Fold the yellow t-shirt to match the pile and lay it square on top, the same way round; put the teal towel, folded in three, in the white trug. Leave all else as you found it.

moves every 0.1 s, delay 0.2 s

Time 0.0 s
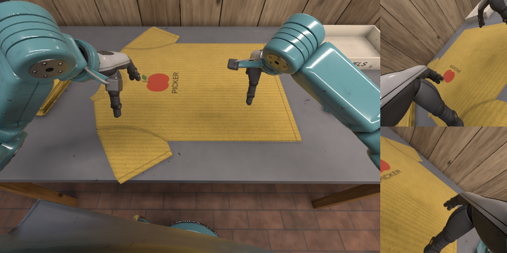C558 R544592342500600500520500598096t515488623i521606624m504606625e594569276 L463581324500600500480500402096t515512623i521394624m504394625e403578289 E511558

hold
B503499506
B512497521
B522494539
B529493551
B530493553
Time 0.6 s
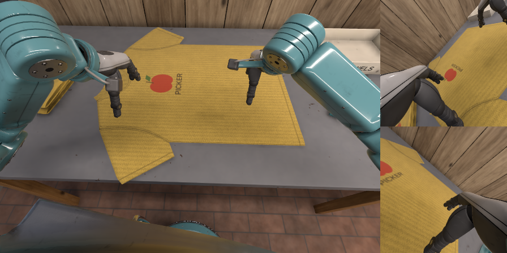C558 R544592342500600500520500598096t515488623i521606624m504606625e595569274 L463580324500600500480500402096t515512623i521394624m504394625e403578290 E511558

B525494545
B516496529
hold
hold
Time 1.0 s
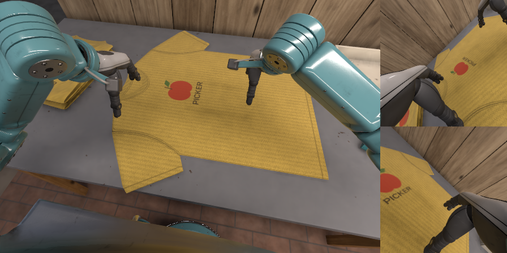C558 R544592342500600500520500598096t515488623i521606624m504606625e594569274 L463581324500600500480500402096t515512623i521394624m504394625e403578289 E511558

hold
hold
hold
hold
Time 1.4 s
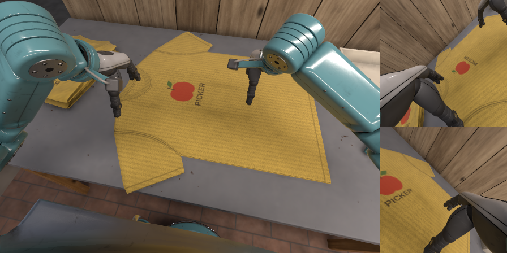C558 R544592342500600500520500598096t515488623i521606624m504606625e594569276 L463581324500600500480500402096t515512623i521394624m504394625e403578289 E511558

hold
R506503496t500504501i500496501m500496500 L498504502t500496501i500504501m500504500
R513506492t500510501i500490501m500490500 L495508504t500490501i500510501m500510500e487496493
R521508487t500511501i500488501m500488500 L492513505t500489501i500512501m500512500e479491489
R525510485t500513500i500488500m500488500 L490516507t500487500i500512500m500512500e475487487
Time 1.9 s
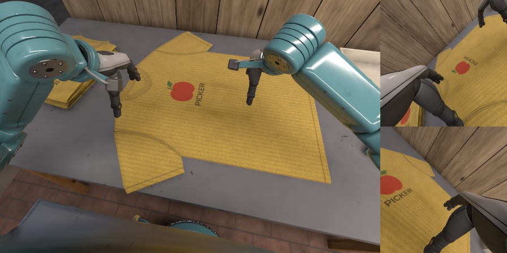C558 R545592342500600500520500598096t515489623i521604625m504605625e595569275 L463581324500600500480500402096t515511623i521396625m504395625e402578288 E511558

R528511483t500512500i500489500m500488500 L490517508t500488500i500511500m500512500e476487486
R528512483t500512500i500489500m500488500 L490517508t500488500i500511500m500512500e481491486
R528512483t500511500i500490500m500488500 L490517508t500489500i500510500m500512500
R528512483i500497500m500499500 L490518508i500503500m500501500
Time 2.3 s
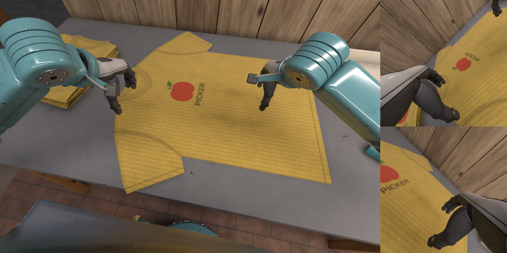C558 R555596336500600500520500598069t515505624i521588626m504590625e604571267 L459587327500600500480500402069t515495624i521412626m504410625e393574284 E511558

R528511483t500499500i500499500m500499500 L489518508t500501500i500501500m500501500
R528511483t500499500i500499500m500499500 L490517508t500501500i500501500m500501500
R528511483t500509499i500492499m500494499 L490517508t500491499i500508499m500506499e495503487
R528512483t500502500i500498500m500498500 L490517507t500498500i500502500m500502500e496505488
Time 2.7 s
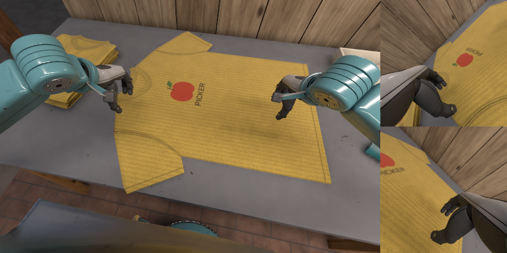C558 R566601328500600500520500598052t515514624i521581626m504582625e614572255 L455595331500600499480499402052t515486624i521419626m504418625e388573278 E511558

R528511484t500505500i500497500m500498500 L490518507t500495500i500503500m500502500e495502489
R527512484t500498500i500502500 L490517508t500502500i500498500
R528511483 L489517508
R528512482 L489517508
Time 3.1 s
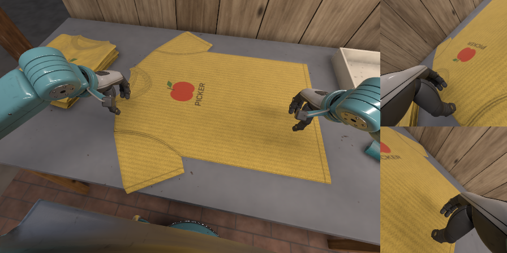C558 R578606321500600500519500598045t515518624i521576625m504578625e622569243 L451602334500600500480500402045t515482624i521424625m504422625e386573273 E511558

R528511483 L490517508
R527511484 L491517508
R523509486 L492514506501499500500
R517507490500499500500 L494511504
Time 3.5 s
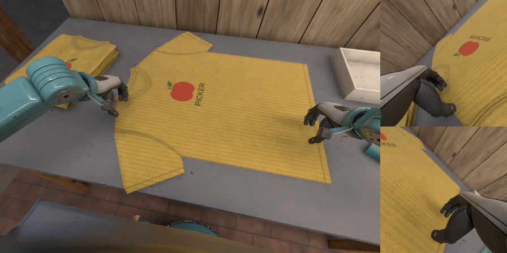C558 R590611314500600500519500598046t515516624i521578625m504577625e628564230 L446609337500600500480500402046t515484624i521422625m504423625e384573270 E511558

R509504495 L496506503
R503502498
hold
hold
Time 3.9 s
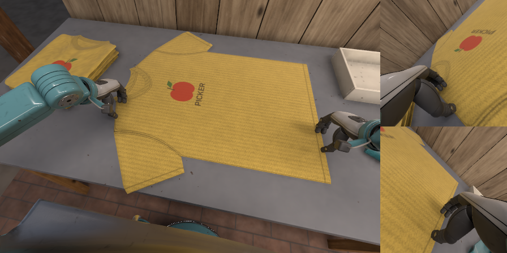C558 R597614310500600500519500598046t515516624i521578625m504577625e631558223 L444614339500600500481500402046t515484624i521422625m504423625e383574268 E511558

R499501500 L501501500
R499503501 L502503500
R498505501 L503505499
R498506500 L503506499
R499507500 L502507499
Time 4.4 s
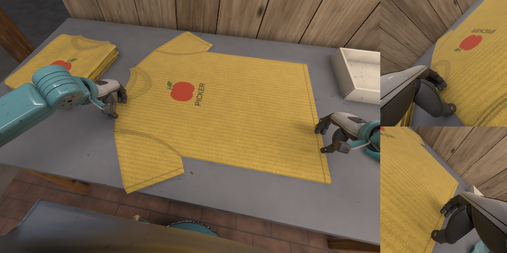C558 R597614310500600500519500598046t515516624i521578625m504577625e631559223 L444615340500600500481500402046t515484624i521422625m504423625e383574268 E511558

R499507500 L501507500
R499507500 L501507500
R499507500 L501506500
R500506500 L500505500
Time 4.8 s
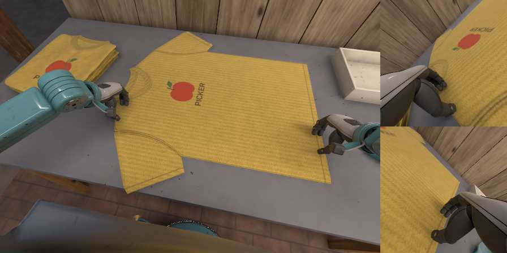C558 R596617310500600500519500598046t515516624i521578625m504577625e631560224 L445617339500600500481500402046t515484624i521422625m504423625e384576268 E511558

R500504500 L500504500
R500502500 L500503500
Lm500499500
Rm500501500
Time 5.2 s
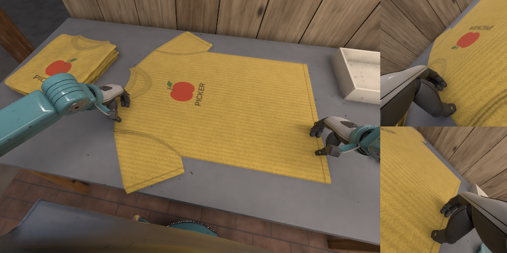C558 R596619310500600500519500598046t515516624i521578625m504577625e630561224 L445619339500600501481501402046t515484624i521422625m504423625e385576267 E511558

hold
Rt500499500 Lm500499501
Rt500505500i500495500m500496500 Lt500495500i500504500m500504500
R500502500501500500500 L500502500500500500500
Rm500496500 Li500504500m500505500
Rt500504500i500495500m500496500 Lt500496500i500504500m500504500
Rt500504500m500496500 Li500504500m500504500
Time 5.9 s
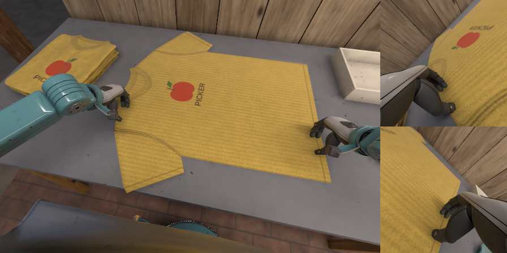C558 R596619310500600501519499598040t515519624i521574625m504574625e630561224 L445619340500600501481501402040t515481624i521425625m504426625e385576267 E511558

Rt500504500i500495500m500496500 Lt500496500i500504500m500505500
Rt500504500i500495500m500496500 Lt500496500i500504500
Rt500505500i500495500m500496500 Lt500496500i500504500m500504500
Ri500495500m500496500 Lt500496500i500505500m500505500
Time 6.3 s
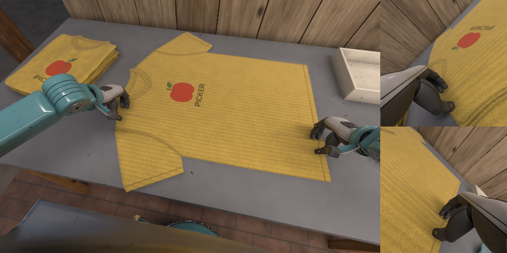C558 R596619310500600501519499598033t515521624i521569625m504570625e630561224 L445619340500600501481501402033t515478624i521429625m504431625e385577267 E511558

Rt500505500i500495500m500496500 Lt500495500i500505500
Rt500505500i500495500m500496500 Lt500495500i500505500m500505500
Rt500505500i500494500m500496501 Lt500495500i500505500m500505500
Rt500506500i500494500m500496501 Lt500495500i500505500m500505500
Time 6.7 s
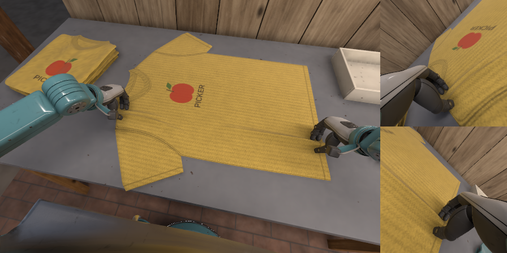C558 R596619310500600501519499598024t515525625i521564626m504565625e630561224 L445619340500600501481501402024t515474625i521434625m504436625e385577267 E511558

Rt500506500i500494500m500495500 Lt500495500i500506500m500505500
Rt500506500i500493500m500494500 Lt499495500i500506500m500505500
Rt500506500i500493500m500494500 Lt499494500i500506500m500505500
Rt500506500i500492499m500494500 Lt499494500i500507500m500506500
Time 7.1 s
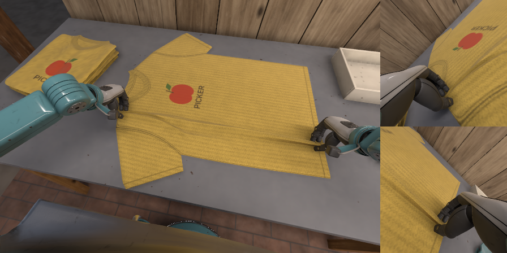C558 R596619310500600501519499598013t515530625i521557626m504559626e630561224 L445619340500600501481501402013t516469625i521440626m504441625e385577267 E511558

Rt500507500i500492498m500494500 Lt500493499i500507499m500506499
Rt500508499m500494499 Lt500492499i500508498m500506499
Rt500503499m500494499 Lt500492499i500507498m500506499
Rt500511497i499494498m500497498 Lt500497499m500506500
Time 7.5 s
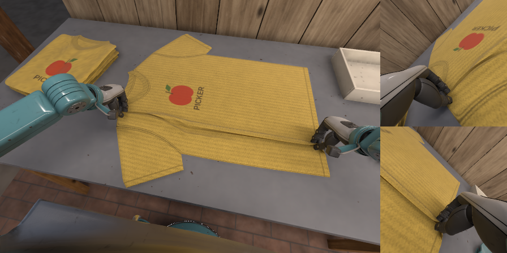C558 R596619310500600502519498598003t515534626i522551626m504553626e630561224 L445619340500600501481501402003t515465625i521446626m504447626e385577267 E511558

Rt502522493i498487495m500494497 Lt501490497m500503498
Rt503533487i497481491m501491495 Lt502478492i498511495m500506496
Rt504535484i497478489m501490494 Lt503467487i497518492m501509495
L499503499500500500500t504464484i498521490m501511494
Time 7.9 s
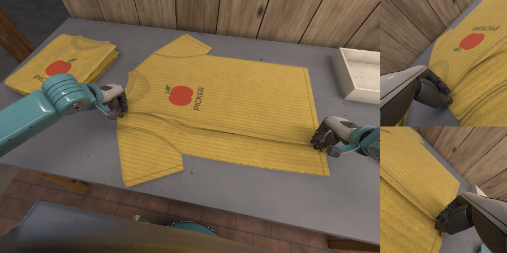C558 R596619310500600501519499598000t515535626i522550626m504551626e630561224 L445619340500600501481501402001t515465626i522448626m504449626e385576267 E511558

Li497521490
hold
hold
R501502500 L500502500
R501497500 L500497501
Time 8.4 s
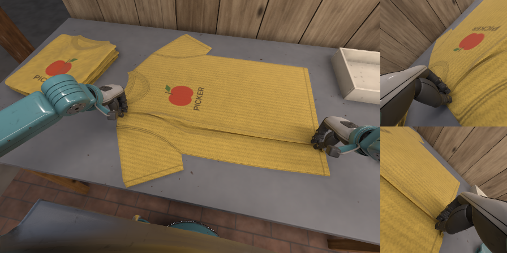C558 R596619310500600502519499598000t515536625i521551626m505551625e630561224 L445619339500600502481502402001t515464625i522448626m503448626e385576267 E511558

R501491501 L500491501
R501483503 L500483503
R501478504501500500500e503490504 L500478504501500500500
R501477506502500499500e503490504 L501477506502500500500
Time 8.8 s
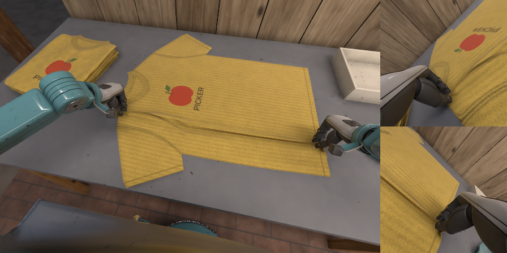C558 R596617310500600501519499598000t515536625i521551626m505551625e630561223 L445617339500600501481501402000t515464625i522448626m503448626e384576267 E511558

R502478508502500499500 L501478508502500499500
R502478509502500500500 L502478510502500499500
R502479511503500500500 L502479511503500500500
R502479513503500499500 L503479512503500500500
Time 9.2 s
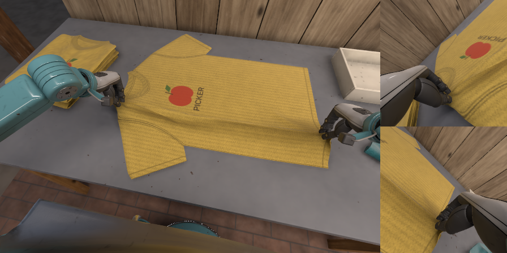C558 R597607313501600504519496598000t515536625i521551626m505551625e631557225 L445607342501600504481504402000t515464625i522448626m503448626e384574271 E511558

R503480514502500499500 L503480514503500499500
R504480515503500500500 L503481516
R503482516503500500500 L503482516502500500500
R503485515 L503485514502500500500
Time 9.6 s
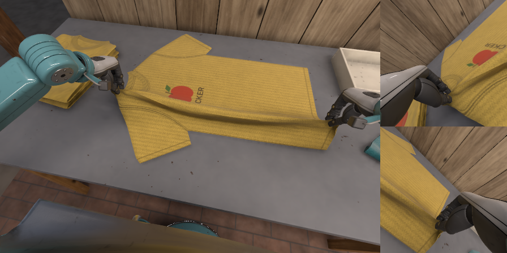C558 R598598319502600507519493598000t515536625i521551626m505551625e631557228 L447599348502600508481508402000t515464625i522448626m503448626e386573275 E511558

R502489512501500499500 L502489512502500500500
R501494507 L501494507
R501498502501500500500
hold
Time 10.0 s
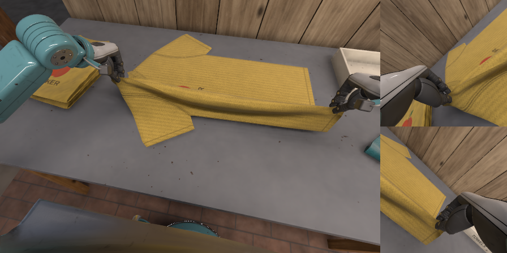C558 R599593324502600510519490598000t515536625i521551626m505551625e630557232 L448593354502599510481510402000t515464625i522448626m503448626e389572280 E511558

hold
hold
hold
hold
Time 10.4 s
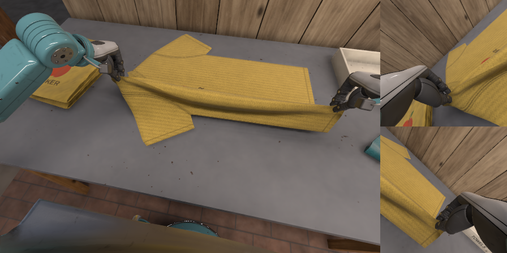C558 R599592325502599510519489598000t515536625i521551626m505551625e630557233 L448593354502599510481510402000t515464625i522448626m503448626e390572281 E511558

hold
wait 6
R501495505501500500500 L501495505501500500500
R503490511502500499500 L501490511502500499500
R505485517503500499500 L502485518503500499500
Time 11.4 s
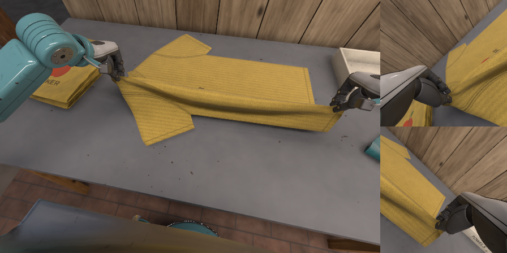C558 R599592325502599510519489598000t515536625i521551626m505551625e630557233 L448593354502599510481510402000t515464625i522448626m503448626e390572281 E511558

R505481521503500499500 L503481521504500499500
R506478522504500499500 L504479523504500500500
R506478522504500499500 L503479523504500500500
R506479522504500499500 L503479523504500499500
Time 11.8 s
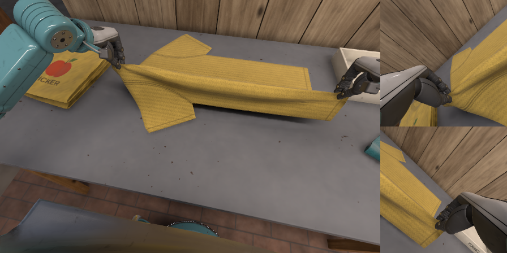C558 R601586332503599514518485597000t515536625i521551626m505551625e629558237 L449586362503599515482515403000t515463625i522448626m503448626e393572285 E511558

R506479523504500499500 L503478523504500499500
R506479523505500499500 L503478523504500499500
R505479522505500499500 L504479522505500499500
R505478522504500499500 L504479522505500499500
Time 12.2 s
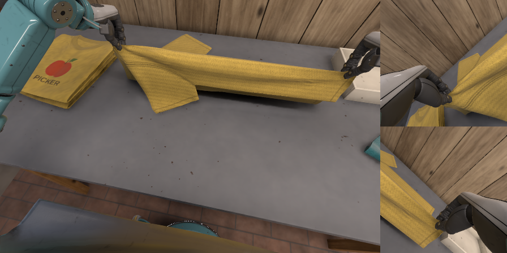C558 R603577342504598520518480596000t515536625i521551626m505551625e627557245 L450577372504598520482520404000t515463625i522448626m503448626e398569292 E511558

R505478522504500499500 L504478522504500500500
R504478523504500499500 L503478523503500500500
R504479523504500500500 L504478522504500499500m502512494
R505478522503500500500 L504478522504500499500
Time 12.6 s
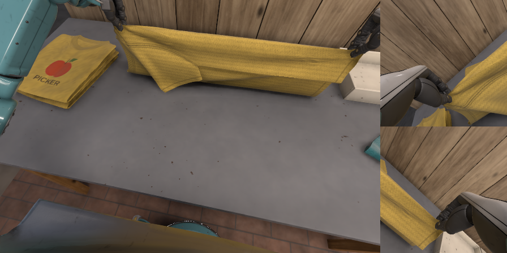C558 R605568351505597526518474595000t515537625i521551626m505551625e624556252 L452568381505597525482526405000t515463625i522448626m503448626e403566298 E511558

R505478522503500499500 L504478522504500500500
R505478522504501499500 L504478523504500500500
R504479521504501499500 L504479522504500499500
R503482518503500499500 L503482518
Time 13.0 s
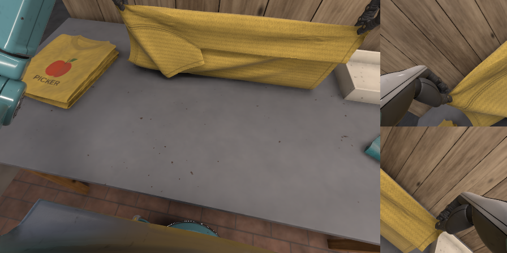C558 R607558361505595530518470594000t515537625i521551626m505551625e620552260 L454559391506595530482531407000t516463625i522448626m509448626e409561305 E511558

R502486513 L502486513502500500500
R502493507 L501493507
R501498502501500500500e501496500 L501497502501500500500
hold
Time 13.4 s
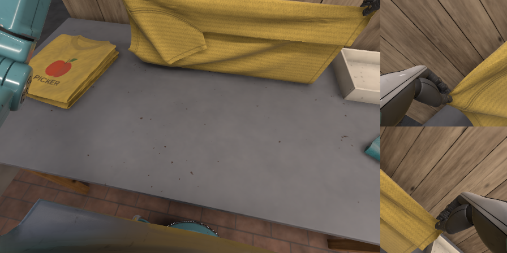C558 R609552368506594533518467593000t515537625i521551626m505551625e616548267 L455552398506594533482534408000t516463625i522448626m509448626e415556309 E511558

hold
hold
hold
hold
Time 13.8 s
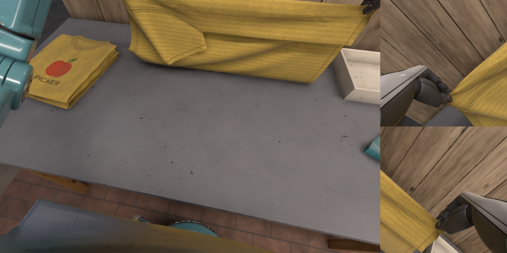C558 R609552368506594533518466592000t515537625i521551626m505551625e616548267 L455552398506594533482534408000t516463625i522448626m509448626e415555309 E511558

hold
hold
hold
hold
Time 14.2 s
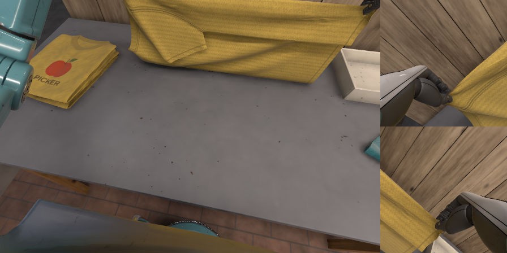C558 R609552368506594533518466592000t515537625i521551626m505551625e617548267 L455552398506594533482534408000t516463625i522448626m509448626e415555309 E511558

hold
hold
R499504497 L499505497
R498509493501500499500 L498510493501500500500
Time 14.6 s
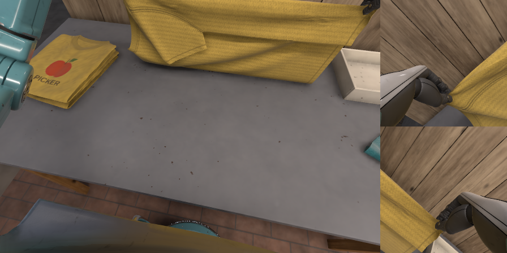C558 R609552368506594533518466592000t515537625i521551626m505551625e617548267 L455552398506594533482534408000t516463625i522448626m509448626e415555309 E511558

R498515489 L497515489
R498518486501500500500 L497518486
R498520485501500500500 L497519485501500500500
R498520484501500500500 L497519485
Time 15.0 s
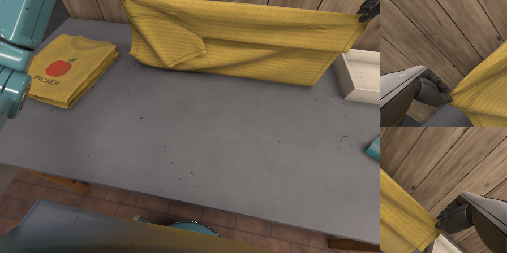C558 R608556365507594534518465592000t515537625i521551626m505551625e618550264 L455556395506594534482535408000t516463625i522448626m509448626e413559307 E511558

R497519484501500500500 L496519484501500499500
R497519484501500500500 L497520484502500499500
R497519483502500500500 L497519484e484512483
R497519483 L496519483502500500500e484510483
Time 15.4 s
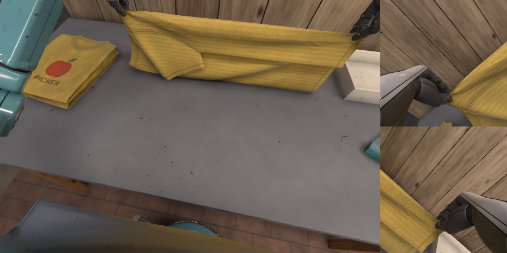C558 R607564359507593536518463591000t515537625i521551626m505551625e622555256 L453564388507593536482537409000t516463625i522448626m509448626e407565301 E511558

R497518483502500499500 L497518483
R497518483 L497519483501500500500
R497519483501500500500 L496518483502500500500
R497519483501500500500 L496519482502500499500
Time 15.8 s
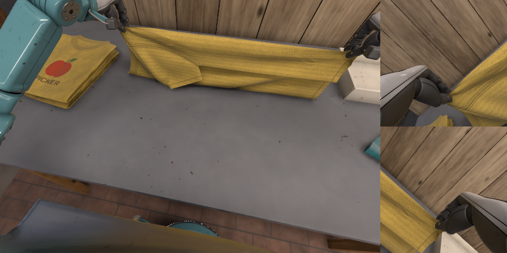C558 R605572352508592539517460590000t515537625i521551626m505551625e625559248 L452572381507592539482539410000t516463625i522448626m509448627e401570294 E511558

R497518482502500500500 L496518483
R497518482502500500500 L497518483501500500500
R497518482502500499500 L497518483502500500500
R497518483e505499481 L496518482
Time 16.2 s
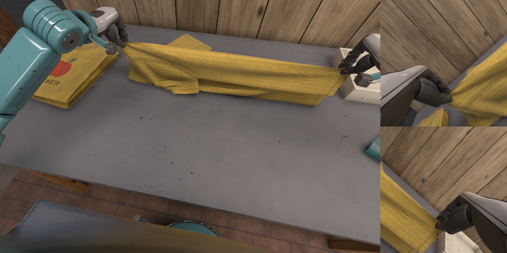C558 R604580344508591541517458589000t515537625i521551626m505551625e627562239 L451580374508591541483542411000t516463625i522448626m509448627e396574286 E511558

R497517482501500500500 L496518482502500500500
R497517482502500500500 L496517482502500500500
R497518482 L497518482502500499500
R497518482502500499500 L496518482
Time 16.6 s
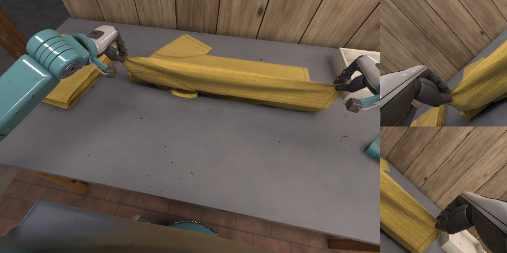C558 R603587337508590543517456588000t515537625i521551626m505551625e629562231 L449587367508590544483544412000t516463625i522448626m509448627e391577277 E511558

R496518482 L496518482502500500500
R496518482502500500500 L496518482502500500500
R497517482502500500500 L497518482502500500500
R497517482502500499500 L497518482502500500500e493503479
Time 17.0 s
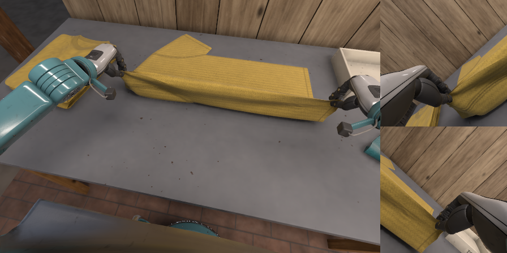C558 R601595330509588546517453587000t515537625i521551626m505551625e630562223 L448595359509588546483547413000t516463625i522448626m509448627e388579268 E511558

R497518482502500499500 L497517482502500500500e494502478
R496518481502500500500 L496518482502500500500
R497517481502500500500 L496517481
R497517481502500500500 L496517480502500499500
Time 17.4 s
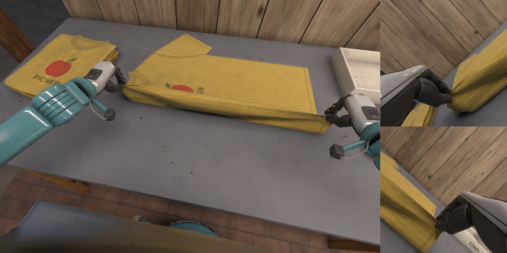C558 R600602322510587549516450585000t515537625i521551626m505551625e630562217 L446602352509587549483549415000t516463625i522448626m509448627e385581258 E511558

R497517481502500499500 L496516481
R496516480502500499500e500497489 L496516481502500500500
R496515480502500499500 L496515480502500500500
R497514480502500500500 L496515479503499500500
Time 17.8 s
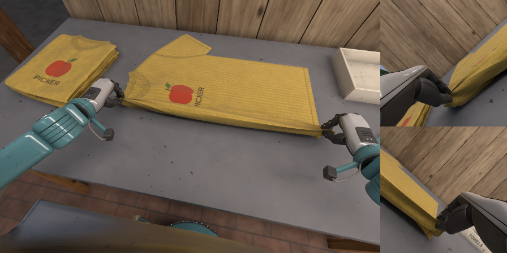C558 R598609314510585551516448584000t515537625i521551626m505551625e629562210 L445609344510586551484552416000t516463625i522448626m509448627e385583247 E511558

R497514479503500500500 L496514479503499499500
R496513479503500499500 L496512479503500499500
R496510482502500499500 L496510482
R497507486502500500500 L497508487502500500500
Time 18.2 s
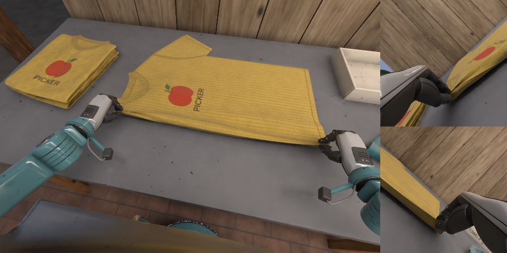C558 R597615305510583555516444582000t515537625i521551626m505551625e629561206 L443615335510583554485555418000t516463625i522448626m509448627e387585234 E511558

R499504492 L499504493
hold
L500500500
hold
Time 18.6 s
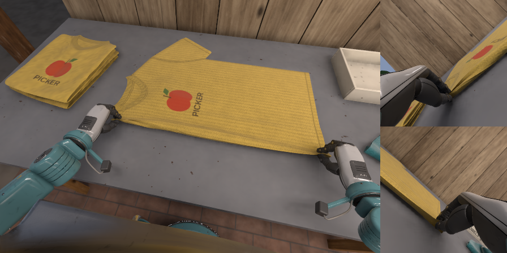C558 R596617301510582557515442580000t515537625i521551626m505551625e629561202 L442617331511582556484557420000t516463625i522448626m509448627e390586225 E511558

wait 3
Rt504532486i497479490m500490495 Lt502467485i497521490m496512493
Rt502520491i499489495m499498497 Lt501480491i498508496m496504496
Rt500501497i500508500m499510499 Lt500499498i499493500m498492499
Rt500490499i499511499m500512499 Lt500511499i500486500m499485500
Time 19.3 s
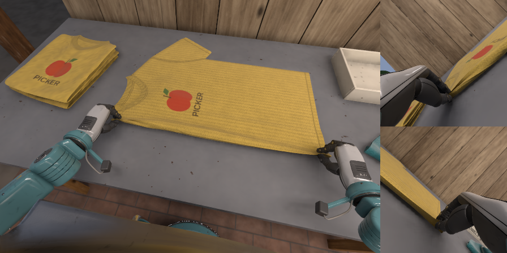C558 R596617301510582557516442580000t515537625i522551626m505551625e629561202 L442617331511582556484557419000t515463625i521447626m506448627e390586225 E511558

Rt500488500i499516499m500514500 Lt500514500i500485500m499486499
Rt500489501i499513500m500509501 Li500491499m499492499
Rt500496500i500506500m500504501 Lt500504500i500498499
Lt500503500m500500501
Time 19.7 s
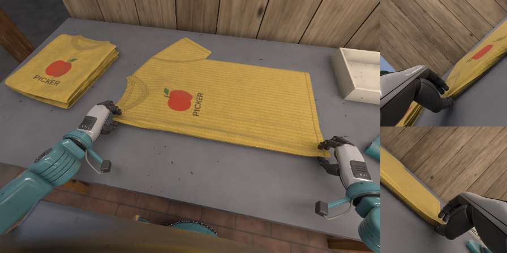C558 R596617301511582557516442580021t515528624i521564625m504566624e629561202 L442617331511582556484557419023t515471624i521433626m504433625e390586225 E511558

Ri500499500 Lt500503501m500501501
Rt500499501 L500500499m500501500
hold
R500499500t500498501 Lt500503501
L500500500
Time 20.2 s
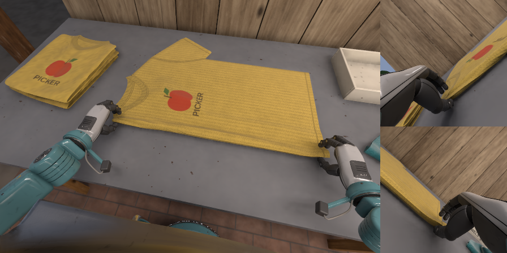C558 R596617301511582557515442580025t515527624i521567625m504568625e629561202 L442617330511582556484557419025t515473624i521432625m504433625e390586225 E511558

hold
R500500499 L500500500t500504500
Rt499499500
hold
L500500500
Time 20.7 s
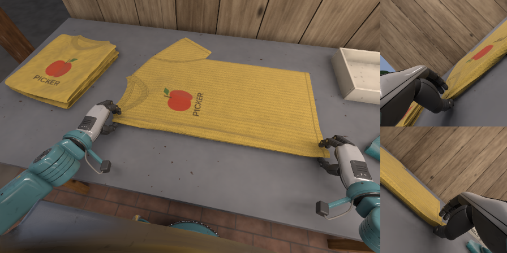C558 R596617301511582557516443580026t515526625i521567625m504568625e629560202 L442617330511582556484557419025t515473624i521432625m504433625e390586225 E511558

Lt500503501
Rt500498500i500501500m500501500 Lt500505501i500498500m500498500
R499499497t500491500i500507500m500507500 L499499496t500511500i500493500m500492500
R498496492499500500500t500486500i500510500m500510500 L498497492499500500500t500516500i500490500m500490500
R498493491497500500500t500486500 L498493491498500500500t500516500e490489499
R499490494496500501500t500488499 L498490494496500501500t500513500
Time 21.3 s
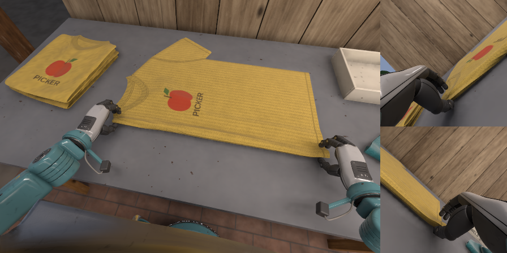C558 R596617300511582557516442580030t515524624i521569625m504570625e629560202 L442617330511582556484557419031t515476624i521430625m504430625e390586225 E511558

R500486498495500501500t500495500 L499486498495500501500
R500482500494500501500t500503500 L500483500494500501500t500497500
R500482501494500501500t500505500 L501482501495500501500t500493500
R500485501495500501500t500505500 L500485501496500501500t500493500
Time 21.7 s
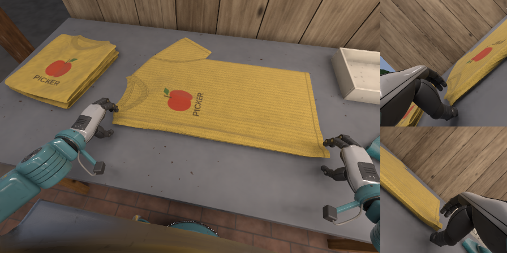C558 R595613297510585552516447583052t515510624i521577625m504578625e632552204 L441613327510585552484553417054t515492624i521422625m504423625e384580227 E511558

R500491500 L500490500497500501500
R500496500
hold
hold
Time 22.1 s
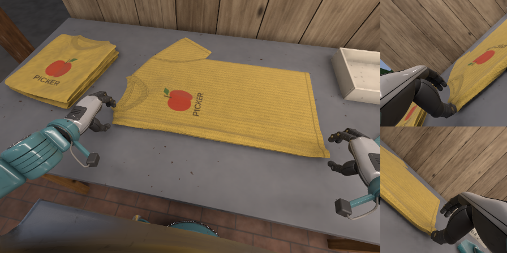C558 R595607297509588546517453587047t515515624i521577625m504578625e634544207 L441607327509588546483547413048t515485624i521422625m504423625e379575233 E511558

R502498509498500500500 L503499509498500500500
R504497519496500500500 L506497519497500500500
R505496530495500501500 L509495529495500501500
R506495536494500502500 L510495535493500501500
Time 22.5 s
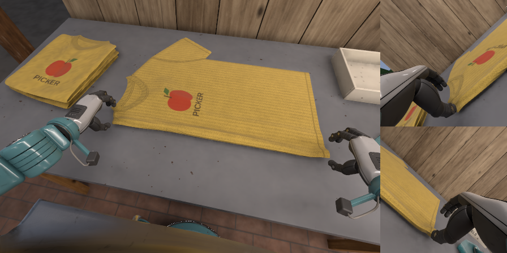C558 R595606298509589545517454587046t515516624i521577625m504578625e634545207 L442606328509589545483546413047t515485624i521422625m504423625e379575236 E511558

R506495539493500502500 L510495538492500502500
R506496539493500501500 L510497539493500501500
R506498539493500501500 L510497539493500501500
R507499539493500501500 L509497539493500501500
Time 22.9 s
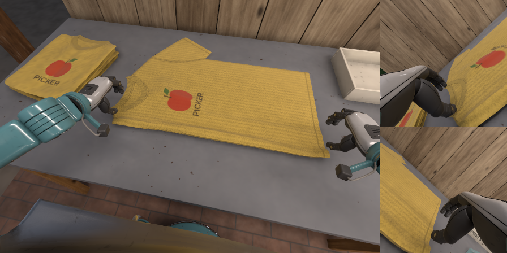C558 R598605312507592537518462591046t515516624i521577625m504578625e631558212 L446605341507593537483538409047t515485624i521422625m504423625e381577255 E511558

R507499539492500502500 L509498539493501501500
R508500540492500502500 L508500540493501501500
R508501541493500501500 L508501541493500501500
R508503541493500501500 L508503542493500501500
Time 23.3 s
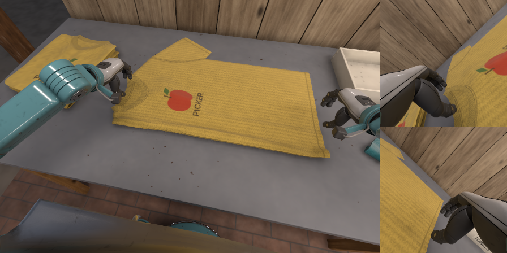C558 R601604328505596527519473594046t515516624i521577625m504578625e627568226 L450604357505596527482527405047t515485624i521422625m504423625e390580272 E511558

R508505541493500501500 L509505542493500502500
R508507541493500501500 L508506541493500502500
R507509539493500502500 L507508539493500501500
R507510536493500502500 L506510537493500501500
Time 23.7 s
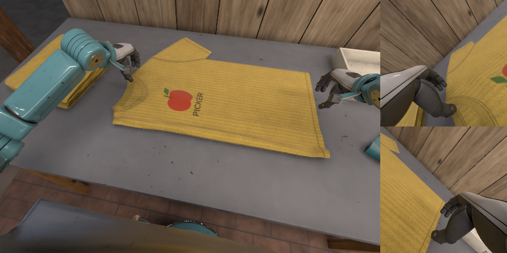C558 R604605345503599516519484597046t515516624i521577625m504578625e620571244 L453606374503599516481516403047t515485624i521422625m504422625e403579287 E511558

R507514532493500501500 L506514532494500501500
R506517528495500500500 L506517528495499501500
R505520521497501500500 L504520521497499501500
R504519513498501500500 L502519514498500501500
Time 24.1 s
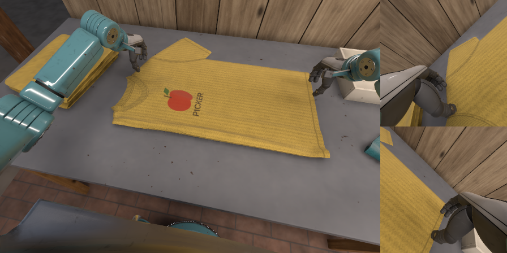C558 R606610360500600505518495598046t515516624i521577625m504578625e611569262 L456610389501600505480505402047t515485624i521422625m504422625e416575300 E511558

R502512506 L500513506
R501504502
hold
hold
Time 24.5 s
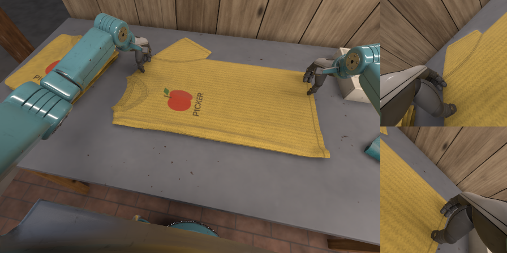C558 R608617366500600501519499598046t515516624i521577625m504578625e604568269 L457617395500600501481501402047t515485624i521422625m504422625e424572304 E511558

hold
R500502500 L500502501
R500504500 L500503501
R500505500 L500504500
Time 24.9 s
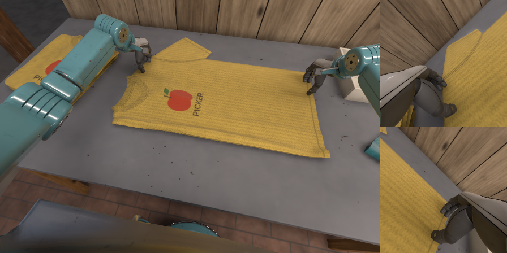C558 R608617366500600501519499598046t515516624i521577625m504578625e604568269 L457617395500600501481501402047t515485624i521422625m504422625e424573304 E511558

R500504500 L500504500
R500504500 L500505500
R500504501 L500504500
hold
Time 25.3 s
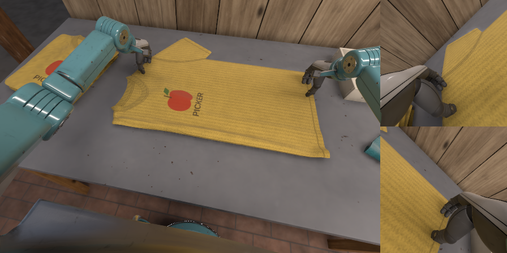C558 R608619366500600501519499598046t515516624i521577625m504578625e604569269 L457619396500600501481501402047t515485624i521422625m504422625e425573304 E511558

L500502500
R500502500 L500502500
Rt501501500
hold
Rt500505500i500496500m500495500 Lt500496500i500505500m500505500
hold
Ri500496500m500495500 Lt500496500i500505500m500505500
Rt500504500i500496500m500495500 Lt500496500i500505500m500505500
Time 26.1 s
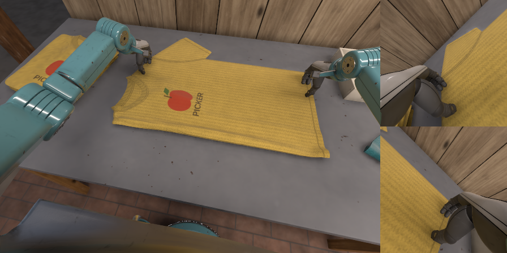C558 R608619366500600501519499598045t515516624i521576625m504577625e603569270 L457619396500600501481501402046t515484624i521423625m504424625e425573304 E511558

Rt500504500i500496500m500495500 Lt500496500i500505500m500505500
Rt500504500i500496500m500495500 Lt500496500i500505500m500505500
Rt500505500i500496500m500495500 Lt500495500i500505500m500505500
Rt500505500i500496500m500495500 Lt500495500i500505500m500505500
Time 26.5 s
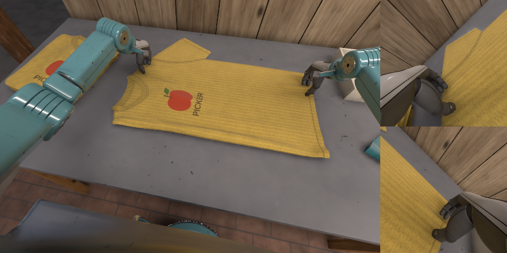C558 R608619366500600501519499598035t515520624i521571625m504570625e603569270 L457619396500600501481501402036t515481624i521430625m504430625e425573304 E511558

Rt500505500i500496500m500495500 Lt500495500i500505500m500505500
Rt500506500i500496500m500495500 Lt500495500i500505500m500505500
Rt500506500i500496500m500495500 Lt500494500i500505500m500505500
Rt500506500i500496500m500495500 Lt500494500i500506500m500505500
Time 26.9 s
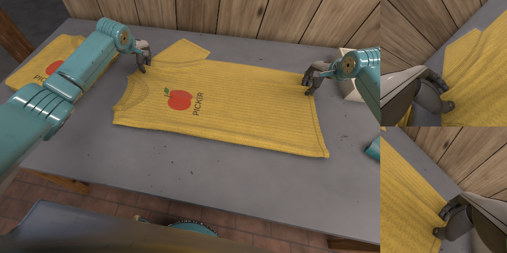C558 R608619366500600501519499598026t515523625i521566625m504564625e603569270 L457619396500600501481501402026t515477625i521435625m504437625e425573304 E511558

Rt500507500i500495500m500495500 Lt500494500i500506500m500505500
Rt500507500i500495500m500495500 Lt500493500i500506500m500505500
Rt500507499i500495500m500495500 Lt500493500i500506500m500505500
Rt500508499i500495500m500494500 Lt500493500i500507500m500506500
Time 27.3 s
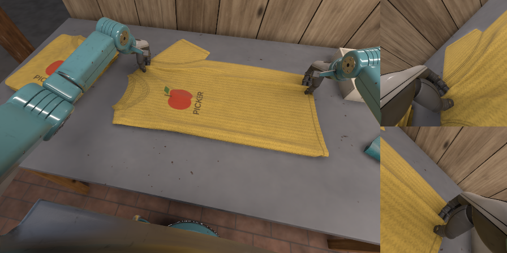C558 R608619366500600501519499598016t515529625i521561625m504558626e603569270 L457619396500600501481501402015t515472625i521441626m504443625e425573304 E511558

Ri500495500m500494500 Lt500492499i500507499m500506500
Rt500506500i500494500m500494500 Lt500492499i500507498m500506499
Rt500507499i500494499m500494499 Lt500495499i500504499m500503499
Rt500502499i500493499 Lt501485495i499510496m500505497
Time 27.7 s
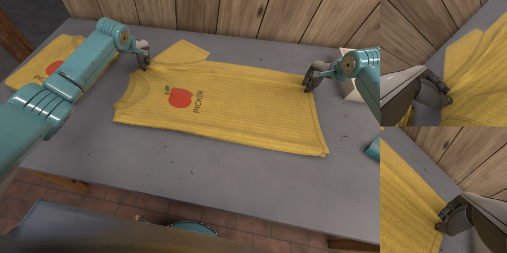C558 R608619367500600501519499598004t515535625i521556626m504552626e603569270 L457619396500600501481501402003t515466625i521448626m504448626e425573304 E511558

Rt500510497m500496498 Lt503474490i497517493m501509495
Rt502521493i499488495m500493496 Lt504466484i497522489m501512493
Rt503532487i498482491m501490494
Rt504535485i497480490m501489494 Lm502512494
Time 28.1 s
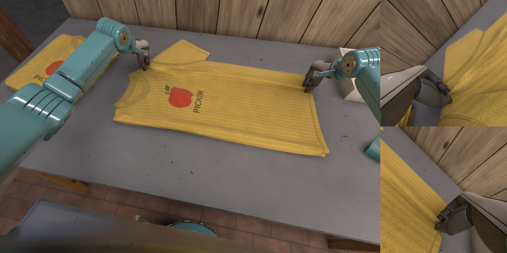C558 R608619367500600502519498598001t515534625i521551626m504549626e603569270 L457619396500600501481501402000t515465625i523450626m504449626e425573304 E511558

Lt504466485
Rm498488493
Ri497480490
hold
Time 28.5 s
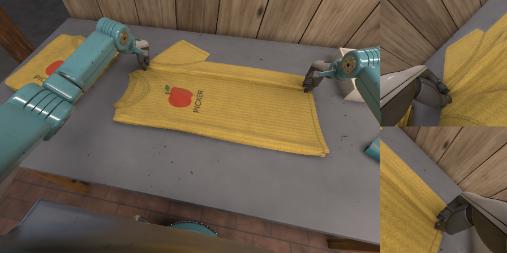C558 R608619367500600502519498598000t516535625i522551626m508549626e603569270 L457619396500600501481501402000t515464625i521450626m502451626e425573304 E511558

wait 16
R501497498 L499497499
R502491497 L498491498
R502483495e511494494 L497483496
R501477493 L496477494
R500475492 L497475493
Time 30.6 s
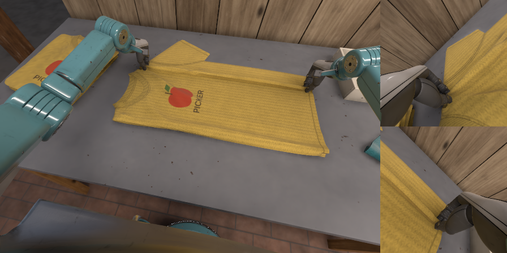C558 R608617366500600501519499598000t516535625i521551626m508549626e604568269 L457618395500600501481501402000t515464625i521450626m502450626e424573304 E511558

R499475492 L498475492
R499476491 L498476491
R499476490499500500500 L498476490499500500500e489493500
R498476489 L498476490e489492500
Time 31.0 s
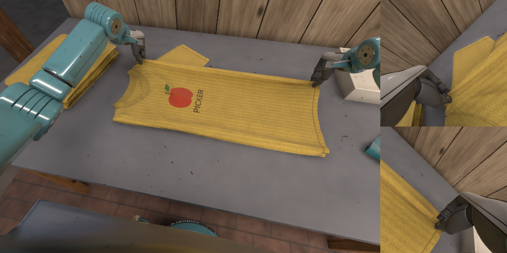C558 R608607363500600501519498598000t516535625i521551626m508549626e609566266 L456608392500600501481501402000t515464625i521450626m502450626e420572303 E511558

R498477489 L497477490
R498481491 L498481490
R499486493499500500500 L498486492499500500500
R499493496 L499493496
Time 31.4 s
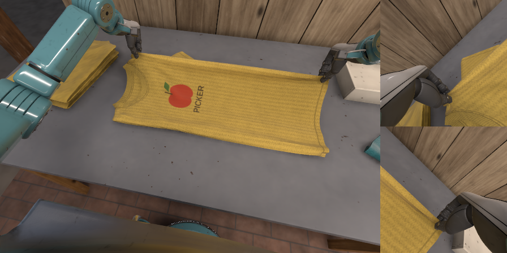C558 R607598358500600501519499598000t516535625i521551626m508549626e613563263 L455598388500600501481501402000t515464625i521450626m502450626e415569303 E511558

R500498498
L500500500
hold
R500500500
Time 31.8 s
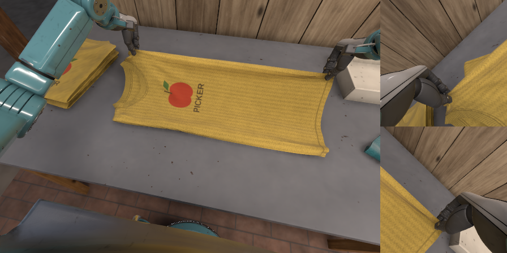C558 R607594356500600500519500598000t516535625i521551626m508549626e614562262 L454594386500600500481500402000t515464625i521450626m502450626e414568303 E511558

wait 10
R500495497 L499494496
R499488493 L499488492
R498482488501500500500 L498482488501500500500
R497479485 L497479485
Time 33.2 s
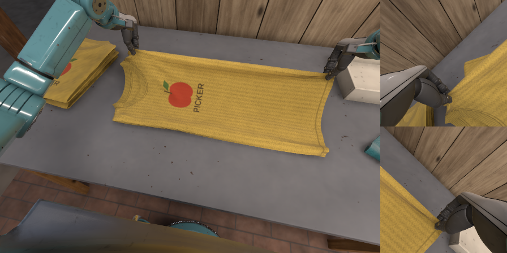C558 R607592355500600500519500598000t516535625i521551626m508549626e615562262 L454592385500600500481500402000t515464625i521450626m502450626e413568303 E511558

R497478483501500500500 L496477484501500500500
R497477483501500500500 L496477483501500500500
R497478482501500500500 L496479482501500500500
R497479481501500500500 L496479482501500500500
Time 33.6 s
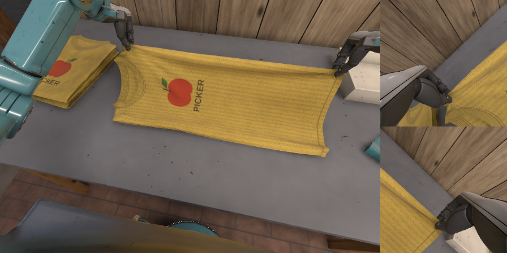C558 R606584349501600502519498598000t516535625i521551626m508549626e618560259 L453584379500600502481502402000t515464625i521450626m502450626e410567302 E511558

R497480481 L496480481501500500500
R496481481501500500500e510491488 L496480481501500499500
R496481480 L496481480501500499500
R496481479501500500500 L496482479501500500500
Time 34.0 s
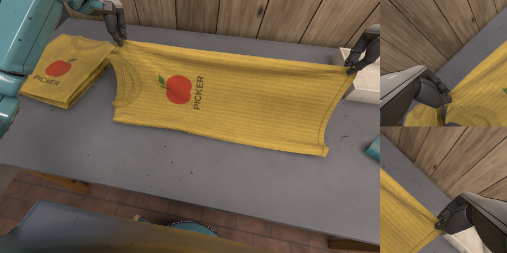C558 R604575341501600504519496598000t516535625i521551626m508549626e622558254 L452575371500600504481504402000t515464625i521450626m502450626e405566300 E511558

R496482478501500500500 L496483478501500500500
R496483478501500500500 L495483478
R496484477501500500500 L495483477501500500500
R496485477 L496484477501500500500
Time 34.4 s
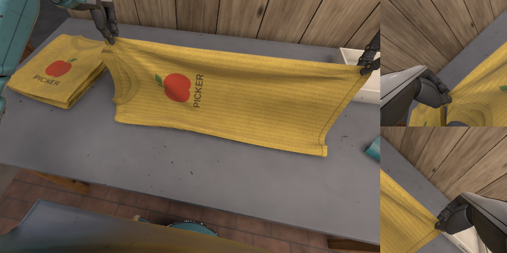C558 R602567332501600506519494598000t516536625i521551626m508550626e626554249 L450568362501600506481506402000t515464625i521450626m502450626e401564298 E511558

R496486476501500500500 L496486476501500500500e484489493
R495486476 L495487476501500500500e479484490
R495488475501500499500 L494487475501500499500e478481488
R495489475502500499500 L495489475501500499500e479482487
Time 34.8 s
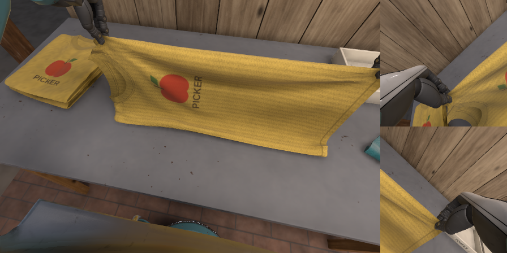C558 R600561323501600508519492598000t516536625i521551626m508550626e629551242 L448561352501600508481508402000t515464625i521450626m502450626e396561295 E511558

R496491479 L496491479e484487489
R497493484 L497493484501500500500
R499497492
R500500497
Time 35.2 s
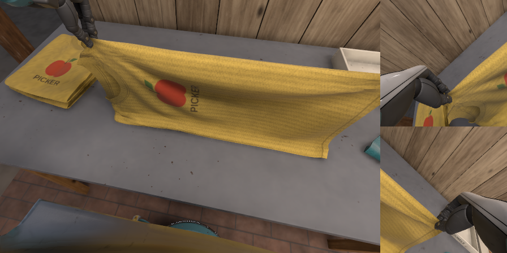C558 R599557313502599510519490598000t516536625i521551626m508550627e632548236 L446557343502599510481510402000t515464625i521450626m502450626e387554290 E511558

L500500500
hold
hold
hold
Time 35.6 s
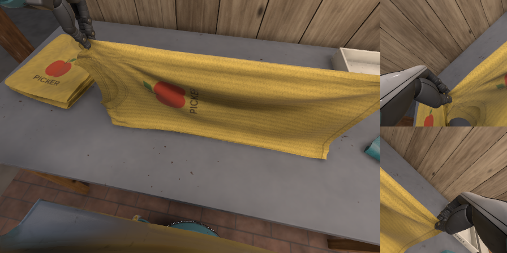C558 R598556312502600510519490598000t516536625i521551626m508550627e633547234 L446556341502599510481510402000t515464625i521450626m502450626e386554289 E511558

hold
R500500500501500500500
hold
hold
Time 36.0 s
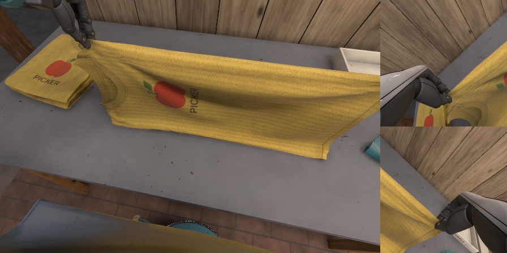C558 R598556312502599510519490598000t516536625i521551626m508550627e633547234 L446556341502599510481510402000t515464625i521450626m502450626e386554289 E511558

hold
hold
hold
hold
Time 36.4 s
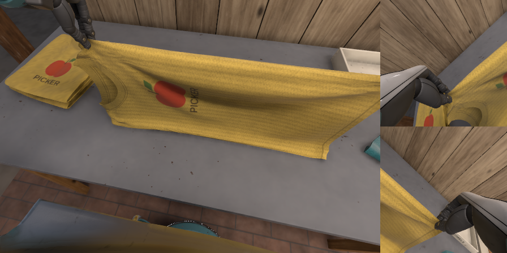C558 R598556312502599511519489598000t516536625i521551626m508550627e633547233 L446556341502599510481510402000t515464625i521450626m502450626e386554289 E511558

hold
hold
R500505500499500500500 L500506500
R500512500 L500512500499500500500
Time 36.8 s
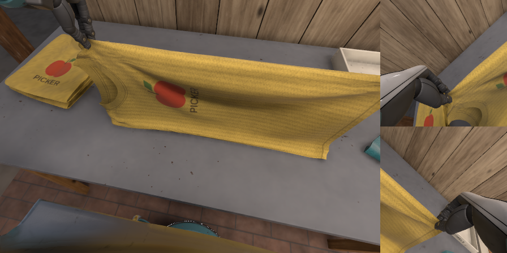C558 R598556312502599511519489598000t516536625i521551626m508550627e633547234 L446556341502599510481510402000t515464625i521450626m502450626e386554289 E511558

R500518500498500501500 L500518500498500500500
R500522500497500501500 L500521501497500500500
R501522502 L500522502
R501521504498500500500 L500521504498500501500
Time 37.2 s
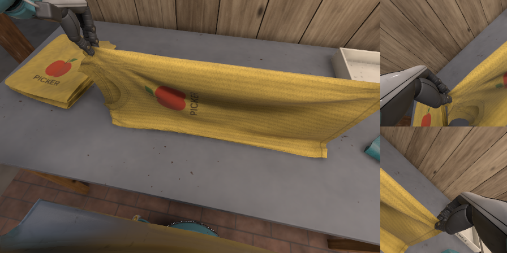C558 R598562312501600508519492598000t516536625i521551626m508550626e633548232 L446562341502600508481509402000t515464625i521450626m502450626e385555287 E511558

R501519507498500500500 L501520507498500501500
R502519512498500500500 L502519512
R503518516 L503518516499500500500
R504517518499500500500 L504517518498500500500
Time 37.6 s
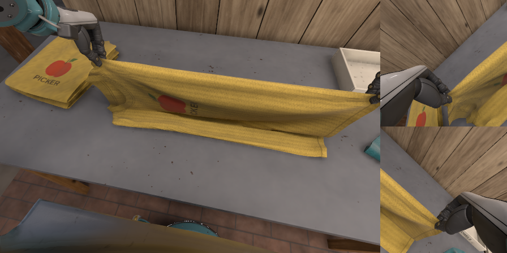C558 R599571314501600505519495598000t516536625i521551626m508550626e632551232 L446571344501600505481505402000t515464625i521450626m502450626e385558285 E511558

R504517520498500500500 L504517520
R504516522 L504516522499500501500
R504515523499500500500 L504516522499500501500
R505516522499500501500 L504515522499500500500
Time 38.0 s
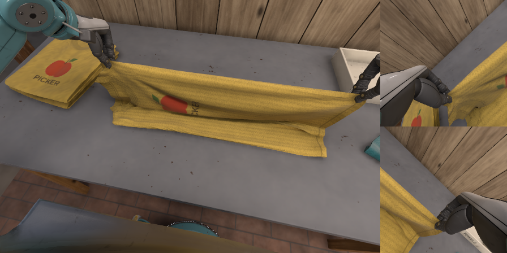C558 R600578322501600502519498598000t516536625i521551626m508550626e630556236 L448578351501600503481503402000t515464625i521450626m502450626e389562288 E511558

R504517521 L504516521499500500500
R504516520499500500500 L504516520499500500500
R504516519498500500500 L504517519498500500500
R504516518498500500500 L503517518498500501500
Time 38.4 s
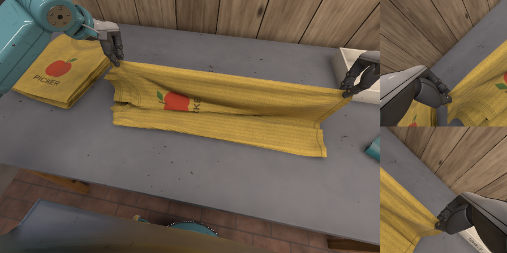C558 R602585331500600501519499598000t516536625i521551626m508550626e626560243 L450585360500600500481500402000t515464625i521450626m502450626e394565291 E511558

R503517518498500500500 L503516518498500501500
R503517517498500500500 L503516518498500500500
R504516518498500500500 L504516518498500500500
R504516518498500500500 L504517518498500501500
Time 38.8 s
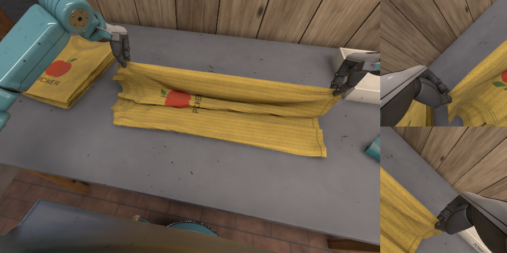C558 R603592339499600497519503598000t516535625i521551626m508550626e623563249 L451592368499600497481497402000t515464625i521450626m502450626e399567295 E511558

R504517518498500500500t503534484 L504517518498500501500
R503516518498500501500 L503516518
R503516517498500501500 L503516518498500500500
R503517517498500500500 L503517517
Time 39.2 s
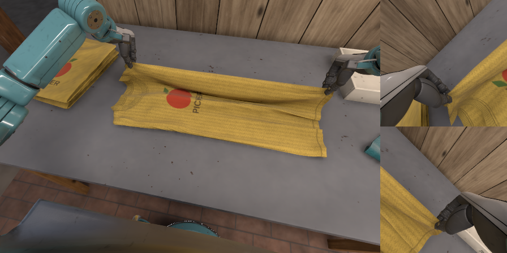C558 R605599346499600494519506598000t516535625i521551626m508550626e618565255 L453599375498600493481493402000t515464625i521450626m502450626e406569298 E511558

R504517518498500500500 L504517517498500500500
R504517518498500500500 L503517517498500501500
R504517517498500500500 L503517518498500501500
R503517517497500500500 L503517518497500501500
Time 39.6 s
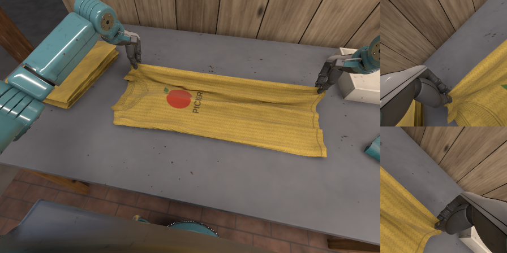C558 R606606353498599490519510598000t516535625i521551626m508550626e613565262 L454606383498599490481490402000t515464625i521450626m502451626e412569302 E511558

R503517517497500501500 L503517518497500501500
R503517517497500501500 L503517517497500501500
R503515514497500500500 L503515514497500500500
R502511510 L502510510498499500500
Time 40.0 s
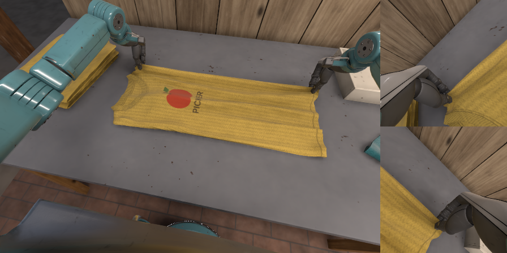C558 R608613360497599486518515597000t516535625i521551626m508550626e606564270 L455613390497599486481485403000t515464625i521450626m502451626e422567307 E511558

R501506505 L501506505i498522489
R501502502
hold
hold
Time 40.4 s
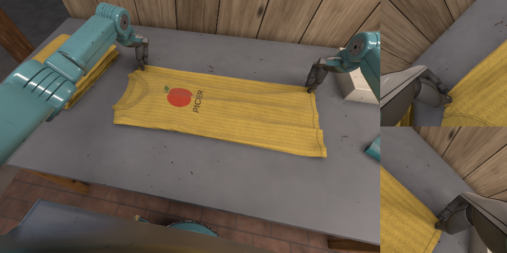C558 R608617364497599483518517597000t516535625i521551626m508550626e599562277 L456617393497598483482483403000t515464625i521450626m502451626e429564310 E511558

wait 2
R501500502 L500500501
R501500504 L500500502
R500500505 L501500503
R500500505501500500500 L501500503
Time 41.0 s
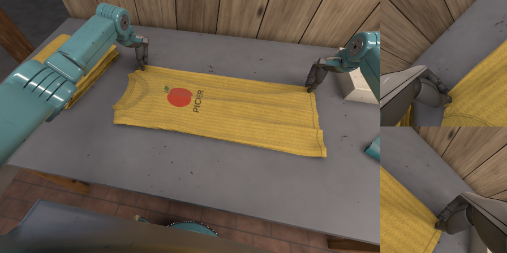C558 R609617364497599483518517597000t516535625i521551626m508550626e599561277 L456617394497598483482483403000t515464625i521450626m502451626e429564310 E511558

R500500506 L501501503
R501501505 L501501503
hold
hold
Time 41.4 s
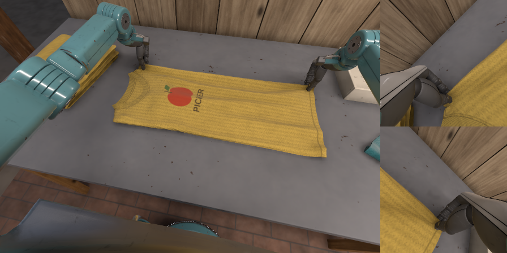C558 R609617367497599484518516597000t516535625i521551626m508550626e596560279 L456617395497599483482483403000t515464625i521450626m502451626e431563311 E511558

hold
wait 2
Rt502530487i498483492m497490494 Lt503470487i498519491m502509495
R500499501501500500500t501515494i499496497m497500497 Lt502485494i499505497m501498498
Rt499497498i499511500m498513499 L500499501t500503499i500489500m501490499
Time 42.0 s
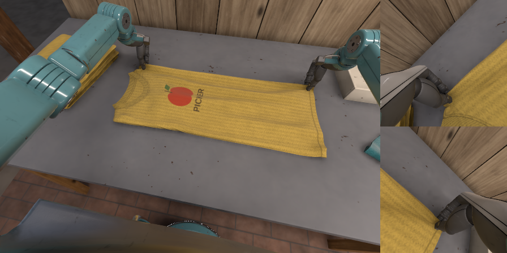C558 R609617367497599484518516597000t516535625i521551626m508550626e595559280 L457617395497599483482483403000t515464625i521450626m502451626e432563311 E511558

Rt499490499i499515501 L500499501501500500500t500510500i500484500m502484500
R500499500501501500500t499488500i500516500m499515500 Lt500513500i500484499m502485500
Ri500508500m499508500 L500499500501500500500t500509500i500490500m501491500
R500499500t500497500i500502499 Lt500503500i500497500m500497500
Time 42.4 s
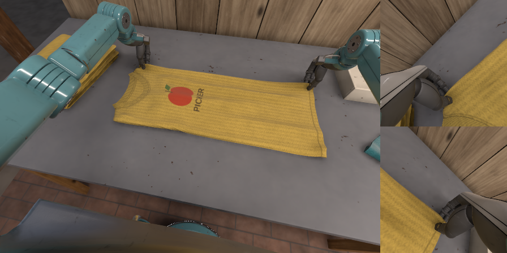C558 R609617367497599485518515597016t515531624i521563626m505561625e596559280 L457617395497599484482483403016t515469625i521438625m504438625e432563311 E511558

L500499501
Rt500501500 Lt500499500i500501500
hold
hold
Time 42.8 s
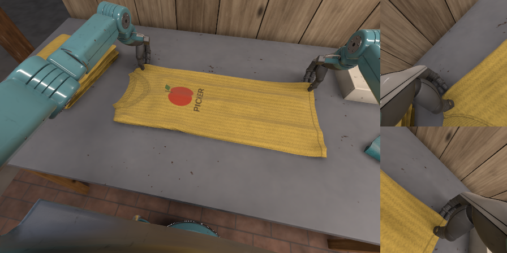C558 R609617367497599486519514597027t515526624i521567625m504567625e596560279 L457617396497599484482484403027t515475625i521432625m504432625e431563311 E511558

hold
R500496500502500499500t500495500i500505500m500505500 L500496500502500500500t500504500i500496500m500496500
R500491500503500499500t500489500i500510500m500510500 L500492500504500499500t500510500i500490500m500491500
R501487499504500499500 L499487499505500499500m500491500
R500483499506499499500 L499484499506500499500
R500483499506500499500 L500482499506500499500
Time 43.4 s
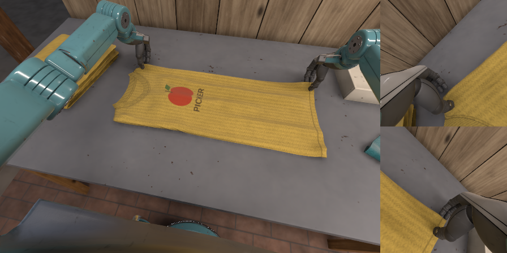C558 R609615367498599488519512597035t515522624i521572625m504572625e598561278 L457615396497599487482487403035t515478624i521428625m504428625e430564310 E511558

R500483499506500499500e514500489 L500483499506500498500
R500486500505500499500e511499492 L500486500506500498500t500501500
R500489499503500500500 L500490500504500499500
R500495500502500500500 L500494500502500500500
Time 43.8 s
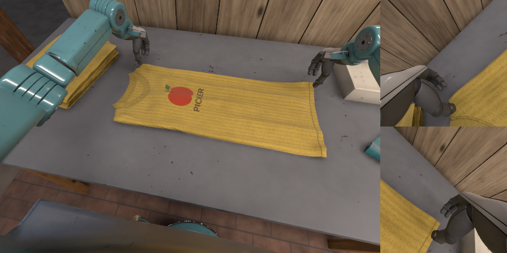C558 R609608368500600497519503598046t515516624i521577625m504577625e604562273 L457608396499600496481496402046t515483624i521422625m504422625e423566308 E511558

R500498500
hold
hold
hold
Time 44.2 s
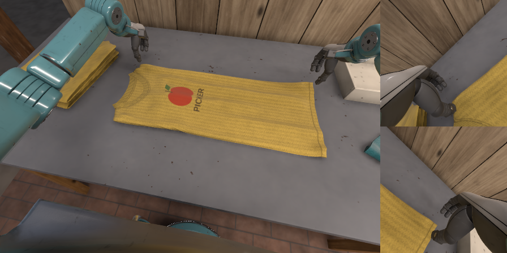C558 R609605367500600500519500598046t515516624i521577625m504577625e606562271 L457605396500600500481500402046t515484624i521422625m504422625e421566307 E511558

E491500
E468500
E439499
E419499
E420499
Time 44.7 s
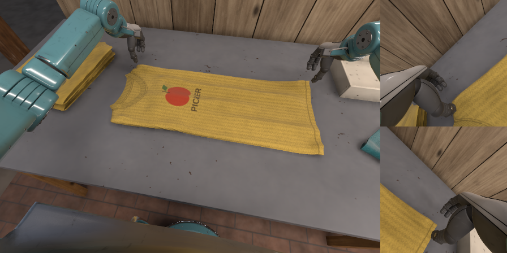C558 R603605372500600500515500599046t515516624i521577625m504577625e604562275 L450605394500600500485500401046t515484624i521422625m504422625e418566304 E509558

E443500
hold
hold
hold
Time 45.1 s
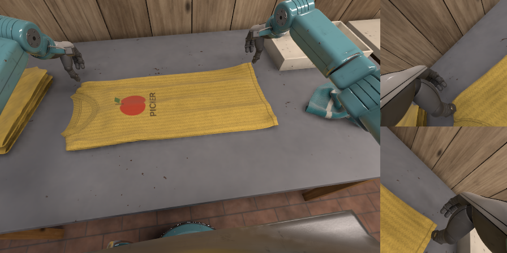C558 R554605397500600500483500599046t515516624i521577625m504577625e585562306 L402605370500600500517500402046t515484624i521422625m504422625e400566274 E491558

hold
hold
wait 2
B500496507
B501486520
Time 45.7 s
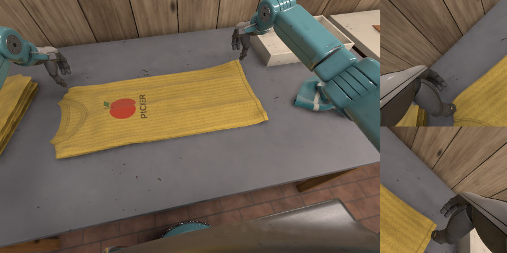C558 R547605399500600500479500598046t515516624i521577625m504577625e582562309 L396605365500600500521500402046t515484624i521422625m504422625e398566270 E488558

B502474537
B503465551
B503458561
B504455566
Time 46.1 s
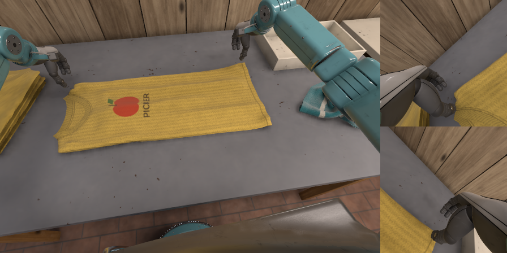C558 R547605399500600500479500598046t515516624i521577625m504577625e582562307 L396605365500600500521500402046t515484624i521422625m504422625e398566271 E488558

B504455567
B504458562
B504464553
B503473540
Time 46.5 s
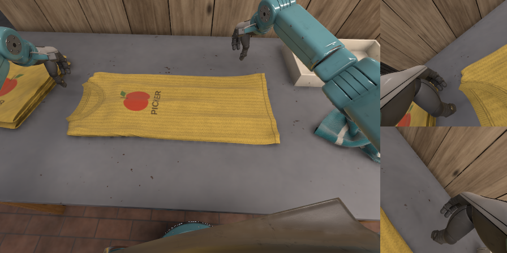C558 R547605399500600500479500598046t515516624i521577625m504577625e582562307 L396605365500600500521500402046t515484624i521422625m504422625e397566272 E488558

B501483525
hold
hold
hold
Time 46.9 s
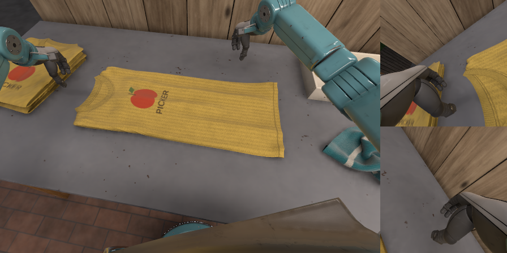C558 R547605399500600500479500598046t515516624i521577625m504577625e582562309 L396605365500600500521500402046t515484624i521422625m504422625e398566270 E488558

hold
hold
R500500500
hold
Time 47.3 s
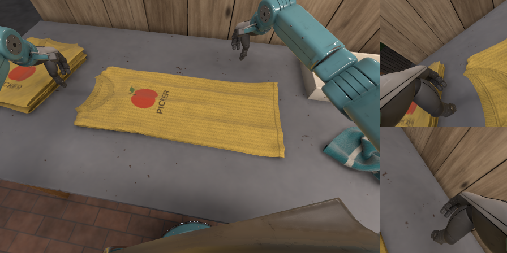C558 R547605399500600500479500598046t515516624i521577625m504577625e582562309 L396605365500600500521500402046t515484624i521422625m504422625e398566270 E488558

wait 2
R494500497500497500500 L510499495500497500500
R487500495500494500500 L520499490500495500500
R480500492500490500500 L531499484500492500500
R476499490500487500500 L538499480500490500500
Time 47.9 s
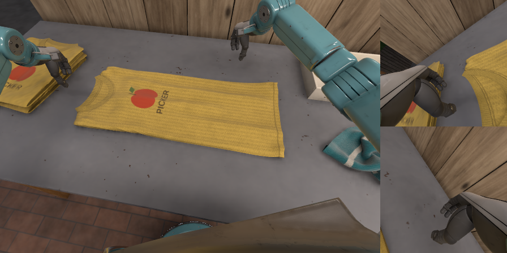C558 R546605398500600500476500597046t515516624i521577625m504577625e582562309 L399605364500600500524500403046t515484624i521422625m504422625e398567269 E488558

R475499489500486500500 L542499478500489500500
R475499489500486500500 L542499478499489500500
R475500490500486500500 L542499479499489500500
R476500490500487500500 L542499480500489500500
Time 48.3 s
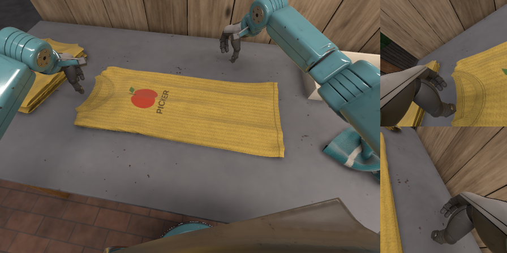C558 R536605394500600500459500591046t515516624i521577625m504577625e581564309 L414604356500600501538501407046t515484624i521422625m504422625e400573266 E488558

R477500490500487500500 L542500480500489500500
R477500489500486500500 L541500480499489500500
R478500490500486500500 L541501480499489500500
R479499490499486501500 L540500480500489500500e524507508
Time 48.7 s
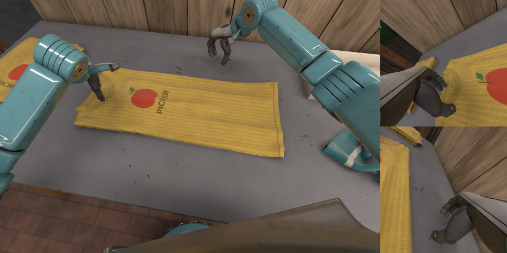C558 R526605390500600501442500582046t515516624i521577625m504577625e578564309 L432604347500600501552501415046t515484624i521422625m504422625e406579266 E488558

R479500490499486501500 L540500480500488500500
R481500491500487500500 L540499482500488499500e525501511
R484501492500489500500 L536500485500490499500e502476522
R488501494500490500500 L526502487499492500500e488458527
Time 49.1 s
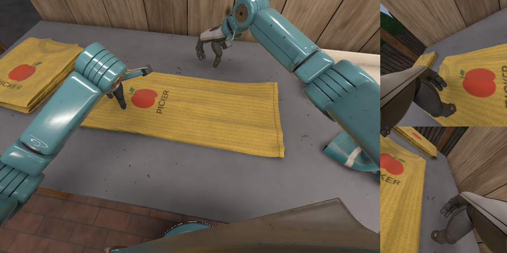C558 R517605386500600500427500568046t515516624i521577625m504577625e574564310 L449604339500600501566501425046t515484624i521422625m504422625e417583269 E488558

R489503494500491500500 L519504488498492500500e491457525
R488503494500490500500 L523504488499491499500e503460524
R486505492500488500500 L531505485499488499500e516460526
R484506491500486500500 L536506483499486500500e528464525
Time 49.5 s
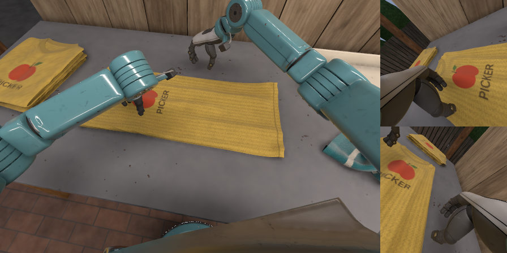C558 R511606383500600500418500557046t515516624i521577625m504577625e571564311 L460605333500600500575500433046t515484624i521422625m504422625e417570279 E488558

R483507490500485500500 L537507481499485500500e536472521
R484508491500485500500 L537508481500485500500e539480515
R484508491500485500500 L538509482500485499500e542486510
R486507492500486500500 L535508484500487499500e540491506
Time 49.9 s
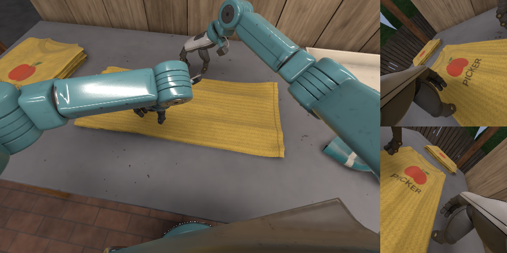C558 R505608379500600500408500539046t515516624i521577625m504577625e566564311 L475608326499600500586500449046t515484624i521422625m504422625e427556288 E488558

R489507493500489500500 L529507486500490500500e533496502
R493505495500493500500 L519505491500493500500e522499501
R496502498 L509503496e510500500
R499501500500499500500
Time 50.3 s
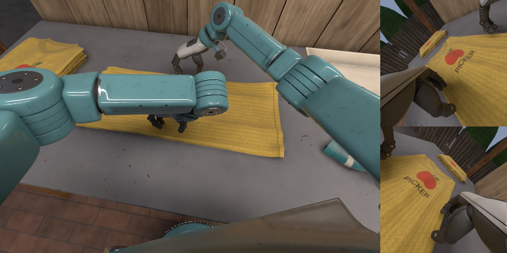C558 R499611376500600500402500521046t515516624i521577625m504577625e559563312 L488611319499600500594501465046t515484624i521422625m504422625e443552291 E488558

L500500500
hold
hold
R500501500 L500502501
R500504500 L500504501
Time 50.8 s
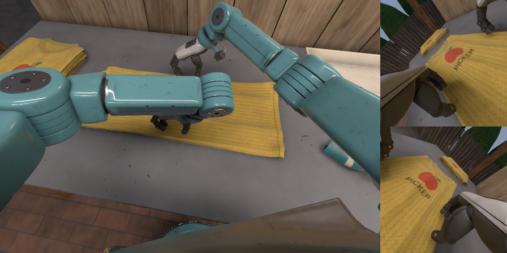C558 R499612376500600500402500520046t515516624i521577625m504577625e558563312 L490611319500600500594500467046t515484624i521422625m504422625e446552291 E488558

R501507500 L500507501
R501509500500500501500 L500508501
R500509500 L500509501
R500510500 L501509501500500501500e503509497
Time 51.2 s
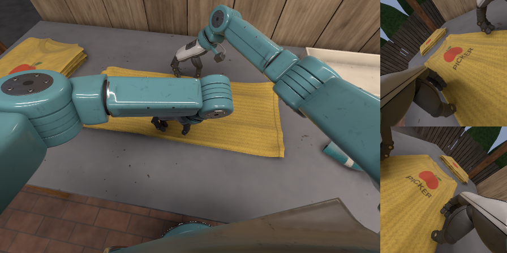C558 R499613376500600501402500520046t515516624i521577625m504577625e558563312 L490614319500600500594500466046t515484624i521422625m504422625e446553291 E488558

R500509500 L501509501e503511497
R500509500 L500509500e501511497
R500508500 L500508500
R499506500500500501500 L500506500
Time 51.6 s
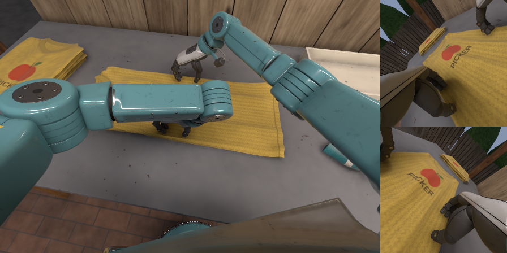C558 R499617376499600501402499520046t515516624i521577625m504577625e557564311 L490617320499600500594501466046t515484624i521422625m504422625e447556290 E488558

R500504500 L500504500
hold
Rm501501500
Rt501501501
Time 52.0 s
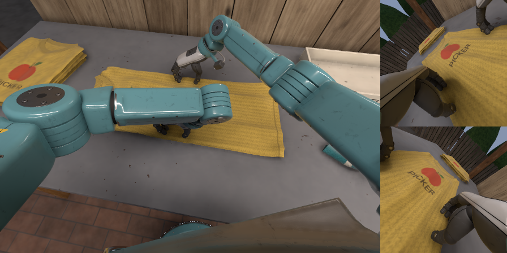C558 R499619376498600501402498520047t514515624i521577625m504577625e556565311 L490619320499600500594501466046t515484624i521422625m504422625e447558290 E488558

Ri500501501 Li501500500
Rm500502501
Rt501501500
hold
Rt501501500
Rm499501500
Rt501504500i500496500m499498500 Lt500497500i500502500m500502500
Rt500506500i500493500m500495500 Lt500495500i500505500m500505500
hold
Rt500505500i500492499m500495500 Lt500495500i500505500m500505500
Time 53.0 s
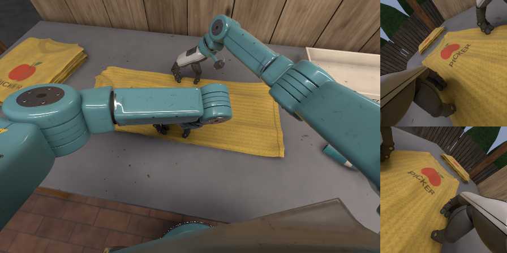C558 R499619376498600501402498520045t515516625i521576626m504577625e556565311 L490619320499600500594501467045t515484624i521423625m504423625e447558290 E488558

Rt500505500i500492500m500495500 Li500505500m500505500
Rt500506500i500493500m500495500 Lt500496500m500505500
Rt500506500i500494500m500495500 Lt500495500i500505500m500505500
Rt501507499i500492499m500495500 Li500505500m500505500
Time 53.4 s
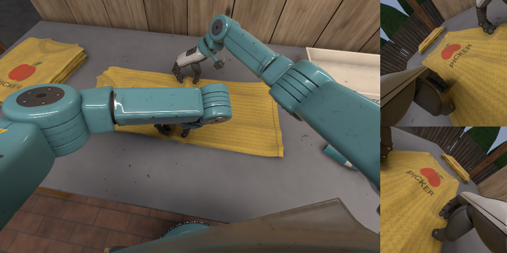C558 R499619376498600501402498520034t515520625i521567626m504570625e556565311 L490619320499600500594501466036t515480624i521429625m504429625e447558290 E488558

Rt501508499i500493499m500495500 Lt501495500i500505500m500505500
Ri500494500m500495500 Lt501494500i500505500m500505500
Rt500506500i500495500m500495500 Lt501494500i500505500m500505500
Rt500505500i500494500m500495500 Lt500494500i500505500m500505500
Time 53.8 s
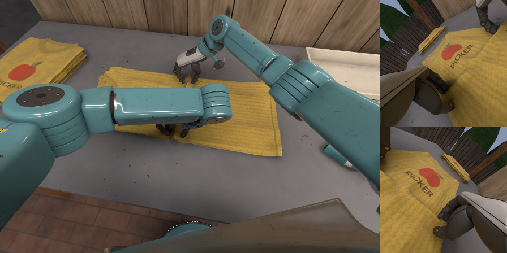C558 R499619376498600501402498520021t515525624i521559625m504564625e556565311 L490619320499600500594501466027t515477625i521435625m504435625e447558290 E488558

Rt500506500i500493500m500495500 Lt500493500i500505500m500505500
Rt500507500i500493499m500495500 Lt500493500i500506500m500505500
Rt500508499i500492498m500495500 Lt500492500i500506500m500505500
Rt500504499i500493498m500495500 Lt500491499i500507500m500506500
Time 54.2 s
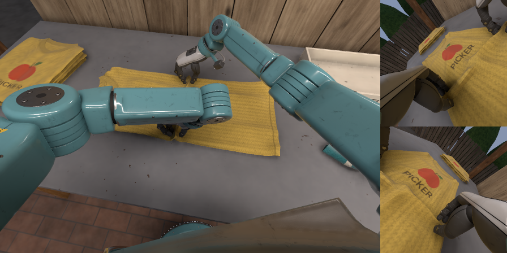C558 R499619376498600501402498520013t515528625i521554627m504559625e556565311 L490619320499600500594501466017t515472625i521440626m504440626e447558290 E488558

Rm500494499 Lt501496498i500507499m500506499
Ri499498499m500494499 Lt501497499i500508499m500507499
Rm500494499 Li500508498m500507499
Rm500494499 Li499506498m500502499
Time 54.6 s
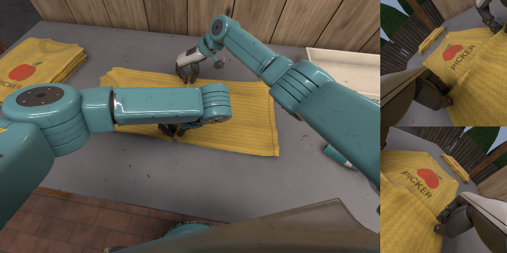C558 R499618376498600501402498520007t515529625i522550625m504554626e556565311 L490619320499600500594501467010t515470625i522446626m504445626e447558290 E488558

Rt501509498i500496499m500497499 Lt501483495i498509496m500505497
Rt502521494i499489496m500494497 Lt503472490i498515493m500509495
Rt504532488i498483491m501491494 Lt504465486i498520490m501512494
Rt504534486i497480490m501490494
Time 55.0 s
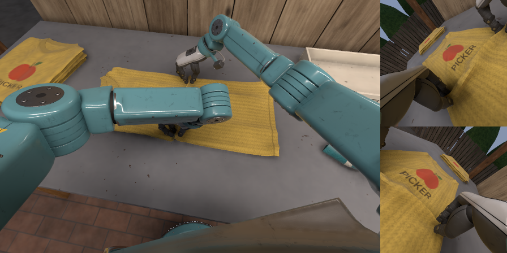C558 R498618376498600501402498520005t514529625i521548625m504551626e556565311 L490619320499600500594501467006t515469625i521450625m504447626e447558290 E488558

hold
hold
Rt504534486i497480489m501489494 Li498521490
hold
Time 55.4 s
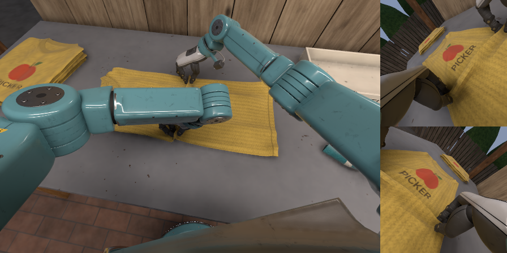C558 R499618376498600501402498520003t515531625i521548625m504550625e556565311 L490619320499600500594501466003t516466625i521449626m505448626e447558290 E488558

L500503500
Lt502468486i497521490
hold
Lm499512494
Li497521490
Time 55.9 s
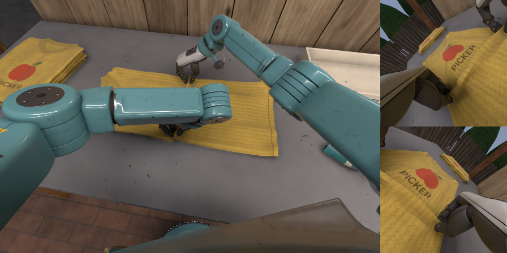C558 R499619376498600501402498520003t515532625i521549625m506550625e556565311 L490619320499600500594501467003t516467625i522450626m505448626e447558290 E488558

L500503500500500500500t502467486m501512494
hold
hold
Li498521489m501512494
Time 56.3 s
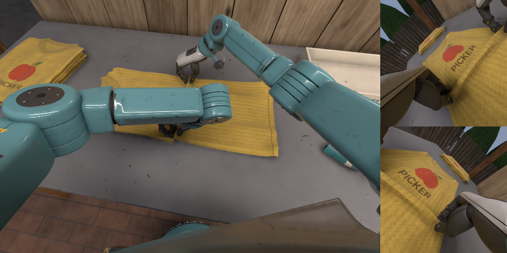C558 R499619376498600501402498520003t515532625i521549625m506550625e556565311 L490619320499600501594501467002t516467625i521451625m502449625e447558290 E488558

hold
hold
hold
hold
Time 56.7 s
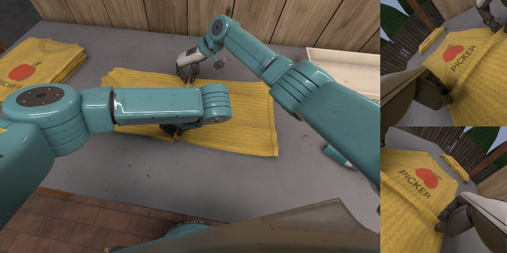C558 R499619376498600501402498520003t515532625i521549625m506550625e556565311 L490619320499600501594501467002t517467625i521450625m507449626e447558290 E488558

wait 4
R501499500 L500499500
R501494500 L500493500
R501487500 L500487500e499490503
R500482500 L500482499500501500500e499483505
R500479500 L500480500e499480505
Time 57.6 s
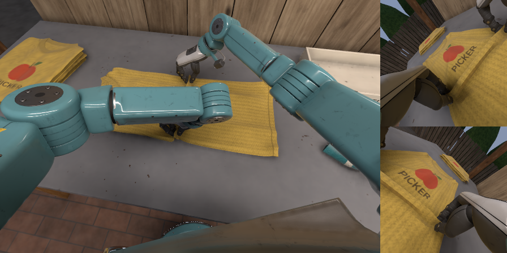C558 R499617376498600501402498520003t515532625i521549625m507550625e557565311 L490617319499600500594501467002t517467625i521450625m507449626e447557290 E488558

R500480500 L500480500500501500500e499480505
R501480500 L500479500500501500500e499480504
R501480500 L500479500e499480504
R500479500 L500480500500501500500e499480503
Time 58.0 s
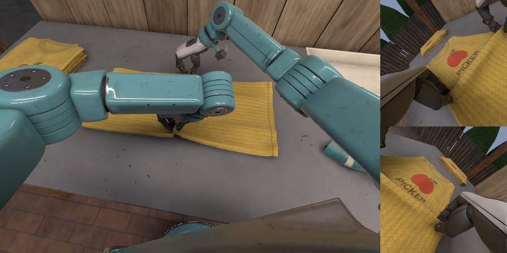C558 R499610376498600501402498520003t515532625i521549625m507550625e559563312 L490610319499600501594501466002t517467625i521450625m507449626e446550292 E488558

R499481500 L500481499e500482503
R500483501 L500483500500501501500e498485501
R500487501 L500488500e500489501
R500493500 L500493500499501500500
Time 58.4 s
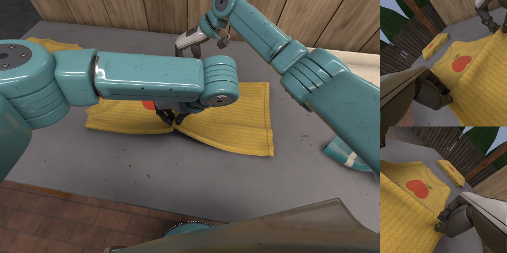C558 R499601376498600501402498520003t515532625i521549625m507550625e561560313 L490601319499600501593501464002t517467625i521450625m507449626e445541293 E488558

hold
L500500500500500500500
hold
hold
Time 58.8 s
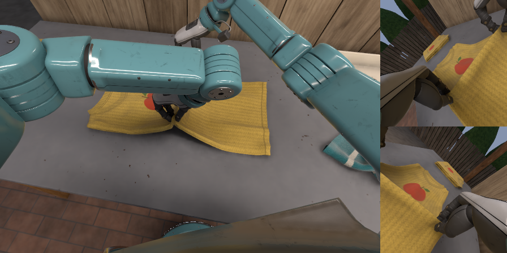C558 R499598376498600501402498520003t515532625i521549625m507550625e561558314 L490597319498600500593502463002t517467625i521450625m507449626e445538293 E488558

R500500500
hold
R500498500 L500498500
R500493500500501501500 L500493500e501492500
R501486500501501502500 L500486500501501502500e502484500
R502480500501501503500 L500480500501501503500e504478500
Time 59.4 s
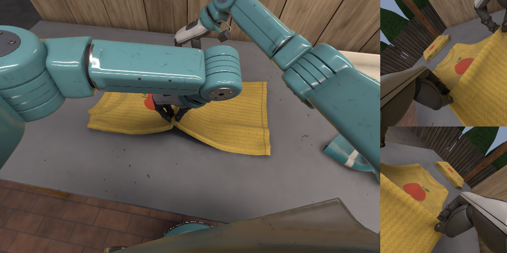C558 R499597376498600500402498520003t515532625i521549625m507550625e561558314 L490597319498600501593502463002t517467625i521450625m507449626e445538293 E488558

R502476500501501503500 L500476499501501503500e505475500
R501474500500501503500 L499474500501501503500e504474499
R502474500500502503500 L499474500501501503500e504472497
R502474500501502504500 L499474500501501504500e505474496
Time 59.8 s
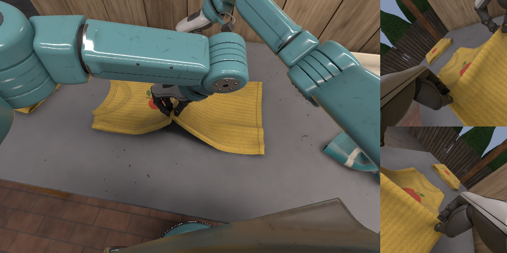C558 R499590376494600502402494521003t515532625i521549625m507551625e563557314 L489590319495600502593505462002t517467625i521450625m507449626e447530293 E488558

R503474499501501504500 L499474500502501504500e506473495
R503475499501501504500 L498475500502501503500e505475495
R503474500501502504500 L498475500501501503500e502476494
R503474499501503504500e504496501 L498474500502503504500e504476493
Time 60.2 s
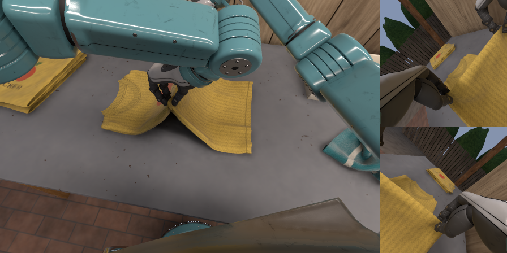C558 R500579376489599503403489523002t515532625i521549625m507551625e566554315 L489579319490599504592511461002t517467625i521450625m507449626e449519292 E488558

R504474499501504505500e511494500 L498474500503504506500e505475491
R505475498502504506500 L498474500503504506500e505474490
R505474499502504506500 L497474501502504506500t502467486e503476490
R505474498502505506500 L496474501502505506500e502478490
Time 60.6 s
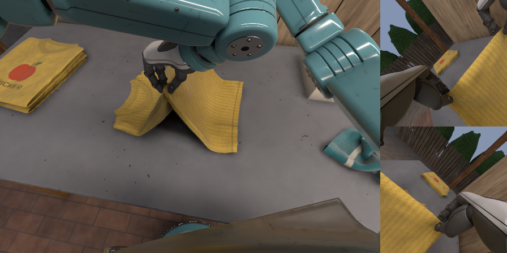C558 R501568376483598505405483527002t515532625i521549625m507551626e570552315 L488568319484598508589518458002t517466625i521450626m507449626e450509289 E488558

R505474498502505506500 L496475501503505506500e501480490
R506476498502504506500 L496475501503505505500e500481490
R506476498502504507500 L495475501503505505500e499480489
R507476498502506506500 L494476501503505505500
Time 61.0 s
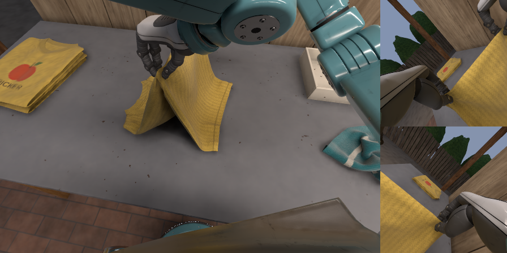C558 R503557375476596510409474533002t515532625i521549625m507551626e575551315 L486557320477596513584527453002t517466625i521450626m507449626e451499285 E488558

R507476497503507506500 L494477502504506506500
R508477497503508506500 L494477502504508506500
R508478496503508506500 L494477503504509505500
R508477496503508506500 L493477504505508505500
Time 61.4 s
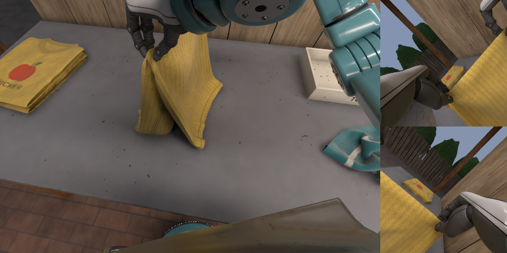C558 R506547374468593515415465539002t514533625i521549625m507551626e579550314 L483547321471594520578535449002t517466625i521449626m507449626e450492281 E488558

R508479496503508506500 L492478505505508505500
R508481497503508506500 L491480505504508505500
R505483497504508505500 L490483505504509505500e485494495
R503484498504509505500 L490485506504509505500e482498498
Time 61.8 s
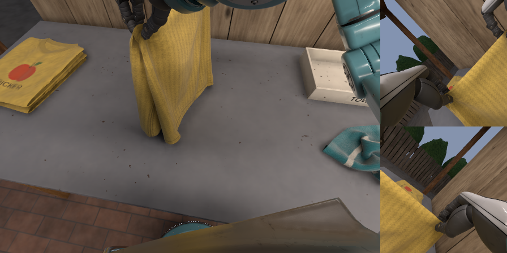C558 R509538373462590524423456547002t514533624i521549625m507552626e584551312 L480538323467590529569544442002t518466625i521449626m507449626e446486277 E488558

R501486498503509505500 L489487508504509504500
R500488498503509504500 L488489509504509503500
R500490498503510503500 L487490509504509503500
R499491499503510503500 L485490511504510502500
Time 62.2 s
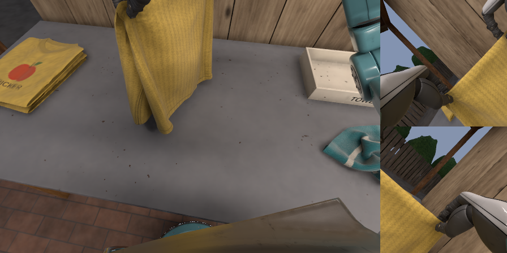C558 R510531372459585533433448553002t513533624i521549625m507552626e587551311 L476531326465585539557552437002t518466625i521449626m507449626e439484275 E488558

R499491499503510503500 L485491512503510502500
R498492499503510502500 L484492513503510502500
R498493499503510502500 L484492514504510502500
R498493499503510503500 L483493515504510502500
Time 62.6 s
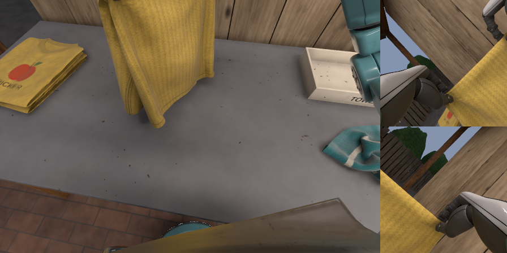C558 R510526372461582542444442560002t513533624i521549625m507552626e587551311 L470527331469582548546557432002t518465625i521449626m507449626e429483272 E488558

R498494498503509503500 L483495515504510502500
R498496499503509502500 L484496515503510502500
R497497499503510502500 L484497516503510502500e476505491
R497498499503511502500 L484498517503510502500
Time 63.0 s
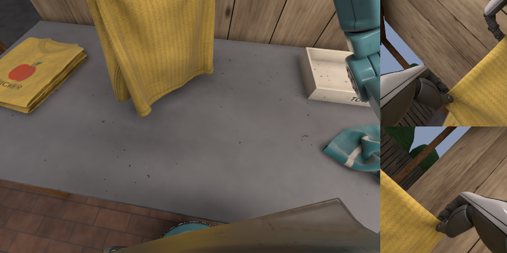C558 R509523372465578551455438564002t512533624i521549625m507552627e585552312 L464524337474578556534562430001t518465625i521449626m507449626e418484269 E488558

R496498500503510501500i497479489 L484497517503510501500
R494498500503510501500 L484498518503510500500
R492498501503510501500 L483498519503510500500
R491499500502511500500 L483499520503511500500
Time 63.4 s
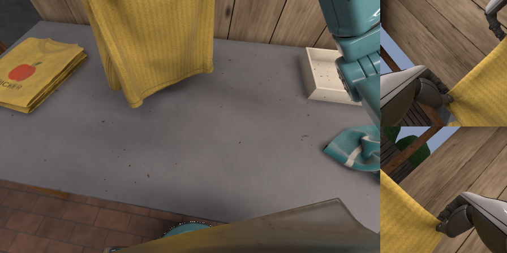C558 R508522372471575559466434567002t512533624i521549625m507553627e582553313 L457522344480576562523565428001t519465625i521449626m507449626e407487266 E488558

R491499501502511500500 L484499520503511500500e479513492
R490499501503510501500 L484499521503511501500e482513493
R491500501503510501500 L484499520503510501500e484513494
R492500501502508501500 L486500517502508500500
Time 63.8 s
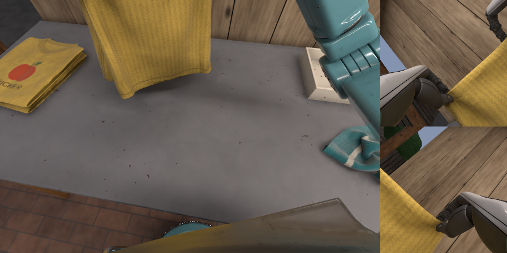C558 R505522373480573565477432569002t511534624i521548625m507553627e575552314 L451522353490573568511568428001t519465625i521449626m507449626e397493263 E488558

R493499501501506500500 L490499512502506500500
L496500506
hold
hold
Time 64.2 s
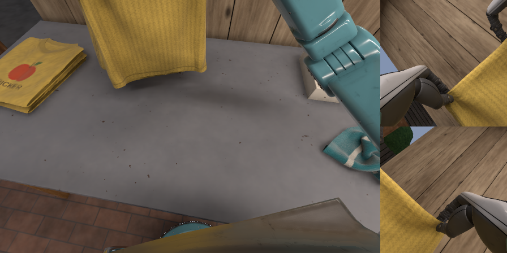C558 R502521373487571569487429569002t511534624i521548625m507553627e568551316 L446522360498571571502571429001t519465625i521449626m507449626e392498261 E488558

hold
hold
hold
hold
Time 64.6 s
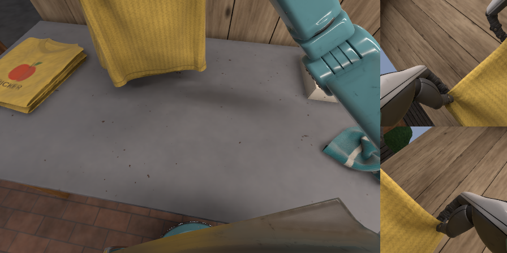C558 R502522373487571570487429570002t511534624i521548625m507553627e568551316 L445522361498570571502571430001t519465625i521449626m507449626e392498261 E488558

hold
hold
hold
hold
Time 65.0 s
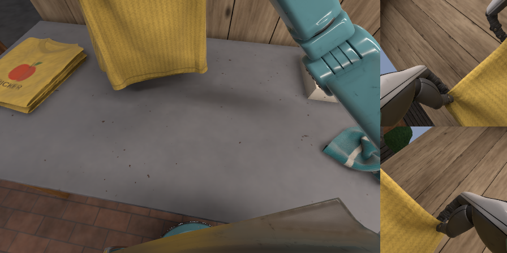C558 R502522373487571570487429570002t511534624i521548625m507553627e568551316 L445522361498570571502571430001t519465625i521449626m507449626e392498261 E488558

R500500500
hold
hold
hold
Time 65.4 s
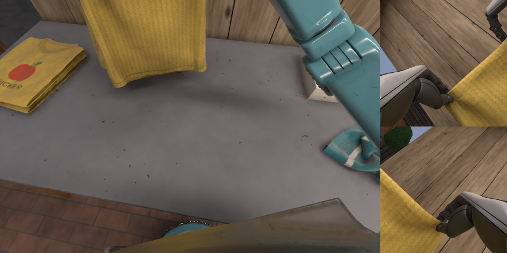C558 R502522373487571570487429570002t511534624i521548625m507553627e568551316 L445522361498570571502571430001t519465625i521449626m507449626e392498261 E488558

hold
hold
hold
hold
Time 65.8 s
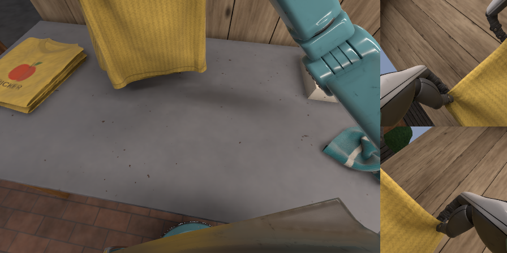C558 R502522373487571569487429570002t511534624i521548625m507553627e568551316 L445522361498570571502571430001t519465625i521449626m507449626e392498261 E488558

hold
hold
hold
hold
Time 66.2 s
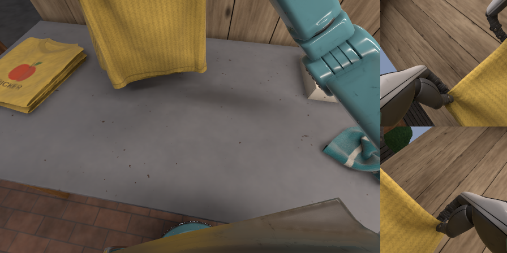C558 R502522373487571569487429570002t511534624i521548625m507553627e568551316 L445522361498570571502571430001t519465625i521449626m507449626e392498261 E488558

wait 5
R499500504501500500500 L498499505
R497499509502501500500 L496499511501501500500
R495499514502502501500 L495499517502502500500
R493498517502502501500 L493499521503502500500
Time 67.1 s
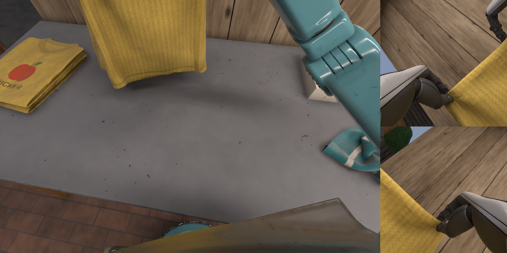C558 R502521374487570570487429569002t511534624i521548625m507553627e567551316 L445522362498570571502571430001t519465625i521449626m507449626e392498261 E488558

R493498519503502500500 L492498523503502500500e504505508
R493498519503502500500 L492498523503502500500
R494498519503502500500 L493497523503502500500
R494498518503502501500e493494501 L493498523503502499500
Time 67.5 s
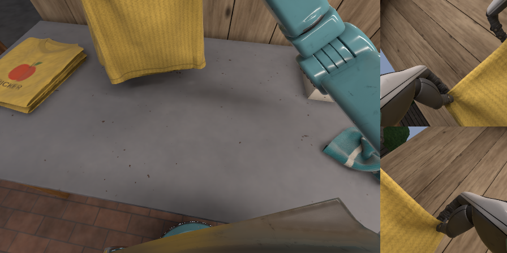C558 R499521381489568572489427567002t511534624i521548625m507553627e564551316 L443521370500568573500573432001t519465625i521449626m507449626e393501264 E488558

R494498519503502501500 L492498523503502500500
R493498519503502500500 L493499523503502500500
R493499519503502500500 L493498523503502500500
R493499519503502500500 L492498523503502500500
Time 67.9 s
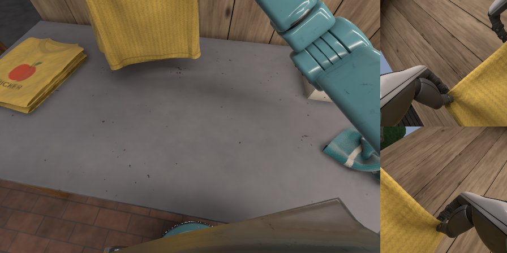C558 R497520389491565575492424565001t511534624i521548625m507553627e561549317 L440520380502565576498576435001t519465625i521449626m507449626e395504268 E488558

R493498518503501501500t508531487 L493498522503503500500
R494497518503502501500 L493498522503502500500e510506510
R494498518503502500500 L493498523503502500500
R494498519503502500500 L493498523503502500500
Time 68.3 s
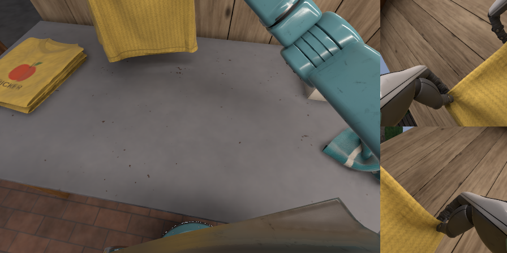C558 R494520397493562578494422562001t510534624i521548625m507553627e556547317 L437520390505563578496578437001t519465625i521449626m507449626e398508273 E488558

R493499519503502500500 L492498523503502500500
R493498518503502501500 L493498523503502500500
R495498515 L494498519503502500500
R496499511502501500500 L496499514
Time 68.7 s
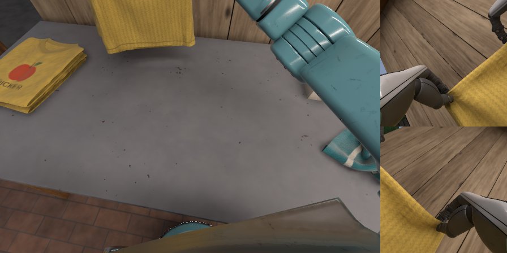C558 R491519405495560580496420559001t510534624i521548625m507553627e550544317 L434519399507560580495580441001t519465625i521449626m507449626e404512279 E488558

R498499506 L497499507
hold
hold
hold
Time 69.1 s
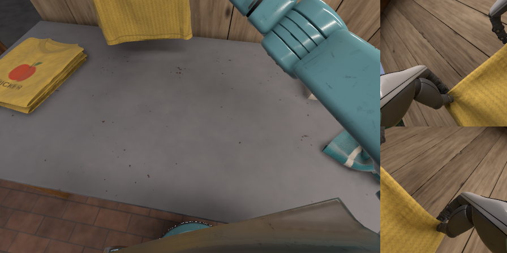C558 R489518410496558582497418557001t510534624i521548625m507553627e545541316 L432518406509558581493582443001t519465625i521449626m507449626e409515283 E488558

hold
hold
B500501500
B501504499
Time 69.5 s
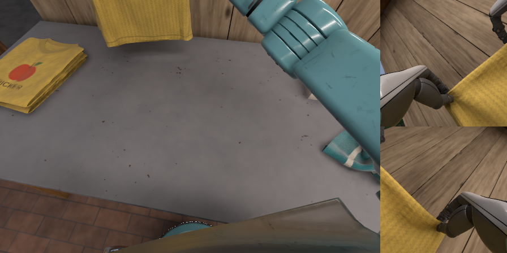C558 R489518410496557582497418557001t510534624i521548625m507553627e545541316 L432518406509558581494582443001t519465625i521449626m507449626e409515283 E488558

B502510497
B503517495
B504523493
B505529491
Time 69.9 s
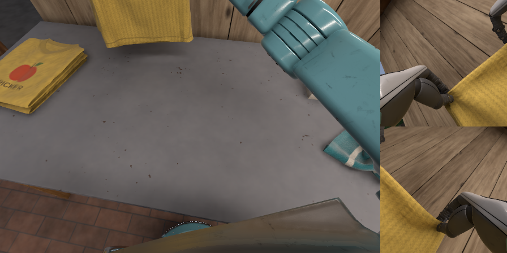C558 R489518410496557582497418557001t510534624i521548625m507553627e545541316 L432518406509558581493582443001t519465625i521449626m507449626e409515283 E488558

B506535490
B507540488
B508545487
B509550485
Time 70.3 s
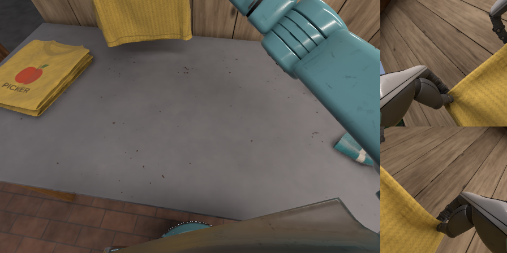C558 R489518410496557582497418557001t510534624i521548625m507553627e545541316 L432518406508558581494582443001t519465625i521449626m507449626e409515283 E488558

B510554484
B511558483
B511561482
B512564481
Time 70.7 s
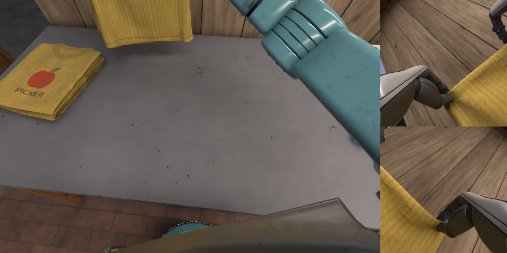C558 R489518410496557582497418557001t510534624i521548625m507553627e545541316 L432518406509558581494582443001t519465625i521449626m507449626e409515283 E488558

B512567480
B513569479
B513571479
B514572479
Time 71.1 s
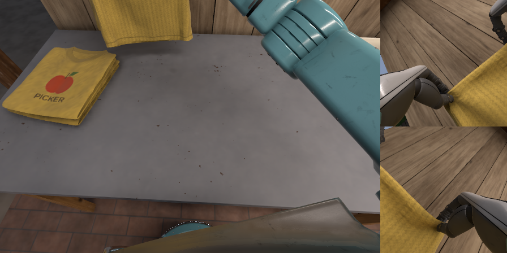C558 R489518410496557582497418557001t510534624i521548625m507553627e545541316 L432518406508558581494582443001t519465625i521449626m507449626e409515283 E488558

B514572479
B513571479
B513570479
B513569479
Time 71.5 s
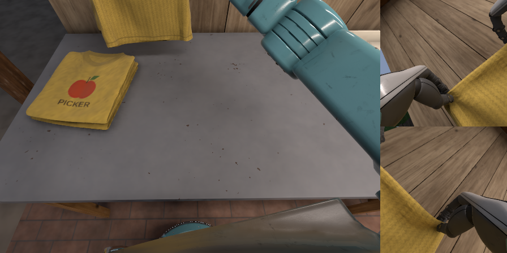C558 R489518410496557582497418557001t510534624i521548625m507553627e546541316 L432518406509558581494582443001t519465625i521449626m507449626e409515283 E488558

B513567480
B512565481
B511562482
B511558482
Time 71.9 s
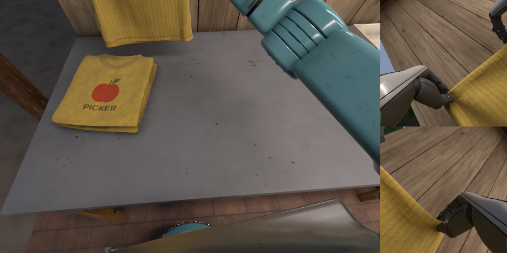C558 R489518410496557582497418557001t510534624i521548625m507553627e546541316 L432518406509558581494582443001t520465625i521449626m507449626e409515283 E488558

B510554483
B509550485
B508545487
B507540488
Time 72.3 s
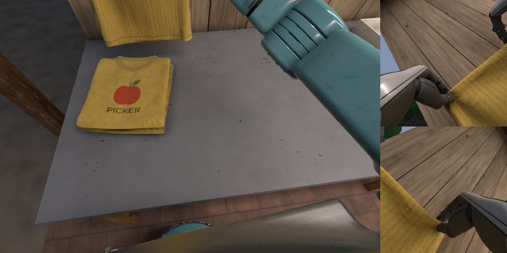C558 R489518410496557582497418557001t510534624i521548625m507553627e546541316 L432518406509558581494582443001t520465625i521449626m507449626e409515283 E488558

B506535490
B505529492
B504523493
B503517495
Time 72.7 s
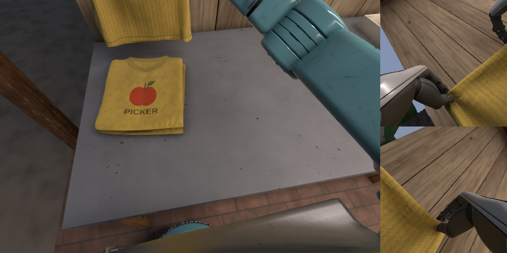C558 R490518410496557582497418557001t509534624i521548625m507553627e546541316 L432518406509558581494582443001t520465625i521449626m507449626e409515283 E488558

B502511497
hold
hold
hold
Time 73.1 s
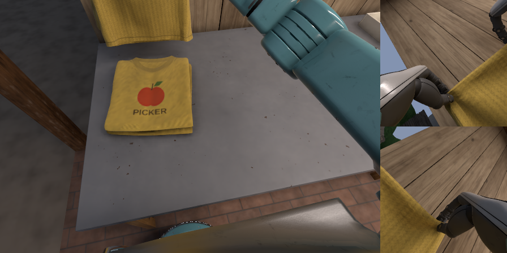C558 R490518410497557582497418557001t509534624i521548625m507553627e546541316 L432518406509558581494582443001t520465625i521449626m507450626e409515283 E488558

hold
hold
hold
hold
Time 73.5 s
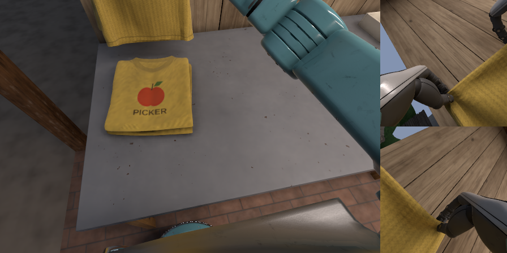C558 R489518410496557582497418557001t509534624i521548625m507553627e545541316 L432518406509558581494582443001t520465625i521449626m507450626e409515283 E488558

hold
hold
hold
hold
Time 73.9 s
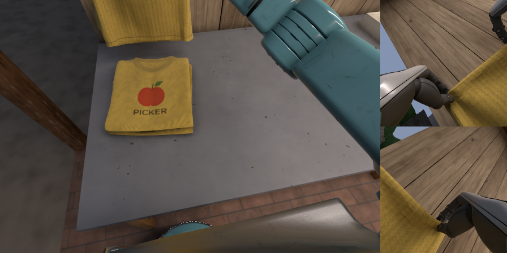C558 R489518410496557582497418557001t509534624i521548625m507553627e545541316 L432518406509558581494582443001t520465625i521449626m507450626e409515283 E488558

hold
hold
hold
hold
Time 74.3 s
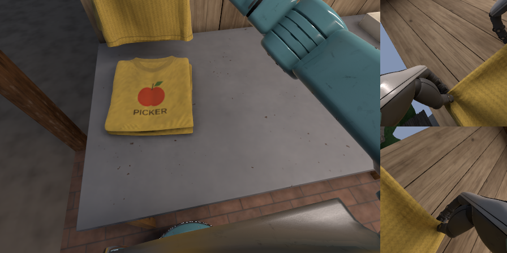C558 R489518410496557582497418557001t509534624i521548625m507553627e545541316 L432518406509558581494582443001t520465625i521449626m507450626e409515283 E488558

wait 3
R502505500 L502505501
R504511500 L504511501
R505517501500501500500 L505517502500501500500
R505518500 L505519501
R503519497499501501500 L503520498500501500500
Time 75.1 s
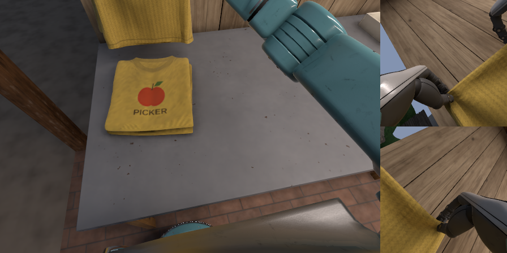C558 R491521410497557582497418557001t509534624i521548625m507553627e546543316 L433521406509558581493582443001t520465625i521449626m507450626e409517283 E488558

R502518493 L501518494499501500500
R501517489498500500500 L500516489
R501516485 L501516485498500500500
R501515482498500500500 L502516482
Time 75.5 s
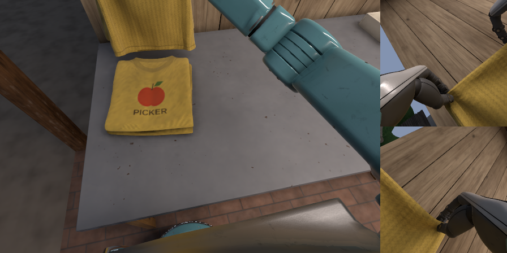C558 R492529409497558581498419558001t509534624i521548625m507553627e549549316 L434529405510558581493581442001t520465625i521449626m507450626e407523283 E488558

R502515480498500500500 L502515480498500500500
R502515480498500500500e511513497 L501515479498500500500
R501516481498500499500 L501515480498500500500
R501516482498500499500 L501516482e487502490
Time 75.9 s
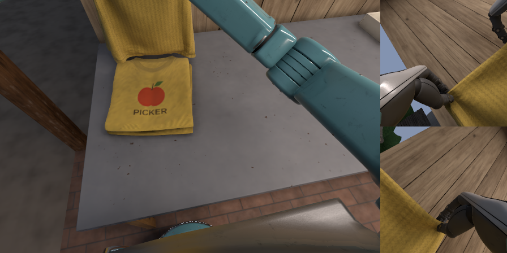C558 R492536401497560580498420560001t509534624i521548625m507553627e552556314 L435536397509560579493580440001t520465625i521449626m507450626e399526279 E488558

R501516483498500500500 L502516483498501501500e488502490
R502516484498500500500 L501516484498501501500e489504491
R502516484498500500500 L501516484498500500500e489506490
R501516484498500500500 L501516484498500500500
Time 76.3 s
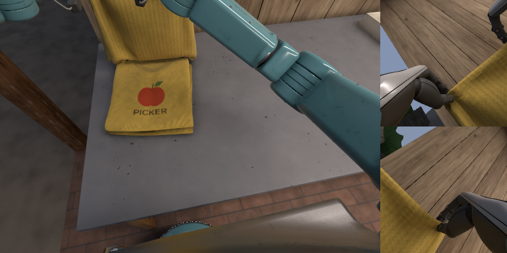C558 R493543393497562578498422562001t509534624i521548625m507553627e556561313 L435543389509562578492578438001t520465625i521449626m507450626e393528275 E488558

R501516484498501500500 L502516484498500500500
R501516485498501500500 L501516484498500500500
R501516485498500500500 L501516484498500500500
R501516484498500500500 L501516484498500500500
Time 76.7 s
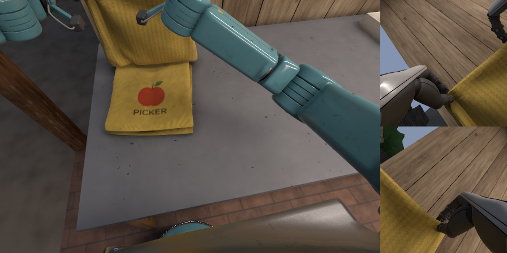C558 R493549387497564576498424564001t509534624i521548625m507553627e559566311 L436549382509564576492577436001t520465625i521449626m507450626e389531271 E488558

R501516484498500499500 L502515485
R501513487 L501513487498500500500
R501509491499500500500e505504497 L500510490
R501506495
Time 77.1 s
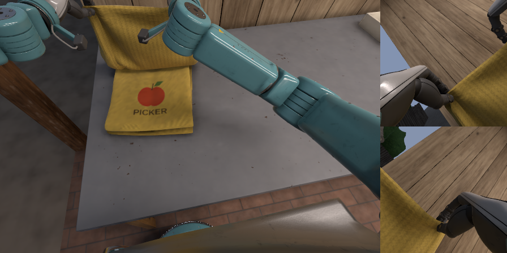C558 R494556380497566575497425566001t509534624i521548625m507553627e560572308 L436556376509566575493575435001t520465625i521449626m507450626e386534267 E488558

L501502498
L500500500
hold
hold
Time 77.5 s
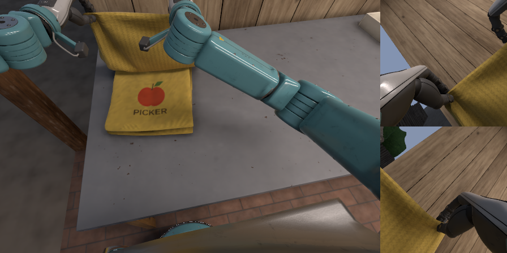C558 R494558378497567574498426567001t509534624i521548625m507553627e562573307 L436558374509567574493575434001t520465625i521449626m507450626e384535266 E488558

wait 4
R500503496 L500503497
R500507492499500500500 L501507493499500501500
R501512488 L501512488
R501515486499500500500 L501515485499500500500
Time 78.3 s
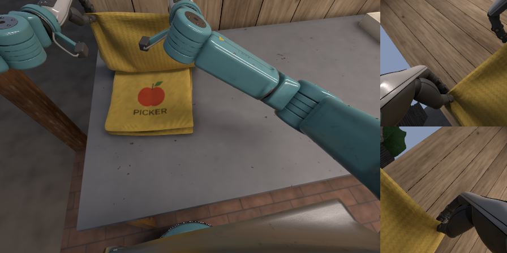C558 R494559378497567574498426567001t509534624i521548625m507553627e562573307 L436559374509567574493575434001t520465625i521449626m507450626e384536266 E488558

R501516485 L501517484499501500500
R501516484498500500500 L501516485499501500500e495503493
R501516484 L501516484498500500500e495503493
R501516484 L502515484
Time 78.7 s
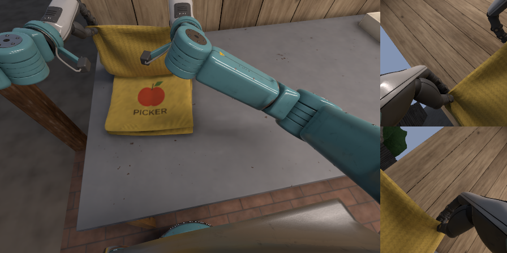C558 R494564372497568573498427568001t509534624i521547625m507553627e563577304 L437564368509568573492573433001t520465625i521449626m507450626e382539263 E488558

R501516484499500500500 L501516484
R501516484e505507493 L501516484499500500500
R502516484498500499500 L501515484498500500500
R502515485 L501516484
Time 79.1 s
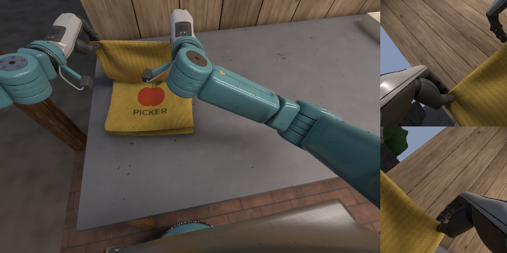C558 R495571365497569572498428569001t509534624i521547625m507553627e565582301 L437571361509569572492572431001t520465625i521449626m507450626e380541260 E488558

R501516484498500500500 L501516485
R501515484 L501516485498500501500
R501515484498500500500 L502515484
R501515485498501500500 L501515484498500500500
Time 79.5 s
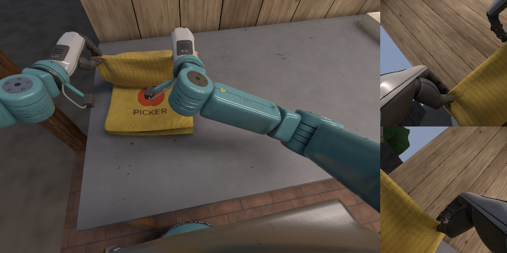C558 R495578359497571571497429571001t509534624i521547625m507553627e567585297 L438578355509570571492571430001t520465625i521449626m507450626e378545256 E488558

R501516484498501500500 L501516484498500500500e496502493
R500515484498500500500 L501515484498500500500
R501516484497500500500 L501515484498500500500
R502515484e504505493 L501515484497500500500
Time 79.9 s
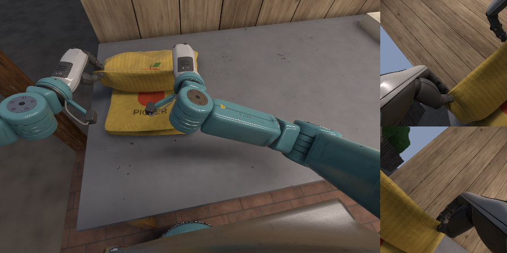C558 R496584352497572569498431572001t509534624i521547625m507553627e568589293 L438584348508572569492569428001t520465625i521449626m507450626e377547253 E488558

R501515484498500500500 L501515484
R501515484498500499500 L502515484498501501500
R501516484498500499500 L502516484498501501500
R501515484498500500500 L501515483498500500500
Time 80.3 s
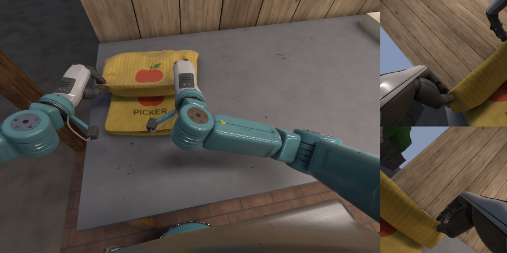C558 R496591345497574567498433574001t509534624i521547625m507553627e569592290 L439591341508574566492567426001t520465625i521449626m507450626e376549250 E488558

R502515483498500500500 L501515483498500500500
R502514483498500500500 L501515483498500500500
R501515483498500500500 L502514484498500500500
R501515483498500500500 L501514484498500500500
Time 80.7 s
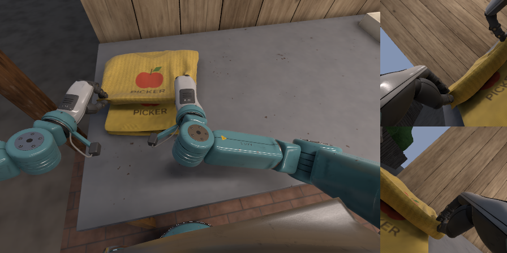C558 R497597338498576565497435576001t509534624i521547625m507553626e570595286 L439597334508576564491565424001t520465625i521449626m507450626e375552247 E488558

R501514483498500500500e503505493 L501515483498500500500e499503495
R501513484498500500500m498487493 L501514483
R501511486 L501511486499500500500
R501509489499500500500 L501509489498500500500
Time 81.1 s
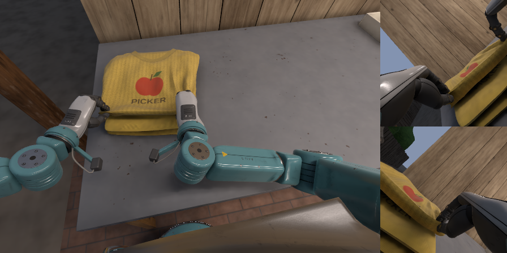C558 R497603331498578563497437578001t509534624i521547625m507553626e571598281 L440603327508578562491563423001t520466625i521449626m507450626e375554244 E488558

R501505493 L501505494
R500502498
L500501499
hold
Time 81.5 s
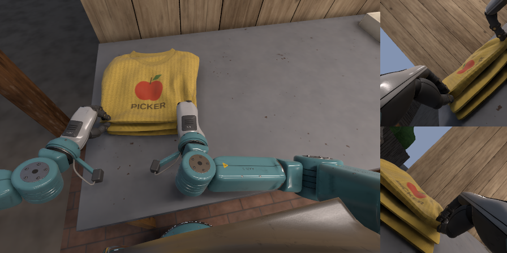C558 R498607327497579562497438578001t509533624i521548625m504552626e572599279 L440607323507579561491562422001t520466625i521449626m507450626e374555242 E488558

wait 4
R500501498 L500501498
R500502496 L500501497
R500502495 L500502496
R500502496 L500502496
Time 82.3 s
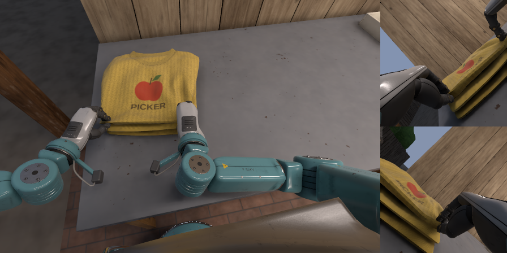C558 R498607326497579562497438579001t509533624i521548625m504552626e572599278 L440607322508579561491562422001t520466625i521449626m507450626e374556242 E488558

R500502496 L500502496
R500502496 L500502496
R500502497 L500502497
hold
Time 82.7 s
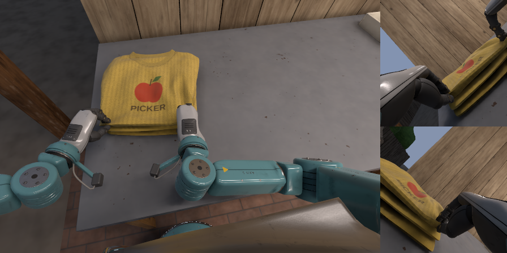C558 R498608325497579562497438578002t509533624i521548625m504552626e572600278 L440607320507579561491562422001t520466625i521449626m507450626e374556241 E488558

hold
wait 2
Rt508527490i498484492m500490495 Lt499472488i498519491m498508495
R500501499t507513496i499499498m500501497 L500501499t497487495i500503498m497498498
Rt506498500i500514502m500511499 Lt496503499i500489500m499488500
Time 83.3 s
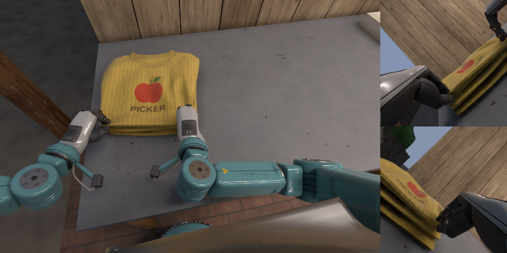C558 R498608324497579562497438578002t509533624i521548625m504552626e572600277 L440608320507579561491562422001t520466625i521449626m507450626e374556241 E488558

Rt506493500i500517501m501515500 Lt495508499i499485500m499485500
Rt505490501i500518500m500513500 Lt496510500i499484499m499486500
Rt502494500i500509499m500506500 L500500500i500491499m499492500
Rt500498500i500503499m500501500 Lt500502500i500498499m499498500
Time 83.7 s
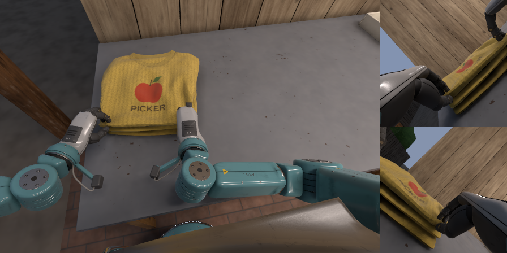C558 R498608324497579562497438579014t514532624i521559626m504562625e572600277 L440608320508579561491561422014t517468624i521439626m505439625e374556241 E488558

Ri500499500 Li500502500
Lm500501500
R501499499 L501499499
R501499498 L501499498
R500499498 L500499498
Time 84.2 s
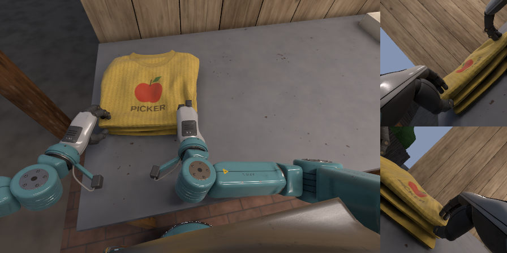C558 R498608324497579562497438579026t515526624i521568625m504568625e572600277 L440608320508579561491561422026t515474624i521432625m504432625e374556241 E488558

hold
R500500499 L500500499
R500500499
hold
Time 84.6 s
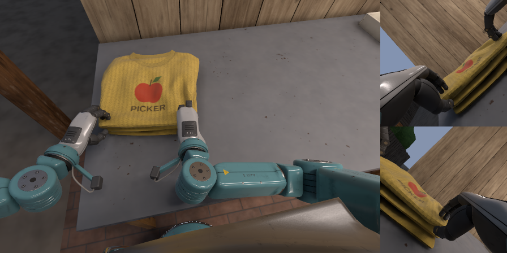C558 R498608323497579562497438579026t515526624i521567625m504568625e572600277 L440608319507579561491561422026t515474624i521433625m504433625e374556240 E488558

hold
hold
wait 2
R501497493499500500500t500496500i500504500m500504500 L501497493t500504500i500496500m500496500
R501495487498500500500t500491500i500509500m500509500 L502495487498500501500t500510500i500490500m500490500
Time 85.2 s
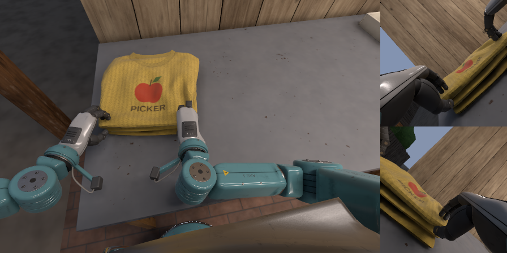C558 R498608323497579562497438579026t515526624i521567625m504568625e572600277 L440608319508579561491561422026t515474624i521433625m504433625e374556240 E488558

R501493486497499499500t500491500i500509500m500509500e497506487 L500492486496501501500
R501495492497499499500e498505489 L498491489496502501500i500494500m500494500
Rt500497500e499502495 L499494494497501500500
R500499500 L500498498
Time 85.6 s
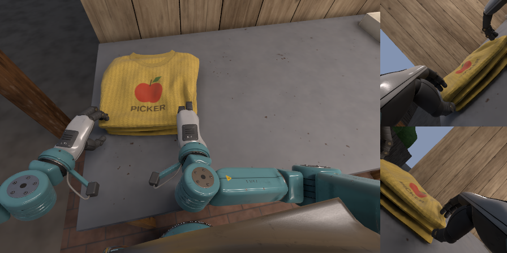C558 R498606318498581559496441581043t515518624i521576625m504576625e571602274 L440605314507581558490559420044t515482624i521424625m504424625e373555238 E488558

hold
hold
hold
R502496502497498500500 L495496502497501501500
R506491504494497500500 L490492504495502502500
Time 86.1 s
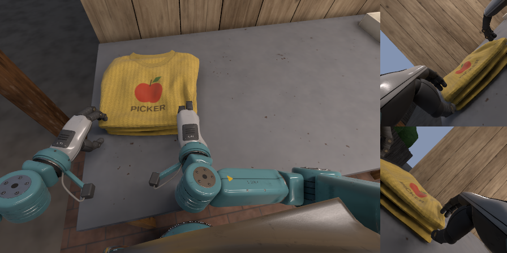C558 R498605318498581558496442581046t515516624i521577625m504577625e571602273 L440604313508582557489557419046t515484624i521423625m504422625e372553236 E488558

R510486506491496499500 L485487506492503502500
R512484508489494499500 L483486507490503502500
R514485510490493499500 L481486509490504501500
R515488511491492499500 L481489511491505501500
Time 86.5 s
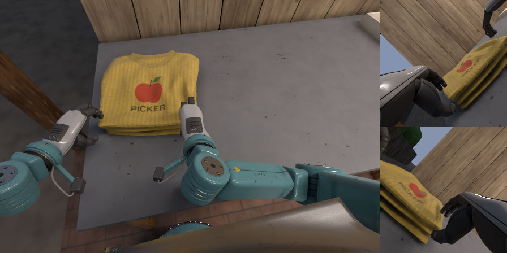C558 R501602319496585552493448585046t515516624i521577625m504577625e573601275 L437602314507586550486551415046t515484624i521423625m504422625e370548234 E488558

R515491513493491498500 L481492513493505502500
R516493514494490498500 L482493514495505502500
R517494516495490498500 L482494514495506501500
R517495518495490498500 L482494516495506501500e500483505
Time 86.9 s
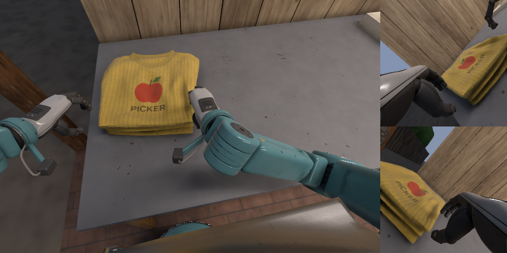C558 R506597323492592539481460590046t515516624i521577625m504577625e580597280 L429597318508592539479539411046t515484624i521423625m504422625e368540231 E488558

R518495520495490498500 L483495517495506502500
R518495522495490498500 L483496519495506502500
R519496523495489499500e530474507 L483497520494506502500
R519497525495490499500e529474506 L483496521495506502500e507479520
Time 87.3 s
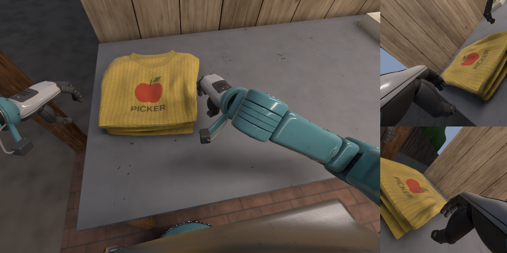C558 R514595331490595531467467589046t515516624i521577625m504577625e592589283 L422595325509594531470533410046t515484624i521423625m504422625e369534233 E488558

R519498525495491499500 L484497522495505502500e508482522
R518498524496491498500 L485498521496505501500e509485522
R516498522496492499500 L487498520496504501500e507494517
R514499520497493499500 L490498517497503501500e504505512
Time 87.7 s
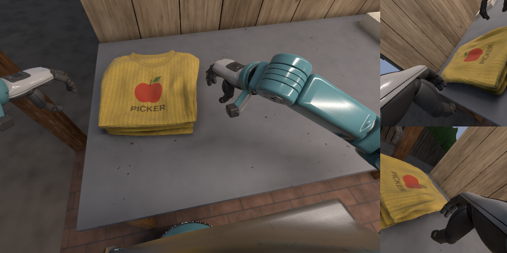C558 R521593340488597523454474585046t515516624i521577625m504577625e603579286 L414593333509597524462525411046t515484624i521423625m504422625e371525241 E488558

R509500514498495499500 L494501510498503501500
L497500505
hold
hold
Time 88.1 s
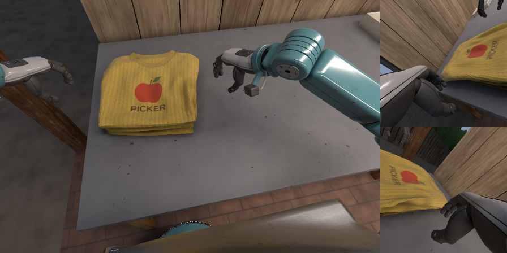C558 R527593348488598517445479581046t515516624i521577625m504577625e608573287 L410593340509598519457521412046t515484624i521423625m504422625e373525246 E488558

hold
B501499500
B509493499
B521484499
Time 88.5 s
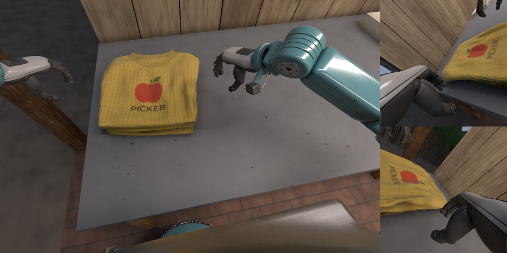C558 R527593348488598517445479581046t515516624i521577625m504577625e608572287 L410593340508598519457521412046t515484624i521423625m504422625e373525247 E488558

B532476498
L501502503499500500500 B536472497
B533474498
B523482499
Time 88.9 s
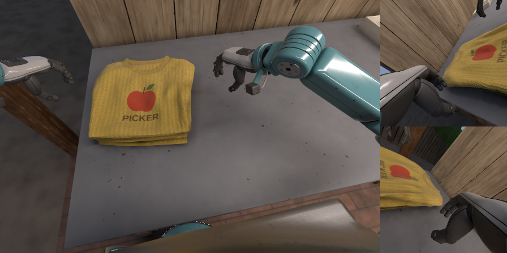C558 R527593348488598517445479581046t515516624i521577625m504577625e606572285 L410593340508598519457521412046t515484624i521423625m504422625e372525244 E488558

B510492499
hold
hold
hold
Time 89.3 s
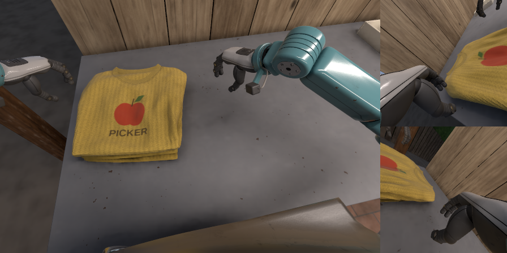C558 R527593348488598517445479581046t515516624i521577625m504577625e607572287 L410593340508598518457520412046t515484624i521423625m504422625e373525246 E488558

hold
hold
hold
R499501501501498501500 L497500499501501499500
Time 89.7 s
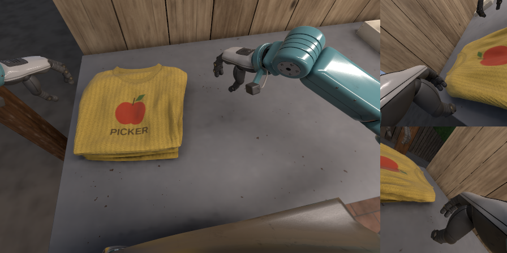C558 R527593348488598517445479581046t515516624i521577625m504577625e608572287 L410593340509598519457520412046t515484624i521423625m504422625e373526247 E488558

R499503503503496502500 L494501499503503498500
R497505505504494504500 L491503499505504497500
R496507507505492505500 L489504499506505496500
R495508508505491505500 L489505499506506496500
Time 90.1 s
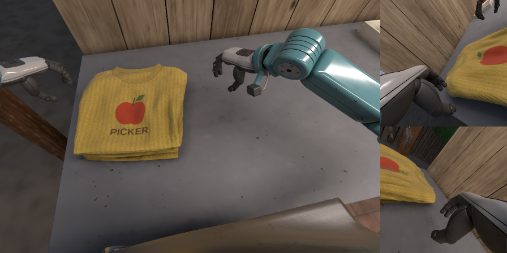C558 R527594349486597519442476578046t515516624i521577625m504577625e608573286 L408593340511597521455524414046t515484624i521423625m504422625e372528245 E488558

R495508509505491505500 L489506499506506496500
R494509509505491506500 L490506501506505496500
R493509509506491506500 L491507502507505496500
R492509510506491505500 L492508502507506496500
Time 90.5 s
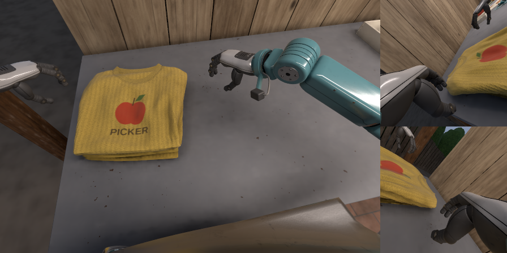C558 R524597353476594523435466568046t515516624i521577625m504577625e610573284 L404595340519594528450534420046t515484624i521423625m504422625e371537241 E488558

R492510510505491505500 L493509502507506496500
R492510511505491506500 L496509503506506496500
R492510511505491506500 L498510504506505496500
R491511512505492507500 L498511504507505495500e507524504
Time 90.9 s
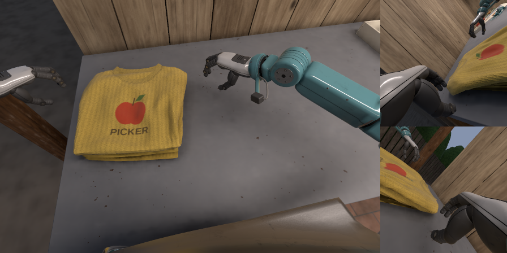C558 R520601357465590527430456556046t515516624i521577625m504577625e609574284 L401598341527590535446544428046t515484624i521423625m504422625e371545240 E488558

R490511513504492507500 L497512505507505494500e510528505
R489513513504492507500 L498515506507505494500e512528509
R489512515505493507500 L499516508506505495500e515527513
R488514515505493507500 L499518508506504495500e518527517
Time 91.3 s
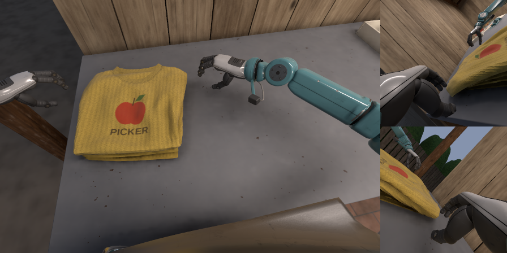C558 R516605362453584527428446544046t515516624i521577625m504577625e606574287 L401602343537584541445555437046t515484624i521423625m504422625e374555242 E488558

R487513515504492507500 L499518508506504495500e521524520
R488511512504493506500 L499516507505504495500e521519521
R491509509503495505500 L501512506504503496500e518513519
R495505505 L501507503e510507510
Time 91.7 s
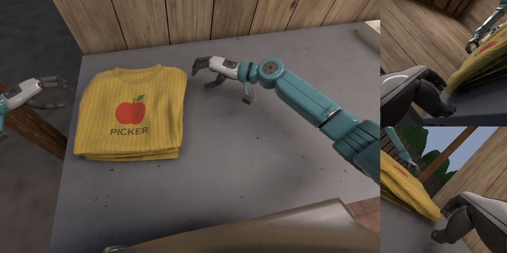C558 R511610369442577526430436533046t515516624i521577625m504577625e594583289 L401609347546577545446564446046t515484624i521423625m504422625e382566249 E488558

R498501502501499501500
hold
hold
hold
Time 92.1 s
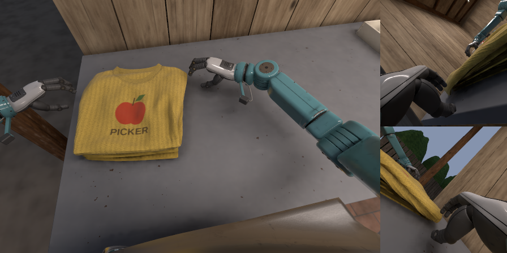C558 R508612370438574526432433529046t515516624i521577625m504577625e587586290 L401612348548574547447567449046t515484624i521423625m504422625e387570254 E488558

R498498500 L502500503
R495496500 L505500506
R491495501 L509500509e507504507
R489494502 L510500510e509506507
R487494502 L511501510e510506508
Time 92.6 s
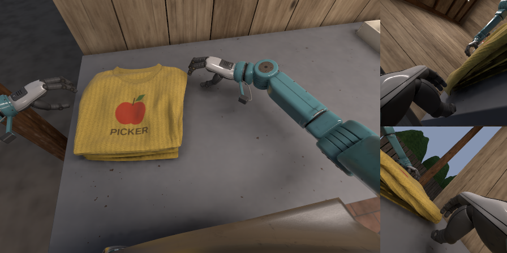C558 R508611371438574526432433529046t515516624i521577625m504577625e586586291 L402612349548574547447567449046t515484624i521423625m504422625e387570255 E488558

R487495502 L511501510e509505508
R487496502 L512500510e509505508
R487498501 L511500510e508503507
R486499501 L511500510
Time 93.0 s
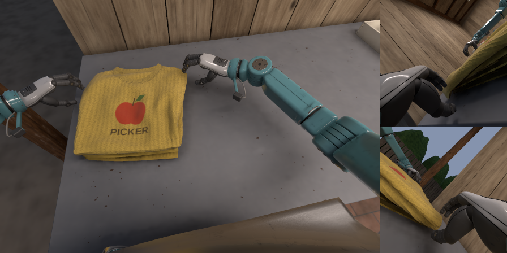C558 R503609371438574526432433529046t515516624i521577625m504577625e584585293 L407612353548574546447567449046t515484624i521423625m504422625e391572258 E488558

R486499502 L512500510
R486500502 L513500509
R486500502 L513500509
R488500501 L510500507
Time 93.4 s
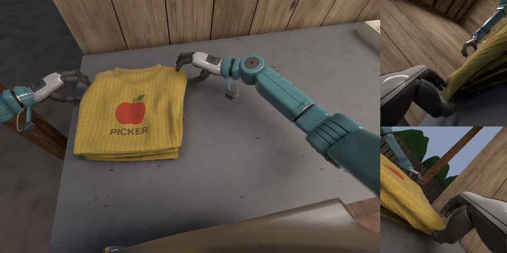C558 R497608372438574526432433529046t515516624i521577625m504577625e581585294 L411612357548574546447567448046t515484624i521423625m504422625e394573261 E488558

R491500501 L507500505
R495500501 L505500503
hold
R500500500
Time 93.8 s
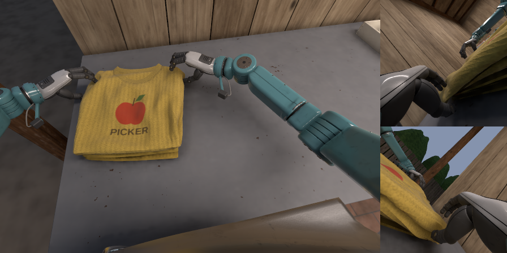C558 R492608373438574526432433529046t515516624i521577625m504577625e577585296 L416612360548574547447567448046t515484624i521423625m504422625e397573263 E488558

Li501499500
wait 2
R499500500 L499498500
L499496500
R497500500 L499494501
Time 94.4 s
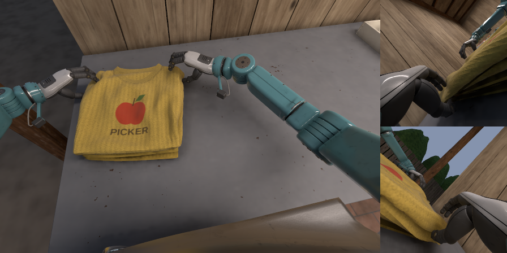C558 R491608373438574526432433529046t515516624i521577625m504577625e576585296 L416612360548574547447567448047t515484624i522422625m504422625e397573263 E488558

R497500501 L499493501i499500500
R497500501 L499492501
R498499500 L499492500
R498498500 L498492500
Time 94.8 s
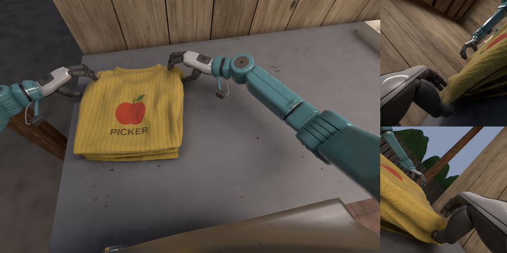C558 R490608373438574526432433529046t515516624i521577625m504577625e576585296 L416610361548574547447567448047t515484624i521422625m504422625e396572263 E488558

R499497501 L497493500i500501500
R499496500 L498494500
R499496500 L498495500
hold
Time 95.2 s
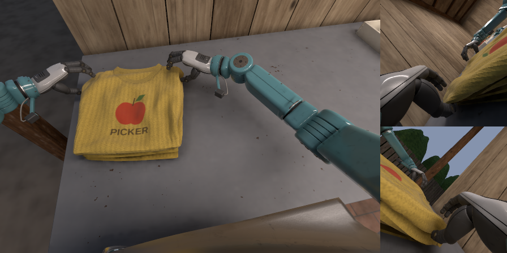C558 R490607373438574526432433529046t515516624i521577625m504577625e575584297 L415607361548574547447567448047t515484624i521422625m504422625e394571262 E488558

hold
hold
hold
Rt500503500i500498500m500498500 Lt500498500i500502500m500502500
R501501500t500506500i500495500m500495500 L500501500t500495500i500505500m500505500
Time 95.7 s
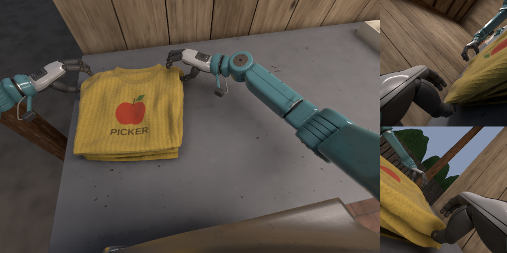C558 R490606373438574526432433529046t515516624i521577625m504577625e576584297 L414605361548574547447567448046t515484624i521423625m504422625e394571262 E488558

R501502499i500495500m500495500 L499502499m500505500
R501502499t500505500i500495500m500495500 L499502499t500496500i500505500m500505500
R501502499t500504500i500495500m500495500 L499502499t500497500i500504500m500505500
R502502499t500504500i500495500m500495500 L499502499t500497500i500504500m500505500
R502502499t500504500i500495500m500495500 L499502499t500497500i500504500m500505500
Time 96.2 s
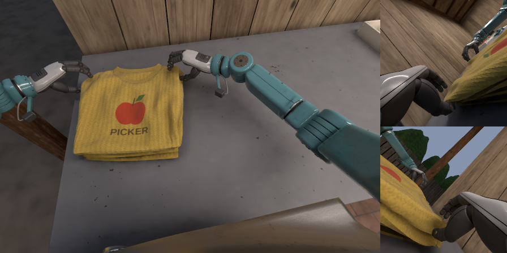C558 R490607373438574526432433529036t515521624i521572625m504572625e576584296 L414606361548574547447567448037t515479624i521428625m504428625e394571262 E488558

R502502500t500504500i500495500m500495500 L499502499t500496500i500504500m500505500
R501502500t500504500i500494500m500495500 L500502499i500504500m500505500
R501502499t500505500i500494500m500495500 L500502499t500496500i500504500m500505500
R501502499t500505500i500494500m500495500 L499502499t500496500i500505500m500505500
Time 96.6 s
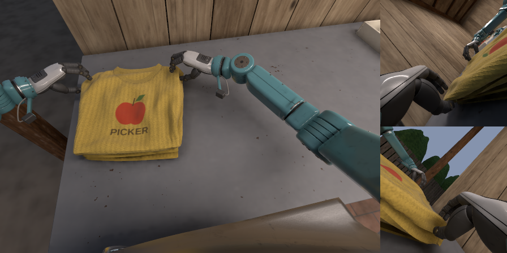C558 R491608373438574526432433529025t515525624i521566626m504566625e576585296 L414607360548574547447567449027t515476624i521433625m504434625e394571262 E488558

R502502500t500505500i500494500m500495500 L498502499t500496500i500505500m500505500
R502502500t500505500i500494500m500495500 L499502499t500496500i500505500m500505500
R502502499t500506500i500493500m500494500 L499502499t500496500i500505500m500505500
R502502499t500506499i500493499m500494499 L499502499t499496500i500505500m500505500
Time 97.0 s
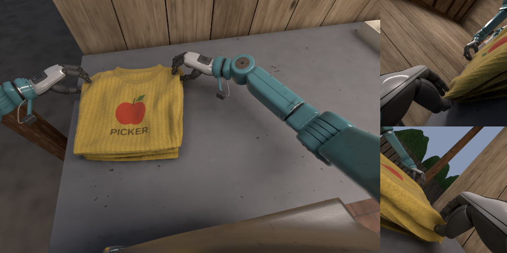C558 R491609372438574526432433529014t515530625i521559626m504559626e576585296 L413608360548574547447567448017t516472624i521439625m504440625e394572262 E488558

R501502500t500507499i500491498m500494499 Lt499496500i500505500m500506500
R501502500t500507500i500492498m500494500 L499501500t500495500i500505500m500506500
R501502500t500503499i500497499m500494500 L499501500t500495500i500506500m500506500
Rm500494499 Lt500494500i500506499m500506499
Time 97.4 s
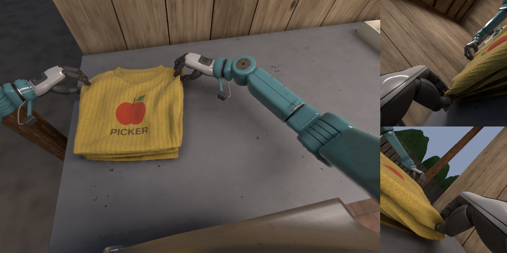C558 R492609372438574526432433529006t515533625i521554626m504554626e577586295 L413608359548574547447567448007t515467624i521444626m504446626e394572262 E488558

Rt502518495i499489496m500494497 Lt500493500i500507498
Rt503530490i498483493m501492495 L500501500t501495499i500504499
Rt504538484i497478489m501489493 Lt502483495i499511496m501507497
Lt503472489i498519492m501511494
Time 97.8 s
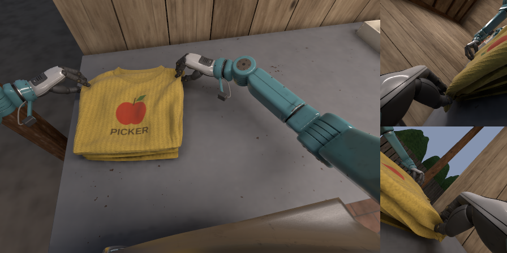C558 R492609372438574526432433529004t515531626i521550626m504550627e577586295 L413609359548574547447567448002t515466626i521448626m504450627e394572262 E488558

Lt504465484i497523488m502513492
L500500500i497522489
hold
Lm503512493
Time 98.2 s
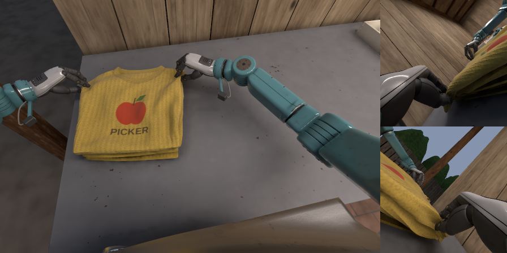C558 R492609372438574526432433529001t514534625i522552626m501550626e577586295 L413609359548574547447567449000t514465626i521450626m502451626e395572262 E488558

hold
hold
hold
hold
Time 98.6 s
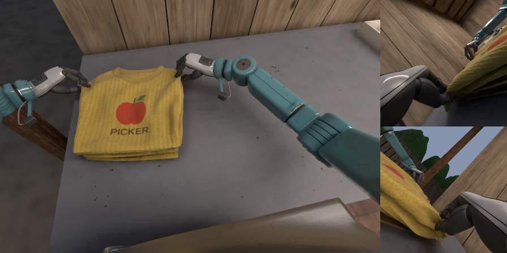C558 R492609372438574526432433529001t514534625i522552626m501550626e577586295 L413609359548574547447567448000t516465625i522449626m505451626e394572262 E488558

R500498499 L500497500
R500495498 L500494499
R501491498e509494503 L500491498
R501487498 L500488497
R500485498 L501487497
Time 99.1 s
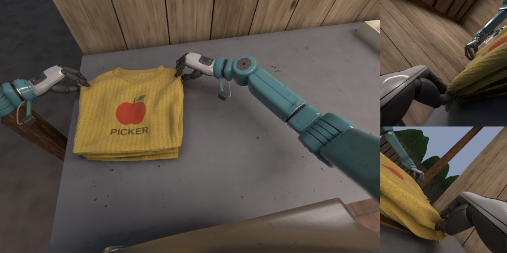C558 R492608372438574526432433529001t514534625i522551626m501550626e578585295 L413608359548574547447567449000t516465625i522449626m506451627e394572261 E488558

R500485497 L501487497
R501486497 L501488497
R501486497 L501487497
R500486497 L501487497e491493494
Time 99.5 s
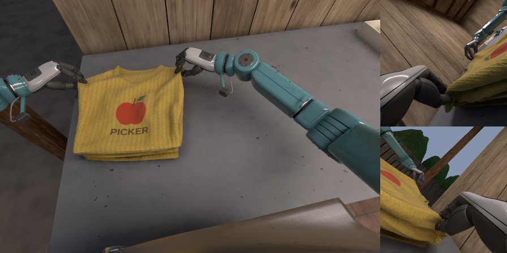C558 R492603371438574526432433529001t514534625i522551626m501550626e581583296 L413602358548574547447567448000t516465625i522449626m506451627e390571258 E488558

R501486497 L500487497
R501488498 L500490498
R501491498 L500492499
R500495499 L500495499
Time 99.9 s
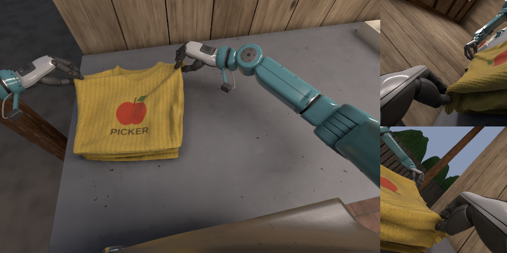C558 R493597369438574526432433529001t514534625i522551626m501550626e585580297 L413597357548574547447567448000t516465625i522449626m506451627e387569255 E488558

hold
hold
hold
hold
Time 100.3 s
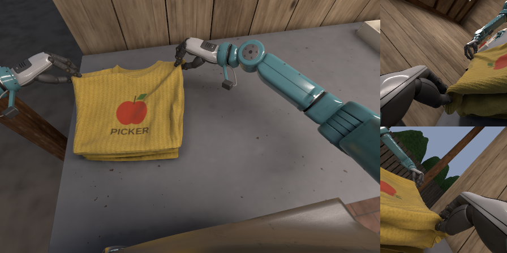C558 R493595369438574526432433529001t514534625i522551626m501550626e586579297 L413595356548574547447567448000t516465625i522449626m506451627e386568254 E488558

hold
R500499500
R501496498 L501496498
R501491496 L501491496
R502485494 L500485494
R502481492 L500481492
R502479492 L501479491
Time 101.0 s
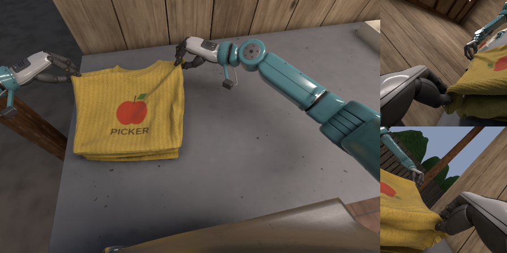C558 R493593368438574526432433529001t514534625i522551626m501550626e587578297 L414593355548574547447567449000t516465625i522449626m506451627e385567253 E488558

R502479492 L501480491
R502480491e513485503 L500480491
R501480491e512485503 L501480492
R501483493 L501483493
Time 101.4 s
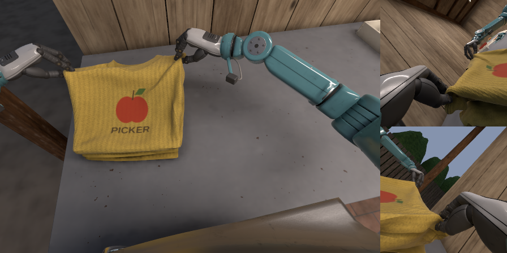C558 R494585365438574526432433529001t514534625i522551626m501550626e592574298 L414585352548574547447567448000t516465625i522449626m506451627e381564249 E488558

R501487495i497477489 L501487495
R501493497 L500493497
hold
hold
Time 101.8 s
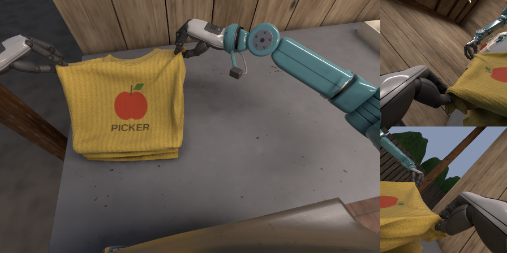C558 R494578362438574526432433529001t514534625i521551626m501550626e596569299 L415578349548574547447567448000t516465625i522449626m506451627e378561246 E488558

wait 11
Rt505535485i497479490m503490494
Rt503522492i499492497m503498497
Rt502500498i500511500m502514500
Rt501486499i500521500m501519500
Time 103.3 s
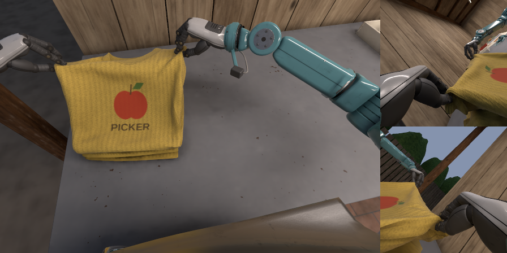C558 R494577362438574526432433529001t514534625i522550626m501551626e596569299 L414578349548574547447567448000t516465625i522449626m506451627e378561245 E488558

Rt501481500i499523499m501521500
Rt500484500i499517499m501514499
Rt500494500i500507500m501506500
Ri500501500m500501500
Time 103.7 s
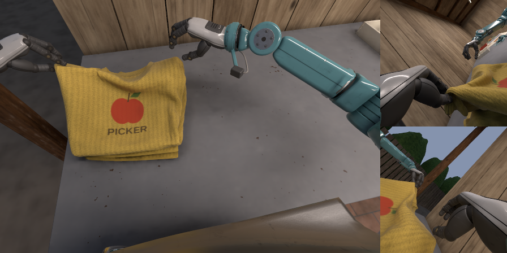C558 R494577362438574526432433529036t515521625i521572626m504572626e596569299 L414578349548574547447567448000t516465625i522449626m506451627e378561245 E488558

Rt500501500
Ri500499500
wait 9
R503499499500501500500t500497500i500503500m500503500 L502493499
R507498497500502500500t500491500i500509500m500509500 L504485497501499499500
R512497495500503500500t500486500i500514500m500514500 L507476495502498498500
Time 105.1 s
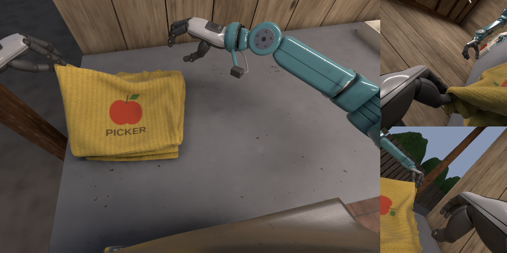C558 R494577362438574526432433529041t515519624i521575626m504575625e596569299 L414578349548574547447567448000t516465625i522449626m506451627e378561245 E488558

R514497493500503500500t500483500i500516500m500516500 L508472494503498497500e492489491
R515497493500504500500t500487500i500512500m500512500 L509469494503498497500
R515498493500504500500 L509469494503498497500
R515497493500504500500 L509469494503498497500
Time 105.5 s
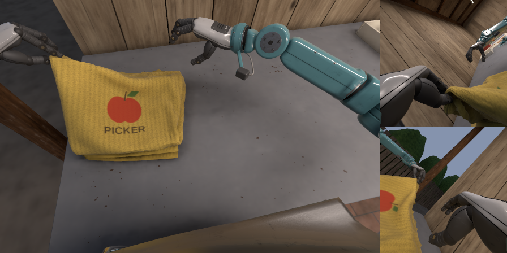C558 R499576360439574528433433532069t515505625i521590626m504589626e601567297 L417569347549572549449570449000t516465625i522449626m506451627e376558243 E488558

R514497493500503500500 L509469495503498497500
R513497492500503500500 L509469495503498497500
R512497492500504500500 L509469494503498498500
R511497492500504500500 L509469494503498498500
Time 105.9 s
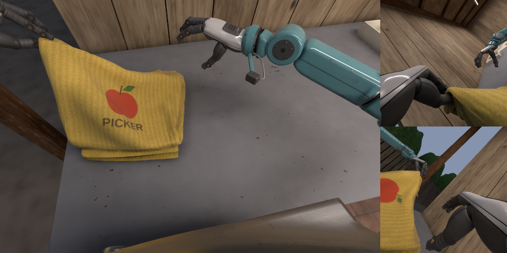C558 R505575357441574532435433535083t515497624i521596626m504596626e607566293 L421555345550568554454574451000t516465625i522449626m506451627e373554240 E488558

R511497492500504500500 L509469494502497497500
R510498492500503500500 L509469495502497497500e496484496
R509497491500503500500 L509468494503498497500e496484497
R508497491500503500500 L509469494504498497500e497485498
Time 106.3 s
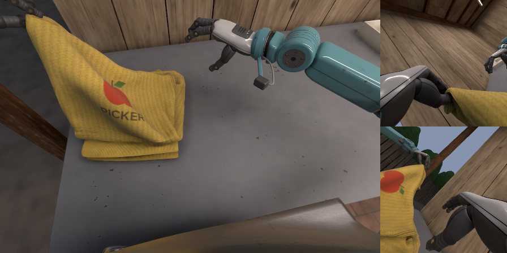C558 R510574354443574535437433539083t515497624i521596626m504596626e612566288 L425543343550564558458577452000t516465625i522449626m506451627e371549238 E488558

R508498491 L509470495503498497500
R508497491500502500500 L510469495503497498500
R508497490 L510469494503497498500
R507497490500502500500 L509469494504497498500
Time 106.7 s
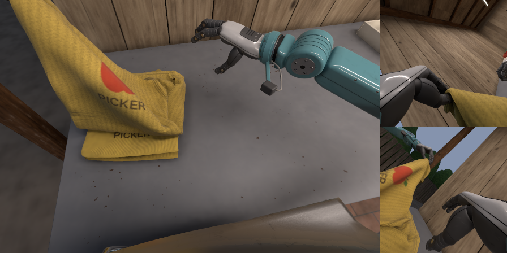C558 R514572350444574537438433541083t515497624i521596626m504596626e615566284 L429529340551559563463581454000t516465625i522449626m506451627e370542237 E488558

R507497491500502500500 L509469494503498497500
R507497491500502500500 L510469494503498497500
R507497490500502500500 L510469494503497498500
R507498490 L510469495503497498500
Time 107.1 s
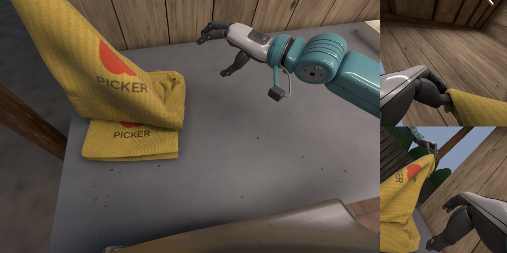C558 R517571346445574539440433543083t515497624i521596626m504596626e618565280 L433516338550555567467584456000t516465625i522449626m506451626e369536237 E488558

R507498490500502500500 L509469495503497497500
R506497490 L509469495503497497500e502482502
R505497490500502500500 L510469494504497498500
R505497490500502500500 L510468494504498498500
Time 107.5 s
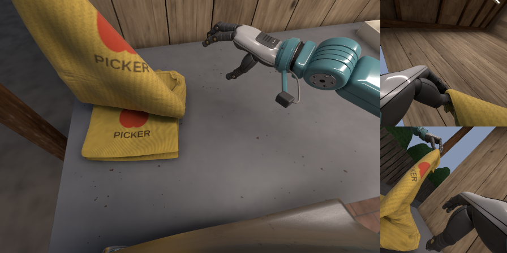C558 R520570342446574541441433545083t515497624i521596626m504596626e621564276 L436503336549550572471587459000t516465625i522449626m506451626e370528237 E488558

R505498489499502500500 L509469495503498497500
R504498489499502500500 L509469495503497497500
R504497489500502500500 L509470494503497497500
R503498491 L508474495503498498500
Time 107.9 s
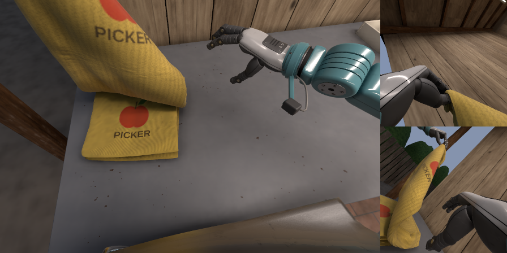C558 R522569338448574542442433547083t515497624i521596626m504596626e623564272 L441490334548545576475589462000t516465625i522449626m506451626e371523239 E488558

R502499494500501499500 L505481497502498499500
R500499497 L503489499
hold
R500500499
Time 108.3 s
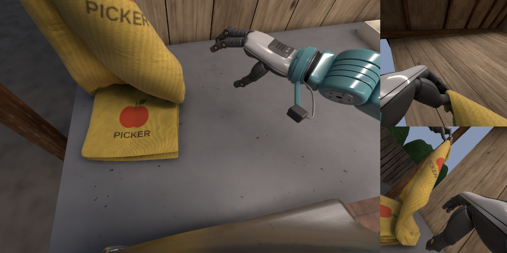C558 R523568334449574543443433548083t515497624i521596626m504596626e625564269 L444479332546541579479591465000t516465625i522450626m506451626e373521243 E488558

hold
hold
Li496522489
hold
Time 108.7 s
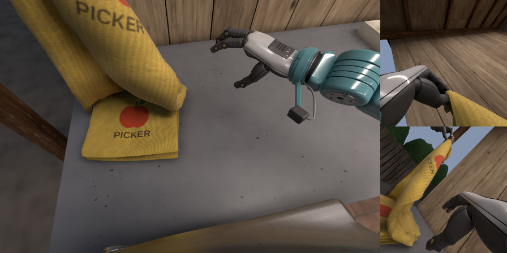C558 R523568334449575543443433548083t515497624i521596626m504596626e625563269 L444478332546541579479591465000t516465625i522450626m506451626e373520244 E488558

hold
hold
hold
hold
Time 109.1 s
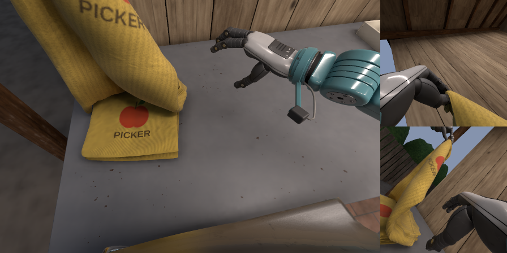C558 R523568334449575543443433548083t515497624i521596626m504596626e625563269 L444478332546541579479591465000t516465625i522449626m506451626e373520244 E488558

hold
hold
hold
hold
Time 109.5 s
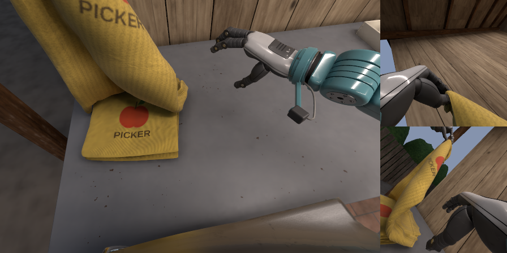C558 R523568334449575543443433548083t515497624i521596626m504596626e625563269 L444478332546541579479591465000t516465625i522449626m506451626e373520244 E488558

hold
hold
hold
hold
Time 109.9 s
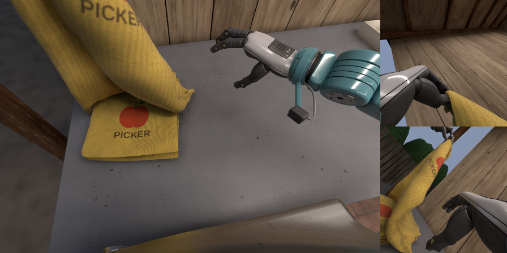C558 R523568334449575543443433548083t515497624i521596626m504596626e625563269 L444478332546541579479591465000t516465625i522449626m506451626e373520244 E488558

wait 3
R500500501500500501500 L500500499
R498499504501498502500 L500499498500501499500
R495497508501496502500 L500498497
R492495513502493503500 L500498496500502500500
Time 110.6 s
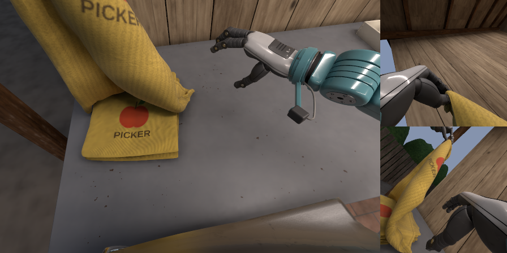C558 R523568334449574543443433548083t515497624i521596626m504596626e625564269 L444478332546541579479591465000t515465625i522449626m506451626e373520244 E488558

R490493516503491505500 L500498495500504500500
R490493517503491505500 L500498495500504500500
R489493516503491505500 L501497495500504500500
R490494514503492505500 L501497495500503500500
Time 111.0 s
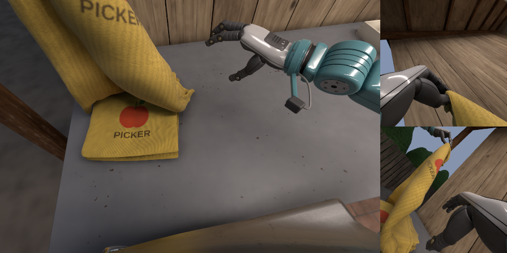C558 R520566338441570540442429541083t515497624i521596626m504596626e624561274 L444478331549540577479591466000t515465625i522449626m506451626e372520243 E488558

R492496515502494504500e493491516 L500498496500503500500
R492496514502494503500e486521510 L500498496500503500500
R489496513502492504500e477541508 L501498495500503500500
R489495514503491506500 L501498495500503500500
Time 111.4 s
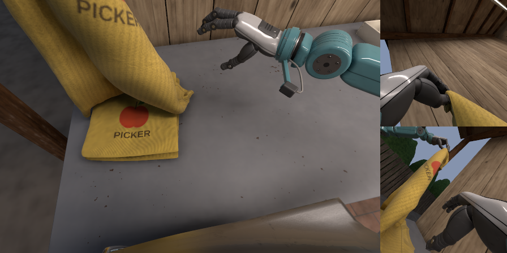C558 R516563345433565536443424531083t515497624i521596626m504596626e622554282 L445477329552541575477591467000t515465625i522449626m506451626e372520241 E488558

R488494514503491506500 L501497495500504500500
R487495513503491505500 L500497495500504500500
R486495514502491505500 L501498495500504500500
R486496514501490505500 L501498495500504500500
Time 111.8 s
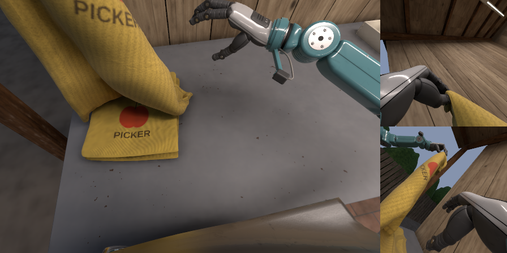C558 R511561350424559529446419522083t515497624i521596626m504596626e611570286 L445476327556541573475591468000t515465625i522449626m506451626e372520241 E488558

R485496514501490504500 L501498495500504500500
R484496513501491504500 L501498496500504499500e500501500
R484496513501491504500 L500497495500504499500
R484496513500490505500 L500497495500504500500
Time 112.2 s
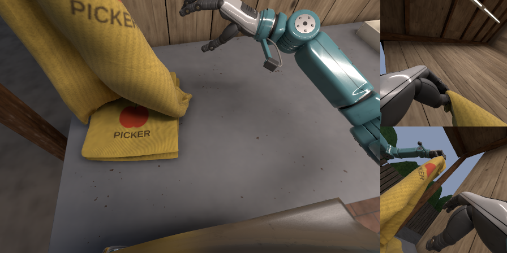C558 R505559356417553519449415513083t515497624i521596626m504596626e597577293 L446475324560541569473591469000t515465625i522449626m506451626e372521241 E488558

R483496512500490505500 L501498495500505500500
R483497512501491504500 L501498496500505500500
R482497511501491504500 L500498496500504500500
R483497510500491504500 L500498495500504500500
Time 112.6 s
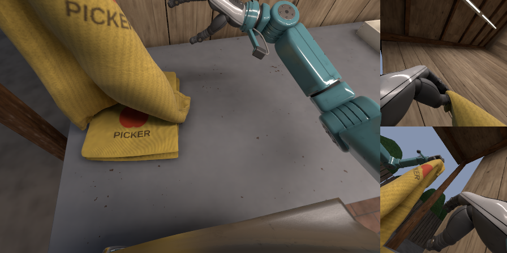C558 R497557361412547507454412505083t515497624i521596626m504596626e584577300 L446474322564540565472592471000t515465625i522449626m506451626e372522242 E488558

R486498508500493503500 L501498496500503500500
R490499506501495502500 L501499498500502500500
R495500503 L501499499
R498500501500499500500
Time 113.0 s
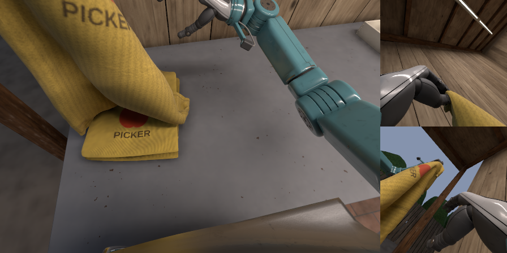C558 R491556364409542496458409499083t515497624i521596626m504596626e571572307 L446473320567540562470592473000t516465625i522449626m506451626e372523243 E488558

hold
hold
hold
hold
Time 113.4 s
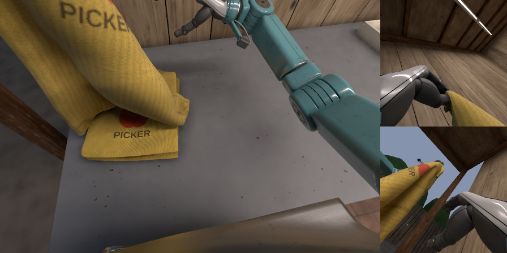C558 R489556365409541494459409497083t515497624i521596626m504596626e568571308 L447473320568540561470591473000t515465625i522449626m506451626e372524244 E488558

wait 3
R499500499497500500500t500505500i500497500m500496500
R498500498493500499500
R497500496489500497500t500504500i500497500m500496500
R496500496486500496500i500501500m500499500e509500498
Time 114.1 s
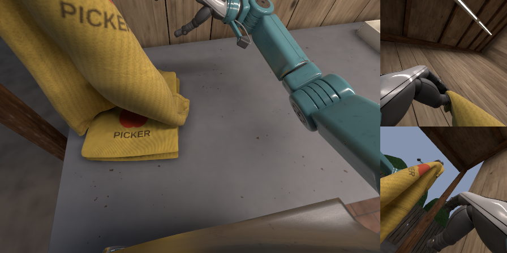C558 R489556365409541493459409499081t515499625i521595626m504595626e568571308 L447473320568540561470591473000t515465625i522449626m506451626e372524244 E488558

R495500496484500496500t500507500i500496500m500498499e508499499
R495500496484500497500t499500500i500501500m500500499e507499499
R495501496485500497500t500505500i500497500m500498500
R495501495485500497500t500497500i500499500m500500501
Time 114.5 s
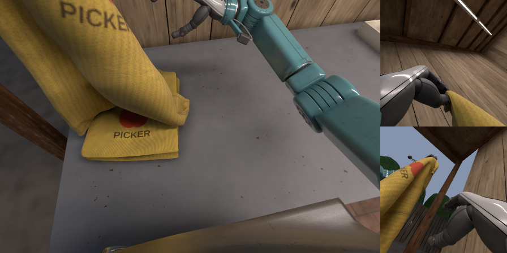C558 R487556363411543485455412516073t515504625i521592626m504591625e571571307 L447473320568540561470591473000t515465625i522449626m506451626e372524244 E488558

R496501496485500496500
R496500496485500496500
R495500496485500497500
R495501496485500497500
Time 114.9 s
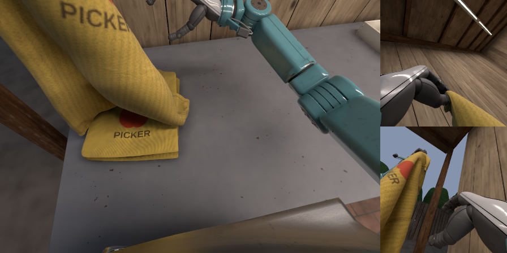C558 R485556361413543475451420534071t515504625i521590626m504591626e573571307 L447473320568540561470591473000t515465625i522449626m506451626e372524244 E488558

R496501496485500496500
R496500496485500496500
R495500495485500496500
R495501496485500497500
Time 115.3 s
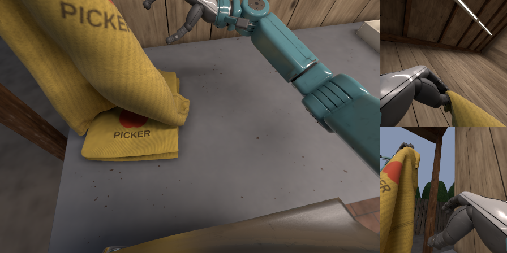C558 R484556359415541466447432551072t515503625i521590626m504591626e575570307 L446473320568540561470591473000t515465625i522449626m506451626e372524244 E488558

R496501496485500497500
R496501496485500496500e507492502
R495501495485500496500e507491503
R495501496485500496500
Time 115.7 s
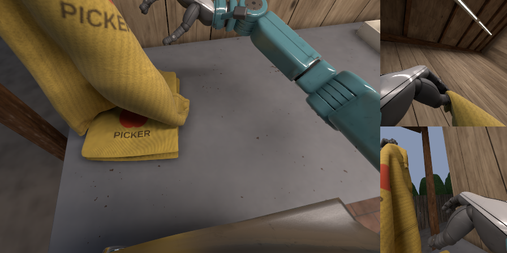C558 R482557357417537457444448564072t515503625i521590626m504591626e577568308 L446473320568540561470591473000t515465625i522449626m506451626e372524244 E488558

R495501495484500497500
R496501496485501497500
R496502495485500496500
R496501495485500496500
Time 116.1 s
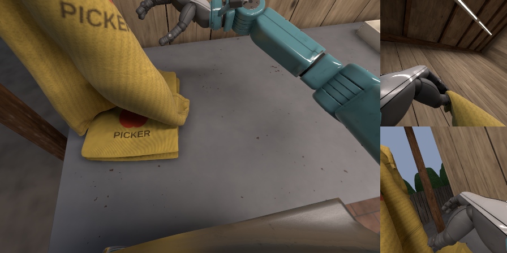C558 R480556355419531450441467574072t515503625i521590626m504591626e579565309 L446473320568540561470591473000t515465625i522449626m506451626e372524244 E488558

R495501496485500496500
R496501496485500497500
R496501496488500497500
R497501497491500498500
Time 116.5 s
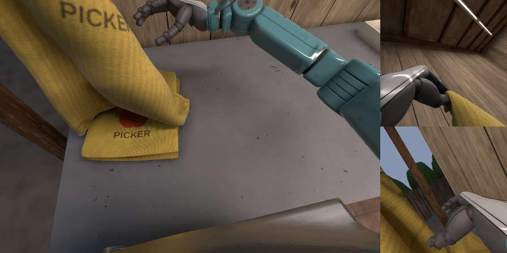C558 R478557353420523444440487579072t515503625i521590626m504591626e580562310 L447473320568540561470591473000t515465625i522449626m506451626e372524244 E488558

R498501498495500499500
hold
hold
hold
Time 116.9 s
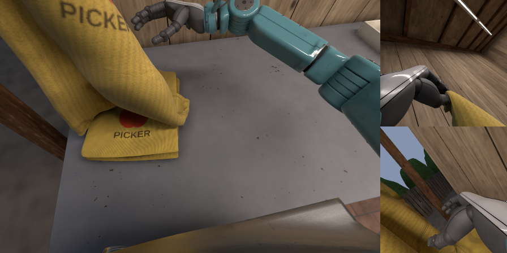C558 R477557351421517441440500580072t515503625i521590626m504591626e580561310 L447473320568540561470591473000t515465625i522449626m506451626e372524244 E488558

R495500498
R489500495
R482500492e492497503
R478501491
R476501490
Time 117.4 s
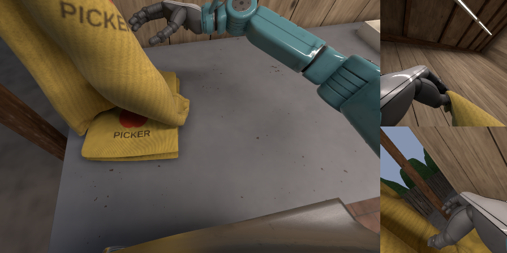C558 R474557350421517441440500580072t515503625i521590626m504591626e579561310 L447473320568540561470591473000t515465625i522449626m506451626e372524244 E488558

R475502490
R476501490
R476501490
R476500490
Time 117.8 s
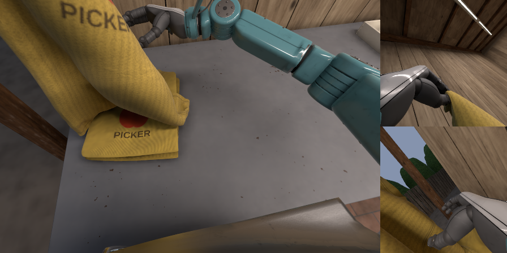C558 R465558346421517441440500580072t515503625i521590626m504591626e574561312 L446473320568540561470591473000t515465625i522449626m506451626e372524244 E488558

R476501490
R476501489
R477501489e486494503
R481500491
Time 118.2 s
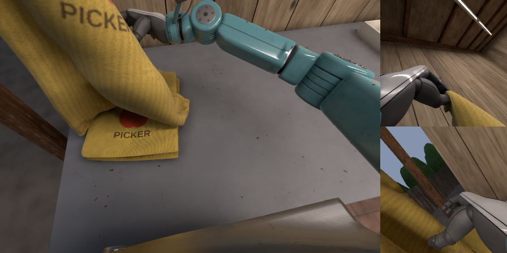C558 R455558342421517441440500580072t515503625i521590626m504591626e568561313 L446473320568540561470591473000t515465625i522449626m506451626e372524244 E488558

R486500494
R492501497
hold
hold
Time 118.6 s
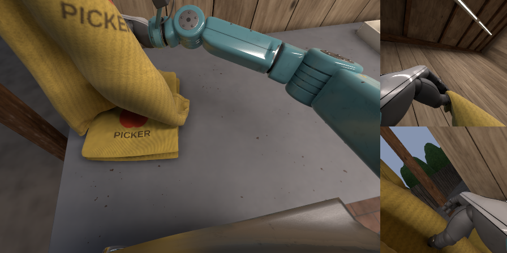C558 R447558339421517441440500580072t515503625i521590626m504591626e563559314 L446473320568540561470592473000t515465625i522449626m506451626e372524244 E488558

hold
hold
hold
hold
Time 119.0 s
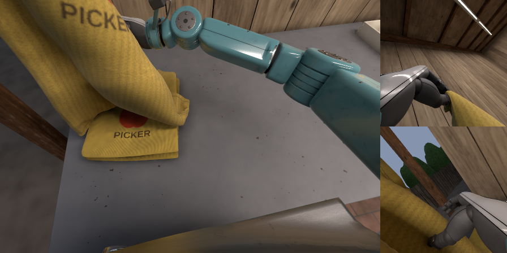C558 R446559338421517441440500580072t515503625i521590626m504591626e562559314 L446473320568540561470591473000t515465625i522449626m506451626e372524244 E488558

hold
hold
hold
hold
hold
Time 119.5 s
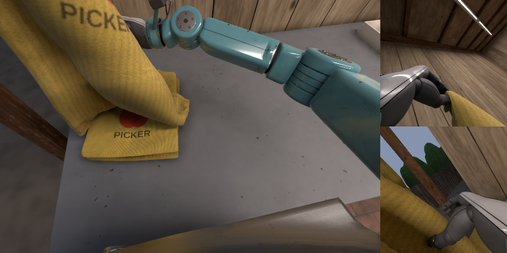C558 R446559338421517441440500580072t515503625i521590626m504591626e562559314 L446473320568540561470591473000t515465625i522449626m506451626e372524244 E488558

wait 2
Rt500503500i500498500m500496500
Rt500504500i500497500m500495500
Ri500497500m500495500
Rt500504500i500497500m500495500
Rt500504500i500497500m500495500
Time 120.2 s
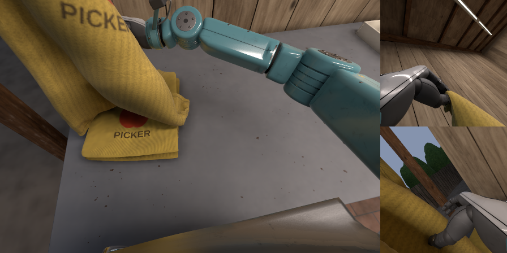C558 R446559338421517441440500580067t515506625i521588626m504587626e562559314 L446473320568540561470591473000t515465625i522449626m506451626e372524244 E488558

Rt500504500i500497500m500494500
Rt500504500i500497500m500494500
Rt500504500i500497500m500494500
Rt500504500i500496500m500494500
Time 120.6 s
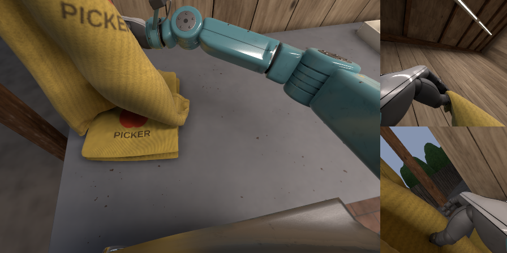C558 R446559338421517441440500580057t515510625i521585626m504580626e562559314 L446473320568540561470591473000t515465625i522449626m506451626e372524244 E488558

Rt500504500i500496500m500494500
Rt500504500i500496500m500494500
Rt500504500i500495500m500494500
Rt500504500i500495500m500494500
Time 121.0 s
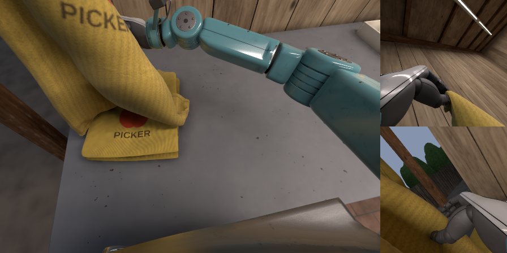C558 R446559338421517441440500580046t515515625i521580626m504573626e562559314 L446473320568540561470591473000t515465625i522449626m506451626e372524244 E488558

Rt500505500i500494500m500494500
Rt500505500i500494500m500494500
Rt500505500i500494500m500494500
Rt500505500i500493500m500494500
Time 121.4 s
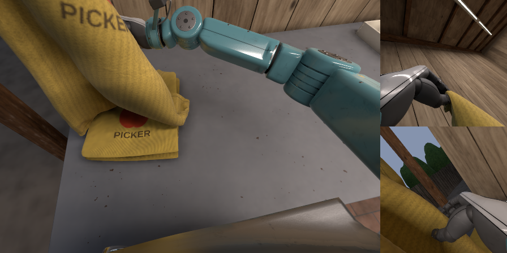C558 R446559338421517441440500580034t515520625i521573626m504565626e562559314 L446473320568540561470591473000t515465625i522449626m506451626e372524244 E488558

Rt500505500i500493500m500493500
Rt500506499i500493499m500493499
Rt500506499i500493499m500493499
Rt500505500i500494500m500494500
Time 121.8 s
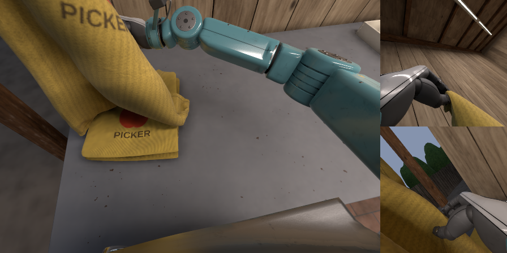C558 R446559338421517441440500580020t516525625i521565626m504557626e562559314 L446473320568540561470591473000t515465625i522449626m506451626e372524244 E488558

Rm500495500
Rt499504500i500495500m500494499
Rt499505500i500494500m500496499
Rt500506500i500494500
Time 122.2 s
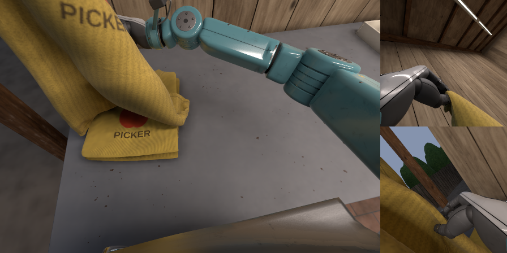C558 R446559338421517441440500580008t516531625i521558626m504550626e562559314 L446473320568540561470591473000t515465625i522449626m506451626e372524244 E488558

Rt500506500i500494500
Rt500507500i500493499
Rt500508499
Rt501512497i500493498m501495498
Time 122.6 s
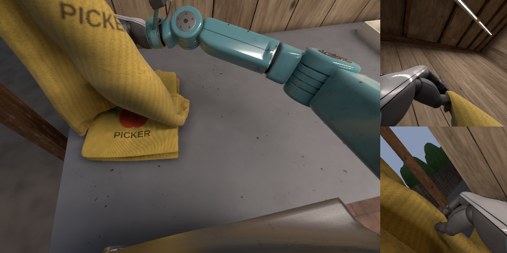C558 R446559338421517441440500580001t515534625i521552626m504548626e562559314 L446473320568540561470591473000t515465625i522449626m506451626e372524244 E488558

Rt502524491i498486494m501491495
Rt504534485i497480490m501488493
Rt504534484i499478489m501488493
hold
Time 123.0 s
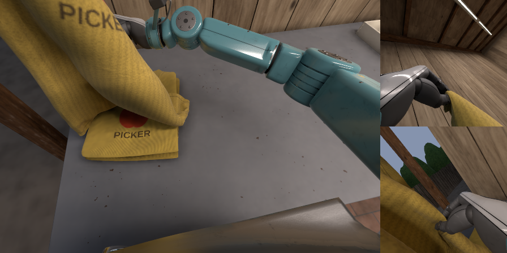C558 R446559338421517441440500580000t514536625i518550625m504548626e562559314 L446473320568540561470591473000t515465625i522449626m506451626e372524244 E488558

hold
R501500499
hold
hold
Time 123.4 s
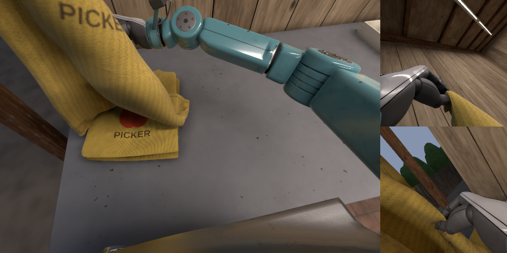C558 R446559338421517441440500580000t515536625i521550625m506549626e562559314 L446473320568540561470591473000t515465625i522449626m506451626e372524244 E488558

hold
hold
R500500499
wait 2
R501500500
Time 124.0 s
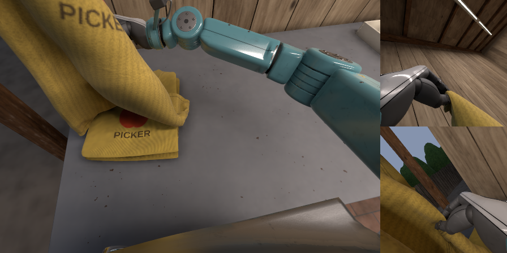C558 R446559338421517441440500580000t515536625i521550625m506549626e562559314 L446473320568540561470591473000t515465625i522449626m506451626e372524244 E488558

hold
R501500499
hold
hold
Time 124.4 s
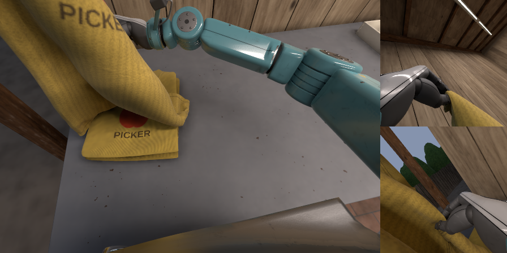C558 R446559338421517441440500580000t515536625i521550625m506549626e563559314 L446473320568540561470591473000t515465625i522449626m506451626e372524244 E488558

hold
R500500499
hold
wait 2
R501500499
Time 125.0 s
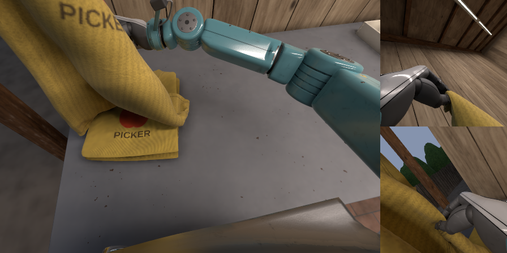C558 R446559337421517441440500580000t515536625i521550625m506549626e563559314 L446473320568540561470591473000t515465625i522449626m506451626e372524244 E488558

hold
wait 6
R507498503501501498500
R515496506502503496500
R523494510503505495500 L500500499500499500500
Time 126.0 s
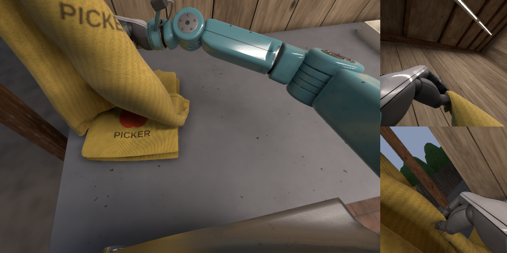C558 R447559337421517441440500580000t515536625i521550625m506549626e563559314 L446473320568540561470591473000t515465625i522449626m506451626e372524244 E488558

R527492512504506494500
R528490512504507493500 L500500499500498500500
R528489511504507493500
R528489509504506493500e527464498
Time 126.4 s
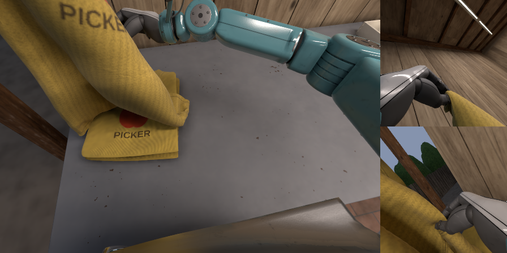C558 R455557341419525447445501584000t515536625i521550625m506549626e572552315 L446473320567540562470592473000t515465625i522449626m506451626e372524243 E488558

R527488507505506493500 L500499500500499500500
R526487505508506493500 L500499500500498500500
R525486503511505493500 L500499500500498500500
R524485502512504493500 L500499500499498500500
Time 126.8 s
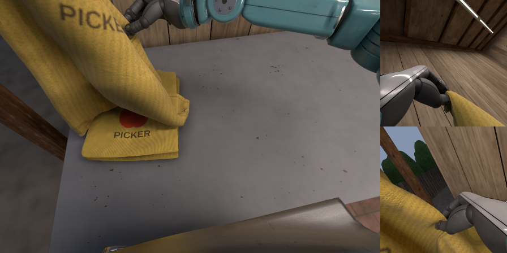C558 R467553345417536457454500589000t515536625i521550625m506549626e584536314 L446473320566540563471591472000t515465625i522449626m506451626e372523242 E488558

R524484502512504494500 L500499500499498500500
R524483501512505494500e516465486 L500499500500498500500
R523481500513505493500e517470484 L501499500500498500500
R522480499513504493500e517480485 L500498500500498500500
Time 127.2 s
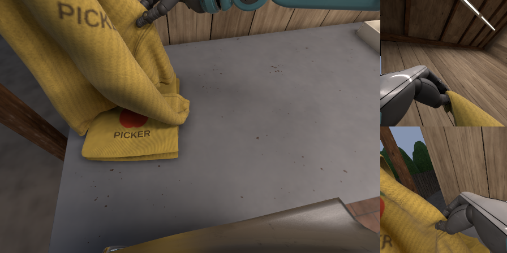C558 R477547347419550470460489591000t515536625i521550625m506549626e592522310 L446473320564541565472591471000t515465625i522449626m506451626e372521241 E488558

R522481499512505493500 L500497501500498500500
R521480499512505493500 L500497501500498500500
R521479498512505493500 L500498500500497500500
R520479497512504493500 L500498500
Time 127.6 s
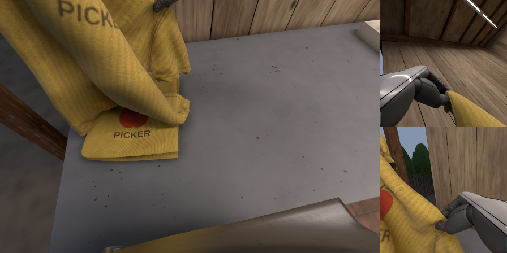C558 R487539348422562486465476591000t515536625i521550625m506549626e600513304 L446472321562541567472591470000t515465625i522449626m506451626e372520240 E488558

R520478497512504493500 L500497501500498500500
R519478497512504493500 L500497501500498500500
R518478497512504494500 L499498501500498500500
R518478496513503494500 L499498501500498500500
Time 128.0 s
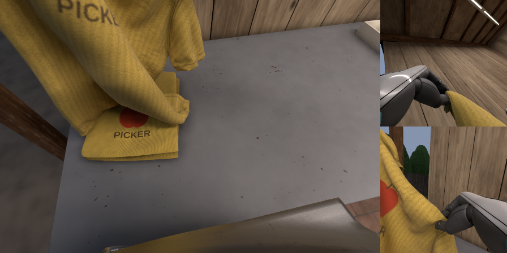C558 R496531347429570503468464588000t515536625i521550625m506549626e606510298 L446471321560541569473591469000t515465625i522449626m506451626e372519240 E488558

R518477496513502495500 L500497502500497500500
R519477495513501495500e513493483 L501497502
R519476493513501495500e513494483 L500497502500498500500
R519475492513501495500 L499497502500498500500
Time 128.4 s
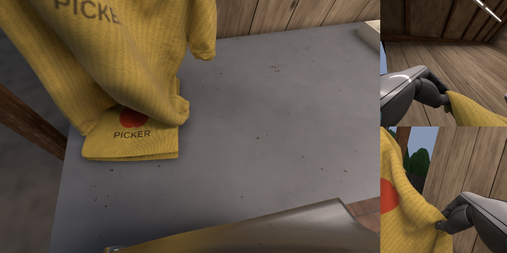C558 R504521346435574520468451581000t515536625i521550625m506549626e611508292 L446470322558541571474591468000t515465625i522449626m506451626e372517240 E488558

R518474492513501495500 L500497502500497500500
R518474492512501495500 L500498503
R517474491512501495500 L500497503500498500500
R515473490513501495500 L499497503500498500500
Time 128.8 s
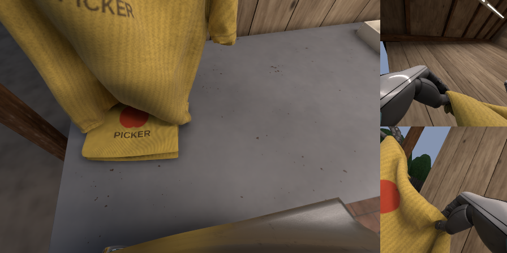C558 R512511344441573535466439571000t515536625i521550626m506549626e616506286 L446470323555541573475591467000t515465625i522449626m506451626e372516240 E488558

R514472491513501496500 L499496503500497500500
R513472491513501496500 L499497503500497500500
R512473492512501496500 L500497503
R509473492511502497500e502503499 L500497503500498500500
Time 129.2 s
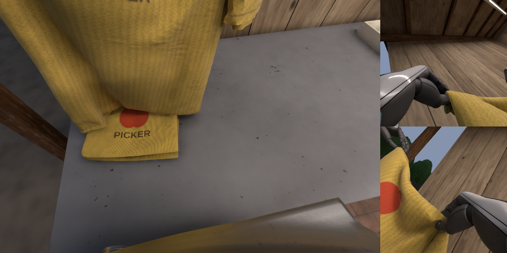C558 R519500341446569549462429559000t515536625i521550626m506549626e620506281 L446468324553541574476591467000t515465625i522449626m506451626e373515241 E488558

R508471493509503500500e501503501 L499496502500497500500
R508472495507503502500 L499496502
R507470495506503504500 L500496502500498500500
R506470494505503504500 L500495502501498500500
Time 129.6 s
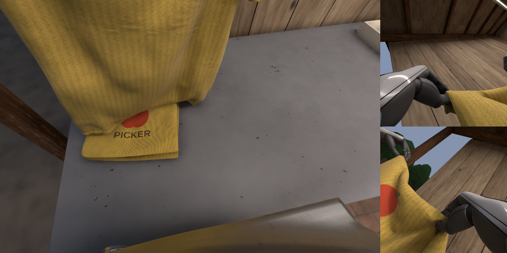C558 R523488338451562560461422549000t515536625i521550626m506549626e621507279 L445467325550541576477591466000t515465625i522449626m506451626e374514241 E488558

R505470494505503504500e497496502 L499495502501497500500
R505470495506504504500 L499495503500497500500e502494500
R504470496506504504500 L500496503
R503474496505503504500 L500496502500498500500
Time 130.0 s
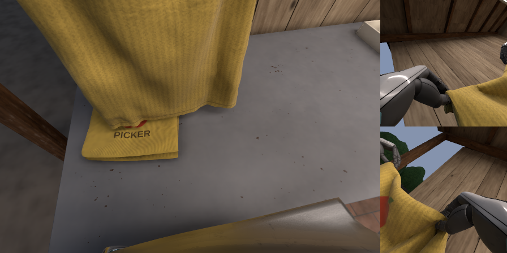C558 R526475336450555567467416544000t515536625i521550626m506549626e620505279 L445465326548540578478592466000t515465625i522449626m506451626e374513242 E488558

R501480496503502503500 L500497501
R500490498
hold
R500500500
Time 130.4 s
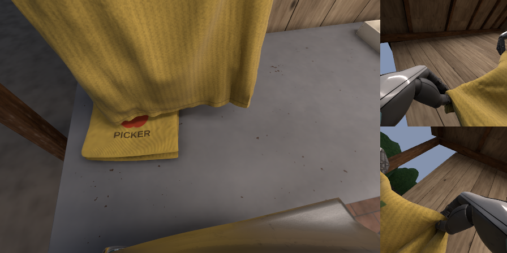C558 R527464334451548573474412540000t515536625i521550626m506549626e619502279 L445463327546541579479591465000t515465625i522449626m506451626e375511243 E488558

R500500500
hold
hold
hold
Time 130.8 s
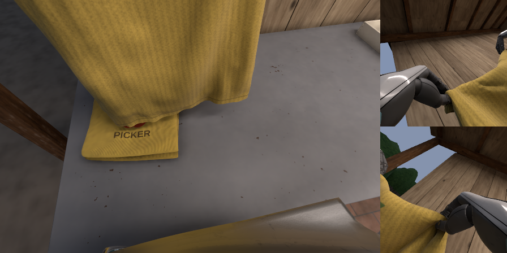C558 R527463334451547573474412540000t515536625i521550626m506549626e618502279 L445463327546541579479591465000t515465625i522449626m506451626e375511243 E488558

hold
hold
hold
hold
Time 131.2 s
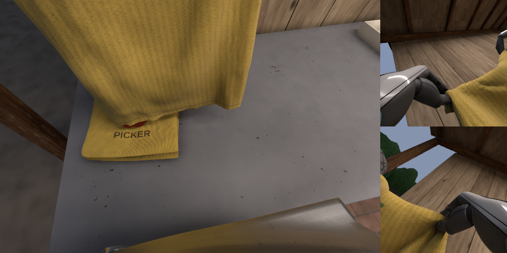C558 R527463334451547573474412540000t515536625i521550626m506549626e618502279 L445463327546541579479591465000t515465625i522449626m506451626e375511243 E488558

hold
hold
hold
hold
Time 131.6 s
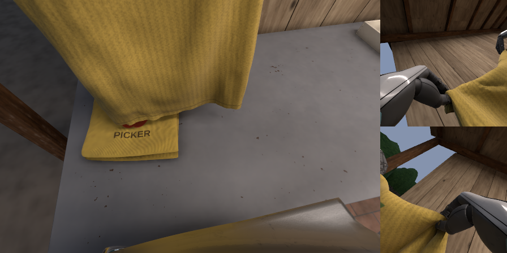C558 R527463334451547573474412540000t515536625i521550626m506549626e618502279 L445463327546541579479591465000t515465625i522449626m506451626e375511243 E488558

hold
hold
hold
hold
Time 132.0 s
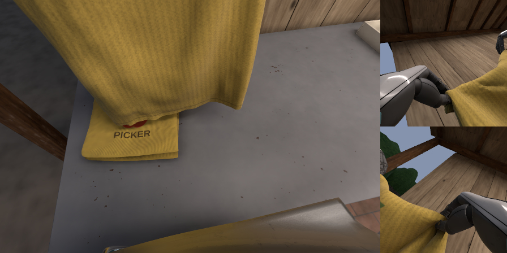C558 R527463334451547573474412540000t515536625i521550626m506549626e618502279 L445463327546541579479591465000t515465625i522449626m506451626e375511243 E488558

R497498498501500500500 L496498503
R493496496 L491496506500499500500
R488494494 L486494509499498500500
R485493493 L483493511499497500500
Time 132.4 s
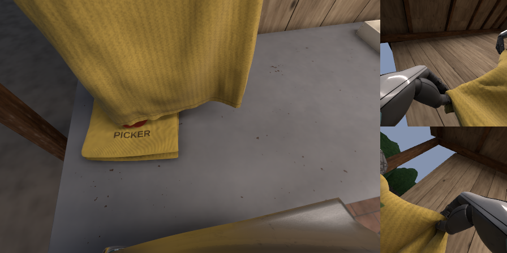C558 R527463334451547573474412539000t515536625i521550626m506549626e618501279 L445463328546541579479591465000t515465625i522449626m506451626e375511243 E488558

R484492493501500501500 L482492512
R485492492 L482492512499498500500
R485492492e488491508 L482492512499497500500
R484492492e486493511 L482492512
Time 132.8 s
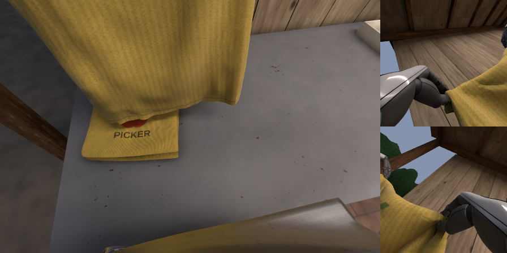C558 R521460332451546574474411539000t515536625i521550626m506549626e614497281 L438460332543541580480591464000t515465625i522449626m506451626e376510244 E488558

R484492493501500501500 L481492512500497501500
R484492493 L481492513499497501500
R485491492 L482491511499497500500
R486492491501500500500 L483492510
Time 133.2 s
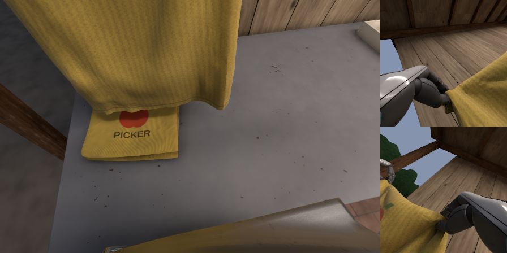C558 R514457328450545574475411538000t515536625i521550626m506549626e609493284 L430457337540543581481590462000t515465625i522449626m506451626e377509246 E488558

R488493493 L485494510500498500500
R490495496 L488495509
hold
L498499501500499500500
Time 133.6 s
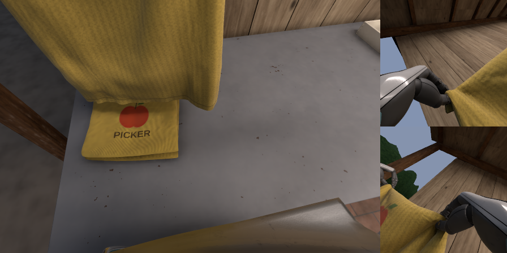C558 R509454325450544575475410537000t515537625i521550626m506549626e604489285 L423454342538543582482590461000t515465625i522449626m506451626e379508249 E488558

hold
hold
hold
hold
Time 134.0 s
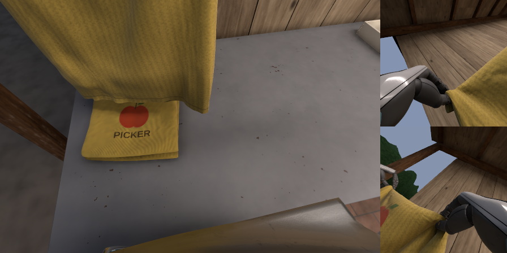C558 R507453325450544575475410537000t515537625i521550626m506549626e602488286 L422453343537544582482590460000t515465625i522449626m506451626e380507250 E488558

hold
hold
hold
hold
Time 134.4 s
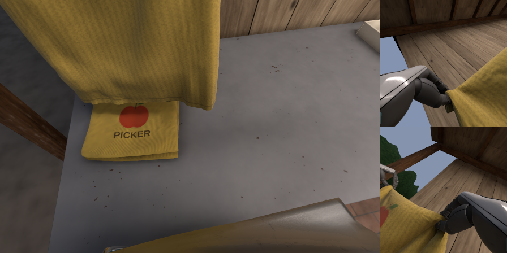C558 R507453325450544575475410537000t515537625i521550626m506549626e602488286 L422453343537543582482590460000t515465625i522449626m506451626e380507250 E488558

hold
hold
hold
hold
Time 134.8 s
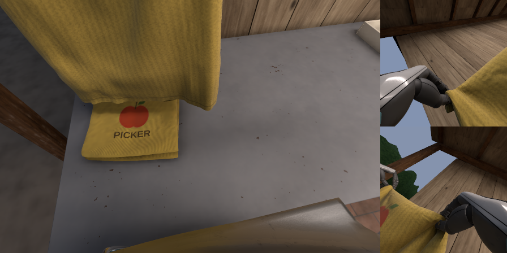C558 R507453325450544575475410537000t515537625i521550626m506549626e602488286 L422453343537543582482590460000t515465625i522449626m506451626e380507250 E488558

hold
hold
hold
hold
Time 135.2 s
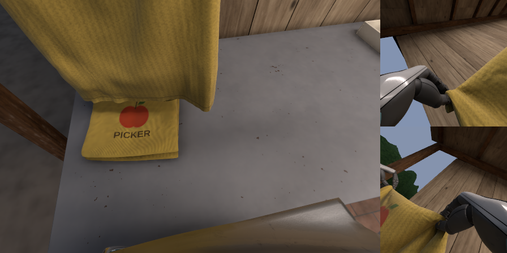C558 R507453325450544575475410537000t515537625i521550626m506549626e603488286 L422453343537543582482590460000t515465625i522449626m506451626e380507250 E488558

hold
B498501494
B496501483
B493502471
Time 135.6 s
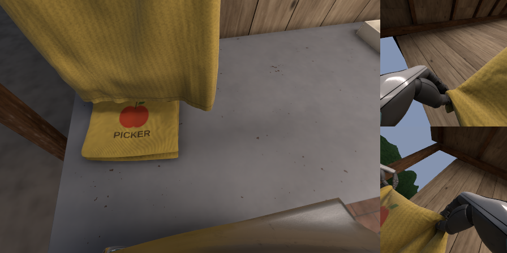C558 R507453325450544575475410537000t515537625i521550626m506549626e602488286 L422453343537543582482590460000t515465625i522449626m506451626e380507250 E488558

B490503460
B487504449
B486505440
B484506434
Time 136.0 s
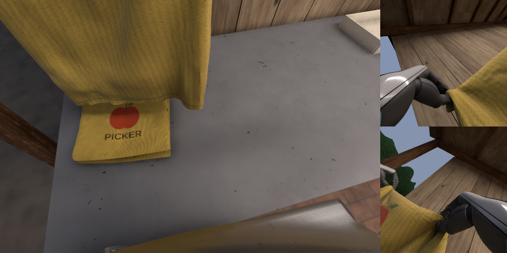C558 R507453325450544575475410537000t515537625i521550626m506549626e602488285 L422453343537544582482590460000t515465625i522449626m506451626e380507250 E488558

B483506429
B482506425
B482506423
B482506423
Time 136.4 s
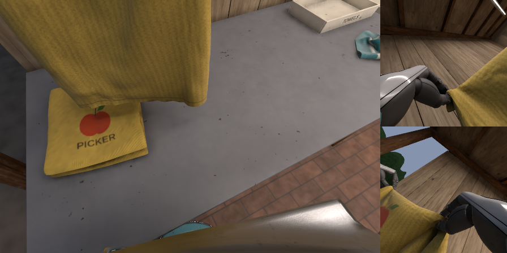C558 R507453325450544575475410537000t515537625i521550626m506549626e603488285 L422453343537544582482590460000t515465625i522449626m506451626e380507250 E488558

B482506426
B483506431
B485506437
B487505444
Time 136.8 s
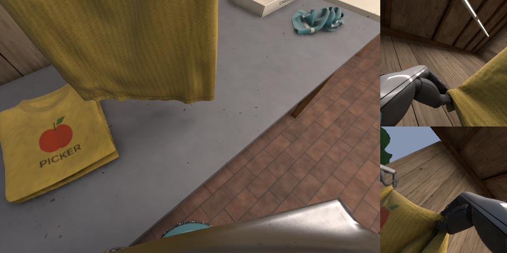C558 R507453325450544575476410537000t515537625i521550626m506549626e602488286 L422453343537544582482590460000t515465625i522449626m506451626e379507250 E488558

B489503454
B492502464
B494502476
B497501488
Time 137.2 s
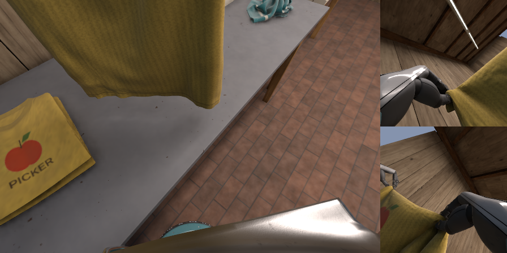C558 R507453325450544575475410537000t515537625i521550626m506549626e603488286 L422453343537543582482590460000t515465625i522450626m506451626e380507250 E488558

hold
hold
hold
hold
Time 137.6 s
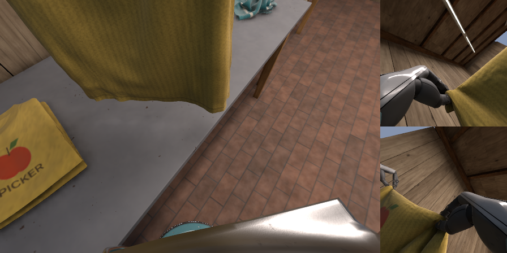C558 R507453325450544575475410537000t515537625i521550626m506549626e603488286 L421453343537543582483590460000t515465625i522450626m506451626e380507250 E488558

hold
R500500500
hold
hold
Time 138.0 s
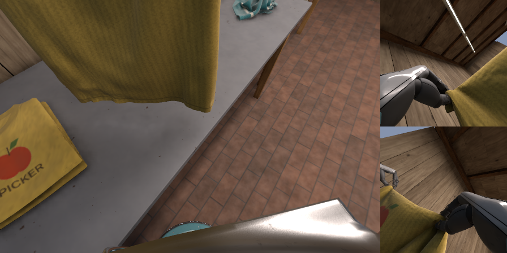C558 R507453325450544575475410537000t515537625i521550626m506549626e603488286 L422453343537543582483590460000t515465625i522450626m506451626e380507250 E488558

hold
hold
hold
hold
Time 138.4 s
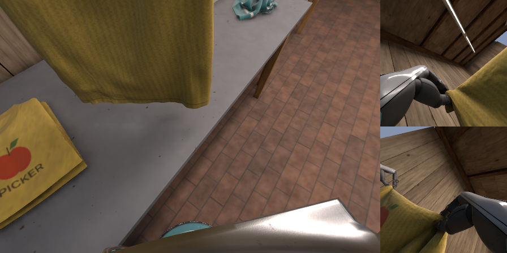C558 R507453325450544575475410537000t515537625i521550626m506549626e602488286 L422453343537543582483590460000t515465625i522450626m506451626e380507250 E488558

hold
hold
hold
hold
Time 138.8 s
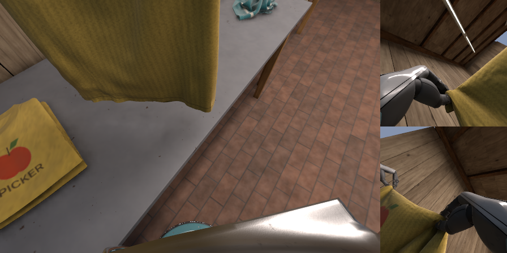C558 R507453325450544575475410537000t515537625i521550626m506549626e602488286 L422453343537543582483590460000t515465625i522450626m506451626e380507250 E488558

hold
hold
hold
hold
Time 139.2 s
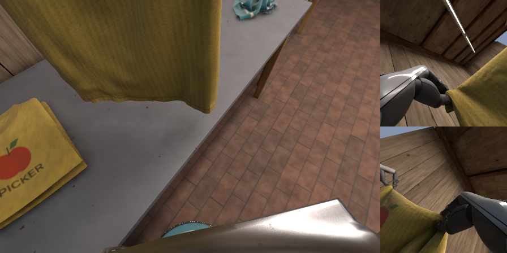C558 R507453325450544575475410537000t515537625i521550626m506549626e602488286 L422453343537543582483590460000t515465625i522450626m506451626e380507250 E488558

hold
hold
hold
hold
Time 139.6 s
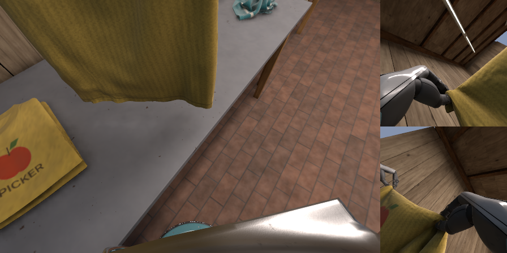C558 R507453325450544575475410537000t515537625i521550626m506549626e602488286 L422453343537543582483590460000t515465625i522450626m506451626e380507250 E488558

hold
hold
hold
hold
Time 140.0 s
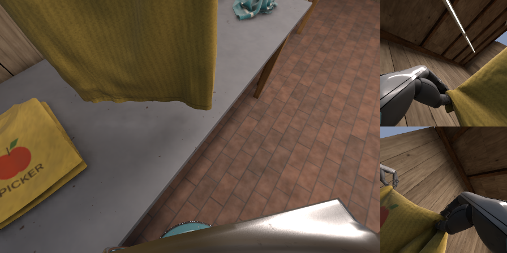C558 R507453325450544575475410537000t515537625i521550626m506549626e602488286 L422453343537543582483590460000t515465625i522450626m506451626e380507250 E488558

hold
hold
hold
hold
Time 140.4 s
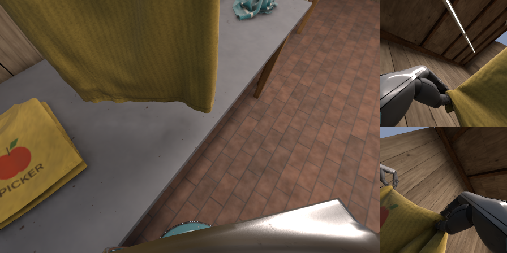C558 R507453325450544575475410537000t515537625i521550626m506549626e602488286 L422453343537543582483590460000t515465625i522450626m506451626e380507250 E488558

hold
hold
hold
hold
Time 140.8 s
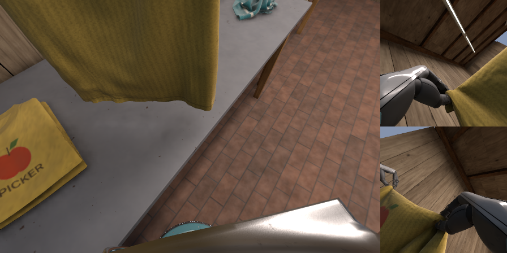C558 R507453325450544575475410537000t515537625i521550626m506549626e602488286 L422453343537543582483590460000t515465625i522450626m506451626e380507250 E488558

hold
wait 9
R495500497 L496500501500499500500
R489500495500499500500 L492500502500498500500
R482501492 L487501504500497500500
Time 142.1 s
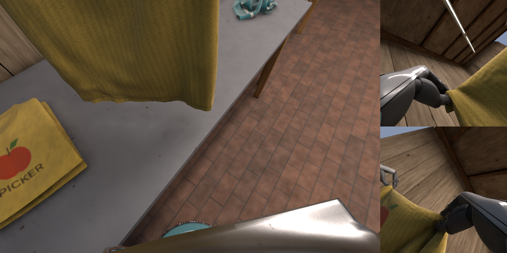C558 R507453325450544575475410537000t515537625i521550626m506549626e602488286 L421453343537543582483590460000t515465625i522450626m506451626e379507250 E488558

R478501491500498500500 L484501505499497500500
R476501489 L483501505499497500500
R476501489499498499500 L484501505500496501500
R476501489e482488499 L483501505500496501500
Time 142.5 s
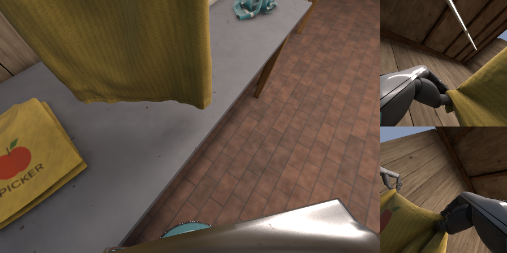C558 R499453321449544574475410536000t515537625i521550626m506549626e598485287 L416453345534544583484590459000t515465625i522450626m506451626e379508250 E488558

R476501489500498500500e482488499 L483501505499496500500
R476501489500498500500e482490500 L484501505499496500500
R476501489500498500500 L484501505500496500500
R476501490500498500500e478494505 L483501506500496500500
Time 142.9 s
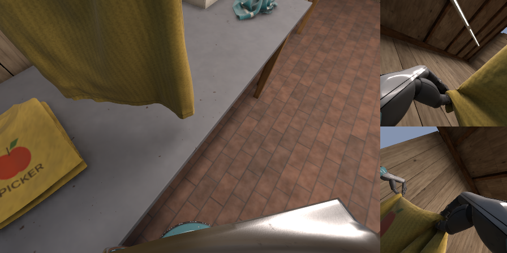C558 R489454317447545572473411536000t515537625i521550626m506549626e590480287 L409454347529545585486589457000t515465625i522450626m506451626e379508250 E488558

R476500490500498500500e476497508 L483501506500496500500
R476501489500498500500 L484501505499496501500
R476501489500498500500 L484501505499496501500
R476501489500498500500 L483500505500496500500
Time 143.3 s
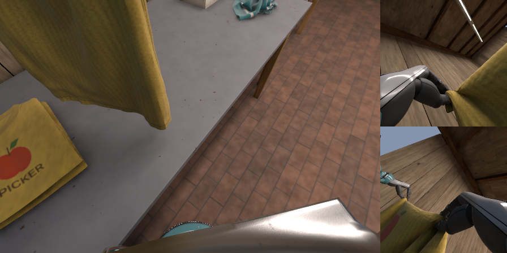C558 R479455313446546570472411536000t515537625i521550626m506549626e581477289 L402455349524545586488589456000t515465625i522450626m506451626e380508250 E488558

R477500489499498500500 L483501505500496500500
R476501489500498500500 L483501505500496500500
R476501489500498500500 L483501505499496500500
R476501489500498499500 L483501506499497500500
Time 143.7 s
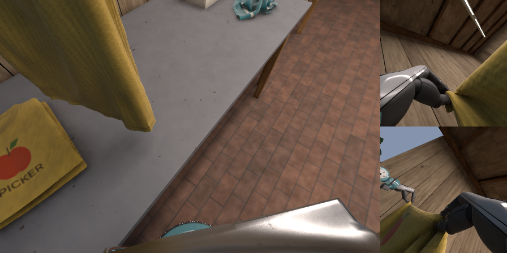C558 R469455308444546568471411536000t515537625i521550626m506549626e571475289 L394455352519546587490589455000t515465625i522450626m506451626e380508251 E488558

R477501490e481494494 L484501506500497501500
R481501491500498500500e485495494 L487501505500497501500
R486500493 L490500503500497500500
R493500496
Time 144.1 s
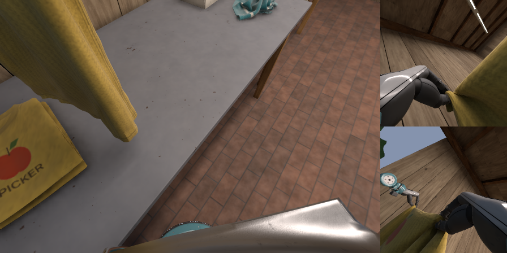C558 R458456304443547567469412535000t515537625i521550626m506549626e562473288 L388456354515547587492588454000t515465625i522450626m506451626e381507253 E488558

L498500501
hold
L500500500
hold
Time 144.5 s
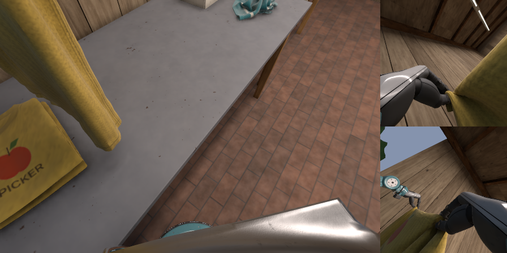C558 R456456303442547567469412535000t515537625i521550626m506549626e559472287 L385456354514547587493588454000t515465625i522450626m506451626e381507253 E488558

hold
hold
hold
hold
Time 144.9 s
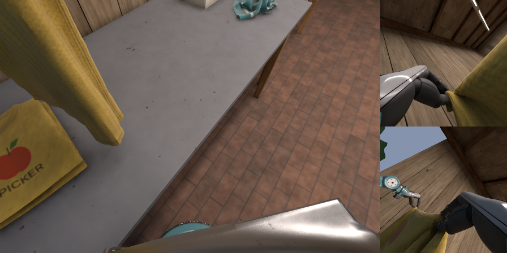C558 R456456303442547567469412535000t515537625i521550626m506549626e559472287 L386456354514547587493588454000t515465625i522450626m506451626e381507253 E488558

hold
hold
hold
hold
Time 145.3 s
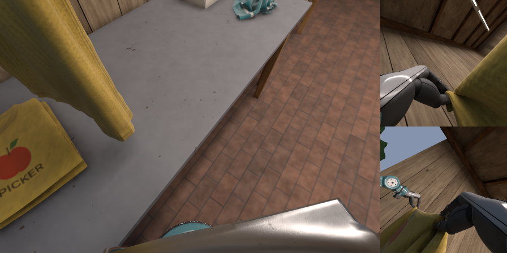C558 R456456303442547567469412535000t515537625i521550626m506549626e559472287 L386456354514547587493588454000t515465625i522450626m506451626e381507253 E488558

hold
hold
R502505501 L501505502
R503511503499500499500 L503511504499500500500
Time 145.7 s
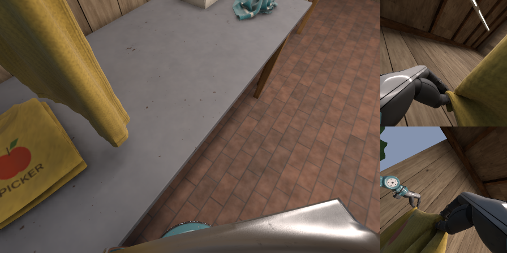C558 R456456303442547567469412535000t515537625i521550626m506549626e559472287 L386456354514547587493588454000t515465625i522450626m506451626e381507253 E488558

R505518506 L505519507498500500500
R507521509498501499500 L506523509498500500500e495509497
R508523510498501499500 L507524511498500501500e496507497
R508523510498501498500 L508523511498500501500
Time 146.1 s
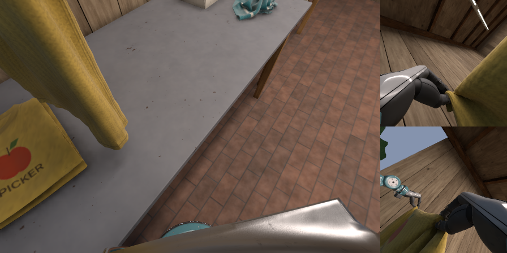C558 R457461305443548566468412536000t515537625i521550626m506549626e560474289 L387461356514548587493588452000t515465625i522450626m506451626e380509253 E488558

R509522511498502498500 L509522511498499500500
R509521511e509505506 L509522513498499500500
R509520512498502499500 L509520514498499500500
R510520513498502498500 L510520514498499501500
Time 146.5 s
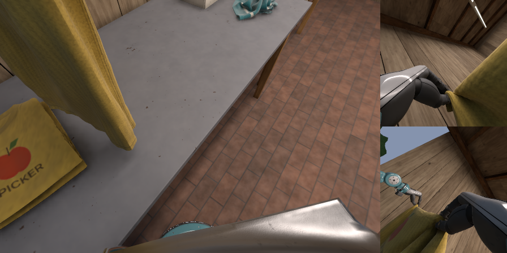C558 R460471309445551566468414539000t515537625i521550626m506549626e563477293 L390471361513551585493586450000t515465625i522450626m506451626e379512252 E488558

R511520514498503498500 L511520514498499501500
R511519515498502499500 L511520515497499500500
R511519514498502499500 L511519516497499500500
R512519515498502498500 L512518516
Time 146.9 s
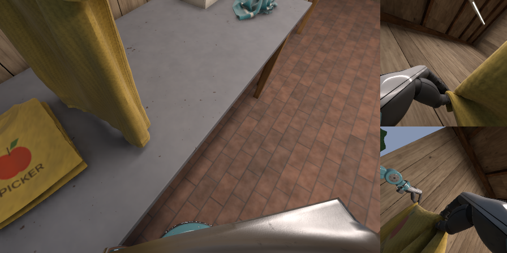C558 R465480315448553567467415542000t515537625i521550626m506549626e567480296 L395480367511553584493585447000t515465625i522450626m506451626e379514254 E488558

R512518515498503498500e511507504 L512519516498499501500
R511519515 L511519515498499500500
R511519514499502499500 L511518515498499500500
R511519514498502498500 L511519515498499500500
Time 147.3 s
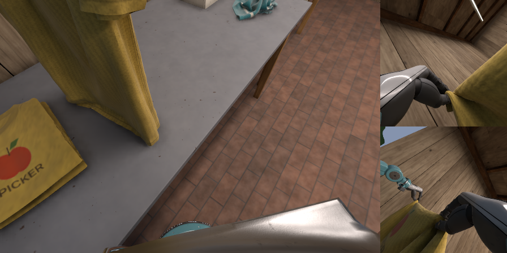C558 R469488321452556567467417546000t515537625i521550626m506549626e571484299 L400487373510556582493583444000t515465625i522450626m506451626e381516258 E488558

R511519515498502498500 L511520515498499501500
R511518514498501499500 L510519515498499501500
R512519514498502499500e512510504 L511519515498499500500e508502510
R512519515e511509503 L512518515498499500500
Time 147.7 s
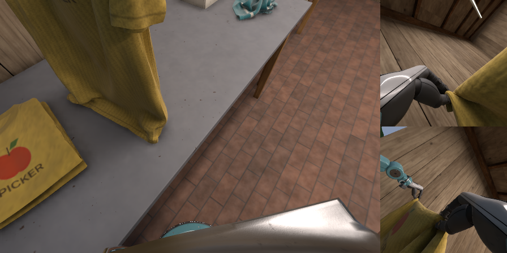C558 R474496328454559567467419548000t515537625i521550626m506549626e575489302 L404496379509558581493581442000t515465625i522450626m506451626e384518262 E488558

R511518515499501499500 L511518515498499500500
R511518514498501499500 L511519516498499500500
R511519515498502499500 L511520516498499500500
R511518515498502499500 L511518516
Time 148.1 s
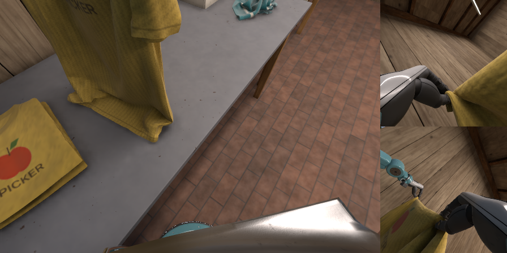C558 R479504334456561566467420551000t515537625i521550626m506549626e580494304 L409504386508561579494579439000t515465625i522450626m506451626e387519267 E488558

R512518515 L511518515498499501500
R512518515499501498500 L511517515
R510515513499501499500 L510515513498499500500
R507511509498501499500 L507511510
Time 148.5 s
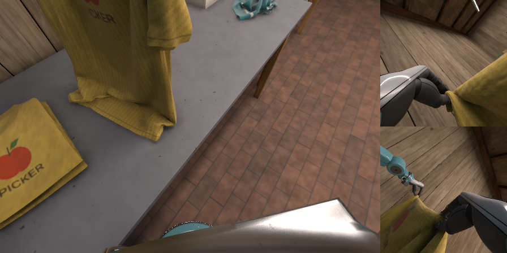C558 R484512340459563566467422553000t515537625i521550626m506549626e584500306 L414511392507563577495578437000t515465625i522450626m506451626e392522272 E488558

R504505504 L503505505
hold
L500500500
hold
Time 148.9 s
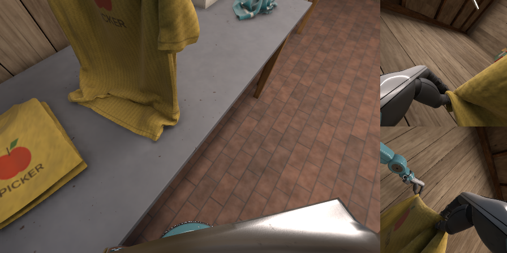C558 R486516344460565565466424555000t515537625i521550626m506549626e587503306 L416515396506564577495577436000t515465625i522450626m506451626e395524276 E488558

R500500500
Re500496498
hold
hold
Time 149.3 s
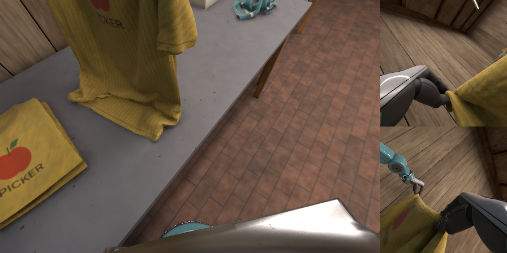C558 R486516344460565565466424555000t515537625i521550626m506549626e587503306 L416515396507564577495577436000t515465625i522450626m506451626e395524276 E488558

hold
hold
hold
hold
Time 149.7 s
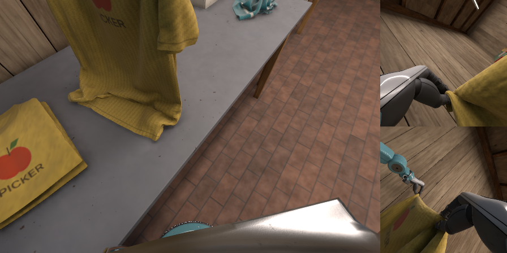C558 R486516344460565565466424555000t515537625i521550626m506549626e587502306 L416515396507564577495577436000t515465625i522450626m506451626e395524276 E488558

hold
hold
hold
hold
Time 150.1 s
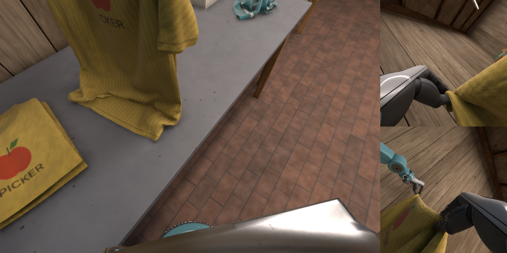C558 R486516344460565565466424555000t515537625i521550626m506549626e587502306 L416515396507564577495577436000t515465625i522450626m506451626e395524276 E488558

hold
hold
hold
hold
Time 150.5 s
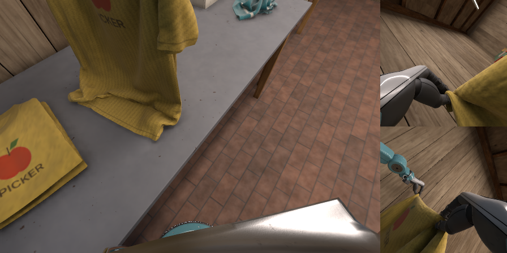C558 R486516344460565565466424555000t515537625i521550626m506549626e587502306 L416515396507564577495577436000t515465625i522450626m506451626e395524276 E488558

hold
B502499500
B508493500
B518484500
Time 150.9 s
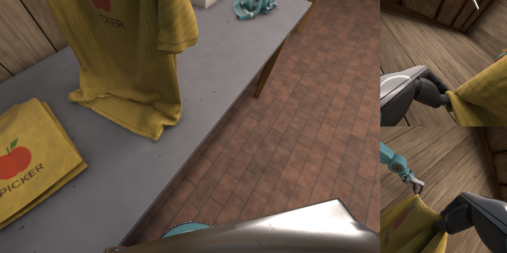C558 R486516344460565565466424555000t515537625i521550626m506549626e587502306 L416515396507564577495577436000t515465625i522450626m506451626e395524276 E488558

B530475499
B539468499
B543464499
B544462499
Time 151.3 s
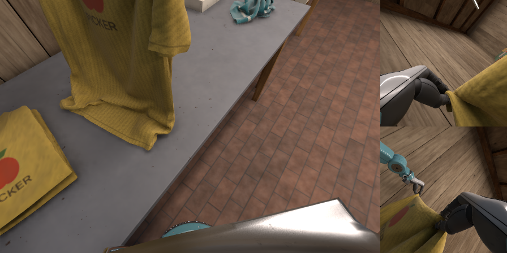C558 R486516344460564565466424555000t515537625i521550626m506549626e586502304 L416515396507564577495577436000t515465625i522450626m506451626e394524274 E488558

B541465499
B535470499
B526478499
B516487499
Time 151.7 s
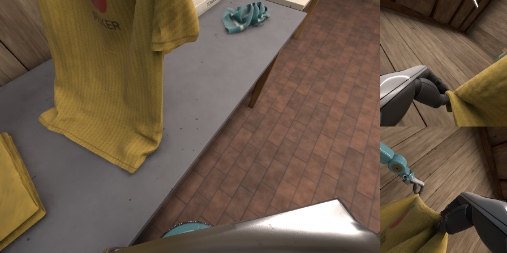C558 R486516344460565565467424555000t515537625i521550626m506549626e585502303 L416516395506564576495577436000t515465625i522450626m506451626e394524273 E488558

hold
hold
hold
hold
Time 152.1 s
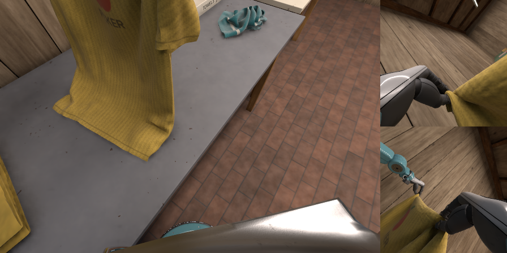C558 R486516344460565565466424555000t515537625i521550626m506549626e587502306 L416516395506564576495577436000t515465625i522450626m506451626e395524276 E488558

hold
hold
hold
hold
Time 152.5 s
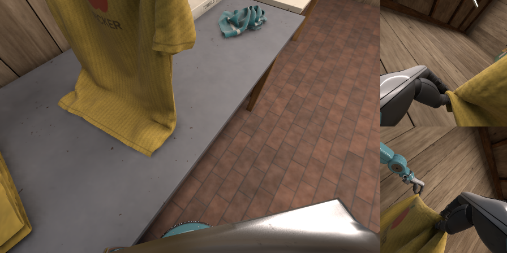C558 R486516344460565565466424555000t515537625i521550626m506549626e587502306 L416516396507564577495577436000t515465625i522450626m506451626e395524276 E488558

hold
R500500500
hold
hold
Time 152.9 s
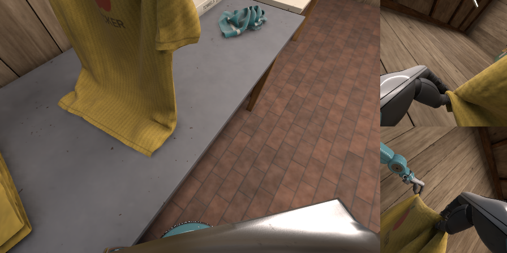C558 R486516344460565565466424555000t515537625i521550626m506549626e587502306 L416515396507564577495577436000t515465625i522450626m506451626e395524276 E488558

R501506499499500499500 L501506499499500500500
R502513499498500499500 L502513499498500500500
R503520498497501499500 L502521499497500501500
R504525498496501498500 L503525499496500501500
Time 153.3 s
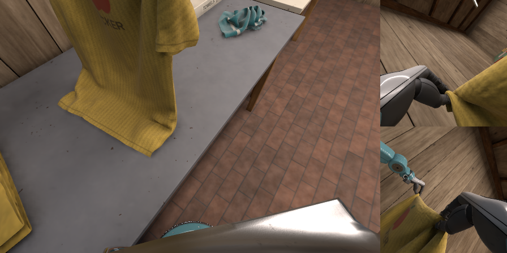C558 R486517344461565565466424556000t515537625i521550626m506549626e587502306 L417517395507565576495576435000t515465625i522450626m506451626e395524276 E488558

R504528498496500497500e499509503 L503528498495499500500
R504528498496500497500e500506502 L503527498495499500500
R503527498496501498500 L503528498495500501500
R503527498496501498500 L503527498495500501500
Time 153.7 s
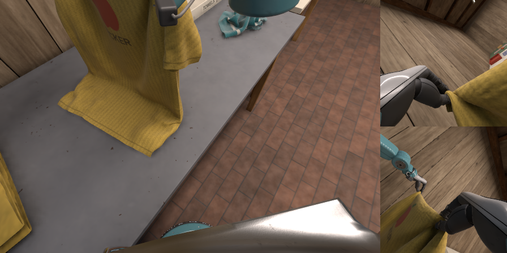C558 R488528343463570562464428560000t515537625i521550626m506549626e587506308 L418528394506569572495572431000t515465625i522450626m506451626e394528275 E488558

R504528497496501497500 L503529498495500501500
R504527498496501497500 L503528498495500500500
R504527498496501498500e500511504 L503528498495500500500
R503527498496500498500e499508503 L503527499495500501500
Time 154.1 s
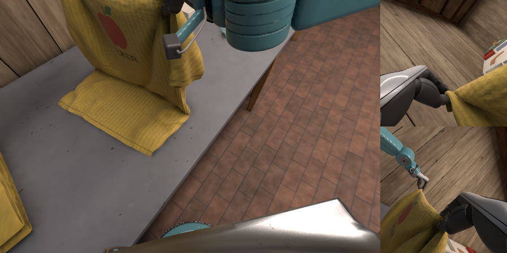C558 R489540342467574558463433564000t515537625i521550626m506549626e587511309 L419540393505574567494567426000t515465625i522450626m506451627e394533275 E488558

R503523498496500498500 L503523499496500501500
R502517498 L503516499497500500500
R501509499499500499500 L501509499
hold
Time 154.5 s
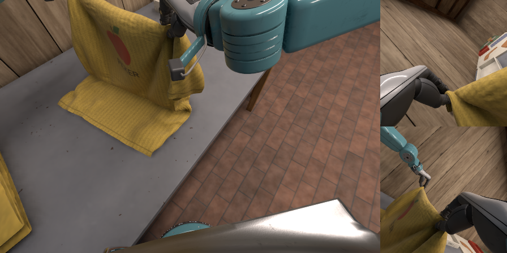C558 R491550341469578554462438568000t515537625i521550626m506549626e587514311 L420550393505578562494562422000t515465625i522450626m506451627e394536275 E488558

hold
hold
hold
hold
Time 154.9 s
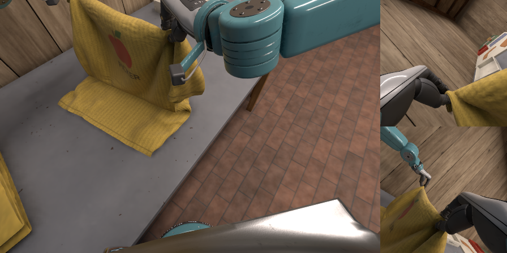C558 R491552341470579554461438568000t515537625i521550626m506549626e586516311 L421552392505579562494562422000t515465625i522450626m506451627e394537275 E488558

B504497500
B513489500
B525479499
B535470499
R502501502 B541465499
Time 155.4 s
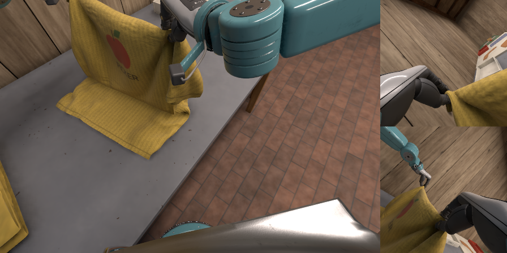C558 R491551341470578554461438568000t515537625i521550626m506549626e586516311 L421551393505578562494562422000t515465625i522450626m506451627e393537275 E488558

B544463499
B542464499
B537469499
B528476499
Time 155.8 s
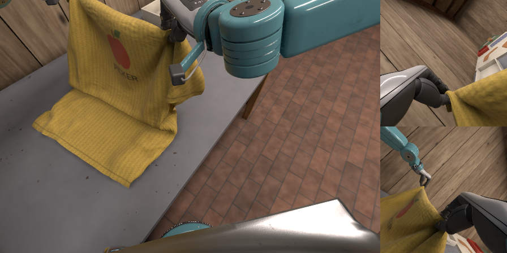C558 R491552341470579554461438568000t515537625i521550626m506549626e585516309 L421552392505579562494562422000t515465625i522450626m506451627e392537273 E488558

R499499498500500500500 B517485499
hold
hold
hold
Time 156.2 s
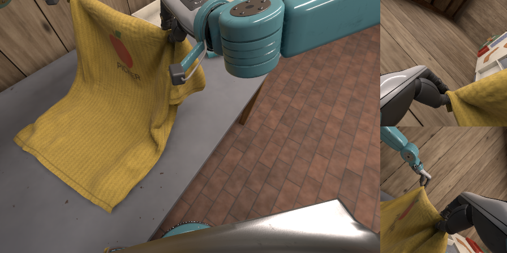C558 R491552341469579554461438569000t515537625i521550626m506549626e586516310 L421552392505579561494562421000t515465625i522450626m506451627e393537274 E488558

hold
hold
hold
hold
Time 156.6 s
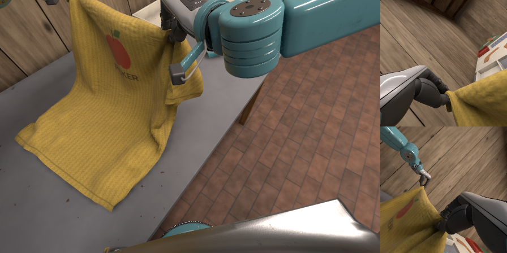C558 R491552341469579554461438568000t515537625i521550626m506549626e586516311 L421552392505579562494562422000t515465625i522450626m506451627e394537275 E488558

R500500500
hold
hold
R501504499 L500504499499500500500
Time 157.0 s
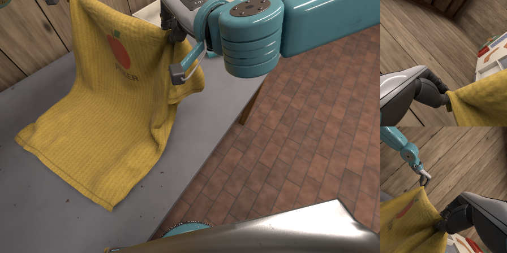C558 R491552341469579554461438568000t515537625i521550626m506549626e586516311 L421552392505579562494562422000t515465625i522450626m506451627e394537275 E488558

R502511499498501499500 L501511499498500500500
R503519499497501498500 L503520499497500500500
R503525499496501498500 L504526499496500501500
R504530498496502498500e497512504 L504530499495499501500
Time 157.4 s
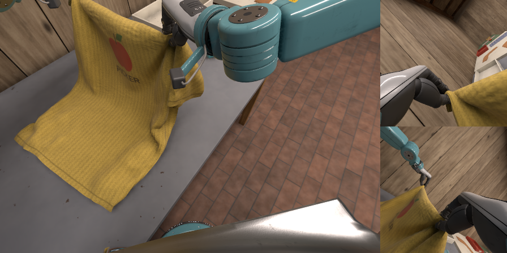C558 R491555341471580553461440570000t515537625i521550626m506549626e586517312 L421555392505580560494560420000t515465625i522450626m506451627e394538275 E488558

R504531498495502498500e495511503 L504531499495499501500
R503531498495501497500e496512503 L504532498495500500500
R504531498495501497500e498514503 L504530498495500500500
R504531498496502497500e498515504 L504532498494500501500
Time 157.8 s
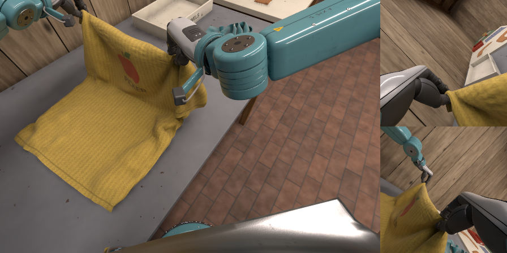C558 R493568340474584548461445574000t515537625i521550626m506549626e585522313 L423567391504584555494555416000t515465625i522450626m506451627e395543276 E488558

R504530499496502498500e497513503 L504531499495500501500
R504527499496502498500 L503527499495500500500
R503522498496501498500 L503522499496500500500
R502514499 L502513499
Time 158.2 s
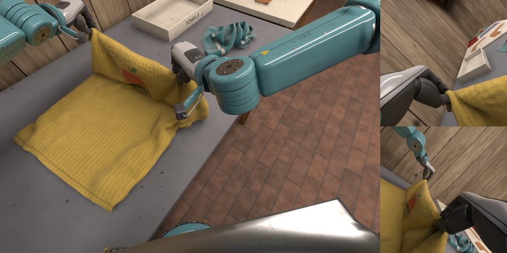C558 R495580339478587543461452578000t515537625i521550626m506549626e583528314 L424580390503588548494548413000t515465625i522450626m506451627e397546277 E488558

hold
L500501500
hold
hold
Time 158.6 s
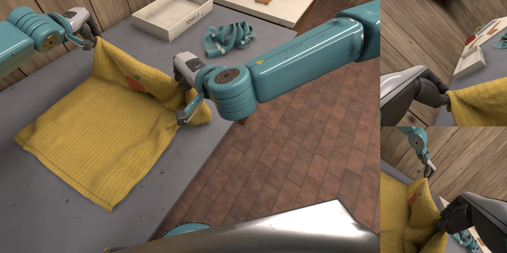C558 R495585339480589541461454580000t515537625i521550626m506549626e583531315 L425585390503589546494546411000t515465625i522450626m506451627e399548278 E488558

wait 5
B504496500
B512487500
B522476501
B531466501
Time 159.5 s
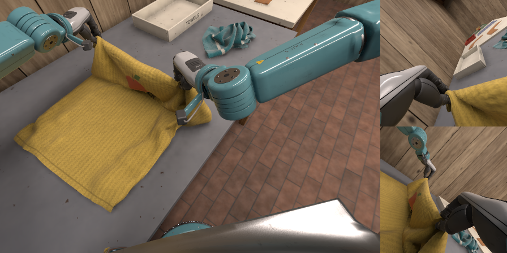C558 R495585339480589541461454580000t515537625i521550626m506549626e583531315 L425585390503589546494546411000t515465625i522450626m506451627e399549278 E488558

B537460501
B540458501
B540458501
B536462501
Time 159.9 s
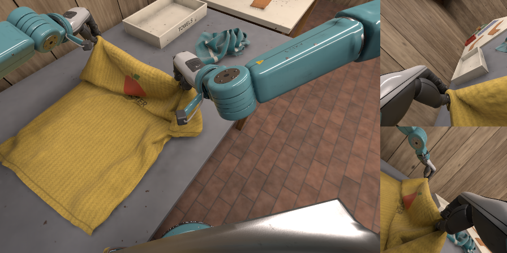C558 R495585339480589541461454580000t515537625i521550626m506549626e583531315 L425585390503589546494546411000t515465625i522450626m506451627e399549278 E488558

B529469501
B520478500
B510489500
R499499498
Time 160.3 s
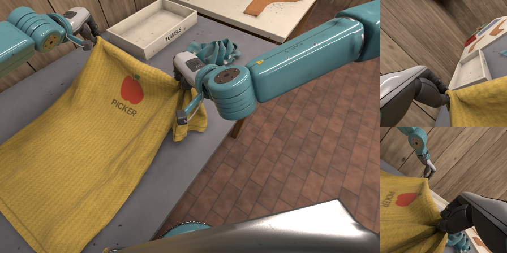C558 R495585339480589541461454580000t515537625i521550626m506549626e583531314 L425585390503589546494546411000t515465625i522450626m506451627e398548277 E488558

hold
hold
hold
hold
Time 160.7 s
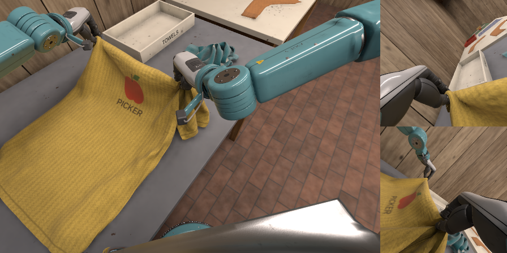C558 R495585339480589541461454580000t515537625i521550626m506549626e583531315 L425585390503589546494546411000t515465625i522450626m506451627e399548278 E488558

hold
hold
hold
hold
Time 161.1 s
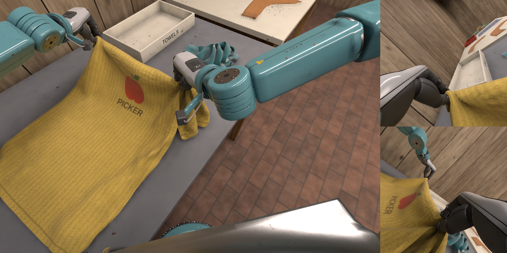C558 R495585339480589541461454580000t515537625i521550626m506549626e583531315 L425585390503589546494546411000t515465625i522450626m506451627e399549278 E488558

R500501500 L500500500
R502504501499501499500 L503504502499500500500
R505508502498502499500 L505509503498500500500
R506513502497503499500 L506514504496500501500
R505517502496503498500 L504516503495500501500
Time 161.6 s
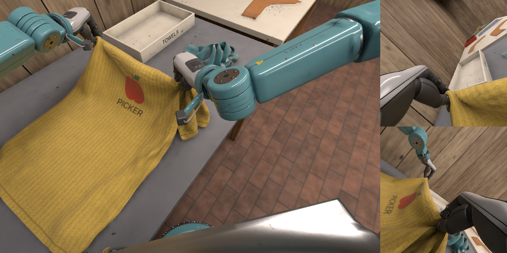C558 R495586339480589541461455580000t515537625i521550626m506549626e583531315 L425585390503589545494546411000t515465625i522450626m506451627e399549278 E488558

R501518499496503498500 L502517501496500500500
R498518496496502498500e490506503 L497519497496500500500
R494518493496502498500 L495519493496500500500
R493518491496502498500 L493518491496500501500
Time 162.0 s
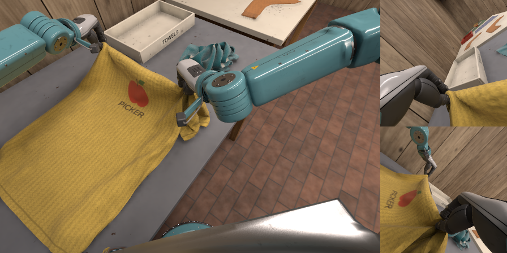C558 R497592339484592537464460584000t515537625i521550626m506549626e582534315 L427592391503592540493540409000t515465625i522450626m506451627e403550280 E488558

R492517489496501498500 L492517490495500501500
R492515489496501498500 L491516489495500500500
R491514489495501499500 L491514489495500500500
R490514488495500499500 L491513488495500500500
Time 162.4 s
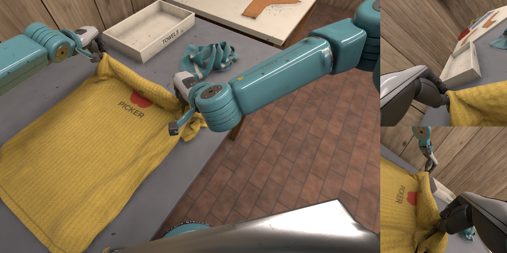C558 R495600336488594532465466587000t515537625i521550626m506549626e576538316 L425600387502594534493534406000t515465625i522450626m506451627e402552279 E488558

R490513487496499498500e485505501 L491513488495500501500
R490513487496500498500e483505501 L489514487495500501500
R490513487495500498500 L490514487495500500500
R490513488495500498500 L490514488496500500500
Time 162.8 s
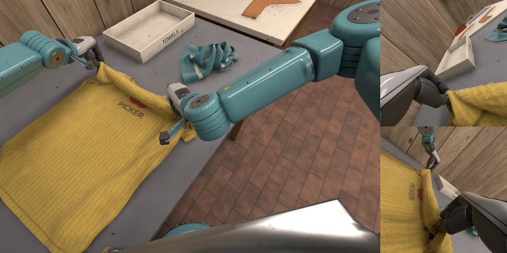C558 R491606331490596526464472589000t515537625i521550626m506548626e571542317 L421605382502596528493528404000t515465625i522450626m506451627e399553277 E488558

R491513488496500498500 L490512488496500500500
R491513487496500499500 L491512488496500501500
R492510490497500499500 L492511490496500501500
R494508493498500499500 L494509493497500500500
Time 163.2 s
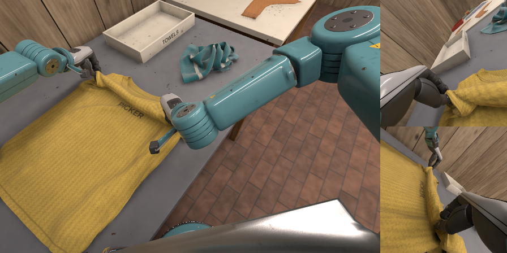C558 R487611325493598520464479591000t515537625i521550626m506548626e564545317 L417611377502598522493522403000t515465625i522450626m506451627e397554274 E488558

L496506496498500500500
R499502498 L498503498
hold
hold
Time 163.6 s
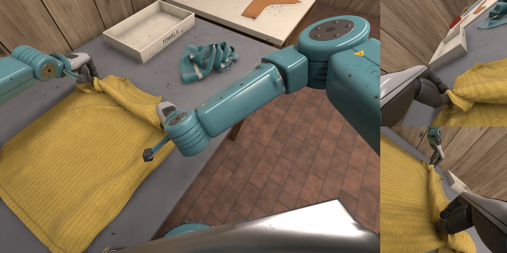C558 R484615322494598517464482592000t515537625i521550626m506548626e561548317 L414614374502598518493518402000t515464625i522450626m506451627e395554273 E488558

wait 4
Rt503531486i498480490m499489494 Lt503468486i497521490m499512493
Rt502518492i499492496m499499497 Lt502481492i499508496m498502496
R500499500t500496499i500511500m498514500 Lt501503498i500490500m499490498
Rt500485499i500519500m499522500 Lt500515499i499480500m501480500
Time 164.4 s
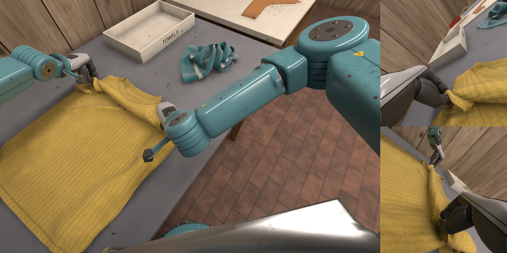C558 R484615322494598517464482591000t515537625i521551626m507549626e561548317 L414615373501598518493518402000t515464625i522450626m503451627e395554273 E488558

Rt499481500i500518500m499519500 Lt500517500i499481500m501483500
Rt500486500i500514499m499513499 Lt500517500i499484499m501486500
Rt500495501i500506500m499505500 Lt500511500i500494500
Ri500502500 Lm500497500
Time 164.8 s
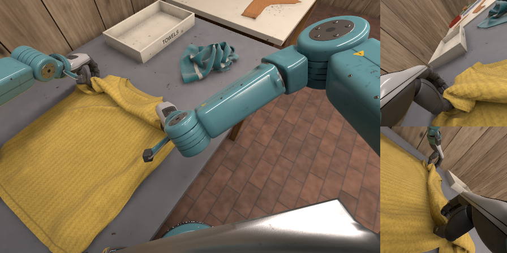C558 R484615322494598517464482591031t515523624i521569626m505570625e561548317 L414615373501598517493517402030t515476624i521431626m504432625e395555273 E488558

Rt500501500 Lt501504500i500501500
Ri500499500 Lt501501500
R500499500 L501499500t501500500
Lt501498501
R500499500 L500498500t501497501
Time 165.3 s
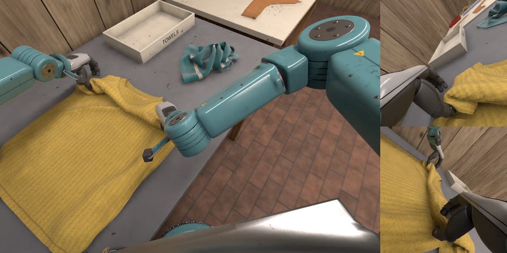C558 R484615322494598517464482591037t515521624i521573626m504573625e561548317 L414615373501598517493517402042t515484624i521427625m504427625e395555273 E488558

R500499500
Lt500497500
R500499500 L500499500
Lt500498500
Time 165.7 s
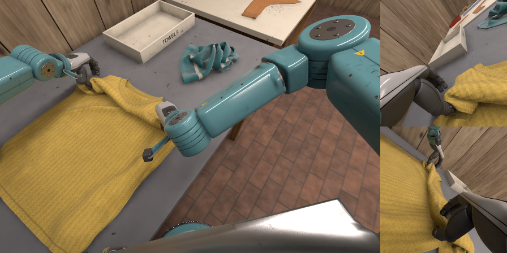C558 R484614322494598517464482591036t515521624i521572626m504573625e561548317 L414614373501598517493517402039t516482625i521428625m504427625e395554273 E488558

Lt500498500
Lt500498500
hold
hold
R500489500t500496500i500504500m500504500e500490502 L500490500t499504500i500496500m500496500e496492500
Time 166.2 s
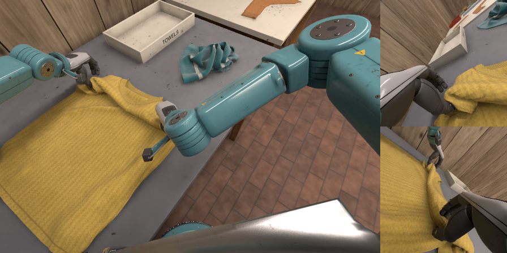C558 R484614322494598517464482591036t515521624i521572626m504573625e561548317 L414614373501598517493517402036t516479625i521428625m504427625e395554273 E488558

R500478500t500495500i500505500m500505500e501484503 L500479499500499500500t499506500i500495500m500495500e493486499
R500470500499501500500e502480502 L500470498500497500500
R501468500499502500500e502480502 L502468495500497500500t500503500
R506471501499502499500 L504471490499496500500
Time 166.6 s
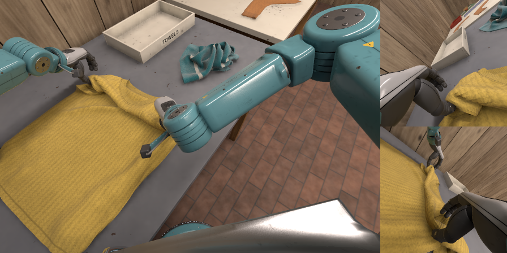C558 R484608322494598517464482592044t515518624i521576626m504577625e561544317 L414608373501598518494518402044t515482625i521424625m504423625e393551272 E488558

R513476502499503499500 L507477485498496500500
R524480505499503499500 L511480477498496500500
R534482506498503500500 L515483470498496500500
R541484507498503500500e543487492 L518486464498495500500
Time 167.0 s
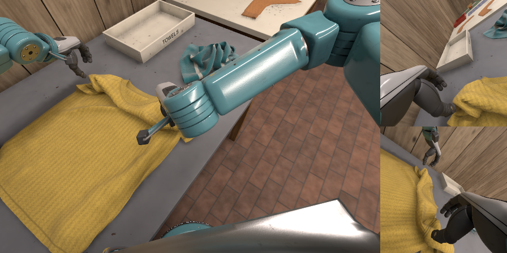C558 R488596322495599515467484593046t515516624i521577626m504578625e564536318 L416597368500599516499516401046t515484625i521423625m504422625e389546270 E488558

R545487508498503499500e549485489 L519488461498495500500
R546490509499503499500e550488485 L520491459498496499500
R545492509498503499500e549493481 L520494460498496499500
R541494508e544496478 L519497462498496500500
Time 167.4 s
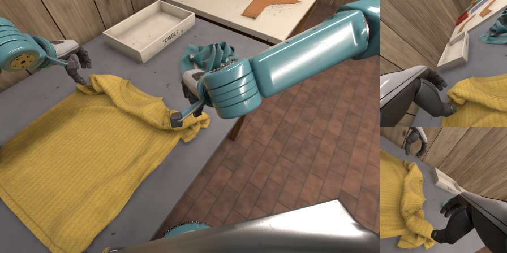C558 R505590325496599513471486595046t515516624i521577626m504578625e582531315 L423591353499599514506514401047t515484625i521423625m504422625e383543263 E488558

R538497508499502499500e539496478 L518499464498496500500
R536498508499503499500 L517500465498496500500
R535499508 L516501465498497500500
R535498508499502500500 L516500465498497500500
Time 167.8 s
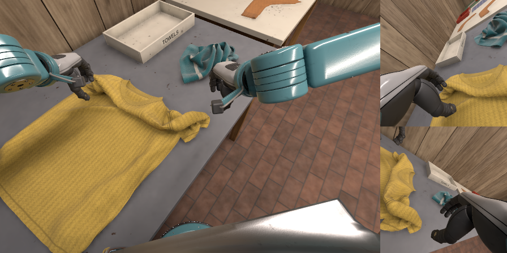C558 R523588329497599511474488596046t515516624i521577626m504578625e601529306 L431590337499599513512513402047t515484625i521423625m504422625e379543258 E488558

R536498508499502499500 L517501464498497500500e500499499
R535499509499502499500 L518501465498497499500e501499501
R533500509499502500500 L517500466498497499500e502501503
R528500507499502500500 L514501470498497500500e504503505
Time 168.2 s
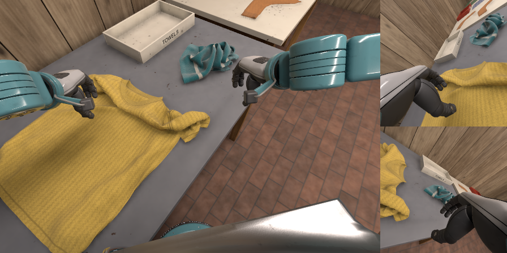C558 R537587332498599510477490597046t515516624i521577626m504578625e615530295 L438590322498599511517511402047t515484625i521423625m504422625e378544256 E488558

R521499505499502500500 L511500478
R512500503 L506500488499499500500
hold
hold
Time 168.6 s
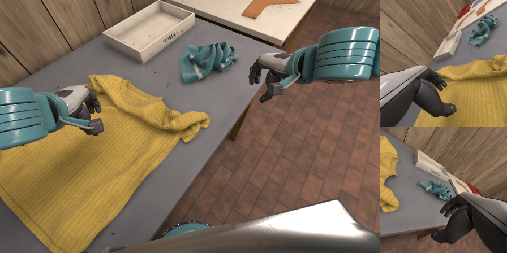C558 R548587334498600508479491597046t515516624i521577626m504578625e623531285 L443590311498600509520509402047t515484625i521423625m504422625e379544258 E488558

hold
B500500503
B500499511
B500498522
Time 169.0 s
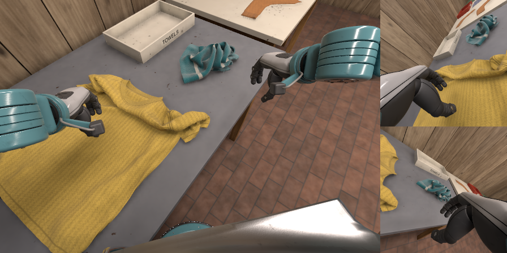C558 R548587335498600508480491598046t515516624i521577626m504578625e624531283 L444590310498600509520509403047t515484625i521423625m504422625e380545258 E488558

B500497534
B500497546
B501496555
B501495563
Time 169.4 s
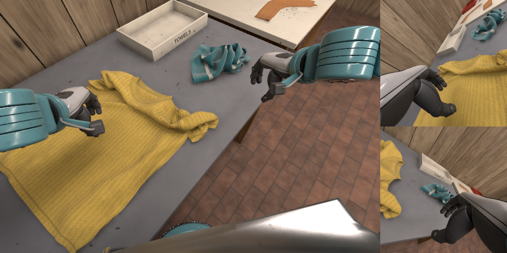C558 R548588335498600508480491598046t515516624i521577626m504578625e625531281 L444590310498600509520509402047t515484625i521423625m504422625e380545260 E488558

B501494569
B501494574
B501494576
B501494577
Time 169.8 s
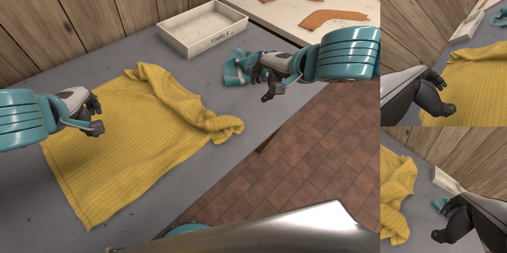C558 R548588335498600508480491598046t515516624i521577626m504578625e625531280 L444590310498600509520509402047t515484625i521423625m504422625e381545261 E488558

B501494576
B501494572
B500494567
B500495560
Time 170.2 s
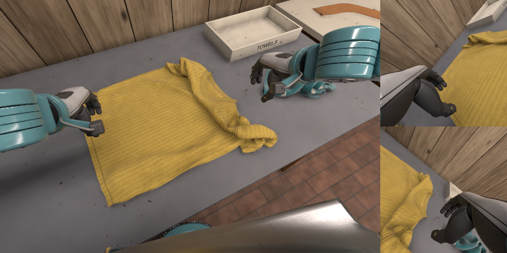C558 R548587335498600508480491598046t515516624i521577626m504578625e626531280 L444590310498600509520509402047t515484625i521423625m504422625e381545261 E488558

B501496552
B501497542
B500497531
B500498519
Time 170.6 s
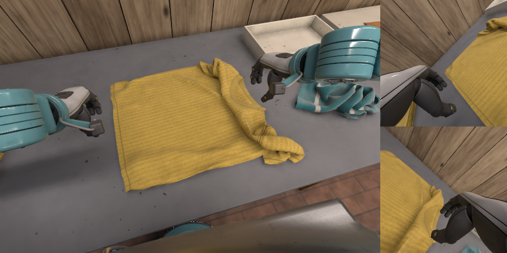C558 R548587335498600508480491598046t515516624i521577626m504578625e625531282 L444590310498600509520509402047t515484625i521423625m504422625e380545260 E488558

B500499508
hold
hold
hold
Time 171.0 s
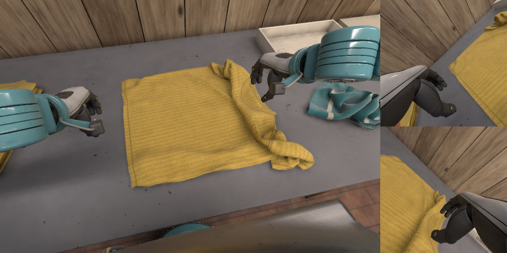C558 R548587335498600508480491598046t515516624i521577626m504578625e624531284 L444590310498600509520509402047t515484625i521423625m504422625e380545258 E488558

hold
hold
R507502500 L505503496
R514505499499500499500 L511506492499500500500
R521508499498500499500 L517510488
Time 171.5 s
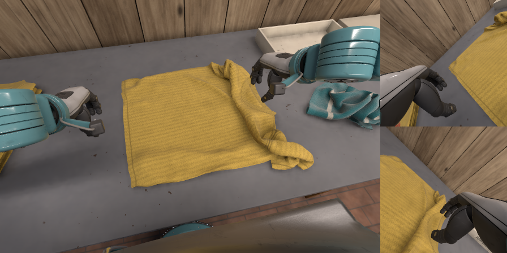C558 R548587335498600508480491598046t515516624i521577626m504578625e624531284 L444590310498600509520509402047t515484625i521423625m504422625e380545258 E488558

R524511499498500499500 L520512487499500500500
R525513498498500499500 L520514486498500499500
R524514498498500498500 L519515487
R522516499498500498500 L516515488498500500500
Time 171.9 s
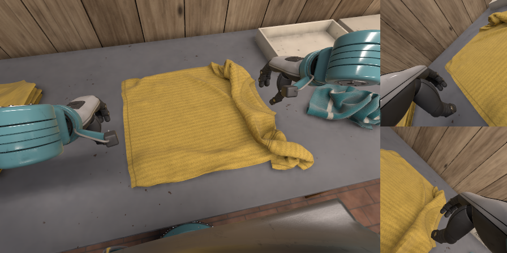C558 R556591334499600506480494598046t515516624i521577626m504578625e628533277 L450594306498600507520508402047t515484625i521423625m504422625e384548263 E488558

R520517499498500499500 L515516489
R517517499498500499500 L513517491499500500500
R515517499498500498500 L511518491498500499500e510510505
R513518499498500498500 L508517493
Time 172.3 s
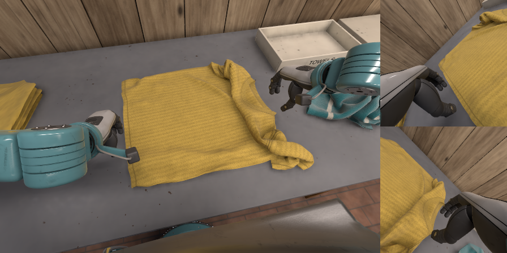C558 R565597333501600504479497598046t515516624i521577626m504578625e631535269 L457600301499600505521505402047t515484625i521423625m504422625e389554267 E488558

R512520499498500499500 L507517494499500500500
R510521498498500498500 L505519495499500500500
R508523498498500497500 L504519496499500500500
R505525499497500497500 L503520497499500500500
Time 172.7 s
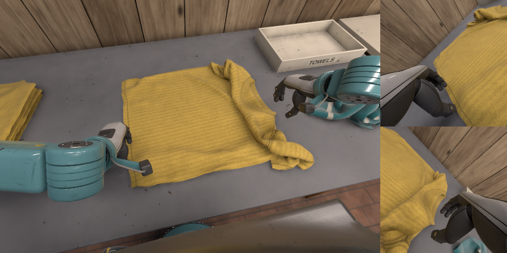C558 R571605333503600501479500598046t515516624i521577626m504578625e632536267 L461607297499600503521503402047t515484625i521423625m504422625e393559269 E488558

R504525500497500498500 L502521498
R502521500 L501519499
R501515500500500499500 L500514499e500504498
R500508499 L500508499
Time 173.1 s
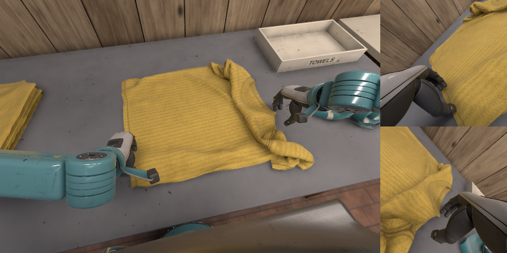C558 R574615332507600497479505598046t515516624i521577626m504578625e631537270 L462616296499600502521502402047t515484625i521423625m504422625e394564268 E488558

hold
L500502500499500500500
R500502500
hold
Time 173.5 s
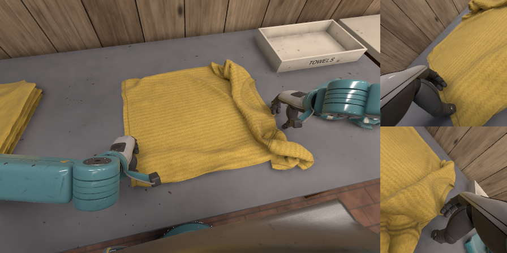C558 R574619332508600497479505598046t515516624i521577625m504578625e630538272 L462619296500600502521502402046t515484624i521423625m504422625e395565267 E488558

Lt500494500i500504500m500505500
Ri500501500
Li500505500m500505500
Lt500495500i500504500m500505500
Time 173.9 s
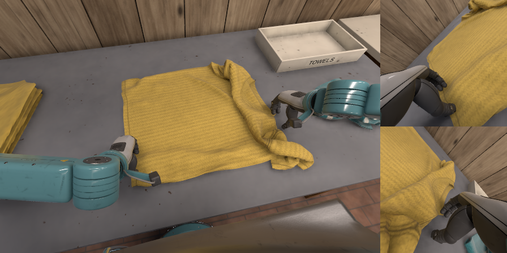C558 R574619332508600497479504598046t515516624i521577625m504578625e630538272 L462619296500600501521501402043t515482624i521425625m504424625e395565267 E488558

Lt500495500i500504500m500505500
Ri501501500 Li500504500m500505500
Lt500495500i500504500m500505500
Lt501495500i500504500m500505500
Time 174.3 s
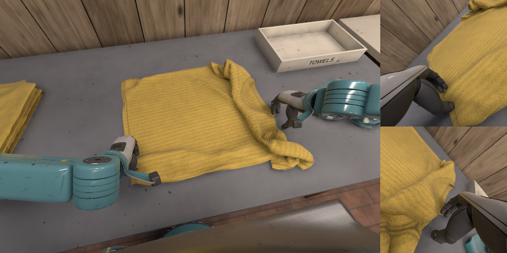C558 R574619332508600497479504598046t515516624i521577625m504578625e630538272 L462619296500600501521501402033t515478625i521429625m504430625e395565267 E488558

Lt501494500i500505500m500505500
Lt500494500i500505500m500505500
Ri500502501 Lt500494500i500505500m500505500
Lt500494500i500505500m500505500
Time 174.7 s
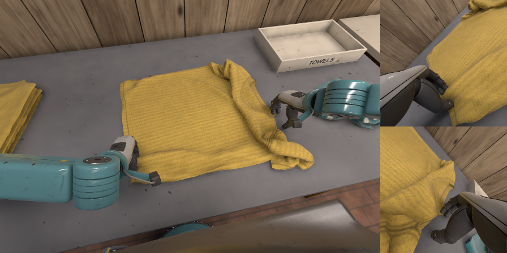C558 R574619332508600497479504598046t515516624i521577625m504578625e630538272 L462619296500600501521501402023t515473625i521435625m504436625e395565267 E488558

Lt500494499i500505500m500505500
Lt500493499i500505500m500505500
Li500506500m500505500
Lt500495500i500506500m500505500
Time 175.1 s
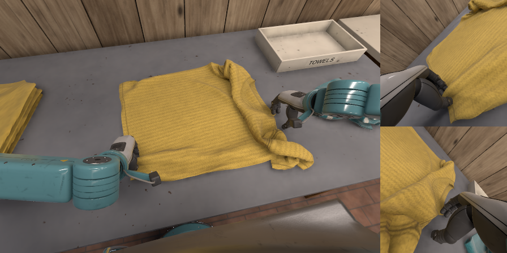C558 R574619332508600497479504598046t515516624i521577626m504578625e630538272 L462619296500600502521502402011t515467625i521440626m504441625e395565267 E488558

Lt500495500i500507500m500506500
Ri501502500 Lt500494499i500508499m500506499
Lt500498499i500509498m500502499
Lt501489497i500508497m500504498
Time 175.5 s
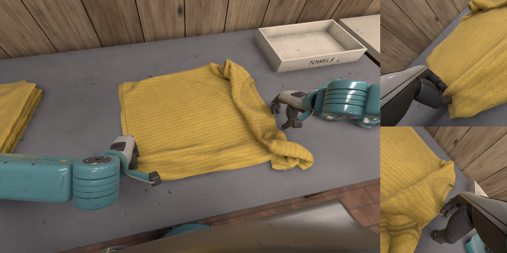C558 R574619332508600497479504598046t515516624i521577626m504578625e630538272 L462619296500600502521502402005t515465625i521445627m504446626e395565267 E488558

Lt502477492i499514494m500508496
Lt504467486i498520490m501511494
Lt504465485i497522490m501512494
Ri500502500 Lt504466485
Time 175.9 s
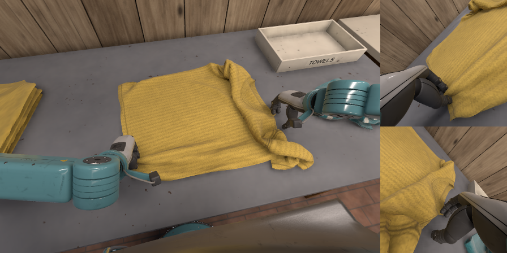C558 R574619332508600497479504598046t515516624i521577625m504578625e630538272 L462619296500600502521502402003t515465625i522448626m504447626e395565267 E488558

hold
Li498522489
hold
hold
Ri501502500
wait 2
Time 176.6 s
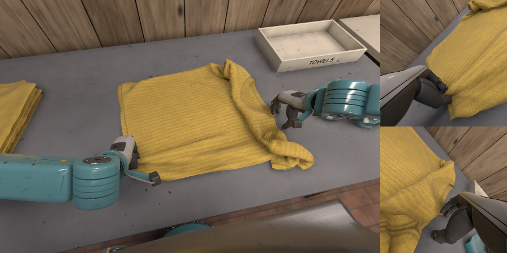C558 R574619332508600497479504598046t515516624i521578626m504578625e630538272 L462619296500600502521502402002t515465625i522448626m505447626e395565267 E488558

Ri500502501
hold
hold
hold
L500503500500500500500
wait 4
L497497501499500500500
L493491502498500500500
Ri501503500 L489485503498500500500
L487482504498500499500
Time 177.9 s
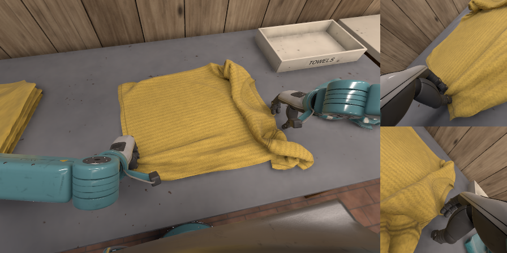C558 R574619332508600497479504598046t515516624i521577626m504578625e630538272 L462619296500600501521501402002t515465625i522448626m505447626e394565267 E488558

L484484505498500499500
L481487504497500499500
L478490503497500500500
L475491504498500500500e481482483
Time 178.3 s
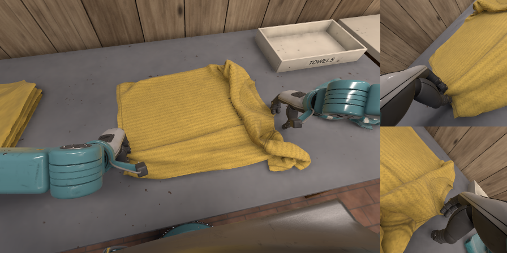C558 R574619332508600497479504598046t515516624i521578625m504578625e630538272 L457612298501600498521498402002t515465625i522448626m505447626e389559264 E488558

Ri500502500 L474492504498500500500
L473493503497500499500
L473495502497500499500
L472496502497500500500
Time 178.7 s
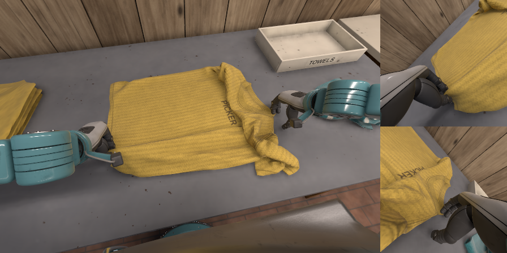C558 R574619332508600497479504598047t515516624i521578625m504578625e630538272 L447608299501600495521495402002t515465625i522448626m505447626e381552257 E488558

L473498501498500500500
L474499500
L474500499499500500500
L475502499
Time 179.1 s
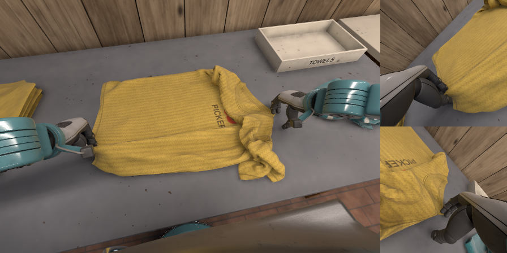C558 R574619332508600497479504598047t515516624i521578625m504578625e630538272 L436606299502600491520491403002t515465625i522448626m505447626e374547247 E488558

L475504499500500500500
L475506498501500500500
L474507498
Ri500501500 L475508497
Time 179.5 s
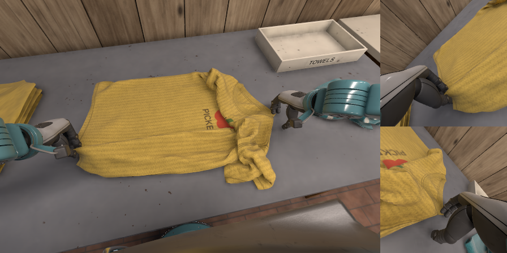C558 R574619332508600497479504598047t515516624i521578625m504578625e630538272 L425607299502599490520490403002t515465625i522449626m505447626e370545236 E488558

L479508498
Ri500501501 L485507498501500500500
L492504499
hold
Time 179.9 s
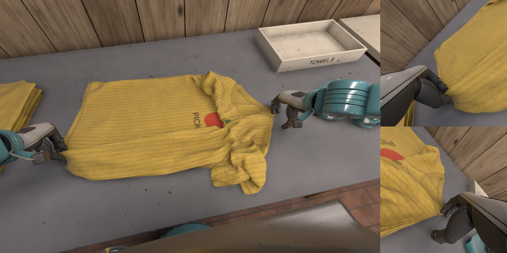C558 R574619332508600497479504598047t515516624i521578625m504578625e630538272 L415610298502600491520491403002t515465625i522449626m505447626e368543227 E488558

hold
hold
L500500500
hold
hold
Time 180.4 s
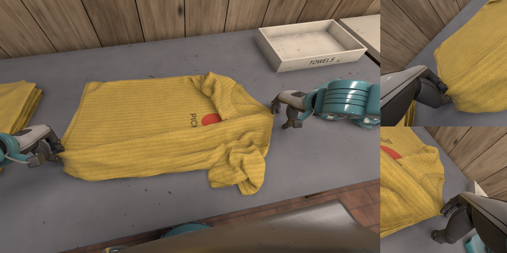C558 R574619332508600497479504598046t515516624i521578626m504578625e630538272 L413611298502600492520492402002t515465625i522449626m505447626e368543225 E488558

Ri500502500
hold
hold
Ri501501500
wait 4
Ri500502500
hold
hold
hold
Ri500501500
hold
R501500500
R500494499499501501500
R499489499500502502500
R496486498501504503500
R492488497501505503500i500499500
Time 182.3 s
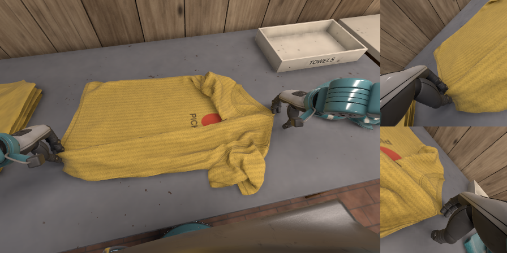C558 R574617332507600496480505598047t515516624i521579625m504578625e630538271 L413611297502600492520491402002t515465625i522449626m505447626e368543225 E488558

R487492494502507502500
R481495492502507502500
R478497490502507502500e492500517
R477499490502507502500e490499521
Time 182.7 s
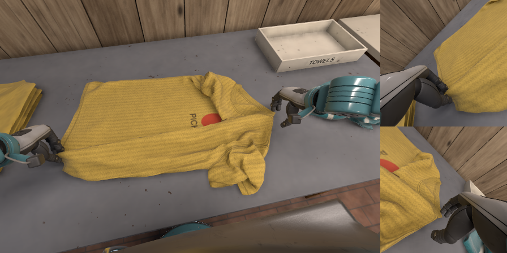C558 R570613330503600499488502599047t515516624i521578625m504578625e631537270 L413611297502600492520492402002t515465625i522449626m505447626e368543225 E488558

R480500491502507502500
R484503493501506501500
R490507496
R494510498500501500500
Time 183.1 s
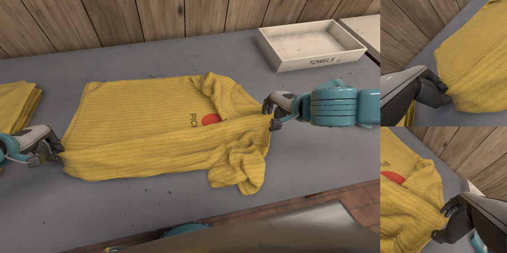C558 R561613326500600501498499600046t515516624i521578625m504578625e627538278 L413611297502600492520491402002t515465625i522449626m505447626e368543225 E488558

hold
R500502499
hold
hold
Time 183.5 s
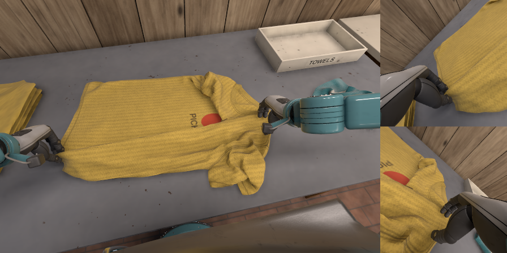C558 R559615326500600501500499600046t515516624i521578625m504578625e625539282 L413611297502600492520492402002t515465625i522449626m505447626e368543225 E488558

R500502501500499500500
R500503501500498500500
R500505501500497500500
R500506502500497500500
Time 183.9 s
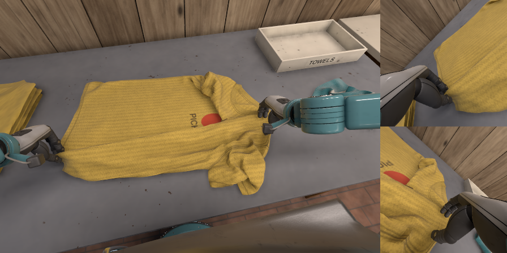C558 R559616326500600501499499600046t515516624i521578625m504578625e625539282 L413611297502600492520492402002t515465625i522449626m505447626e368543225 E488558

R500506502500496500500
R500506502500496500500
R500505502500497500500
R500504501500498500500
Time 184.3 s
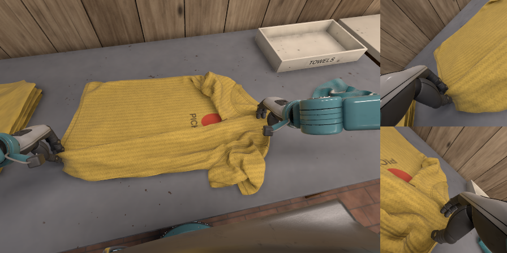C558 R559618326500600501494499600046t515516624i521578625m504578625e625540282 L413611297502600492520492402002t515465625i522449626m505447626e368543225 E488558

hold
hold
hold
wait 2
Rt500505500i500495500m500495500
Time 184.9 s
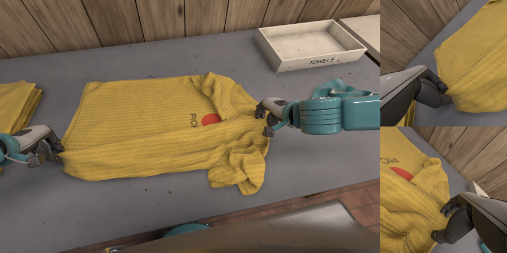C558 R559619327500600501492499600047t515516624i521578625m504578625e625540282 L413611297502600492520492402002t515465625i522449626m505447626e368543225 E488558

hold
Ri500495500m500495500
Rt500504500i500495500m500495500
Rt500504500m500495500
Rt500504500i500495500m500495500
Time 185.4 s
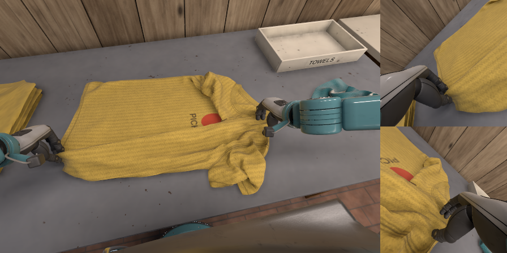C558 R559619327500600501492499600039t515519624i521572625m504572625e625540282 L413611298502600492520492402002t515465625i522449626m505447626e368543225 E488558

Rt500505500i500495500m500495500
Rt500505500i500495500m500495500
Rt500505500i500495500m500495500
Rt500506500i500495500m500495500
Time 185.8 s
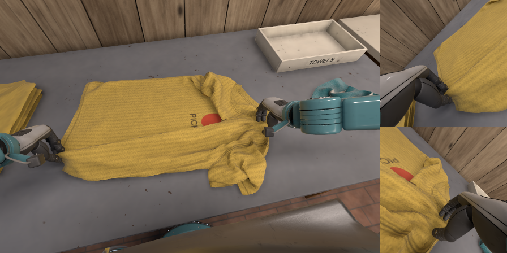C558 R559619327500600501492499600029t515522625i521566625m504566625e625540282 L413611298502600492520492402002t515465625i522449626m505447626e368543225 E488558

Rt500506500i500495500m500495500
Rt500506500i500495500m500495500
Rt500506500i500495500m500494500
Rt500507500i500495500m500494500
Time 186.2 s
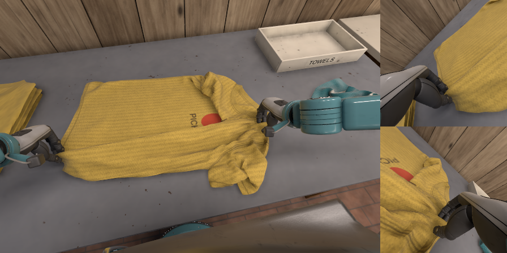C558 R559619327500600501492499600019t515526625i521560625m504560626e625540282 L413611298502600492520492402002t515465625i522449626m505447626e368543225 E488558

Rt500507500i500494500m500494500
Rt500507500i500494500m500494500
Rt500508499i500494499m500494499
Rt500508499i500493498m500494499
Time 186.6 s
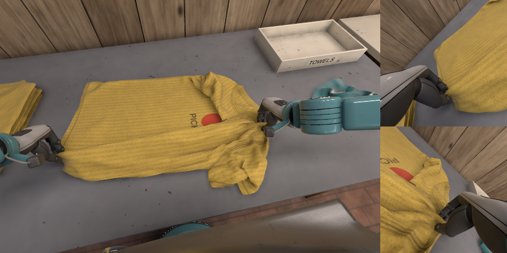C558 R559619327500600501492499600006t515533625i521554626m504553626e625540282 L413611298502600492520492402002t515465625i522449626m505447626e368543225 E488558

Rt501508498i500495499m500498499
Rt502520493i498488495m501494496
Rt504531487i497481491m501490494
Rt504534485i498479490m501489494
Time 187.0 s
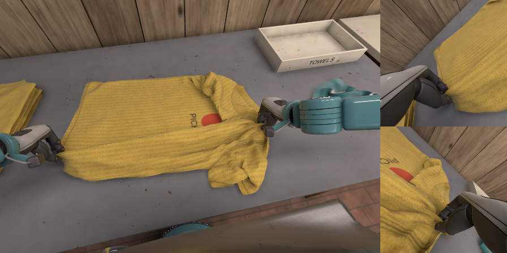C558 R559619327500600501492499600001t515534626i522551626m504550626e625540282 L413611298502600492520492402002t515465625i522449626m505447626e368543225 E488558

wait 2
R501503500500500500500
Ri498479490
hold
Rt505534485
hold
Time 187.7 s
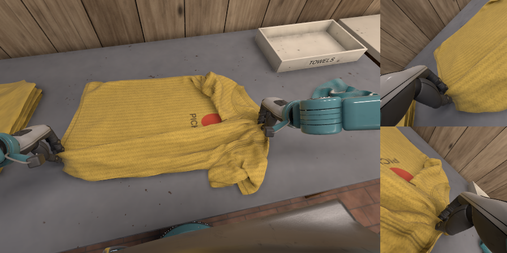C558 R559619327500600501491499600000t514535625i521550626m502549625e625540282 L413611298502600492520492402002t515465625i522449626m505447626e368543225 E488558

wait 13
R501497501 L499498501
R501490502499499500500 L498495502501500501500
R500482505 L497492504502500501500
R499476506500499500500 L497489504502500500500
R499475507500499500500 L496487505502500500500
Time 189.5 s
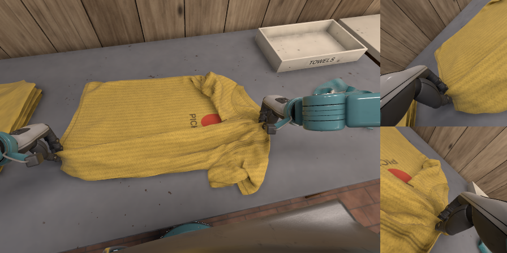C558 R559616327500600501491499600000t514535625i521550625m502550625e625539281 L412610298501600493520493402002t515465625i522448626m505447626e368542225 E488558

R500475508500499500500 L496486506503500501500
R500476509501499500500 L496485507503500501500
R499476510502499500500 L496484508503500501500
R499476511502499500500 L495483509503500500500
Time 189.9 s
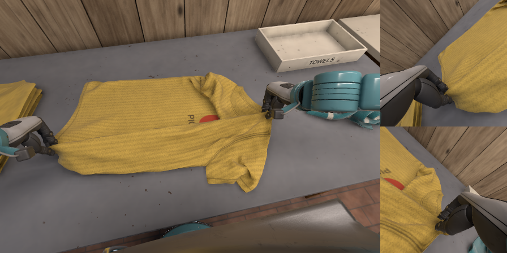C558 R559606331500600501489499599000t514535625i521550625m502550625e627536279 L411604301501600497520497402002t515465625i522448626m505447626e368541224 E488558

R499477511502499500500 L495482510503500500500
R499477513 L495481510503500501500
R499478513502500500500 L496480511503500501500e500493503
R498478514502499500500 L496479513503500501500e500493505
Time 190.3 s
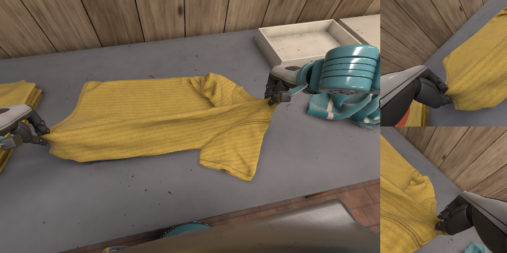C558 R558596335500600504488496599000t514535625i521550625m502550625e627534278 L409597305500600501520501402002t515465625i522448626m505447626e367539223 E488558

R498478515502499500500 L496478513503500501500e500494505
R498478516502499501500e497491505 L495477514503500501500
R498479517502499501500 L495476514503500500500
R499483514502499500500 L496479512503500500500
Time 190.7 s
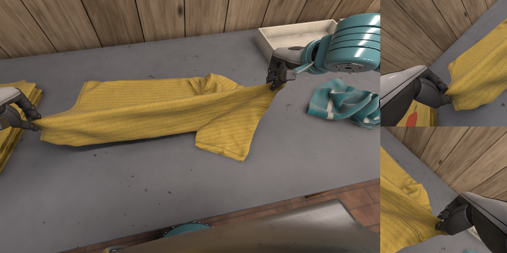C558 R558587341499600506487494599000t514535625i521550625m502550625e626532280 L407588310499600505520505402002t515465625i522448626m505447626e367537225 E488558

R499487511502500500500m503488494 L497484510
R499493506 L498491506
L499497502501500500500
R500500500t504535484
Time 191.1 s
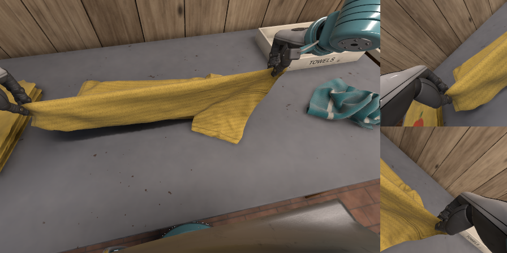C558 R557580347499600509486491599000t515535625i521549625m506550626e625529281 L406580315499600508520508402002t515465625i522448626m505447626e368535227 E488558

hold
hold
hold
hold
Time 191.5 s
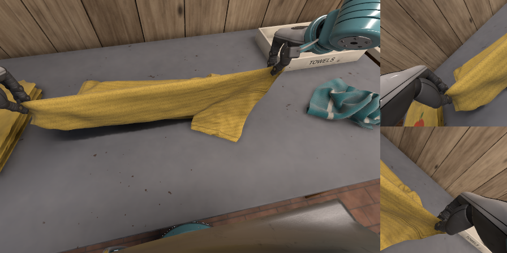C558 R557580347499600509486491599000t515534625i521549625m509550626e625528282 L406580315499600509520509403002t515465625i522448626m505447626e368535227 E488558

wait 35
R500494504501500500500 L499494503501500501500
R499487508502500500500 L498487508502500501500
R497480513504500500500 L496480513504500501500
R497476516504500501500 L496476516505500501500
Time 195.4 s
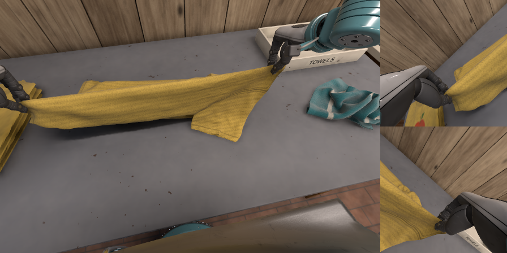C558 R557578348499600510486490599000t515535625i521549625m508550626e625528282 L405578316498600510520510403002t515465625i522448626m505447626e368535228 E488558

R497473517505500501500 L495474517505500501500
R497473518505500501500 L495473517505500501500
R497474518505500500500 L496473517505500501500
R496474518505500500500 L496473518505500501500
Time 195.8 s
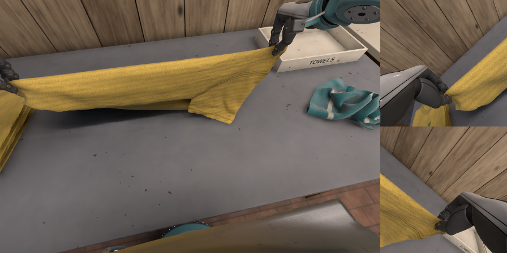C558 R555568355497599516487484598000t515535625i521549625m508550626e623526284 L403568323497599516520516403002t515465625i522448626m505447626e368534231 E488558

R496473517505500501500 L496474518505500501500e503490511
R496473518505500501500 L495474517505500501500e503491510
R497474518506500501500 L495473517505500501500e503492510
R497474518506500501500 L495474518505499501500
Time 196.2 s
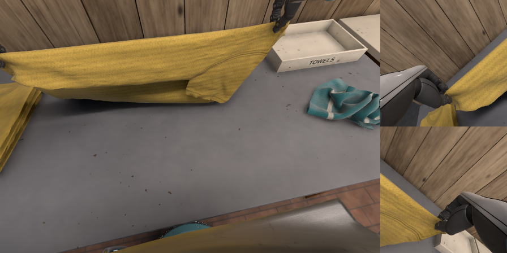C558 R554557363497597523487477596000t515535625i521549625m508550626e620523287 L402557330495597523520523405002t515465625i522448626m505447626e369531235 E488558

R497474518505500501500 L496474518506500501500
R496474518505500500500 L496474518506500502500
R496474518505500500500e491490507 L495474518505500502500
R496474518506500501500e490489507 L495474518505500501500
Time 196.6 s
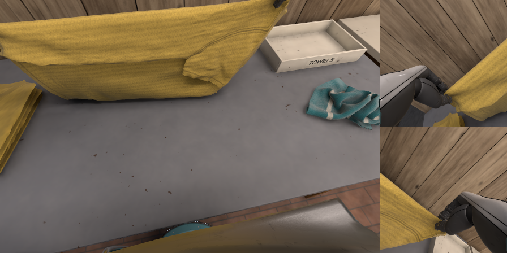C558 R552547371496595530487470595000t515535625i521549625m508550626e617520290 L400547338494595530520530407002t515465625i522448626m505447626e371528240 E488558

R497474518506500501500e491490506 L496474518506500501500
R497474518506500501500 L496474518507500501500
R496474518507500501500 L496474518507500502500
R496475518508500501500 L496475518507500502500
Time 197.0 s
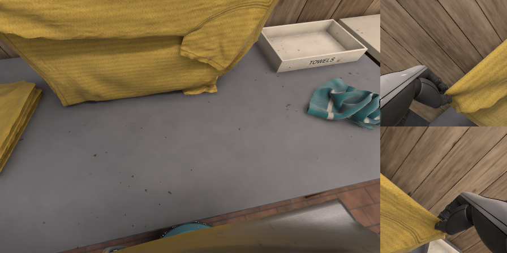C558 R551535378495593537487463592000t515535625i521549625m508550626e614515293 L398535346492593537519538409002t515464625i522448626m505447626e373526245 E488558

R496474518508500501500 L496474517508500502500
R497474517508500501500 L496474517508499502500
R497473517509500501500 L496474517508500502500e506491509
R497474518508500501500 L496474518508500502500
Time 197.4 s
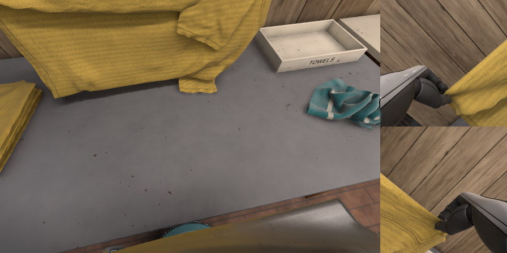C558 R549524386493588546488453588000t515535625i521549625m508550626e610513296 L396524354490588546518547414002t515464625i522448626m505447626e375523250 E488558

R497474518508500501500 L495474518509500501500
R496475518508500501500 L496475518508500501500
R496475519508500501500 L495475518508500502500
R496476519508500501500e487493506 L496475519508500502500
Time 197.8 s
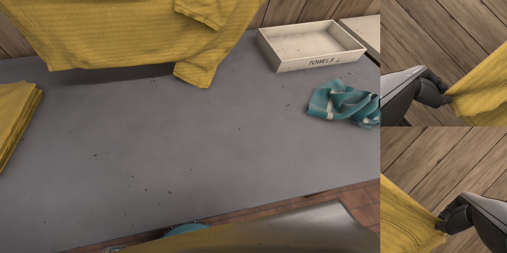C558 R547513394492582556489443582000t515535625i521549625m508550626e605511299 L395514362489582556517557420002t514464625i522448626m505447626e378521255 E488558

R496477519509500501500e487493506 L496476519509500502500
R496477520509500501500 L495477520508500502500
R496478521508500502500 L495478521508500502500
R496480522508500502500 L496480522509500502500
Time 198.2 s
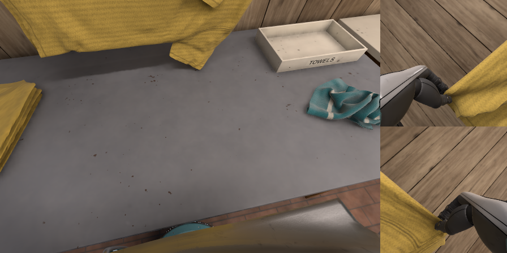C558 R545503403491575565489434574000t515535625i521549625m508550626e600508302 L393503370486575565515566426002t514464625i522448626m505447626e382518260 E488558

R495480523509500501500 L495481523509500502500
R495481523510500501500 L495482523509500502500
R495482524510500501500 L494482524510499502500
R495484525509500501500 L495483525510499502500
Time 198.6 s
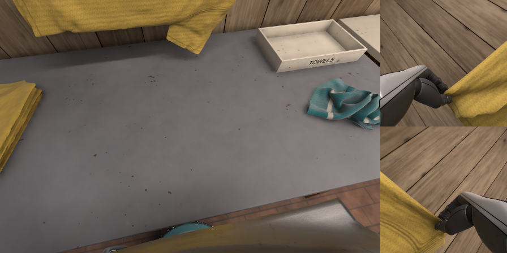C558 R543494412489567574491426566000t516535625i521549625m508550626e592507305 L391494380485567573513574434001t514464625i522448626m505447626e387516266 E488558

R496487522508500501500 L495487522508500502500
R497490516506500501500 L496490516506500501500
R499494508 L497494508
R499497503502501500500
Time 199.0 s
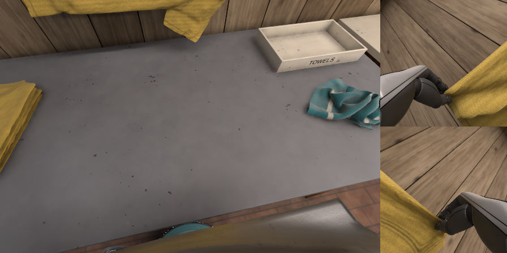C558 R541488422488558581492418557000t515535625i521549625m508550626e582507310 L389488390483557580512582444001t514464625i522448626m505447626e395515273 E488558

hold
R500500500
hold
hold
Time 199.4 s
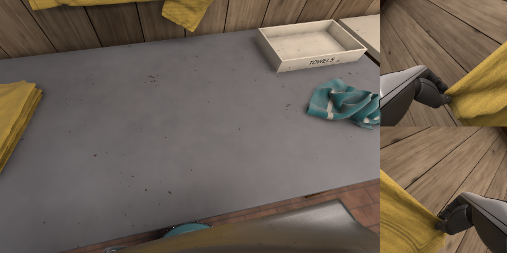C558 R541486424489556582492417555000t515535625i521549625m508550626e579507311 L388487391483556581512583445001t514464625i522448626m505447626e398514275 E488558

hold
hold
hold
hold
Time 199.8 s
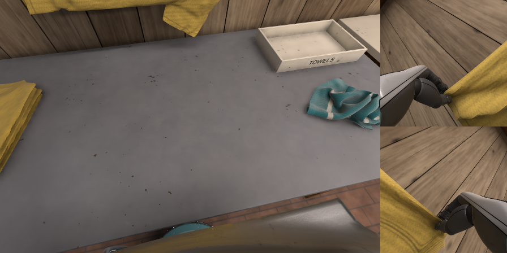C558 R541487424489556582492417555000t515535625i521549625m508550626e579507311 L388487391483556581512583445001t514464625i522448626m505447626e397514275 E488558

hold
hold
hold
hold
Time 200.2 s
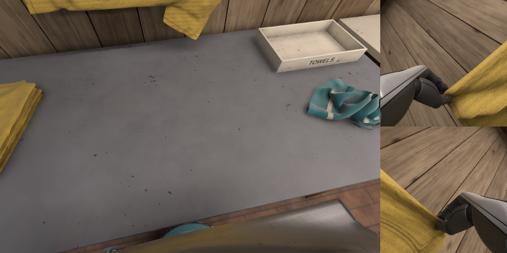C558 R541487424489556582492417555000t515535625i521549625m508550626e579507311 L388487391483556581512583445001t514464625i522448626m505447626e397514275 E488558

hold
hold
hold
hold
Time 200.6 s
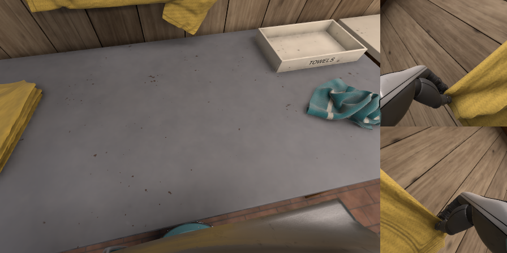C558 R541487424489556582492417555000t515535625i521549625m508550626e579507311 L388487391483556581512583445001t514464625i522448626m505447626e397514275 E488558

hold
hold
hold
hold
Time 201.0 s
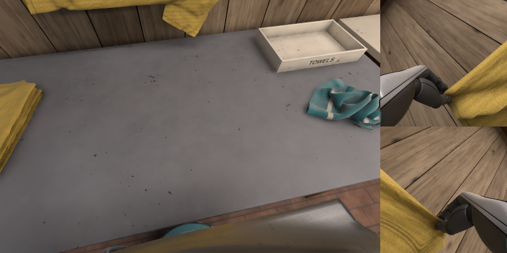C558 R541487424489556582492417555000t515535625i521549625m508550626e579507311 L388487391483556581512583445001t514464625i522448626m505447626e397514275 E488558

hold
hold
hold
hold
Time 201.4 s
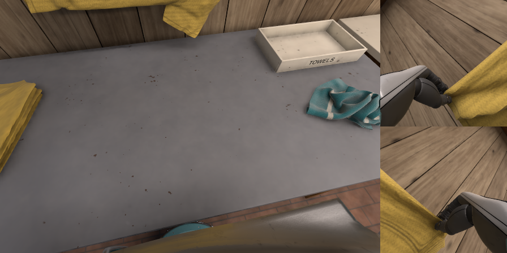C558 R541487424489556582492417555000t515535625i521549625m508550626e579507311 L388487391483556581512583445001t514464625i522448626m505447626e397514275 E488558

hold
hold
hold
hold
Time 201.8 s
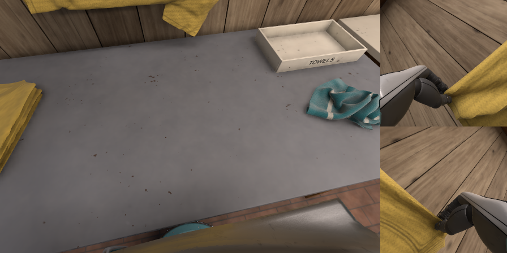C558 R541487424489556582492417555000t515535625i521549625m508550626e579507311 L388487391483556581512583445001t514464625i522448626m505447626e397514275 E488558

R500505504 L499505504
R499511508 L498510508
R498517511 L498517511
R498520511 L497521511e503507505
R498522509500500500500 L498522509e501508503
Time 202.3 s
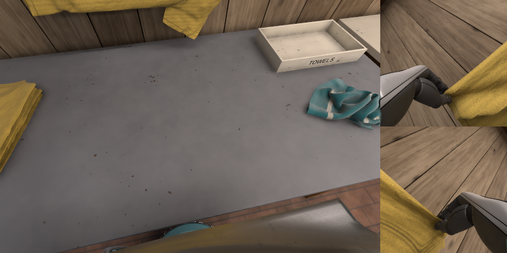C558 R541490426489556582492417555000t515535625i521549625m508550626e578508311 L388490394483556581512583445001t514464625i522448626m505447626e398515276 E488558

R498521507 L498521507
R499521504 L499521504
R500521502 L499521502
R501520498499500500500e511507499 L500520498499500500500
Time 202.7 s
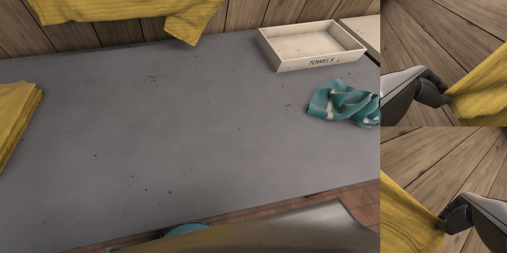C558 R540499430489556582492417555000t515535625i521549625m508550626e576513313 L387499397483556581512583445001t514464625i522448626m505447626e399518278 E488558

R502519495498500500500e514506497 L501519494498500500500
R503518490497500500500 L502519489498500500500
R504518486497500500500 L503518486498500500500
R504519484497500499500 L503518484497500499500
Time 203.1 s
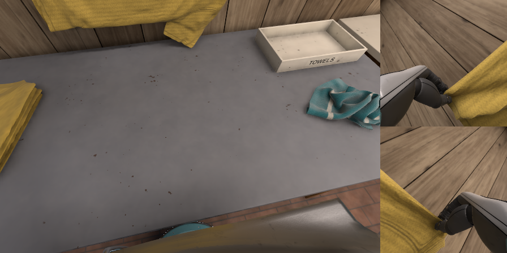C558 R540507428489557581492418557000t515535625i521549625m508550626e580517313 L388507396483557580512582444001t514464625i522448626m505447626e396524276 E488558

R504518483497500499500 L503518483497500499500
R504518483497500500500 L503518483497500499500
R504518484497500500500 L503518484497500499500
R504517485497499499500 L503517485496500499500e488505487
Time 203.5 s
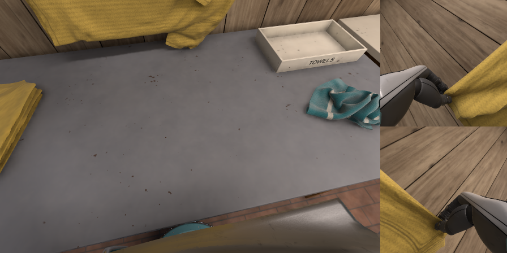C558 R541515421489561579492421560000t515535625i521549625m508550626e589520311 L389515389483561578513580441001t514464625i522448626m505447626e389530271 E488558

R503517486496499499500 L503516485496500500500e489503487
R503517486496500499500 L503517485497501500500e489503487
R503516485496500500500 L503517485497501499500e490505487
R504517485496500500500 L503517485496500499500e492508489
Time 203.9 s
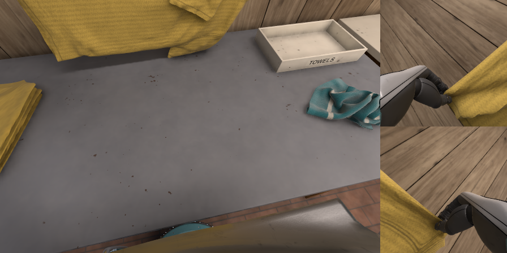C558 R543522415489565576491424564000t515535625i521549625m508550626e596523308 L390522383484564575513576437001t514464625i522448626m505447626e384533265 E488558

R504516485497500500500 L503516485496500499500e492506488
R504517484497500499500 L503517485496500499500
R503516484496500499500 L503516484497500499500
R503516484496500499500 L503516484497500499500
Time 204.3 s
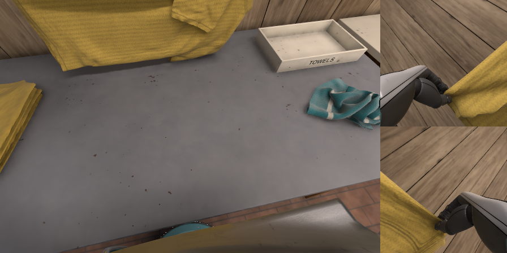C558 R544529409490568573491427567000t515535625i521549625m508550626e601525305 L392529376485568572514573433001t514464625i522448626m505447626e380536260 E488558

R504516484496500499500e511501492 L503516484497500500500
R504516484496500500500e511501492 L503516484496500500500
R504515484497500500500e510501492 L503515484496500499500
R504516484497500499500e510503492 L503516483496500499500
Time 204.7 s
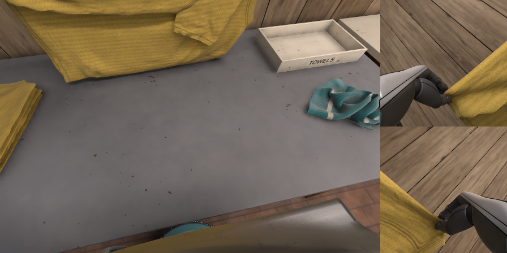C558 R546537402491572569490431571000t515535625i521549625m508550626e606527302 L393537369485571568515570430001t514464625i522448626m505447626e377538255 E488558

R504514483496500499500 L504514483497500499500
R504516483496500500500 L504516483496500499500
R504514483496500500500 L503515483496500499500
R504515482496500499500 L503515482496500499500
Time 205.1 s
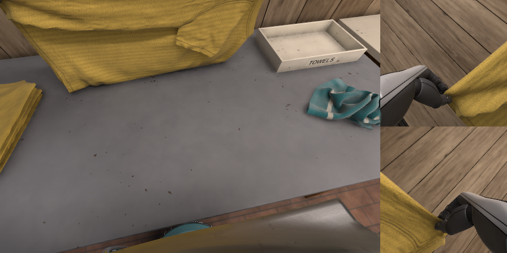C558 R547543395491575565490434575000t515535625i521549625m508550626e611528299 L395543362486575565516566427001t514464625i522448626m505447626e374539249 E488558

R504514482497500499500 L503513482497500500500
R503514482497500500500 L504514482497500500500
R504513483496500500500 L504514483496500499500
R503511485 L503511485
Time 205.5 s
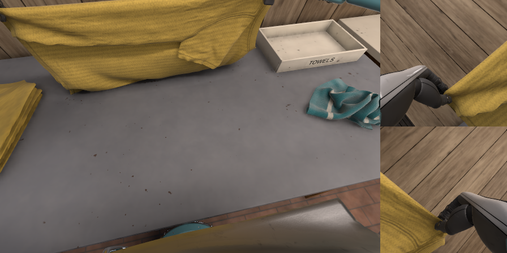C558 R549549387492578562489438577000t515535625i521549625m508550626e615530295 L396549355487578561516562424001t514464625i522448626m505447626e372541244 E488558

R503508489497500499500 L502508488498500500500
R501505494 L501504494498500500500
hold
L500500500
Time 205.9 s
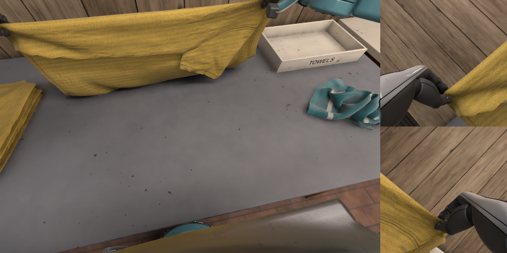C558 R550554381492581558489441580000t515535625i521549625m508550626e617531292 L398554349487580558517560421001t514464625i522448626m505447626e371541239 E488558

hold
hold
hold
B498500500
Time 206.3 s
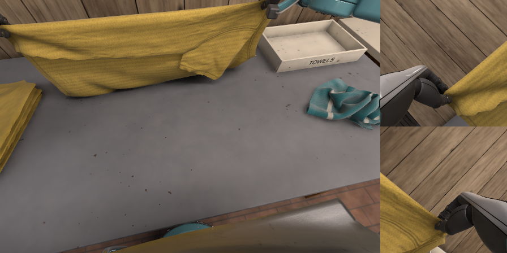C558 R550554381492581558489441580000t515535625i521549625m508550626e618531292 L398554349488581557517559421001t514464625i522448626m505447626e370541239 E488558

B488500500
R501499499 B475500500
B468500499
L500498497501500500500 B473500499
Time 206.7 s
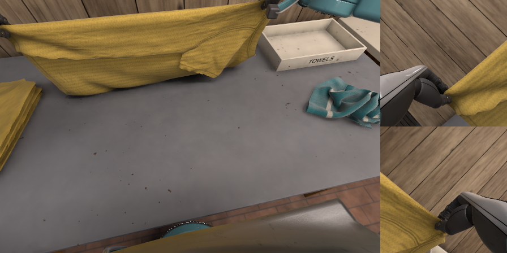C558 R550554381492581558489442581000t515535625i521549625m508550626e617531292 L398554349488581557517558421001t514464625i522448626m505447626e370541239 E488558

hold
hold
hold
hold
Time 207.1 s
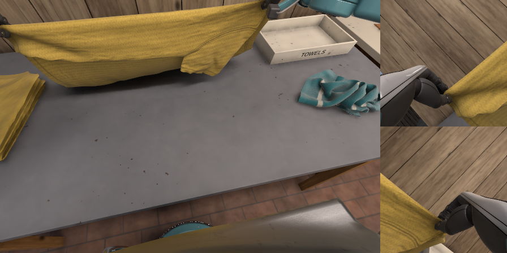C558 R550554381492581558489441580000t515535625i521549625m508550626e618531292 L398554349488580558517559421001t514464625i522448626m505447626e370541239 E488558

hold
hold
hold
hold
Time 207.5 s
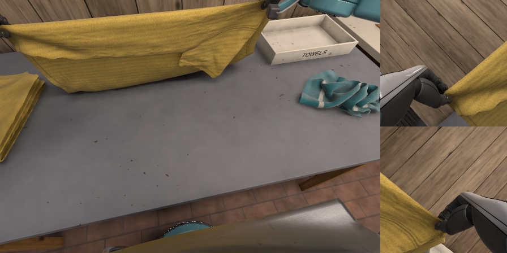C558 R550554381492581558489441580000t515535625i521549625m508550626e618531292 L398554349488581558517559421001t514464625i522448626m505447626e370541239 E488558

hold
hold
hold
R500500500 L500500500
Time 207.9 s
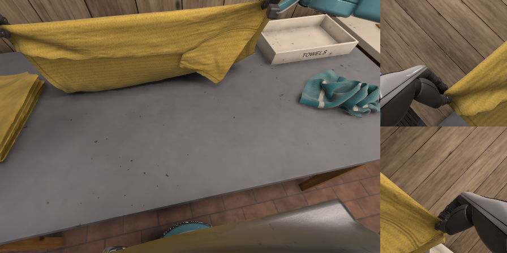C558 R550554381492581558489441580000t515535625i521549625m508550626e618531292 L398554349488581558517559421001t514464625i522448626m505447626e370541239 E488558

hold
hold
hold
hold
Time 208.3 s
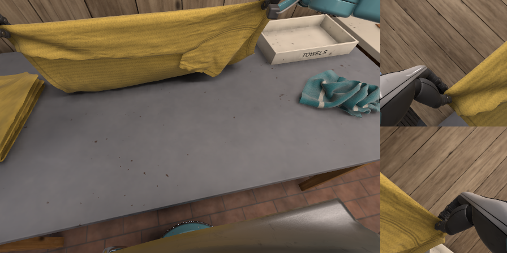C558 R550554381492581558489441580000t515535625i521549625m508550626e618531292 L398554349488581558517559421001t514464625i522448626m505447626e370541239 E488558

hold
hold
hold
hold
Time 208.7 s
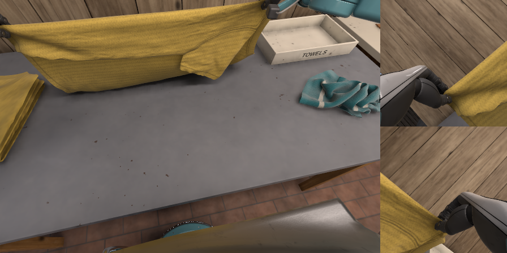C558 R550554381492581558489441580000t515535625i521549625m508550626e618531292 L398554349488581558517559421001t514464625i522448626m505447626e370541239 E488558

hold
hold
hold
hold
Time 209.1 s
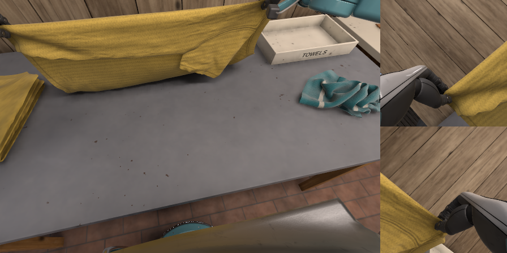C558 R550554381492581558489441580000t515535625i521549625m508550626e618531292 L398554349488581558517559421001t514464625i522448626m505447626e370541239 E488558

hold
hold
hold
hold
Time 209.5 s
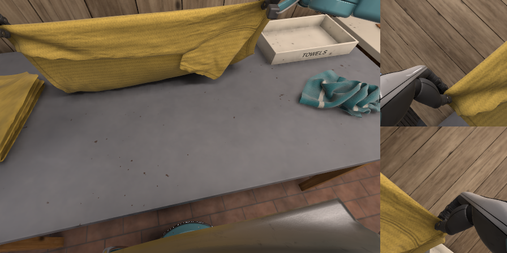C558 R550554381492581558489441580000t515535625i521549625m508550626e618531292 L398554349488581558517559421001t514464625i522448626m505447626e370541239 E488558

R500505500499500500500 L500505500499500500500
R500512500497500500500 L500512500497500499500
R500519500495500499500 L499519499495500499500
R501523499494500499500 L499522498494500499500
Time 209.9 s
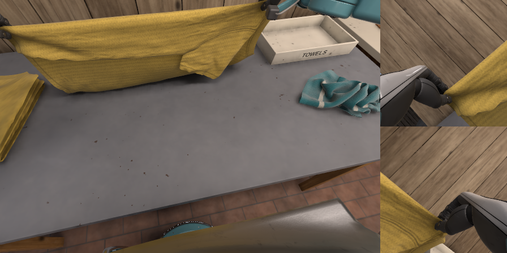C558 R550555381492582557489442581000t515535625i521549625m508550626e618532292 L398555349488581557517558421001t514464625i522448626m505447626e370541239 E488558

R501523498495500499500 L500523497494500499500
R501522497496500499500 L501522496495500499500
R501521494497500500500 L501521494
R502521492 L501520492499500500500
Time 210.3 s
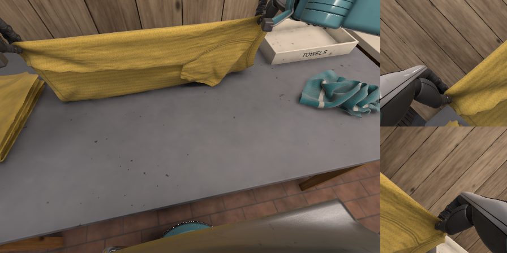C558 R550565380493586551488448585000t515535625i521549625m508550626e617533293 L398565348489586550518551416001t514464625i522448626m505447626e371543239 E488558

R503520489 L502520488
R503519487 L503519486
R503519484 L504519484
R504518483499500500500 L504518483499500500500
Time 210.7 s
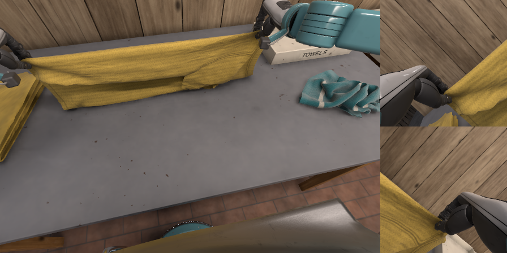C558 R551573377493587550488450586000t515535625i521549625m508550626e618536291 L398573344489587549518550415001t514464625i522448626m505447626e370545237 E488558

R504518481 L504518482
R505518480e506501491 L504518481
R505518480 L504518480
R504517481 L504518480
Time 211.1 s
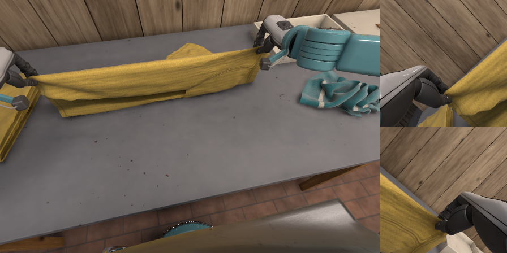C558 R552581369493587549488451586000t515535625i521549625m508550626e621539288 L400581337489587548518549415001t514464625i522448626m505447626e369547232 E488558

R504519481 L504518481499500499500
R504519481 L504518482
R504518482 L504518482
R504518483 L503518483500500501500
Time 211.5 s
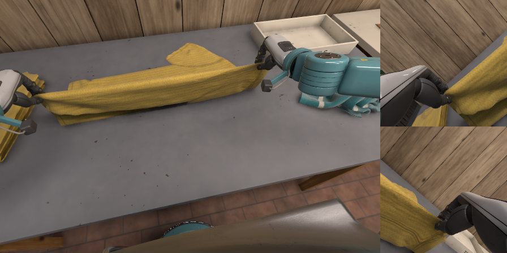C558 R554589361493587549488451586000t515535625i521549625m508550626e624540284 L402589328490587548518549415001t514464625i522448626m505447626e369547226 E488558

R504518483 L503518483501500501500
R504519483501500500500 L503519483
R504518483 L503519483501500500500
R504518484501500500500 L503518483501500500500
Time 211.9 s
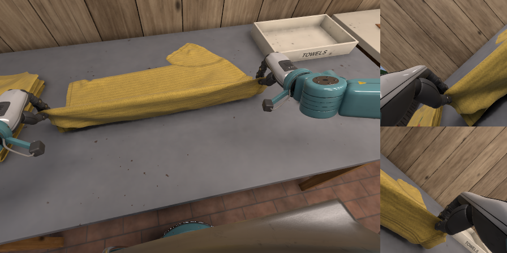C558 R556596354493587549488450586000t515535625i521549625m508550626e625543280 L403596321489587549518550415001t514464625i522448626m505447626e369548222 E488558

R504518483501500500500 L504518483501500500500
R504518482502500500500 L504518483501500500500
R504517483 L504517483501500500500
R504517483501500500500 L503517482501500500500
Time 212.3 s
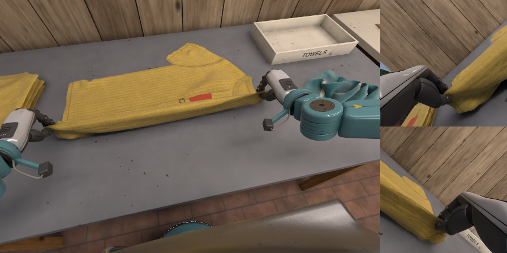C558 R557604347493586551488449585000t515535625i521549625m508550626e626545278 L405604314489586550518551416001t514464625i522448626m505447626e369549218 E488558

R504517482501500500500 L503517481501500501500
R504516481 L504516481502500501500e500501497
R504515481501500500500 L504515481
R504514481 L504514482501500500500
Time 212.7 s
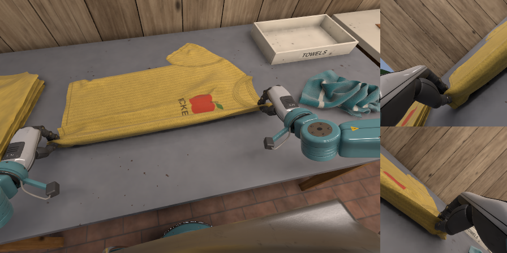C558 R559611339493585553488447584000t515535625i521549625m508550626e627548276 L406611306489585552518553417001t514464625i522448626m505447626e369551215 E488558

R503512483501500500500 L503512483
R503509487 L503509487
R502505493 L501504493
L501502498500500500500
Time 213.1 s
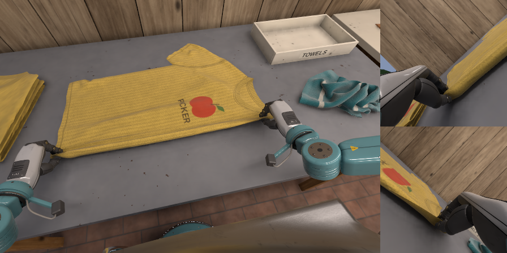C558 R560616332493584554488445583000t515535625i521549625m508550626e627550274 L408616299489584553518554418001t514464625i522448626m505447626e369551214 E488558

hold
hold
hold
hold
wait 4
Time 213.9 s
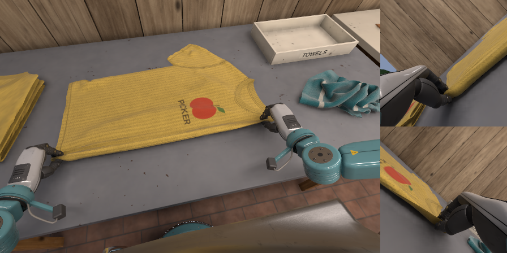C558 R561617331493584554488446583000t515535625i521549625m508550626e628550273 L408617298489584553518554418001t514464625i522448626m505447626e369552214 E488558

R500500500t503533486i497482491m497489494 Lt504469486i497520490m500510494
Rt502520492i499494496m496497496 Lt503482493i499508496m500502497
Rt500501498i499510500m496510499 Lt501500498i499493499m500491499
Rt499491499i500517500m496513500 Lt501510499i499485500m500488499
Rt500488500i499516500m498514500 Lt501512500i499484500m500488500
Rm499510500 Lt500511501i499489500
Rt500497500i500503500m500505500 Lt500504500i500497499m500497500
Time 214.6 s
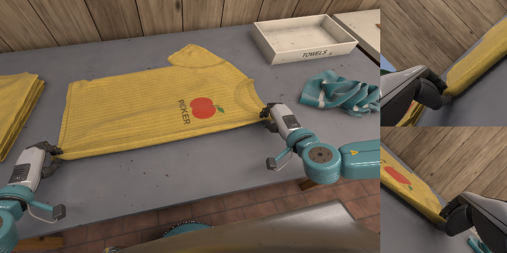C558 R561617331493584554488446583008t515535624i521558625m505558625e628550273 L408617298489584553518554418010t515465624i521441625m504439625e369552214 E488558

Rm500501500 Li500501499
Rt500499500 L500500499i500502500m500501500
R500500500 Li500498500m500499500
Rt500498501 Lt500496500i500501500m500501500
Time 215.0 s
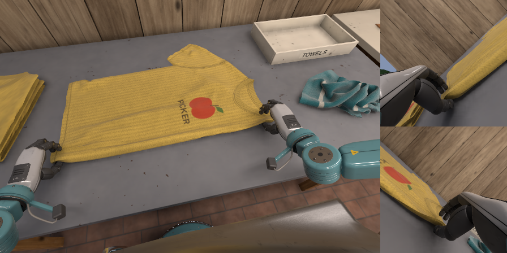C558 R561617331493584554488446583025t515527624i521568625m504568625e628550273 L408617298488584553518554418027t515474624i521432625m504432625e369552214 E488558

R500499500 L500499500t500492499i500503499m500502500
Lt501489498i500506499m500503499
R500499499 Lm500503499
Lt500498500i500502500
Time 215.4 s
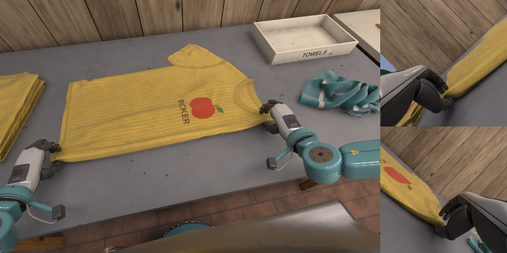C558 R561617331493584554488446583026t515526625i521567625m504567625e628550273 L408617298489584553518554418020t515469623i521434624m504433625e369551213 E488558

Lt499502501i500499501m500500501
Rt500501500 Lt499504501m500500501
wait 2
Lt500502501
Rt500498500i500502500m500502500 L500499499i500499500
R501497496498500500500t500492500i500508500m500508500 L501496495498500500500t500505500i500496500m500497500
R502492492496500500500t500490500i500510500m500510500 L502492492496500499500t500510500i500491500m500491500
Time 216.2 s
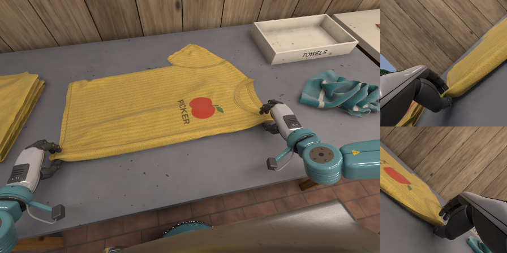C558 R561616330493584554488446583026t515526625i521567625m504567625e628550273 L408617298489584553518554418017t515468624i521435625m504435625e369551213 E488558

R502487494494500499500 L501488495494500499500t500514500i500489500m500488500
R500484500493500499500 L500485500493500498500i500491500
R499483505492500499500 L499483504492500498500
R499483507492500499500 L499483507492500498500m500498500
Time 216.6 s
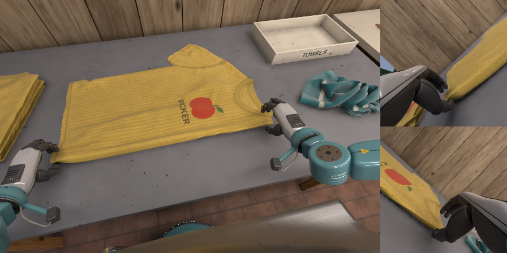C558 R561614328493587550488450586044t515517625i521577625m504577625e629547271 L409614296489587549518550415035t515478624i521427625m504427625e369548212 E488558

R498485508493500499500 L498485508493500499500
R498488509495500499500 L498488508495500499500
L499493506497500499500
R500498502499500500500
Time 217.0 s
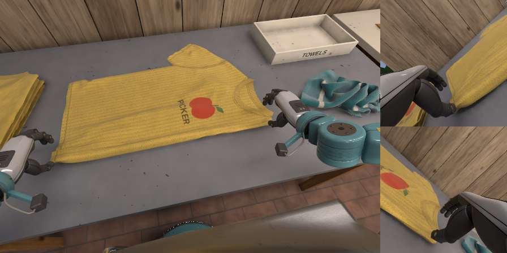C558 R561607330495592540488460591046t515516625i521578625m504578625e631543269 L408607298491592539519540410046t515483624i521422625m504422625e368543211 E488558

hold
hold
hold
R496499508499499500500 L498499507499500500500
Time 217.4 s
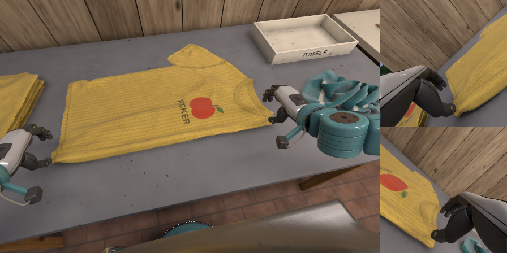C558 R561605332495593537487462592046t515516625i521578625m504578625e631542269 L408605299492593536519537409046t515484624i521422625m504422625e368542211 E488558

R491498517497498499500 L497498516497500500500
R487498526495498499500e489501523 L495498526495500499500
R484498532494498499500 L495498532494500498500
R484498536493497499500 L494498535494500498500
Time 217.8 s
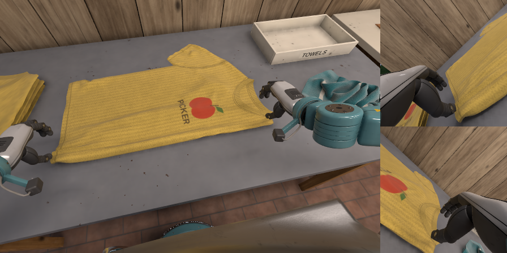C558 R558605336495594534485465593046t515516625i521578625m504578625e630543272 L407605303492594534520534408046t515484624i521422625m504422625e368544213 E488558

R485499536493497499500 L494498535494500499500
R487499536494497499500 L494499534493500499500
R488499536494498499500 L493499534493500499500
R490500538494499499500 L493500534494500498500e506505530
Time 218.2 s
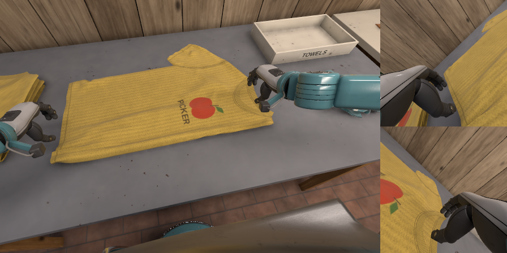C558 R552605350495597525482475595046t515516625i521578625m504578625e623543283 L405605317495597525520525405046t515484624i521422625m504422625e369548223 E488558

R491501539494499499500 L493502535494500498500e507503531
R492504540493500498500 L493504535494500499500
R492506540494500498500e471497527 L492506535494500499500
R491508538494500499500e470497525 L492509534494500499500
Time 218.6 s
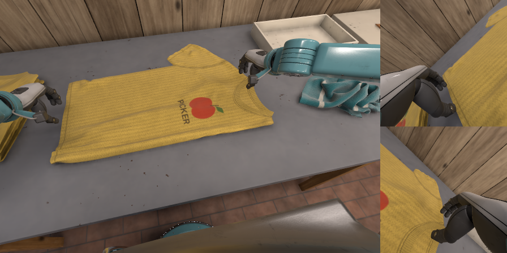C558 R548605366497599516479484597046t515516625i521578625m504578625e615543294 L402605332497599515521515403046t515484624i521422625m504422625e371551236 E488558

R492510536494500499500e469499523 L493511532494500499500
R494514532495500499500 L494514529495500499500
R495517528496500499500 L494516526496500499500
R497519520497501499500 L495518520497500499500
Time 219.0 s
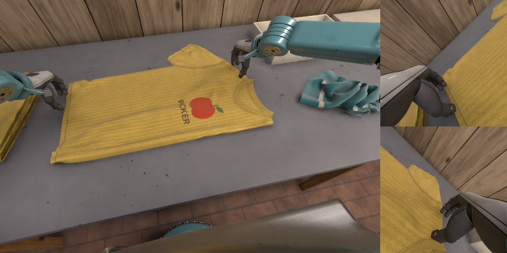C558 R544609381499600506479494598046t515516625i521578625m504578625e603542305 L399609345499600506521506402046t515484624i521422625m504422625e377553249 E488558

R498518513 L497518513498500500500
R499512506499500500500 L499513506
R500504502500500500500
hold
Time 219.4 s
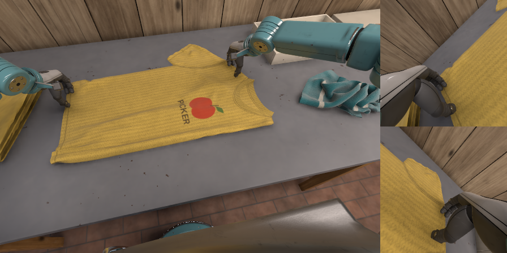C558 R543617389500600502479498598046t515516625i521578625m504578625e592545310 L398616352500600501520501402046t515484624i521422625m504422625e383556258 E488558

R500500500
hold
R500501500 L500501500
R500502500 L500502500
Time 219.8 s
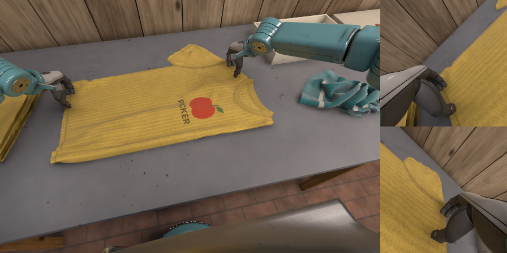C558 R543617389500600502479498598046t515516625i521578625m504578625e592546310 L398617353500600501520502402046t515484624i521422625m504422625e383557258 E488558

R500504501 L500504500
R500505501 L500505500
R500505501 L500505500
R500504501 L500504500
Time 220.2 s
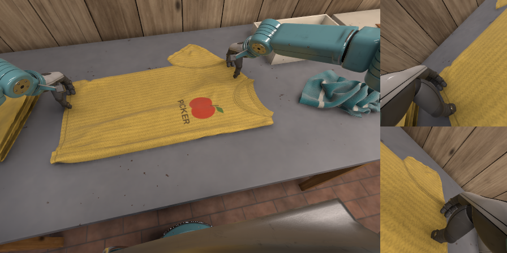C558 R543618389500600502479498598046t515516625i521578625m504578625e591546310 L397618353500600502521502402046t515484624i521422625m504422625e383557258 E488558

R500503501 L500503500
R500503500
Rt500501499
hold
hold
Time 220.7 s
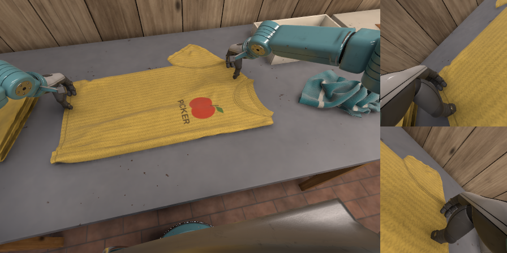C558 R543619390500600502480498598047t515515624i521578625m504578625e590547311 L397619353500600502521502402046t515484624i521422625m504422625e384558259 E488558

Rt501501500 Lt500501500
Rt501503500i500497500m500497500 Lt500497500i500502500m500502500
Rt500505500i500495500m500495500 Lt500495500i500505500m500505500
Rm500495500
Ri500495500m500495500 Lt500496500i500504500m500504500
Rt500504500i500495500m500495500 Lt500496500i500504500m500504500
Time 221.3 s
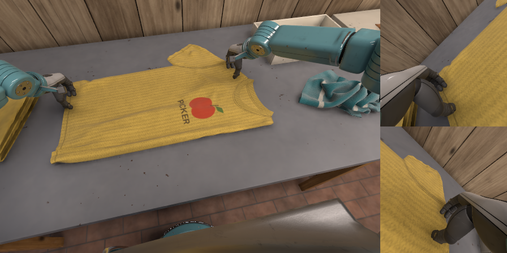C558 R543619390500600502479498598042t515517624i521574625m504574625e590547311 L397619353500600502521502402041t515482624i521425625m504425625e384558259 E488558

Ri500495500m500495500 Li500504500m500504500
Rt501504500i500495500m500495500 Lt500496500i500504500m500504500
Rt501504500i500495500m500495500 Lt500496500i500504500m500504500
Rt500505500i500495500m500495500 Lt500496500i500504500m500504500
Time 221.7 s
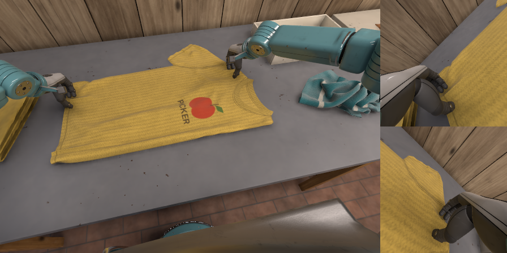C558 R543619390500600502479498598034t515519624i521569625m504568625e590547311 L398619353500600502520502402033t515479624i521430625m504430625e384558259 E488558

Ri500495500m500495500 Lt500496500i500504500m500504500
Rt500505500i500495500m500495500 Lt500496500i500504500m500504500
Rt500505500i500494500m500495500 Lt500495500i500504500m500504500
Rt500506500i500494500m500495500 Lt500495500i500505500m500504500
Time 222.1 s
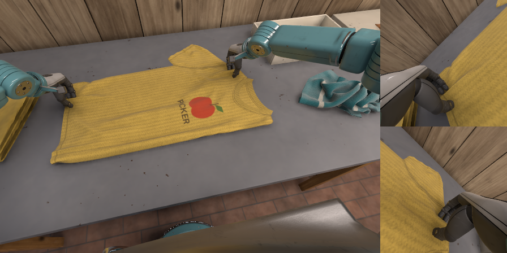C558 R543619390499600502479498598025t515522624i521563626m504562625e590547311 L398619353500600502520502402025t515475624i521435625m504435625e384558259 E488558

Rt500506500i500494500m500495500 Lt500495500i500505500m500504500
Rt500506500i500494500m500495500 Lt500495500i500505500m500504500
Rt500506500i500493500m500495500 Lt500495500i500505500m500504500
Rt500507500i500493499m500494500 Lt500494500i500505500m500504500
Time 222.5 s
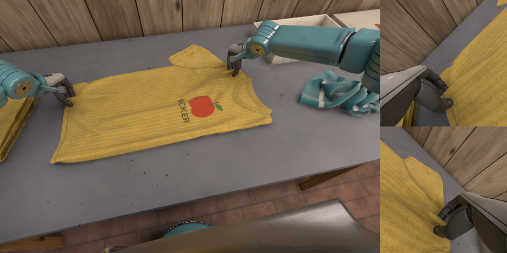C558 R543619390499600502479498598014t515527625i522556626m504555625e590547311 L398619353500600502520502402015t515471625i521440625m504440625e384558259 E488558

Rt500507500i500493498m500494500 Lt500494500i500506500m500504500
Rt500508499 Lt500494500i500506500m500504501
Rt501509497i499495498m500497498 Lt500493499i500507499m500505500
Rt502521493i498488495m501493496 Lt500492499i500507498m500506500
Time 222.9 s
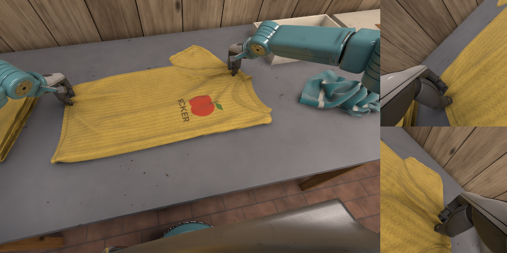C558 R543619390499600502479498598003t515531625i522550625m504549626e590547311 L398619353500600502520502402006t515466625i521445626m504445625e384558259 E488558

Rt504531488i497481491m501490494 Lt500496499i500506498m500506499
Rt504533486i497480490m501489494 Lt501495499i500503499
Lt502483495i499510497m500505497
Ri497480490 Lt503472489i498516493m500508495
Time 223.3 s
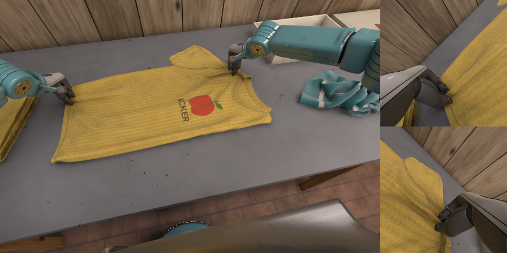C558 R543619390499600502479498598001t514533625i522548625m503549626e590547311 L398619353500600502520502402002t515466626i522449626m504448627e384558259 E488558

Lt504464484i497522489m501511493
Rt504533486
Ri497480490m500487494
Rt504534485m500487493
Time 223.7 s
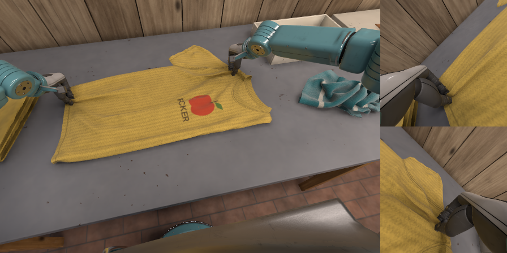C558 R543619390499600502480498598001t515533625i521548625m506549626e590547311 L398619353500600502520502402000t514465625i520451625m506448626e384558259 E488558

hold
Rt505535485
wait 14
R502497499 L499497499
R504490498 L498490497
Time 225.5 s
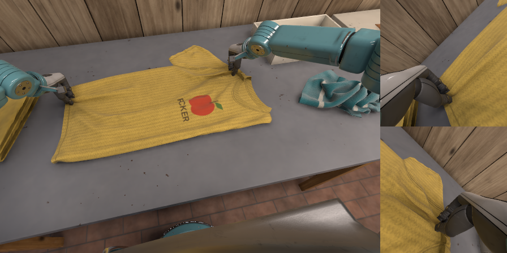C558 R543619390499600502479498598001t514532625i521548625m502548626e590547311 L397619353500600502521502402000t515464625i521450626m507448626e384558259 E488558

R504481496 L498481496
R503475494 L499475495
R503472492e512483497 L500473494
R503474491499500500500 L501473492499500500500
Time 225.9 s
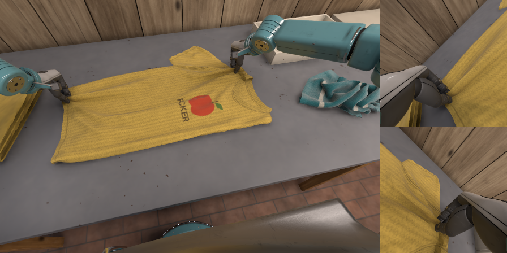C558 R544614388500600502479498598001t514532625i521548625m502548626e593545310 L397614351500600502521502402000t515464625i521450626m507448626e382556257 E488558

R503474490 L502473491
R502474489 L502474491499500500500
R502474488499499500500 L502475490e493486494
R503475487 L502476489499500499500
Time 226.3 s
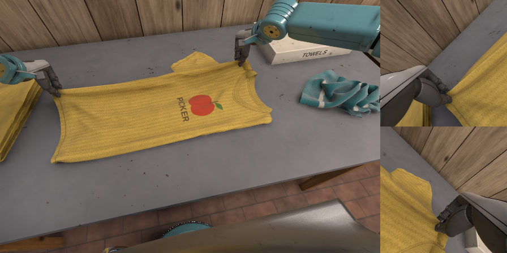C558 R545602384500600501480499598001t514532625i521548625m502548626e598539308 L397602348499600501521501402000t515464625i521450626m507448626e379552255 E488558

R503476486 L502476488
R503477485 L503476487500500500500
R504478484 L503477486
R504478483500500500500 L504478486
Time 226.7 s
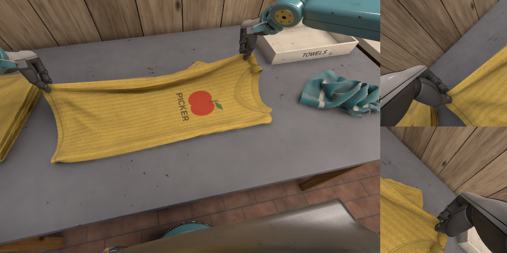C558 R546592379500600501479499598001t514532625i521548625m502548626e603534305 L398592343500600500521500402000t515464625i521450626m507448626e376547251 E488558

R504478482e512489490 L503479485500500500500
R504479482501500500500e511488490 L503479484
R504480481e513491488 L503479483501500500500
R504480481 L504480482
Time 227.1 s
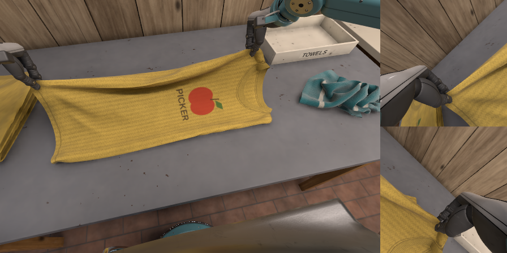C558 R548583371500600501479499598001t514532625i521548625m502548626e609531300 L400583337500600501521501402000t515464625i521450626m507448626e374543247 E488558

R504481480 L504482482
R505481480500500500500 L504481482
R505482479 L504481481500500500500
R505482478 L505482480
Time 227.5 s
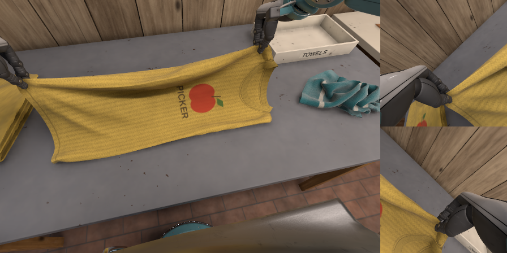C558 R549575363500600502479498598001t514532625i521548625m502548626e614528296 L401574329500600502521502402000t515464625i521450626m507448626e371540242 E488558

R504483478501500500500 L504483479501500500500
R505484478 L504485479
R505486477 L504486478
R505488476500500500500 L505488478500500500500
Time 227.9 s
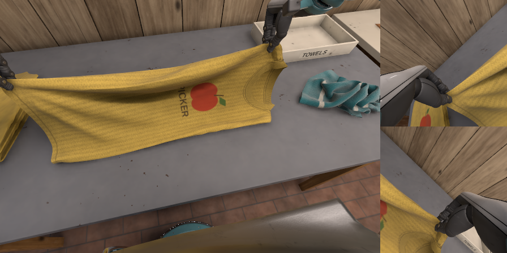C558 R551567354500600504479496598001t514532625i521548625m502549626e619526290 L403567321499600503521504402000t515464625i521450626m507448626e369537236 E488558

R505489475 L505489477501500500500
R506490475501500500500 L505490478
R505493478 L504493481
R503495483 L503495485
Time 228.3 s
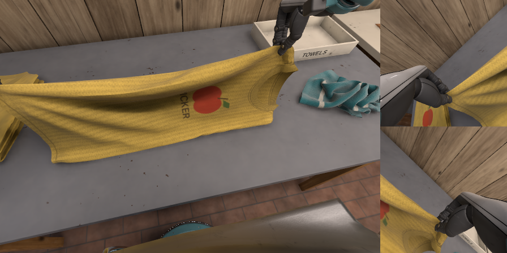C558 R554562344499600504479495598001t514532625i521548625m502549626e623526284 L405562312499600505521505402000t515464625i521450626m507448626e368535230 E488558

R502498491 L502498492500500500500
hold
L500500500
hold
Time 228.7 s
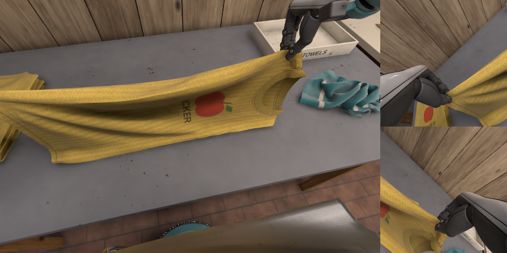C558 R555560338499600505479495598001t514532625i521548625m502549626e626526280 L406560307499600505521505402000t515464625i521450626m507448626e367534225 E488558

hold
hold
hold
hold
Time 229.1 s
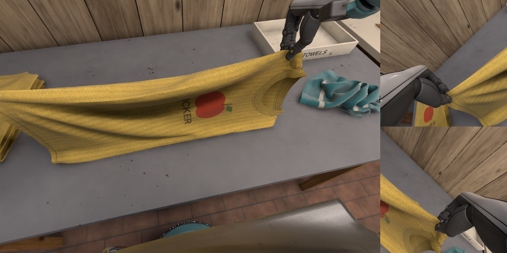C558 R555560338499600505479495598001t514532625i521548625m502549626e626526280 L406560306499600505521505402000t515464625i521450626m507448626e367534225 E488558

hold
hold
hold
hold
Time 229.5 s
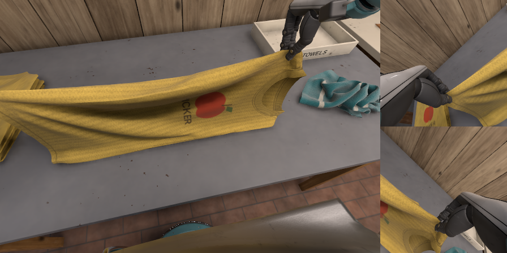C558 R555560338499600505479495598001t514532625i521548625m502549626e626526280 L406560306499600505521505402000t515464625i521450626m507448626e367534225 E488558

hold
hold
hold
hold
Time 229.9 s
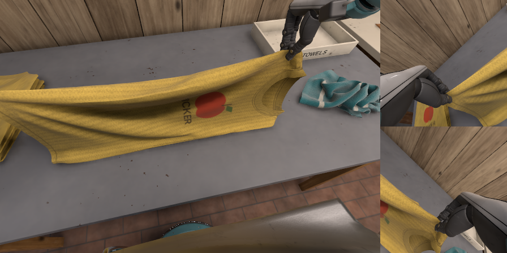C558 R555560338499600505479495598001t514532625i521548625m502549626e626526280 L406560306499600505521505402000t515464625i521450626m507448626e367534225 E488558

hold
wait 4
R501499499 L499499499
R502498499 L498499498
R503498499 L497498497
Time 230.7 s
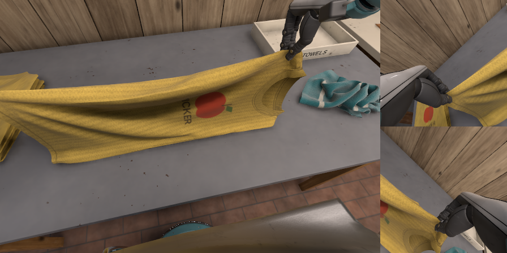C558 R555560338499600505479495598001t514532625i521548625m502549626e626526280 L406560306499600505521505402000t515464625i521450626m507448626e367534225 E488558

R503498499 L497498497
R503498498 L497498497
R502498498 L497498497
hold
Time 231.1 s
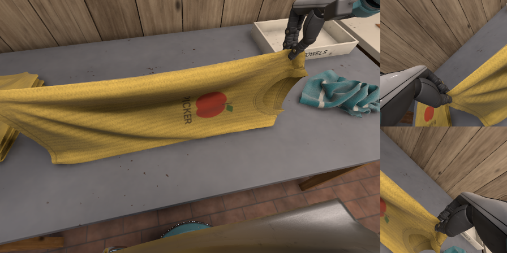C558 R556560338499600505479495598001t514532625i521548625m502549626e626527279 L405560305499600505521505402000t515464625i521450626m507448626e367533224 E488558

R501500500
hold
hold
hold
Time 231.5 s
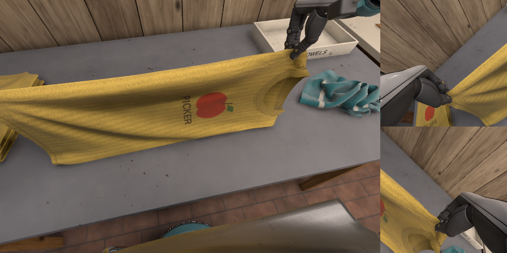C558 R557559337499600505479495598001t514532625i521548625m502549626e627527278 L405559305499600505521505402000t515464625i521450626m507448626e367533222 E488558

hold
hold
hold
hold
hold
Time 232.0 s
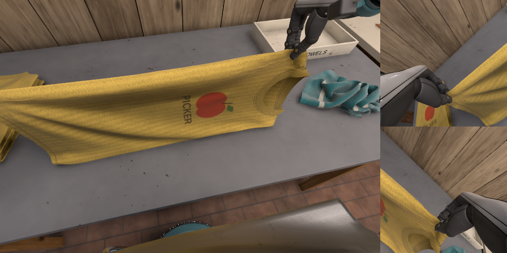C558 R557559337499600505479495598001t514532625i521548625m502549626e627527278 L405559305499600505521505402000t515464625i521450626m507448626e367533222 E488558

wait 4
R500506500 L500506501
R500512501 L500512501
R499518503499500500500 L499518502499501500500
R499521504 L498521504498501500500
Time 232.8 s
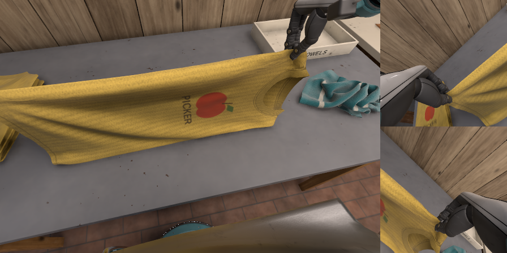C558 R557560337499600505479495598001t514532625i521548625m502549626e627527278 L405560305499600505521505402000t515464625i521450626m507448626e367533222 E488558

R499521507499500500500 L498522507
R499520509499500500500 L498520509
R497518512499500500500e497499507 L498518512499500500500
R497517514 L497517515
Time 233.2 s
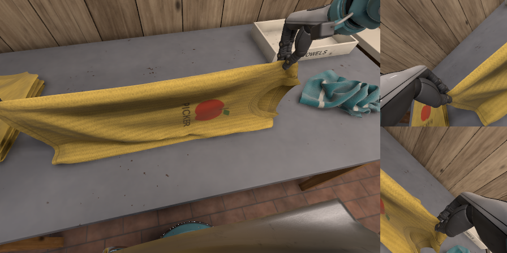C558 R556568339500600504479496598001t514532625i521548625m502549626e627529279 L404568307499600503520503402000t515464625i521450626m507448626e367535223 E488558

R496516518 L496517518
R496517519499500500500 L496517519e502504513
R496516521 L495515520499500500500
R496515521499500500500 L495514521
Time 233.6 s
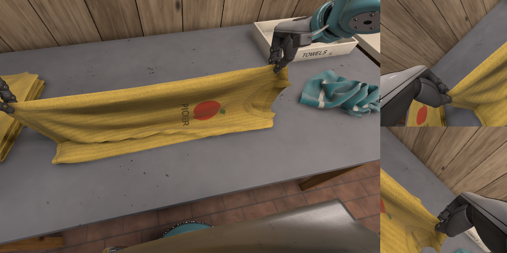C558 R555576345500600503479497598001t514532625i521548625m502549626e624529283 L403576313499600502520502402000t515464625i521450626m507448626e368538227 E488558

R495514522 L496515522
R495515522 L495515522500500499500
R496515521500500500500 L495515521
R496515519499500500500 L496516519499500500500
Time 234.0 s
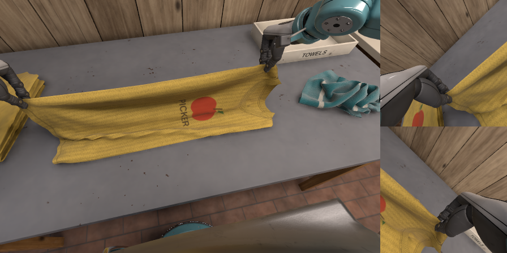C558 R553583354500600501479499598001t514532625i521548625m502549626e620530289 L401583321499600501520501402000t515464625i521450626m507448626e369541234 E488558

R496515519499500499500 L496516518498500500500
R496516519498500499500 L496515518498500500500
R496516519498500500500 L496515518498500500500
R497516518498500500500 L496516517498500500500
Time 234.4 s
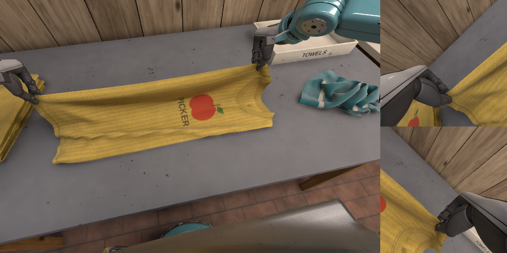C558 R551589362500600499479501598001t514532625i521548625m502548626e615532295 L399589330500600499520499402000t515464625i521450626m507448626e371544241 E488558

R497516518498500500500 L496516517
R496516518498500499500 L496516517498500500500
R496515519498500499500e483502513 L496516518498500499500e508503517
R496516519 L496516518498500499500
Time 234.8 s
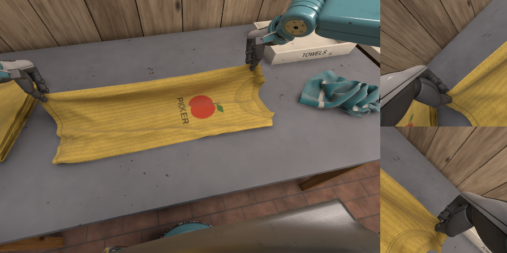C558 R550596370501600495479505598001t514532625i521548625m502548626e609535300 L398596337501600496520496402000t515464625i521450626m507448626e374547247 E488558

R496515519499500500500 L496515517498500500500
R496516518498500500500 L497515517498500500500
R496515518498500499500 L496516517498500500500
R496516518498500499500 L496516517498500500500
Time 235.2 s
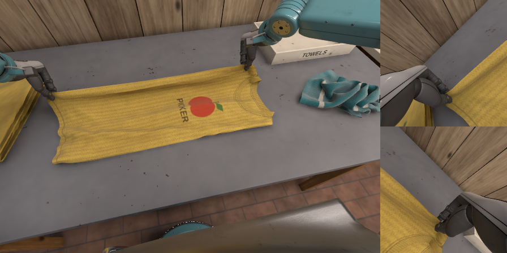C558 R548602378502600493479508597001t514532625i521548625m502548626e602536306 L396602344502600492520492402000t515464625i521450626m507448626e378549254 E488558

R496516519498500499500 L496516517498500499500
R497516519497500499500 L496516518497500499500
R496516519496500499500 L496517518497500500500
R496516518497500500500 L496516518497500500500
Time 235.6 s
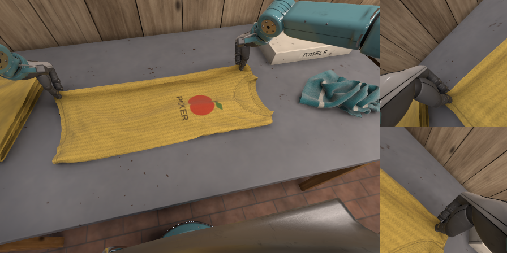C558 R546609385503599489479511597001t514532625i521548625m502548626e593540310 L395609351503599489520488403000t515464625i521450626m507448626e384552262 E488558

R497513515498500500500 L497513514497500500500
R498510511498500499500 L498509511498500500500
R499505506 L499505506
hold
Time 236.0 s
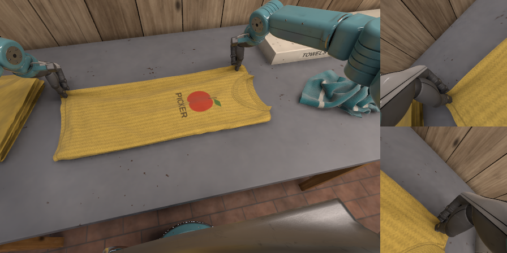C558 R545615392503599484479516596001t514532625i521548625m502548626e581545314 L393616358503599483520483404000t515464625i521450626m507448626e393554271 E488558

R501500500501501500500
hold
hold
hold
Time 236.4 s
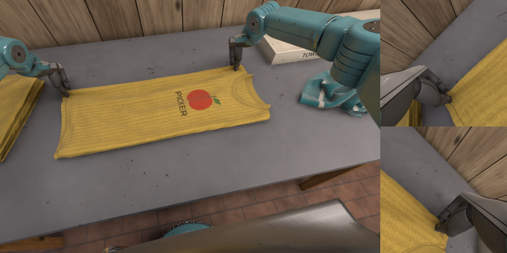C558 R545617394504598483479517596001t514532625i521548625m502548626e578547315 L393617360503598483520483404000t515464625i521450626m507448626e395554273 E488558

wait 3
Rt504533487i497482491m503490494 Lt504467485i498520490m498511494
R500499501t503521493i499496498m502498497 Lt502481492i499508496m498504496
Rt502503498i500511501m501512500 L499499500t501500498i500491500m498491499
Rt501494500i500517501m502517500 L499499501501500500500t500510499i500485501m498485500
R500500500501500500500t501491500i500517500m501516500 L500499501t500512500i500483501m498486500
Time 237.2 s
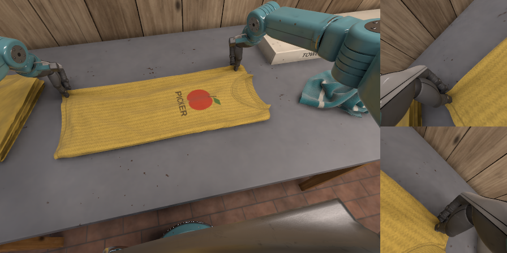C558 R545617394504599483480517596001t514533625i522549625m502549626e578547315 L393617360503598483520483404001t515464625i521449626m506447626e395554273 E488558

R500499500t500491500i500512499m501510499 L501499500501500500500i500489499m499492500
Rt500496500i500504500m501503500 L500499500t500503500i500496499m500498500
Rt500499500 Li500500499
Ri500499500 Lm500501500
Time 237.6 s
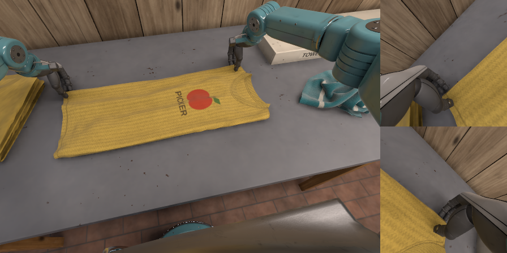C558 R545617394504599484480516597025t515527624i521567625m504567625e578546315 L393616360503599484520484403026t515474624i521432626m504432625e394554272 E488558

hold
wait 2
R500496500502500501500t500495500i500506500m500506500 L500496500502500500500t500506500i500494500m500494500
R500491499504500501500t500489500i500512500m500511500 L501491500503500501500t500512500i500488500m500488500
R500485498505500501500t500486500i500514500m500514500 L501485498505500501500t500514500i500486500m500486500
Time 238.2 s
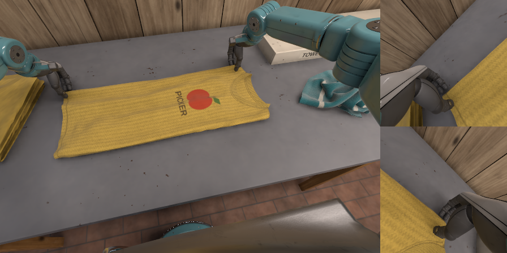C558 R545616394504599484480516597026t515526624i521567625m505567626e578546315 L393616360503599484520484403026t515474624i521432625m504432625e394554272 E488558

R500482498506500501500e518486496 L500482498506500501500
R501480498507500502500 L500480498507500501500
R501481498507500502500 L500481498507500501500
R501484499505500501500 L501484499506500501500e490493490
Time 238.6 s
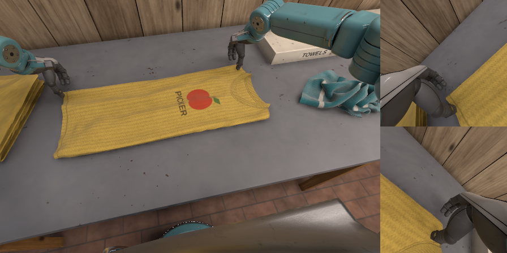C558 R544611394502600491480509598053t515513624i521581625m505581626e585543314 L393611360502600491520491403054t515487624i521418625m504418625e390553268 E488558

R500487499504499501500 L500488499504500501500
L500493500
hold
hold
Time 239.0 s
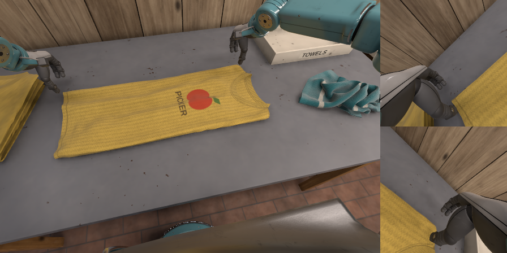C558 R545604393500600500479500598056t515511624i521582625m505583626e591539312 L393604360500600500521500402056t515489624i521417625m504417625e385551264 E488558

R500500500
hold
B501503496
B503512483
B506525465
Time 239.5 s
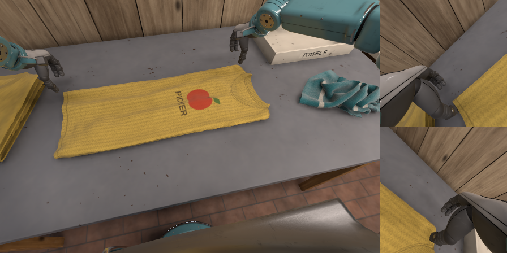C558 R545604393500600500479500598056t515511624i521582625m505583626e591539311 L393604360500600500520500402056t515489624i521417625m504417625e385550264 E488558

B509536450
B512543440
B513545437
B512543439
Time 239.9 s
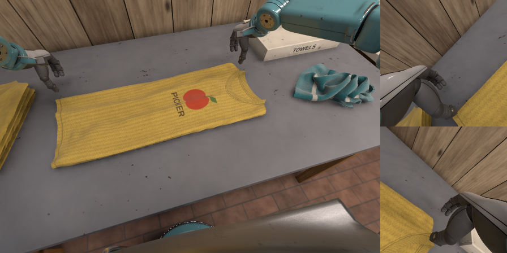C558 R545604393500600500479500598056t515511624i521582625m505583626e591539312 L393603360500600500520500402056t515489624i521417625m504417625e385550264 E488558

B510537447
B507528461
B504515479
hold
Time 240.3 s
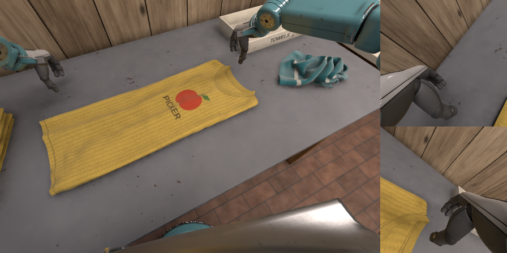C558 R545604393500600500479500598056t515511624i521582625m505583626e591539311 L393604360500600499520499402056t515489624i521417625m504417625e386550264 E488558

hold
hold
hold
hold
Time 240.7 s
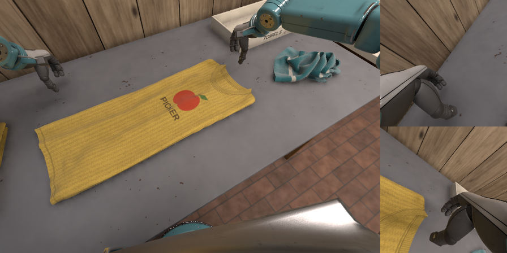C558 R545604393500600500479500598056t515511624i521582625m505583626e591539311 L393604360500600500520500402057t515489624i521417625m504417625e385550264 E488558

hold
hold
R496498494500502500500 L505498499500503500500
R491497486500503500500 L511497497500506500500
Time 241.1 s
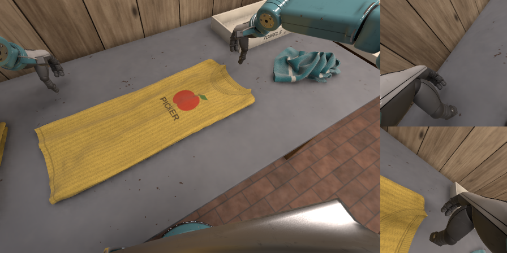C558 R545604393500600500479500598056t515511624i521582625m505583626e591539311 L393604360500600500520500402057t515489624i521417625m504417625e385550264 E488558

R486495479500505500500 L518495496500510500500
R483494474500507500500 L522495495500512500500
R481495472500507500500 L523495495500514500500
R481496472500507500500 L523495494500514499500
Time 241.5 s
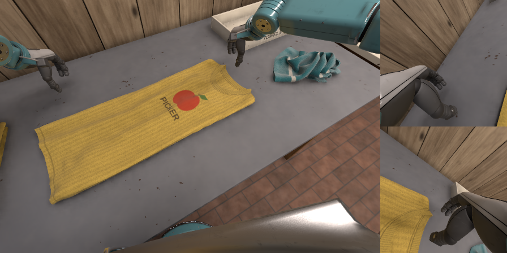C558 R540602387500600500484500599056t515511624i521582625m505583626e593538311 L398602358500600500510500401057t515489624i521417625m504417625e385550264 E488558

R481496473500507500500 L522496495500514499500
R480496473500507500500 L522497495501513500500
R480497474500507500500e492496504 L523497496501513500500
R480497475500507500500 L522497496500514500500
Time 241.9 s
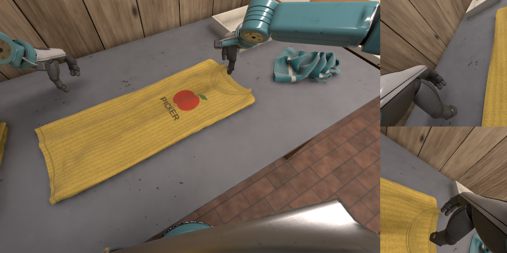C558 R533600375500600501495499600056t515511624i521582625m505583626e594537310 L408600356500600500490500401057t515489624i521417625m504417625e384550263 E488558

R480498475500507500500 L522498496500514500500
R481499476500507500500 L521498496500514500500
R480499476499507500500 L521499496500513499500
R480499477500507499500 L521499497500513499500
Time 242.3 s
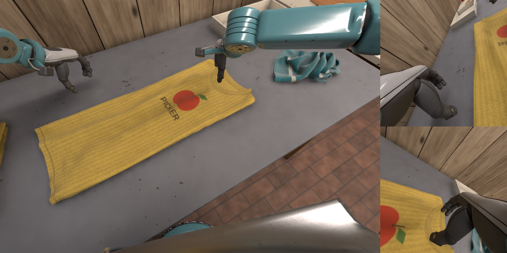C558 R524599365500600501505499600056t515511624i521582625m505583626e591536312 L417599354500600501471501404057t515489624i521417625m504417625e385551263 E488558

R480500478500508499500 L521499497500514500500
R480500479500508500500e478499507 L521499497500514500500
R479500479500507500500 L520499497500513500500e505498506
R479499480500507500500 L520500497500513500500
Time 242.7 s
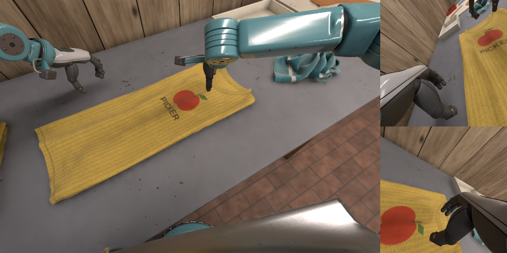C558 R516599355500600502516498599056t515511624i521582625m505583626e584537314 L426599353500600501452501412057t515489624i521417625m504417625e386551265 E488558

R478500481500507500500 L519500497500514500500
R478501481500507500500 L519501497500514499500
R477501481499507500500 L520501498500513499500
R475501481499508500500 L522501498500513500500
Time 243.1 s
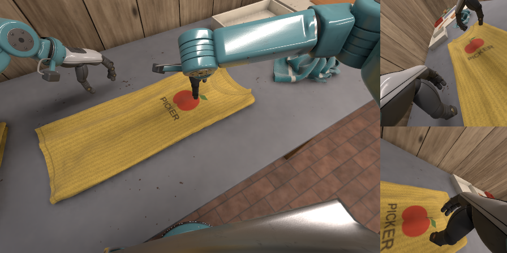C558 R507599347500600502526498596056t515511624i521582625m505583626e573537317 L434599352500600501436501423057t515489624i521417625m504417625e389551268 E488558

R473502480500508500500 L523502498500514500500
R473503479500508500500e464505499 L523503499500514500500
R472504479500507500500e464504498 L523504498500513500500
R472504480500507500500e463500496 L523504498500513500500
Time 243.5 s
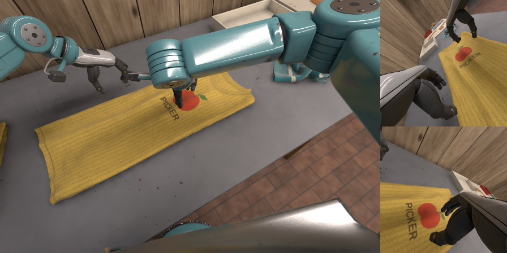C558 R496600339501600501537499593056t515511624i521582625m505583626e561540318 L443600351501600501422501438057t515489624i521417625m504417625e393553272 E488558

R474505481500508500500e463497494 L521505499500514500500
R475505482500508500500e465495493 L520505499500514500500
R477508484500508500500e468501492 L519507499500513500500
R480509486500508500500e474512491 L516509499500513500500
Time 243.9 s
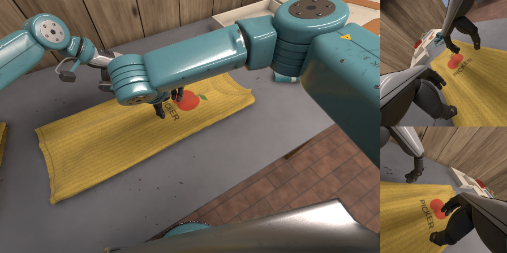C558 R485601330501600501547498588056t515511624i521582625m505583626e545540316 L453601350501600501411501454057t515489624i521417625m504417625e399554276 E488558

R484509488500508500500e479519490 L513509500500513500500
R487510491500507500500e483518490 L511510500500513500500
R492513495500506500500 L507513499500512500500
R496517497500505500500 L503517499500510500500
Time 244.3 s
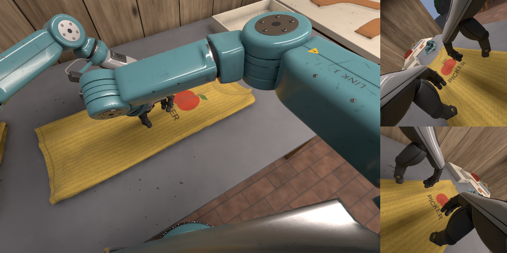C558 R477605325501600501557498582056t515511624i521582625m505583626e534544312 L459605350501600500404501472057t515489624i521417625m504417625e406556280 E488558

R499522499500503500500e497518495 L501522500
R499522500e500521495 L500522501
R500515500e501515496 L500515500
hold
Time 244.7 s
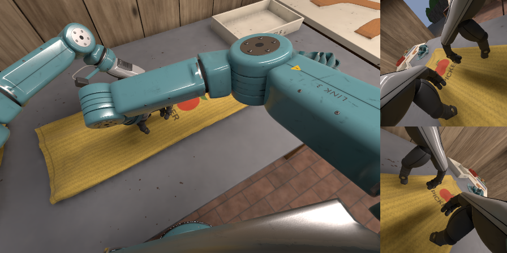C558 R476613324501600501562498578056t515511624i521582625m505583626e530550310 L461613350501600500401501483057t515489624i521417625m504417625e412558282 E488558

hold
hold
hold
R500503500 L500503500
R500505500 L500505500
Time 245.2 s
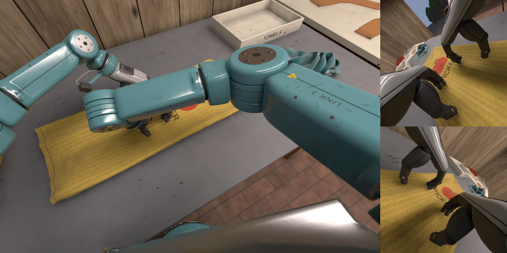C558 R475615324501600501562498578056t515511624i521582625m505583626e530554308 L461615350501600500401501483057t515489624i521417625m504417625e413560282 E488558

R500507500 L500507500
R500507500e500509498 L500507500
R500507500e501511497 L500507500
R500507500e501510497 L500507500
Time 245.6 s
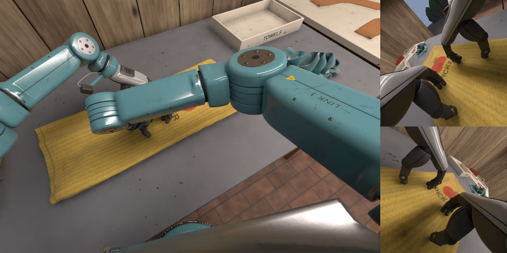C558 R475617324501600501562498578056t515511624i521582625m505583626e530555308 L460617350501600500401501483057t515489624i521417625m504417625e414561282 E488558

Re500505498
hold
R500503500m499500500
hold
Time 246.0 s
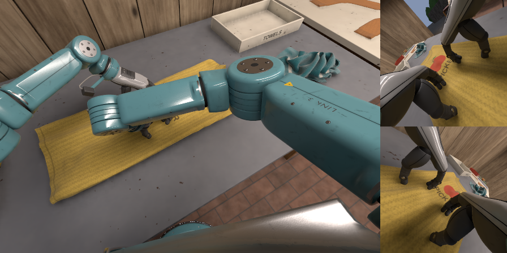C558 R475619324501600501562498578056t515511624i521583625m504583625e530558307 L460619350501600500401501483057t515489624i521417625m504417625e414562282 E488558

Lm501500500
Lt500501500
Rt500505500i500495500m500496500 Lt500494500i500505500m500504500
Rm500495500 Lm500505500
Rt500505500i500495500m500495500 Li500505500m500505500
Rt500505500i500495500m500495500 Lt500495500i500505500m500505500
Ri500495500m500495500 Li500505500m500505500
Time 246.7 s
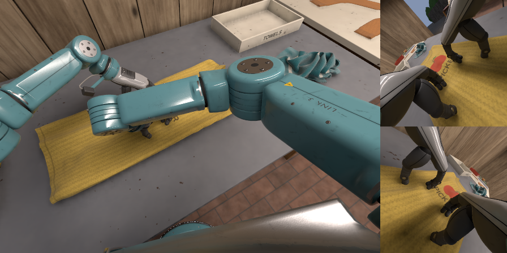C558 R475619324501600501562499578051t515513624i521579625m504580625e530558307 L460619350501600500401501483051t515487624i521421625m504421625e414561282 E488558

Rt500505500i500495500m500495500 Lt500496500i500504500m500505500
Ri500495500m500495500 Lt500495500i500504500m500505500
Rt500505500i500495500m500495500 Li500504500m500505500
Rt500505500i500495500m500495500 Lt500495500i500504500m500505500
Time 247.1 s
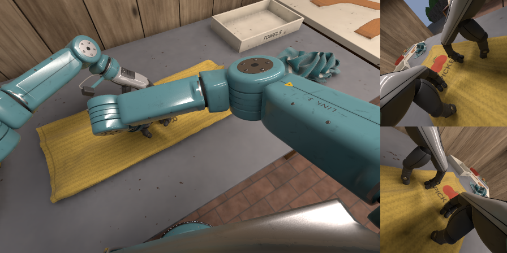C558 R475619324501600501562499578044t515515624i521574625m504575625e530558307 L460619350501600500401501483043t515485624i521426625m504426625e414561282 E488558

Rt500505500i500495500m500495500 Lt500495500i500504500m500505500
Rt501505500i500494500m500495500 L500503500t500495500i500504500m500505500
Rt501506500i500494500m500495500 Lt500494500i500505500m500505500
Ri500494500m500494500 Lt500494500i500505500m500505500
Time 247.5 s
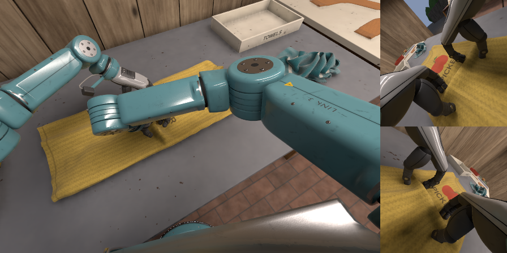C558 R475619324501600501562499578036t515518625i521568626m504569626e530558307 L460619350501600500401501483036t515482625i521430625m504431625e414561282 E488558

Rt500506500i500493500m500494500 Lt500493500i500505500m500505500
Rt500506500i500493500m500494500 Lt500493500i500505500m500506500
Rt500507499i500492499m500494499 Lt500493500i500505500m500506500
Rt500507499i500492499m500494499 Lt500492500i500506500m500506500
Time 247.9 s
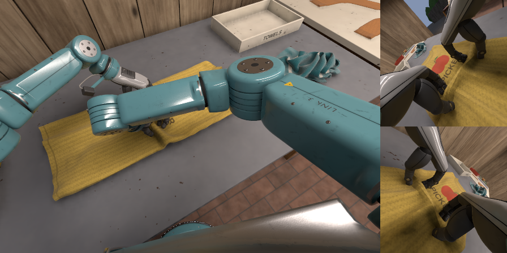C558 R475619324501600501562498578026t515521625i522562626m504563626e530558307 L461619350501600500401501483026t515477625i521436626m504436626e414561283 E488558

Rt500507500i499492500m500494500 Lt500492499i500506500m500506499
Ri499493499m500495500 Lt500491499i500506500m500507499
Rt500506500i500491498m500495500 Lt501491499i500507499m500506499
Rt500508499i500492497m500494499 Li500508499m500505500
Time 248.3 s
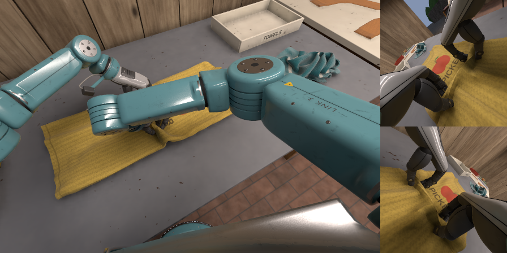C558 R475619324501600501562498578014t515527625i521556627m504557626e530558307 L461619350501600500401501483015t515472625i521441626m504443626e414561283 E488558

Rt500504500i500496499m500494500 Lt500497499i500508499m500505500
Rt500503499i499499499m500494499 Lt500498499i500507499m500506500
Ri499499500m500494499 Li499507498m500506499
Rt501515497i499493498m501496498 Lt501486497i499508497m500503498
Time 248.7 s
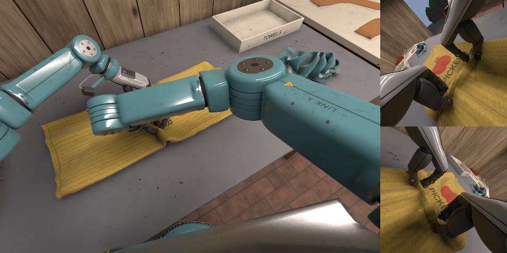C558 R475619324501600501562498578007t515528625i522550625m504552626e530558307 L461618350501600500401501483006t515469625i522447626m504448626e414561282 E488558

Rt502526492i499486494m501494496 Lt503474492i498515494m501506496
Rt504535486i498480490m501490494 Lt504465486i497521490m501509494
hold
Rt503534486m501489494 Lt504467486m500511494
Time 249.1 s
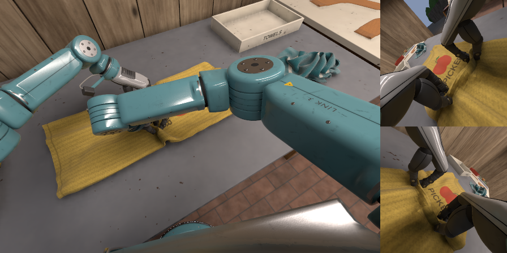C558 R475619324501600501562498578003t516531625i525548625m504551626e530558307 L461619350501600500401502483002t515467625i523450626m505449626e414561282 E488558

Ri497480490 Li496521489
Li497522489
Ri498479489m501488494 Lt504467485
hold
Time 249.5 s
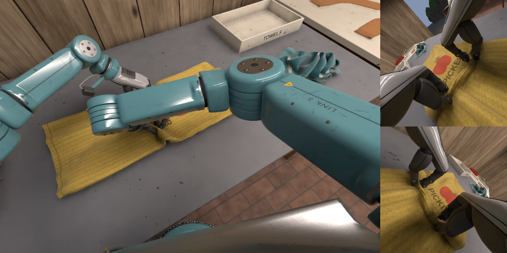C558 R475619324501600501562498578003t515532625i521549625m504551626e530558307 L461619350501600500401501483002t515466625i522449626m503450626e414561282 E488558

hold
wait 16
R501498499 L499498501500500500500
R501492499500500499500 L499492501
R501485499501500499500 L499485501500500499500t505467486
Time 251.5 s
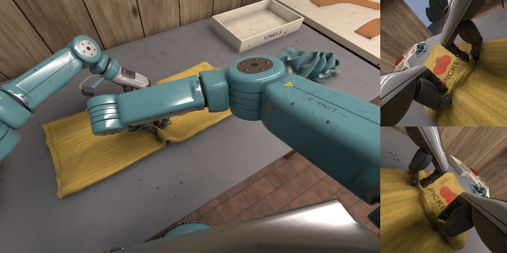C558 R475619324501600501562498578003t514532625i521549625m503550626e530558307 L461619350501600500401502483002t514466625i521449626m503449626e414561282 E488558

R500480499501500499500 L499479500501500498500
R500477499501500499500 L499477500501500498500m502512494
R500477500501500499500e497481504 L499476501
R500478499501500498500e496475505 L499476501500500498500
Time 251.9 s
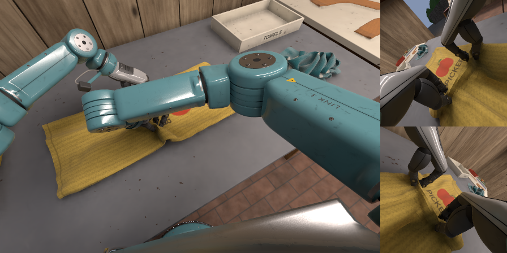C558 R475613324502600502562497578003t514532625i521549625m503550626e530556308 L461613349503600500401503483001t514466625i521449626m503449626e412560282 E488558

R499477499e495473504 L499477500e493488501
R499477499501500499500e496475503 L499477500500500498500
R500477500502500499500e497475502 L499476501
R501478500e498476502 L500477500500500498500
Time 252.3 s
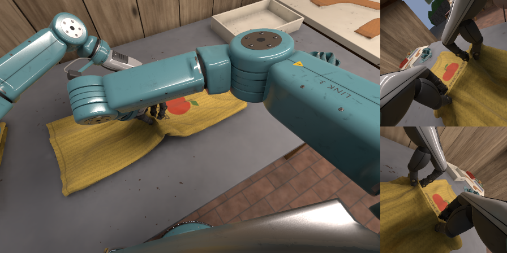C558 R475603323504600504562495578003t514532625i521549625m503550626e529547310 L461604349505600501402505483001t515466625i521449626m505449626e410556282 E488558

R500478500501500499500e497477501 L499478500
R500481500e497481500 L499481501501500499500
R500486499501500499500e498486499 L500486500501500499500
R500493499 L500493500
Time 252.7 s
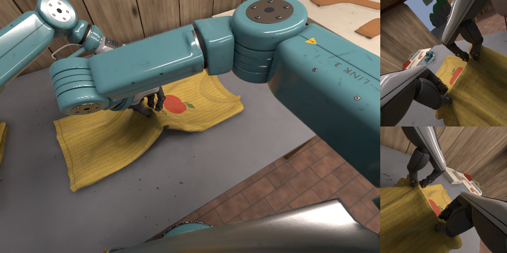C558 R475594324505600506562492578003t514532625i521549625m503550626e528537311 L460594350507600501402508483001t515466625i521449626m505449626e408551282 E488558

hold
R500500500 L500500501
hold
hold
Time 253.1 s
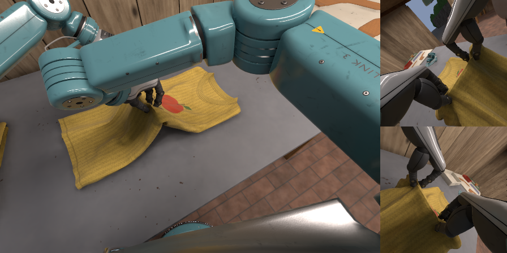C558 R475590324505600507562491578003t514532625i521550625m503550626e527533311 L460590350508600502402509483001t515466625i521449626m505449626e407550282 E488558

hold
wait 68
R500494500500500499500 L500494500500500499500
R500488500500500498500e496486498 L499488500501499499500
R500481500500499497500e496478497 L499481499502499498500
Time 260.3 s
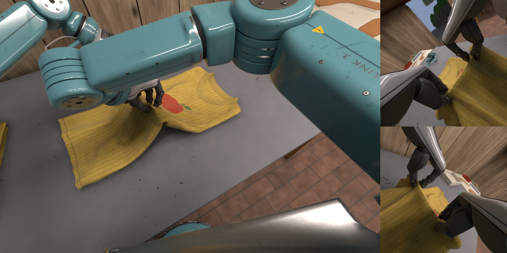C558 R475590324506600507562491578003t514532625i521550625m503550626e527533310 L461590350508600502402509483001t514466625i521449626m505449626e407550282 E488558

R500477500501498496500e496475496 L499477499503499497500
R500474500501499496500e497475495 L499474499503498497500
R500474500501499496500e494475493 L499475499503498498500
R500474500501499495500e496475492 L498474499503498497500
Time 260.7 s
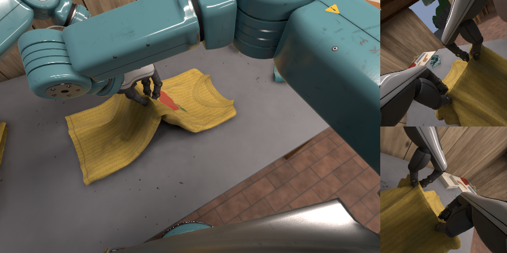C558 R475582324510599508560487579003t514532625i521550625m503551626e526526309 L460582349512599505402512482001t514466625i521449626m505449626e405548282 E488558

R500475499501498495500e495475491 L498475499504498496500
R501475500502498495500i497478489e495474490 L498475499504498495500
R501475500503497494500e494475488 L498475499504497494500
R500474499504497493500t504533486i497478489e494477487 L498473499504497494500
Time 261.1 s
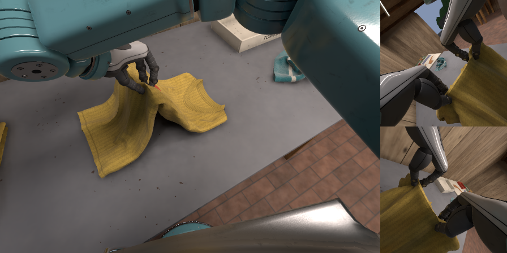C558 R476571324516598510557482580003t514532625i521550625m503551626e524515306 L460571349516598510404518480001t514465625i521449626m505449626e401545280 E488558

R500475499505497493500t504534486e494478486 L497475498504497494500
R500475501505497494500m502487494e496478486 L497475499505497493500
R501475501504496494500e497478486 L497476498504497493500
R501475500504496494500m501486493e498481487 L498476498504496494500
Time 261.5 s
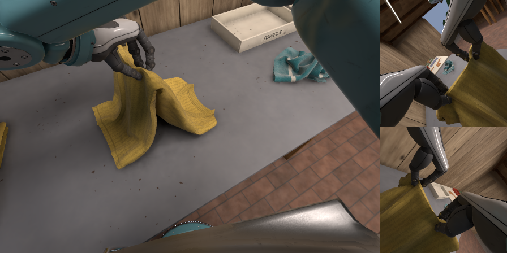C558 R476561324525595517552472581003t515532625i522550625m503551626e521506301 L459560349524596517407528477001t514465625i521449626m505449627e397543277 E488558

R502476500504496494500e498483488 L498475498505496495500
R502476500504495494500e502484490 L497476498505495495500
R502475500505494495500e503483490 L497475497505494494500
R502475501505494495500e503484490 L497475496505494494500
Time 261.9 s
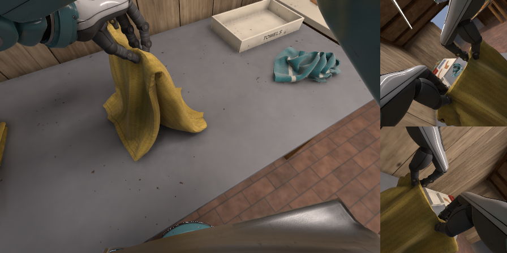C558 R477550325531592524544463582002t515532625i522550625m503551627e521497295 L459550348531592525411537474001t514465625i521448626m505449627e394542275 E488558

R502476501505494495500 L497476496504494495500
R502477501505494495500 L497478497504494495500
R502479501505493495500 L497479497505494495500
R503481502504493495500 L497481497505493495500
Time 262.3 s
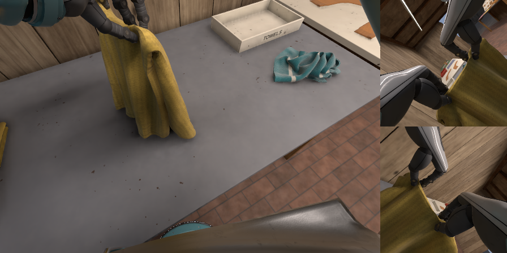C558 R478540325535587534534454582002t515533625i522550626m502550627e522491291 L458540347535588533416545469001t514465625i521448626m505449627e390541271 E488558

R503484502504493495500 L497484497504493496500
R503486502504493496500e510494501 L498486498504493497500
R503487503504492497500e512496504 L498487497504492497500
R504487504503492498500e514495505 L498487497503491498500
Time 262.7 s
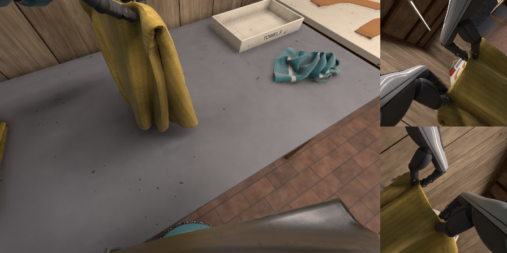C558 R479532326537582543522447582002t515533625i522550626m502550627e525486289 L456532346537583542423552464001t514465625i521448626m505449627e386540268 E488558

R504488504503492498500e514495504 L498488497503491498500
R504488504503492498500e515496505 L499489497504492498500
R503490505503491498500e515497506 L498490498504492498500
R503491505504491498500e515496504 L499490498503492498500
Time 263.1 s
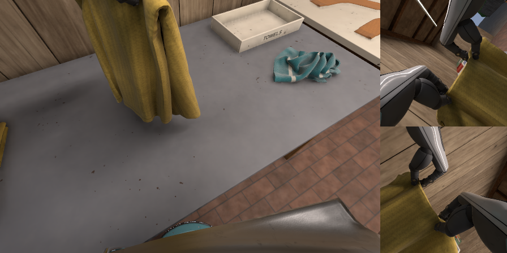C558 R480527328534579551511443581002t516533625i522550626m502550627e530484291 L456527345533579551430557458001t513465625i521449626m505448627e383537264 E488558

R504491505504492498500 L499491497503491498500
R504492506503492498500 L499493497503491498500e495494493
R504493507503492498500 L499493498504492498500
R504495506503492498500 L500495498504492498500
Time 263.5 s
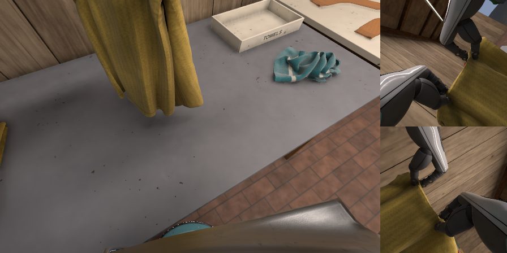C558 R482522331530575559499439579002t516533625i522550626m502550627e537482293 L455522345529576558437561452001t513465625i521449626m505448627e381536262 E488558

R504496507503492498500 L500496499503492498500
R503496508503491499500 L500497500502491499500
R503497509503491500500 L501497501502491499500
R503497510503491500500 L501497501503491500500
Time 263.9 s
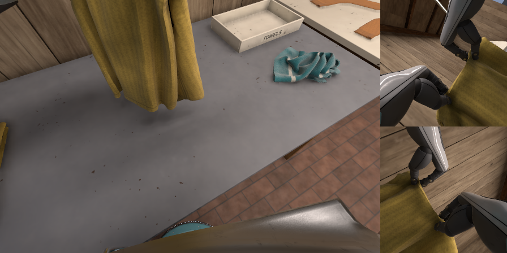C558 R483521334524572565488436576002t516533625i522550626m502550627e543481294 L455521344524572565445565448001t513465625i521449626m505448627e380535260 E488558

R503498511502491499500 L500498502503491500500
R502498512502491499500 L499498503502491500500
R502498512502491500500e520506508 L500498504502491500500
R501498513502491500500 L500497505502491500500e504499507
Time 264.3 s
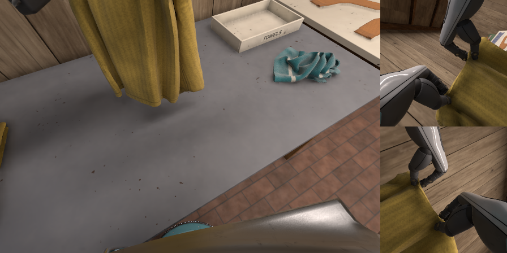C558 R484520339516570570478433571002t516533625i522550626m502550627e550481296 L454520345515570570452567444001t512465625i521449626m505448627e381535262 E488558

R501498515502491500500 L499498506502491500500e506499508
R501498516503491500500 L499498506502491500500e506500508
R501499516503491500500 L499499507503491499500e508501509
R501499517502491499500 L500500508503491500500
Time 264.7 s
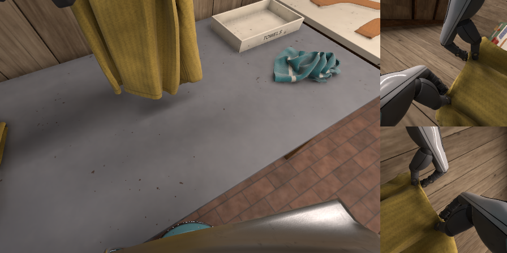C558 R484518345506567574469431566002t517533625i522551626m502550627e558483298 L454518348506568573460569440001t512465625i521449626m505448627e384535265 E488558

R500499517502491499500 L500500508502491500500
R500500515502492500500 L500499506502492500500
R500500512501494500500 L499499504501494500500
R500499506501497500500 L499500502501497500500
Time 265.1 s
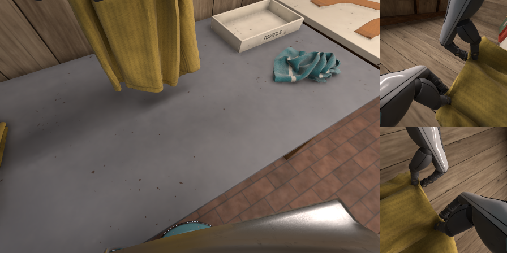C558 R483518352498565576460430559002t517533625i522551626m503550627e565486301 L453518351497565576468571438001t512465625i521449626m505448627e387536269 E488558

R500500502
L500500500
hold
hold
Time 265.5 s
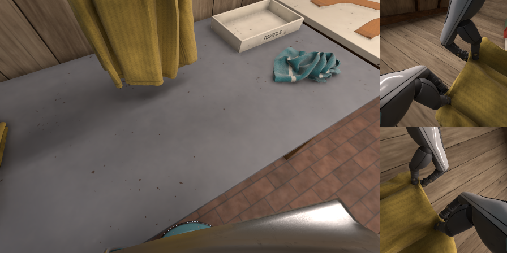C558 R483518354494564577458429556001t517533625i522551626m503549627e568488302 L453518352494564577471572437001t512465624i521449626m505448627e389536271 E488558

hold
hold
hold
hold
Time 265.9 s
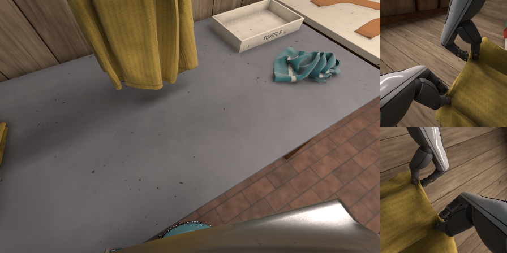C558 R483518354494564577458429556001t517533625i522551626m503549627e568488302 L453518352494564577470572437001t512465624i521449626m505448627e389536271 E488558

hold
hold
hold
hold
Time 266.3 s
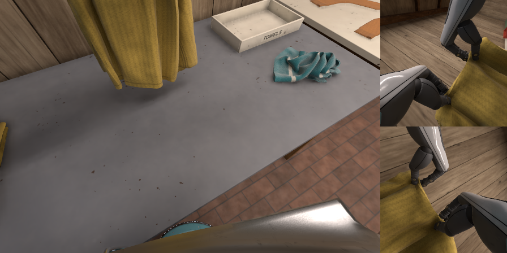C558 R483518354494564577458429556001t517533625i522551626m503549627e568488302 L453518352494564577470572437001t512465624i521449626m505448627e389536271 E488558

hold
hold
hold
hold
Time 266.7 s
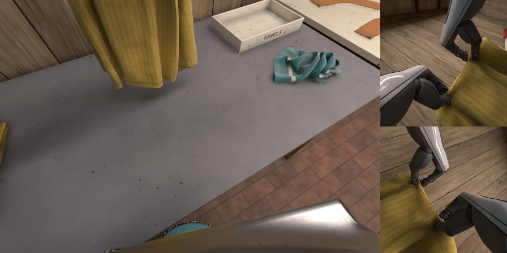C558 R483518354494564577458429556001t517533625i522551626m503549627e568488302 L453518352494564577470572437001t512465624i521449626m505448627e389536271 E488558

hold
hold
hold
hold
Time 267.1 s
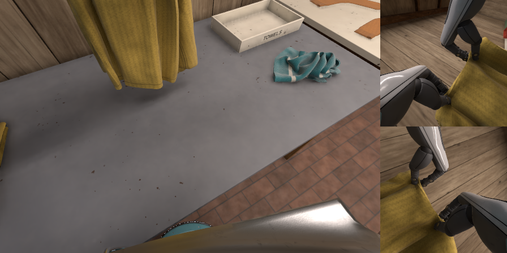C558 R483518354494564577458429556001t517533625i522551626m503549627e568488302 L453518352494564577470572437001t512465624i521449626m505448627e389536271 E488558

hold
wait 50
B499505503
B496514507
B494524510
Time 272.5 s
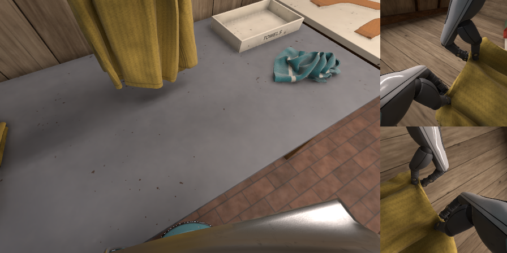C558 R483518354494564577458429556001t517533625i522551626m503549627e568488302 L453518352494564577470572437001t512465624i521449626m505448627e389536271 E488558

B492533514
R499499499 B490541517
B488548520
B486554523
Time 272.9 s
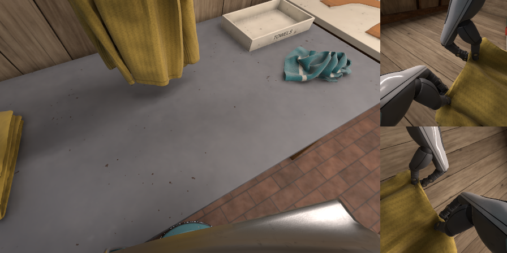C558 R483518354494564577458429556001t517533625i522551626m503549627e568488302 L453518352494564576470572437001t512465625i521449626m505448627e389536271 E488558

B485558525
B484562527
B483565528
B483566528
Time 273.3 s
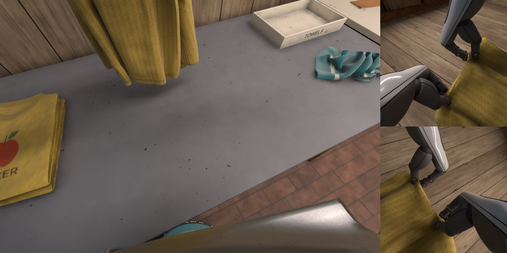C558 R483518354494564577458429556001t517533625i522551626m503549627e568488302 L453518352494564577470572437001t512465625i521449626m505448627e389536271 E488558

B483566528
B483566528
B483564528
B484560526
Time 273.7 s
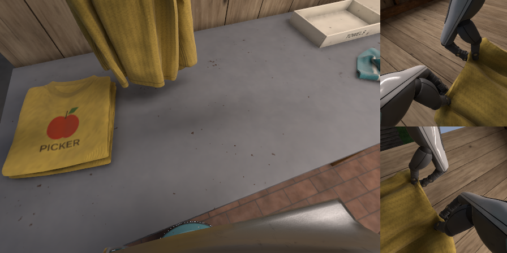C558 R483518354494564577458429556001t518533625i522551626m503549627e568488302 L453518352494564577470572437001t511465625i521449626m505448627e389536271 E488558

B486555524
B488549521
B489542518
Ri496476488 B491535515
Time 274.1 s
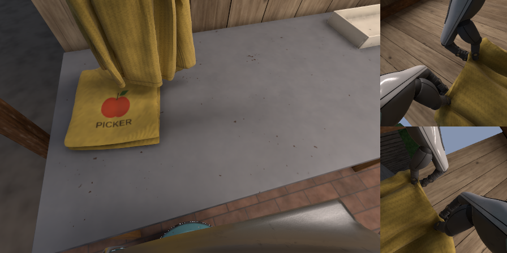C558 R483518354495564577458429556001t518533625i522551626m503549627e569488302 L453518352494564577470572437001t511465625i521449626m505448627e389536271 E488558

B494527512
B496518508
B498509504
hold
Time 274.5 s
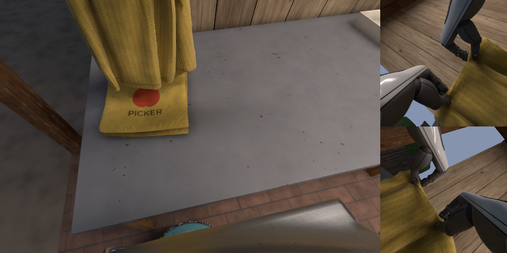C558 R483518354495564577458429556001t518533625i522551626m503549627e569488302 L453518352494564577470572437001t511465625i521449626m505448627e389536271 E488558

Rt501533485
hold
hold
hold
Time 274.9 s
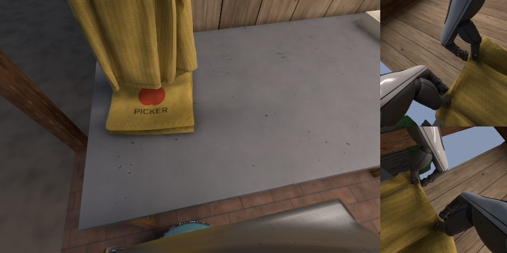C558 R483518354494564577458429556001t518533625i522551626m503549627e568488302 L453518352494564577470572437001t511465625i521449626m505448627e389536271 E488558

hold
hold
hold
E503497
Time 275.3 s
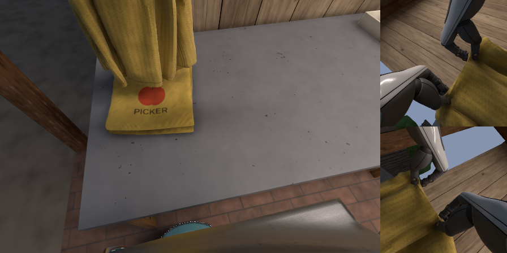C558 R483518354494564577458429556001t518534625i522551626m503549627e568488302 L453518352494564577470572437001t511465625i521449626m505448627e389536271 E488558

E519487
L500500500 E539473
E550467
E541473
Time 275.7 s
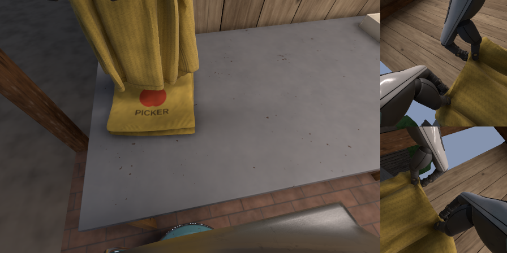C557 R486518354496564577459429557001t518534625i522551626m503549627e570488300 L456518352496564577469572438001t511465625i521449626m505448627e390536273 E489557

hold
hold
hold
hold
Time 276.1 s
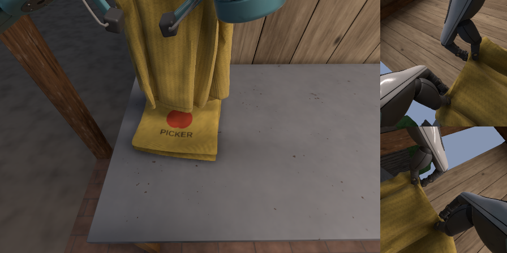C551 R508520353510564576470429564001t518534625i522551626m503549627e581490285 L478520357509564576459572444001t511465625i521449626m505448627e399538290 E499550

hold
hold
hold
hold
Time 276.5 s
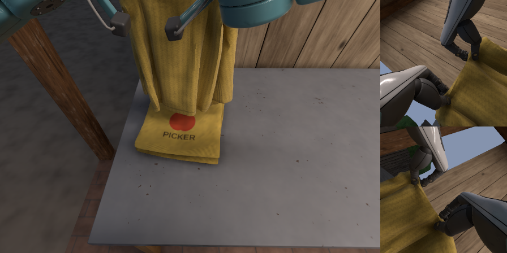C550 R509521353510564576471429564001t518534625i522551626m503549627e581490284 L479521357510564576458572445001t511465625i521449626m505448627e399539291 E500550

hold
hold
hold
hold
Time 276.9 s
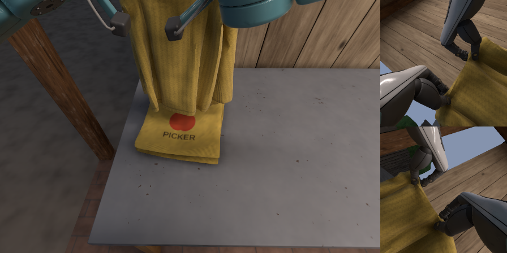C550 R509521353510564576471429564001t518534625i522551626m503549627e581490284 L479521357510564576458572445001t511465625i521449626m505448627e399539291 E500550

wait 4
R500499504 L500499504
R501499509 L501499509
R502499515501500500500 L501499515501500500500
R502499518 L502499518
R502499519501500500500 L501499519501500500500
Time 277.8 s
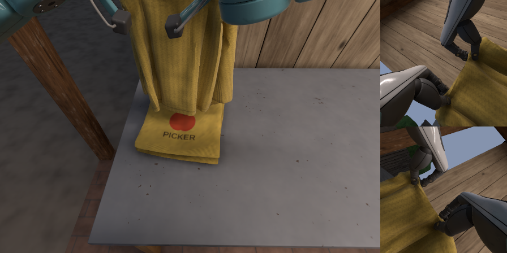C550 R509520355510564576471429564001t518534625i522551626m503549627e581491285 L479520359510564576458572445001t511465625i521449626m505448627e400539292 E500550

R502499519 L501498519
R502498519502500500500e497503503 L502499519502500500500
R502499520e495502503 L502499520
R502499520 L502499520
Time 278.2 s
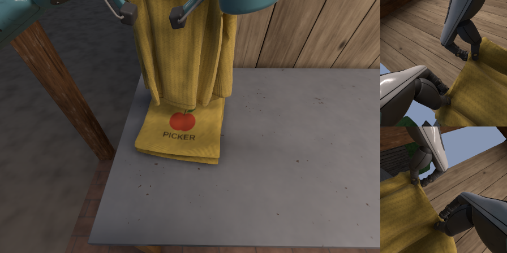C550 R510520362510563577471428563001t518534625i522551626m503549627e581493287 L480520366510563577458573446001t511465625i521449626m505448627e403539293 E500550

R502499519501500499500 L501498519501500499500
R502499519 L502499519
R502499519502500500500 L502500519502500500500
R502500519 L501500519
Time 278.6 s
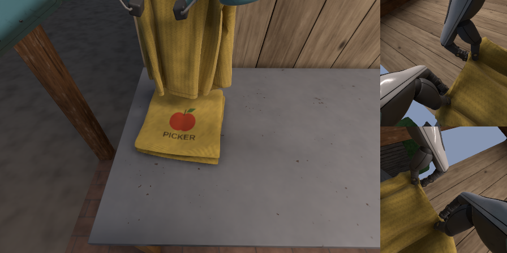C550 R511520371511562578471427562001t518534625i522551626m503549627e579495288 L481519375510562578458574447001t511465625i521449626m505448627e406539295 E500550

R502500519 L502500519
R502499519501499500500e495504504 L502499519501500499500e509496504
R503499519 L502500519
R503499519502500500500 L501500519502500500500
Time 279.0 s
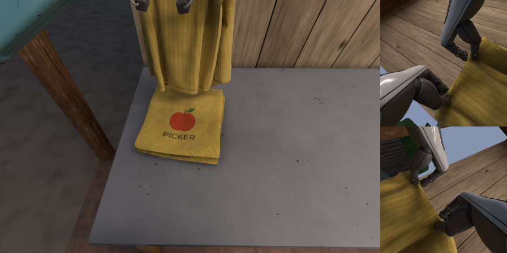C550 R511520379511561579470427561001t518534625i522551626m503549627e577498291 L482519383510561579458574448001t511465625i521449626m505448627e410539297 E500550

R502501520 L502500519
R502501520 L502500520
R503500519 L502500519
R503500519501500500500 L502501519501499500500
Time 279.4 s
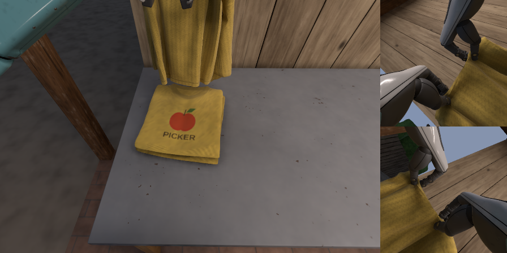C550 R512520387511560580470426560001t518534625i522551626m503549627e575501293 L483520391511559580458576449001t511465625i521449626m505448627e415538299 E500550

R502501519e491506504 L502501519
R502502519502500499500e490506504 L502501520501500499500
R502501519 L502500519
R502501519 L502501519501500500500
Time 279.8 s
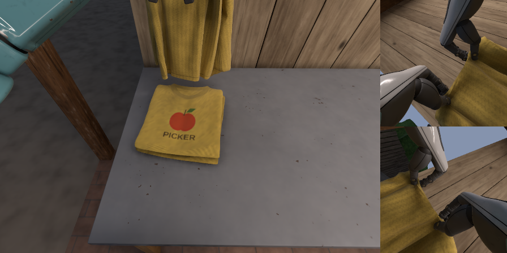C550 R513520396511559580470425559001t518534625i522551626m503549627e572504295 L484520400510559580459576449001t511465625i521449626m505448627e421537301 E500550

R503501519 L502501519
R502500516501500500500 L501501516501500500500
R501501511 L501501511
R501500506 L500501506501500500500
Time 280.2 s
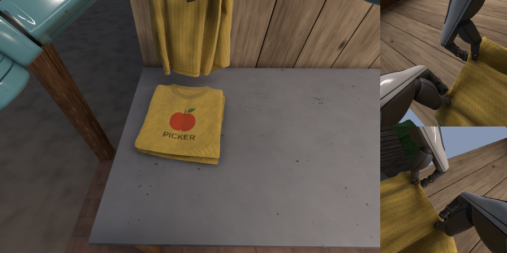C550 R514521404511558581470425559001t518534625i522551626m503549627e567508297 L485521408511558581459576450001t511465625i521449626m505448627e428534302 E500550

hold
hold
hold
hold
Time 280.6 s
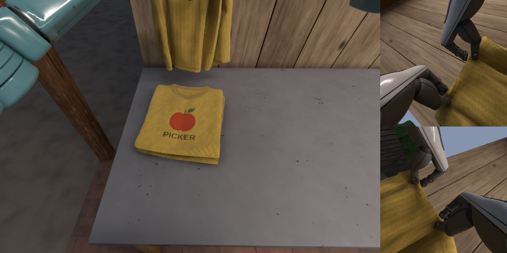C550 R515521407511558581470424558001t518534625i522551626m503549627e565510298 L485521411511557581459577451001t511465625i521449626m505448627e431533303 E500550

hold
hold
hold
hold
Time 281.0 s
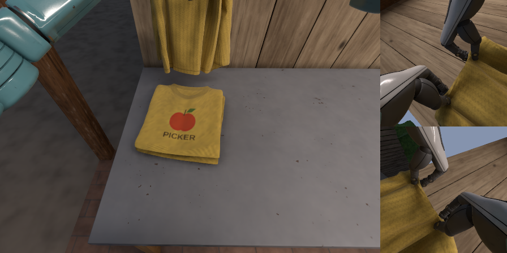C550 R515521407511557581470424558001t518534625i522551626m503549627e565510298 L485521411511557581459577451001t511465625i521449626m505448627e431533303 E500550

hold
hold
hold
hold
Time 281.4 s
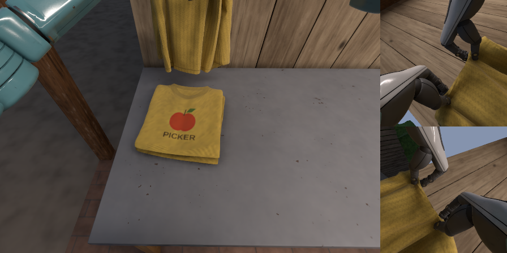C550 R515521407511557581470424558001t518534625i522551626m503549627e565510298 L485521411511557581459577451001t511465625i521449626m505448627e431533303 E500550

hold
hold
hold
hold
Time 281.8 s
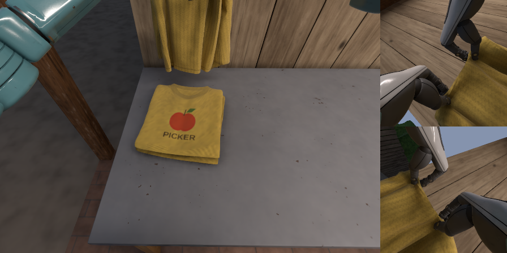C550 R515521407511557581470424558001t518534625i522551626m503549627e565510298 L485521411511557581459577451001t511465625i521449626m505448627e431533303 E500550

hold
hold
hold
hold
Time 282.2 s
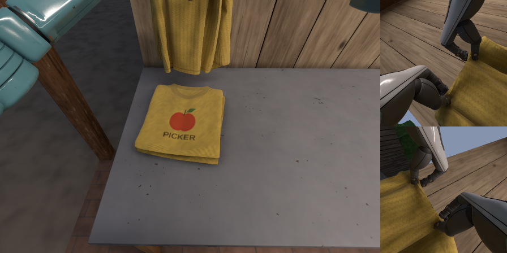C550 R515521407511557581470424558001t518534625i522551626m503549627e565510298 L485521411511557581459577451001t511465625i521449626m505448627e431533303 E500550

hold
hold
hold
hold
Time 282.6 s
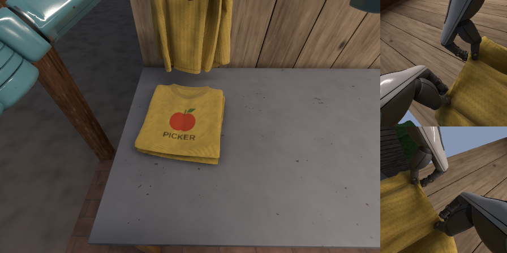C550 R515521407511557581470424558001t518534625i522551626m503549627e565510298 L485521411511557581459577451001t511465625i521449626m505448627e431533303 E500550

hold
hold
hold
R499504502 L499504502
R498509505 L498509505
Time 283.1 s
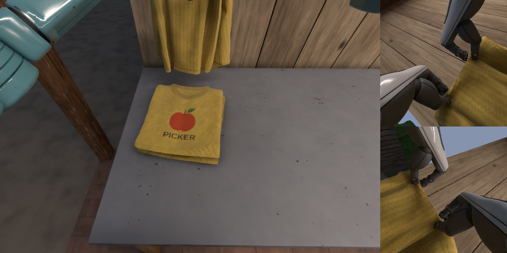C550 R515521407511557581470424558001t518534625i522551626m503549627e565510298 L485521411511557581459577451001t511465625i521449626m505448627e431533303 E500550

R497514507 L497515507
R497517506 L496518506
R497519503e497509502 L497518503
R497519499e500508502 L497519500
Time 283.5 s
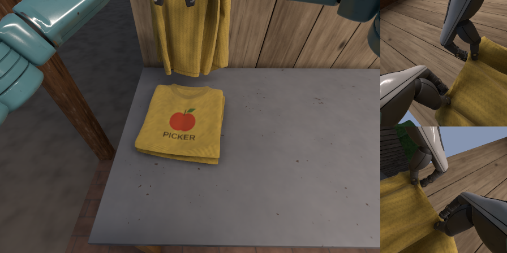C550 R514525409511558581470424558001t518534625i522551626m503549627e563512299 L484525413511557581459577451001t511465625i521449626m505448627e432535303 E500550

R497520496e503506501 L497519496499500500500
R499519493499500501500 L498518492
R499519491 L498519491499500500500
R499518491499500500500 L498518491499500500500
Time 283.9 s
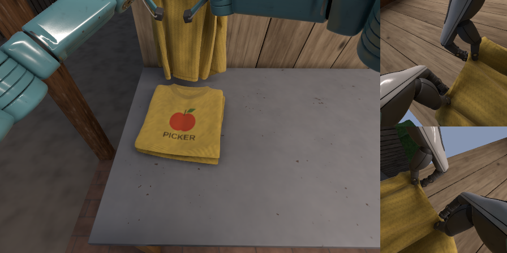C550 R512533408511557581470424558001t518534625i522551626m503549627e562516300 L483533412511558581459577451001t511465625i521449626m505448627e430540303 E500550

R499517489498500500500 L498516489498500500500e487512496
R498515487 L498516487e486511496
R499513486498500500500 L499515486498500501500e487513494
R499514485 L498514485e488514494
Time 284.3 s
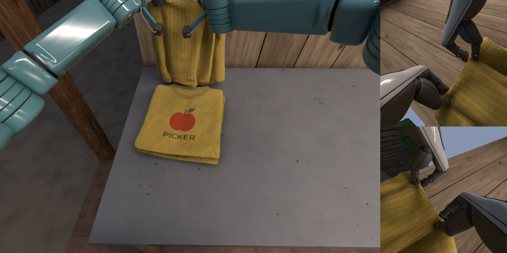C550 R512541404511560580470425560001t518534625i522551626m503549627e566518301 L482540408511559580459576449001t511465625i521449626m505448627e425547301 E500550

R499513484498500500500 L498513484498500500500e487513494
R499513483 L498513483e487512494
R499513483498500500500 L499513483498500500500e488512493
R499513484 L499513483
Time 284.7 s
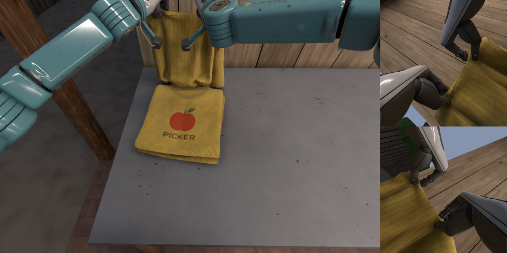C550 R511546397510561578470427561001t518534625i522551626m503549627e569518301 L482546401511561578458574448001t511465625i521449626m505448627e420552299 E500550

R499513484498500500500 L498513484498500501500
R499514485 L499514485
R499514485499500500500e503501500 L499514485498500500500
R499514485498500500500 L499514485
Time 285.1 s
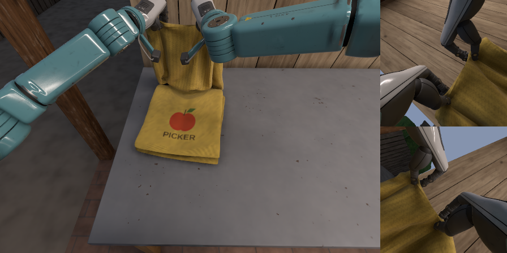C550 R511552391510563577470428563001t518534625i522551626m503549627e573519300 L481552394510563577458573446001t511465625i521449626m505448627e415557296 E500550

R499513485 L498514485499500500500
R499514485 L499514485499500500500
R499515485499500500500 L499514486498500500500
R499514485498500500500 L499514486
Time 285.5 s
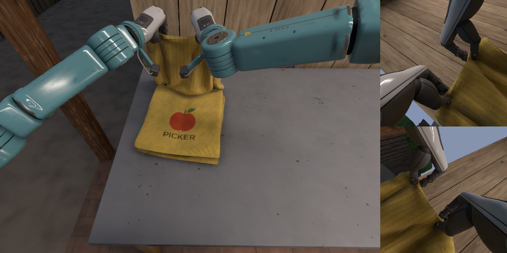C550 R510558384510564576470429564001t518534625i522551626m503549627e574519300 L481558388511564576458572445001t511465625i521449626m505448627e412562293 E500550

R499514485 L499514485
R499514485498500500500e501501500 L499513484499500501500
R499514485 L498514485498500501500
R499513485499500500500 L498514485
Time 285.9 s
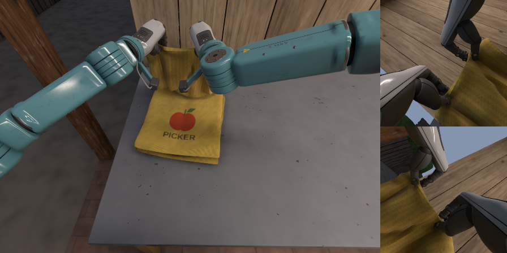C550 R510564378510566575471430565001t518534625i522551626m503549627e576522300 L480564382511566575458571444001t511465625i521449626m505448627e409567289 E500550

R499515485 L499514485498500500500
R499514485499500500500 L499515485e493506492
R499514485498501500500 L498514486
R499514485 L499514485499500500500
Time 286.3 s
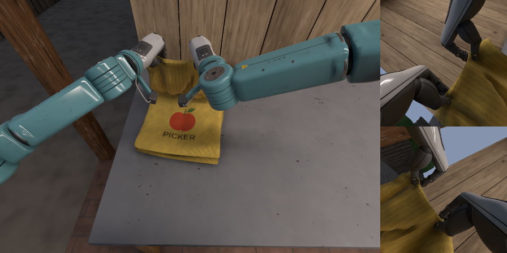C550 R509570371510567574471431566001t518534625i522551626m503549627e576523301 L480570375510568573458569442001t511465625i521449626m505448627e406571286 E500550

R498514485498500500500 L498514485498499500500
R498514485e498505501 L498514485
R499514485499500500500e498505501 L499514485499500500500
R499514485499500500500e498506501 L499514485499500500500
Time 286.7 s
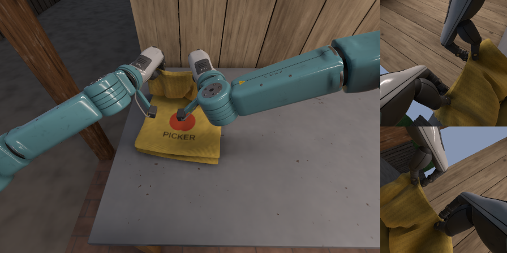C550 R509576365510569572471433568001t518534625i522551626m503549627e576526301 L479576369510569572458568440001t511465625i521449626m505448627e404574282 E500550

R499514485e498507501 L498514485498500501500
R499514485499500500500e498507501 L498514485
R498515485498500500500e498508501 L499514485498500500500
R499514486e498508501 L499515486
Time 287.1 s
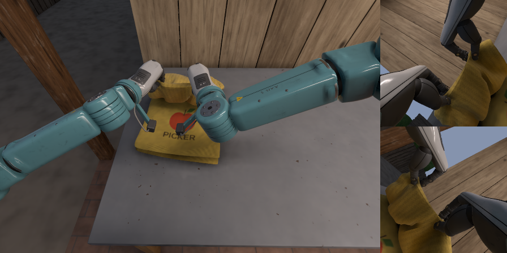C550 R508582359510570571471434569001t518534625i522551626m503549627e575529302 L478582363509570571457567439001t511465625i521449626m505448627e402578278 E500550

R499514486498500500500e497508501 L498514486498500500500
R499515485498500500500e497509501 L498515485
R499514485498500500500e497509501 L499514485498500501500
R499515485498500500500e497510501 L499515486
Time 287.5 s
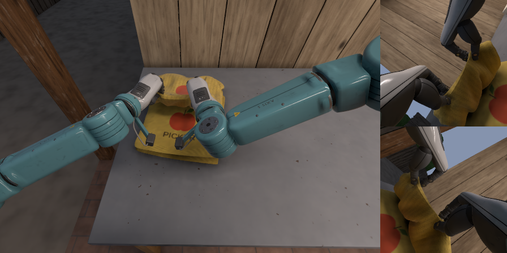C550 R508588353510572569471435571001t518534625i522551626m503549626e574533302 L478588357509572569458566438001t511465625i521449626m505448627e400581273 E500550

R499514486e496510501 L499514486498500500500
R498514486498500501500 L498515485
R498514485e500516499 L498514485498500500500
R499514485498500500500e502521498 L499514486
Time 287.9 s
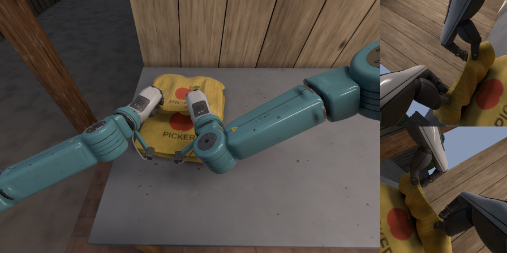C550 R507594346509573568471437572001t518533625i522551626m503549626e573536302 L477594350509573567457564436001t511465625i521449626m505448627e398583269 E500550

R500515485498500500500 L499514485498500500500
R499514485498500500500 L499514485498500501500
R498513485498500500500 L498513485498500501500
R499513485497500500500 L498513484497500500500
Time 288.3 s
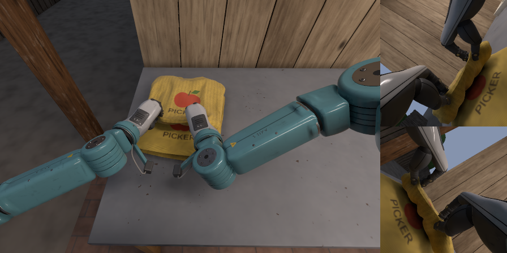C550 R506600340509575565472439574001t518533625i522551626m503549626e573544302 L477600344509575566457562435001t511465625i521449626m505448627e397586264 E500550

R499513484497500500500e500517497 L499514484497500500500
R499513484497500500500e502520496 L499513485497500501500
R499511487e502516497 L499511487
R500508491499500501500 L499507490498500500500
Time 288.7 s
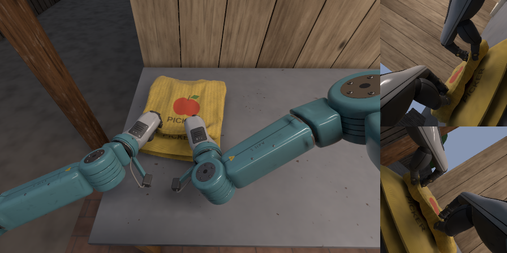C550 R506606334509577563472442576001t518533625i522551626m503549626e572549301 L476606338509577563457560432001t511465625i521449626m505448627e395588259 E500550

R500504495499500500500 L499504495
hold
R500500499 L500501500
hold
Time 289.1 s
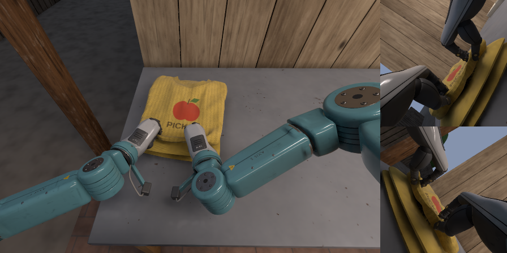C550 R506608330508579561472443577001t518533625i522551626m503549626e572554300 L476608334508579561457558431001t511465625i521449626m505448627e394589257 E500550

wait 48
R499501496 L499501495
R498502492e500510497 L498502491
R497503489e501514496 L497503489
R498502489e500513496 L497503490
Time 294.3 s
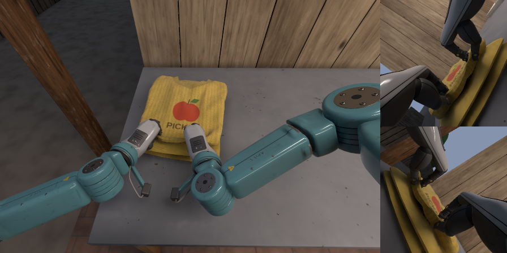C550 R505609329508579561472443577001t518533625i522551626m503548626e572554300 L476609333508579561457558431001t512465625i521449626m505448627e394589256 E500550

R498502490e499512496 L497503490
R498503490e499511496 L497503490
Re500507498
R499501497
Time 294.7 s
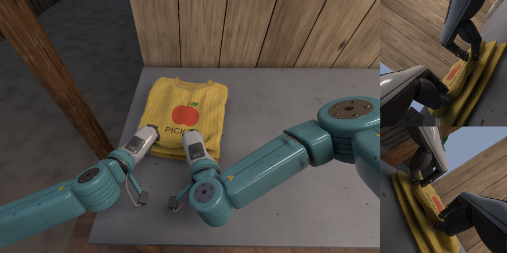C550 R504610325509579561472443577001t518533625i522551626m503548626e572560299 L475609329508578562457558431002t512466625i521449626m505449627e393589253 E500550

hold
hold
hold
R500501500
hold
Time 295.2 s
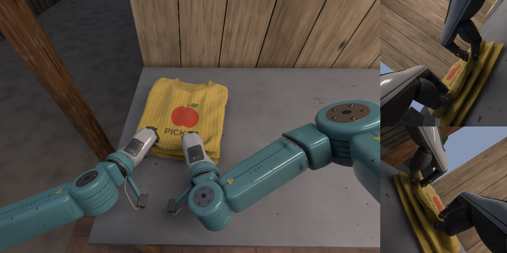C550 R504610324509579561472443577001t518533625i522551626m503548626e572562298 L474610328508578561457558431002t512466625i521449626m505449627e392589252 E500550

Rt500533486i496477489
Rt499524491i497486494m502496496 Lt505476490i499514493m499506495
Rt498507497i499503499m501509499 Lt504494497i500496500m499494498
Rt497494499i501514500m500516500 Lt503507499i499487499m499486499
Rt498491500i503515500m500514500 L500500499t502510500i498484500m500487499
Rt498490500i502514499m500513500 Lt501511501i499486499m500489500
Rt499496500i500506499m500506500 Lt500505501i500494500m500495500
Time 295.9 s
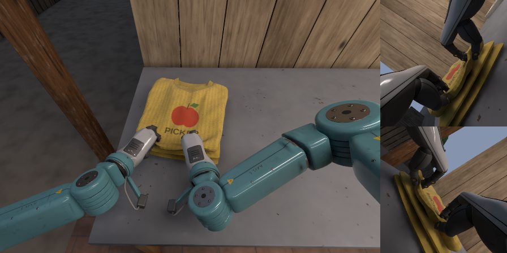C550 R504610324509579561472443577007t517534624i520557626m504557625e572562298 L474610328508579561457558431007t514465623i522443626m504442625e392589252 E500550

Ri500501500m500502500 Lt500501501i500500499m500499501
Rt500501500 Lt500499500i500502500m500501500
hold
Ri500499500
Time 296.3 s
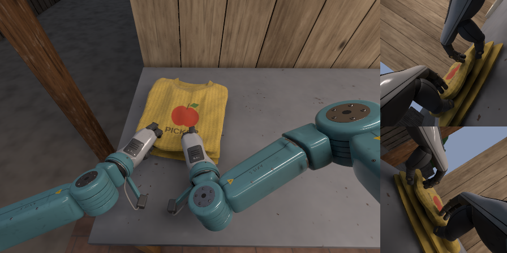C550 R504610324509579561472443577027t515526624i521568626m504567625e572562298 L474610328508579561457558431027t515474625i521432625m504432625e392589252 E500550

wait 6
R499498493498500501500 L499498493498500500500
R498494487496500501500 L498494487496500501500
R499485490492500501500 L498485491492500501500e495488512
R500477498489500501500 L500476499489500501500e498484524
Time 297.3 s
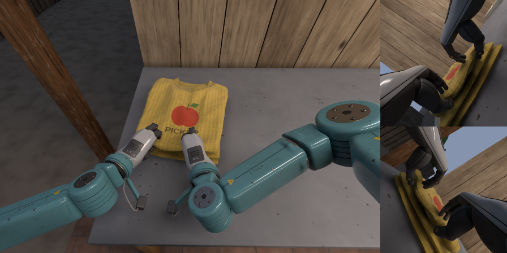C550 R504609322508580560473444578026t515526624i521568626m504567625e572562298 L474609326508580560456557430026t515474624i521433625m504433625e392588252 E500550

R501475503489500502500 L501475503489499501500e501485526
R501478503491500502500 L500478503491499501500e504489523
R503481504493501501500 L498482503493498500500e505492517
R505484505495501501500 L497485505494497500500e504493514
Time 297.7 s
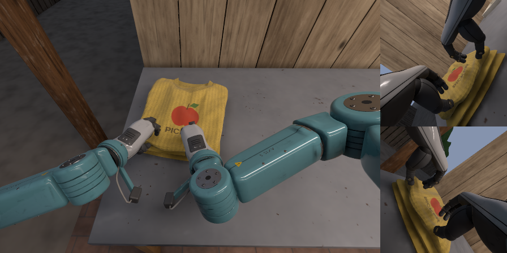C550 R504601320506588548474455585026t515526624i521567626m504567625e575557299 L474601325506587548456546423026t515474624i521433625m504433625e391583259 E500550

R509486505496501502500 L496485506496496499500
R512487505497501502500 L495486507496496499500
R514487506497501501500 L493487507496497499500
R517487507496501501500 L490487509496497500500
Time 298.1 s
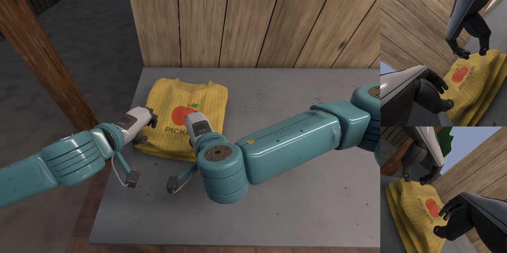C550 R506594322505591541476461589026t515526624i521567626m504567625e580552299 L472594326505591542460540417026t515474624i521433625m504433625e392580265 E500550

R519487508496501502500 L488488510496496499500
R522488508496501502500e527487491 L488489510496496499500
R525490509496501501500e529486489 L486489511496496499500
R527490510496501501500e531486487 L484490512496497500500
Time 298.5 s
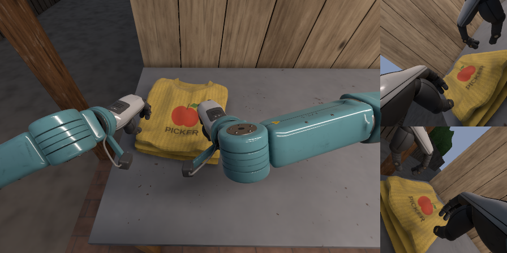C550 R514589325503593536478465591026t515526624i521567626m504567625e589549297 L468589330504593536465535413026t515474624i521433625m504433625e391577268 E500550

R530491510496501501500 L483491513496497500500
R532491511497501502500 L482491514496496499500
R535492511497501502500 L481491515496496499500
R537493512496501501500 L479492515496497499500
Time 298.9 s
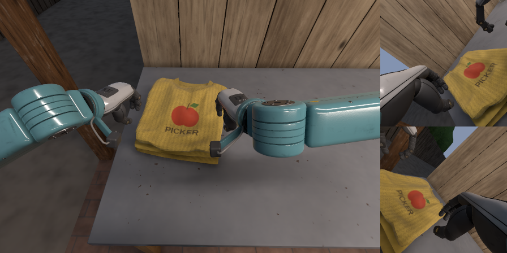C550 R525585329502595531480470593026t515526624i521567626m504567625e602543291 L462585335503595531469530410026t515474624i521433625m504433625e389572270 E500550

R539493513496501501500 L477493517497497499500
R541494513496501502500e531490468 L476495518497496499500
R544495513496501502500e528490467 L475495518496496500500
R547496514496501501500 L474496518496496500500
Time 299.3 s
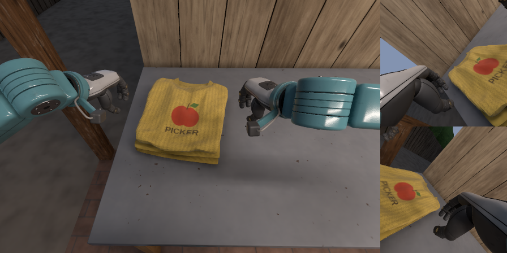C550 R541582333500597525481475595026t515526624i521567626m504567625e616540280 L452582341504597526474526407026t515474624i521433625m504433625e386568270 E500550

R549497516496500501500 L472498520496497499500
R549498516496501501500 L472498520496497499500
R542499513497501501500 L476498517497497500500
R533499510498501501500 L481499513498497500500
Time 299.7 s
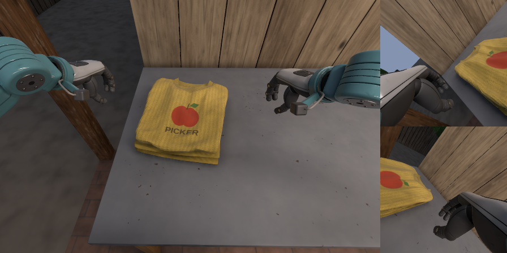C550 R561581339498598520482480596026t515526624i521567626m504567625e626537267 L441581349503598520479520404026t515474624i521433625m504433625e384564269 E500550

R519499506 L489500508
hold
hold
hold
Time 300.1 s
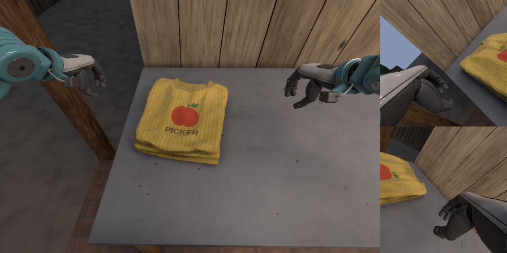C550 R572580343497599517484483597026t515526624i521567626m504567625e630537259 L435580354503598517482517403026t515474624i521433625m504433625e384563270 E500550

hold
hold
hold
L501500500
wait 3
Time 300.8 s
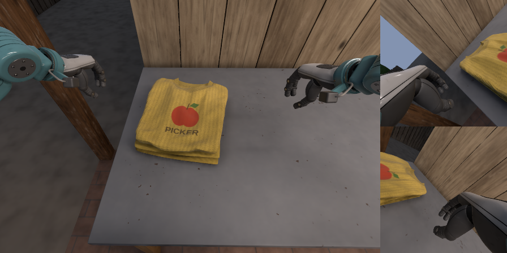C550 R572580343497598517484483597026t515526624i521567626m504567625e630537259 L435581354503598517482518403026t515474624i521433625m504433625e384563270 E500550

B500499500
B500495500
B500491500
B500486500
B499481500
B499477500
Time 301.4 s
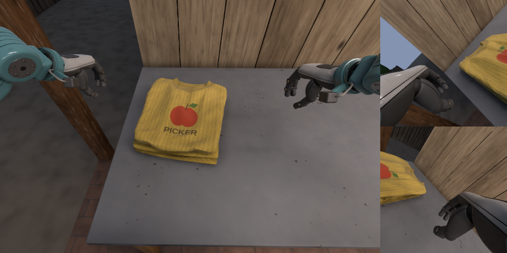C550 R572580343498598517484483597026t515526624i521567626m504567625e630537259 L435581354503598517482518403026t515474624i521433625m504433625e384563270 E500550

B499473500
B499468501
B499464501
B499460500
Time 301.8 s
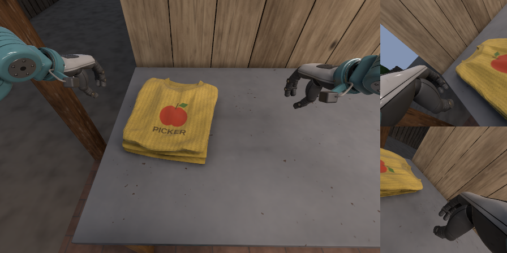C550 R572580343498598517484483597026t515526624i521567626m504567625e630537260 L435580354503598517482518403026t515474624i521433625m504433625e384563270 E500550

B498456500
B498452500
B498448501
B498445501
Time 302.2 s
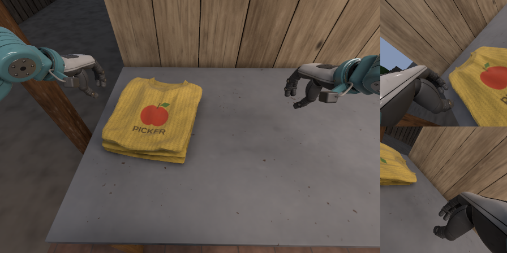C550 R572580343498598517484483597026t515526624i521567626m504567625e630537259 L435581354503598517482518403026t515474624i521433625m504433625e384563270 E500550

B498442501
B498439500
B498437500
B498435500
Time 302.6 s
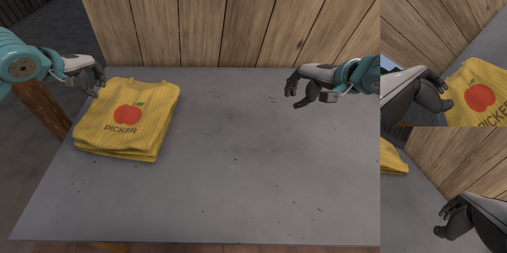C550 R572580343498598517484483597026t515526624i521567626m504567625e630537259 L435581354503598517482518403026t515474624i521433625m504433625e384563270 E500550

B498432501
B498430501
B498428501
B498427501
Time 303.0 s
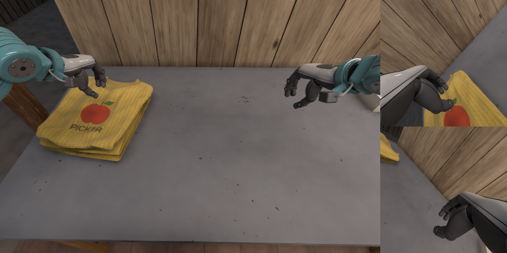C550 R572580343498598517484483597026t515526624i521567626m504567625e630537259 L435581354503598517482518403026t515474624i521433625m504433625e384563270 E500550

B497427501
B497426500
B497425500
B498425501
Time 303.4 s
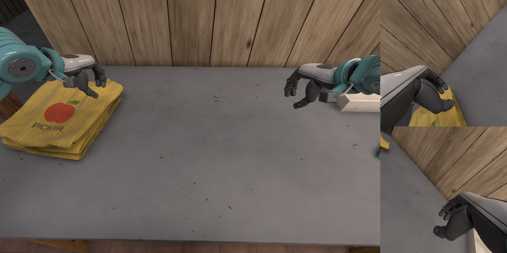C550 R572580343497598517484483597026t515526624i521567626m504567625e630537259 L435581354503598517482518403026t515474624i521433625m504433625e384563270 E500550

B498425501
B498426501
B497427500
B497428500
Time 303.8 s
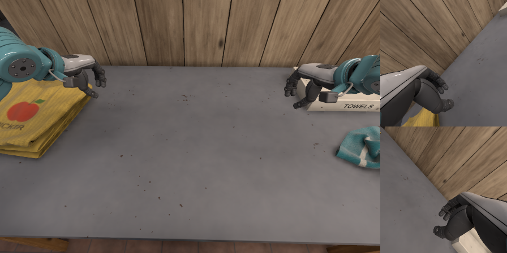C550 R572580343497598517484483597026t515526624i521567626m504567625e630537259 L435581354503598517482518403026t515474624i521433625m504433625e384563270 E500550

B498429501
B498431501
B498433501
B498435500
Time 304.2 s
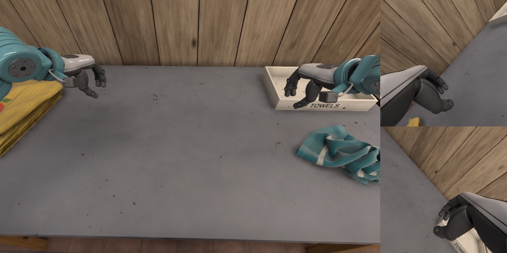C550 R572580343497598517484483597026t515526624i521567626m504567625e630537260 L435580354503598517482518403026t515474624i521433625m504433625e384563270 E500550

B498437500
B498440501
B498443501
B498446500
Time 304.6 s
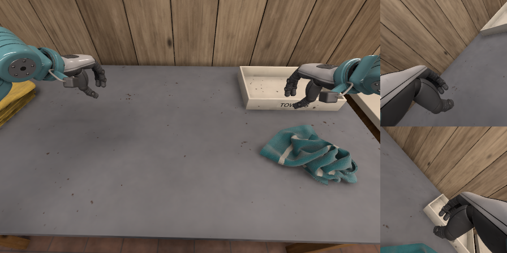C550 R572580343497598517484483597026t515526624i521567626m504567625e630537259 L435580354503598517482518403026t515474624i521433625m504433625e384563270 E500550

B498450500
B498454501
B499457501
B499461500
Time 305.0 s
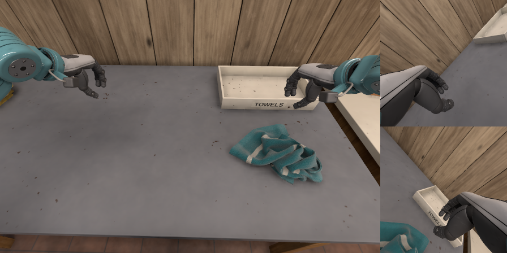C550 R572580343497598517484483597026t515526624i521567626m504567625e630537259 L435580354503598517482518403026t515474624i521433625m504433625e384563270 E500550

R500501500 B499465500
B499470500
B499474500
B499479500
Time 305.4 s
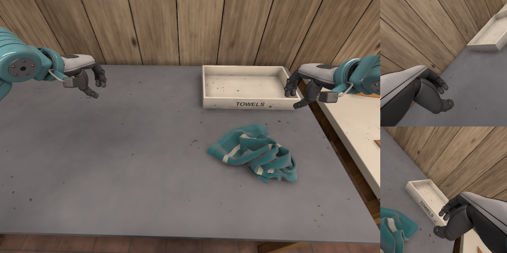C550 R572581343497598517484483597026t515526624i521567626m504567625e630537259 L435580354503598517482518403026t515474624i521433625m504433625e384563270 E500550

B499483500
B500488500
B500492500
hold
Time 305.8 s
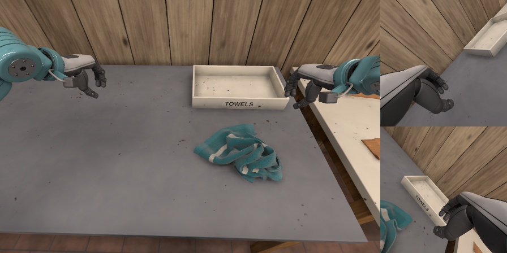C550 R572581343497598517484483597026t515526624i521567626m504567625e630537259 L435580354503598517482518403026t515474624i521433625m504433625e384563270 E500550

hold
hold
hold
hold
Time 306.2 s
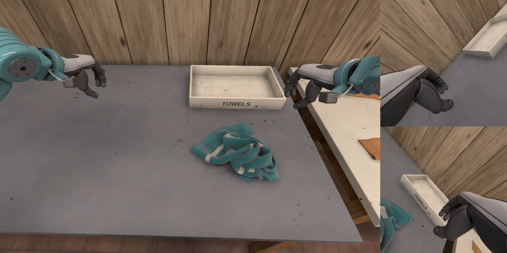C550 R572581343497598517484483597026t515526624i521567626m504567625e630537259 L435580354503598517482518403026t515474624i521433625m504433625e384563270 E500550

R500500501500497500500t500497500i500503500m500503500 L508500497500498500500t500503500i500497500m500497500
R499500503499495500500t500491500i500509500m500509500 L516500494499495500500t500509500i500491500m500491500
R499501505499492499500 L526501491499492500500
R498502506499490499500 L531502490498490500500
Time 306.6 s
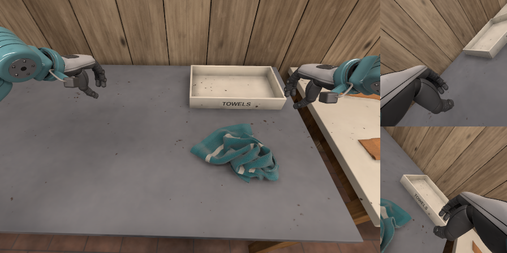C550 R572581343497598517482483597027t515526624i521568626m504568625e630537259 L436581353503598517483518403027t515474624i521432625m504432625e384563270 E500550

R496503506498489499500 L534503488498490500500
R495503506498489499500 L534503488498490500500
R495504506499488499500 L534504489498489500500
R494505505499488500500 L533505489498489500500
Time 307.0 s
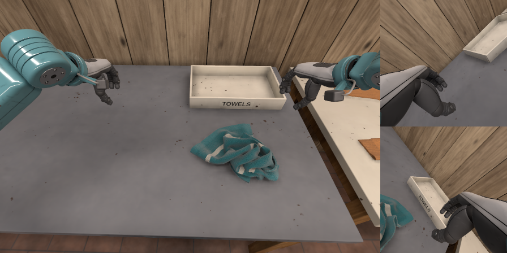C550 R571581345496599514469485594043t515518624i521576626m504576625e629537261 L448581349501599515496515401043t515482624i521424625m504424625e392566277 E500550

R493506504498489500500 L533506488498490500500
R493507504498489499500 L532507488498490500500
R492507504498489499500 L532507489498489499500
R492508504499489499500 L531508489498489499500e534504514
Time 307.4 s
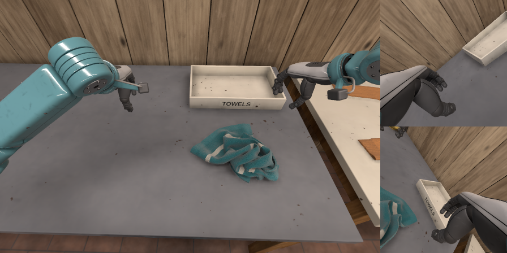C550 R568583347495599511454488588043t515518624i521576626m504576625e628537264 L462583344499599513512513401043t515482624i521424625m504424625e405570285 E500550

R491508503499489499500 L531508489498490500500e530497514
R491508503498489499500 L532508489498490500500e523478519
R491508502498489500500 L531509490498490500500e518463522
R490509501498489500500 L529509490498489500500e520459521
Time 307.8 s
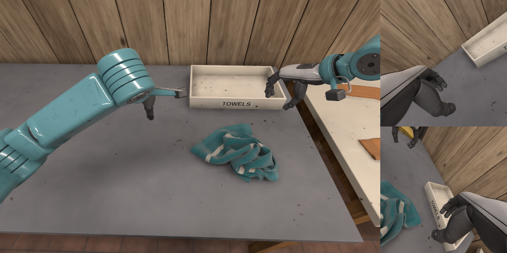C550 R565587348495600508440490580044t515518624i521576626m504576625e625538268 L475586339498599510527510404043t515482624i521424625m504424625e419571291 E500550

R489510501499488499500 L530510489498489499500e526464518
R488511501499488499500 L531510488498488499500e532470514
R484512501499488499500 L533512488498487499500e538476510
R481513500499488498500 L535512487498487498500e542483506
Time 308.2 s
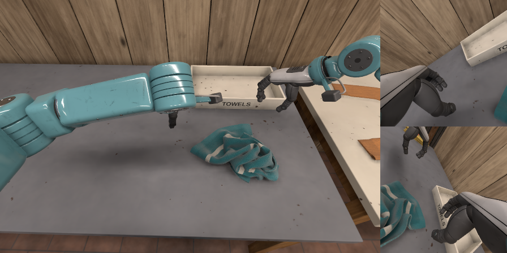C550 R561590349495600505428493569044t515518624i521576626m504576625e622540272 L488591335497600507541508409043t515482624i521424625m504424625e428556300 E500550

R480516500499488498500 L535515487498487498500e543490502
R480518500499488498500 L534517487498487498500e543497498
R481519500499488499500 L530519489499487499500e539502495
R483520500499488499500 L524521491499487499500e534508492
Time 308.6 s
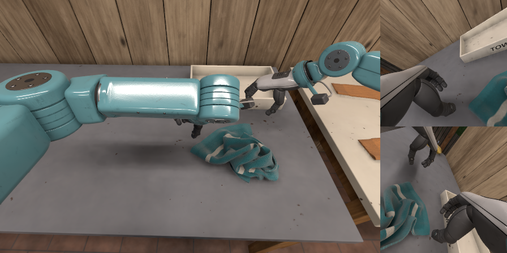C550 R553596349496600503417496555044t515518624i521576626m504576625e617543278 L502596329497600504558505419043t515482624i521424625m504424625e445549303 E500550

R489523500499490499500 L516523494499489499500e524513492
R494525500500492499500 L509524497499491498500e515515493
R498524500500495499500 L503524499499495499500e507514495
R499520501 L501520500500498500500e503510497
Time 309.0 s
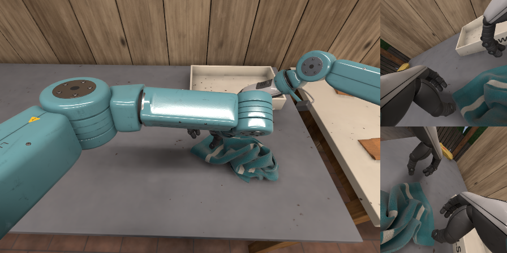C550 R547605349498600501408498540044t515518624i521576626m504576625e611547284 L512605325498600502572503430043t515482624i521424625m504424625e460551300 E500550

R500512500 L500512500
hold
hold
hold
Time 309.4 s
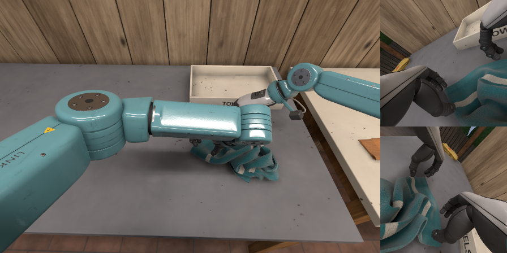C550 R546613349499600500407499536044t515518624i521576626m504576625e609551285 L513612325498600501575502434043t515482624i521424625m504424625e462556298 E500550

hold
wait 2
L499500500
hold
hold
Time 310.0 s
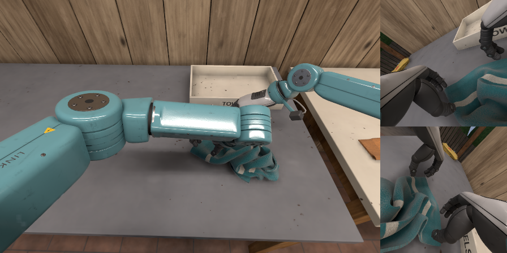C550 R546613349499600501407499536044t515518624i521576626m504576625e609551284 L513613325498600501575502434043t515482624i521424625m504424625e462556298 E500550

hold
R500504500 L500503500
R500507500 L500506500
R500511500 L501510500
R500513500 L501512501
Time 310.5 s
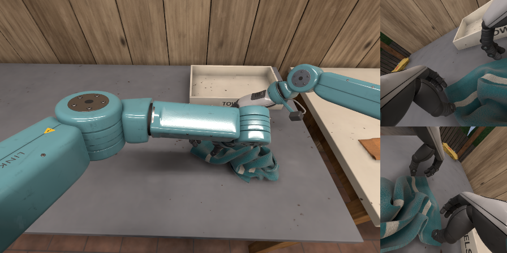C550 R546614349499600500407499536044t515518624i521576626m504576625e609552284 L513613325498600501575502434043t515482624i521424625m504424625e462556298 E500550

R500514500 L502514500
R500514500 L502514500
R500511500 L501511500
R500509500e498501501 L500508501
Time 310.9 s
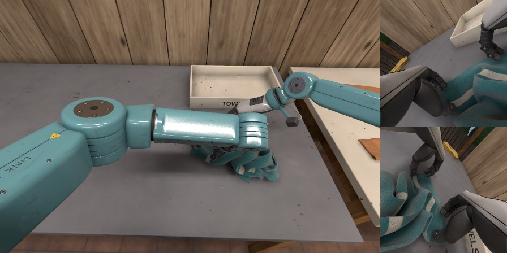C550 R546619349499600500407499536044t515518624i521576626m504576625e608554284 L513619325498600501575502434043t515482624i521424625m504424625e462558297 E500550

L500505500
hold
hold
Rt500503500i500497499m500498500 Lt501498500i500503500m500502500
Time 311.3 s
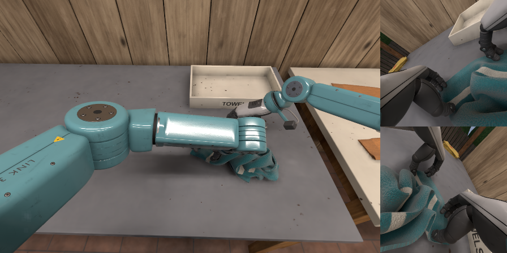C550 R546622349499600501407499536044t515517624i521576626m504576625e607555285 L514621325499600501575502434043t515482624i521424625m504424625e463560297 E500550

Rt500505500i500494500m500495500 Lt501495500i500505500m500504500
Ri500495500 Lm500504500
Rt500504500i500496500m500495500 Li500505500m500504500
Rt500504500i500495500m500496500 Lt500496500i500505500m500504500
Rt500504500i500495500m500496500 Li500505500m500504500
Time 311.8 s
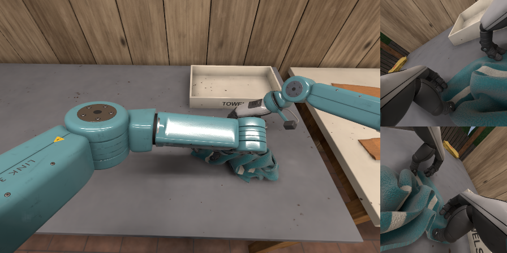C550 R546622349499600501407499536036t515520624i521571625m504572625e607555285 L514621325499600501575502434036t515479624i521428625m504427625e463560297 E500550

Rt500504500i500495500m500495500 Lt500496500i500505500m500504500
Rt500504500i500495500 Lt500496500i500505500m500504501
Rt500504500i500495500m500495500 Lt500495500i500505500m500504501
Rt500505500i500495500m500495500 Lt500495500i500505500m500504500
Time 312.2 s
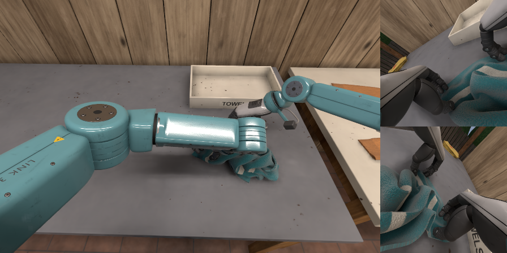C550 R546622349499600501407499536027t515523624i521566625m504566625e607555285 L514621325499600501575502434029t515477624i521434625m504432625e463560297 E500550

Rt500505500i500495500m500495500 Lt500495500i500506500m500505500
Rt500505500i500494500m500495500 Lt500494500i500506500m500505500
R501503500t500505500i500494500m500495500 Lt501494500i500506500m500505500
Rt500505500i500494500m500495500 Lt501493500i500507500m500505500
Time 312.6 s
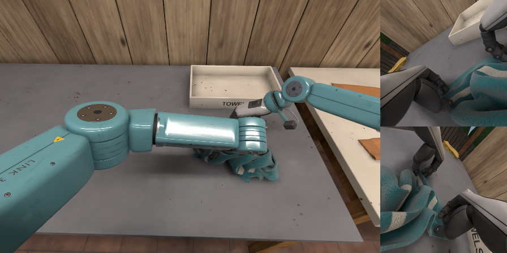C550 R546622349499600501407499536017t515528625i521560626m504561625e607555285 L514621325499600501575502434020t515473625i521440626m504437625e463560297 E500550

Rt500506500i500493500m500495500 Lt501493500i500507500m500505500
Rt500507500i499492499m500495500 Lt500497499i500508499m500506500
Rt501508500i499491498m500494500 Li500509498m500506500
Rt501503499m500494500 Lm500507499
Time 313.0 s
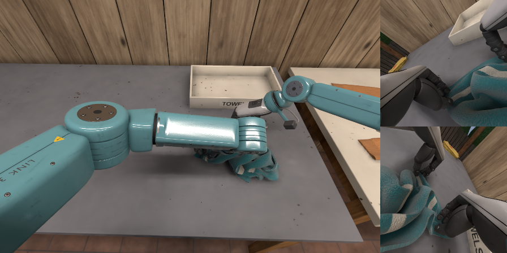C550 R546621350499600501407498536009t514531625i522555627m504555626e607555285 L514621325499600501575502434012t515470626i521445627m504442626e463560297 E500550

Rm500493499 Li500504499m500507499
Rt501513497i499493498m501497498 Lm500507499
Rt502525492i498486494m501495496 Lt502485497i499509497m500504498
Rt504535486i498480490m501492494 Lt503474492i497517493m501507495
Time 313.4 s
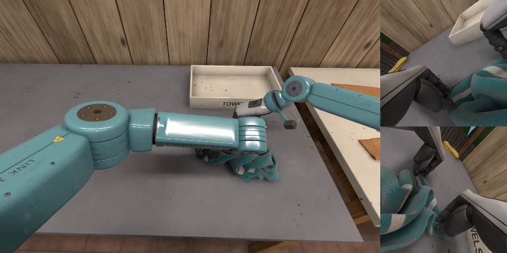C550 R546621349499600501407498536004t515531625i521551626m504550626e607555285 L514621325498600501575502434009t514473625i522449626m504447626e463560297 E500550

Rt505536484i499480490m501490494 Lt504465486i496522489m501511493
Lt504466486
hold
Rt504534485 Li496521489
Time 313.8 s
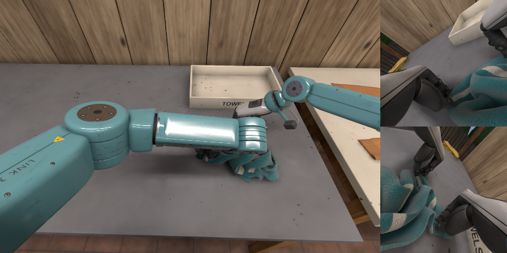C550 R547621350499600501407499536001t515534625i520550625m505550625e607555285 L514621325499600501575502434005t515470625i523451625m504448625e463560297 E500550

hold
Lt504467487
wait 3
Lm502512494
hold
Lm500512494
hold
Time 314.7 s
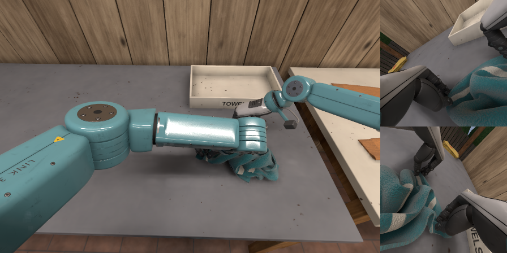C550 R547621350499600501407498536001t515534625i521550625m506550625e607555285 L514621325499600501575502434004t514469625i521450626m505448625e463560297 E500550

hold
L499502500
hold
hold
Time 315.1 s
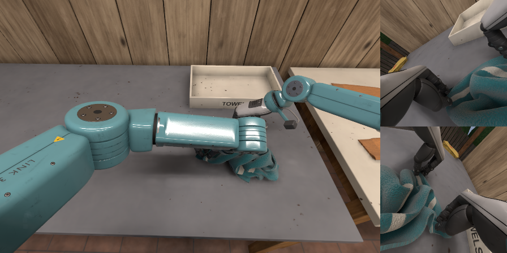C550 R547621350499600501407498536001t515534625i521550625m506550625e607555285 L514621325499600501575502434004t513469625i521450625m502450625e463560297 E500550

hold
R499498499 L499498500500501500500
R500492499500500501500 L499492500500502500500
R500484499 L500485500501504501500
R500478499500500502500 L501480500501505501500
R500476500 L500478500501506501500
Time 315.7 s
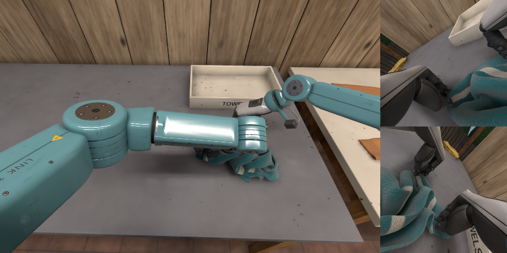C550 R546620349498600501407498536000t515535625i521550625m506550625e608554285 L513619325499600501574502433004t513469625i521450625m502450625e462559297 E500550

R501477500500500501500 L499478500501507501500e494484506
R500477500 L498478501502509501500
R500477499501500501500 L497478501502509502500t505467486
R500477499 L495477501501509502500
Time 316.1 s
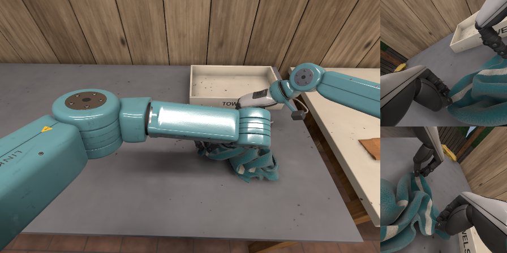C550 R547611349497600501407496536000t515535625i521550625m506551625e610551284 L513610325497600503568504427003t514469625i521450626m502450625e460554299 E500550

R500477499500500501500e504488498 L494477501501510501500
R499477498e503488499 L493477502501510501500
R499478498500500501500e503489499 L492478503501509501500
R500478499 L492478503501509501500e485477504
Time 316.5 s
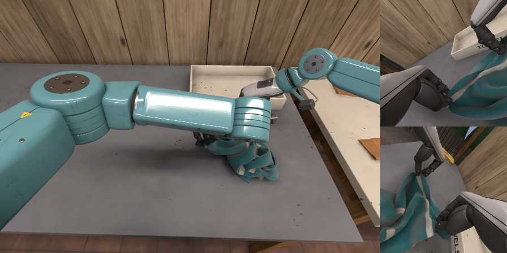C550 R546601349495600502407495536000t515535625i521550625m506551625e612547283 L512601326496600506557507418003t515468625i521450626m502450625e456548301 E500550

R500479498500500501500 L491478503502510501500i497523488e484471504
R500482498 L491481503502508501500e487473502
R500487499500500501500 L493486502500506501500e489481501
R500492500 L497492502e495489500
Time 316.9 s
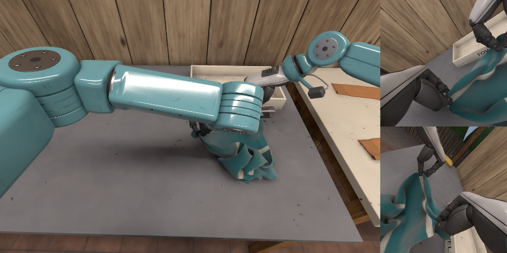C550 R546592348494600502407494536000t515535625i521550625m506551625e613542283 L508592327496600509545510411003t515468625i521449626m502450625e449539303 E500550

R500498499 L499498501500501500500
hold
hold
hold
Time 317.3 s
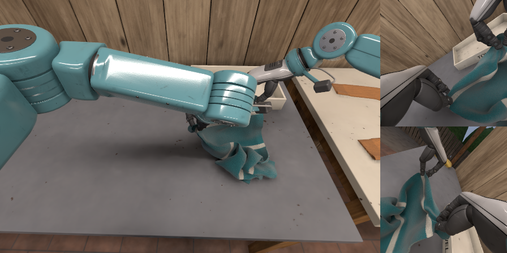C550 R546588348493600502407493536000t515535625i521550625m506551625e614541282 L506588328496599509540510409003t515468624i521449626m502450625e446533303 E500550

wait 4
R500493499502501500500 L498493501502502501500e497489500
R499484498505502500500 L496484503503504502500e495478499
R499475497507503501500 L494475504505505502500e492474498
R498469496509504502500 L493470505506506502500e489476497
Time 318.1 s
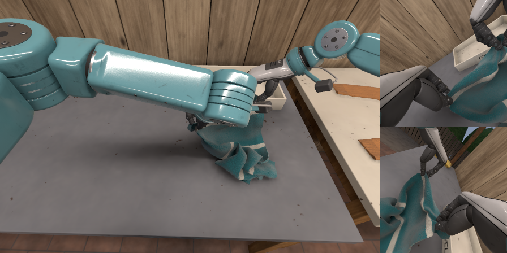C550 R546586347493600504407492537000t515535625i521550625m506551625e614541282 L506586328495599512538513408003t515468624i521449626m502450625e446532303 E500550

R498467496509505501500 L492468506506507503500e488476496
R497467496509505501500 L492466507507507503500
R497468496509504501500 L491467507507507503500
R497467497510504502500 L491467507507507503500
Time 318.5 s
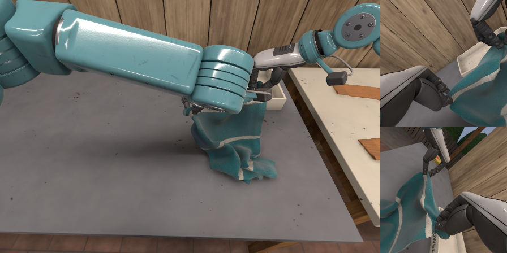C550 R545573346493598517410486541000t515535625i521550625m506551625e618536278 L503573331493598520529521407003t516467624i521449626m502450625e442521302 E500550

R497467498510504502500 L491467507507507503500
R496467498509504501500 L491467506508507502500
R495468498509504501500 L491468506509506502500
R494468497509504501500 L491468506509506502500e485482491
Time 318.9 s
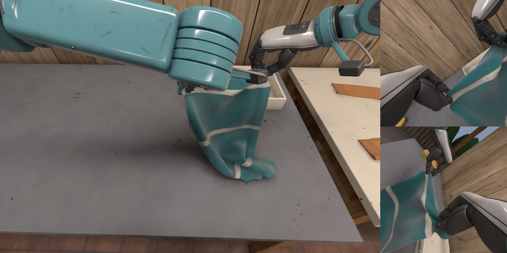C550 R544560346492595531413478544000t515536625i521550626m506551626e621532274 L499559334492595531519532407003t516467624i522448626m502450625e436513300 E500550

R494468498509504501500e501487497 L491468506509506502500e484481490
R493467498510504501500 L490467506510506502500
R492467498510504501500 L490468506510506502500t502469487
R492469498509504501500 L490469507509506502500
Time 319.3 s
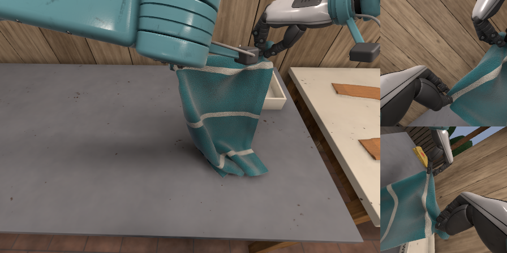C550 R541546345493590544416471546000t515536625i521550626m507551626e621528273 L495546337493590544509544411002t517466624i522447626m502450625e429506296 E500550

R492468499509504501500 L490468507509506502500
R492468499510504500500 L490468507509506502500e482489488
R492468499510504500500 L490468506510505502500e483488487
R492468499509503501500 L490468507509504502500e483492489
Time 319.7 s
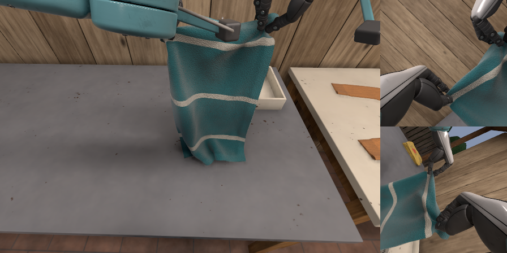C550 R538532345495583556419464546000t515536625i521550626m507552626e620523273 L491532340495583556500556417002t517465624i522447627m502450626e421502292 E500550

R491468501508502501500 L490468508509503501500e485500494
R491468502508502500500 L490468508508503500500e486499493
R491468503508503500500 L490469508508502500500
R491469503508503500500e490484504 L491468508508502500500
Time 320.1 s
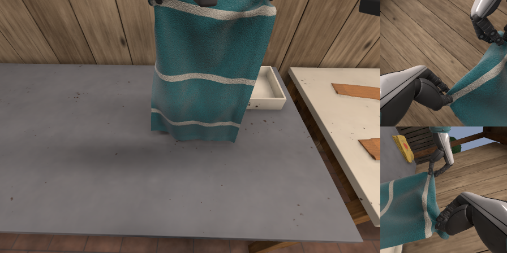C550 R534518345497575566421457544000t515536625i521550626m507552626e618518275 L487518344497575566495566425002t517465624i522446627m502449626e415499288 E500550

R492469505508502500500 L491468508508502500500
R491468506509502500500 L490468508509503500500
R490468506509502501500 L490468509509503500500
R490470506508503501500 L490470508508502500500e491496492
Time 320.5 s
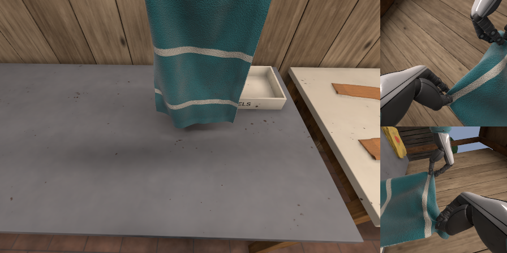C550 R531504347499567574422453542000t515536625i521550626m507552626e613512277 L484504347499567574492574433002t517465624i522446627m502449626e410497285 E500550

R492474505507502500500 L492474507507502500500
R494481504505501500500 L495480505505501500500
R497490503503501500500 L497490503503501500500
hold
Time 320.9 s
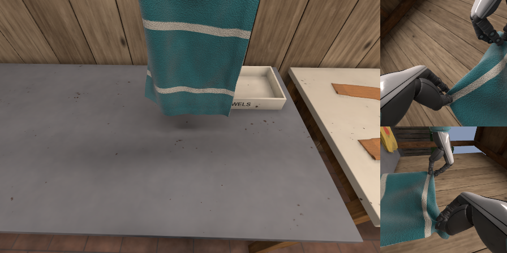C550 R527493350501559581424448539000t515536625i521550626m507552626e608507280 L480492351501559581490581442002t517465624i522446627m502449626e406496282 E500550

R500499500 L500500500
hold
hold
hold
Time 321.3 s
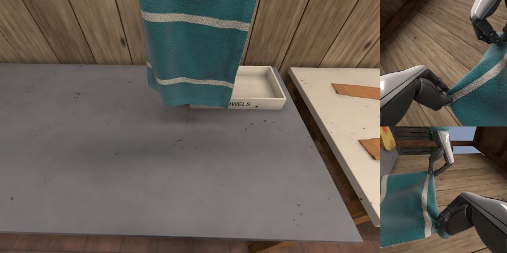C550 R527491351502557582424447538000t515536625i521550626m507552626e606506280 L480491352502557582490582443002t517465624i522446627m502449626e405497281 E500550

hold
hold
hold
hold
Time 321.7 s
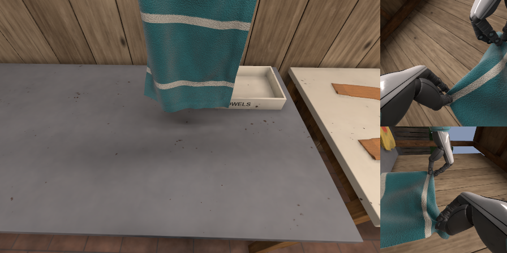C550 R527491351502557582424447538000t515536625i521550626m507552626e606506280 L480491352502557582490582443002t517465624i522446627m502449626e405497281 E500550

hold
hold
hold
hold
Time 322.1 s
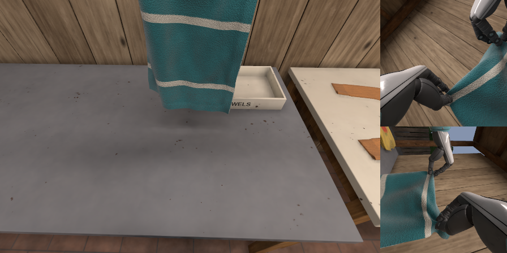C550 R527491351502557582424447538000t515536625i521550626m507552626e606506280 L480491352502557582490582443002t517465624i522446627m502449626e405497281 E500550

hold
hold
hold
hold
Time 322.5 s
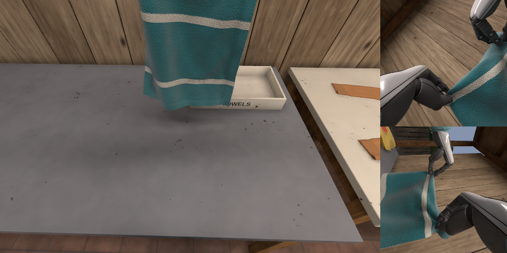C550 R527491351502557582424447538000t515536625i521550626m507552626e606506280 L480491352502557582490582443002t517465624i522446627m502449626e405497281 E500550

hold
hold
hold
hold
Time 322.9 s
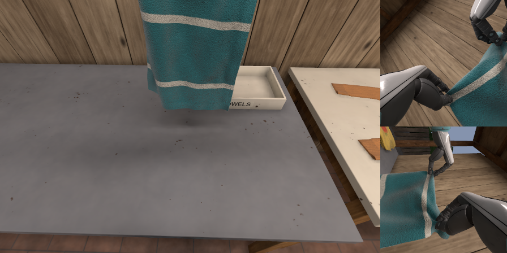C550 R527491351502557582424447538000t515536625i521550626m507552626e606506280 L480491352502557582490582443002t517465624i522446627m502449626e405497281 E500550

hold
hold
hold
hold
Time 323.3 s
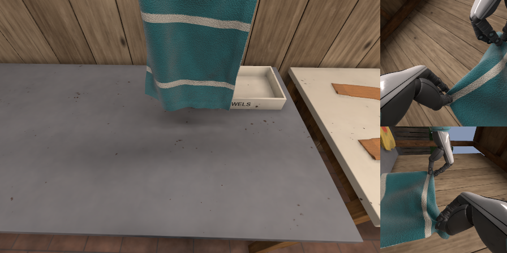C550 R527491351502557582424447538000t515536625i521550626m507552626e606506280 L480491352502557582490582443002t517465624i522446627m502449626e405497281 E500550

B500501500
B501509500
B502522499
B503536498
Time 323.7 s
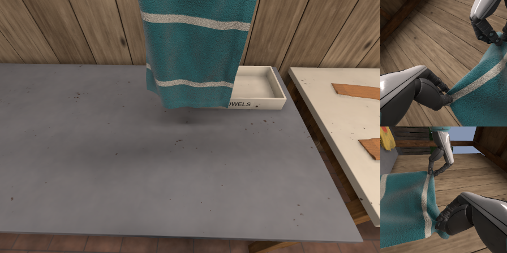C550 R527491351502557582424447538000t515536625i521550626m507552626e606506280 L480491352502557582490582443002t517465624i522446627m502449626e405497281 E500550

B504547498
B504555498
B505559498
B505560498
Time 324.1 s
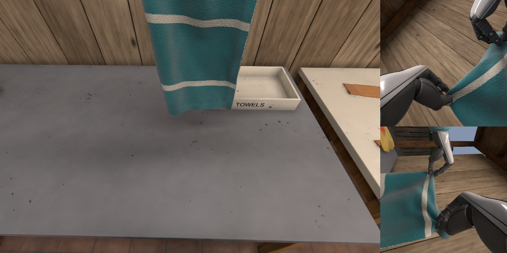C550 R527491351502557582424447538000t515536625i521550626m507552626e609506280 L480491352502557582490582443002t517465624i522446627m502449626e408496281 E500550

B505557498
B504550498
B503539498
B502527499
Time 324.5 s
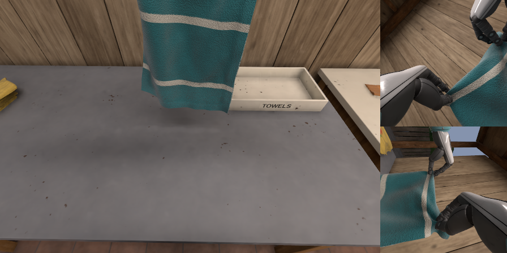C550 R527491351502557582424447538000t515536625i521550626m507552626e610506280 L480491352502557582490582443002t517465624i522446627m502449626e409496281 E500550

B501513499
hold
hold
hold
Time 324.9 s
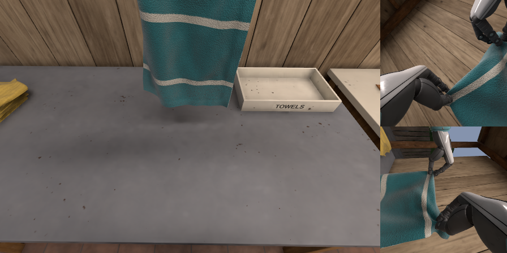C550 R527491351502557582424448539000t515536625i521550626m507552626e607506280 L480491352502557582490582443002t517465624i522446627m502449626e406497281 E500550

hold
hold
hold
hold
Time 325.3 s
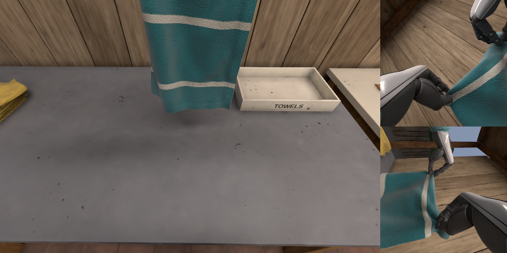C550 R527491351502557582424447538000t515536625i521550626m507552626e607506280 L480491352502557582490582443002t517465624i522446627m502449626e406497281 E500550

hold
hold
hold
hold
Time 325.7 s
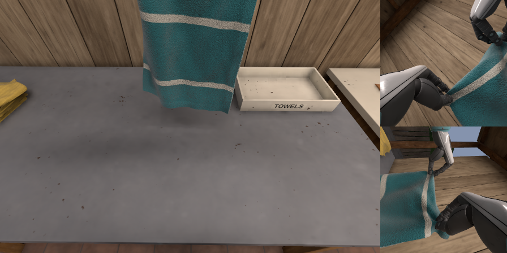C550 R527491351502557582424447538000t515536625i521550626m507552626e607506280 L480491352502557582490582443002t517465624i522446627m502449626e405497281 E500550

hold
hold
hold
hold
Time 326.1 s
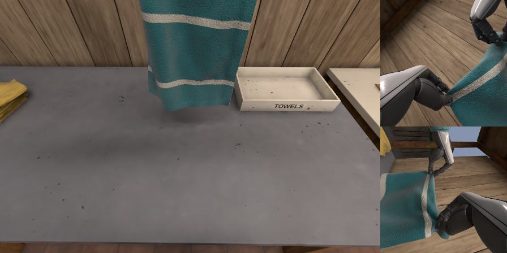C550 R527491351502557582424447538000t515536625i521550626m507552626e606506280 L480491352502557582490582443002t517465624i522446627m502449626e405497281 E500550

R500500501 L500500501
R500500505 L500500505
R500500511 L500500510
R501500517501500500500 L501501517501500500500
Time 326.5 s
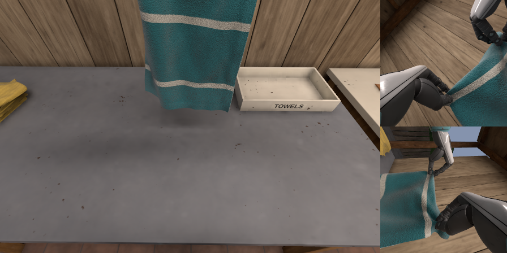C550 R527491351502557582424447538000t515536625i521550626m507552626e606506280 L480491352502557582490582443002t517465624i522446627m502449626e405497282 E500550

R501500521 L501501521
R501501523501500500500 L501501522502500500500
R500501523501499500500 L501500522
R501501523 L500501523e507503506
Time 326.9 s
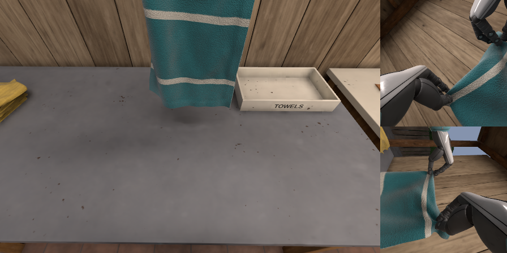C550 R527491358502557582424447538000t515536625i521550626m507552626e605507282 L480491359502557582490582444002t517465624i522446627m502449626e407498284 E500550

R501501523502500500500 L500501523501499500500e508501505
R501501523 L501501522502499500500
R501501523 L501501522
R500501523501500500500 L500501522
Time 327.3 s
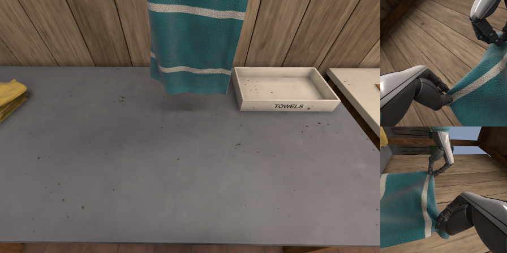C550 R527491368501555583424447537000t515536625i521550626m507552626e601509286 L480491369501556583491583445002t517465624i522446627m502449626e410500286 E500550

R500501522 L500501522501500500500
R500501522502499500500e490500506 L500501522502500500500
R501501522 L501501522
R501501522 L500502522502500500500
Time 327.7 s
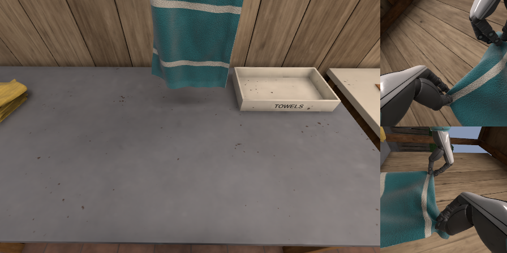C550 R527492378501554584424446536000t515536625i521550626m507552626e597510289 L480492378501555584491583446002t517465624i522446627m502449626e414502289 E500550

R500502522501500500500 L500502521e510502505
R500503522 L500502521
R501504522 L500503521501500500500
R501505522501500500500 L500505522
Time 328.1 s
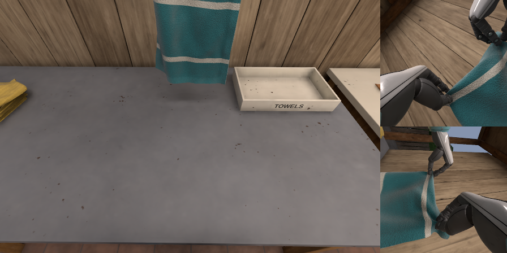C550 R527492387501553585423446535000t515536625i521550626m507552626e592510291 L480492387501553585491584447002t517465624i522446627m502449626e418504292 E500550

R499505522502500500500 L500506522502500500500
R500506522 L500506522
R500507522 L500507522
R500508522501500500500 L500508522501500500500
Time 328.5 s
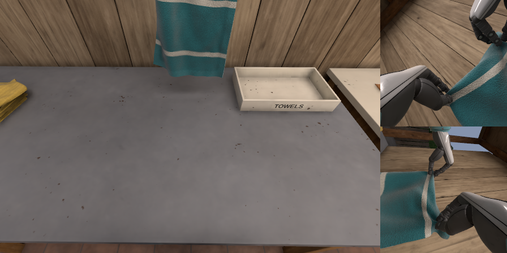C550 R527494396500552585423445534000t515536625i521550626m507552626e586511295 L481495397501552585491585448002t517465624i522446627m502449626e423506295 E500550

R500508522 L500509521
R500508522502500500500 L500509521501500500500
R500508520 L500508520502500500500
R501508517 L500507518
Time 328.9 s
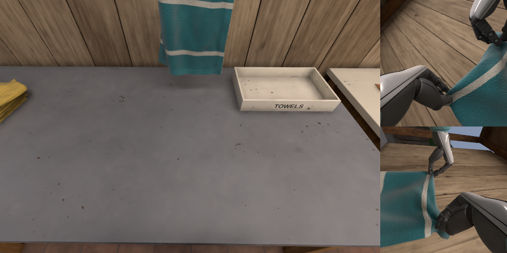C550 R528498406500551586423445533000t515536625i521550626m507552626e577514298 L481498406501551586491585449002t517465624i522446627m502449626e430510298 E500550

R500506513 L500506513
R500503507 L500503507
hold
hold
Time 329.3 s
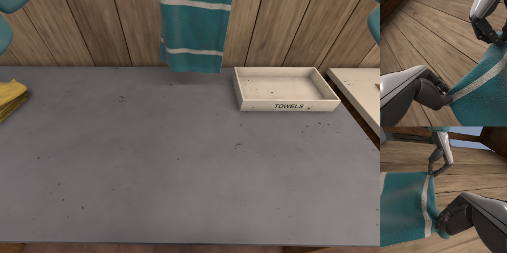C550 R528501412500550586423445532000t515536625i521550626m507552626e566515300 L481501412501550586491586450002t517465624i522446627m502449626e437514300 E500550

R500500500
hold
hold
hold
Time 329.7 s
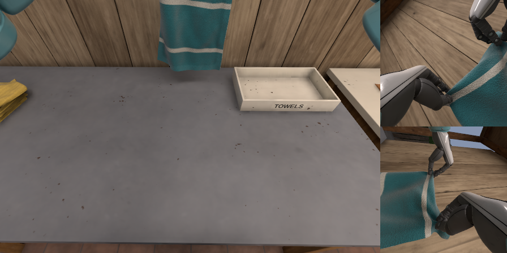C550 R528501412500550586423445533000t515536625i521550626m507552626e564515300 L481501413501550587491586450002t517465624i522446627m502449626e438514300 E500550

hold
hold
hold
hold
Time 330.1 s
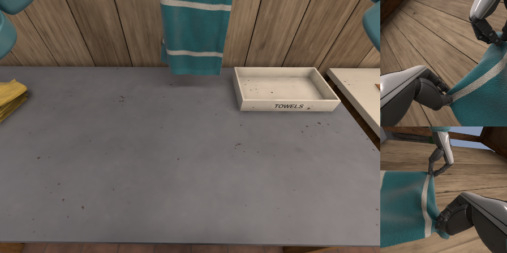C550 R528501412500550586423445533000t515536625i521550626m507552626e564515300 L481501413501550587491586450002t517465624i522446627m502449626e438514300 E500550

hold
hold
hold
hold
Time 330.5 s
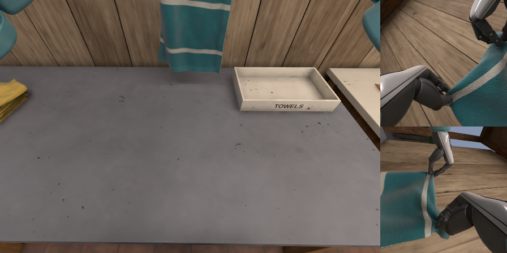C550 R528501412500550586423445533000t515536625i521550626m507552626e564515300 L481501413501550587491586450002t517465624i522446627m502449626e438514300 E500550

hold
hold
R500506500 L500506500e497500499
R500513500499500500500 L500513499499500500500e495500500
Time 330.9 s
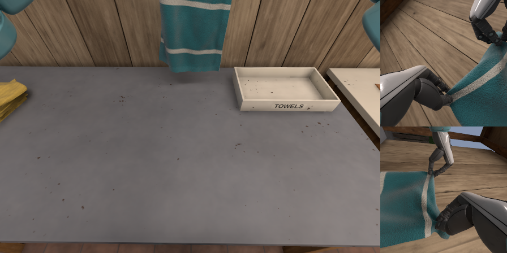C550 R528501412500550586423445533000t515536625i521550626m507552626e564515300 L481501413501550587491586450002t517465624i522446627m502449626e438514300 E500550

R501520499 L500519499498500500500e493505501
R500522497498500501500 L500523498498500500500
R500524496497500501500 L500524496498500500500
R500522495497500500500e518506498 L500522494498500500500
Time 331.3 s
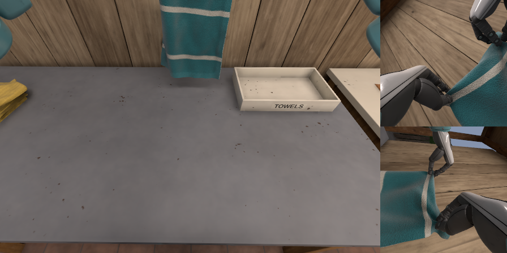C550 R528507412501551586423445533000t515536625i521550626m507552626e569518301 L481507412501552586491585449002t517465624i522446627m502449626e436515300 E500550

R500521491 L500521491497500500500
R500520488498500500500 L500520489497500500500
R500520485497500500500 L500519486497500500500
R500518483497500500500 L500519483497500500500
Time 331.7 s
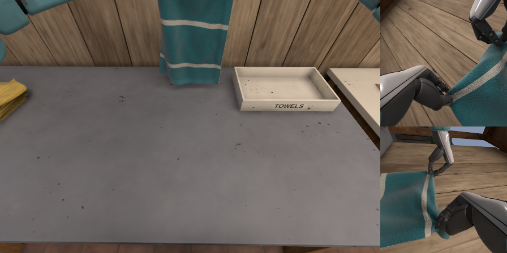C550 R528516409501554584424446535000t515536625i521550626m507552626e577521300 L481516409501555584491584446002t517465624i522446627m502449626e431518301 E500550

R500517480497500500500 L499517480e482500496
R500517478497500500500 L500517479498500500500e482501495
R500517478497500500500 L500516478497500500500
R500517478497500500500 L500517478496500500500
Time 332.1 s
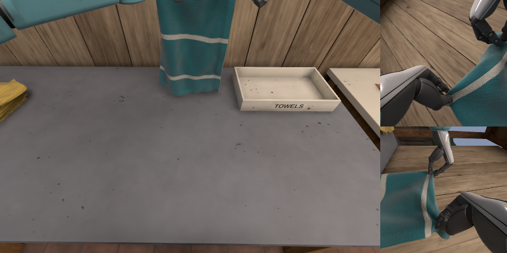C550 R528524402501557582423448538000t515536625i521550626m507552626e587524298 L481524402501557582491582443002t517465624i522446627m502449626e424521300 E500550

R500517479497500501500 L499517479497500500500
R500516479497500501500 L500517480497500500500
R500517480497500500500 L500517481
R500517481497500500500 L500517481497500500500
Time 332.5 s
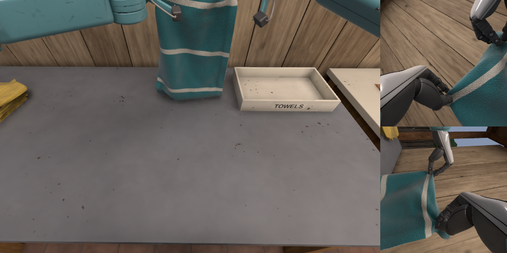C550 R527531392501560580424449540000t515536625i521550626m507552626e595529295 L480531393501561580491579440002t517465624i522447627m502449626e417522298 E500550

R500518482497500500500 L500518481497500500500e491503497
R500518482497499500500 L500518482497500500500e492501497
R500518482497500500500 L500517482497500501500
R500517482497500500500 L500517482
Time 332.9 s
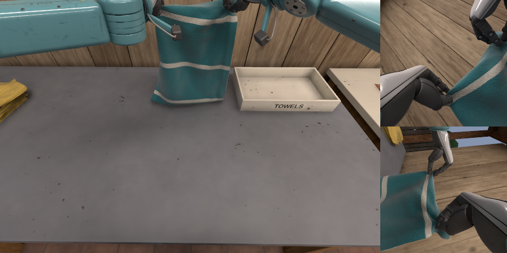C550 R528538384501563577424450542000t515536625i521550626m507552626e600534293 L480539385501563577491577437002t517465624i522447627m502449626e413525297 E500550

R499517481 L500517482498500500500
R500517481498500500500 L500518482497500500500
R500518482497500500500 L500518482497500500500
R500518482497500500500 L500517482497500500500
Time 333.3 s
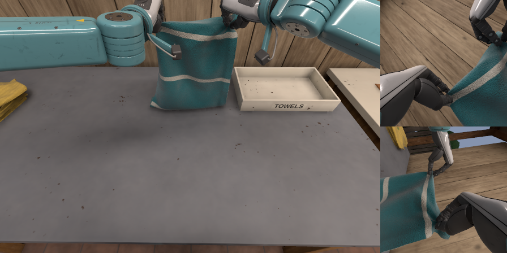C550 R527546376500566575424452543000t515536625i521550626m507552626e604538290 L480546377501566575491575434002t517465624i522447626m502449626e410527296 E500550

R500517482497500500500e508505494 L500517482497500500500e496503498
R500517482497500500500e508504494 L500518481497500500500e497503498
R500517482497500500500 L499517481497499500500
R499518482497500500500 L499518482497499500500
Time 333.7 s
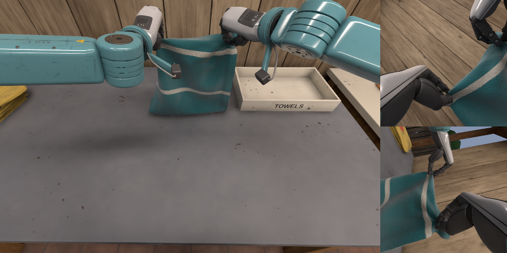C550 R527553369500569572424453545000t515536625i521550626m507552626e608541287 L480553369501569572491572431002t517465624i522447626m502449626e408529295 E500550

R500518482497500500500 L500518483497500500500
R500518482497500500500 L500518482
R500518482497500500500 L500518482497500501500
R500518482497500500500 L500518482497500501500e500505500
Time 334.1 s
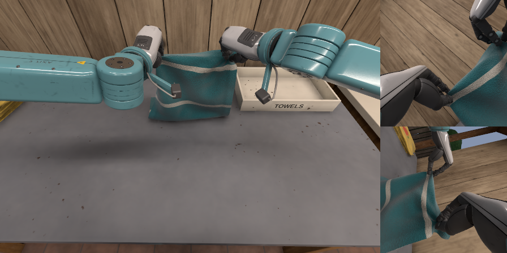C550 R527561361500572570424455547000t515536625i521550626m507552626e610545285 L480561361501572570491570429002t517466624i522447626m502450626e406532295 E500550

R500518482 L500518482497500500500e498505499
R500518482497500500500 L500517482497500500500e498508499
R500517482497500500500 L500518483497500500500e500508500
R500518482497500500500 L500519483497500500500
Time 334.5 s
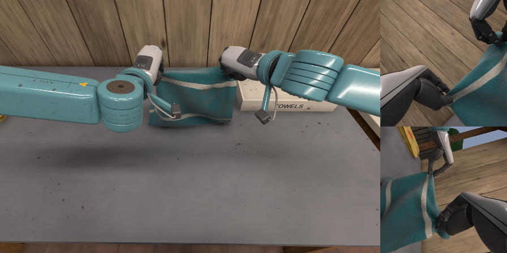C550 R527569353500574567424457548000t515536625i521550626m507551626e613549282 L480569354501574567491567426002t517466624i522447626m502450625e406536295 E500550

R500519482498500499500 L500518482497500500500
R500518482497500500500 L500518482497500500500
R500518482497500500500 L500518482497500500500
R500518483497500500500 L500518482497500500500
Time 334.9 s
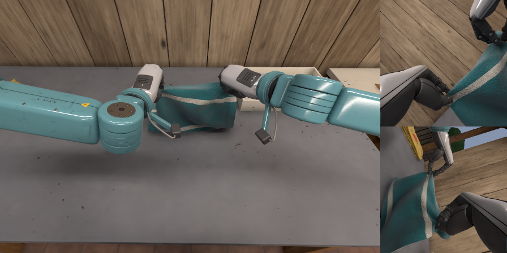C550 R527576345501577564424459550000t515536625i521550626m507551626e614552279 L480576346501577564490564424002t517466624i522447626m502450625e405539295 E500550

R500518483497500500500 L500518482497500500500e503508500
R500518482496500500500 L500518482496500500500e503508500
R500518482496500500500 L500517483496500500500e503508500
R500518482495500500500 L500518483495500501500e503510500
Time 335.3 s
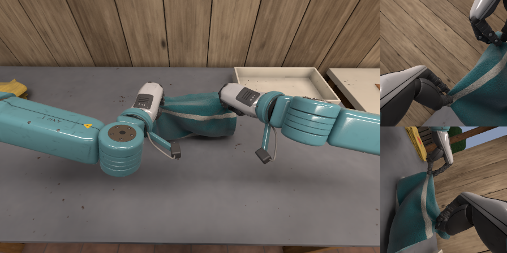C550 R527584338500579561424461551000t515536625i521550626m507551626e616556276 L480584338501579561491561421002t517466624i522448626m502450625e406544294 E500550

R500518483495500500500 L500518483495500501500e503510500
R500518483495500500500 L500518482495500500500e503510500
R500518482495500500500 L500518482495500500500
R500517482496500500500 L500518483495500500500
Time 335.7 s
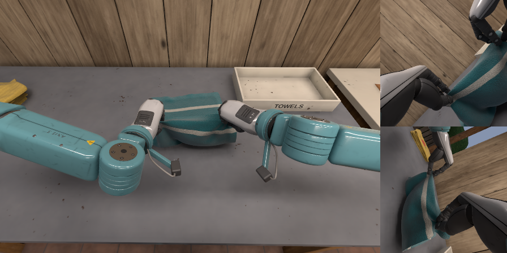C550 R527592330500583555424464554000t515536625i521550626m507551626e617559274 L480592331500583555490555417002t517466624i522448626m502450625e407548294 E500550

R500517483496500500500 L500517483495500500500
R500518483495500500500e501504496 L500517483496500500500
R500515486496500500500 L499515485496500500500
R500511489497500500500 L499511489
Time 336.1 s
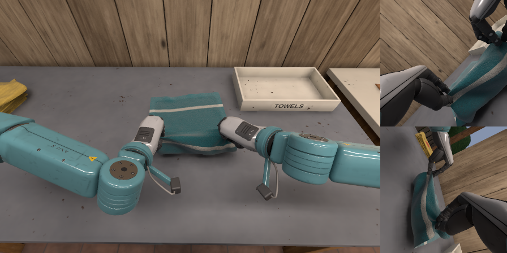C550 R527599323500587550424468556000t515536625i521550626m507551625e618563271 L480599323501587550490549414002t517466625i522448626m502450625e408552294 E500550

R500506494 L500506494498500500500
hold
hold
hold
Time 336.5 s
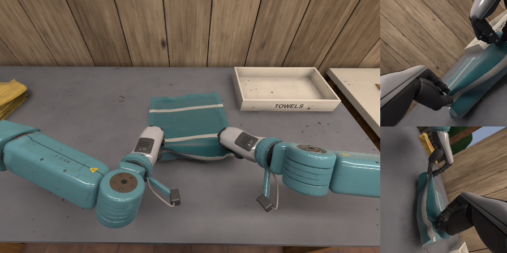C550 R527603319500588547424470557000t515536625i521550626m507551625e618564270 L480603319501588547490547412002t517467625i522448626m502451625e408556293 E500550

hold
B496498502
B484494507
B469489513
B458485518
B455483520
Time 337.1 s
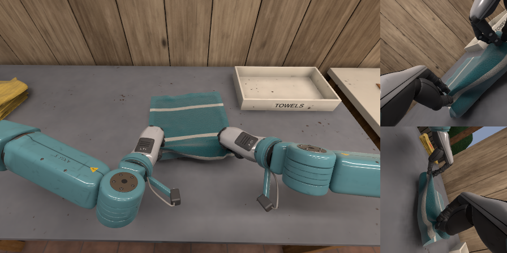C550 R527603318500589547424470557000t515536625i521550626m507551625e618564269 L480603319501589546490546412002t517467625i522448626m502451625e408556292 E500550

L500500500 B460485518
B472490512
B488496505
R499501502
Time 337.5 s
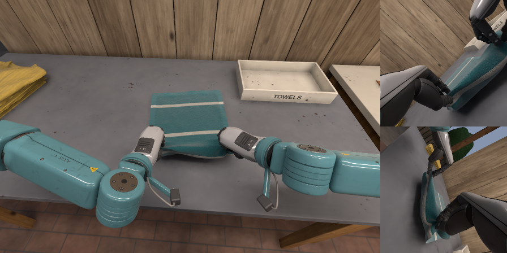C550 R527603319500588547424470557000t515536625i521550626m506551625e618564270 L480603319500588547490547412002t517467625i522448626m502451625e408556294 E500550

hold
hold
hold
hold
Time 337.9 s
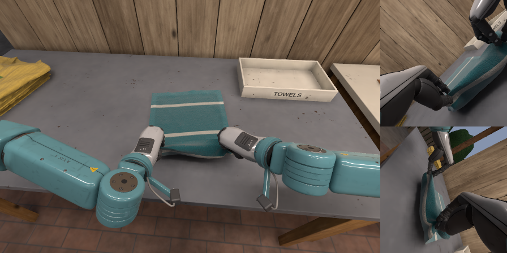C550 R527603319500588547424470557000t515536625i521550626m506551625e618564269 L480603319500589546490546412002t517467625i522448626m502451625e408556293 E500550

hold
hold
hold
R500503499501500500500 L500503499501500500500
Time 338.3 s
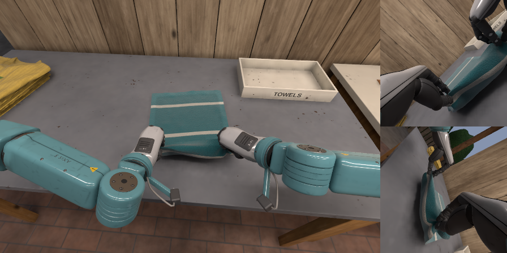C550 R527603319500588547424470557000t515536625i521550626m506551625e618564270 L480603319500589547490546412002t517467625i522448626m502451625e408556293 E500550

R500507498502500500500 L500507498502500500500
R500511497503500500500 L500511496503499500500
R500513497504499500500 L500513496504499500500
R500514497505499500500 L500514496505499500500
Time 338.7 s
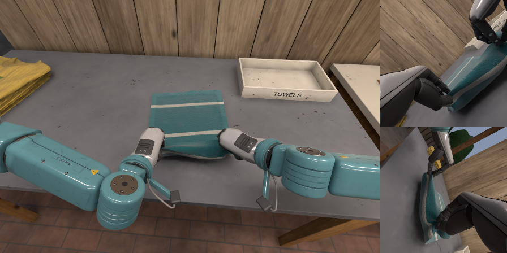C550 R527604319500588548424469557000t515536625i521550626m506551625e618565269 L480604319501588548490548413002t517467625i522448626m502451625e409557293 E500550

R500514496505500500500 L499514495505499500500
R500514496505500500500 L499514495505499500500
R500514496505499500500 L500514495505500500500
R500514497505499500500 L500514496505500500500e503517493
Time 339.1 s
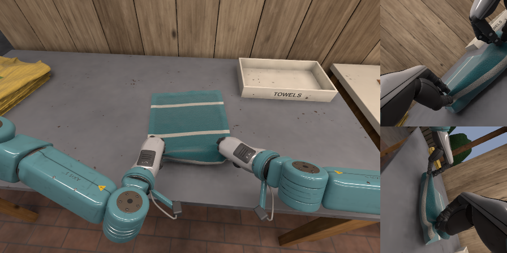C550 R527609317500584554423465554000t515536625i521550626m507551626e618569266 L480610317500585553492553416002t517466625i522448626m502450625e411563292 E500550

R500514497505500500500 L500513496505499500500e502519491
R499511496504500500500 L500511496504499500500e501517491
R500508497 L500509496503500500500e500512493
R500505498501499500500 Le499507496
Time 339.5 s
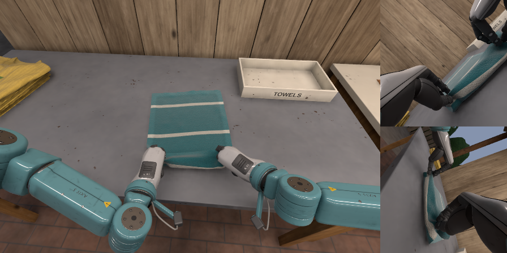C550 R527615316499580560423462551000t515536625i521550626m507551626e617574262 L480615316499580559492559420002t517466624i522448626m502450625e412570289 E500550

hold
hold
hold
hold
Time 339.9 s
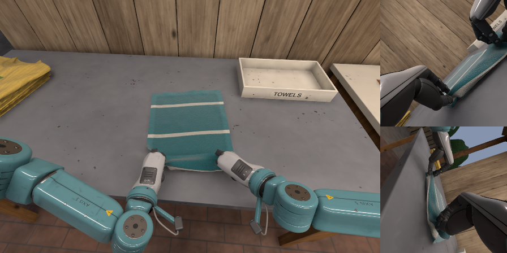C550 R527617315499579561422460549000t515536625i521550626m507551626e617575260 L480617315499579561492561421002t517466624i522448626m502450625e412573287 E500550

hold
R500500501 L500501501
R500500502
hold
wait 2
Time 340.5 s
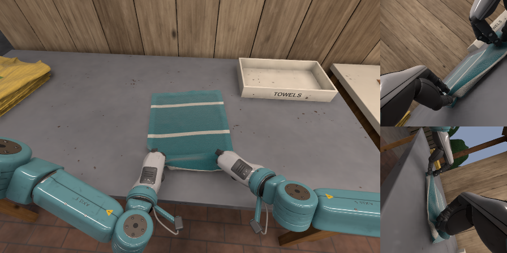C550 R527617316499579561422460549000t515536625i521550626m507551626e617575261 L480617315499579561492561421002t517466624i522448626m502450625e412573287 E500550

R500499499t503529487i498482491m498492495 L500500499499500500500t501473489i497521490m503508495
R500498498499500500500t502513495i500497498m498502498 L500499498t500487495i499506496m502498498e497504496
R500498496498500500500t500494499i500513500m498515500 L499498497498500500500t498504499i499489500m501488500e495505493
R500497496497500500500t500487500i499518500m500513500 L499497496497500500500t498510500i499484500m501485500e494505493
R500497496497500500500t500484500i499518499m500516500 L500496496497500500500t498512501i499483499m501485500e495504495
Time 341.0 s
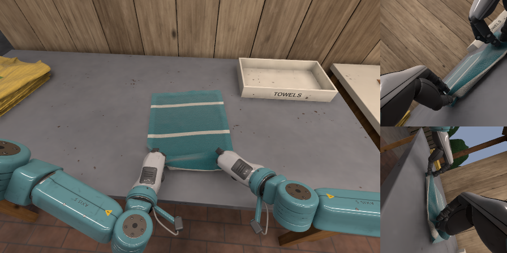C550 R527617315499579561423461550001t515537624i522553626m504554625e617575261 L480617314499580560492560420004t517466624i522445626m504446625e412573287 E500550

R500497496497500500500t500491500i500510499m500508500 L500497496497500500500i500490499e496505495
R500497496497500500500t500497500i500503500m500503500 L500497497t500503500i500497499m500496500e496504495
R500498497 L499498498498500500500i500501500e496504495
Ri500499500 Le498503496
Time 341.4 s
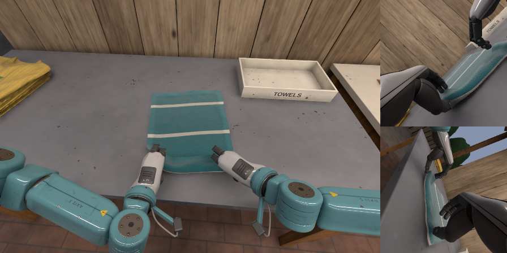C550 R527616313499582557422463551032t515523624i521571625m504571625e618574261 L480616312499582557492557418032t515477625i521429625m505430625e409575284 E500550

R499500500499500500500t500501500i500499500
hold
hold
hold
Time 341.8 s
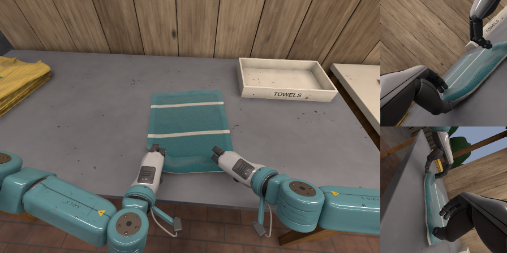C550 R527615313499583556423464552031t515523624i521570625m504570625e618573262 L480615312499583556492555417031t515477624i521430625m504430625e408576283 E500550

R500495501497500500500 L500495500497500500500
R500489501494500500500 L500489501494500500500
R500483502490500499500 L500483502490500500500
R501481502488501499500 L500481502488500500500
R500480502488502501500 L500480502488499499500
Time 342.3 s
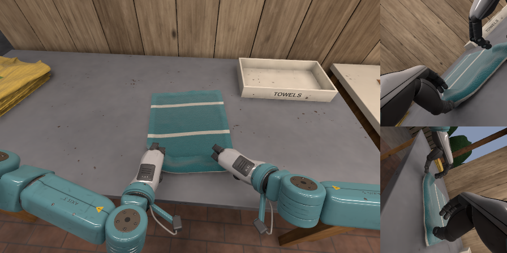C550 R526613313499585552422466553031t515524624i521570625m504570625e618572263 L480613312499585552492552415031t515477624i521430625m504430625e408575284 E500550

R501482502489504502500e499483513 L499481502489499499500e497485507
R502483504491508503500e498487511 L497483503492499500500e496484506
R504484506493510503500e498491508 L494484506494499500500e493485503
R507484509494511504500e499493505 L490484510494499499500
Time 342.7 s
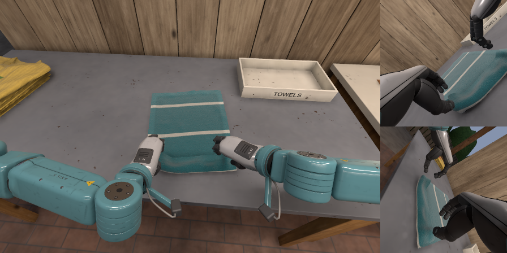C550 R527606313499593538424475561031t515524624i521570625m504570625e618564269 L479606312500593537493537407031t515477624i521430625m504430625e406570286 E500550

R509485512494512504500e501492504 L487485513494499499500
R512485515494512504500e502490503 L484486516495499500500
R514486517494512504500 L481486517495498500500
R516487520494512504500 L478487520494498499500
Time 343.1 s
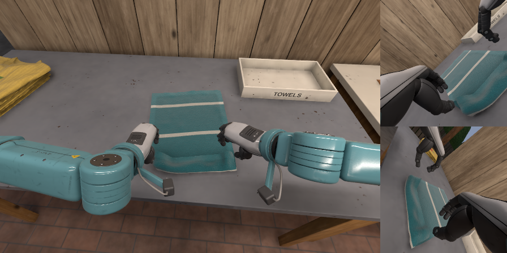C550 R529599316499596528436478574031t515524624i521570625m504570625e618561272 L476600316500596529495528404031t515477624i521430625m504430625e401563286 E500550

R517488523494512504500 L476487522494499499500
R519489525494512504500 L473489524495499499500
R520490525495511504500 L472489525495498500500
R518492522496509503500 L475492523496499500500
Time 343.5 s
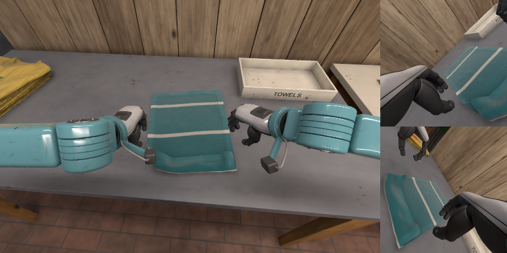C550 R536594324498598520451482585031t515524624i521570625m504570625e619557272 L467594323500598520497520402031t515477624i521430625m504430625e393556283 E500550

R514494517497507502500 L481494518497499500500
R508497510498504501500 L489497510
hold
hold
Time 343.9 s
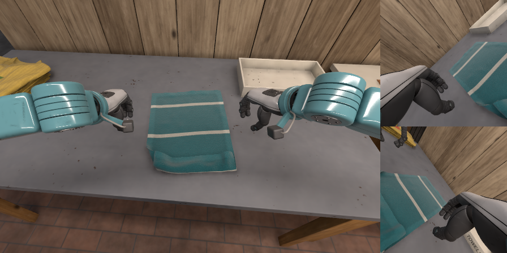C550 R543590333495599514464486592031t515524624i521570625m504570625e620554272 L457591332500599514499514401031t515477624i521430625m504430625e386551278 E500550

hold
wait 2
L501501499
hold
hold
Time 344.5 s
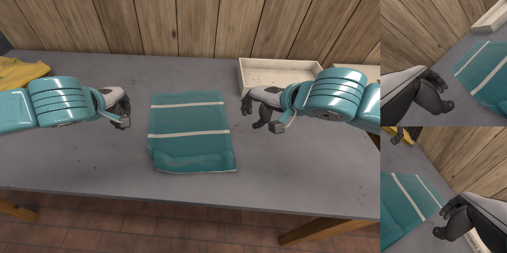C550 R544590334495599513466486593031t515524624i521570625m504570625e620554272 L456590333500599514499514401031t515477624i521430625m504430625e386551278 E500550

hold
B505499501
B516496504
R500501501 B529493508
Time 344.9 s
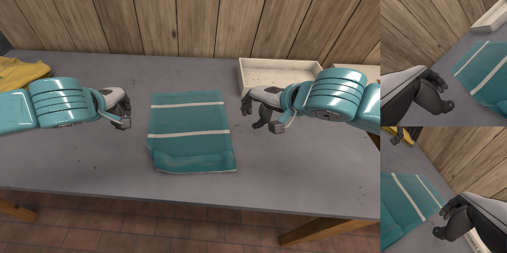C550 R544590334495599513465486593031t515524624i521570625m504570625e620554272 L456590333500599514499514401031t515477624i521430625m504430625e386551278 E500550

B535492509
B529493508
B515496504
hold
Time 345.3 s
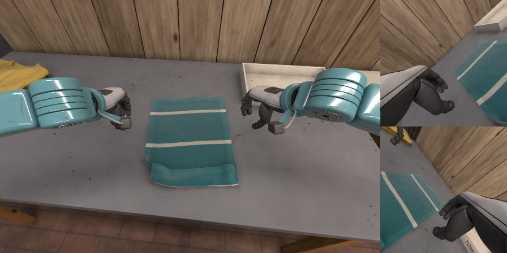C550 R544591333495599513465486593031t515524624i521570625m504570625e620554269 L456591333500599514499514401031t515477624i521430625m504430625e386551276 E500550

hold
hold
hold
hold
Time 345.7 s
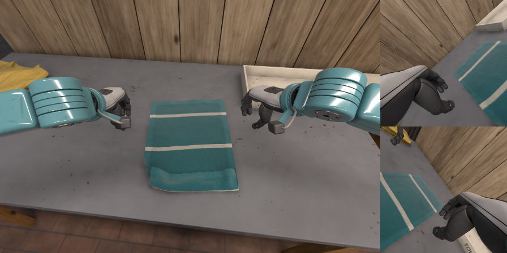C550 R544590334495599513465486593031t515524624i521570625m504570625e620554273 L456590333500599514499514401031t515477624i521430625m504430625e386551278 E500550

hold
R496501507500502500500t500499500i500501500m500501500 L504501506t500501500i500499500m500499500
R491502515499504500500 L509502514499499500500
R486504523498505500500 L513504521498499500500
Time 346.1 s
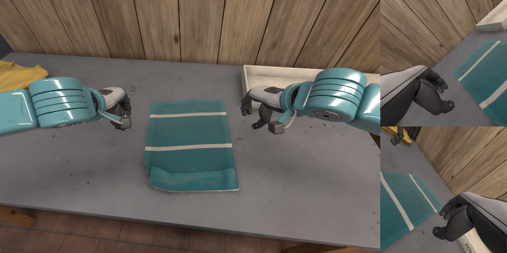C550 R544590334495599513466486593031t515524624i521570625m504570625e620554272 L456590333500599514499514401031t515477624i521430625m504430625e386551278 E500550

R484506527498507499500 L515506526498499500500
R484508529498508499500 L515508528498499500500
R485509530499508500500 L514509528498499500500
R487510529499507500500 L513509527498499500500
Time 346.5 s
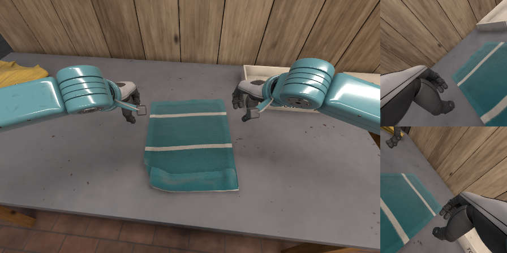C550 R538592343497599510474489596032t515523624i521571625m504571625e612556280 L462593342500599511501511401033t515477624i521429625m504429625e392552284 E500550

R488511528498507499500 L511510527
R489511528498508499500 L509512527499499499500e518501511
R490512528499508500500 L508513526498499499500
R493513527499507500500 L507512526498499500500
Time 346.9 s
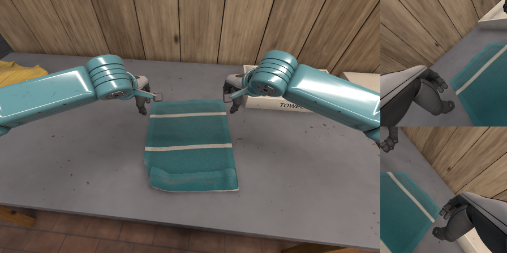C550 R532597356499600507484492598032t515523624i521571625m504571625e601559288 L467597354499600508502508400033t515477624i521429625m504429625e401554290 E500550

R495514527499507500500e477500511 L505514526499499500500
R496515529499505499500 L503515528499499500500
R497516530499503500500 L501516530499499500500
R498517530499501500500 L500517531499500500500
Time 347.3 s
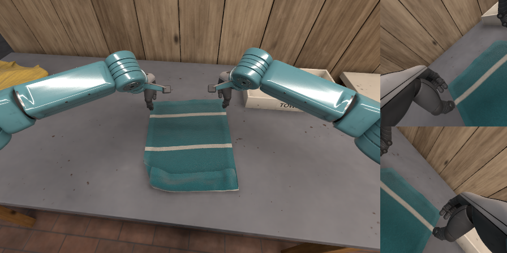C550 R530603367500600505495495600032t515523624i521571625m504571625e590560294 L469603365500600505504505400033t515477624i521429625m504429625e409555294 E500550

R499519530499500500500 L499519529498500500500
R499521525499500500500 L498522524
R499523518499500500500 L498523518499500499500
R500522509 L499522509
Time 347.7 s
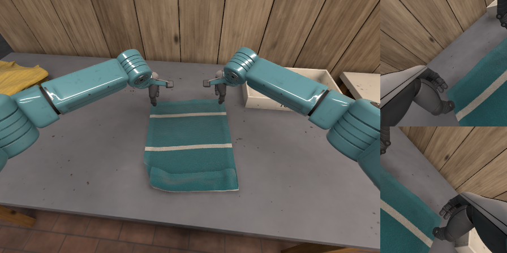C550 R529610379500600503496498600033t515523624i521571625m504571625e579560297 L469610377499600502504502400033t515477624i521429625m504429625e419557297 E500550

R500518503 L500518503
R501511500 L500511500
R500504500
hold
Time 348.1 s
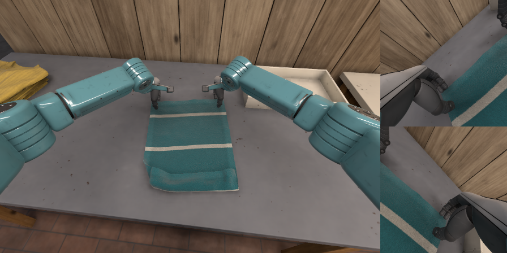C550 R529618383500600502496498600033t515523624i521571625m504571625e572562298 L469618380500600501504501400033t515477624i521429625m504429625e425560298 E500550

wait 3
L500499500
R500499499 L499499500
hold
R500500500
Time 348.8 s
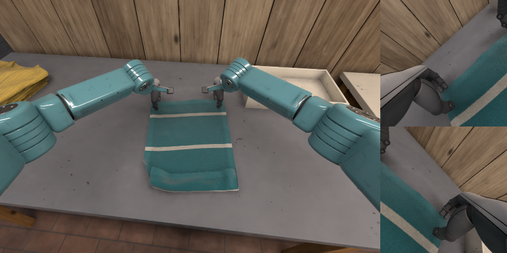C550 R529619383500600502496498600033t515523624i521571625m504571625e571563298 L469619380500600501504501400033t515477624i521429625m504429625e425561298 E500550

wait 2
R500503500 L500503500
R500506500 L500506500
R500509500 L501509500
R500508500 L501508500
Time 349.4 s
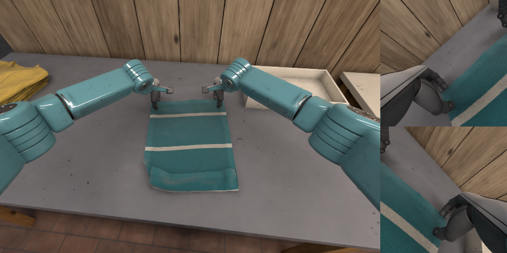C550 R529619383500600502496498600033t515523624i521571625m504571625e572563298 L469619381500600501504501400033t515477624i521429625m504429625e425561298 E500550

R500505500 L500505500
hold
hold
Rt500504500i500495500m500496500 Lt500495500i500505500m500505500
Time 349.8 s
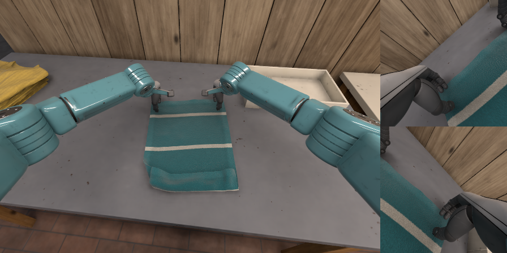C550 R529622383500600502496498600032t515523624i521571625m504571625e571564298 L469622381500600502504502400033t515477624i521429625m504429625e426562297 E500550

hold
Rt500504500i500495500m500495500 Li500505500m500505500
Rt500504500i500495500m500496500 Lt500496500i500505500m500505500
Rt500504500i500495500m500496500 Lt500496500i500505500m500505500
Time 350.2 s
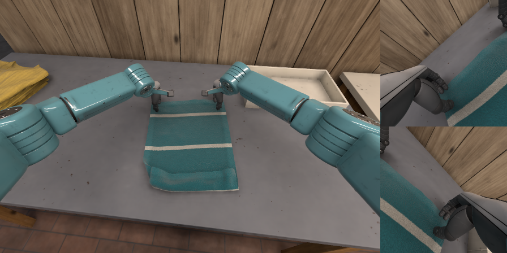C550 R529622383500600502496498600027t515525624i521567625m504567625e571564298 L469622381500600502504502400026t515474624i521433625m504433625e426562298 E500550

Rt500504500i500494500m500496500 Lt500496500i500505500m500505500
Rt500505500i500494500m500496500 Lt500496500i500505500m500505500
Rt500505500i500494500m500496500 Lt500495500i500505500m500505500
Rt500505500i500494500m500496500 Lt500495500i500506500m500505500
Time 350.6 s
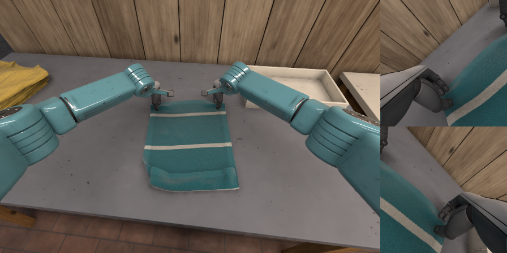C550 R529622383500600502496498600018t515528624i521561626m504562625e571564298 L469622381500600502504502400017t515471624i521439626m504439625e426562298 E500550

Rt500505500i500493500m500495500 Lt500495500i500506500m500505500
R501502500499500500500t500506499i500493499m500495500 Lt500495500i500506500m500505500
Rt500506499i500492498m500495500 Lt500494500i500507499m500505500
Rt500506499m500495500 Lt500493500i500507499m500505500
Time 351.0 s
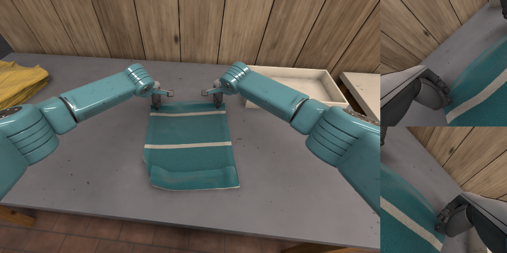C550 R529621383500600502496498600007t515533625i521554626m504557625e571564298 L469622381500600502504502400006t515466625i521445626m504445625e426562298 E500550

Rt500502500m500495500 Lt500497499i500506498m500506499
Rt500501500i500499500m500495500 Lt500490497i500506498m500504498
Rm500495500 Lt502477492i498513495m500508496
Rt501514496i499491497m500497498 Lt503466486i497518491m501510494
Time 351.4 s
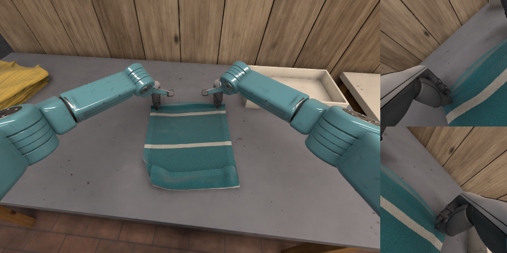C550 R529621383500600502496498600002t515533625i521551626m504551626e570564298 L469621381500600502504502400002t515467626i521450625m504449626e426562298 E500550

Rt503526491i498484493m500494496 Lt504463484i498521490m501512494
Rt504534485i497479489m501491494
hold
hold
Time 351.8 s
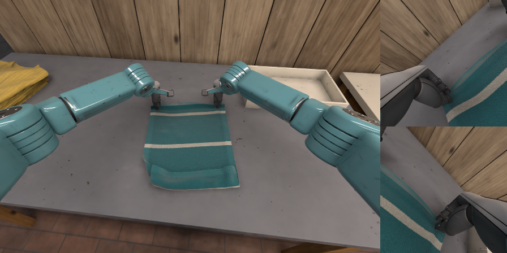C550 R529621383500600501496498600000t515535625i522550626m504549625e570564298 L469621381500600502504502400000t516465626i521449626m505449626e426562298 E500550

hold
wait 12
R500497500501500500500 L499497500e497495501
R500491500502500500500 L499492500501500501500
R500484500503500500500 L500485500503500501500
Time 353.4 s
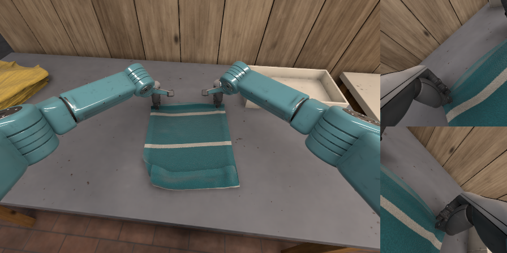C550 R529622383500600501496499600000t516536625i522551626m506549625e570564298 L469621381500600502504502400000t515465626i521449626m505449626e426562298 E500550

R500480499503500500500e512492501 L501480499504500500500
R501479498504500500500e514491500 L500478498504500500500
R501479496504500500500 L500479496504500500500
R501479493504500500500 L500479493505500500500
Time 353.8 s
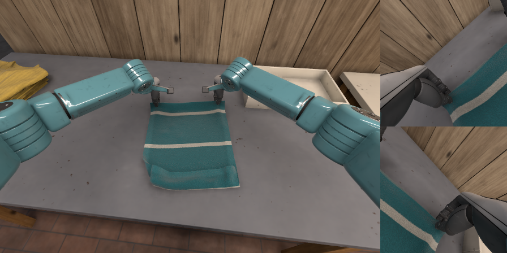C550 R529616383500600505496495600000t516536625i522551626m506549625e574562298 L469616380499600505504505400000t515465626i521449626m505450626e423560298 E500550

R500480491504500500500 L500480490505500500500
R500481489505500501500 L500480489504500500500
R501482487505500501500 L501481487504500500500
R501485487503500500500 L501485488504500500500
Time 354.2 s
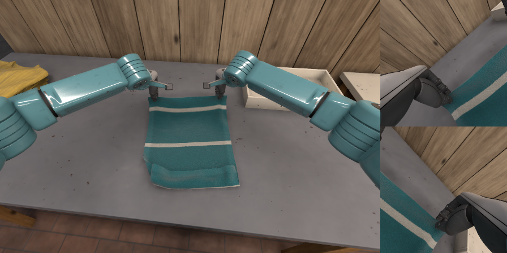C550 R529607380500599511496489599000t516536624i522551626m506550625e580560297 L469607378499599512504512401000t515465626i521449626m505450626e417557297 E500550

R500489490502500500500 L500489490
R499494495 L500495494501500500500
L500498498
hold
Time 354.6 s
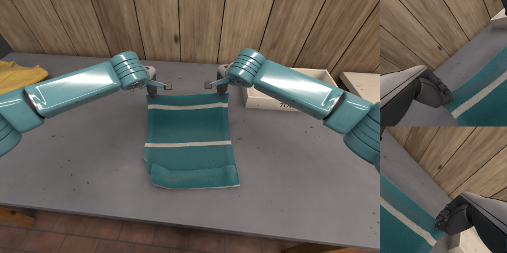C550 R529601376499599517496483598000t516536624i522551626m506550625e586560295 L469601373500599517504517402000t515465626i521449626m505449626e412556295 E500550

R500500500
hold
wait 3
R500493499502500500500 L500493499501500500500e498494501
R501485498504500500500 L500485498503500500500
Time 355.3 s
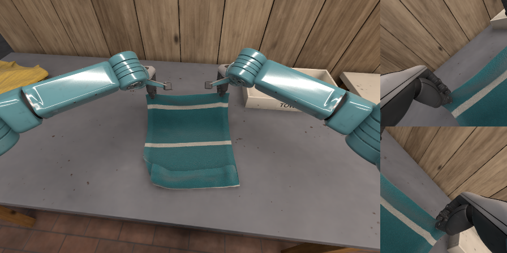C550 R529600375499599517496483598000t516536624i522551626m506550625e587560295 L469600373499598517504517402000t515465626i521449626m505449626e412556295 E500550

R501476496505500500500 L501476498505500500500
R501471496505501500500 L501472498506500500500
R501469497506501500500e508488500 L501468498506501501500
R501469497507500500500 L500468498506501501500m500511493
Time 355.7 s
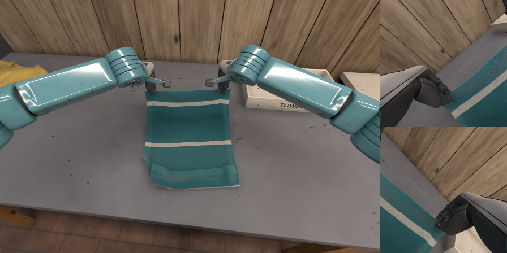C550 R529594374499598522496478598000t516537624i522551626m506550625e589559295 L469594372499598521504521402000t515465626i521449626m505449626e410554295 E500550

R501468497506500500500 L501468498506500500500
R502468498506501500500 L501469499507500500500
R501468499506501500500 L500469499507501500500e495487500
R500469499506500500500 L500469499506501500500e495485500
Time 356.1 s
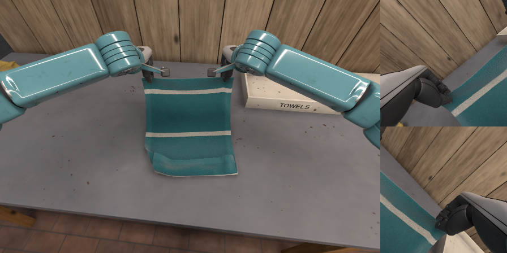C550 R530581373499595530497470595000t516537624i522551626m506550625e591554295 L469581372499595530503530405000t515464625i521449626m504450626e408550295 E500550

R500469499507500500500 L500468500506500500500
R500469500507500500500 L501469500506500500500
R500468501506500501500e501487502 L500469502506500500500
R500469502506501500500e501486502 L500469503507501500500
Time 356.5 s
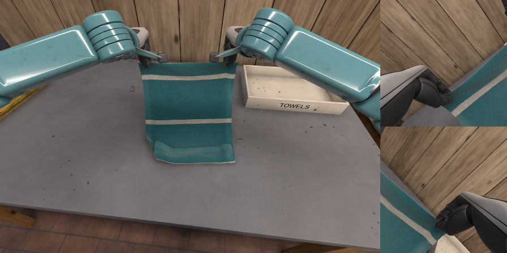C550 R530568373499592539498461592000t516537624i522551626m506550625e593550295 L470568372499592539502539408000t515464625i521449626m503450626e407544295 E500550

R501469503506501500500e500487502 L501468504507501501500
R500469503507500500500e499488502 L501468504506500501500
R501469504507500500500 L501468505506500500500
R501469505507501500500 L500470506507501500500
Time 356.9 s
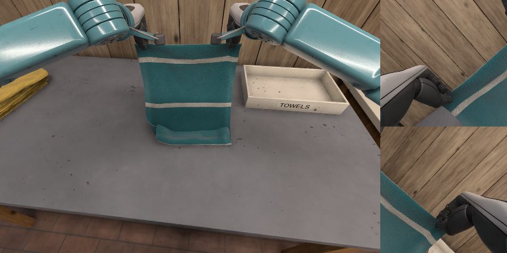C550 R530554374499588547498453588000t516537624i522551626m506550625e593544296 L470554373499588547501547412000t515464625i521449626m503449626e406540295 E500550

R500469505506501500500 L500470506507501500500
R500469505506500500500 L500469506507500500500e503487501
R501470505506500500500 L501469507506500500500e502485500
R501469506506500500500 L501470507505500500500
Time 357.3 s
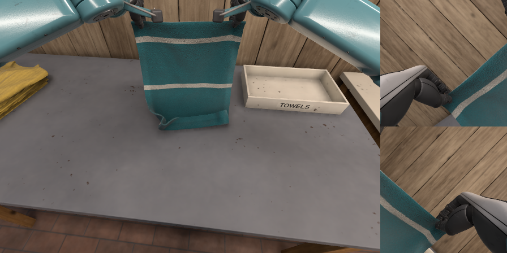C550 R530541376500583555499445583000t516537624i522551626m506550625e592540297 L470541376499583555501555417000t515464625i521449626m503449626e407535296 E500550

R500470507505501500500 L500470508505501500500
R500470509505501500500i496478489 L500470509506501500500
R500471510505500500500 L500471510506500500500
R501470510506500501500e495485501 L501470511505500500500
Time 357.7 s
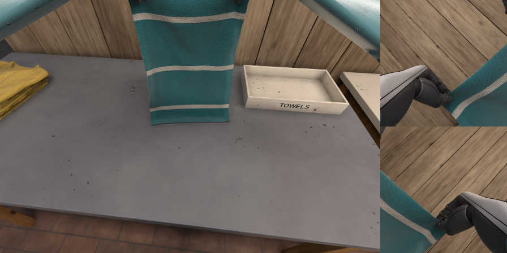C550 R531528379500579562499438579000t516537624i522551626m506550625e590535298 L470528379500579562500562421000t515464625i521449626m503449626e409530296 E500550

R501471511506500500500 L501470511505500500500
R500472511505500500500 L501472511505500500500
R500477510504500500500 L500477510504500500500
R501482508503500500500 L500482508504500500500
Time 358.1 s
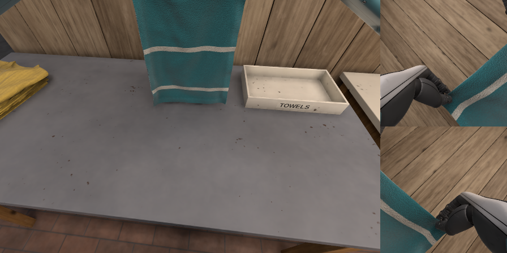C550 R531516384500574568500432574000t516537624i522551626m506550626e587529298 L470516384500574567500567426000t515464625i521449626m503449626e413525297 E500550

R501490504502500500500 L500490504
R500496501 L500497502
hold
hold
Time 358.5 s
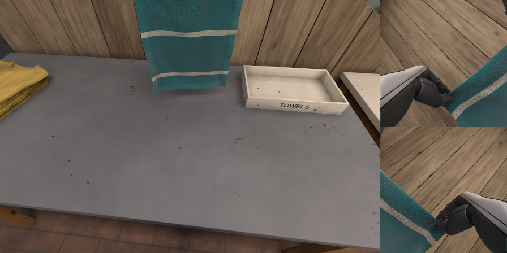C550 R531508387500571570500430571000t516537624i522551626m506550626e584526299 L470508387500571571500571429000t515464625i521449626m503449626e416523298 E500550

hold
hold
hold
hold
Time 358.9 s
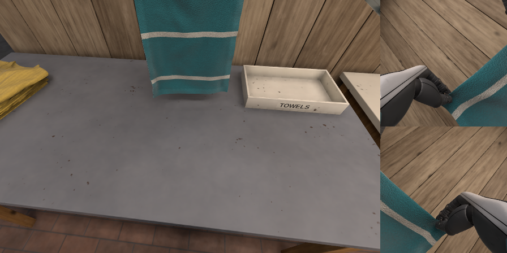C550 R531508387500571571500429571000t516537624i522551626m506550626e584526299 L470508387500571571500571429000t515464625i521449626m503449626e416523298 E500550

hold
hold
hold
hold
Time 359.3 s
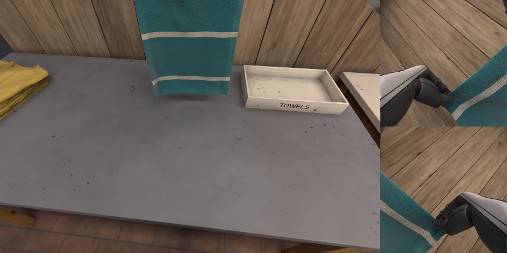C550 R531508387500571571500429571000t516537624i522551626m506550626e584526299 L470508387500571571500571429000t515464625i521449626m503449626e416523298 E500550

hold
hold
hold
hold
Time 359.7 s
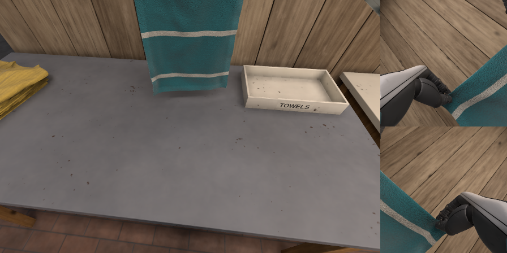C550 R531508387500571571500429571000t516537624i522551626m506550626e584526299 L470508387500571571500571429000t515464625i521449626m503449626e416523298 E500550

hold
hold
hold
hold
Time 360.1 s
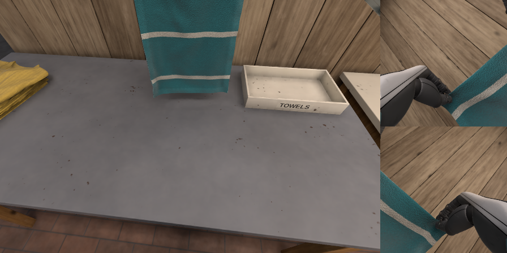C550 R531508387500571571500429571000t516537624i522551626m506550626e584526299 L470508387500571571500571429000t515464625i521449626m503449626e416523298 E500550

hold
hold
hold
hold
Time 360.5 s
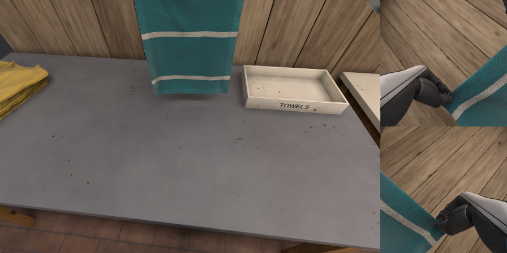C550 R531508387500571571500429571000t516537624i522551626m506550626e584526299 L470508387500571571500571429000t515464625i521449626m503449626e416523298 E500550

hold
hold
hold
hold
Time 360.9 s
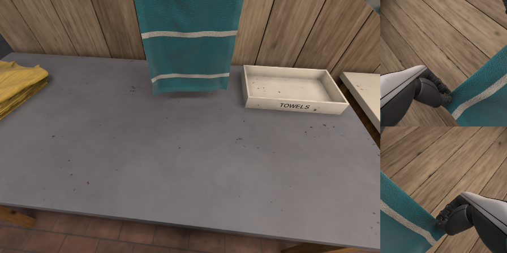C550 R531508387500571571500429571000t516537624i522551626m506550626e584526299 L470508387500571571500571429000t515464625i521449626m503449626e416523298 E500550

hold
R500502512502500500500 L500502512502500500500
R500504524504500500500 L500504524504500500500e510502504
R499508531506500500500 L500508531505500500500e511504504
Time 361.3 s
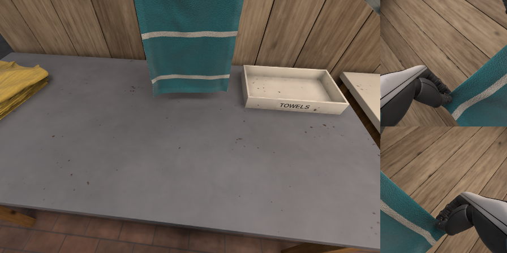C550 R531508387500571571500429571000t516537624i522551626m506550626e584526299 L470508387500571571500571429000t515464625i521449626m503449626e416523298 E500550

R500508531507500500500 L500507531507501500500
R500509530508500500500 L500509530508501500500
R500510525507500500500 L500510525507500500500
R499514503503500500500 L500514503503500500500
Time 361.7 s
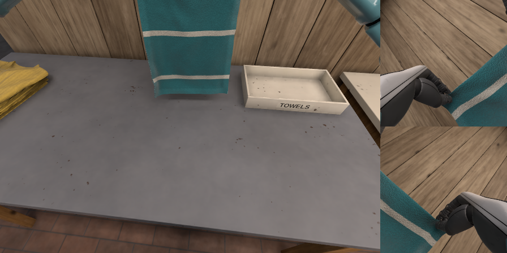C550 R531510399500565576500424565000t516537624i522551626m506550626e580528301 L470510399500566576500576434000t515464625i521449626m503449626e420524300 E500550

R500517479498500500500e519510496 L500516479498500500500
R500520464496500500500e528511493 L499520464496500500500
R501524461495500500500 L500523461495500500500
R501529462494500500500 L500530462494500500500e475511491
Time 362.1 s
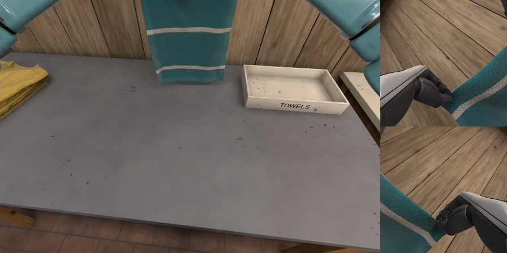C550 R531516401500562578500422562000t516537624i522551626m506550626e580533301 L470516401500562578500578438000t515464625i521449626m503449626e420529300 E500550

R500530463493500500500 L500531463493500500500
R500531465492500500500 L500531465492500500500
R500531468491500500500 L500531468491500500500
R501531471491500500500 L500531471491500500500
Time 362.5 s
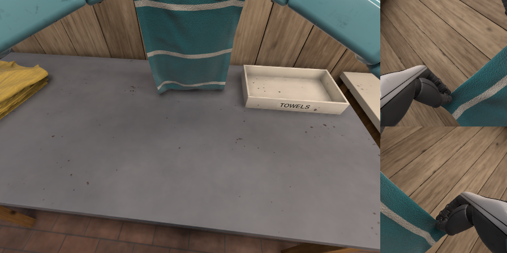C550 R531527385500568574500426568000t516537624i522551626m506550626e590539297 L470527385500568573500573432000t515464625i521449626m503449626e410534297 E500550

R500530471492500500500e511509494 L500531471492499500500
R500531471492500500500e510508494 L500530471492499500500
R500530471492500500500 L500531471491500500500
R500531471491500500500 L500530471491500500500e491506494
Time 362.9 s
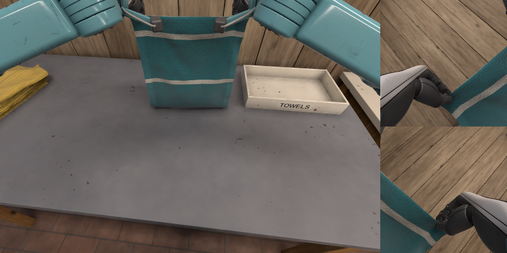C550 R531540372500576565500435576000t516537624i522551626m506550626e595544295 L470540372500576565500565424000t515464625i521449626m503449626e405539294 E500550

R500530471491500500500 L500531471492500501500e491507494
R500530471492500500500 L500530471492500500500e493509495
R500531472492500500500 L500531472492500500500e494511495
R500531472492500499500 L500530472492500500500
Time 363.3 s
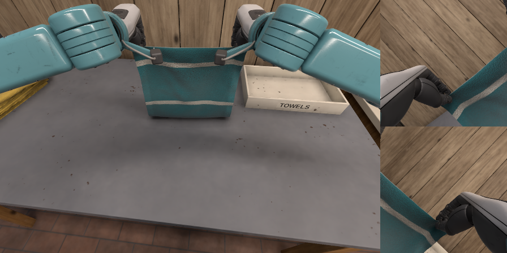C550 R531553359500583556500444583000t516537624i522551626m506550625e599548292 L470553359500583556500556417000t515464625i521449626m503449626e401543292 E500550

R500531471492500499500 L500530471492500500500
R500531471492501500500 L500531471492500500500
R500530472492501500500 L501531472492500500500
R500530472492500500500 L500531472492500501500
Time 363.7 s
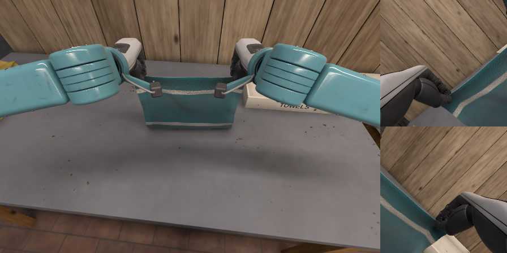C550 R531566347500588547499453588000t516537624i522551626m506550625e601554289 L470566347500588547500547412000t515464625i521449626m503449626e399548289 E500550

R500531471492500500500e503511494 L500531471492500500500e498510496
R500531471492500500500 L500531471492500500500
R500530472492500500500 L500530472492500500500
R500530472491500500500 L500530471491500500500
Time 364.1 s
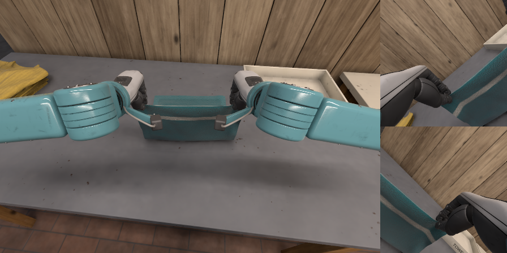C550 R531579334500593537500463593000t516537624i522551626m506550625e602560287 L470579334500593537500537407000t515464625i521449626m503449626e397553287 E500550

R500529473492500500500 L500528473492500500500
R500519483495500500500 L500518483
R500507493 L500507494498500500500
hold
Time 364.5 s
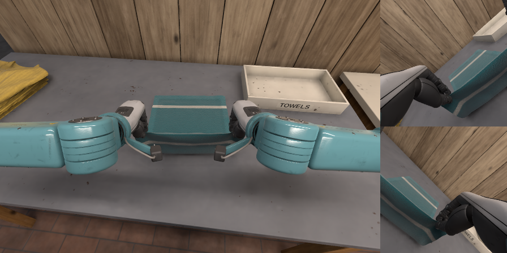C550 R531592322500597526500474597000t516537624i522551626m506550625e603566283 L470592322500597526500526403000t515464625i521449626m503450626e397559285 E500550

hold
hold
hold
hold
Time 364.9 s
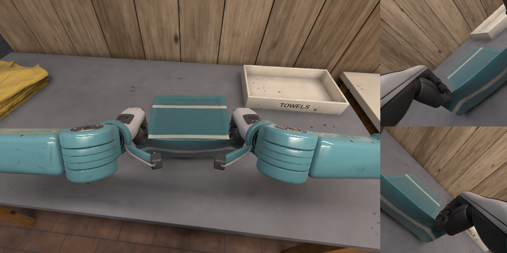C550 R531594320500597524500476597000t516537624i522551626m506550625e603567283 L470594320500597524500524403000t515464625i521449626m503450626e397560284 E500550

hold
hold
hold
hold
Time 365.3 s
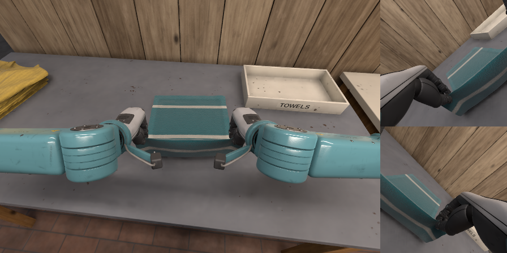C550 R531594320500597524500476597000t516537624i522551626m506550625e603567283 L470594320500597524500524403000t515464625i521449626m503450626e397560284 E500550

hold
R500503503498500500500 L500503503499500500500
R500507507497500500500 L500507507497500500500
R499512511495500500500 L500512511495500500500
R499514513495500500500e500498501 L499514513494500500500
R500515514494500500500 L499514514494500500500
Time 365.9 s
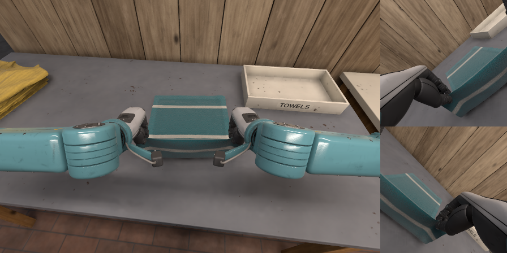C550 R531595322500597522500478597000t516537624i522551626m506550625e603567283 L470595322500597522500522403000t515464625i521449626m503450626e397561284 E500550

R500514514495500500500 L499514514495500500500
R500514515495500500500 L500514514496500500500e502499502
R499514515496500500500 L500514515496500500500
R499513515497500500500 L499513516497500500500
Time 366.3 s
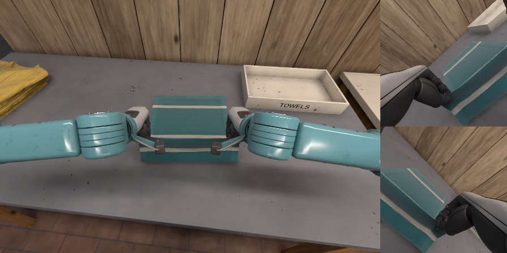C550 R531601327500599514500486599000t516537624i522551626m506550625e603567283 L470601327500599514500514401000t515464625i521449626m503450626e397561284 E500550

R500513515497500500500 L499513515497500500500
R500513515497500500500 L500513515497500500500
R500514515496500500500 L500513515496500500500
R500514515497500500500 L500514515496500500500
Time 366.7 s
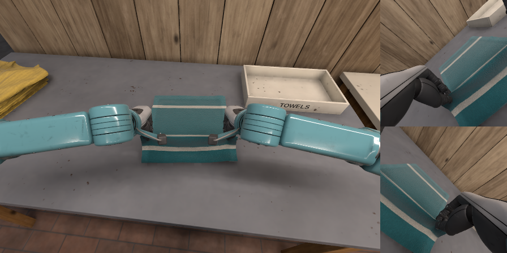C550 R530607333500600509500491600000t516537624i522551626m506550625e601568284 L470607333500600509500509400000t515464625i521449626m503450626e399562285 E500550

R500513515497500500500 L499514515497500500500
R500514515497500500500 L500514515498500500500
R500513515497500501500 L500514514497500500500
R500511512 L500512512
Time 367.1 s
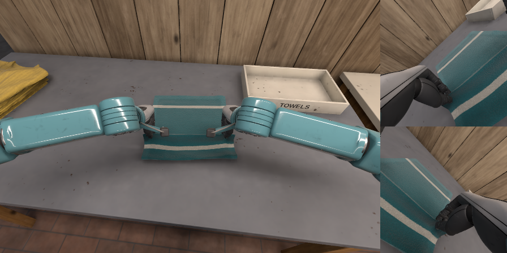C550 R530613339501600504500496600000t516537624i522551626m506550625e598569285 L470613339500600503500503400000t515464625i521449626m503450626e401563286 E500550

R500508508499500500500 L500508509499500499500
R500505504 L500504504
hold
L500501500
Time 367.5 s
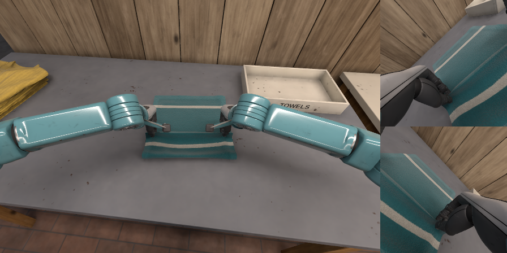C550 R530617344500600501500499600000t516537624i522551626m506550625e596570286 L470618344500600500500500400000t515464625i521449626m503450626e403564287 E500550

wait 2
R500501500t503527488i497482492m499493496 L500501500t503469486i498519491m501508495
R500502500t501512495i498497498m499504499 L500502500t502485493i500502498m501497498
R500503501t500493500i499513501m498515501 L500503500t500505498i500488500m501488500
R500503501t500487500i500517500m499519501 L500503500t500512499i500482500m501486500
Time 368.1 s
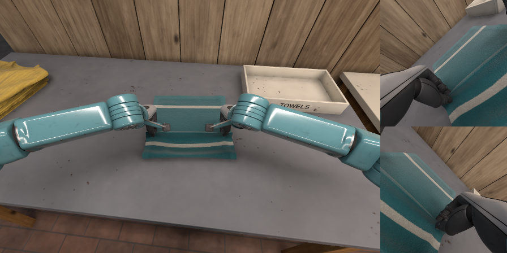C550 R530618345500600501500499600000t515536624i521551626m505550625e596570286 L470618345500600500500500400000t515464625i521449626m503449625e404565287 E500550

R500502500t500485501i500518500m499515500 L500503501t500515500i499483499m501484500
R500502500t500491500i500510499 L500502501t500510500i500490499m500490500
Rt500497500i500503499m500502500 L500502500t500503500i500497500m500496500
R500502501
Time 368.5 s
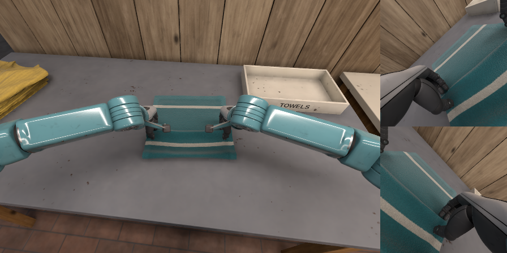C550 R530619345500600500500500600029t515525624i521569626m504569625e596571286 L470619345500600500500500400029t515475624i521431625m504432625e404565287 E500550

hold
hold
Rt500501500
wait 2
R500493501 L500493502
R500485503e501491505 L500486504e500490504
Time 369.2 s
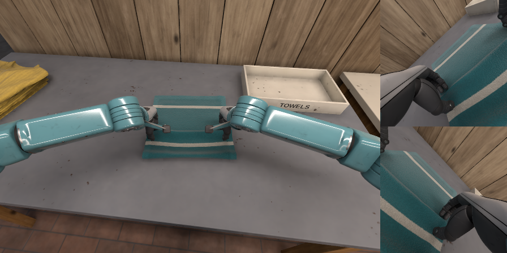C550 R530620345500600500500500600031t515524624i521570625m504570625e596571286 L470620345500600500500500400032t515477624i521430626m504430625e404565287 E500550

R500480508e500487507 L500481508
R500480513 L500480513
R500481520501500500500 L500481520501500500500
R500483525 L500483525
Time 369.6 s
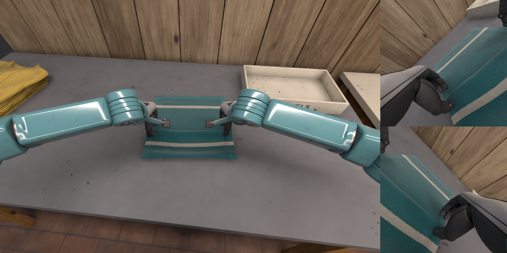C550 R530615347500600501500499600031t515524624i521570625m504570625e596568287 L470615347500600500500500400032t515477624i521430626m504430625e404562288 E500550

R500487529 L500487528
R499490530 L500490530
R500495530 L500494530
R500498529501500500500 L500498529501500500500
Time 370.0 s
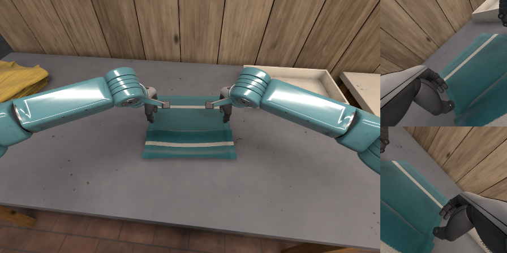C550 R530608356500600501500499600031t515524624i521570625m504570625e592564291 L470608356500600501500501400032t515477624i521430626m504430625e407559292 E500550

R500501528 L500501529
R500502528502500500500 L500502529502500500500e517495508
R500504529 L500505529
R500507529 L500507528
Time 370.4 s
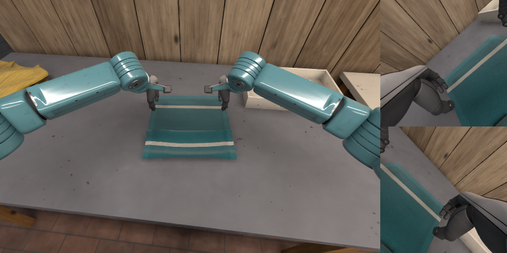C550 R530607369500600501500499600031t515524624i521570625m504570625e585562295 L470607369500600501500501400032t515477624i521430626m504430625e414557295 E500550

R500508524 L500508524
R500507518501500500500 L500506518501500500500
R500504510 L500503510
hold
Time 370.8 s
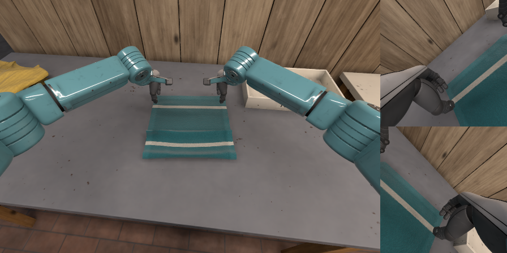C550 R530609380500600502500498600031t515524624i521570625m504570625e577561297 L470609380500600502500502400032t515477624i521430626m504430625e423557298 E500550

hold
hold
hold
R500500493 L500500493
R500499486e516501496 L500500486
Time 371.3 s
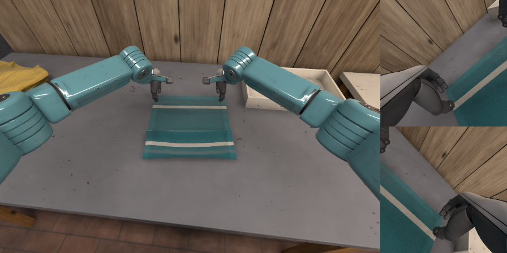C550 R530610383500600503500497600031t515524624i521570625m504570625e574561298 L470610383500600503500503400032t515477624i521430626m504430625e425557299 E500550

R501499478e521502495 L500500477
R500499473 L500499473
R500499470499500500500 L499499471499500500500
R500499471 L500500471
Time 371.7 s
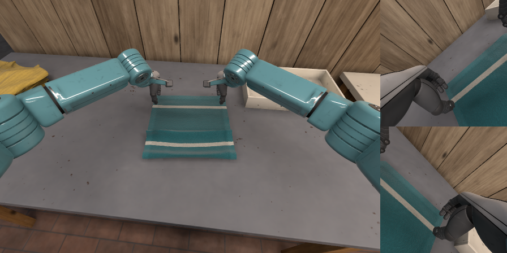C550 R530610377500600504500496600031t515524624i521570625m504570625e580561297 L470610377500600503500503400032t515477624i521430626m504430625e420558297 E500550

R500500472 L500500471e483500493
R500501472499500500500 L500500471499500500500
R500501471498500500500 L500500471
R500501470 L500502470498500500500
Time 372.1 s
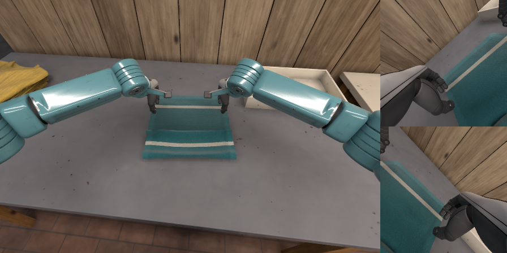C550 R530610365500600503500497600031t515524624i521570625m504570625e588564293 L470610365500600503500503400032t515477624i521430626m504430625e412559294 E500550

R500505469 L500505470
R500509470e512505491 L500510471
R500515477499500500500 L500515477
R500517487 L500517486
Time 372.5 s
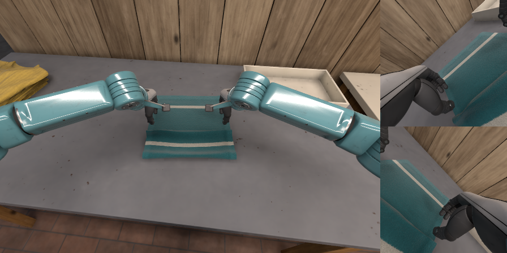C550 R530610353500600502500498600031t515524624i521570625m504570625e594566289 L470610353500600502500502400032t515477624i521430626m504430625e406560290 E500550

R500519494 L500519494
R500517498 L500518498
R499512499 L500511499
L500504500e500498502
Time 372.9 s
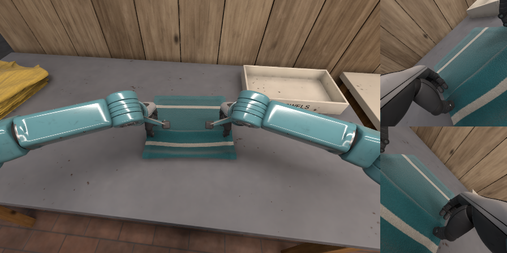C550 R530617346500600501500499600031t515524624i521570625m504570625e596569286 L470617346500600501500501400032t515477624i521430626m504430625e404564287 E500550

R500500500 Le500496502
hold
hold
hold
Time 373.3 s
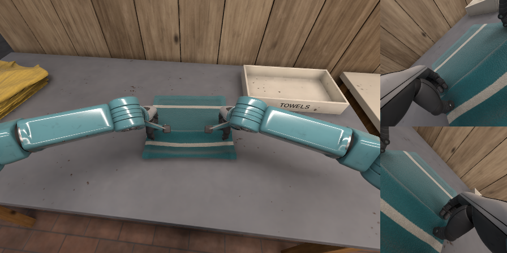C550 R530620345500600501500499600031t515524624i521570625m504570625e595571286 L470620346500600501500501400032t515476624i521430626m504430625e404565287 E500550

hold
Rt500504500i500497500m500495500 Lt500497500i500505500m500504500
Rt500505500i500496500 Lt500496500
Rm500495500 Li500506500m500504500
Rt500504500i500496500m500495500 Lt500497500i500506500m500504500
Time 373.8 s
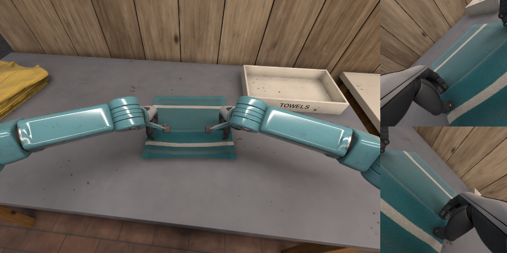C550 R530620346500600501500499600029t515525624i521569625m504569625e595571286 L470620346500600501500501400030t515476624i521431626m504431625e404565287 E500550

Rt500504500i500496500m500495500 Lt500497500i500506500m500504500
Rt500504500i500496500m500495500 Lt500497500i500506499m500505500
Rt500505500i500496500m500495500 Lt500497500i500506499m500505500
Rt500505500i500496500m500495500 Lt500496500i500505500m500505500
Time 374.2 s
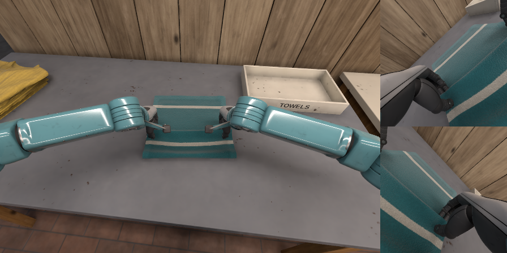C550 R530620346500600501500499600018t515530624i521564625m504562626e595571286 L470620346500600501500501400019t516472624i521439626m504436625e404565287 E500550

Rt500505500i500496500m500494500 Lm500505500
Rt500505500i500496500m500494500 Lt499496500i500504500m500505500
Rt500506499i500496500m500494499 Lt499496500i500506500m500505500
Rt500506499i500495500m500493499 Lt500495500m500505500
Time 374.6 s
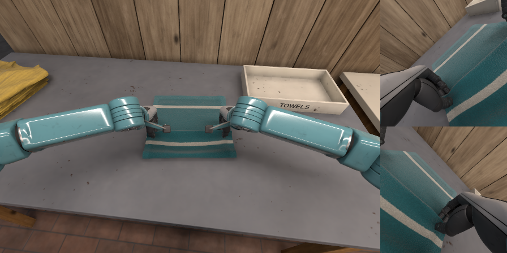C550 R530620346500600501500499600007t515535625i521559625m504556626e595571286 L470620346500600501500501400010t516468624i521444626m504442625e404565287 E500550

Rt500507499i500495500m500493499 Lt500495500i500507499m500505500
Rt500502500i500494500 Lt500493499m500506499
Ri500493499m500498498 Lt500497499m500507499
Rt500503499i500492498 Lt501487496i499508497m500505497
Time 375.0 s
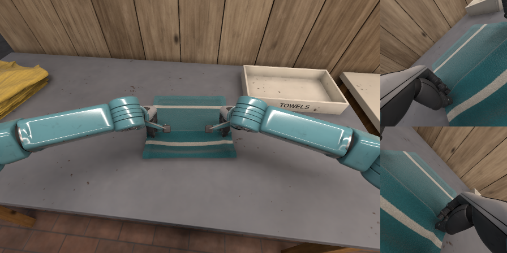C550 R530620346500600501500499600002t515536625i521555626m504551627e595571286 L470620346500600501500501400004t515467625i521448626m504447626e404565288 E500550

R500501500t501516495i499492497m501493497 Lt502476491i498516493m501508495
Rt502527490i498486493m501489495 Lt504466485i497522489m501511493
Rt504537483i498479489m502486493
Rt504535484
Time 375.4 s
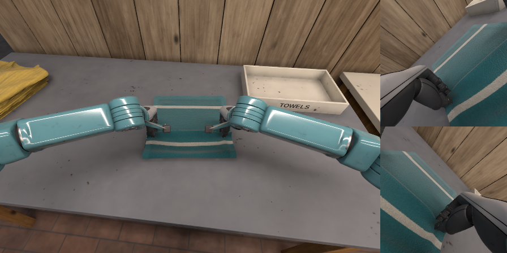C550 R530620346500600501500499600001t515535626i521552626m504550626e595571286 L470620346500600501500501400002t514466625i520450625m504449626e404565288 E500550

hold
Ri499479490m503489494
hold
L500501500
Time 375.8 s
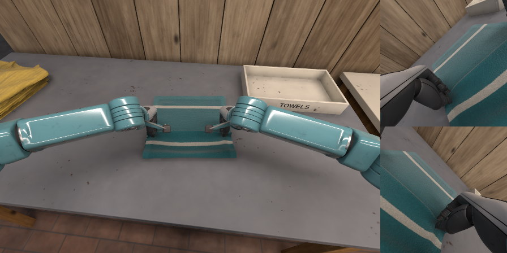C550 R530620346500600501500499600000t515537625i520552626m502548626e595571286 L470620346500600501500501400001t514465625i521450625m504449626e404565288 E500550

R500501501m500488493
hold
hold
L501501501
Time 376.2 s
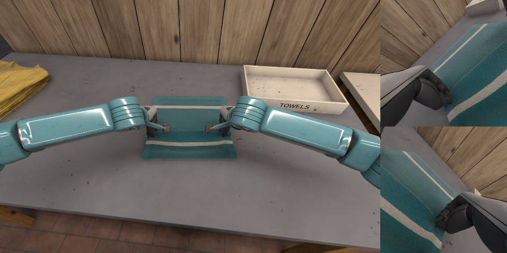C550 R530620346500600501500499600000t516537625i521552626m505549626e595571286 L470620346500600501500501400001t514465625i521450625m504449626e404565288 E500550

hold
hold
hold
hold
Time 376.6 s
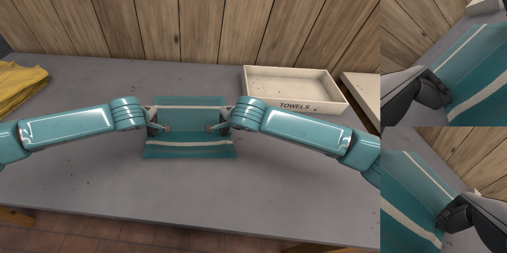C550 R530620346500600501500499600000t516537625i521552626m502548626e595571286 L470620346500600501500501400001t514465625i521450625m504449626e404565288 E500550

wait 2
R500498500503500500500 L500498500503500500500
R500494500506500500500 L500494500506500500500
R500491500510500500500 L499491500510500500500
R500490500513500500500 L499490500513500500500
R500492500514500500500 L500492500514500501500
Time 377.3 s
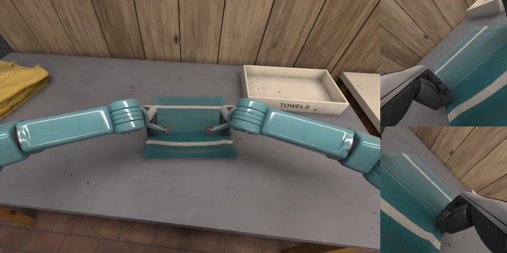C550 R530618346500600507500493600000t516537625i521552626m502548626e596571285 L470618346500600507500507400001t514465624i521450625m504449626e404565287 E500550

R500494500514500500500 L500494500514500501500
R500496501514500500500e505504494 L500495501514500500500
R500497501514500500500 L500497501514500500500
R500497502514500500500 L500497502514500500500
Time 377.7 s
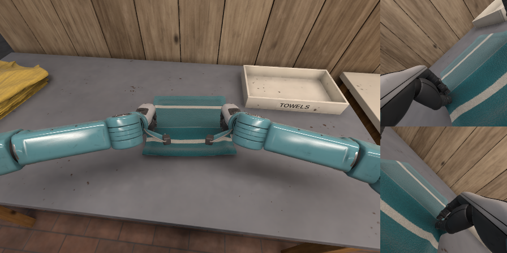C550 R530615347500596527500473596000t516537625i521553626m502548626e598573282 L470615347500596527500527404001t514465624i521450626m504449626e401567285 E500550

R500498502513500500500 L500499502513500500500
R500499502511500500500 L500500502511500500500
R500500502508500500500 L500501501509500500500
R500501501505500500500
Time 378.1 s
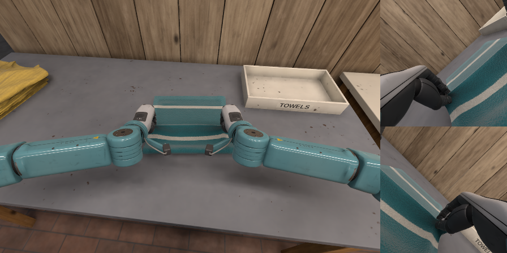C550 R530614348500589545500455589000t516538625i521553626m502548626e599576280 L470614348500590544500544410001t514465624i521450626m504449626e401571282 E500550

hold
hold
hold
R500502497 L500501497501500500500e499498501
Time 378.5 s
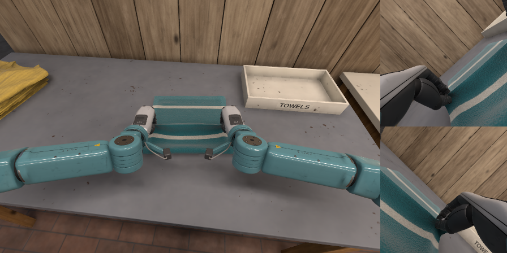C550 R530614349500586550500450586000t516538625i521553626m502548626e599577279 L470614349500587550500550413001t514465624i521450626m504449626e401573281 E500550

R500503494501500500500 L500503494
R501504492502500500500 L500504493502500500500
R500504493502500500500 L500504493
R500504493502500500500 L500504492502500500500
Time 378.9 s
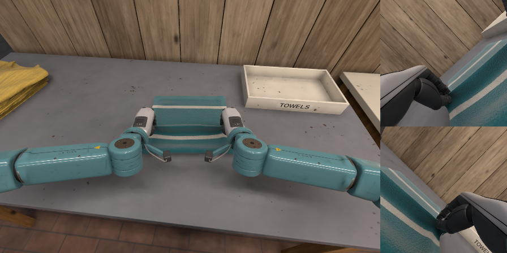C550 R530614347500586551500449586000t516538625i521553626m502548626e600578278 L470614347500586551500551414001t514465624i521450626m504449626e400572281 E500550

R500504493 L500504493
R500503495 L500503495
hold
hold
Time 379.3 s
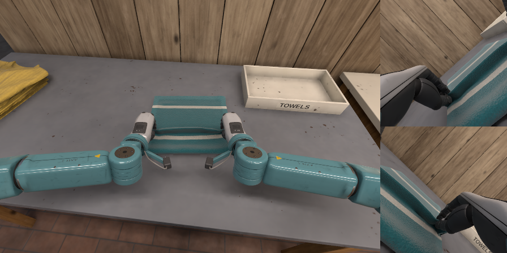C550 R530616345500585553500447585000t516538625i521553626m502548626e600580276 L470616345500585553500553415001t514465624i521450626m504449626e400574279 E500550

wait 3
Rt503532485i498480490m503490494 Lt504470487i498521490m500510494
Rt501519492i499491495m502499497 Lt503482493i499509496m500501497
Rt500498498i500507499m502513500 Lt501500499i500490501m500489499
Rt499486500i500515501m501516500 Lt501511500i500482500m501487499
Rt499484500i500516500m501517500 Lt501514500i500482500m501486499
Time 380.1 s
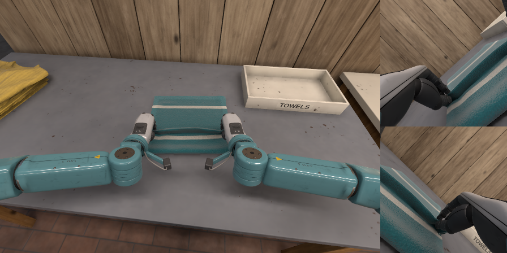C550 R530616344500585553500447585000t516538625i521554626m502549626e600580276 L470616344500585553500553415001t514465624i521449626m503448626e400574279 E500550

Rm501512500 Li500487499m500490501
Rt500495500i500504499m501506500 Lt500504500i500495499
Rt500499500 Li500499500
Ri500499500 Li500501500
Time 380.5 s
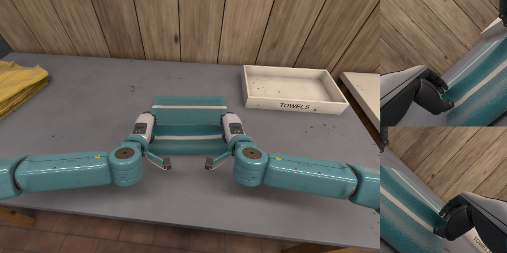C550 R530616344500585553500447585029t515524624i521570626m504568625e600580276 L470616344500585553500553415030t515476624i521431626m504432625e400574279 E500550

hold
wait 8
R500493501498500500500 L500494501498500500500
R500486502494500500500e502488508 L500487503494500500500
R501482506491500500500e502483513 L500482506491500500500
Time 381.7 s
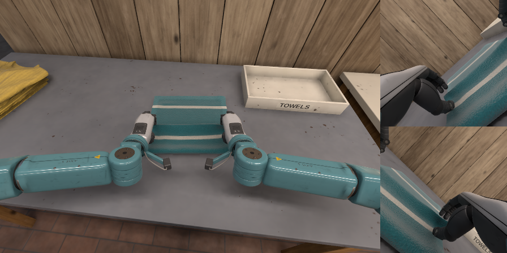C550 R530616344500585552500448585032t515523624i521570625m504570625e600580276 L470616344500585552500552415032t515477624i521430625m504430626e400574279 E500550

R500482510489500500500 L500481510489500500500
R500483517487500500500 L500483516487500500500
R500484523487500500500 L500484523487500500500
R500487529487500500500 L500487529487500500500e510479517
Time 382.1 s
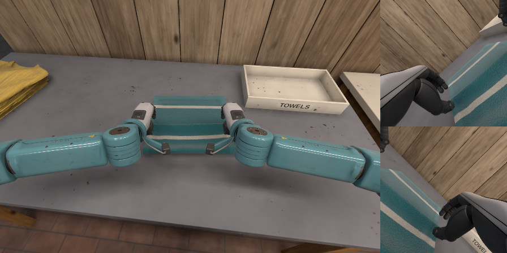C550 R530609347500591541500459591031t515523624i521570625m504570625e601574280 L470609347500591540500540409032t515477624i521430625m504430626e400569282 E500550

R500490533487500500500 L500490533487500500500e513479517
R499493533488500500500 L500493534488500500500e516483516
R500497532490500500500 L500497532489500500500e517488514
R500500530491500500500 L500500530491500500500e518491513
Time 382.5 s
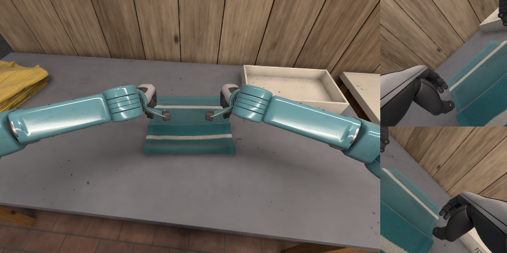C550 R530605359500597522500478597031t515523624i521570625m504570625e596567288 L470605359499597522500522403032t515477624i521430625m504430626e404561289 E500550

R500502530492500500500 L500502529493500499500
R500505529493500501500 L501505529493500499500
R500507528494500501500 L500508529493500500500
R501508524495500500500 L500508525494500500500
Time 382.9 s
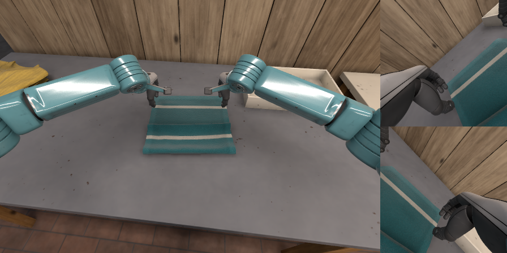C550 R530605371500600509500491600031t515523624i521570625m504570625e588562294 L470605371500600509500509400032t515477624i521430625m504430626e412557295 E500550

R500507519496500500500 L499507519496500500500
R500504510498500500500 L499504510
hold
R501501500
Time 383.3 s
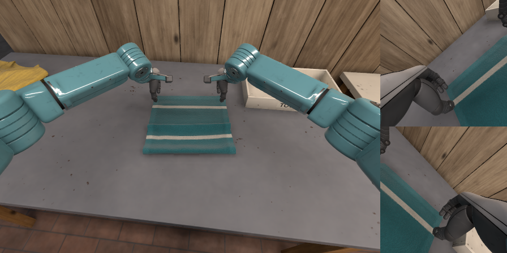C550 R530608380500600502500498600031t515523624i521570625m504570625e578560298 L470608380500600501500501400032t515477624i521430625m504430626e422556298 E500550

hold
hold
hold
R500502505 L500503505
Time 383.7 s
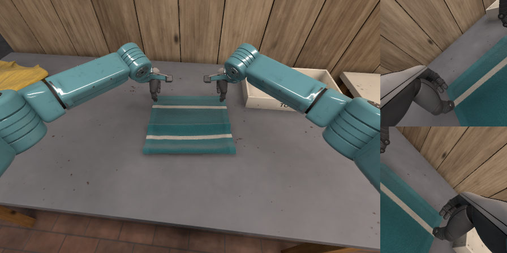C550 R530608380500600502500498600031t515523624i521570625m504570625e577560298 L470608380500600501500501400032t515477624i521430625m504430626e423556299 E500550

R500506511 L500506511
R499510515 L500510515
R500513517 L501513516
R500516515 L500516514
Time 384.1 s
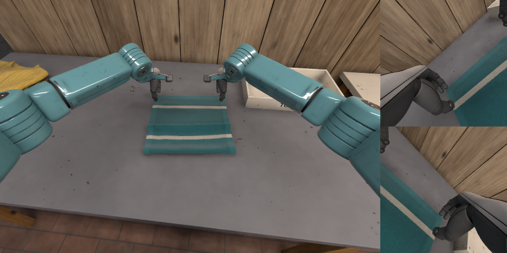C550 R530610383500600502500498600031t515523624i521570625m504570625e575560298 L470610383500600501500501400032t515477624i521430625m504430626e425556299 E500550

R500517512 L500517512
R500516507 L500516508
R500513504 L500513505
R500508502 L500508502
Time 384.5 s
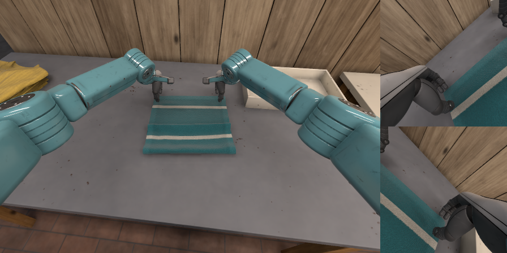C550 R530616389500600501500499600031t515523624i521570625m504570625e566560299 L470616389500600501500501400032t515477624i521430625m504430626e434558300 E500550

hold
hold
hold
R500503500 L499503500
R500506500 L500506500
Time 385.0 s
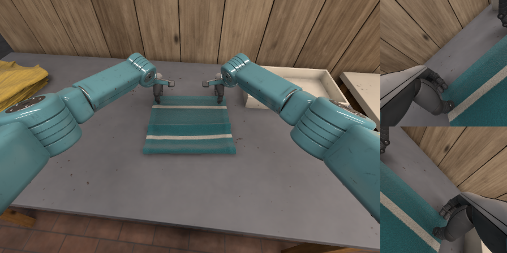C550 R530619389500600502500498600031t515523624i521570625m504570625e562560299 L470619389500600501500501400032t515477624i521430625m504430626e437559300 E500550

R500507500 L500507500
R500506500 L500506500
L500504500
R500502500 Lm500500499
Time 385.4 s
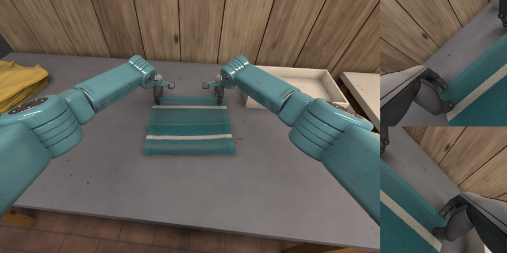C550 R531621389500600502500498600031t515523624i521570625m504570625e562561299 L470621389500600501500501400032t515477624i521430625m504430626e438560300 E500550

hold
Rt500501500
hold
Rt500505500i500495500m500495500 Lt501492499i500505499m500502500
Lt501482496i500511498m500506499
Rt500505500i500495500m500495500 Lt503473491i500517495m500509497
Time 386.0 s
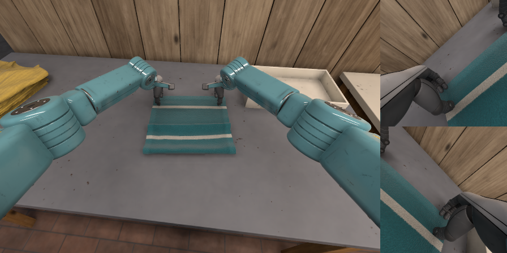C550 R530622390500600502500498600031t515523624i521570625m504570625e561561299 L470622390500600502500502400032t515477624i521430625m504430625e439560300 E500550

Rt500505500i500495500m500495500 Lt502476491i500516495m500510497
Ri500495500m500495500 Li499512496m500508498
Rt500505500i500494500m500495500 Lt501486495
Rt500505500i500494500m500495500 Lt501485494i499512496m501505499
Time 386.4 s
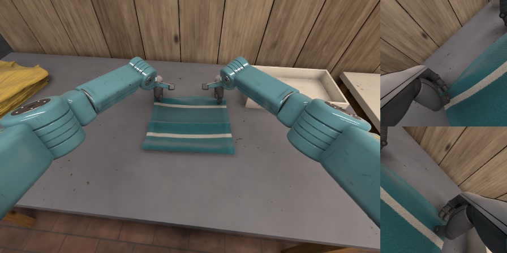C550 R530621390500600502500498600021t515528624i521564626m504564625e561561299 L470622390500600501500501400003t517458620i521442623m504438622e439560300 E500550

Rt500505500i500494500m500495500 Lt502484493i500514495m501506499
Rt500505500i500494500m500495500 Lt502483493i500515495m500507499
Rt500506500i500493500m500495500 Li500516494m500507498
Rt500506500i500493499m500495500 Lt502481492m500507498
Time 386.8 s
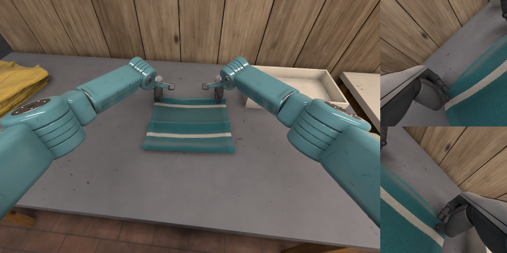C550 R530621390500600502500498600009t515533625i521557626m504558625e561561299 L470622390500600501500501400002t516458620i520442624m504441623e439560300 E500550

Rt500507499i500493498m500495500 Li499517493m501507497
Rt500503499m500494500 Lt501480491
Ri499496499m500494499 Li499518493m500508497
Rt501516495i498491496m500496497
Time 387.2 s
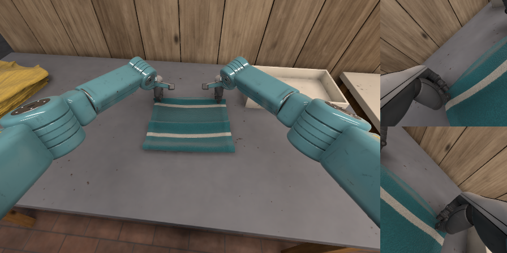C550 R530621390500600502500498600002t515535626i522552626m504553626e561561299 L470622390500600502500502400001t517458621i521442624m504442624e439560300 E500550

Rt503527490i498484493m500494495
Rt504535485i497478490m500491494 Lt501479490i497518492
Rt505534485 Lm501508496
hold
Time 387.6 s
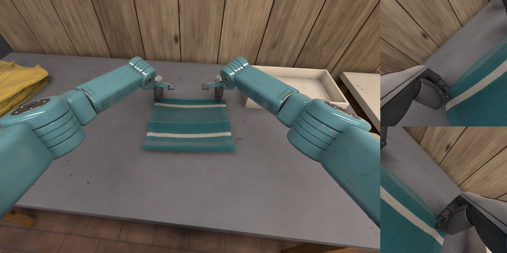C550 R530621390500600502500498600000t514536625i519552626m504551625e561561299 L470622390500600502500502400001t518458622i523442625m504443624e439560300 E500550

Rt505534484
Ri497478489
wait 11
R500497500501500500500 L500496500501500500500
R500492498502500500500 L500491498503500500500
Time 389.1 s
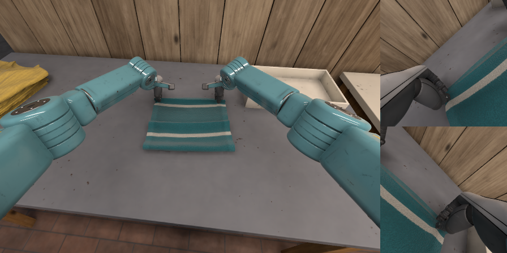C550 R530621390500600502500498600000t514537625i521551626m502549624e561561299 L470622390500600501500501400001t515458622i517442624m504443624e439560300 E500550

R501485496505500500500m503492496e524499499 L500484496505500500500e477495499
R501481493506500500500e528498498 L500481493506500500500e474494498
R501479491507500500500e529500497 L500479491507500500500e473496497
R500481488508500500500e528502495 L500481488507500500500e472499495
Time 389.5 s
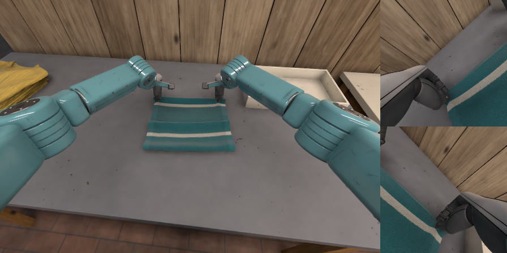C550 R530618389500600505500495600000t515537625i521551626m503549624e567562299 L470618389500600505500505400001t515458621i517442625m504443624e433559299 E500550

R500482486508500500500m500491495 L500482486508500500500e473499494
R500483484508500500500 L500483484508500500500
R500485483508500500500 L500485483508500500500
R500487483508500500500 L500487483508500500500
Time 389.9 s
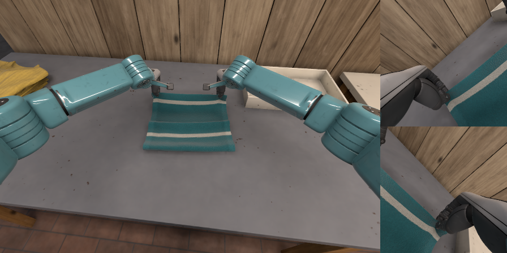C550 R530610385500599517500483599000t515538625i521551626m505549625e578562297 L470610385500599516500516401001t515458621i517442625m504443624e421558298 E500550

R500489482509500500500 L500489482509500500500
R500491480509500500500 L500491480509500500500
R500492478509500500500 L500492478509500500500
R501493478509500500500 L500493478509500500500
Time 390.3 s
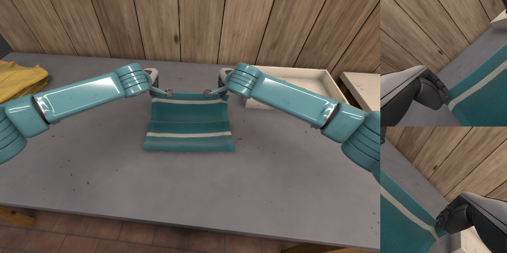C550 R530604378500596529500471596000t515538625i521551626m505549625e587564293 L470604378500596529500529404000t515458621i517441625m504443624e413559294 E500550

R501495477510500500500 L500495477510500500500i503519492
R500497477509500500500e513507489 L500497477510500500500e487507490
R499499477509500500500 L500500477509500500500
R500501478508500500500 L500501478508500500500
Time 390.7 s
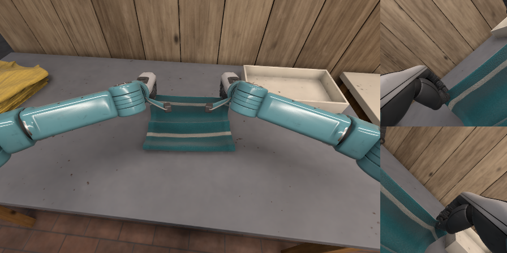C550 R531601369500591542500458591000t515538625i521551626m505549625e594568288 L470601369500591542500542409000t516458621i519441625m505443624e406563289 E500550

R500505477508500500500 L500504477507500500500
R500505477508500500500 L500505477507500500500
R500507477508500500500 L500507478508500500500
R500507478507500500500e506509489 L501508479508500500500e496510491
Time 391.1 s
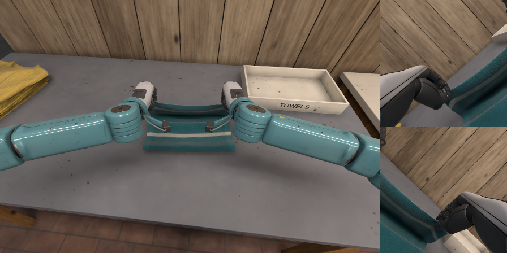C550 R531601360500585553500447585000t515538625i521551626m505549625e598572283 L470601360500585553500553415000t518458621i523441625m505443624e402567285 E500550

R500509480507500500500e504508490 L501509479507500501500
R500510481506500500500 L500510480506500501500
R500512481506500499500 L500512481506500500500
R500514482506500499500 L500514482506500500500
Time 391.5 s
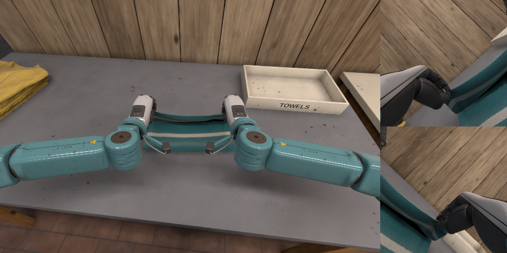C550 R530603351500579562500438579000t515538625i521551626m505549625e601577278 L470603351500579562500562421000t518457621i523441625m505443624e400571281 E500550

R500514486505500500500 L500513486505500500500t500480491
R500510490504500500500 L500510490504500500500
R500506495 L500506495
R500503498 Lt500480491
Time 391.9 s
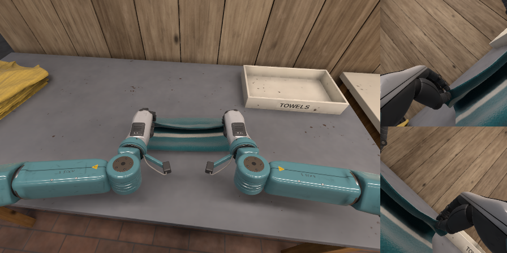C550 R530608344500573568500432573000t515538625i521550626m505549625e601582274 L470608344500573568500568427000t518457621i524441625m505443624e399577277 E500550

hold
hold
Li496520491
hold
hold
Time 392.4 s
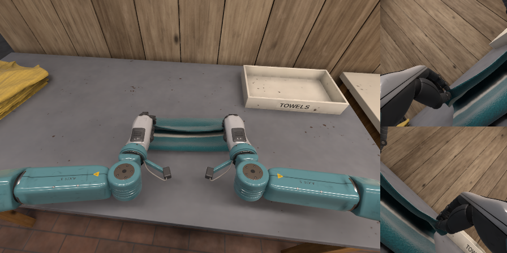C550 R530610342500572570500430572000t515538625i521550626m505549625e601583272 L470610342500572569500569428000t518457621i523441626m505443624e399578276 E500550

hold
hold
R500503497 L500503497
R500506493 L500506493
R500509491 L500509491
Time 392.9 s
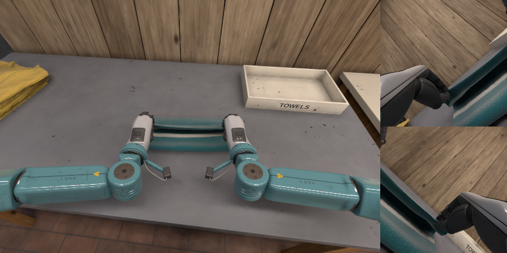C550 R530610342500572570500430572000t515538625i521550626m505549625e601583272 L470610342500572569500569428000t516457621i518440625m505443624e399578276 E500550

R500509492 L499509492
R500508492 L499508492
R500508492e500502499 L500508493
R500505495 L500505495e501501501
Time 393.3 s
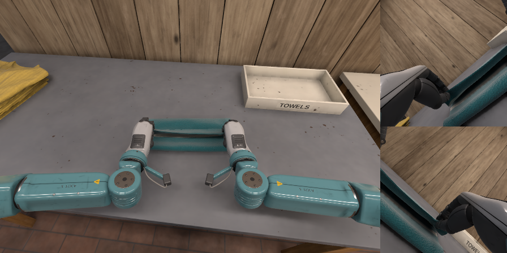C550 R530613339500572570500430572000t515538625i521550626m505549625e601584271 L470613339500572569500569428000t516457621i518440625m505443624e399580274 E500550

hold
hold
hold
hold
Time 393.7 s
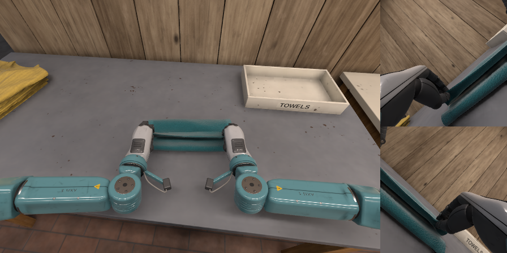C550 R530615337500572570500430572000t515538625i521550626m505549625e601585270 L470615337500572569500569428000t516457621i518440625m505443624e399580274 E500550

hold
R500500500499500500500t504533485i497478490 L500500500499500500500
Rt503523490i498488494m500498497 Lt501489495i502514495m500503498
R500500499498500500500t501503497i500505500m499511500 L500500500498500500500t500506501i502500499m500494500
R500500499497500500500t500488499i500513499m499517500 L500500499497500500500t499518503i502491500m500488501
R500499499497500500500t501485500i501517500 L500499499497500500500t498520503i501489500m500488501
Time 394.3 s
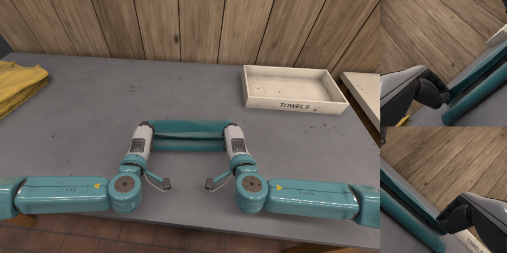C550 R530615337500573569500431573000t514538625i521552626m505551624e601585270 L470615337500573569500569427001t517457621i520440625m504442625e399580274 E500550

R500499500497500500500t501485501i500517500m500512501 L500499499497500500500t499515502m500492501
R500500500t500494500i500508500m500506501 Lt500506501m500498500
R500500500498500500500 L500500500498500500500t500501500i500499500
R500500499i500499500
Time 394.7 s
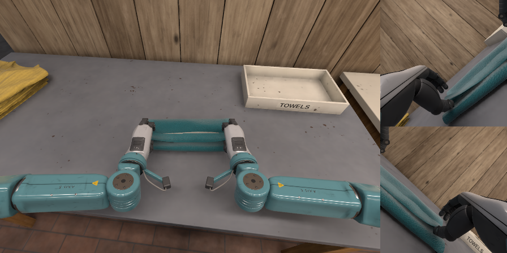C550 R530615337500576565500435576030t515524624i521570626m504569625e602584271 L470615337500576565500565424031t515476624i521430625m504429626e399579274 E500550

hold
hold
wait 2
R500500499497500500500 L500500499497500500500
R500499498494500500500 L500499498494500500500
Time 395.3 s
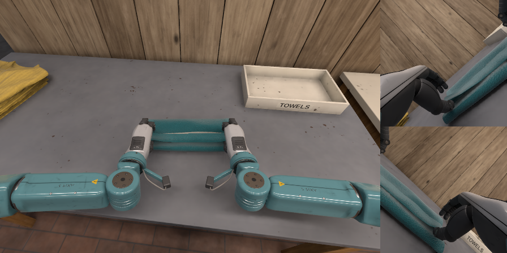C550 R530615337500577564500436577032t515523624i521570625m504570626e602584271 L470615337500577564500564423031t515476624i521430625m504430625e399579274 E500550

R500499497491500500500 L500499496491500500500
R500499495488500500500 L501499494488500500500
R500499494487500500500 L501499493487500500500
R500499493487500500500 L500498493487500500500
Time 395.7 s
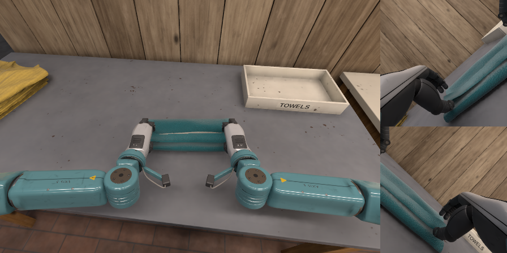C550 R530615336500581558500442581032t515523624i521570625m504570626e602583271 L470615336500581558500558419031t515476624i521430625m504430625e398578275 E500550

R500499492487500500500e501492507 L499499493487500500500e498490506
R500499491487500500500 L500499492487500500500
R500499489487500500500 L500499489487500500500
R500499487487500500500 L500499487487500500500
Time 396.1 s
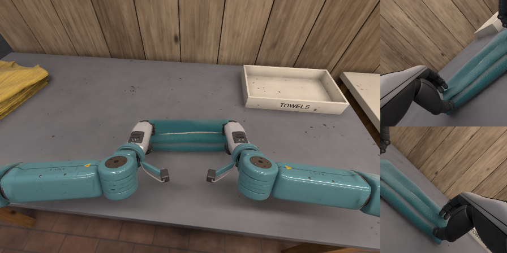C550 R530615332500591542500458591032t515523624i521570625m504570626e603580273 L470615332500591542500542409031t515476624i521430625m504430625e397575276 E500550

R500498486487500500500 L500499486487500500500
R500499487488500500500 L500499486488500500500
R500497491489500500500 L500498491489500500500
R500495496491500500500 L500495497490500500500
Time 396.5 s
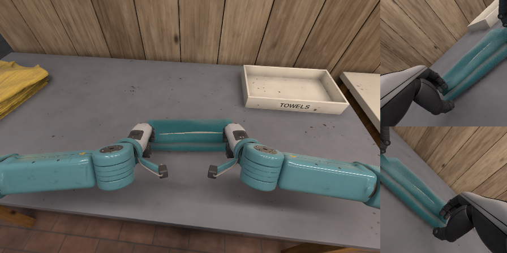C550 R530615326500597524500476597032t515523624i521570625m504570626e603578275 L470615326500597524500524403031t515476624i521430625m504430625e397572278 E500550

R500489501492500500500 L500489501492500500500
R500483504493500500500e498488511 L500483504494500500500
R500482506495500500500e497487511 L500482505496500500500
R500485506497500500500 L500485506497500500500
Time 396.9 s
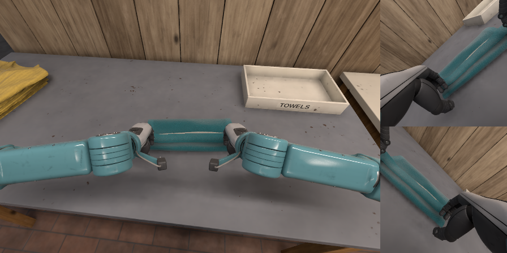C550 R530612323500599511500489599032t515523624i521570625m504570626e602576277 L470612323500599510500510401031t515476624i521430625m504430625e397570280 E500550

R500491503 L500491504498500500500
hold
R500500500
hold
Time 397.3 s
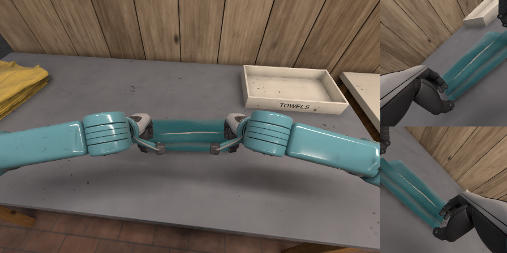C550 R530606325500600506500494600032t515523624i521570625m504570626e601572281 L470606325500600505500505400031t515476624i521430625m504430625e398567282 E500550

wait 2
R499501506497500500500 L502500505497500500500
R497501512494500500500 L503501511494500500500
R495501518491500500500 L505501518491500500500e511492512
R494501521489500500500 L505502522489500501500
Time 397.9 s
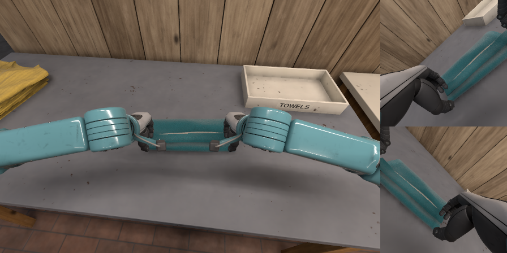C550 R530607327500600503500497600032t515523624i521570625m504570626e601572281 L471606327500600502500502400031t515476624i521430625m504430625e398566283 E500550

R494503522488500500500 L505503523488500500500
R496504522488500500500 L504504522488500500500
R497506522488500500500 L502505522488500500500
R499507522488500500500 L502508522488500500500
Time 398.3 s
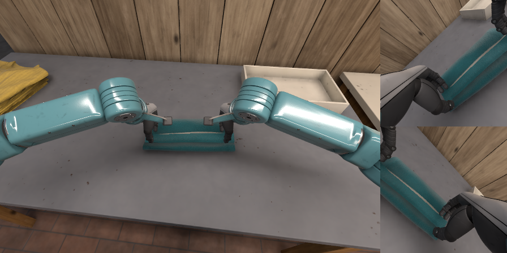C550 R528608334500599487500513599032t515523624i521570625m504570626e595570286 L473608335500599486500486401031t515476624i521430625m504430625e404564288 E500550

R500512520488500500500 L501512520489500499500
R500515516490500500500 L500515515490500499500
R500516507494500500500 L499516507494500500500
R500514501 L500514501
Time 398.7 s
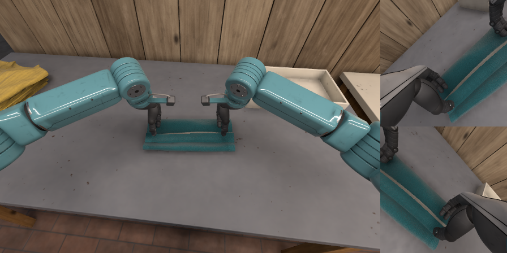C550 R527611342500595469500531595032t515523624i521570625m504570626e587568291 L473611343500595469500469405031t515476624i521430625m504430625e411562292 E500550

R500509498 L500509499
hold
hold
hold
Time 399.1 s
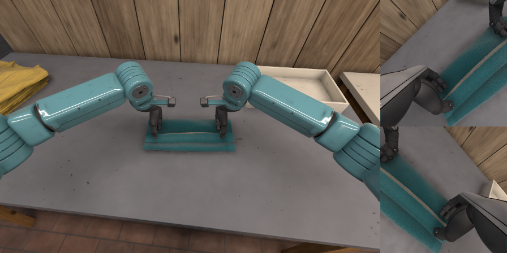C550 R527616343500594466500534594032t515523624i521570625m504570626e585570292 L473616343500594466500466406031t515476624i521430625m504430625e414564293 E500550

R500500497 L500500496
R500500493 L500500492
R500500489 L500500489
R500500486 L500500486
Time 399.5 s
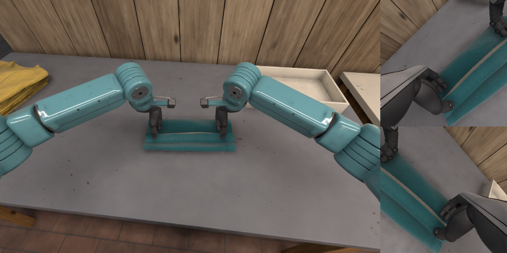C550 R527616342500594466500534594032t515523624i521570625m504570626e585570291 L473616342500594466500466406031t515476624i521430625m504430625e413564292 E500550

R500500485 L500500485
R500500484e508500496 L500500485e493499497
R500500485 L501500485
R500499485 L500499485
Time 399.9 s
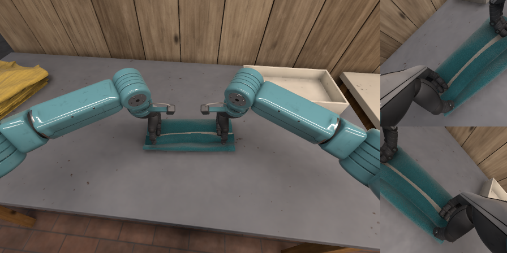C550 R527616337500594466500534594032t515523624i521570625m504570626e588571289 L473616337500594466500466406031t515476624i521430625m504430625e411566291 E500550

R500499485 L500499484
R500499485 L500499485
R500500484 L500500484
R500500483 L500500483
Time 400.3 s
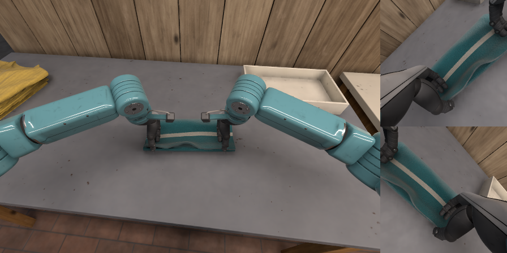C550 R527616330500594466500534594032t515523624i521570625m504570626e591572288 L473616330500594466500466406031t515476624i521430625m504430625e408566289 E500550

R500500482 L500500483
R500500484500500500500 L500500484
R500499488502500500500 L500499488501500500500
R500496493504500500500 L500496493504500500500
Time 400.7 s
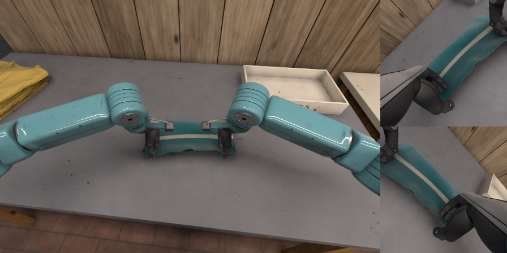C550 R527616323500594466500534594032t515523624i521570625m504570626e593573286 L473616323500594466500466406031t515476624i521430625m504430625e406567287 E500550

R500491496506500500500 L500490496506500500500
R500486498507500500500 L500486497508500500500
R500485499507500500500 L500485499507500500500
R500487499506500500500 L500487499505500500500
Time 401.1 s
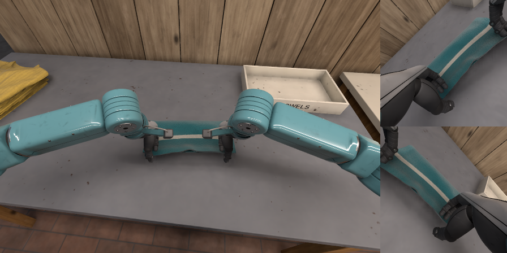C550 R527613320500596473500527596032t515523624i521570625m504570626e595574284 L473613321500596473500473404031t515476624i521430625m504430625e404567286 E500550

R500492499 L500492500503500500500
R500497500
hold
hold
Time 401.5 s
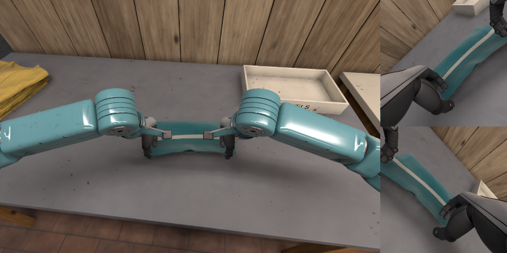C550 R527609320500598479500521598032t515523624i521570625m504570626e596572284 L473609321500598479500479402031t515476624i521430625m504430625e402566286 E500550

hold
R501500501503500500500t500495501i500505500m500505500 L500500501503500500500t500505500i500495500m500495500
R502501503506500500500 L499501503506500500500
R502503505509500500500t500496500 L498503505509500500500e495500497
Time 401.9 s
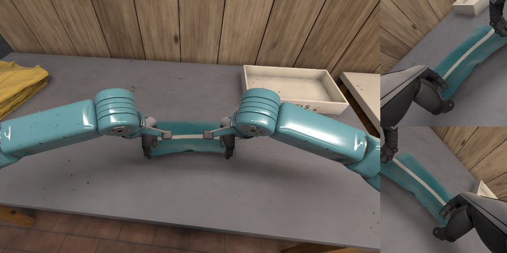C550 R527609321500598480500520598032t515523624i521570625m504570626e596572284 L473609321500598480500480402031t515476624i521429625m504430625e403566286 E500550

R502504506511500500500 L497504506511500500500t500502500
R502506506512500500500 L498506506512500500500
R502508505512500500500e507503493 L498508505512500500500
R501511504512500500500 L499511505512500500500
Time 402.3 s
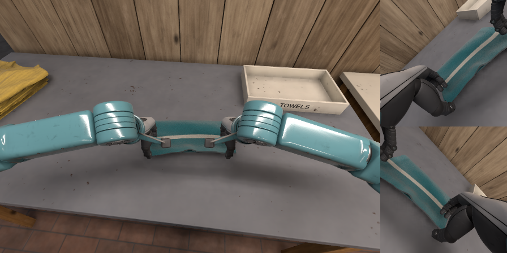C550 R528610323500600493500507600041t515518624i521575626m504575626e598573283 L472610323500600493500493400041t515481624i521425625m504425625e401566285 E500550

R501513504512500500500 L499512504512500500500
R500513503510500500500 L500513503510500500500
R500511502508500500500 L500512501508500500500
R500507501 L500507501
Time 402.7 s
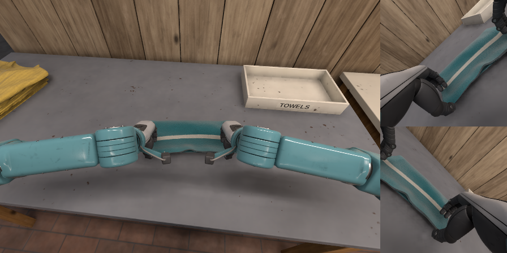C550 R529615326500599510500490599041t515518624i521575626m504575626e600576279 L472615326500599510500510401041t515481624i521425625m504425625e399570282 E500550

L500503500
hold
hold
R500503500 L500503500
R500506500 L500505500
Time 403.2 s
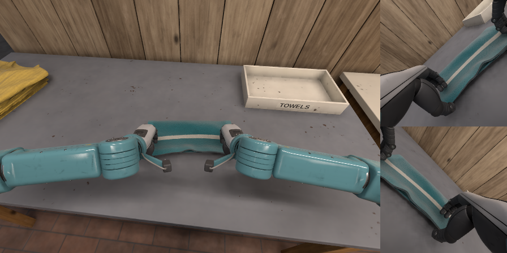C550 R529617326500599515500485599041t515518624i521575626m504575626e600578277 L472617326500599515500515401041t515481624i521425625m504425625e399572280 E500550

R500507500 L500507500
R500507500 L500507501
R500507500 L500507501
R500507500 L500506500
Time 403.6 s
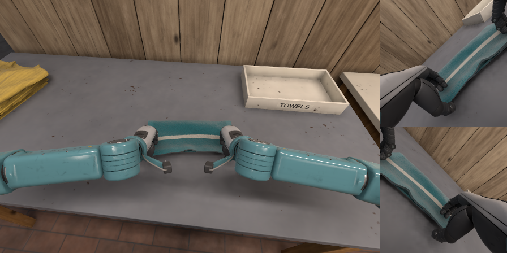C550 R529619326500599515500485599041t515518624i521575626m504575626e600579277 L472619326500599515500515401041t515481624i521425625m504425625e399573280 E500550

L500504500
hold
R500502500500500500500 L500502500
hold
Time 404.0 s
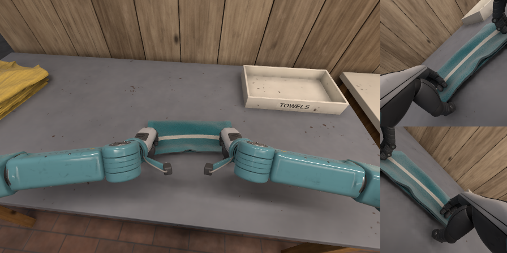C550 R529621326500599516500484599041t515518624i521575625m504575625e600579276 L472621327500599516500516401041t515481624i521425625m504425625e400574279 E500550

Ri500501500 Lm499499500
Rt501506500i500495500m500495500 Lt500495500i500505500m500505500
hold
Ri500495500m500495500 Li500505500
Rt500504500i500494500m500495500 Lt500496500i500505500m500505500
Rt500504500i500494500m500495500 Li500505500m500505500
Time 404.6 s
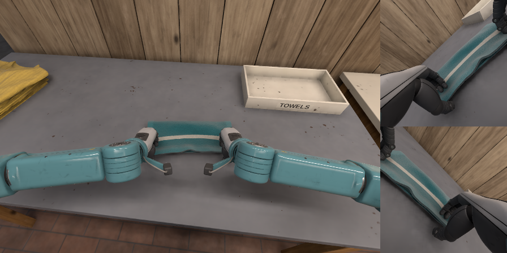C550 R529621327500599516500484599033t515523624i521572626m504572625e600580276 L472621327500599516500516401034t515477624i521428625m504428625e400574279 E500550

Ri500494500m500494500 Lt500496500i500506500m500505500
Rt500504500i500493500m500494500 Lt500496500i500506500m500505500
Rt500504500i500493500m500494500 Lt500496500i500506500m500505500
R500502499t500504500i500492499m500494500 Lt500496500i500507499m500505500
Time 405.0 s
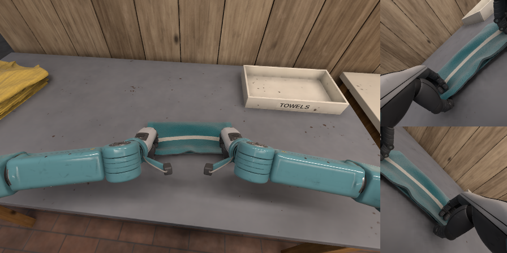C550 R529621327500599516500484599024t516527624i521567626m504567626e600580276 L472621327500599516500516401025t515473624i521433626m504433625e400574279 E500550

Rt500504500i500491499m500494500 Lt500496500i500508499m500505500
Rt499504500i500492499m500494499 Lt500496500m500505500
R500503499t499504500i500493499m500494499 Lt500496500i500506500m500505500
Rt500504500i500493499m500494500 Lt500496500i499506500m500505500
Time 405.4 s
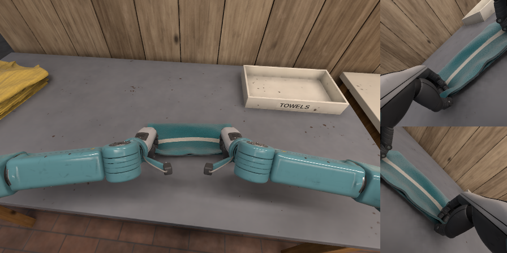C550 R529621327500599516500484599012t516532624i521559626m504560626e600579276 L472621327500599516500516401015t515469624i522439626m504438625e400574279 E500550

Rt500505500i500493499 Lt500495500i499507500m500506500
Rt500506500i500498499m500494500 Lt500494500i500503499m500506500
Rt500504499i499497499m500498499 Lt500492498i500509497m500504498
Rt501514495i499488496m501494497 Lt502479493i499517494m500508496
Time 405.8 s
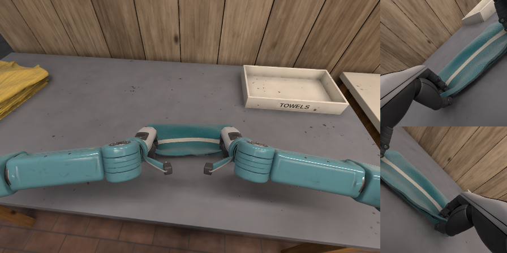C550 R529621327500599516500484599007t515534625i522555626m504556626e600579276 L472621327500599516500516401011t515468625i521441627m504442626e400574279 E500550

Rt502525490i498481493m501490495 Lt504470487i498524490m500511494
Rt504532485i498476489m501488494 Lt505468485i497526489m501512495
Lt506469486m501511495
hold
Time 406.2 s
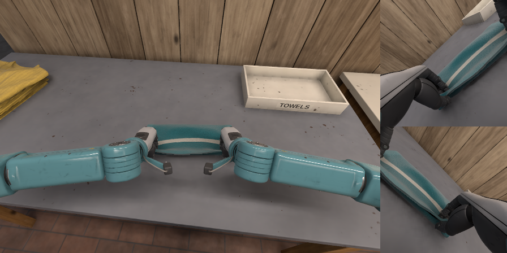C550 R528621327500599516500484599003t514535625i520553626m504554625e600579276 L472621327500599516500516401004t512463624i521445626m504444625e400574279 E500550

Li498521490
hold
hold
hold
Li499522490
hold
hold
hold
Lm501512495
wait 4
Lt506469486
hold
hold
R501500500500500500500 L499501500500500500500
R501497501501500500500 L499497500501500500500e499497502
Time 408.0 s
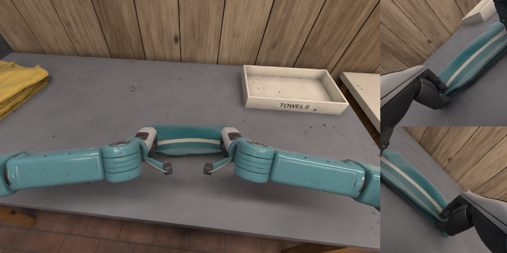C550 R528621327500599516500484599002t514536625i520553626m504554625e600579276 L472621327500599516500516401003t512464624i520447626m505444626e400574279 E500550

R501493502503500500500 L499493501502500500500e499495503
R501489502504500500500 L499489502503500500500
R500486502504500500500e501494504 L499486503504500500500
R500486502504500500500e500494504 L500486503504500500500
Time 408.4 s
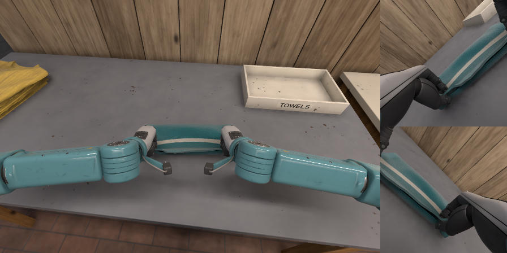C550 R529618327500598519500481598002t514536624i520553626m504554625e600579276 L472618327500598518500518402003t512464624i520447626m505444626e399572280 E500550

R501489502 L500489502503500500500
R501492502502501500500 L500492501503500500500
R500496501
R500499501501500500500
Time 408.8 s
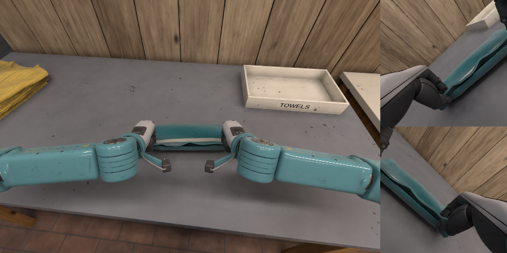C550 R529613328500597523500477597002t514536624i520553626m504554625e601577277 L472613328501597523500523403003t512464624i520447626m505444626e399571280 E500550

R500500500
L500500500
hold
R500498501 L500498501
R500494503501500500500 L500494503
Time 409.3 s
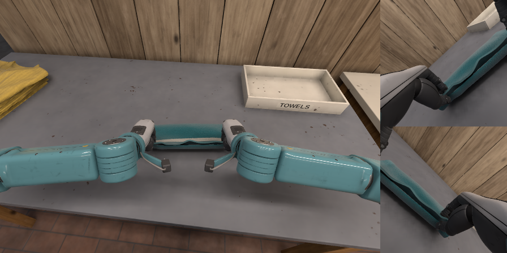C550 R529612328500597524500476597002t514536624i520553626m504554625e601577278 L472612328500597524500524403003t512464624i520447626m505444626e399571280 E500550

R500489506 L500489506501500500500
R500485508502500500500 L500485508502500500500
R501483510502500500500 L500483510503500500500
R500483511502500500500 L500483511
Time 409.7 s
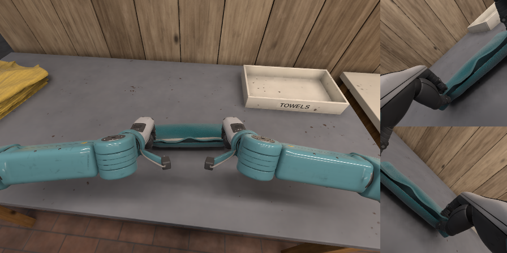C550 R528610329500597525500475597002t514536624i520553626m504554625e601576278 L472610329500597525500525403003t512464624i520447626m505444626e399570281 E500550

R500484512503500500500 L499483511502500501500
R500484512 L499484512502500501500
R500484512502500499500e499489507 L500485512502500500500e501490506
R500484513502500500500 L500484513502500500500
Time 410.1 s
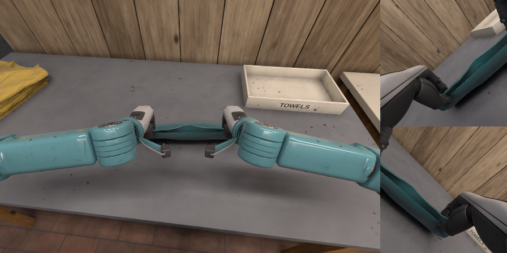C550 R529603334500596528500472596002t514537624i520553626m504554626e600574281 L472603334500596528500528404003t512464624i520447626m505444626e399567283 E500550

R501485513502500500500 L500485513502500500500
R501486514502500500500 L500485514502500500500
R500485514502500500500 L500486514502500500500
R500485514502500500500 L500485514502500500500
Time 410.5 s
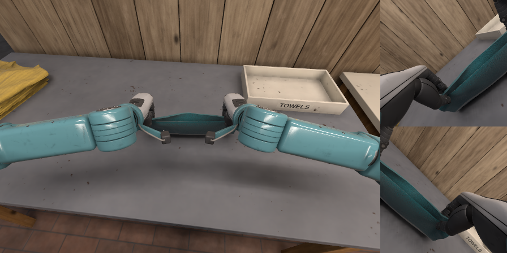C550 R529597339500595531500469595002t514537624i520553626m504554626e600570284 L472597339500595531500531405003t512464624i520447626m505444626e400564285 E500550

R500484514 L500485514502500500500
R501485513502500500500 L500484513502500500500
R500484512 L499484513
R500484511 L499484511501500500500
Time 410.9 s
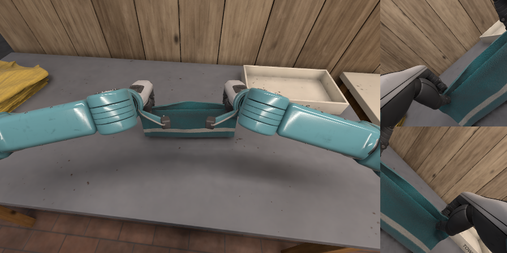C550 R529590345500594533500467594002t514537624i520553626m504554626e598567286 L472590345500594533500533406003t512463624i520447626m505444626e401561287 E500550

R500483511501500500500 L499483511502500500500e501489505
R501483511502500500500e498489506 L500483511
R501483511e498488506 L500483510
R500482510501500500500t504530486 L500482510501500500500
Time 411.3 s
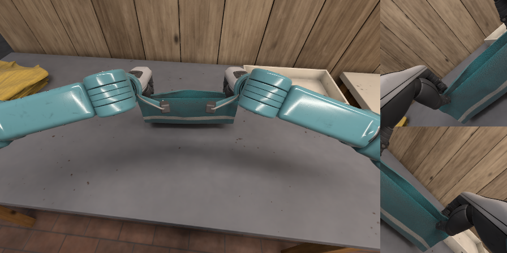C550 R529583350500594535500465594002t514537624i520553626m504554626e597564288 L472583350500594535500535406003t512463624i520447626m505444626e402557289 E500550

R500481510501500500500 L500481510
R500482509501500500500 L500482509501500500500
R500483508502500500500 L499483508
R500487506 L499487506501500500500
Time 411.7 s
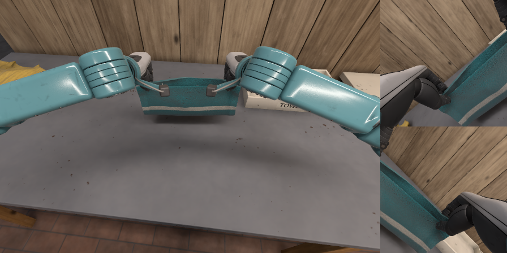C550 R529576355500593536500464593002t514537624i520553626m504554626e596560291 L472576355500593536500536407003t512463624i520447626m505444626e403553291 E500550

R500491504 L500491504
L500496502501500500500
hold
hold
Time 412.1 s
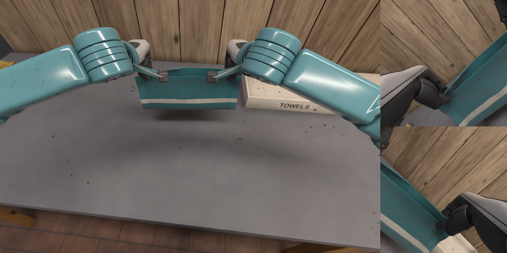C550 R529570357500593537500463593002t514537624i520553626m504554626e595557292 L472570357500593537500537407003t512463624i520447626m505444626e404551292 E500550

hold
hold
Li499522489
hold
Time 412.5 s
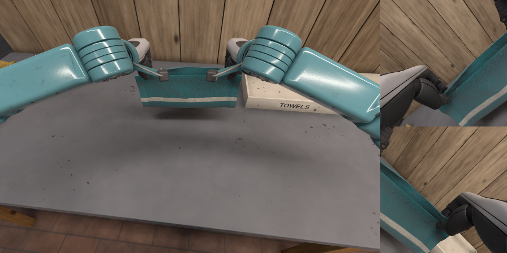C550 R529570358500593538500462593002t514537624i520553626m504554626e595557292 L472570358500593537500537407003t512463624i520447626m505444626e404551292 E500550

hold
hold
hold
hold
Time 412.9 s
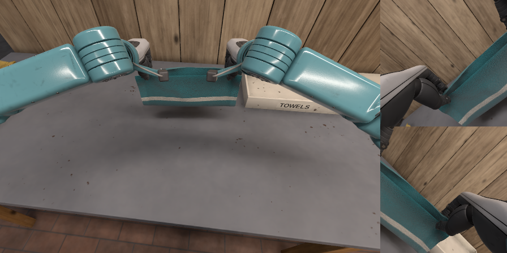C550 R529570358500593538500462593002t514537624i520553626m504554626e595557292 L472570358500593537500537407003t512463624i521447626m505444626e404551292 E500550

hold
hold
hold
hold
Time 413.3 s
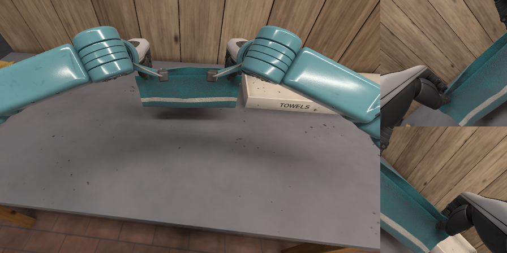C550 R529570358500593538500462593002t514537624i520553626m504554626e595557292 L472570358500593537500537407003t512463624i521447626m505444626e404551292 E500550

hold
hold
hold
hold
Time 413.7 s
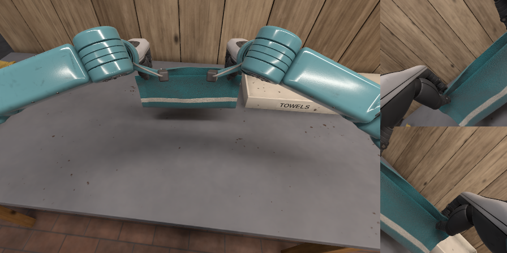C550 R529570358500593538500462593002t514537624i520553626m504554626e595557292 L472570358500593537500537407003t512463624i521447626m505444626e404551292 E500550

hold
hold
hold
hold
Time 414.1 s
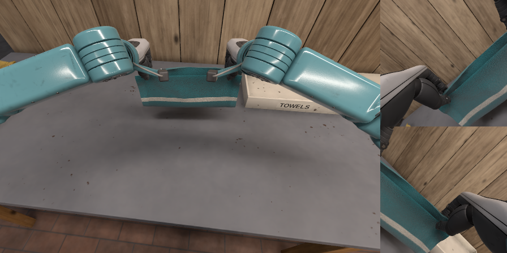C550 R529570358500593538500462593002t514537624i520553626m504554626e595557292 L472570358500593537500537407003t512463624i521447626m505444626e404551292 E500550

hold
hold
hold
B500497499
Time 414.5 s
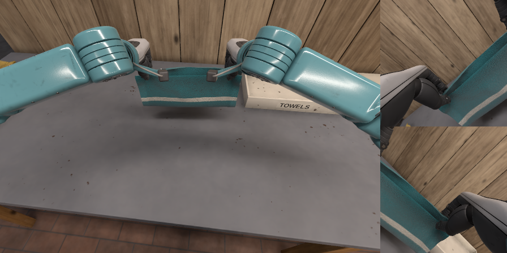C550 R529570358500593538500462593002t514537624i520553626m504554626e595557292 L472570358500593537500537407003t512463624i521447626m505444626e404551292 E500550

B502489498
L501499500 B504478496
B505467494
B507457492
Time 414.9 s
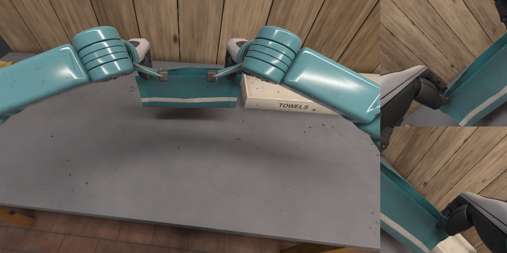C550 R529570358500593538500462593002t514537624i520553626m504554626e595557293 L472570358500593537500537407003t512463624i521447626m505444626e405551293 E500550

B508449491
B509443490
B510438489
B511435488
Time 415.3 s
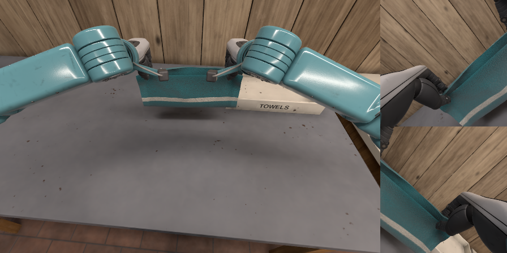C550 R529570358500593538500462593002t514537624i520553626m504555626e595557292 L472570358500593537500537407003t512463624i521447626m505444626e404551292 E500550

B511435488
B510436488
B509439489
B509444490
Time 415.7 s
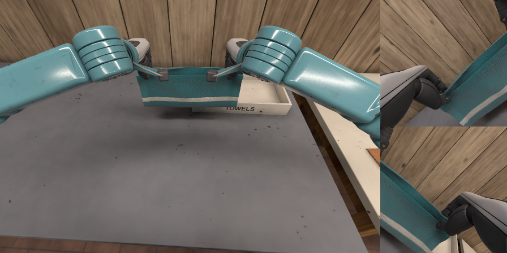C550 R529570358500593538500462593002t514537624i520553626m504555626e594557292 L472570358500593537500537407003t513463624i521447626m505444626e404551292 E500550

B508451491
B507460492
B505469494
B503479496
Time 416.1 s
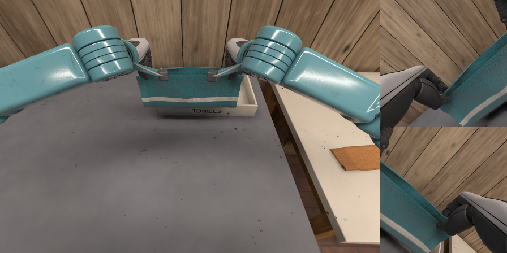C550 R528570358500593538500462593002t514537624i520553626m504555626e594557292 L472570358500593537500537407003t513463624i521447626m505444626e404551292 E500550

B502490499
hold
hold
hold
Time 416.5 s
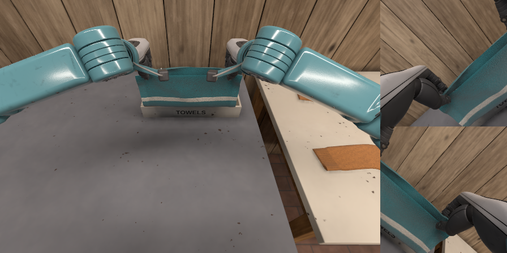C550 R528570358500593538500462593002t514537624i520553626m504555626e594557292 L472570358500593537500537407003t513463624i521447626m505444626e403551292 E500550

hold
hold
hold
hold
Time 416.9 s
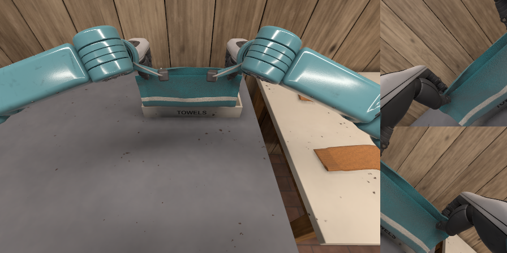C550 R528570358500593538500462593002t514537624i520553626m504555626e595557292 L472570358500593537500537407003t513463624i521447626m505444626e404551292 E500550

hold
R501499505501500500500 L501499505501500500500
R502499511 L501499511
R503499518502500500500 L502499518502500500500
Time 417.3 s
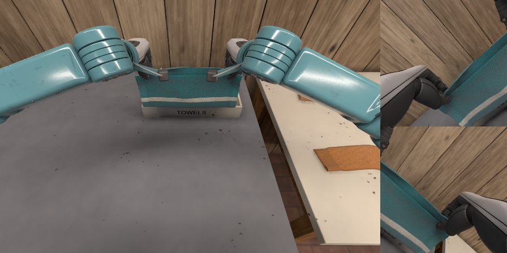C550 R529570358500593538500462593002t514537624i520553626m504555626e595557292 L472570358500593537500537407003t513463624i521447626m505444626e404551292 E500550

R503498522503500500500 L503499522503500500500
R503498523504500500500 L503499523504500500500
R503499523503500500500 L503499523504500500500
R503499524503500500500 L502499523504500500500
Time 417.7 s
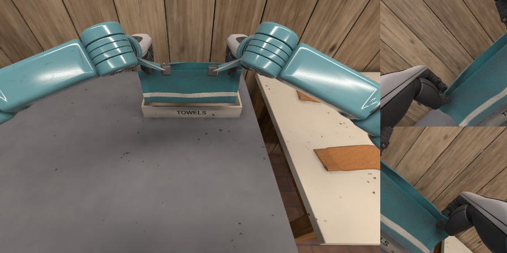C550 R529570364500592540500460592002t514537624i520553626m504555626e594557293 L473570364500592540500540408003t513463624i521447626m505444626e407551294 E500550

R502499524504500500500 L502499524503501500500
R501500523504500500500 L501500524503501500500e508497504
R501500523503500500500 L501500524504500500500e508497504
R501500524503500500500 L500500524504500500500
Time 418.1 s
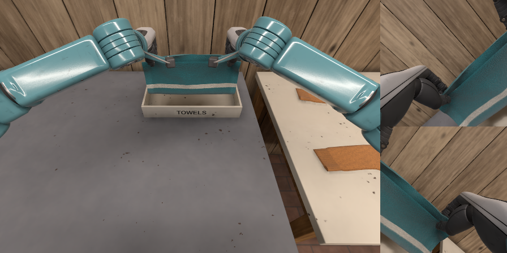C550 R530569374500590544500456590002t514537624i520553626m504555626e591557294 L474569374500590544500544410003t513463624i521447626m505444626e411551296 E500550

R500500524504500500500i499477489e492496505 L500500524504500500500
R500501525504500500500 L500501524504500500500
R500502525504500500500 L500502525504500500500
R501502525504500500500 L500502526504500500500
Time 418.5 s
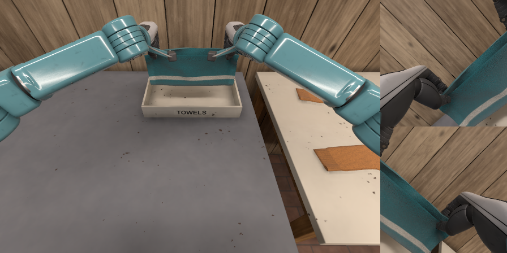C550 R531569385500588548500452588002t514537624i520554626m504555626e588556296 L474569385500588548500548412003t513463624i521447626m505443626e415550297 E500550

R500502525504500500500m501488494 L500503525503500500500
R501503525504500500500 L500503524503500500500
R500504524503500501500m500488494 L500503524504500500500
R500504522503500501500 L500504522504500500500
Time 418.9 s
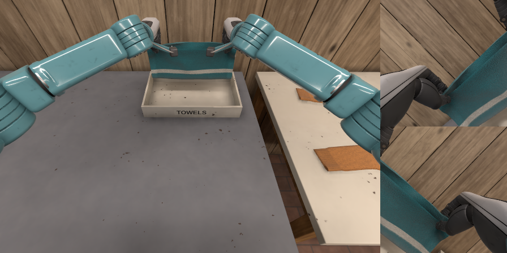C550 R531570395500585552500448585002t515537624i521554626m505555626e582555298 L474570395500585552500552415003t513463624i521447626m505443627e421551299 E500550

R500505521504500500500 L500505520504500500500
R500507519 L500508519
R500510517503500500500 L499510517503500500500
R500515515 L500514515
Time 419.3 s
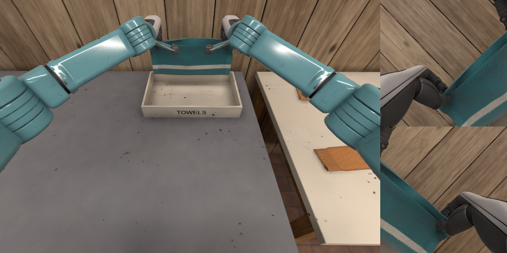C550 R531572405500583556500444583002t514537624i521554626m504555626e575554300 L474572405500583556500556417003t513463624i521447626m505443627e428551301 E500550

R500519514 L500519514
R500518511501500500500 L500518511501500500500
R500515507 L500515508
R500509503 L500508504
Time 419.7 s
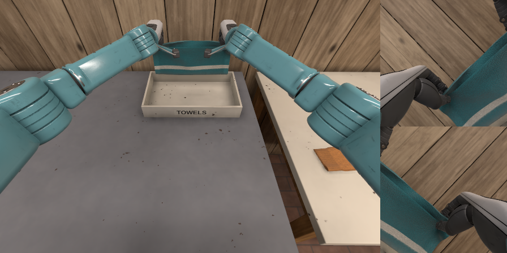C550 R531577412500582558500442582002t514537624i521554626m503555626e567555301 L474578412500582558500558418003t513463624i521446626m505443627e436552302 E500550

L500503501
L499500500501500500500
hold
hold
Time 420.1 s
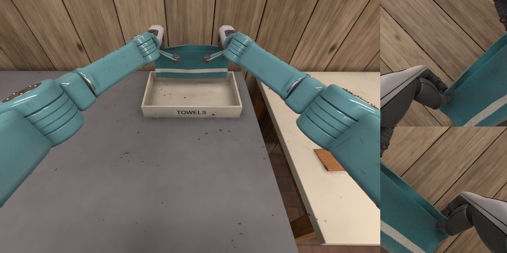C550 R531582414500581558500442581002t514537624i521554626m503555626e564555301 L474581414500581558500558419003t513463624i521446626m505443627e440553302 E500550

hold
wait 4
R501503501 L500504500
R501508501 L500508501
R500513501 L500513501
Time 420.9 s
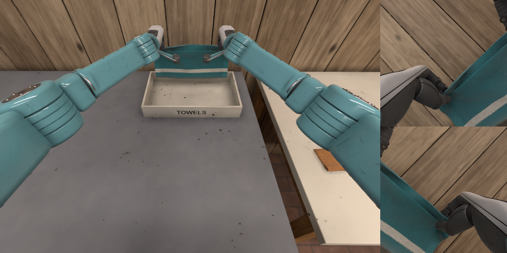C550 R531582414500581558500442581002t514537624i521554626m503555626e564555301 L474582414500581559500559419003t513462624i521446626m505443627e440553302 E500550

R500515501 L500514501
R500515501 L500515500
R500515500 L500515500
R500515498499500500500 L500515498499500500500
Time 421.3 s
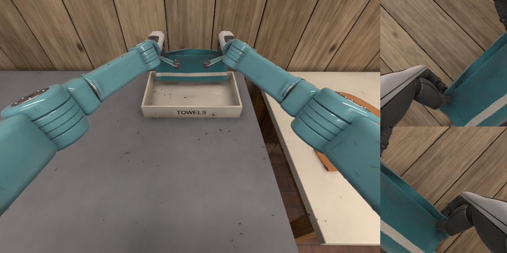C550 R531587414500581558500442581002t514537624i521554626m503555626e562557300 L474587415500581559500559419003t513462624i521446626m505443627e442555301 E500550

R500514495498500500500 L500514496497500500500e499501499
R500513492497500500500 L500513492497500500500e493502499
R500513490497500500500 L500512490497500500500e488505498
R500512489496500500500 L500512489496500500500e488507498
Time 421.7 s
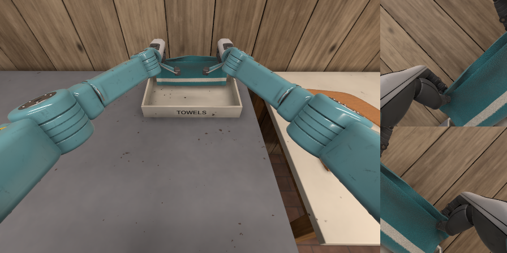C550 R531593413500582557500443582002t514537624i521554626m503555626e560559300 L474593413500582557500557418003t513463624i521446626m505443627e444557301 E500550

R500512489495500500500e511503499 L499512489495500500500
R501511489495500500500e511501499 L500511489495500500500
R500509489495500500500t504530486e510503498 L500510489495500500500
R500510488494500500500 L500510488494500500500
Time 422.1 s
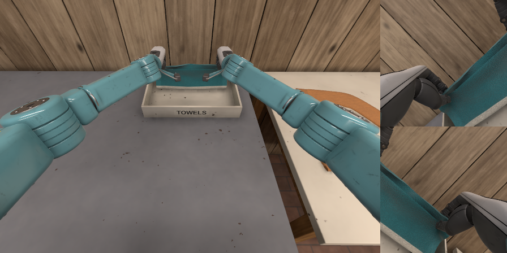C550 R531599409500586552500448586002t514537624i521553626m504555626e565562299 L474599409500585552500552415003t513463624i521447626m505443627e439560300 E500550

R500510488494500500500 L499510488494500500500
R500509488494500500500 L500509488494501500500
R500509488494500500500 L500509488494501500500
R500510488494500500500 L500509488494500500500
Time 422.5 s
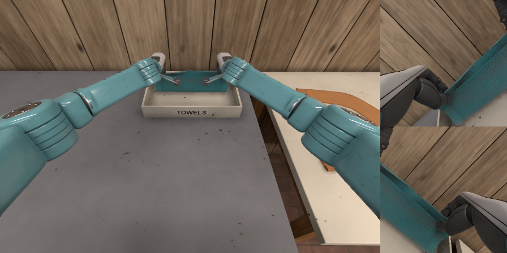C550 R531603403500589545500455589001t514537624i521553626m504554626e569564298 L474603403500589545500545411003t513463624i521447626m505443626e435561299 E500550

R501510488494500500500 L500510488494500500500
R501509488494500500500 L500509488494500500500
R500508488494500500500 L500509488494500500500
R500507490495500500500 L500508490495500500500
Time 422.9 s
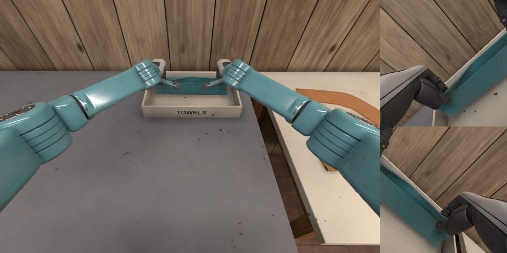C550 R531607398500593537500463593001t514537624i521553626m504554626e571565297 L474607398500593537500537407003t513463624i521447626m505444626e432562298 E500550

R500506493496500500500 L500506493496500500500
R500503496 L500502496
Lt506469486
R500500500
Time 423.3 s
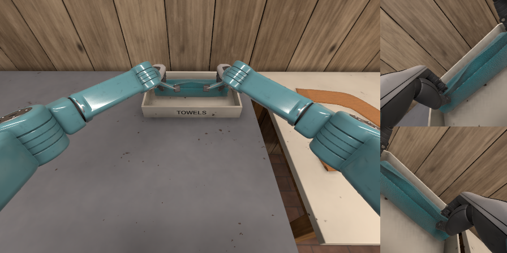C550 R531610394500595531500469595001t514537624i521553626m504554626e573566296 L474610394500595531500531405003t513463624i521447626m505444626e430563298 E500550

L500500500
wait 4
R500501498 L500502498
R500503496 L500503496
R500506494499500500500 L500505494499500500500
R501507492 L500506493
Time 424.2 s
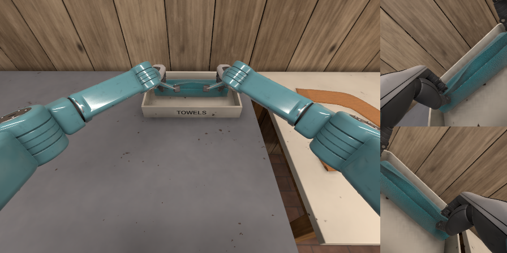C550 R531610394500595531500469595001t514537624i521553626m504554626e574567296 L474610394500595531500531405003t513463624i521447626m505444626e429564298 E500550

R501507491499500500500 L500508492499500500500
R500507492499500500500 L500508491499500500500
R500507492498500500500 L499507491498500500500
R500507492498500500500 L500507492498500500500
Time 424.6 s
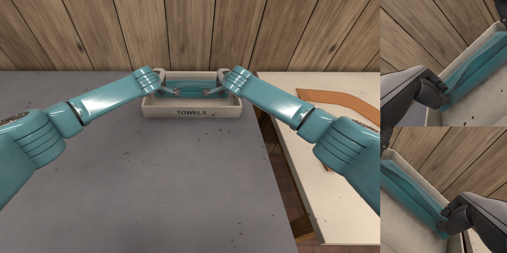C550 R531613390500595530500470595001t514537624i521553626m504554626e576569295 L474613391500595530500530405003t513463624i521447626m505444626e428565297 E500550

R500507492498500500500 L500507492498500500500
R500507492498500500500 L500507492498500500500
R500506493498500500500 L499506494498500500500
R500505495 L500505495
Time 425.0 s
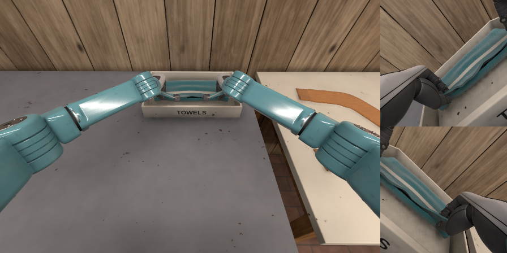C550 R531616387500596528500472596001t514537624i521552626m504554626e577570293 L474616387500596528500528404003t513463624i521447626m505444626e426567295 E500550

hold
hold
hold
hold
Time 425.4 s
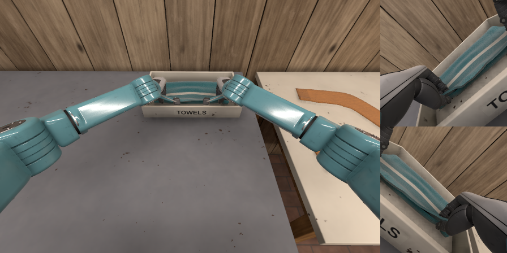C550 R531618385500597526500474597001t514537624i521552626m504554626e578572293 L474617385500596526500526404003t513463624i521447626m505444626e425568295 E500550

Rt504527488i498481491m501491495 Lt505472488i499519491m500510495
Rt502513495i499494497m501500498 Lt504487495i500506496m499502497
R500501500499500500500t501496499i500509499m500510499 L500501500499500500500t503503499i501491500m499493499
Rt501490500i500515500m500512500 Lt502510500i501485500m499490499
R500500500499500500500t501489500i500514499m500511500 L500500500499500500500t503512501i500487500m500490500
Rt500492501m500505501 L500500500i500493500
Rt500497500i500502500 L500500501499500500500t500503500m500498500
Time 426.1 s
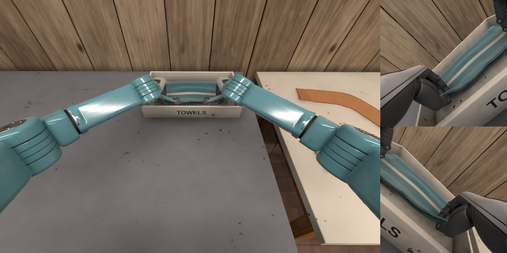C550 R531618385500597525500475597013t515533624i521560625m504562625e578571293 L474618385500597525500525403013t515466624i521439626m504438625e425568295 E500550

Ri500499500 Lt500499500i500501500
R500500501499500500500t500501500 Lm500501500
Ri500499500
R500500500t500502500m500498499
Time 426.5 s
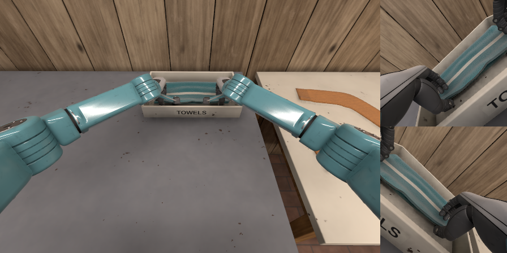C550 R531618385500597525500475597026t515526624i521568625m504567626e578571293 L474618385500597524500524403027t515474624i521432626m504432625e426568295 E500550

Rt500506499i500497500m500497499
hold
hold
Rt500501500m500498500
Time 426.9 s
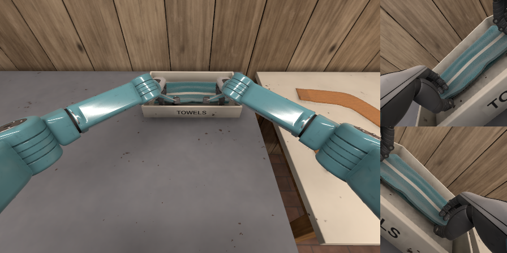C550 R531618385500597524500476597022t515529624i521566625m504565625e577571293 L474618385500597524500524403025t516473624i521433626m504433625e426568295 E500550

Rt500499500m500499500
R501500500499500500500t500498501i500501500 L500500499499500500500
R501500499496500500500 L500500498496500500500
R500499497493500500500 L500499497493500500500e503491505
R499499496490500500500 L500498497489500500500
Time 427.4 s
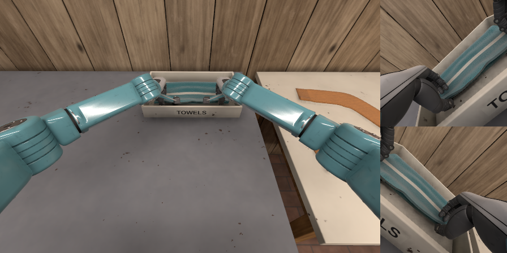C550 R531618385500597523500477597018t515531624i521565625m504563625e577571293 L474618385500597524500524403025t516473624i521433626m504433625e426568295 E500550

R500498497488500500500 L500497497488500500500
R500494498489500500500e493486508 L500495498489500500500
R500489498492500500500t500499500e496486507 L500490498492500500500
R500480499 L500480499
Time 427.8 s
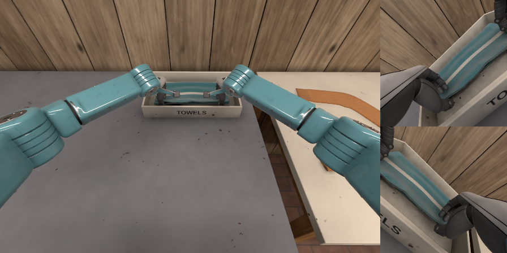C550 R531618383500599510500490599019t515530624i521565625m504563625e575568295 L474617383500599510500510401025t516473624i521433626m504433625e428564297 E500550

R499473499t500497500i500501500m500503500 L501473499
R500472499501500500500 L500472499501500500500
R500474499502500500500 L500474498502500500500
R500475498502500500500 L500475498502500500500
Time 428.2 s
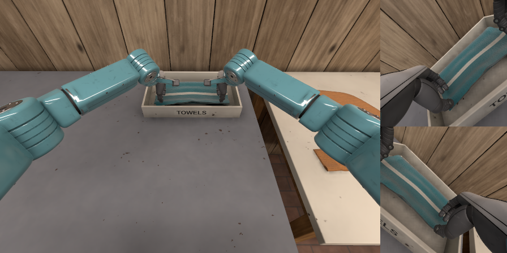C550 R531610382500600503500497600021t515529624i521566625m504564625e575563297 L474610382500600504500504400025t516473624i521433626m504433625e428559299 E500550

R500476497502500500500 L500476498502500500500
R502477498502499500500 L498477498502501500500
R504479498 L496478498e490488501
R506479498501498500500 L494480498501502500500
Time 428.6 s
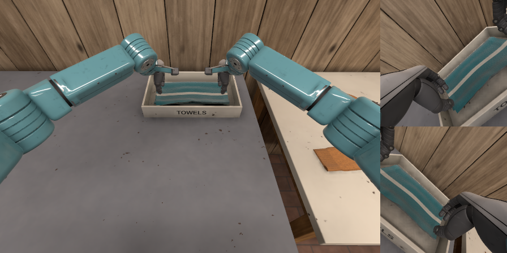C550 R531599382500600506500494600024t515527624i521566625m504566625e578559298 L474599382500600506500506400025t516473624i521433626m504433625e425556299 E500550

R509480498e512489500 L491480498
R513480498501498500500 L487480498501502500500
R517482498 L483481498
R519482498501498500500 L481483497500502500500
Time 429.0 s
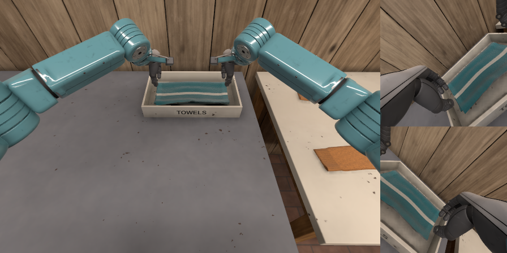C550 R533590381500600508498492600024t515527624i521566625m504566625e582556298 L472590381500600508498508400025t516473624i521433626m504433625e421551299 E500550

R522483498 L479483498500502500500
R524484497500498500500 L476484498501502500500
R524486497500498500500 L476486498
R521489498 L480489498501501500500
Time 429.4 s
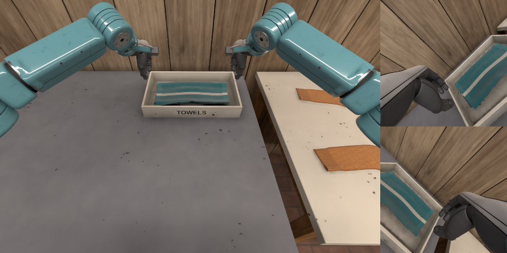C550 R541583380499600510495490599024t515527624i521566625m504566625e589553296 L464583380500600509495509401025t516473624i521433626m504433625e414549297 E500550

R515493499501499500500 L486492498
R508496500 L492497499500501500500
R502499500 L497499500
hold
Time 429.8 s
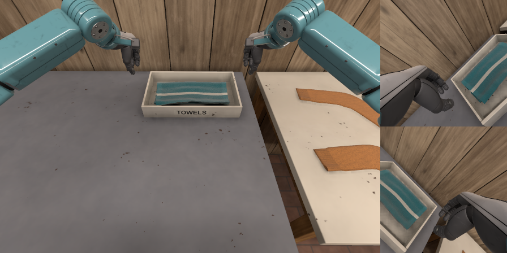C550 R550578379499599510493490599024t515527624i521566625m504566625e595551294 L456578379500599511493511401025t516473624i521433626m504433625e407547295 E500550

hold
R500500496t500498500i500502500m500502500 L500499496t500502500i500498500m500498500
R501499492t500493500i500508500m500508500 L498499492t500508500i500493500m500493500
R503498487t500487500i500513500m500513500 L496498488t500513500i500488500m500488500
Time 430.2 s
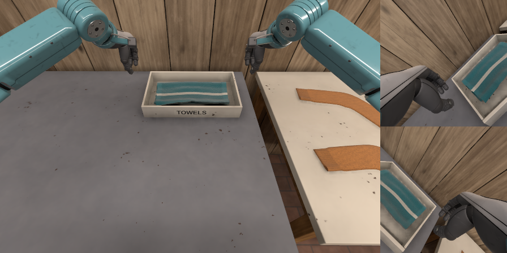C550 R550578379499599511493489599024t515527624i521566625m504566625e596551293 L455578379501599510493510401025t516473624i521433626m504433625e407547295 E500550

R503497485t500484500i500516500m500516500 L495497485t500516500i500484500m500484500
R503497484t500482500i500517500m500517500 L495497483t500517500i500483500m500483500
R502497483t500482500i500517500m500517500 L495498483t500518500i500483500m500483500
R503497483t500483500i500517500m500517500 L495498483t500516500i500483500m500483500e487497492
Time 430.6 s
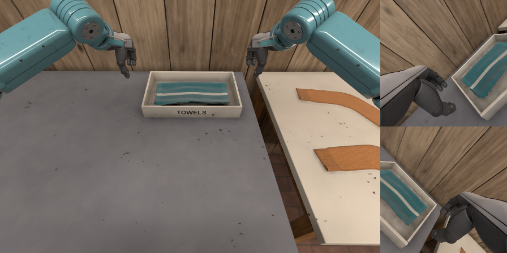C550 R551577374499599511493489599049t515515624i521579625m504579625e599552291 L454577374501599511493511401049t515485625i521421626m504421625e403548292 E500550

R503497483t500484498i500512500m500516500 L495497483t500515498i500488499m500484500
R503497483 L495497483t500510498i500491498
R503497483i500504499 L496497484
R503497484e511496493 L496497484
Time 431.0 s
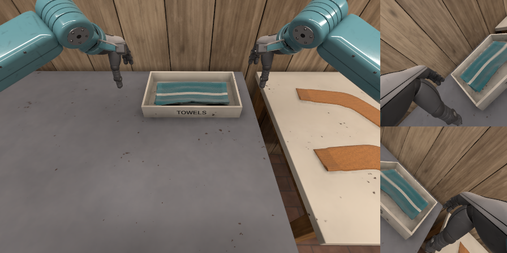C550 R552576367499599511493489599094t515493624i521602625m504602625e604552288 L452576367501599511493511401093t515506624i521398626m504398625e397547289 E500550

R503497484 L495497483
R503497483 L495497483
R503498483 L495497483
R503497484 L495497484
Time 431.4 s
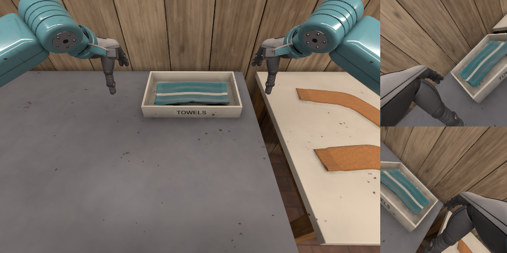C550 R553574360499599511493489599096t515488623i521605624m504606625e608552285 L450574360501599511493511401096t515512623i521394624m504394625e393547285 E500550

R503497484 L495497484
R503497483 L495497484
R503497483 L495497483
R503497483 L495497483
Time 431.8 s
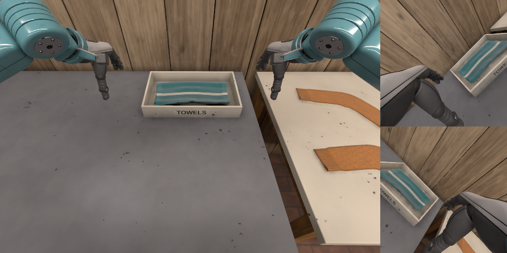C550 R555573353499599511493489599096t515488623i521606624m504606625e612551281 L448573353501599511493511401096t515512623i521394624m504394625e388547281 E500550

R503497484 L495498483
R503497484 L495498483
R503498483 L495497484
R503497483 L495497484
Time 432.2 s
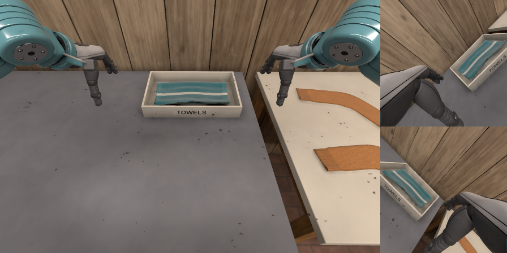C550 R556572346499599511493489599096t515488623i521606624m504606625e616551278 L446572346501599511493511401096t515512623i521394624m504394625e384546277 E500550

R503497484 L495497484e491494489
R503497487 L496497486
R502498490 L498498490
R501500495 L499500495
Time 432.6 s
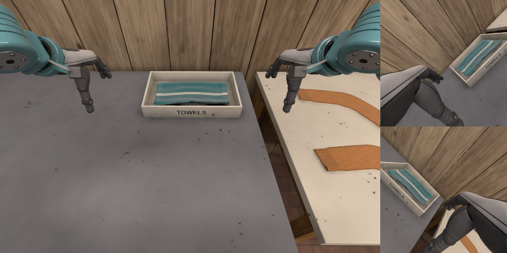C550 R557571339499599511493489599096t515488623i521606624m504606625e619550274 L443571339501599511493511401096t515512623i521394624m504394625e381545273 E500550

hold
hold
hold
hold
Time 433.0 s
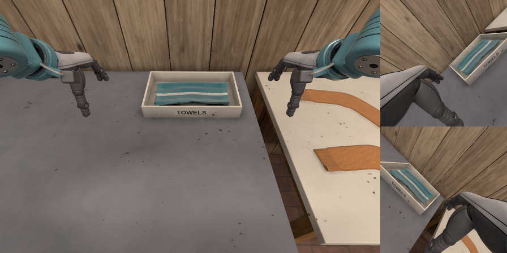C550 R558570337499599511493489599096t515488623i521606624m504606625e620550273 L443570337501599511493511401096t515512623i521394624m504394625e379544271 E500550

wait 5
R500500499
hold
R500500500
hold
hold
hold
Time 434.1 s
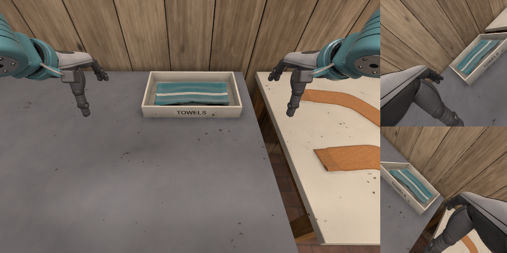C550 R558570336499599511493489599096t515488623i521606624m504606625e620550273 L443570337501599511493511401096t515512623i521394624m504394625e379544271 E500550

hold
hold
hold
hold
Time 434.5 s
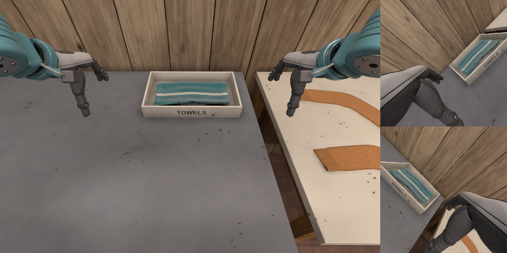C550 R558570336499599511493489599096t515488623i521606624m504606625e620550273 L443570337501599511493511401096t515512623i521394624m504394625e379544271 E500550

hold
hold
hold
hold
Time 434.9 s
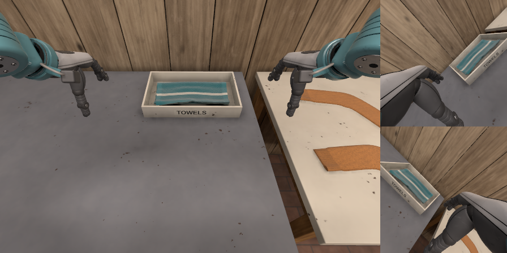C550 R558570336499599511493489599096t515488623i521606624m504606625e620550273 L443570337501599511493511401096t515512623i521394624m504394625e379544271 E500550

done
